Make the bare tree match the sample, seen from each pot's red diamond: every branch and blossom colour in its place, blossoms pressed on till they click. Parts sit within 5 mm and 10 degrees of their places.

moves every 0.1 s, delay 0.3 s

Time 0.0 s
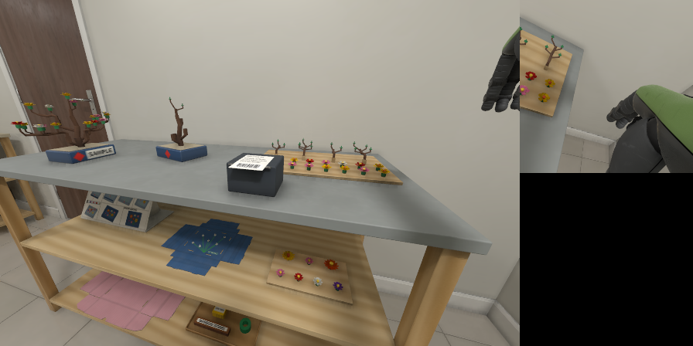C519 R593500324500600500557500582096t515488623i521606624m504606625r487607622e564509262 E535519

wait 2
Ri501500500r500489501
Ri502500500m501500500r500458494
Rm502500500r502437467
Rm502500500r503452448
Ri501500500r502481459
Rr501498479
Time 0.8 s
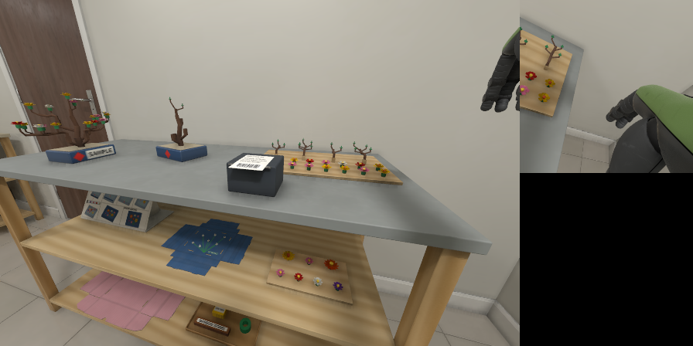C519 R593500324500600500557500582096t515488623i523605624m505606625r487574619e564509262 E535519

Rr500500492
hold
R500499500
R500496500e500496500
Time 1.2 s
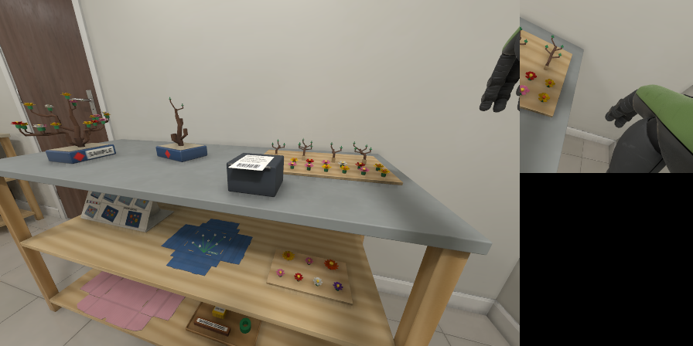C519 R593500324500600500557500582096t515488623i524605624m506606625r490540569e564509262 E535519

R500491500e501492501
R500486500e501487501
R500482500e500481500
R500477500e497474497
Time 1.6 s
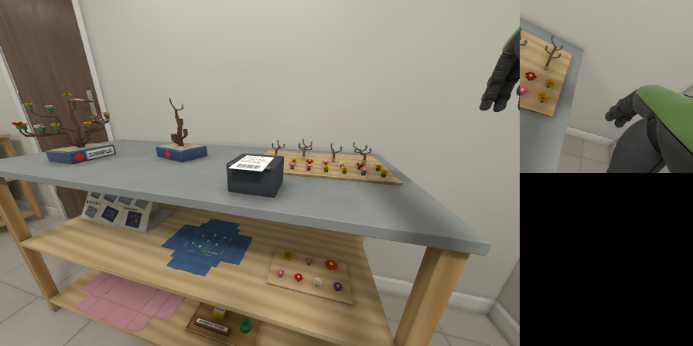C519 R593500324500600500558500582096t515488623i524605624m506606625r490540566e564509262 E535519

R500473500e495468493
R500470500e492463489
R500472501e495468493
R500475501e499475499
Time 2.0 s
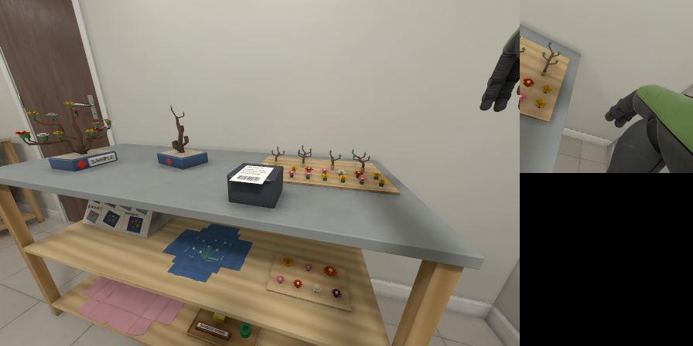C520 R593500324500600500558500582096t515488623i524605624m506606625r490540566e563508261 E535519

R500476502e500477500
R500476501e500477500
R499473500e498474498
R500474500e499475498
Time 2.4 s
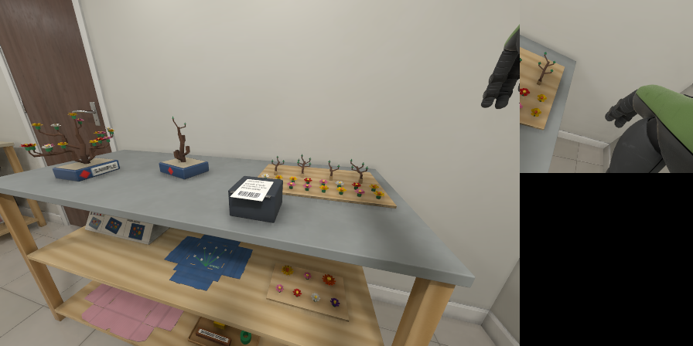C519 R593499324501600500558500582096t515488623i524605624m506606625r490540566e562506259 E535519

R500475500e499475499
R501476501e500477500
R501476501e500476500
R500475501e500476499
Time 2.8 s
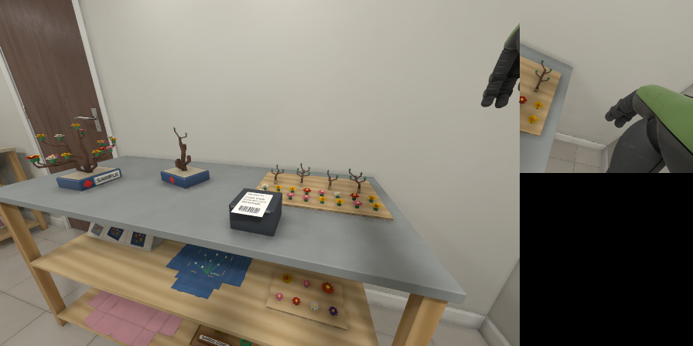C519 R593498324501600500558499582096t515488623i524605624m506606625r490540566e562506259 E535519

R500475500e500476500
R500475500e500477500
R500476501e501478501
R500475501e499476499
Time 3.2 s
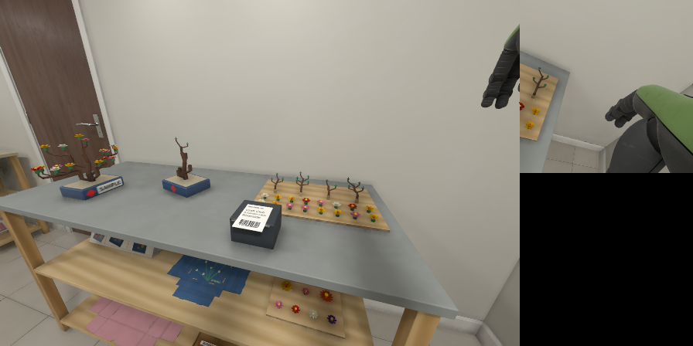C519 R593499324501600500558499582096t515488623i524605624m506606625r490540566e562506259 E535519

R500476501e500477500
R500476500e501478501
R500476500e500477500
R500475500e499476499
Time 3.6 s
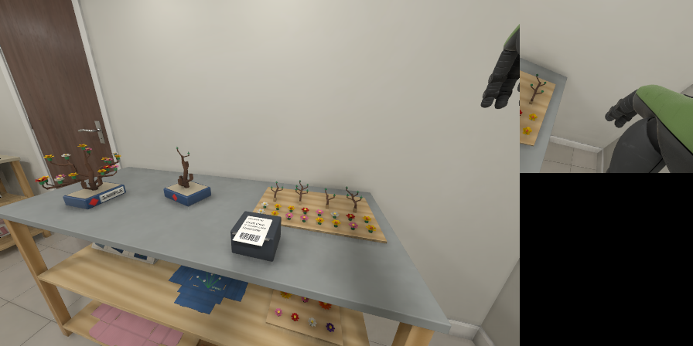C520 R593499324501600500558499582096t515488623i524605624m506606625r490540566e562506259 E535519

R500475500e499476499
R500476501e500477500
R500478501e503481504
R500481501e508491511
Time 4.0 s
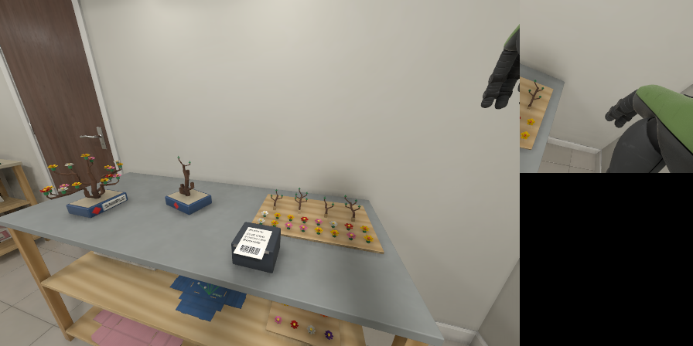C519 R593499324501600500558500582096t515488623i524605624m506606625r490540566e562506259 E535519

R500487500e506494509
R500492500e503495503
R500496499e500496500
Re500498500
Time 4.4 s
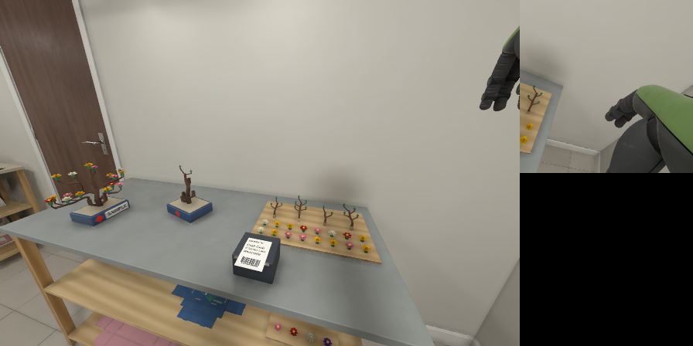C519 R593500324500600500558500582096t515488623i524605624m506606625r490540566e563509261 E535519

R500500500
hold
hold
hold
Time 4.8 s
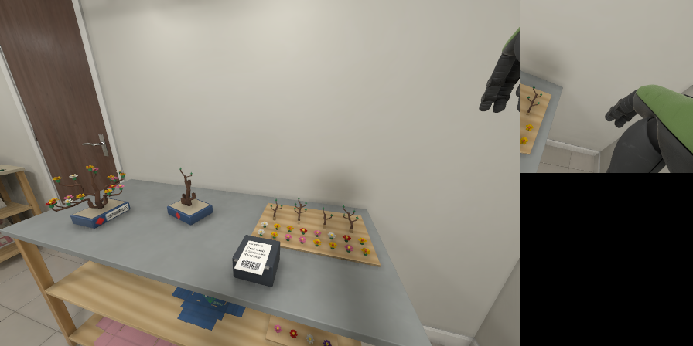C519 R593500324500600500557500582096t515488623i524605624m506606625r490540566e564509262 E535519

R500498500e499497499
R500494500e499494499
R500489500e500489500
R499484500e500485500
R500480500e500481500
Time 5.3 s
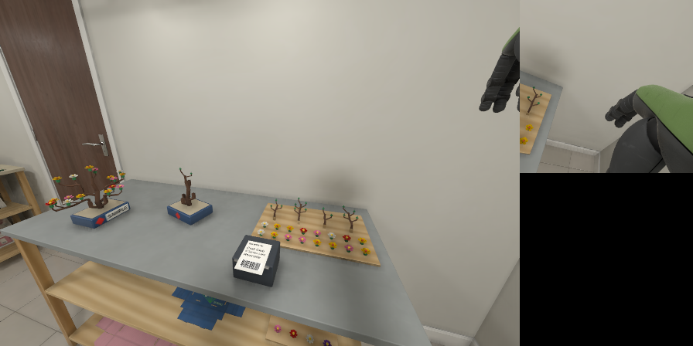C520 R593500324500600500557500582096t515488623i524605624m506606625r490540566e564509262 E535519

R500476500e498475498
R500473500e495467493
R499470500e491462488
R499471500e494466491
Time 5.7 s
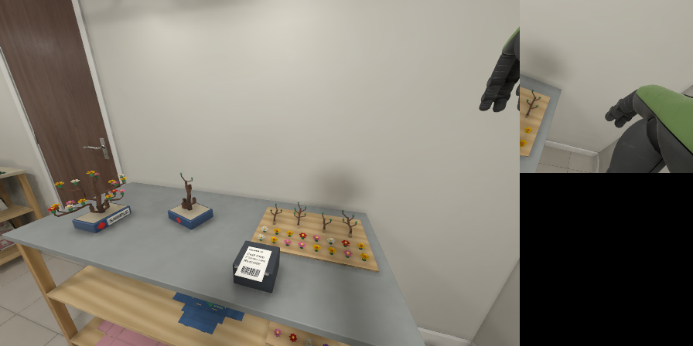C520 R593500324500600500558500582096t515488623i524605624m506606625r490540566e564509262 E535519

R500474500e498474498
R501475501e500476500
R501476501e500476500
R500475500e500476500
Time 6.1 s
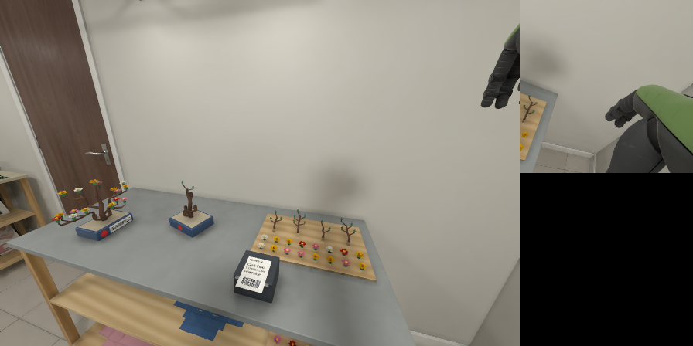C519 R593499324501600500558499582096t515488623i524605624m506606625r490540566e562505259 E535519

R499475500e500477500
R500475501e500476500
R500476501e500476500
R500476501e500476500
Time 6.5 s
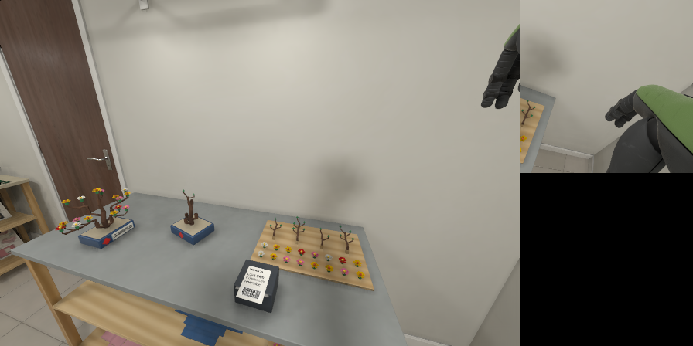C519 R593499324501600500558500582096t515488623i524605624m506606625r490540566e562505259 E535519

R500475500e500476500
R500475500e500476500
R500476500e500477500
R500475501e499475499
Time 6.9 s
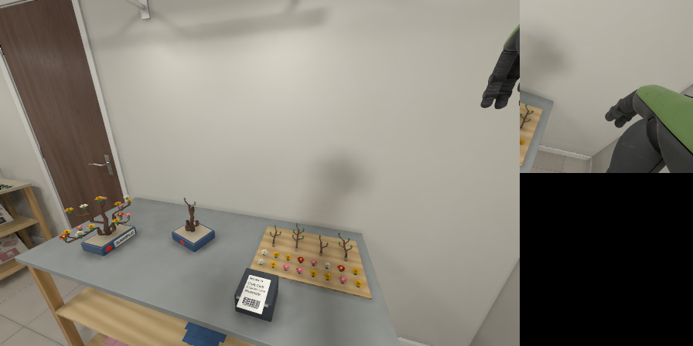C519 R593499324501600500558500582096t515488623i524605624m506606625r490540566e562506259 E535519

R500476501e500476500
R500475500e500477500
R500476500e501478500
R500475500e500476499
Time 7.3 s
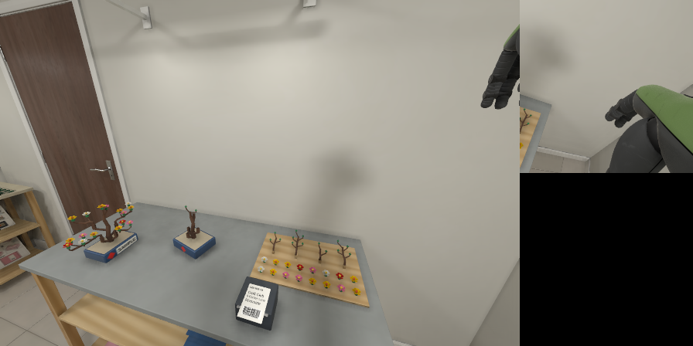C519 R593499324501600500558499582096t515488623i524605624m506606625r490540566e562506259 E535519

R500475501e499475498
R500475501e499475499
R500476500e501478501
R500479500e505486507
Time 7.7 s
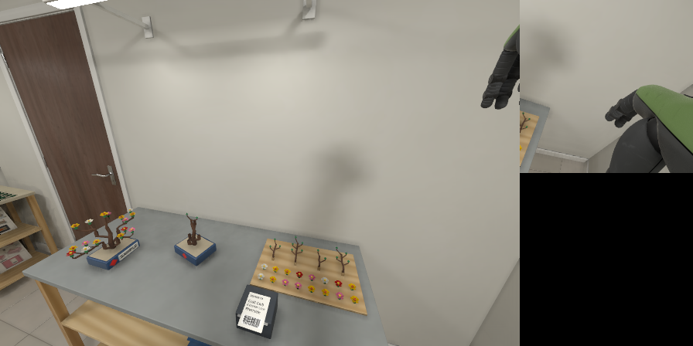C519 R593499324501600500558500582096t515488623i524605624m506606625r490540566e562506259 E535519

R500484501e508493511
R501489501e505495507
R500494500e501495502
Re500497499
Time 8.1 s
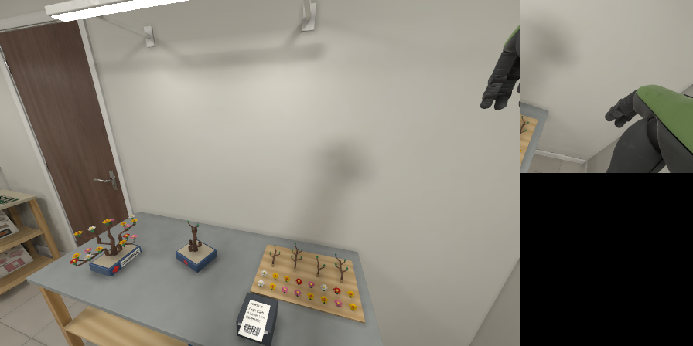C519 R593499324500600500558500582096t515488623i524605624m506606625r490540566e563507260 E535519

R499499499
hold
hold
hold
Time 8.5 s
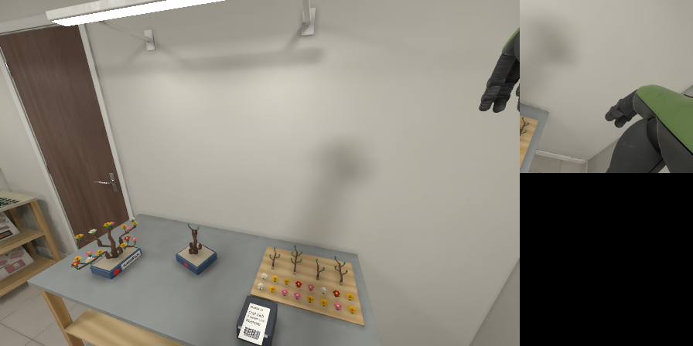C519 R593500324500600500557500582096t515488623i524605624m506606625r490540566e564509262 E535519

B500500503
B500500510
B500500519
B500500529
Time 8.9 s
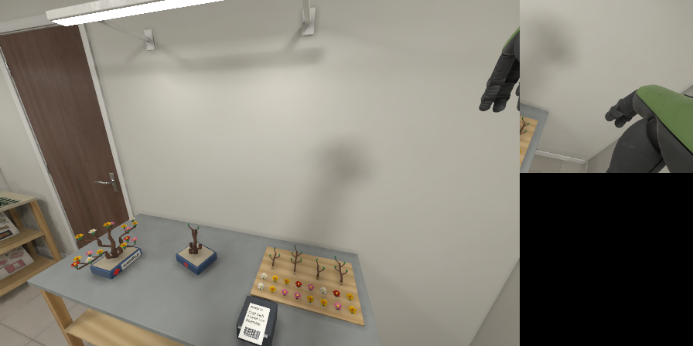C520 R593500324500600500558500582096t515488623i524605624m506606625r490540566e564508262 E535519

B500500537
R498500501 B500500545
B500500552
B500500559
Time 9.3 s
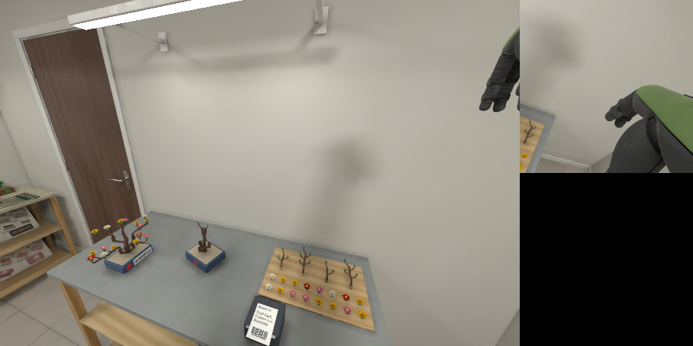C519 R593500324500600500558500582096t515488623i524605624m506606625r490540566e564508262 E535519

R499500501 B500500566
B500500572
B500500576
B500500580
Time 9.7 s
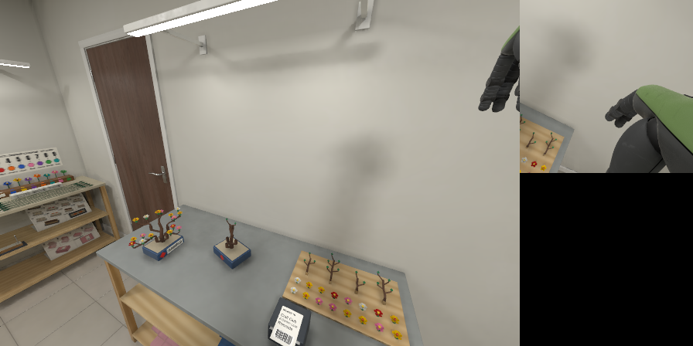C519 R593500324500600500558500582096t515488623i524605624m506606625r490540566e565509260 E535519

B500500583
B500500586
B500500588
R499500500 B500500589
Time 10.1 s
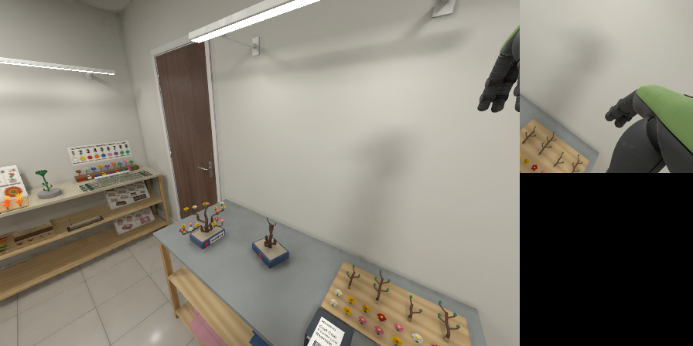C519 R593500325500600500558500582096t515488623i524605624m506606625r490540566e565508260 E535519

B500500588
B500500587
B500500585
B500500581
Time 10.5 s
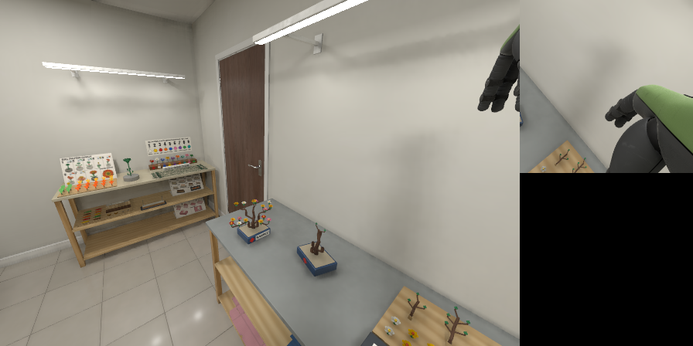C520 R593500325500600500557500582096t515488623i524605624m506606625r490540566e565508260 E535519

B500500576
B500500572
B500500566
B500500560
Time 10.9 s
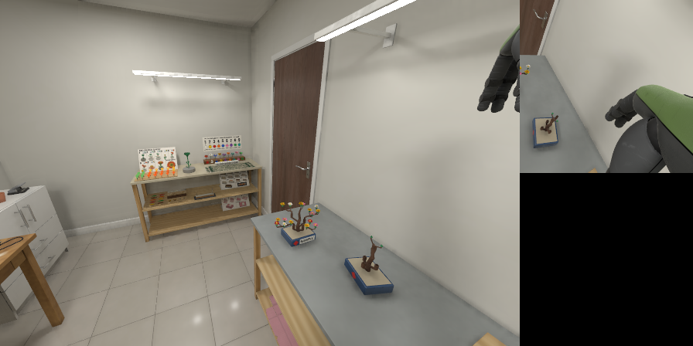C520 R593500325500600500557500582096t515488623i524605624m506606625r490540566e565509260 E535519

B500500553
R501499499 B500500546
B500500537
B500500529
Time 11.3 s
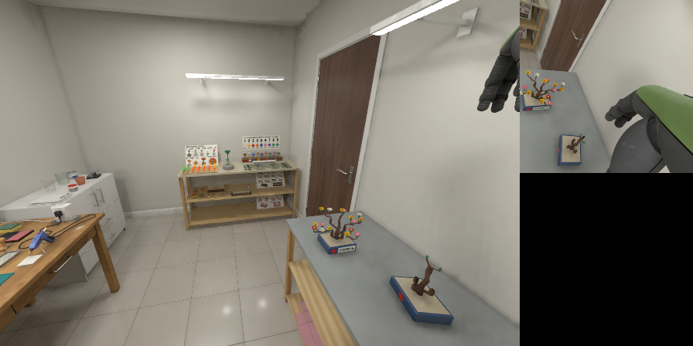C520 R593500325500600500557500582096t515488623i524605624m506606625r490540566e564508262 E535519

B500500520
R501500499 B500500512
B503500501
R501500499 B513500486
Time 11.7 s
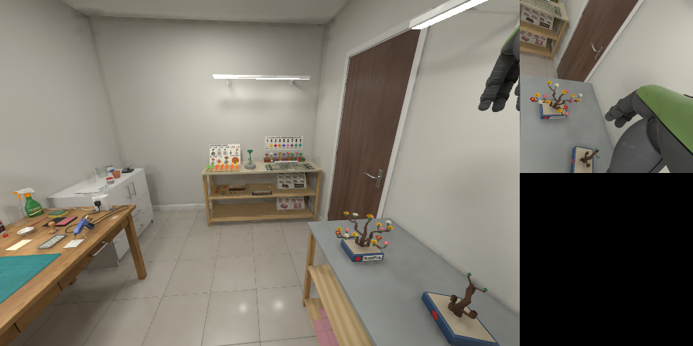C520 R593500324500600500558500582096t515488623i524605624m506606625r490540566e564508261 E535519

B528499468
R505502502 B543498452
B553497441
B560497435
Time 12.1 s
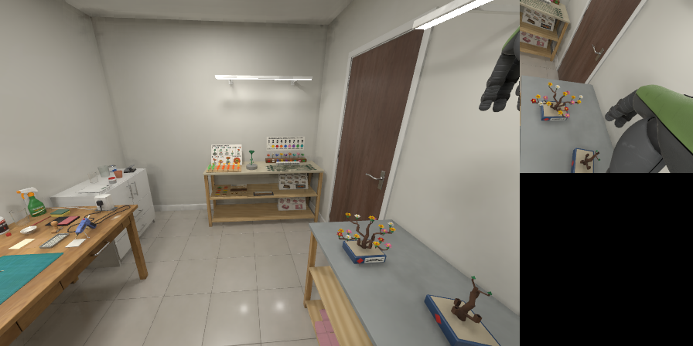C519 R593499324501600500558499582096t515488623i524605624m506606625r490540566e563508262 E535519

R502501500 B561496433
B557497437
B549497446
B537498460
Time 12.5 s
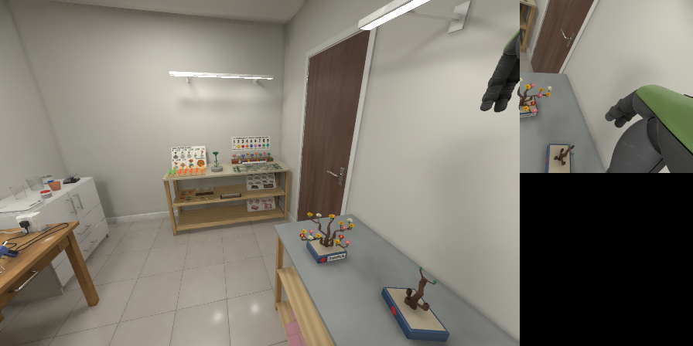C520 R594500324500600500558500582096t515488623i524605624m506606625r490540566e561508260 E535519

B522499476
R496498498
hold
hold
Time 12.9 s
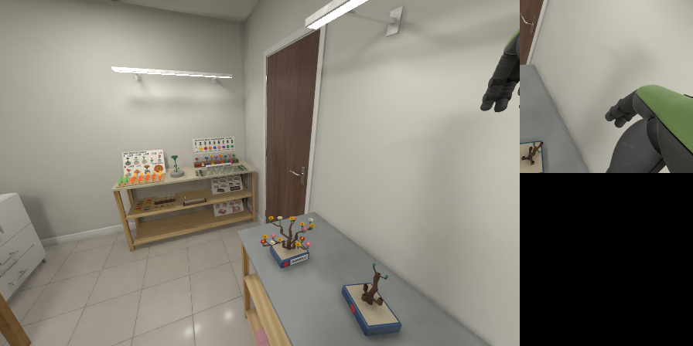C520 R594501324500600500557500582096t515488623i524605624m506606625r490540566e562509261 E535519

R498499499
hold
hold
hold
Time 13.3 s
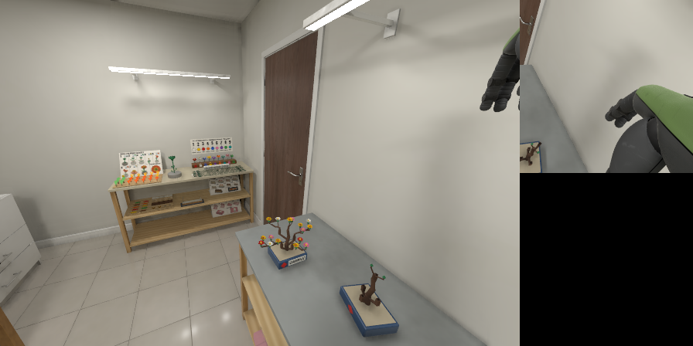C519 R593500324500600500558500582096t515488623i524605624m506606625r490540566e565509262 E535519

hold
hold
hold
R516519511501502502500t500503501i500494501m500497500
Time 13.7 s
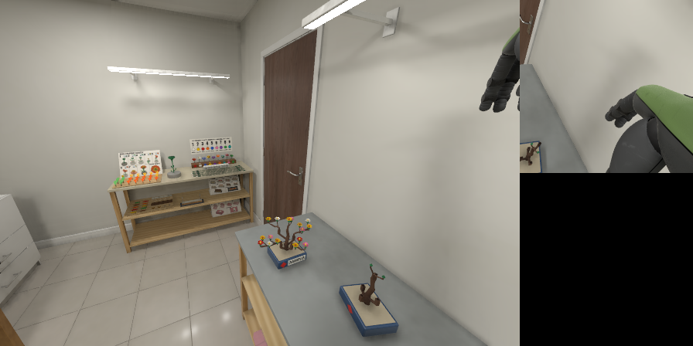C520 R593500324500600500557500582096t515488623i524605624m506606625r490540566e564509262 E535519

R530537521502504504500t500511501i500485501m500488500
R539551526502505505500t500512501i500486500m500488500
R539552525502505505500t500512500i500489500m500488500
R536554520502506504500t500511500i500488500m500488500
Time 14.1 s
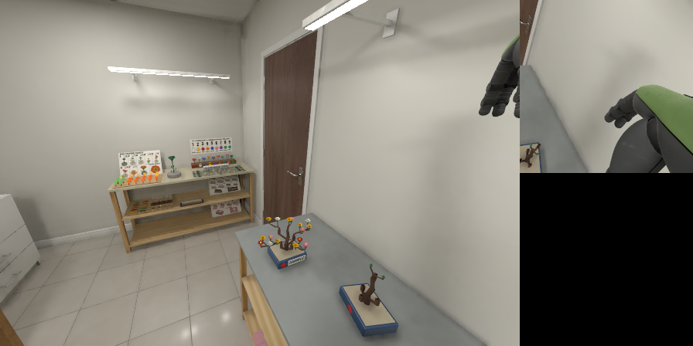C519 R595502326499600501558500581096t515488623i524603625m506606625r490540566e566511264 E535519

R533554516503506503500t500513500i500487500m500488500
R532557513502506503500t500513500i500488500m500488500
R533559511502507503500t500511500i500495500m500488500
R531561508501507503500t500509500i500495500m500495500
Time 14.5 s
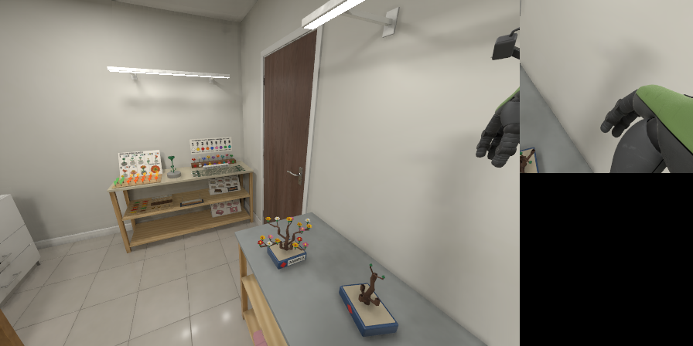C520 R611526336492600504565502576063t515506624i524582626m506587625r490540566e576528270 E535519

R528561504501507502500t500502500m500495500
R525562500501506502500t500503500m500497500
R524563497500507501500t500503499i500498499m500497499
R523564494500507501500t501512498i499494499m500494498r500500498
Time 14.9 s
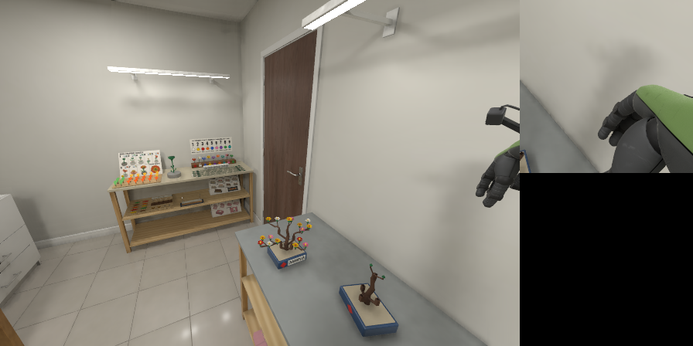C520 R624550340488599508572503570039t515520625i524573625m506575625r490540566e583549273 E535519

R520564492500507501500t500502500i500499500m500498500r500500499
R517564488500506500500t500506499i500497500m500497500r500500498
R515563485499506500500t499495501i501504501m500503501r500500501
R513563481499506500500
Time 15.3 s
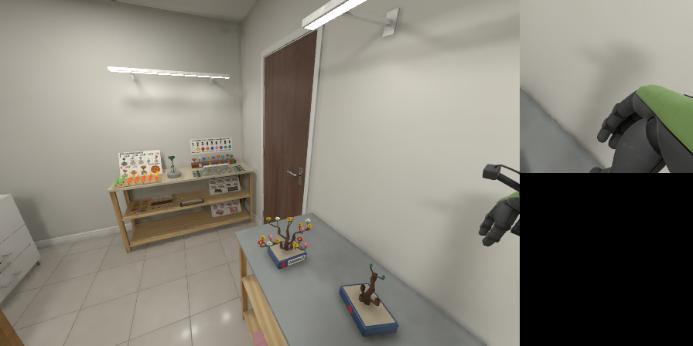C519 R634576339487599510578504563027t516527623i523568625m506569624r490540565e588570272 E535519

R511564478499506499500
R508562475499505498500i500501500
R505561472499505498500
R502559469498505498500
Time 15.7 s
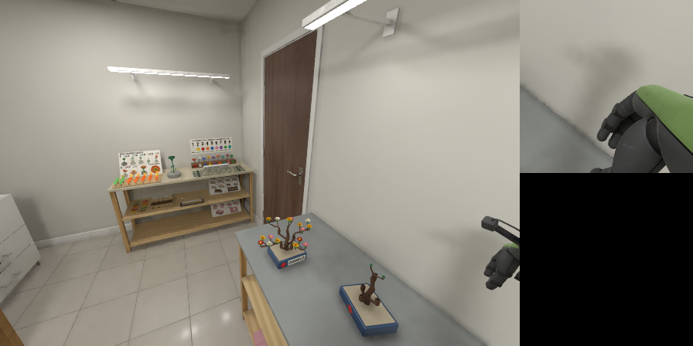C519 R640603332488599510583504555033t515523624i524571626m506571625r490540566e589592266 E535519

R499559466498505498500
R496557464498504498500
R494555462498503498500
R490552459497503497500
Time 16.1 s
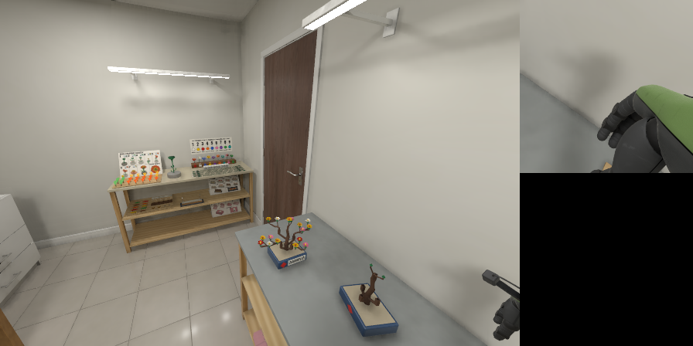C519 R642628320492599509587503549034t515522624i524572626m506572625r490540566e587613254 E535519

R487549457497502497500
R483547455497501497500
R481544454497501497500
R479537456498500497500
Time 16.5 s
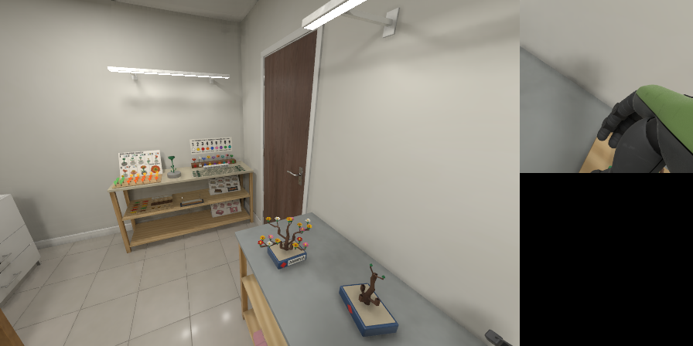C519 R639647307495600507589501545034t515522624i524572626m506572625r490540566e581630237 E535519

R479531459498499498500
R478526463498499498500
R479522467498499499500
R485513479
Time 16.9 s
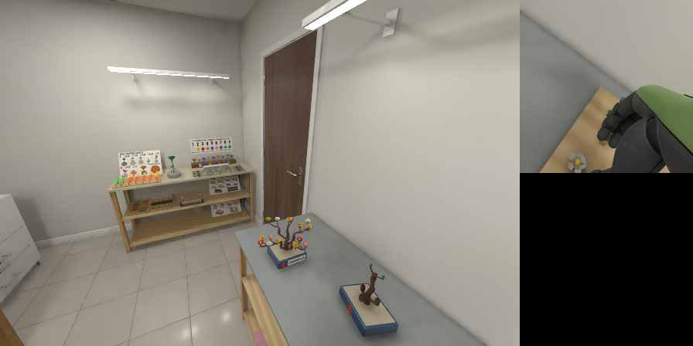C519 R631667286500600503589498545034t515522624i524572626m506572625r490540566e573641216 E535519

R494504492499499500500
hold
hold
hold
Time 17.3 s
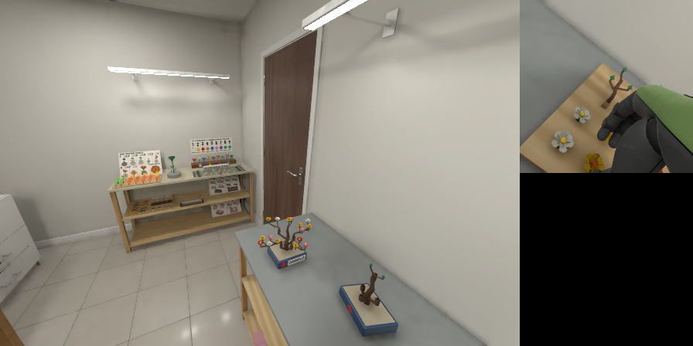C519 R624674275502600501589498546034t515522624i524572626m506572625r490540566e566645200 E535519

R500500500
R502502500500501500500
R505506499
R507511499500501500500
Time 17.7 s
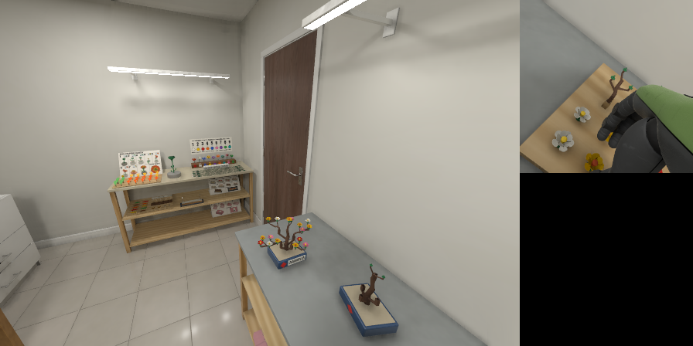C519 R624674275502600501589498546034t515522624i524572626m506572625r490540566e566645200 E535519

R505515499500500500500
R502515499500499500500
R500513499
R500510500500499500500
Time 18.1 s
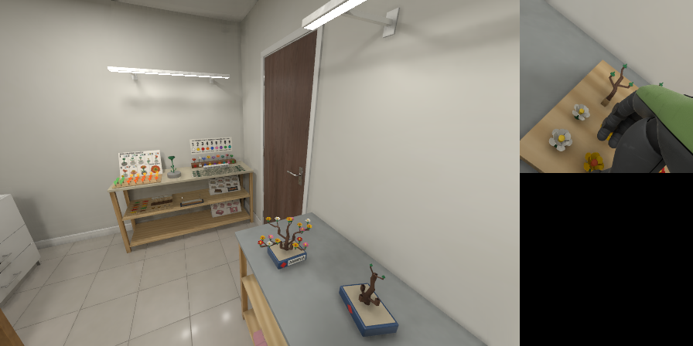C519 R626677274502600501589498545034t515522624i524572626m506572625r490540566e567645200 E535519

R500508500500499500500
R500505500
hold
hold
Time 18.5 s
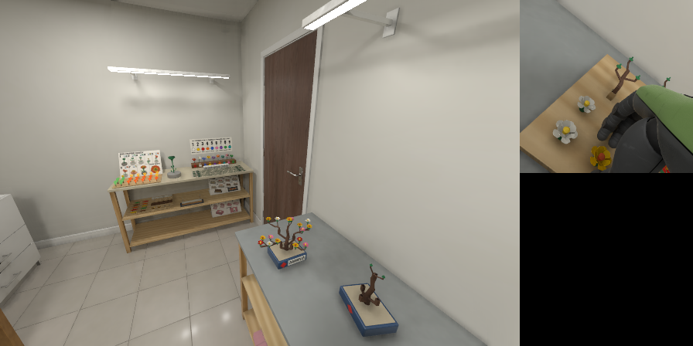C519 R626682274501600501588498547034t515522624i524572626m506572625r490540566e566645199 E535519

hold
Rt500505500i500494500m500495500
hold
Rt500505500i500494500m500495500
Rt500502500i500494500m500495500
Rt501500500i500499500m500495500
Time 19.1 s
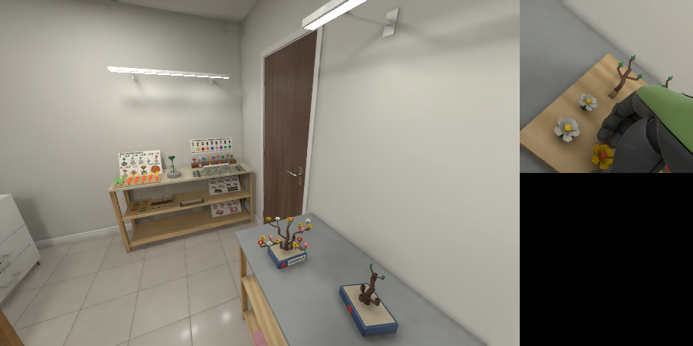C519 R626683274501600501588498547032t515523624i524570626m506570625r490540566e565645199 E535519

Rt501505499i499497499m500499499
Rt501510497i499496498m500498498r500501498
Rt501511497r500500497
Rt500509498i499495499m500497499r500500497
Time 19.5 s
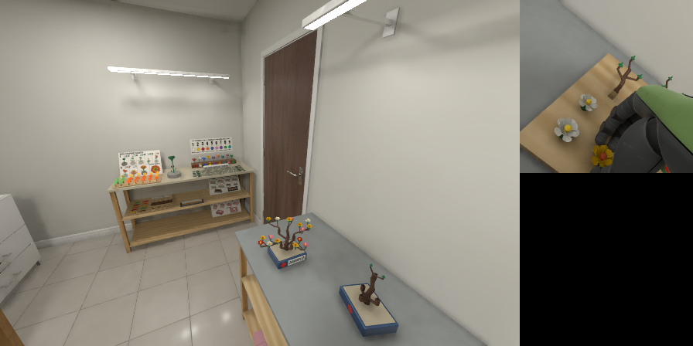C519 R626683274502600501588498547025t515525625i524565626m506565626r490540566e565645199 E535519

Rr500500497
Rr500500497
Rr500500497
hold
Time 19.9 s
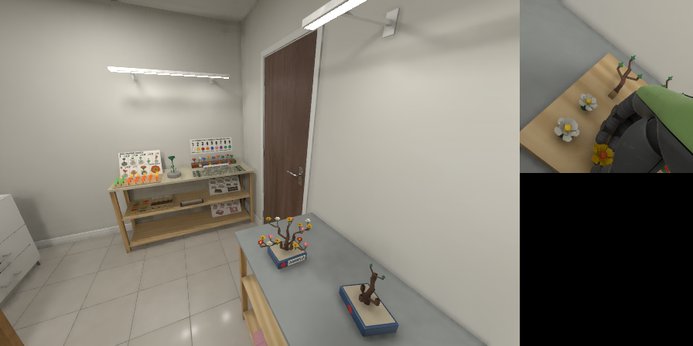C519 R626683274502600501588498547024t515527624i524566625m506566625r490540563e565645199 E535519

Rr500501497
R500496500
R500491500500501500500
R505486503500502500500r500501499
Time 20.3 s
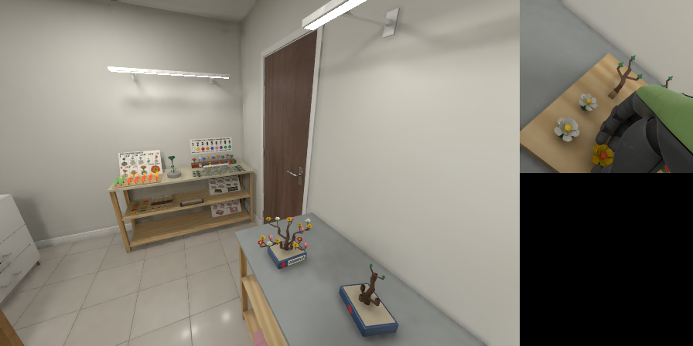C519 R626683274502600501588498547024t514527624i524566626m506566625r490541559e565645199 E535519

R514484507500504500500
R529482513500506500500
R544481520500507500500
R555481525500507500500
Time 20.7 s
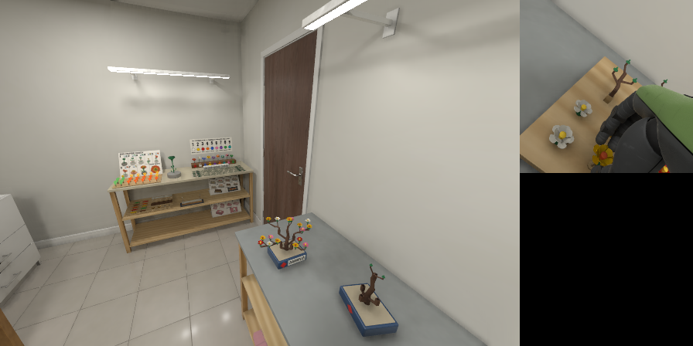C519 R628679275502600501589498545024t514527624i524566626m506566625r490542557e566645200 E535519

R558482526500506500500
R554483523500505500500t501510498i499494498m500496499r500501499
R545486518
R534490513
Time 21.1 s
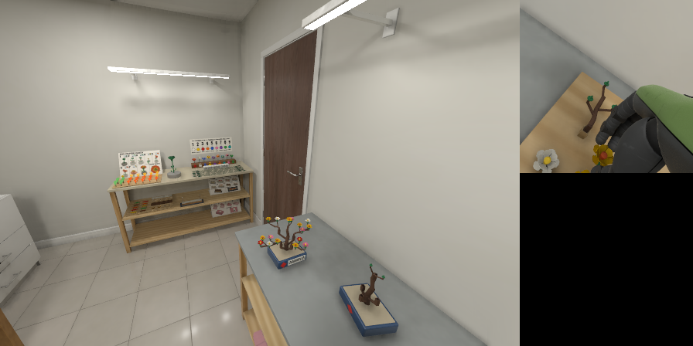C519 R646672283501600500593499536024t514527624i524566626m506566625r490542557e577639213 E535519

R523494508
R513497504
R506499501
hold
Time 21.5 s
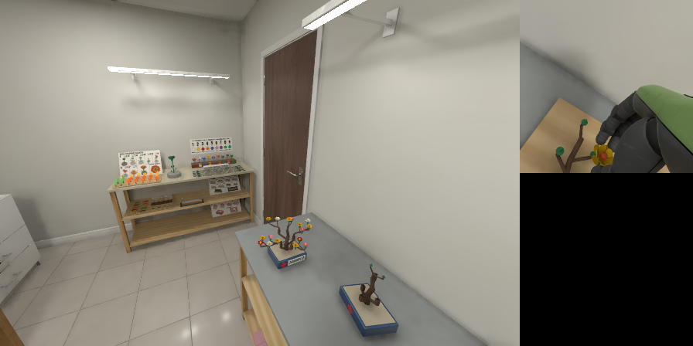C519 R663667291501600500594499533024t514527624i524566625m506566625r490543556e588628227 E535519

hold
hold
R499505500
R499509501
R499510501500499500500
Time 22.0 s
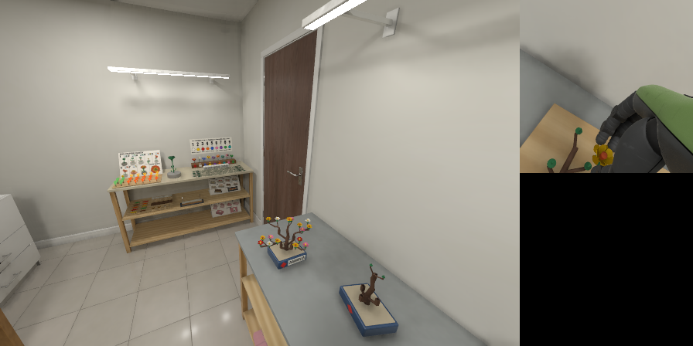C519 R665666291502600500594498533024t514527624i524566625m506566625r490543556e590626229 E535519

R500508500
R500506500
R499504500
R500502501
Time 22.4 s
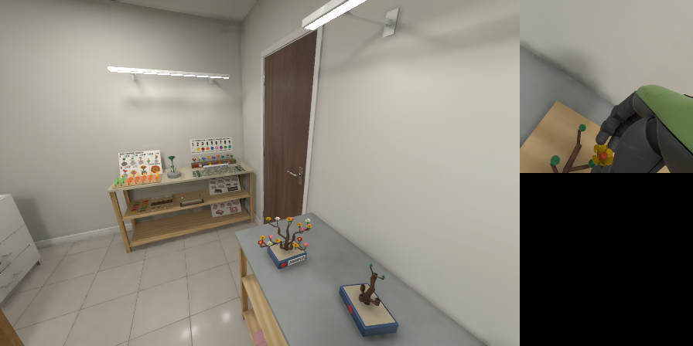C519 R665669292501600501594498534024t514527624i524566625m506566625r490543556e590626229 E535519

R500501500
hold
hold
R500502500
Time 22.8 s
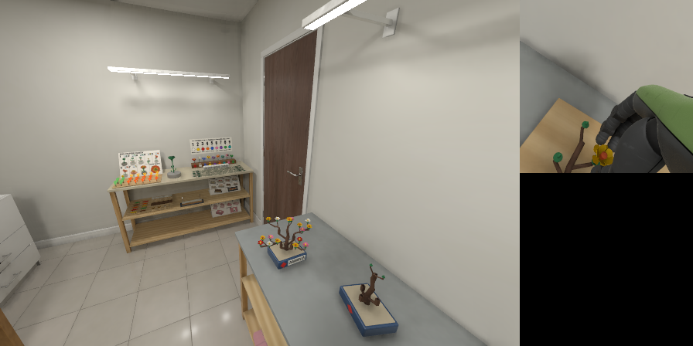C519 R665671291501600501594498534024t514527624i524566625m506566625r490543556e590627229 E535519

R500504500500499500500
R499504500
R499503500
hold
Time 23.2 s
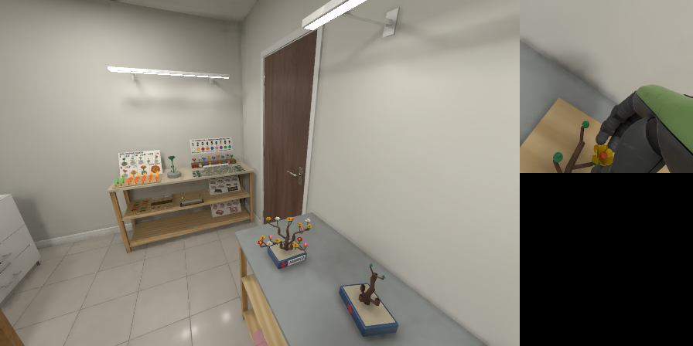C519 R665671291502600501594498534024t514527624i524566625m506566625r490543556e590627229 E535519

R500502500500500500500
hold
hold
R499500500t501507499i500496499m500497499
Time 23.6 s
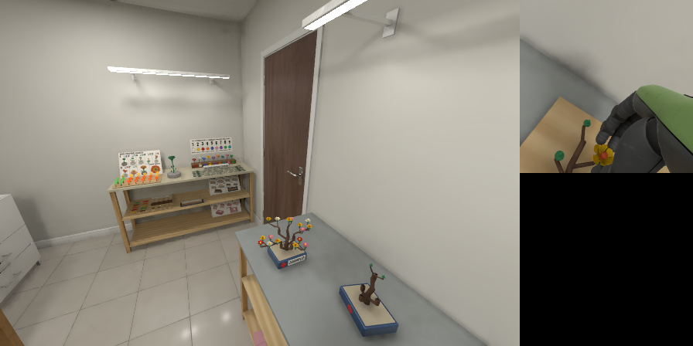C519 R665672292502600501594498535023t514527624i524566625m506566625r490543556e590627230 E535519

Rt500502500i500498500m500499500
R500500500t500499500i500501500m500501500
R500499500t500498500i500502500m500502500
R500494500t500497500i500503500m500503500
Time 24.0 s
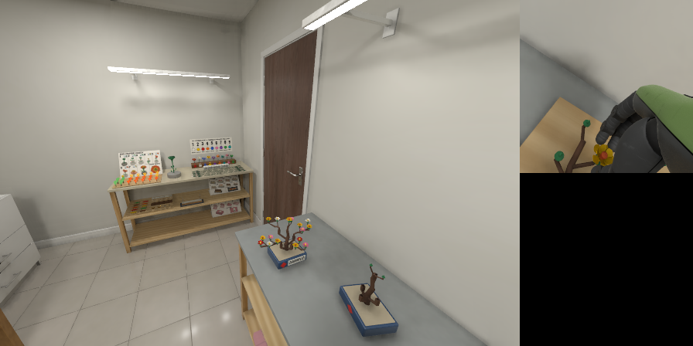C519 R665672292502600501594498535024t514527624i524566625m506566625r490543556e590627229 E535519

R498489500500501500500t500496500i500504500m500504500
R488489498500500500500r500499502
R474493497500498500500t501498500r500498506
R456499495500495500500r500497507
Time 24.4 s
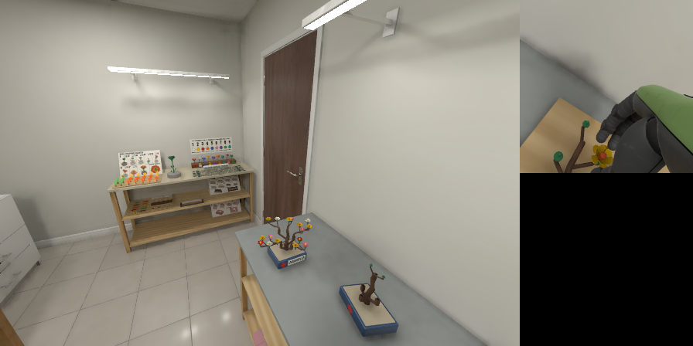C519 R665671291502600500594498535030t514524624i524569626m506569625r490543556e589627229 E535519

R443502494500492500500r500498506
R435507493500489500500r500499504
R435509493500488500500r500500503
R444510494500489501500
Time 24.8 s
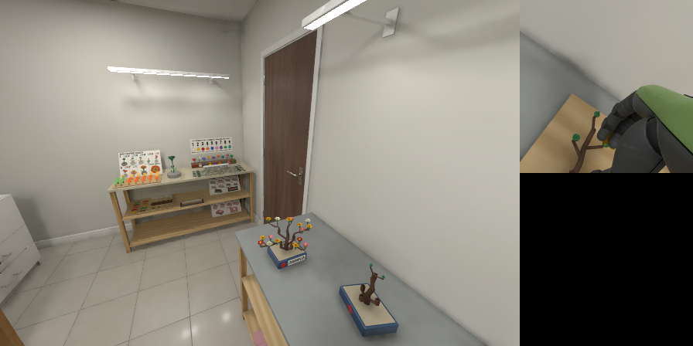C519 R652669290502600501592498539034t515522624i524571626m506571625r490540562e585632224 E535519

R455510497500490501500
R469510499500492501500
R481508500500495501500
R490505500
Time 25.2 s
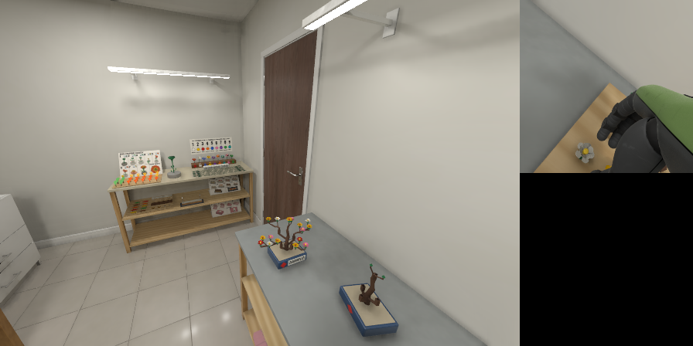C519 R631671287502600501586497551035t515522624i524571626m506571625r490540566e570643213 E535519

R496502501500499500500
hold
hold
hold
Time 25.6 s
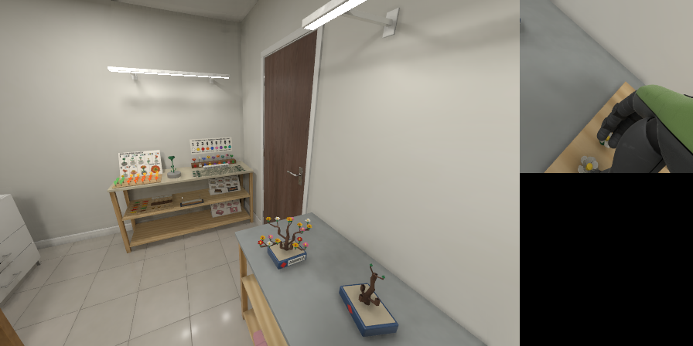C519 R621674286501600502582498558035t515522624i524571626m506571625r490540566e564646210 E535519

R500500500
R500504499
R500511499500499500500
R500516499
R500516499500499500500
R500514500500499500500
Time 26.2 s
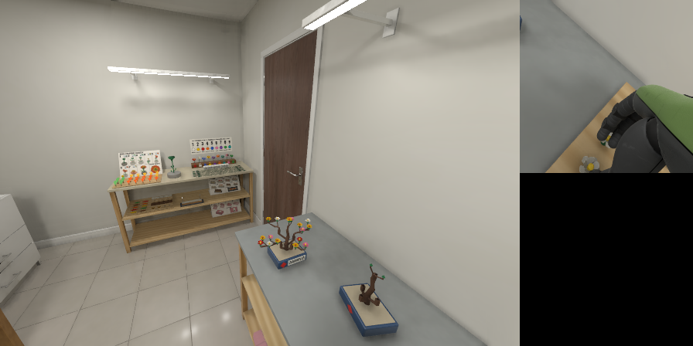C519 R621675286502600502581498558035t515522624i524571626m506571625r490540566e563646210 E535519

R499511500
R499507500
hold
hold
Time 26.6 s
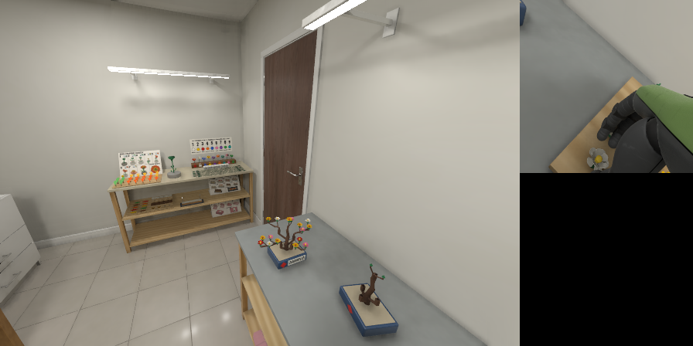C519 R621681286502600501580498559035t515522624i524571626m506571625r490540566e562646209 E535519

R500500500
hold
Rt500505500i499494500m500495500
hold
Rt500505500i500494500m500495500
Rt500505500i500494500m500495500
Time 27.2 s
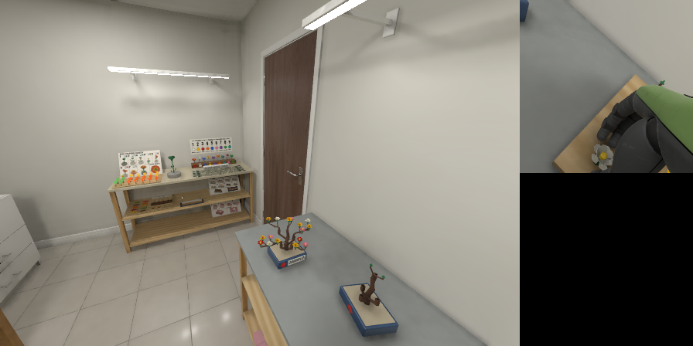C519 R621683286502600501580498560035t515522624i524571626m506571625r490540566e562646209 E535519

Rt500502499i500498499m500499499
Rt500506498i499497498m500497498r500500499
Rt501511497i499495498m500496498r500500497
hold
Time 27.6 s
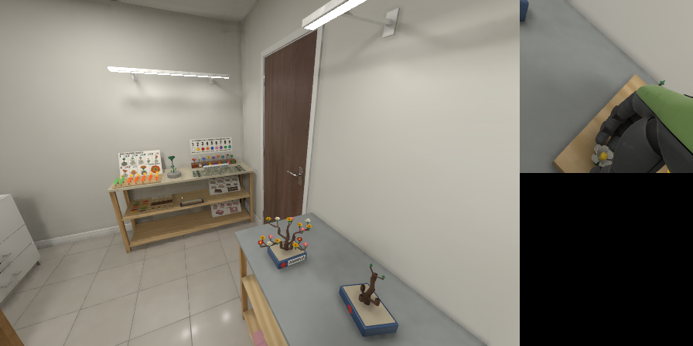C519 R621683286502600502580498560025t515526625i524565626m506566626r490540566e562646209 E535519

Rr500500497
Rr500500497
Rt501509498
Rr500500497
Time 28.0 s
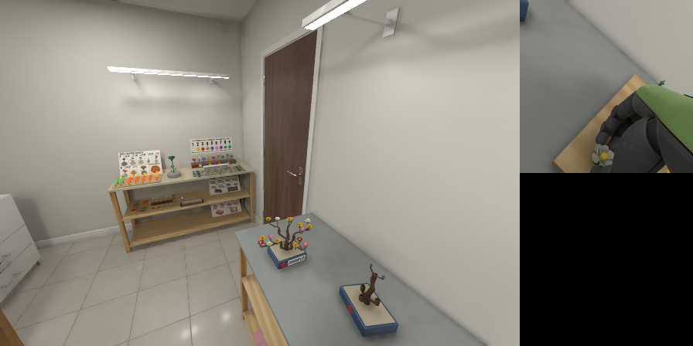C519 R621683286502600501580498560023t515527624i524565625m506566625r490540563e562646209 E535519

hold
Rr500501497
R500497500
R500491500
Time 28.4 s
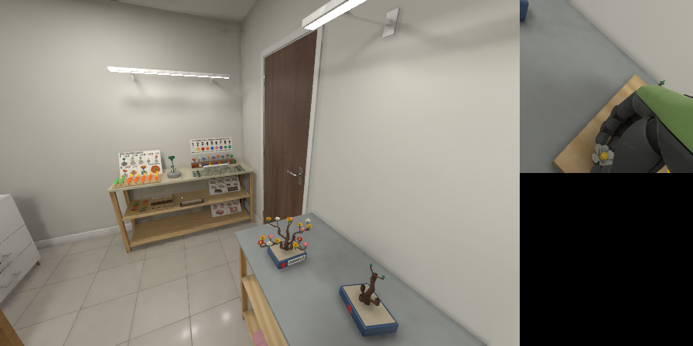C519 R621683286502600501580498560023t515527624i524565625m506566625r490540560e562646209 E535519

R505487497500503500500r500501499
R515486491500507500500
R529486483500513500500
R543486474500519500500r500501499
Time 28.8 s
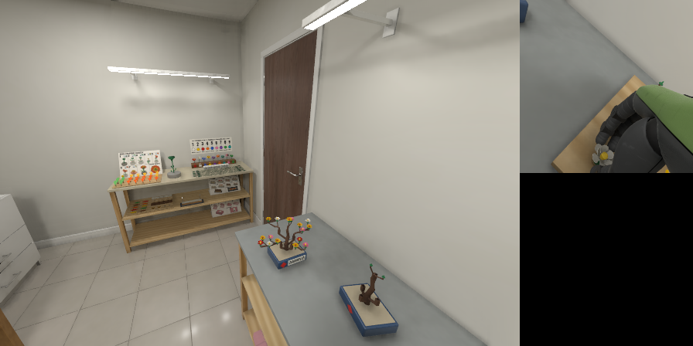C519 R621682286502600501580498559023t515527624i524565625m506566625r490541557e562646209 E535519

R552486468500524500500
R556486465500526500500
R557486464499527500500
R557487464499526500500
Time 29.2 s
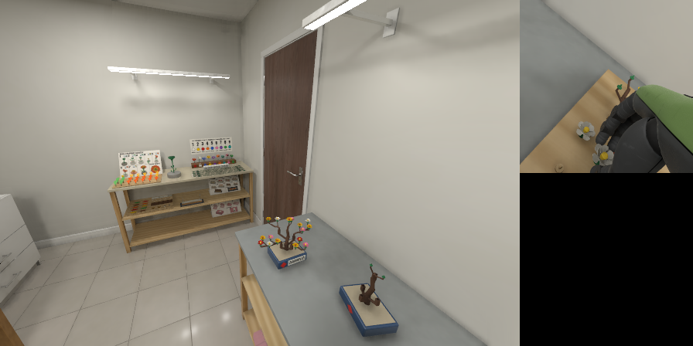C519 R632676280502600501589498545023t515527624i524565625m506566625r490542556e570643206 E535519

R557488464500525500500
R557488463500524499500
R558488462500522499500
R558488462499519500500
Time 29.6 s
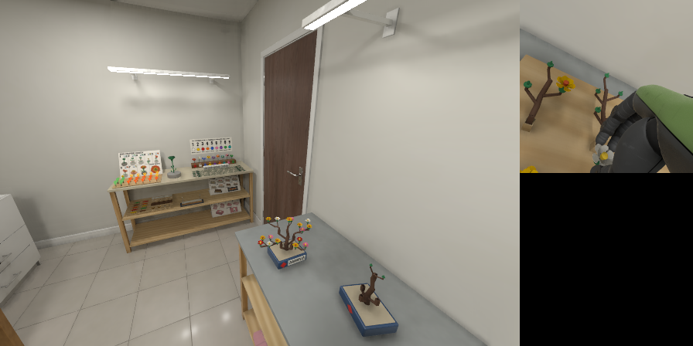C519 R654671266501600500600499509023t515527624i524565625m506566625r490543556e585635204 E535519

R557490463499515500500
R557491463500511499500
R550493467500506499500
R538495474500501499500
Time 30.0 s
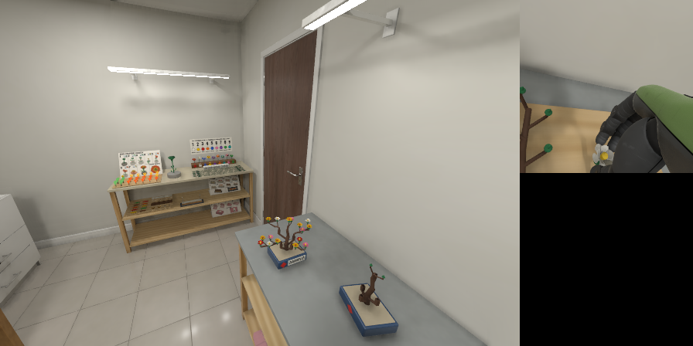C519 R678666251501600500597498478023t515527624i524565625m506566625r490543556e597624207 E535519

R525498482500498499500
R515500489
R508501495500498499500
R503501498
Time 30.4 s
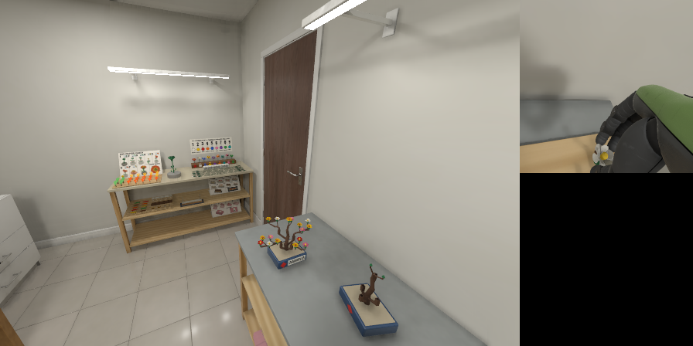C519 R697664239501600500594499467023t515527624i524565625m506566625r490543556e607611213 E535519

hold
hold
hold
R500504502500498500500
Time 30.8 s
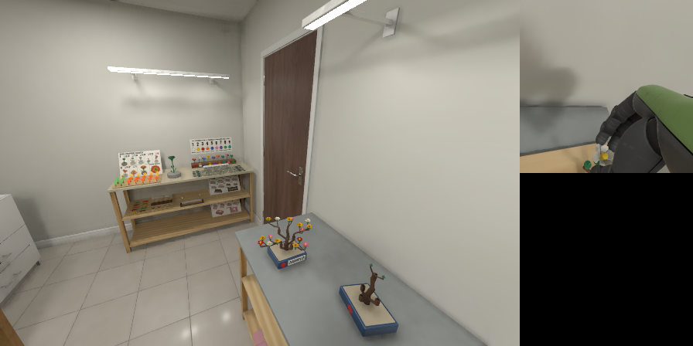C519 R703664235502600500595498469023t515527624i524565625m506566625r490543556e610607215 E535519

R501508503500496500500
R500509503
R500508501500498500500
R500507500500498500500
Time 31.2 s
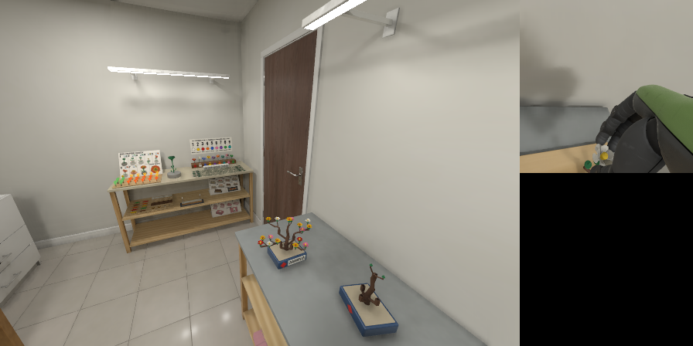C519 R703665235502600500596498471023t515527624i524565625m506566625r490543556e610607215 E535519

R500505500
hold
hold
hold
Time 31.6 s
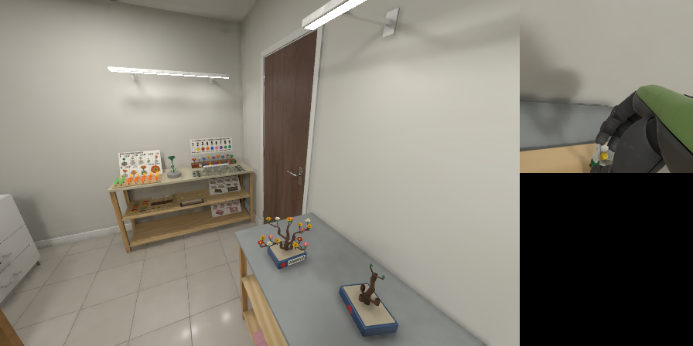C519 R703668236502600500597498474023t515527624i524565625m506566625r490543556e610606216 E535519

R500502500500499500500
R500504500
R500504501500499500500
hold
R499501500
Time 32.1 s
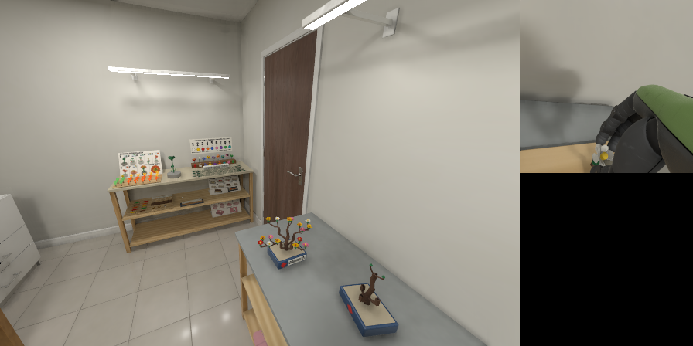C519 R703669236502600500597498475023t515527624i524565625m506566625r490543556e610606216 E535519

hold
hold
R500501499
hold
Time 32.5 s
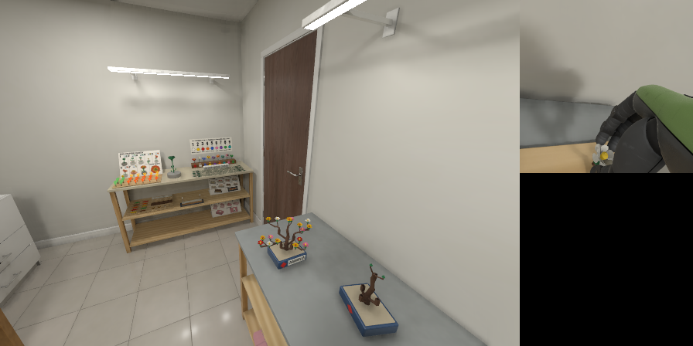C519 R703670236502600500597498476023t515527624i524565625m506566625r490543556e610606217 E535519

hold
R499500500t500507499i499496499m500497499
R499499500t500502500i500499500m500499500
Rt500499500i500501500m500501500
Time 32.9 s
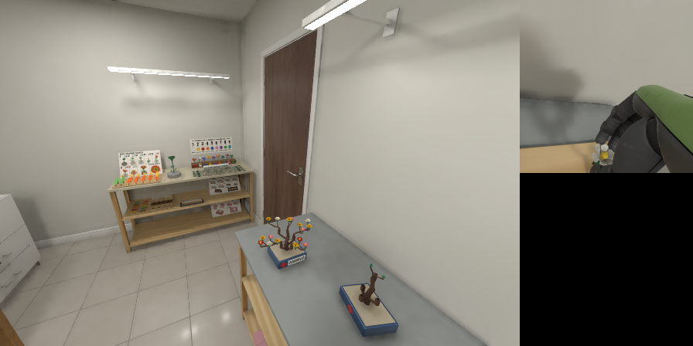C519 R703670236502600500597498476023t515528624i524565625m506566625r490543556e610606217 E535519

R500499500t500498500i500502500m500502500
R500495500500501500500t500497500i500503500m500503500
R499490500500503500500t500496500i500503500m500503500
R496489499500505500500t500498500i500503500r500500501
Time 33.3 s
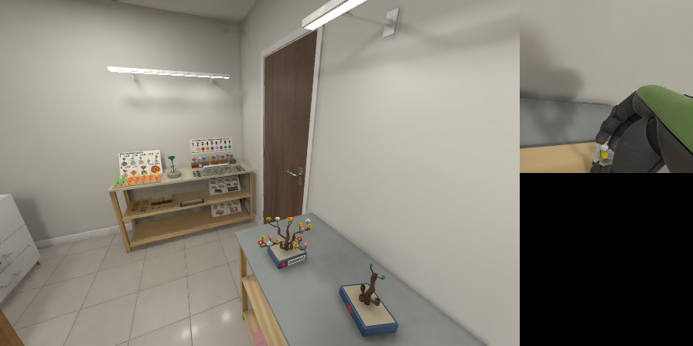C519 R703670236502600500597498476025t515527624i524566626m506567625r490543556e610606217 E535519

R490493498500507500500t500498500r500499505
R479497497500510500500m500501500r500497506
R466500495500514500500r500498507
R453503493500518500500r500499505
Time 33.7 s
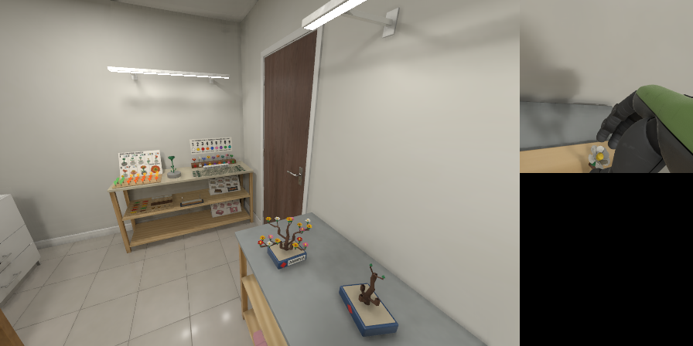C519 R702667235502600499596498472032t515523624i524570626m506570625r490543556e609607215 E535519

R444505491500519500500
R439507490500519501500
R439508490500518501500r500500501
R440510491500516501500
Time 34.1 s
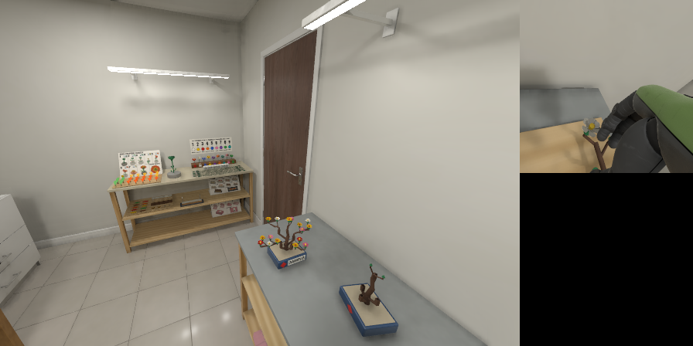C519 R690667233502600499589498455034t515522624i524571626m506571625r490540564e603618205 E535519

R442511492500513501500
R452510493500508501500
R463510495
R475509497500499501500
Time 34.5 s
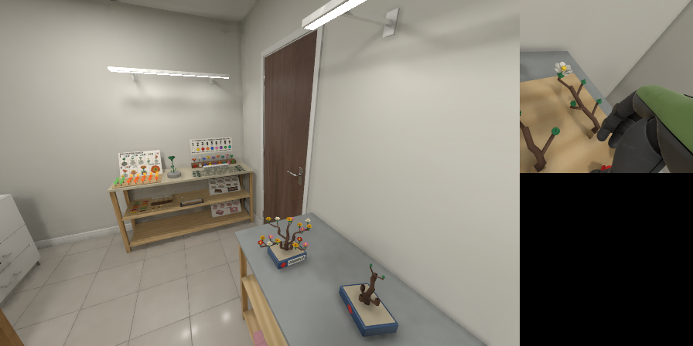C519 R665670229503600499575497434034t515522624i524571626m506571625r490540566e593627192 E535519

R483507499500497501500
R491504500
hold
hold
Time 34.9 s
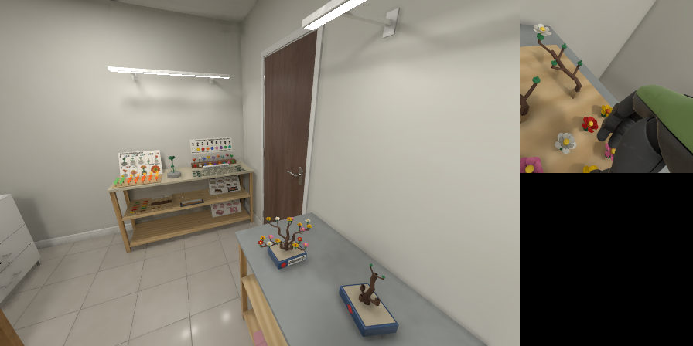C519 R649673227502600499571498430034t515522624i524571626m506571625r490540566e586631185 E535519

hold
R501504500500496500500
R501509500500492500500
R500513499500489500500
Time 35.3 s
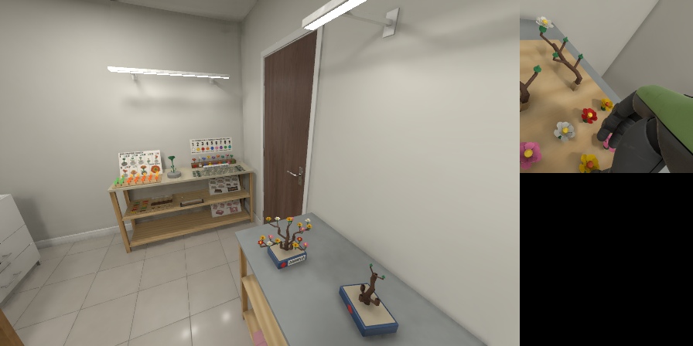C519 R647674227502600499572498431034t515522624i524571626m506571625r490540566e585632183 E535519

R500514500500489500500
R500513500500490500500
R500511500500492500500
R499508501500493500500
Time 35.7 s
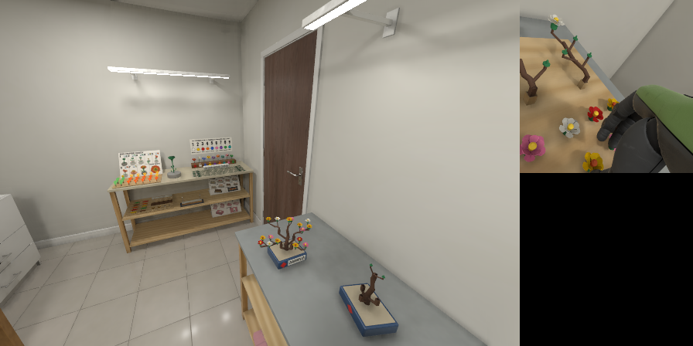C519 R647678226502600499578498438034t515522624i524571626m506571625r490540566e583632181 E535519

R499505501500495500500
R500502500
R500501500
hold
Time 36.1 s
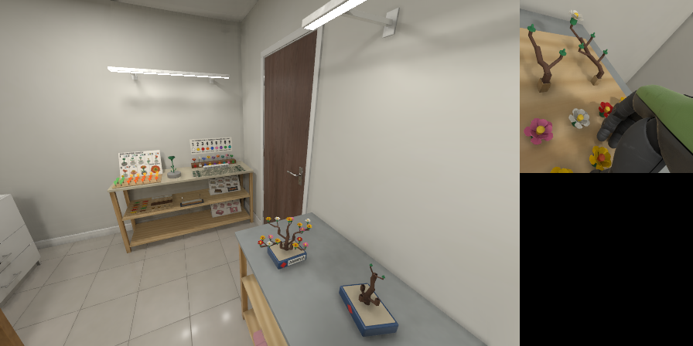C519 R647682226502600499585498448034t515522624i524571626m506571625r490540566e581632178 E535519

hold
Rt500504500i500495500m500496500
R500499500t500505500i500494500m500495500
Ri500494500m500495500
Rt500504500i500494500m500495500
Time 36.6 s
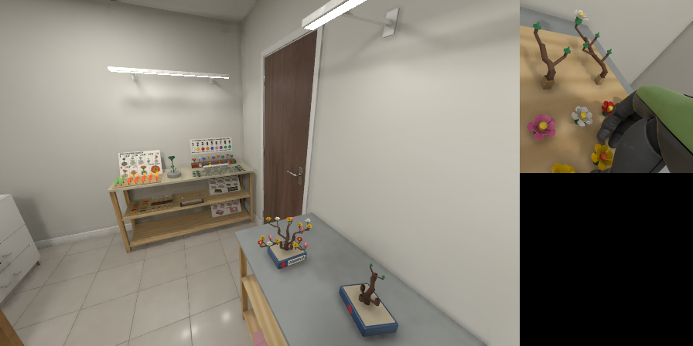C519 R647683226502600499587498450034t515522624i524571626m506571625r490540566e581632178 E535519

Rt499500500i499498500m500499500
Rt500505499i499497499m500498499
Rt501510497i499496498m500497498r500500497
R500500500500501500500t501511497i499495498m500496498
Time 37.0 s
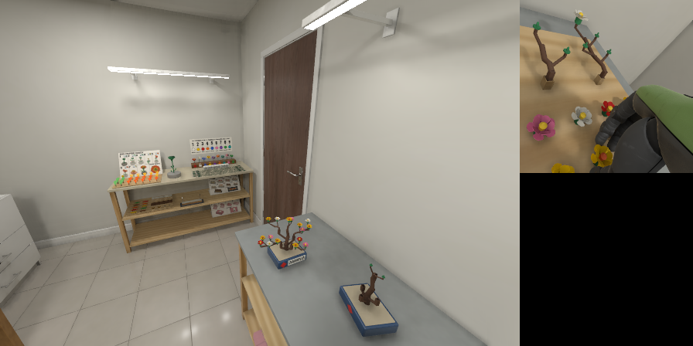C519 R647683226502600499587498450025t515526625i524565626m506566626r490540566e581632178 E535519

R500497500500503500500i499494498m500495498r500500497
R500493501500505500500r500500497
R503489501500509500500t501510498
R508486501500512500500r500500497
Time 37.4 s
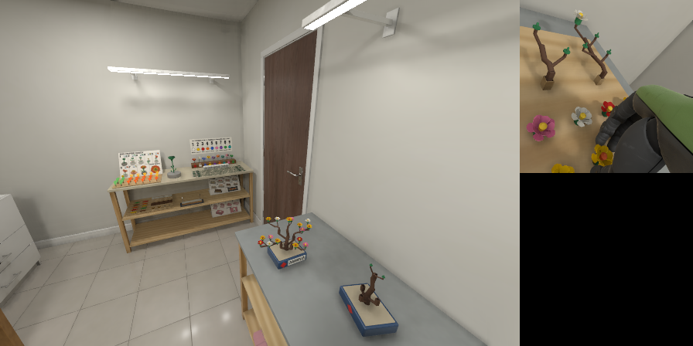C519 R647683226502600499586498450023t515527624i524565625m506566625r490540563e581632178 E535519

R525484503500512500500
R542483504500510500500m500495499r500501497
R554483505500504500500
R557483505500497500500
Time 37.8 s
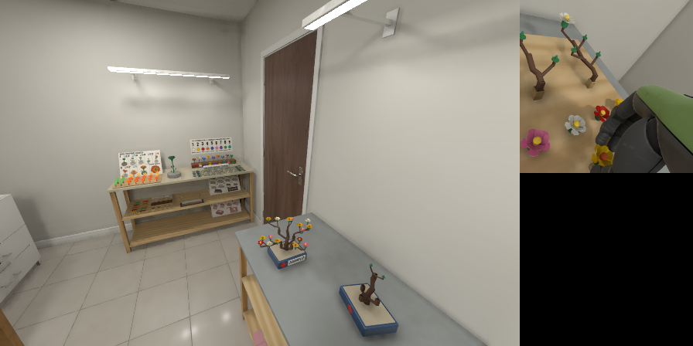C519 R648679227502600499580498440023t515527624i524564625m506566625r490540560e584632182 E535519

R557484504500491500500r500501499
R555485504500488499500
R545489503500488499500
R535492502500489499500r500501499
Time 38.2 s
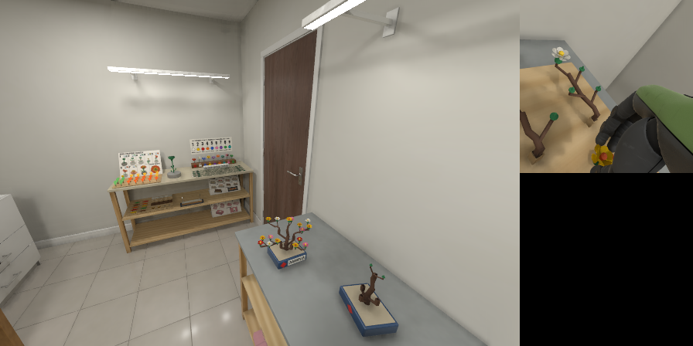C520 R668672229501600499576499435023t515527624i524564625m506566625r490541557e594626194 E535519

R524495501500492499500
R516496501500494499500
hold
R502499500
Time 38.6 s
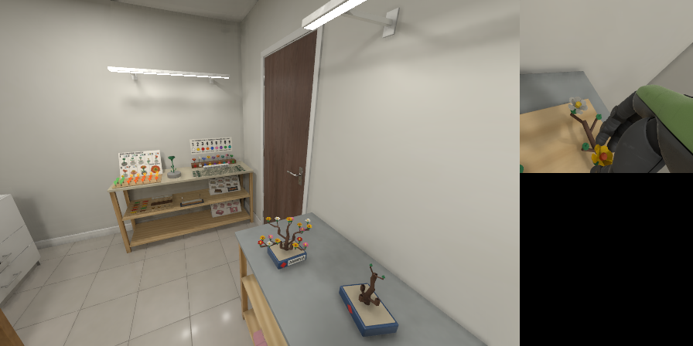C519 R685668230501600499584499445023t515527624i524564625m506566625r490542556e602619203 E535519

hold
hold
R500505500500498499500
R501509501500497499500
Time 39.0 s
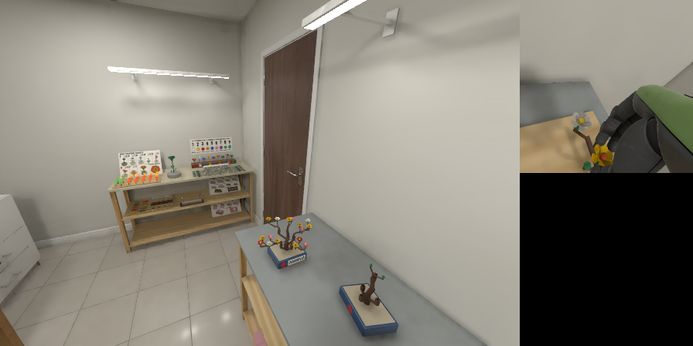C519 R691667231501600499587498451023t515527624i524564625m506566625r490543556e604616205 E535519

R500510501500497500500
R500508501500498500500
R500506501500498500500
R500504500
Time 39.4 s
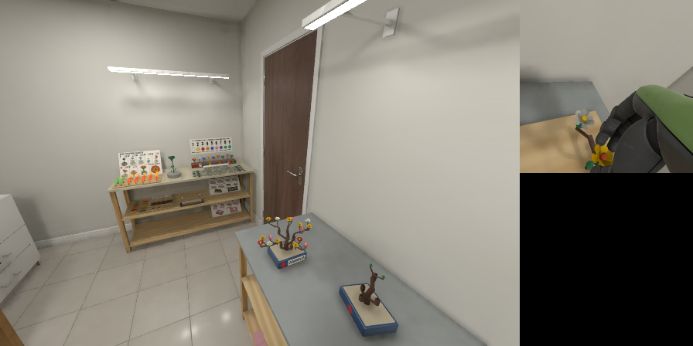C519 R691669231502600499589498454023t515527624i524564625m506566625r490543556e604617205 E535519

R500502500
hold
hold
hold
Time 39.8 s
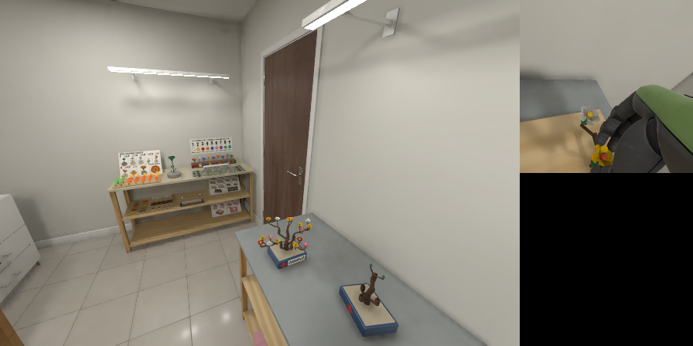C519 R692671231502600499590498456023t515527624i524564625m506566625r490543556e603617205 E535519

R500502500
R500504500500499500500
R500504501
R500503500500499500500
hold
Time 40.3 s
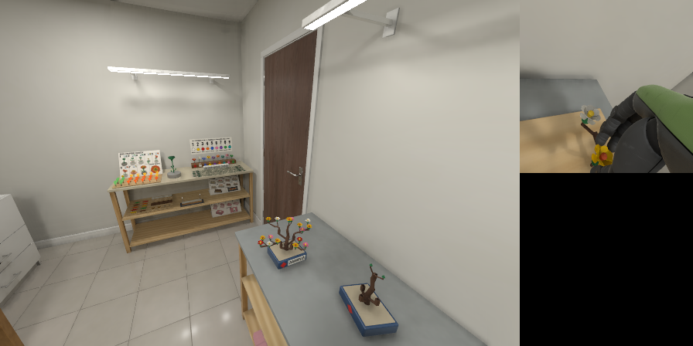C519 R692672231502600499590498456023t515527624i524564625m506566625r490543556e603618205 E535519

hold
R500500500t501508498i500496499m500496498
R500499500t500503500i500499500m500499500
Rt500499500i500501500m500501500
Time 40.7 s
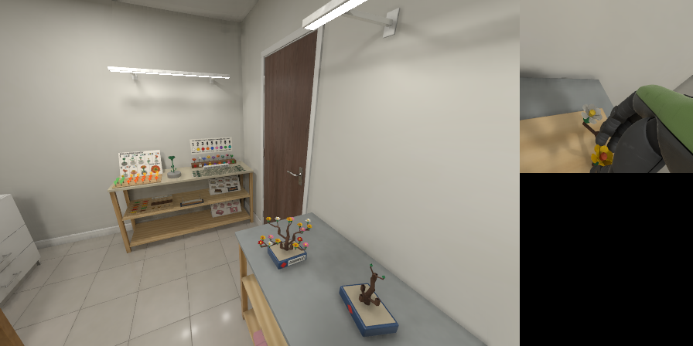C519 R692673231502600499590498457023t515527624i524564625m506565625r490543556e603618206 E535519

R500498499t500498500i499502500m500502500
R499494499500501500500t500497500i500503500m500503500
R498490500500503500500t500496500i500504500m500504500
R491488503500504500500t500498500i500504500m500504500
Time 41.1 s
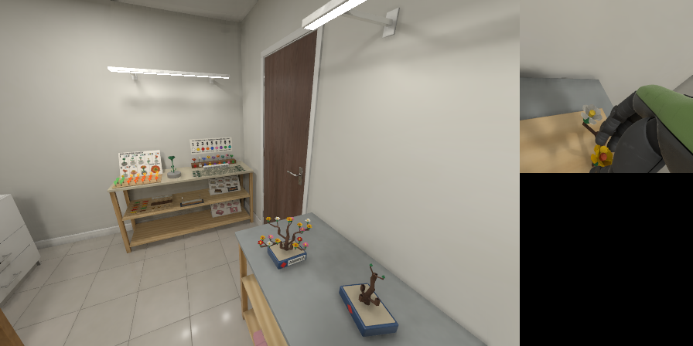C519 R692672231502600499590498457026t515525625i524565625m506566625r490543556e603618206 E535519

R480490507500504500500i500503500r500498505
R463495513i500502500r500499505
R450499518500500500500r500499506
R442503520500494500500r500499505
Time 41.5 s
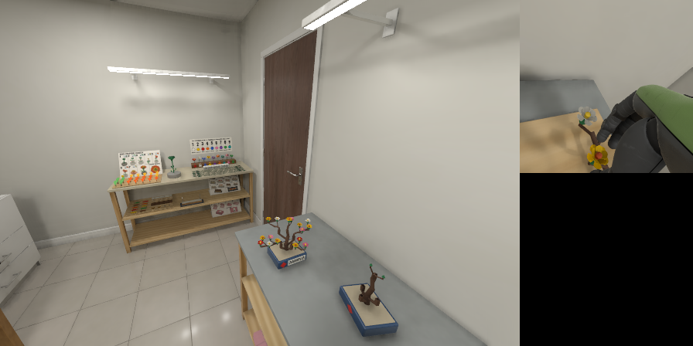C519 R690669231502600499589498454033t515522624i524569625m506570625r490543556e603618205 E535519

R442507520500489501500r500499505
R451511517500486501500
R463512514500486501500
R476513511500488501500
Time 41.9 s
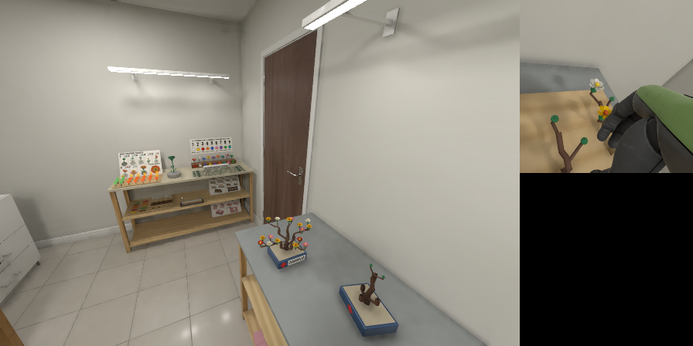C519 R669668238503600499590497457034t515522624i524571626m506572625r490541564e595626197 E535519

R485512508500491501500
R493508505
R497503502
hold
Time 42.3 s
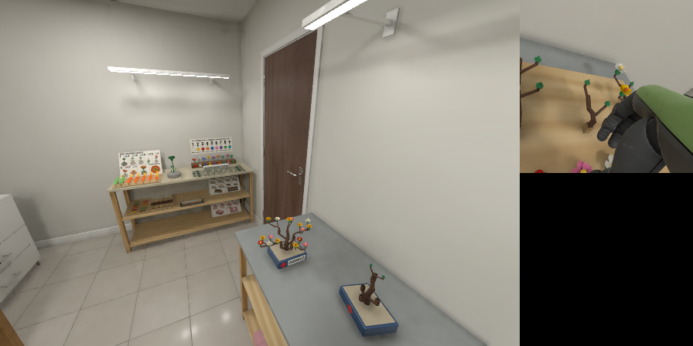C519 R656673243502600499596498473034t515522624i524571626m506572625r490540566e587632190 E535519

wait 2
R500507501500497500500
R500515500500495500500
R499518500500494500500
R499515500500495500500
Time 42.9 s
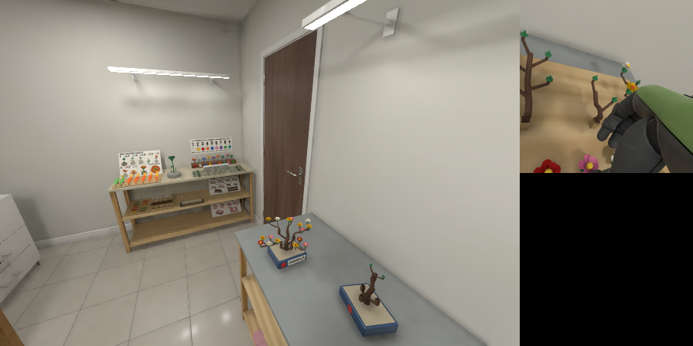C519 R654674244502600500597498476034t515522624i524571626m506572625r490540566e585633189 E535519

R499512500500496500500
R500509500500497500500
R500505500
hold
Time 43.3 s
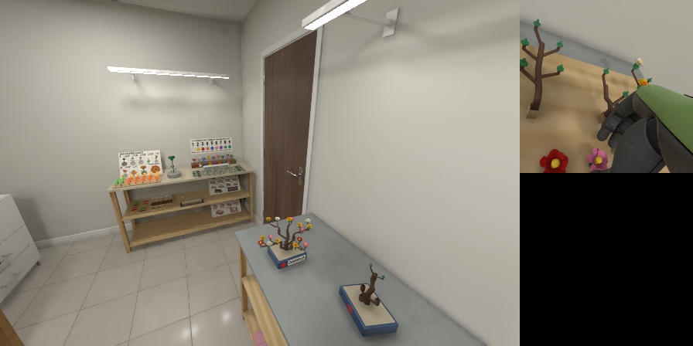C519 R654680244502600500598498482034t515522624i524571626m506572625r490540566e583634189 E535519

hold
hold
hold
Rt500504500i500495500m500496500
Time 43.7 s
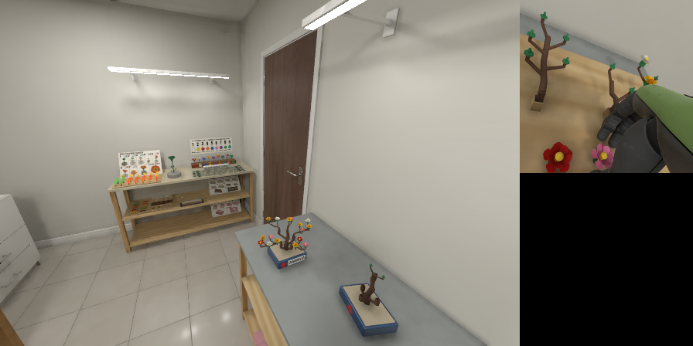C519 R654683244502600500599498486034t515522624i524571626m506572625r490540566e583635188 E535519

Rt500505500m500495500
Rt500505500i500494500m500495500
Rt500504500i500494500m500495500
Rt500501500i500499500m500499500
Rt500505499i499498499m500498499r500500499
Rt501510497i499496498m500496498r500500497
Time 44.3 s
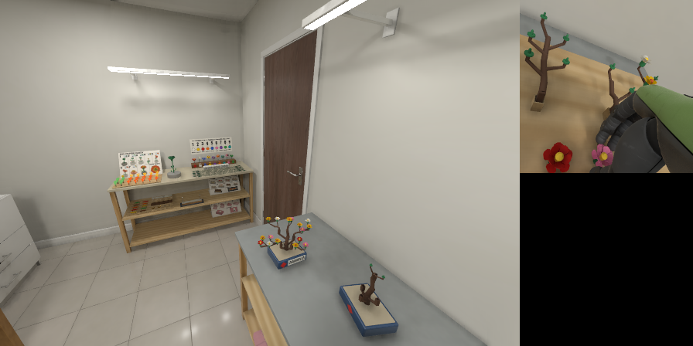C519 R654683244502600500599498486026t515526625i524567626m506567625r490540566e583635188 E535519

Rt501511497i499495498
Rt501511497i499494498m500495498r500500497
Ri499494499r500500497
Rt500509498i499495499
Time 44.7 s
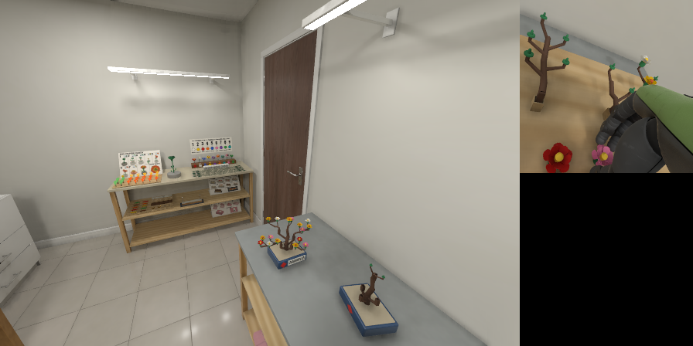C519 R654683244502600500599498486024t515527624i524565625m506566625r490540564e583634188 E535519

Rt500507499i499496499m500496499r500500497
hold
Rr500501498
R500499500t501508498
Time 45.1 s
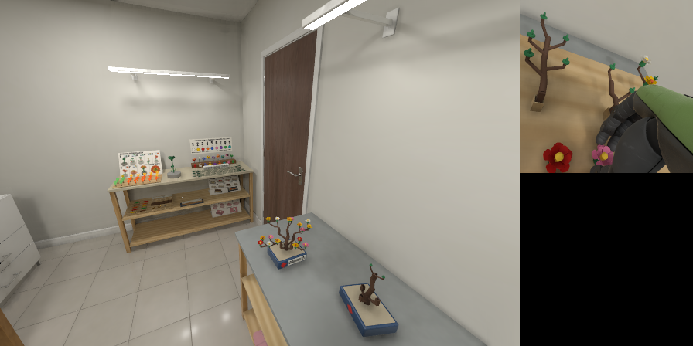C519 R654683244502600500599498486024t515527624i524565625m507566625r490540561e583634188 E535519

R500495500500501500500
R501491501500503500500r500501499
R504486505
R509483510
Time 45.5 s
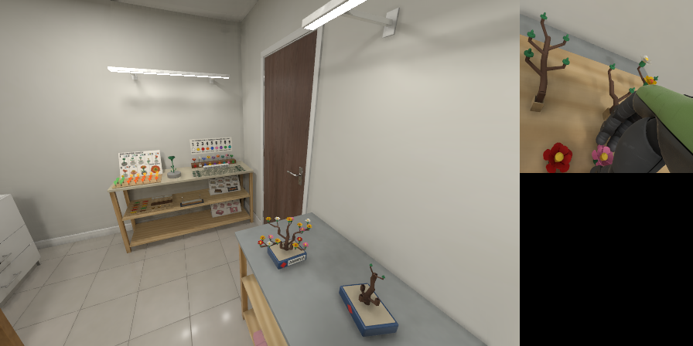C519 R654683244502600500599498486024t515527624i523565625m507566625r490541558e583634188 E535519

R518481520500498500500
R527480529500494500500
R533480536500491500500
R534482536500490500500
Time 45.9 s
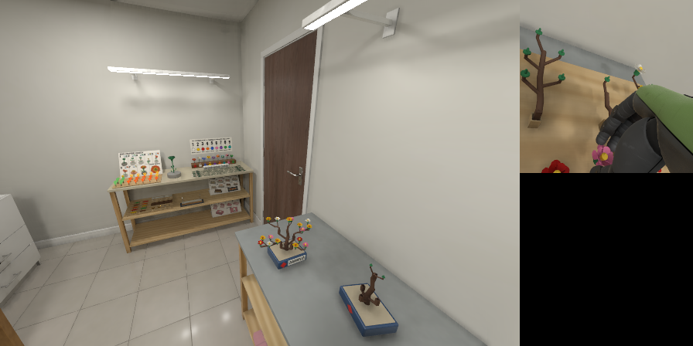C519 R656678246502600500599498483024t515527624i523565625m507566625r490542557e585634191 E535519

R529485531500491500500t501509498i500496499
R522489523500493499500t501510498i500495499m499495498r500501499
R515493515500495499500t501511497
R510496510500497499500t501509498i499496499
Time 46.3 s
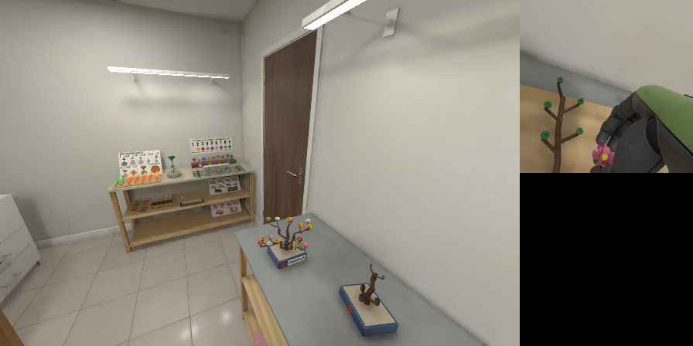C520 R670669261501600500600499495024t515527624i524565625m507566625r490542557e592630206 E535519

R505498506t501507498m500496499
R502499502500499500500
R500500500r500499501
hold
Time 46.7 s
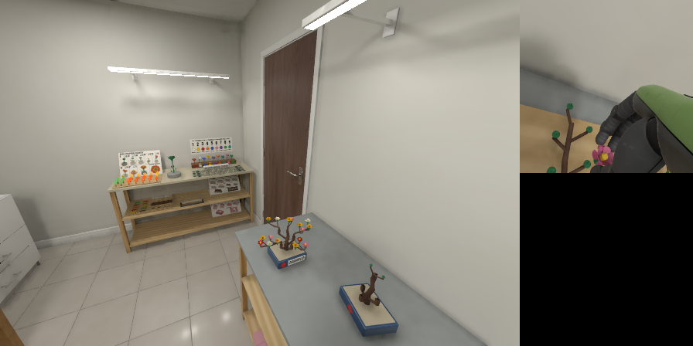C519 R675667266502600500600498501023t515527624i524565625m506566625r490543556e595625216 E535519

R499501500
R500505501
R500509501500499500500
R500510501500498499500
R499508500
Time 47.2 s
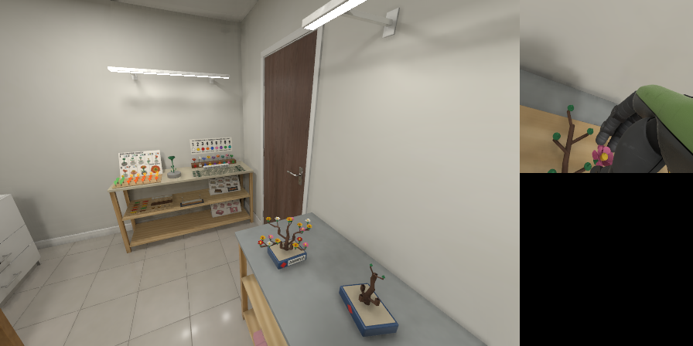C519 R676667267502600500600498502024t515527624i524565625m506566625r490542557e596625216 E535519

R499506500500499500500
R500504500
R500503501
hold
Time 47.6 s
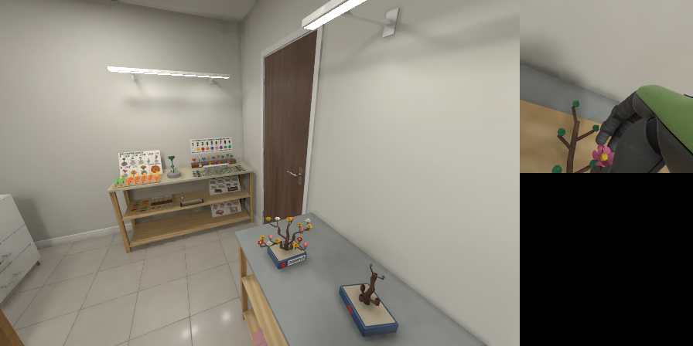C519 R676670267502600500600498504024t515527624i524565625m506566625r490542557e595626216 E535519

hold
hold
R500500500
hold
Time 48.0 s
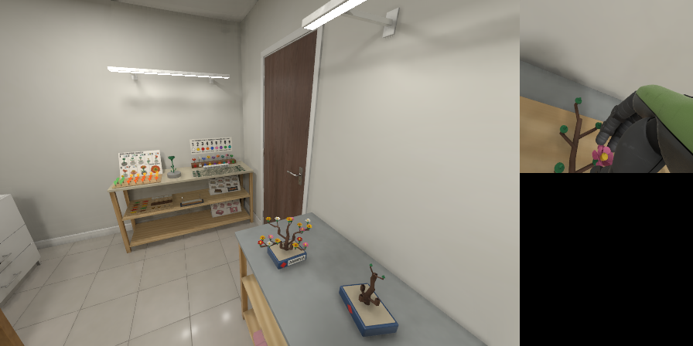C519 R676672267502600500600498505024t515527624i524565625m506566625r490542557e595626216 E535519

R500501500
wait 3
R500501500
R500503500500499500500
R500503500
R499503500
hold
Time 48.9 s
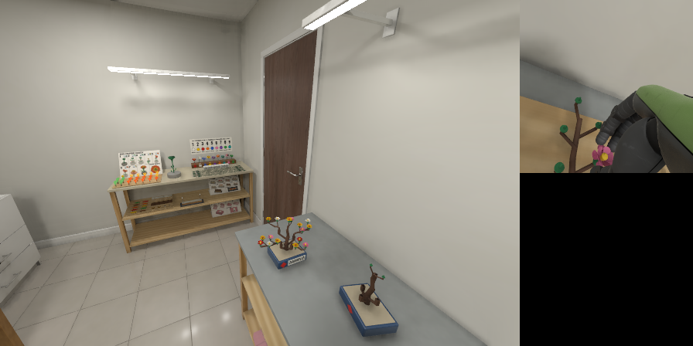C519 R676672267502600500600498505024t515527624i524565625m506566625r490542557e595626216 E535519

Rt500509498
Rm500495498r500501499
Rt501510498i499495499
Rt501508499i500496500m500496499
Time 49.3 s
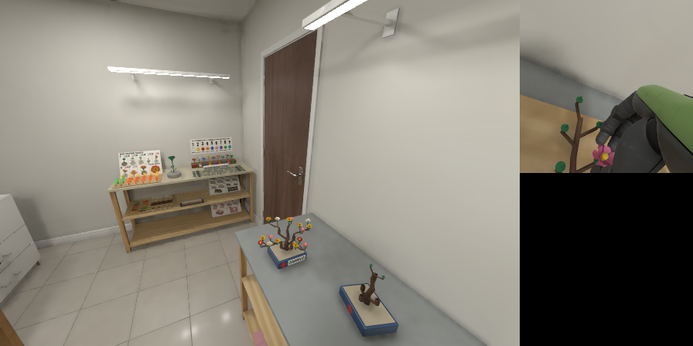C519 R676673268502600500600498506024t515527624i524565625m506566625r490542557e595626217 E535519

R499500500t500502500i500499500m500498500r500499500
R500499500500500500500t500499500i500501500m500501500r500499501
Rt500497500i500502500m500502500
R500499500t500496500i500503500m500503500
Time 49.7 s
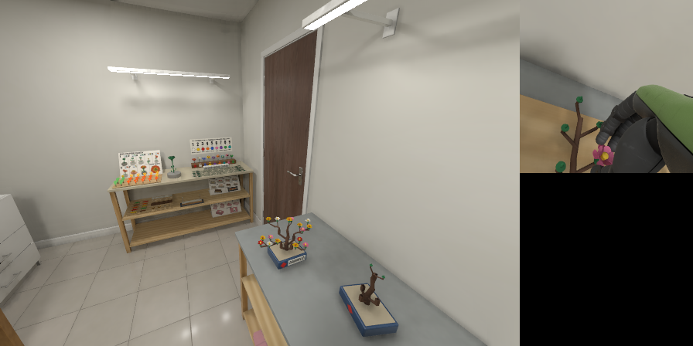C519 R676673268502600500600498506024t515527624i524566626m506566625r490543556e595626217 E535519

R499494500500501500500m500503500
R498489499500502500500t500499500i500503500m500503500r500499502
R490489495500503500500t500499500r500499505
R478493490500503500500r500499506
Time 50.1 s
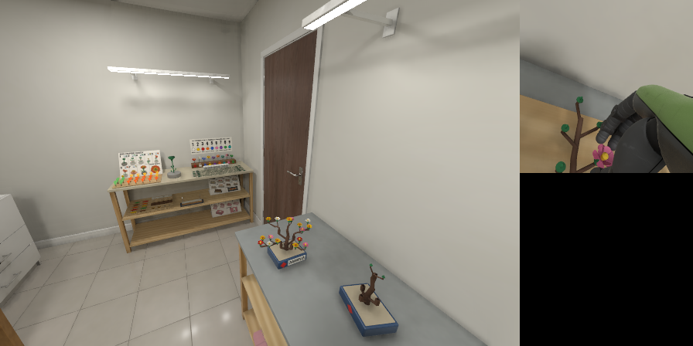C519 R676672267502600500600498506028t515525624i524567626m506568626r490542557e594626216 E535519

R461498483500504500500r500499505
R448502478500504500500r500499503
R441506475r500500502
R441508476500499500500
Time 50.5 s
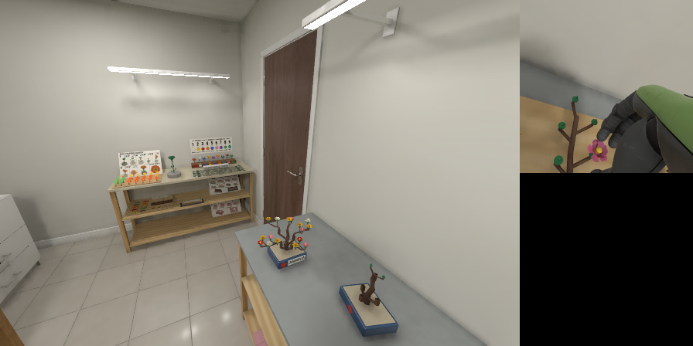C520 R671669265502600500600498502034t515523624i524571626m506572626r490541562e593628212 E535519

R449510480500497501500r500500501
R460510484500496501500
R473510490499496501500
R482508494500496501500
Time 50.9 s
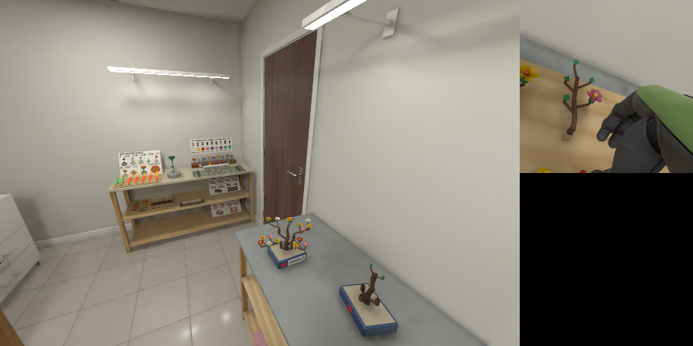C519 R650670256503600500600497499034t515522624i524571626m506572626r490541565e583635194 E535519

R490505499
R496502500
R499501501
hold
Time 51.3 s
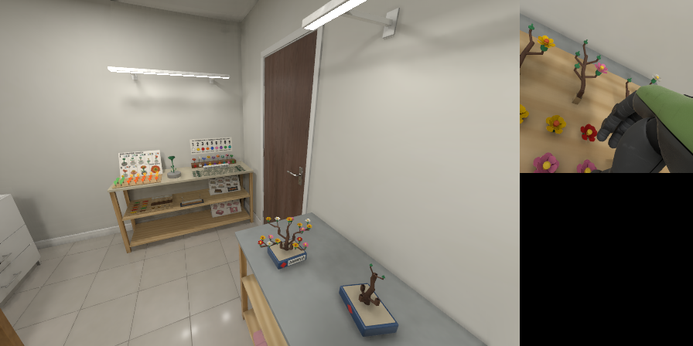C519 R637674251502600500600498505034t515522624i524571626m506572626r490540566e576637184 E535519

hold
hold
R500507499500498500500
R501514499500496500500
R501518499500496500500
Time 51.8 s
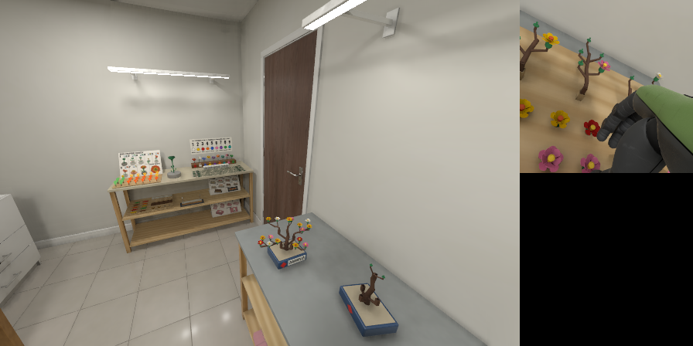C519 R636674251502600501600498505034t515522624i524571626m506572626r490540566e576637183 E535519

R500516500500496500500
R500512500500497500500
R500508500500498500500
R500504500
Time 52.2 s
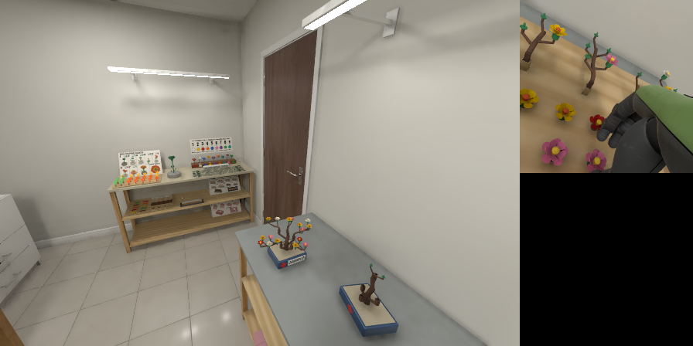C519 R636679250502600500600498509034t515522624i524571626m506572626r490540566e574638183 E535519

R499502500500499500500
hold
R500500500
Rt500504500i500494499m500495499
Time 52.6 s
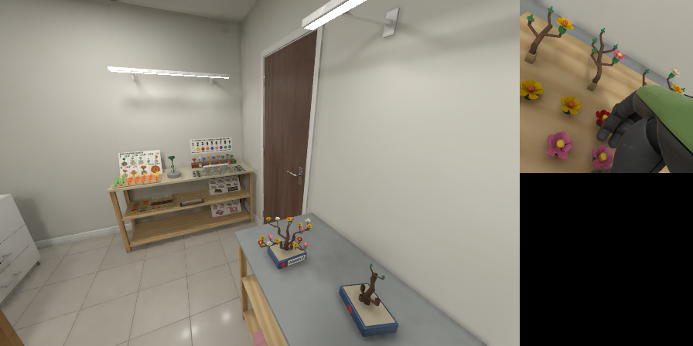C519 R636683250502600501599498513034t515522624i524571626m506572626r490540566e573638182 E535519

Ri500493499m500494499
Rt500504500i500494500m500495500
Rt500504500i500495500m500496500
Rt500501500i499500500m501500500
Rt501505499i499498499m500498499r500500499
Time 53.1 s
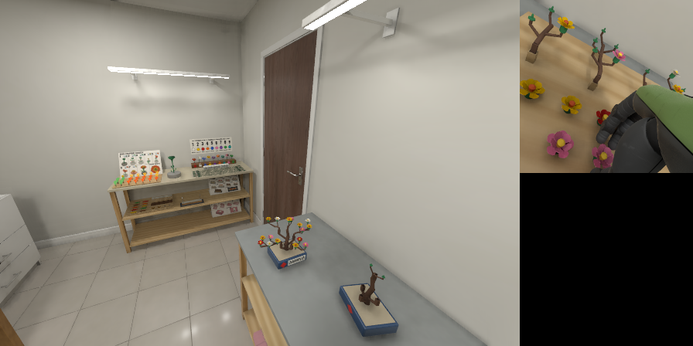C519 R636683250502600501599498513027t515525624i524566625m506568625r490540566e573638182 E535519

Rt501510497i499496498m500496498r500500497
Rt501509498
Rt501509498i499494499m500495499r500500497
Rr500500497
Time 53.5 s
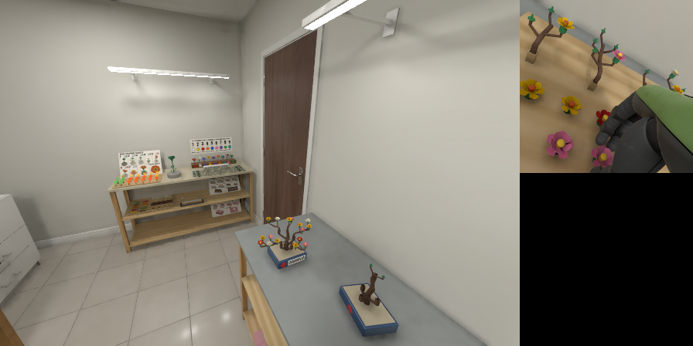C519 R636683250502600501599498513025t515526625i524565626m507567625r490540566e573638182 E535519

hold
Rm500495498r500500497
hold
Rr500501497
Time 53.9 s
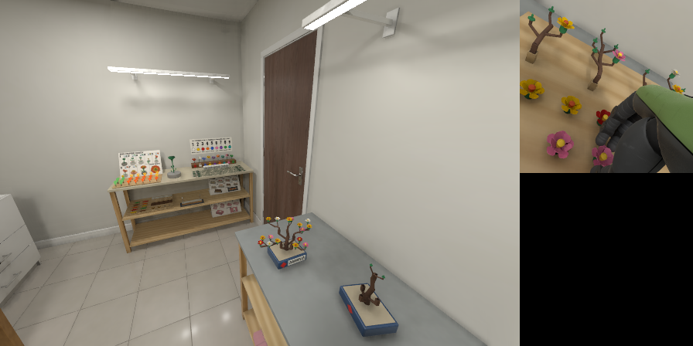C519 R636683250502600501599498513023t515527624i524564625m506566625r490540562e573638182 E535519

R500499500
R499494500500502500500
R500489501500503500500t500510498r500501499
R503483506500503500500
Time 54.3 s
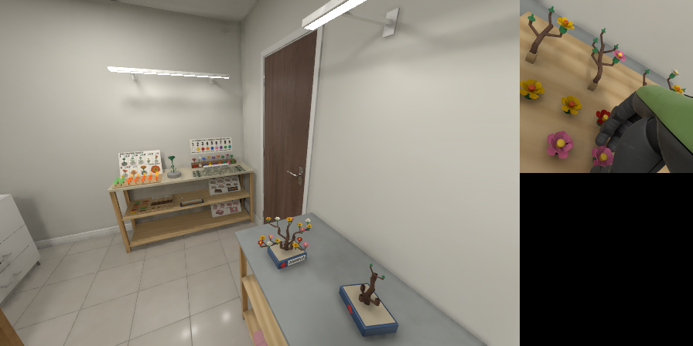C519 R636683250502600501599498513023t515527624i524564626m506566625r490541558e573638182 E535519

R509479514500502500500
R518476529500499500500t501510498i499496499r500501499
R526476541499496500500
R531477549500492500500
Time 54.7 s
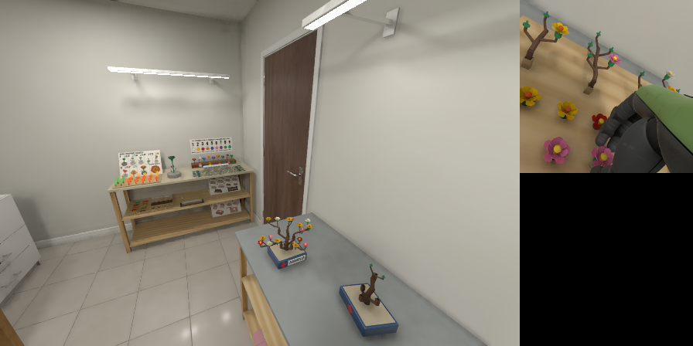C519 R637679251502600500599498510023t515527624i524564626m506566625r490542557e575638183 E535519

R533480552500490500500
R533482553500489500500
R533484553500489500500
R534488553501489499500
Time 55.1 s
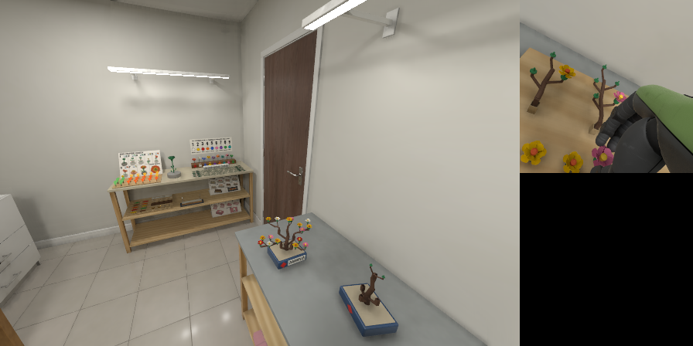C519 R645670263502600500599498513023t515527624i523564626m506566625r490543556e581637201 E535519

R532492550501489499500
R526497540500490499500
R519501529500493499500
R511504517501496499500
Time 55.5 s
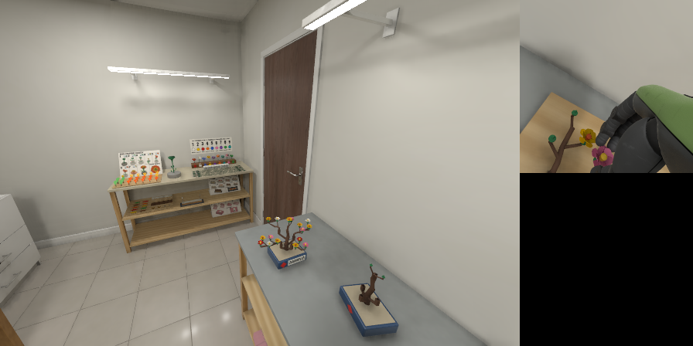C519 R660663288501600500595499530023t515527624i523564626m506566625r490543556e589629225 E535519

R506505509501498499500
R502505503
hold
hold
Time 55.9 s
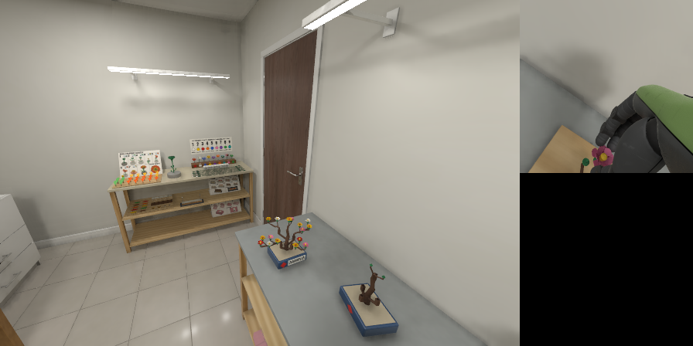C520 R669663301501600501592499540023t515527624i523564626m506566625r490543556e593618239 E535519

hold
R501504500500499500500
R501509501
R500510501500499500500
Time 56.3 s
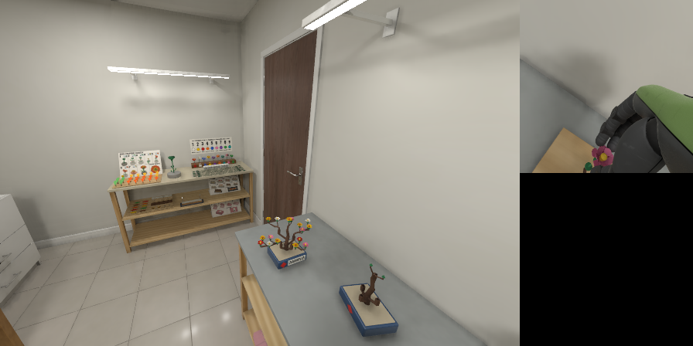C519 R669664302502600501591498541023t515527624i523564626m506566625r490543556e593618240 E535519

R500508501
R499506500
R500504500
hold
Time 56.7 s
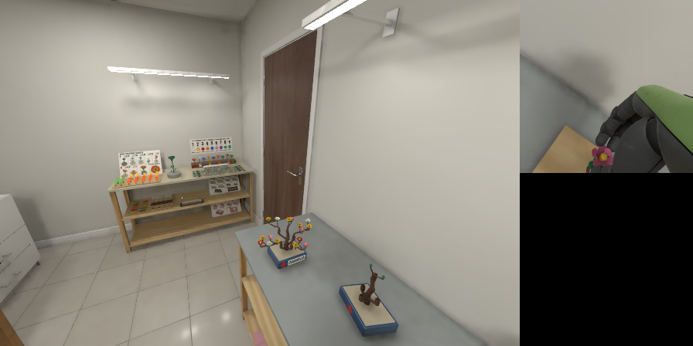C519 R669667302502600501591498542023t515527624i523564626m506566625r490543556e593617240 E535519

R500501500
hold
hold
R500497500
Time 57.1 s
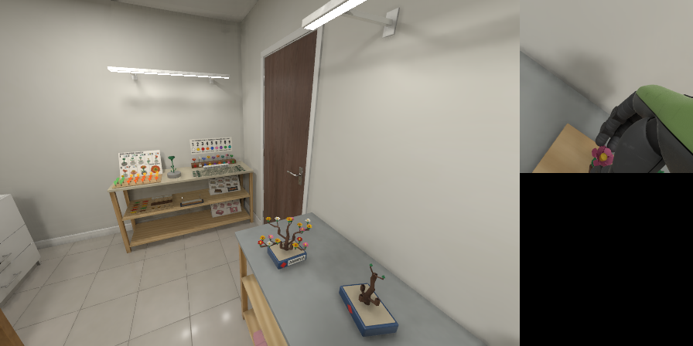C519 R669669302502600501591498542023t515527624i523564626m506566625r490543556e593617240 E535519

R500494500
R499495500
R498497500
R498501499
R499502500
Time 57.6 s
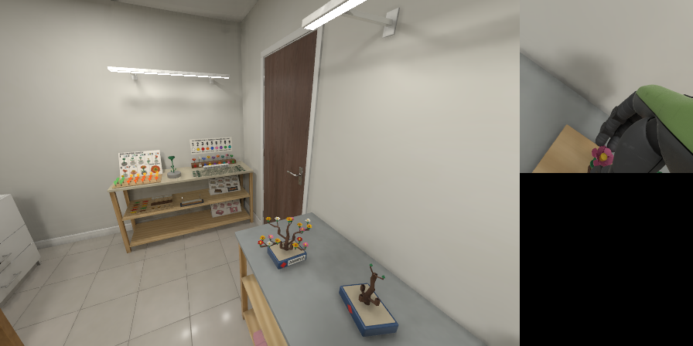C519 R669668302502600501591498542023t515527624i523564626m506566625r490543556e593618240 E535519

R500504500
R500503500
R500503500
hold
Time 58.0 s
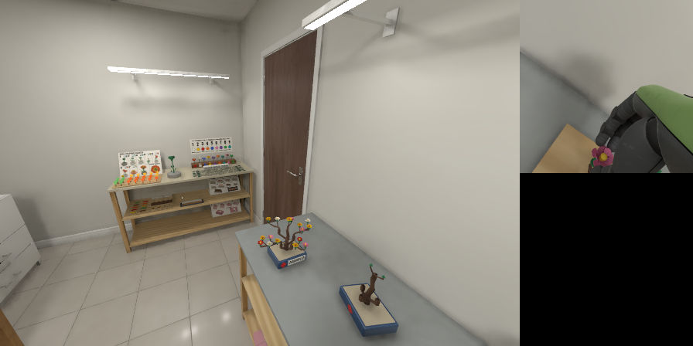C519 R669668302502600501591498542023t515527624i523564626m506566625r490543556e593618240 E535519

hold
R500499500
R501497500
R502497499
R502497500
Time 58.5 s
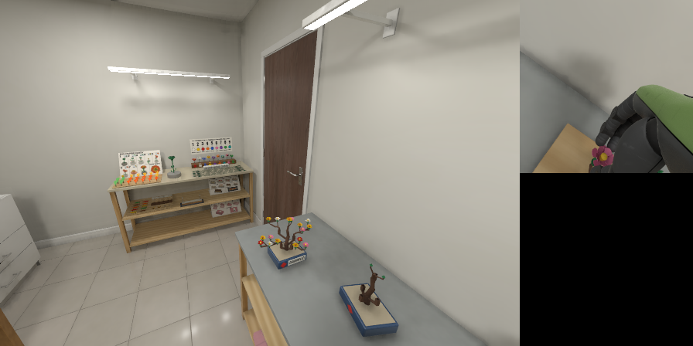C519 R669668302502600501591498542023t515527624i523564626m506566625r490543556e593618240 E535519

R501500500
R501502500
R500503500
R500503500
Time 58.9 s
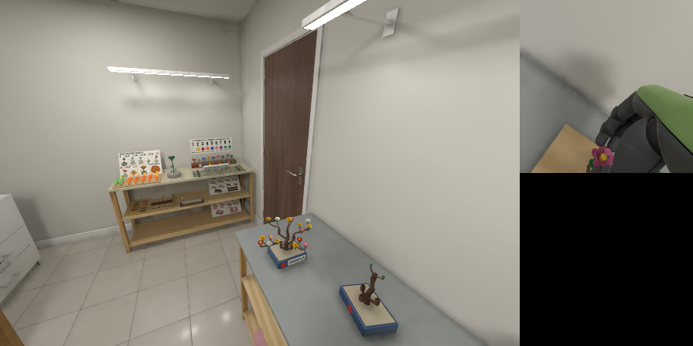C519 R670667302502600501591498542023t515527624i523564626m506566625r490543556e593618240 E535519

hold
R500503500
hold
hold
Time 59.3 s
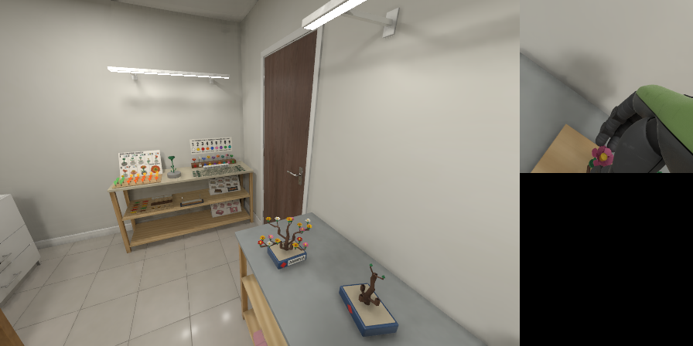C519 R670668302502600501591498542023t515527624i523564626m506566625r490543556e593617240 E535519

hold
R500500499
R500497500
R499497501
R499497502
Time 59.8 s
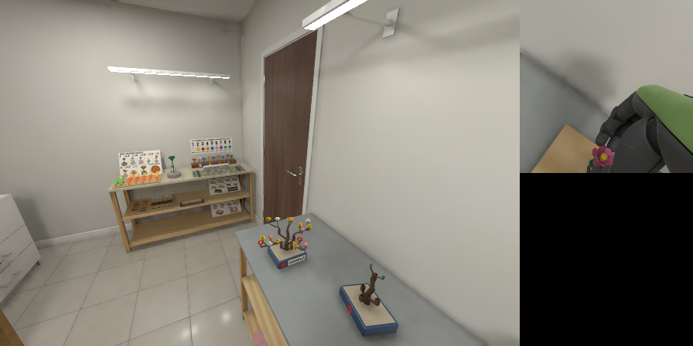C519 R670668302502600501591498542023t515527624i523564626m506566625r490543556e594617240 E535519

R499500502500499500500
R500502501
R500503500
R500503500
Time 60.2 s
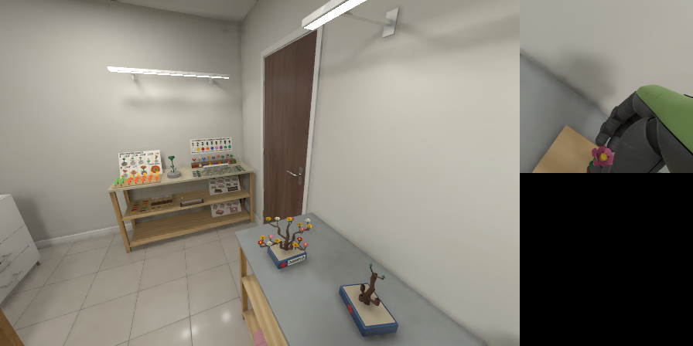C519 R670667302502600501591498542023t515527624i523564626m506566625r490543556e593617240 E535519

R499503500
hold
hold
hold
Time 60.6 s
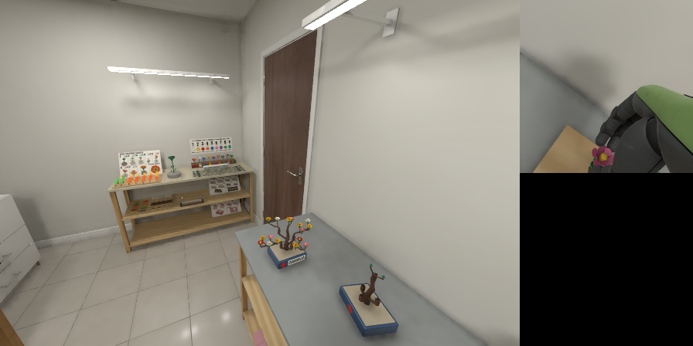C519 R670668303502600501590498543023t515527624i523564626m506566625r490543556e593617241 E535519

R500497499
R499492499
R499489499500501500500
R499490498
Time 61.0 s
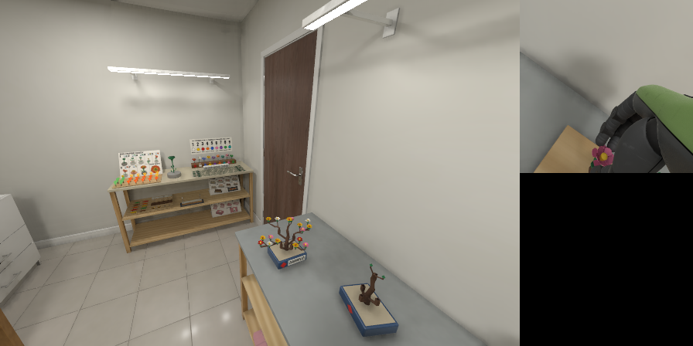C519 R670668303502600501590498543023t515527624i523564626m506566625r490543556e593617241 E535519

R499493498500501500500
hold
R500500500
hold
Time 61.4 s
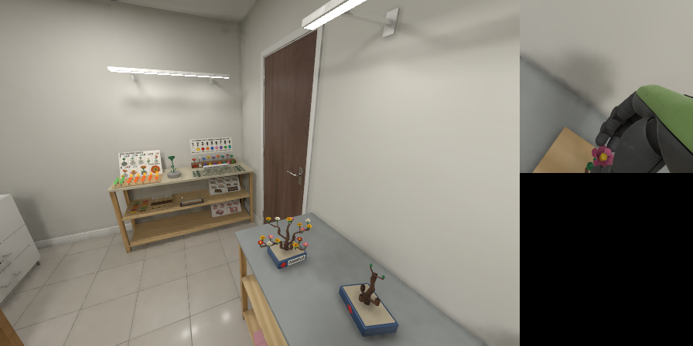C519 R669665302502600501591498542023t515527624i523564626m506566625r490543556e593618240 E535519

hold
R500504501
R501508502500499500500
R500510502
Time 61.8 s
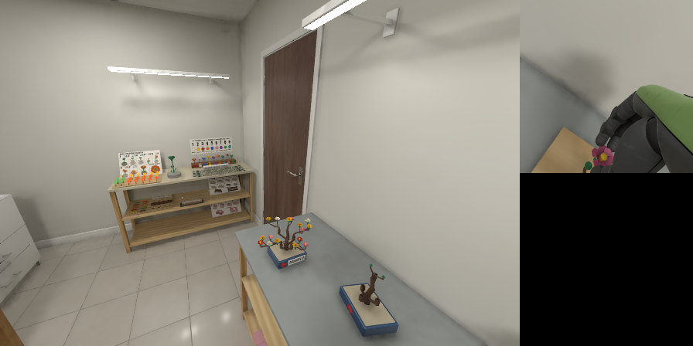C519 R669664302502600501591498541023t515527624i523564626m506566625r490543556e593618239 E535519

R500508501
R500506500
R500504500
R500502500
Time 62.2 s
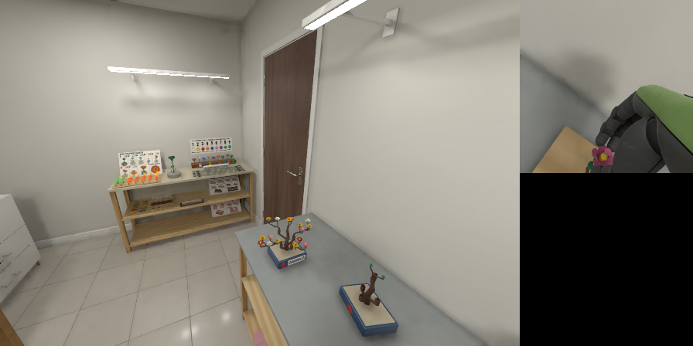C519 R669667302502600501591498542023t515527624i523564626m506566625r490543556e593617240 E535519

hold
hold
R500500500
hold
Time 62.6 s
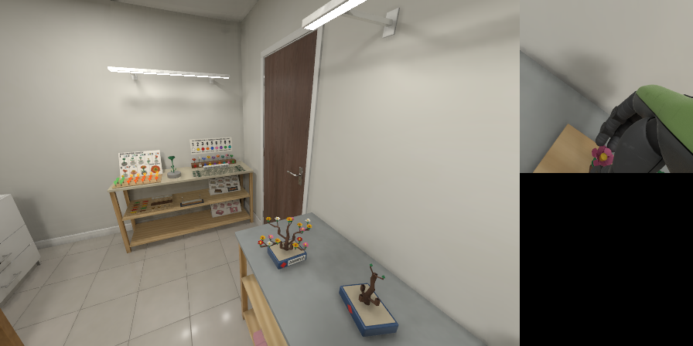C519 R669669302502600501591498542023t515527624i523564626m506566625r490543556e593617240 E535519

R500501500
hold
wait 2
R500502500
R500503500500499500500
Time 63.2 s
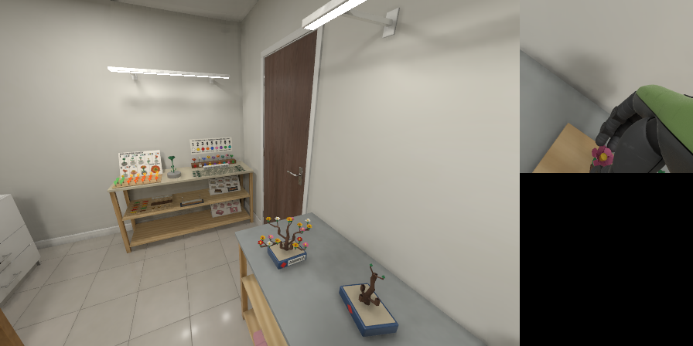C519 R669669302502600501591498542023t515527624i523564626m506566625r490543556e593617240 E535519

R500504501
hold
R499502500
hold
hold
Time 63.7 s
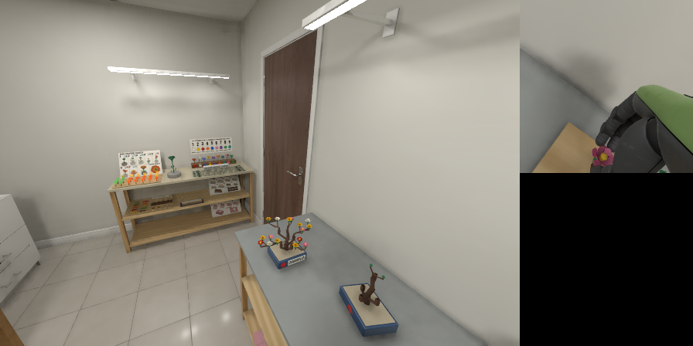C519 R670670302502600501590498543023t515527624i523564626m506566625r490543556e593617241 E535519

R500501499t500507499i500496499m499497499
R500499499t500502500i500499500m500499500
Rt500499500i500501500m500501500
R500499500500500500500t500498500i500502500m501502500
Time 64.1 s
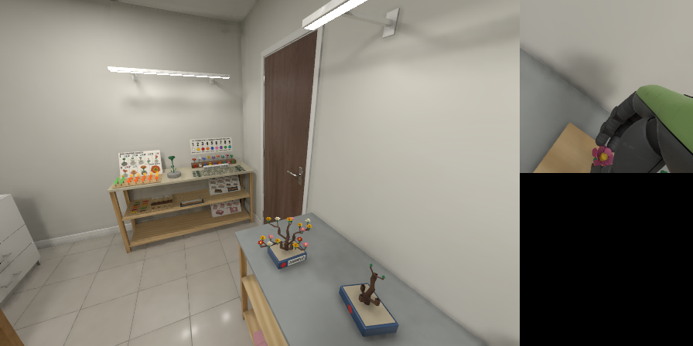C519 R669670303502600501590498543023t515527624i523564626m506566625r490543556e593617241 E535519

R500495500t500497500i500503500m500503500
R499490500500501500500t500496500i500504500m500504500
R493490498t500498500i500506500r500498504
R484494495i500504500r500499505
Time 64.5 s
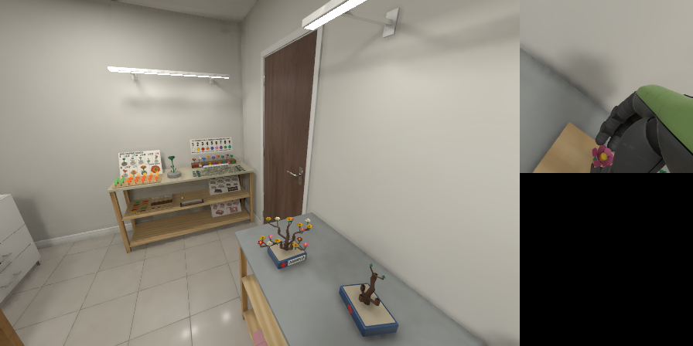C519 R669670302502600501590498543026t515525625i524565626m506567625r490543556e593617240 E535519

R468500491500499500500r500499505
R455505487500497500500r500499506
R445510484500495500500
R443513483500494500500r500499503
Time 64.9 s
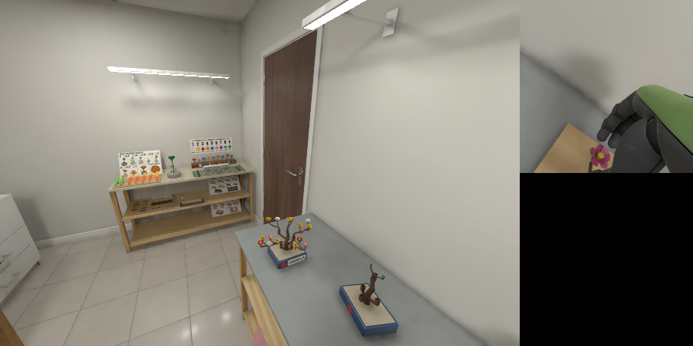C519 R668667302502600501591498542034t514522625i524571626m506571625r490542558e591621238 E535519

R451514486500494501500r500500502
R462513490500495501500
R474511495500496501500
R483509497499497501500
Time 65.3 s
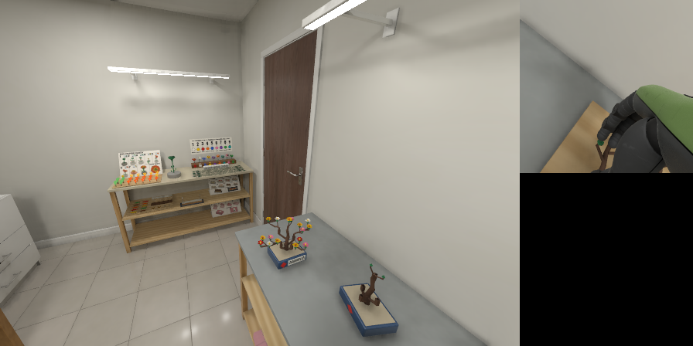C519 R646669295503600501588497547034t514522625i524572626m506571625r490540565e580636225 E535519

R491505499
R496502500500499500500
hold
hold
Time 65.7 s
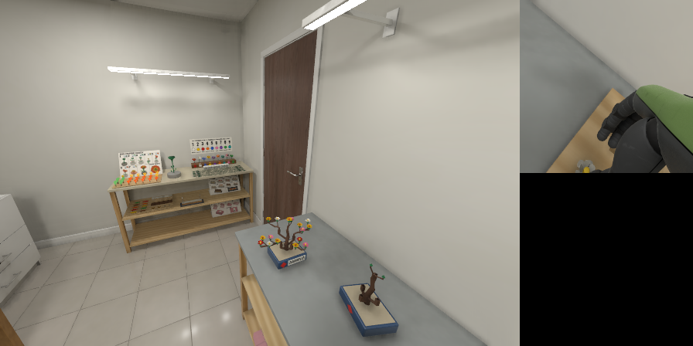C519 R635673292502600502585498552034t514522625i524572626m506571625r490540566e572641219 E535519

hold
R500500500
R500504500
R501511499
R500516499500499500500
R500517499
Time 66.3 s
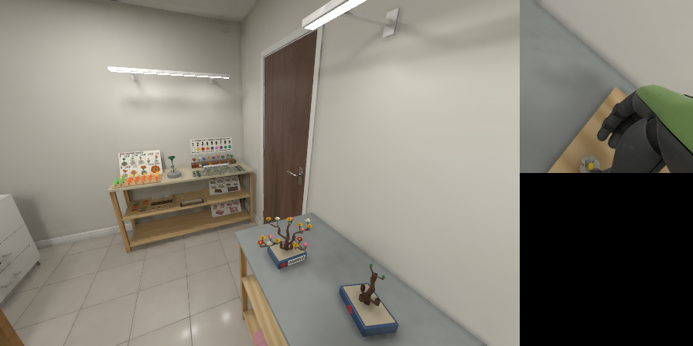C519 R634674292502600501585498553034t514522625i524572626m506571625r490540566e571642218 E535519

R500514499500499500500
R500511500
R500507500
hold
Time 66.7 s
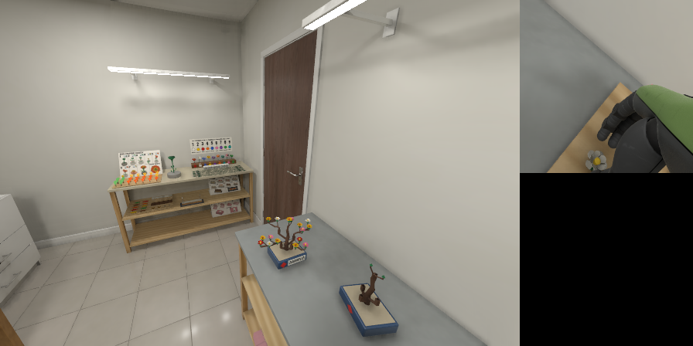C519 R634679292502600501584498554034t514522625i524572626m506571625r490540566e570642218 E535519

hold
hold
Rt501506500i500493500m500495500
hold
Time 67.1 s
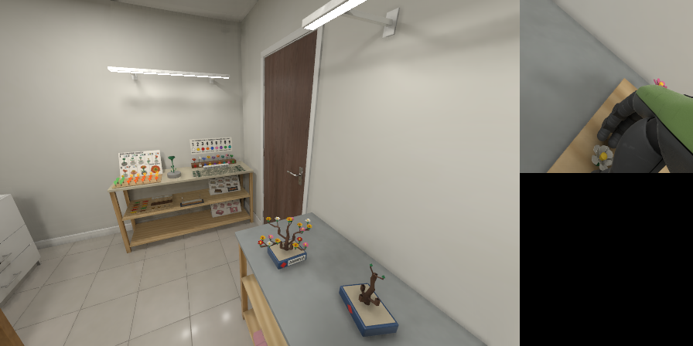C519 R634683292502600501584498554034t514522625i524572626m506571625r490540566e570642217 E535519

Rt500505500i500493500m500495500
Rt500500499i500498499m500495500
Rt500503499i500497499m500499499
Rt501508498i499495499m500498499r500500499
Rt501511498i499494499m500497499r500500497
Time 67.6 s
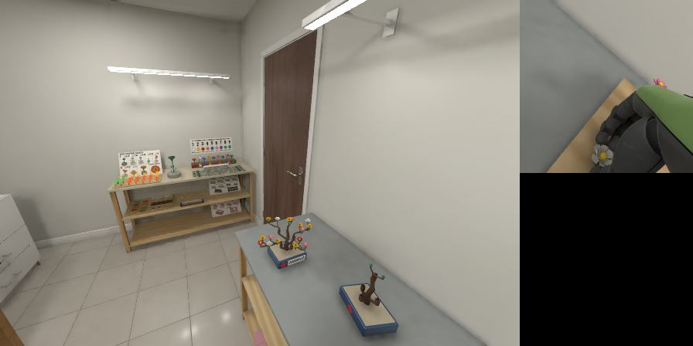C519 R634683291502600501584498554025t515526625i524566626m506567626r490540566e570642217 E535519

R499499500t501509498i499495499m500497499
Rr500500497
Rr500500497
Rr500500497
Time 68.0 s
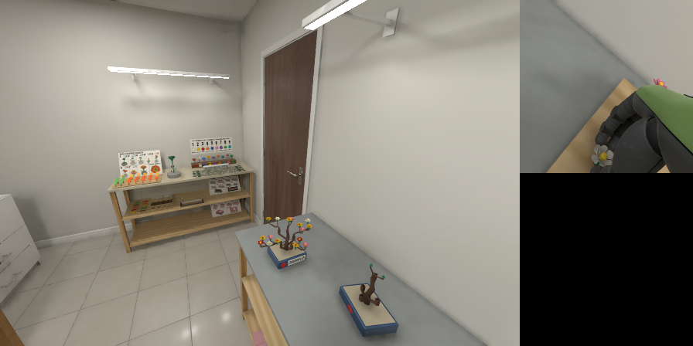C519 R634683291502600501584498554024t515526624i524565626m506566625r490541566e570642217 E535519

Rr500500497
Rr500501497
Rt501509498i499494498
R500497500r500501498
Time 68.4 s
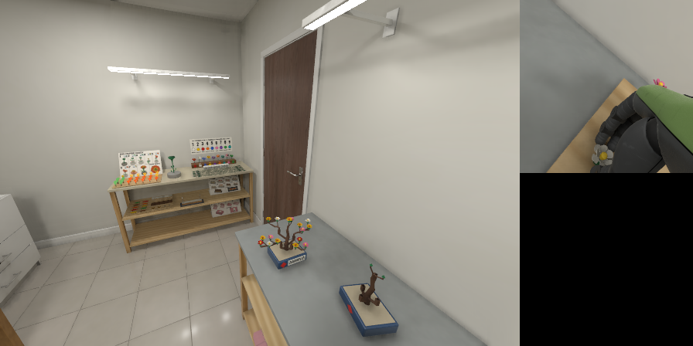C519 R634683291502600501584498554023t515527624i524565626m506566625r490541561e570642217 E535519

R500493500r500501498
R504487499500502500500m500496499
R510482498500504500500r500501499
R522478495500508500500
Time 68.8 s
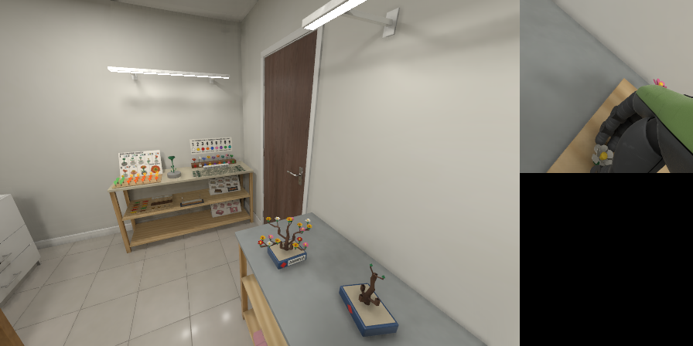C519 R634683291501600501584498554023t515527624i524565626m506566625r490542558e570642217 E535519

R536475492500512500500t501510498
R548474489500515500500
R554474487500516500500
R556477486499515500500m500496498
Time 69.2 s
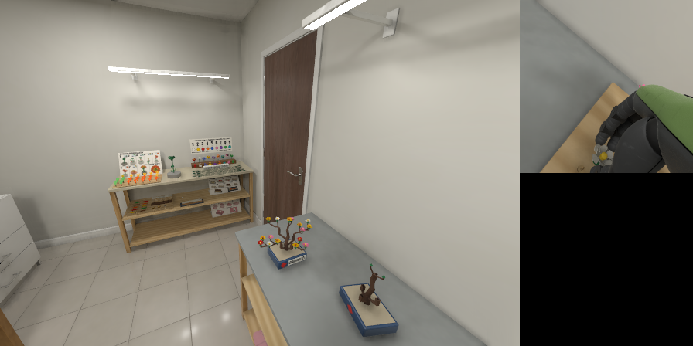C519 R636677291502600501586498551023t515527624i524565626m506566625r490543556e574640218 E535519

R557480486500513500500
R551488487500511499500
R541497488500507499500
R528505491500504499500
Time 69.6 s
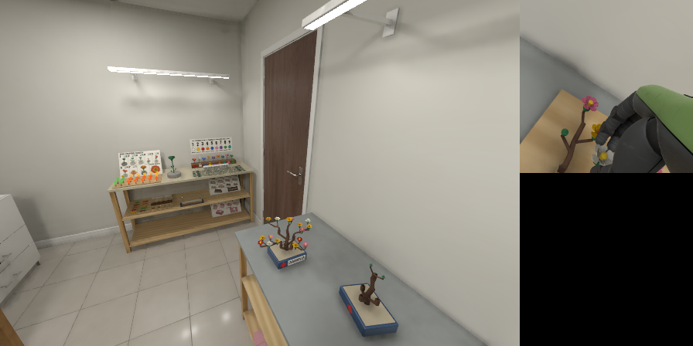C519 R659666286501600501596498530023t515527624i524565626m506566625r490543556e587631222 E535519

R516509495
R507508497
hold
R500501499
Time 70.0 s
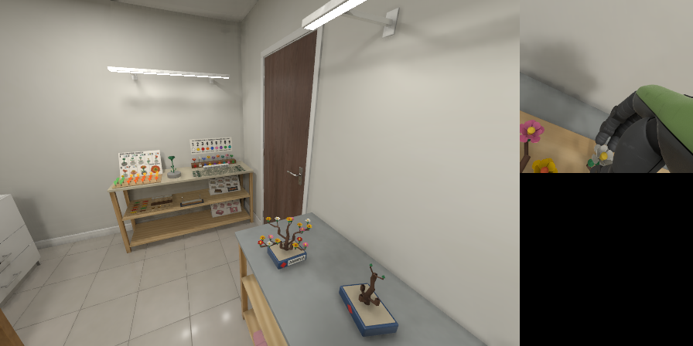C519 R676664281501600500598498519023t515527624i524564625m507566625r490543556e596621227 E535519

hold
hold
R500505501500499500500
R500509502500498500500
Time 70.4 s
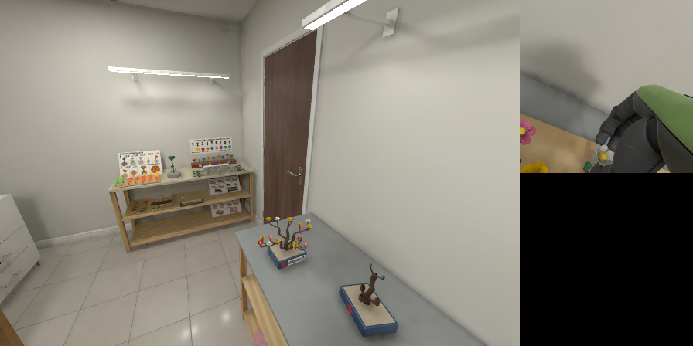C519 R678666281502600501598498518023t515527624i524564625m507566625r490543556e597621227 E535519

R500510502
R500507501500499500500
R499506500
R499504500
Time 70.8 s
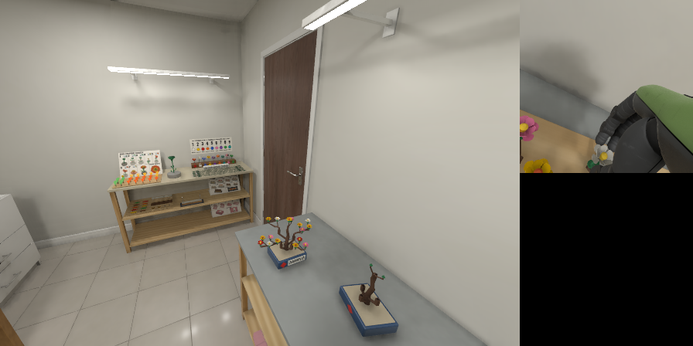C519 R678668281502600501598498520023t515527624i524564625m507566625r490543556e596621228 E535519

R500503500
hold
hold
hold
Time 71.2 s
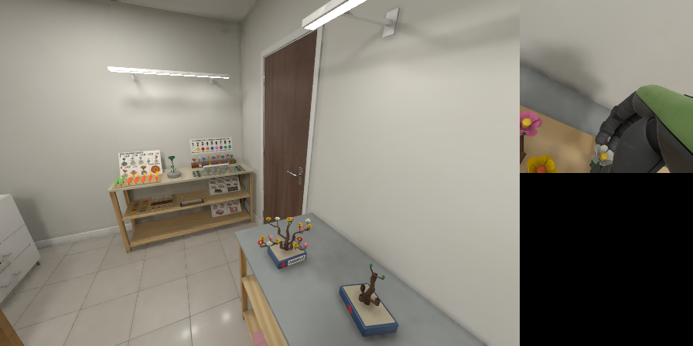C519 R678671281502600501598498520023t515527624i524564625m507566625r490543556e596621228 E535519

R499502500
R499504500500499500500
R500504500
R500503500
hold
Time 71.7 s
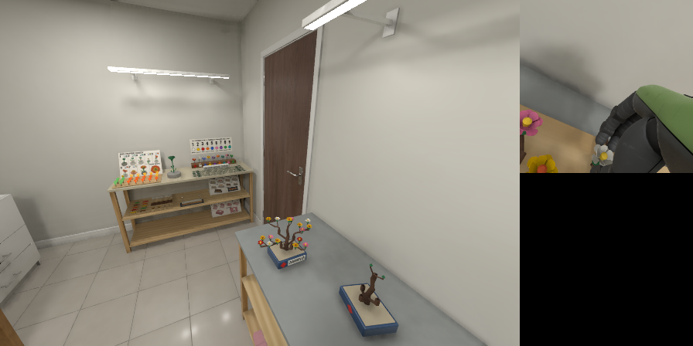C519 R678671281502600501598498521023t515527624i524564625m507566625r490543556e596621228 E535519

hold
hold
R500500500t500505499i499497499m500498499
R500499500t500499500i500499500m500499500
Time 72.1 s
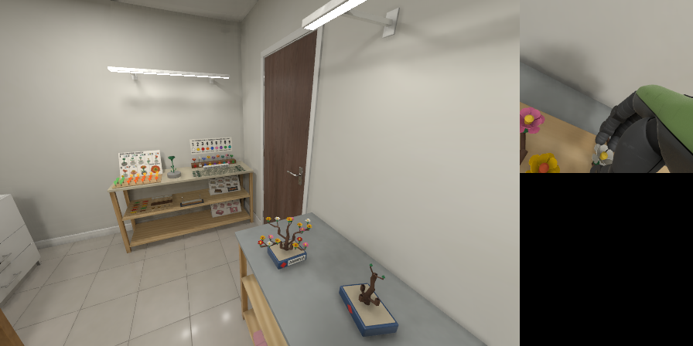C519 R678672281502600501598498521023t515527624i524565626m507566625r490543556e596621228 E535519

Rt500498500i500501500m500501500
R500498499t500497500i500503500m500503500
R500494499500501500500t500497500i500504500m500504500
R498489500t500497500i500504500m500504500
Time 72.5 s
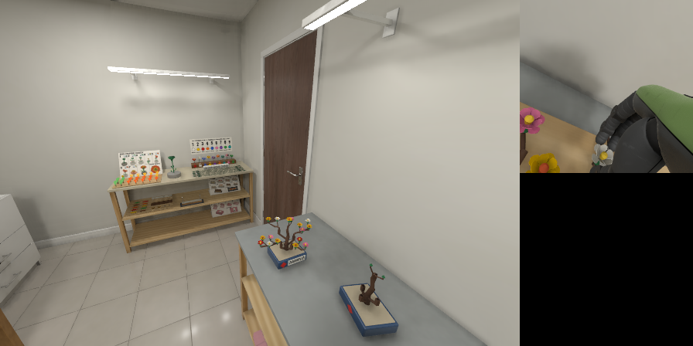C519 R678672281502600501598498521025t515526624i524566626m507566625r490543556e596621228 E535519

R491488500i500504500m500502500r500499502
R480491500i500502500r500499505
R463496499500498500500r500497506
R448499499500496500500r500498506
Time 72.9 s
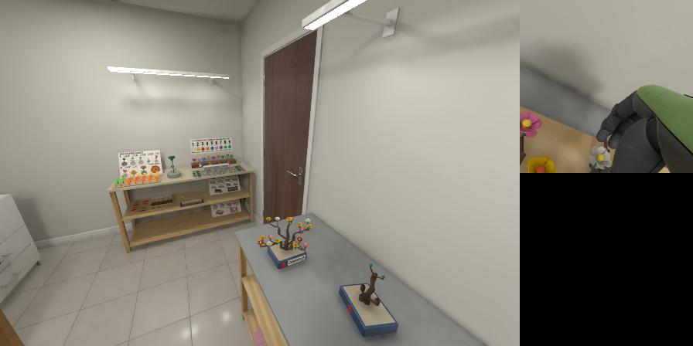C519 R677669281502600501598498520033t515523624i524570626m507571625r490543556e596621228 E535519

R439504498500493500500r500499505
R438508498500491500500
R447512499500490501500
R459513500499491501500
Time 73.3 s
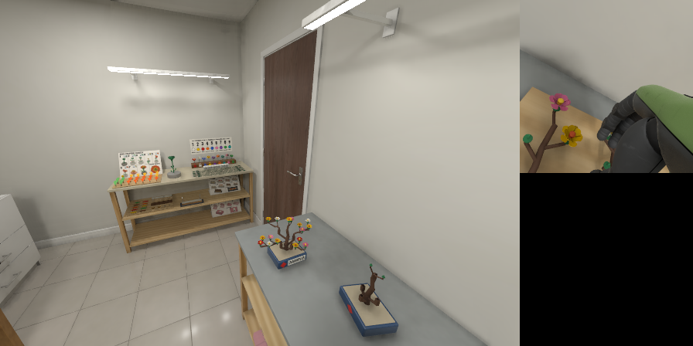C519 R664668281502600501597498523034t515522624i524572626m507571625r490540563e589630220 E535519

R474513501499493501500i499500500
R484512502500495501500
R492507502
hold
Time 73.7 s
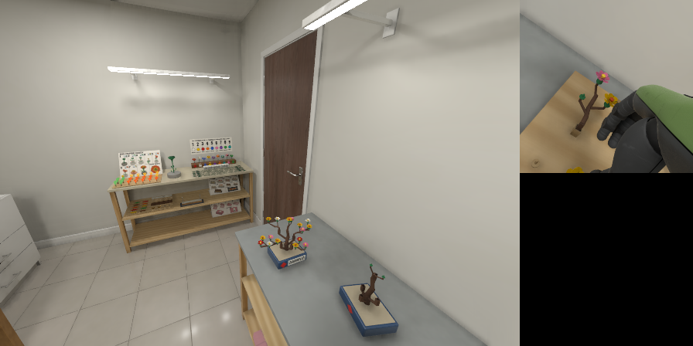C519 R642672279502600501593498536034t515522624i524572626m507571625r490540566e578639211 E535519

hold
hold
R500507500500499500500
R499515499500498500500
R499518499
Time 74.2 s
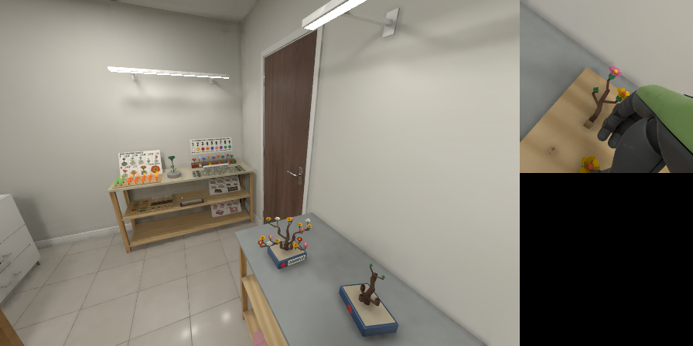C519 R639674280502600501592498539034t515522624i523572626m507571625r490540566e575641209 E535519

R500516499500498500500
R500512500
R499509500
R500504500
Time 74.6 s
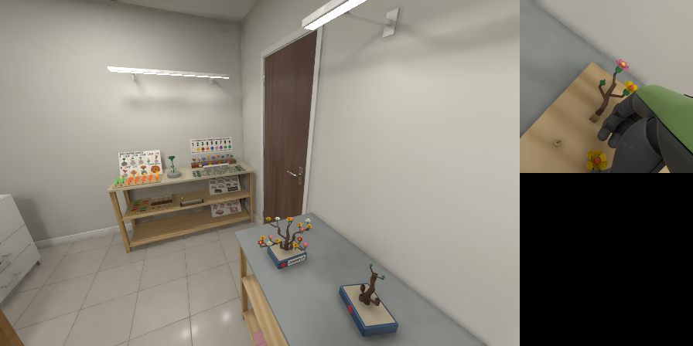C519 R639680280502600501591498541034t515522624i523572626m507571625r490540566e574642209 E535519

hold
hold
hold
R499499500t500505500i500494500m500496501
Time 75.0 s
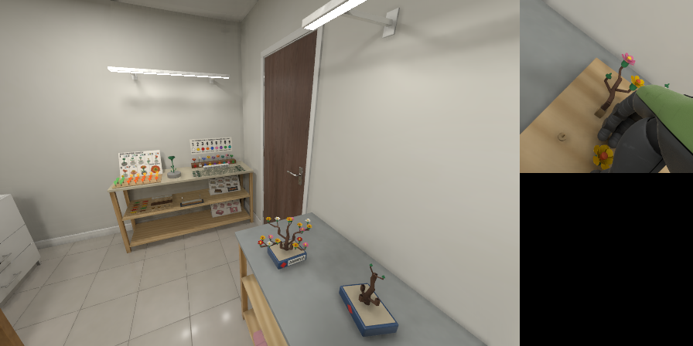C519 R639683280502600501591498542034t515522624i523572626m507571625r490540566e573642209 E535519

hold
Rt500505500i500494500m500495500
Rt500504500i500494500m500494500
Rt500502499i500498499m500498499
Rt500506498i500497498m500497498r500500499
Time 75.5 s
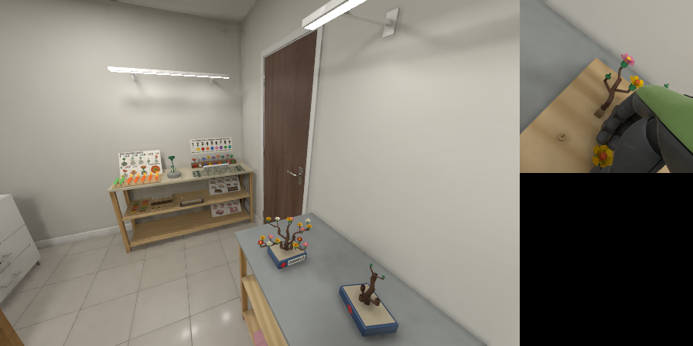C519 R639683280502600501591498542027t515526624i523567626m507568626r490540566e573642208 E535519

Rt501511497i499495498m499496497r500500497
R499499500
R500494500m500495499r500500497
R501489500500501500500t501509498r500500497
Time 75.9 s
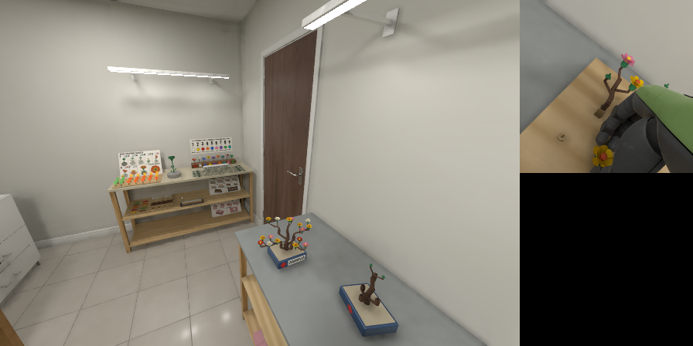C519 R639683280502600501591498542024t515526624i524565625m507566625r490540565e573642208 E535519

R506482499500504500500
R514477498500507500500r500500497
R530474495500511500500
R546473493500514500500r500501497
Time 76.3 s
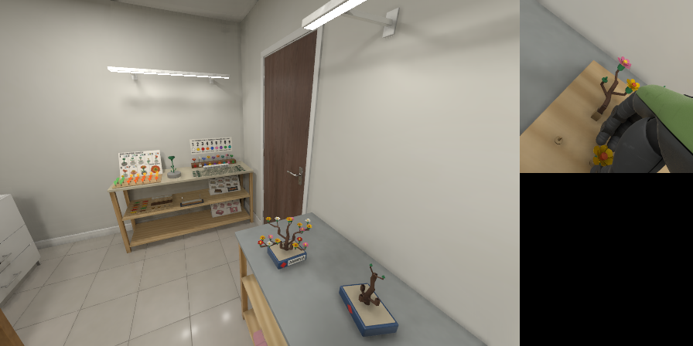C519 R639680279502600501591498541024t515527624i523565625m507566625r490540561e573642208 E535519

R556476491499516500500
R560478490500515500500
R560482489500512500500r500501499
R559486489500510499500
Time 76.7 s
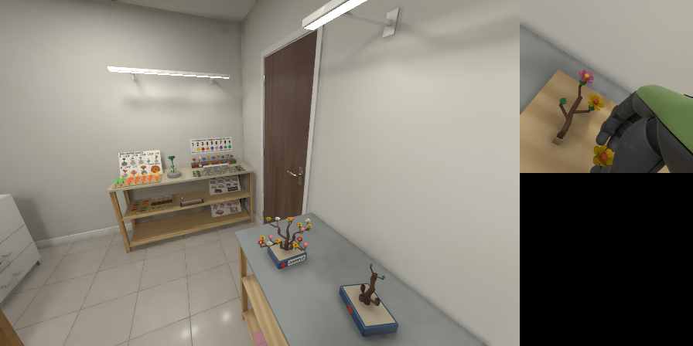C519 R653669277502600501597498525024t515527624i523565625m507566625r490541557e582637212 E535519

R549493490500506499500
R537499492r500501499
R523503495
R513505497
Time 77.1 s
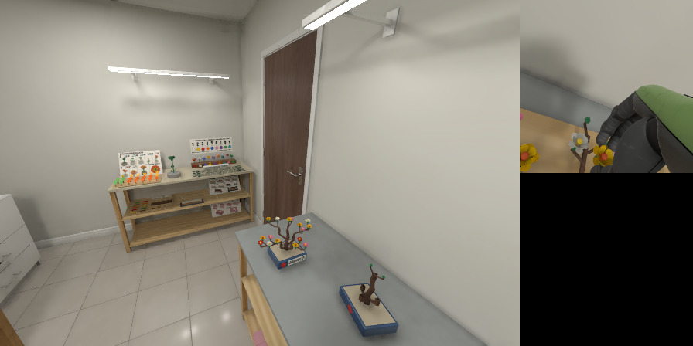C519 R677663274501600500600499508024t515527624i523565625m507566625r490542556e595624220 E535519

hold
hold
R500500499
hold
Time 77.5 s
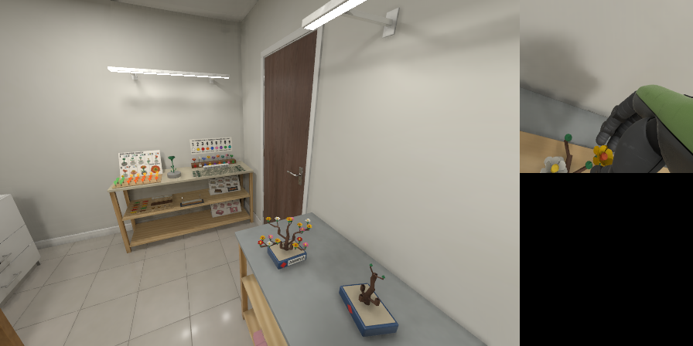C519 R685664272502600500600498508024t515527624i523565625m507566625r490543555e601617225 E535519

R500501500
R500505501500499500500
R501509501
R501510501500499500500
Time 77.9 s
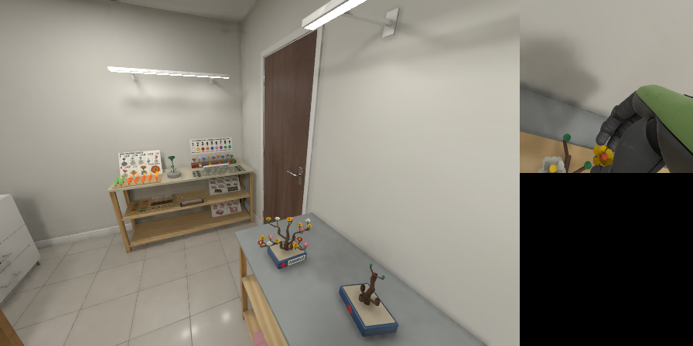C519 R686665272502600500600498508024t515527624i523565625m507566625r490543555e601617225 E535519

R501508501500499500500
R500506501
R499504500500499500500
R499503500
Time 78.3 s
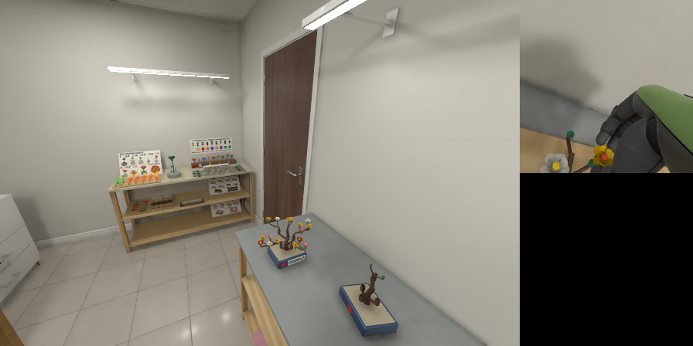C519 R686668272502600500600498509024t515527624i523565625m507566625r490543555e601617226 E535519

hold
hold
hold
R500500500
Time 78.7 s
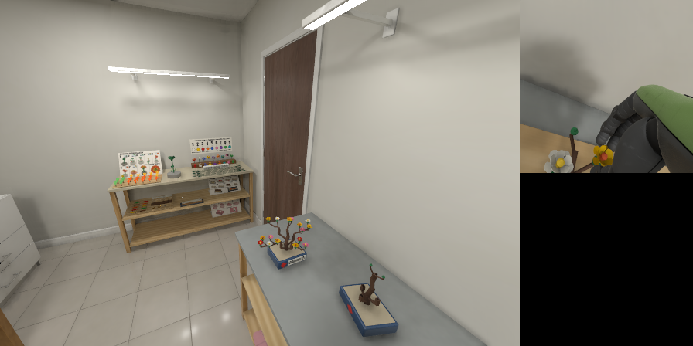C519 R686670272502600500599498510024t515527624i523565625m507566625r490543555e600617226 E535519

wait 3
R500502500
R500503500
R500504500
hold
R499502500
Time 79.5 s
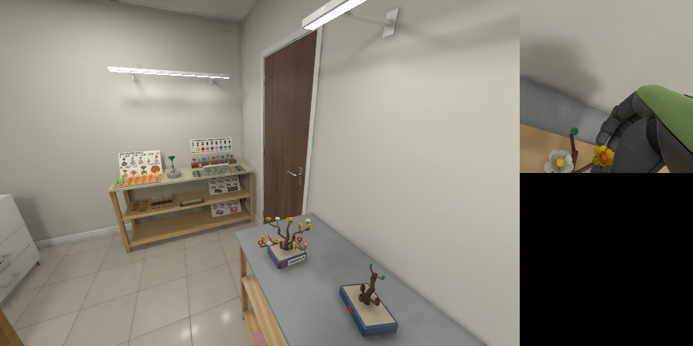C519 R686670272502600500599498510024t515527624i523565625m507566625r490543555e600617226 E535519

hold
hold
R500500500t501505499i500498499m500498499
R499499500t500499500i500500501m500499500
R500499500t500498500i500501500m500501500
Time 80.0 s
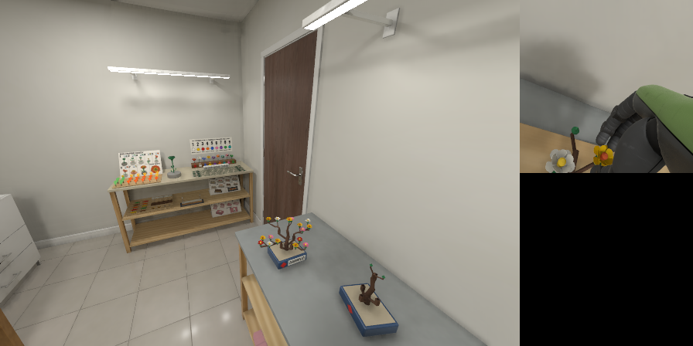C519 R686671272502600501599498510023t515527624i523565625m507566625r490543555e601616226 E535519

R500499500t500497500i500503500m500503500
R500495500t500496500i500504500m500504500
R499490500500501500500t500497500i500503500m500503500
R496487498500502500500t500499500i500503500m500502500r500498505
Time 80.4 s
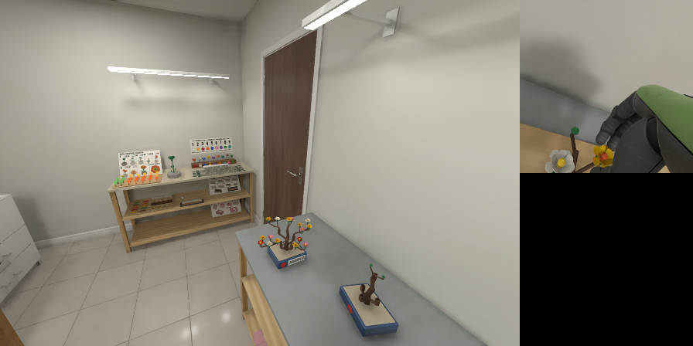C519 R686670272502600500599498510027t515525624i524566626m507567626r490543555e600617226 E535519

R491487496500503500500r500499505
R480490491500505500500r500499505
R468494486500506500500r500499506
R456501481500506500500
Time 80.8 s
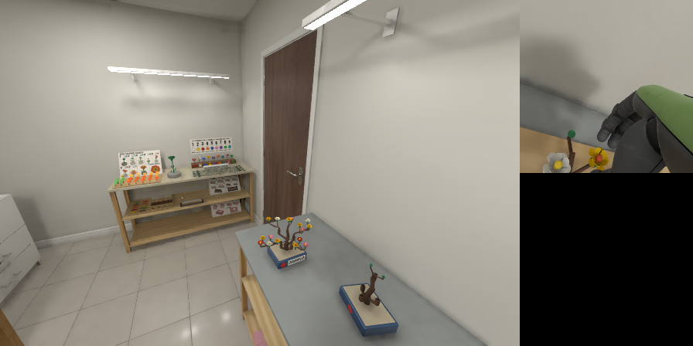C519 R686667272502600500600498509033t515522624i524570626m507571626r490542557e600617225 E535519

R450506478500505500500
R448512478r500500501
R451515479r500500501
R460516483
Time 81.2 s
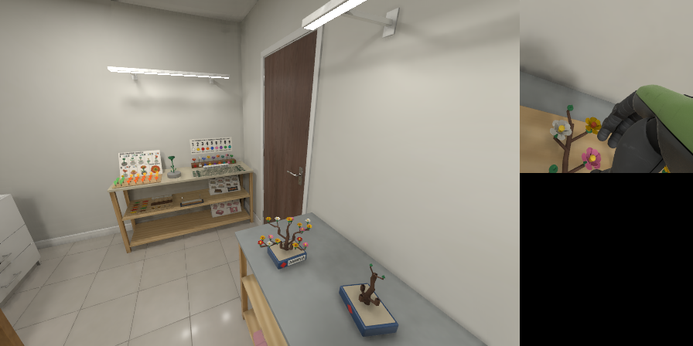C519 R671665265503600500600497500034t515523624i524571626m507571626r490540565e595626214 E535519

R470516488500499501500
R481514494500498501500
R489512497499497501500
R495507499
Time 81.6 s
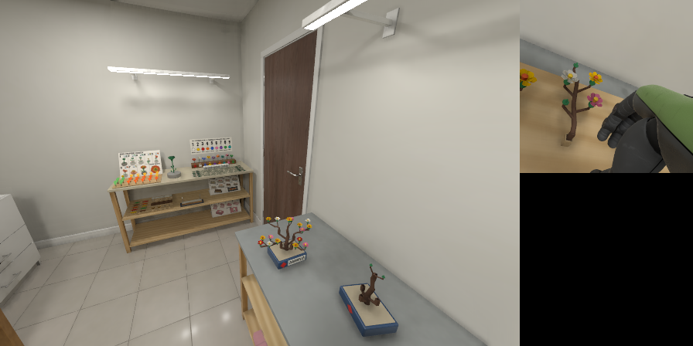C519 R653670257503600500600497499034t515523624i524571626m507571626r490540566e585634198 E535519

hold
hold
hold
R500508500500499500500
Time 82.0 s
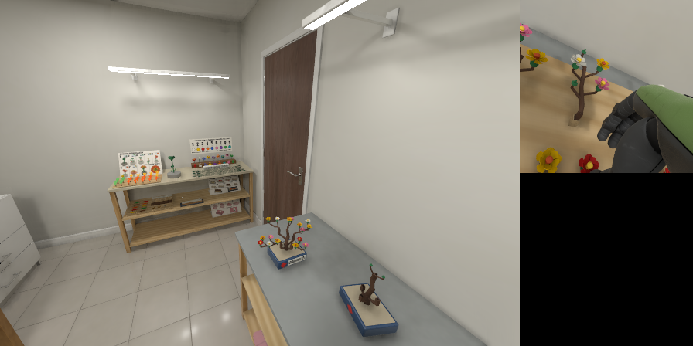C519 R649674256502600500600498502034t515523624i524571626m507571626r490540566e582636194 E535519

R500515500500497500500
R500518500500496500500
R500515500500496500500
R499512500
R499509500500498500500
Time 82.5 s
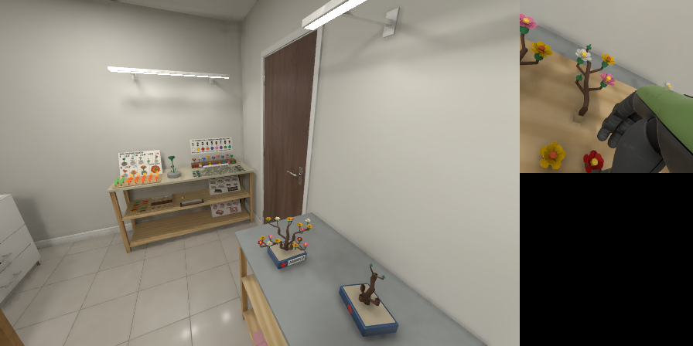C519 R649678256502600500600498505034t515523624i524571626m507571626r490540566e581637194 E535519

R500504500
hold
hold
hold
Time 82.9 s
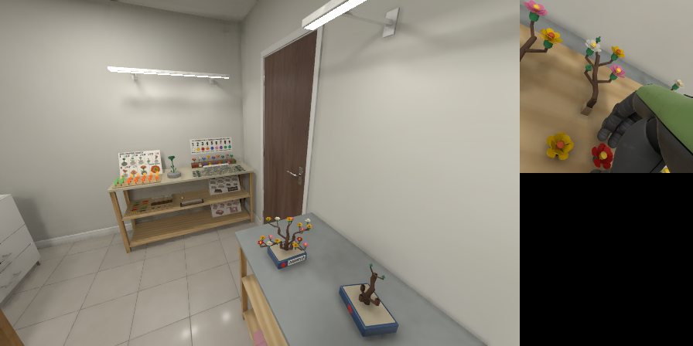C519 R649683256502600500600499509034t515523624i524571626m507571626r490540566e579638193 E535519

Rt500503501i500495500m500495500
Rt500504501i500494500m500494500
Rt500505500i500494500m500494500
Rt500506500i500494500m500494500
Rt500503499i500498499m499498499
Rt500507498i499497499m499497498r500500499
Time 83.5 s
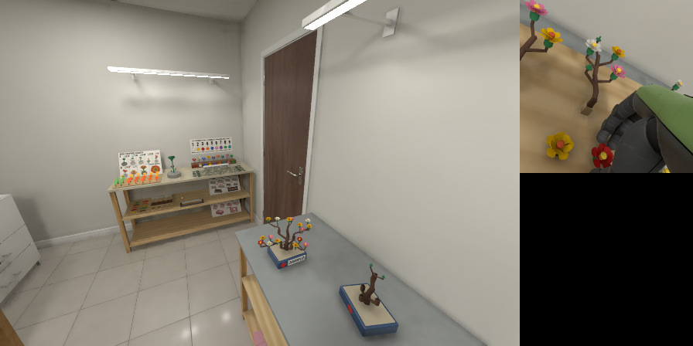C519 R649683256502600500600498509030t515524625i524569626m507569626r490540566e579638193 E535519

Rt501512497i499496499m500496498r500500497
Ri499495499
Ri499494498m500495498r500500497
Rr500500497
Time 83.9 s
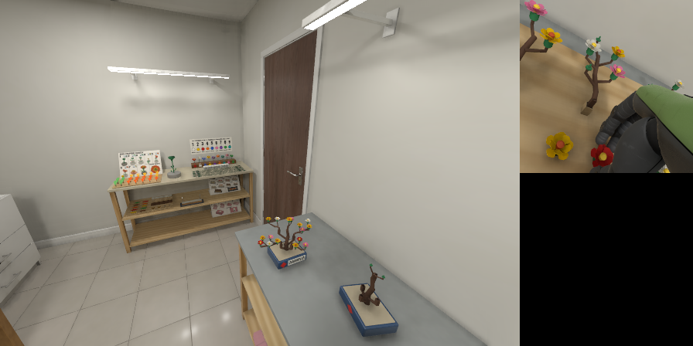C519 R649683256502600500600498509024t515526625i524565626m506565626r490540566e579638193 E535519

hold
Rt501511497r500500497
hold
Rm500496499r500501497
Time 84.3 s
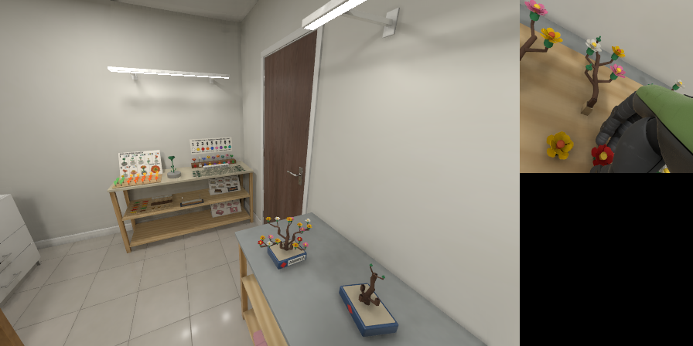C519 R649683256502600500600498509023t515527625i524564625m506565625r490540562e579638193 E535519

R500499500
R500495500501501500500
R501490501500502500500r500501499
R504484503500504500500
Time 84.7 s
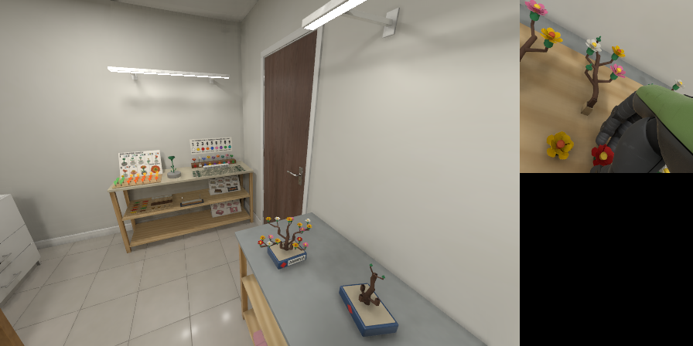C519 R649683256502600500600498509022t515527624i523564625m506564625r490541558e579638193 E535519

R510479507500504500500t500505499i500498500m500497499r500501499
R521475514500503500500
R533474522t499497502i501500501m500498501r500498510
R541475529500499500500t499492502i501499501m500503501
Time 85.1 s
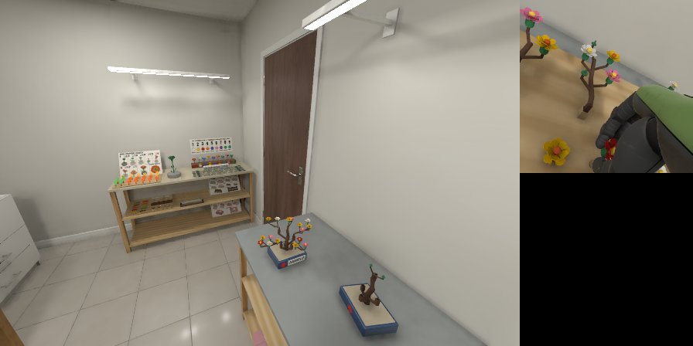C519 R650679256502600500600498506009t516536622i523560624m506561624r490542557e581637194 E535519

R545477531500497500500i501498501m500503501
R547479531500495500500i500496501
R547482530500493499500i500495500
R543488528500492499500i500494499
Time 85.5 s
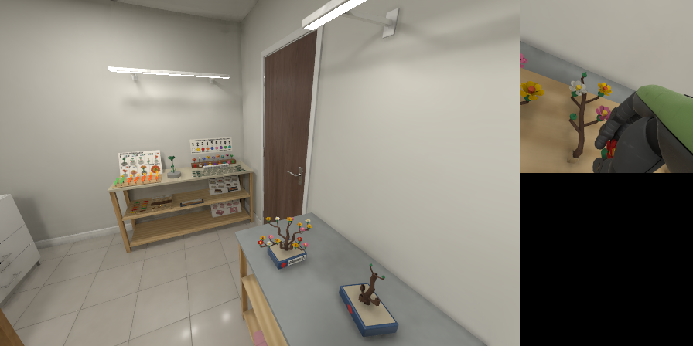C519 R661669264502600500600498503011t515534623i524559625m506560625r490540564e588632207 E535519

R536493523500492499500t500503500i500498499m500499500
R520498513500495499500t500500501
Rt500504500i500498500m500495500
Rt500505500
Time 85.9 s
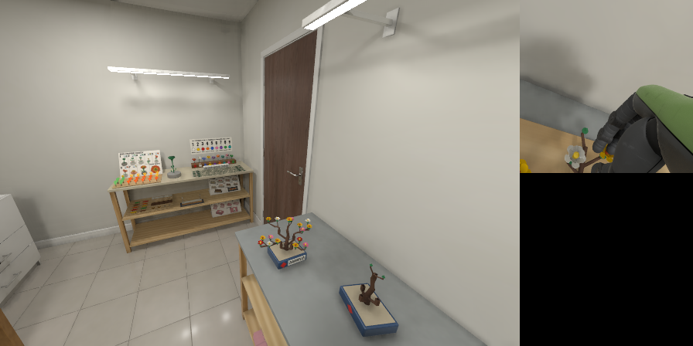C519 R680662277501600500599499512013t515530624i524553625m506562625r490540566e599619226 E535519

Rt500506500m500495500
R500500500t500505500m500495500
Rt500505500m500495500
R500500500500500500500t500505500m500495500
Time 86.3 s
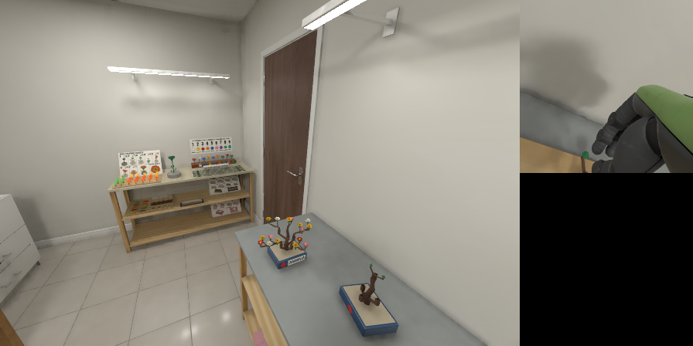C519 R685661280502600500599498517006t515534624i524551625m506558625r490540566e601613231 E535519

Rt500505500
Rt500504499i499498500m500498499r500500499
Rt501508497i499496499m500496498r500500497
Rt501509496i498495498m499495497
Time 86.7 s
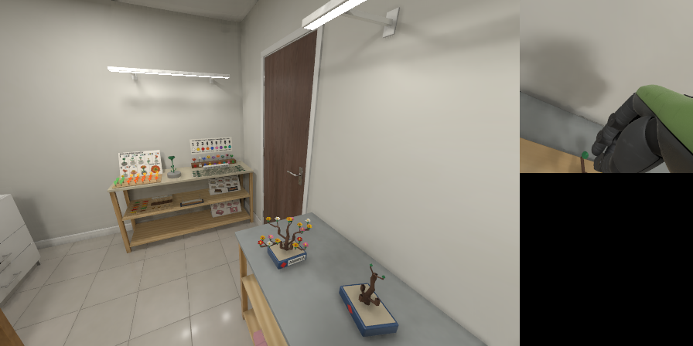C519 R685661280502600500599498517000t515540625i524551625m506552625r490540566e601613231 E535519

Rt500504499i499498499m500498499r500500497
Rr500500497
hold
Rr500501498 E497501
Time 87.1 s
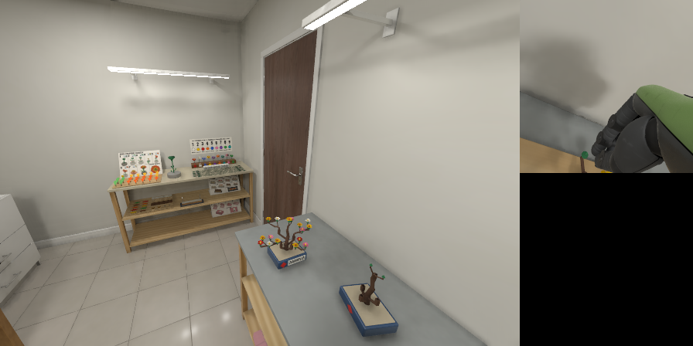C519 R685661280502600500599498517000t515542624i524550625m506550625r490540564e601613231 E535519

E480508
E451519
E416532
E385545
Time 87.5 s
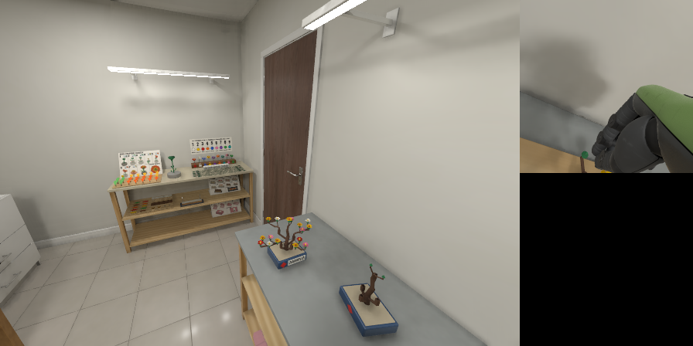C519 R685661280502600500599498517000t515542624i523550625m507551625r490540561e601613231 E535519

E361554
E350558
E352557
E366552
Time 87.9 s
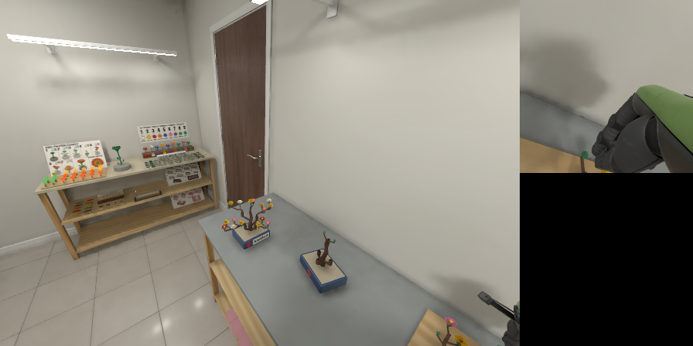C526 R664659329502600501590498543000t515542624i523550625m507551625r490541560e596611259 E519525

E392542
E428528
hold
hold
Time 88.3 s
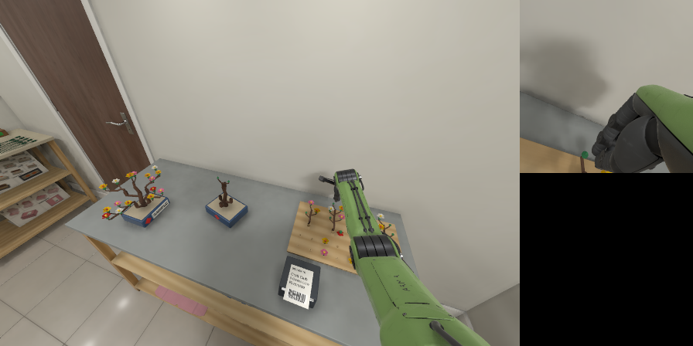C539 R575653406501600502550498587000t515542624i523550625m507551625r490541560e559605310 E484539

hold
hold
hold
hold
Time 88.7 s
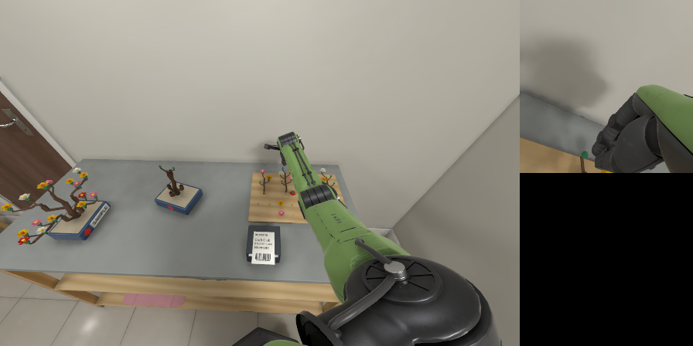C545 R529651420501600502527498596000t515542624i523550625m507551625r490541560e537603323 E470544

hold
R499498498t501501499i500501500m500501500r500500501
R499497495500501500500t500492500i501509501m500509501r500499503
R499499489t500483500i501516501m501518501r500499505
R498501484500502500500t500482500i500515500m500518500r500499505
R496505472500502500500t500488500i499512499
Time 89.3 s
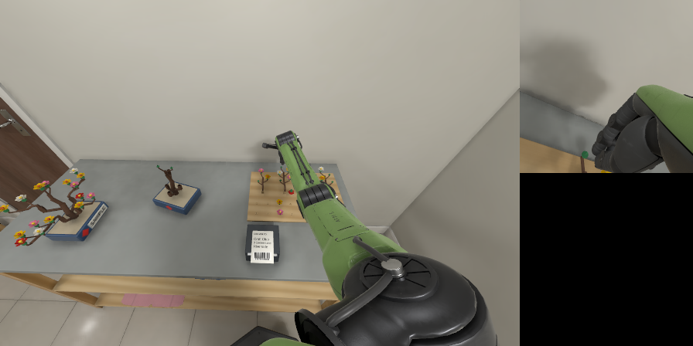C545 R527650420501600502526498596000t515541624i524552625m507552625r490541561e537603323 E470544

R494508462500502500500
R493513452i500504500
R492516447
R491518446500498500500
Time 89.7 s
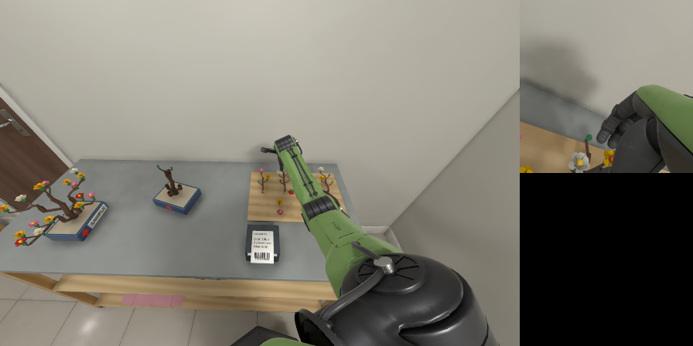C545 R526651411501600502529498596032t515523624i523569625m507571625r490540566e540610317 E470544

R491518449500496500500
R492517459499495500500
R494514469499496500500
R495511480499497500500
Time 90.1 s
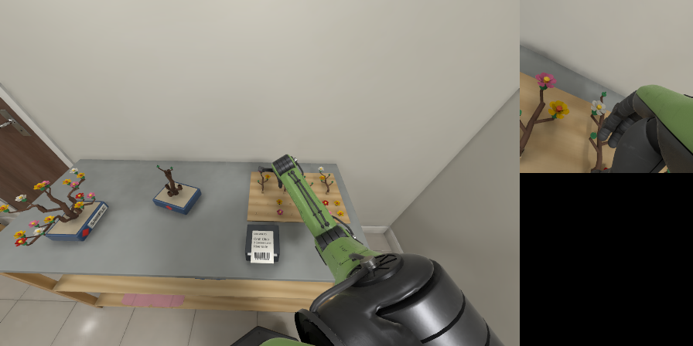C545 R523657390501600503528497596035t515522624i524572625m507572625r490540566e549622302 E470544

R496509487500497500500
R498505493500498500500
R499502497
hold
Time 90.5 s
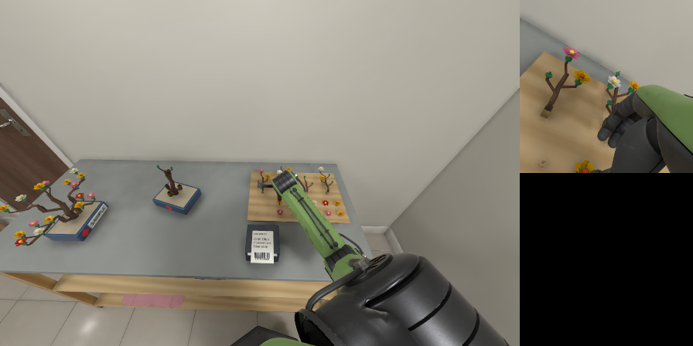C545 R522662379500600502523498597035t515522624i524572625m507572625r490540566e554628291 E470544

hold
hold
R500507500500499500500
R500514500500498500500
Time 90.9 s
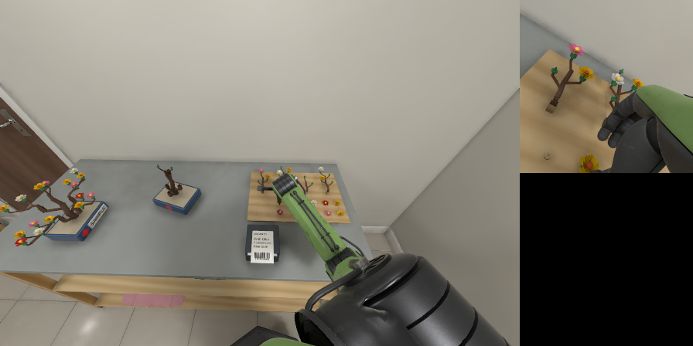C545 R521664377500600502521498598035t515522624i524572625m507572625r490540566e555628289 E470544

R500518499500497500500
R499516500500497500500
R499513500500498500500
R500509500500499500500
R500505499500499500500
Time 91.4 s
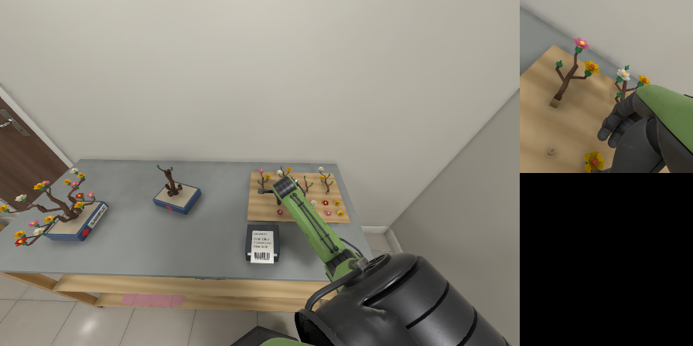C545 R521668377500600502519498598035t515522624i524572625m507572625r490540566e554629288 E470544

hold
hold
hold
R500499500t500506500i500495500m500495500
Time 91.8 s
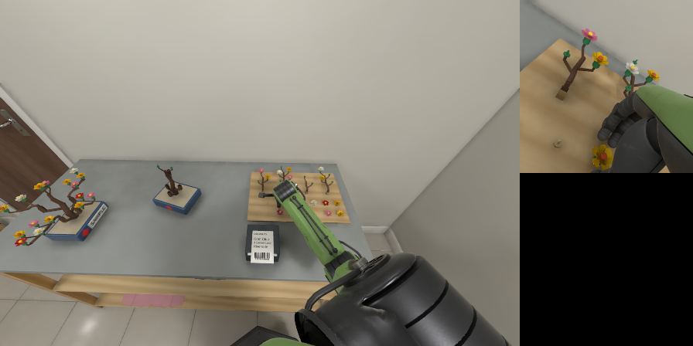C545 R521672377500600502516498599035t515522624i524572625m507572625r490540566e554630287 E470544

hold
R500499500t500505500i500495500m500495500
Rt500502500i500495500
Rt500499500i500495500m499500500
Rt500502499i500499499m499498499
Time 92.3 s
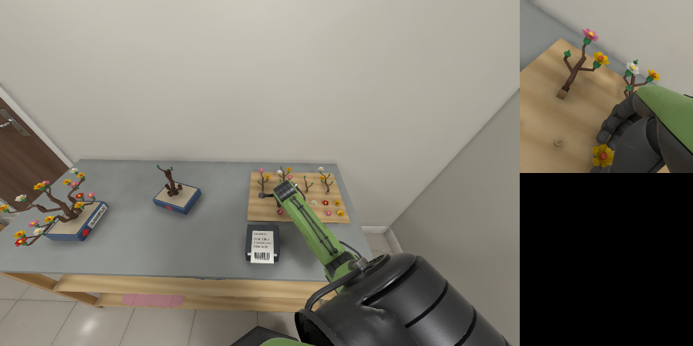C545 R521672377500600502516498599026t515526625i524567625m507568625r490540566e554630287 E470544

Rt501508498i499499499m500496499r500500499
R500499500t501509498i499498499m500496499r500500497
R500495500500501500500
R501490501500502500500r500500497
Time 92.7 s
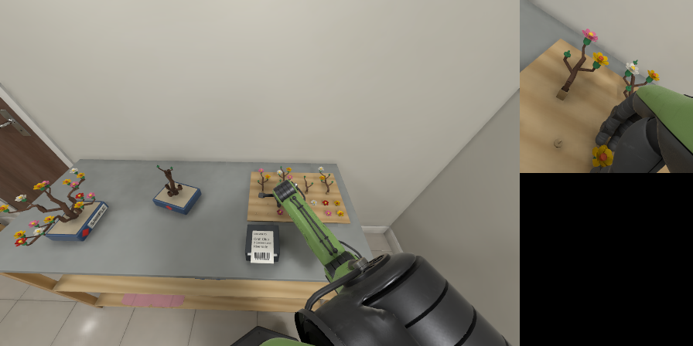C545 R521672377500600502516498599025t515526624i524565625m506567625r490540566e554630287 E470544

R505486504500504500500i500496499r500500497
R510483510500508500500r500500497
R520480519500513500500m500496498r500500497
R530478528500517500500t500508498r500501497
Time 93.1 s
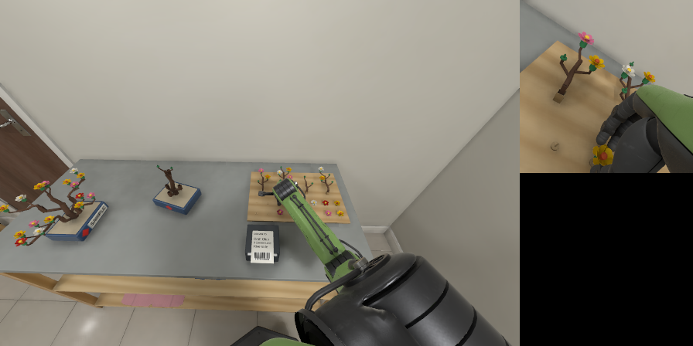C545 R521670377500600502518498598024t515527624i523566625m506567626r490540563e554629288 E470544

R537478535500519500500
R540479537500519500500m500496499r500501498
R541480538500518500500t500509498m500495499r500501498
R540482535500515500500t501510498i499496499
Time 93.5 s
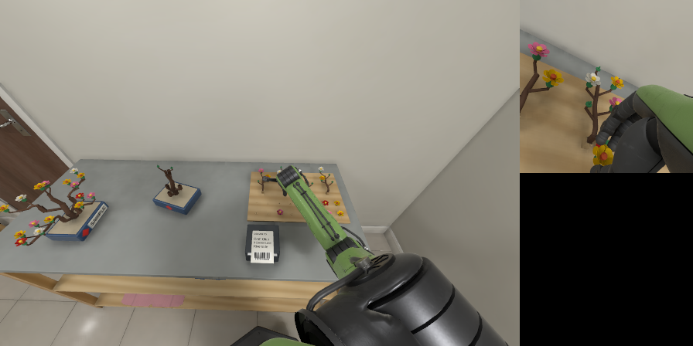C545 R529662385500600502534498594023t515527624i524565625m506566625r490540559e555625295 E470544

R534487529500510500500r500501499
R527492521500506499500
R518497514501503500500m500494498r500501499
R513499509
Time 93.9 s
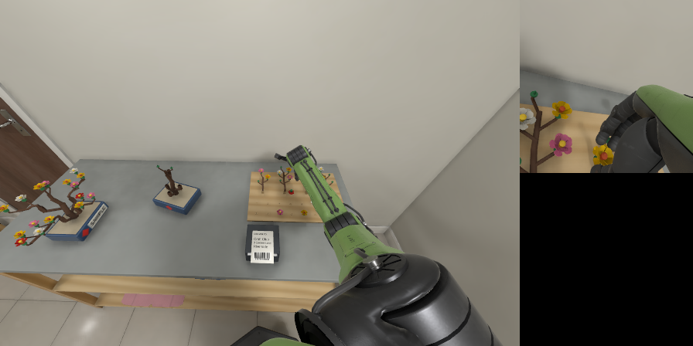C545 R545655400501600501556499583023t515528624i524565625m506567625r490542557e555615308 E470544

R507500505
R503500501500500500500
hold
hold
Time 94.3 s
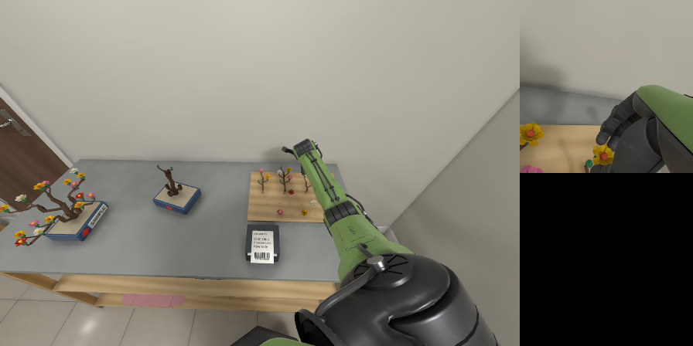C545 R553653407501600502561498579023t515528624i524565625m507567625r490543555e555610314 E470544

R499505500500499500500
R499509501500498500500
R499511501500497500500
R499508501
R500506500500499500500
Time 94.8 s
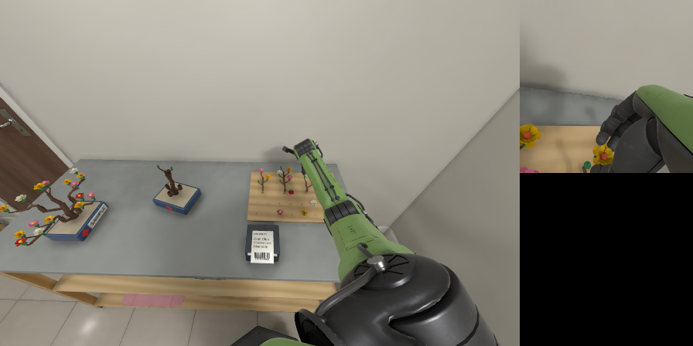C545 R554654407501600502561498579023t515528624i524565625m507567625r490543555e555610314 E470544

R500504500
hold
hold
hold
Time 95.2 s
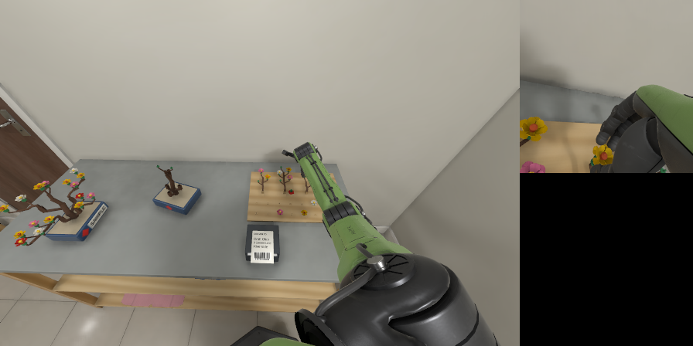C545 R553657408501600502559498581023t515528624i524565625m507567625r490543555e554611313 E470544

R500502500500499500500
R500504500
R500505499
hold
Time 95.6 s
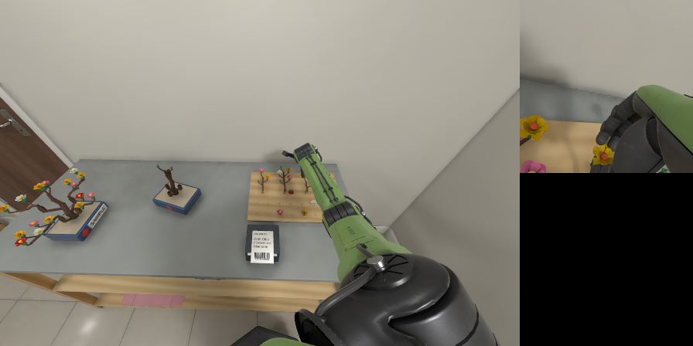C545 R553658408501600502559498581023t515528624i524565625m507567625r490543555e554611313 E470544

hold
R500501500t500505499i500498500m500497499
R500499500t500499500i500499500m500499500
Rt500498500i500501500m500501500
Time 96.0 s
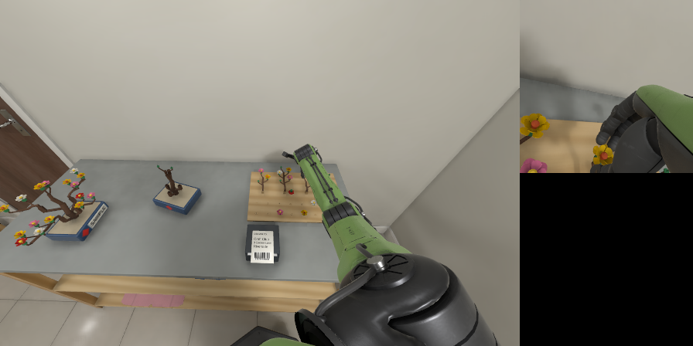C545 R554659408501600502558498581023t515528624i524565625m507567625r490543555e554611313 E470544

R500499500t500497500i500503500m500503500
R500495499500501500500t500497500i500504500m500504500
R500491498500502500500t500497500r500500501
R499490492500503500500i500503500r500498505
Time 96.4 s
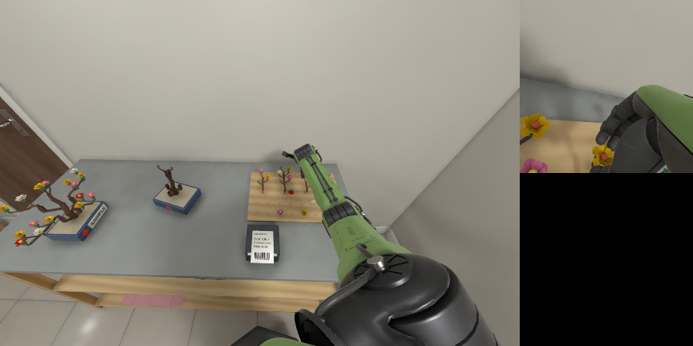C545 R553659408501600502558498581026t515526624i524566625m507567626r490543555e554611313 E470544

R497492484500504500500r500497506
R495498470500506500500r500498507
R494503457500508500500r500499505
R492507447500507500500r500500504
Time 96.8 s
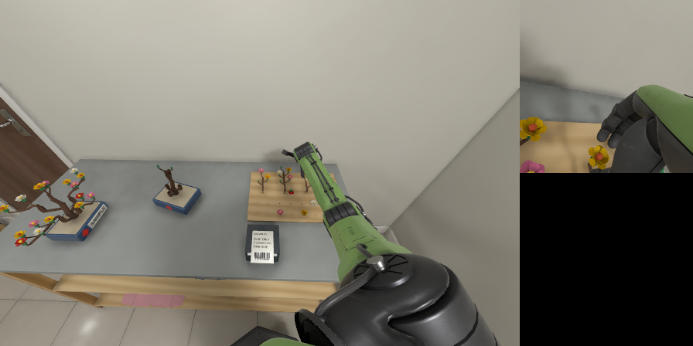C545 R553656406501600502560498580033t515523624i524570625m507571626r490542557e555611313 E470544

R491509443500505500500
R490511443499502500500
R491512447499499500500
R492512457499497500500
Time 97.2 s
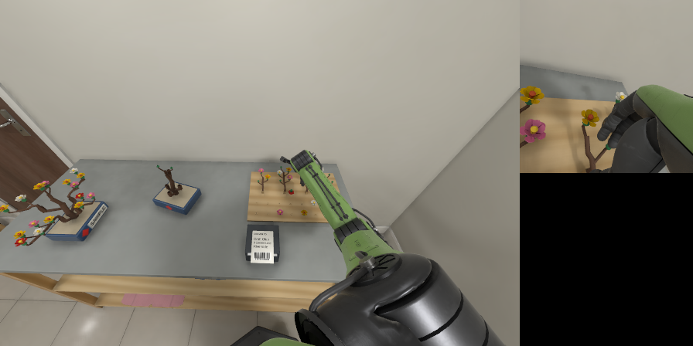C545 R551656391502600502567497574034t515523624i524571625m507571626r490540565e562617302 E470544

R494511468499496500500
R495509479499496500500
R496508486499496500500
R497505493
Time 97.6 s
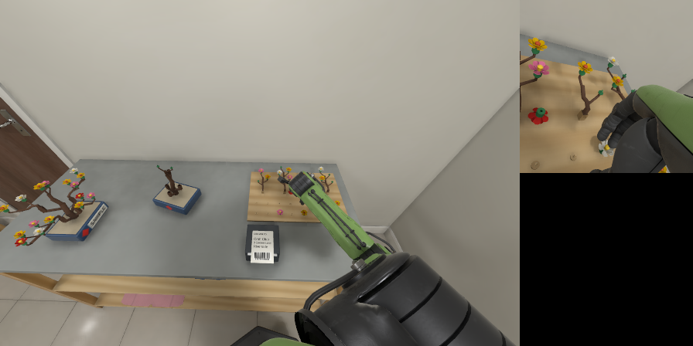C545 R548661369502600502567497574034t515523624i524571625m507571626r490540566e572622288 E470544

hold
hold
hold
R500507501500497500500
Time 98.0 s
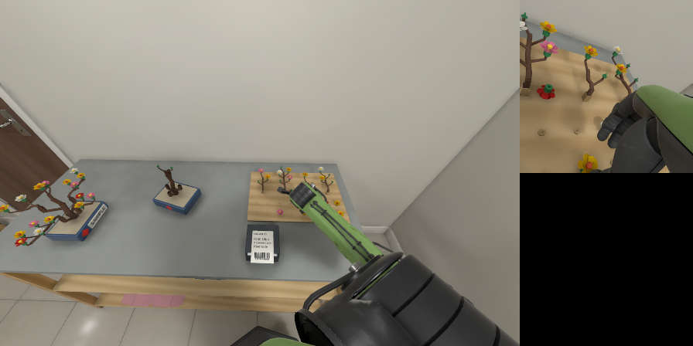C545 R547664363502600501563498577034t515523624i524571625m507571626r490540566e574623282 E470544

R500514500500494500500
R500518500500492500500
R500516500500493500500
R500512500500495500500
R500509499501496500500
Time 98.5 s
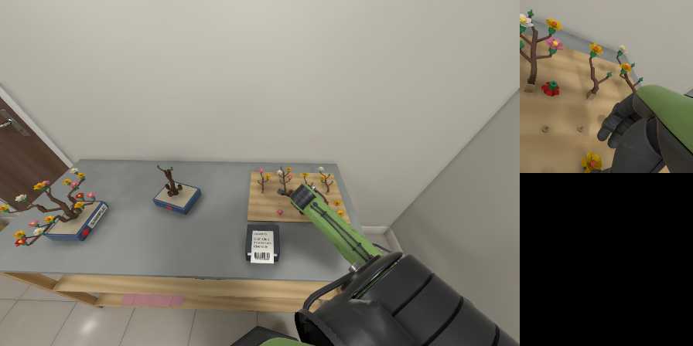C545 R547666363501600501560498580034t515523624i524571625m507571626r490540566e574623281 E470544

hold
hold
R499500501500500500500
hold
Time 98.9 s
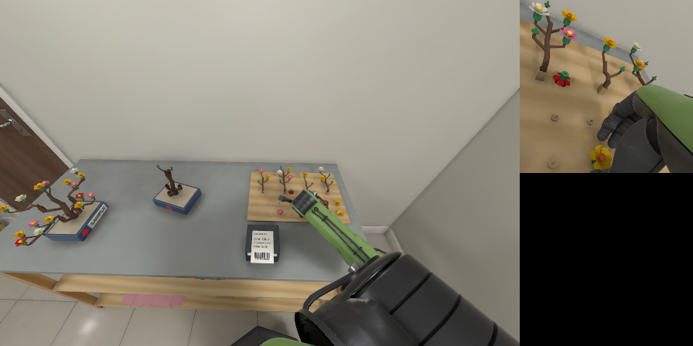C545 R547672363501600502553498585034t515523624i524571625m507571626r490540566e575624279 E470544

R500500500
Rt500504500i500496500m500495500
Rt500505500i500495500m500494500
Ri500495500m500494500
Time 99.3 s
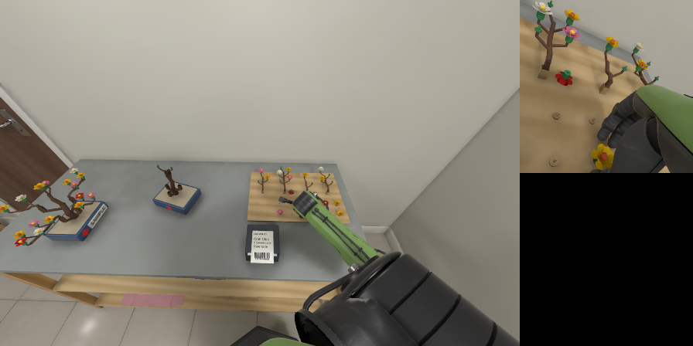C545 R547672363501600502552498585034t515523624i524571625m507571626r490540566e575624279 E470544

Rt500504500i500495500m500494500
Rt500501500i500499500m500498499
Rt500505499i499498499m499497498r500500499
R499500500t501510497i499496498m499495497r500500497
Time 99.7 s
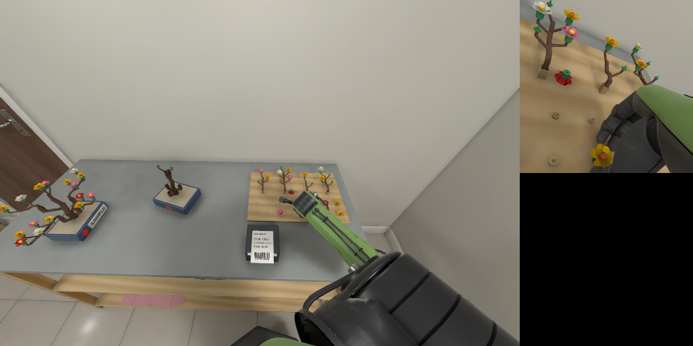C545 R547672363501600502553498585026t515526624i524567626m507567626r490540566e575624279 E470544

Rt501511497
Ri500495499r500500497
Rt500510498m500495499r500500497
Ri499495499
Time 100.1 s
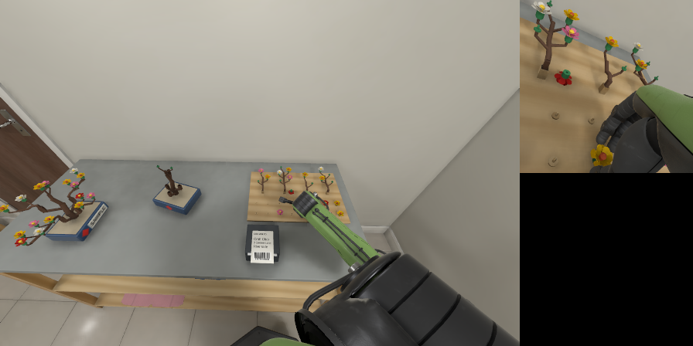C545 R547672363501600502553498585024t515527624i524566625m506565625r490540564e575624279 E470544

Rr500500497
hold
Rr500501497
R500499500500501500500
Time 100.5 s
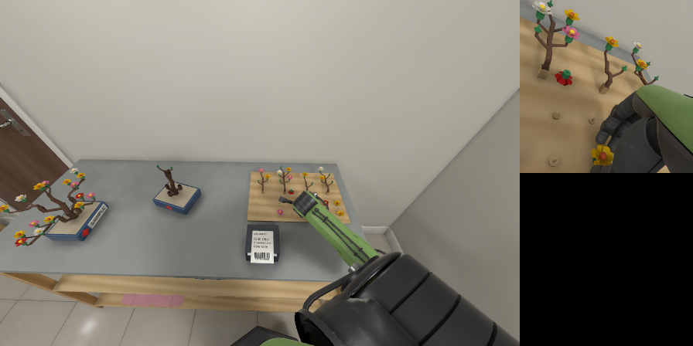C545 R547672363501600502553498585023t515527624i524566625m506565625r490540561e575624279 E470544

R500494500500503500500
R500488500500505500500r500501499
R503483505500510500500
R509481512500515500500
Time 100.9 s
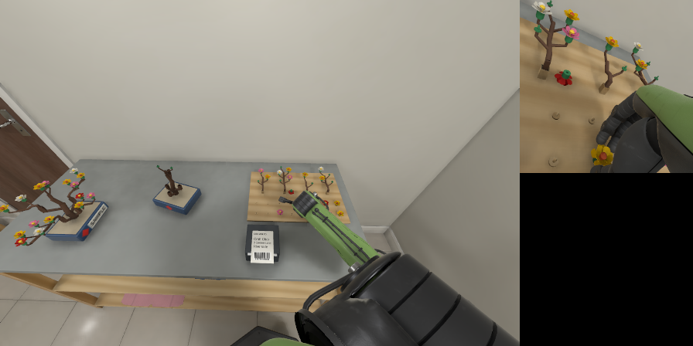C545 R547672363501600502553498585023t515527624i524566625m506565626r490541557e575624279 E470544

R519479525500523500500r500501499
R528478536500528500500
R535478546500527499500
R539480549500521499500
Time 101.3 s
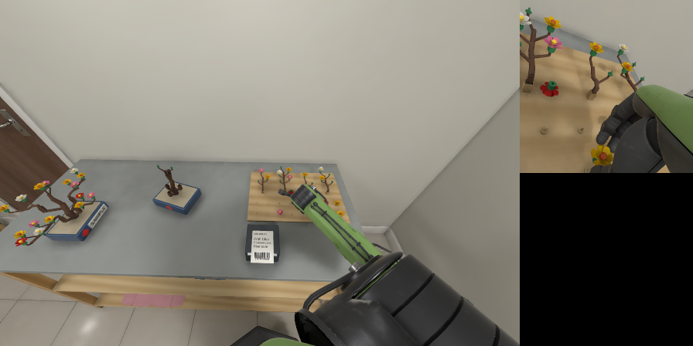C545 R548666365501600502564498577023t515527624i524566625m506565626r490542556e574623283 E470544

R542482551500513499500
R543484551
R543487552500496500500
R541491549501490499500
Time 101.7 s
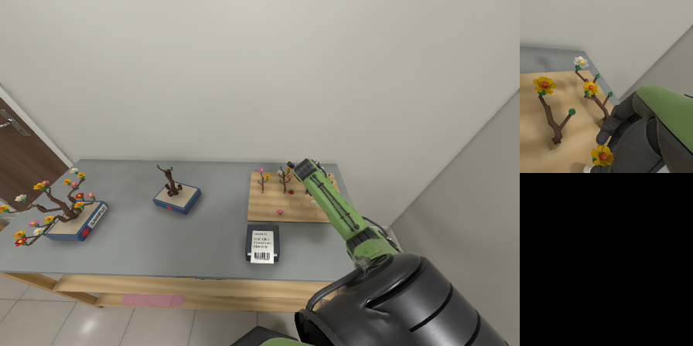C545 R559659380502600501585498553023t515527624i524566625m506565626r490543556e567617300 E470544

R533497539501487499500
R523501528501488499500
R514504517501491499500
R508505509501493499500
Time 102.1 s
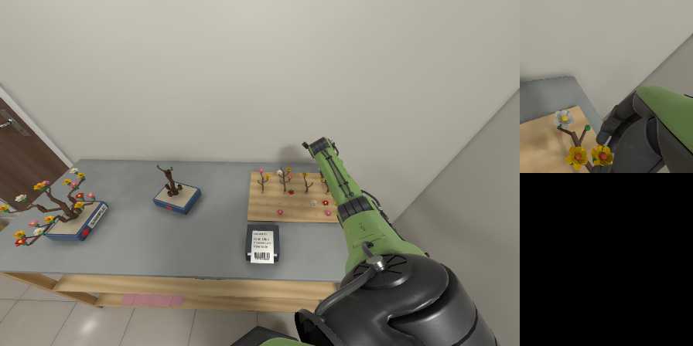C545 R578653403501600500586499551023t515527624i524566625m506565626r490543556e562604316 E470544

R503504504
hold
hold
R500500500501500500500
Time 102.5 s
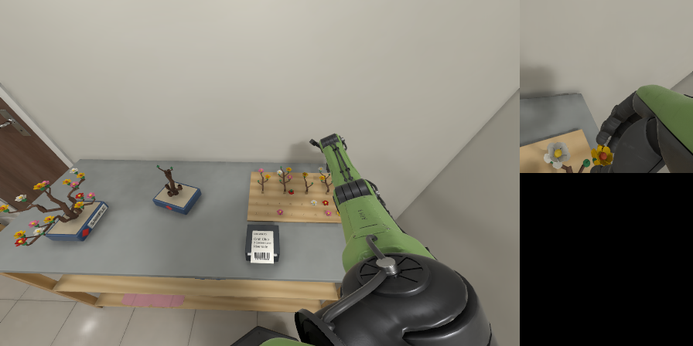C545 R585654411501600500579499562023t515527624i524566625m506565626r490543556e560597322 E470544

hold
hold
R500505500500499500500
R499509500500497500500
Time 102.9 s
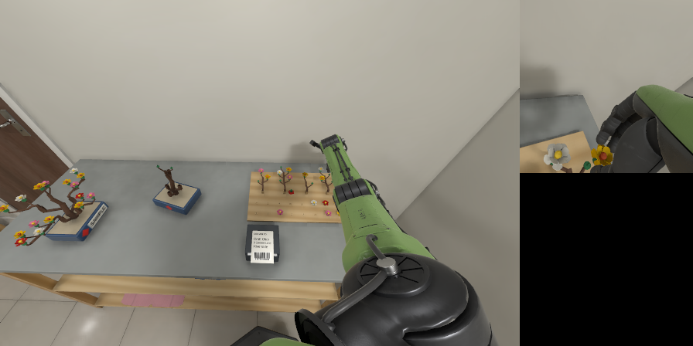C545 R585654412502600501578498563023t515527624i524566625m506565626r490543556e560597322 E470544

R499510500500497500500
R500508500500498500500
R500505500500498500500
R500504500
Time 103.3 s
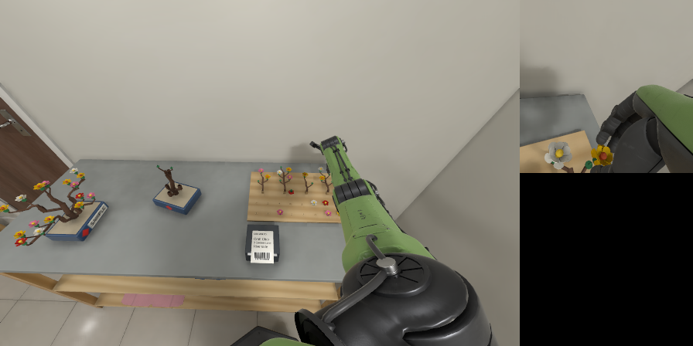C545 R585656412502600501577498563023t515527624i524566625m506565626r490543556e559597322 E470544

hold
hold
hold
hold
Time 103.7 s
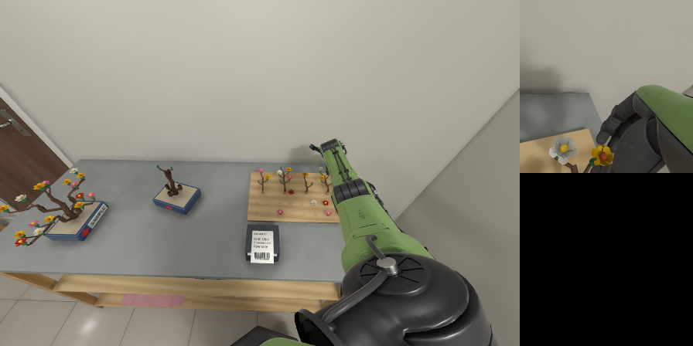C545 R585658412502600501575498566023t515527624i524566625m506565626r490543556e559597322 E470544

hold
hold
R500502500
R500504500500499500500
R499504500
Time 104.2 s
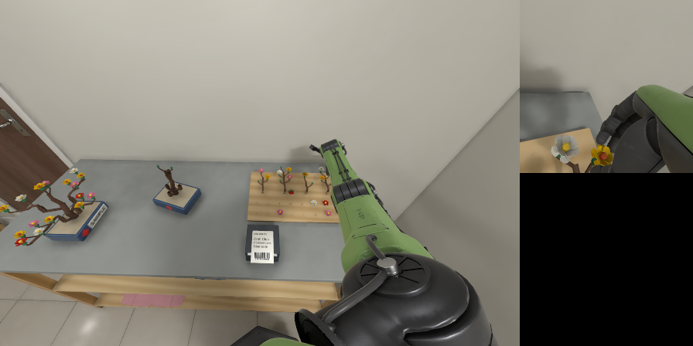C545 R585659412502600501575498566023t515527624i524566625m506565626r490543556e558597322 E470544

R499503500500499500500t499508498
Rt499506498i500496499m500496498r500500501
Rt499507498
Rt499509498m500495498
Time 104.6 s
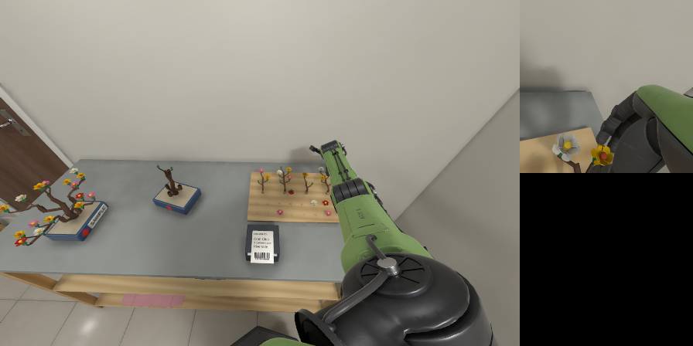C545 R585660412501600501574498567023t515527624i524566625m506565626r490543556e558597322 E470544

Rt500510498i499495499
Rt500507499i499496499m500496499
R500500499t500502500i500499500m500498500
Rt500499500i500501500m500501500
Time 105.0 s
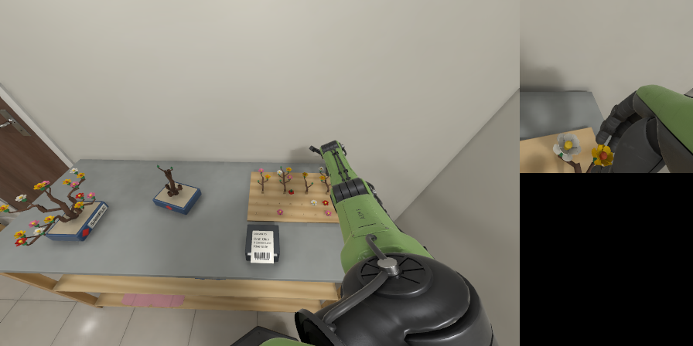C545 R585660412501600501574498567023t515528624i524566625m506565625r490543556e558597322 E470544

R500500500t500498500i500502500m500502500
R500499500t500496500i500503500m500503500
R499493500500501500500m500503500
R499489499500504500500i500502500m500503500r500499502
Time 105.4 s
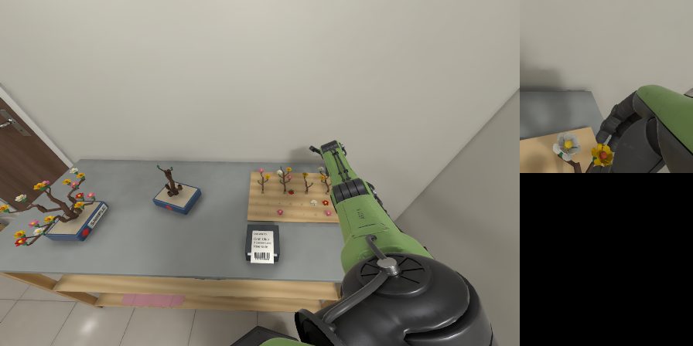C545 R585660412502600501574498567026t515527624i524568626m506567626r490543556e558597322 E470544

R498489493500507500500i500502500r500499505
R495493485500510500500t500499500r500499505
R490499469500517500500r500499505
R485503455500523500500i499500500r500499504
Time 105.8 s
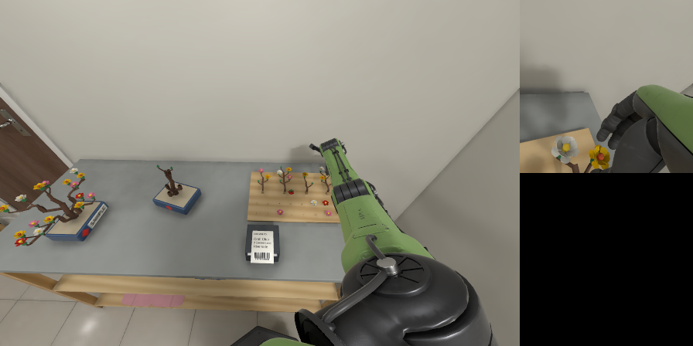C545 R585658412502600501576498565032t515523624i524570626m506570626r490543557e559597322 E470544

R482508444500527500500r500499504
R481510442500529500500
R483512449499526500500
R486512461499521500500
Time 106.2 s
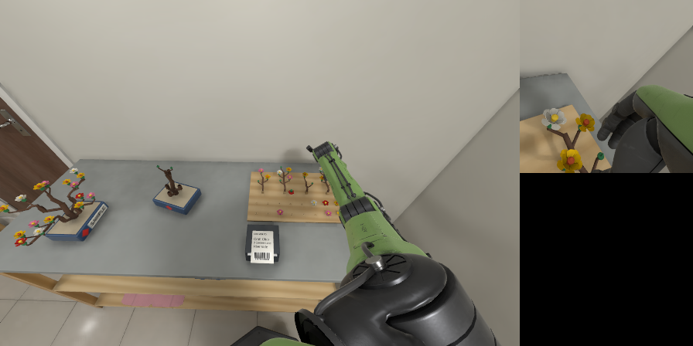C545 R580657398502600501591498542034t515523624i524571626m506571626r490541564e564606313 E470544

R491510474499514500500
R494508484499509500500
R497505492
hold
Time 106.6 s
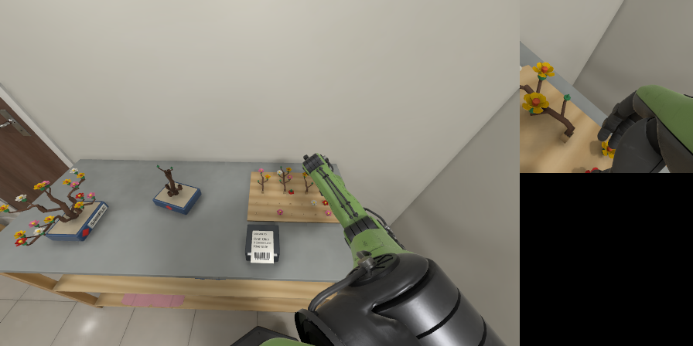C545 R574662379502600501599498510034t515523624i523571626m506571626r490540566e567614304 E470544

hold
hold
R500504501500497500500
R500509501500493500500
R500514500500490500500
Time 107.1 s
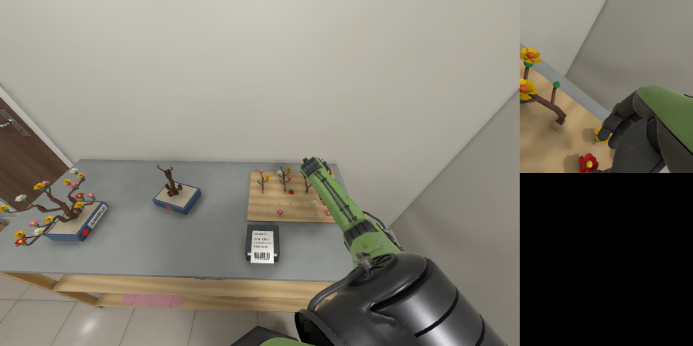C545 R573664376502600500600498505034t515523624i523571626m506571626r490540566e566615302 E470544

R500515500500489500500
R500513500500490500500
R500510500500492500500
R500507500500495500500
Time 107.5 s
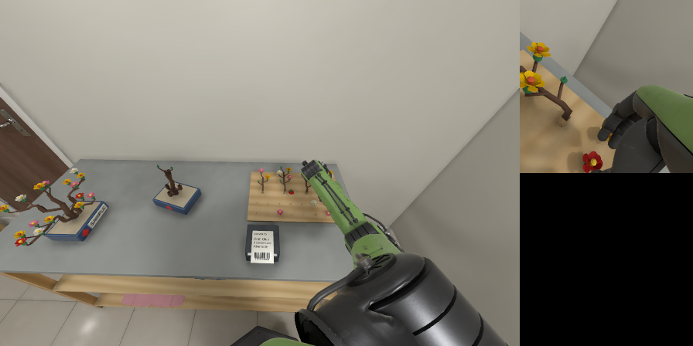C545 R573667376502600500599498513034t515523624i523571626m506571626r490540566e567616300 E470544

R500505500500496500500
hold
R499501500
hold
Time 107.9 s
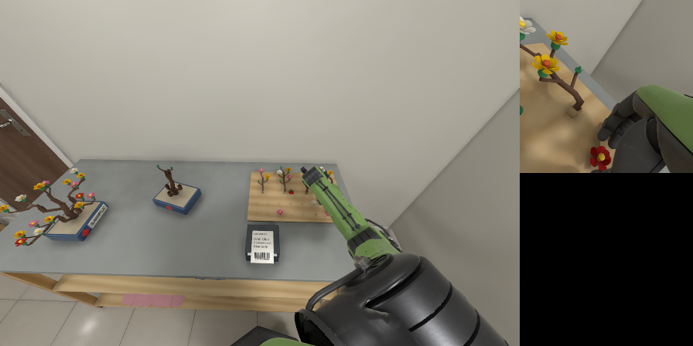C545 R573671376502600500597498525034t515523624i523571626m506571626r490540566e569618298 E470544

hold
Rt500504500i500495500m500495499
Rt500505500m500494499
Ri500494500m500495500
Rt500501500i500494500m501500500
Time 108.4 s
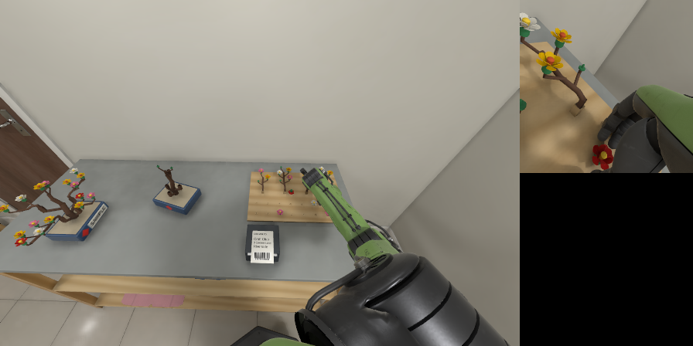C545 R573672376502600500596498527034t515523624i523571626m506571626r490540566e569618297 E470544

Ri500499500m500499500
Rt501505499i500498499m500497499r500500499
Rt501510498i499497498m500495498r500500497
Rt501508499m500497499
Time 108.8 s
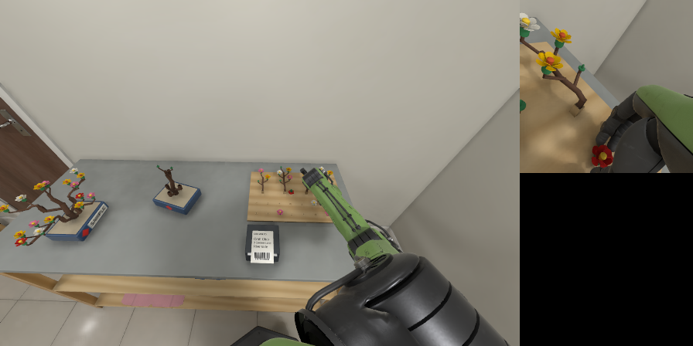C545 R573672376502600500596498527026t515525624i524565626m507567625r490540566e569618297 E470544

R500496500500503500500i500496499m500496499r500500497
R499492501500505500500t501507498r500500497
R497487504500502500500t501508498r500500497
R492483508500496500500r500500497
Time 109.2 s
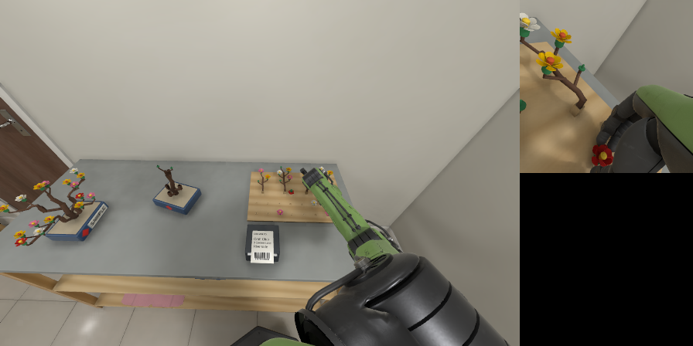C545 R573672376502600500596498526024t515526624i523566625m506566625r490540563e569618297 E470544

R484480516500485500500r500501497
R476477525500475500500i499496499
R468475534500469500500r500501498
R462474539500467500500t501509498
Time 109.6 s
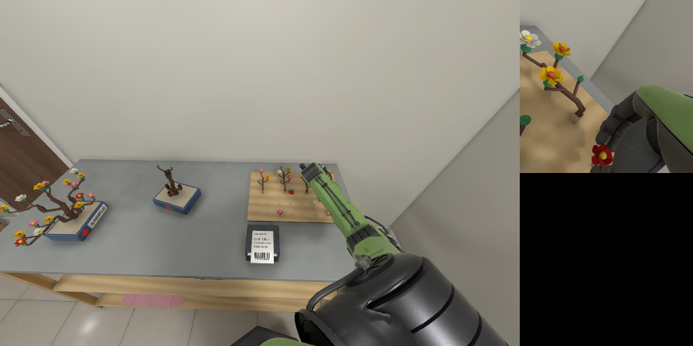C545 R571666378502600500596498527024t515527624i524565625m507566625r490541559e568617299 E470544

R457474543500469500500m499495498r500501498
R456475545501471500500i499495499
R454478546501472500500t501510498
R455482546501474500500
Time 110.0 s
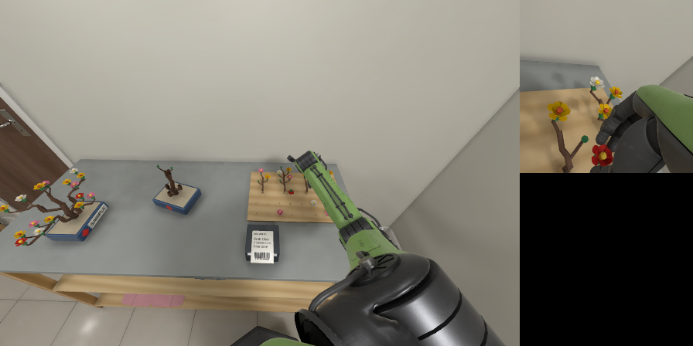C545 R558656392502600501576498565024t515527624i524565625m507566625r490542557e564615304 E470544

R455488546501475500500
R457496544501477500500
R466505534500482500500
R478512522500488500500
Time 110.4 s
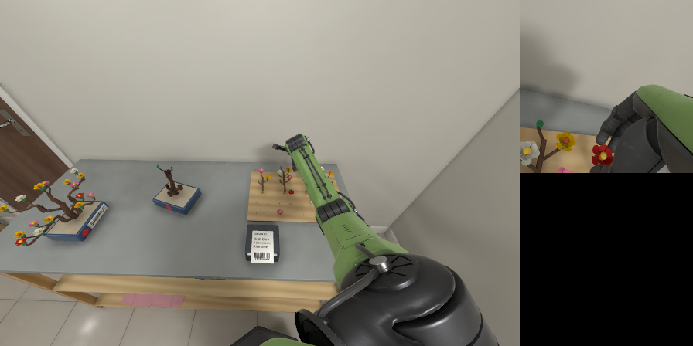C545 R540648411501600501546498589024t515527624i524565625m506565625r490543556e549610315 E470544

R489515511501493500500
R495513505501496500500
R498508502
hold
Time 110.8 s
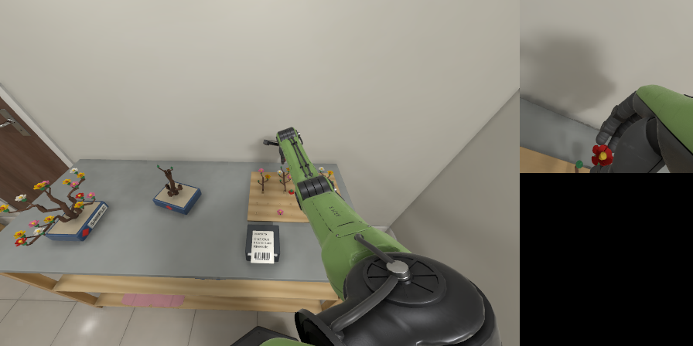C545 R528650424501600501524499597024t515527624i524565625m506565625r490543556e535598326 E470544

hold
hold
R499505499500500500500
R499510498500499500500
R498511498
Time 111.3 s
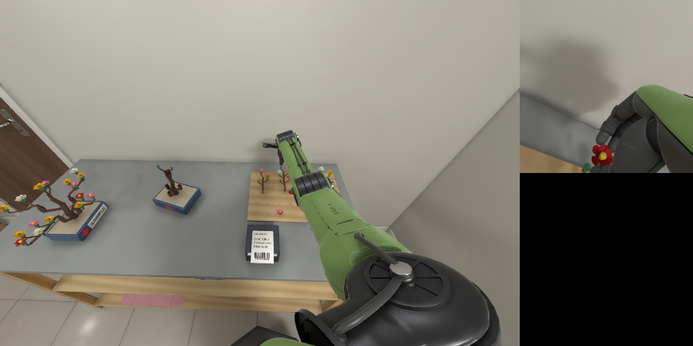C545 R527653425501600502521498598024t515527624i524565625m506565625r490543556e533596327 E470544

R499508499
R500505500
R500504500500499500500t500510498
hold
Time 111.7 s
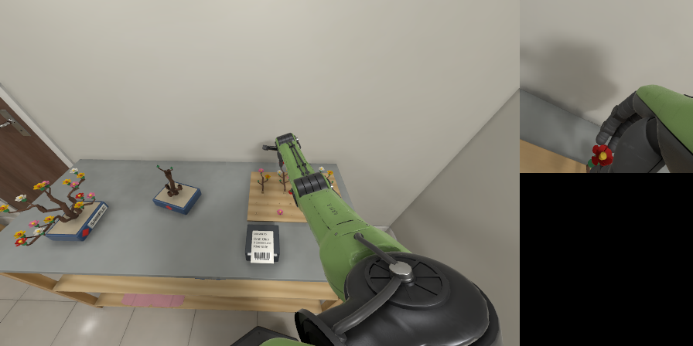C545 R526656424501600502520498598024t515527624i524565625m506565625r490543556e533597327 E470544

hold
R500500500
hold
hold
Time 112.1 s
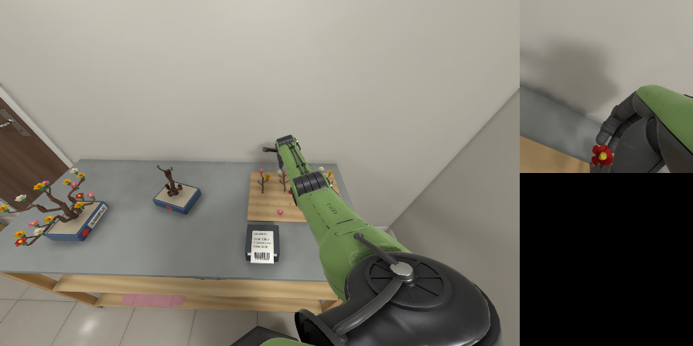C545 R526657424500600502520498598024t515527624i524565625m506565625r490543556e532596327 E470544

R500502500
R500504500
R500504500
R500503500
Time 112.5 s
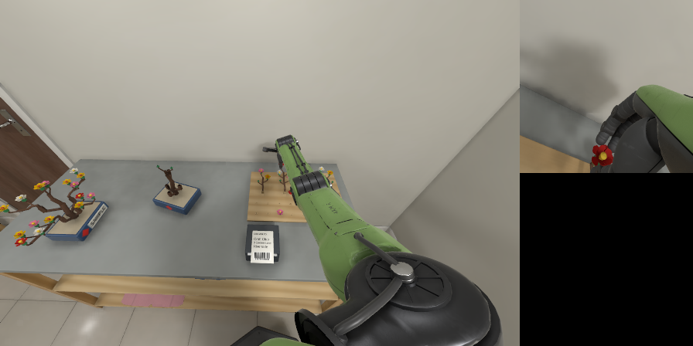C545 R526658424500600502520498598024t515527624i524565625m506565625r490543556e532596328 E470544

hold
hold
R500501499t500507498i500496499m500497499
R500500499t500502500i500499500m500499500
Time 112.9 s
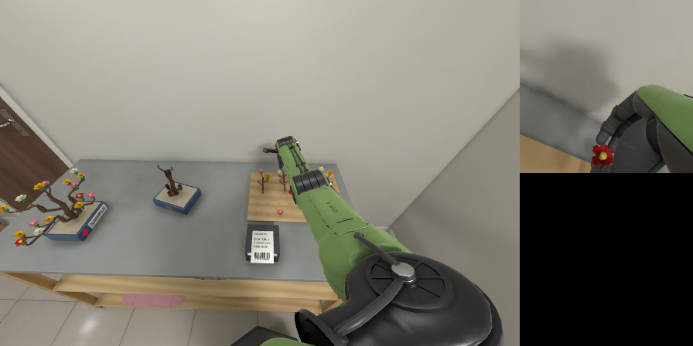C545 R526659425500600502519498598024t515527624i524565625m506565625r490543556e532595328 E470544

Rt500499500i500501500m500501500
R500499500t500498500i500502500m500502500
R500497500t500497500i500503500m500503500
R500494500t500496500i500504500m500504500
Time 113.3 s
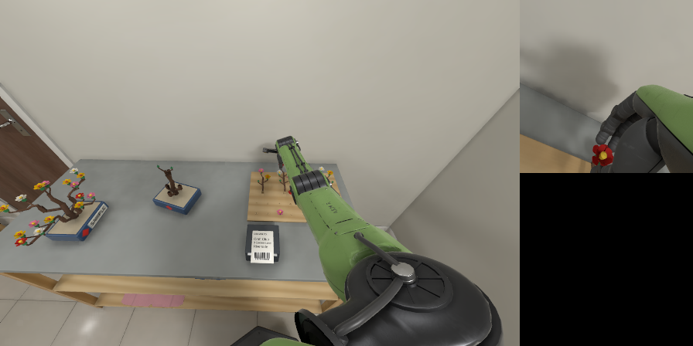C545 R526659424500600502519498598024t515527624i524566626m506566625r490543556e532595328 E470544

R500486500500500499500r500499502
R502478499500501499500r500499505
R515471493499507499500r500498507
R530469484498514499500r500498506
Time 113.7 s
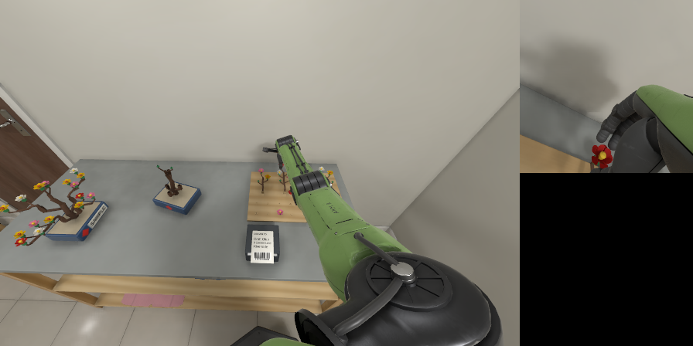C545 R526658424501600502520498598031t515524624i524570626m506570625r490543556e532596328 E470544

R538470473498519500500r500499505
R539475465499522500500
R537488457500523499500
R534503453500522499500
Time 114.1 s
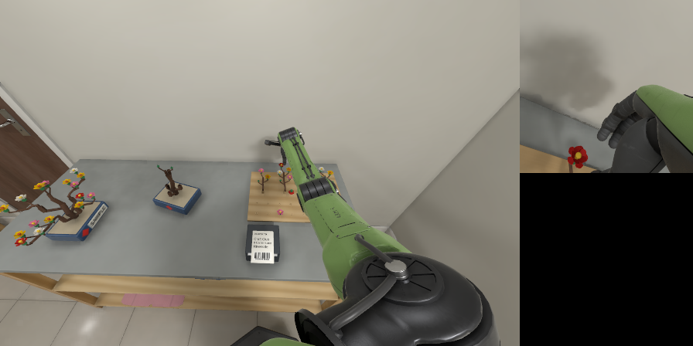C545 R531649422502600501526499597035t515522624i524571626m506571625r490541562e538600324 E470544

R529519453501520499500
R525527456501517499500
R519526464501513499500
R514520473501510499500
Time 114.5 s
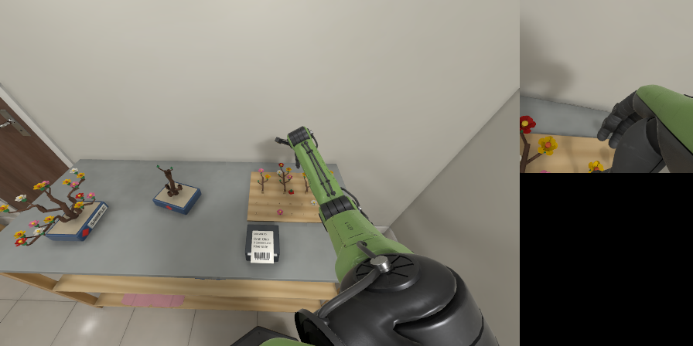C545 R547642405503600500557498582035t515522624i524571626m506572625r490540566e553609315 E470544

R509514482501506500500
R506509487500504500500
R503504493500502500500
hold
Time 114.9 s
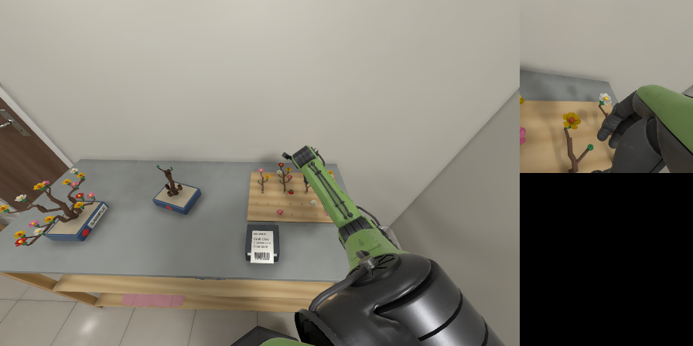C545 R554650391504600502570496571035t515522624i524571626m506572625r490540566e564615304 E470544

R500500500
hold
B500500499
R500500500 B500500489
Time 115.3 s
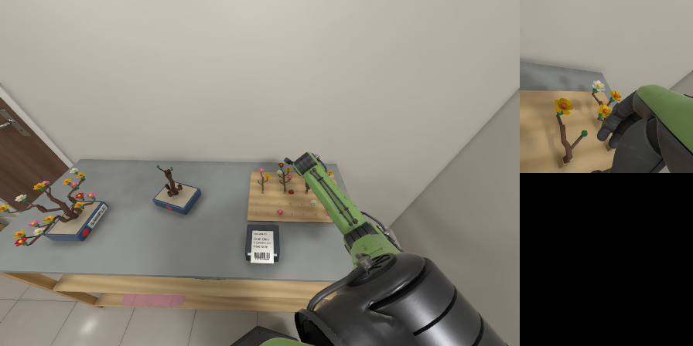C545 R557654387504600502574495567035t515522624i524571626m506572625r490540566e567616301 E470544

B500500472
R501500500 B500500454
R502500499500501500500 B500500445
B500500449
R500500500500500500500 B500500462
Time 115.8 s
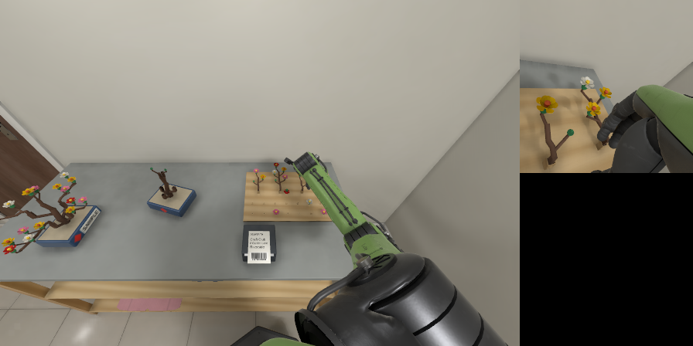C545 R557654387505600502574495567035t515522624i524571626m506572625r490540566e566616302 E470544

B499500483
R498499500
R498499500
hold
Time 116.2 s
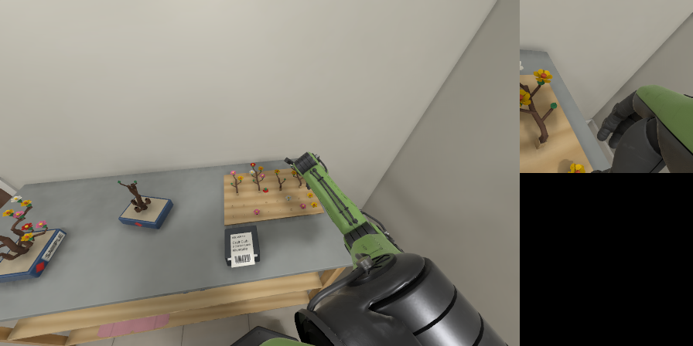C545 R557654387504600502574495567035t515522624i524571626m506572625r490540566e566616301 E470544

hold
hold
R500506501500500501500
R500513501
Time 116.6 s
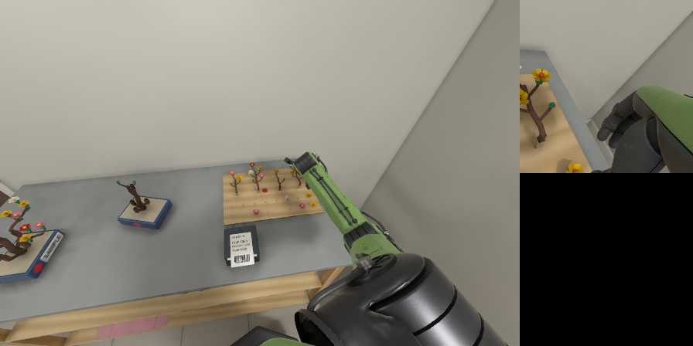C545 R557654387504600502574495567035t515522624i524571626m506572625r490540566e567616301 E470544

R501519501499499501500
R501520501500499501500
R501517501500499501500
R500513500500500501500
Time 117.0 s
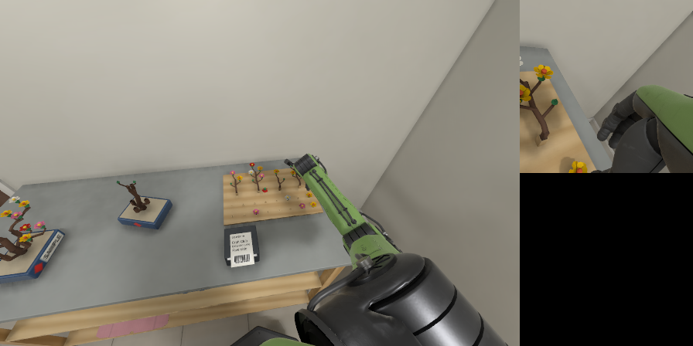C545 R557657387503600502574496567035t515522624i524571626m506572625r490540566e566617301 E470544

R500507500
hold
hold
hold
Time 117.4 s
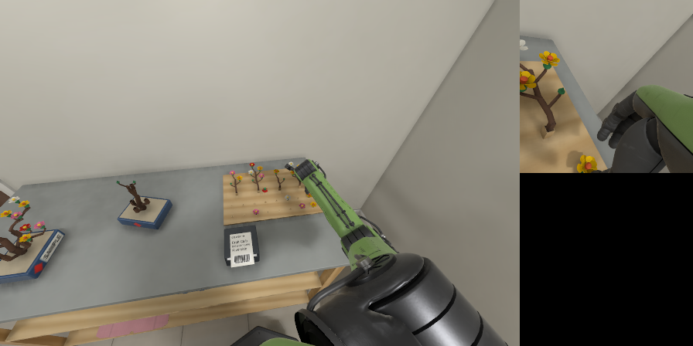C545 R557663387502600501574498568035t515522624i524571626m506572625r490540566e565618300 E470544

R500507500500497500500
R499514500500495500500
R499517499500494500500
R500515500500495500500
R500512500500496500500
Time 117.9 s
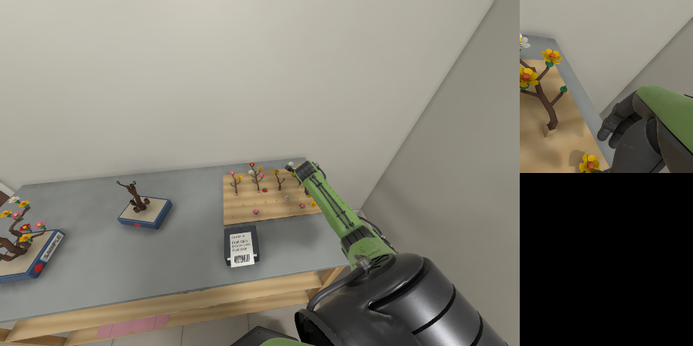C545 R557666387502600501572498569035t515522624i524571626m506572625r490540566e565618299 E470544

R499509500500497500500
hold
R500502499
hold
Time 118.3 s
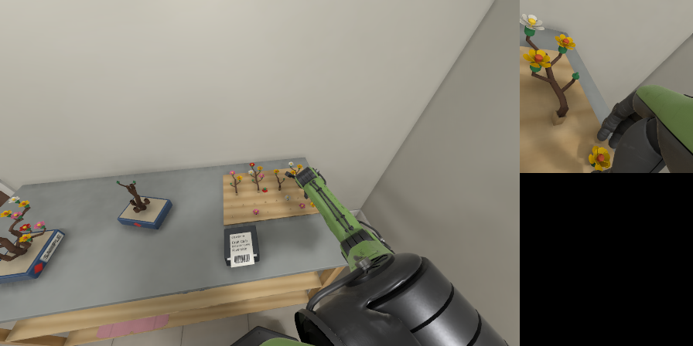C545 R557671387501600501567498574035t515522624i524571626m506572625r490540566e564620298 E470544

hold
Rt500505500i500495500m501496500
R500499500i500494500m501495500
Rt500505500i500494500m500495500
Rt500505500i500494500m500495500
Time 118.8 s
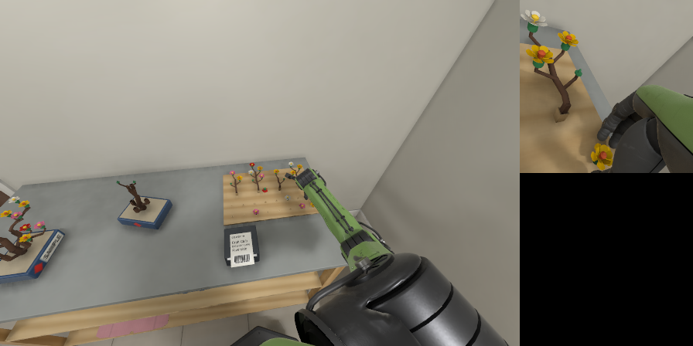C545 R557672387501600501567498575035t515522624i524571626m506572625r490540566e565620297 E470544

Rt501500500i500498500m500497500
Rt501505499i499497499m500498499
Rt501506498r500500498
R499499500t500508498i499496499m500497499r500500497
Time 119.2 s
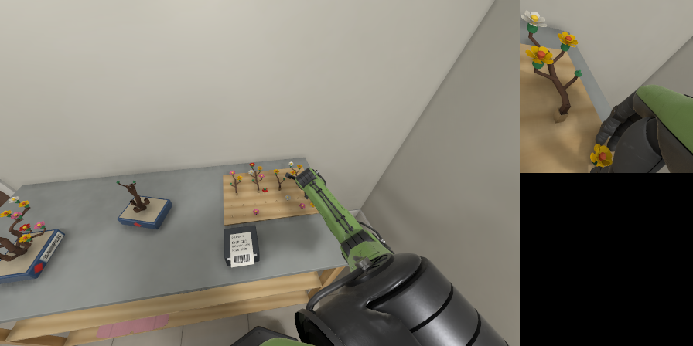C545 R557672387501600501567498574025t515526625i524565626m506566626r490540566e565620297 E470544

R499495500r500500497
R500489500501500499500i500495499m500496499r500500497
R502480501501502498500r500501498
R505472503500505498500
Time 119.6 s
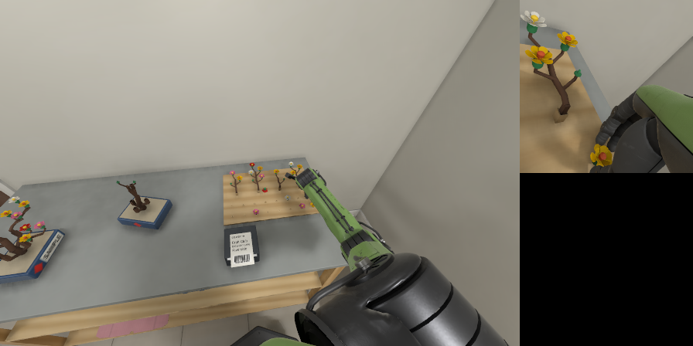C545 R557672387502600501567498574024t515527624i524565626m506566625r490540564e565620297 E470544

R516461508500514498500
R526456512500522499500
R529459511500524500500
R524468507500520500500i499496499r500501499
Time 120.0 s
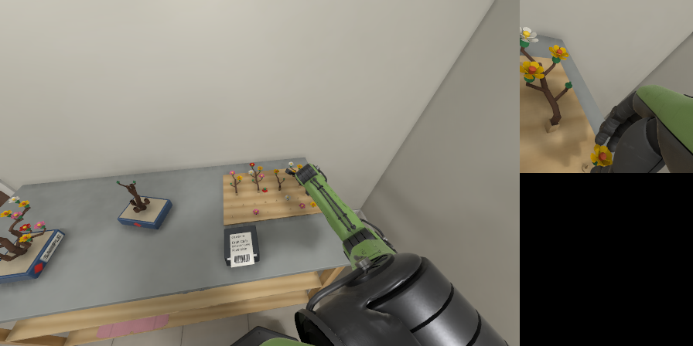C545 R558665388504600502569496572023t515527624i524564626m507566626r490541561e566618299 E470544

R518476502500514500500
R511483500500509500500
R506491499500505500500
hold
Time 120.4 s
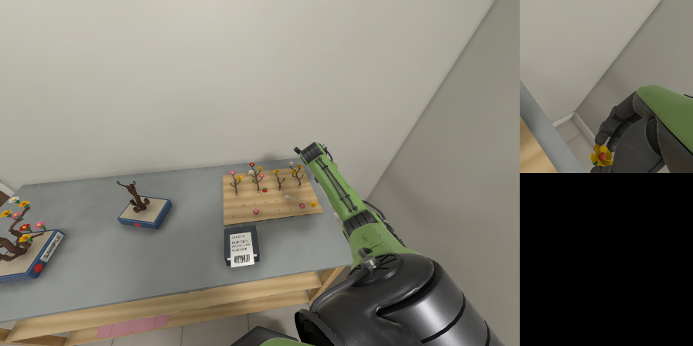C545 R567650392504600501586496552023t515527624i524564626m507566626r490541561e566610308 E470544

hold
R500500500
B500500501
B500500508
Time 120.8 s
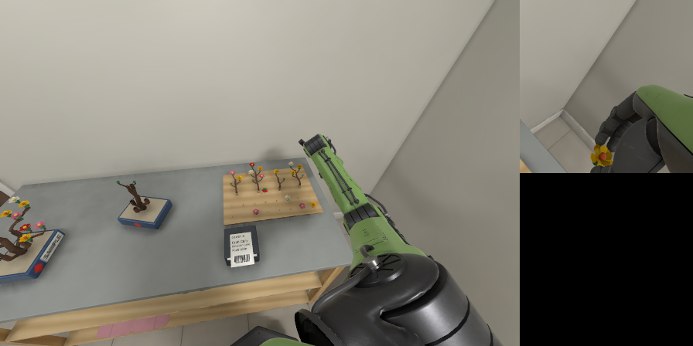C545 R571644392504600501591496541024t515527624i524564626m507566626r490542560e567608310 E470544

B500500522
R498500500 B500500540
B500500555
B500500566
R499499500 B500500572
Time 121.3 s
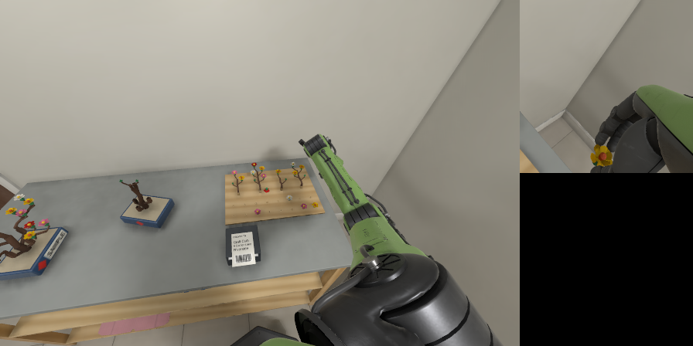C545 R571644392504600501591496541024t515527624i524564626m507566626r490542560e565608311 E470544

B500500574
B501500572
R499500500 B501500566
B500500556
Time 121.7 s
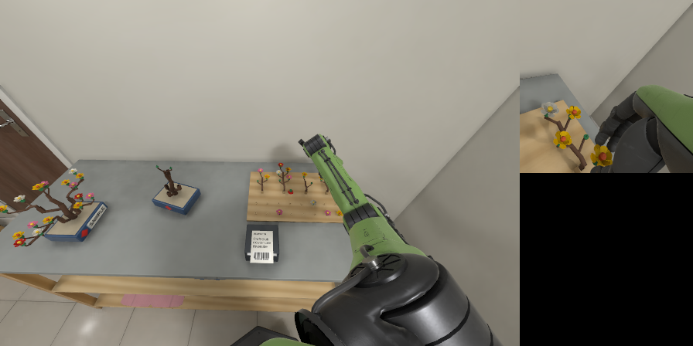C545 R571645392504600501591496541024t515527624i524564626m507566626r490542560e566608310 E470544

R500500500 B500500542
R501499499500500500500 B500500526
R502500499t501506499
hold
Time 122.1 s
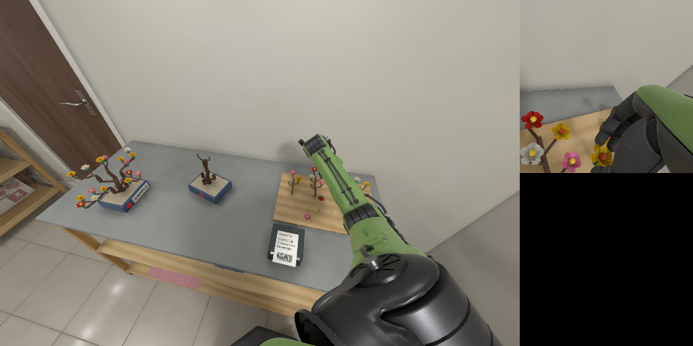C545 R571644392504600501591496541024t515527624i524564626m507566626r490542560e565608311 E470544

R501500500
hold
hold
R499506500
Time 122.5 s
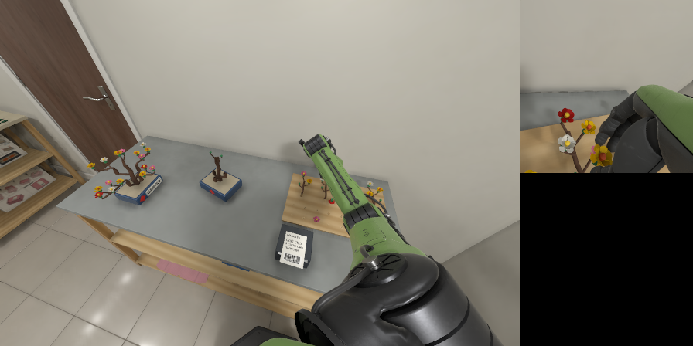C545 R571645392504600501591496541024t515526624i524564626m507566626r490542560e567608310 E470544

R499514500500499501500
R499520499
R499520499500499501500
R499517499
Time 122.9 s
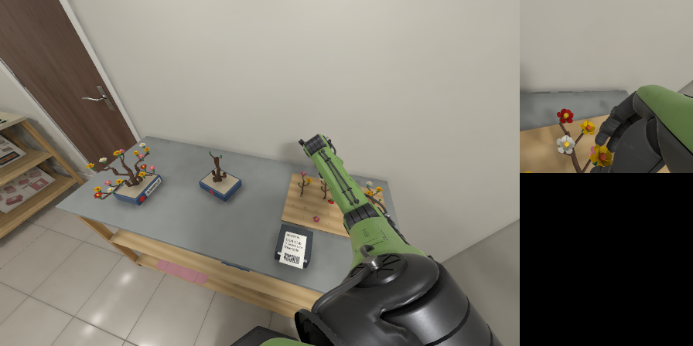C545 R571645392504600501591496541024t515526624i524564626m507565626r490542560e567608310 E470544

R499513499501500501500
R499507500
hold
hold
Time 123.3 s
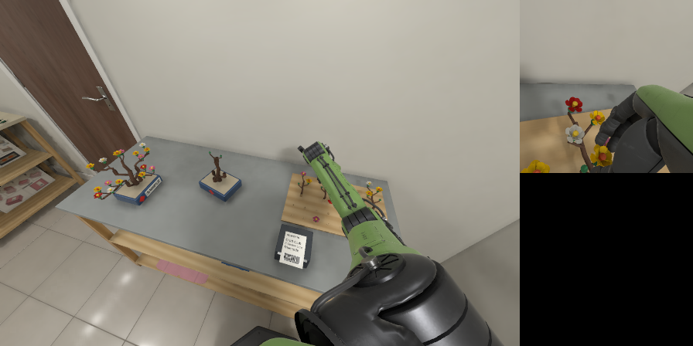C545 R571652392502600500591498542024t515526624i524564626m507565626r490542560e565610308 E470544

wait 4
R499499500
hold
hold
R500500500
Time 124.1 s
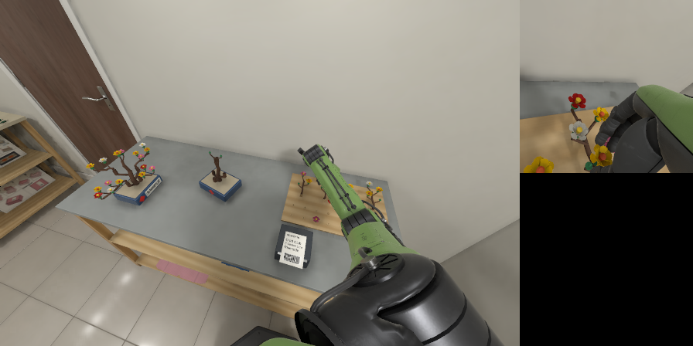C545 R571655392502600501591498542024t515526624i524564626m507565626r490542560e565611308 E470544

R500501500t502509498i499495498m500496498
R501505500499499500500t502512498i499494498m500495498r500500498
R502508500
R502509500500498500500t501512497r500501497
R501508500501498500500
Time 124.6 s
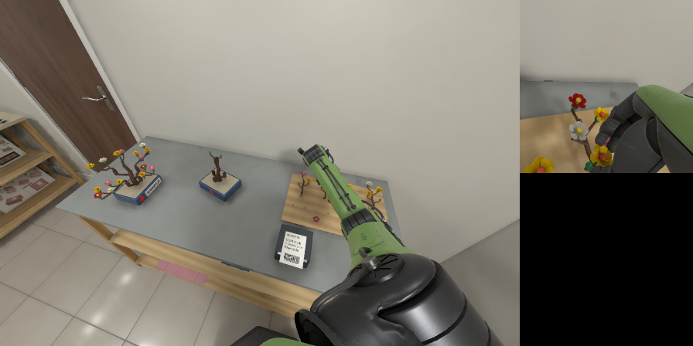C545 R571655392502600501591498542023t515526624i524564625m507565625r490542560e565611308 E470544

R500506499500498500500
R500504499
R500502500500499500500
hold
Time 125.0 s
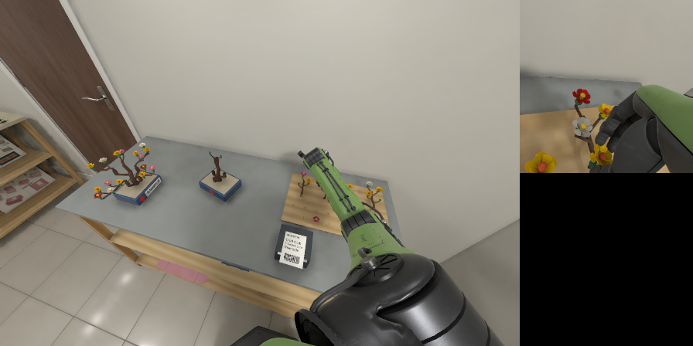C545 R571658392502600501589498545023t515527625i524564625m507565625r490543557e565612307 E470544

R500500500
hold
hold
R500502500
R500504500500499500500
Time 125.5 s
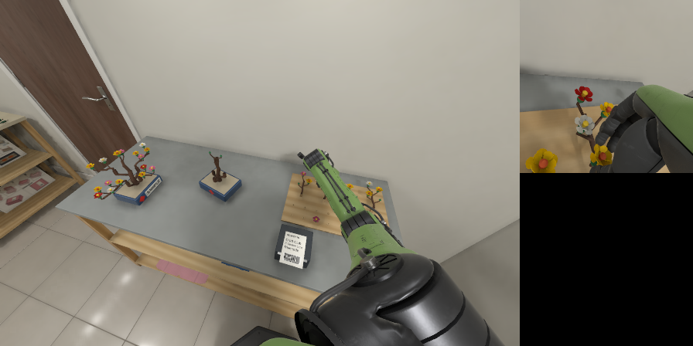C545 R571659392502600501589498546023t515527624i524564625m507565625r490543556e565612307 E470544

R499504500
R500503499500499500500
hold
hold
R500493500500500499500t500510498
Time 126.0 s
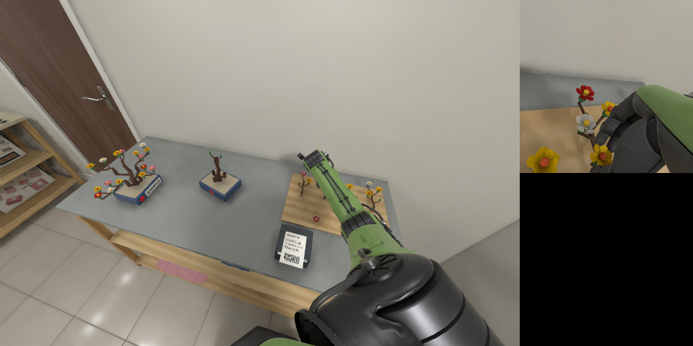C545 R571660392502600501588498547023t515527624i524564625m507565625r490543556e565612307 E470544

R500483500499500498500t500509498
R500471499497496496500t500508498i499495499m499496499
R500464498494492494500
R500465496488485492500t500508499m500497499r500500501
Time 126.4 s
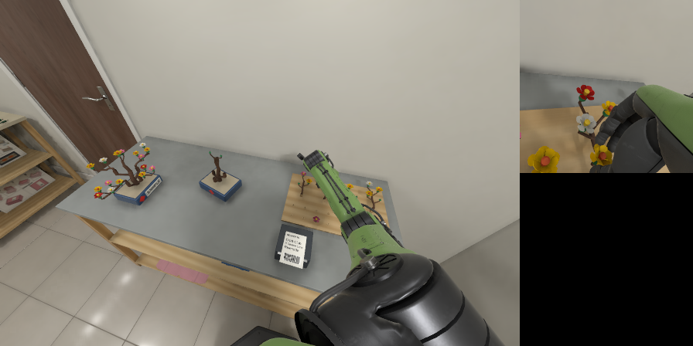C545 R571660392502600501588498547023t516527624i524564625m507565625r490543556e565612307 E470544

R501470495484479490500t500507499i499496499r500499501
R501474495481476490500r500499502
R502475494481476490500
R503475493481476490500
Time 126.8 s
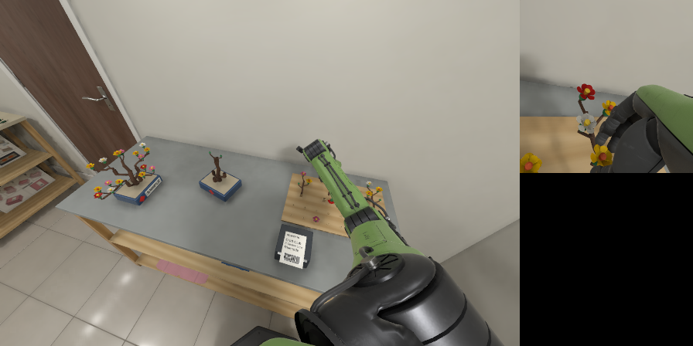C545 R571647391510599493582496557023t515526624i524564626m506565625r490543557e567609309 E470544

R504476492481476490500
R504476493480476490500r500500501
R505476493481477491500
R504479494484481492500
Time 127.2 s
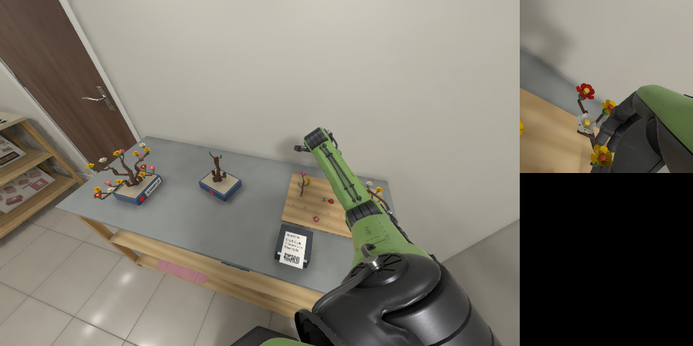C545 R573637388527593476562502579024t514526625i524564626m507565625r490542558e568606311 E470544

R504483495487485494500
R503488496490489495500
R502491497493492497500
hold
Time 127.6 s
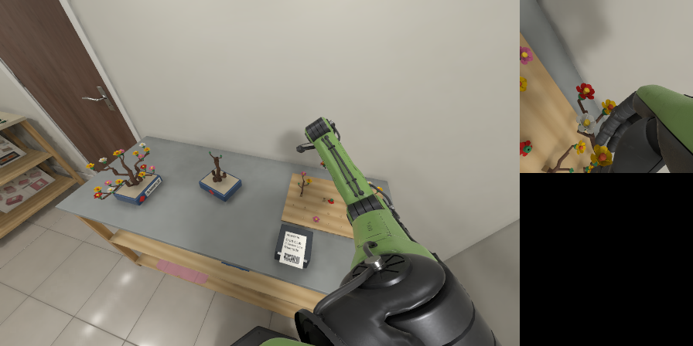C545 R575627385549580465534519592024t514526625i524564626m507565625r490542559e568603313 E470544

hold
R500500500500500500500
hold
B500500501
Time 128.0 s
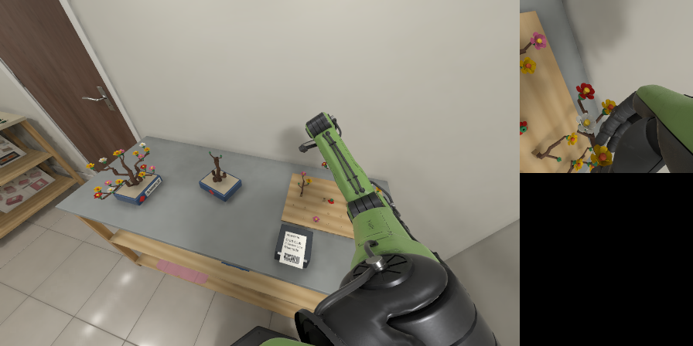C545 R577622383559572463522529593024t514526625i524564626m507565625r490542559e568602314 E470544

B500500509
B500500523
B500500541
R497500500 B500500555
Rt502507499 B500500566
B500500572
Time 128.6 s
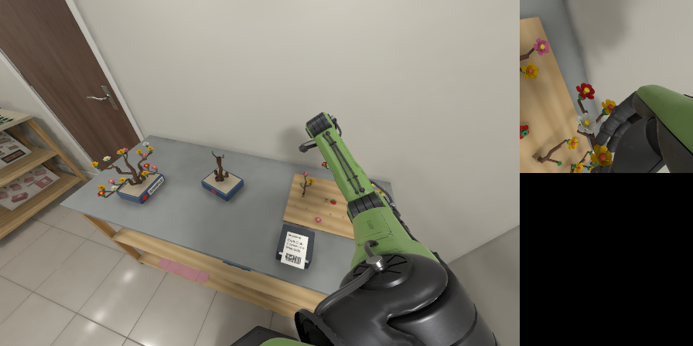C545 R577622384559572463522529593024t514526625i524564626m507565625r490542559e568602314 E470544

B500500574
R500499500 B500500570
B500500563
B500500551
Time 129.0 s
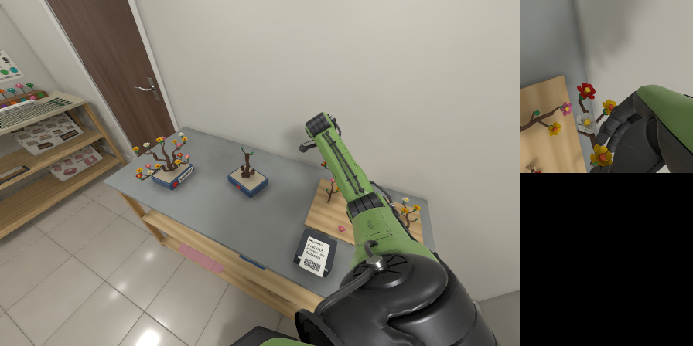C545 R576622383558572463522529593024t515526625i524564626m507565625r490542559e565602316 E470544

B500500537
R501500499 B500500519
hold
R502500499
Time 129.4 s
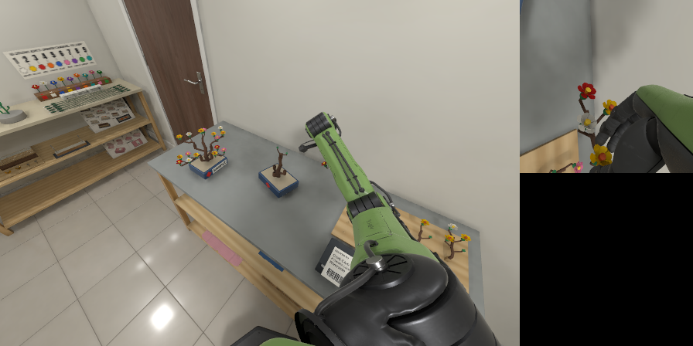C545 R577622383559572463522530593024t515526625i524564626m507565625r490542559e568602314 E470544

hold
hold
hold
hold
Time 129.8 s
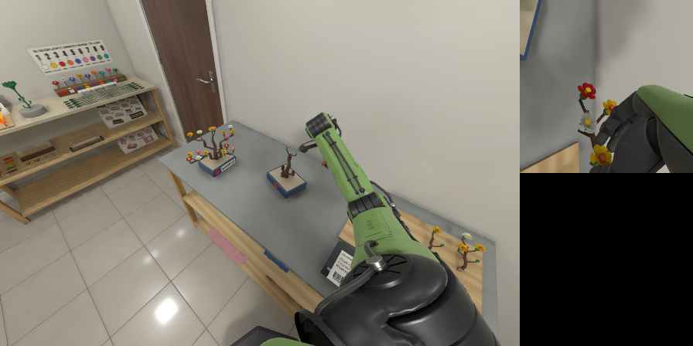C545 R577622383559572463522529593024t515526625i524564626m507565625r490542559e568602314 E470544

R500504500e500504500
R500511500e500511500
R500519500e500519500
R500525500e500523499
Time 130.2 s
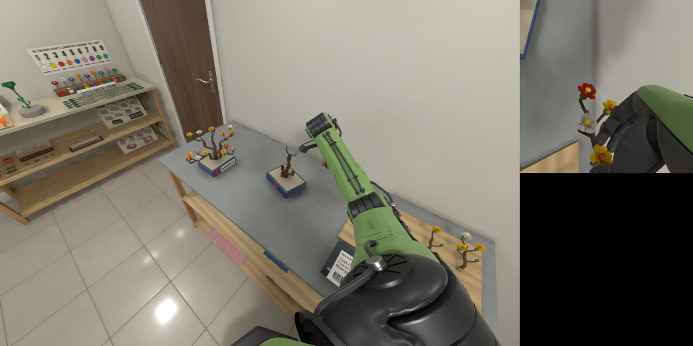C545 R577622383559572463522529593024t515526625i524564626m507565625r490542559e569602314 E470544

R500527500t500507498i499497499e500524499
R500525499e500523499
R500522499e500522500
R500520500e500521500
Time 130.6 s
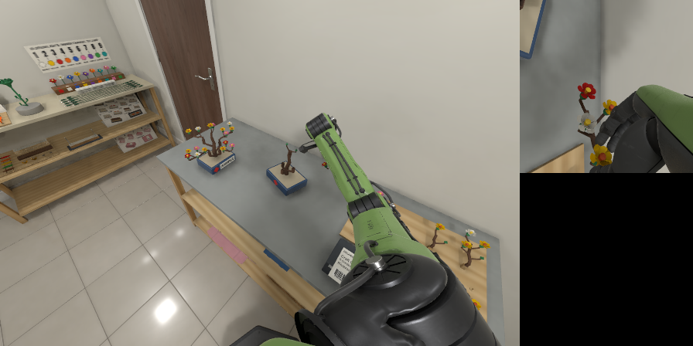C545 R577623383559572463522529593024t515526625i524564626m507565625r490542559e568602314 E470544

R500520500e500521500
R500520500e500521500
R500520499e500521500
R500520500e500521500
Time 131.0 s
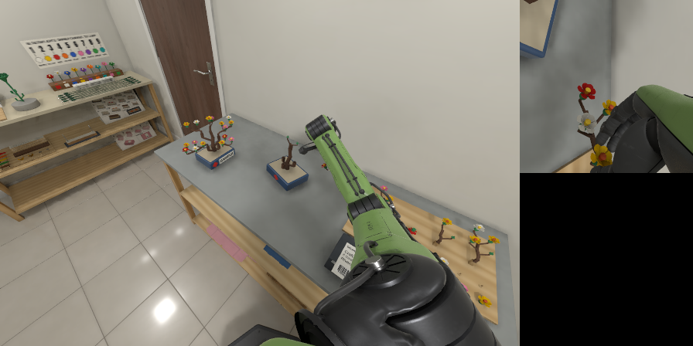C545 R577624383559572463522529593024t515526624i524564626m507565625r490542559e568603314 E470544

R500519500e500521500
R499516500e500520502
R499509500e500513502
hold
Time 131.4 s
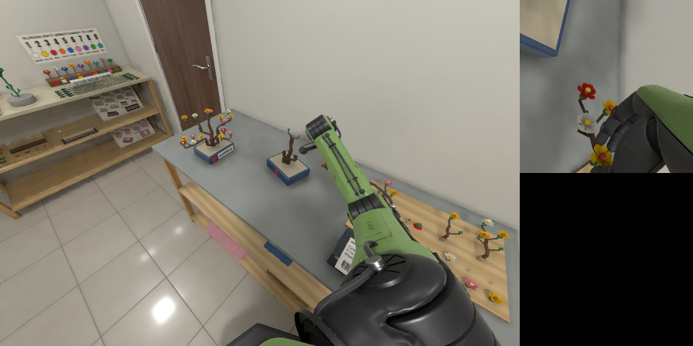C545 R577624383559572463522529593024t515526624i524564626m507565625r490542559e568602314 E470544

R500499499
hold
hold
R500499500
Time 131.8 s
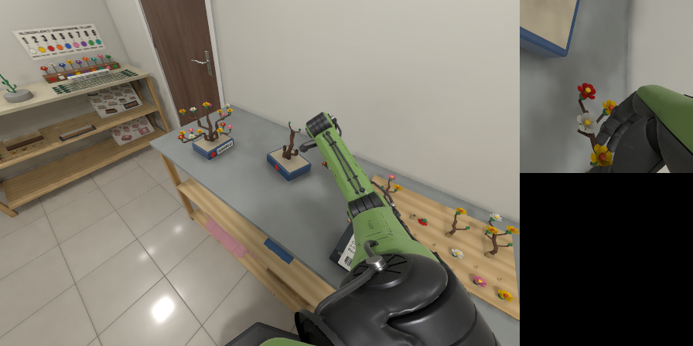C545 R577622383559572463522530593024t515526624i524565626m507565625r490542559e568602314 E470545

R500492501501499499500
R500482501503498499500
R499469501505497498500
R497459502506496498500
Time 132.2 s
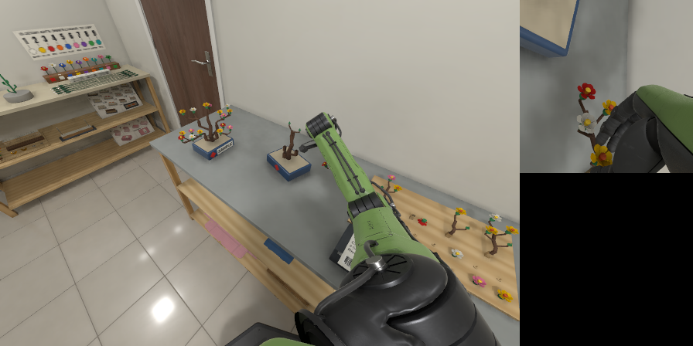C545 R577622383559572463522529593024t515526624i524565626m507565625r490542559e568602314 E470544

R490453512508498503500
R482454522510501510500
R472463532510503516500
R465472538509503520500
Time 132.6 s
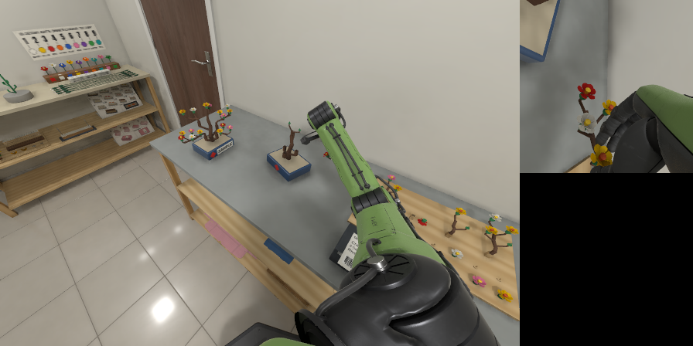C545 R577611384562573470519523595024t515526624i524565626m507565625r490542559e570599315 E470544

R460477539508503520500
R457479537508503519500
R454481535509502518500
R452484535509501517500
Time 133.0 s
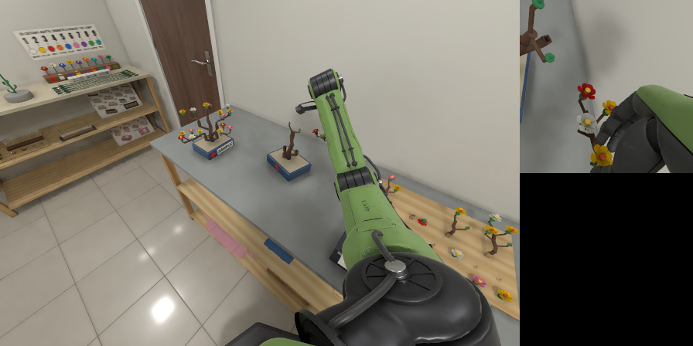C545 R564595399541589480518513597024t515526624i524565626m507565625r490542559e559590326 E470544

R451487534509501516500
R450490532509501515500
R448495530510502514500
R448503527509502513500
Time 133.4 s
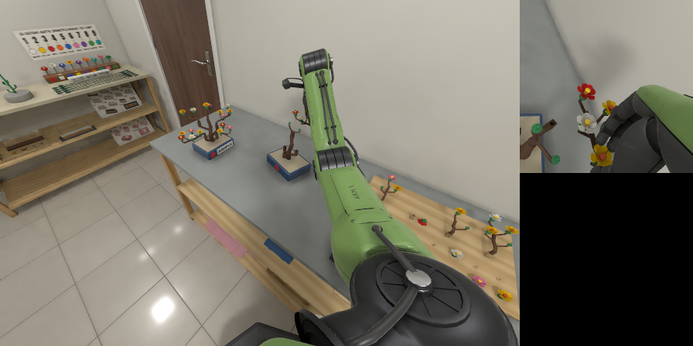C545 R547588412520597489518508598024t515526624i524565626m507565625r490542559e545580333 E470544

R457520521507502510500
R469536515505502506500
R483542508
R494535503
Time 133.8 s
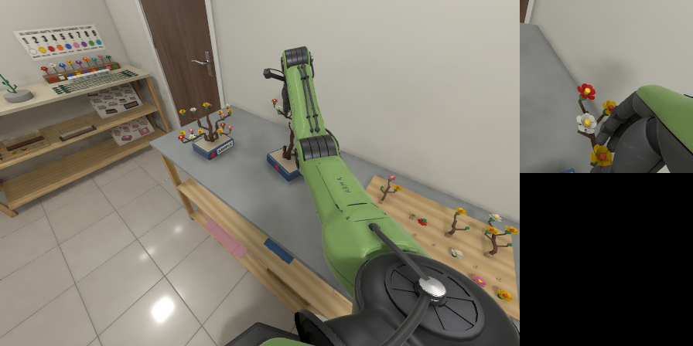C545 R526586424500600500519500598024t515526624i524565626m507565625r490542559e533573336 E470544

R499525499
R500517498500501499500
R500509499
R500503500500500500500
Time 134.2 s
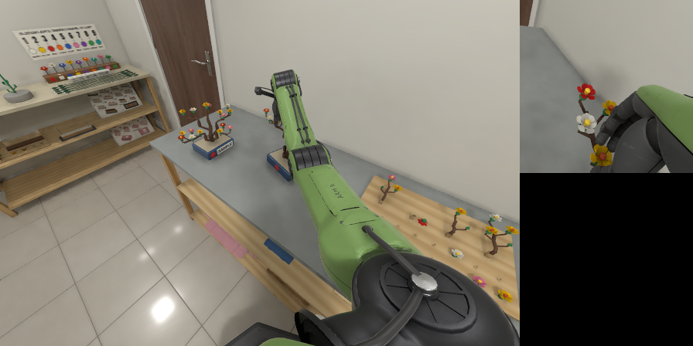C545 R517602428495600504521497598024t515526624i524565626m507565625r490542559e529579334 E470544

hold
hold
hold
R500501495499500500500
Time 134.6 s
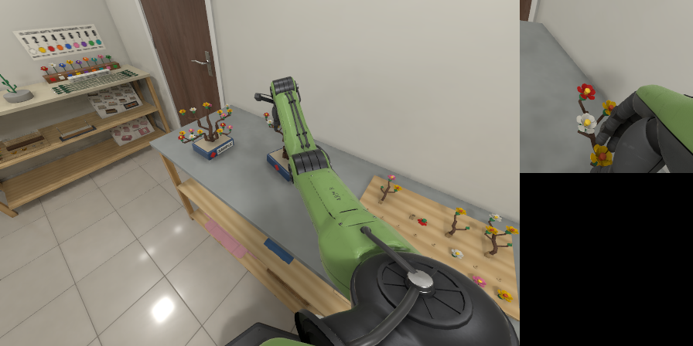C545 R517605428495600504522497598024t515526624i524565626m507565625r490542559e530582334 E470544

R500503491497501499500
R501504491
R502503493499501499500
R503503495
R502503496
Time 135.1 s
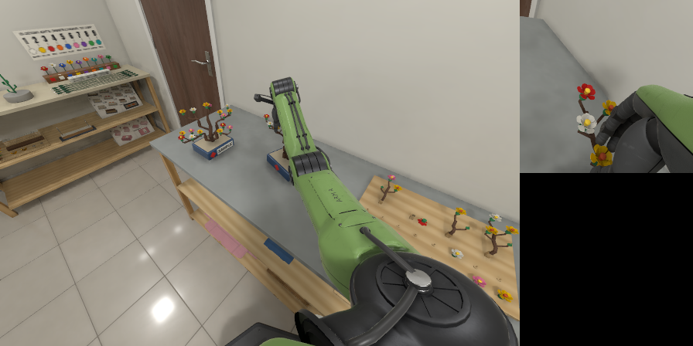C545 R517606426496600502522499597024t515526624i524565626m507565625r490542559e530583333 E470544

R501501498
hold
hold
hold
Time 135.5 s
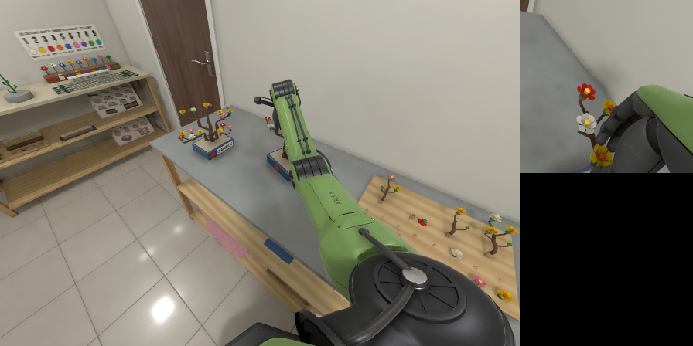C545 R518607424497600502523499597024t515526624i524565626m507565625r490542559e531586332 E470544

R500500500499500500500
R501501500
R500504500
R500506500
R499508500
R498508500
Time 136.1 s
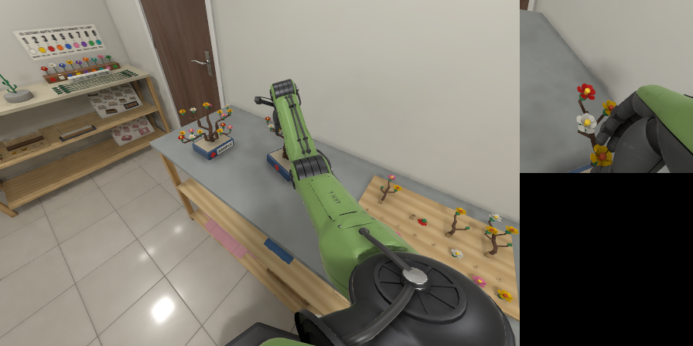C545 R518608424497600501523500597024t515526624i524565626m507565625r490542559e531586332 E470544

R498508499
R499507500
R499505502498499500500
R498503504496499500500
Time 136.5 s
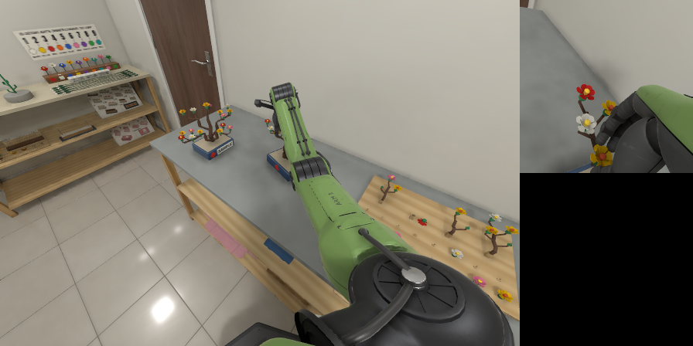C545 R518611424497600501523500597024t515526624i524565626m507565625r490542559e531587332 E470544

hold
R499500501499500500500
hold
Rt499507499i500497500
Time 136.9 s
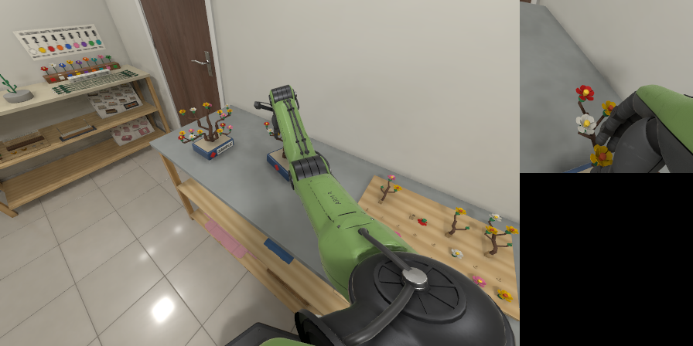C545 R518613424497600499523502597024t515526624i524565626m507565625r490542559e530585332 E470544

hold
hold
R499500500
hold
hold
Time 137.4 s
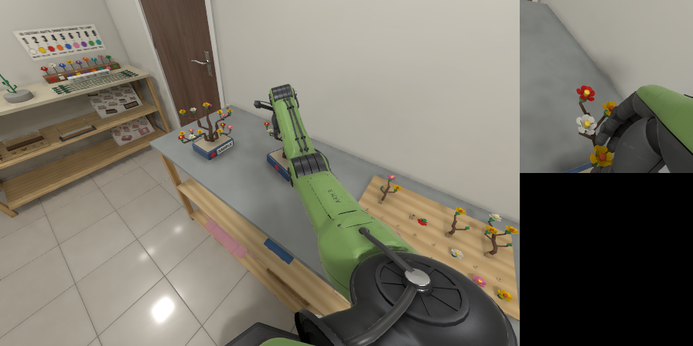C545 R518613425497600497522504597024t514526625i524564626m506565625r490542559e529584333 E470544

Rt500504499i500499499m500499499
Rt501500500i500501500m500499500
Rt500498500i500502500m500501500
R499500500t500497500i500503500m500503500
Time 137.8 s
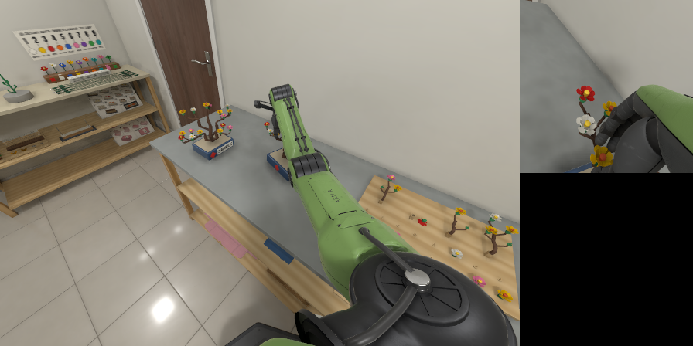C545 R517613425496600497522504597024t514526625i524564626m506565625r490542559e529584333 E470544

Rt500496500i500504500m500504500
Rt500496500i500507500m500505500r500499502
Rt501499500i500505500m500503500r500499504
Ri500502500r500499505
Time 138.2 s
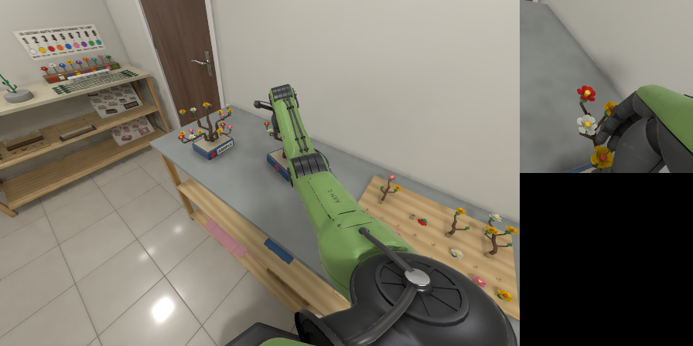C545 R517613425496600497522504597029t514523625i524567626m506568625r490542559e529584333 E470544

hold
Rr500500502
Rt500501500r500500501
hold
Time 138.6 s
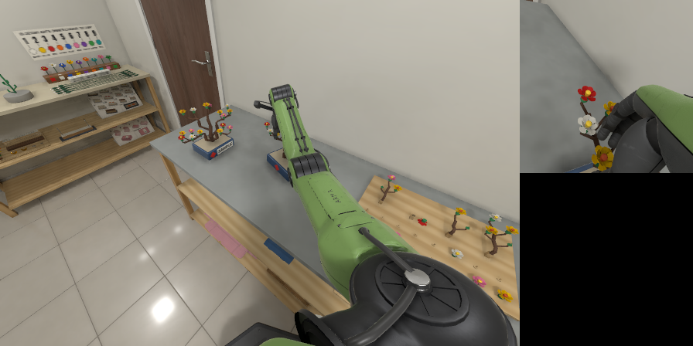C545 R517613425496600497522504597036t514521625i524572626m507571625r490541563e529584333 E470544

Rr500500501
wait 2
R500497500
R500491500e500490501
R500482500e500481500
R500477500500500500500e500475500
R499479499e499478500
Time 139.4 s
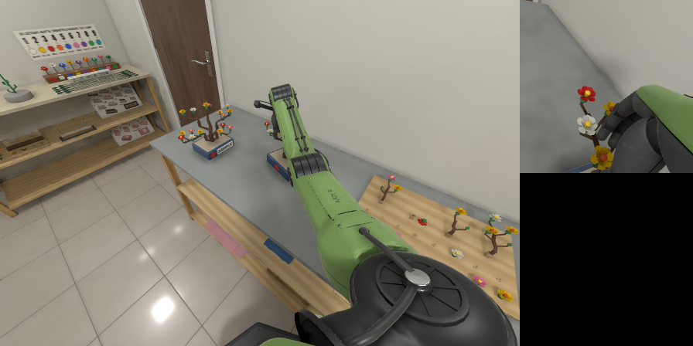C545 R517613425496600497522504597034t515522625i524572626m507571625r490541566e529584333 E470544

R499485500e499485500
hold
hold
R500491501
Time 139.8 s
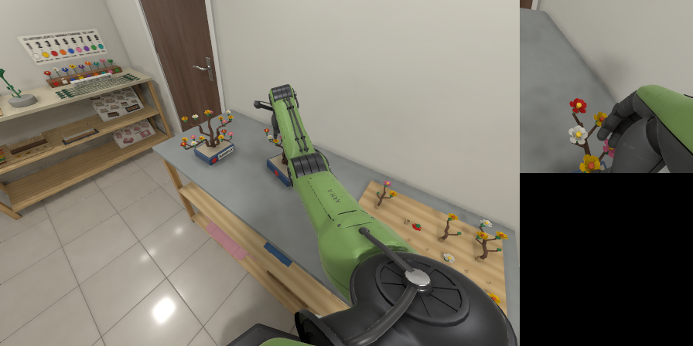C545 R517613425496600497522504597034t515522625i524572626m507571625r490541566e529584333 E470544

R500480501500500501500
R500467501
R500460500500499501500
R500459500500499501500
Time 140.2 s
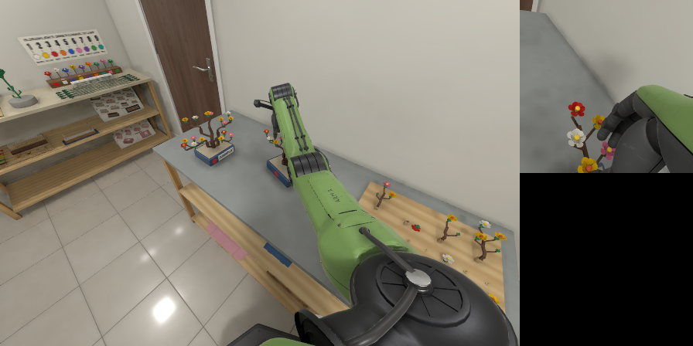C545 R517611425496600497522504597034t515522625i524572626m507571625r490541566e529584333 E470544

R500465499500499501500
R500474499
R501481499500500501500
R501490499
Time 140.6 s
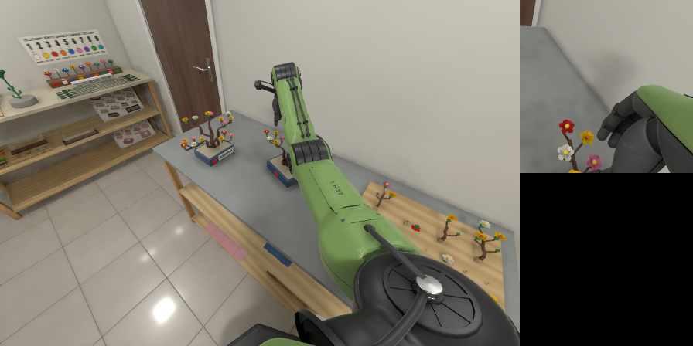C545 R517598425495600497521504598034t515522625i524572626m507571625r490541566e528576335 E470544

R500497499500500500500
hold
hold
hold
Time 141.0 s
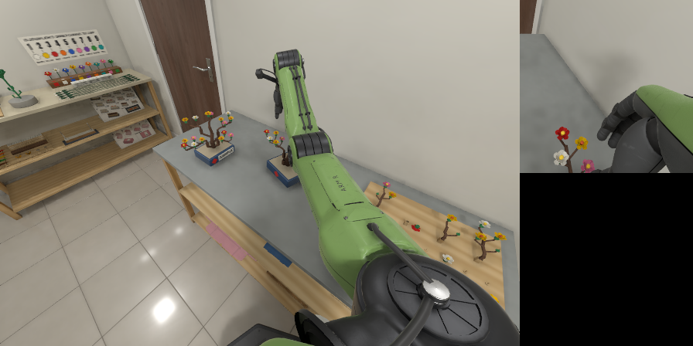C545 R517589425493600497521504598034t515522625i524572626m507571625r490541566e528571336 E470544

B500500495
B500500487
B500500475
R502499500 B500500464
B500500454
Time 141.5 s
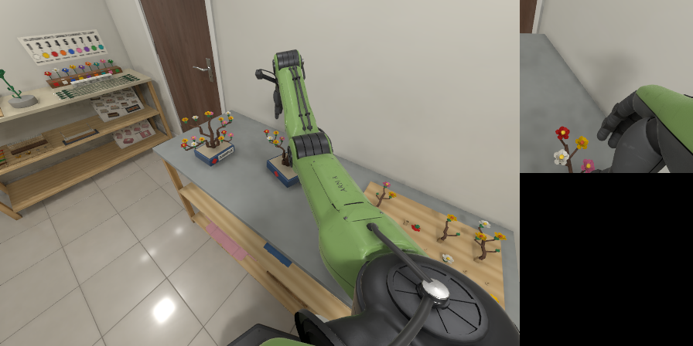C545 R517589425493600497521504598034t515522625i524572626m507571625r490541566e529571336 E470544

R502499500 B500500446
B500500438
B500500431
R501499500 B500500425
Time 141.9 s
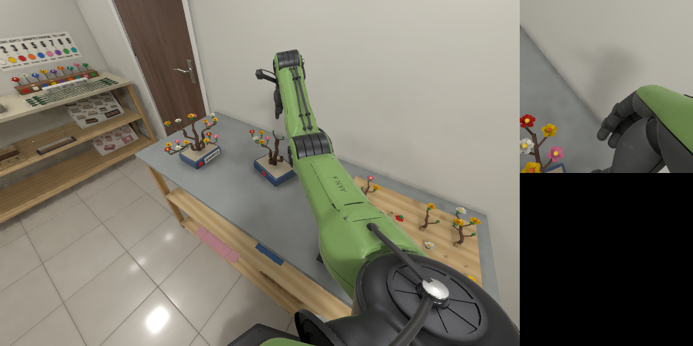C545 R518589425494600497521504598034t515522625i524572626m507571625r490541566e529571336 E470544

B500500421
B500500417
B500500415
B500500415
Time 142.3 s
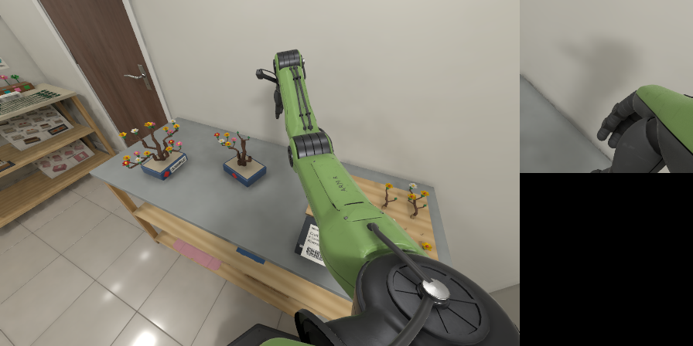C545 R518589425494600497521504598034t515522625i524572626m507571625r490541566e532571336 E470544

B500500415
B500500417
B500500419
B500500425
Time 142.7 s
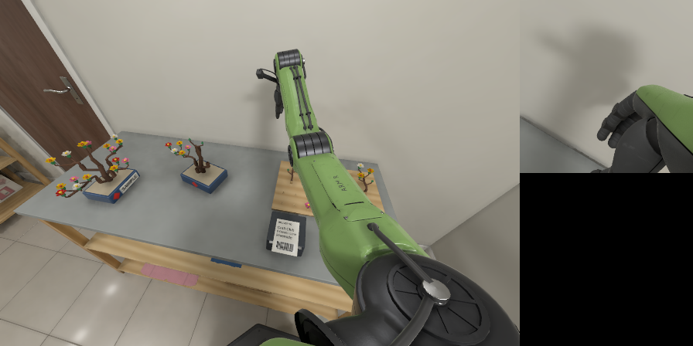C545 R518589425494600497521504598034t515522625i524572626m507571625r490541566e529571336 E470544

B500500430
B500500438
B500500446
R499500499 B500500455
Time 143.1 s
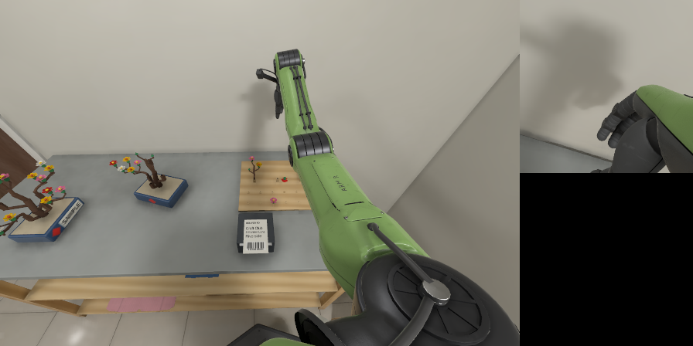C545 R518589425493600497521504598034t515522625i524572626m507571625r490541566e528571336 E470544

B500500464
R498501500 B500500475
B500500486
R497500500
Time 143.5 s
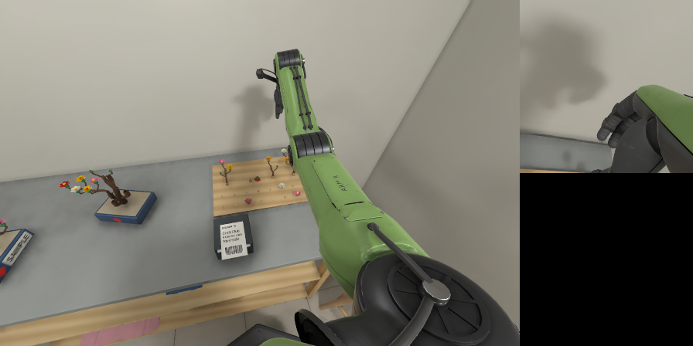C545 R518589425493600497521504598034t515522625i524572626m507571625r490541566e528571336 E470544

R498500499
hold
hold
hold
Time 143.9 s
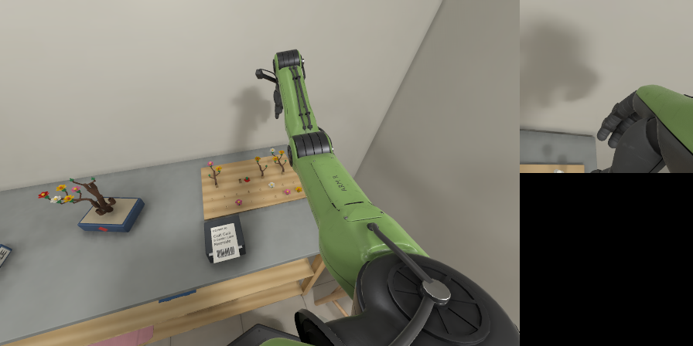C545 R517589425493600497521504598034t515522625i524572626m507571625r490541566e528571336 E470544

Rt500499500i499501500
R499500500t500494501i498508501m499493496
Rt500482501i496520501m498481482
Rt500473499i494527499m499474464
Rt500473497i494523497m501482458
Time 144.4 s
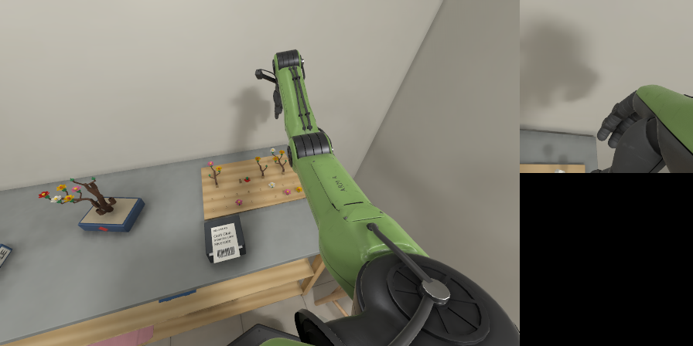C545 R517589425493600497521504598035t515522625i524572626m507571625r490541566e528571336 E470544

Rm501493471
Ri498505498m501498490
Rm500500496
hold
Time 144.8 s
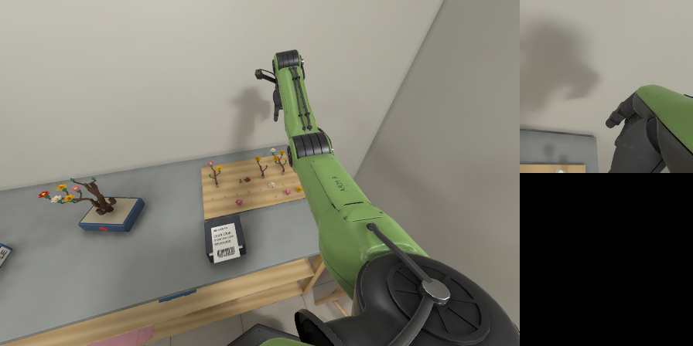C545 R517590425493600497521504598062t515495625i518601626m505544588r490541566e528571336 E470544

Rm500501498
hold
hold
hold
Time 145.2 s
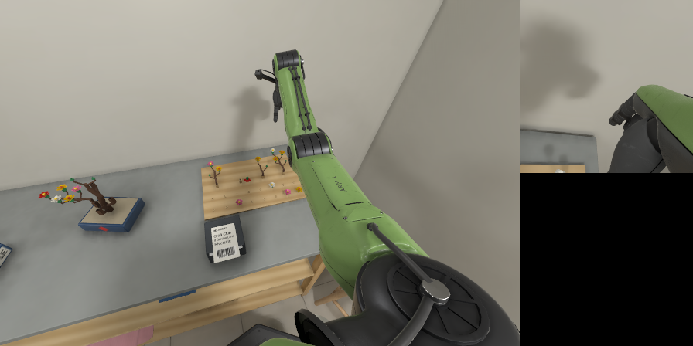C545 R517590425493600497521504598070t515488623i516603625m506543574r490541566e528571336 E470544

hold
R496508501503502501500t500510502i499495501
R491518503506505503500t500517502i499488501
R484531503509507506500
R479539502512509509500t500510500i500494499
R473549495514510513500t500509499i500493499
R469552488516509517500t500510499i500491499
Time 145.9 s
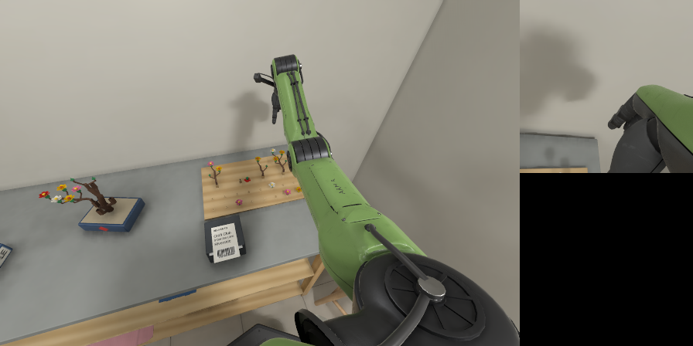C545 R516592425492600500522502597062t515494624i515597626m506544574r490541566e528576335 E470544

R467552478515508520500t500510500i500490500
R468548470514506522500t500510500i500488500
R470543462511504525500t500509500i500488500
R473539456509503526500t500509500i500492500
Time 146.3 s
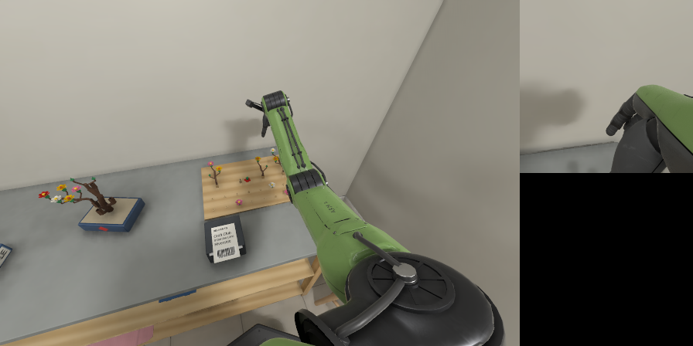C545 R505611425477595522537488592038t515511624i515584625m506544574r490541566e530598326 E470544

R475535450507502527500t500502500i500494500
R479532450505501526500t500503500
R485529461502500520500t501502499i501496499
R491527476501499513500t501512498i501488497m500500498r500500498
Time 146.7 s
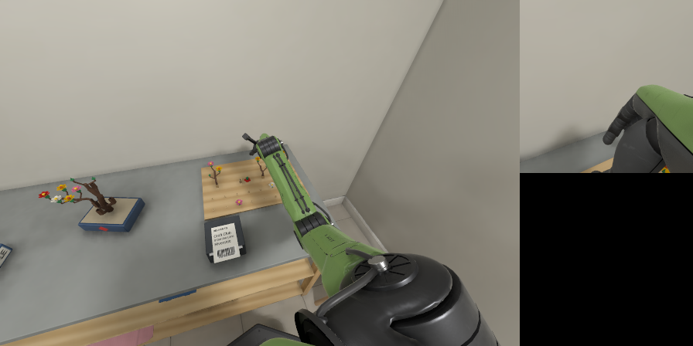C545 R492628411450577539548487587019t515523624i515571625m506544574r490541566e536620307 E470544

R495522489t500502500i500497500m500500499r500499500
R498518495500499502500t501508498i501492498m500500498r500500498
R499509498t499496501i499506501m500500501r500500501
Rt500496501i499506501
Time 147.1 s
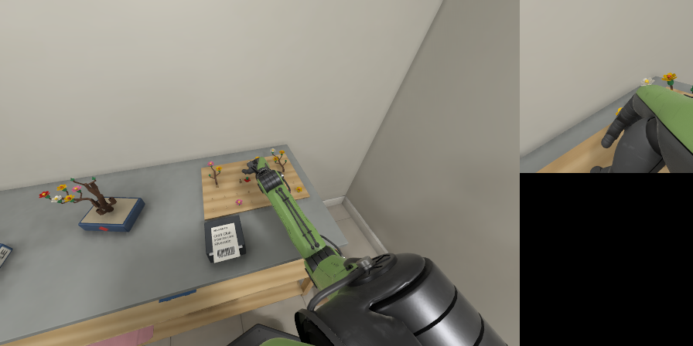C545 R485639395430558543551497586010t515528624i516563624m506544574r490541566e542631290 E470544

hold
hold
hold
R500500500
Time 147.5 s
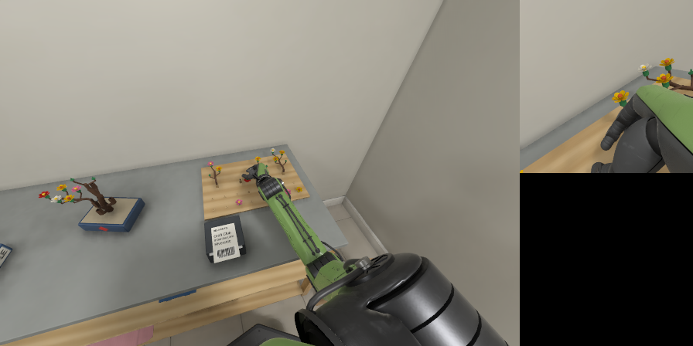C545 R485644394429556542550498587008t515530623i516562624m506544573r490540565e542632288 E470544

R501500501
hold
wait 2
R502508502
R503516505
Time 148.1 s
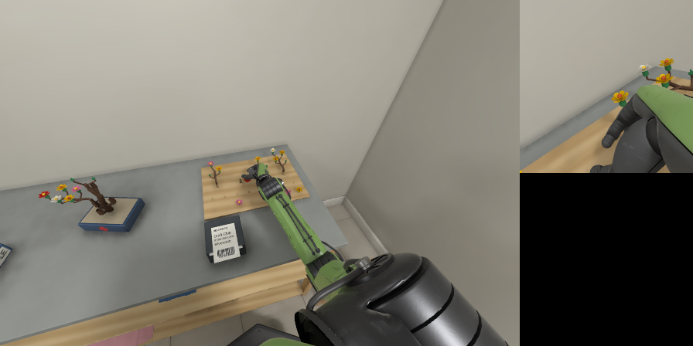C545 R485644394429556542550498587013t515527624i515566625m506544574r490540566e542632288 E470544

R502521505
R501519503
R500514501
R500509500500500500500
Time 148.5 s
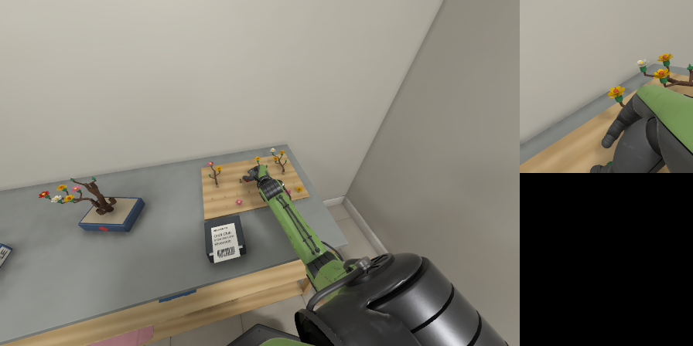C545 R486648395429556542550498587013t515527624i515566625m506544574r490540566e542632288 E470544

R500504500
hold
hold
hold
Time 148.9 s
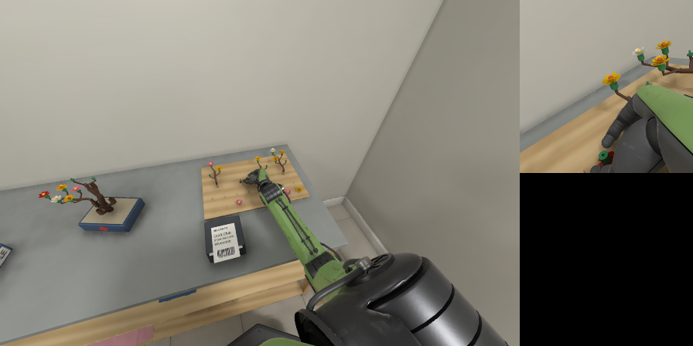C545 R486654396429556542550498587013t515527624i515566625m506544574r490540566e541632288 E470544

Rt500505500i500496500
R500500500
Rt499505500i500496500
Rt500504500i501495500
Rt500504500
Rt500504500i500495500
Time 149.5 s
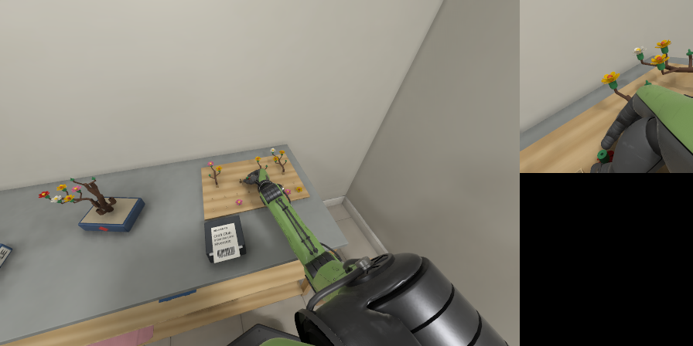C545 R486654396429556542550498587008t515531624i515563625m506544574r490540566e541632288 E470544

Rt500504500i499500500
Rt500505500i500501500
Rt500503499i501496499
Rt500506498i502490498m500500498r500500498
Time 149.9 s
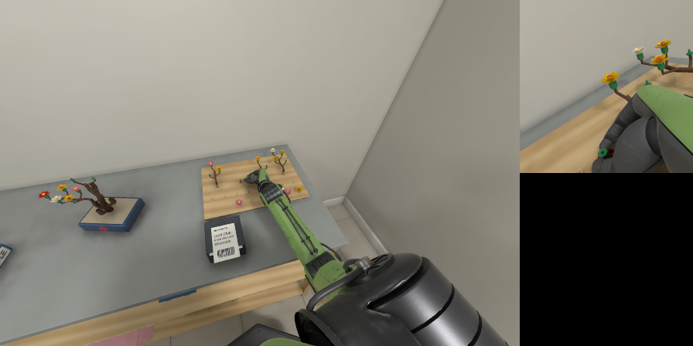C545 R486654396429556542550498587002t515534624i516560626m506544574r490540566e541632288 E470544

Ri501489497m500500497r500500497
Ri501492497m500500497r500500497
Rt500505498i500495498m500500497r500500497
Rm500500497r500500497
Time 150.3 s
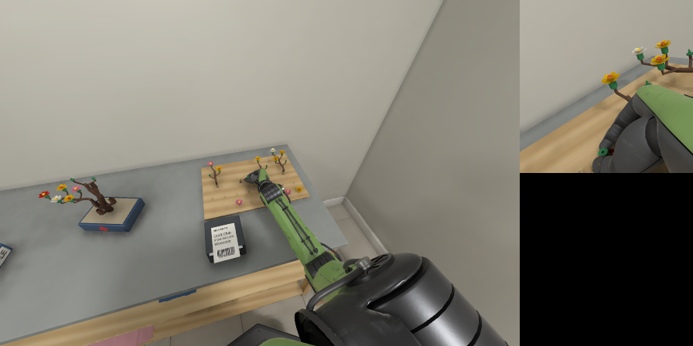C545 R486654396429556542550498587000t516536625i516559626m506544573r490540565e541632288 E470544

Rr500501498
hold
hold
hold
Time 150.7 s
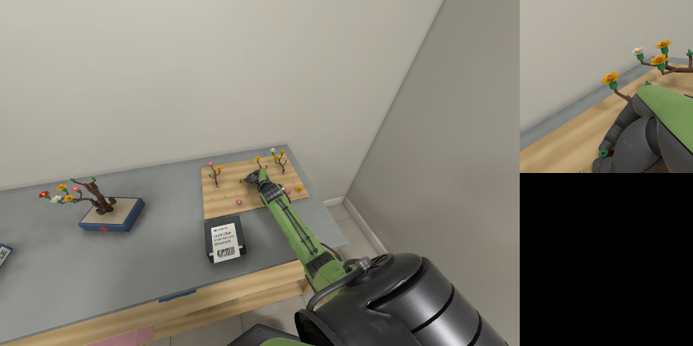C545 R486654396429556542550498587000t515536624i516557625m506544569r490540561e541632288 E470544

R500495500
R500489500
R500480499499501498500
R501476497499501496500
R503480492497500492500
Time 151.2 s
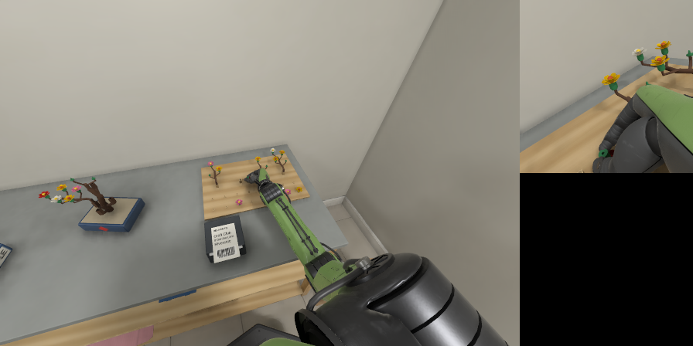C545 R486653396429556542550498587000t515536624i516557625m506544568r490541560e541632288 E470544

R506488486494498487500
R508493481492497483500
R509497479492496482500
R508499479493494482500
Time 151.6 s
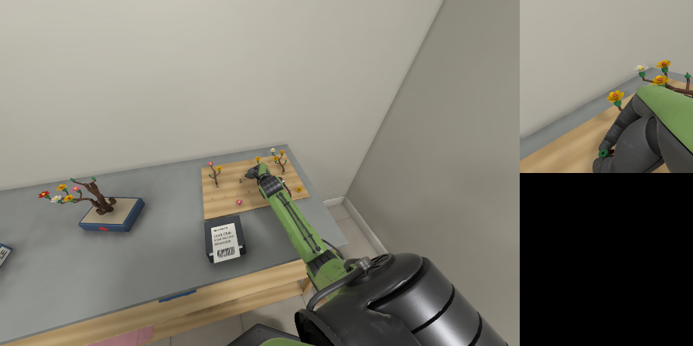C545 R487645394434563540550497587000t515536624i516557625m506544568r490541560e542631289 E470544

R507500480494492482500t501506499i501495499
R505500482496490483500t501505499i501496499
R504500484497489483500
R503500486498488484500
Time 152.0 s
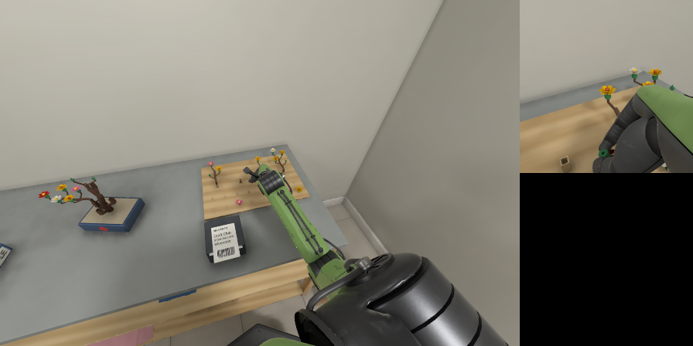C545 R491644386448580530544495590000t515536624i516557625m506544568r490541560e543631289 E470544

R502500488499487484500i500495499
R502501489499487485500
R502501489500487485500
R502501490500486486500
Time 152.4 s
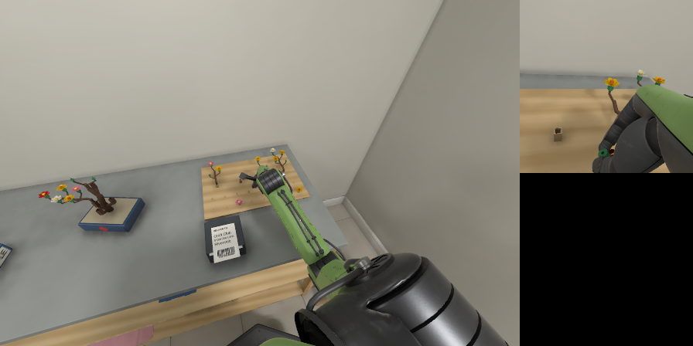C545 R494644379465591520529490595000t516536624i516558626m506544568r490541560e543631288 E470544

R502501490500486486500
R502500491500486486500
R502500491500486486500
R503500492500485486500
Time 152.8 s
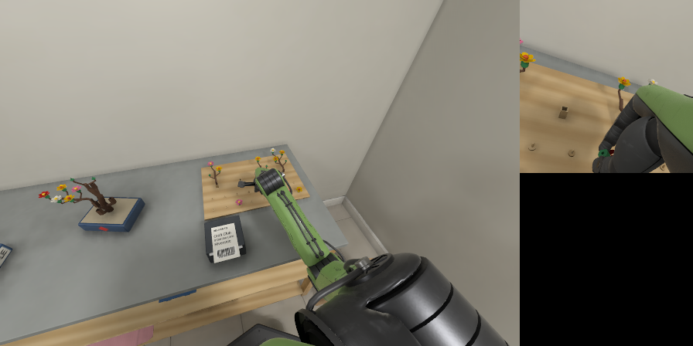C545 R496645374484598514504486599000t516536624i516558626m506544568r490541560e543632288 E470544

R504500492501485486500
R505501492502485486500
R506502492502486487500
R507503492503486487500
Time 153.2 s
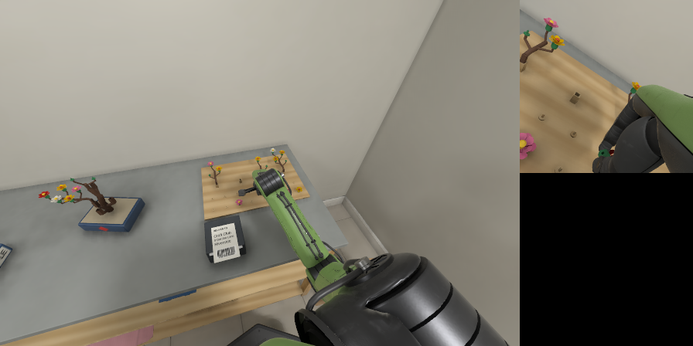C545 R498645371499599513485487598000t516536624i516558626m506544568r490541560e542632287 E470544

R509504492504485487500
R510504492505485487500
R510504492506485488500
R510504491507486489500
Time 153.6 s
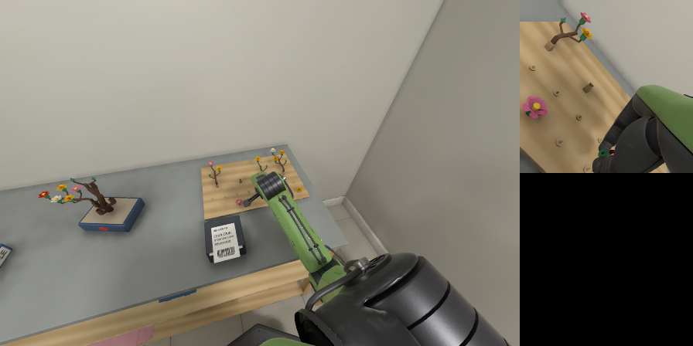C545 R501646367515597518462489592000t516536624i516558626m506544568r490541560e544633285 E470544

R511505490508486489500
R511505490508485489500
R511505489509485489500
R510504488510485491500
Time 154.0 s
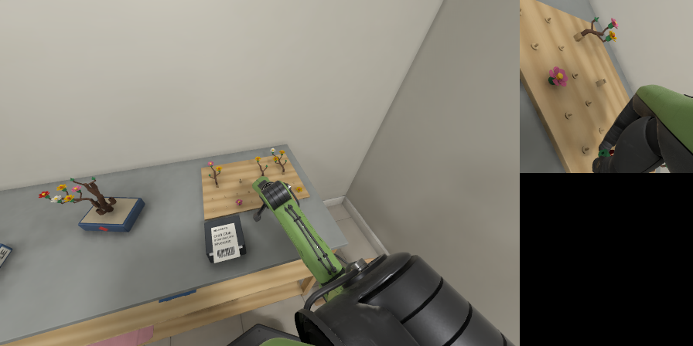C545 R506648364528590532440490580000t516536624i516558626m506544568r490541560e549634279 E470544

R509503486510485491500
R507501484510485492500
R506500483510485492500
R504500482510485492500
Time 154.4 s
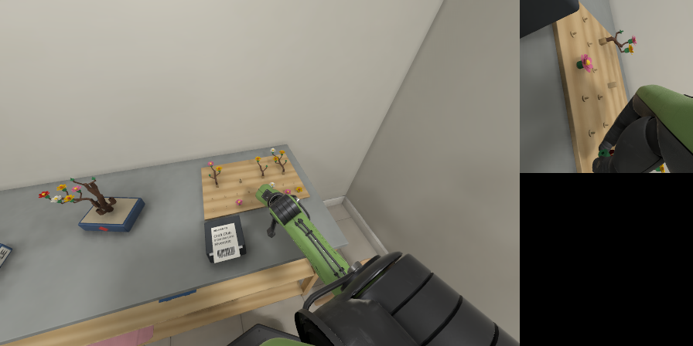C545 R510649361532582548425491566000t516536624i516558626m506544568r490541560e559634271 E470544

R503500481510485492500
R501500480510484493500
R500501479510484493500
R500508481508486494500
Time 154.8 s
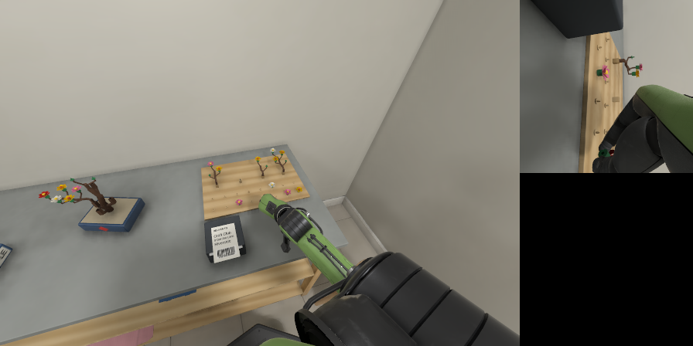C545 R513648355529570566412493547000t516536624i516558626m506544568r490541560e570631262 E470544

R500514484507489496500
R500518490504494498500
R500518495
R500515499
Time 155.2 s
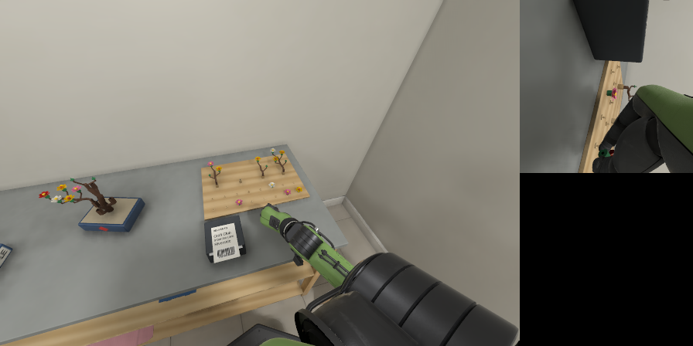C545 R512650347519556581403497524000t516536624i516558626m506544568r490541560e578626253 E470544

R500510499500500500500
R500504499
hold
hold
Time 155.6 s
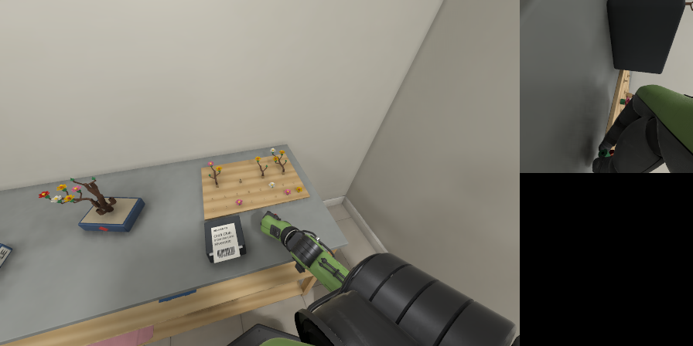C545 R512656345516554583402498520000t516536624i516558626m506544568r490541560e578627248 E470544

Rt500504499i501496499
R500500500t500501500i500499500
Rt500499500i500501500
Rt500498500i499502500
Rt500497500i499503500
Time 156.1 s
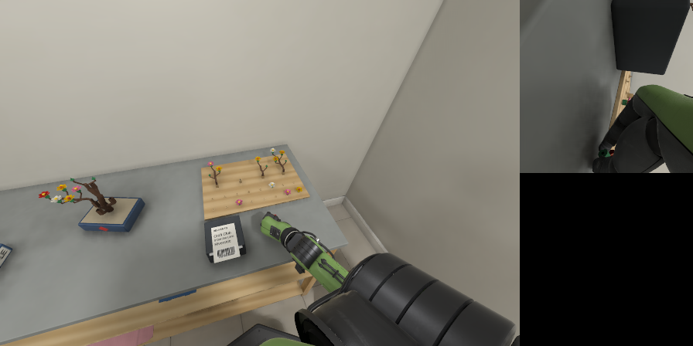C545 R512657345516554583402498520000t515536624i516558626m506544568r490541560e577627247 E470544

Rt500496500i499504500
Rt500491500i499510500m500500502r500499503
Ri500508499r500499504
Rm500500502r500499504
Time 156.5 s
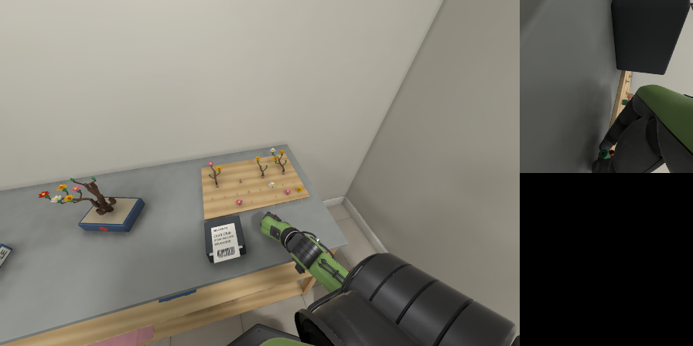C545 R512657345516554583402498520003t515533625i515560626m506544568r490541560e577627247 E470544

Rm500500502
Rm500500502r500500502
Rm500500502
Rm500500502
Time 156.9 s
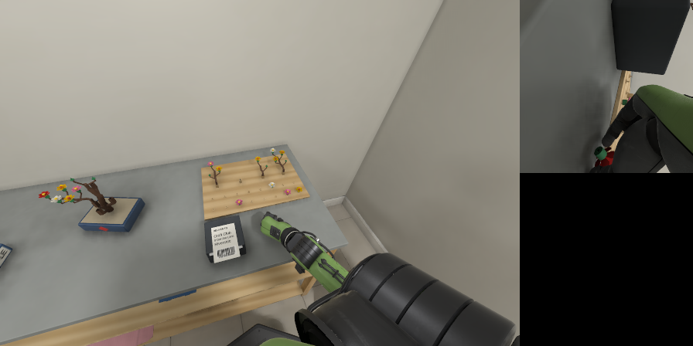C545 R512657345516554583402498520015t515526625i515568626m506544570r490540564e577627247 E470544

hold
hold
Rm500500501
hold
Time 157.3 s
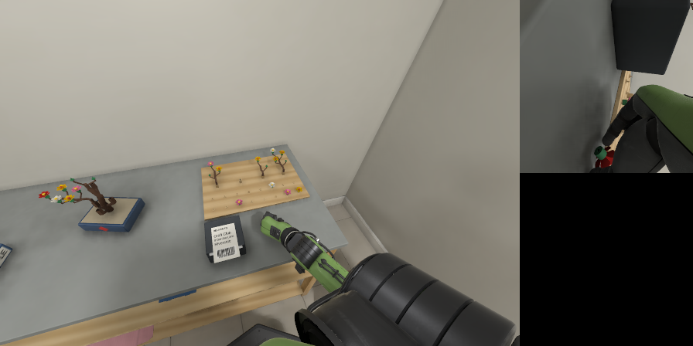C545 R512657345516554583402498520017t515525625i515569625m507544574r490540566e577627247 E470544

R500496497
R499491494500499500500
R498486491500498500500
R498482489500498500500
R498480487500498500500
R498479487500498500500
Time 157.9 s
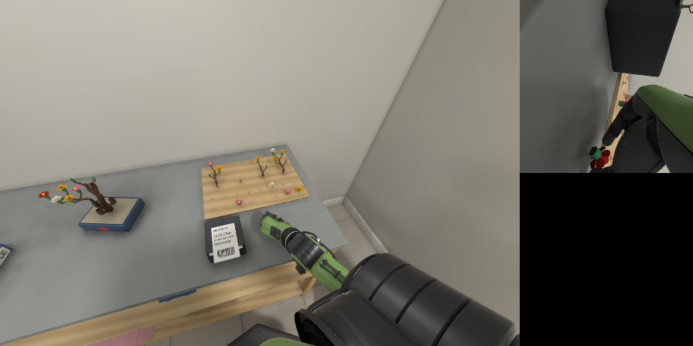C545 R512655343515554583402498519017t515525625i515569625m507543574r490540566e578626247 E470544

R498483489500498500500
R499487492
R499493496500499500500
hold
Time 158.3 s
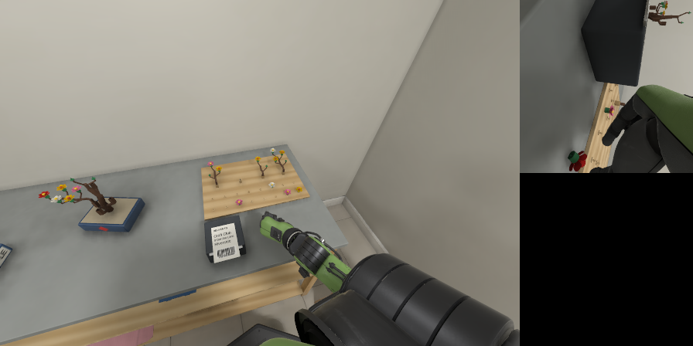C545 R511648338513554583401498517017t515525625i515569625m507543574r490540566e582624246 E470544

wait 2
Rt500499500i500502501m500500501
Rt500491501i501511502m499501510
Rt500479502i502522502m498512533
Rt500470499i505528499m497540546
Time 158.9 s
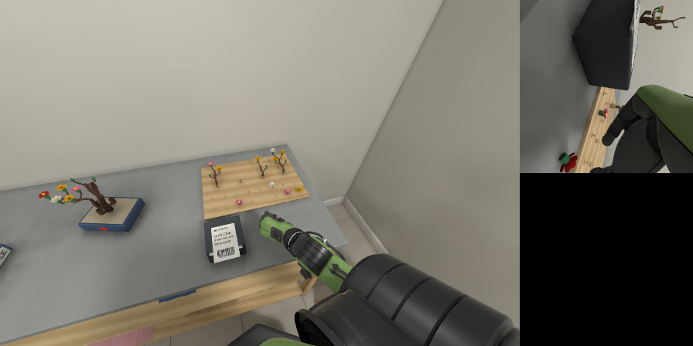C545 R511644336512554583401498515017t515525625i515569625m507543574r490540566e584622247 E470544

Rt500473497i506522497m500559536
Ri506513497m502543515
Rm502524501
Rm501509499
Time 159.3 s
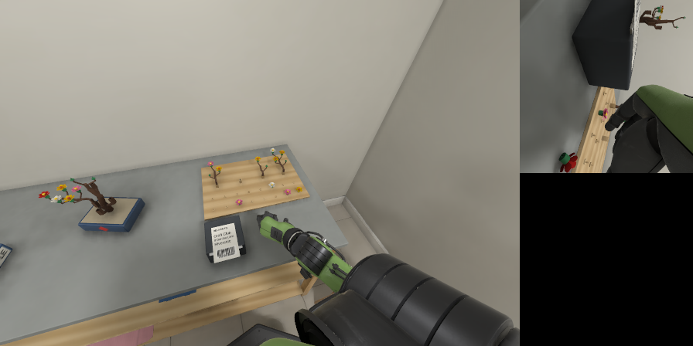C545 R511644336512554583401498516069t515499626i519597627m504569619r490540566e584622247 E470544

hold
hold
hold
R501502503496504503500t500513501i500492501m500491500
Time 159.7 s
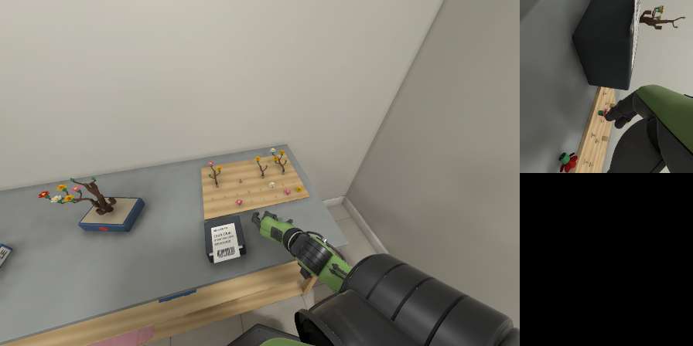C545 R511644336512554583401498516096t515488623i524605624m506605625r490540566e584622247 E470544

R502504506492509506500t500516501i500488501m500487500
R503505509488514508500t500514500i500488500m500487500
R503505511486518510500t500513500i500489500m500488500
R503505511485520512500t500515500i500489500m500488500
R503505511484522513500t500514500i500488500m500488500
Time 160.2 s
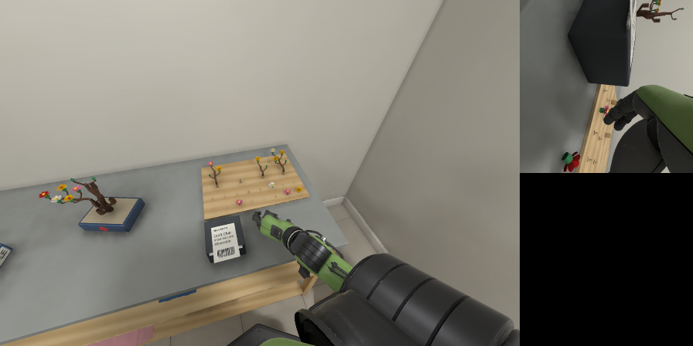C545 R511645337514559580402495521083t515499624i524597626m506598625r490540566e583623248 E470544

R503503511484524514500t500511500i500489500m500488500
R502502510485524514500t500502500i500490500m500490500
R501500509486525514500t500501500i500495500m500495500
R501499508487525514500t500498500i500499500m501500500
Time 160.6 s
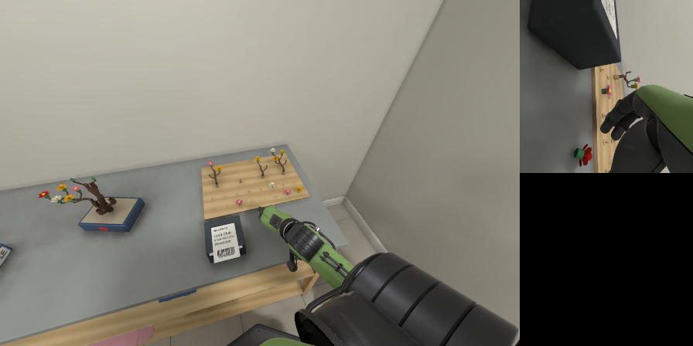C545 R513648341523577560414487549051t515516624i524582626m506582625r490540566e577627254 E470544

R500497508488526515500t501508499i500496499m500497499r500500499
R500497507488526514500t500502500i500498500m500498500r499500500
R499495506489526514500t500507499i500496499m500496499r500500499
R499494505490526513500t499498500i500501500m500500501r500500501
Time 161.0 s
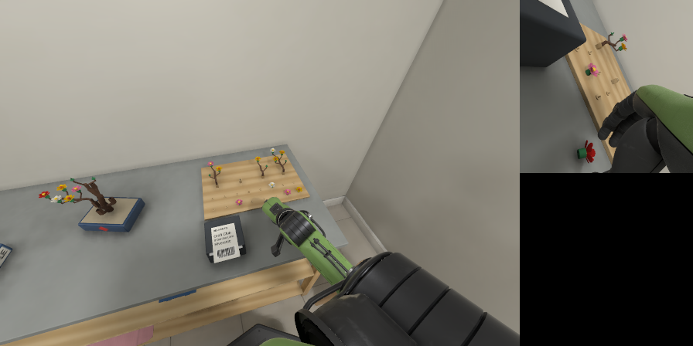C545 R514649344522591535440485578039t515520624i524573626m506573625r490540566e570631261 E470544

R499493504491523511500
R499494504493520509500t500497501
R499495503494516508500
R499496502496513506500
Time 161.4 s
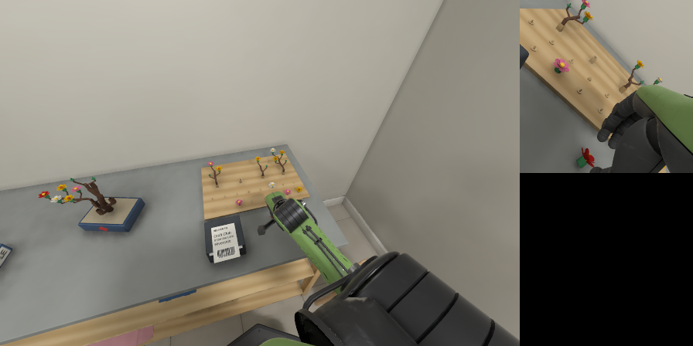C545 R513648345511599513475490596030t515525624i524570625m506570625r490540566e563633269 E470544

R499497501498508504500
R500498500499503501500
hold
hold
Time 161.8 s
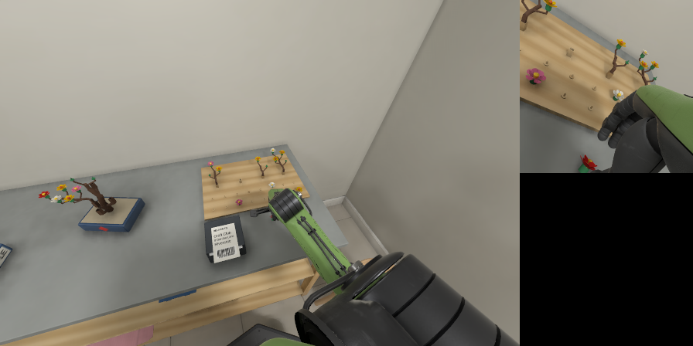C545 R512646346502600503498497600035t515522624i524572625m506571626r490540567e558633274 E470544

R498501500498503501500
R495503499495506502500
R494506500493509503500
R494509500492510504500
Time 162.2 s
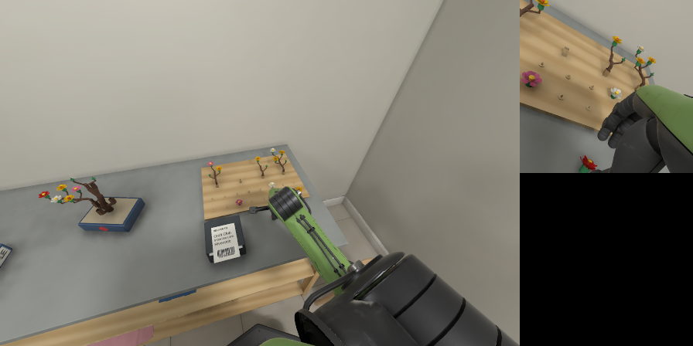C545 R512645346500600502503498600035t515522625i524572625m506571626r490540567e557633275 E470544

R496509500493510503500
R498508499495508503500
R499506499497506502500
R499505498498504501500
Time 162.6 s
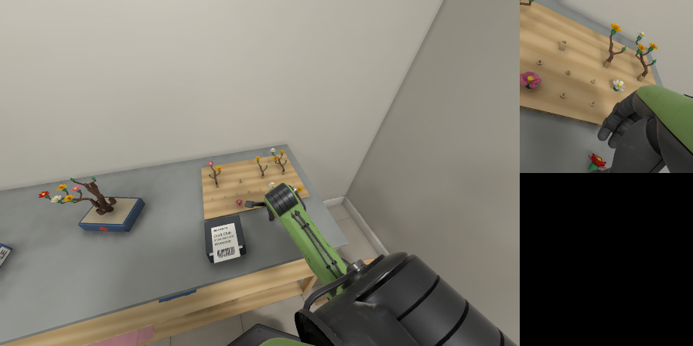C545 R510648346495600493514507599035t515522625i524572625m506571626r490540567e552634277 E470544

R499503497
R500502496499500500500
R500501495500499500500
R500499494500498500500
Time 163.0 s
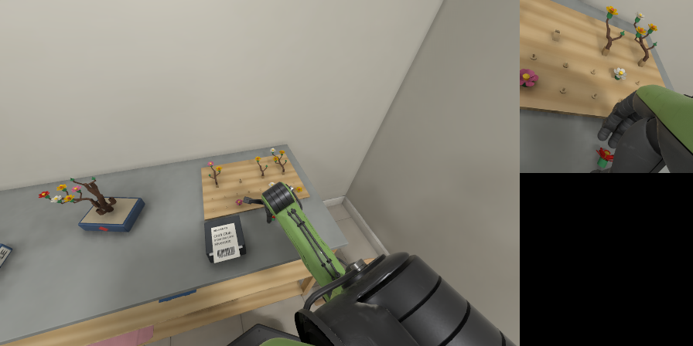C545 R509650345491599488523513596035t515522625i524572625m506571626r490540567e550634277 E470544

R499499494
R499499495500499500500
R500499495500499500500
R500499494500499500500
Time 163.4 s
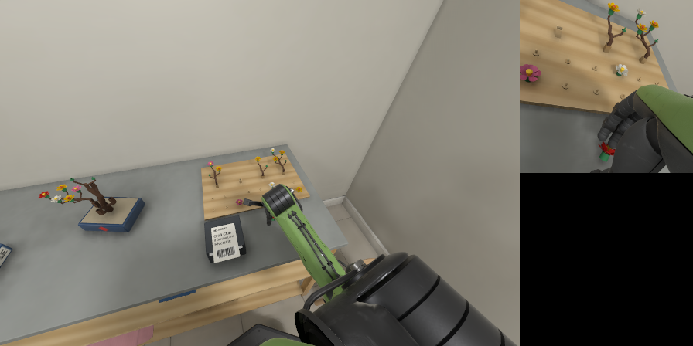C545 R509651343491599488522514597035t515522625i524572625m506571626r490540567e551635276 E470544

R500499494500499500500
R499500494500498500500
R499500495
R499501495500498500500
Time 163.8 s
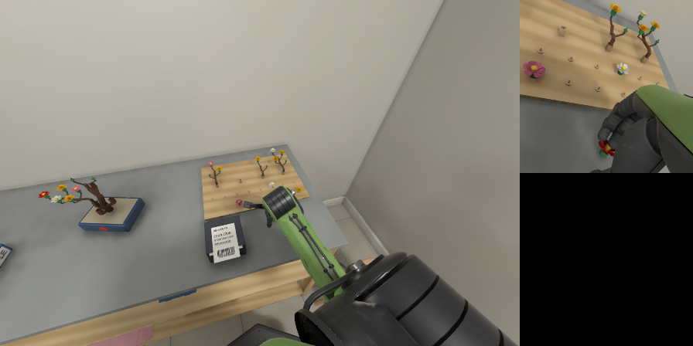C545 R509650341492599488520514597035t515522625i524572625m506571626r490540567e551635274 E470544

R500501494
R500501494500498500500
R500498497501497499500
R501496501502496499500
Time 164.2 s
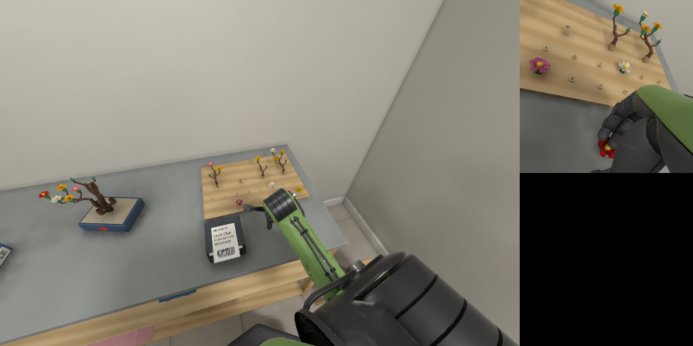C545 R508650339492599488518514597035t515522625i524572625m506571626r490540567e551635272 E470544

R502494505504495498500
R504493509506493497500
R506494512507492497500
R506496513508493497500
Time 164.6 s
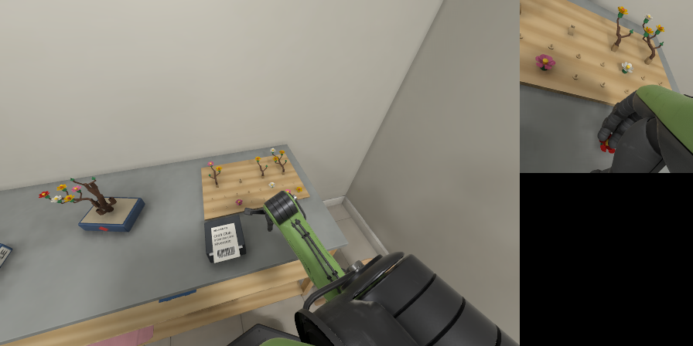C545 R509650337493599489514512598035t515522625i524572625m506571626r490540567e552635271 E470544

R504499510507494498500
R503499505505495498500
hold
hold
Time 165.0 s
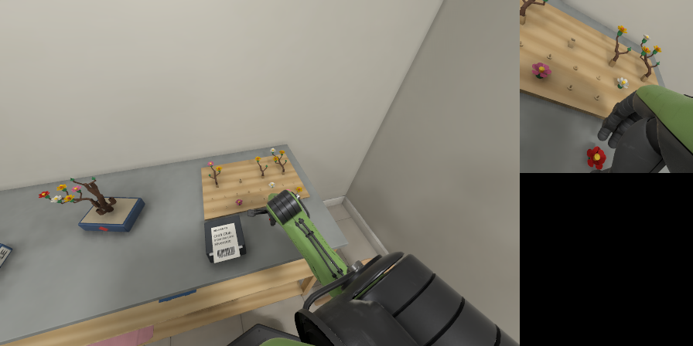C545 R511648342498600498505502600035t515522625i524572625m506571626r490540567e556634272 E470544

hold
R499507500500498500500
R498513500500497500500
R499516500500497500500
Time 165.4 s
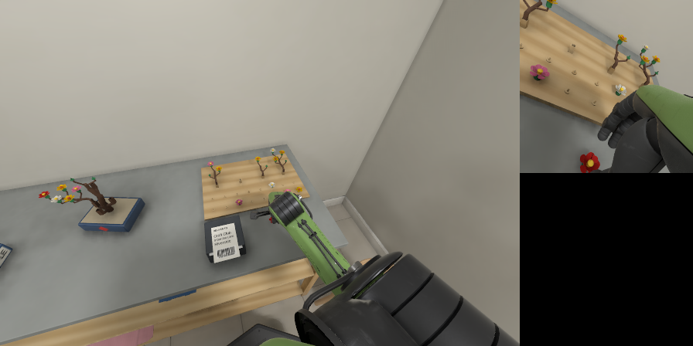C545 R512647344500600502500498600035t515522625i524572625m506571626r490540567e559633272 E470544

R499513500500498500500
R500511500500498500500
R500508500
hold
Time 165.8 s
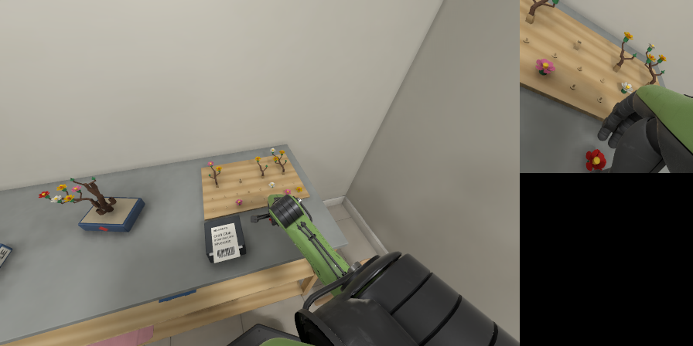C545 R511651344500600502498498600035t515522625i524572625m506571626r490540567e559634269 E470544

hold
hold
Rt500506500i500496501m500494500
hold
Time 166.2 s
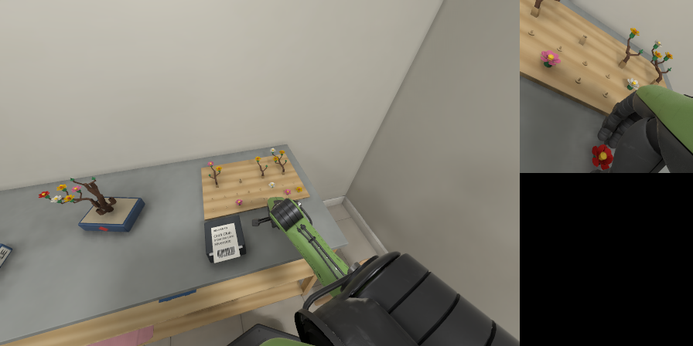C545 R511655344500600502495498600035t515522625i524572625m506571626r490540567e560634268 E470544

Rt500506500i500495500m500494500
Rt500501500i500493500m500499500
Ri500493499
Rt500503499i500498499m500497499
Rt501509498i500499499m500496498r500500498
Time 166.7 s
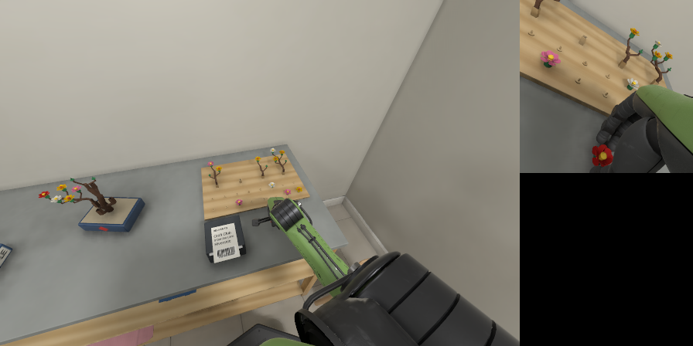C545 R511655344500600502495498600026t515526625i524568626m506567626r490540567e560634268 E470544

Rr500500497
Rm500497499r500500497
Rt500506499i499497499m500496499r500500497
Rr500500497
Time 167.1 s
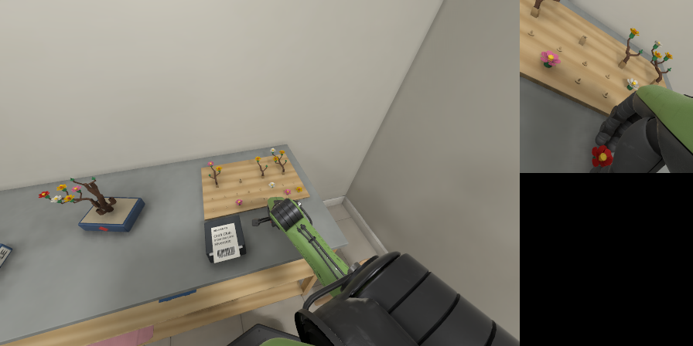C545 R511655344500600502495498600024t515526625i524565625m506566626r490540566e560634268 E470544

hold
hold
Ri500498500r500501499
R499499500
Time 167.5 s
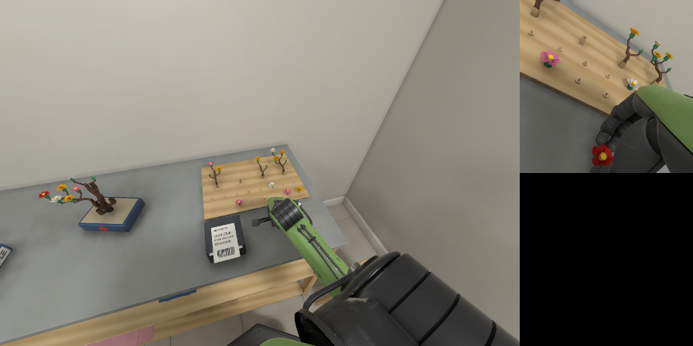C545 R511655344500600502495498600024t515526625i524565625m506566626r490540562e560634268 E470544

R499497500
R500493500500501500500
R500490500500502500500
R500487500500502500500
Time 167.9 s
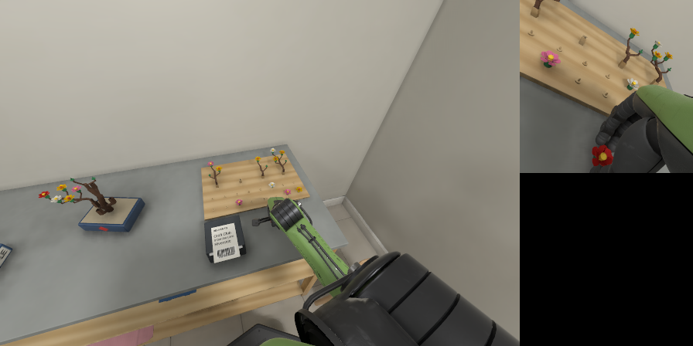C545 R511655344500600502495498600024t515526625i524565626m506566626r490541560e560634268 E470544

R500484500500502500500
R500486500500502500500
hold
R500498499
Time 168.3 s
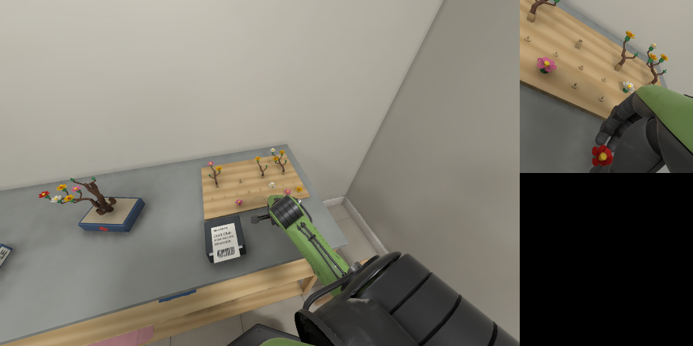C545 R511651344500600502497498600024t515526625i524565626m506566626r490541560e559634270 E470544

hold
R500500500
R500499500
R500493500e500493500
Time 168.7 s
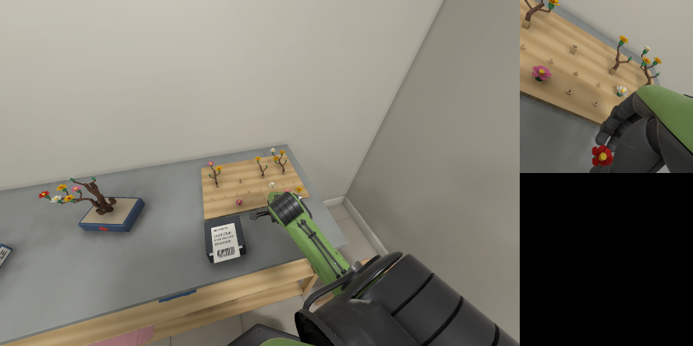C545 R511647344500600502499498600024t515526625i524565626m506566626r490541560e558634272 E470544

R500485500e500485500
R500478500e500479501
R500474500e499478503
R500473500e499477503
R500474501e499477502
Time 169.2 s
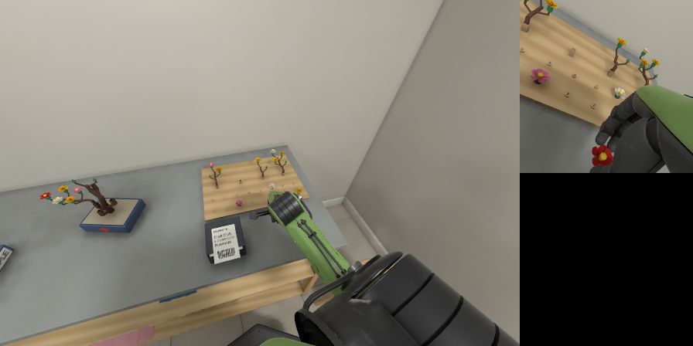C545 R511647344500600502499498600024t515526625i524565626m506566626r490541560e558634272 E470544

R500476500e500477501
R500478500e500477500
R500477500e500477500
R501477500e500477500
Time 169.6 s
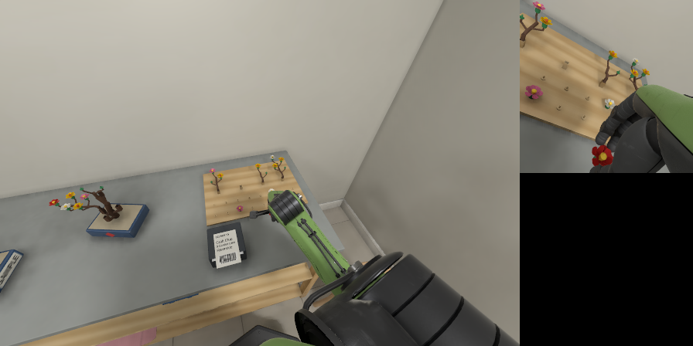C545 R511646344500600502499498600024t515526625i524565626m506566626r490541560e558632272 E470544

R500476500e500477500
R500479500t501507499m500497499e501477499
R500484500e502478497
R501492500e502486497
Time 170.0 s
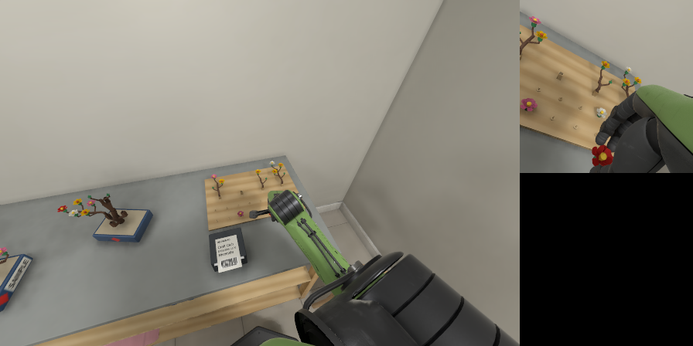C545 R511646344500600502499498600024t515526625i524565626m506566626r490541560e558632273 E470544

hold
hold
hold
hold
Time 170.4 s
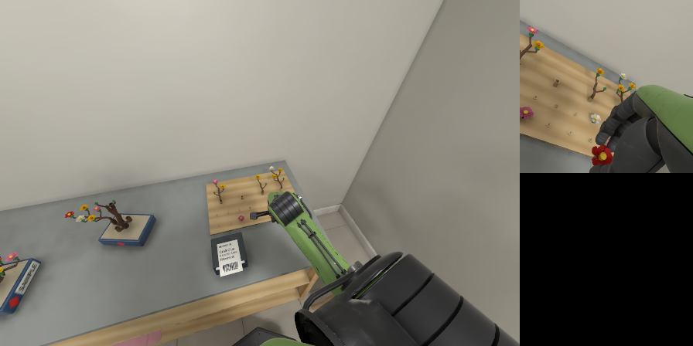C545 R511648344500600502499498600024t516527625i524565626m507566626r490541560e558634272 E470544

hold
B500500503
B500500511
B500500523
R499499500 B500500535
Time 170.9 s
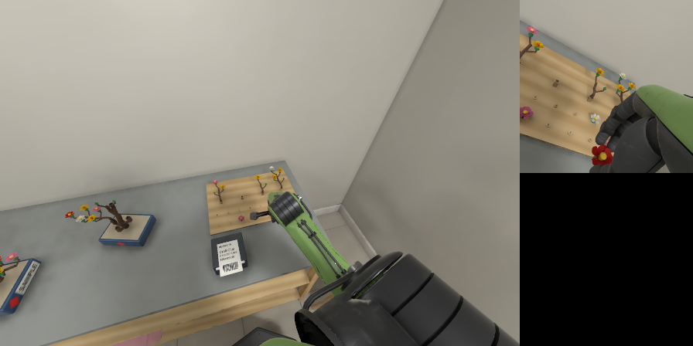C545 R511648344500600502499498600024t516527625i524565626m507566626r490541560e559634272 E470544

R498499500 B500500546
B500500555
R499500500 B500500563
B500500570
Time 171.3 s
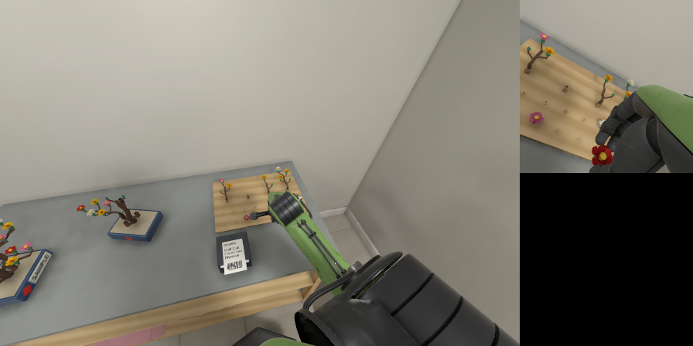C545 R511648344500600502499498600024t516527625i524565626m507566626r490541560e558634272 E470544

B500500576
R499500500 B500500580
B500500583
B500500584
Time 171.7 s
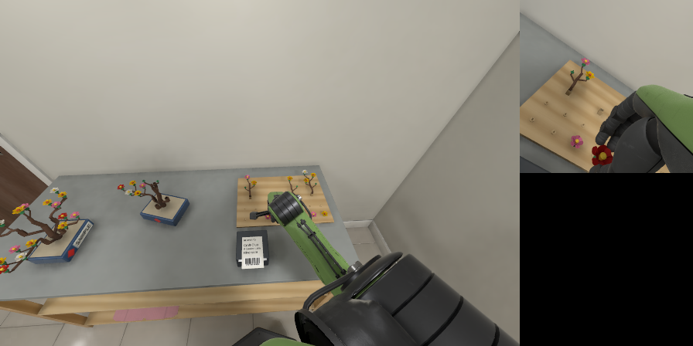C545 R511648344500600502499498600024t516527625i524565626m507566626r490541560e558634272 E470544

B500500585
B500500582
B500500579
B500500574
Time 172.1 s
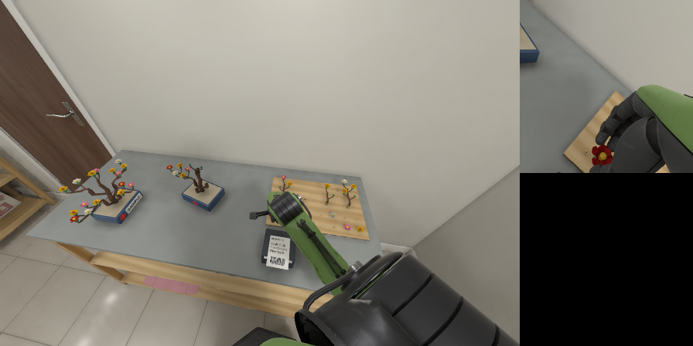C545 R511648344500600502499498600024t516527625i524565626m507566626r490541560e558634272 E470544

B500500567
B500500559
B500500550
B500500540
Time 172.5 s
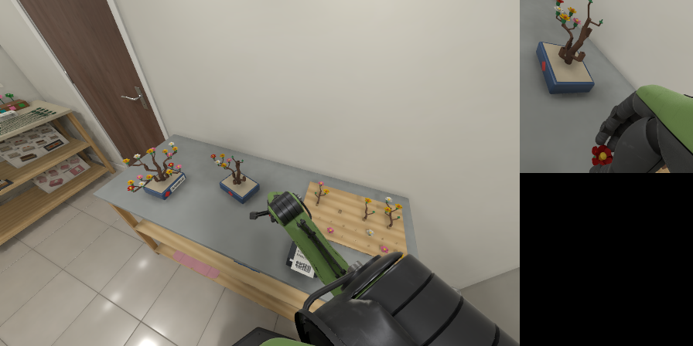C545 R511648344500600502499498600024t516527625i524565626m507566626r490541560e558634272 E470544

R501500499 B500500529
B500500518
hold
hold
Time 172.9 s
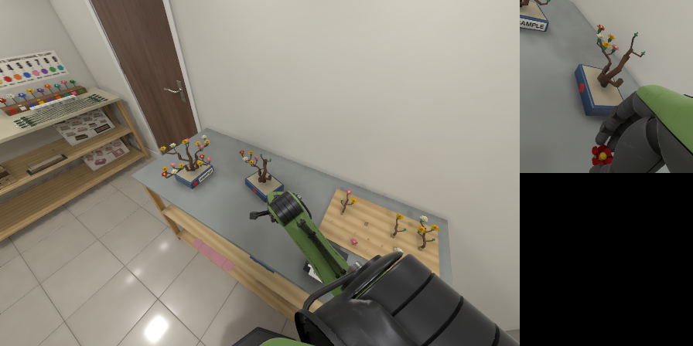C545 R511648344500600502499498600024t516527625i524565626m507566626r490541560e558634272 E470544

hold
R500500500
hold
hold
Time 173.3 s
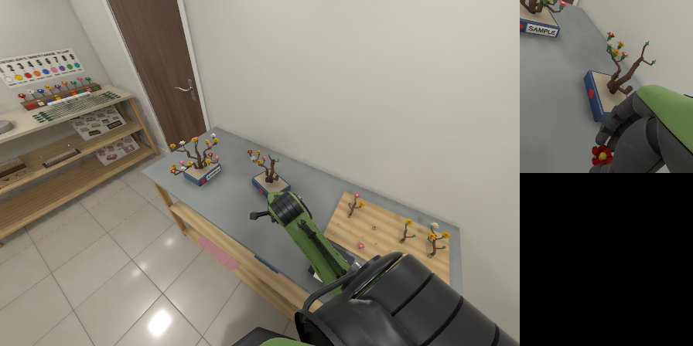C545 R511648344500600502499498600024t516527625i524565626m507566626r490541560e558634271 E470544

R506507511498506500500
R513515524496513500500
R520521534495519500500
R525522537495522500500
R533522540495526500500
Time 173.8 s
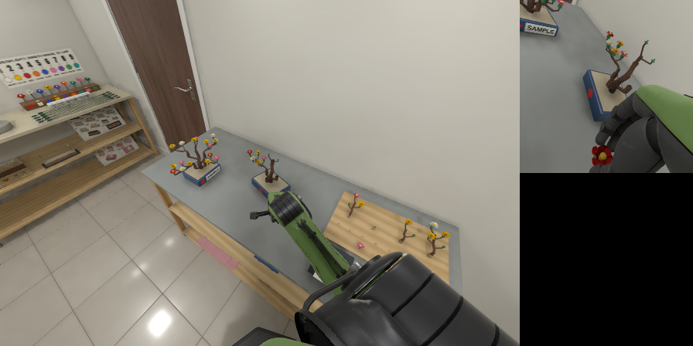C545 R512649345500600501502499600024t516527625i524565626m507566626r490541560e558633273 E470544

R540521541495529499500
R545518540496531499500
R547515537498532499500
R550512533499532499500
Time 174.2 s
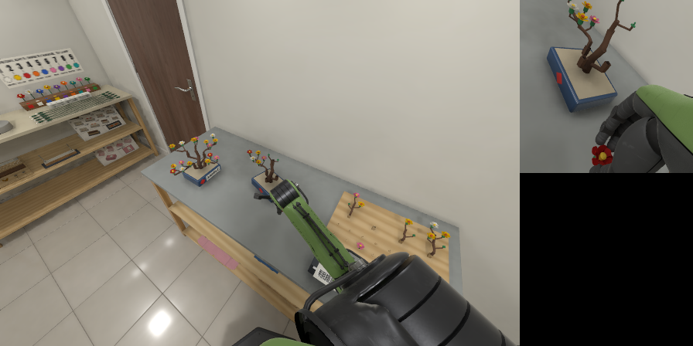C545 R522658359499600493532507595024t516527625i524565626m507566626r490541560e558630283 E470544

R552509528500531498500
R554506524501531498500
R555504519501531498500
R555502514501532497500
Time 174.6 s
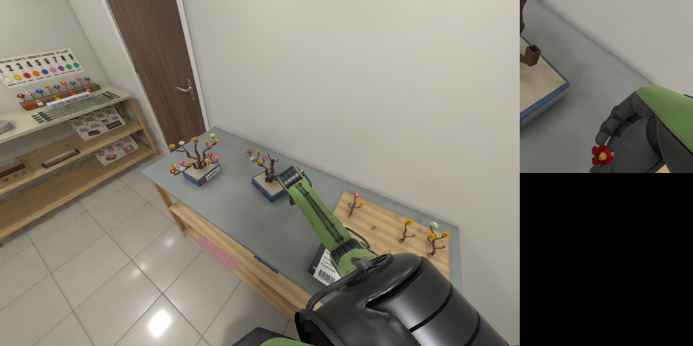C545 R540665374496599489570510571024t516527625i524565626m507566626r490541560e558624295 E470544

R554500509502532497500
R554498504502531497500
R553497499502531496500
R551496494502531496500
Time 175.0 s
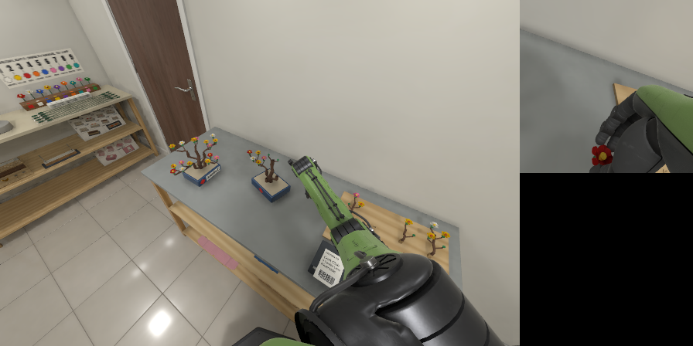C545 R558667382495599491592508539024t516527625i524565626m507566626r490541560e559616306 E470544

R549496490502531496500
R541496487501527496500
R533496486501523496500
R527496485501520496500
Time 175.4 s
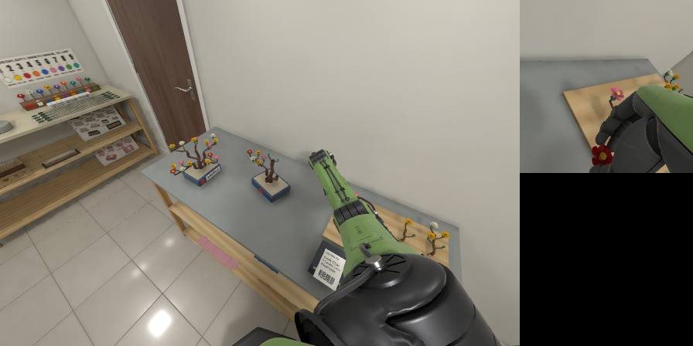C545 R583667384496600497599503490024t516527625i524565626m507566626r490541560e561607314 E470544

R523496486500517497500
R514498491500510498500
R506499496500504499500
hold
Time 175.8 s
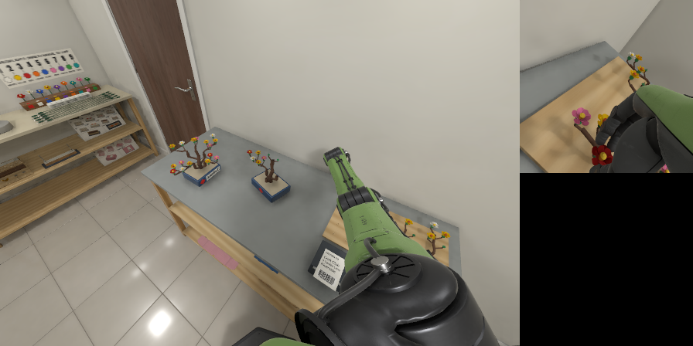C545 R598665378500600499590499456024t516527625i524565626m507566626r490541560e562600318 E470544

hold
hold
hold
R499500500
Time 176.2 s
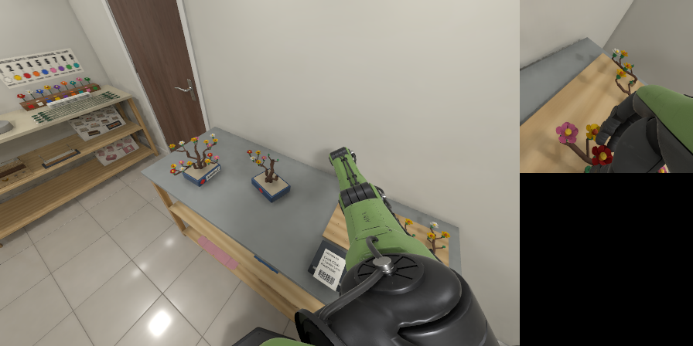C545 R602665376502600499585498448024t516527625i524565626m507566626r490541560e563598319 E470544

R498500500
hold
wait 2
R499505499500498500500t501511497i499495498m500495499r500501499
R499510499500496500500t501512497r500501498
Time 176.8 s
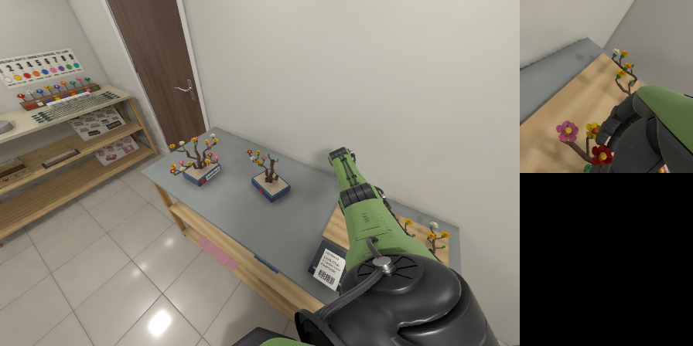C545 R601665376502600499585498448024t516527625i524565626m507566626r490541560e563599319 E470544

R499511499500495500500r500501497
R500508500500496500500i499494499m499494498
R499505500500497500500r500501498
R500504500500498500500
hold
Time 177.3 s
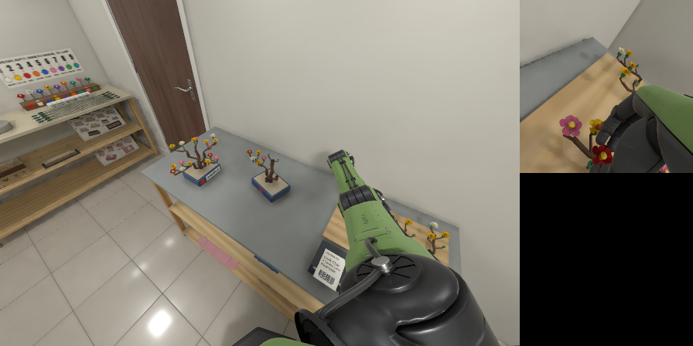C545 R601668376502600499588498452023t516528625i524565625m507566626r490542558e563600318 E470544

R500501500500499500500
hold
hold
R500502500500499500500
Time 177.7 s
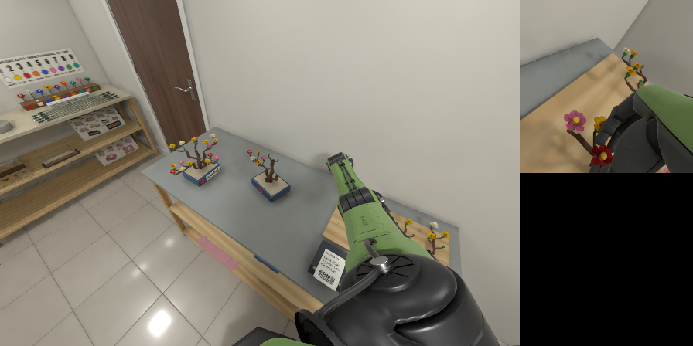C545 R601670376502600499589498454023t516528625i524565626m506566626r490543556e563601318 E470544

R500504500500498500500
R500504500500498500500
R499503500500498500500
hold
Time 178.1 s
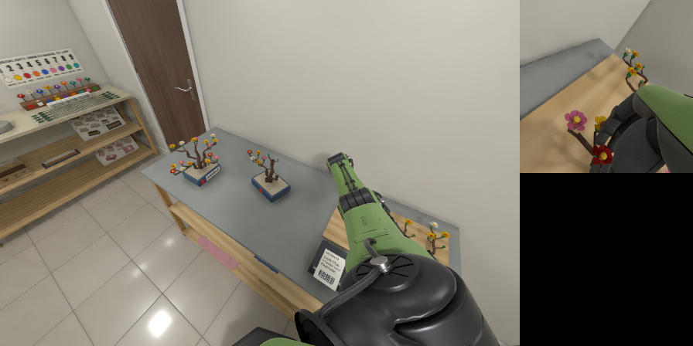C545 R601670376502600499589498455023t516528625i524565626m506566626r490543556e563601317 E470544

hold
Rt499511497
R500502499
R500500499
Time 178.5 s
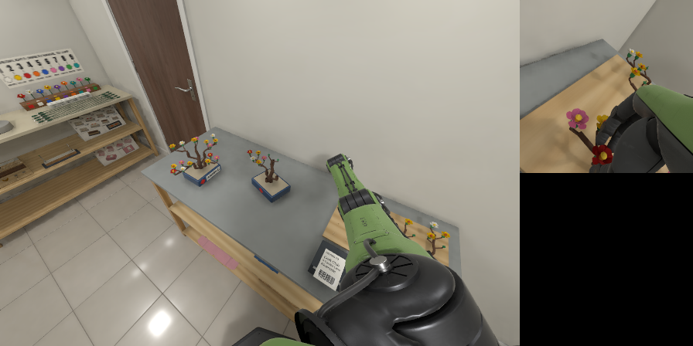C545 R601671376502600499591498458023t516527625i524565626m506566626r490543556e563602317 E470544

R500493499499500499500t499509498i499496499m501496499
R499483501498500498500t499508498
R497470506500499498500m500496499r500499501
R493462513503498498500t500507498i500497499
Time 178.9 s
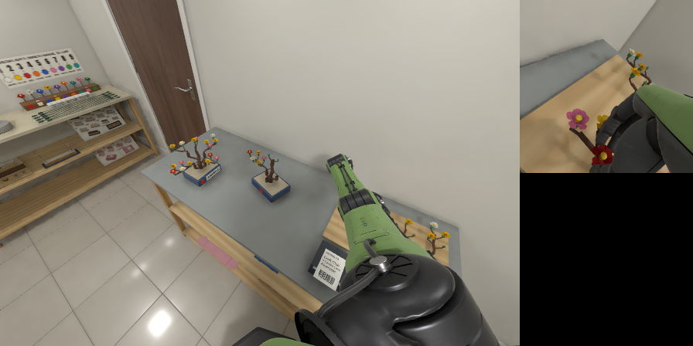C545 R601671376502600499591498458023t516527625i524565626m506565626r490543556e563602317 E470544

R483464527509493499500m500496499r500499501
R473469540516488501500r500500501
R467471545519486502500t500507499r500500501
R465469544520486502500r500500501
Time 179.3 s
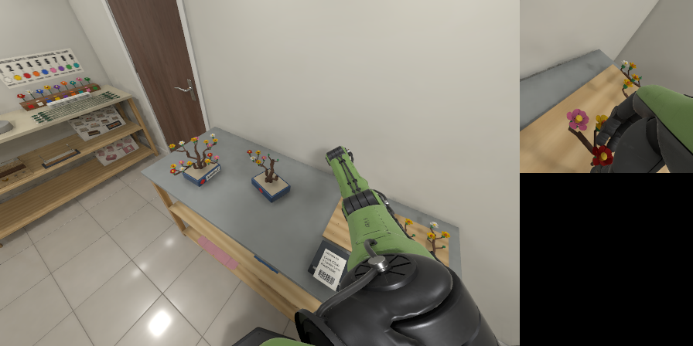C545 R600662378504600499591496459023t515527624i523565626m506566626r490543557e566601316 E470544

R464466540520486502500r500499501
R463463537520486502500
R463460533520486502500r500500501
R465457531520486502500t501506498
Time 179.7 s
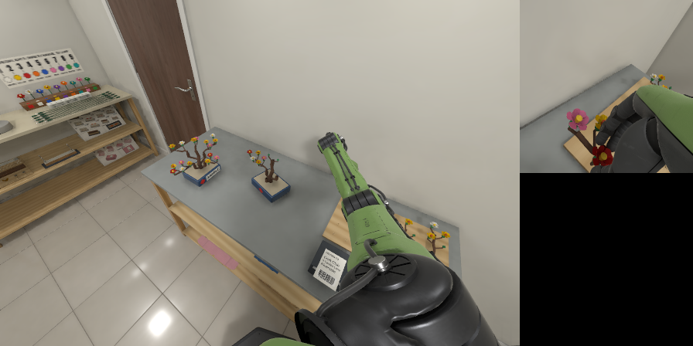C545 R588647396501597524597505476024t515527625i524565625m507566626r490542558e565602316 E470544

R473453528522485499500
R482449526524483496500
R497449521524482492500
R508452517523482488500
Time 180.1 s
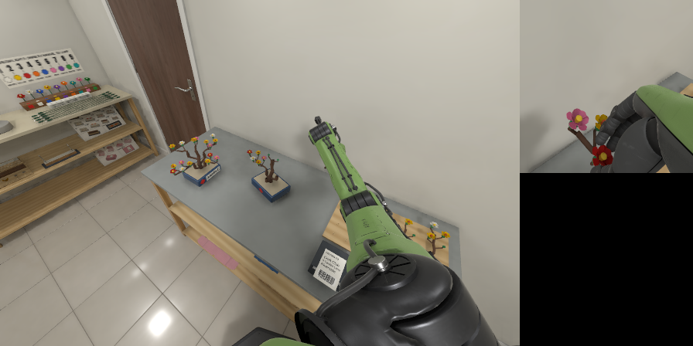C545 R574633410493588547599511495024t515527625i524565625m507566626r490542559e564602316 E470544

R516456512521481484500
R518460507519480482500
R517464504515479479500
R514467501512479478500
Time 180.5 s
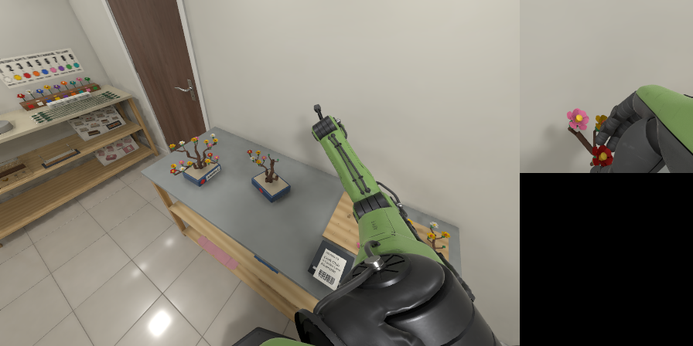C545 R570610421485568572597496524024t515527624i524565625m507566626r490542559e573600312 E470544

R508471499508478478500
R502475498506477478500
R496480497503476477500
R492484496500476477500
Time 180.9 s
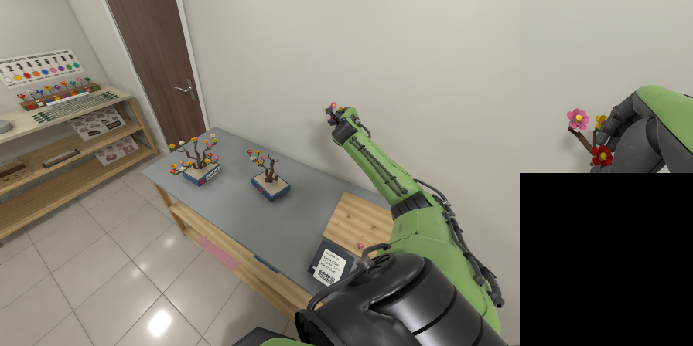C545 R576594424480556580580463546024t515527624i524565625m507566626r490542559e591589305 E470544

R486489495497476478500
R480493493495476479500
R474499491493475480500
R471503490492475481500t502506499m499496498
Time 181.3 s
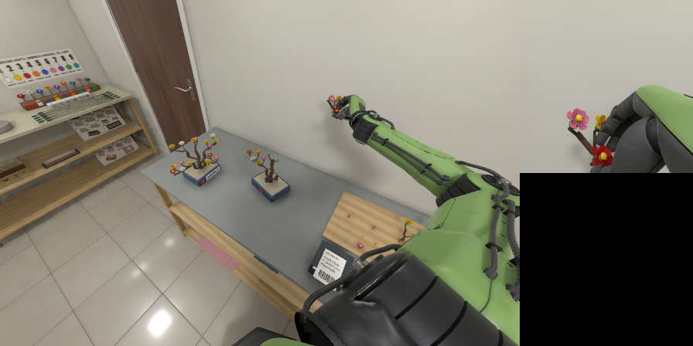C545 R575586423473560575545439565024t515527624i524565625m507566626r490542559e601570301 E470544

R468507487490475482500
R466510484488475483500
R465514481486475483500
R464518478485475484500
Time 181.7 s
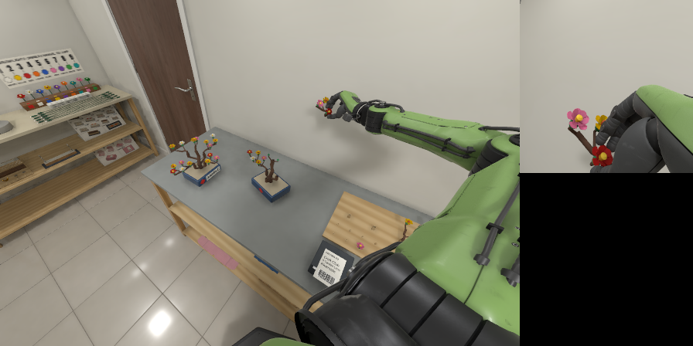C545 R567585419469573561507438578024t515527624i524565625m507566626r490542559e601550303 E470544

R464521475484476485500t499507499
R466523473483477485500
R471520474484479487500
R476518475486483489500
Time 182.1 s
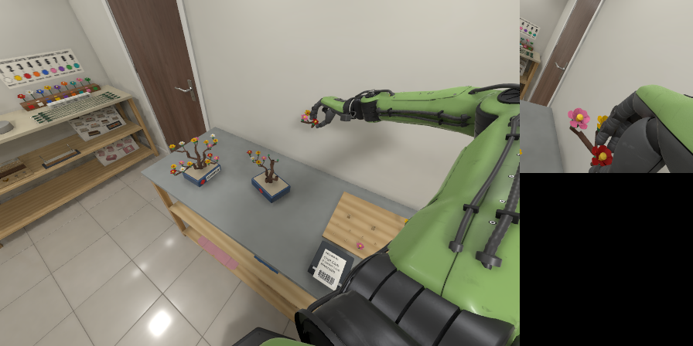C545 R552592410472590532460458582024t517526624i524565625m506565625r490542559e593534310 E470544

R481515479488487492500
R486512483491490494500
R493507490495494497500
hold
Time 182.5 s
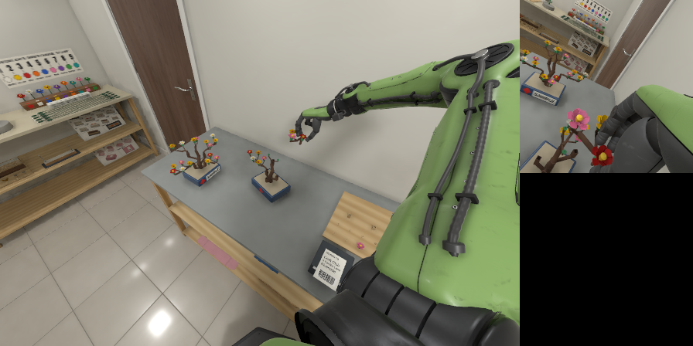C545 R540601398484599504431486571024t516526624i524565625m506565626r490542559e580525317 E470544

R500499499499500500500
hold
hold
hold
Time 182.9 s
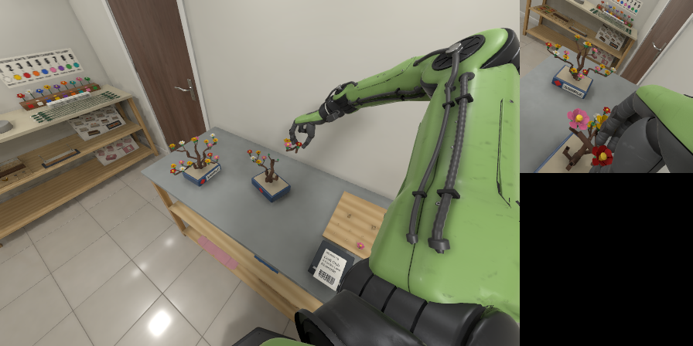C545 R536604393490599495424496565024t516526624i524565625m506565626r490542559e575524320 E470544

R500500500
hold
B500500501
B500500502
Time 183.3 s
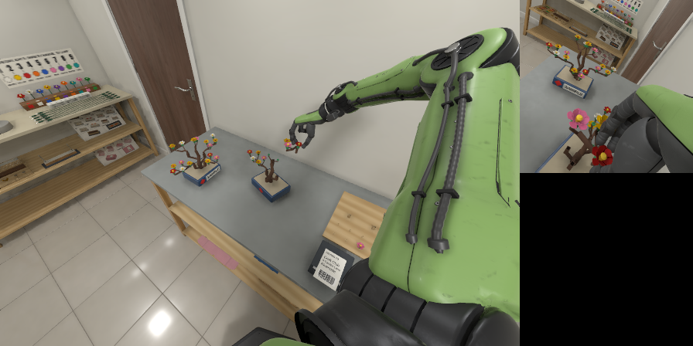C545 R536604393490599494424496565024t516526624i524565625m506565626r490542559e575524320 E470544

B500500504
B500500504
B500500505
B500500505
B500500506
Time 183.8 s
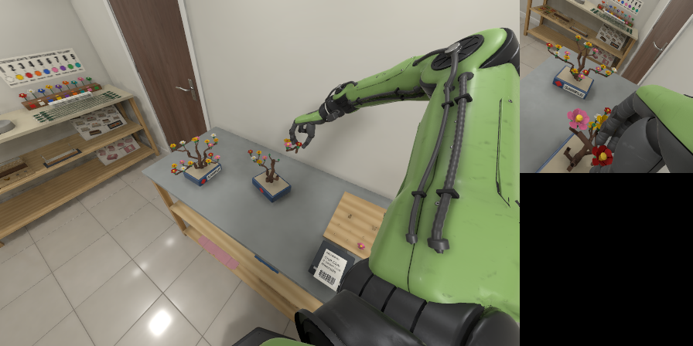C545 R536604393490599494424496565024t516526624i524565625m506565626r490542559e575524320 E470544

B500500506
B500500507
B500500508
B500500508
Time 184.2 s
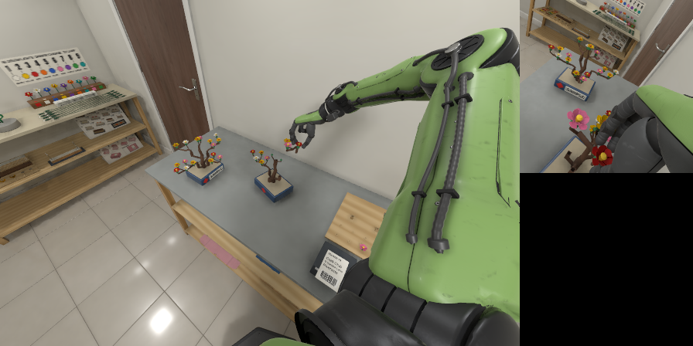C545 R536604393490599494424496565024t516526624i524565625m506565626r490542559e575524320 E470544

B500500509
B500500509
B500500509
B500500509
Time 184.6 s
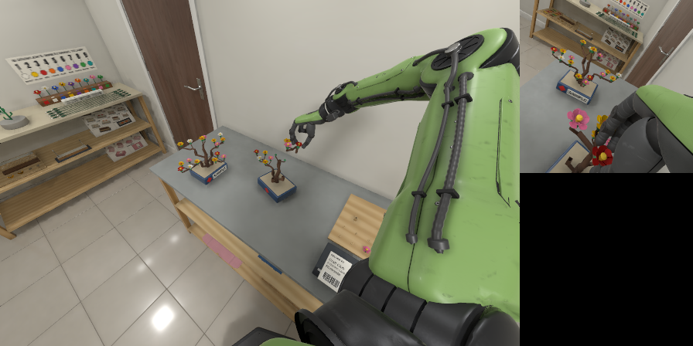C545 R536604393490599494424496565024t516526624i524565625m506565626r490542559e575524320 E470544

B500500509
B500500510
B500500509
B500500509
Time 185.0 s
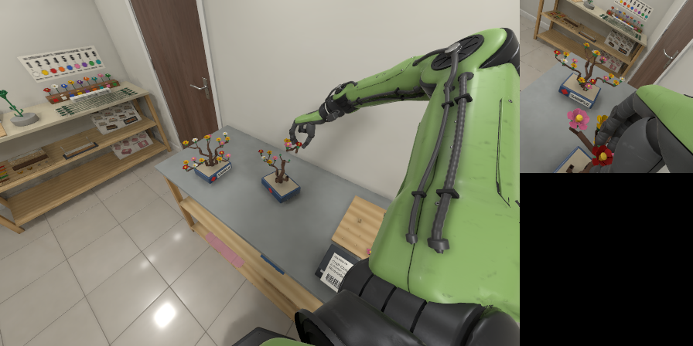C545 R536604393490599494424496565024t516526624i524565625m506565626r490542559e575524320 E470544

B500500509
B500500509
B500500509
Rt499506499 B500500508
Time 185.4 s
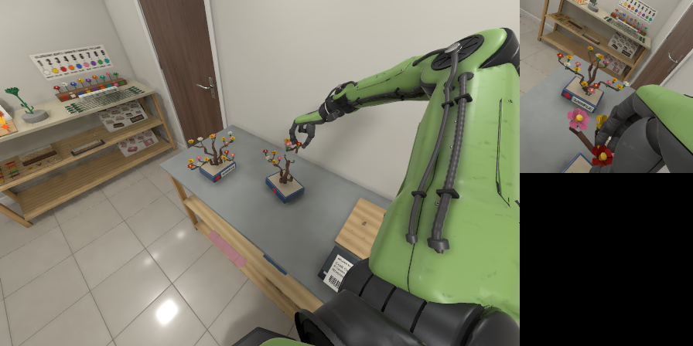C545 R536604393490599494424496565024t516526624i524565625m506565626r490542559e575524320 E470544

B500500508
B500500507
B500500507
B500500506
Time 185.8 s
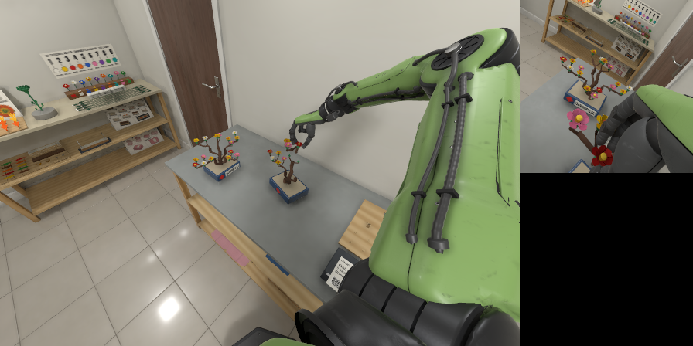C545 R536604393490599494424496565024t515526625i524565625m506565626r490542559e575524320 E470544

B500500506
B500500505
B500500504
B500500503
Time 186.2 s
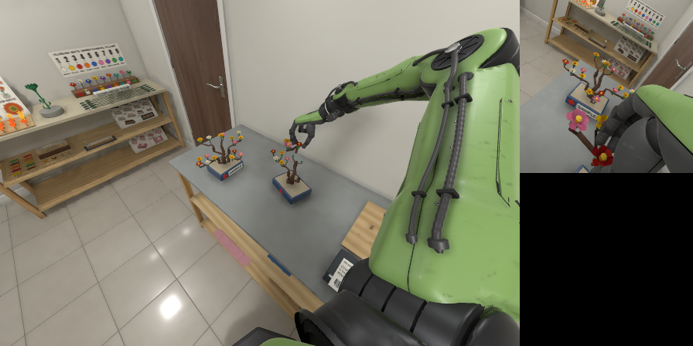C545 R536604393490599494424496565024t515526625i524564625m506565626r490542559e575524320 E470544

hold
B500500502
hold
B500500501
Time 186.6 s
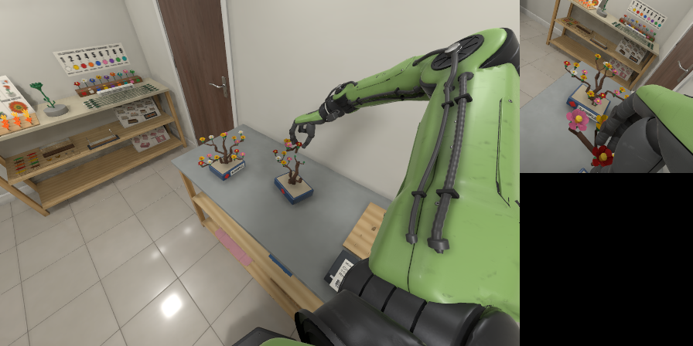C545 R536604393490599494424496565024t515526625i524564625m506565626r490542559e575524320 E470544

B500500503
B500500505
B500500507
B500500506
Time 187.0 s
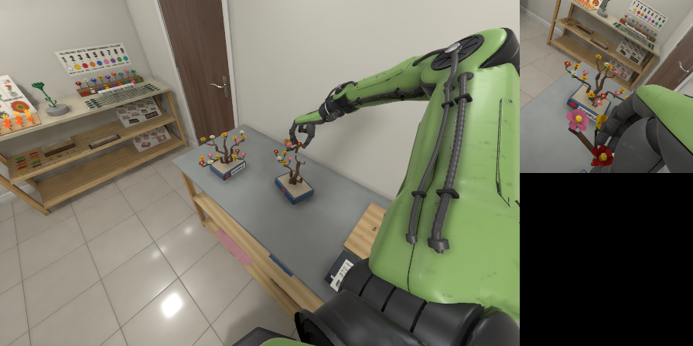C545 R536604393490599494424496565024t515526625i524564625m506565626r490542559e575524320 E470544

hold
hold
hold
hold
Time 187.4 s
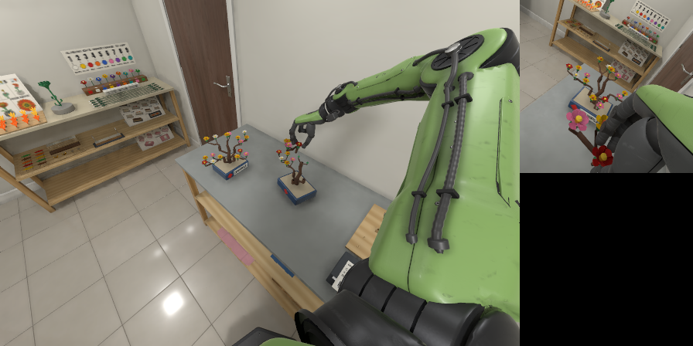C545 R536604393490599494424496565024t515526625i524564625m506565626r490542559e575524320 E470544

R500503500e500504500
R499510500t501507499m501497499e500510500
R500517500e500517500
R500522500e500521500
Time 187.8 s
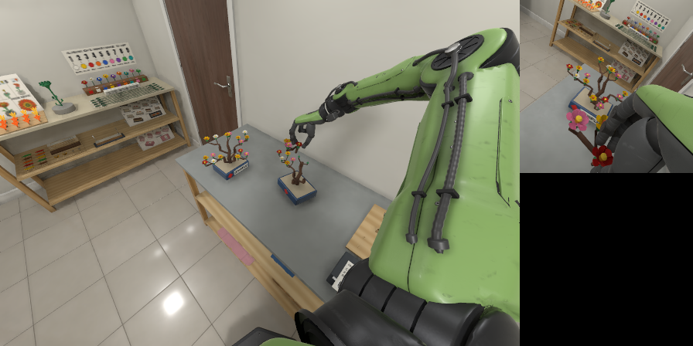C545 R536604393490599494424496565024t515526625i524564625m506565626r490542559e575524320 E470544

R500527500e500524500
R499528500e500525501
R499526500e500524500
R500525501e500524500
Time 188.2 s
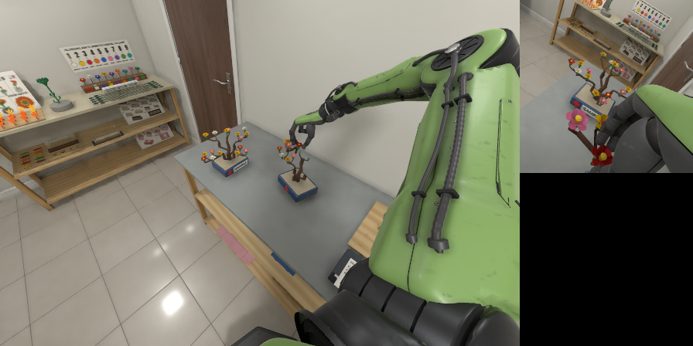C545 R536604393490599494424496565024t515526625i524564625m507566626r490542559e575524320 E470544

R500524501e500523500
R500524501e500524500
R499524501e500523500
R499525500e500524500
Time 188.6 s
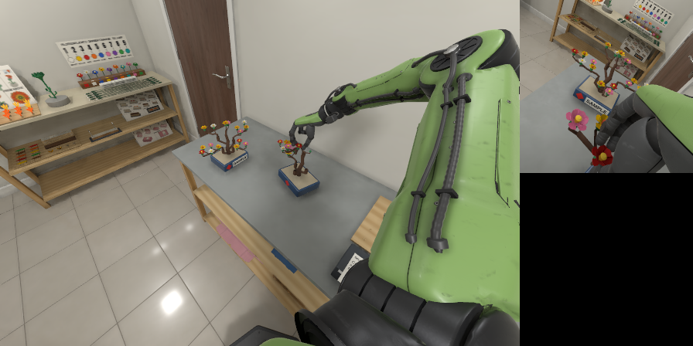C545 R536606393490599494425497566024t515526625i524564625m507566626r490542559e575523320 E470544

R499524500e500523500
R500523501e500523500
R500523501e500523500
R500522501e500523500
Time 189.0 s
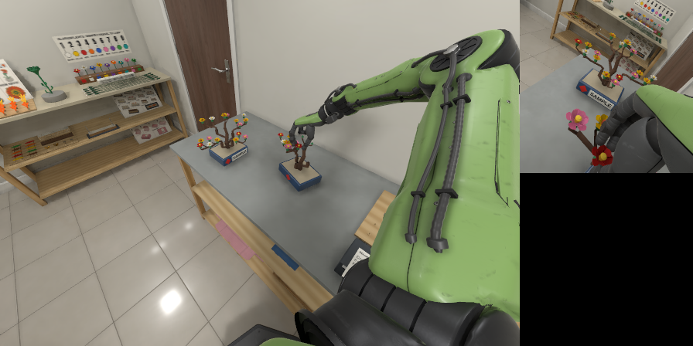C545 R536606393490599494425497566024t515526625i524564625m507566626r490542559e575524320 E470544

R499517500e500521499
R499510500e500514499
Rt502507499i499498500
hold
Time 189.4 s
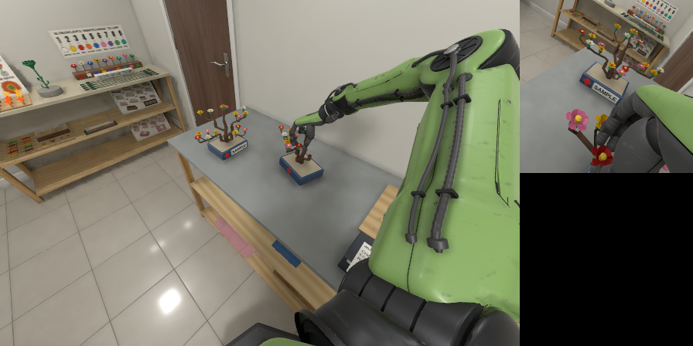C545 R536605393490599494425496566024t515526625i524564625m507566626r490542559e575523320 E470544

hold
hold
R500501500
hold
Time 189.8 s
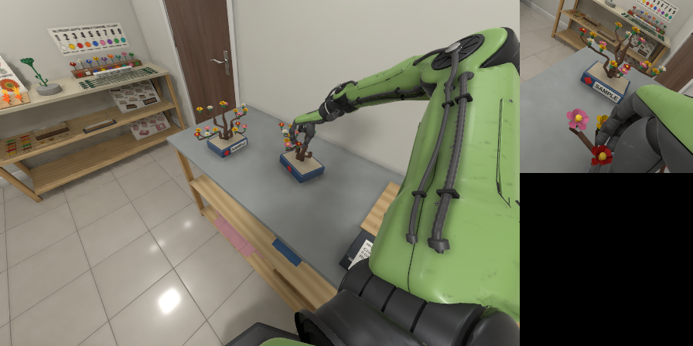C545 R536604394490599494424496565024t516527625i524565626m507566626r490542559e575524320 E470544

hold
R499503501501500498500t499506498i500497499
R499506503501500497500
R500506503501500497500
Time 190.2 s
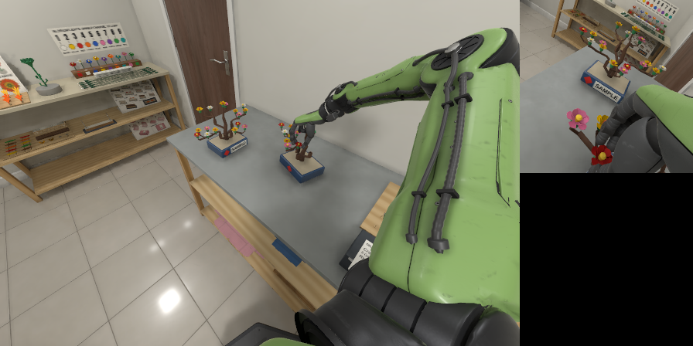C545 R536604393490599494424496565024t517527625i523565626m507566626r490542559e575524320 E470544

R502504504501500498500
R503503503501501498500
R503503502
hold
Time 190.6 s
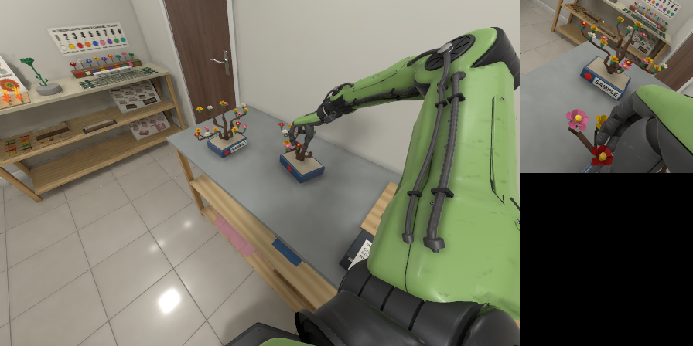C545 R536606394493600495424498565024t516526624i524565626m507566626r490542559e573524321 E470544

hold
hold
R502500500500502501500
R503501501501503502500
R502503500
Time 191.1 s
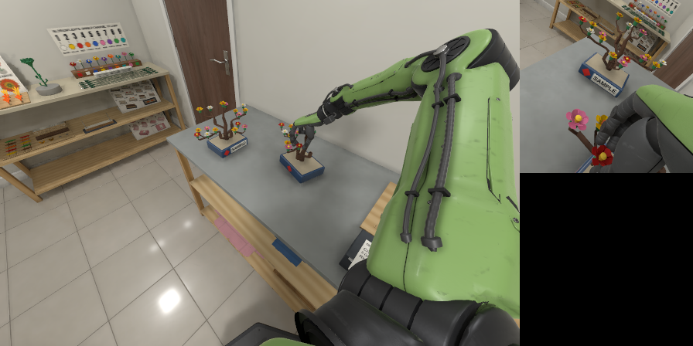C545 R537607395495600496425499566024t516526624i524565626m507566626r490542559e572524322 E470544

R500505499501501500500
R498507498501500499500
R497508498502500499500
R498507498502500499500
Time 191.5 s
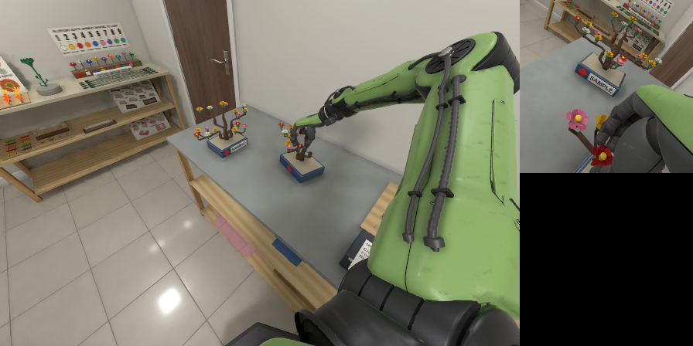C545 R538607396493600497427497568024t516526624i524565626m507566626r490542559e574525321 E470544

R498507498502500499500
R498507499502500499500
R499507499501501499500
R500504500
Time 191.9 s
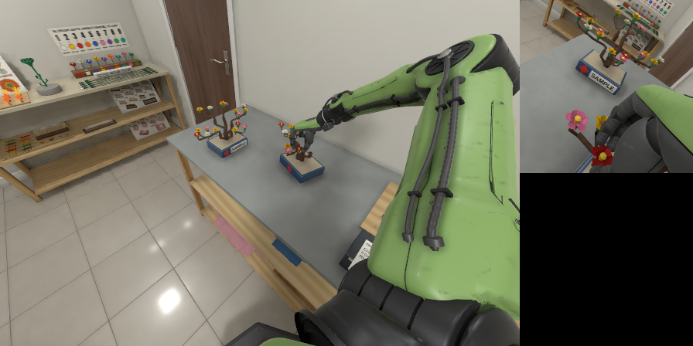C545 R537611395494600499427496568024t516527624i524565626m507566626r490542559e574525321 E470544

R500502500500500500500
hold
hold
Rt500503500i500499500m500498500
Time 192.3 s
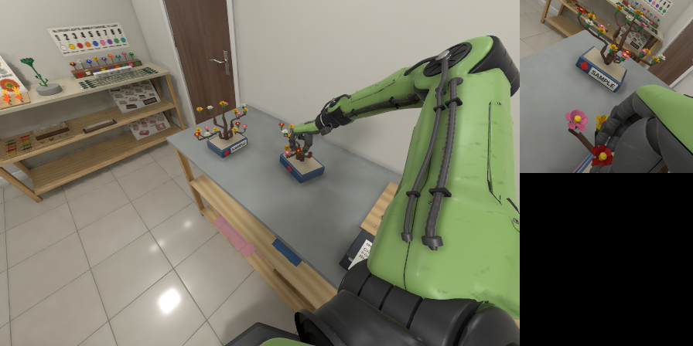C545 R537613395496600501427496569024t516527624i524565626m507566626r490542559e574526321 E470544

R500500500500500500500t500501500i500499500m500499500
Rt500499500i500502500m500502500
Rt500497500i500503500m500503500
R500495500500499501500t500496500i500504500m500504500
R500488500499498502500i500505500m500505500
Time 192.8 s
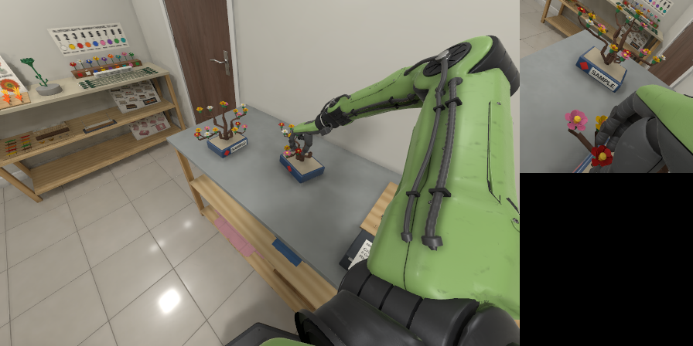C545 R537613395496600501427496569025t516525625i524565626m507566626r490542559e574526322 E470544

R500478501498497504500t500499500m500503500r500499503
R500468502497496505500r500499505
R500455503496496505500r500499505
R500445503496495505500t499500500
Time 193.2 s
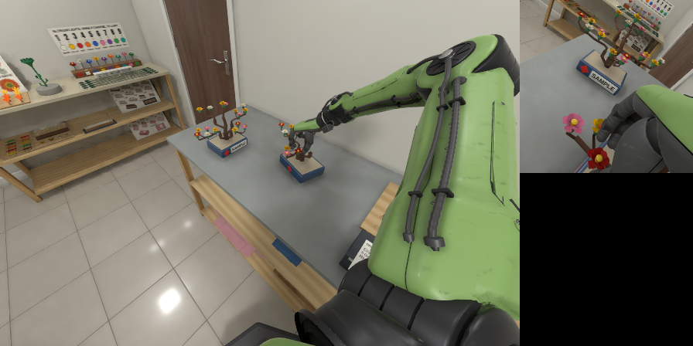C545 R537610395494600500426496567034t516522625i524571626m507571626r490542559e575525321 E470544

R500448501496496504500r500500502
R500457498497497503500
R501471498498498502500
R501481498499498502500
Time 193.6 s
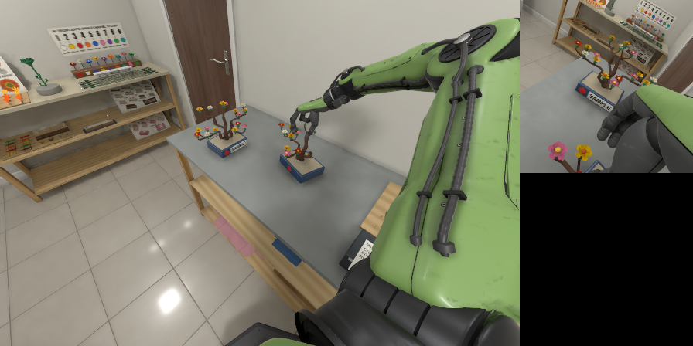C545 R537591396487599494422493563035t515522625i524572626m507572626r490541565e574521319 E470544

R500490499499499501500
R500496499
hold
hold
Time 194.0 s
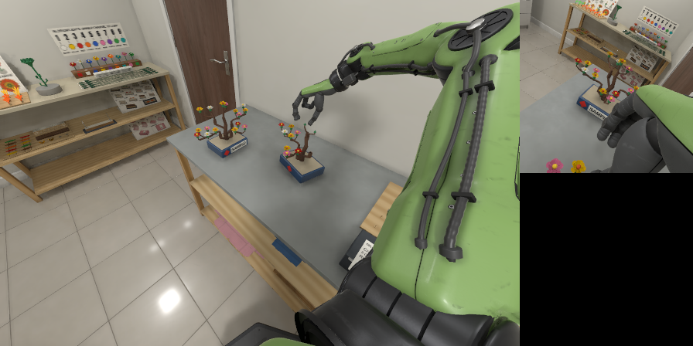C545 R537580395484598491421492561035t515522625i524572626m507572626r490541566e574517318 E470544

B500500498
B500500489
B500500476
R501500500 B500500462
B500500450
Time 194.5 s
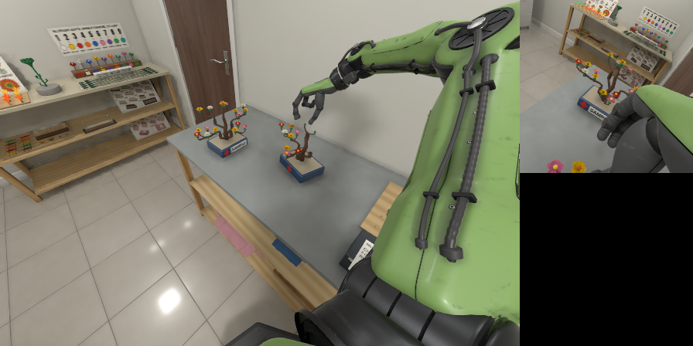C545 R537579395484598491421493561035t515522625i524572626m507572626r490541566e574517318 E470544

R502500500 B500500439
B500500431
B500500425
R501499500 B500500421
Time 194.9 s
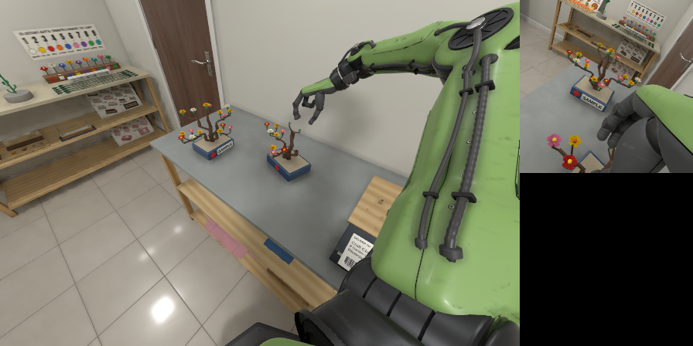C545 R537580395484598491421493561035t515522625i524572626m507572626r490541566e576517316 E470544

B500500419
B500500418
B500500421
B500500426
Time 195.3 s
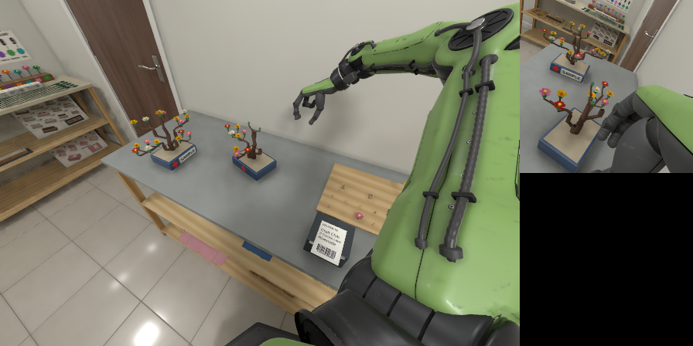C545 R538580395484598491421493561035t515522625i524572626m507572626r490541566e574517318 E470544

B500500433
B500500441
R498500500 B500500452
B500500464
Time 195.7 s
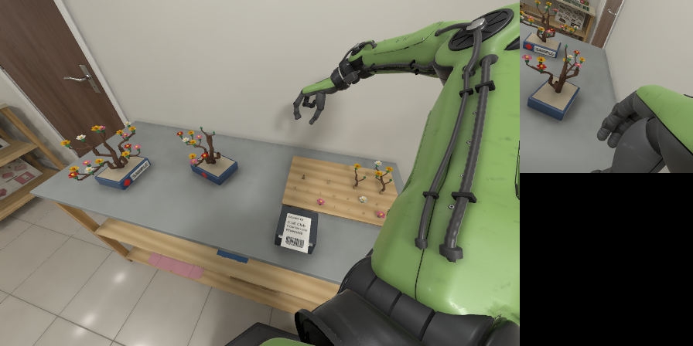C545 R538579395484598491421493561035t515522625i524572626m507572626r490541566e573517318 E470544

R498500500 B500500478
R498500500 B500500490
R497500500
hold
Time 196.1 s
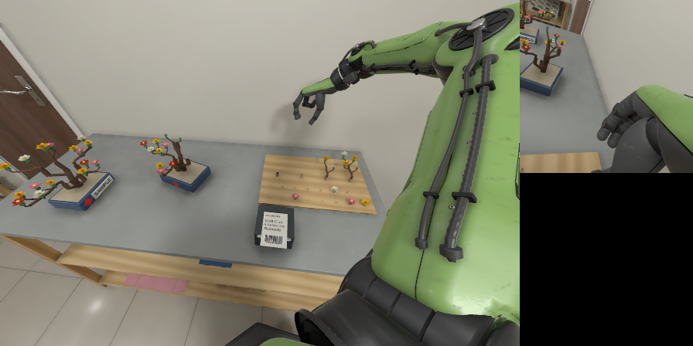C545 R538580395484598491421493561035t515522625i524572626m507572626r490541566e573517318 E470544

hold
hold
hold
R509506509507505503500
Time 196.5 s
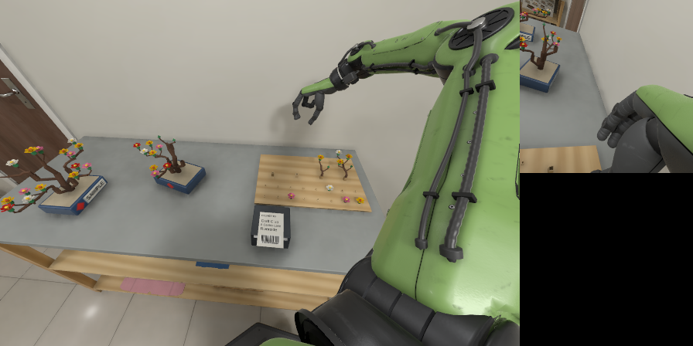C545 R537580395484598491421493561035t515522625i524572626m507572626r490541566e574517317 E470544

R519512518514510507500
R526516522517514509500
R528518522518517509500
R528521522519520508500
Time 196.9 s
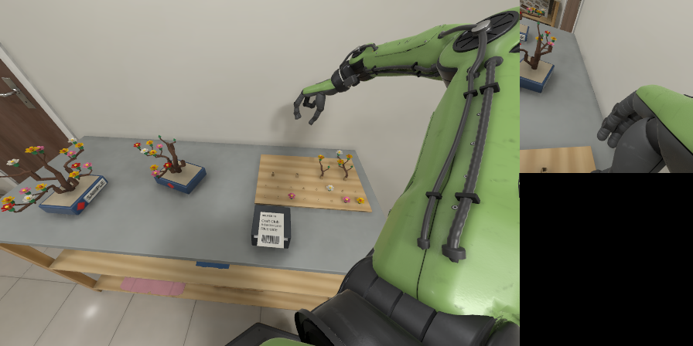C545 R539581398481598498424487563035t515522625i524572626m507572626r490541566e576518317 E470544

R529523520520522507500
R529525516518525507500
R528528511516527506500
R524530506512528505500
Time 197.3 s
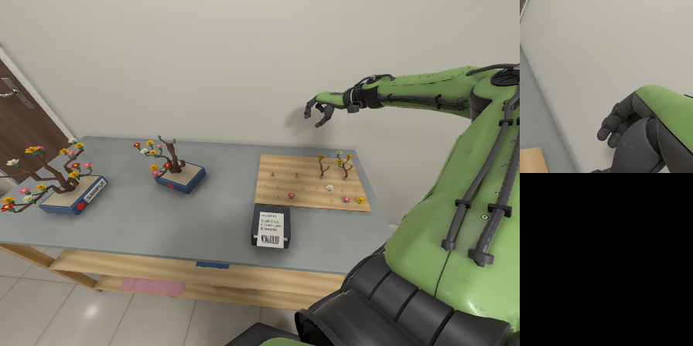C545 R550588408473592529444461573035t515522625i524572626m507572626r490541566e590529311 E470544

R520532500509528504500
R514533493506528504500
R508535488502527504500
R500536481498527504500
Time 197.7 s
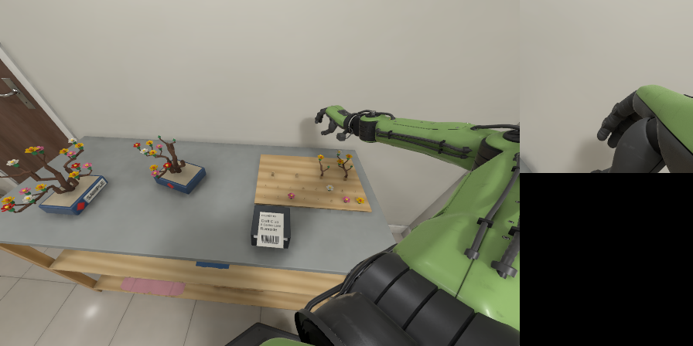C545 R561600413482582555477442578035t515522625i524572626m507572626r490541566e601550303 E470544

R493536476494525503500
R484534471490523504500
R478533466487521504500
R471529461484518504500
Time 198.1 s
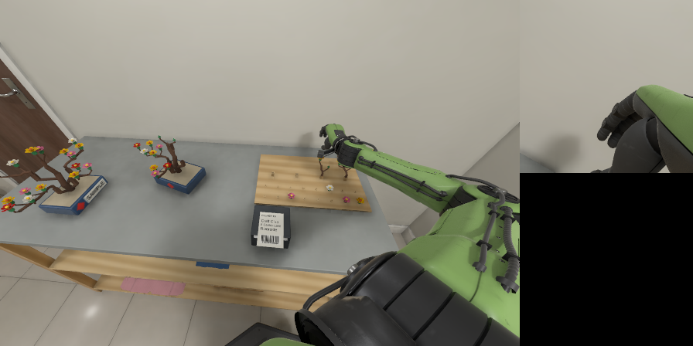C545 R565612408498580560507440580035t515522625i524572626m507572626r490541566e602576297 E470544

R466526457482515505500
R462521455481512505500
R461516455481509505500
R464511459482506505500
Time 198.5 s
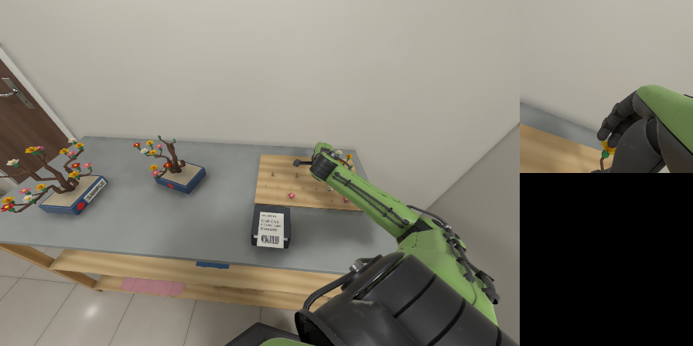C545 R555627392509590542537458583035t515522625i524572626m507572626r490541566e591601294 E470544

R467507463484504504500
R468504464485502504500
R471501467486501504500
R482500479491501503500
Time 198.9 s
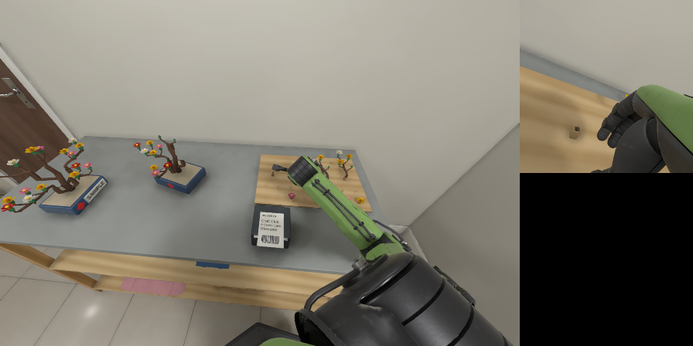C545 R539634373505598517549482585035t515522625i524572626m507572626r490541566e575616294 E470544

R493500492
R500501499499500500500
hold
R500501501
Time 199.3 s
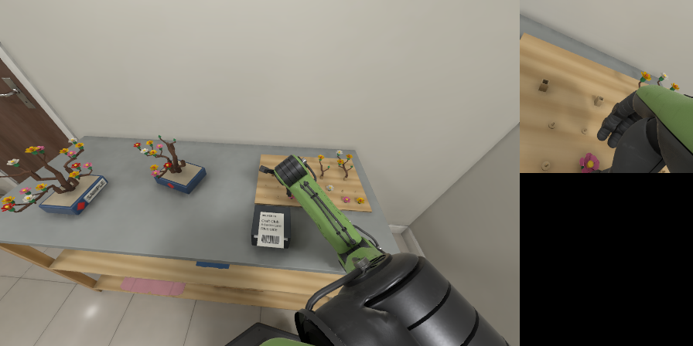C545 R529634362501600502551498586035t515522625i524572626m507572626r490541566e563623294 E470544

R501507502500499500500
R501514503
R502517502500498500500
R500515501500497500500
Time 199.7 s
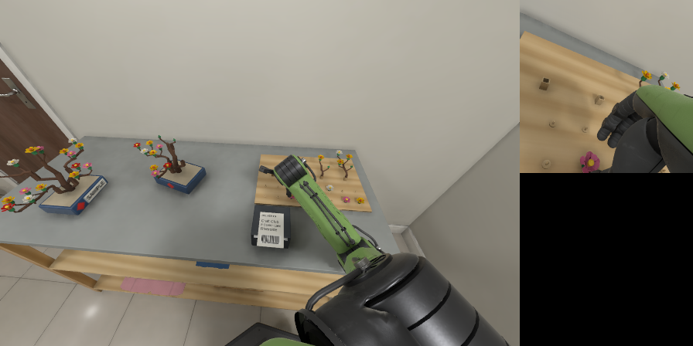C545 R529634362501600502551498586035t515522625i524572626m507572626r490541566e562623294 E470544

R500512500
R500509499500498500500
R500505500
hold
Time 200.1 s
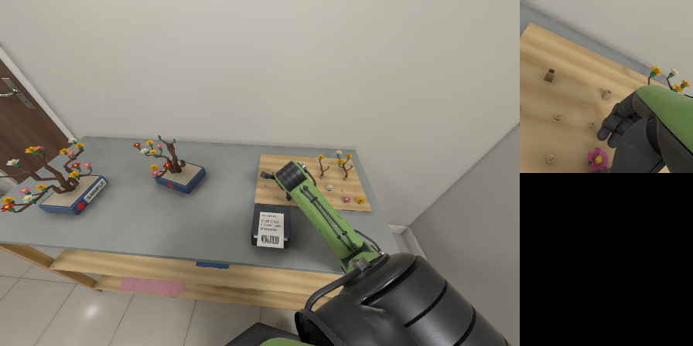C545 R530641363501600501548498588035t515522625i524572626m507572626r490541566e563624291 E470544

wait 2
Rt500506500i500493500m499494500
hold
Rt500506500i500493500m500494500
Rt500501499i500493499m500494499
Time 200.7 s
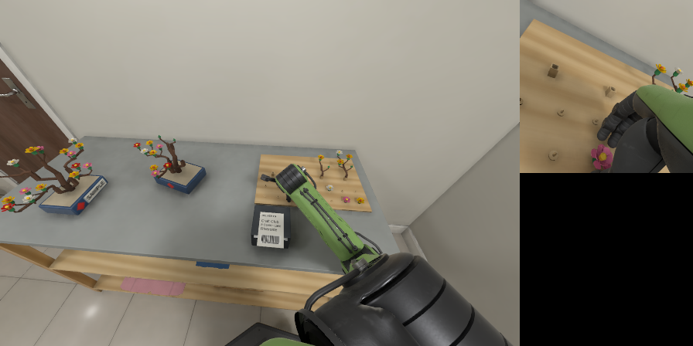C545 R530643363501600501547498588035t515522625i524572626m507572626r490541566e564625290 E470544

Rt500504499i499497499m500498499
Rt501508498i499498499m500498499r500500498
Rr500500497
R500499499m500498499r500500497
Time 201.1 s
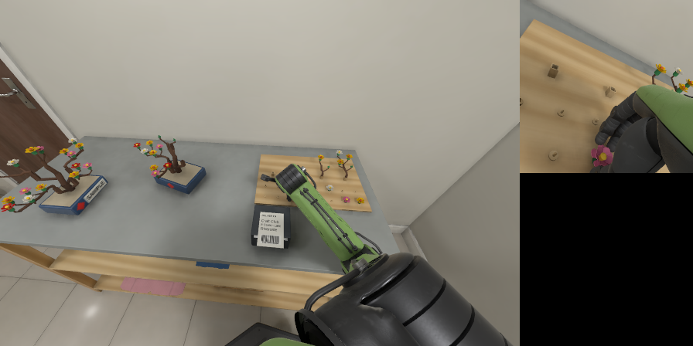C545 R530643363501600502547498588025t515525625i525564626m506565626r490541566e564625290 E470544

R500495499t501506499i499497499r500500497
R500490500r500500497
R499481500501500499500
R501474501502501498500
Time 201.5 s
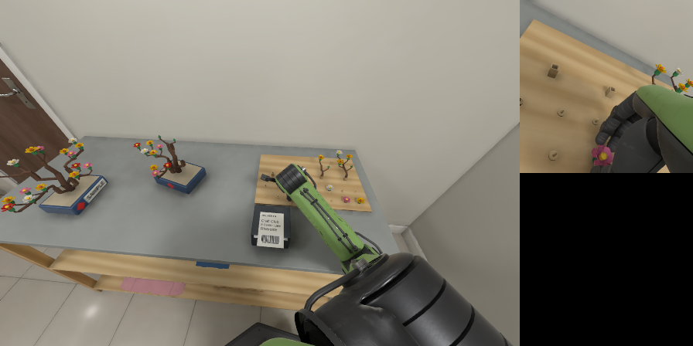C545 R530642363501600502547498588024t515527624i524565626m506566626r490541563e564625290 E470544

R507468509503504498500
R517468518504508498500
R529477530503515498500
R541489538501521498500
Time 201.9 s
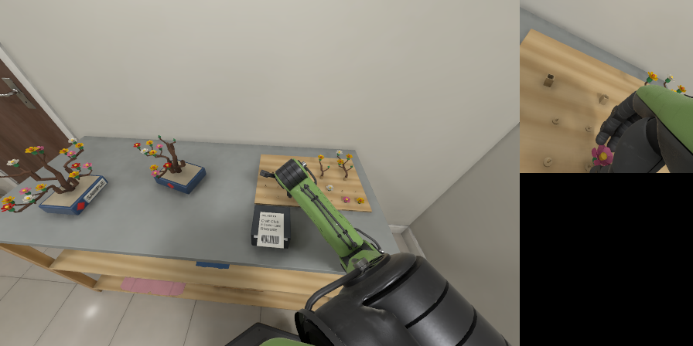C545 R530636363502600503547496588024t515527624i524565625m506566626r490541560e564623293 E470544

R549495539500525499500
R554496536500526499500
R556495530501527500500
R559495525501527500500
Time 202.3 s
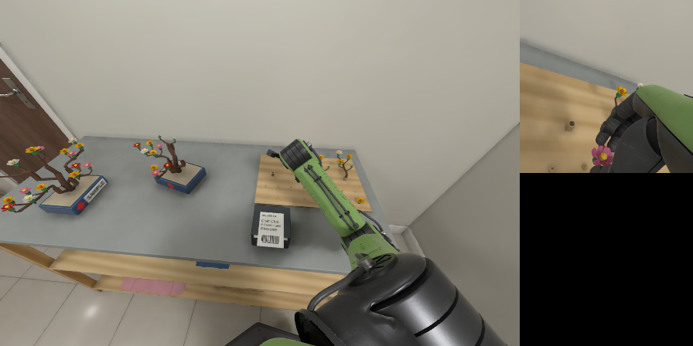C545 R541626374506600506563492577024t515527624i524565625m506566626r490541560e565616303 E470544

R561494520501527500500
R563494515501527500500t499506499r500501499
R565494509502528500500
R565494502502529501500
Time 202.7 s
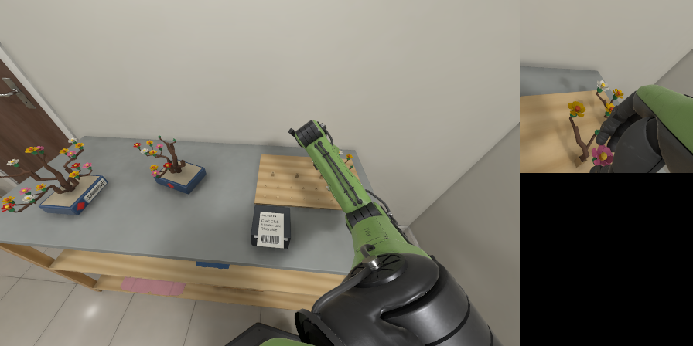C545 R560625386507600503585492552024t515527624i524565625m506566626r490541560e568606311 E470544

R564494495501529501500
R563495489501529501500
R562496483501530501500
R558497478501529502500
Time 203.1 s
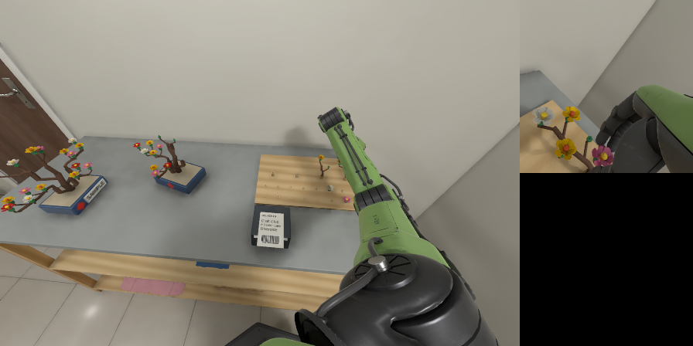C545 R589622391507600501599493511024t514527625i524565625m506566626r490542559e572595317 E470544

R549498476501525502500
R536500478500520501500
R525501482500515501500
R517500486500511500500
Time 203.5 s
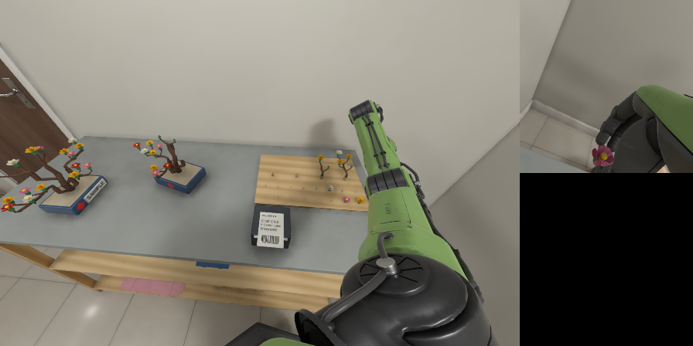C545 R614620385504600500595496470024t514527625i524565625m506566626r490542559e576584320 E470544

R509500492500506500500
Rt502506499
hold
hold
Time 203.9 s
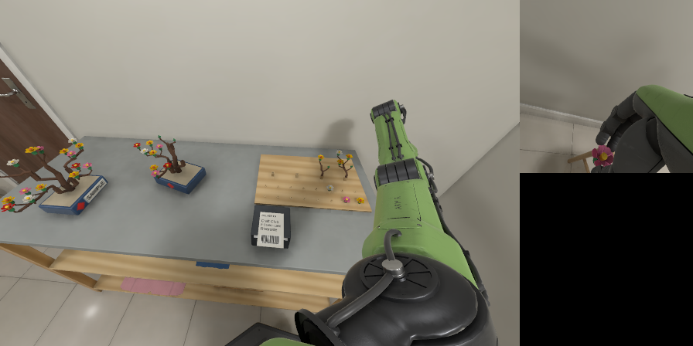C545 R625620377501600500586499448024t514527625i524565625m506566626r490542559e579579320 E470544

hold
hold
R501500499
hold
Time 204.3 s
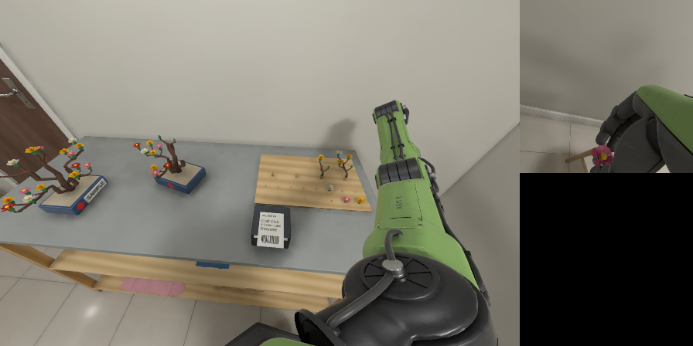C545 R626620377502600499585498447024t515527625i524565625m506566626r490542559e579578320 E470544

hold
R500499500
Rt499506499
B500500501
B500500511
B500500528
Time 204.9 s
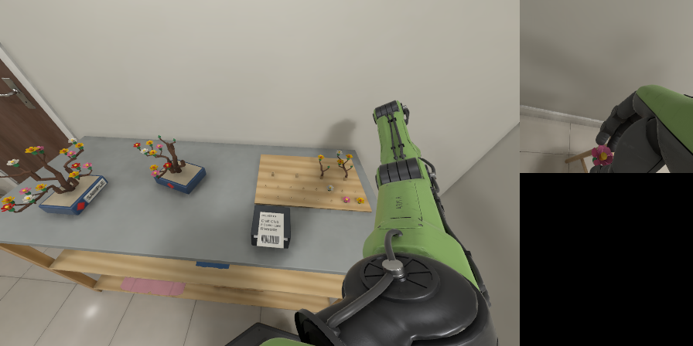C545 R626621376502600499585498447024t515527625i524565625m506566626r490542559e579578320 E470544

R498500501 B500500546
R496500501 B500500555
B500500552
B500500538
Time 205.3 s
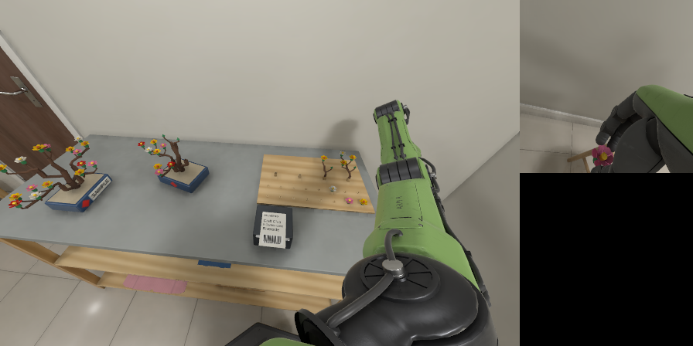C545 R626620377501600499585499447024t514527625i524565625m506566626r490542559e579578320 E470544

R502499499 B500500518
hold
R503500499
hold
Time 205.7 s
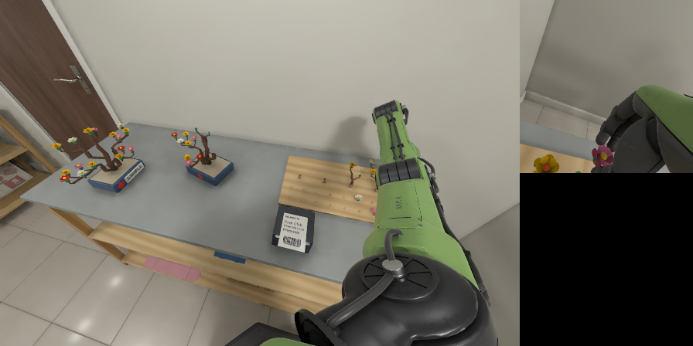C545 R626620377502600499585498447024t514527625i524565625m506566626r490542559e580578320 E470544

Rt501506499i500497500
hold
hold
hold
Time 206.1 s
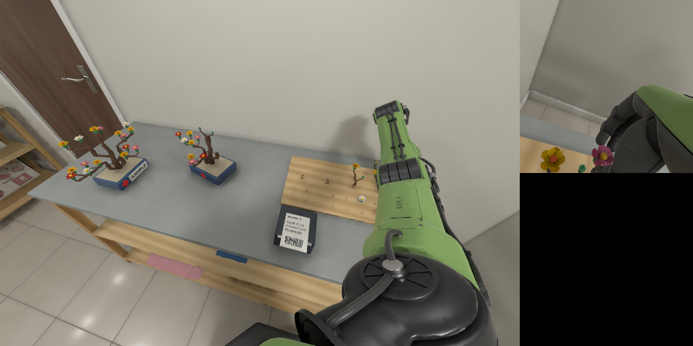C545 R627621376502600499585498447024t514527625i524565625m506566626r490542559e579578320 E470544

R501505499t502510497i499495498m499495498
R502511499t502511497r500501498
R502514499t501512497i499494498m500494498
R501513499r500501498
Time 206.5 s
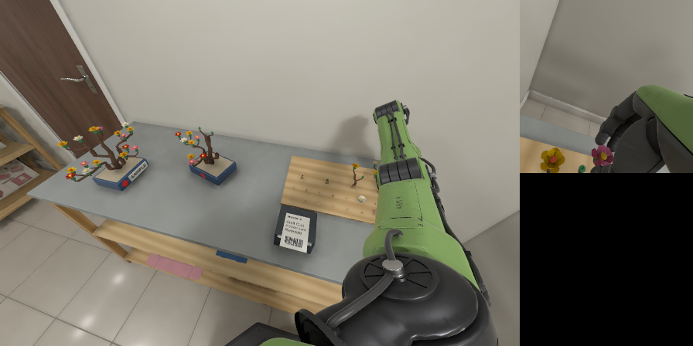C545 R627621376502600499585498447024t514527625i524565626m506566626r490542559e579578320 E470544

hold
R500502500
R500500500
hold
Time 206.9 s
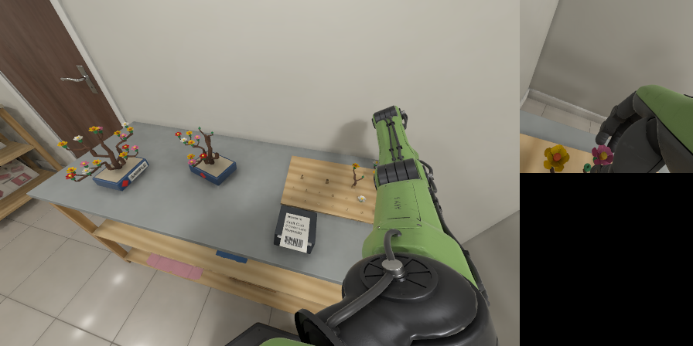C545 R627625376501600499585498447023t515528624i524565625m506566625r490543557e579579320 E470544

hold
R499504500
R499508500
R499509499
R500507499
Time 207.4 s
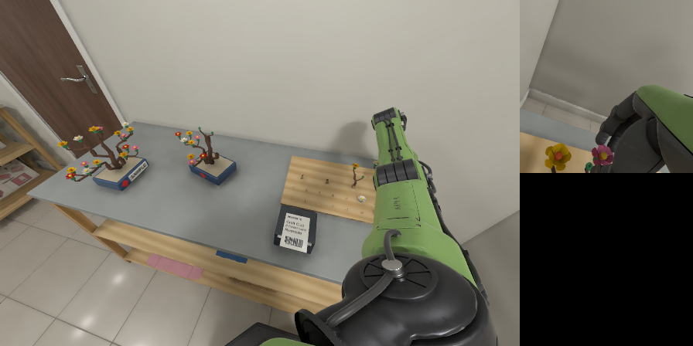C545 R627626376502600499585498447023t515528624i524565625m506566625r490543557e578579320 E470544

R500505500
R500503500
hold
hold
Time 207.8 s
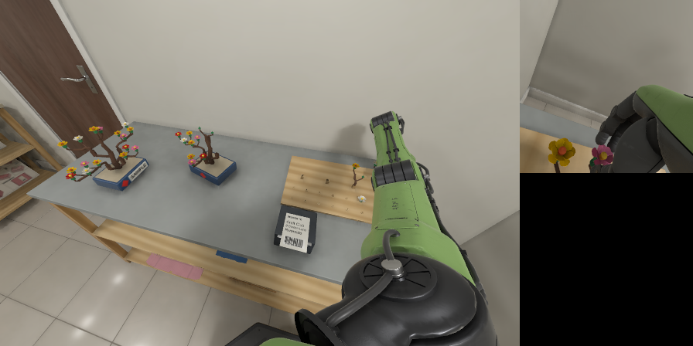C545 R627630376502600499585498447023t515528624i524565625m506566625r490543557e578580320 E470544

hold
R499502500
R499504500
R500505500
R500503499
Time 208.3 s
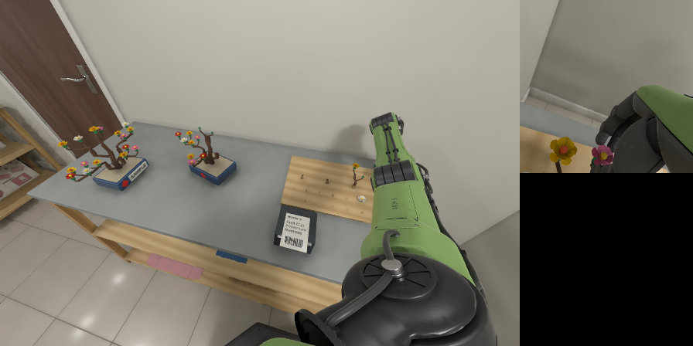C545 R627630376502600499585498447023t515528624i524565625m506566625r490543557e577580321 E470544

hold
hold
R499502500500499500500
hold
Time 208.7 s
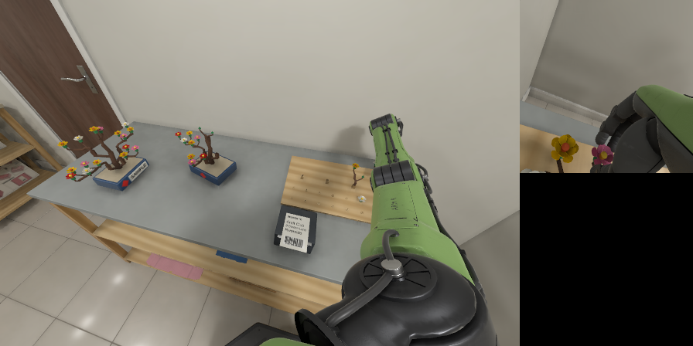C545 R627631376502600499585498447023t515528624i524565625m506565625r490543557e577581321 E470544

R499500500t499510498i499494499m500495499r500500499
R499493500t499509498
R500482500t499508498i499495499m500496499
R499466503501498502500r500500501
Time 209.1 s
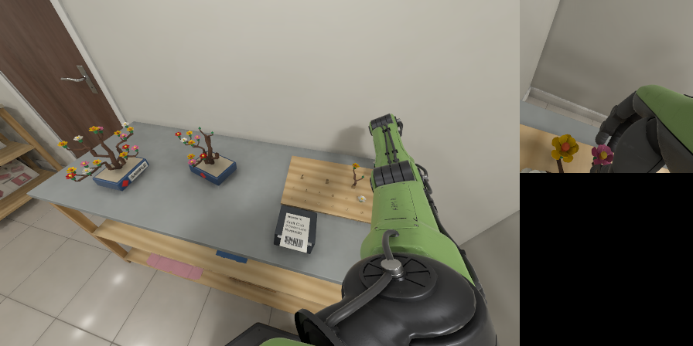C545 R627631376502600499585498447023t515528624i524565625m506565625r490543557e577581321 E470544

R498454507502496505500t501508498
R497444510504492509500t501507498i500496499r500499502
R496438512506489512500
R498435510508486514500t501507499m500497499
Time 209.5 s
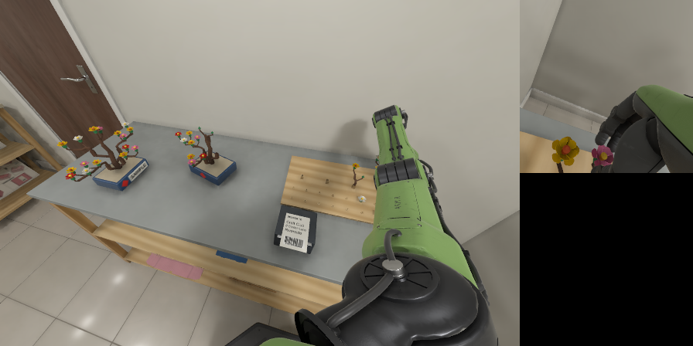C545 R627622377500600500586500449023t514527624i524565626m506566626r490543556e579579320 E470544

R503437506509485514500i499497499r500500501
R518444502511485508500
R534454500513486501500
R550467499513489493500
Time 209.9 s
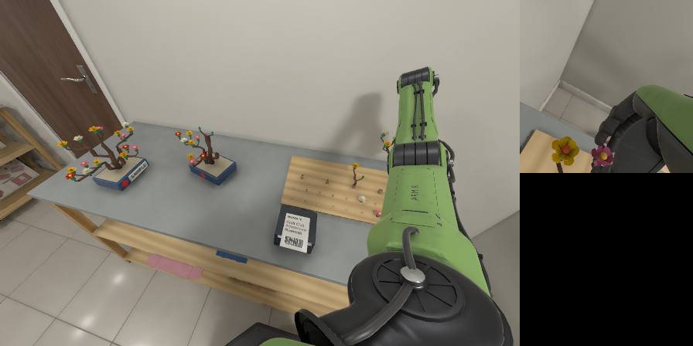C545 R625597382482598507591519464023t514527624i525564626m506566626r490542558e581567322 E470544

R558479498512493487500
R561485498511496482500
R561485498510497479500
R560483497510498477500
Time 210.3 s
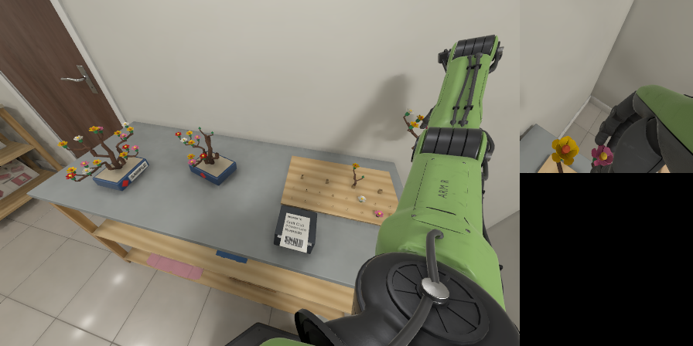C545 R637581382479596519596524483023t515527625i525565626m506566626r490542559e587557318 E470544

R559479496509498476500
R557474495509497474500
R554469494509496472500
R549463493509494471500
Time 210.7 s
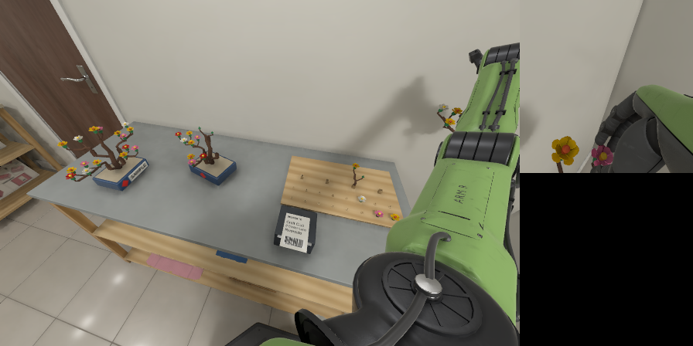C545 R666573381508594533599495491023t515527625i525565626m506566626r490542559e594555312 E470544

R544457494508493470500
R537450495507491470500
R527446497506489470500
R517444499505487470500
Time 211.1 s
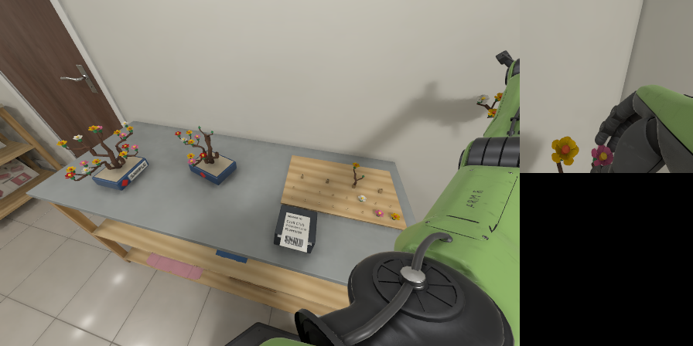C545 R689559378539581544591459495023t515527625i525565626m506566626r490542559e600553305 E470544

R507444501504486471500
R498451502503486475500
R492457503502487478500
R487459504501486479500
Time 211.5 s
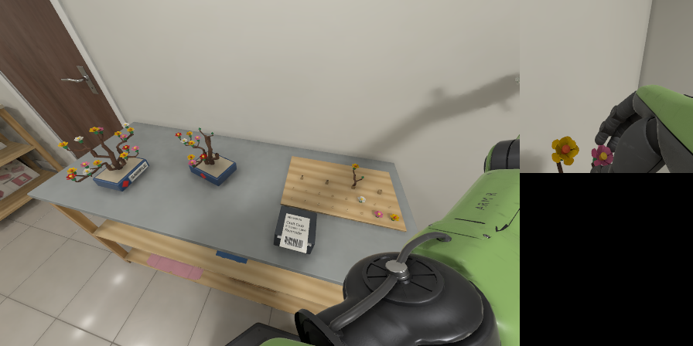C545 R700538378560556558566425504023t515527625i525565626m506566626r490542559e604549300 E470544

R479457506499483478500
R469456508497479477500
R460459510496477477500
R454465510494477478500
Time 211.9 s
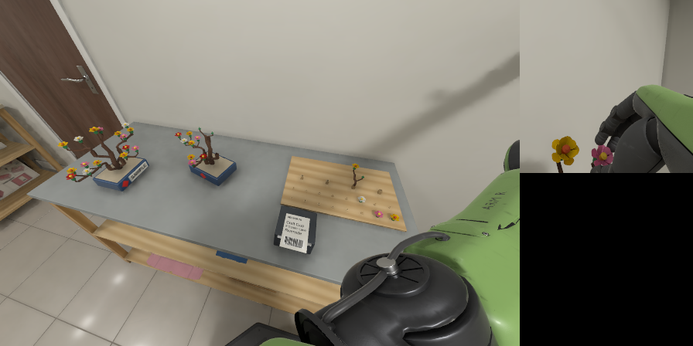C545 R697521379562538569542410511023t515527625i525565626m506566626r490542559e605544296 E470544

R449473511492477479500t502507498r500499501
R445480510491476480500
R441486509489475481500
R440491508488475482500
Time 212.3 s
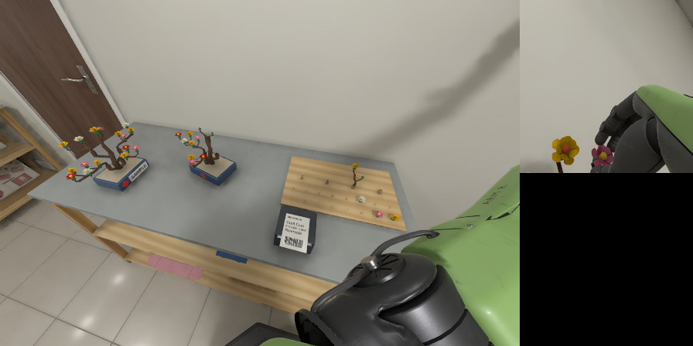C545 R682504384549524584506403525023t515527625i525565626m506566626r490542559e605536294 E470544

R439499506486475483500
R439505503485476484500
R439512500483476485500
R440516498482476486500
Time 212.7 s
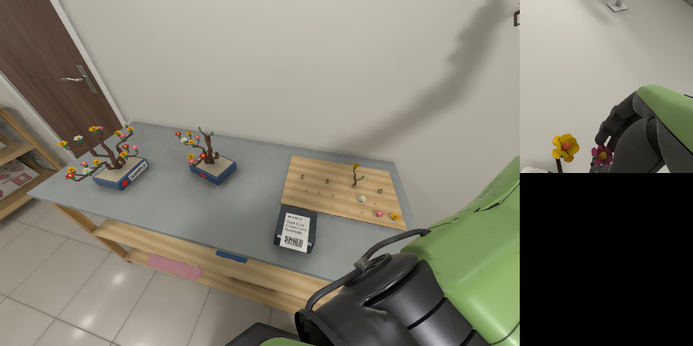C545 R655497389522529593465413536023t516527624i525565626m506566626r490541560e601528296 E470544

R443520494481477488500
R446524491480478488500
R449527488479478489500
R451530487477478489500
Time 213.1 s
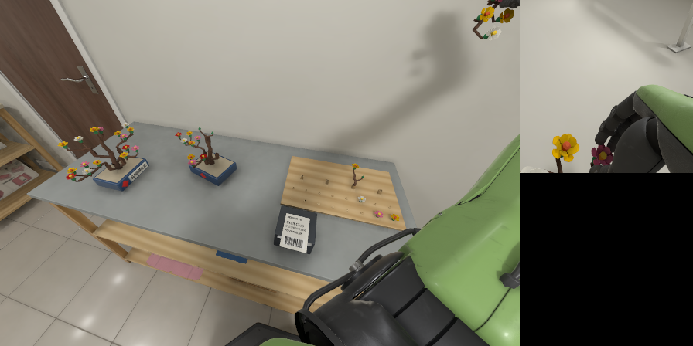C545 R633502390503546589439430538023t516527624i525565626m506566626r490541560e597523299 E470544

R456531485476479490500t499507499i499496499
R461534482476480491500
R466539481475481492500
R471544482475482492500
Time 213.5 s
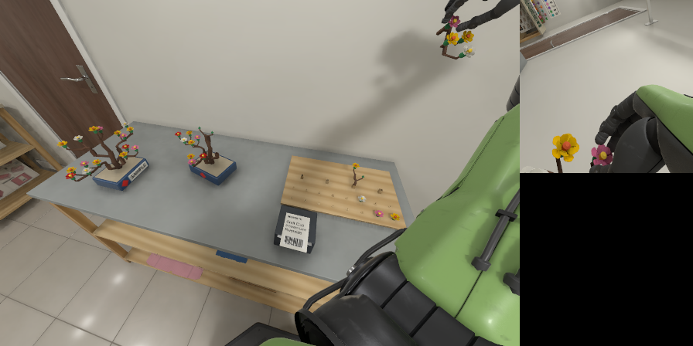C545 R609515384487574565416456533023t516527624i525565626m506566626r490541560e590520304 E470544

R479552487476484494500
R487558491478487496500
R496562494481490498500
R501560494485492499500
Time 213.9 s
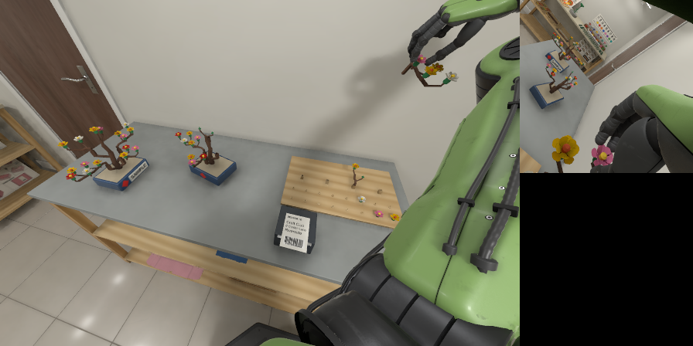C545 R596532376484593532405477521023t515527625i524565626m506566626r490541560e585520311 E470544

R502551494489495499500
R502539493491497499500
R501525494494498500500
R500515496496498500500
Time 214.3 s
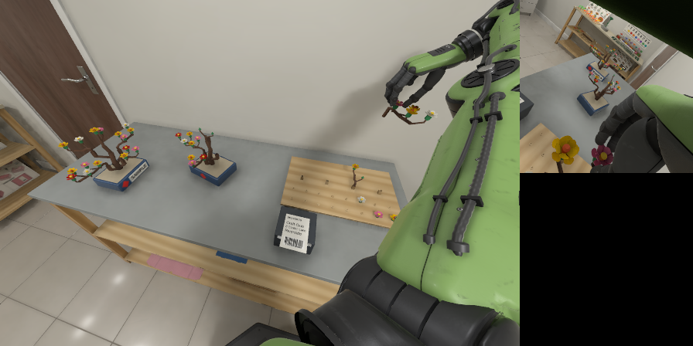C545 R594555373484598507402483513023t515527625i524565626m506566626r490541560e585530315 E470544

R500508498
hold
hold
R500499500
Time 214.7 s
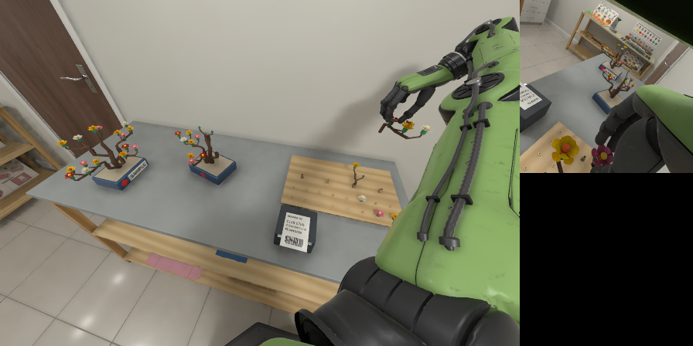C545 R595567370485599497402485511023t515527625i524565626m506566626r490541560e586534316 E470544

hold
B500500501
B500500508
B500500519
B500500532
R498500501 B500500544
B500500554
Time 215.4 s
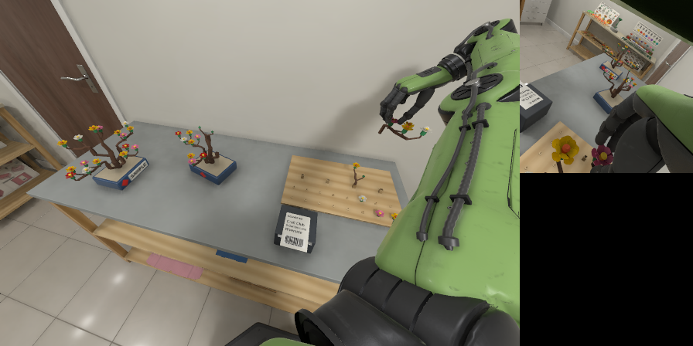C545 R595567370485599497402485511023t515527625i524565626m506566626r490541560e586535316 E470544

R498499501 B500500563
R498499500 B500500570
R498499500 B500500576
B500500581
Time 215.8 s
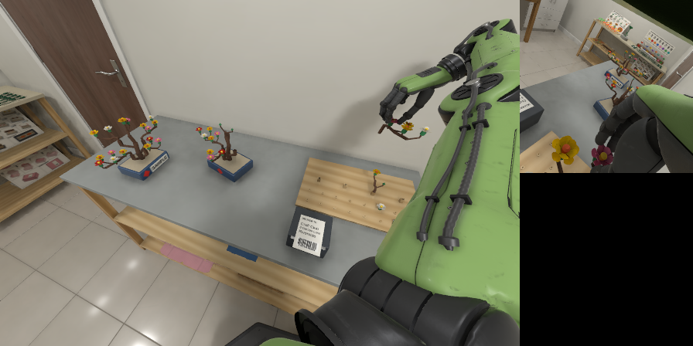C545 R595567370485599497402485511023t515527625i524565626m506566626r490541560e586535316 E470544

B500500583
R499500500 B500500583
B500500580
B500500577
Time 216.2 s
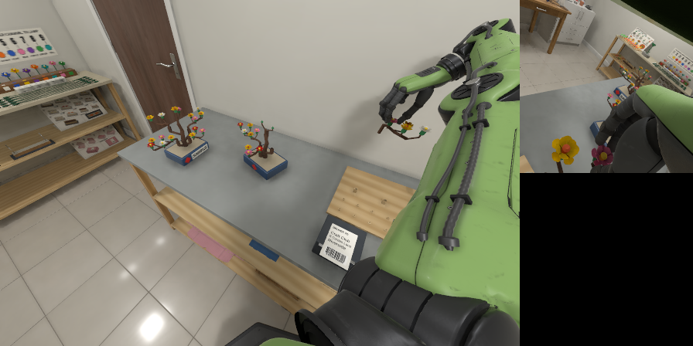C545 R594567370485599497402485511023t515527625i524565626m506566626r490541560e586535316 E470544

B500500572
B500500564
B500500554
R501499499t502507498 B500500544
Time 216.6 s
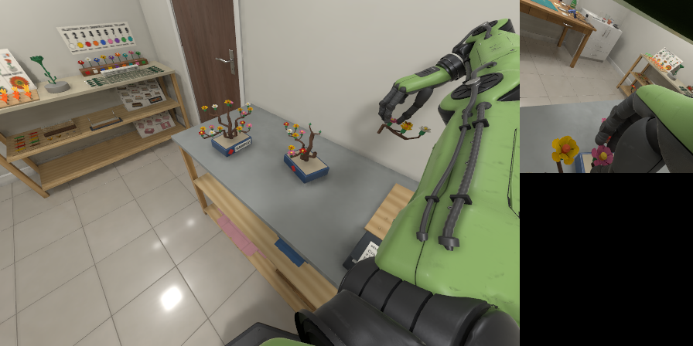C545 R594567370485599497402485511023t515527625i524565626m506566626r490541560e586534316 E470544

B500500533
R502500499 B500500522
hold
R502500498
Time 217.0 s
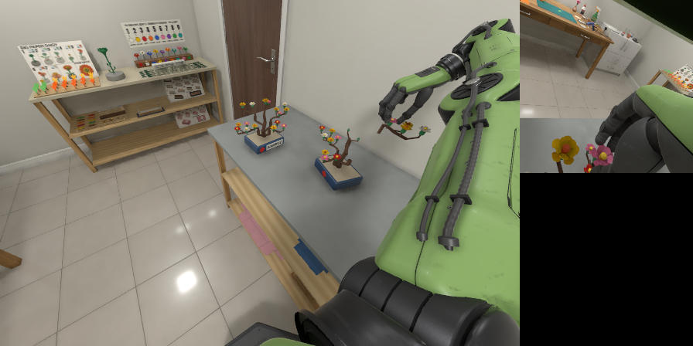C545 R594567370485599497402485511023t515527625i524565626m506566626r490541560e586535316 E470544

hold
hold
R499499500t500507499
hold
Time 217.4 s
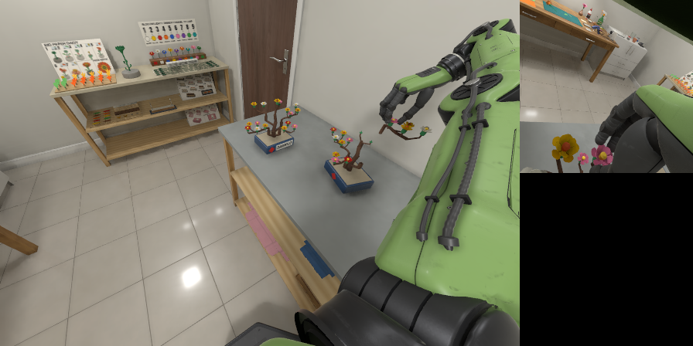C545 R595567370485599497402485511023t516527624i524565626m506566626r490541560e586535316 E470544

hold
hold
R499508501
R498518503499499499500
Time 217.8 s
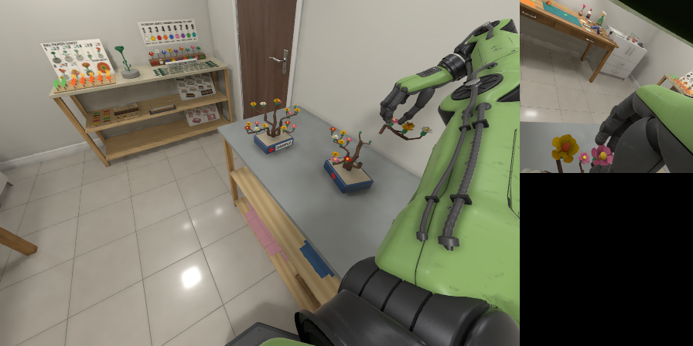C545 R595567370485599497402485511023t516527624i524565626m506565626r490541560e586535316 E470544

R498530504498498498500
R498537503498497498500
R497546501498496498500
R497549499498496497500
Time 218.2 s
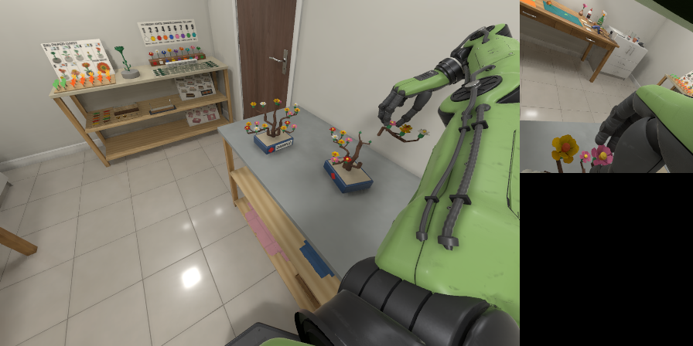C545 R595570371485599496402485511023t515527625i524565626m506566626r490541560e587536316 E470544

R498544497498496497500
R499533496498497498500
R500523496
R500516497500499499500
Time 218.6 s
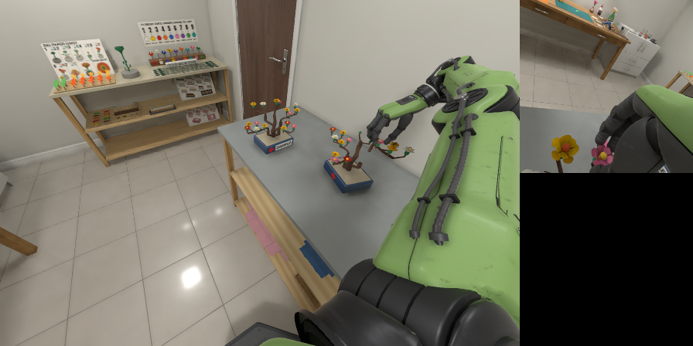C545 R594585371488599492401488507023t515527625i524565626m506566626r490541560e588541316 E470544

hold
R499502500
Rt499507498
hold
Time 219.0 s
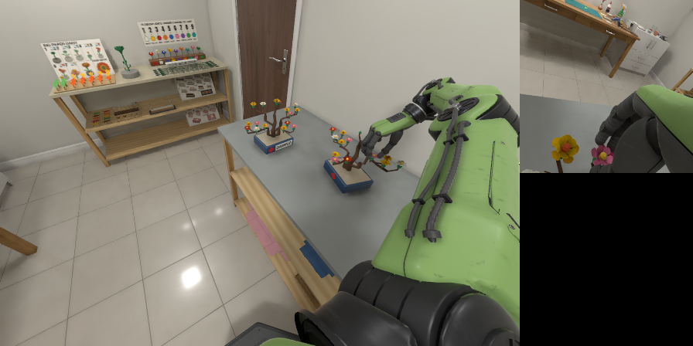C545 R594599369491599490400491503023t515527625i524565626m506566626r490541560e588543316 E470544

R500499499
hold
hold
hold
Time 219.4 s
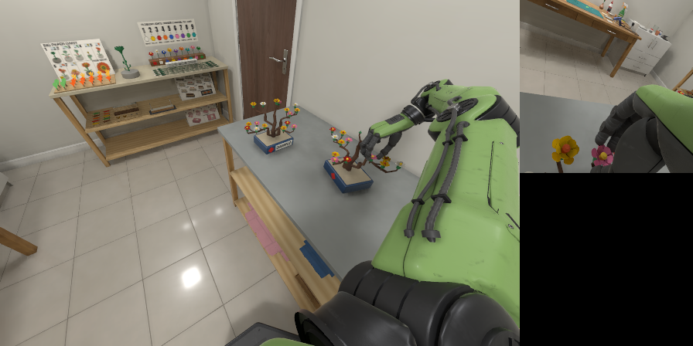C545 R593600369491599490400491503023t515527624i524565626m506566626r490541560e588544316 E470544

R499500503501502500500
R499500507502505500500
R498500508503505500500
R498501508503503499500
R498503506
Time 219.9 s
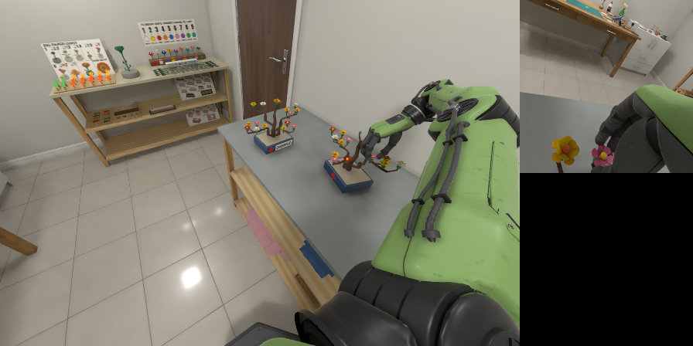C545 R593600370491599490400491503023t514527624i524565626m506566626r490541560e588543316 E470544

R498503505501501498500
Rt501507499
hold
hold
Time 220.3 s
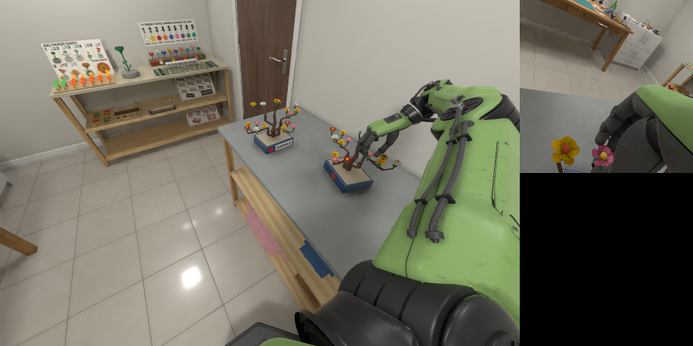C545 R593600373491599494401492508023t514527624i524565626m506566626r490541560e589543316 E470544

hold
hold
R500501500501499500500
R501502500501499499500
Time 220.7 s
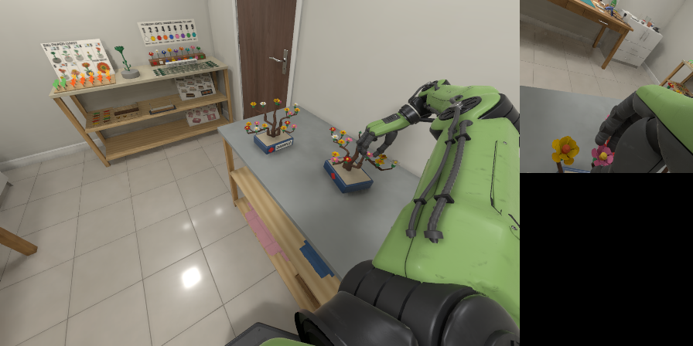C545 R593601374492600495401493509023t514527625i524565626m506566626r490541560e588543316 E470544

R500503500
R500504500
R499506499
R499507499
R498506498
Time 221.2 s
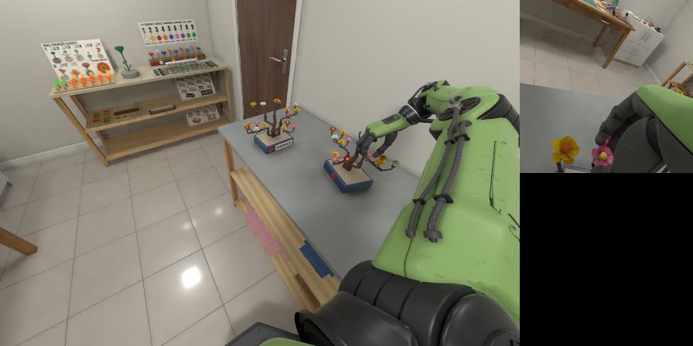C545 R593602374493600495401493508023t514527625i524565626m506566626r490541560e588543316 E470544

R498506498500500501500
R498506498
R499505499
R501504498502500502500
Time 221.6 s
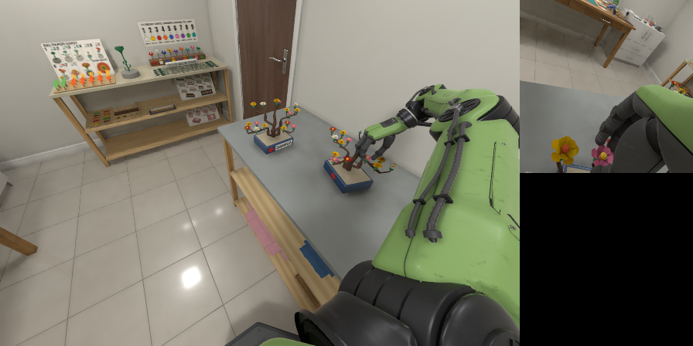C545 R593604373493600495401494508023t515527625i524565626m506566626r490541560e589544316 E470544

R501503497503500504500
hold
hold
Rt502507498
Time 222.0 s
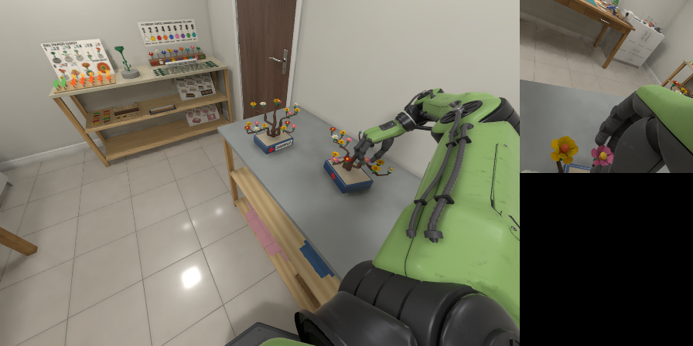C545 R592606373492600495401493508023t515527625i524565626m506565626r490541560e590544315 E470544

R500500499
R500500499
hold
Rt501505499i499497499m500498499
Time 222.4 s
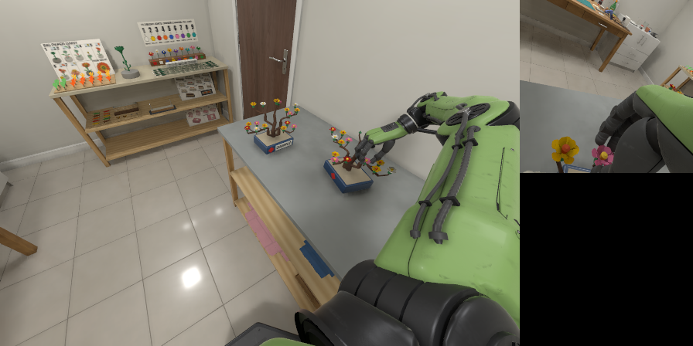C545 R592607372489599498401489508023t515527624i524565626m506566626r490541560e591545314 E470544

Rt500502500i500499500m500499500
Rt500499500i500501500m500501500
Rt500498500i500502500m500502500
Rt500497500i500503500m500503500
Rt500496500i500505500m500504500
Rt500498500
Ri500503500m500502500r500499503
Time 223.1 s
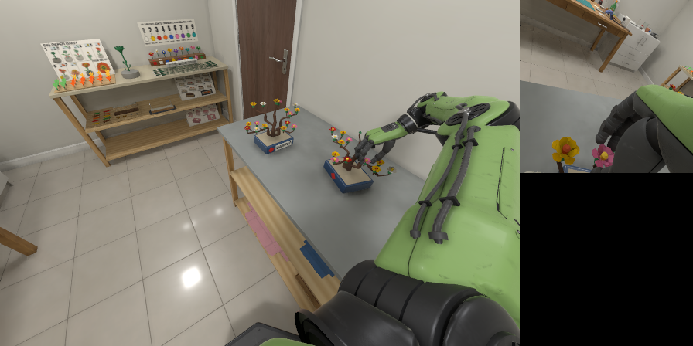C545 R592607372489599498401489507026t514525624i524566626m506567626r490541560e591545314 E470544

Rt501500500
hold
R500499500r500500501
R500496500
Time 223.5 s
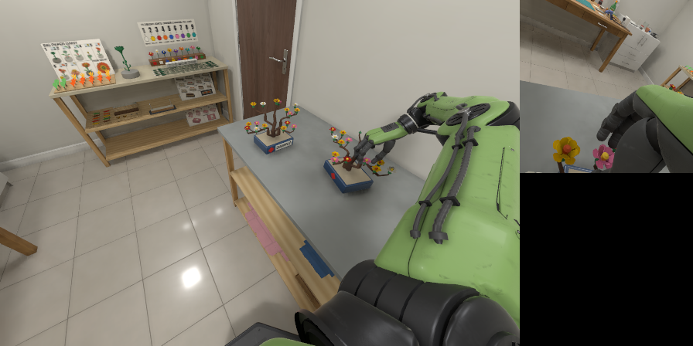C545 R592607372489599498401489508033t514523624i524571626m506571626r490541561e591545314 E470544

R500491500500499501500
R500485500r500500501
R500480500499499501500r500500502
R499478500i499500500r500500502
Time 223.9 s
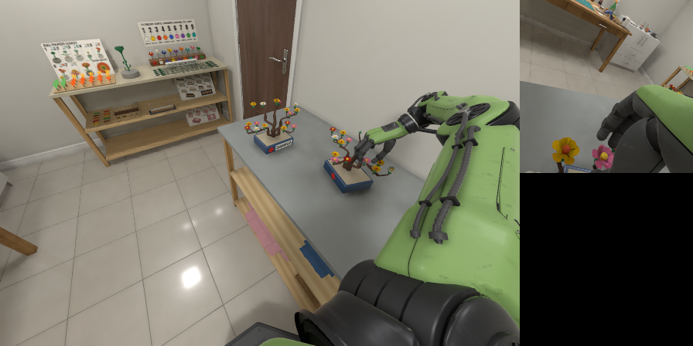C545 R593606372489599498401489507034t515523624i524572626m506571626r490540563e591545314 E470544

R499478500499500501500r500500502
R500481500499500501500
R500486499
R500493499
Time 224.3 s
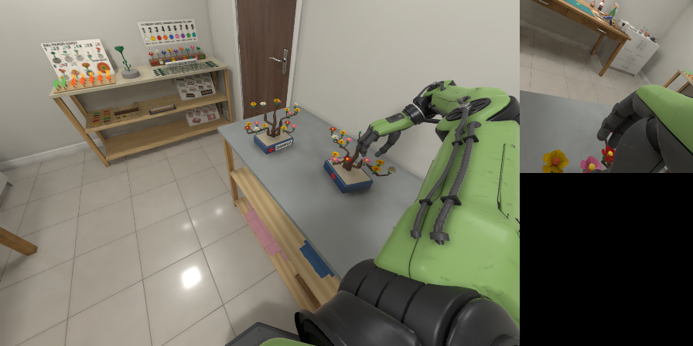C545 R593598372487599497401488506034t515523624i524572626m506571626r490540565e590543315 E470544

hold
hold
R499500500
hold
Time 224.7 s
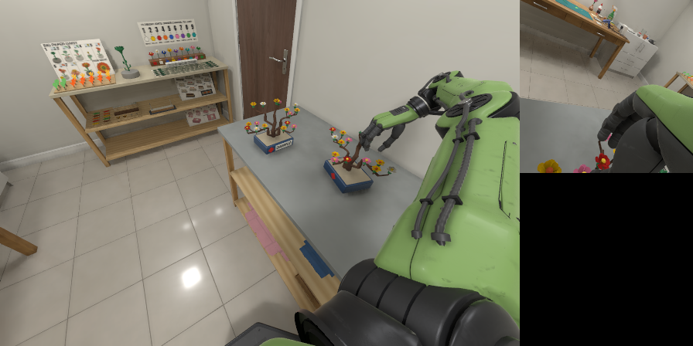C545 R593593372487599496401487506034t515523624i523572626m506571626r490540566e589542315 E470544

hold
hold
R499499500
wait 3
B500500498
B500500493
B500500486
B500500477
R501500499 B500500469
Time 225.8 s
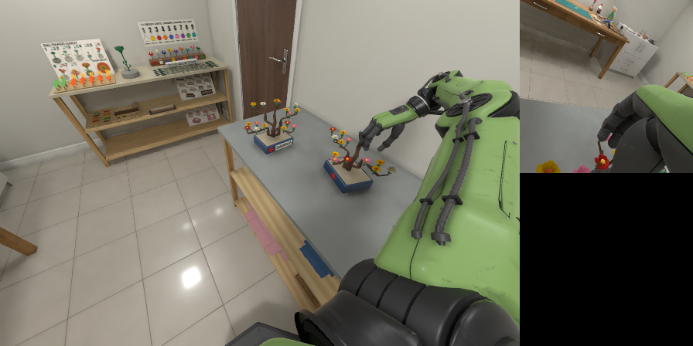C545 R592593372487599496401487506034t515523624i523572626m506571626r490540566e589541315 E470544

B500500461
R501500499 B500500454
R501500499 B500500447
B500500441
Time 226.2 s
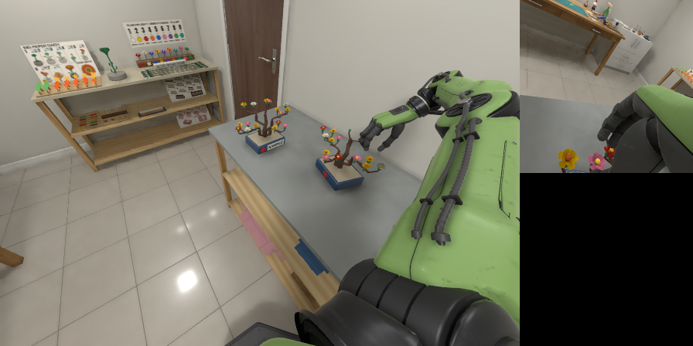C545 R592593372487599496401487506034t515523624i523572626m506571626r490540566e589541315 E470544

B500500435
B500500430
R500499499 B500500425
B500500421
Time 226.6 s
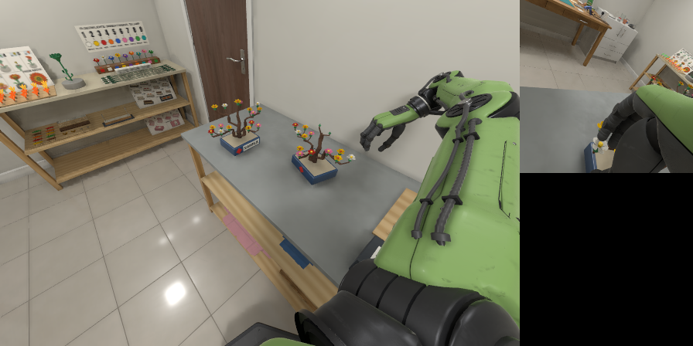C545 R593593372487599496401487506034t515523624i523572626m506571626r490540566e589542315 E470544

B500500417
R500500499 B500500415
B500500413
B500500411
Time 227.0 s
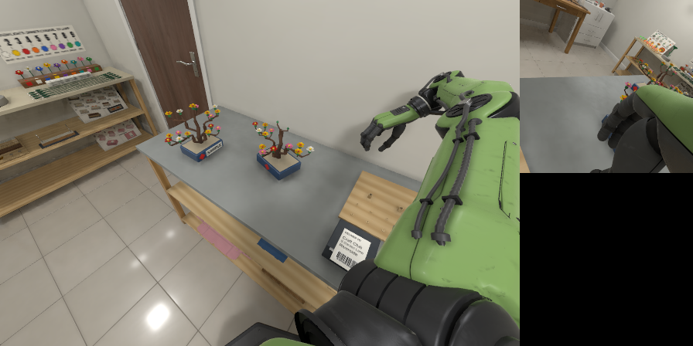C545 R593593372487599496401487506034t515523624i523572626m506571626r490540566e589542315 E470544

B500500410
B500500411
B500500412
B500500414
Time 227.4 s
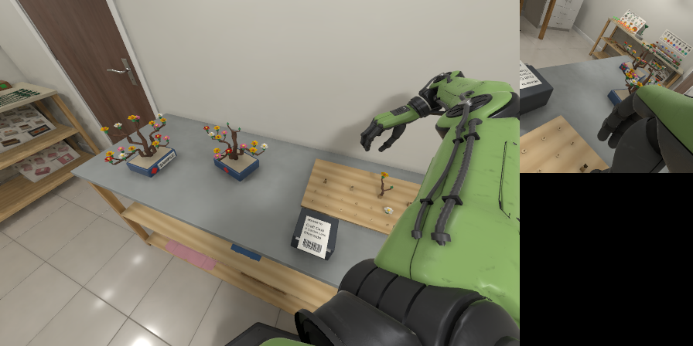C545 R593593372486599496401487506034t515523624i523572626m506571626r490540566e589542315 E470544

B500500416
B500500419
B500500423
B500500428
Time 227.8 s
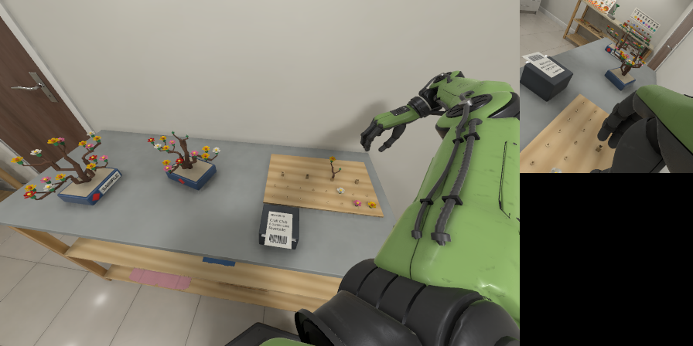C545 R593593372486599496401487506034t515523624i523572626m506571626r490540566e589542315 E470544

B500500433
B500500439
B500500445
B500500451
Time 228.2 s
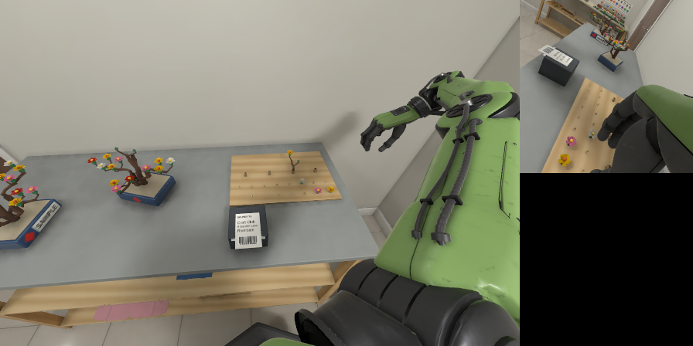C545 R593593372486599496401487506034t515523624i523572626m506571626r490540566e589542315 E470544

R498500501 B500500458
B500500466
B500500474
R499499500 B500500482
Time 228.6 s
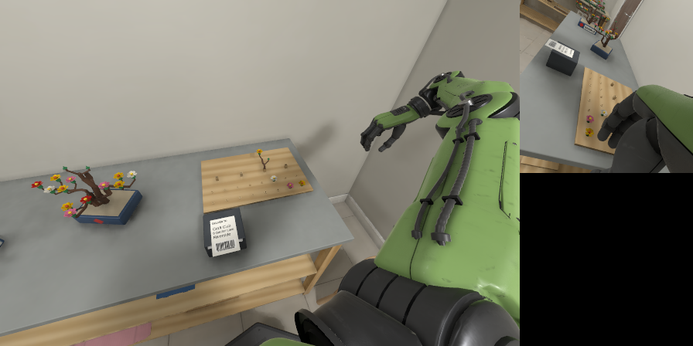C545 R593593372486599496401487506034t515523624i523572626m506571626r490540566e589542315 E470544

B500500490
R498499500
hold
R499500500
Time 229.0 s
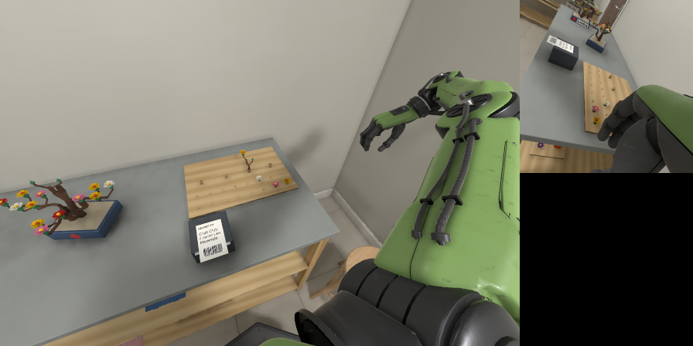C545 R593593372486599496401487506034t515523624i523572626m506571626r490540566e589542315 E470544

hold
hold
R504508506505504501500
R509517514511509502500
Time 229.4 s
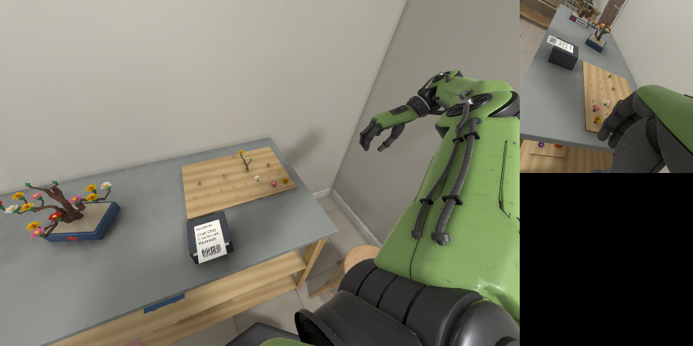C545 R592593372486599496401487506034t515523624i523572626m506571626r490540566e589541315 E470544

R513525520517514504500
R515529524519516504500
R515533529521520504500
R513535532522523504500
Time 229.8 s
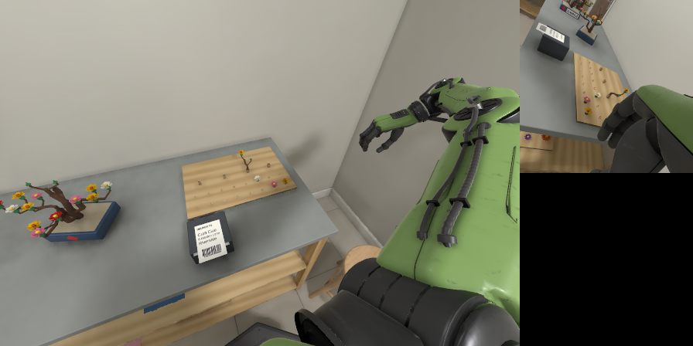C545 R595598376485599507402484513034t515523624i523572626m506571626r490540566e592543313 E470544

R510537534522525505500
R507537534521526505500
R502536533518527505500
R496535531515528505500
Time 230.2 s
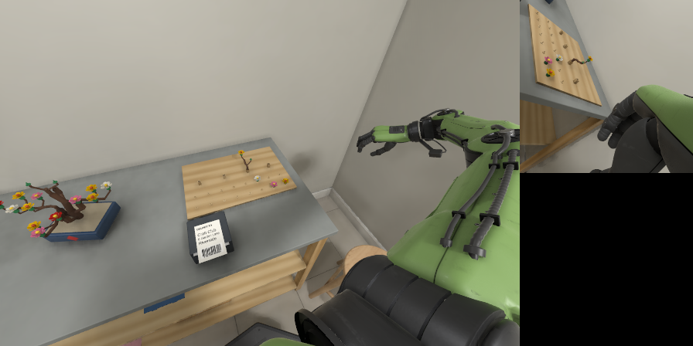C545 R600611389486591539410472534034t515523624i523572626m506571626r490540566e600551305 E470544

R489534529512528505500
R483532526509528505500
R474528523506527506500
R467525520503526506500
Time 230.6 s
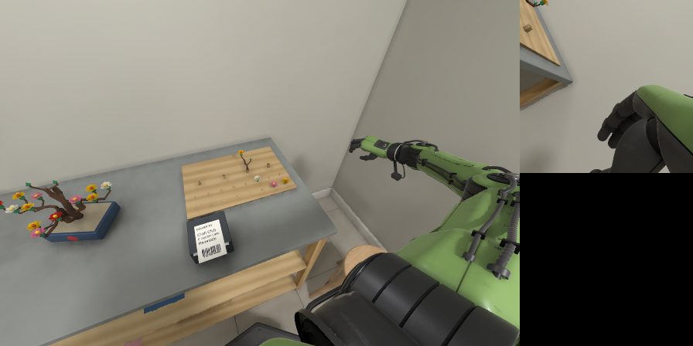C545 R601623401497580560427457554034t515523624i523572626m506571626r490540566e604568297 E470544

R458521516500524507500
R451517512497522508500
R444511508495520508500
R439506504492518508500
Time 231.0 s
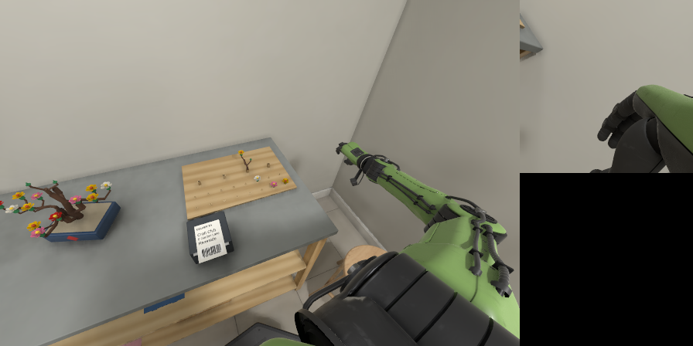C545 R591636412517575564459447574034t515523624i523572626m506571626r490540566e599588294 E470544

R435500499490515508500
R434495494489512509500
R436491489489508508500
R438488485488506508500
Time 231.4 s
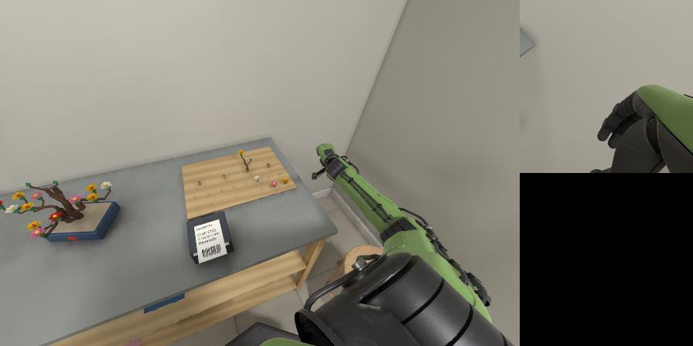C545 R568641414524583551488451586034t515523624i523572626m506571626r490540566e585605297 E470544

R440484482488504507500
R440481480488503507500
R441480477488501507500
R442478475488499507500
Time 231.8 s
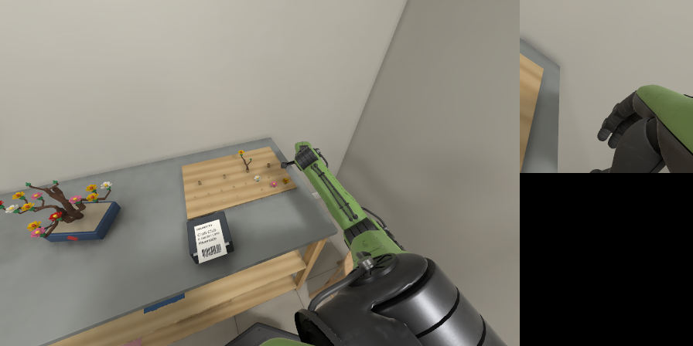C545 R545638410519591536502463593034t515523624i523572626m506571626r490540566e567615303 E470544

R445477472488498506500
R448477470488497506500
R451484468488496505500
R456494469489495505500
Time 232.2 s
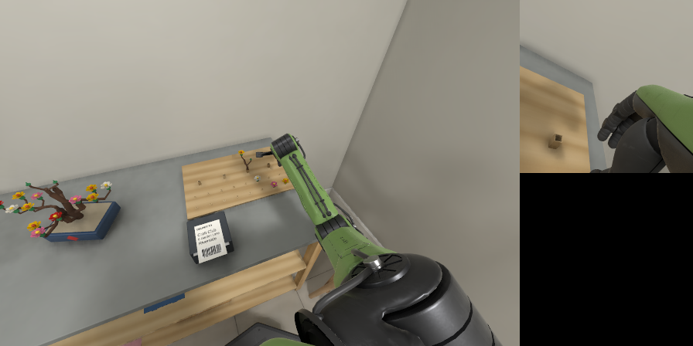C545 R518628399509598519506481598034t515523624i523572626m506571626r490540566e549618308 E470544

R472512479493496503500
R489526491
R499528497
R500521499499500501500
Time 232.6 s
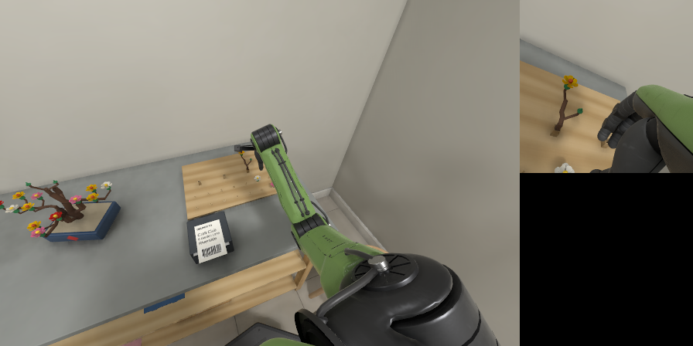C545 R501623387501600505502495600034t515523624i523572626m506571626r490540566e533618310 E470544

R499510499
R500504499500500500500
R500500500
hold
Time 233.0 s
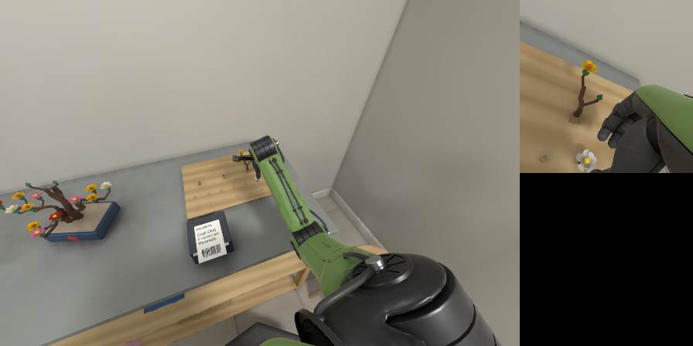C545 R498633384500600502500498600034t515523624i523572626m506571626r490540566e533622305 E470544

R499500501
R498506502500499500500
R496512504500498500500
R497516504
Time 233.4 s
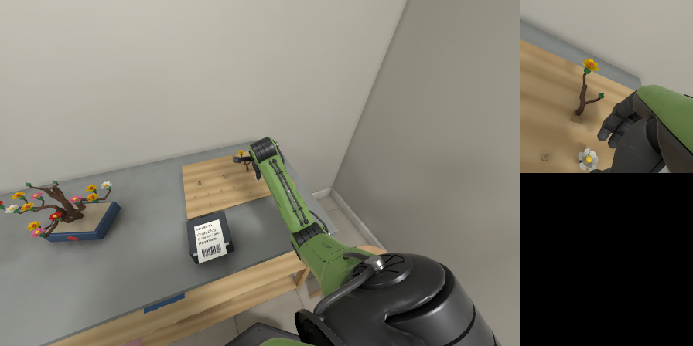C545 R498634384500600502500498600034t515523624i523572626m506571626r490540566e533622305 E470544

R498515502500499500500
R500513500
R500509499500499500500
R500505500
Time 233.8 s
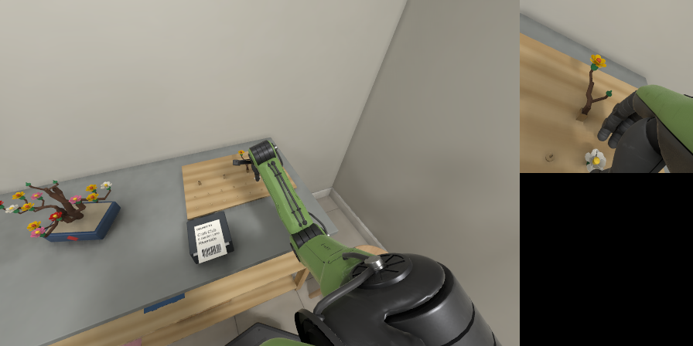C545 R497638386500600502498498600034t515523624i523572626m506571626r490540566e532623304 E470544

hold
hold
hold
hold
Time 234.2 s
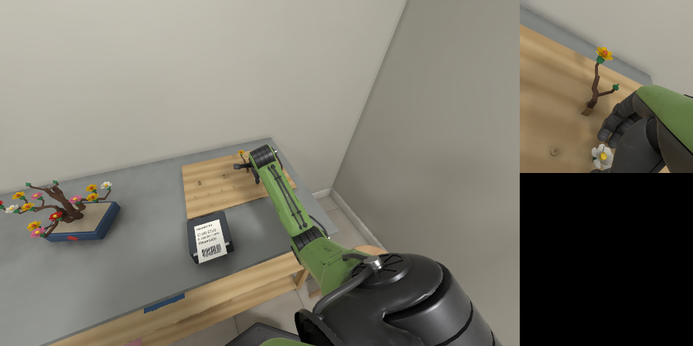C545 R496642386500600502497498600034t515523624i523572626m506571626r490540566e533624303 E470544

hold
R501500500
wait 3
Rt500505500i500494499m500494499
hold
Ri500495500m500494500
Rt500499500i500496500m500495500
Rt500503499i500500499m500499499
Rt500506499r500500497
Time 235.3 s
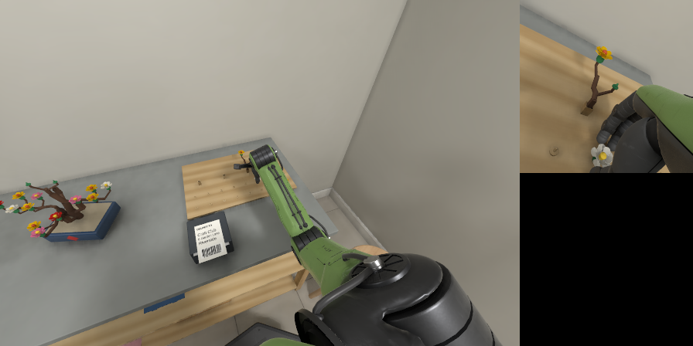C545 R497642386500600502497498600026t515526624i524567625m506567625r490540566e533624303 E470544

Rt500507499i500499500m500499499
R500499500t500505499r500500497
R500495500m500497499r500500497
R499489501500500500500r500501498
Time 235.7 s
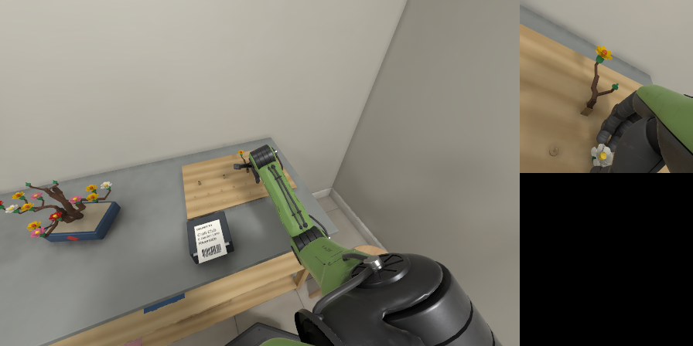C545 R497642386500600502497498600025t515527624i524567625m506566625r490540564e533624303 E470544

R498483506r500501498
R495479513
R490474526500499500500
R486472536500498500500
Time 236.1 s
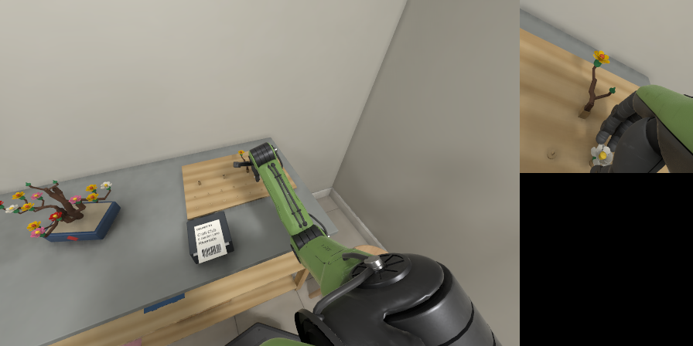C545 R497639386500600502497498600024t515527624i524567625m506566625r490541561e533623303 E470544

R486475536500497500500
R489481530
R492488521501498500500
R494493514
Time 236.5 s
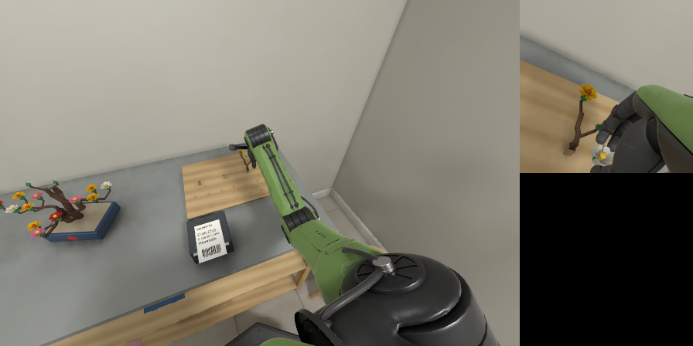C545 R492629397500600501496499600024t515527624i524567625m506566625r490541560e526615312 E470544

R497497507501499500500
R499499503
hold
hold
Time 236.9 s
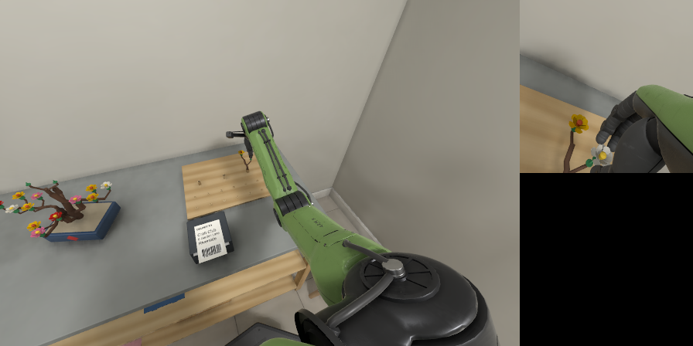C545 R489624405500600502493498600024t515527624i524567625m506566625r490541560e521607319 E470544

R500504500t501506499i499496499
R500509500t501509498i499495498m500495499r500501498
R500510500
R500508500t501509498r500501497
R500506500
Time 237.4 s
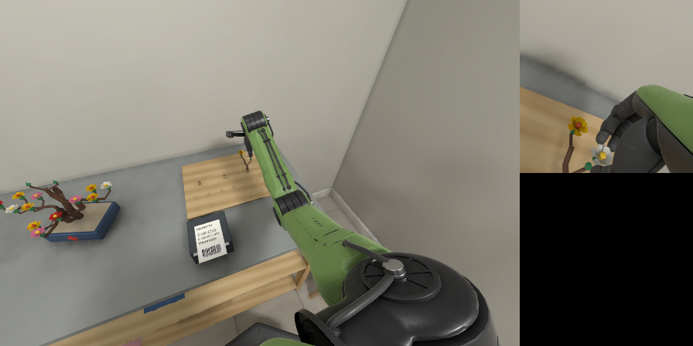C545 R489624406500600502493498600024t515527624i524566625m506566625r490541560e521606320 E470544

R500505499
hold
hold
hold
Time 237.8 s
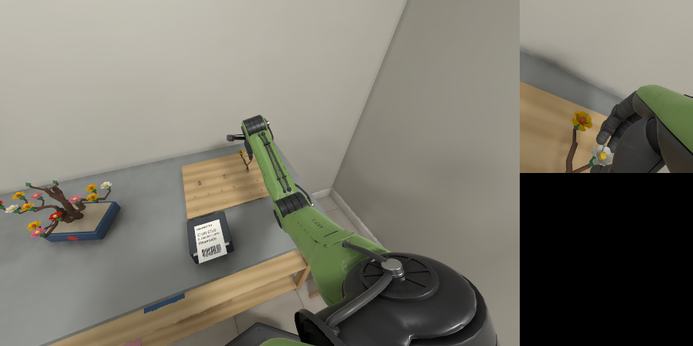C545 R489628406500600502493498600023t515527624i524566625m506565625r490543557e521607319 E470544

R500502500
R500504500
R500505500
R500503500500500500500
hold
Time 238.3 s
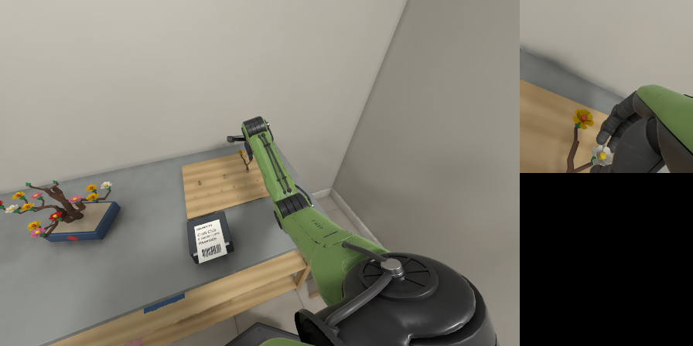C545 R489629406500600502493498600023t516527624i524566625m506565625r490543556e521608319 E470544

hold
R499493500t501508499i499496500m500496499r500501499
R499482500500499499500t501507499i499497500m500497499
R500467501500496497500t500506499r500500501
R501456502501491493500
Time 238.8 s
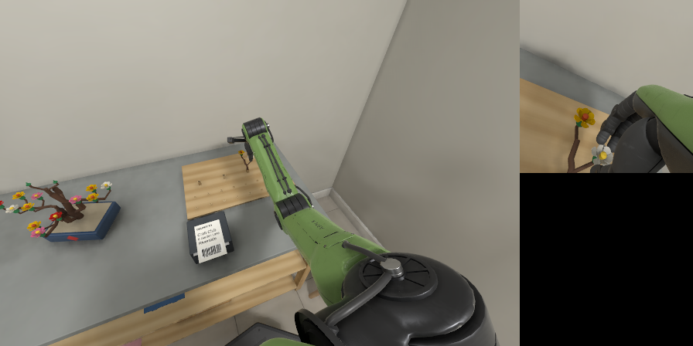C545 R489630406500600502493498600023t515528624i524566625m506565625r490543556e521608318 E470544

R503449503501484488500t500505499i500497499
R504448504501478484500m500498499r500499501
R506449504501475481500i500498499r500499501
R507450503502474481500r500499501
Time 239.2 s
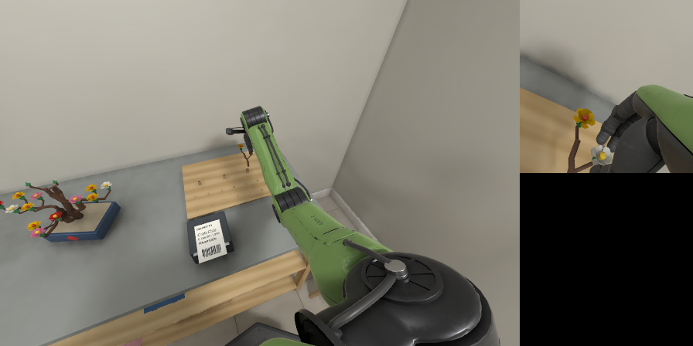C545 R490618406504600503487498599024t516527625i523566625m506566625r490543557e520603322 E470544

R509450501502474481500r500500501
R509450500502474481500t500505499r500500501
R509451499502474481500
R508452499502475482500
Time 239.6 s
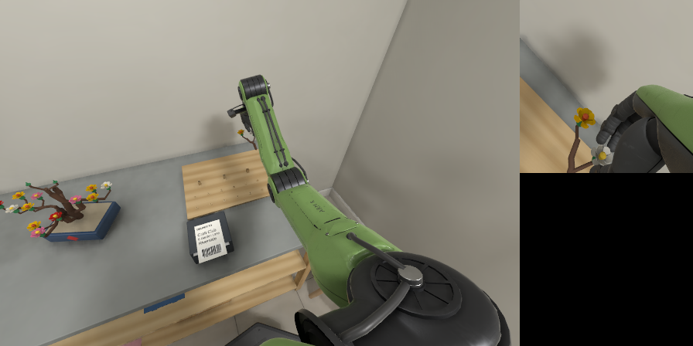C545 R493597408527596510455503589024t516527625i524566625m506566625r490542558e516591328 E470544

R507458498502478485500
R506467498501483488500
R505477499501488491500
R504485499501492494500
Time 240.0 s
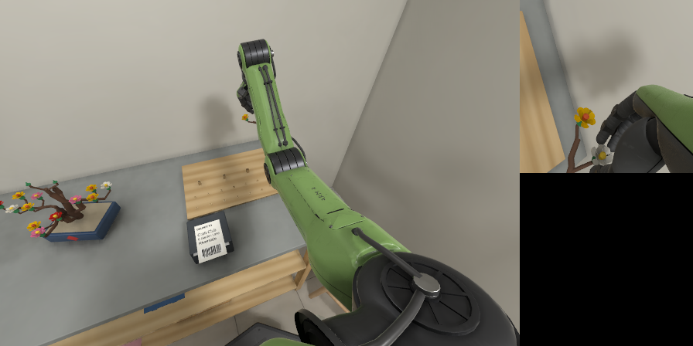C545 R497576409544586526428517568024t516527625i524566625m506566625r490542559e514578333 E470544

R502493499500496497500
hold
hold
hold
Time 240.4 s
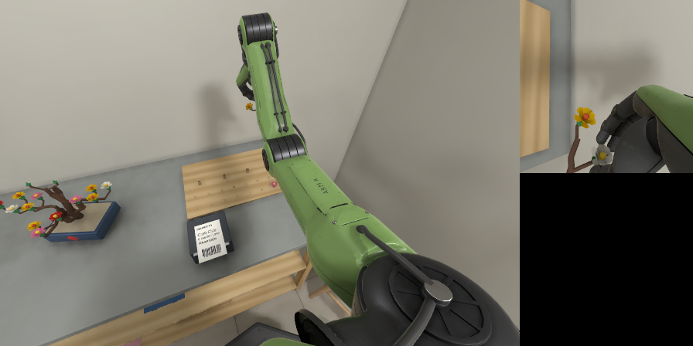C545 R499566408550579537419526553024t516527625i524566625m506566625r490542559e513571334 E470544

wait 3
R500500500
hold
hold
B500500501
B500500507
R500500500 B500500516
B500500526
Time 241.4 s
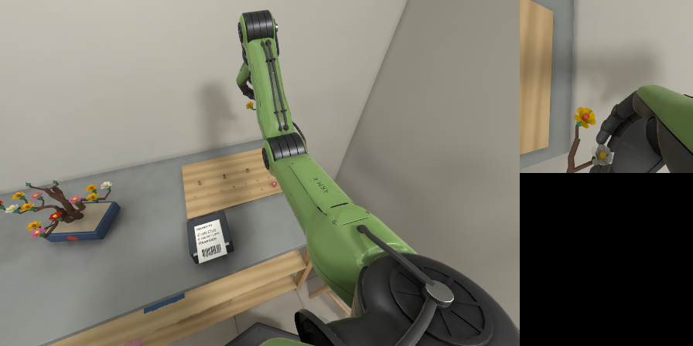C545 R499565408550578537419527552024t516527625i524566625m506566625r490542559e513570334 E470544

B500500534
R498500499 B500500542
B500500550
B500500557
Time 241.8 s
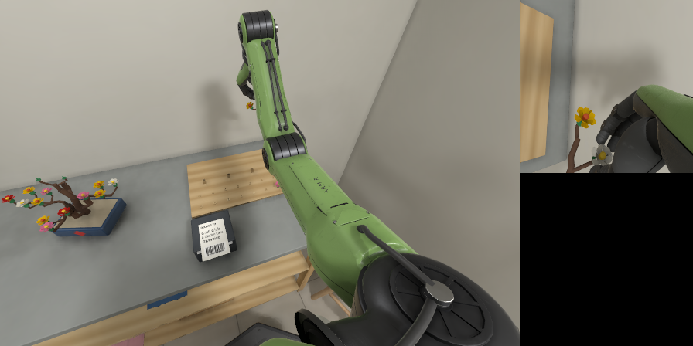C545 R499565408550579537419527552024t516527625i524566625m506566625r490542559e513570334 E470544

R499500500 B500500564
B500500570
B500500575
B500500578
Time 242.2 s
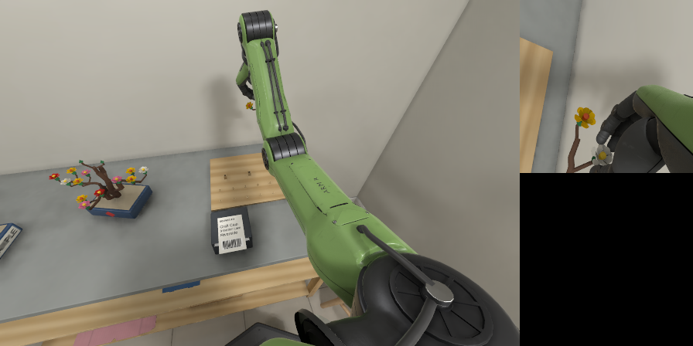C545 R499565408550579537419527552024t516527625i524566625m506566625r490542559e513571334 E470544

R499499499501499500500 B500500583
B500500586
B500500587
R499500500500500500500 B500500588
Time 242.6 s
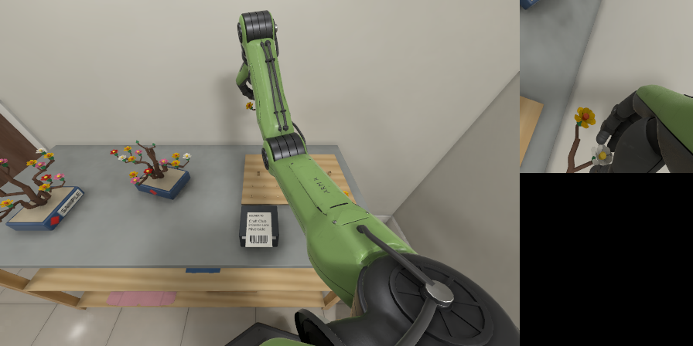C545 R499565408550579537419527552024t516527625i524566625m506566625r490542559e510570334 E470544

B500500588
B500500587
B500500585
B500500583
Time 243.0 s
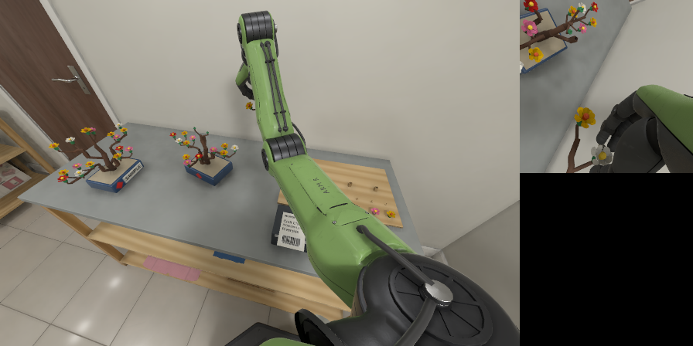C545 R499565408550578538419527552024t516527625i524566625m506566625r490542559e513571334 E470544

B500500578
R501499500 B500500574
B500500568
B500500563
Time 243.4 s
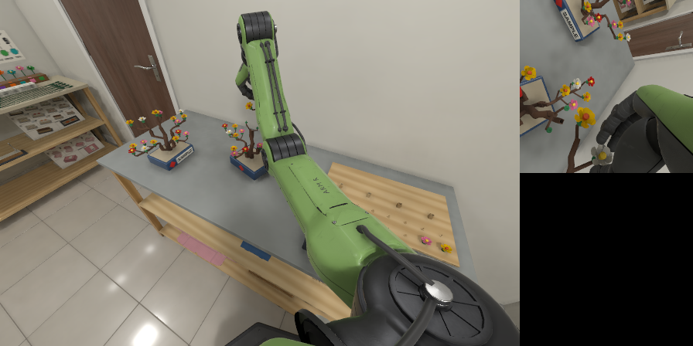C545 R499565408550578538419527552024t516527625i524566625m506566625r490542559e513571334 E470544

B500500556
B500500549
R501500499 B500500541
B500500532
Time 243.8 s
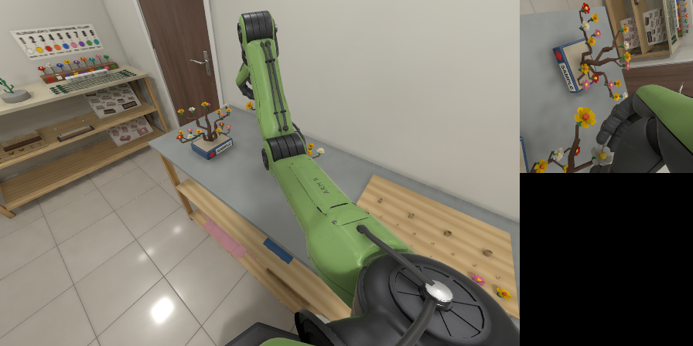C545 R499565408550578538419527552024t516527625i524566625m506566625r490542559e511571334 E470544

B500500523
R501499500 B500500515
R501499500
hold
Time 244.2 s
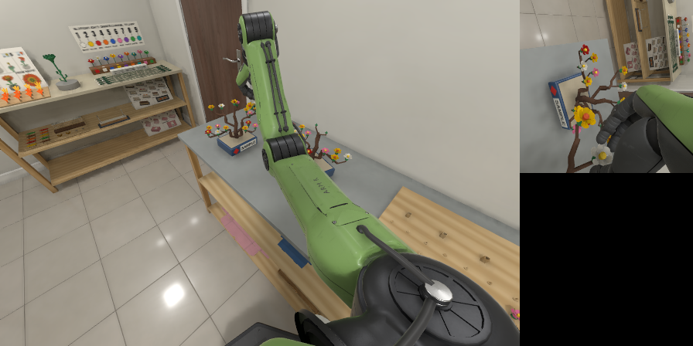C545 R499565408550578538419527552024t516527625i524566625m506566625r490542559e513571334 E470544

hold
hold
hold
hold
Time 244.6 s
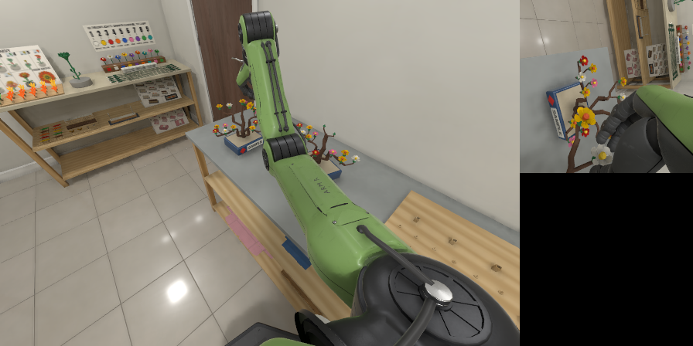C545 R500565408550578538419527552024t516527625i524566625m506566625r490542559e513571334 E470544

R509504504499507503500
R519509508499514506500
R528514511498519508500
R531516511498522509500
R536517512499526511500
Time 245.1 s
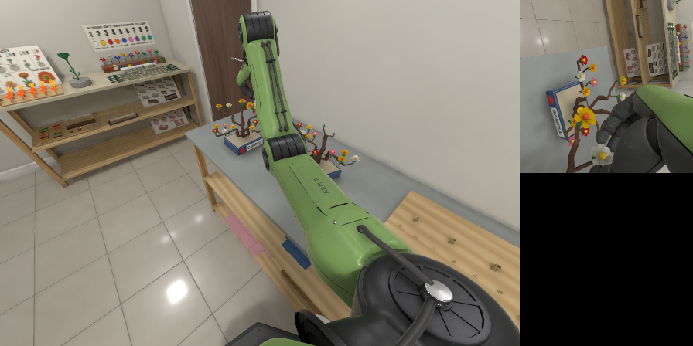C545 R501566409550579536420526554024t516527625i524566625m506566625r490542559e514571335 E470544

R539517512500528512500
R543517513501529512500
R544517512501529512500
R544516511502529512500
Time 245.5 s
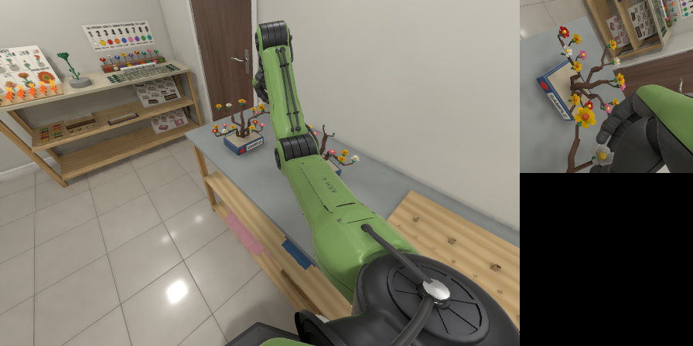C545 R513572413547586519438518576024t516527625i524566625m506566625r490542559e522572336 E470544

R545515509503529512500
R547514508504529511500
R547513507504529511500
R548512507505529511500
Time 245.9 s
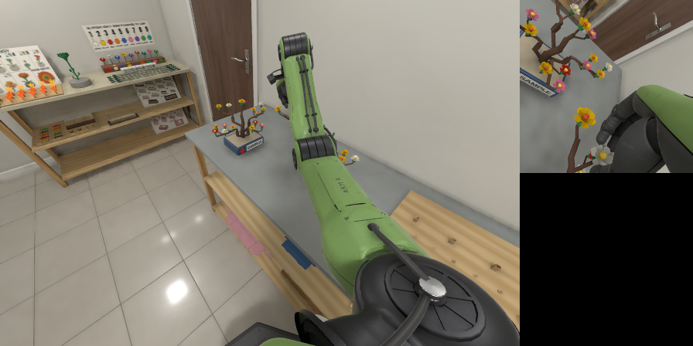C545 R528578416538593504467510594024t516527625i524566625m506566625r490542559e533573336 E470544

R549511506506529511500
R551510504507529510500
R551509502507529510500
R546507501507526508500
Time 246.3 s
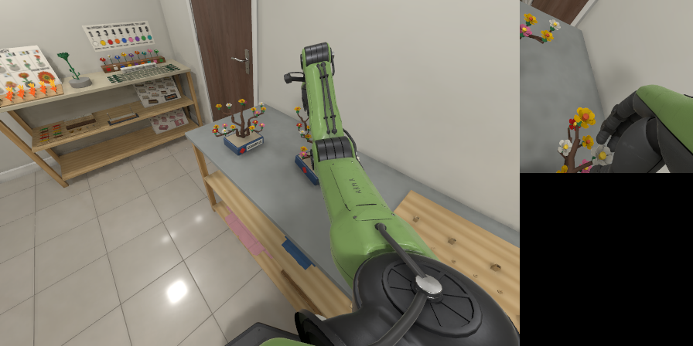C545 R549585420520598496512502599024t516527625i524566625m506566625r490542559e544573335 E470544

R538504500507521507500
R532503499506517505500
R527502499505515504500
R517502499503509503500
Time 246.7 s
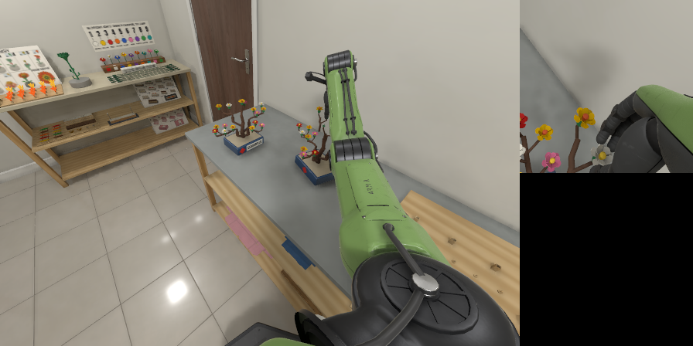C545 R567589421506600499547498588024t516527625i524566625m506566625r490542559e554573333 E470544

hold
hold
R499499499500500499500
hold
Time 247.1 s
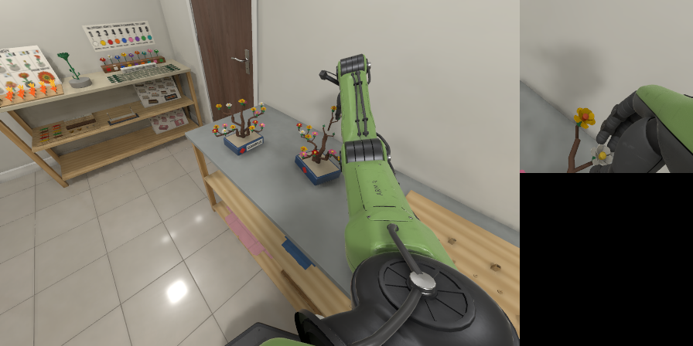C545 R579590422498600507567496574024t516527625i524566625m506566625r490542559e559572332 E470544

hold
hold
hold
R498499500
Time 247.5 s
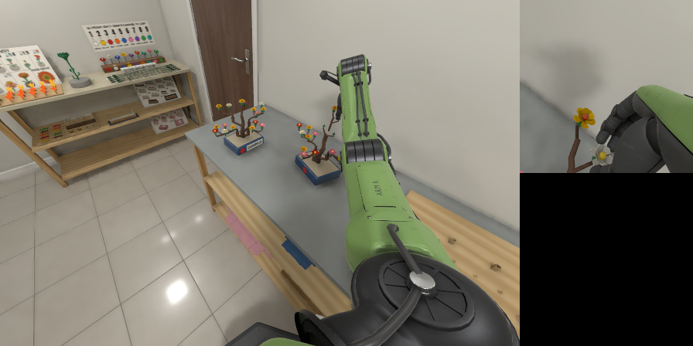C545 R580590421499600507567496574024t516527625i524566625m506566625r490542559e559573332 E470544

hold
R498499500
R499499500500500500500
hold
hold
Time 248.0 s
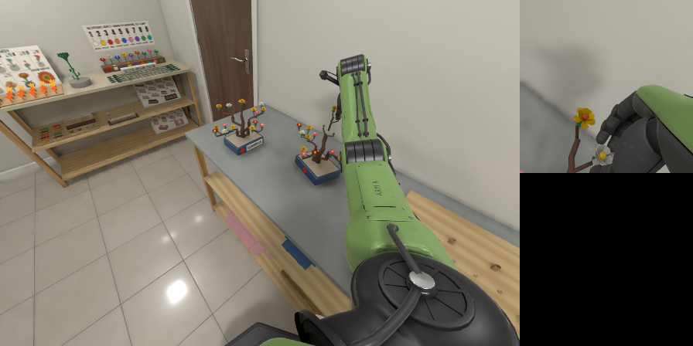C545 R579590421499600507567496574024t516527625i524566625m506566625r490542559e559573332 E470544

R496501496497500501500
R494503492495500501500
R493504491496501500500
R494504492497501499500
R496503494
R497503495498501500500
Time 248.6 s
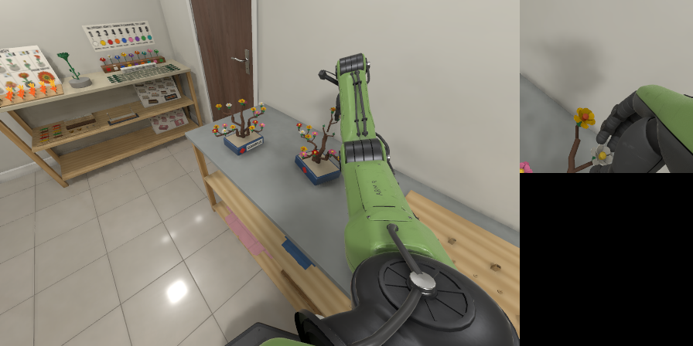C545 R578590420498600504567499574024t516527625i524566625m506566625r490542559e558573332 E470544

hold
hold
hold
R500500499
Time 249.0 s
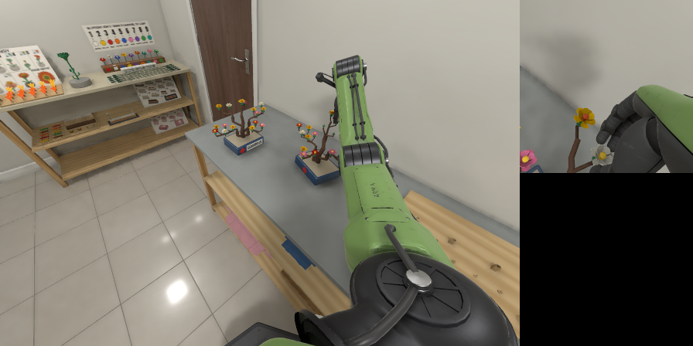C545 R576592417499600501568500573024t516527625i524566625m506566625r490542559e559575331 E470544

R501501499500500499500
R501503500
R500505500
R499507500
R499507500499500499500
R499507500
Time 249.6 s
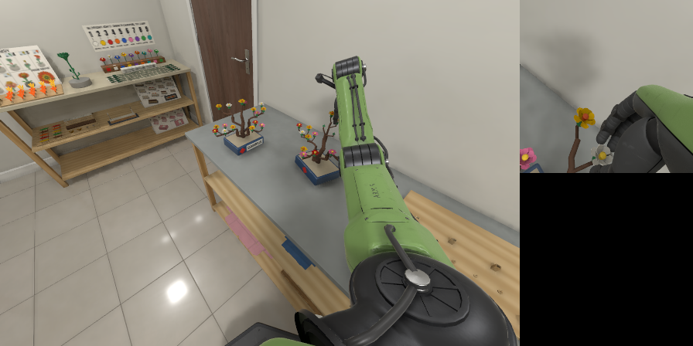C545 R576592417499600500568500573024t516527625i524566625m506566625r490542559e559576331 E470544

R500507500
R500507500
R500506500
hold
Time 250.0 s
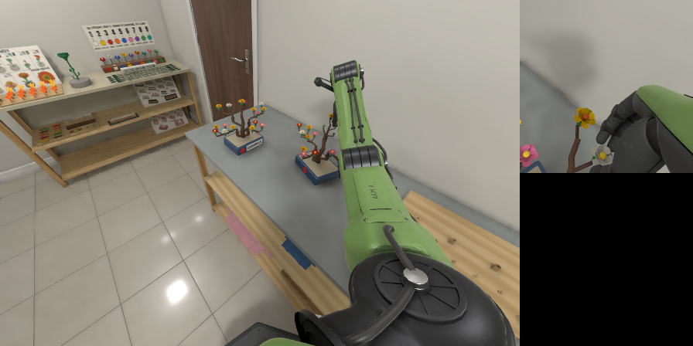C545 R576595417500600500568500573024t516527625i524566625m506566625r490542559e559577331 E470544

hold
hold
Rt500503499i500499500m500499500
Rt500501500i500499500m500499500
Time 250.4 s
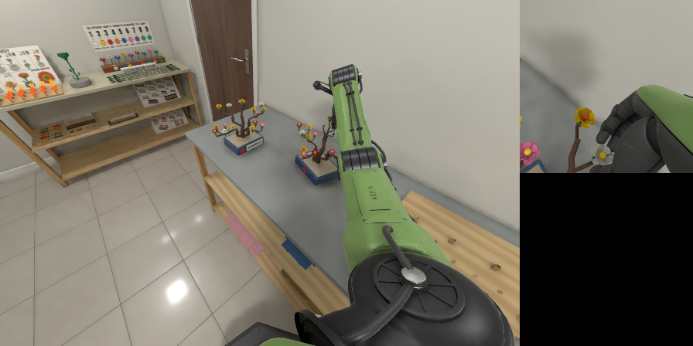C545 R576598417500600499568500573024t515527625i524566625m506566625r490542559e559578331 E470544

Rt500498500i500502500m500502500
Rt500497500i500503500m500503500
Rt500496500i500504500m500504500
Rt500496500m500503500
Rt500498500i500501500m500502500r500499503
Rr500499505
Rr500499505
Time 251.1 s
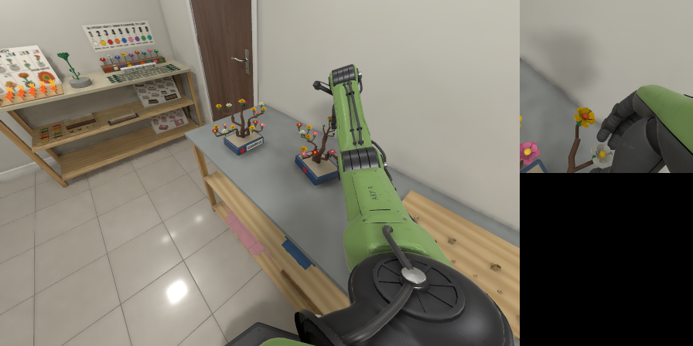C545 R576598417500600499568500573032t515523625i524570625m506570625r490542559e559578331 E470544

Ri500501500r500499504
R499498500
R500494500
R500488499501499500500
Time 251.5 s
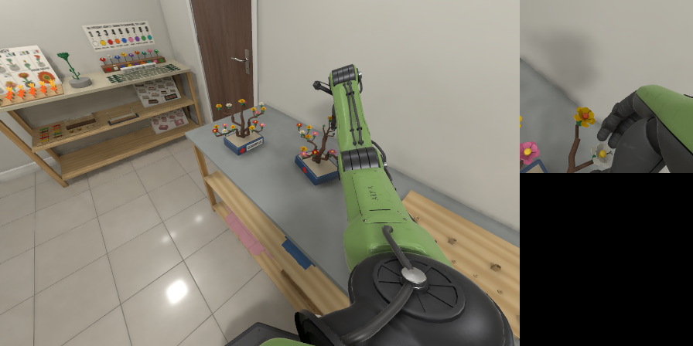C545 R576598417500600499568500573034t515522625i524571625m506571625r490541564e559578331 E470544

R500482499501499501500
R500479500501499501500
R500477500501499502500
R500479499501499501500
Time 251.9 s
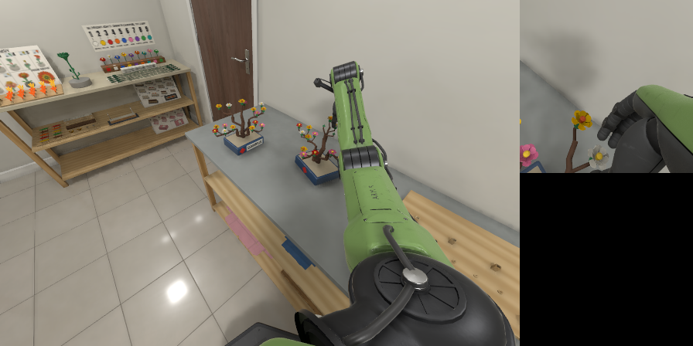C545 R576595417500600500568500573035t515522625i524572625m506571625r490540566e559577331 E470544

R500483499501499501500
R500489500
hold
hold
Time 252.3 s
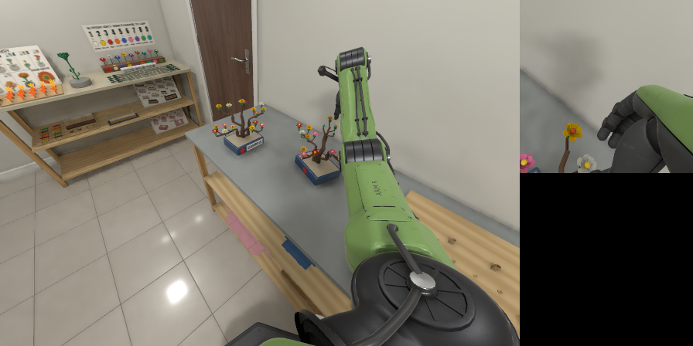C545 R576586417498600502567500574035t515522625i524572625m506571625r490540566e559573332 E470544

hold
B500500498
B500500493
B500500483
B500500473
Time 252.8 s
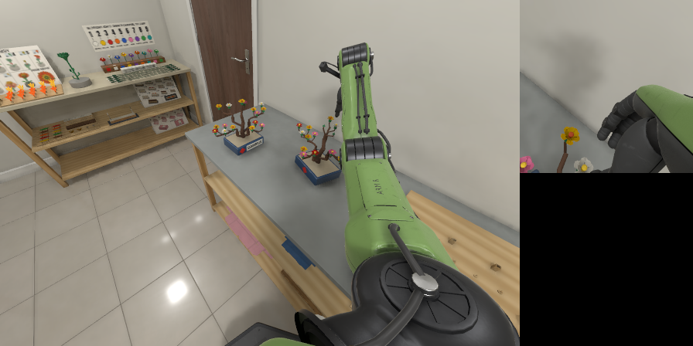C545 R576584417497600502566500575035t515522625i524572625m506571625r490540566e559571332 E470544

R502499499 B500500463
B500500456
B500500448
R500500500 B500500441
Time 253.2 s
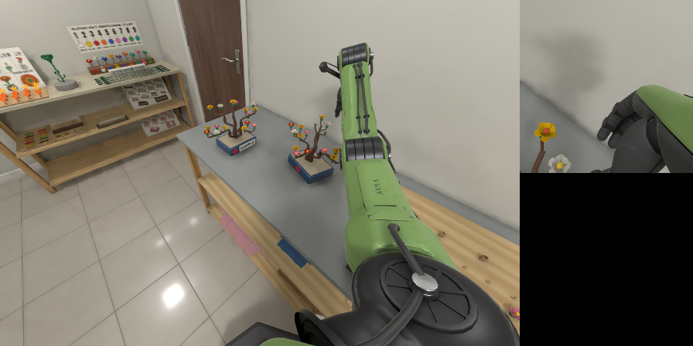C545 R576584417497600502566500575035t515522625i524572625m506571625r490540566e557571333 E470544

R501500500 B500500433
B500500428
B500500423
B500500420
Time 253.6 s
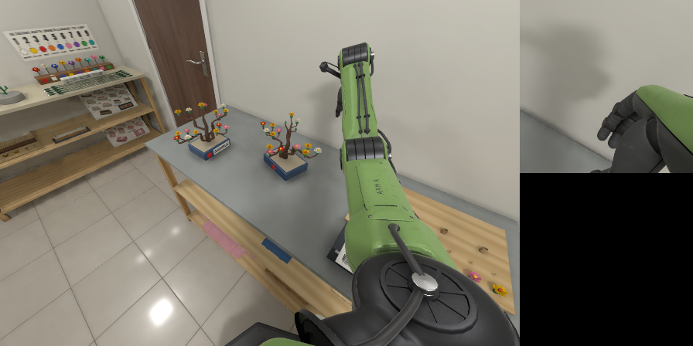C545 R577584417498600502567500575035t515522625i524572625m506571625r490540566e556571333 E470544

B500500416
R500499499 B500500414
B500500412
B500500413
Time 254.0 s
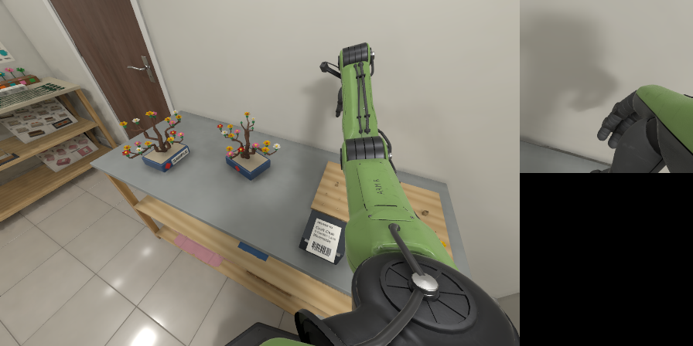C545 R577584417497600502567500575035t515522625i524572625m506571625r490540566e555571334 E470544

R500500500 B500500413
B500500415
B500500419
B500500422
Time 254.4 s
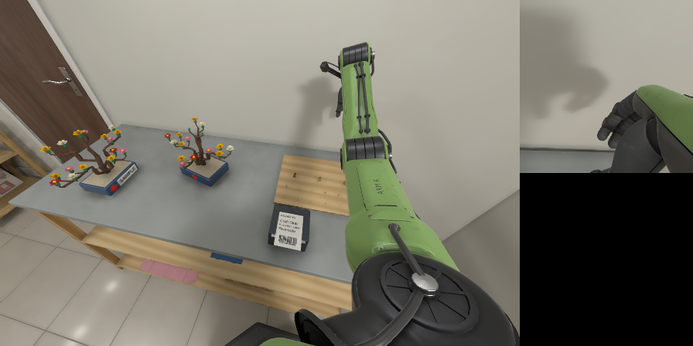C545 R577584416497600502567500575035t515522625i524572625m506571625r490540566e555571334 E470544

B500500428
B500500434
B500500441
R498500500 B500500447
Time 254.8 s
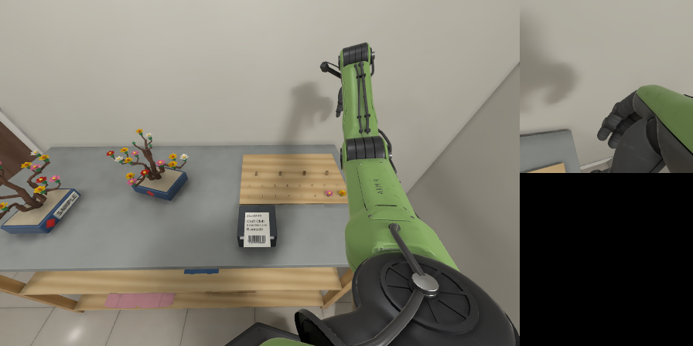C545 R577584417497600502567500575035t515522625i524572625m506571625r490540566e556571334 E470544

B500500455
B500500464
R498499500 B500500474
B500500483
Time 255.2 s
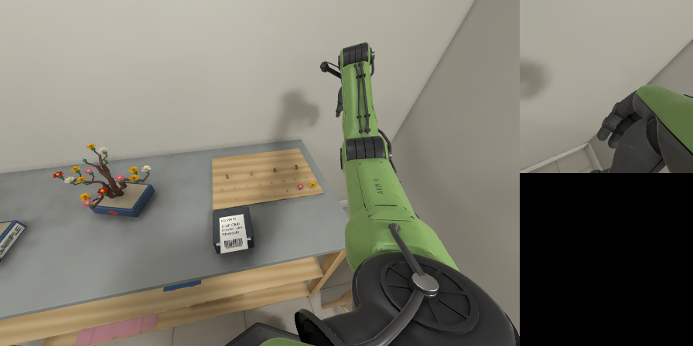C545 R577584417497600502567500575035t515522625i524572625m506571625r490540566e557571333 E470544

R497500500 B500500492
hold
hold
hold
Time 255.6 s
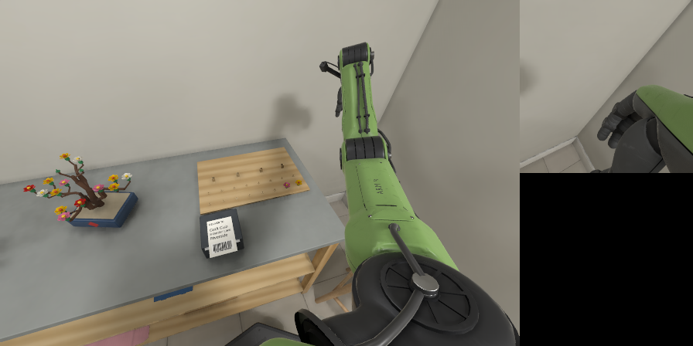C545 R576584417497600502566500575035t515522625i524572625m506571625r490540566e558571333 E470544

hold
R490506499500499498500
R479514498501498497500
R467523495501496496500
R461529491501495495500
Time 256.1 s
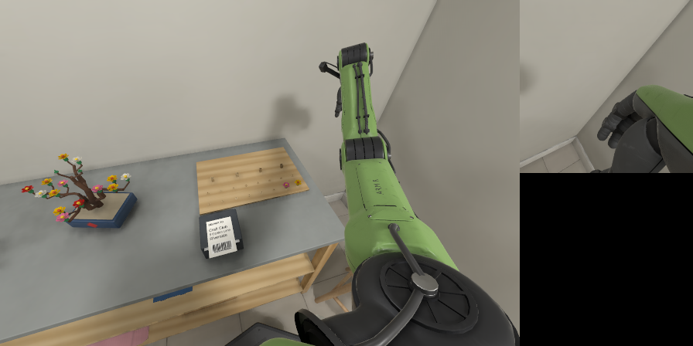C545 R576584417497600502566500575035t515522625i524572625m506571625r490540566e559571332 E470544

R456535485501494496500
R454539480500493497500
R455541476500493498500
R458540472500493499500
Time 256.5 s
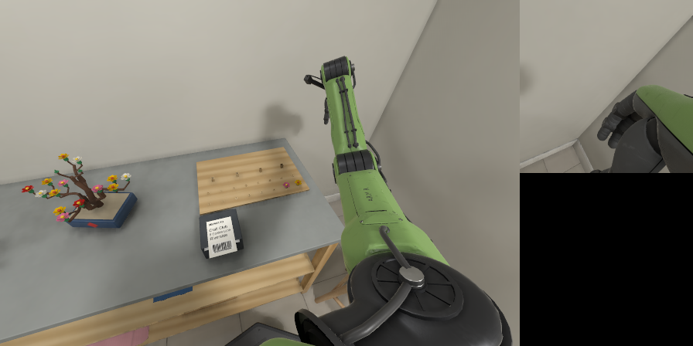C545 R565592415503600504563495578035t515522625i524572625m506571625r490540566e556582330 E470544

R461540467499493500500
R463538463499494501500
R465537460498494502500
R468535458498494502500
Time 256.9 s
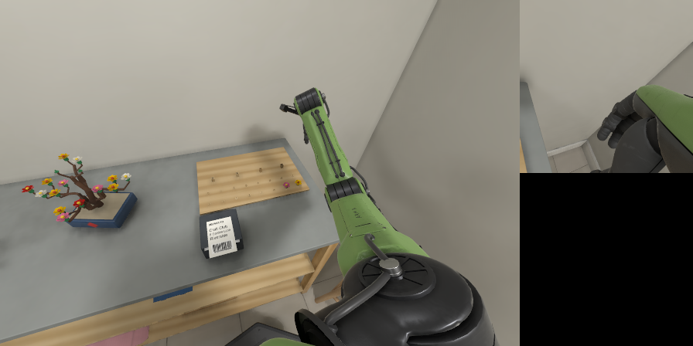C545 R547609405507600505555492583035t515522625i524572625m506571625r490540566e554599322 E470544

R473531460498495503500
R479525464498496503500
R483518471498497503500
R487514477498498502500
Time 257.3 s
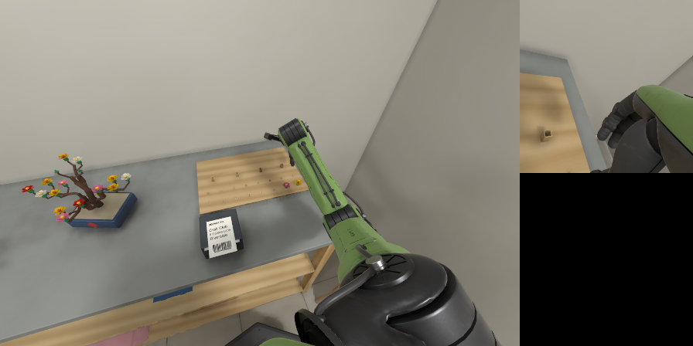C545 R533624389505600504547494588035t515522625i524572625m506571625r490540566e555613311 E470544

R492508486
hold
hold
R499500501500500500500
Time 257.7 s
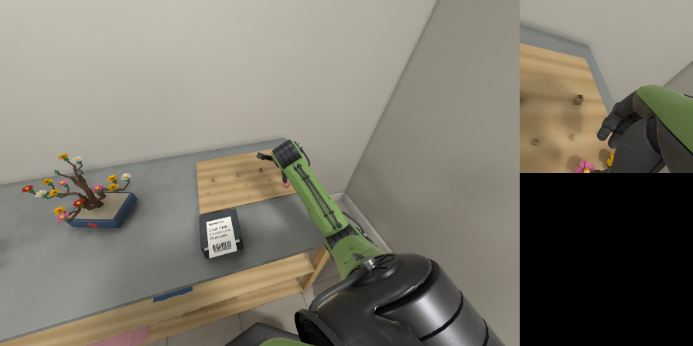C545 R526632377502600503544497590035t515522625i524572625m506571625r490540566e555621302 E470544

R499501501
R500507502
R502514503
R502517503500499500500
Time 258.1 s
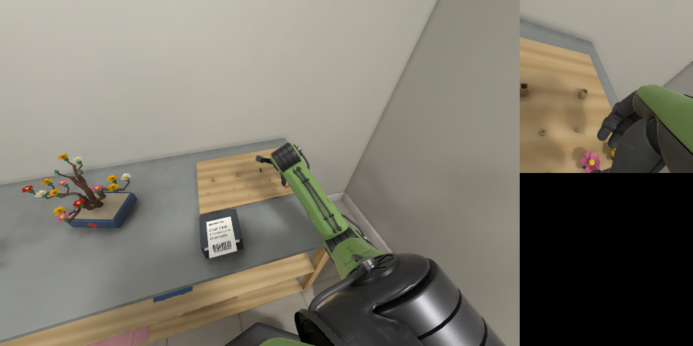C545 R525633375501600502543498590035t515522625i524572625m506571625r490540566e555621301 E470544

R501516501500498500500
R500512500
R500509500500499500500
R500505500500499500500
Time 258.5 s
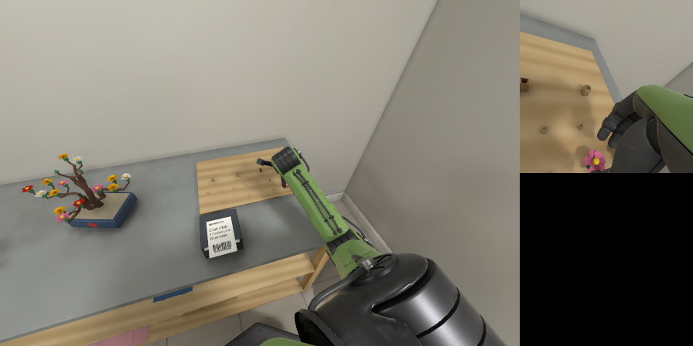C545 R526638376501600502543498590035t515522625i524572625m506571625r490540566e556622299 E470544

hold
hold
hold
hold
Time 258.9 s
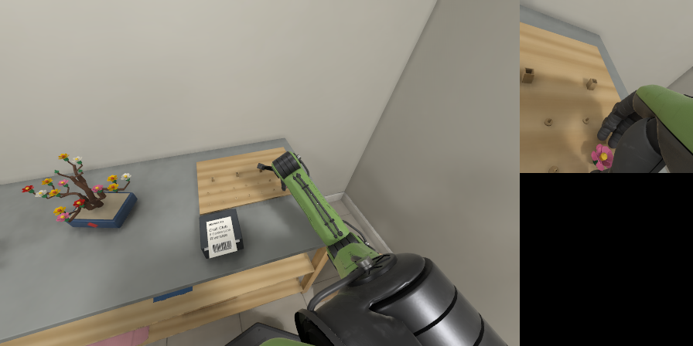C545 R526642376501600502541498591035t515522625i524572625m506571625r490540566e556623297 E470544

hold
hold
R501500500
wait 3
Rt500506500i500496500m500495500
hold
Rt500505500i500496500m500495500
Rt499500500i500496500m500499500
Ri500496501
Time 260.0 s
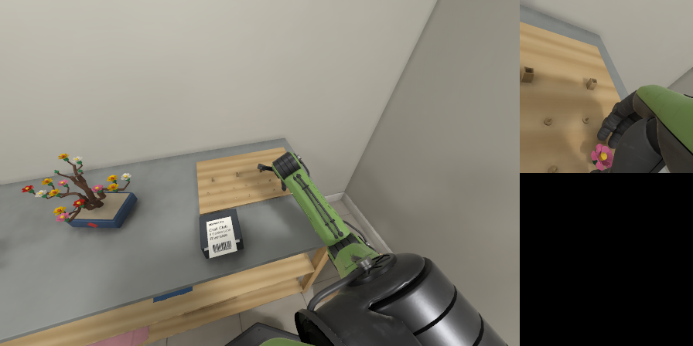C545 R526642376501600502541498591032t515523625i524571625m506570625r490540566e556623297 E470544

Ri500496500
Rt500503500i499499500m500499500
Rt501507499i499498499m500497499r500500499
Rr500500498
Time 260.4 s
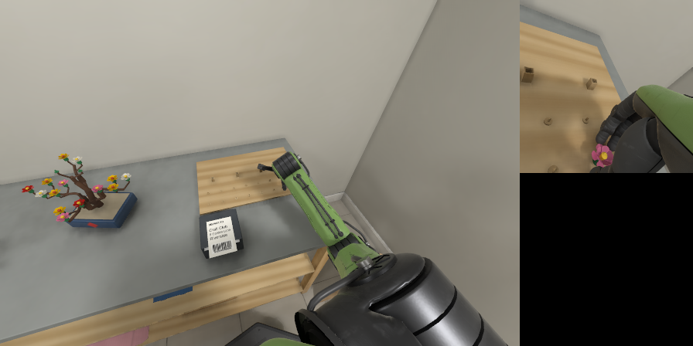C545 R526642376501600502541498591026t515525625i524566626m506567626r490540566e556623297 E470544

Ri500497499m500496499r500500497
hold
Rr500501498
Rr500501498
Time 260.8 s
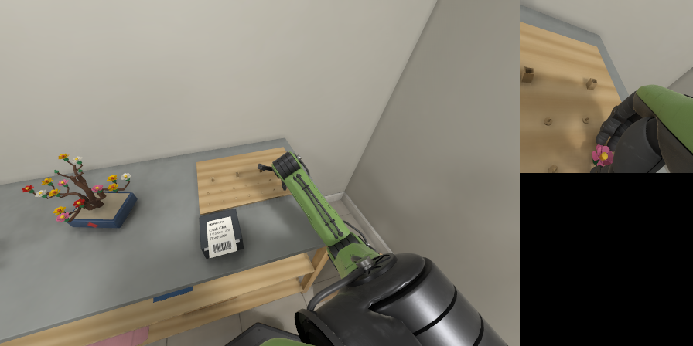C545 R526642376501600502541498591024t515527625i524565626m506567625r490540565e556623297 E470544

hold
R500497500500500500500
R500492499
R499485501
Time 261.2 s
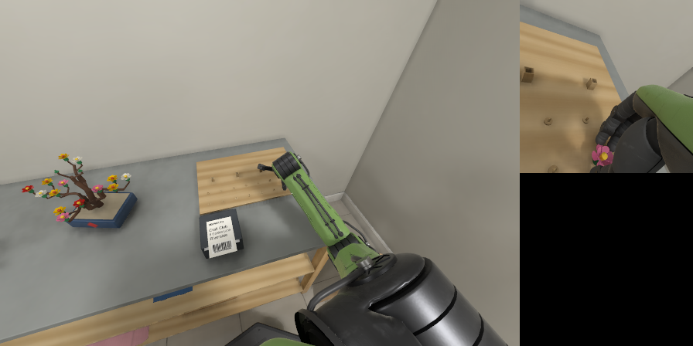C545 R526642376501600502541498591024t515526625i524565625m507566626r490541562e556623297 E470544

R497479503500500499500
R489475512499497500500
R477474526498494501500
R467473535498490502500
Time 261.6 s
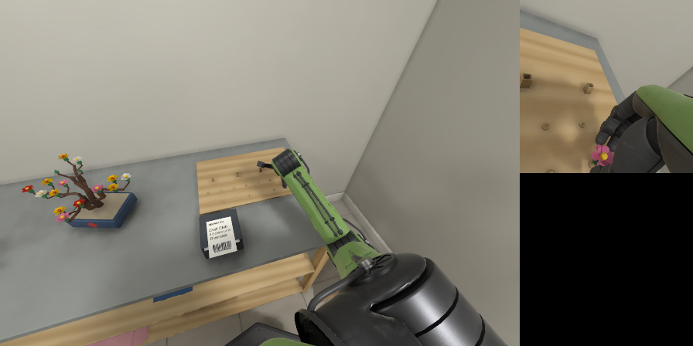C545 R526638376501600502541498591024t515526625i524565625m507566626r490541561e556623299 E470544

R461470538498488503500
R459467535498487503500
R458464531499486502500
R457463527500485502500t500507498r500500499
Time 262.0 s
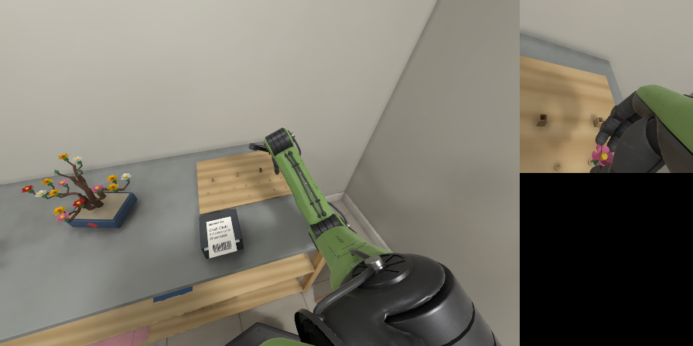C545 R518628385500600500533500594024t515526625i524565625m507566626r490541561e545618309 E470544

R456461524500485502500
R456458520501484501500
R457456517502484501500
R458454513503484500500
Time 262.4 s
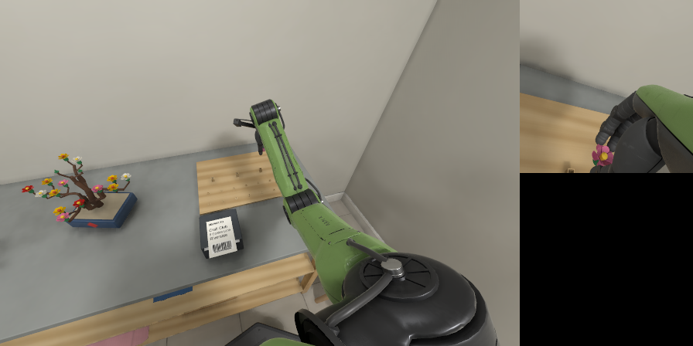C545 R498612399497600497511504599024t515527625i524565625m507566626r490541560e528606321 E470544

R458453509503484500500
R462456506503485499500
R469463503503487499500
R477471501503490499500
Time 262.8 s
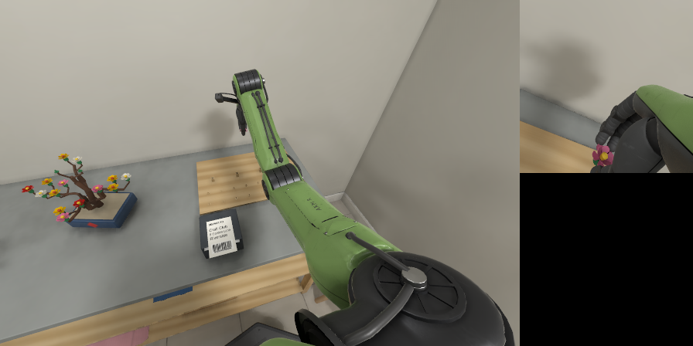C545 R481594406497600498488502599024t515527624i524565625m507566626r490541560e513589328 E470544

R483479500502493500500
R489487500501496500500
R495494500
hold
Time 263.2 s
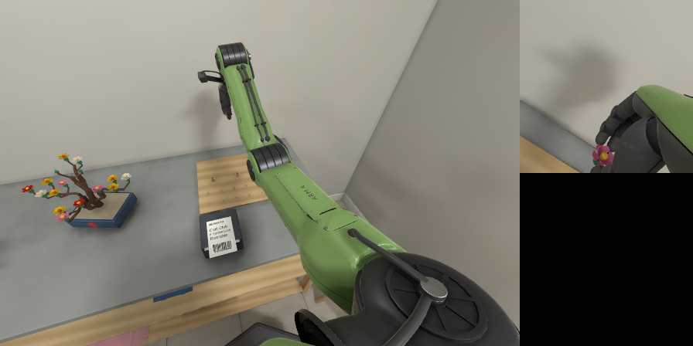C545 R470580408499600501472499596024t515527624i524565625m507566626r490541560e504575331 E470544

hold
R499500499
B500500506
B500500518
R499500500t501506499 B500500534
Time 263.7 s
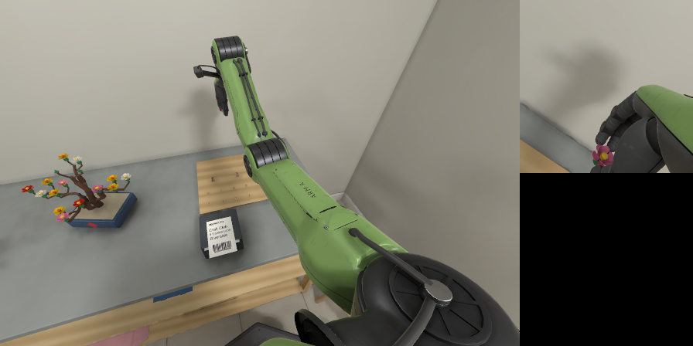C545 R468578408499600502469498595024t515527624i524565625m507566626r490541560e503572331 E470544

R498500500 B500500548
R497500500 B500500559
B500500568
R499499499 B500500575
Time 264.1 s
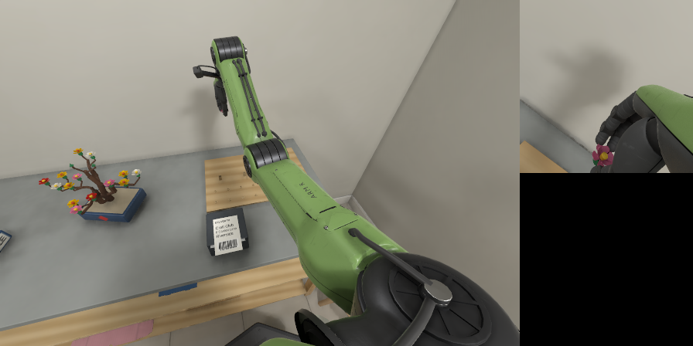C545 R467578407498600501469498595024t515527624i524565625m507566626r490541560e504572331 E470544

B500500579
B500500579
B500500578
B500500573
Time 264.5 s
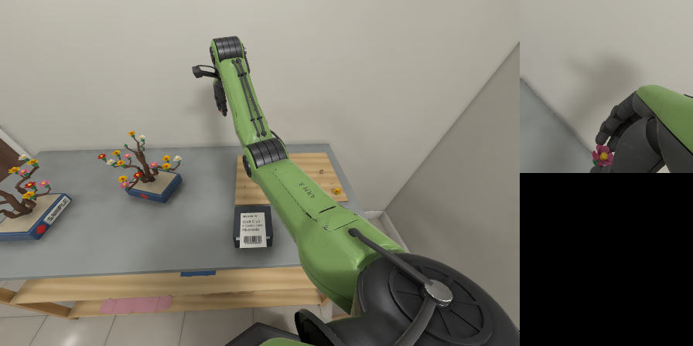C545 R467578407498600501469498595024t515527624i524565625m507566626r490541560e505572331 E470544

B500500567
R500500500 B500500558
B500500546
R501500500 B500500533
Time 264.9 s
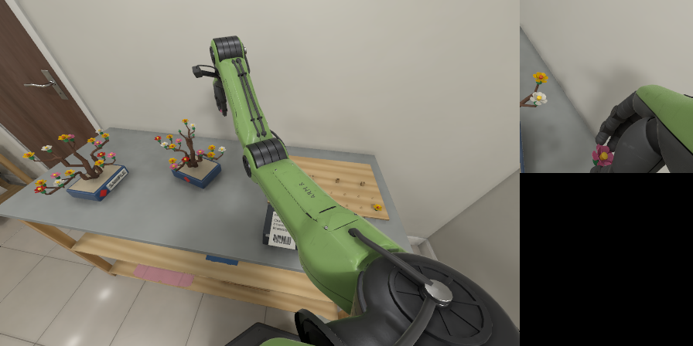C545 R467578407498600501469498595024t515527624i524565625m507566626r490541560e505572331 E470544

B500500519
R502500500
hold
hold
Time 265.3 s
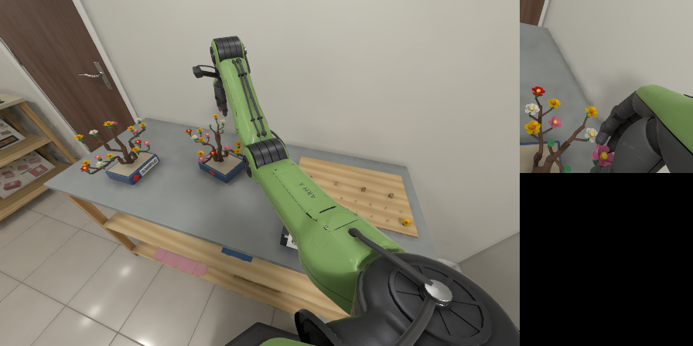C545 R467578407499600501469498595024t515527624i524565625m507566626r490541560e503572331 E470544

hold
hold
R499502499500499500500
R498506499500499499500
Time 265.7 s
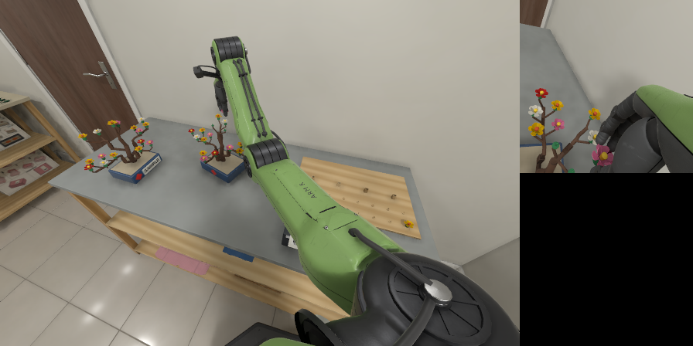C545 R467578407499600501469498595024t515527624i524565625m507566626r490541560e502572331 E470544

R497515499
R496522499500499500500
R496522498
R496516499
R497509499
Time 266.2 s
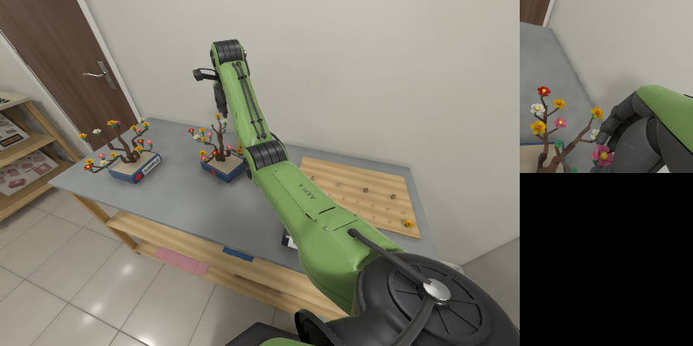C545 R467580407499600501468498595024t515527624i524565625m507566626r490541560e502574330 E470544

hold
hold
hold
R499504500t500508498i500497499m499495498
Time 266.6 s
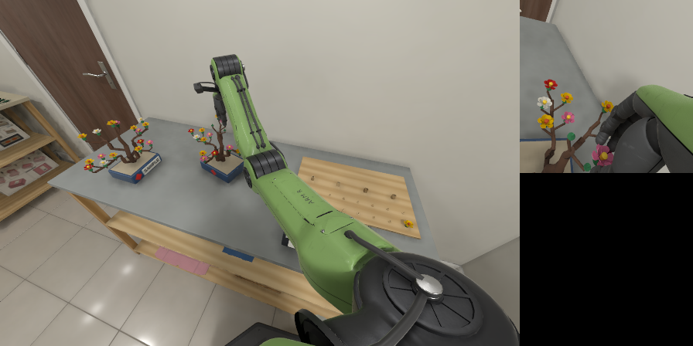C545 R465588407499600501468498595024t515527624i524565625m507566626r490541560e502579329 E470544

R499508499i499496499r500501499
R500510499r500501498
R500508500
R500507500
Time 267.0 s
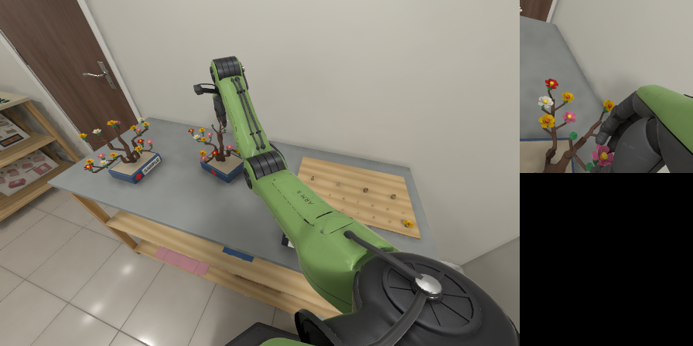C545 R465589407499600502468498595023t515527624i524565625m506566625r490541560e502579329 E470544

R500505500
hold
R501501500
hold
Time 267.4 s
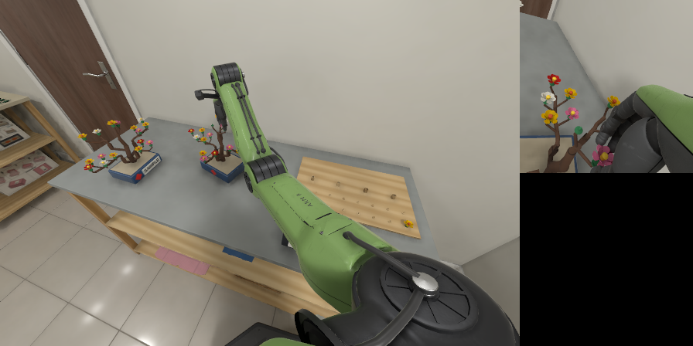C545 R465592407499600502468498595023t515527624i524564625m506566625r490542558e503582328 E470544

hold
R500502500t500509498r500501499
R500502500500500500500t500510498i500495499m500495498
Rt500511498m500494498r500501498
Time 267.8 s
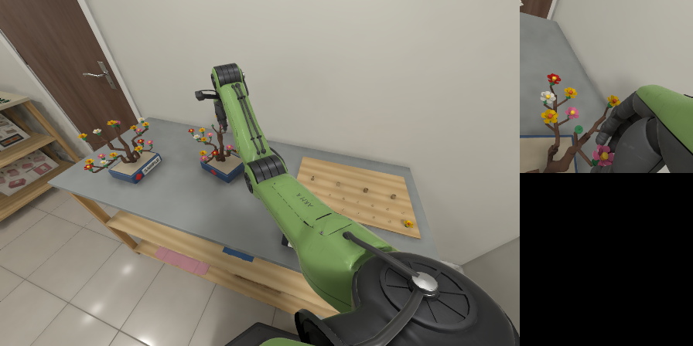C545 R465592407499600502468498595023t515527624i524564625m506566625r490542558e503582328 E470544

Rt501506498i500497499m500498499
Rt501502500m500499501
Rt500497502i500499501m501499502r500497510
hold
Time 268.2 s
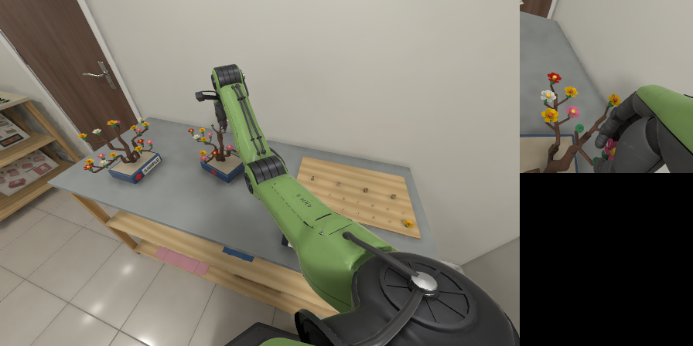C545 R465593407499600502468498595009t515536622i524560624m506560623r490543556e503583328 E470544

R499500500t500500502i500498501m500497501
Rt500503500i500496500m500495500
Rt500505500i500496500m500495500
R499500500t500505500i500495500m500495500
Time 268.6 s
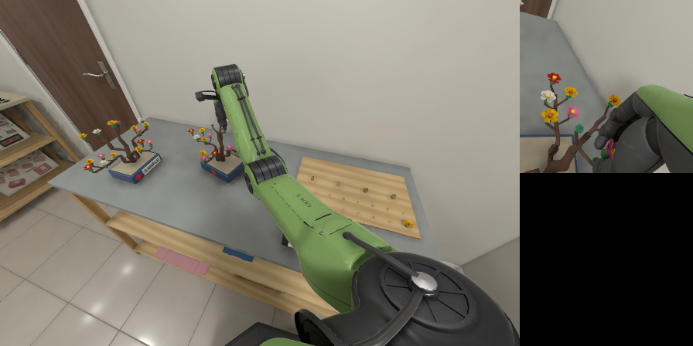C545 R465593407499600502468498595010t515535624i524559625m506560625r490540564e503583328 E470544

Rt500504500i500495500m500495500
Rt500504500
Rt500504499m500497499r500500499
Rt501509497i499496499m499495498r500500497
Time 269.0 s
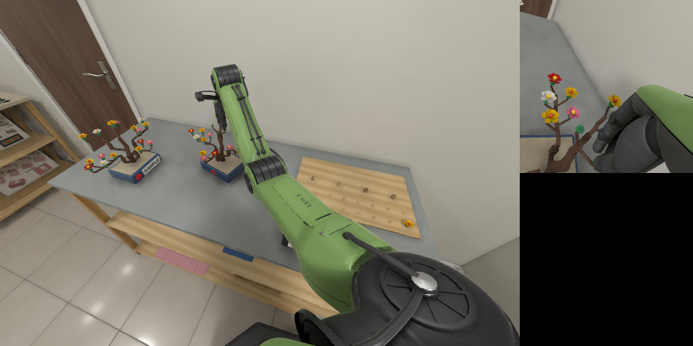C545 R465593407499600502468498595000t515540624i524554625m506553626r490540566e503583328 E470544

Rt501511496i499495498m499494497
Rr500500497
Rt500503499i499498499m500498499r500500497
Rr500500497
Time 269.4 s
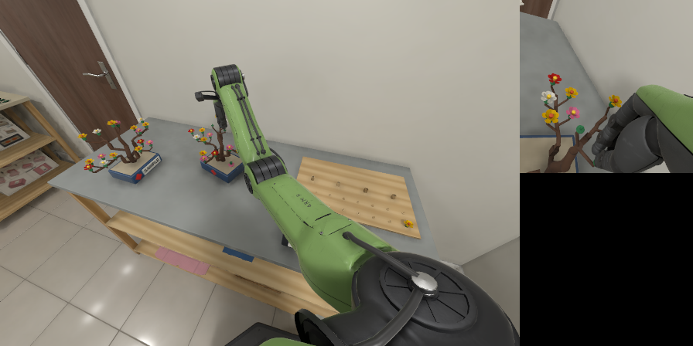C545 R465593407499600502468498595000t515543624i524551626m506550625r490540564e503583328 E470544

Rr500501498
hold
hold
hold
hold
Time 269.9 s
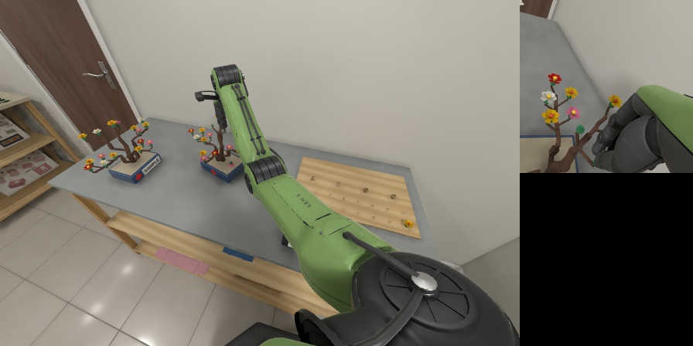C545 R465593407499600502468498595000t515542624i523551625m506550625r490541560e503583328 E470544

Rr500500501
R500499500
R500496500e500496500
R500500500e500500500
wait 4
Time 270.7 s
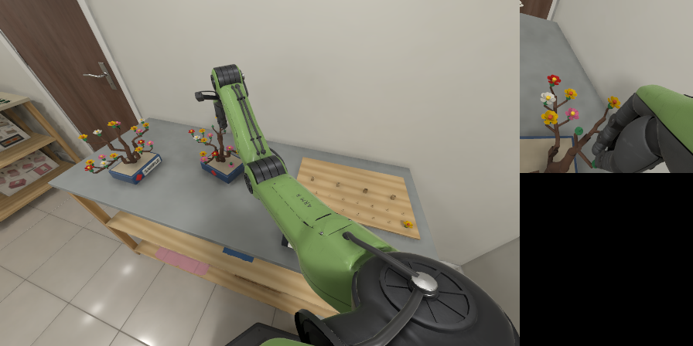C545 R465593407499600502468498595000t515542624i523551625m506550625r490541561e503582328 E470544

R500496499t500503499i500499499m500500499
R500492500t500496500i500505500m501506500r500500502
R500487500500499500500t500489500i501513501m501513500r500499504
R500484500t500486501i501513501m500514501r500499505
R500481499t500489500i500510500m500510500
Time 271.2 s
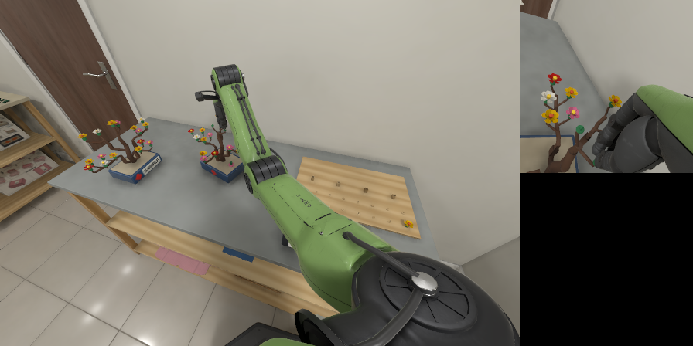C545 R465593407499600502468498595000t515542624i523551625m506550625r490541561e503582328 E470544

R500480500
R500486500t500498500
hold
hold
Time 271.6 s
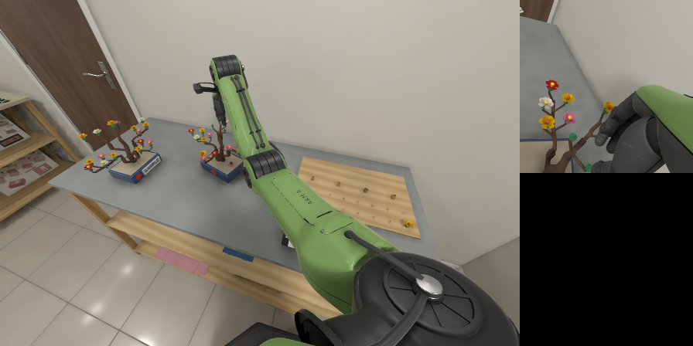C545 R465586407499600502467498594021t515529625i524565626m506565625r490540566e502578329 E470544

hold
hold
hold
hold
hold
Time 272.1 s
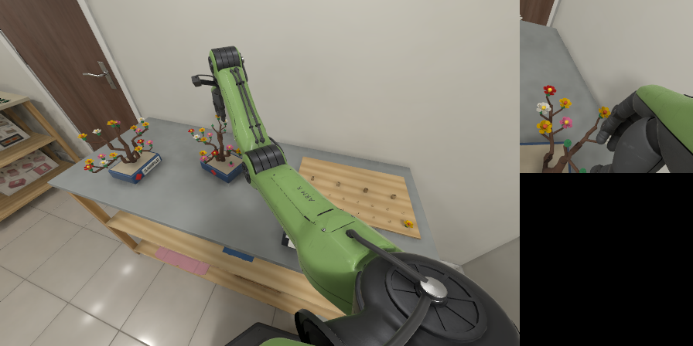C545 R465583407499600502467498594024t515527625i524567625m507567625r490540566e502576329 E470544

R500499500
R500494500e500495500
R500487500e500488500
R500480499e500482500
R500476499e500478500
R500475500e500477500
R500478500e500478500
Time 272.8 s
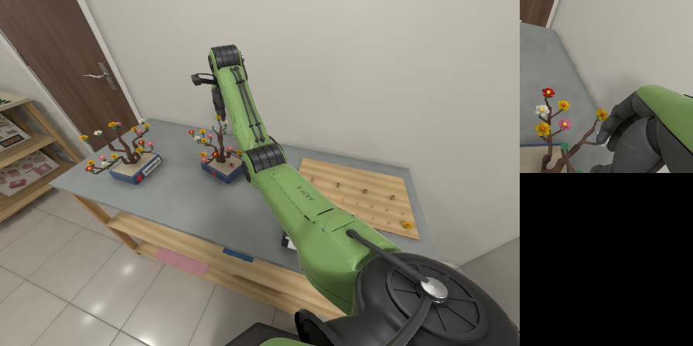C545 R465582407499600502467498594024t515527625i524567625m507567625r490540566e502576329 E470544

R500479500e500479500
R500479500e500479500
R500478500e500479500
R500479500e500480500
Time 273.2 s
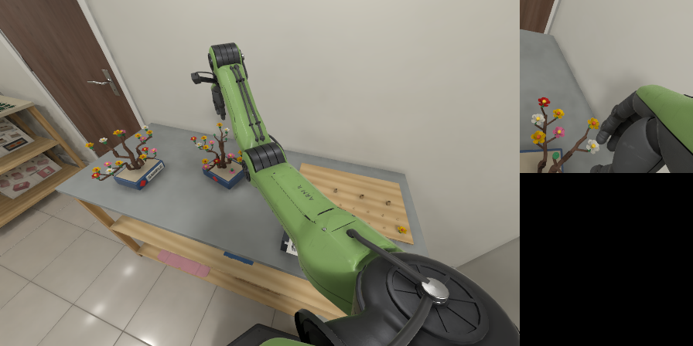C545 R465581407499600502467498594024t515527625i524567625m507567625r490540566e502576330 E470544

R500480500e500481500
R500482500e500482500
R500482500e500482500
R500483500e500483499
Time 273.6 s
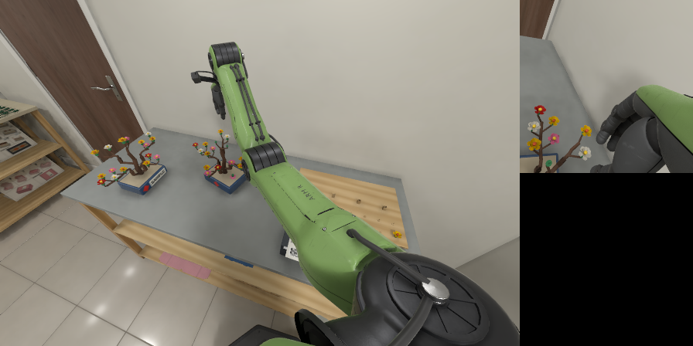C545 R465581407499600502467498594024t515527625i524567625m507567625r490540566e502574330 E470544

R500482500e500482499
R499480500e501480500
R499478500e500479500
R499481499e500482500
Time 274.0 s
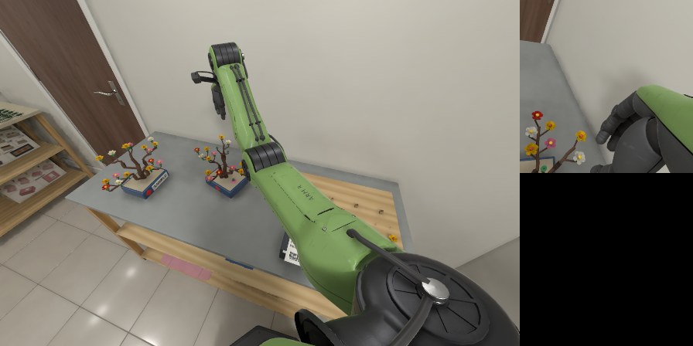C545 R465581407499600502467498594024t515527625i524567625m507567625r490540566e502575330 E470544

R500483499e500484499
R500488500e501486499
R500493500e501491499
R500498500
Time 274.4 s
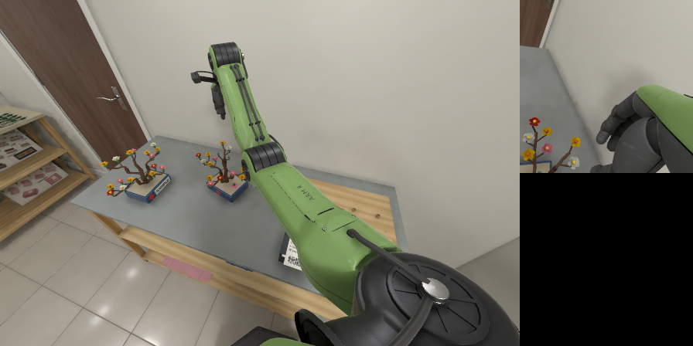C545 R465581407499600502467498594024t515527625i524567625m507567625r490540566e501575330 E470544

hold
hold
hold
hold
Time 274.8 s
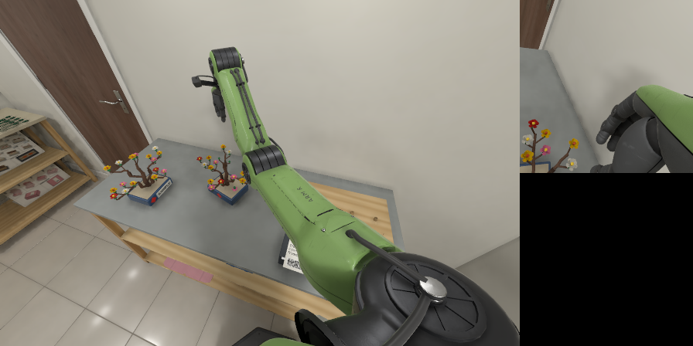C545 R465583407499600502467498594024t515527625i524567625m507567625r490540566e502576329 E470544

Rt500498500i500503501m500498499
Rt500488502i499514503m499488491
Rt500474501i496527501m498481475
Rt500468499i495531498m499480459
Rt500473497i493523496m500491464
Rm501497481
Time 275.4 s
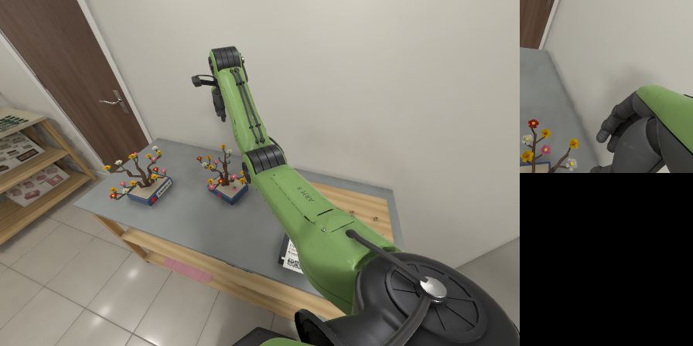C545 R465583407499600502467498594029t515523625i524572627m506562622r490540566e502576329 E470544

Rm501499494
Rm501500496
hold
Rm500501498
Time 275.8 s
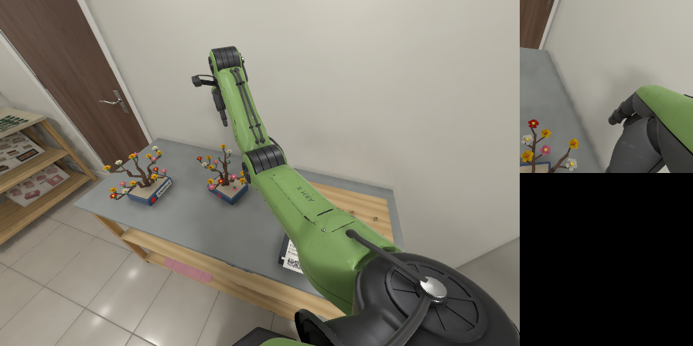C545 R465583407499600502467498594068t515491624i517603625m505543579r490540566e502576329 E470544

hold
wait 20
R511518505503499498500t500513502i499488502
R522536510506499496500t500517502i499484502
R530548512507499494500t500514501i500486501
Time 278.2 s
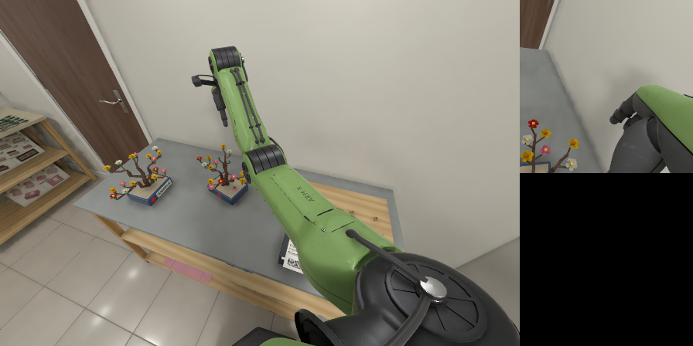C545 R465583407499600502467498594072t515488623i516605624m506543574r490540566e502576329 E470544

R532547511508498493500t500510500i500490500
R536549508509498492500t500510499i500491499
R538550504510497491500t500511500i500491500
R542550500511496489500t500511500i500489500
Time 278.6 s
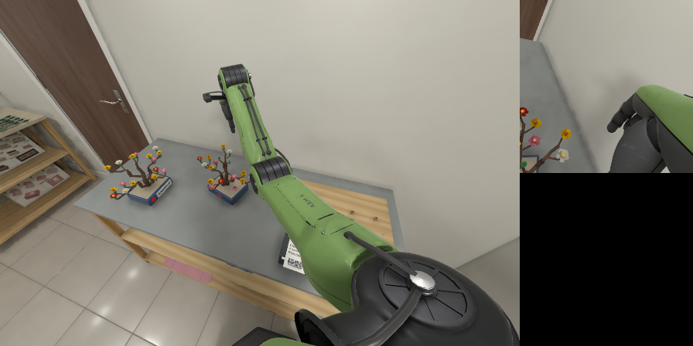C545 R471592409503600507466495594051t515502625i515591626m506543574r490540566e507586328 E470544

R544549497511495488500t500510500i500488500
R546548492511493486500t500509500i500489500
R546546487512491484500t500508500i500494500
R546543480513489483500t500503500i500496500
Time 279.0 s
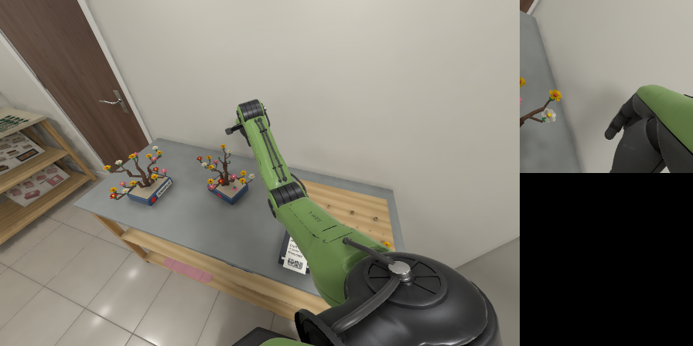C545 R488615413516596522461486591030t515516625i515578626m506543574r490540566e519603322 E470544

R545540474513487482500i500497499
R542537466513484480500t500505499i500493499m500500499r500500499
R536532459513481479500t500502500i500499500m500500501r500501500
R528526452512478480500i500502500m500500501r500500501
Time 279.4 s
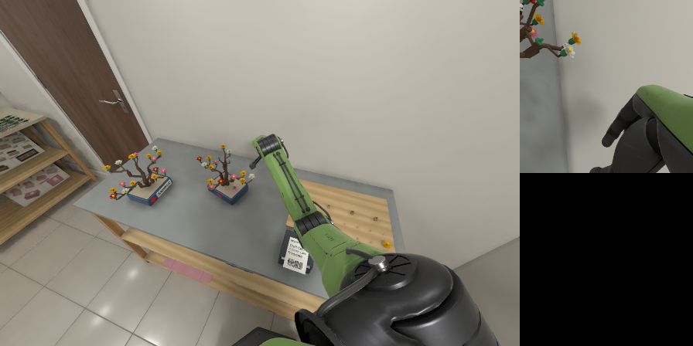C545 R507633408532585541446481582015t515525625i515568626m506543574r490540566e538619308 E470544

R520521447511476481500i500503500r500500501
R511516442510474483500
R504513440508474485500
R498509443506476488500
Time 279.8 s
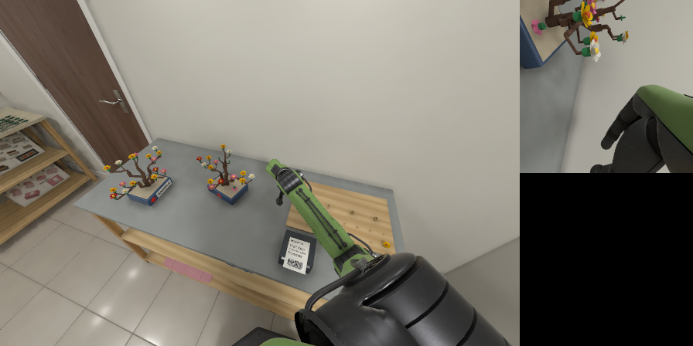C545 R523645393540565565422486562012t515528624i515565625m506543575r490541566e563626288 E470544

R495506450505479491500
R494504456503482494500
R495502462502485496500
R497501476501491498500
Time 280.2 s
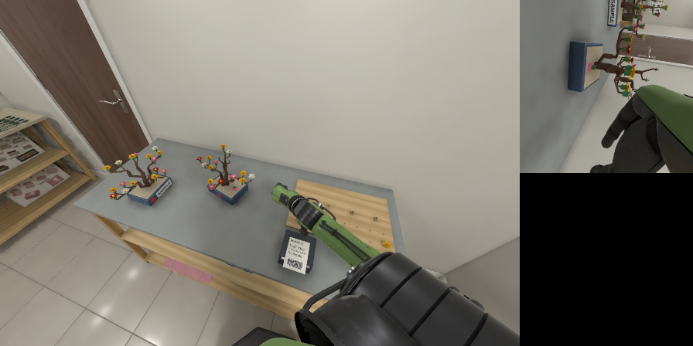C545 R525650373527550582405498532013t515527625i515566625m506543575r490540567e584620270 E470544

hold
hold
hold
hold
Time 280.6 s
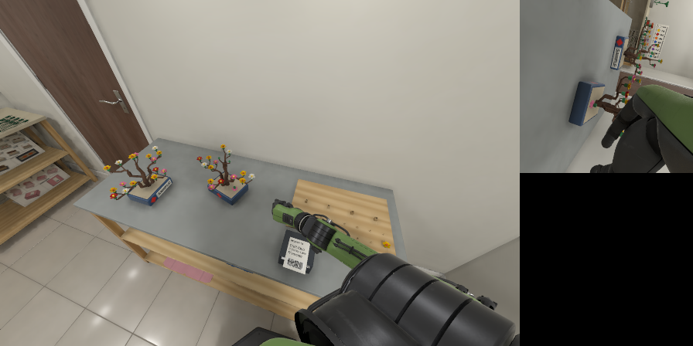C545 R521651356510544589400506508013t515527625i515566625m506543575r490540567e593614263 E470544

hold
R501499500
hold
hold
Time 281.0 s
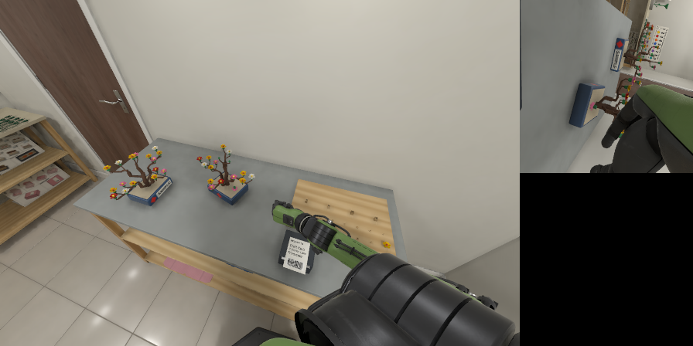C545 R521651355509544589400506508013t515527625i515566625m506543575r490540567e593613263 E470544

R500500500500500500500
hold
B500500501
B500500509
B500500525
R499500500 B500500544
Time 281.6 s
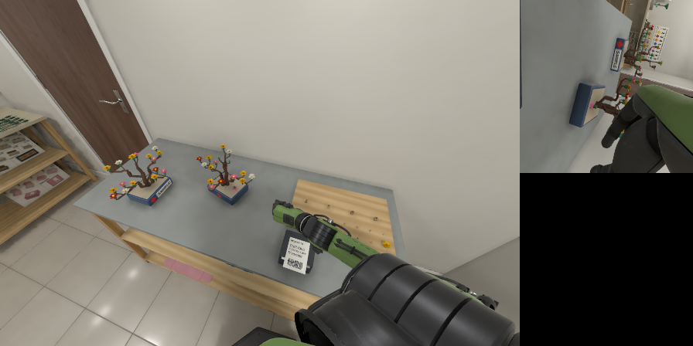C545 R522650355509544589400506508013t515527625i515566625m506543575r490540567e594613263 E470544

B500500558
R498500500 B500500567
B500500570
B500500568
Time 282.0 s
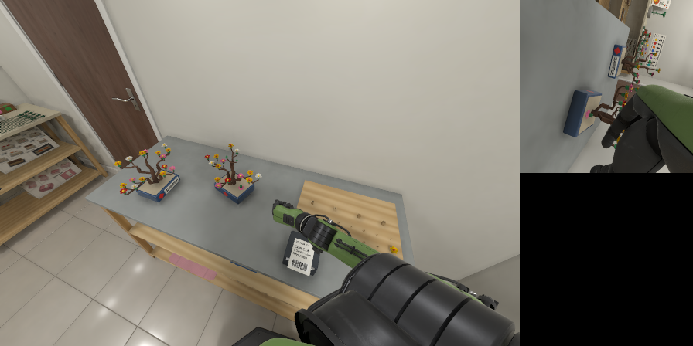C545 R522650355509544589400506508013t515527625i515566625m506543575r490540567e593613265 E470544

B500500559
B500500546
B500500529
R501500500
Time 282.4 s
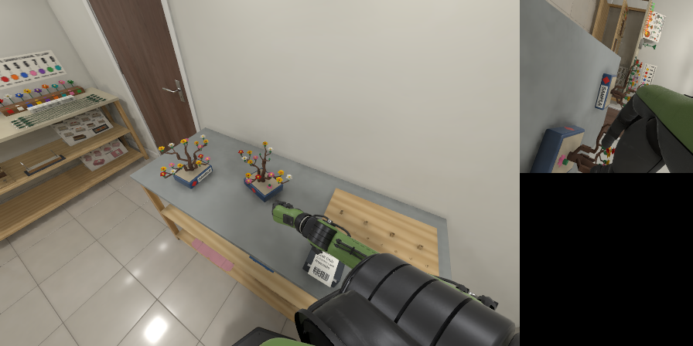C545 R521651355509544589400506508013t515527625i515566625m506543575r490540567e592613265 E470544

hold
hold
hold
hold
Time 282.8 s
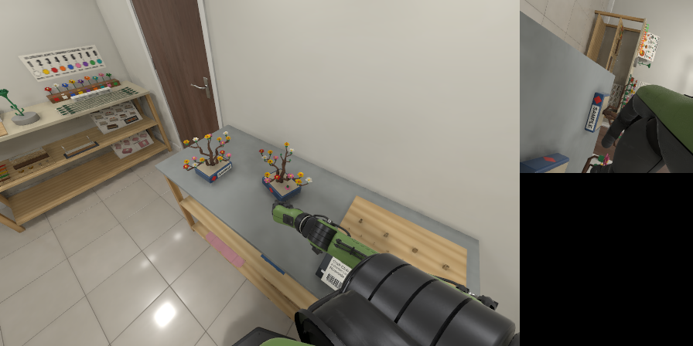C545 R522651355510544589400506508013t515527625i515566625m506543575r490540567e594613263 E470544

R501505508501501500500
R504511517503502501500
R506520529506503502500
R507527538508504503500
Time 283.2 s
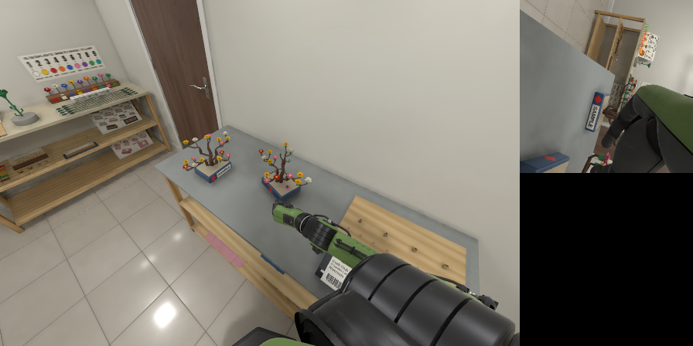C545 R522651355509544589400506508013t515527625i515566625m506543575r490540567e594613263 E470544

R507534546508506503500
R506535549507507503500
R506528544505507502500
R507518537502507501500
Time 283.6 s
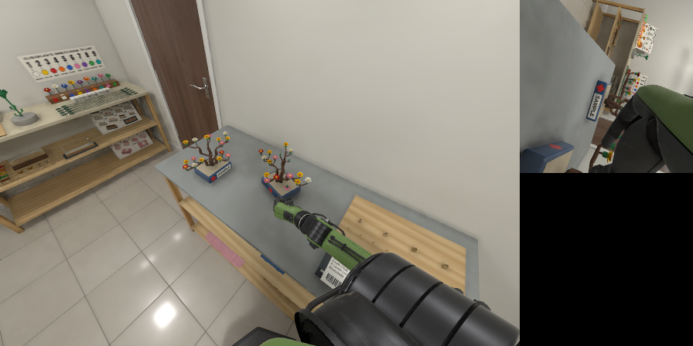C545 R524658366512538592401502512013t515527625i515566625m506543575r490540567e586620264 E470544

R507510526500505500500
R505506517500504500500
R502503509
hold
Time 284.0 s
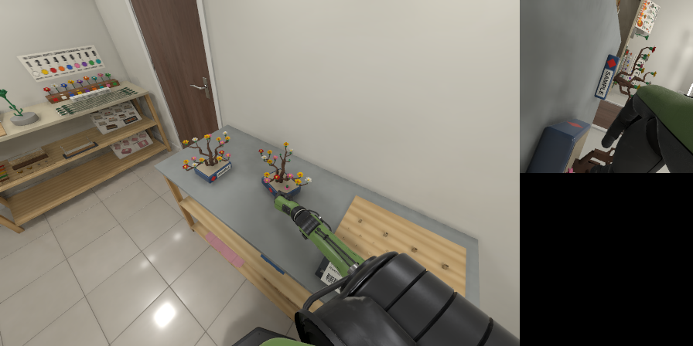C545 R528669384520531593402498521013t515527625i515566625m506543575r490540567e571628272 E470544

hold
hold
hold
hold
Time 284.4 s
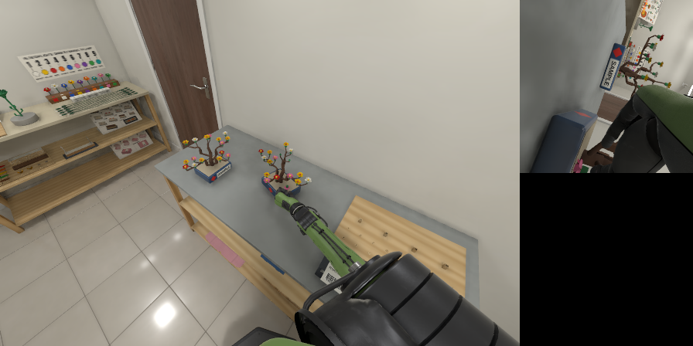C545 R529671389523531592403498525013t515527625i515566625m506543575r490540567e567629276 E470544

hold
R499500499
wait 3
R502502507500502500500
R504504514500503500500
R505506519500504500500
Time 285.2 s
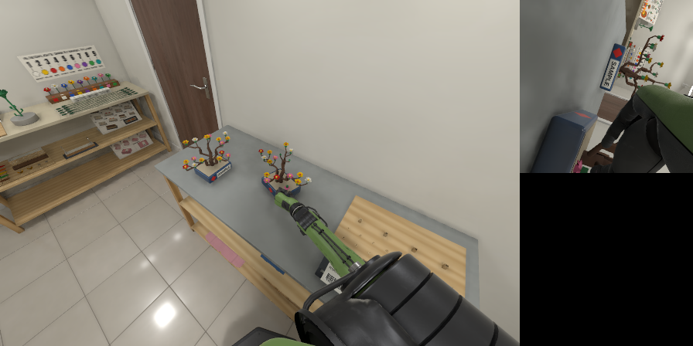C545 R529671389523531592403498525013t515527625i515566625m506543575r490540567e567629276 E470544

R505507520500504500500
R505505518500504500500
R504504514
R503503509500502500500
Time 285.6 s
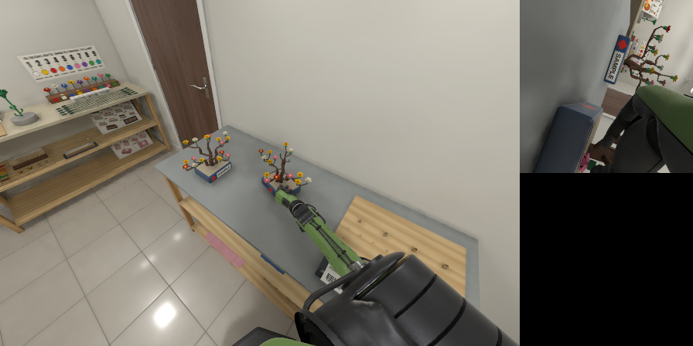C545 R531673394527531591404498529013t515527625i515566625m506543575r490540567e564629279 E470544

R501502506
hold
R500500501
hold
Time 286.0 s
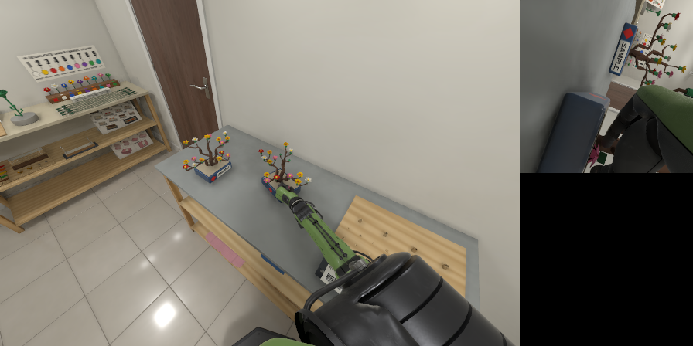C545 R532674399530531590405498532013t515527625i515566625m506543575r490540567e560629284 E470544

hold
Rt500505500i500497500
Rt500506500i500496500
Rt500506500i500496500
Rt500505500i500496500
Rt500505499i500496500
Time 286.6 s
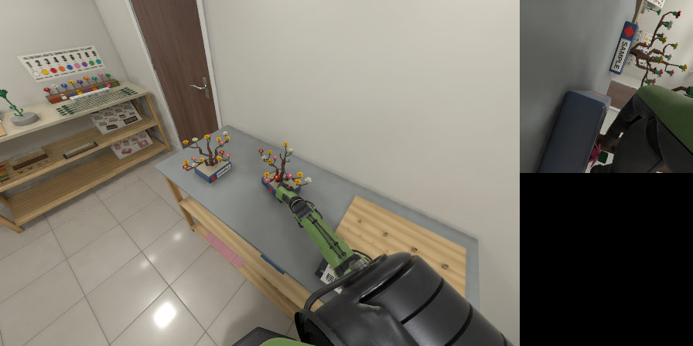C545 R532674400530531590405498532012t515527625i515566625m506543575r490540567e559629285 E470544

Rt500506499i500495500
Rt500505500i500495500
Rt500501499i500498499
Rt501505498i501494498m500500498r500500498
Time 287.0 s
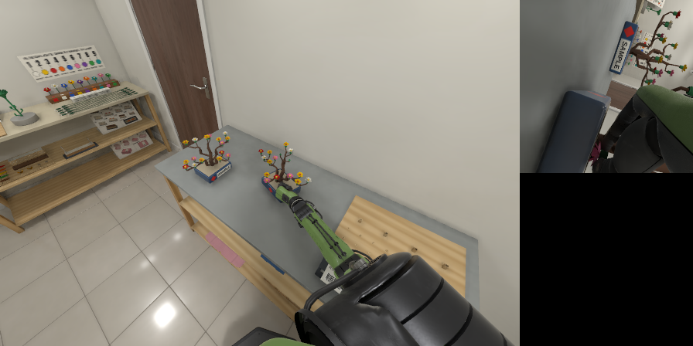C545 R532674400530531590405498532003t515535625i515561626m506543575r490540567e559629285 E470544

Rt501507497i501492497m500500497r500500497
Rt501508498m500500497r500500497
Rt501506498i501494498m500500497r500500497
Rt501504499i501496499m500500497r500500497
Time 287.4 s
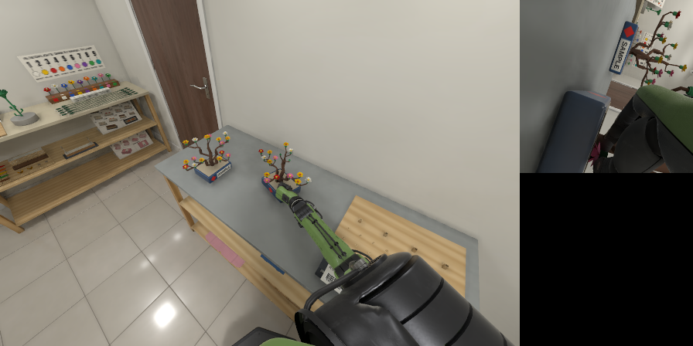C545 R532674400530531590405498532001t514535624i516560626m506544574r490540566e559629285 E470544

Rm500500497
Rm500500497r500501498
hold
hold
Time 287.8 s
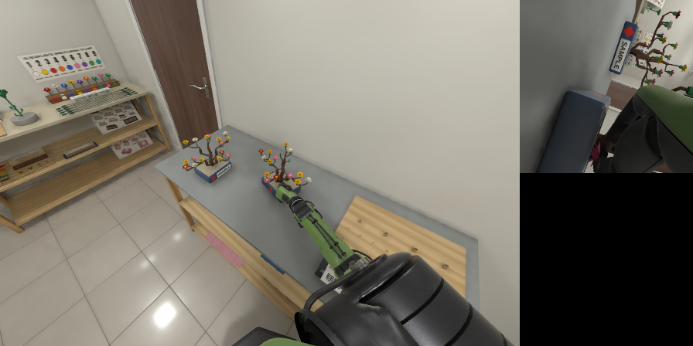C545 R532674400530531590405498532000t515536624i516559625m506544570r490540562e559629285 E470544

hold
R500497499
R499493496
R496489488500498500500
R493489479500496500500
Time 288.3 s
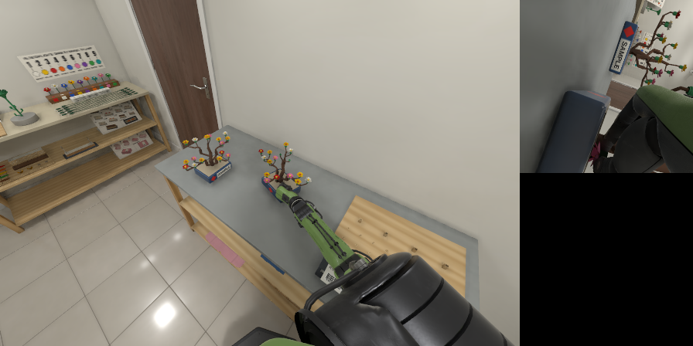C545 R532674400530531590405498532001t515536624i516559626m506544568r490541560e559629285 E470544

R491490469500494500500
R489491464500493500500
R488491462500493501500
R488492465499494501500
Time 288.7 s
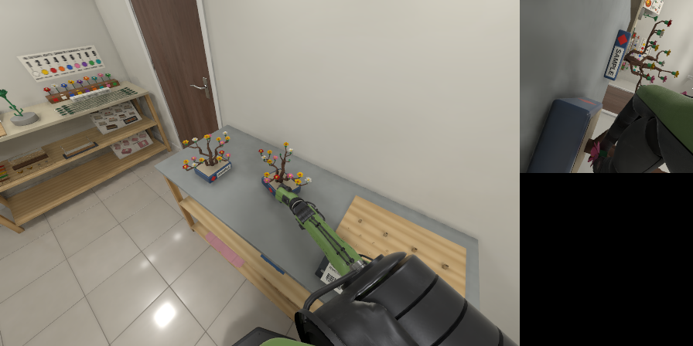C545 R530671394527532591404498529001t515536624i516559626m506544568r490541560e564629281 E470544

R488495476494500503500t501505499
R488499489488507505500t501506498i500494498
R488501497485512506500t501504499i500496499
R488501499485513506500
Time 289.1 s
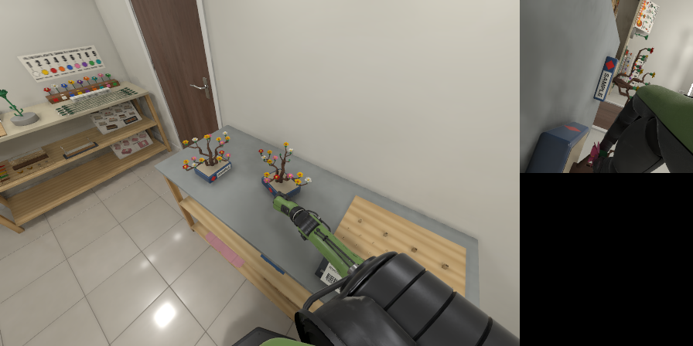C545 R525667379518534592402498520001t515536624i516559626m506544568r490541560e572628270 E470544

R489500498485513507500
R491500496486513508500t500504499
R492500495487513509500
R493501496488513510500
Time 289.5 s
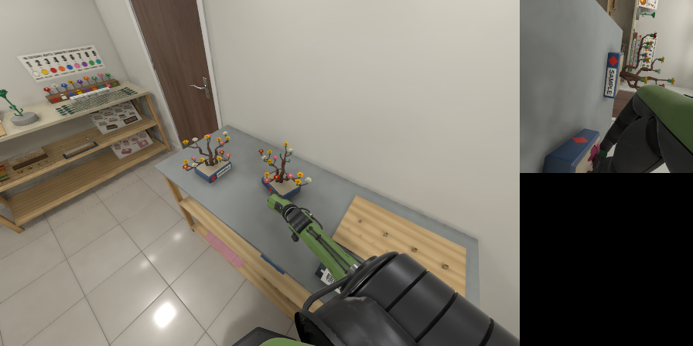C545 R521668378527551582406495534000t515536624i516559626m506544568r490541560e568630269 E470544

R494501497489513511500
R495502497490513511500
R496501497490513511500
R496501497491514512500
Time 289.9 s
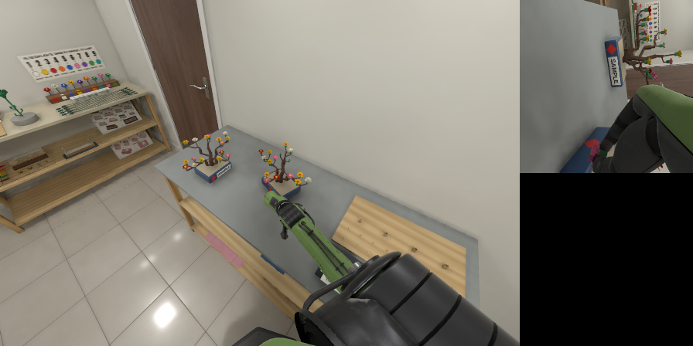C545 R518669375533571562416492554000t515536624i516559626m506544567r490541560e563632272 E470544

R496501498492514513500
R497501498492514513500
R497501498492514512500
R497500499493514512500
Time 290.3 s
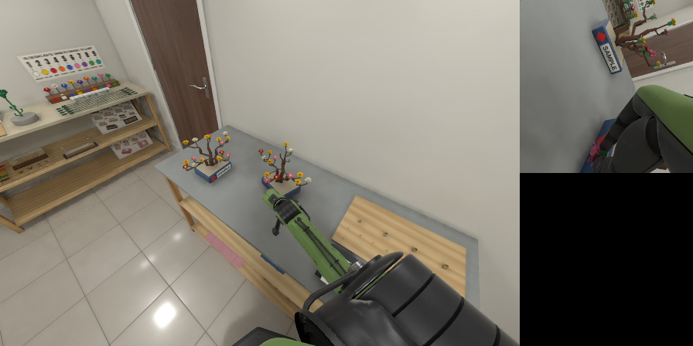C545 R516670373530583546430487570000t515536624i516559626m506544567r490541560e559633274 E470544

R497500500493515512500
R498500500493515512500
R498500500494515512500
R497500500494515512500
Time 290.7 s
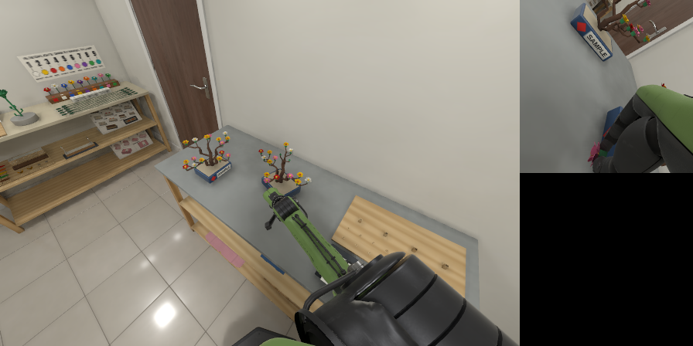C545 R515671372523592531449484584000t515536624i516559626m506544567r490541560e557633275 E470544

R497500500495515512500
R497500499495516512500
R497500499495516513500
R496500500496516513500
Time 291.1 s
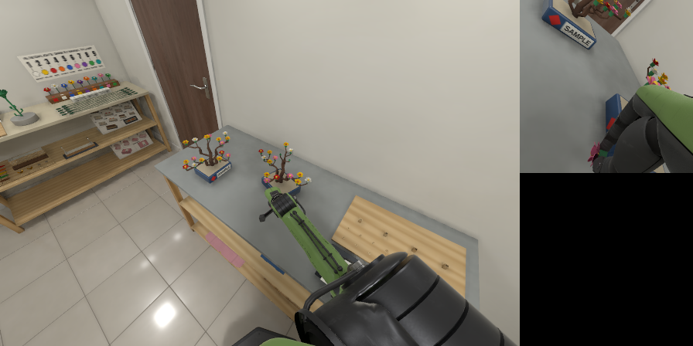C545 R513671372512597519471485594000t515536624i516559626m506544567r490541560e555633278 E470544

R496500501497515513500
R495501501498514513500
R495502500499514514500
R495502500500514515500
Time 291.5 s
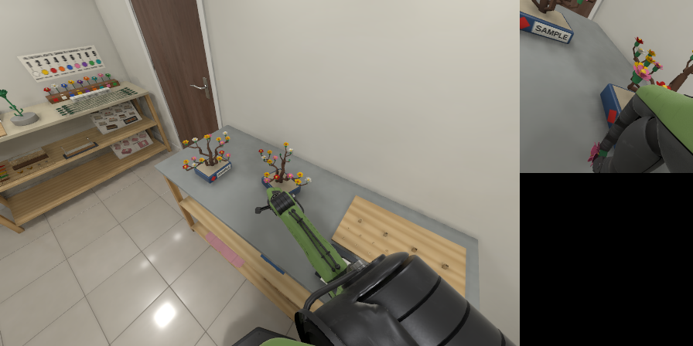C545 R511672371497599512495488599000t515536624i516559626m506544567r490541560e554633279 E470544

R494503499501513516500
R494504499502511517500
R493505497504509517500
R493505496505507518500
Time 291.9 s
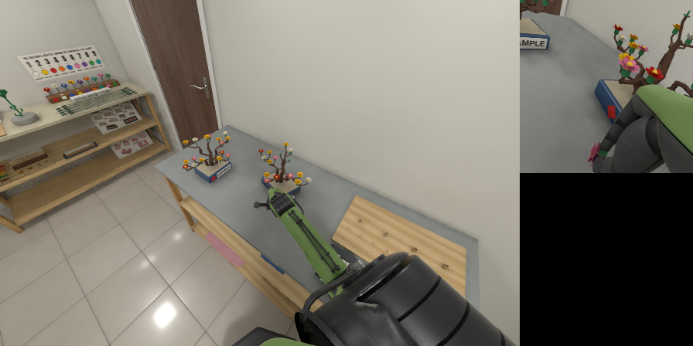C545 R508672372479597513518491598000t515536624i516559626m506544567r490541560e554633278 E470544

R493504494506506519500
R494504493505505519500
R495505491504505519500
R495508491504504519500
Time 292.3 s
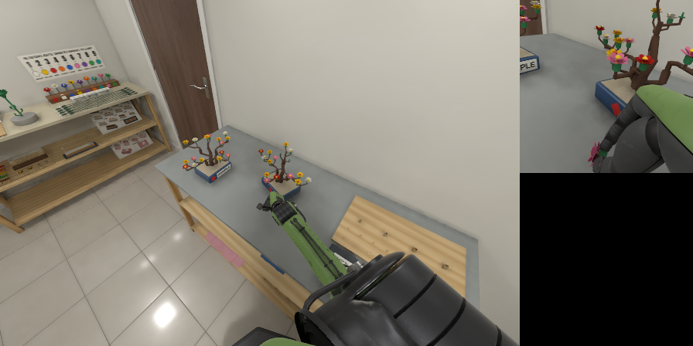C545 R505674371460589521530492595000t515536624i516559626m506544567r490541560e556634274 E470544

R497515492503503517500
R498522494502502512500
R499523496501501507500
R499520498
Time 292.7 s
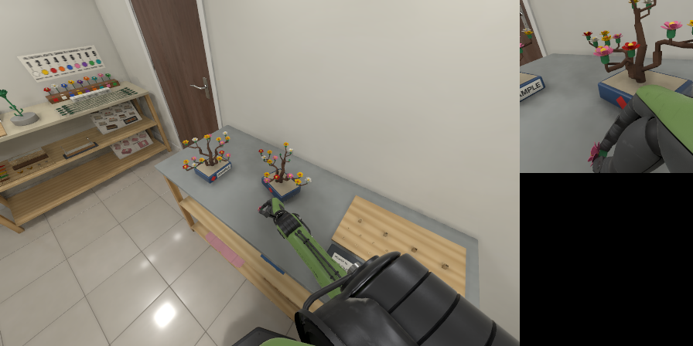C545 R502676368437572530539495592000t515536624i516559626m506544567r490541560e559634267 E470544

R500515499500500500500
R500509500t499503499i501495498m500500501r500500501
R500505500
hold
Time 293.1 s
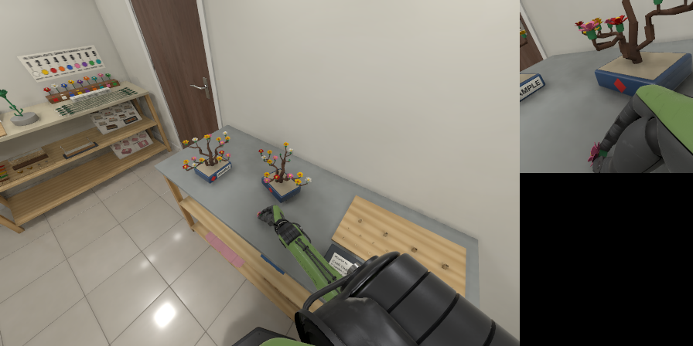C545 R501684366431565532541498591000t515536624i516559626m506544567r490541560e557635265 E470544

hold
Ri500497499
Rt500501500i500499500
Rt500499500i500501500
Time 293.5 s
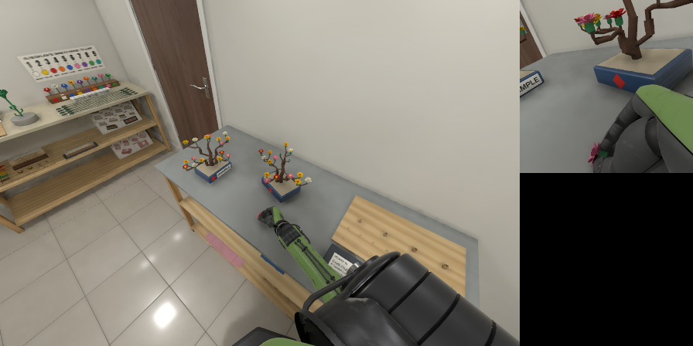C545 R501686366432566531540498592000t515536624i516559625m506544568r490541561e556636265 E470544

Rt500497500i500502500
Rt500496500i500503500
R499500500t499495500i499504500
Rt499489500i499507500m500500502r500499502
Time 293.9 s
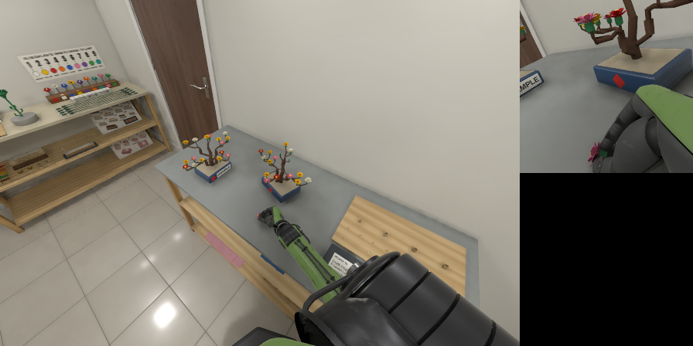C545 R501686366432566531540498592002t515535624i516560625m506544568r490541561e556636265 E470544

Rt499488500r500499504
Rt499490500i500504500m500500502r500499504
Rt499493500m500500502
Rm500500502
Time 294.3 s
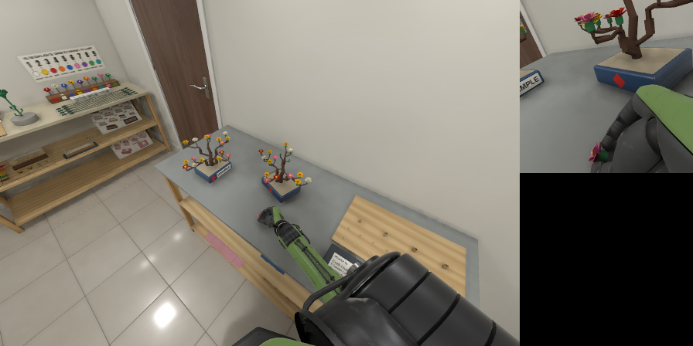C545 R501686366432566531540498592012t515528624i515566625m506544570r490541562e556636265 E470544

Rt499498501m500500502r500500501
Rt499500501m500500502
Rt499501501
R501500500t499502500
R502496500t499502500
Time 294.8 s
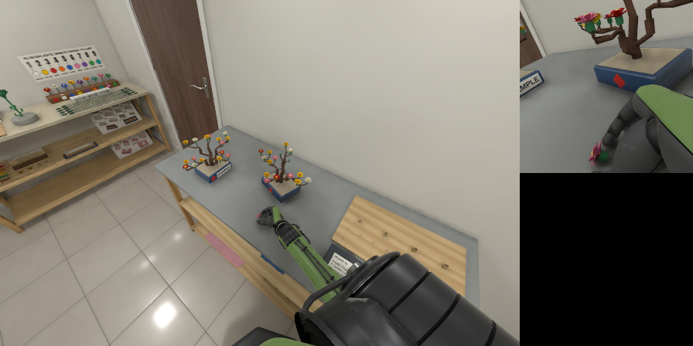C545 R501686366432566531540498592021t515520624i515569625m507544573r490540566e556636265 E470544

R505491499t499502500
R507485497t500502500
R509481495
R510477495
R511477495500501500500
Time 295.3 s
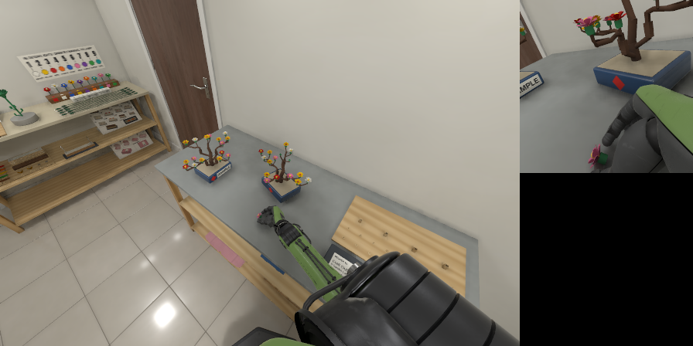C545 R502684366432566532540498591019t514523625i515569625m507544574r490540566e557635264 E470544

R509480496
R507486496
R503493498
R501498499
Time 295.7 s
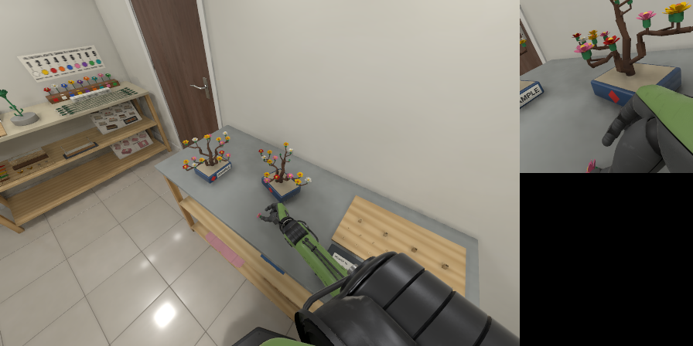C545 R505677364432566532541498591018t515524625i515569625m507544574r490540566e565633263 E470544

hold
hold
Ri500502501m500500502
Rt500492501i500511502m499501510
Rt500479502i502520502m498514535
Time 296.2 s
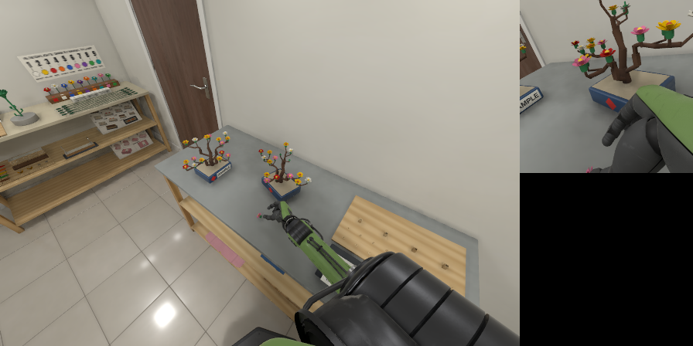C545 R508672363432566532541498591017t515524625i515569625m507544574r490540566e569631263 E470544

Rt500470499i505527499m497543546
Rt501474497i508525497m499556536
Rm502541514
Rm503523501
Rt500497499
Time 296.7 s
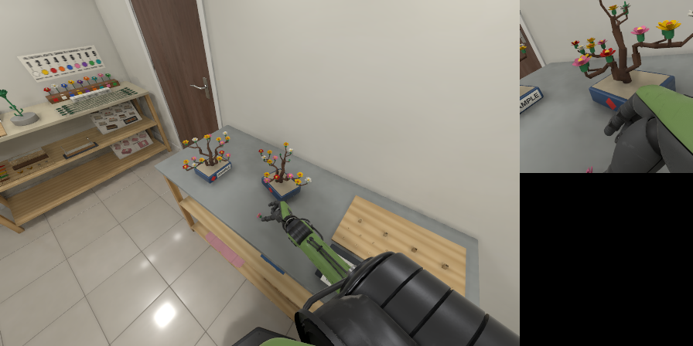C545 R508672363432566532541498591057t514503627i518591627m504559612r490540566e569631262 E470544

hold
hold
hold
hold
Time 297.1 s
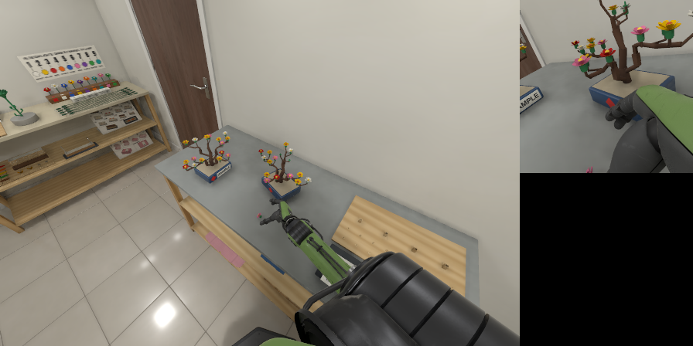C545 R508672363432566532541498591096t515488623i524606624m506605625r490540566e569631262 E470544

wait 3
R499501502500499496500t500505501i500497501m500498500
R497503505500497490500t500515501i500487501m500489500
R495504507500495485500t500516501i500485501m500487500
R494505508499494482500t500514500i500489500m500487500
R492505508498492478500t500513500i500489500m500488500
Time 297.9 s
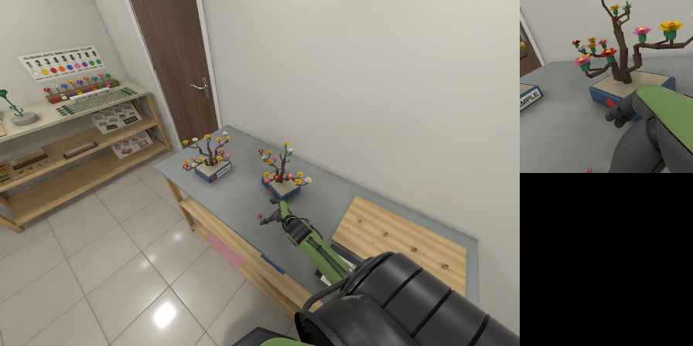C545 R508673364434568532540497591096t515491624i524603625m507604625r490540566e568631263 E470544

R491505507497489475500t500514500i500489500m500488500
R490503506496487474500t500513500i500489500m500488500
R489502504495486475500t500509500i500489500m500488500
R489499503494485477500t500501500i500498500m500498500
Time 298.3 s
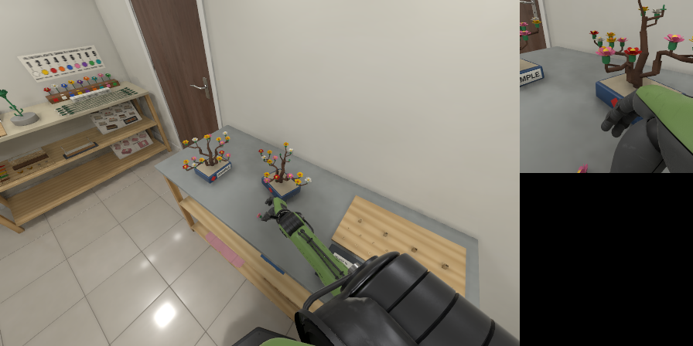C545 R506675366453585525529488595060t515511624i524585626m507586625r490540566e562633267 E470544

R489498501494484479500t501514497i499492498m500493498r500500498
R491496500495486483500t500499500i500498500m500499500r500501500
R493497499495488487500t501511498i500491499m500492499r500500499
R495497498496491490500t499495501i501500500m500499501r500500501
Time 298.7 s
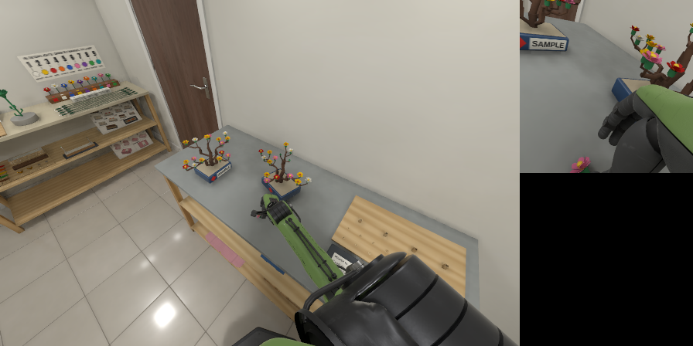C545 R503677367477597513508489599039t515520624i524575626m507575625r490540566e551635274 E470544

R495497499497493493500t500507499i500497499m500497499r500500499
R497498499498496496500t499494501i500503501m500502501r500500501
hold
hold
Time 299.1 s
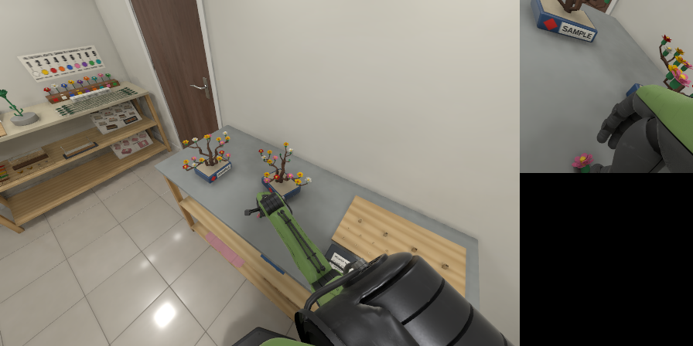C545 R501675367498600503488497599028t516526623i524569625m507570625r490540565e544635278 E470544

Ri500501500
R499500500
R496502497497499498500
R494504494494497496500
R494508493492497495500
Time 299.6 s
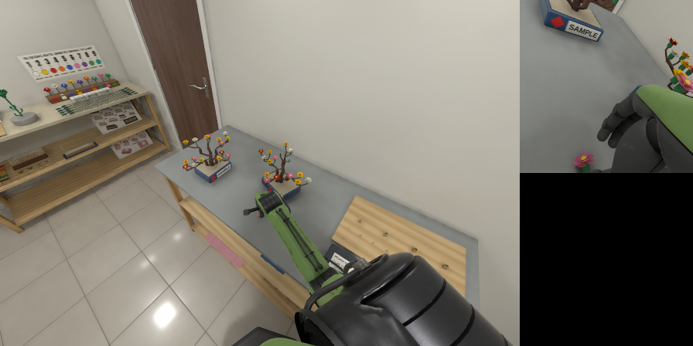C545 R500675367500600502486498599034t515523624i524571626m507571625r490540566e543635279 E470544

R495511495492497495500
R498510498493498496500
R501508499495500497500
R504505498
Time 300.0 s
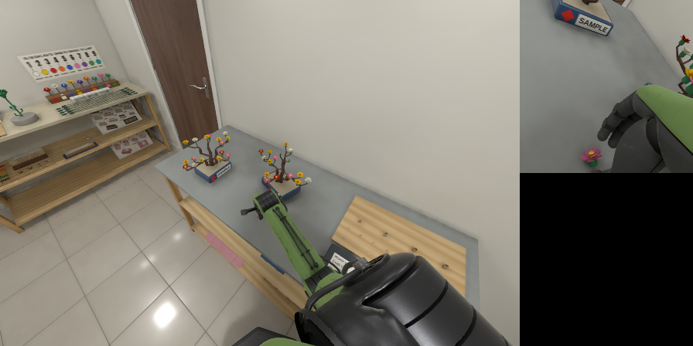C545 R499677365504600495483506598034t515522624i524571625m507572625r490540566e539635280 E470544

R505503498500502500500
R506500498500502500500
R506499498500502500500
R505499498500502500500
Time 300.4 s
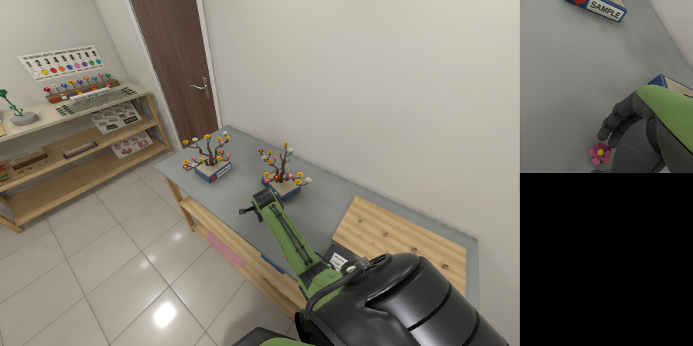C545 R499680363508599487482514597034t515522624i524571625m507572625r490540566e537634282 E470544

R505499497500502500500
R505499497500502500500
R506499497500502500500
R506500498500502500500
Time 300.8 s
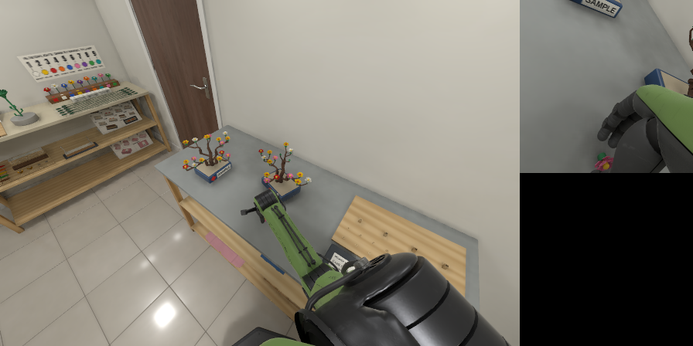C545 R501680363508599487485514598034t515522624i524571625m507572625r490540566e539635281 E470544

R506500498500502500500
R505501498500502500500
R504501498500502500500
R502497500502501501500
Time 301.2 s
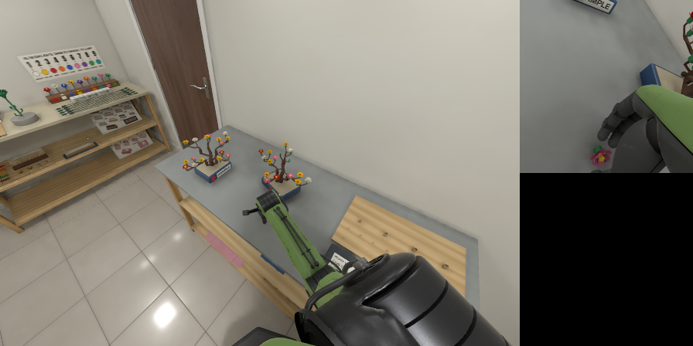C545 R503680362508599487488514598034t515522624i524571625m507572625r490540566e541635281 E470544

R499493503504500502500
R494492509507498504500
R491494513508497504500
R492496511508497504500
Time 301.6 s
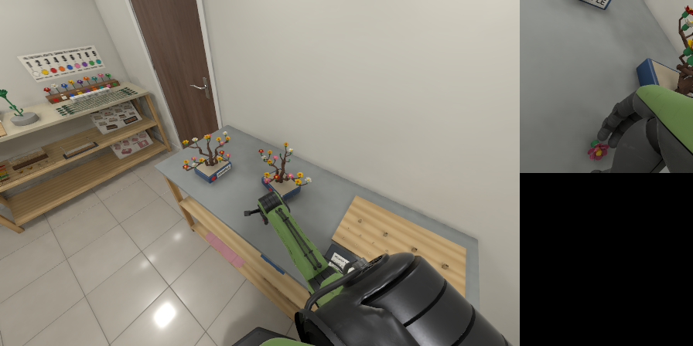C545 R505680361507599487490513599034t515522624i524571625m507572625r490540566e543635280 E470544

R494498507507498504500
R498499503
hold
hold
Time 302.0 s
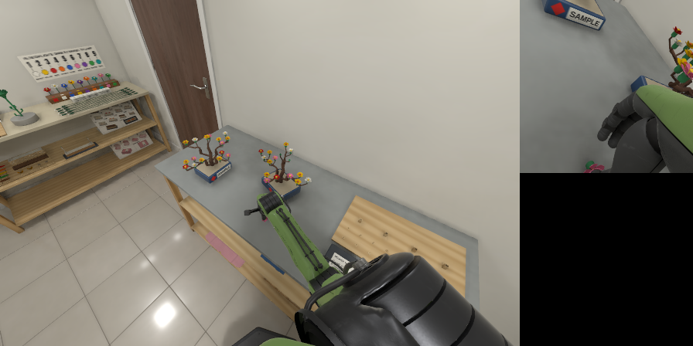C545 R502677366502600498487502599034t515522624i524571625m507572625r490540566e543635279 E470544

hold
R501496499500501500500
R503492497
R506494494500502500500
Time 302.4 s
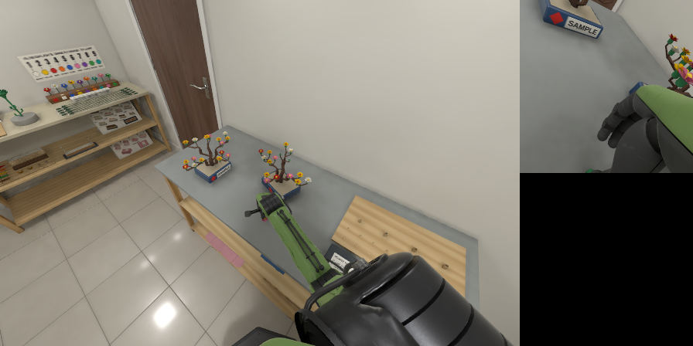C545 R501677367500600502486498599034t515522624i524571625m507572625r490540566e544635279 E470544

R508498493500502500500
R506500494
hold
hold
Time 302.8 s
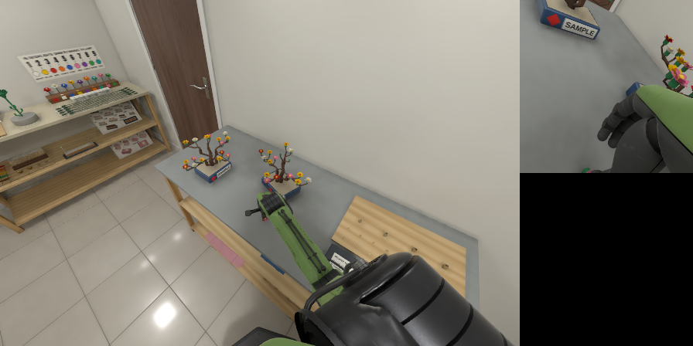C545 R502675365500600502488498599034t515522624i524571625m507572625r490540566e545635278 E470544

hold
R502502502503499500500
R503504504506497501500
R504507504508495501500
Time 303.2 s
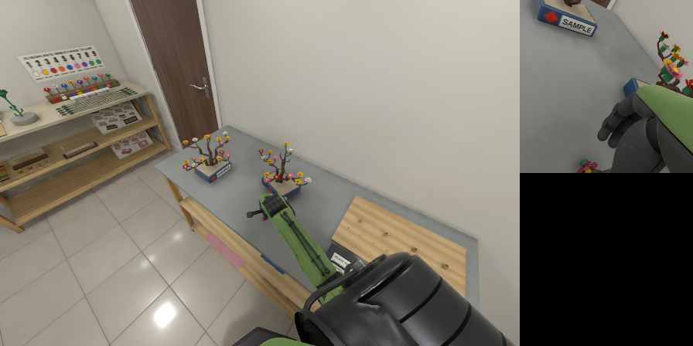C545 R504675364500600502489498599034t515522624i524571625m507572625r490540566e547635277 E470544

R504509503509494501500
R502509502508494501500
R500508501506496501500
R498507501504497501500
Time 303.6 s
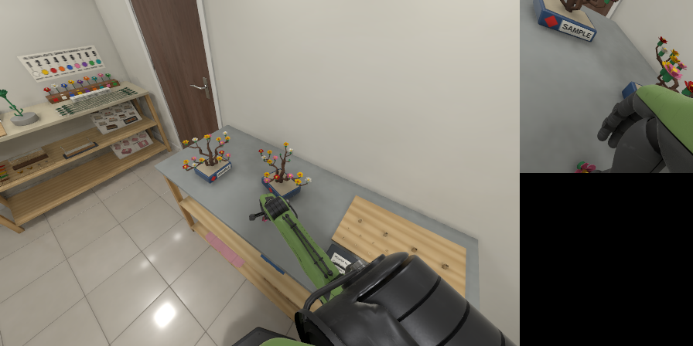C545 R505676366499600509485491598034t515522624i524571625m507572625r490540566e549635275 E470544

R498506501502498501500
R497503502
R497501504
R497500504
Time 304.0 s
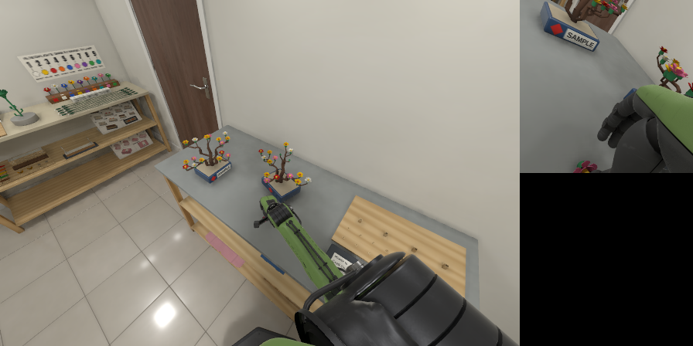C545 R505680367496598517478483596034t515522624i524571625m507572625r490540566e552635272 E470544

R497499504
R497498504
R496498504
R496499504
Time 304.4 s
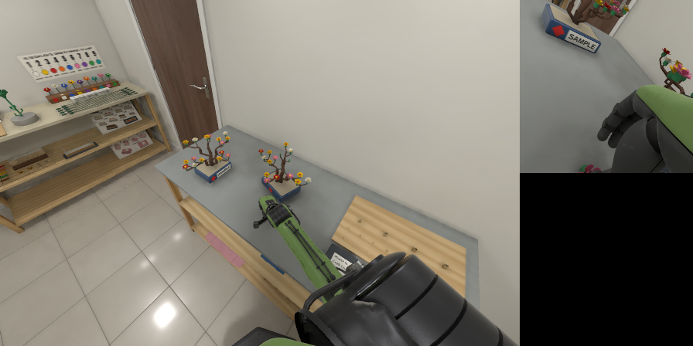C545 R504681368496598518478482596034t515522624i524571625m507572625r490540566e550636273 E470544

R497499504
R497499504
R497499504501499500500
R496499504
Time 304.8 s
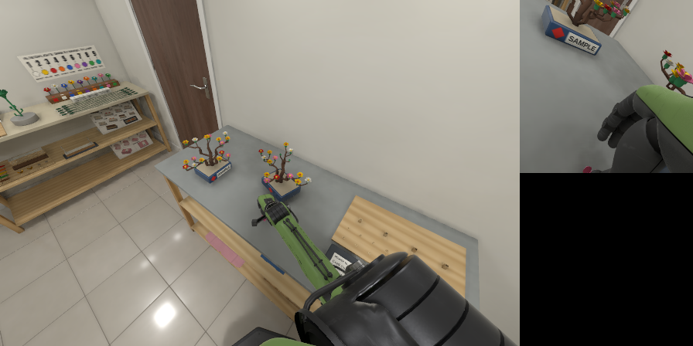C545 R503680369496598518478482596034t515522624i524571625m507572625r490540566e549636274 E470544

R496500504
R496500504
R497501503
R498498502499501500500
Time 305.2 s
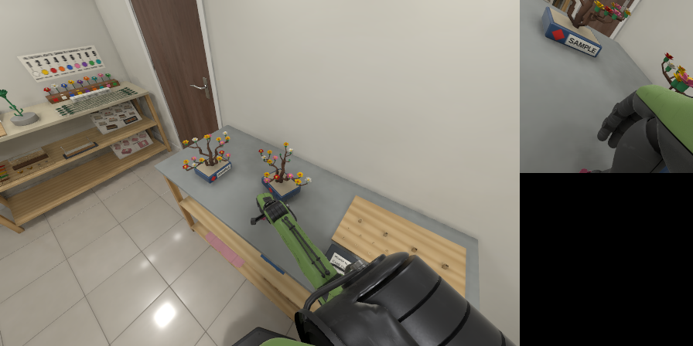C545 R501680371496598518477481595034t515522624i524571625m507572625r490540566e547635276 E470544

R500496500497502499500
R501494496496503499500
R502494492494503499500
R503495488493504498500
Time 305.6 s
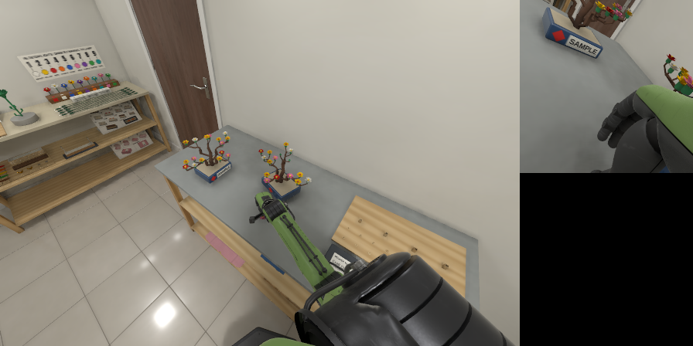C545 R500680372496598518477481595034t515522624i524571625m507572625r490540566e546635277 E470544

R504496486492505498500
R503498489492505499500
R502499494494504499500
hold
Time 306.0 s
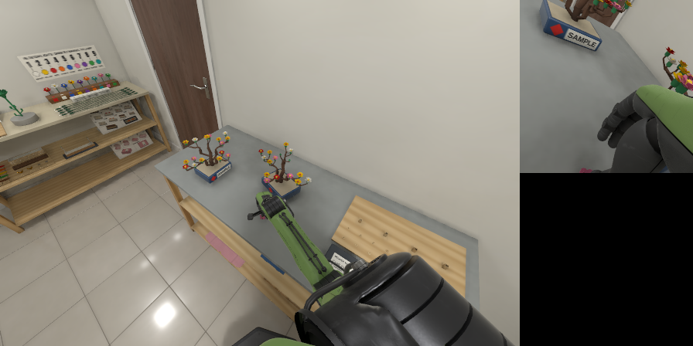C545 R501678370498599512481488597034t515522624i524571625m507572625r490540566e545635277 E470544

hold
hold
R500507499
R500513499500499500500
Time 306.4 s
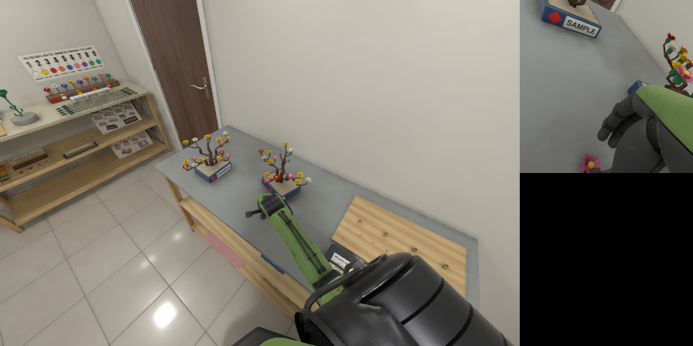C545 R502677366500600502487498599034t515522624i524571625m507572625r490540566e545635278 E470544

R500516499
R500513500500499500500
R500511500
R500507500500499500500
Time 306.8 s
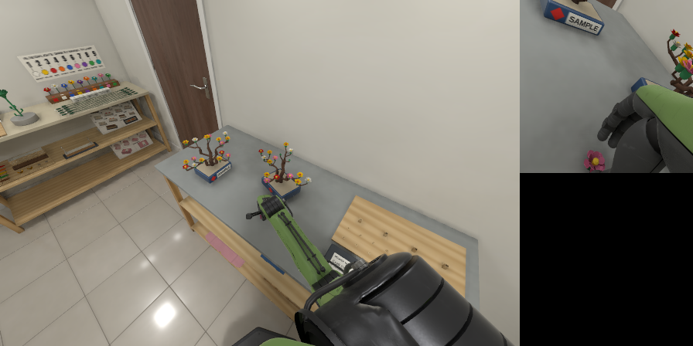C545 R502680366500600502486498599034t515522624i524571625m507572625r490540566e544635277 E470544

R500504500
hold
hold
hold
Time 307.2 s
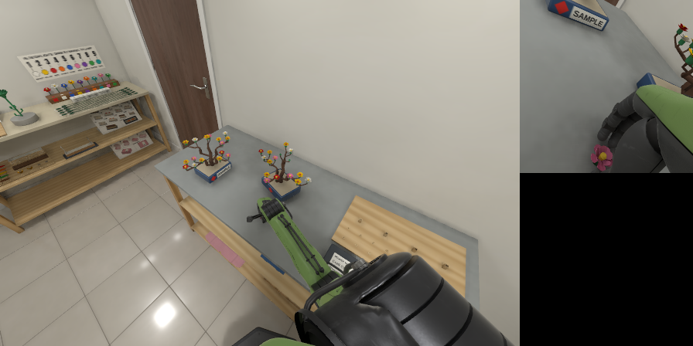C545 R502684366500600502485498599034t515522624i524571625m507572625r490540566e544636277 E470544

Rt500504500i500495500m500495500
hold
Rt500504500i500495500m500495500
Rt500503500i500495500m500495500
Rt500499500i500495500m500499500
Ri500499500m500499500
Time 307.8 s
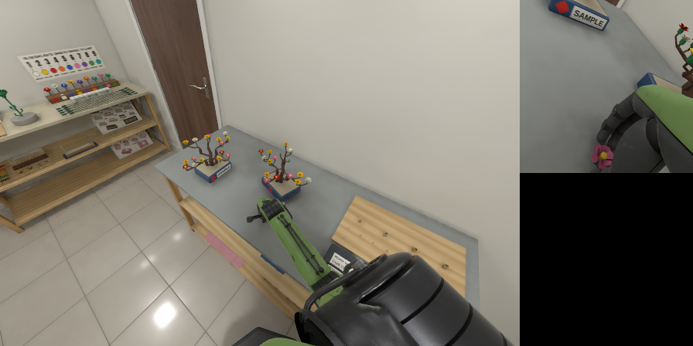C545 R502684366500600502484498599028t515525624i524568625m507568625r490540566e544636277 E470544

Rt501506499i500499499m500497499r500500499
Rr500500497
hold
Rt500504499i499498500r500500497
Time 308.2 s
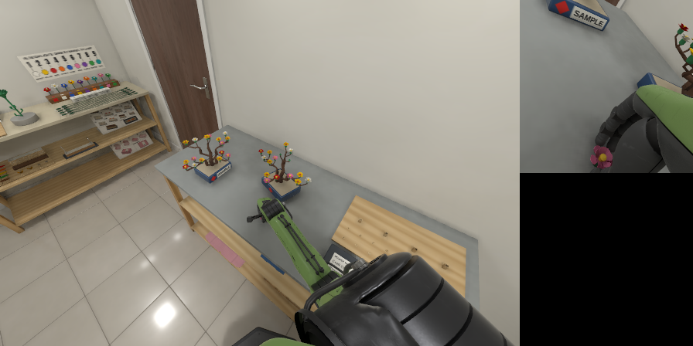C545 R502684366500600502484498599026t515524624i524564626m507566626r490540566e544636277 E470544

hold
Rr500501498
hold
hold
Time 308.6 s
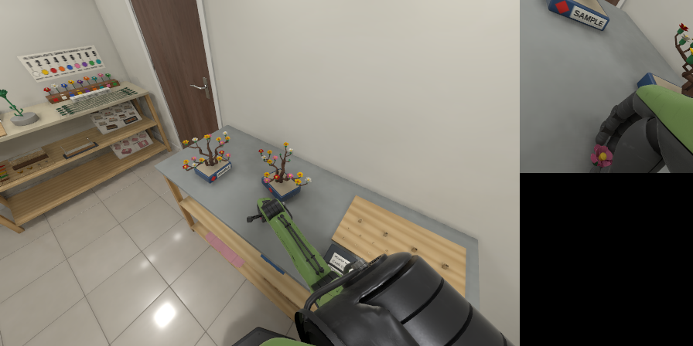C545 R502684366500600502484498599024t515526624i524565625m507565626r490540563e544636277 E470544

R500498500
R500496500
R500493500500501500500
R500490500
R500487500500501500500
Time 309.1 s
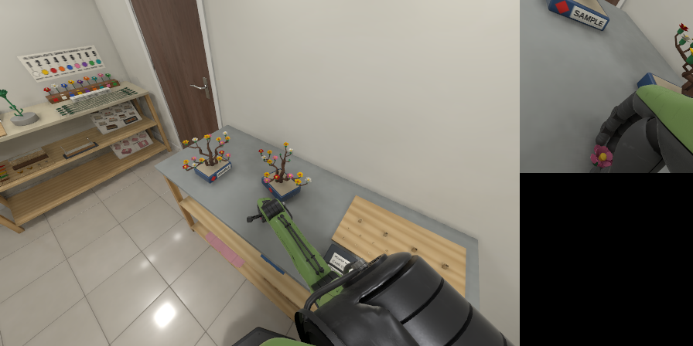C545 R502684366500600502485498599025t515525624i523565626m507565626r490541561e544636277 E470544

R500484500500501500500
R500486500500501500500
R500492500
Rt500505499i500498499r500500499
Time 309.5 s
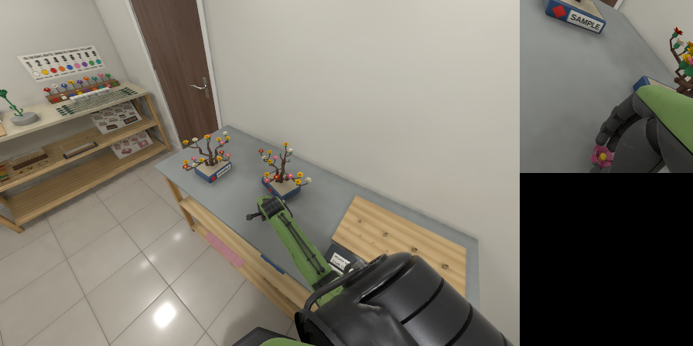C545 R502680366500600502486498599025t515525624i523565626m507565626r490541561e544635277 E470544

hold
hold
R500493500500501500500
R500486501500502500500
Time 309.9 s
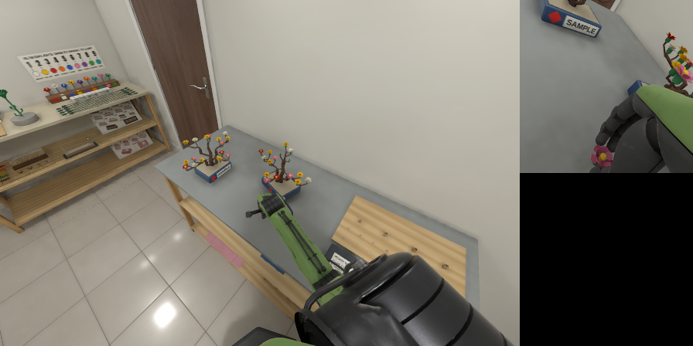C545 R502677366500600502487498599024t515526624i523565626m507565626r490541561e545635278 E470544

R500478502500503500500
R502473503500504500500
R505461507500507500500
R509452513500510500500
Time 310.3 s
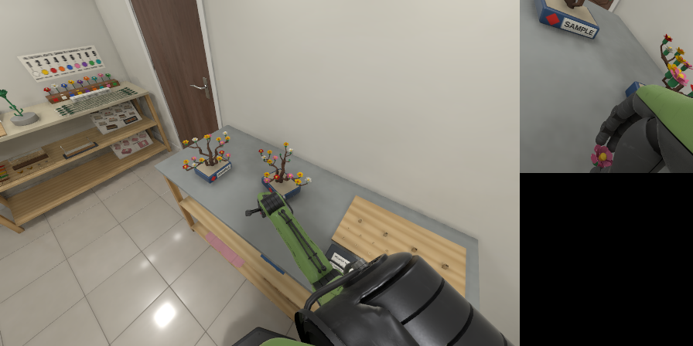C545 R502674366500600502488498599024t515526624i524565625m507565626r490541560e545635278 E470544

R513449520500513500500
R518451526500515500500
R522455532500516499500
R526460537499517499500
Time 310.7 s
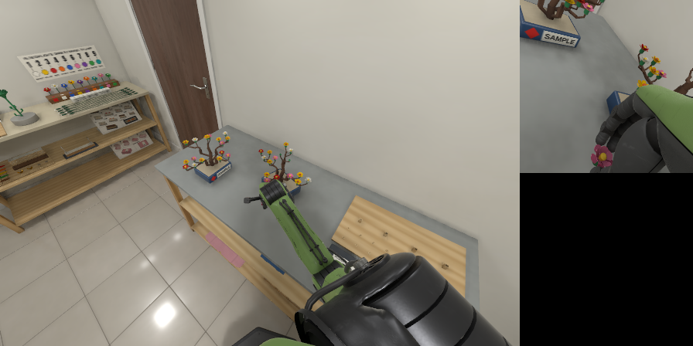C545 R504659369500600502497498600024t515526624i524565625m507565626r490541560e546633285 E470544

R529465541500517499500
R531470543500516500500
R532475544500514500500
R532480543500511500500
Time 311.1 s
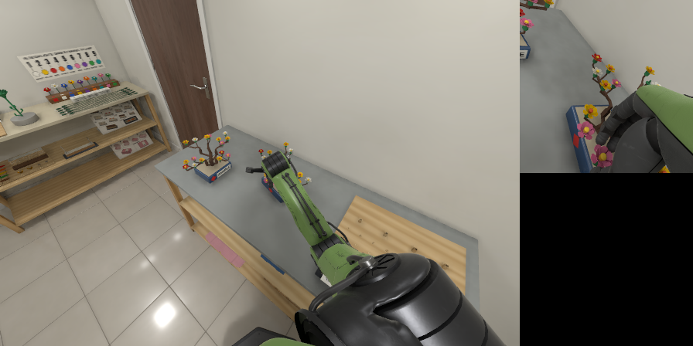C545 R513641381500600502520498598024t515526624i524565625m507565626r490541560e546624300 E470544

R528486537501507499500
R521492528501504499500
R515495519501502500500
R510497512501502500500
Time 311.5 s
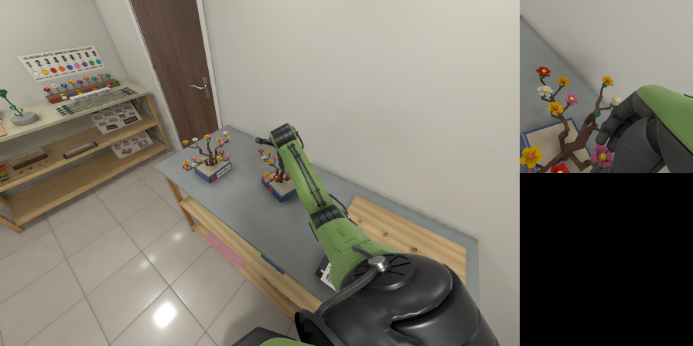C545 R525630399500600501539499592024t515526624i524565625m507565626r490541560e545612315 E470544

R506499506
hold
hold
hold
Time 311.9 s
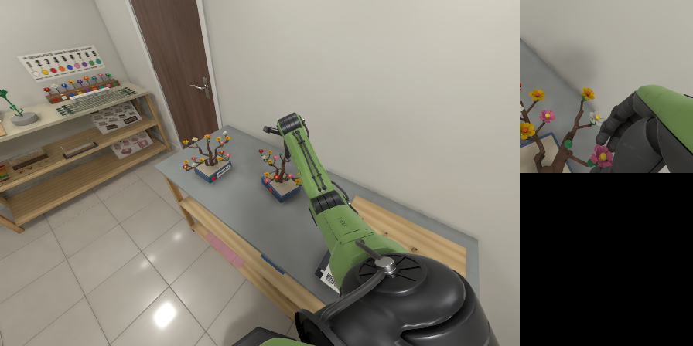C545 R532628408501600501543498590024t515526624i524565625m507565626r490541560e545606320 E470544

R500505500t499507499i500497500m499496499
R500509501500499500500t500510498i500496499m499495498r500501498
R500511501m500494498
R500508501t501510498i499495499r500501497
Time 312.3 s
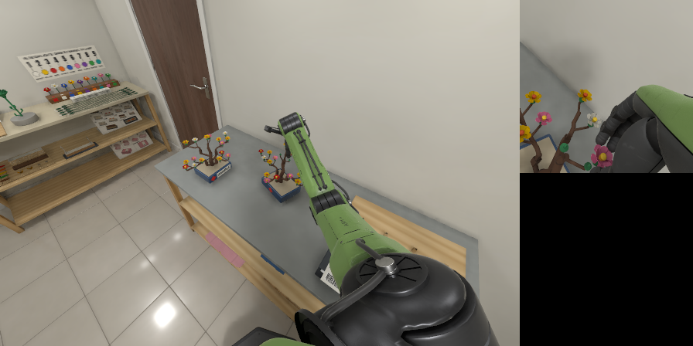C545 R532628409501600502543498590024t515526624i524565625m507565626r490541560e545606320 E470544

R500506500
R500504500
hold
R500502500
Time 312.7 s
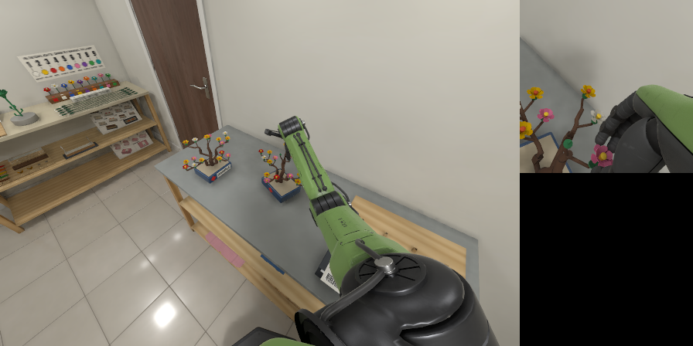C545 R533631409501600502543498590023t514527624i524564625m506565625r490542558e545607319 E470544

hold
hold
R500501500
R500503500
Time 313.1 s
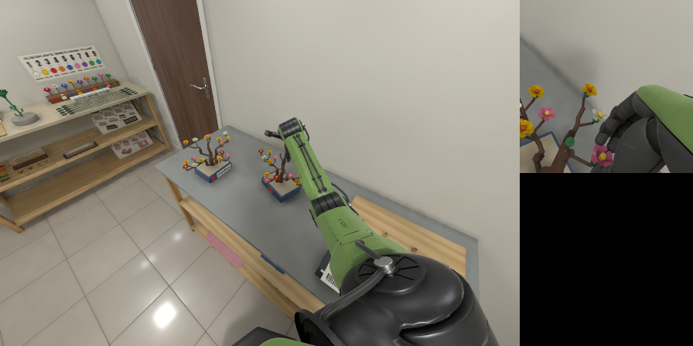C545 R533632409501600502543498590023t514526624i524564626m506565625r490543557e545607319 E470544

R500504500
R500504500
hold
R500504500
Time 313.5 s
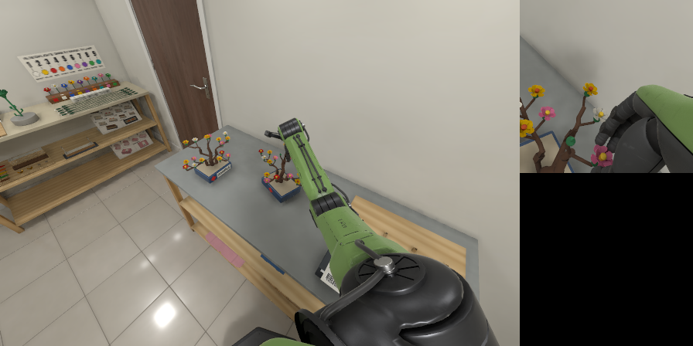C545 R533633409501600502543498590023t514526624i524564626m506565625r490543557e545607319 E470544

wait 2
R500501500t501508499i499496499m500496499r500500499
R500500500t500503500i500499500m500499500r500500499
R500500500t500499500i500501500m500501500r500500501
R500499500t500498500i500502500m500502500r500500501
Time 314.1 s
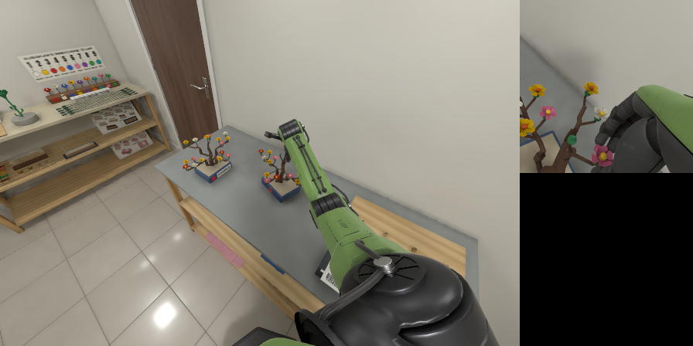C545 R533633409500600502543498590023t514526624i524564626m506564625r490543557e546608319 E470544

R500498500t500497500i500503500m500503500
R500495500t500496500i500504500m500504500
R500488500i500506500m500505500r500499504
R500481500500500499500t501499500r500498506
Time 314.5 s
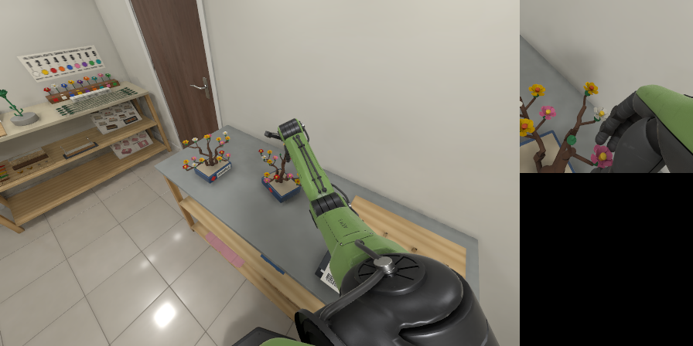C545 R533633409501600502543498590026t514525625i524565626m506566626r490543557e545607319 E470544

R500477500r500498506
R500477500i499500500r500499505
R500481500
R499486500r500500502
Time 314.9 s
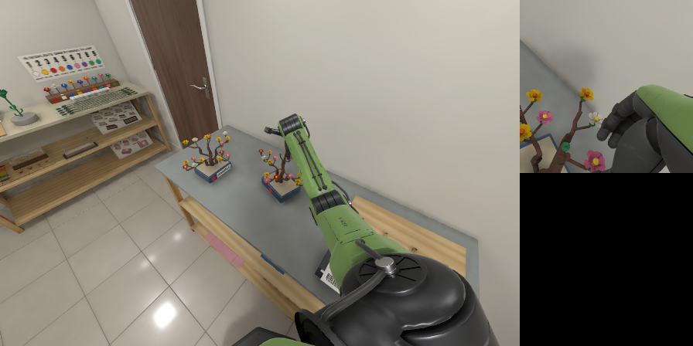C545 R533628409501600502543498590035t515521625i524572626m507572626r490541562e545606320 E470544

R499493500
hold
R500500500
hold
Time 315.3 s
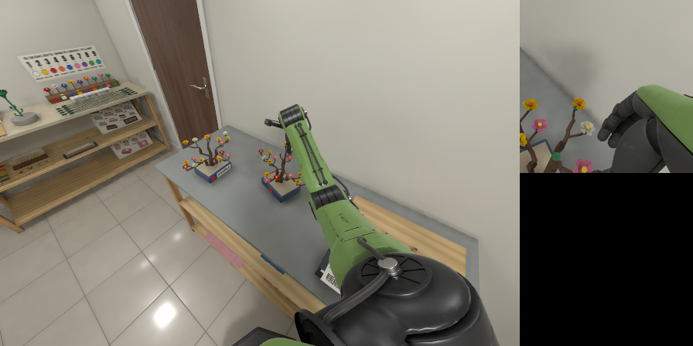C545 R533621409501600502543498590035t515522625i523571626m507572626r490540566e545603322 E470544

hold
B500500495
B500500485
B500500473
R502500499 B500500462
B500500451
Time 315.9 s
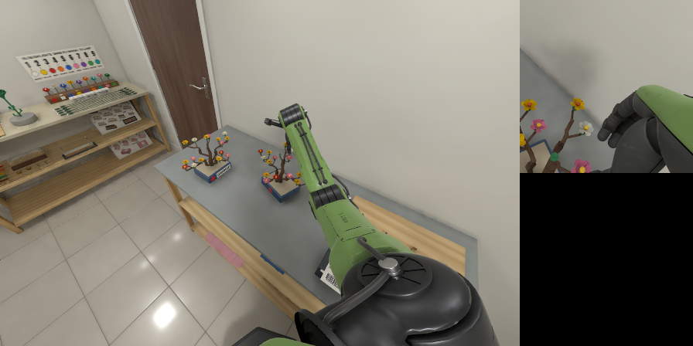C545 R533621409502600502543498590035t515522625i523571626m507572626r490540566e545603322 E470544

B500500442
R500500500 B500500434
R501500500 B500500427
B500500422
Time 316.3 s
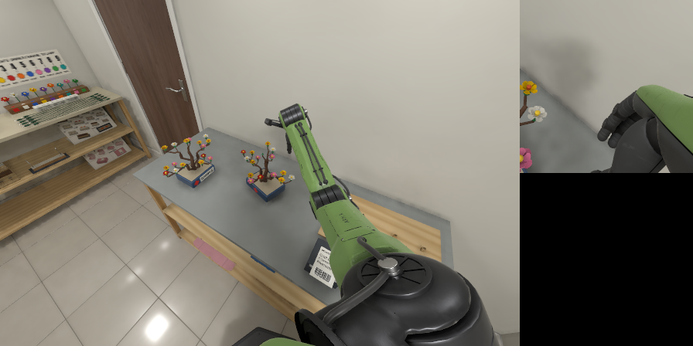C545 R533621409502600502543498590035t515522625i523571626m507572626r490540566e543603323 E470544

B500500418
R500499499500500500500 B500500417
B500500416
B500500416
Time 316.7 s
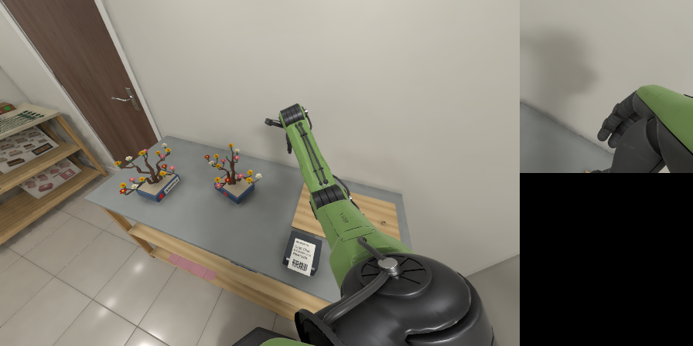C545 R533621409502600502543498590035t515522625i523571626m507572626r490540566e542603323 E470544

R500500500 B500500419
B500500424
B500500429
B500500436
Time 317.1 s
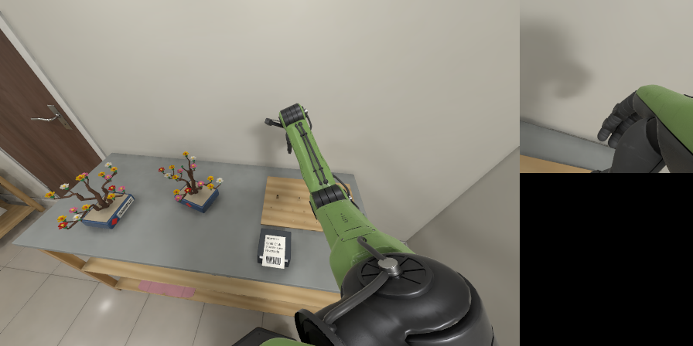C545 R533621409502600502543498590035t515522625i523571626m507572626r490540566e542603323 E470544

B500500445
B500500455
R499500499 B500500465
R498500500 B500500476
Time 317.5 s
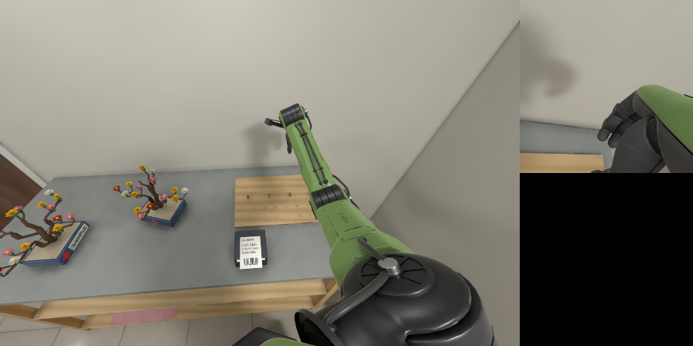C545 R533621409502600502543498590035t515522625i523571626m507572626r490540566e543603323 E470544

B500500487
R498499500500500500500
hold
hold
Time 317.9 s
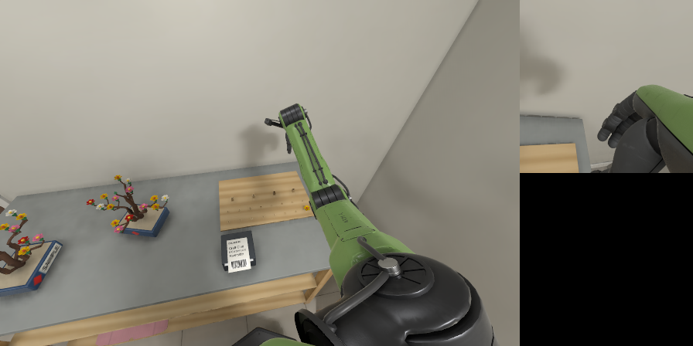C545 R533621409501600502543498590035t515522625i523571626m507572626r490540566e544603322 E470544

hold
hold
R503510496500501500500
R505521492500503500500
R509533487500505500500
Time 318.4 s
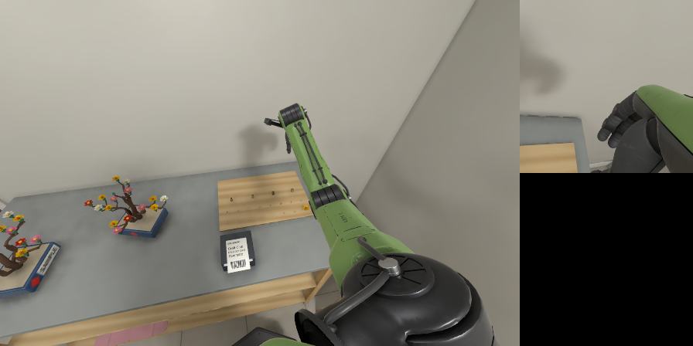C545 R532620409501600502543498590035t515522625i523571626m507572626r490540566e545603322 E470544

R512540483500505500500
R515548478500506500500
R517551474500507500500
R519552470500507500500
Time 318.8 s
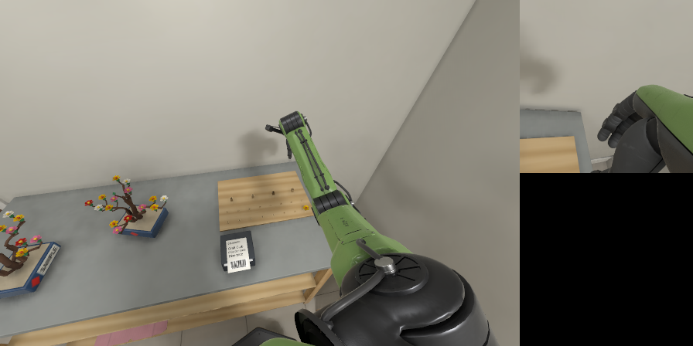C545 R535628406502600502546498589035t515522625i523571626m507572626r490540566e548607318 E470544

R519550467500506500500
R519548464500506500500
R519545464500505500500
R516536468500504501500
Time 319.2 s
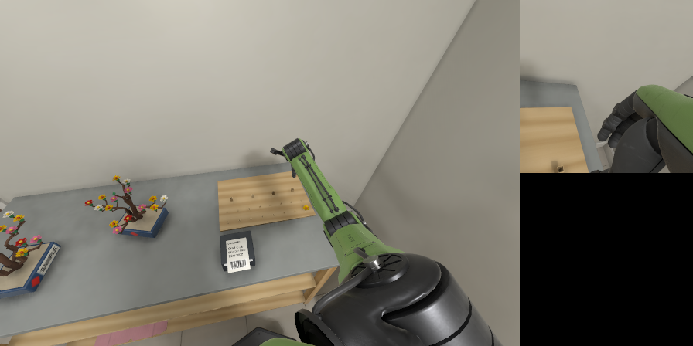C545 R541648396502600502554498584035t515522625i523571626m507572626r490540566e556616307 E470544

R513528473500504501500
R510521479
R508516484499502500500
R504509490
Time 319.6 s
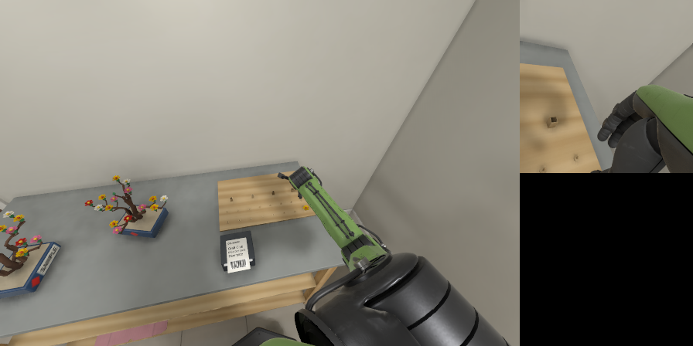C545 R549666382502600502560497580035t515522625i523571626m507572626r490540566e566622293 E470544

hold
hold
hold
R500507502500497500500
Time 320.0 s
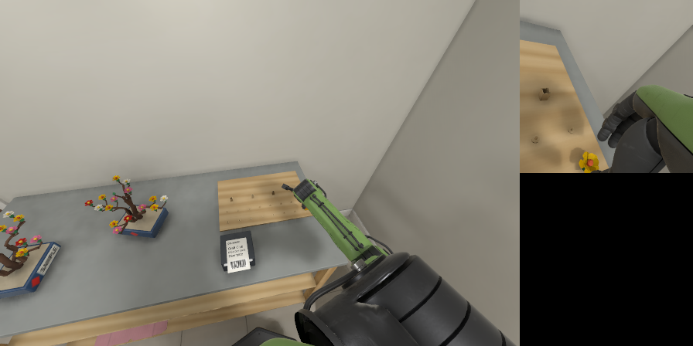C545 R552673375501600501563498578035t515522625i523571626m507572626r490540566e570623288 E470544

R501514504500495500500
R501517503500494500500
R500515502501494500500
R500512500501495500500
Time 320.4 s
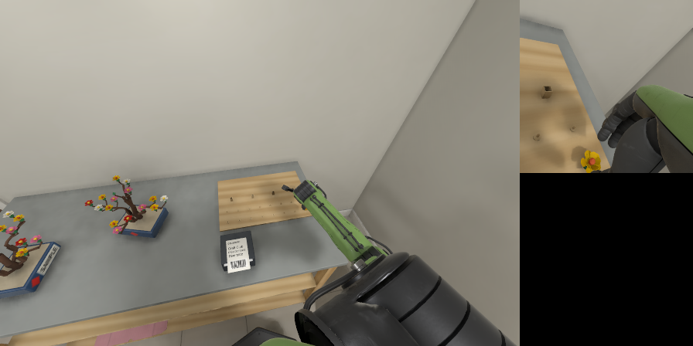C545 R552675375501600501561498580035t515522625i523571626m507572626r490540566e570623287 E470544

R500509499500497500500
hold
hold
R500500500
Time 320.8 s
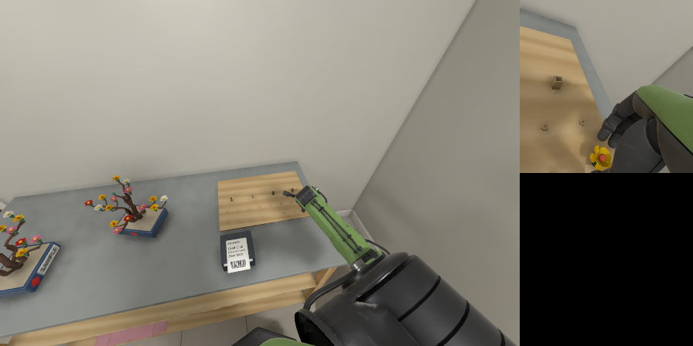C545 R553680376501600502555498584035t515522625i523571626m507572626r490540566e569624286 E470544

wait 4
R501500500
hold
hold
hold
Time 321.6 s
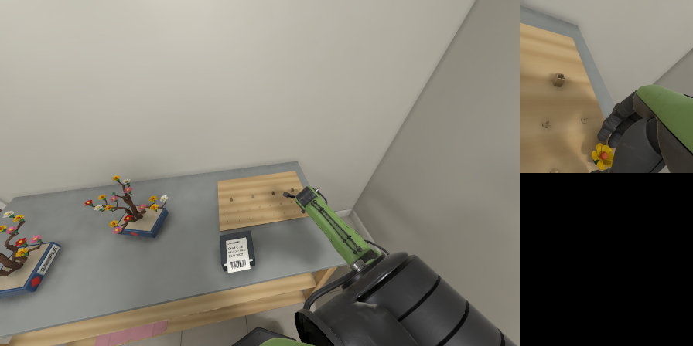C545 R553682376501600501554498584035t515522625i523571626m507572626r490540566e569624286 E470544

Rt500506500i500494500m500494500
hold
Rt500505500i500493500m500494500
Rt500501500i500493500m500494500
Rt500503499i500498499m500498499
Rt500507498i500498498m500497498r500500498
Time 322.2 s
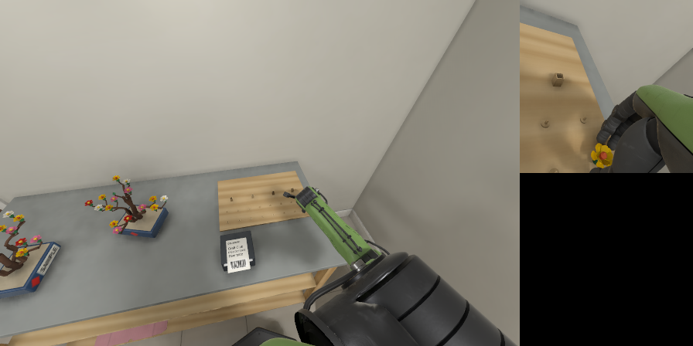C545 R553682376501600501554498584027t515526625i523567626m507568626r490540566e569624286 E470544

Rr500500497
R499498500t501507499i500497500r500500497
R499494500r500500497
R499489500501500499500i499496499
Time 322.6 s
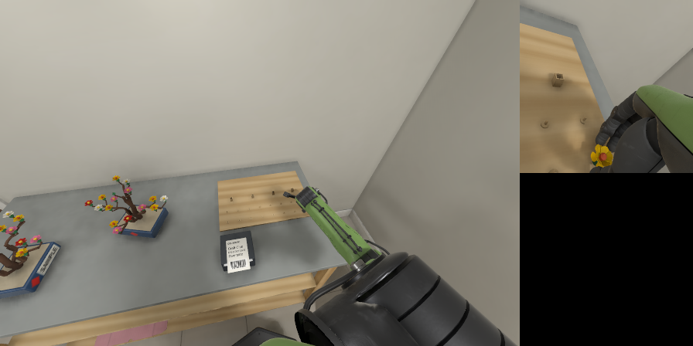C545 R553682376501600501554498584025t515526624i524565625m507566626r490540565e569624286 E470544

R496482501501499499500
R489477503500498498500r500501498
R472475509499494500500
R455476514497490501500
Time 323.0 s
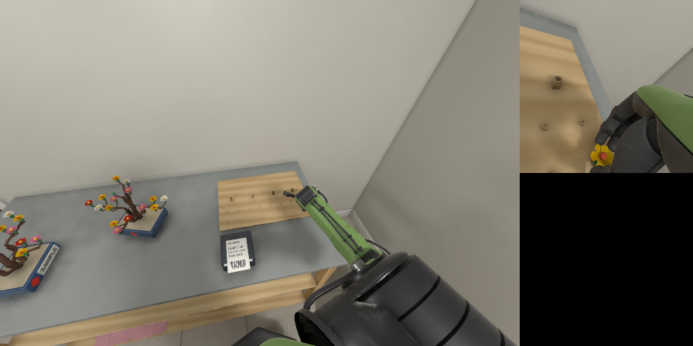C545 R553680376502600502554498584024t515526625i524565626m507566625r490540561e570624286 E470544

R445475516497487502500
R442472516497485502500
R443470514497484502500
R443468513498484502500
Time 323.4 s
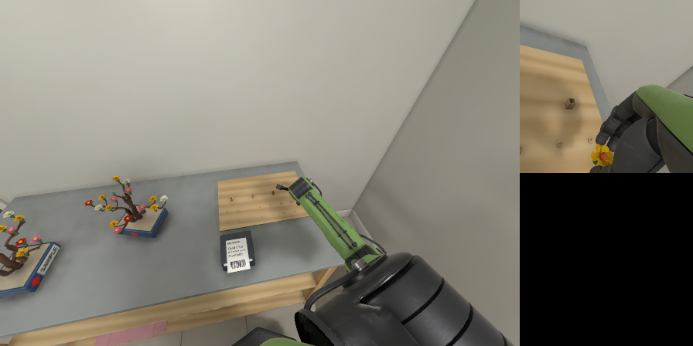C545 R542670379502600501547498588024t515526625i524565625m507566625r490541560e564624290 E470544

R444466512499484502500
R445464510500484502500
R447462508500483501500
R448460507501483501500
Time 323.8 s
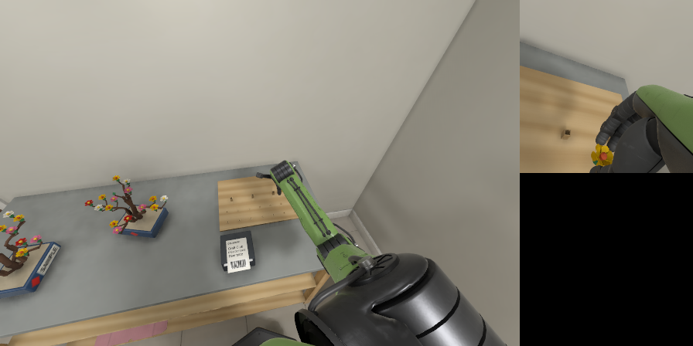C545 R519658385500600497527503596024t515526625i524565625m507566625r490541559e548625299 E470544

R449457506502483501500
R452457503502483501500
R459462501502485500500
R467469500502488500500
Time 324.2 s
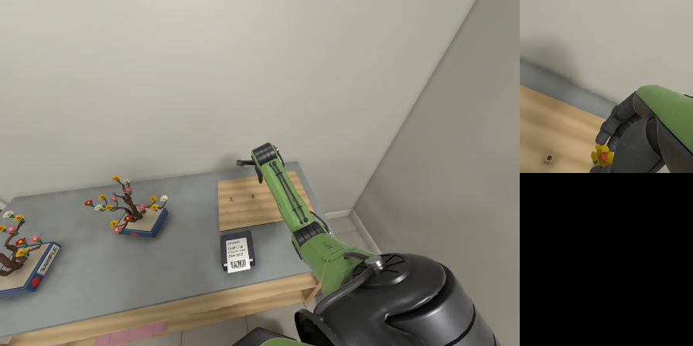C545 R498642389499600497504503600024t515526625i524565625m507566625r490541559e532621306 E470544

R476476500502491500500
R484482499502493500500
R491490499
hold
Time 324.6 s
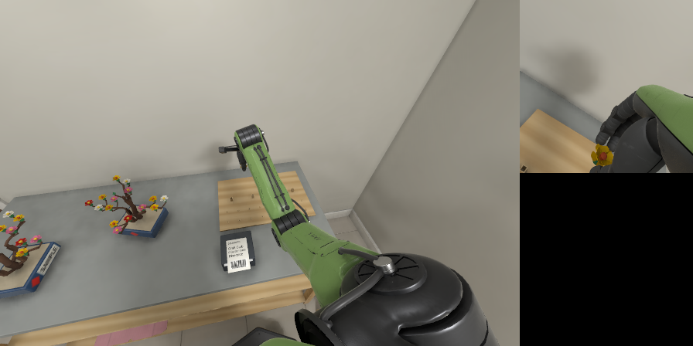C545 R481627390499600500483500598024t515526625i524565625m507566625r490541559e519615311 E470544

R499500500
hold
hold
B500500506
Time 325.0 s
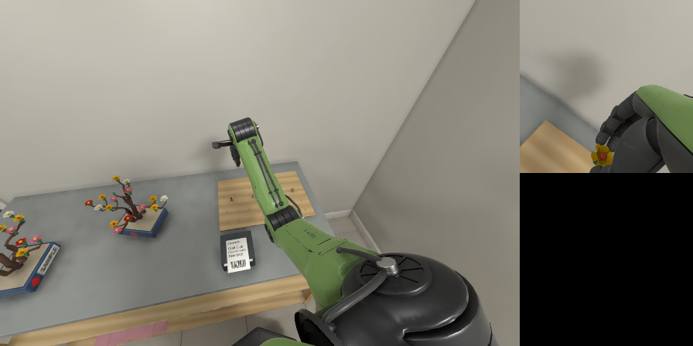C545 R477622390499600502477498597024t515526625i524565625m507566625r490541559e515613312 E470544

B500500519
R499500500 B500500534
R498500500 B500500548
B500500558
B500500568
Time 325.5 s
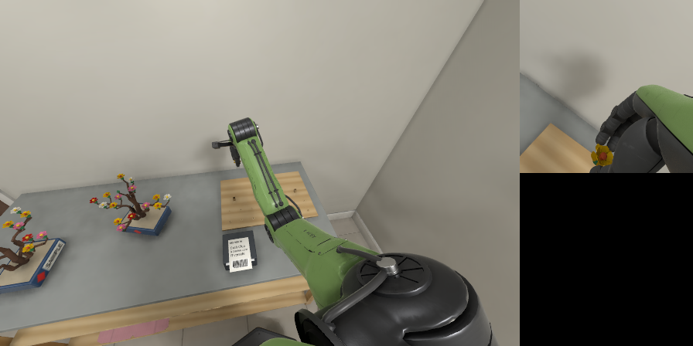C545 R476622390499600502477498597024t515526625i524565625m507566625r490541559e516613312 E470544

R499500500 B500500574
R499500500500499500500 B500500579
B500500579
R499499499 B500500578
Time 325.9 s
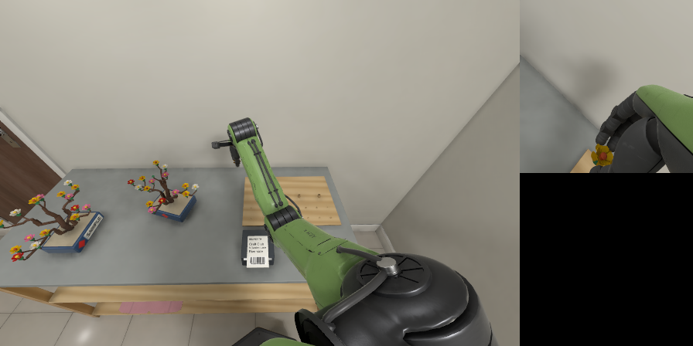C545 R476622390499600502477498597024t515526625i524565625m507566625r490541559e517613312 E470544

R500499499 B500500574
B500500567
R501500500 B500500558
B500500546
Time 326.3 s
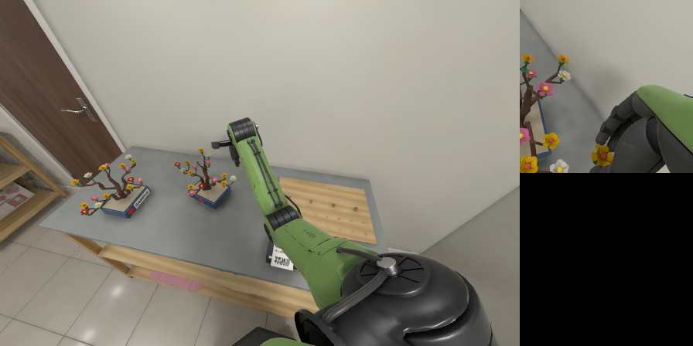C545 R476622390499600502476498597024t515526625i524565625m507566625r490541559e517613312 E470544

R501500500 B500500533
B500500519
R502500500
R502500500500501500500
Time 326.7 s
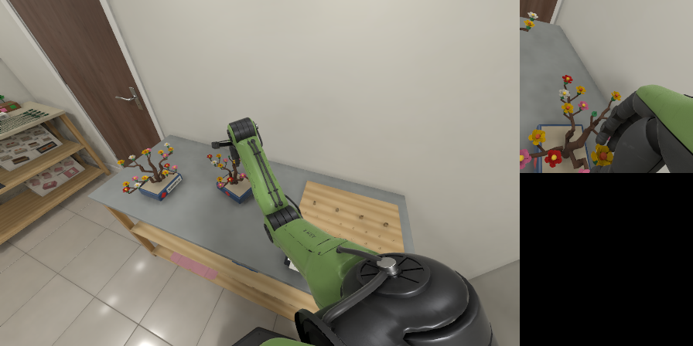C545 R476622390499600502476498597024t515526625i524565625m507566625r490541559e516613312 E470544

hold
hold
hold
R497500508
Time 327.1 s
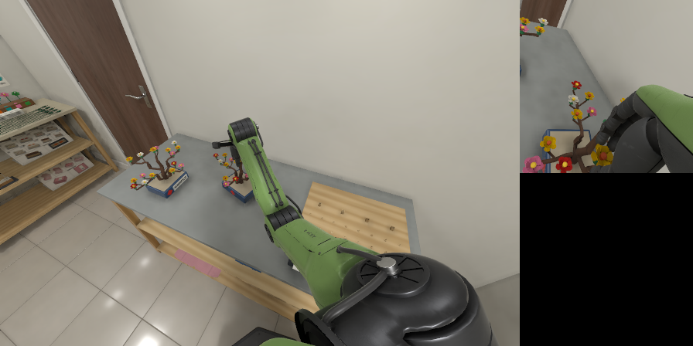C545 R477622390499600502477498597024t515526625i524565625m507566625r490541559e515613312 E470544

R495500517
R492500528500499500500
R491500533
R491499532
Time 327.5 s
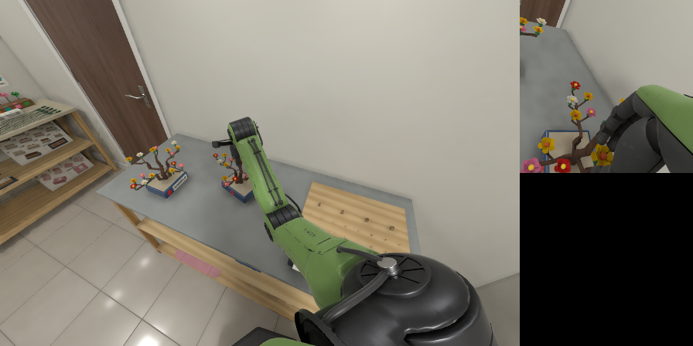C545 R476622392499600502477498597024t515526625i524565625m507566625r490541559e515613313 E470544

R493499527501499500500
R496499519
R498499513
R499500507
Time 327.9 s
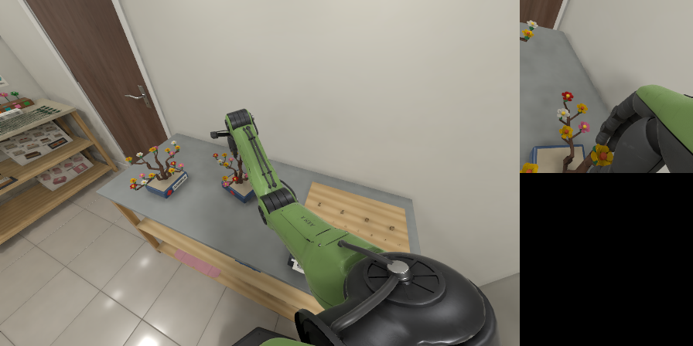C545 R473622404499600501476499597024t515526625i524565625m507566625r490541559e511603319 E470544

hold
hold
hold
hold
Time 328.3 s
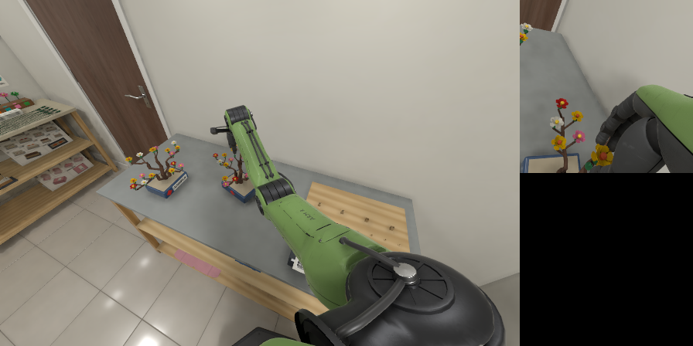C545 R472622409499600502475498597024t515526625i524565625m507566625r490541559e509598323 E470544

hold
R499500500
hold
R499499500
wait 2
R500505500t501509498
R501509500t501512497i499495499m499495499r500501499
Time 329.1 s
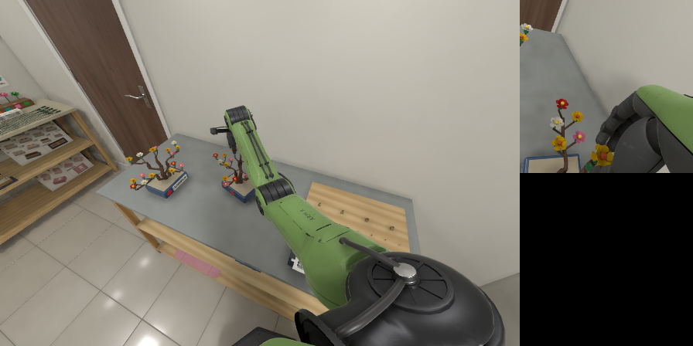C545 R471622409499600502475498597024t515526625i524565625m507566625r490541559e509598323 E470544

R501511500r500501498
R501508500r500501498
R500506500r500501498
R500504500m500494498
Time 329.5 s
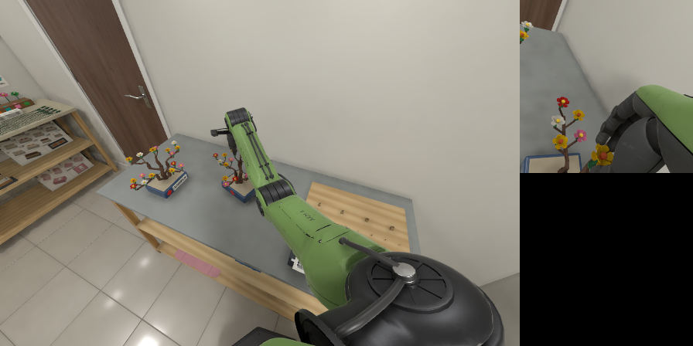C545 R472624409499600502475498597023t515527624i523565625m506566626r490542559e509598322 E470544

hold
hold
hold
R500502500
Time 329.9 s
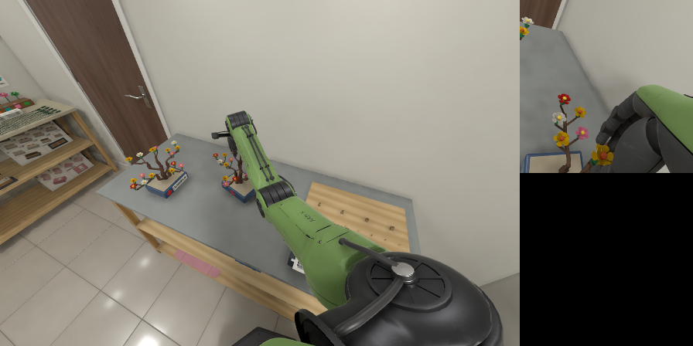C545 R472626409499600502475498597023t515527624i523565626m506566626r490543557e510599322 E470544

R500503500
R500504500
R499503500
hold
R500503500
hold
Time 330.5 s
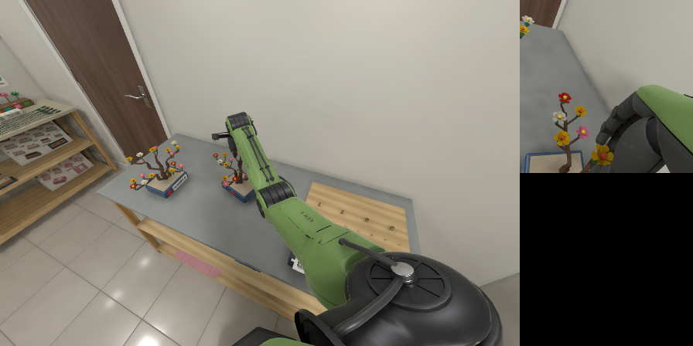C545 R472627410499600502475498597023t515527624i523565626m506566626r490543556e510600322 E470544

hold
R500501500t500508498i500496499m500496499r500500499
R500499500t500503500i500499500m500499500r500500499
Rt500499500i500501500m500501500r500500501
R500499500t500498500i500502500m500502500r500500501
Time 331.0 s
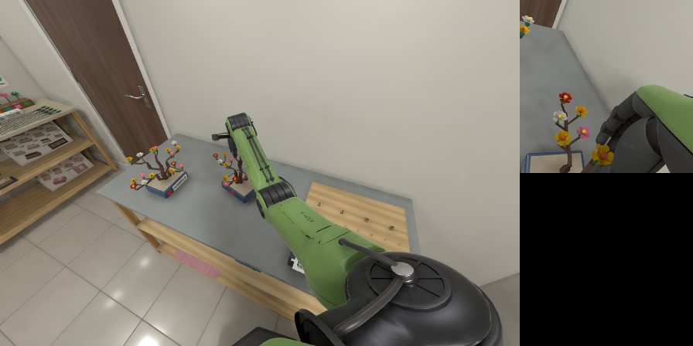C545 R472628410499600502475498597023t515527624i523565626m506566626r490543556e510600322 E470544

R500496500t500497500i500503500m500503500
R500492500t500496500i500504500m500504500
R500484499t500496500i500506500m500505500r500498504
R502476495r500499505
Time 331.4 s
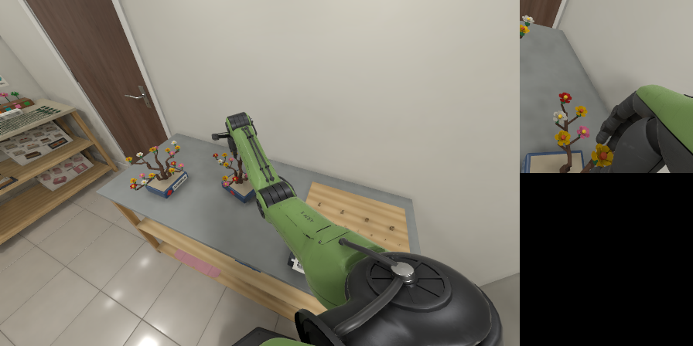C545 R472627409499600502475498597027t515525625i524567626m506568626r490543557e510600322 E470544

R507470482500500499500r500499505
R513469468500501499500m500501499r500499505
R517471456500501499500m500500499
R518475452500501499500r500499503
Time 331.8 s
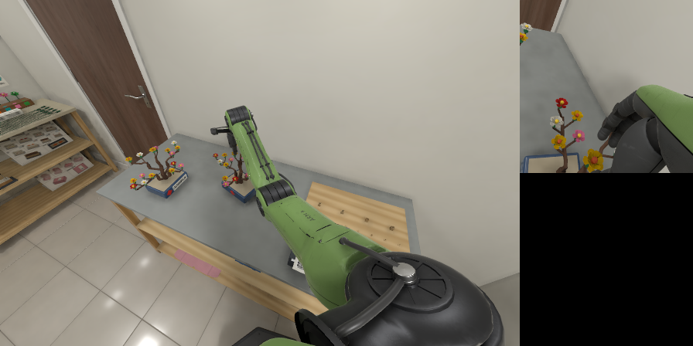C545 R472620408500600502475498597037t515521625i524573626m506573626r490542561e510598322 E470544

R516482457
R512488466499500499500
R508493477499500499500
R506496484
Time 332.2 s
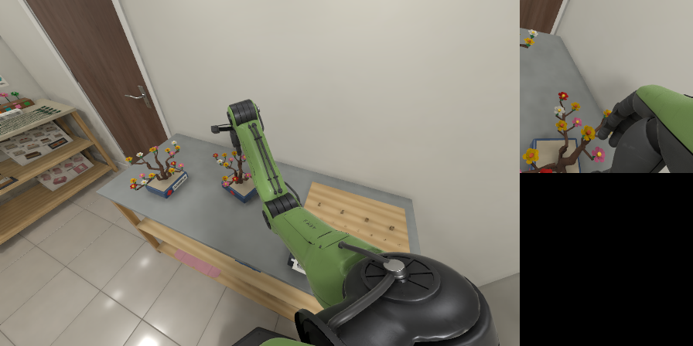C545 R479609391501600504477497597037t515521625i524573626m506573625r490540566e514606318 E470544

R503498491
hold
hold
hold
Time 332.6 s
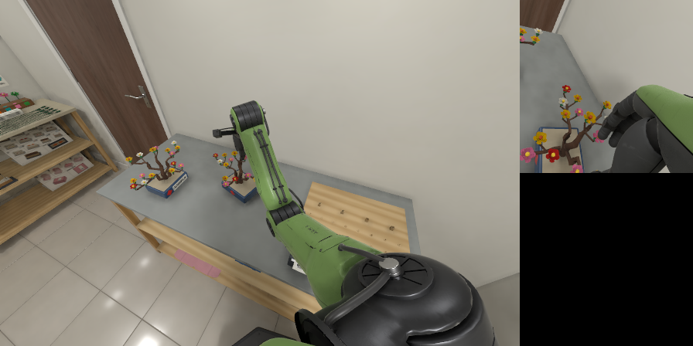C545 R482606382502600503477497597037t515521625i524573626m506573625r490540566e516611315 E470544

hold
hold
hold
R500500500
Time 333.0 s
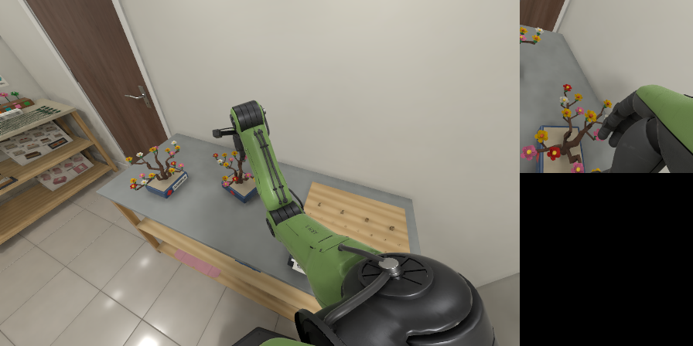C545 R482606381502600503477498597037t515521625i524573626m506573625r490540566e516611315 E470544

hold
hold
hold
hold
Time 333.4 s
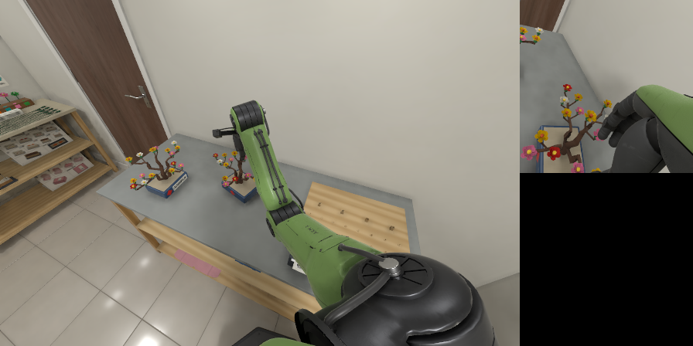C545 R482606381502600503477498597037t515521625i524573626m506573625r490540566e516611315 E470544

hold
hold
hold
hold
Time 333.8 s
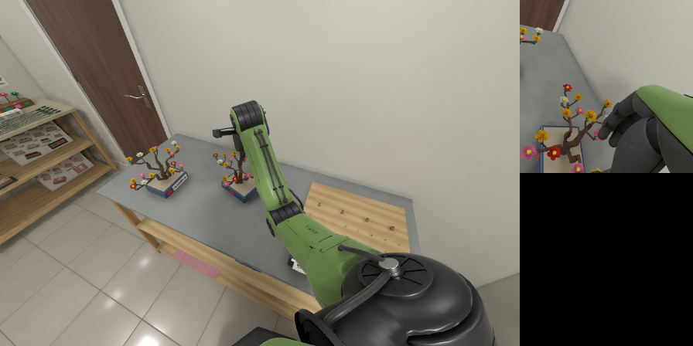C545 R482606382502600503477498597037t515521625i524573626m506573625r490540566e516611315 E470544

done
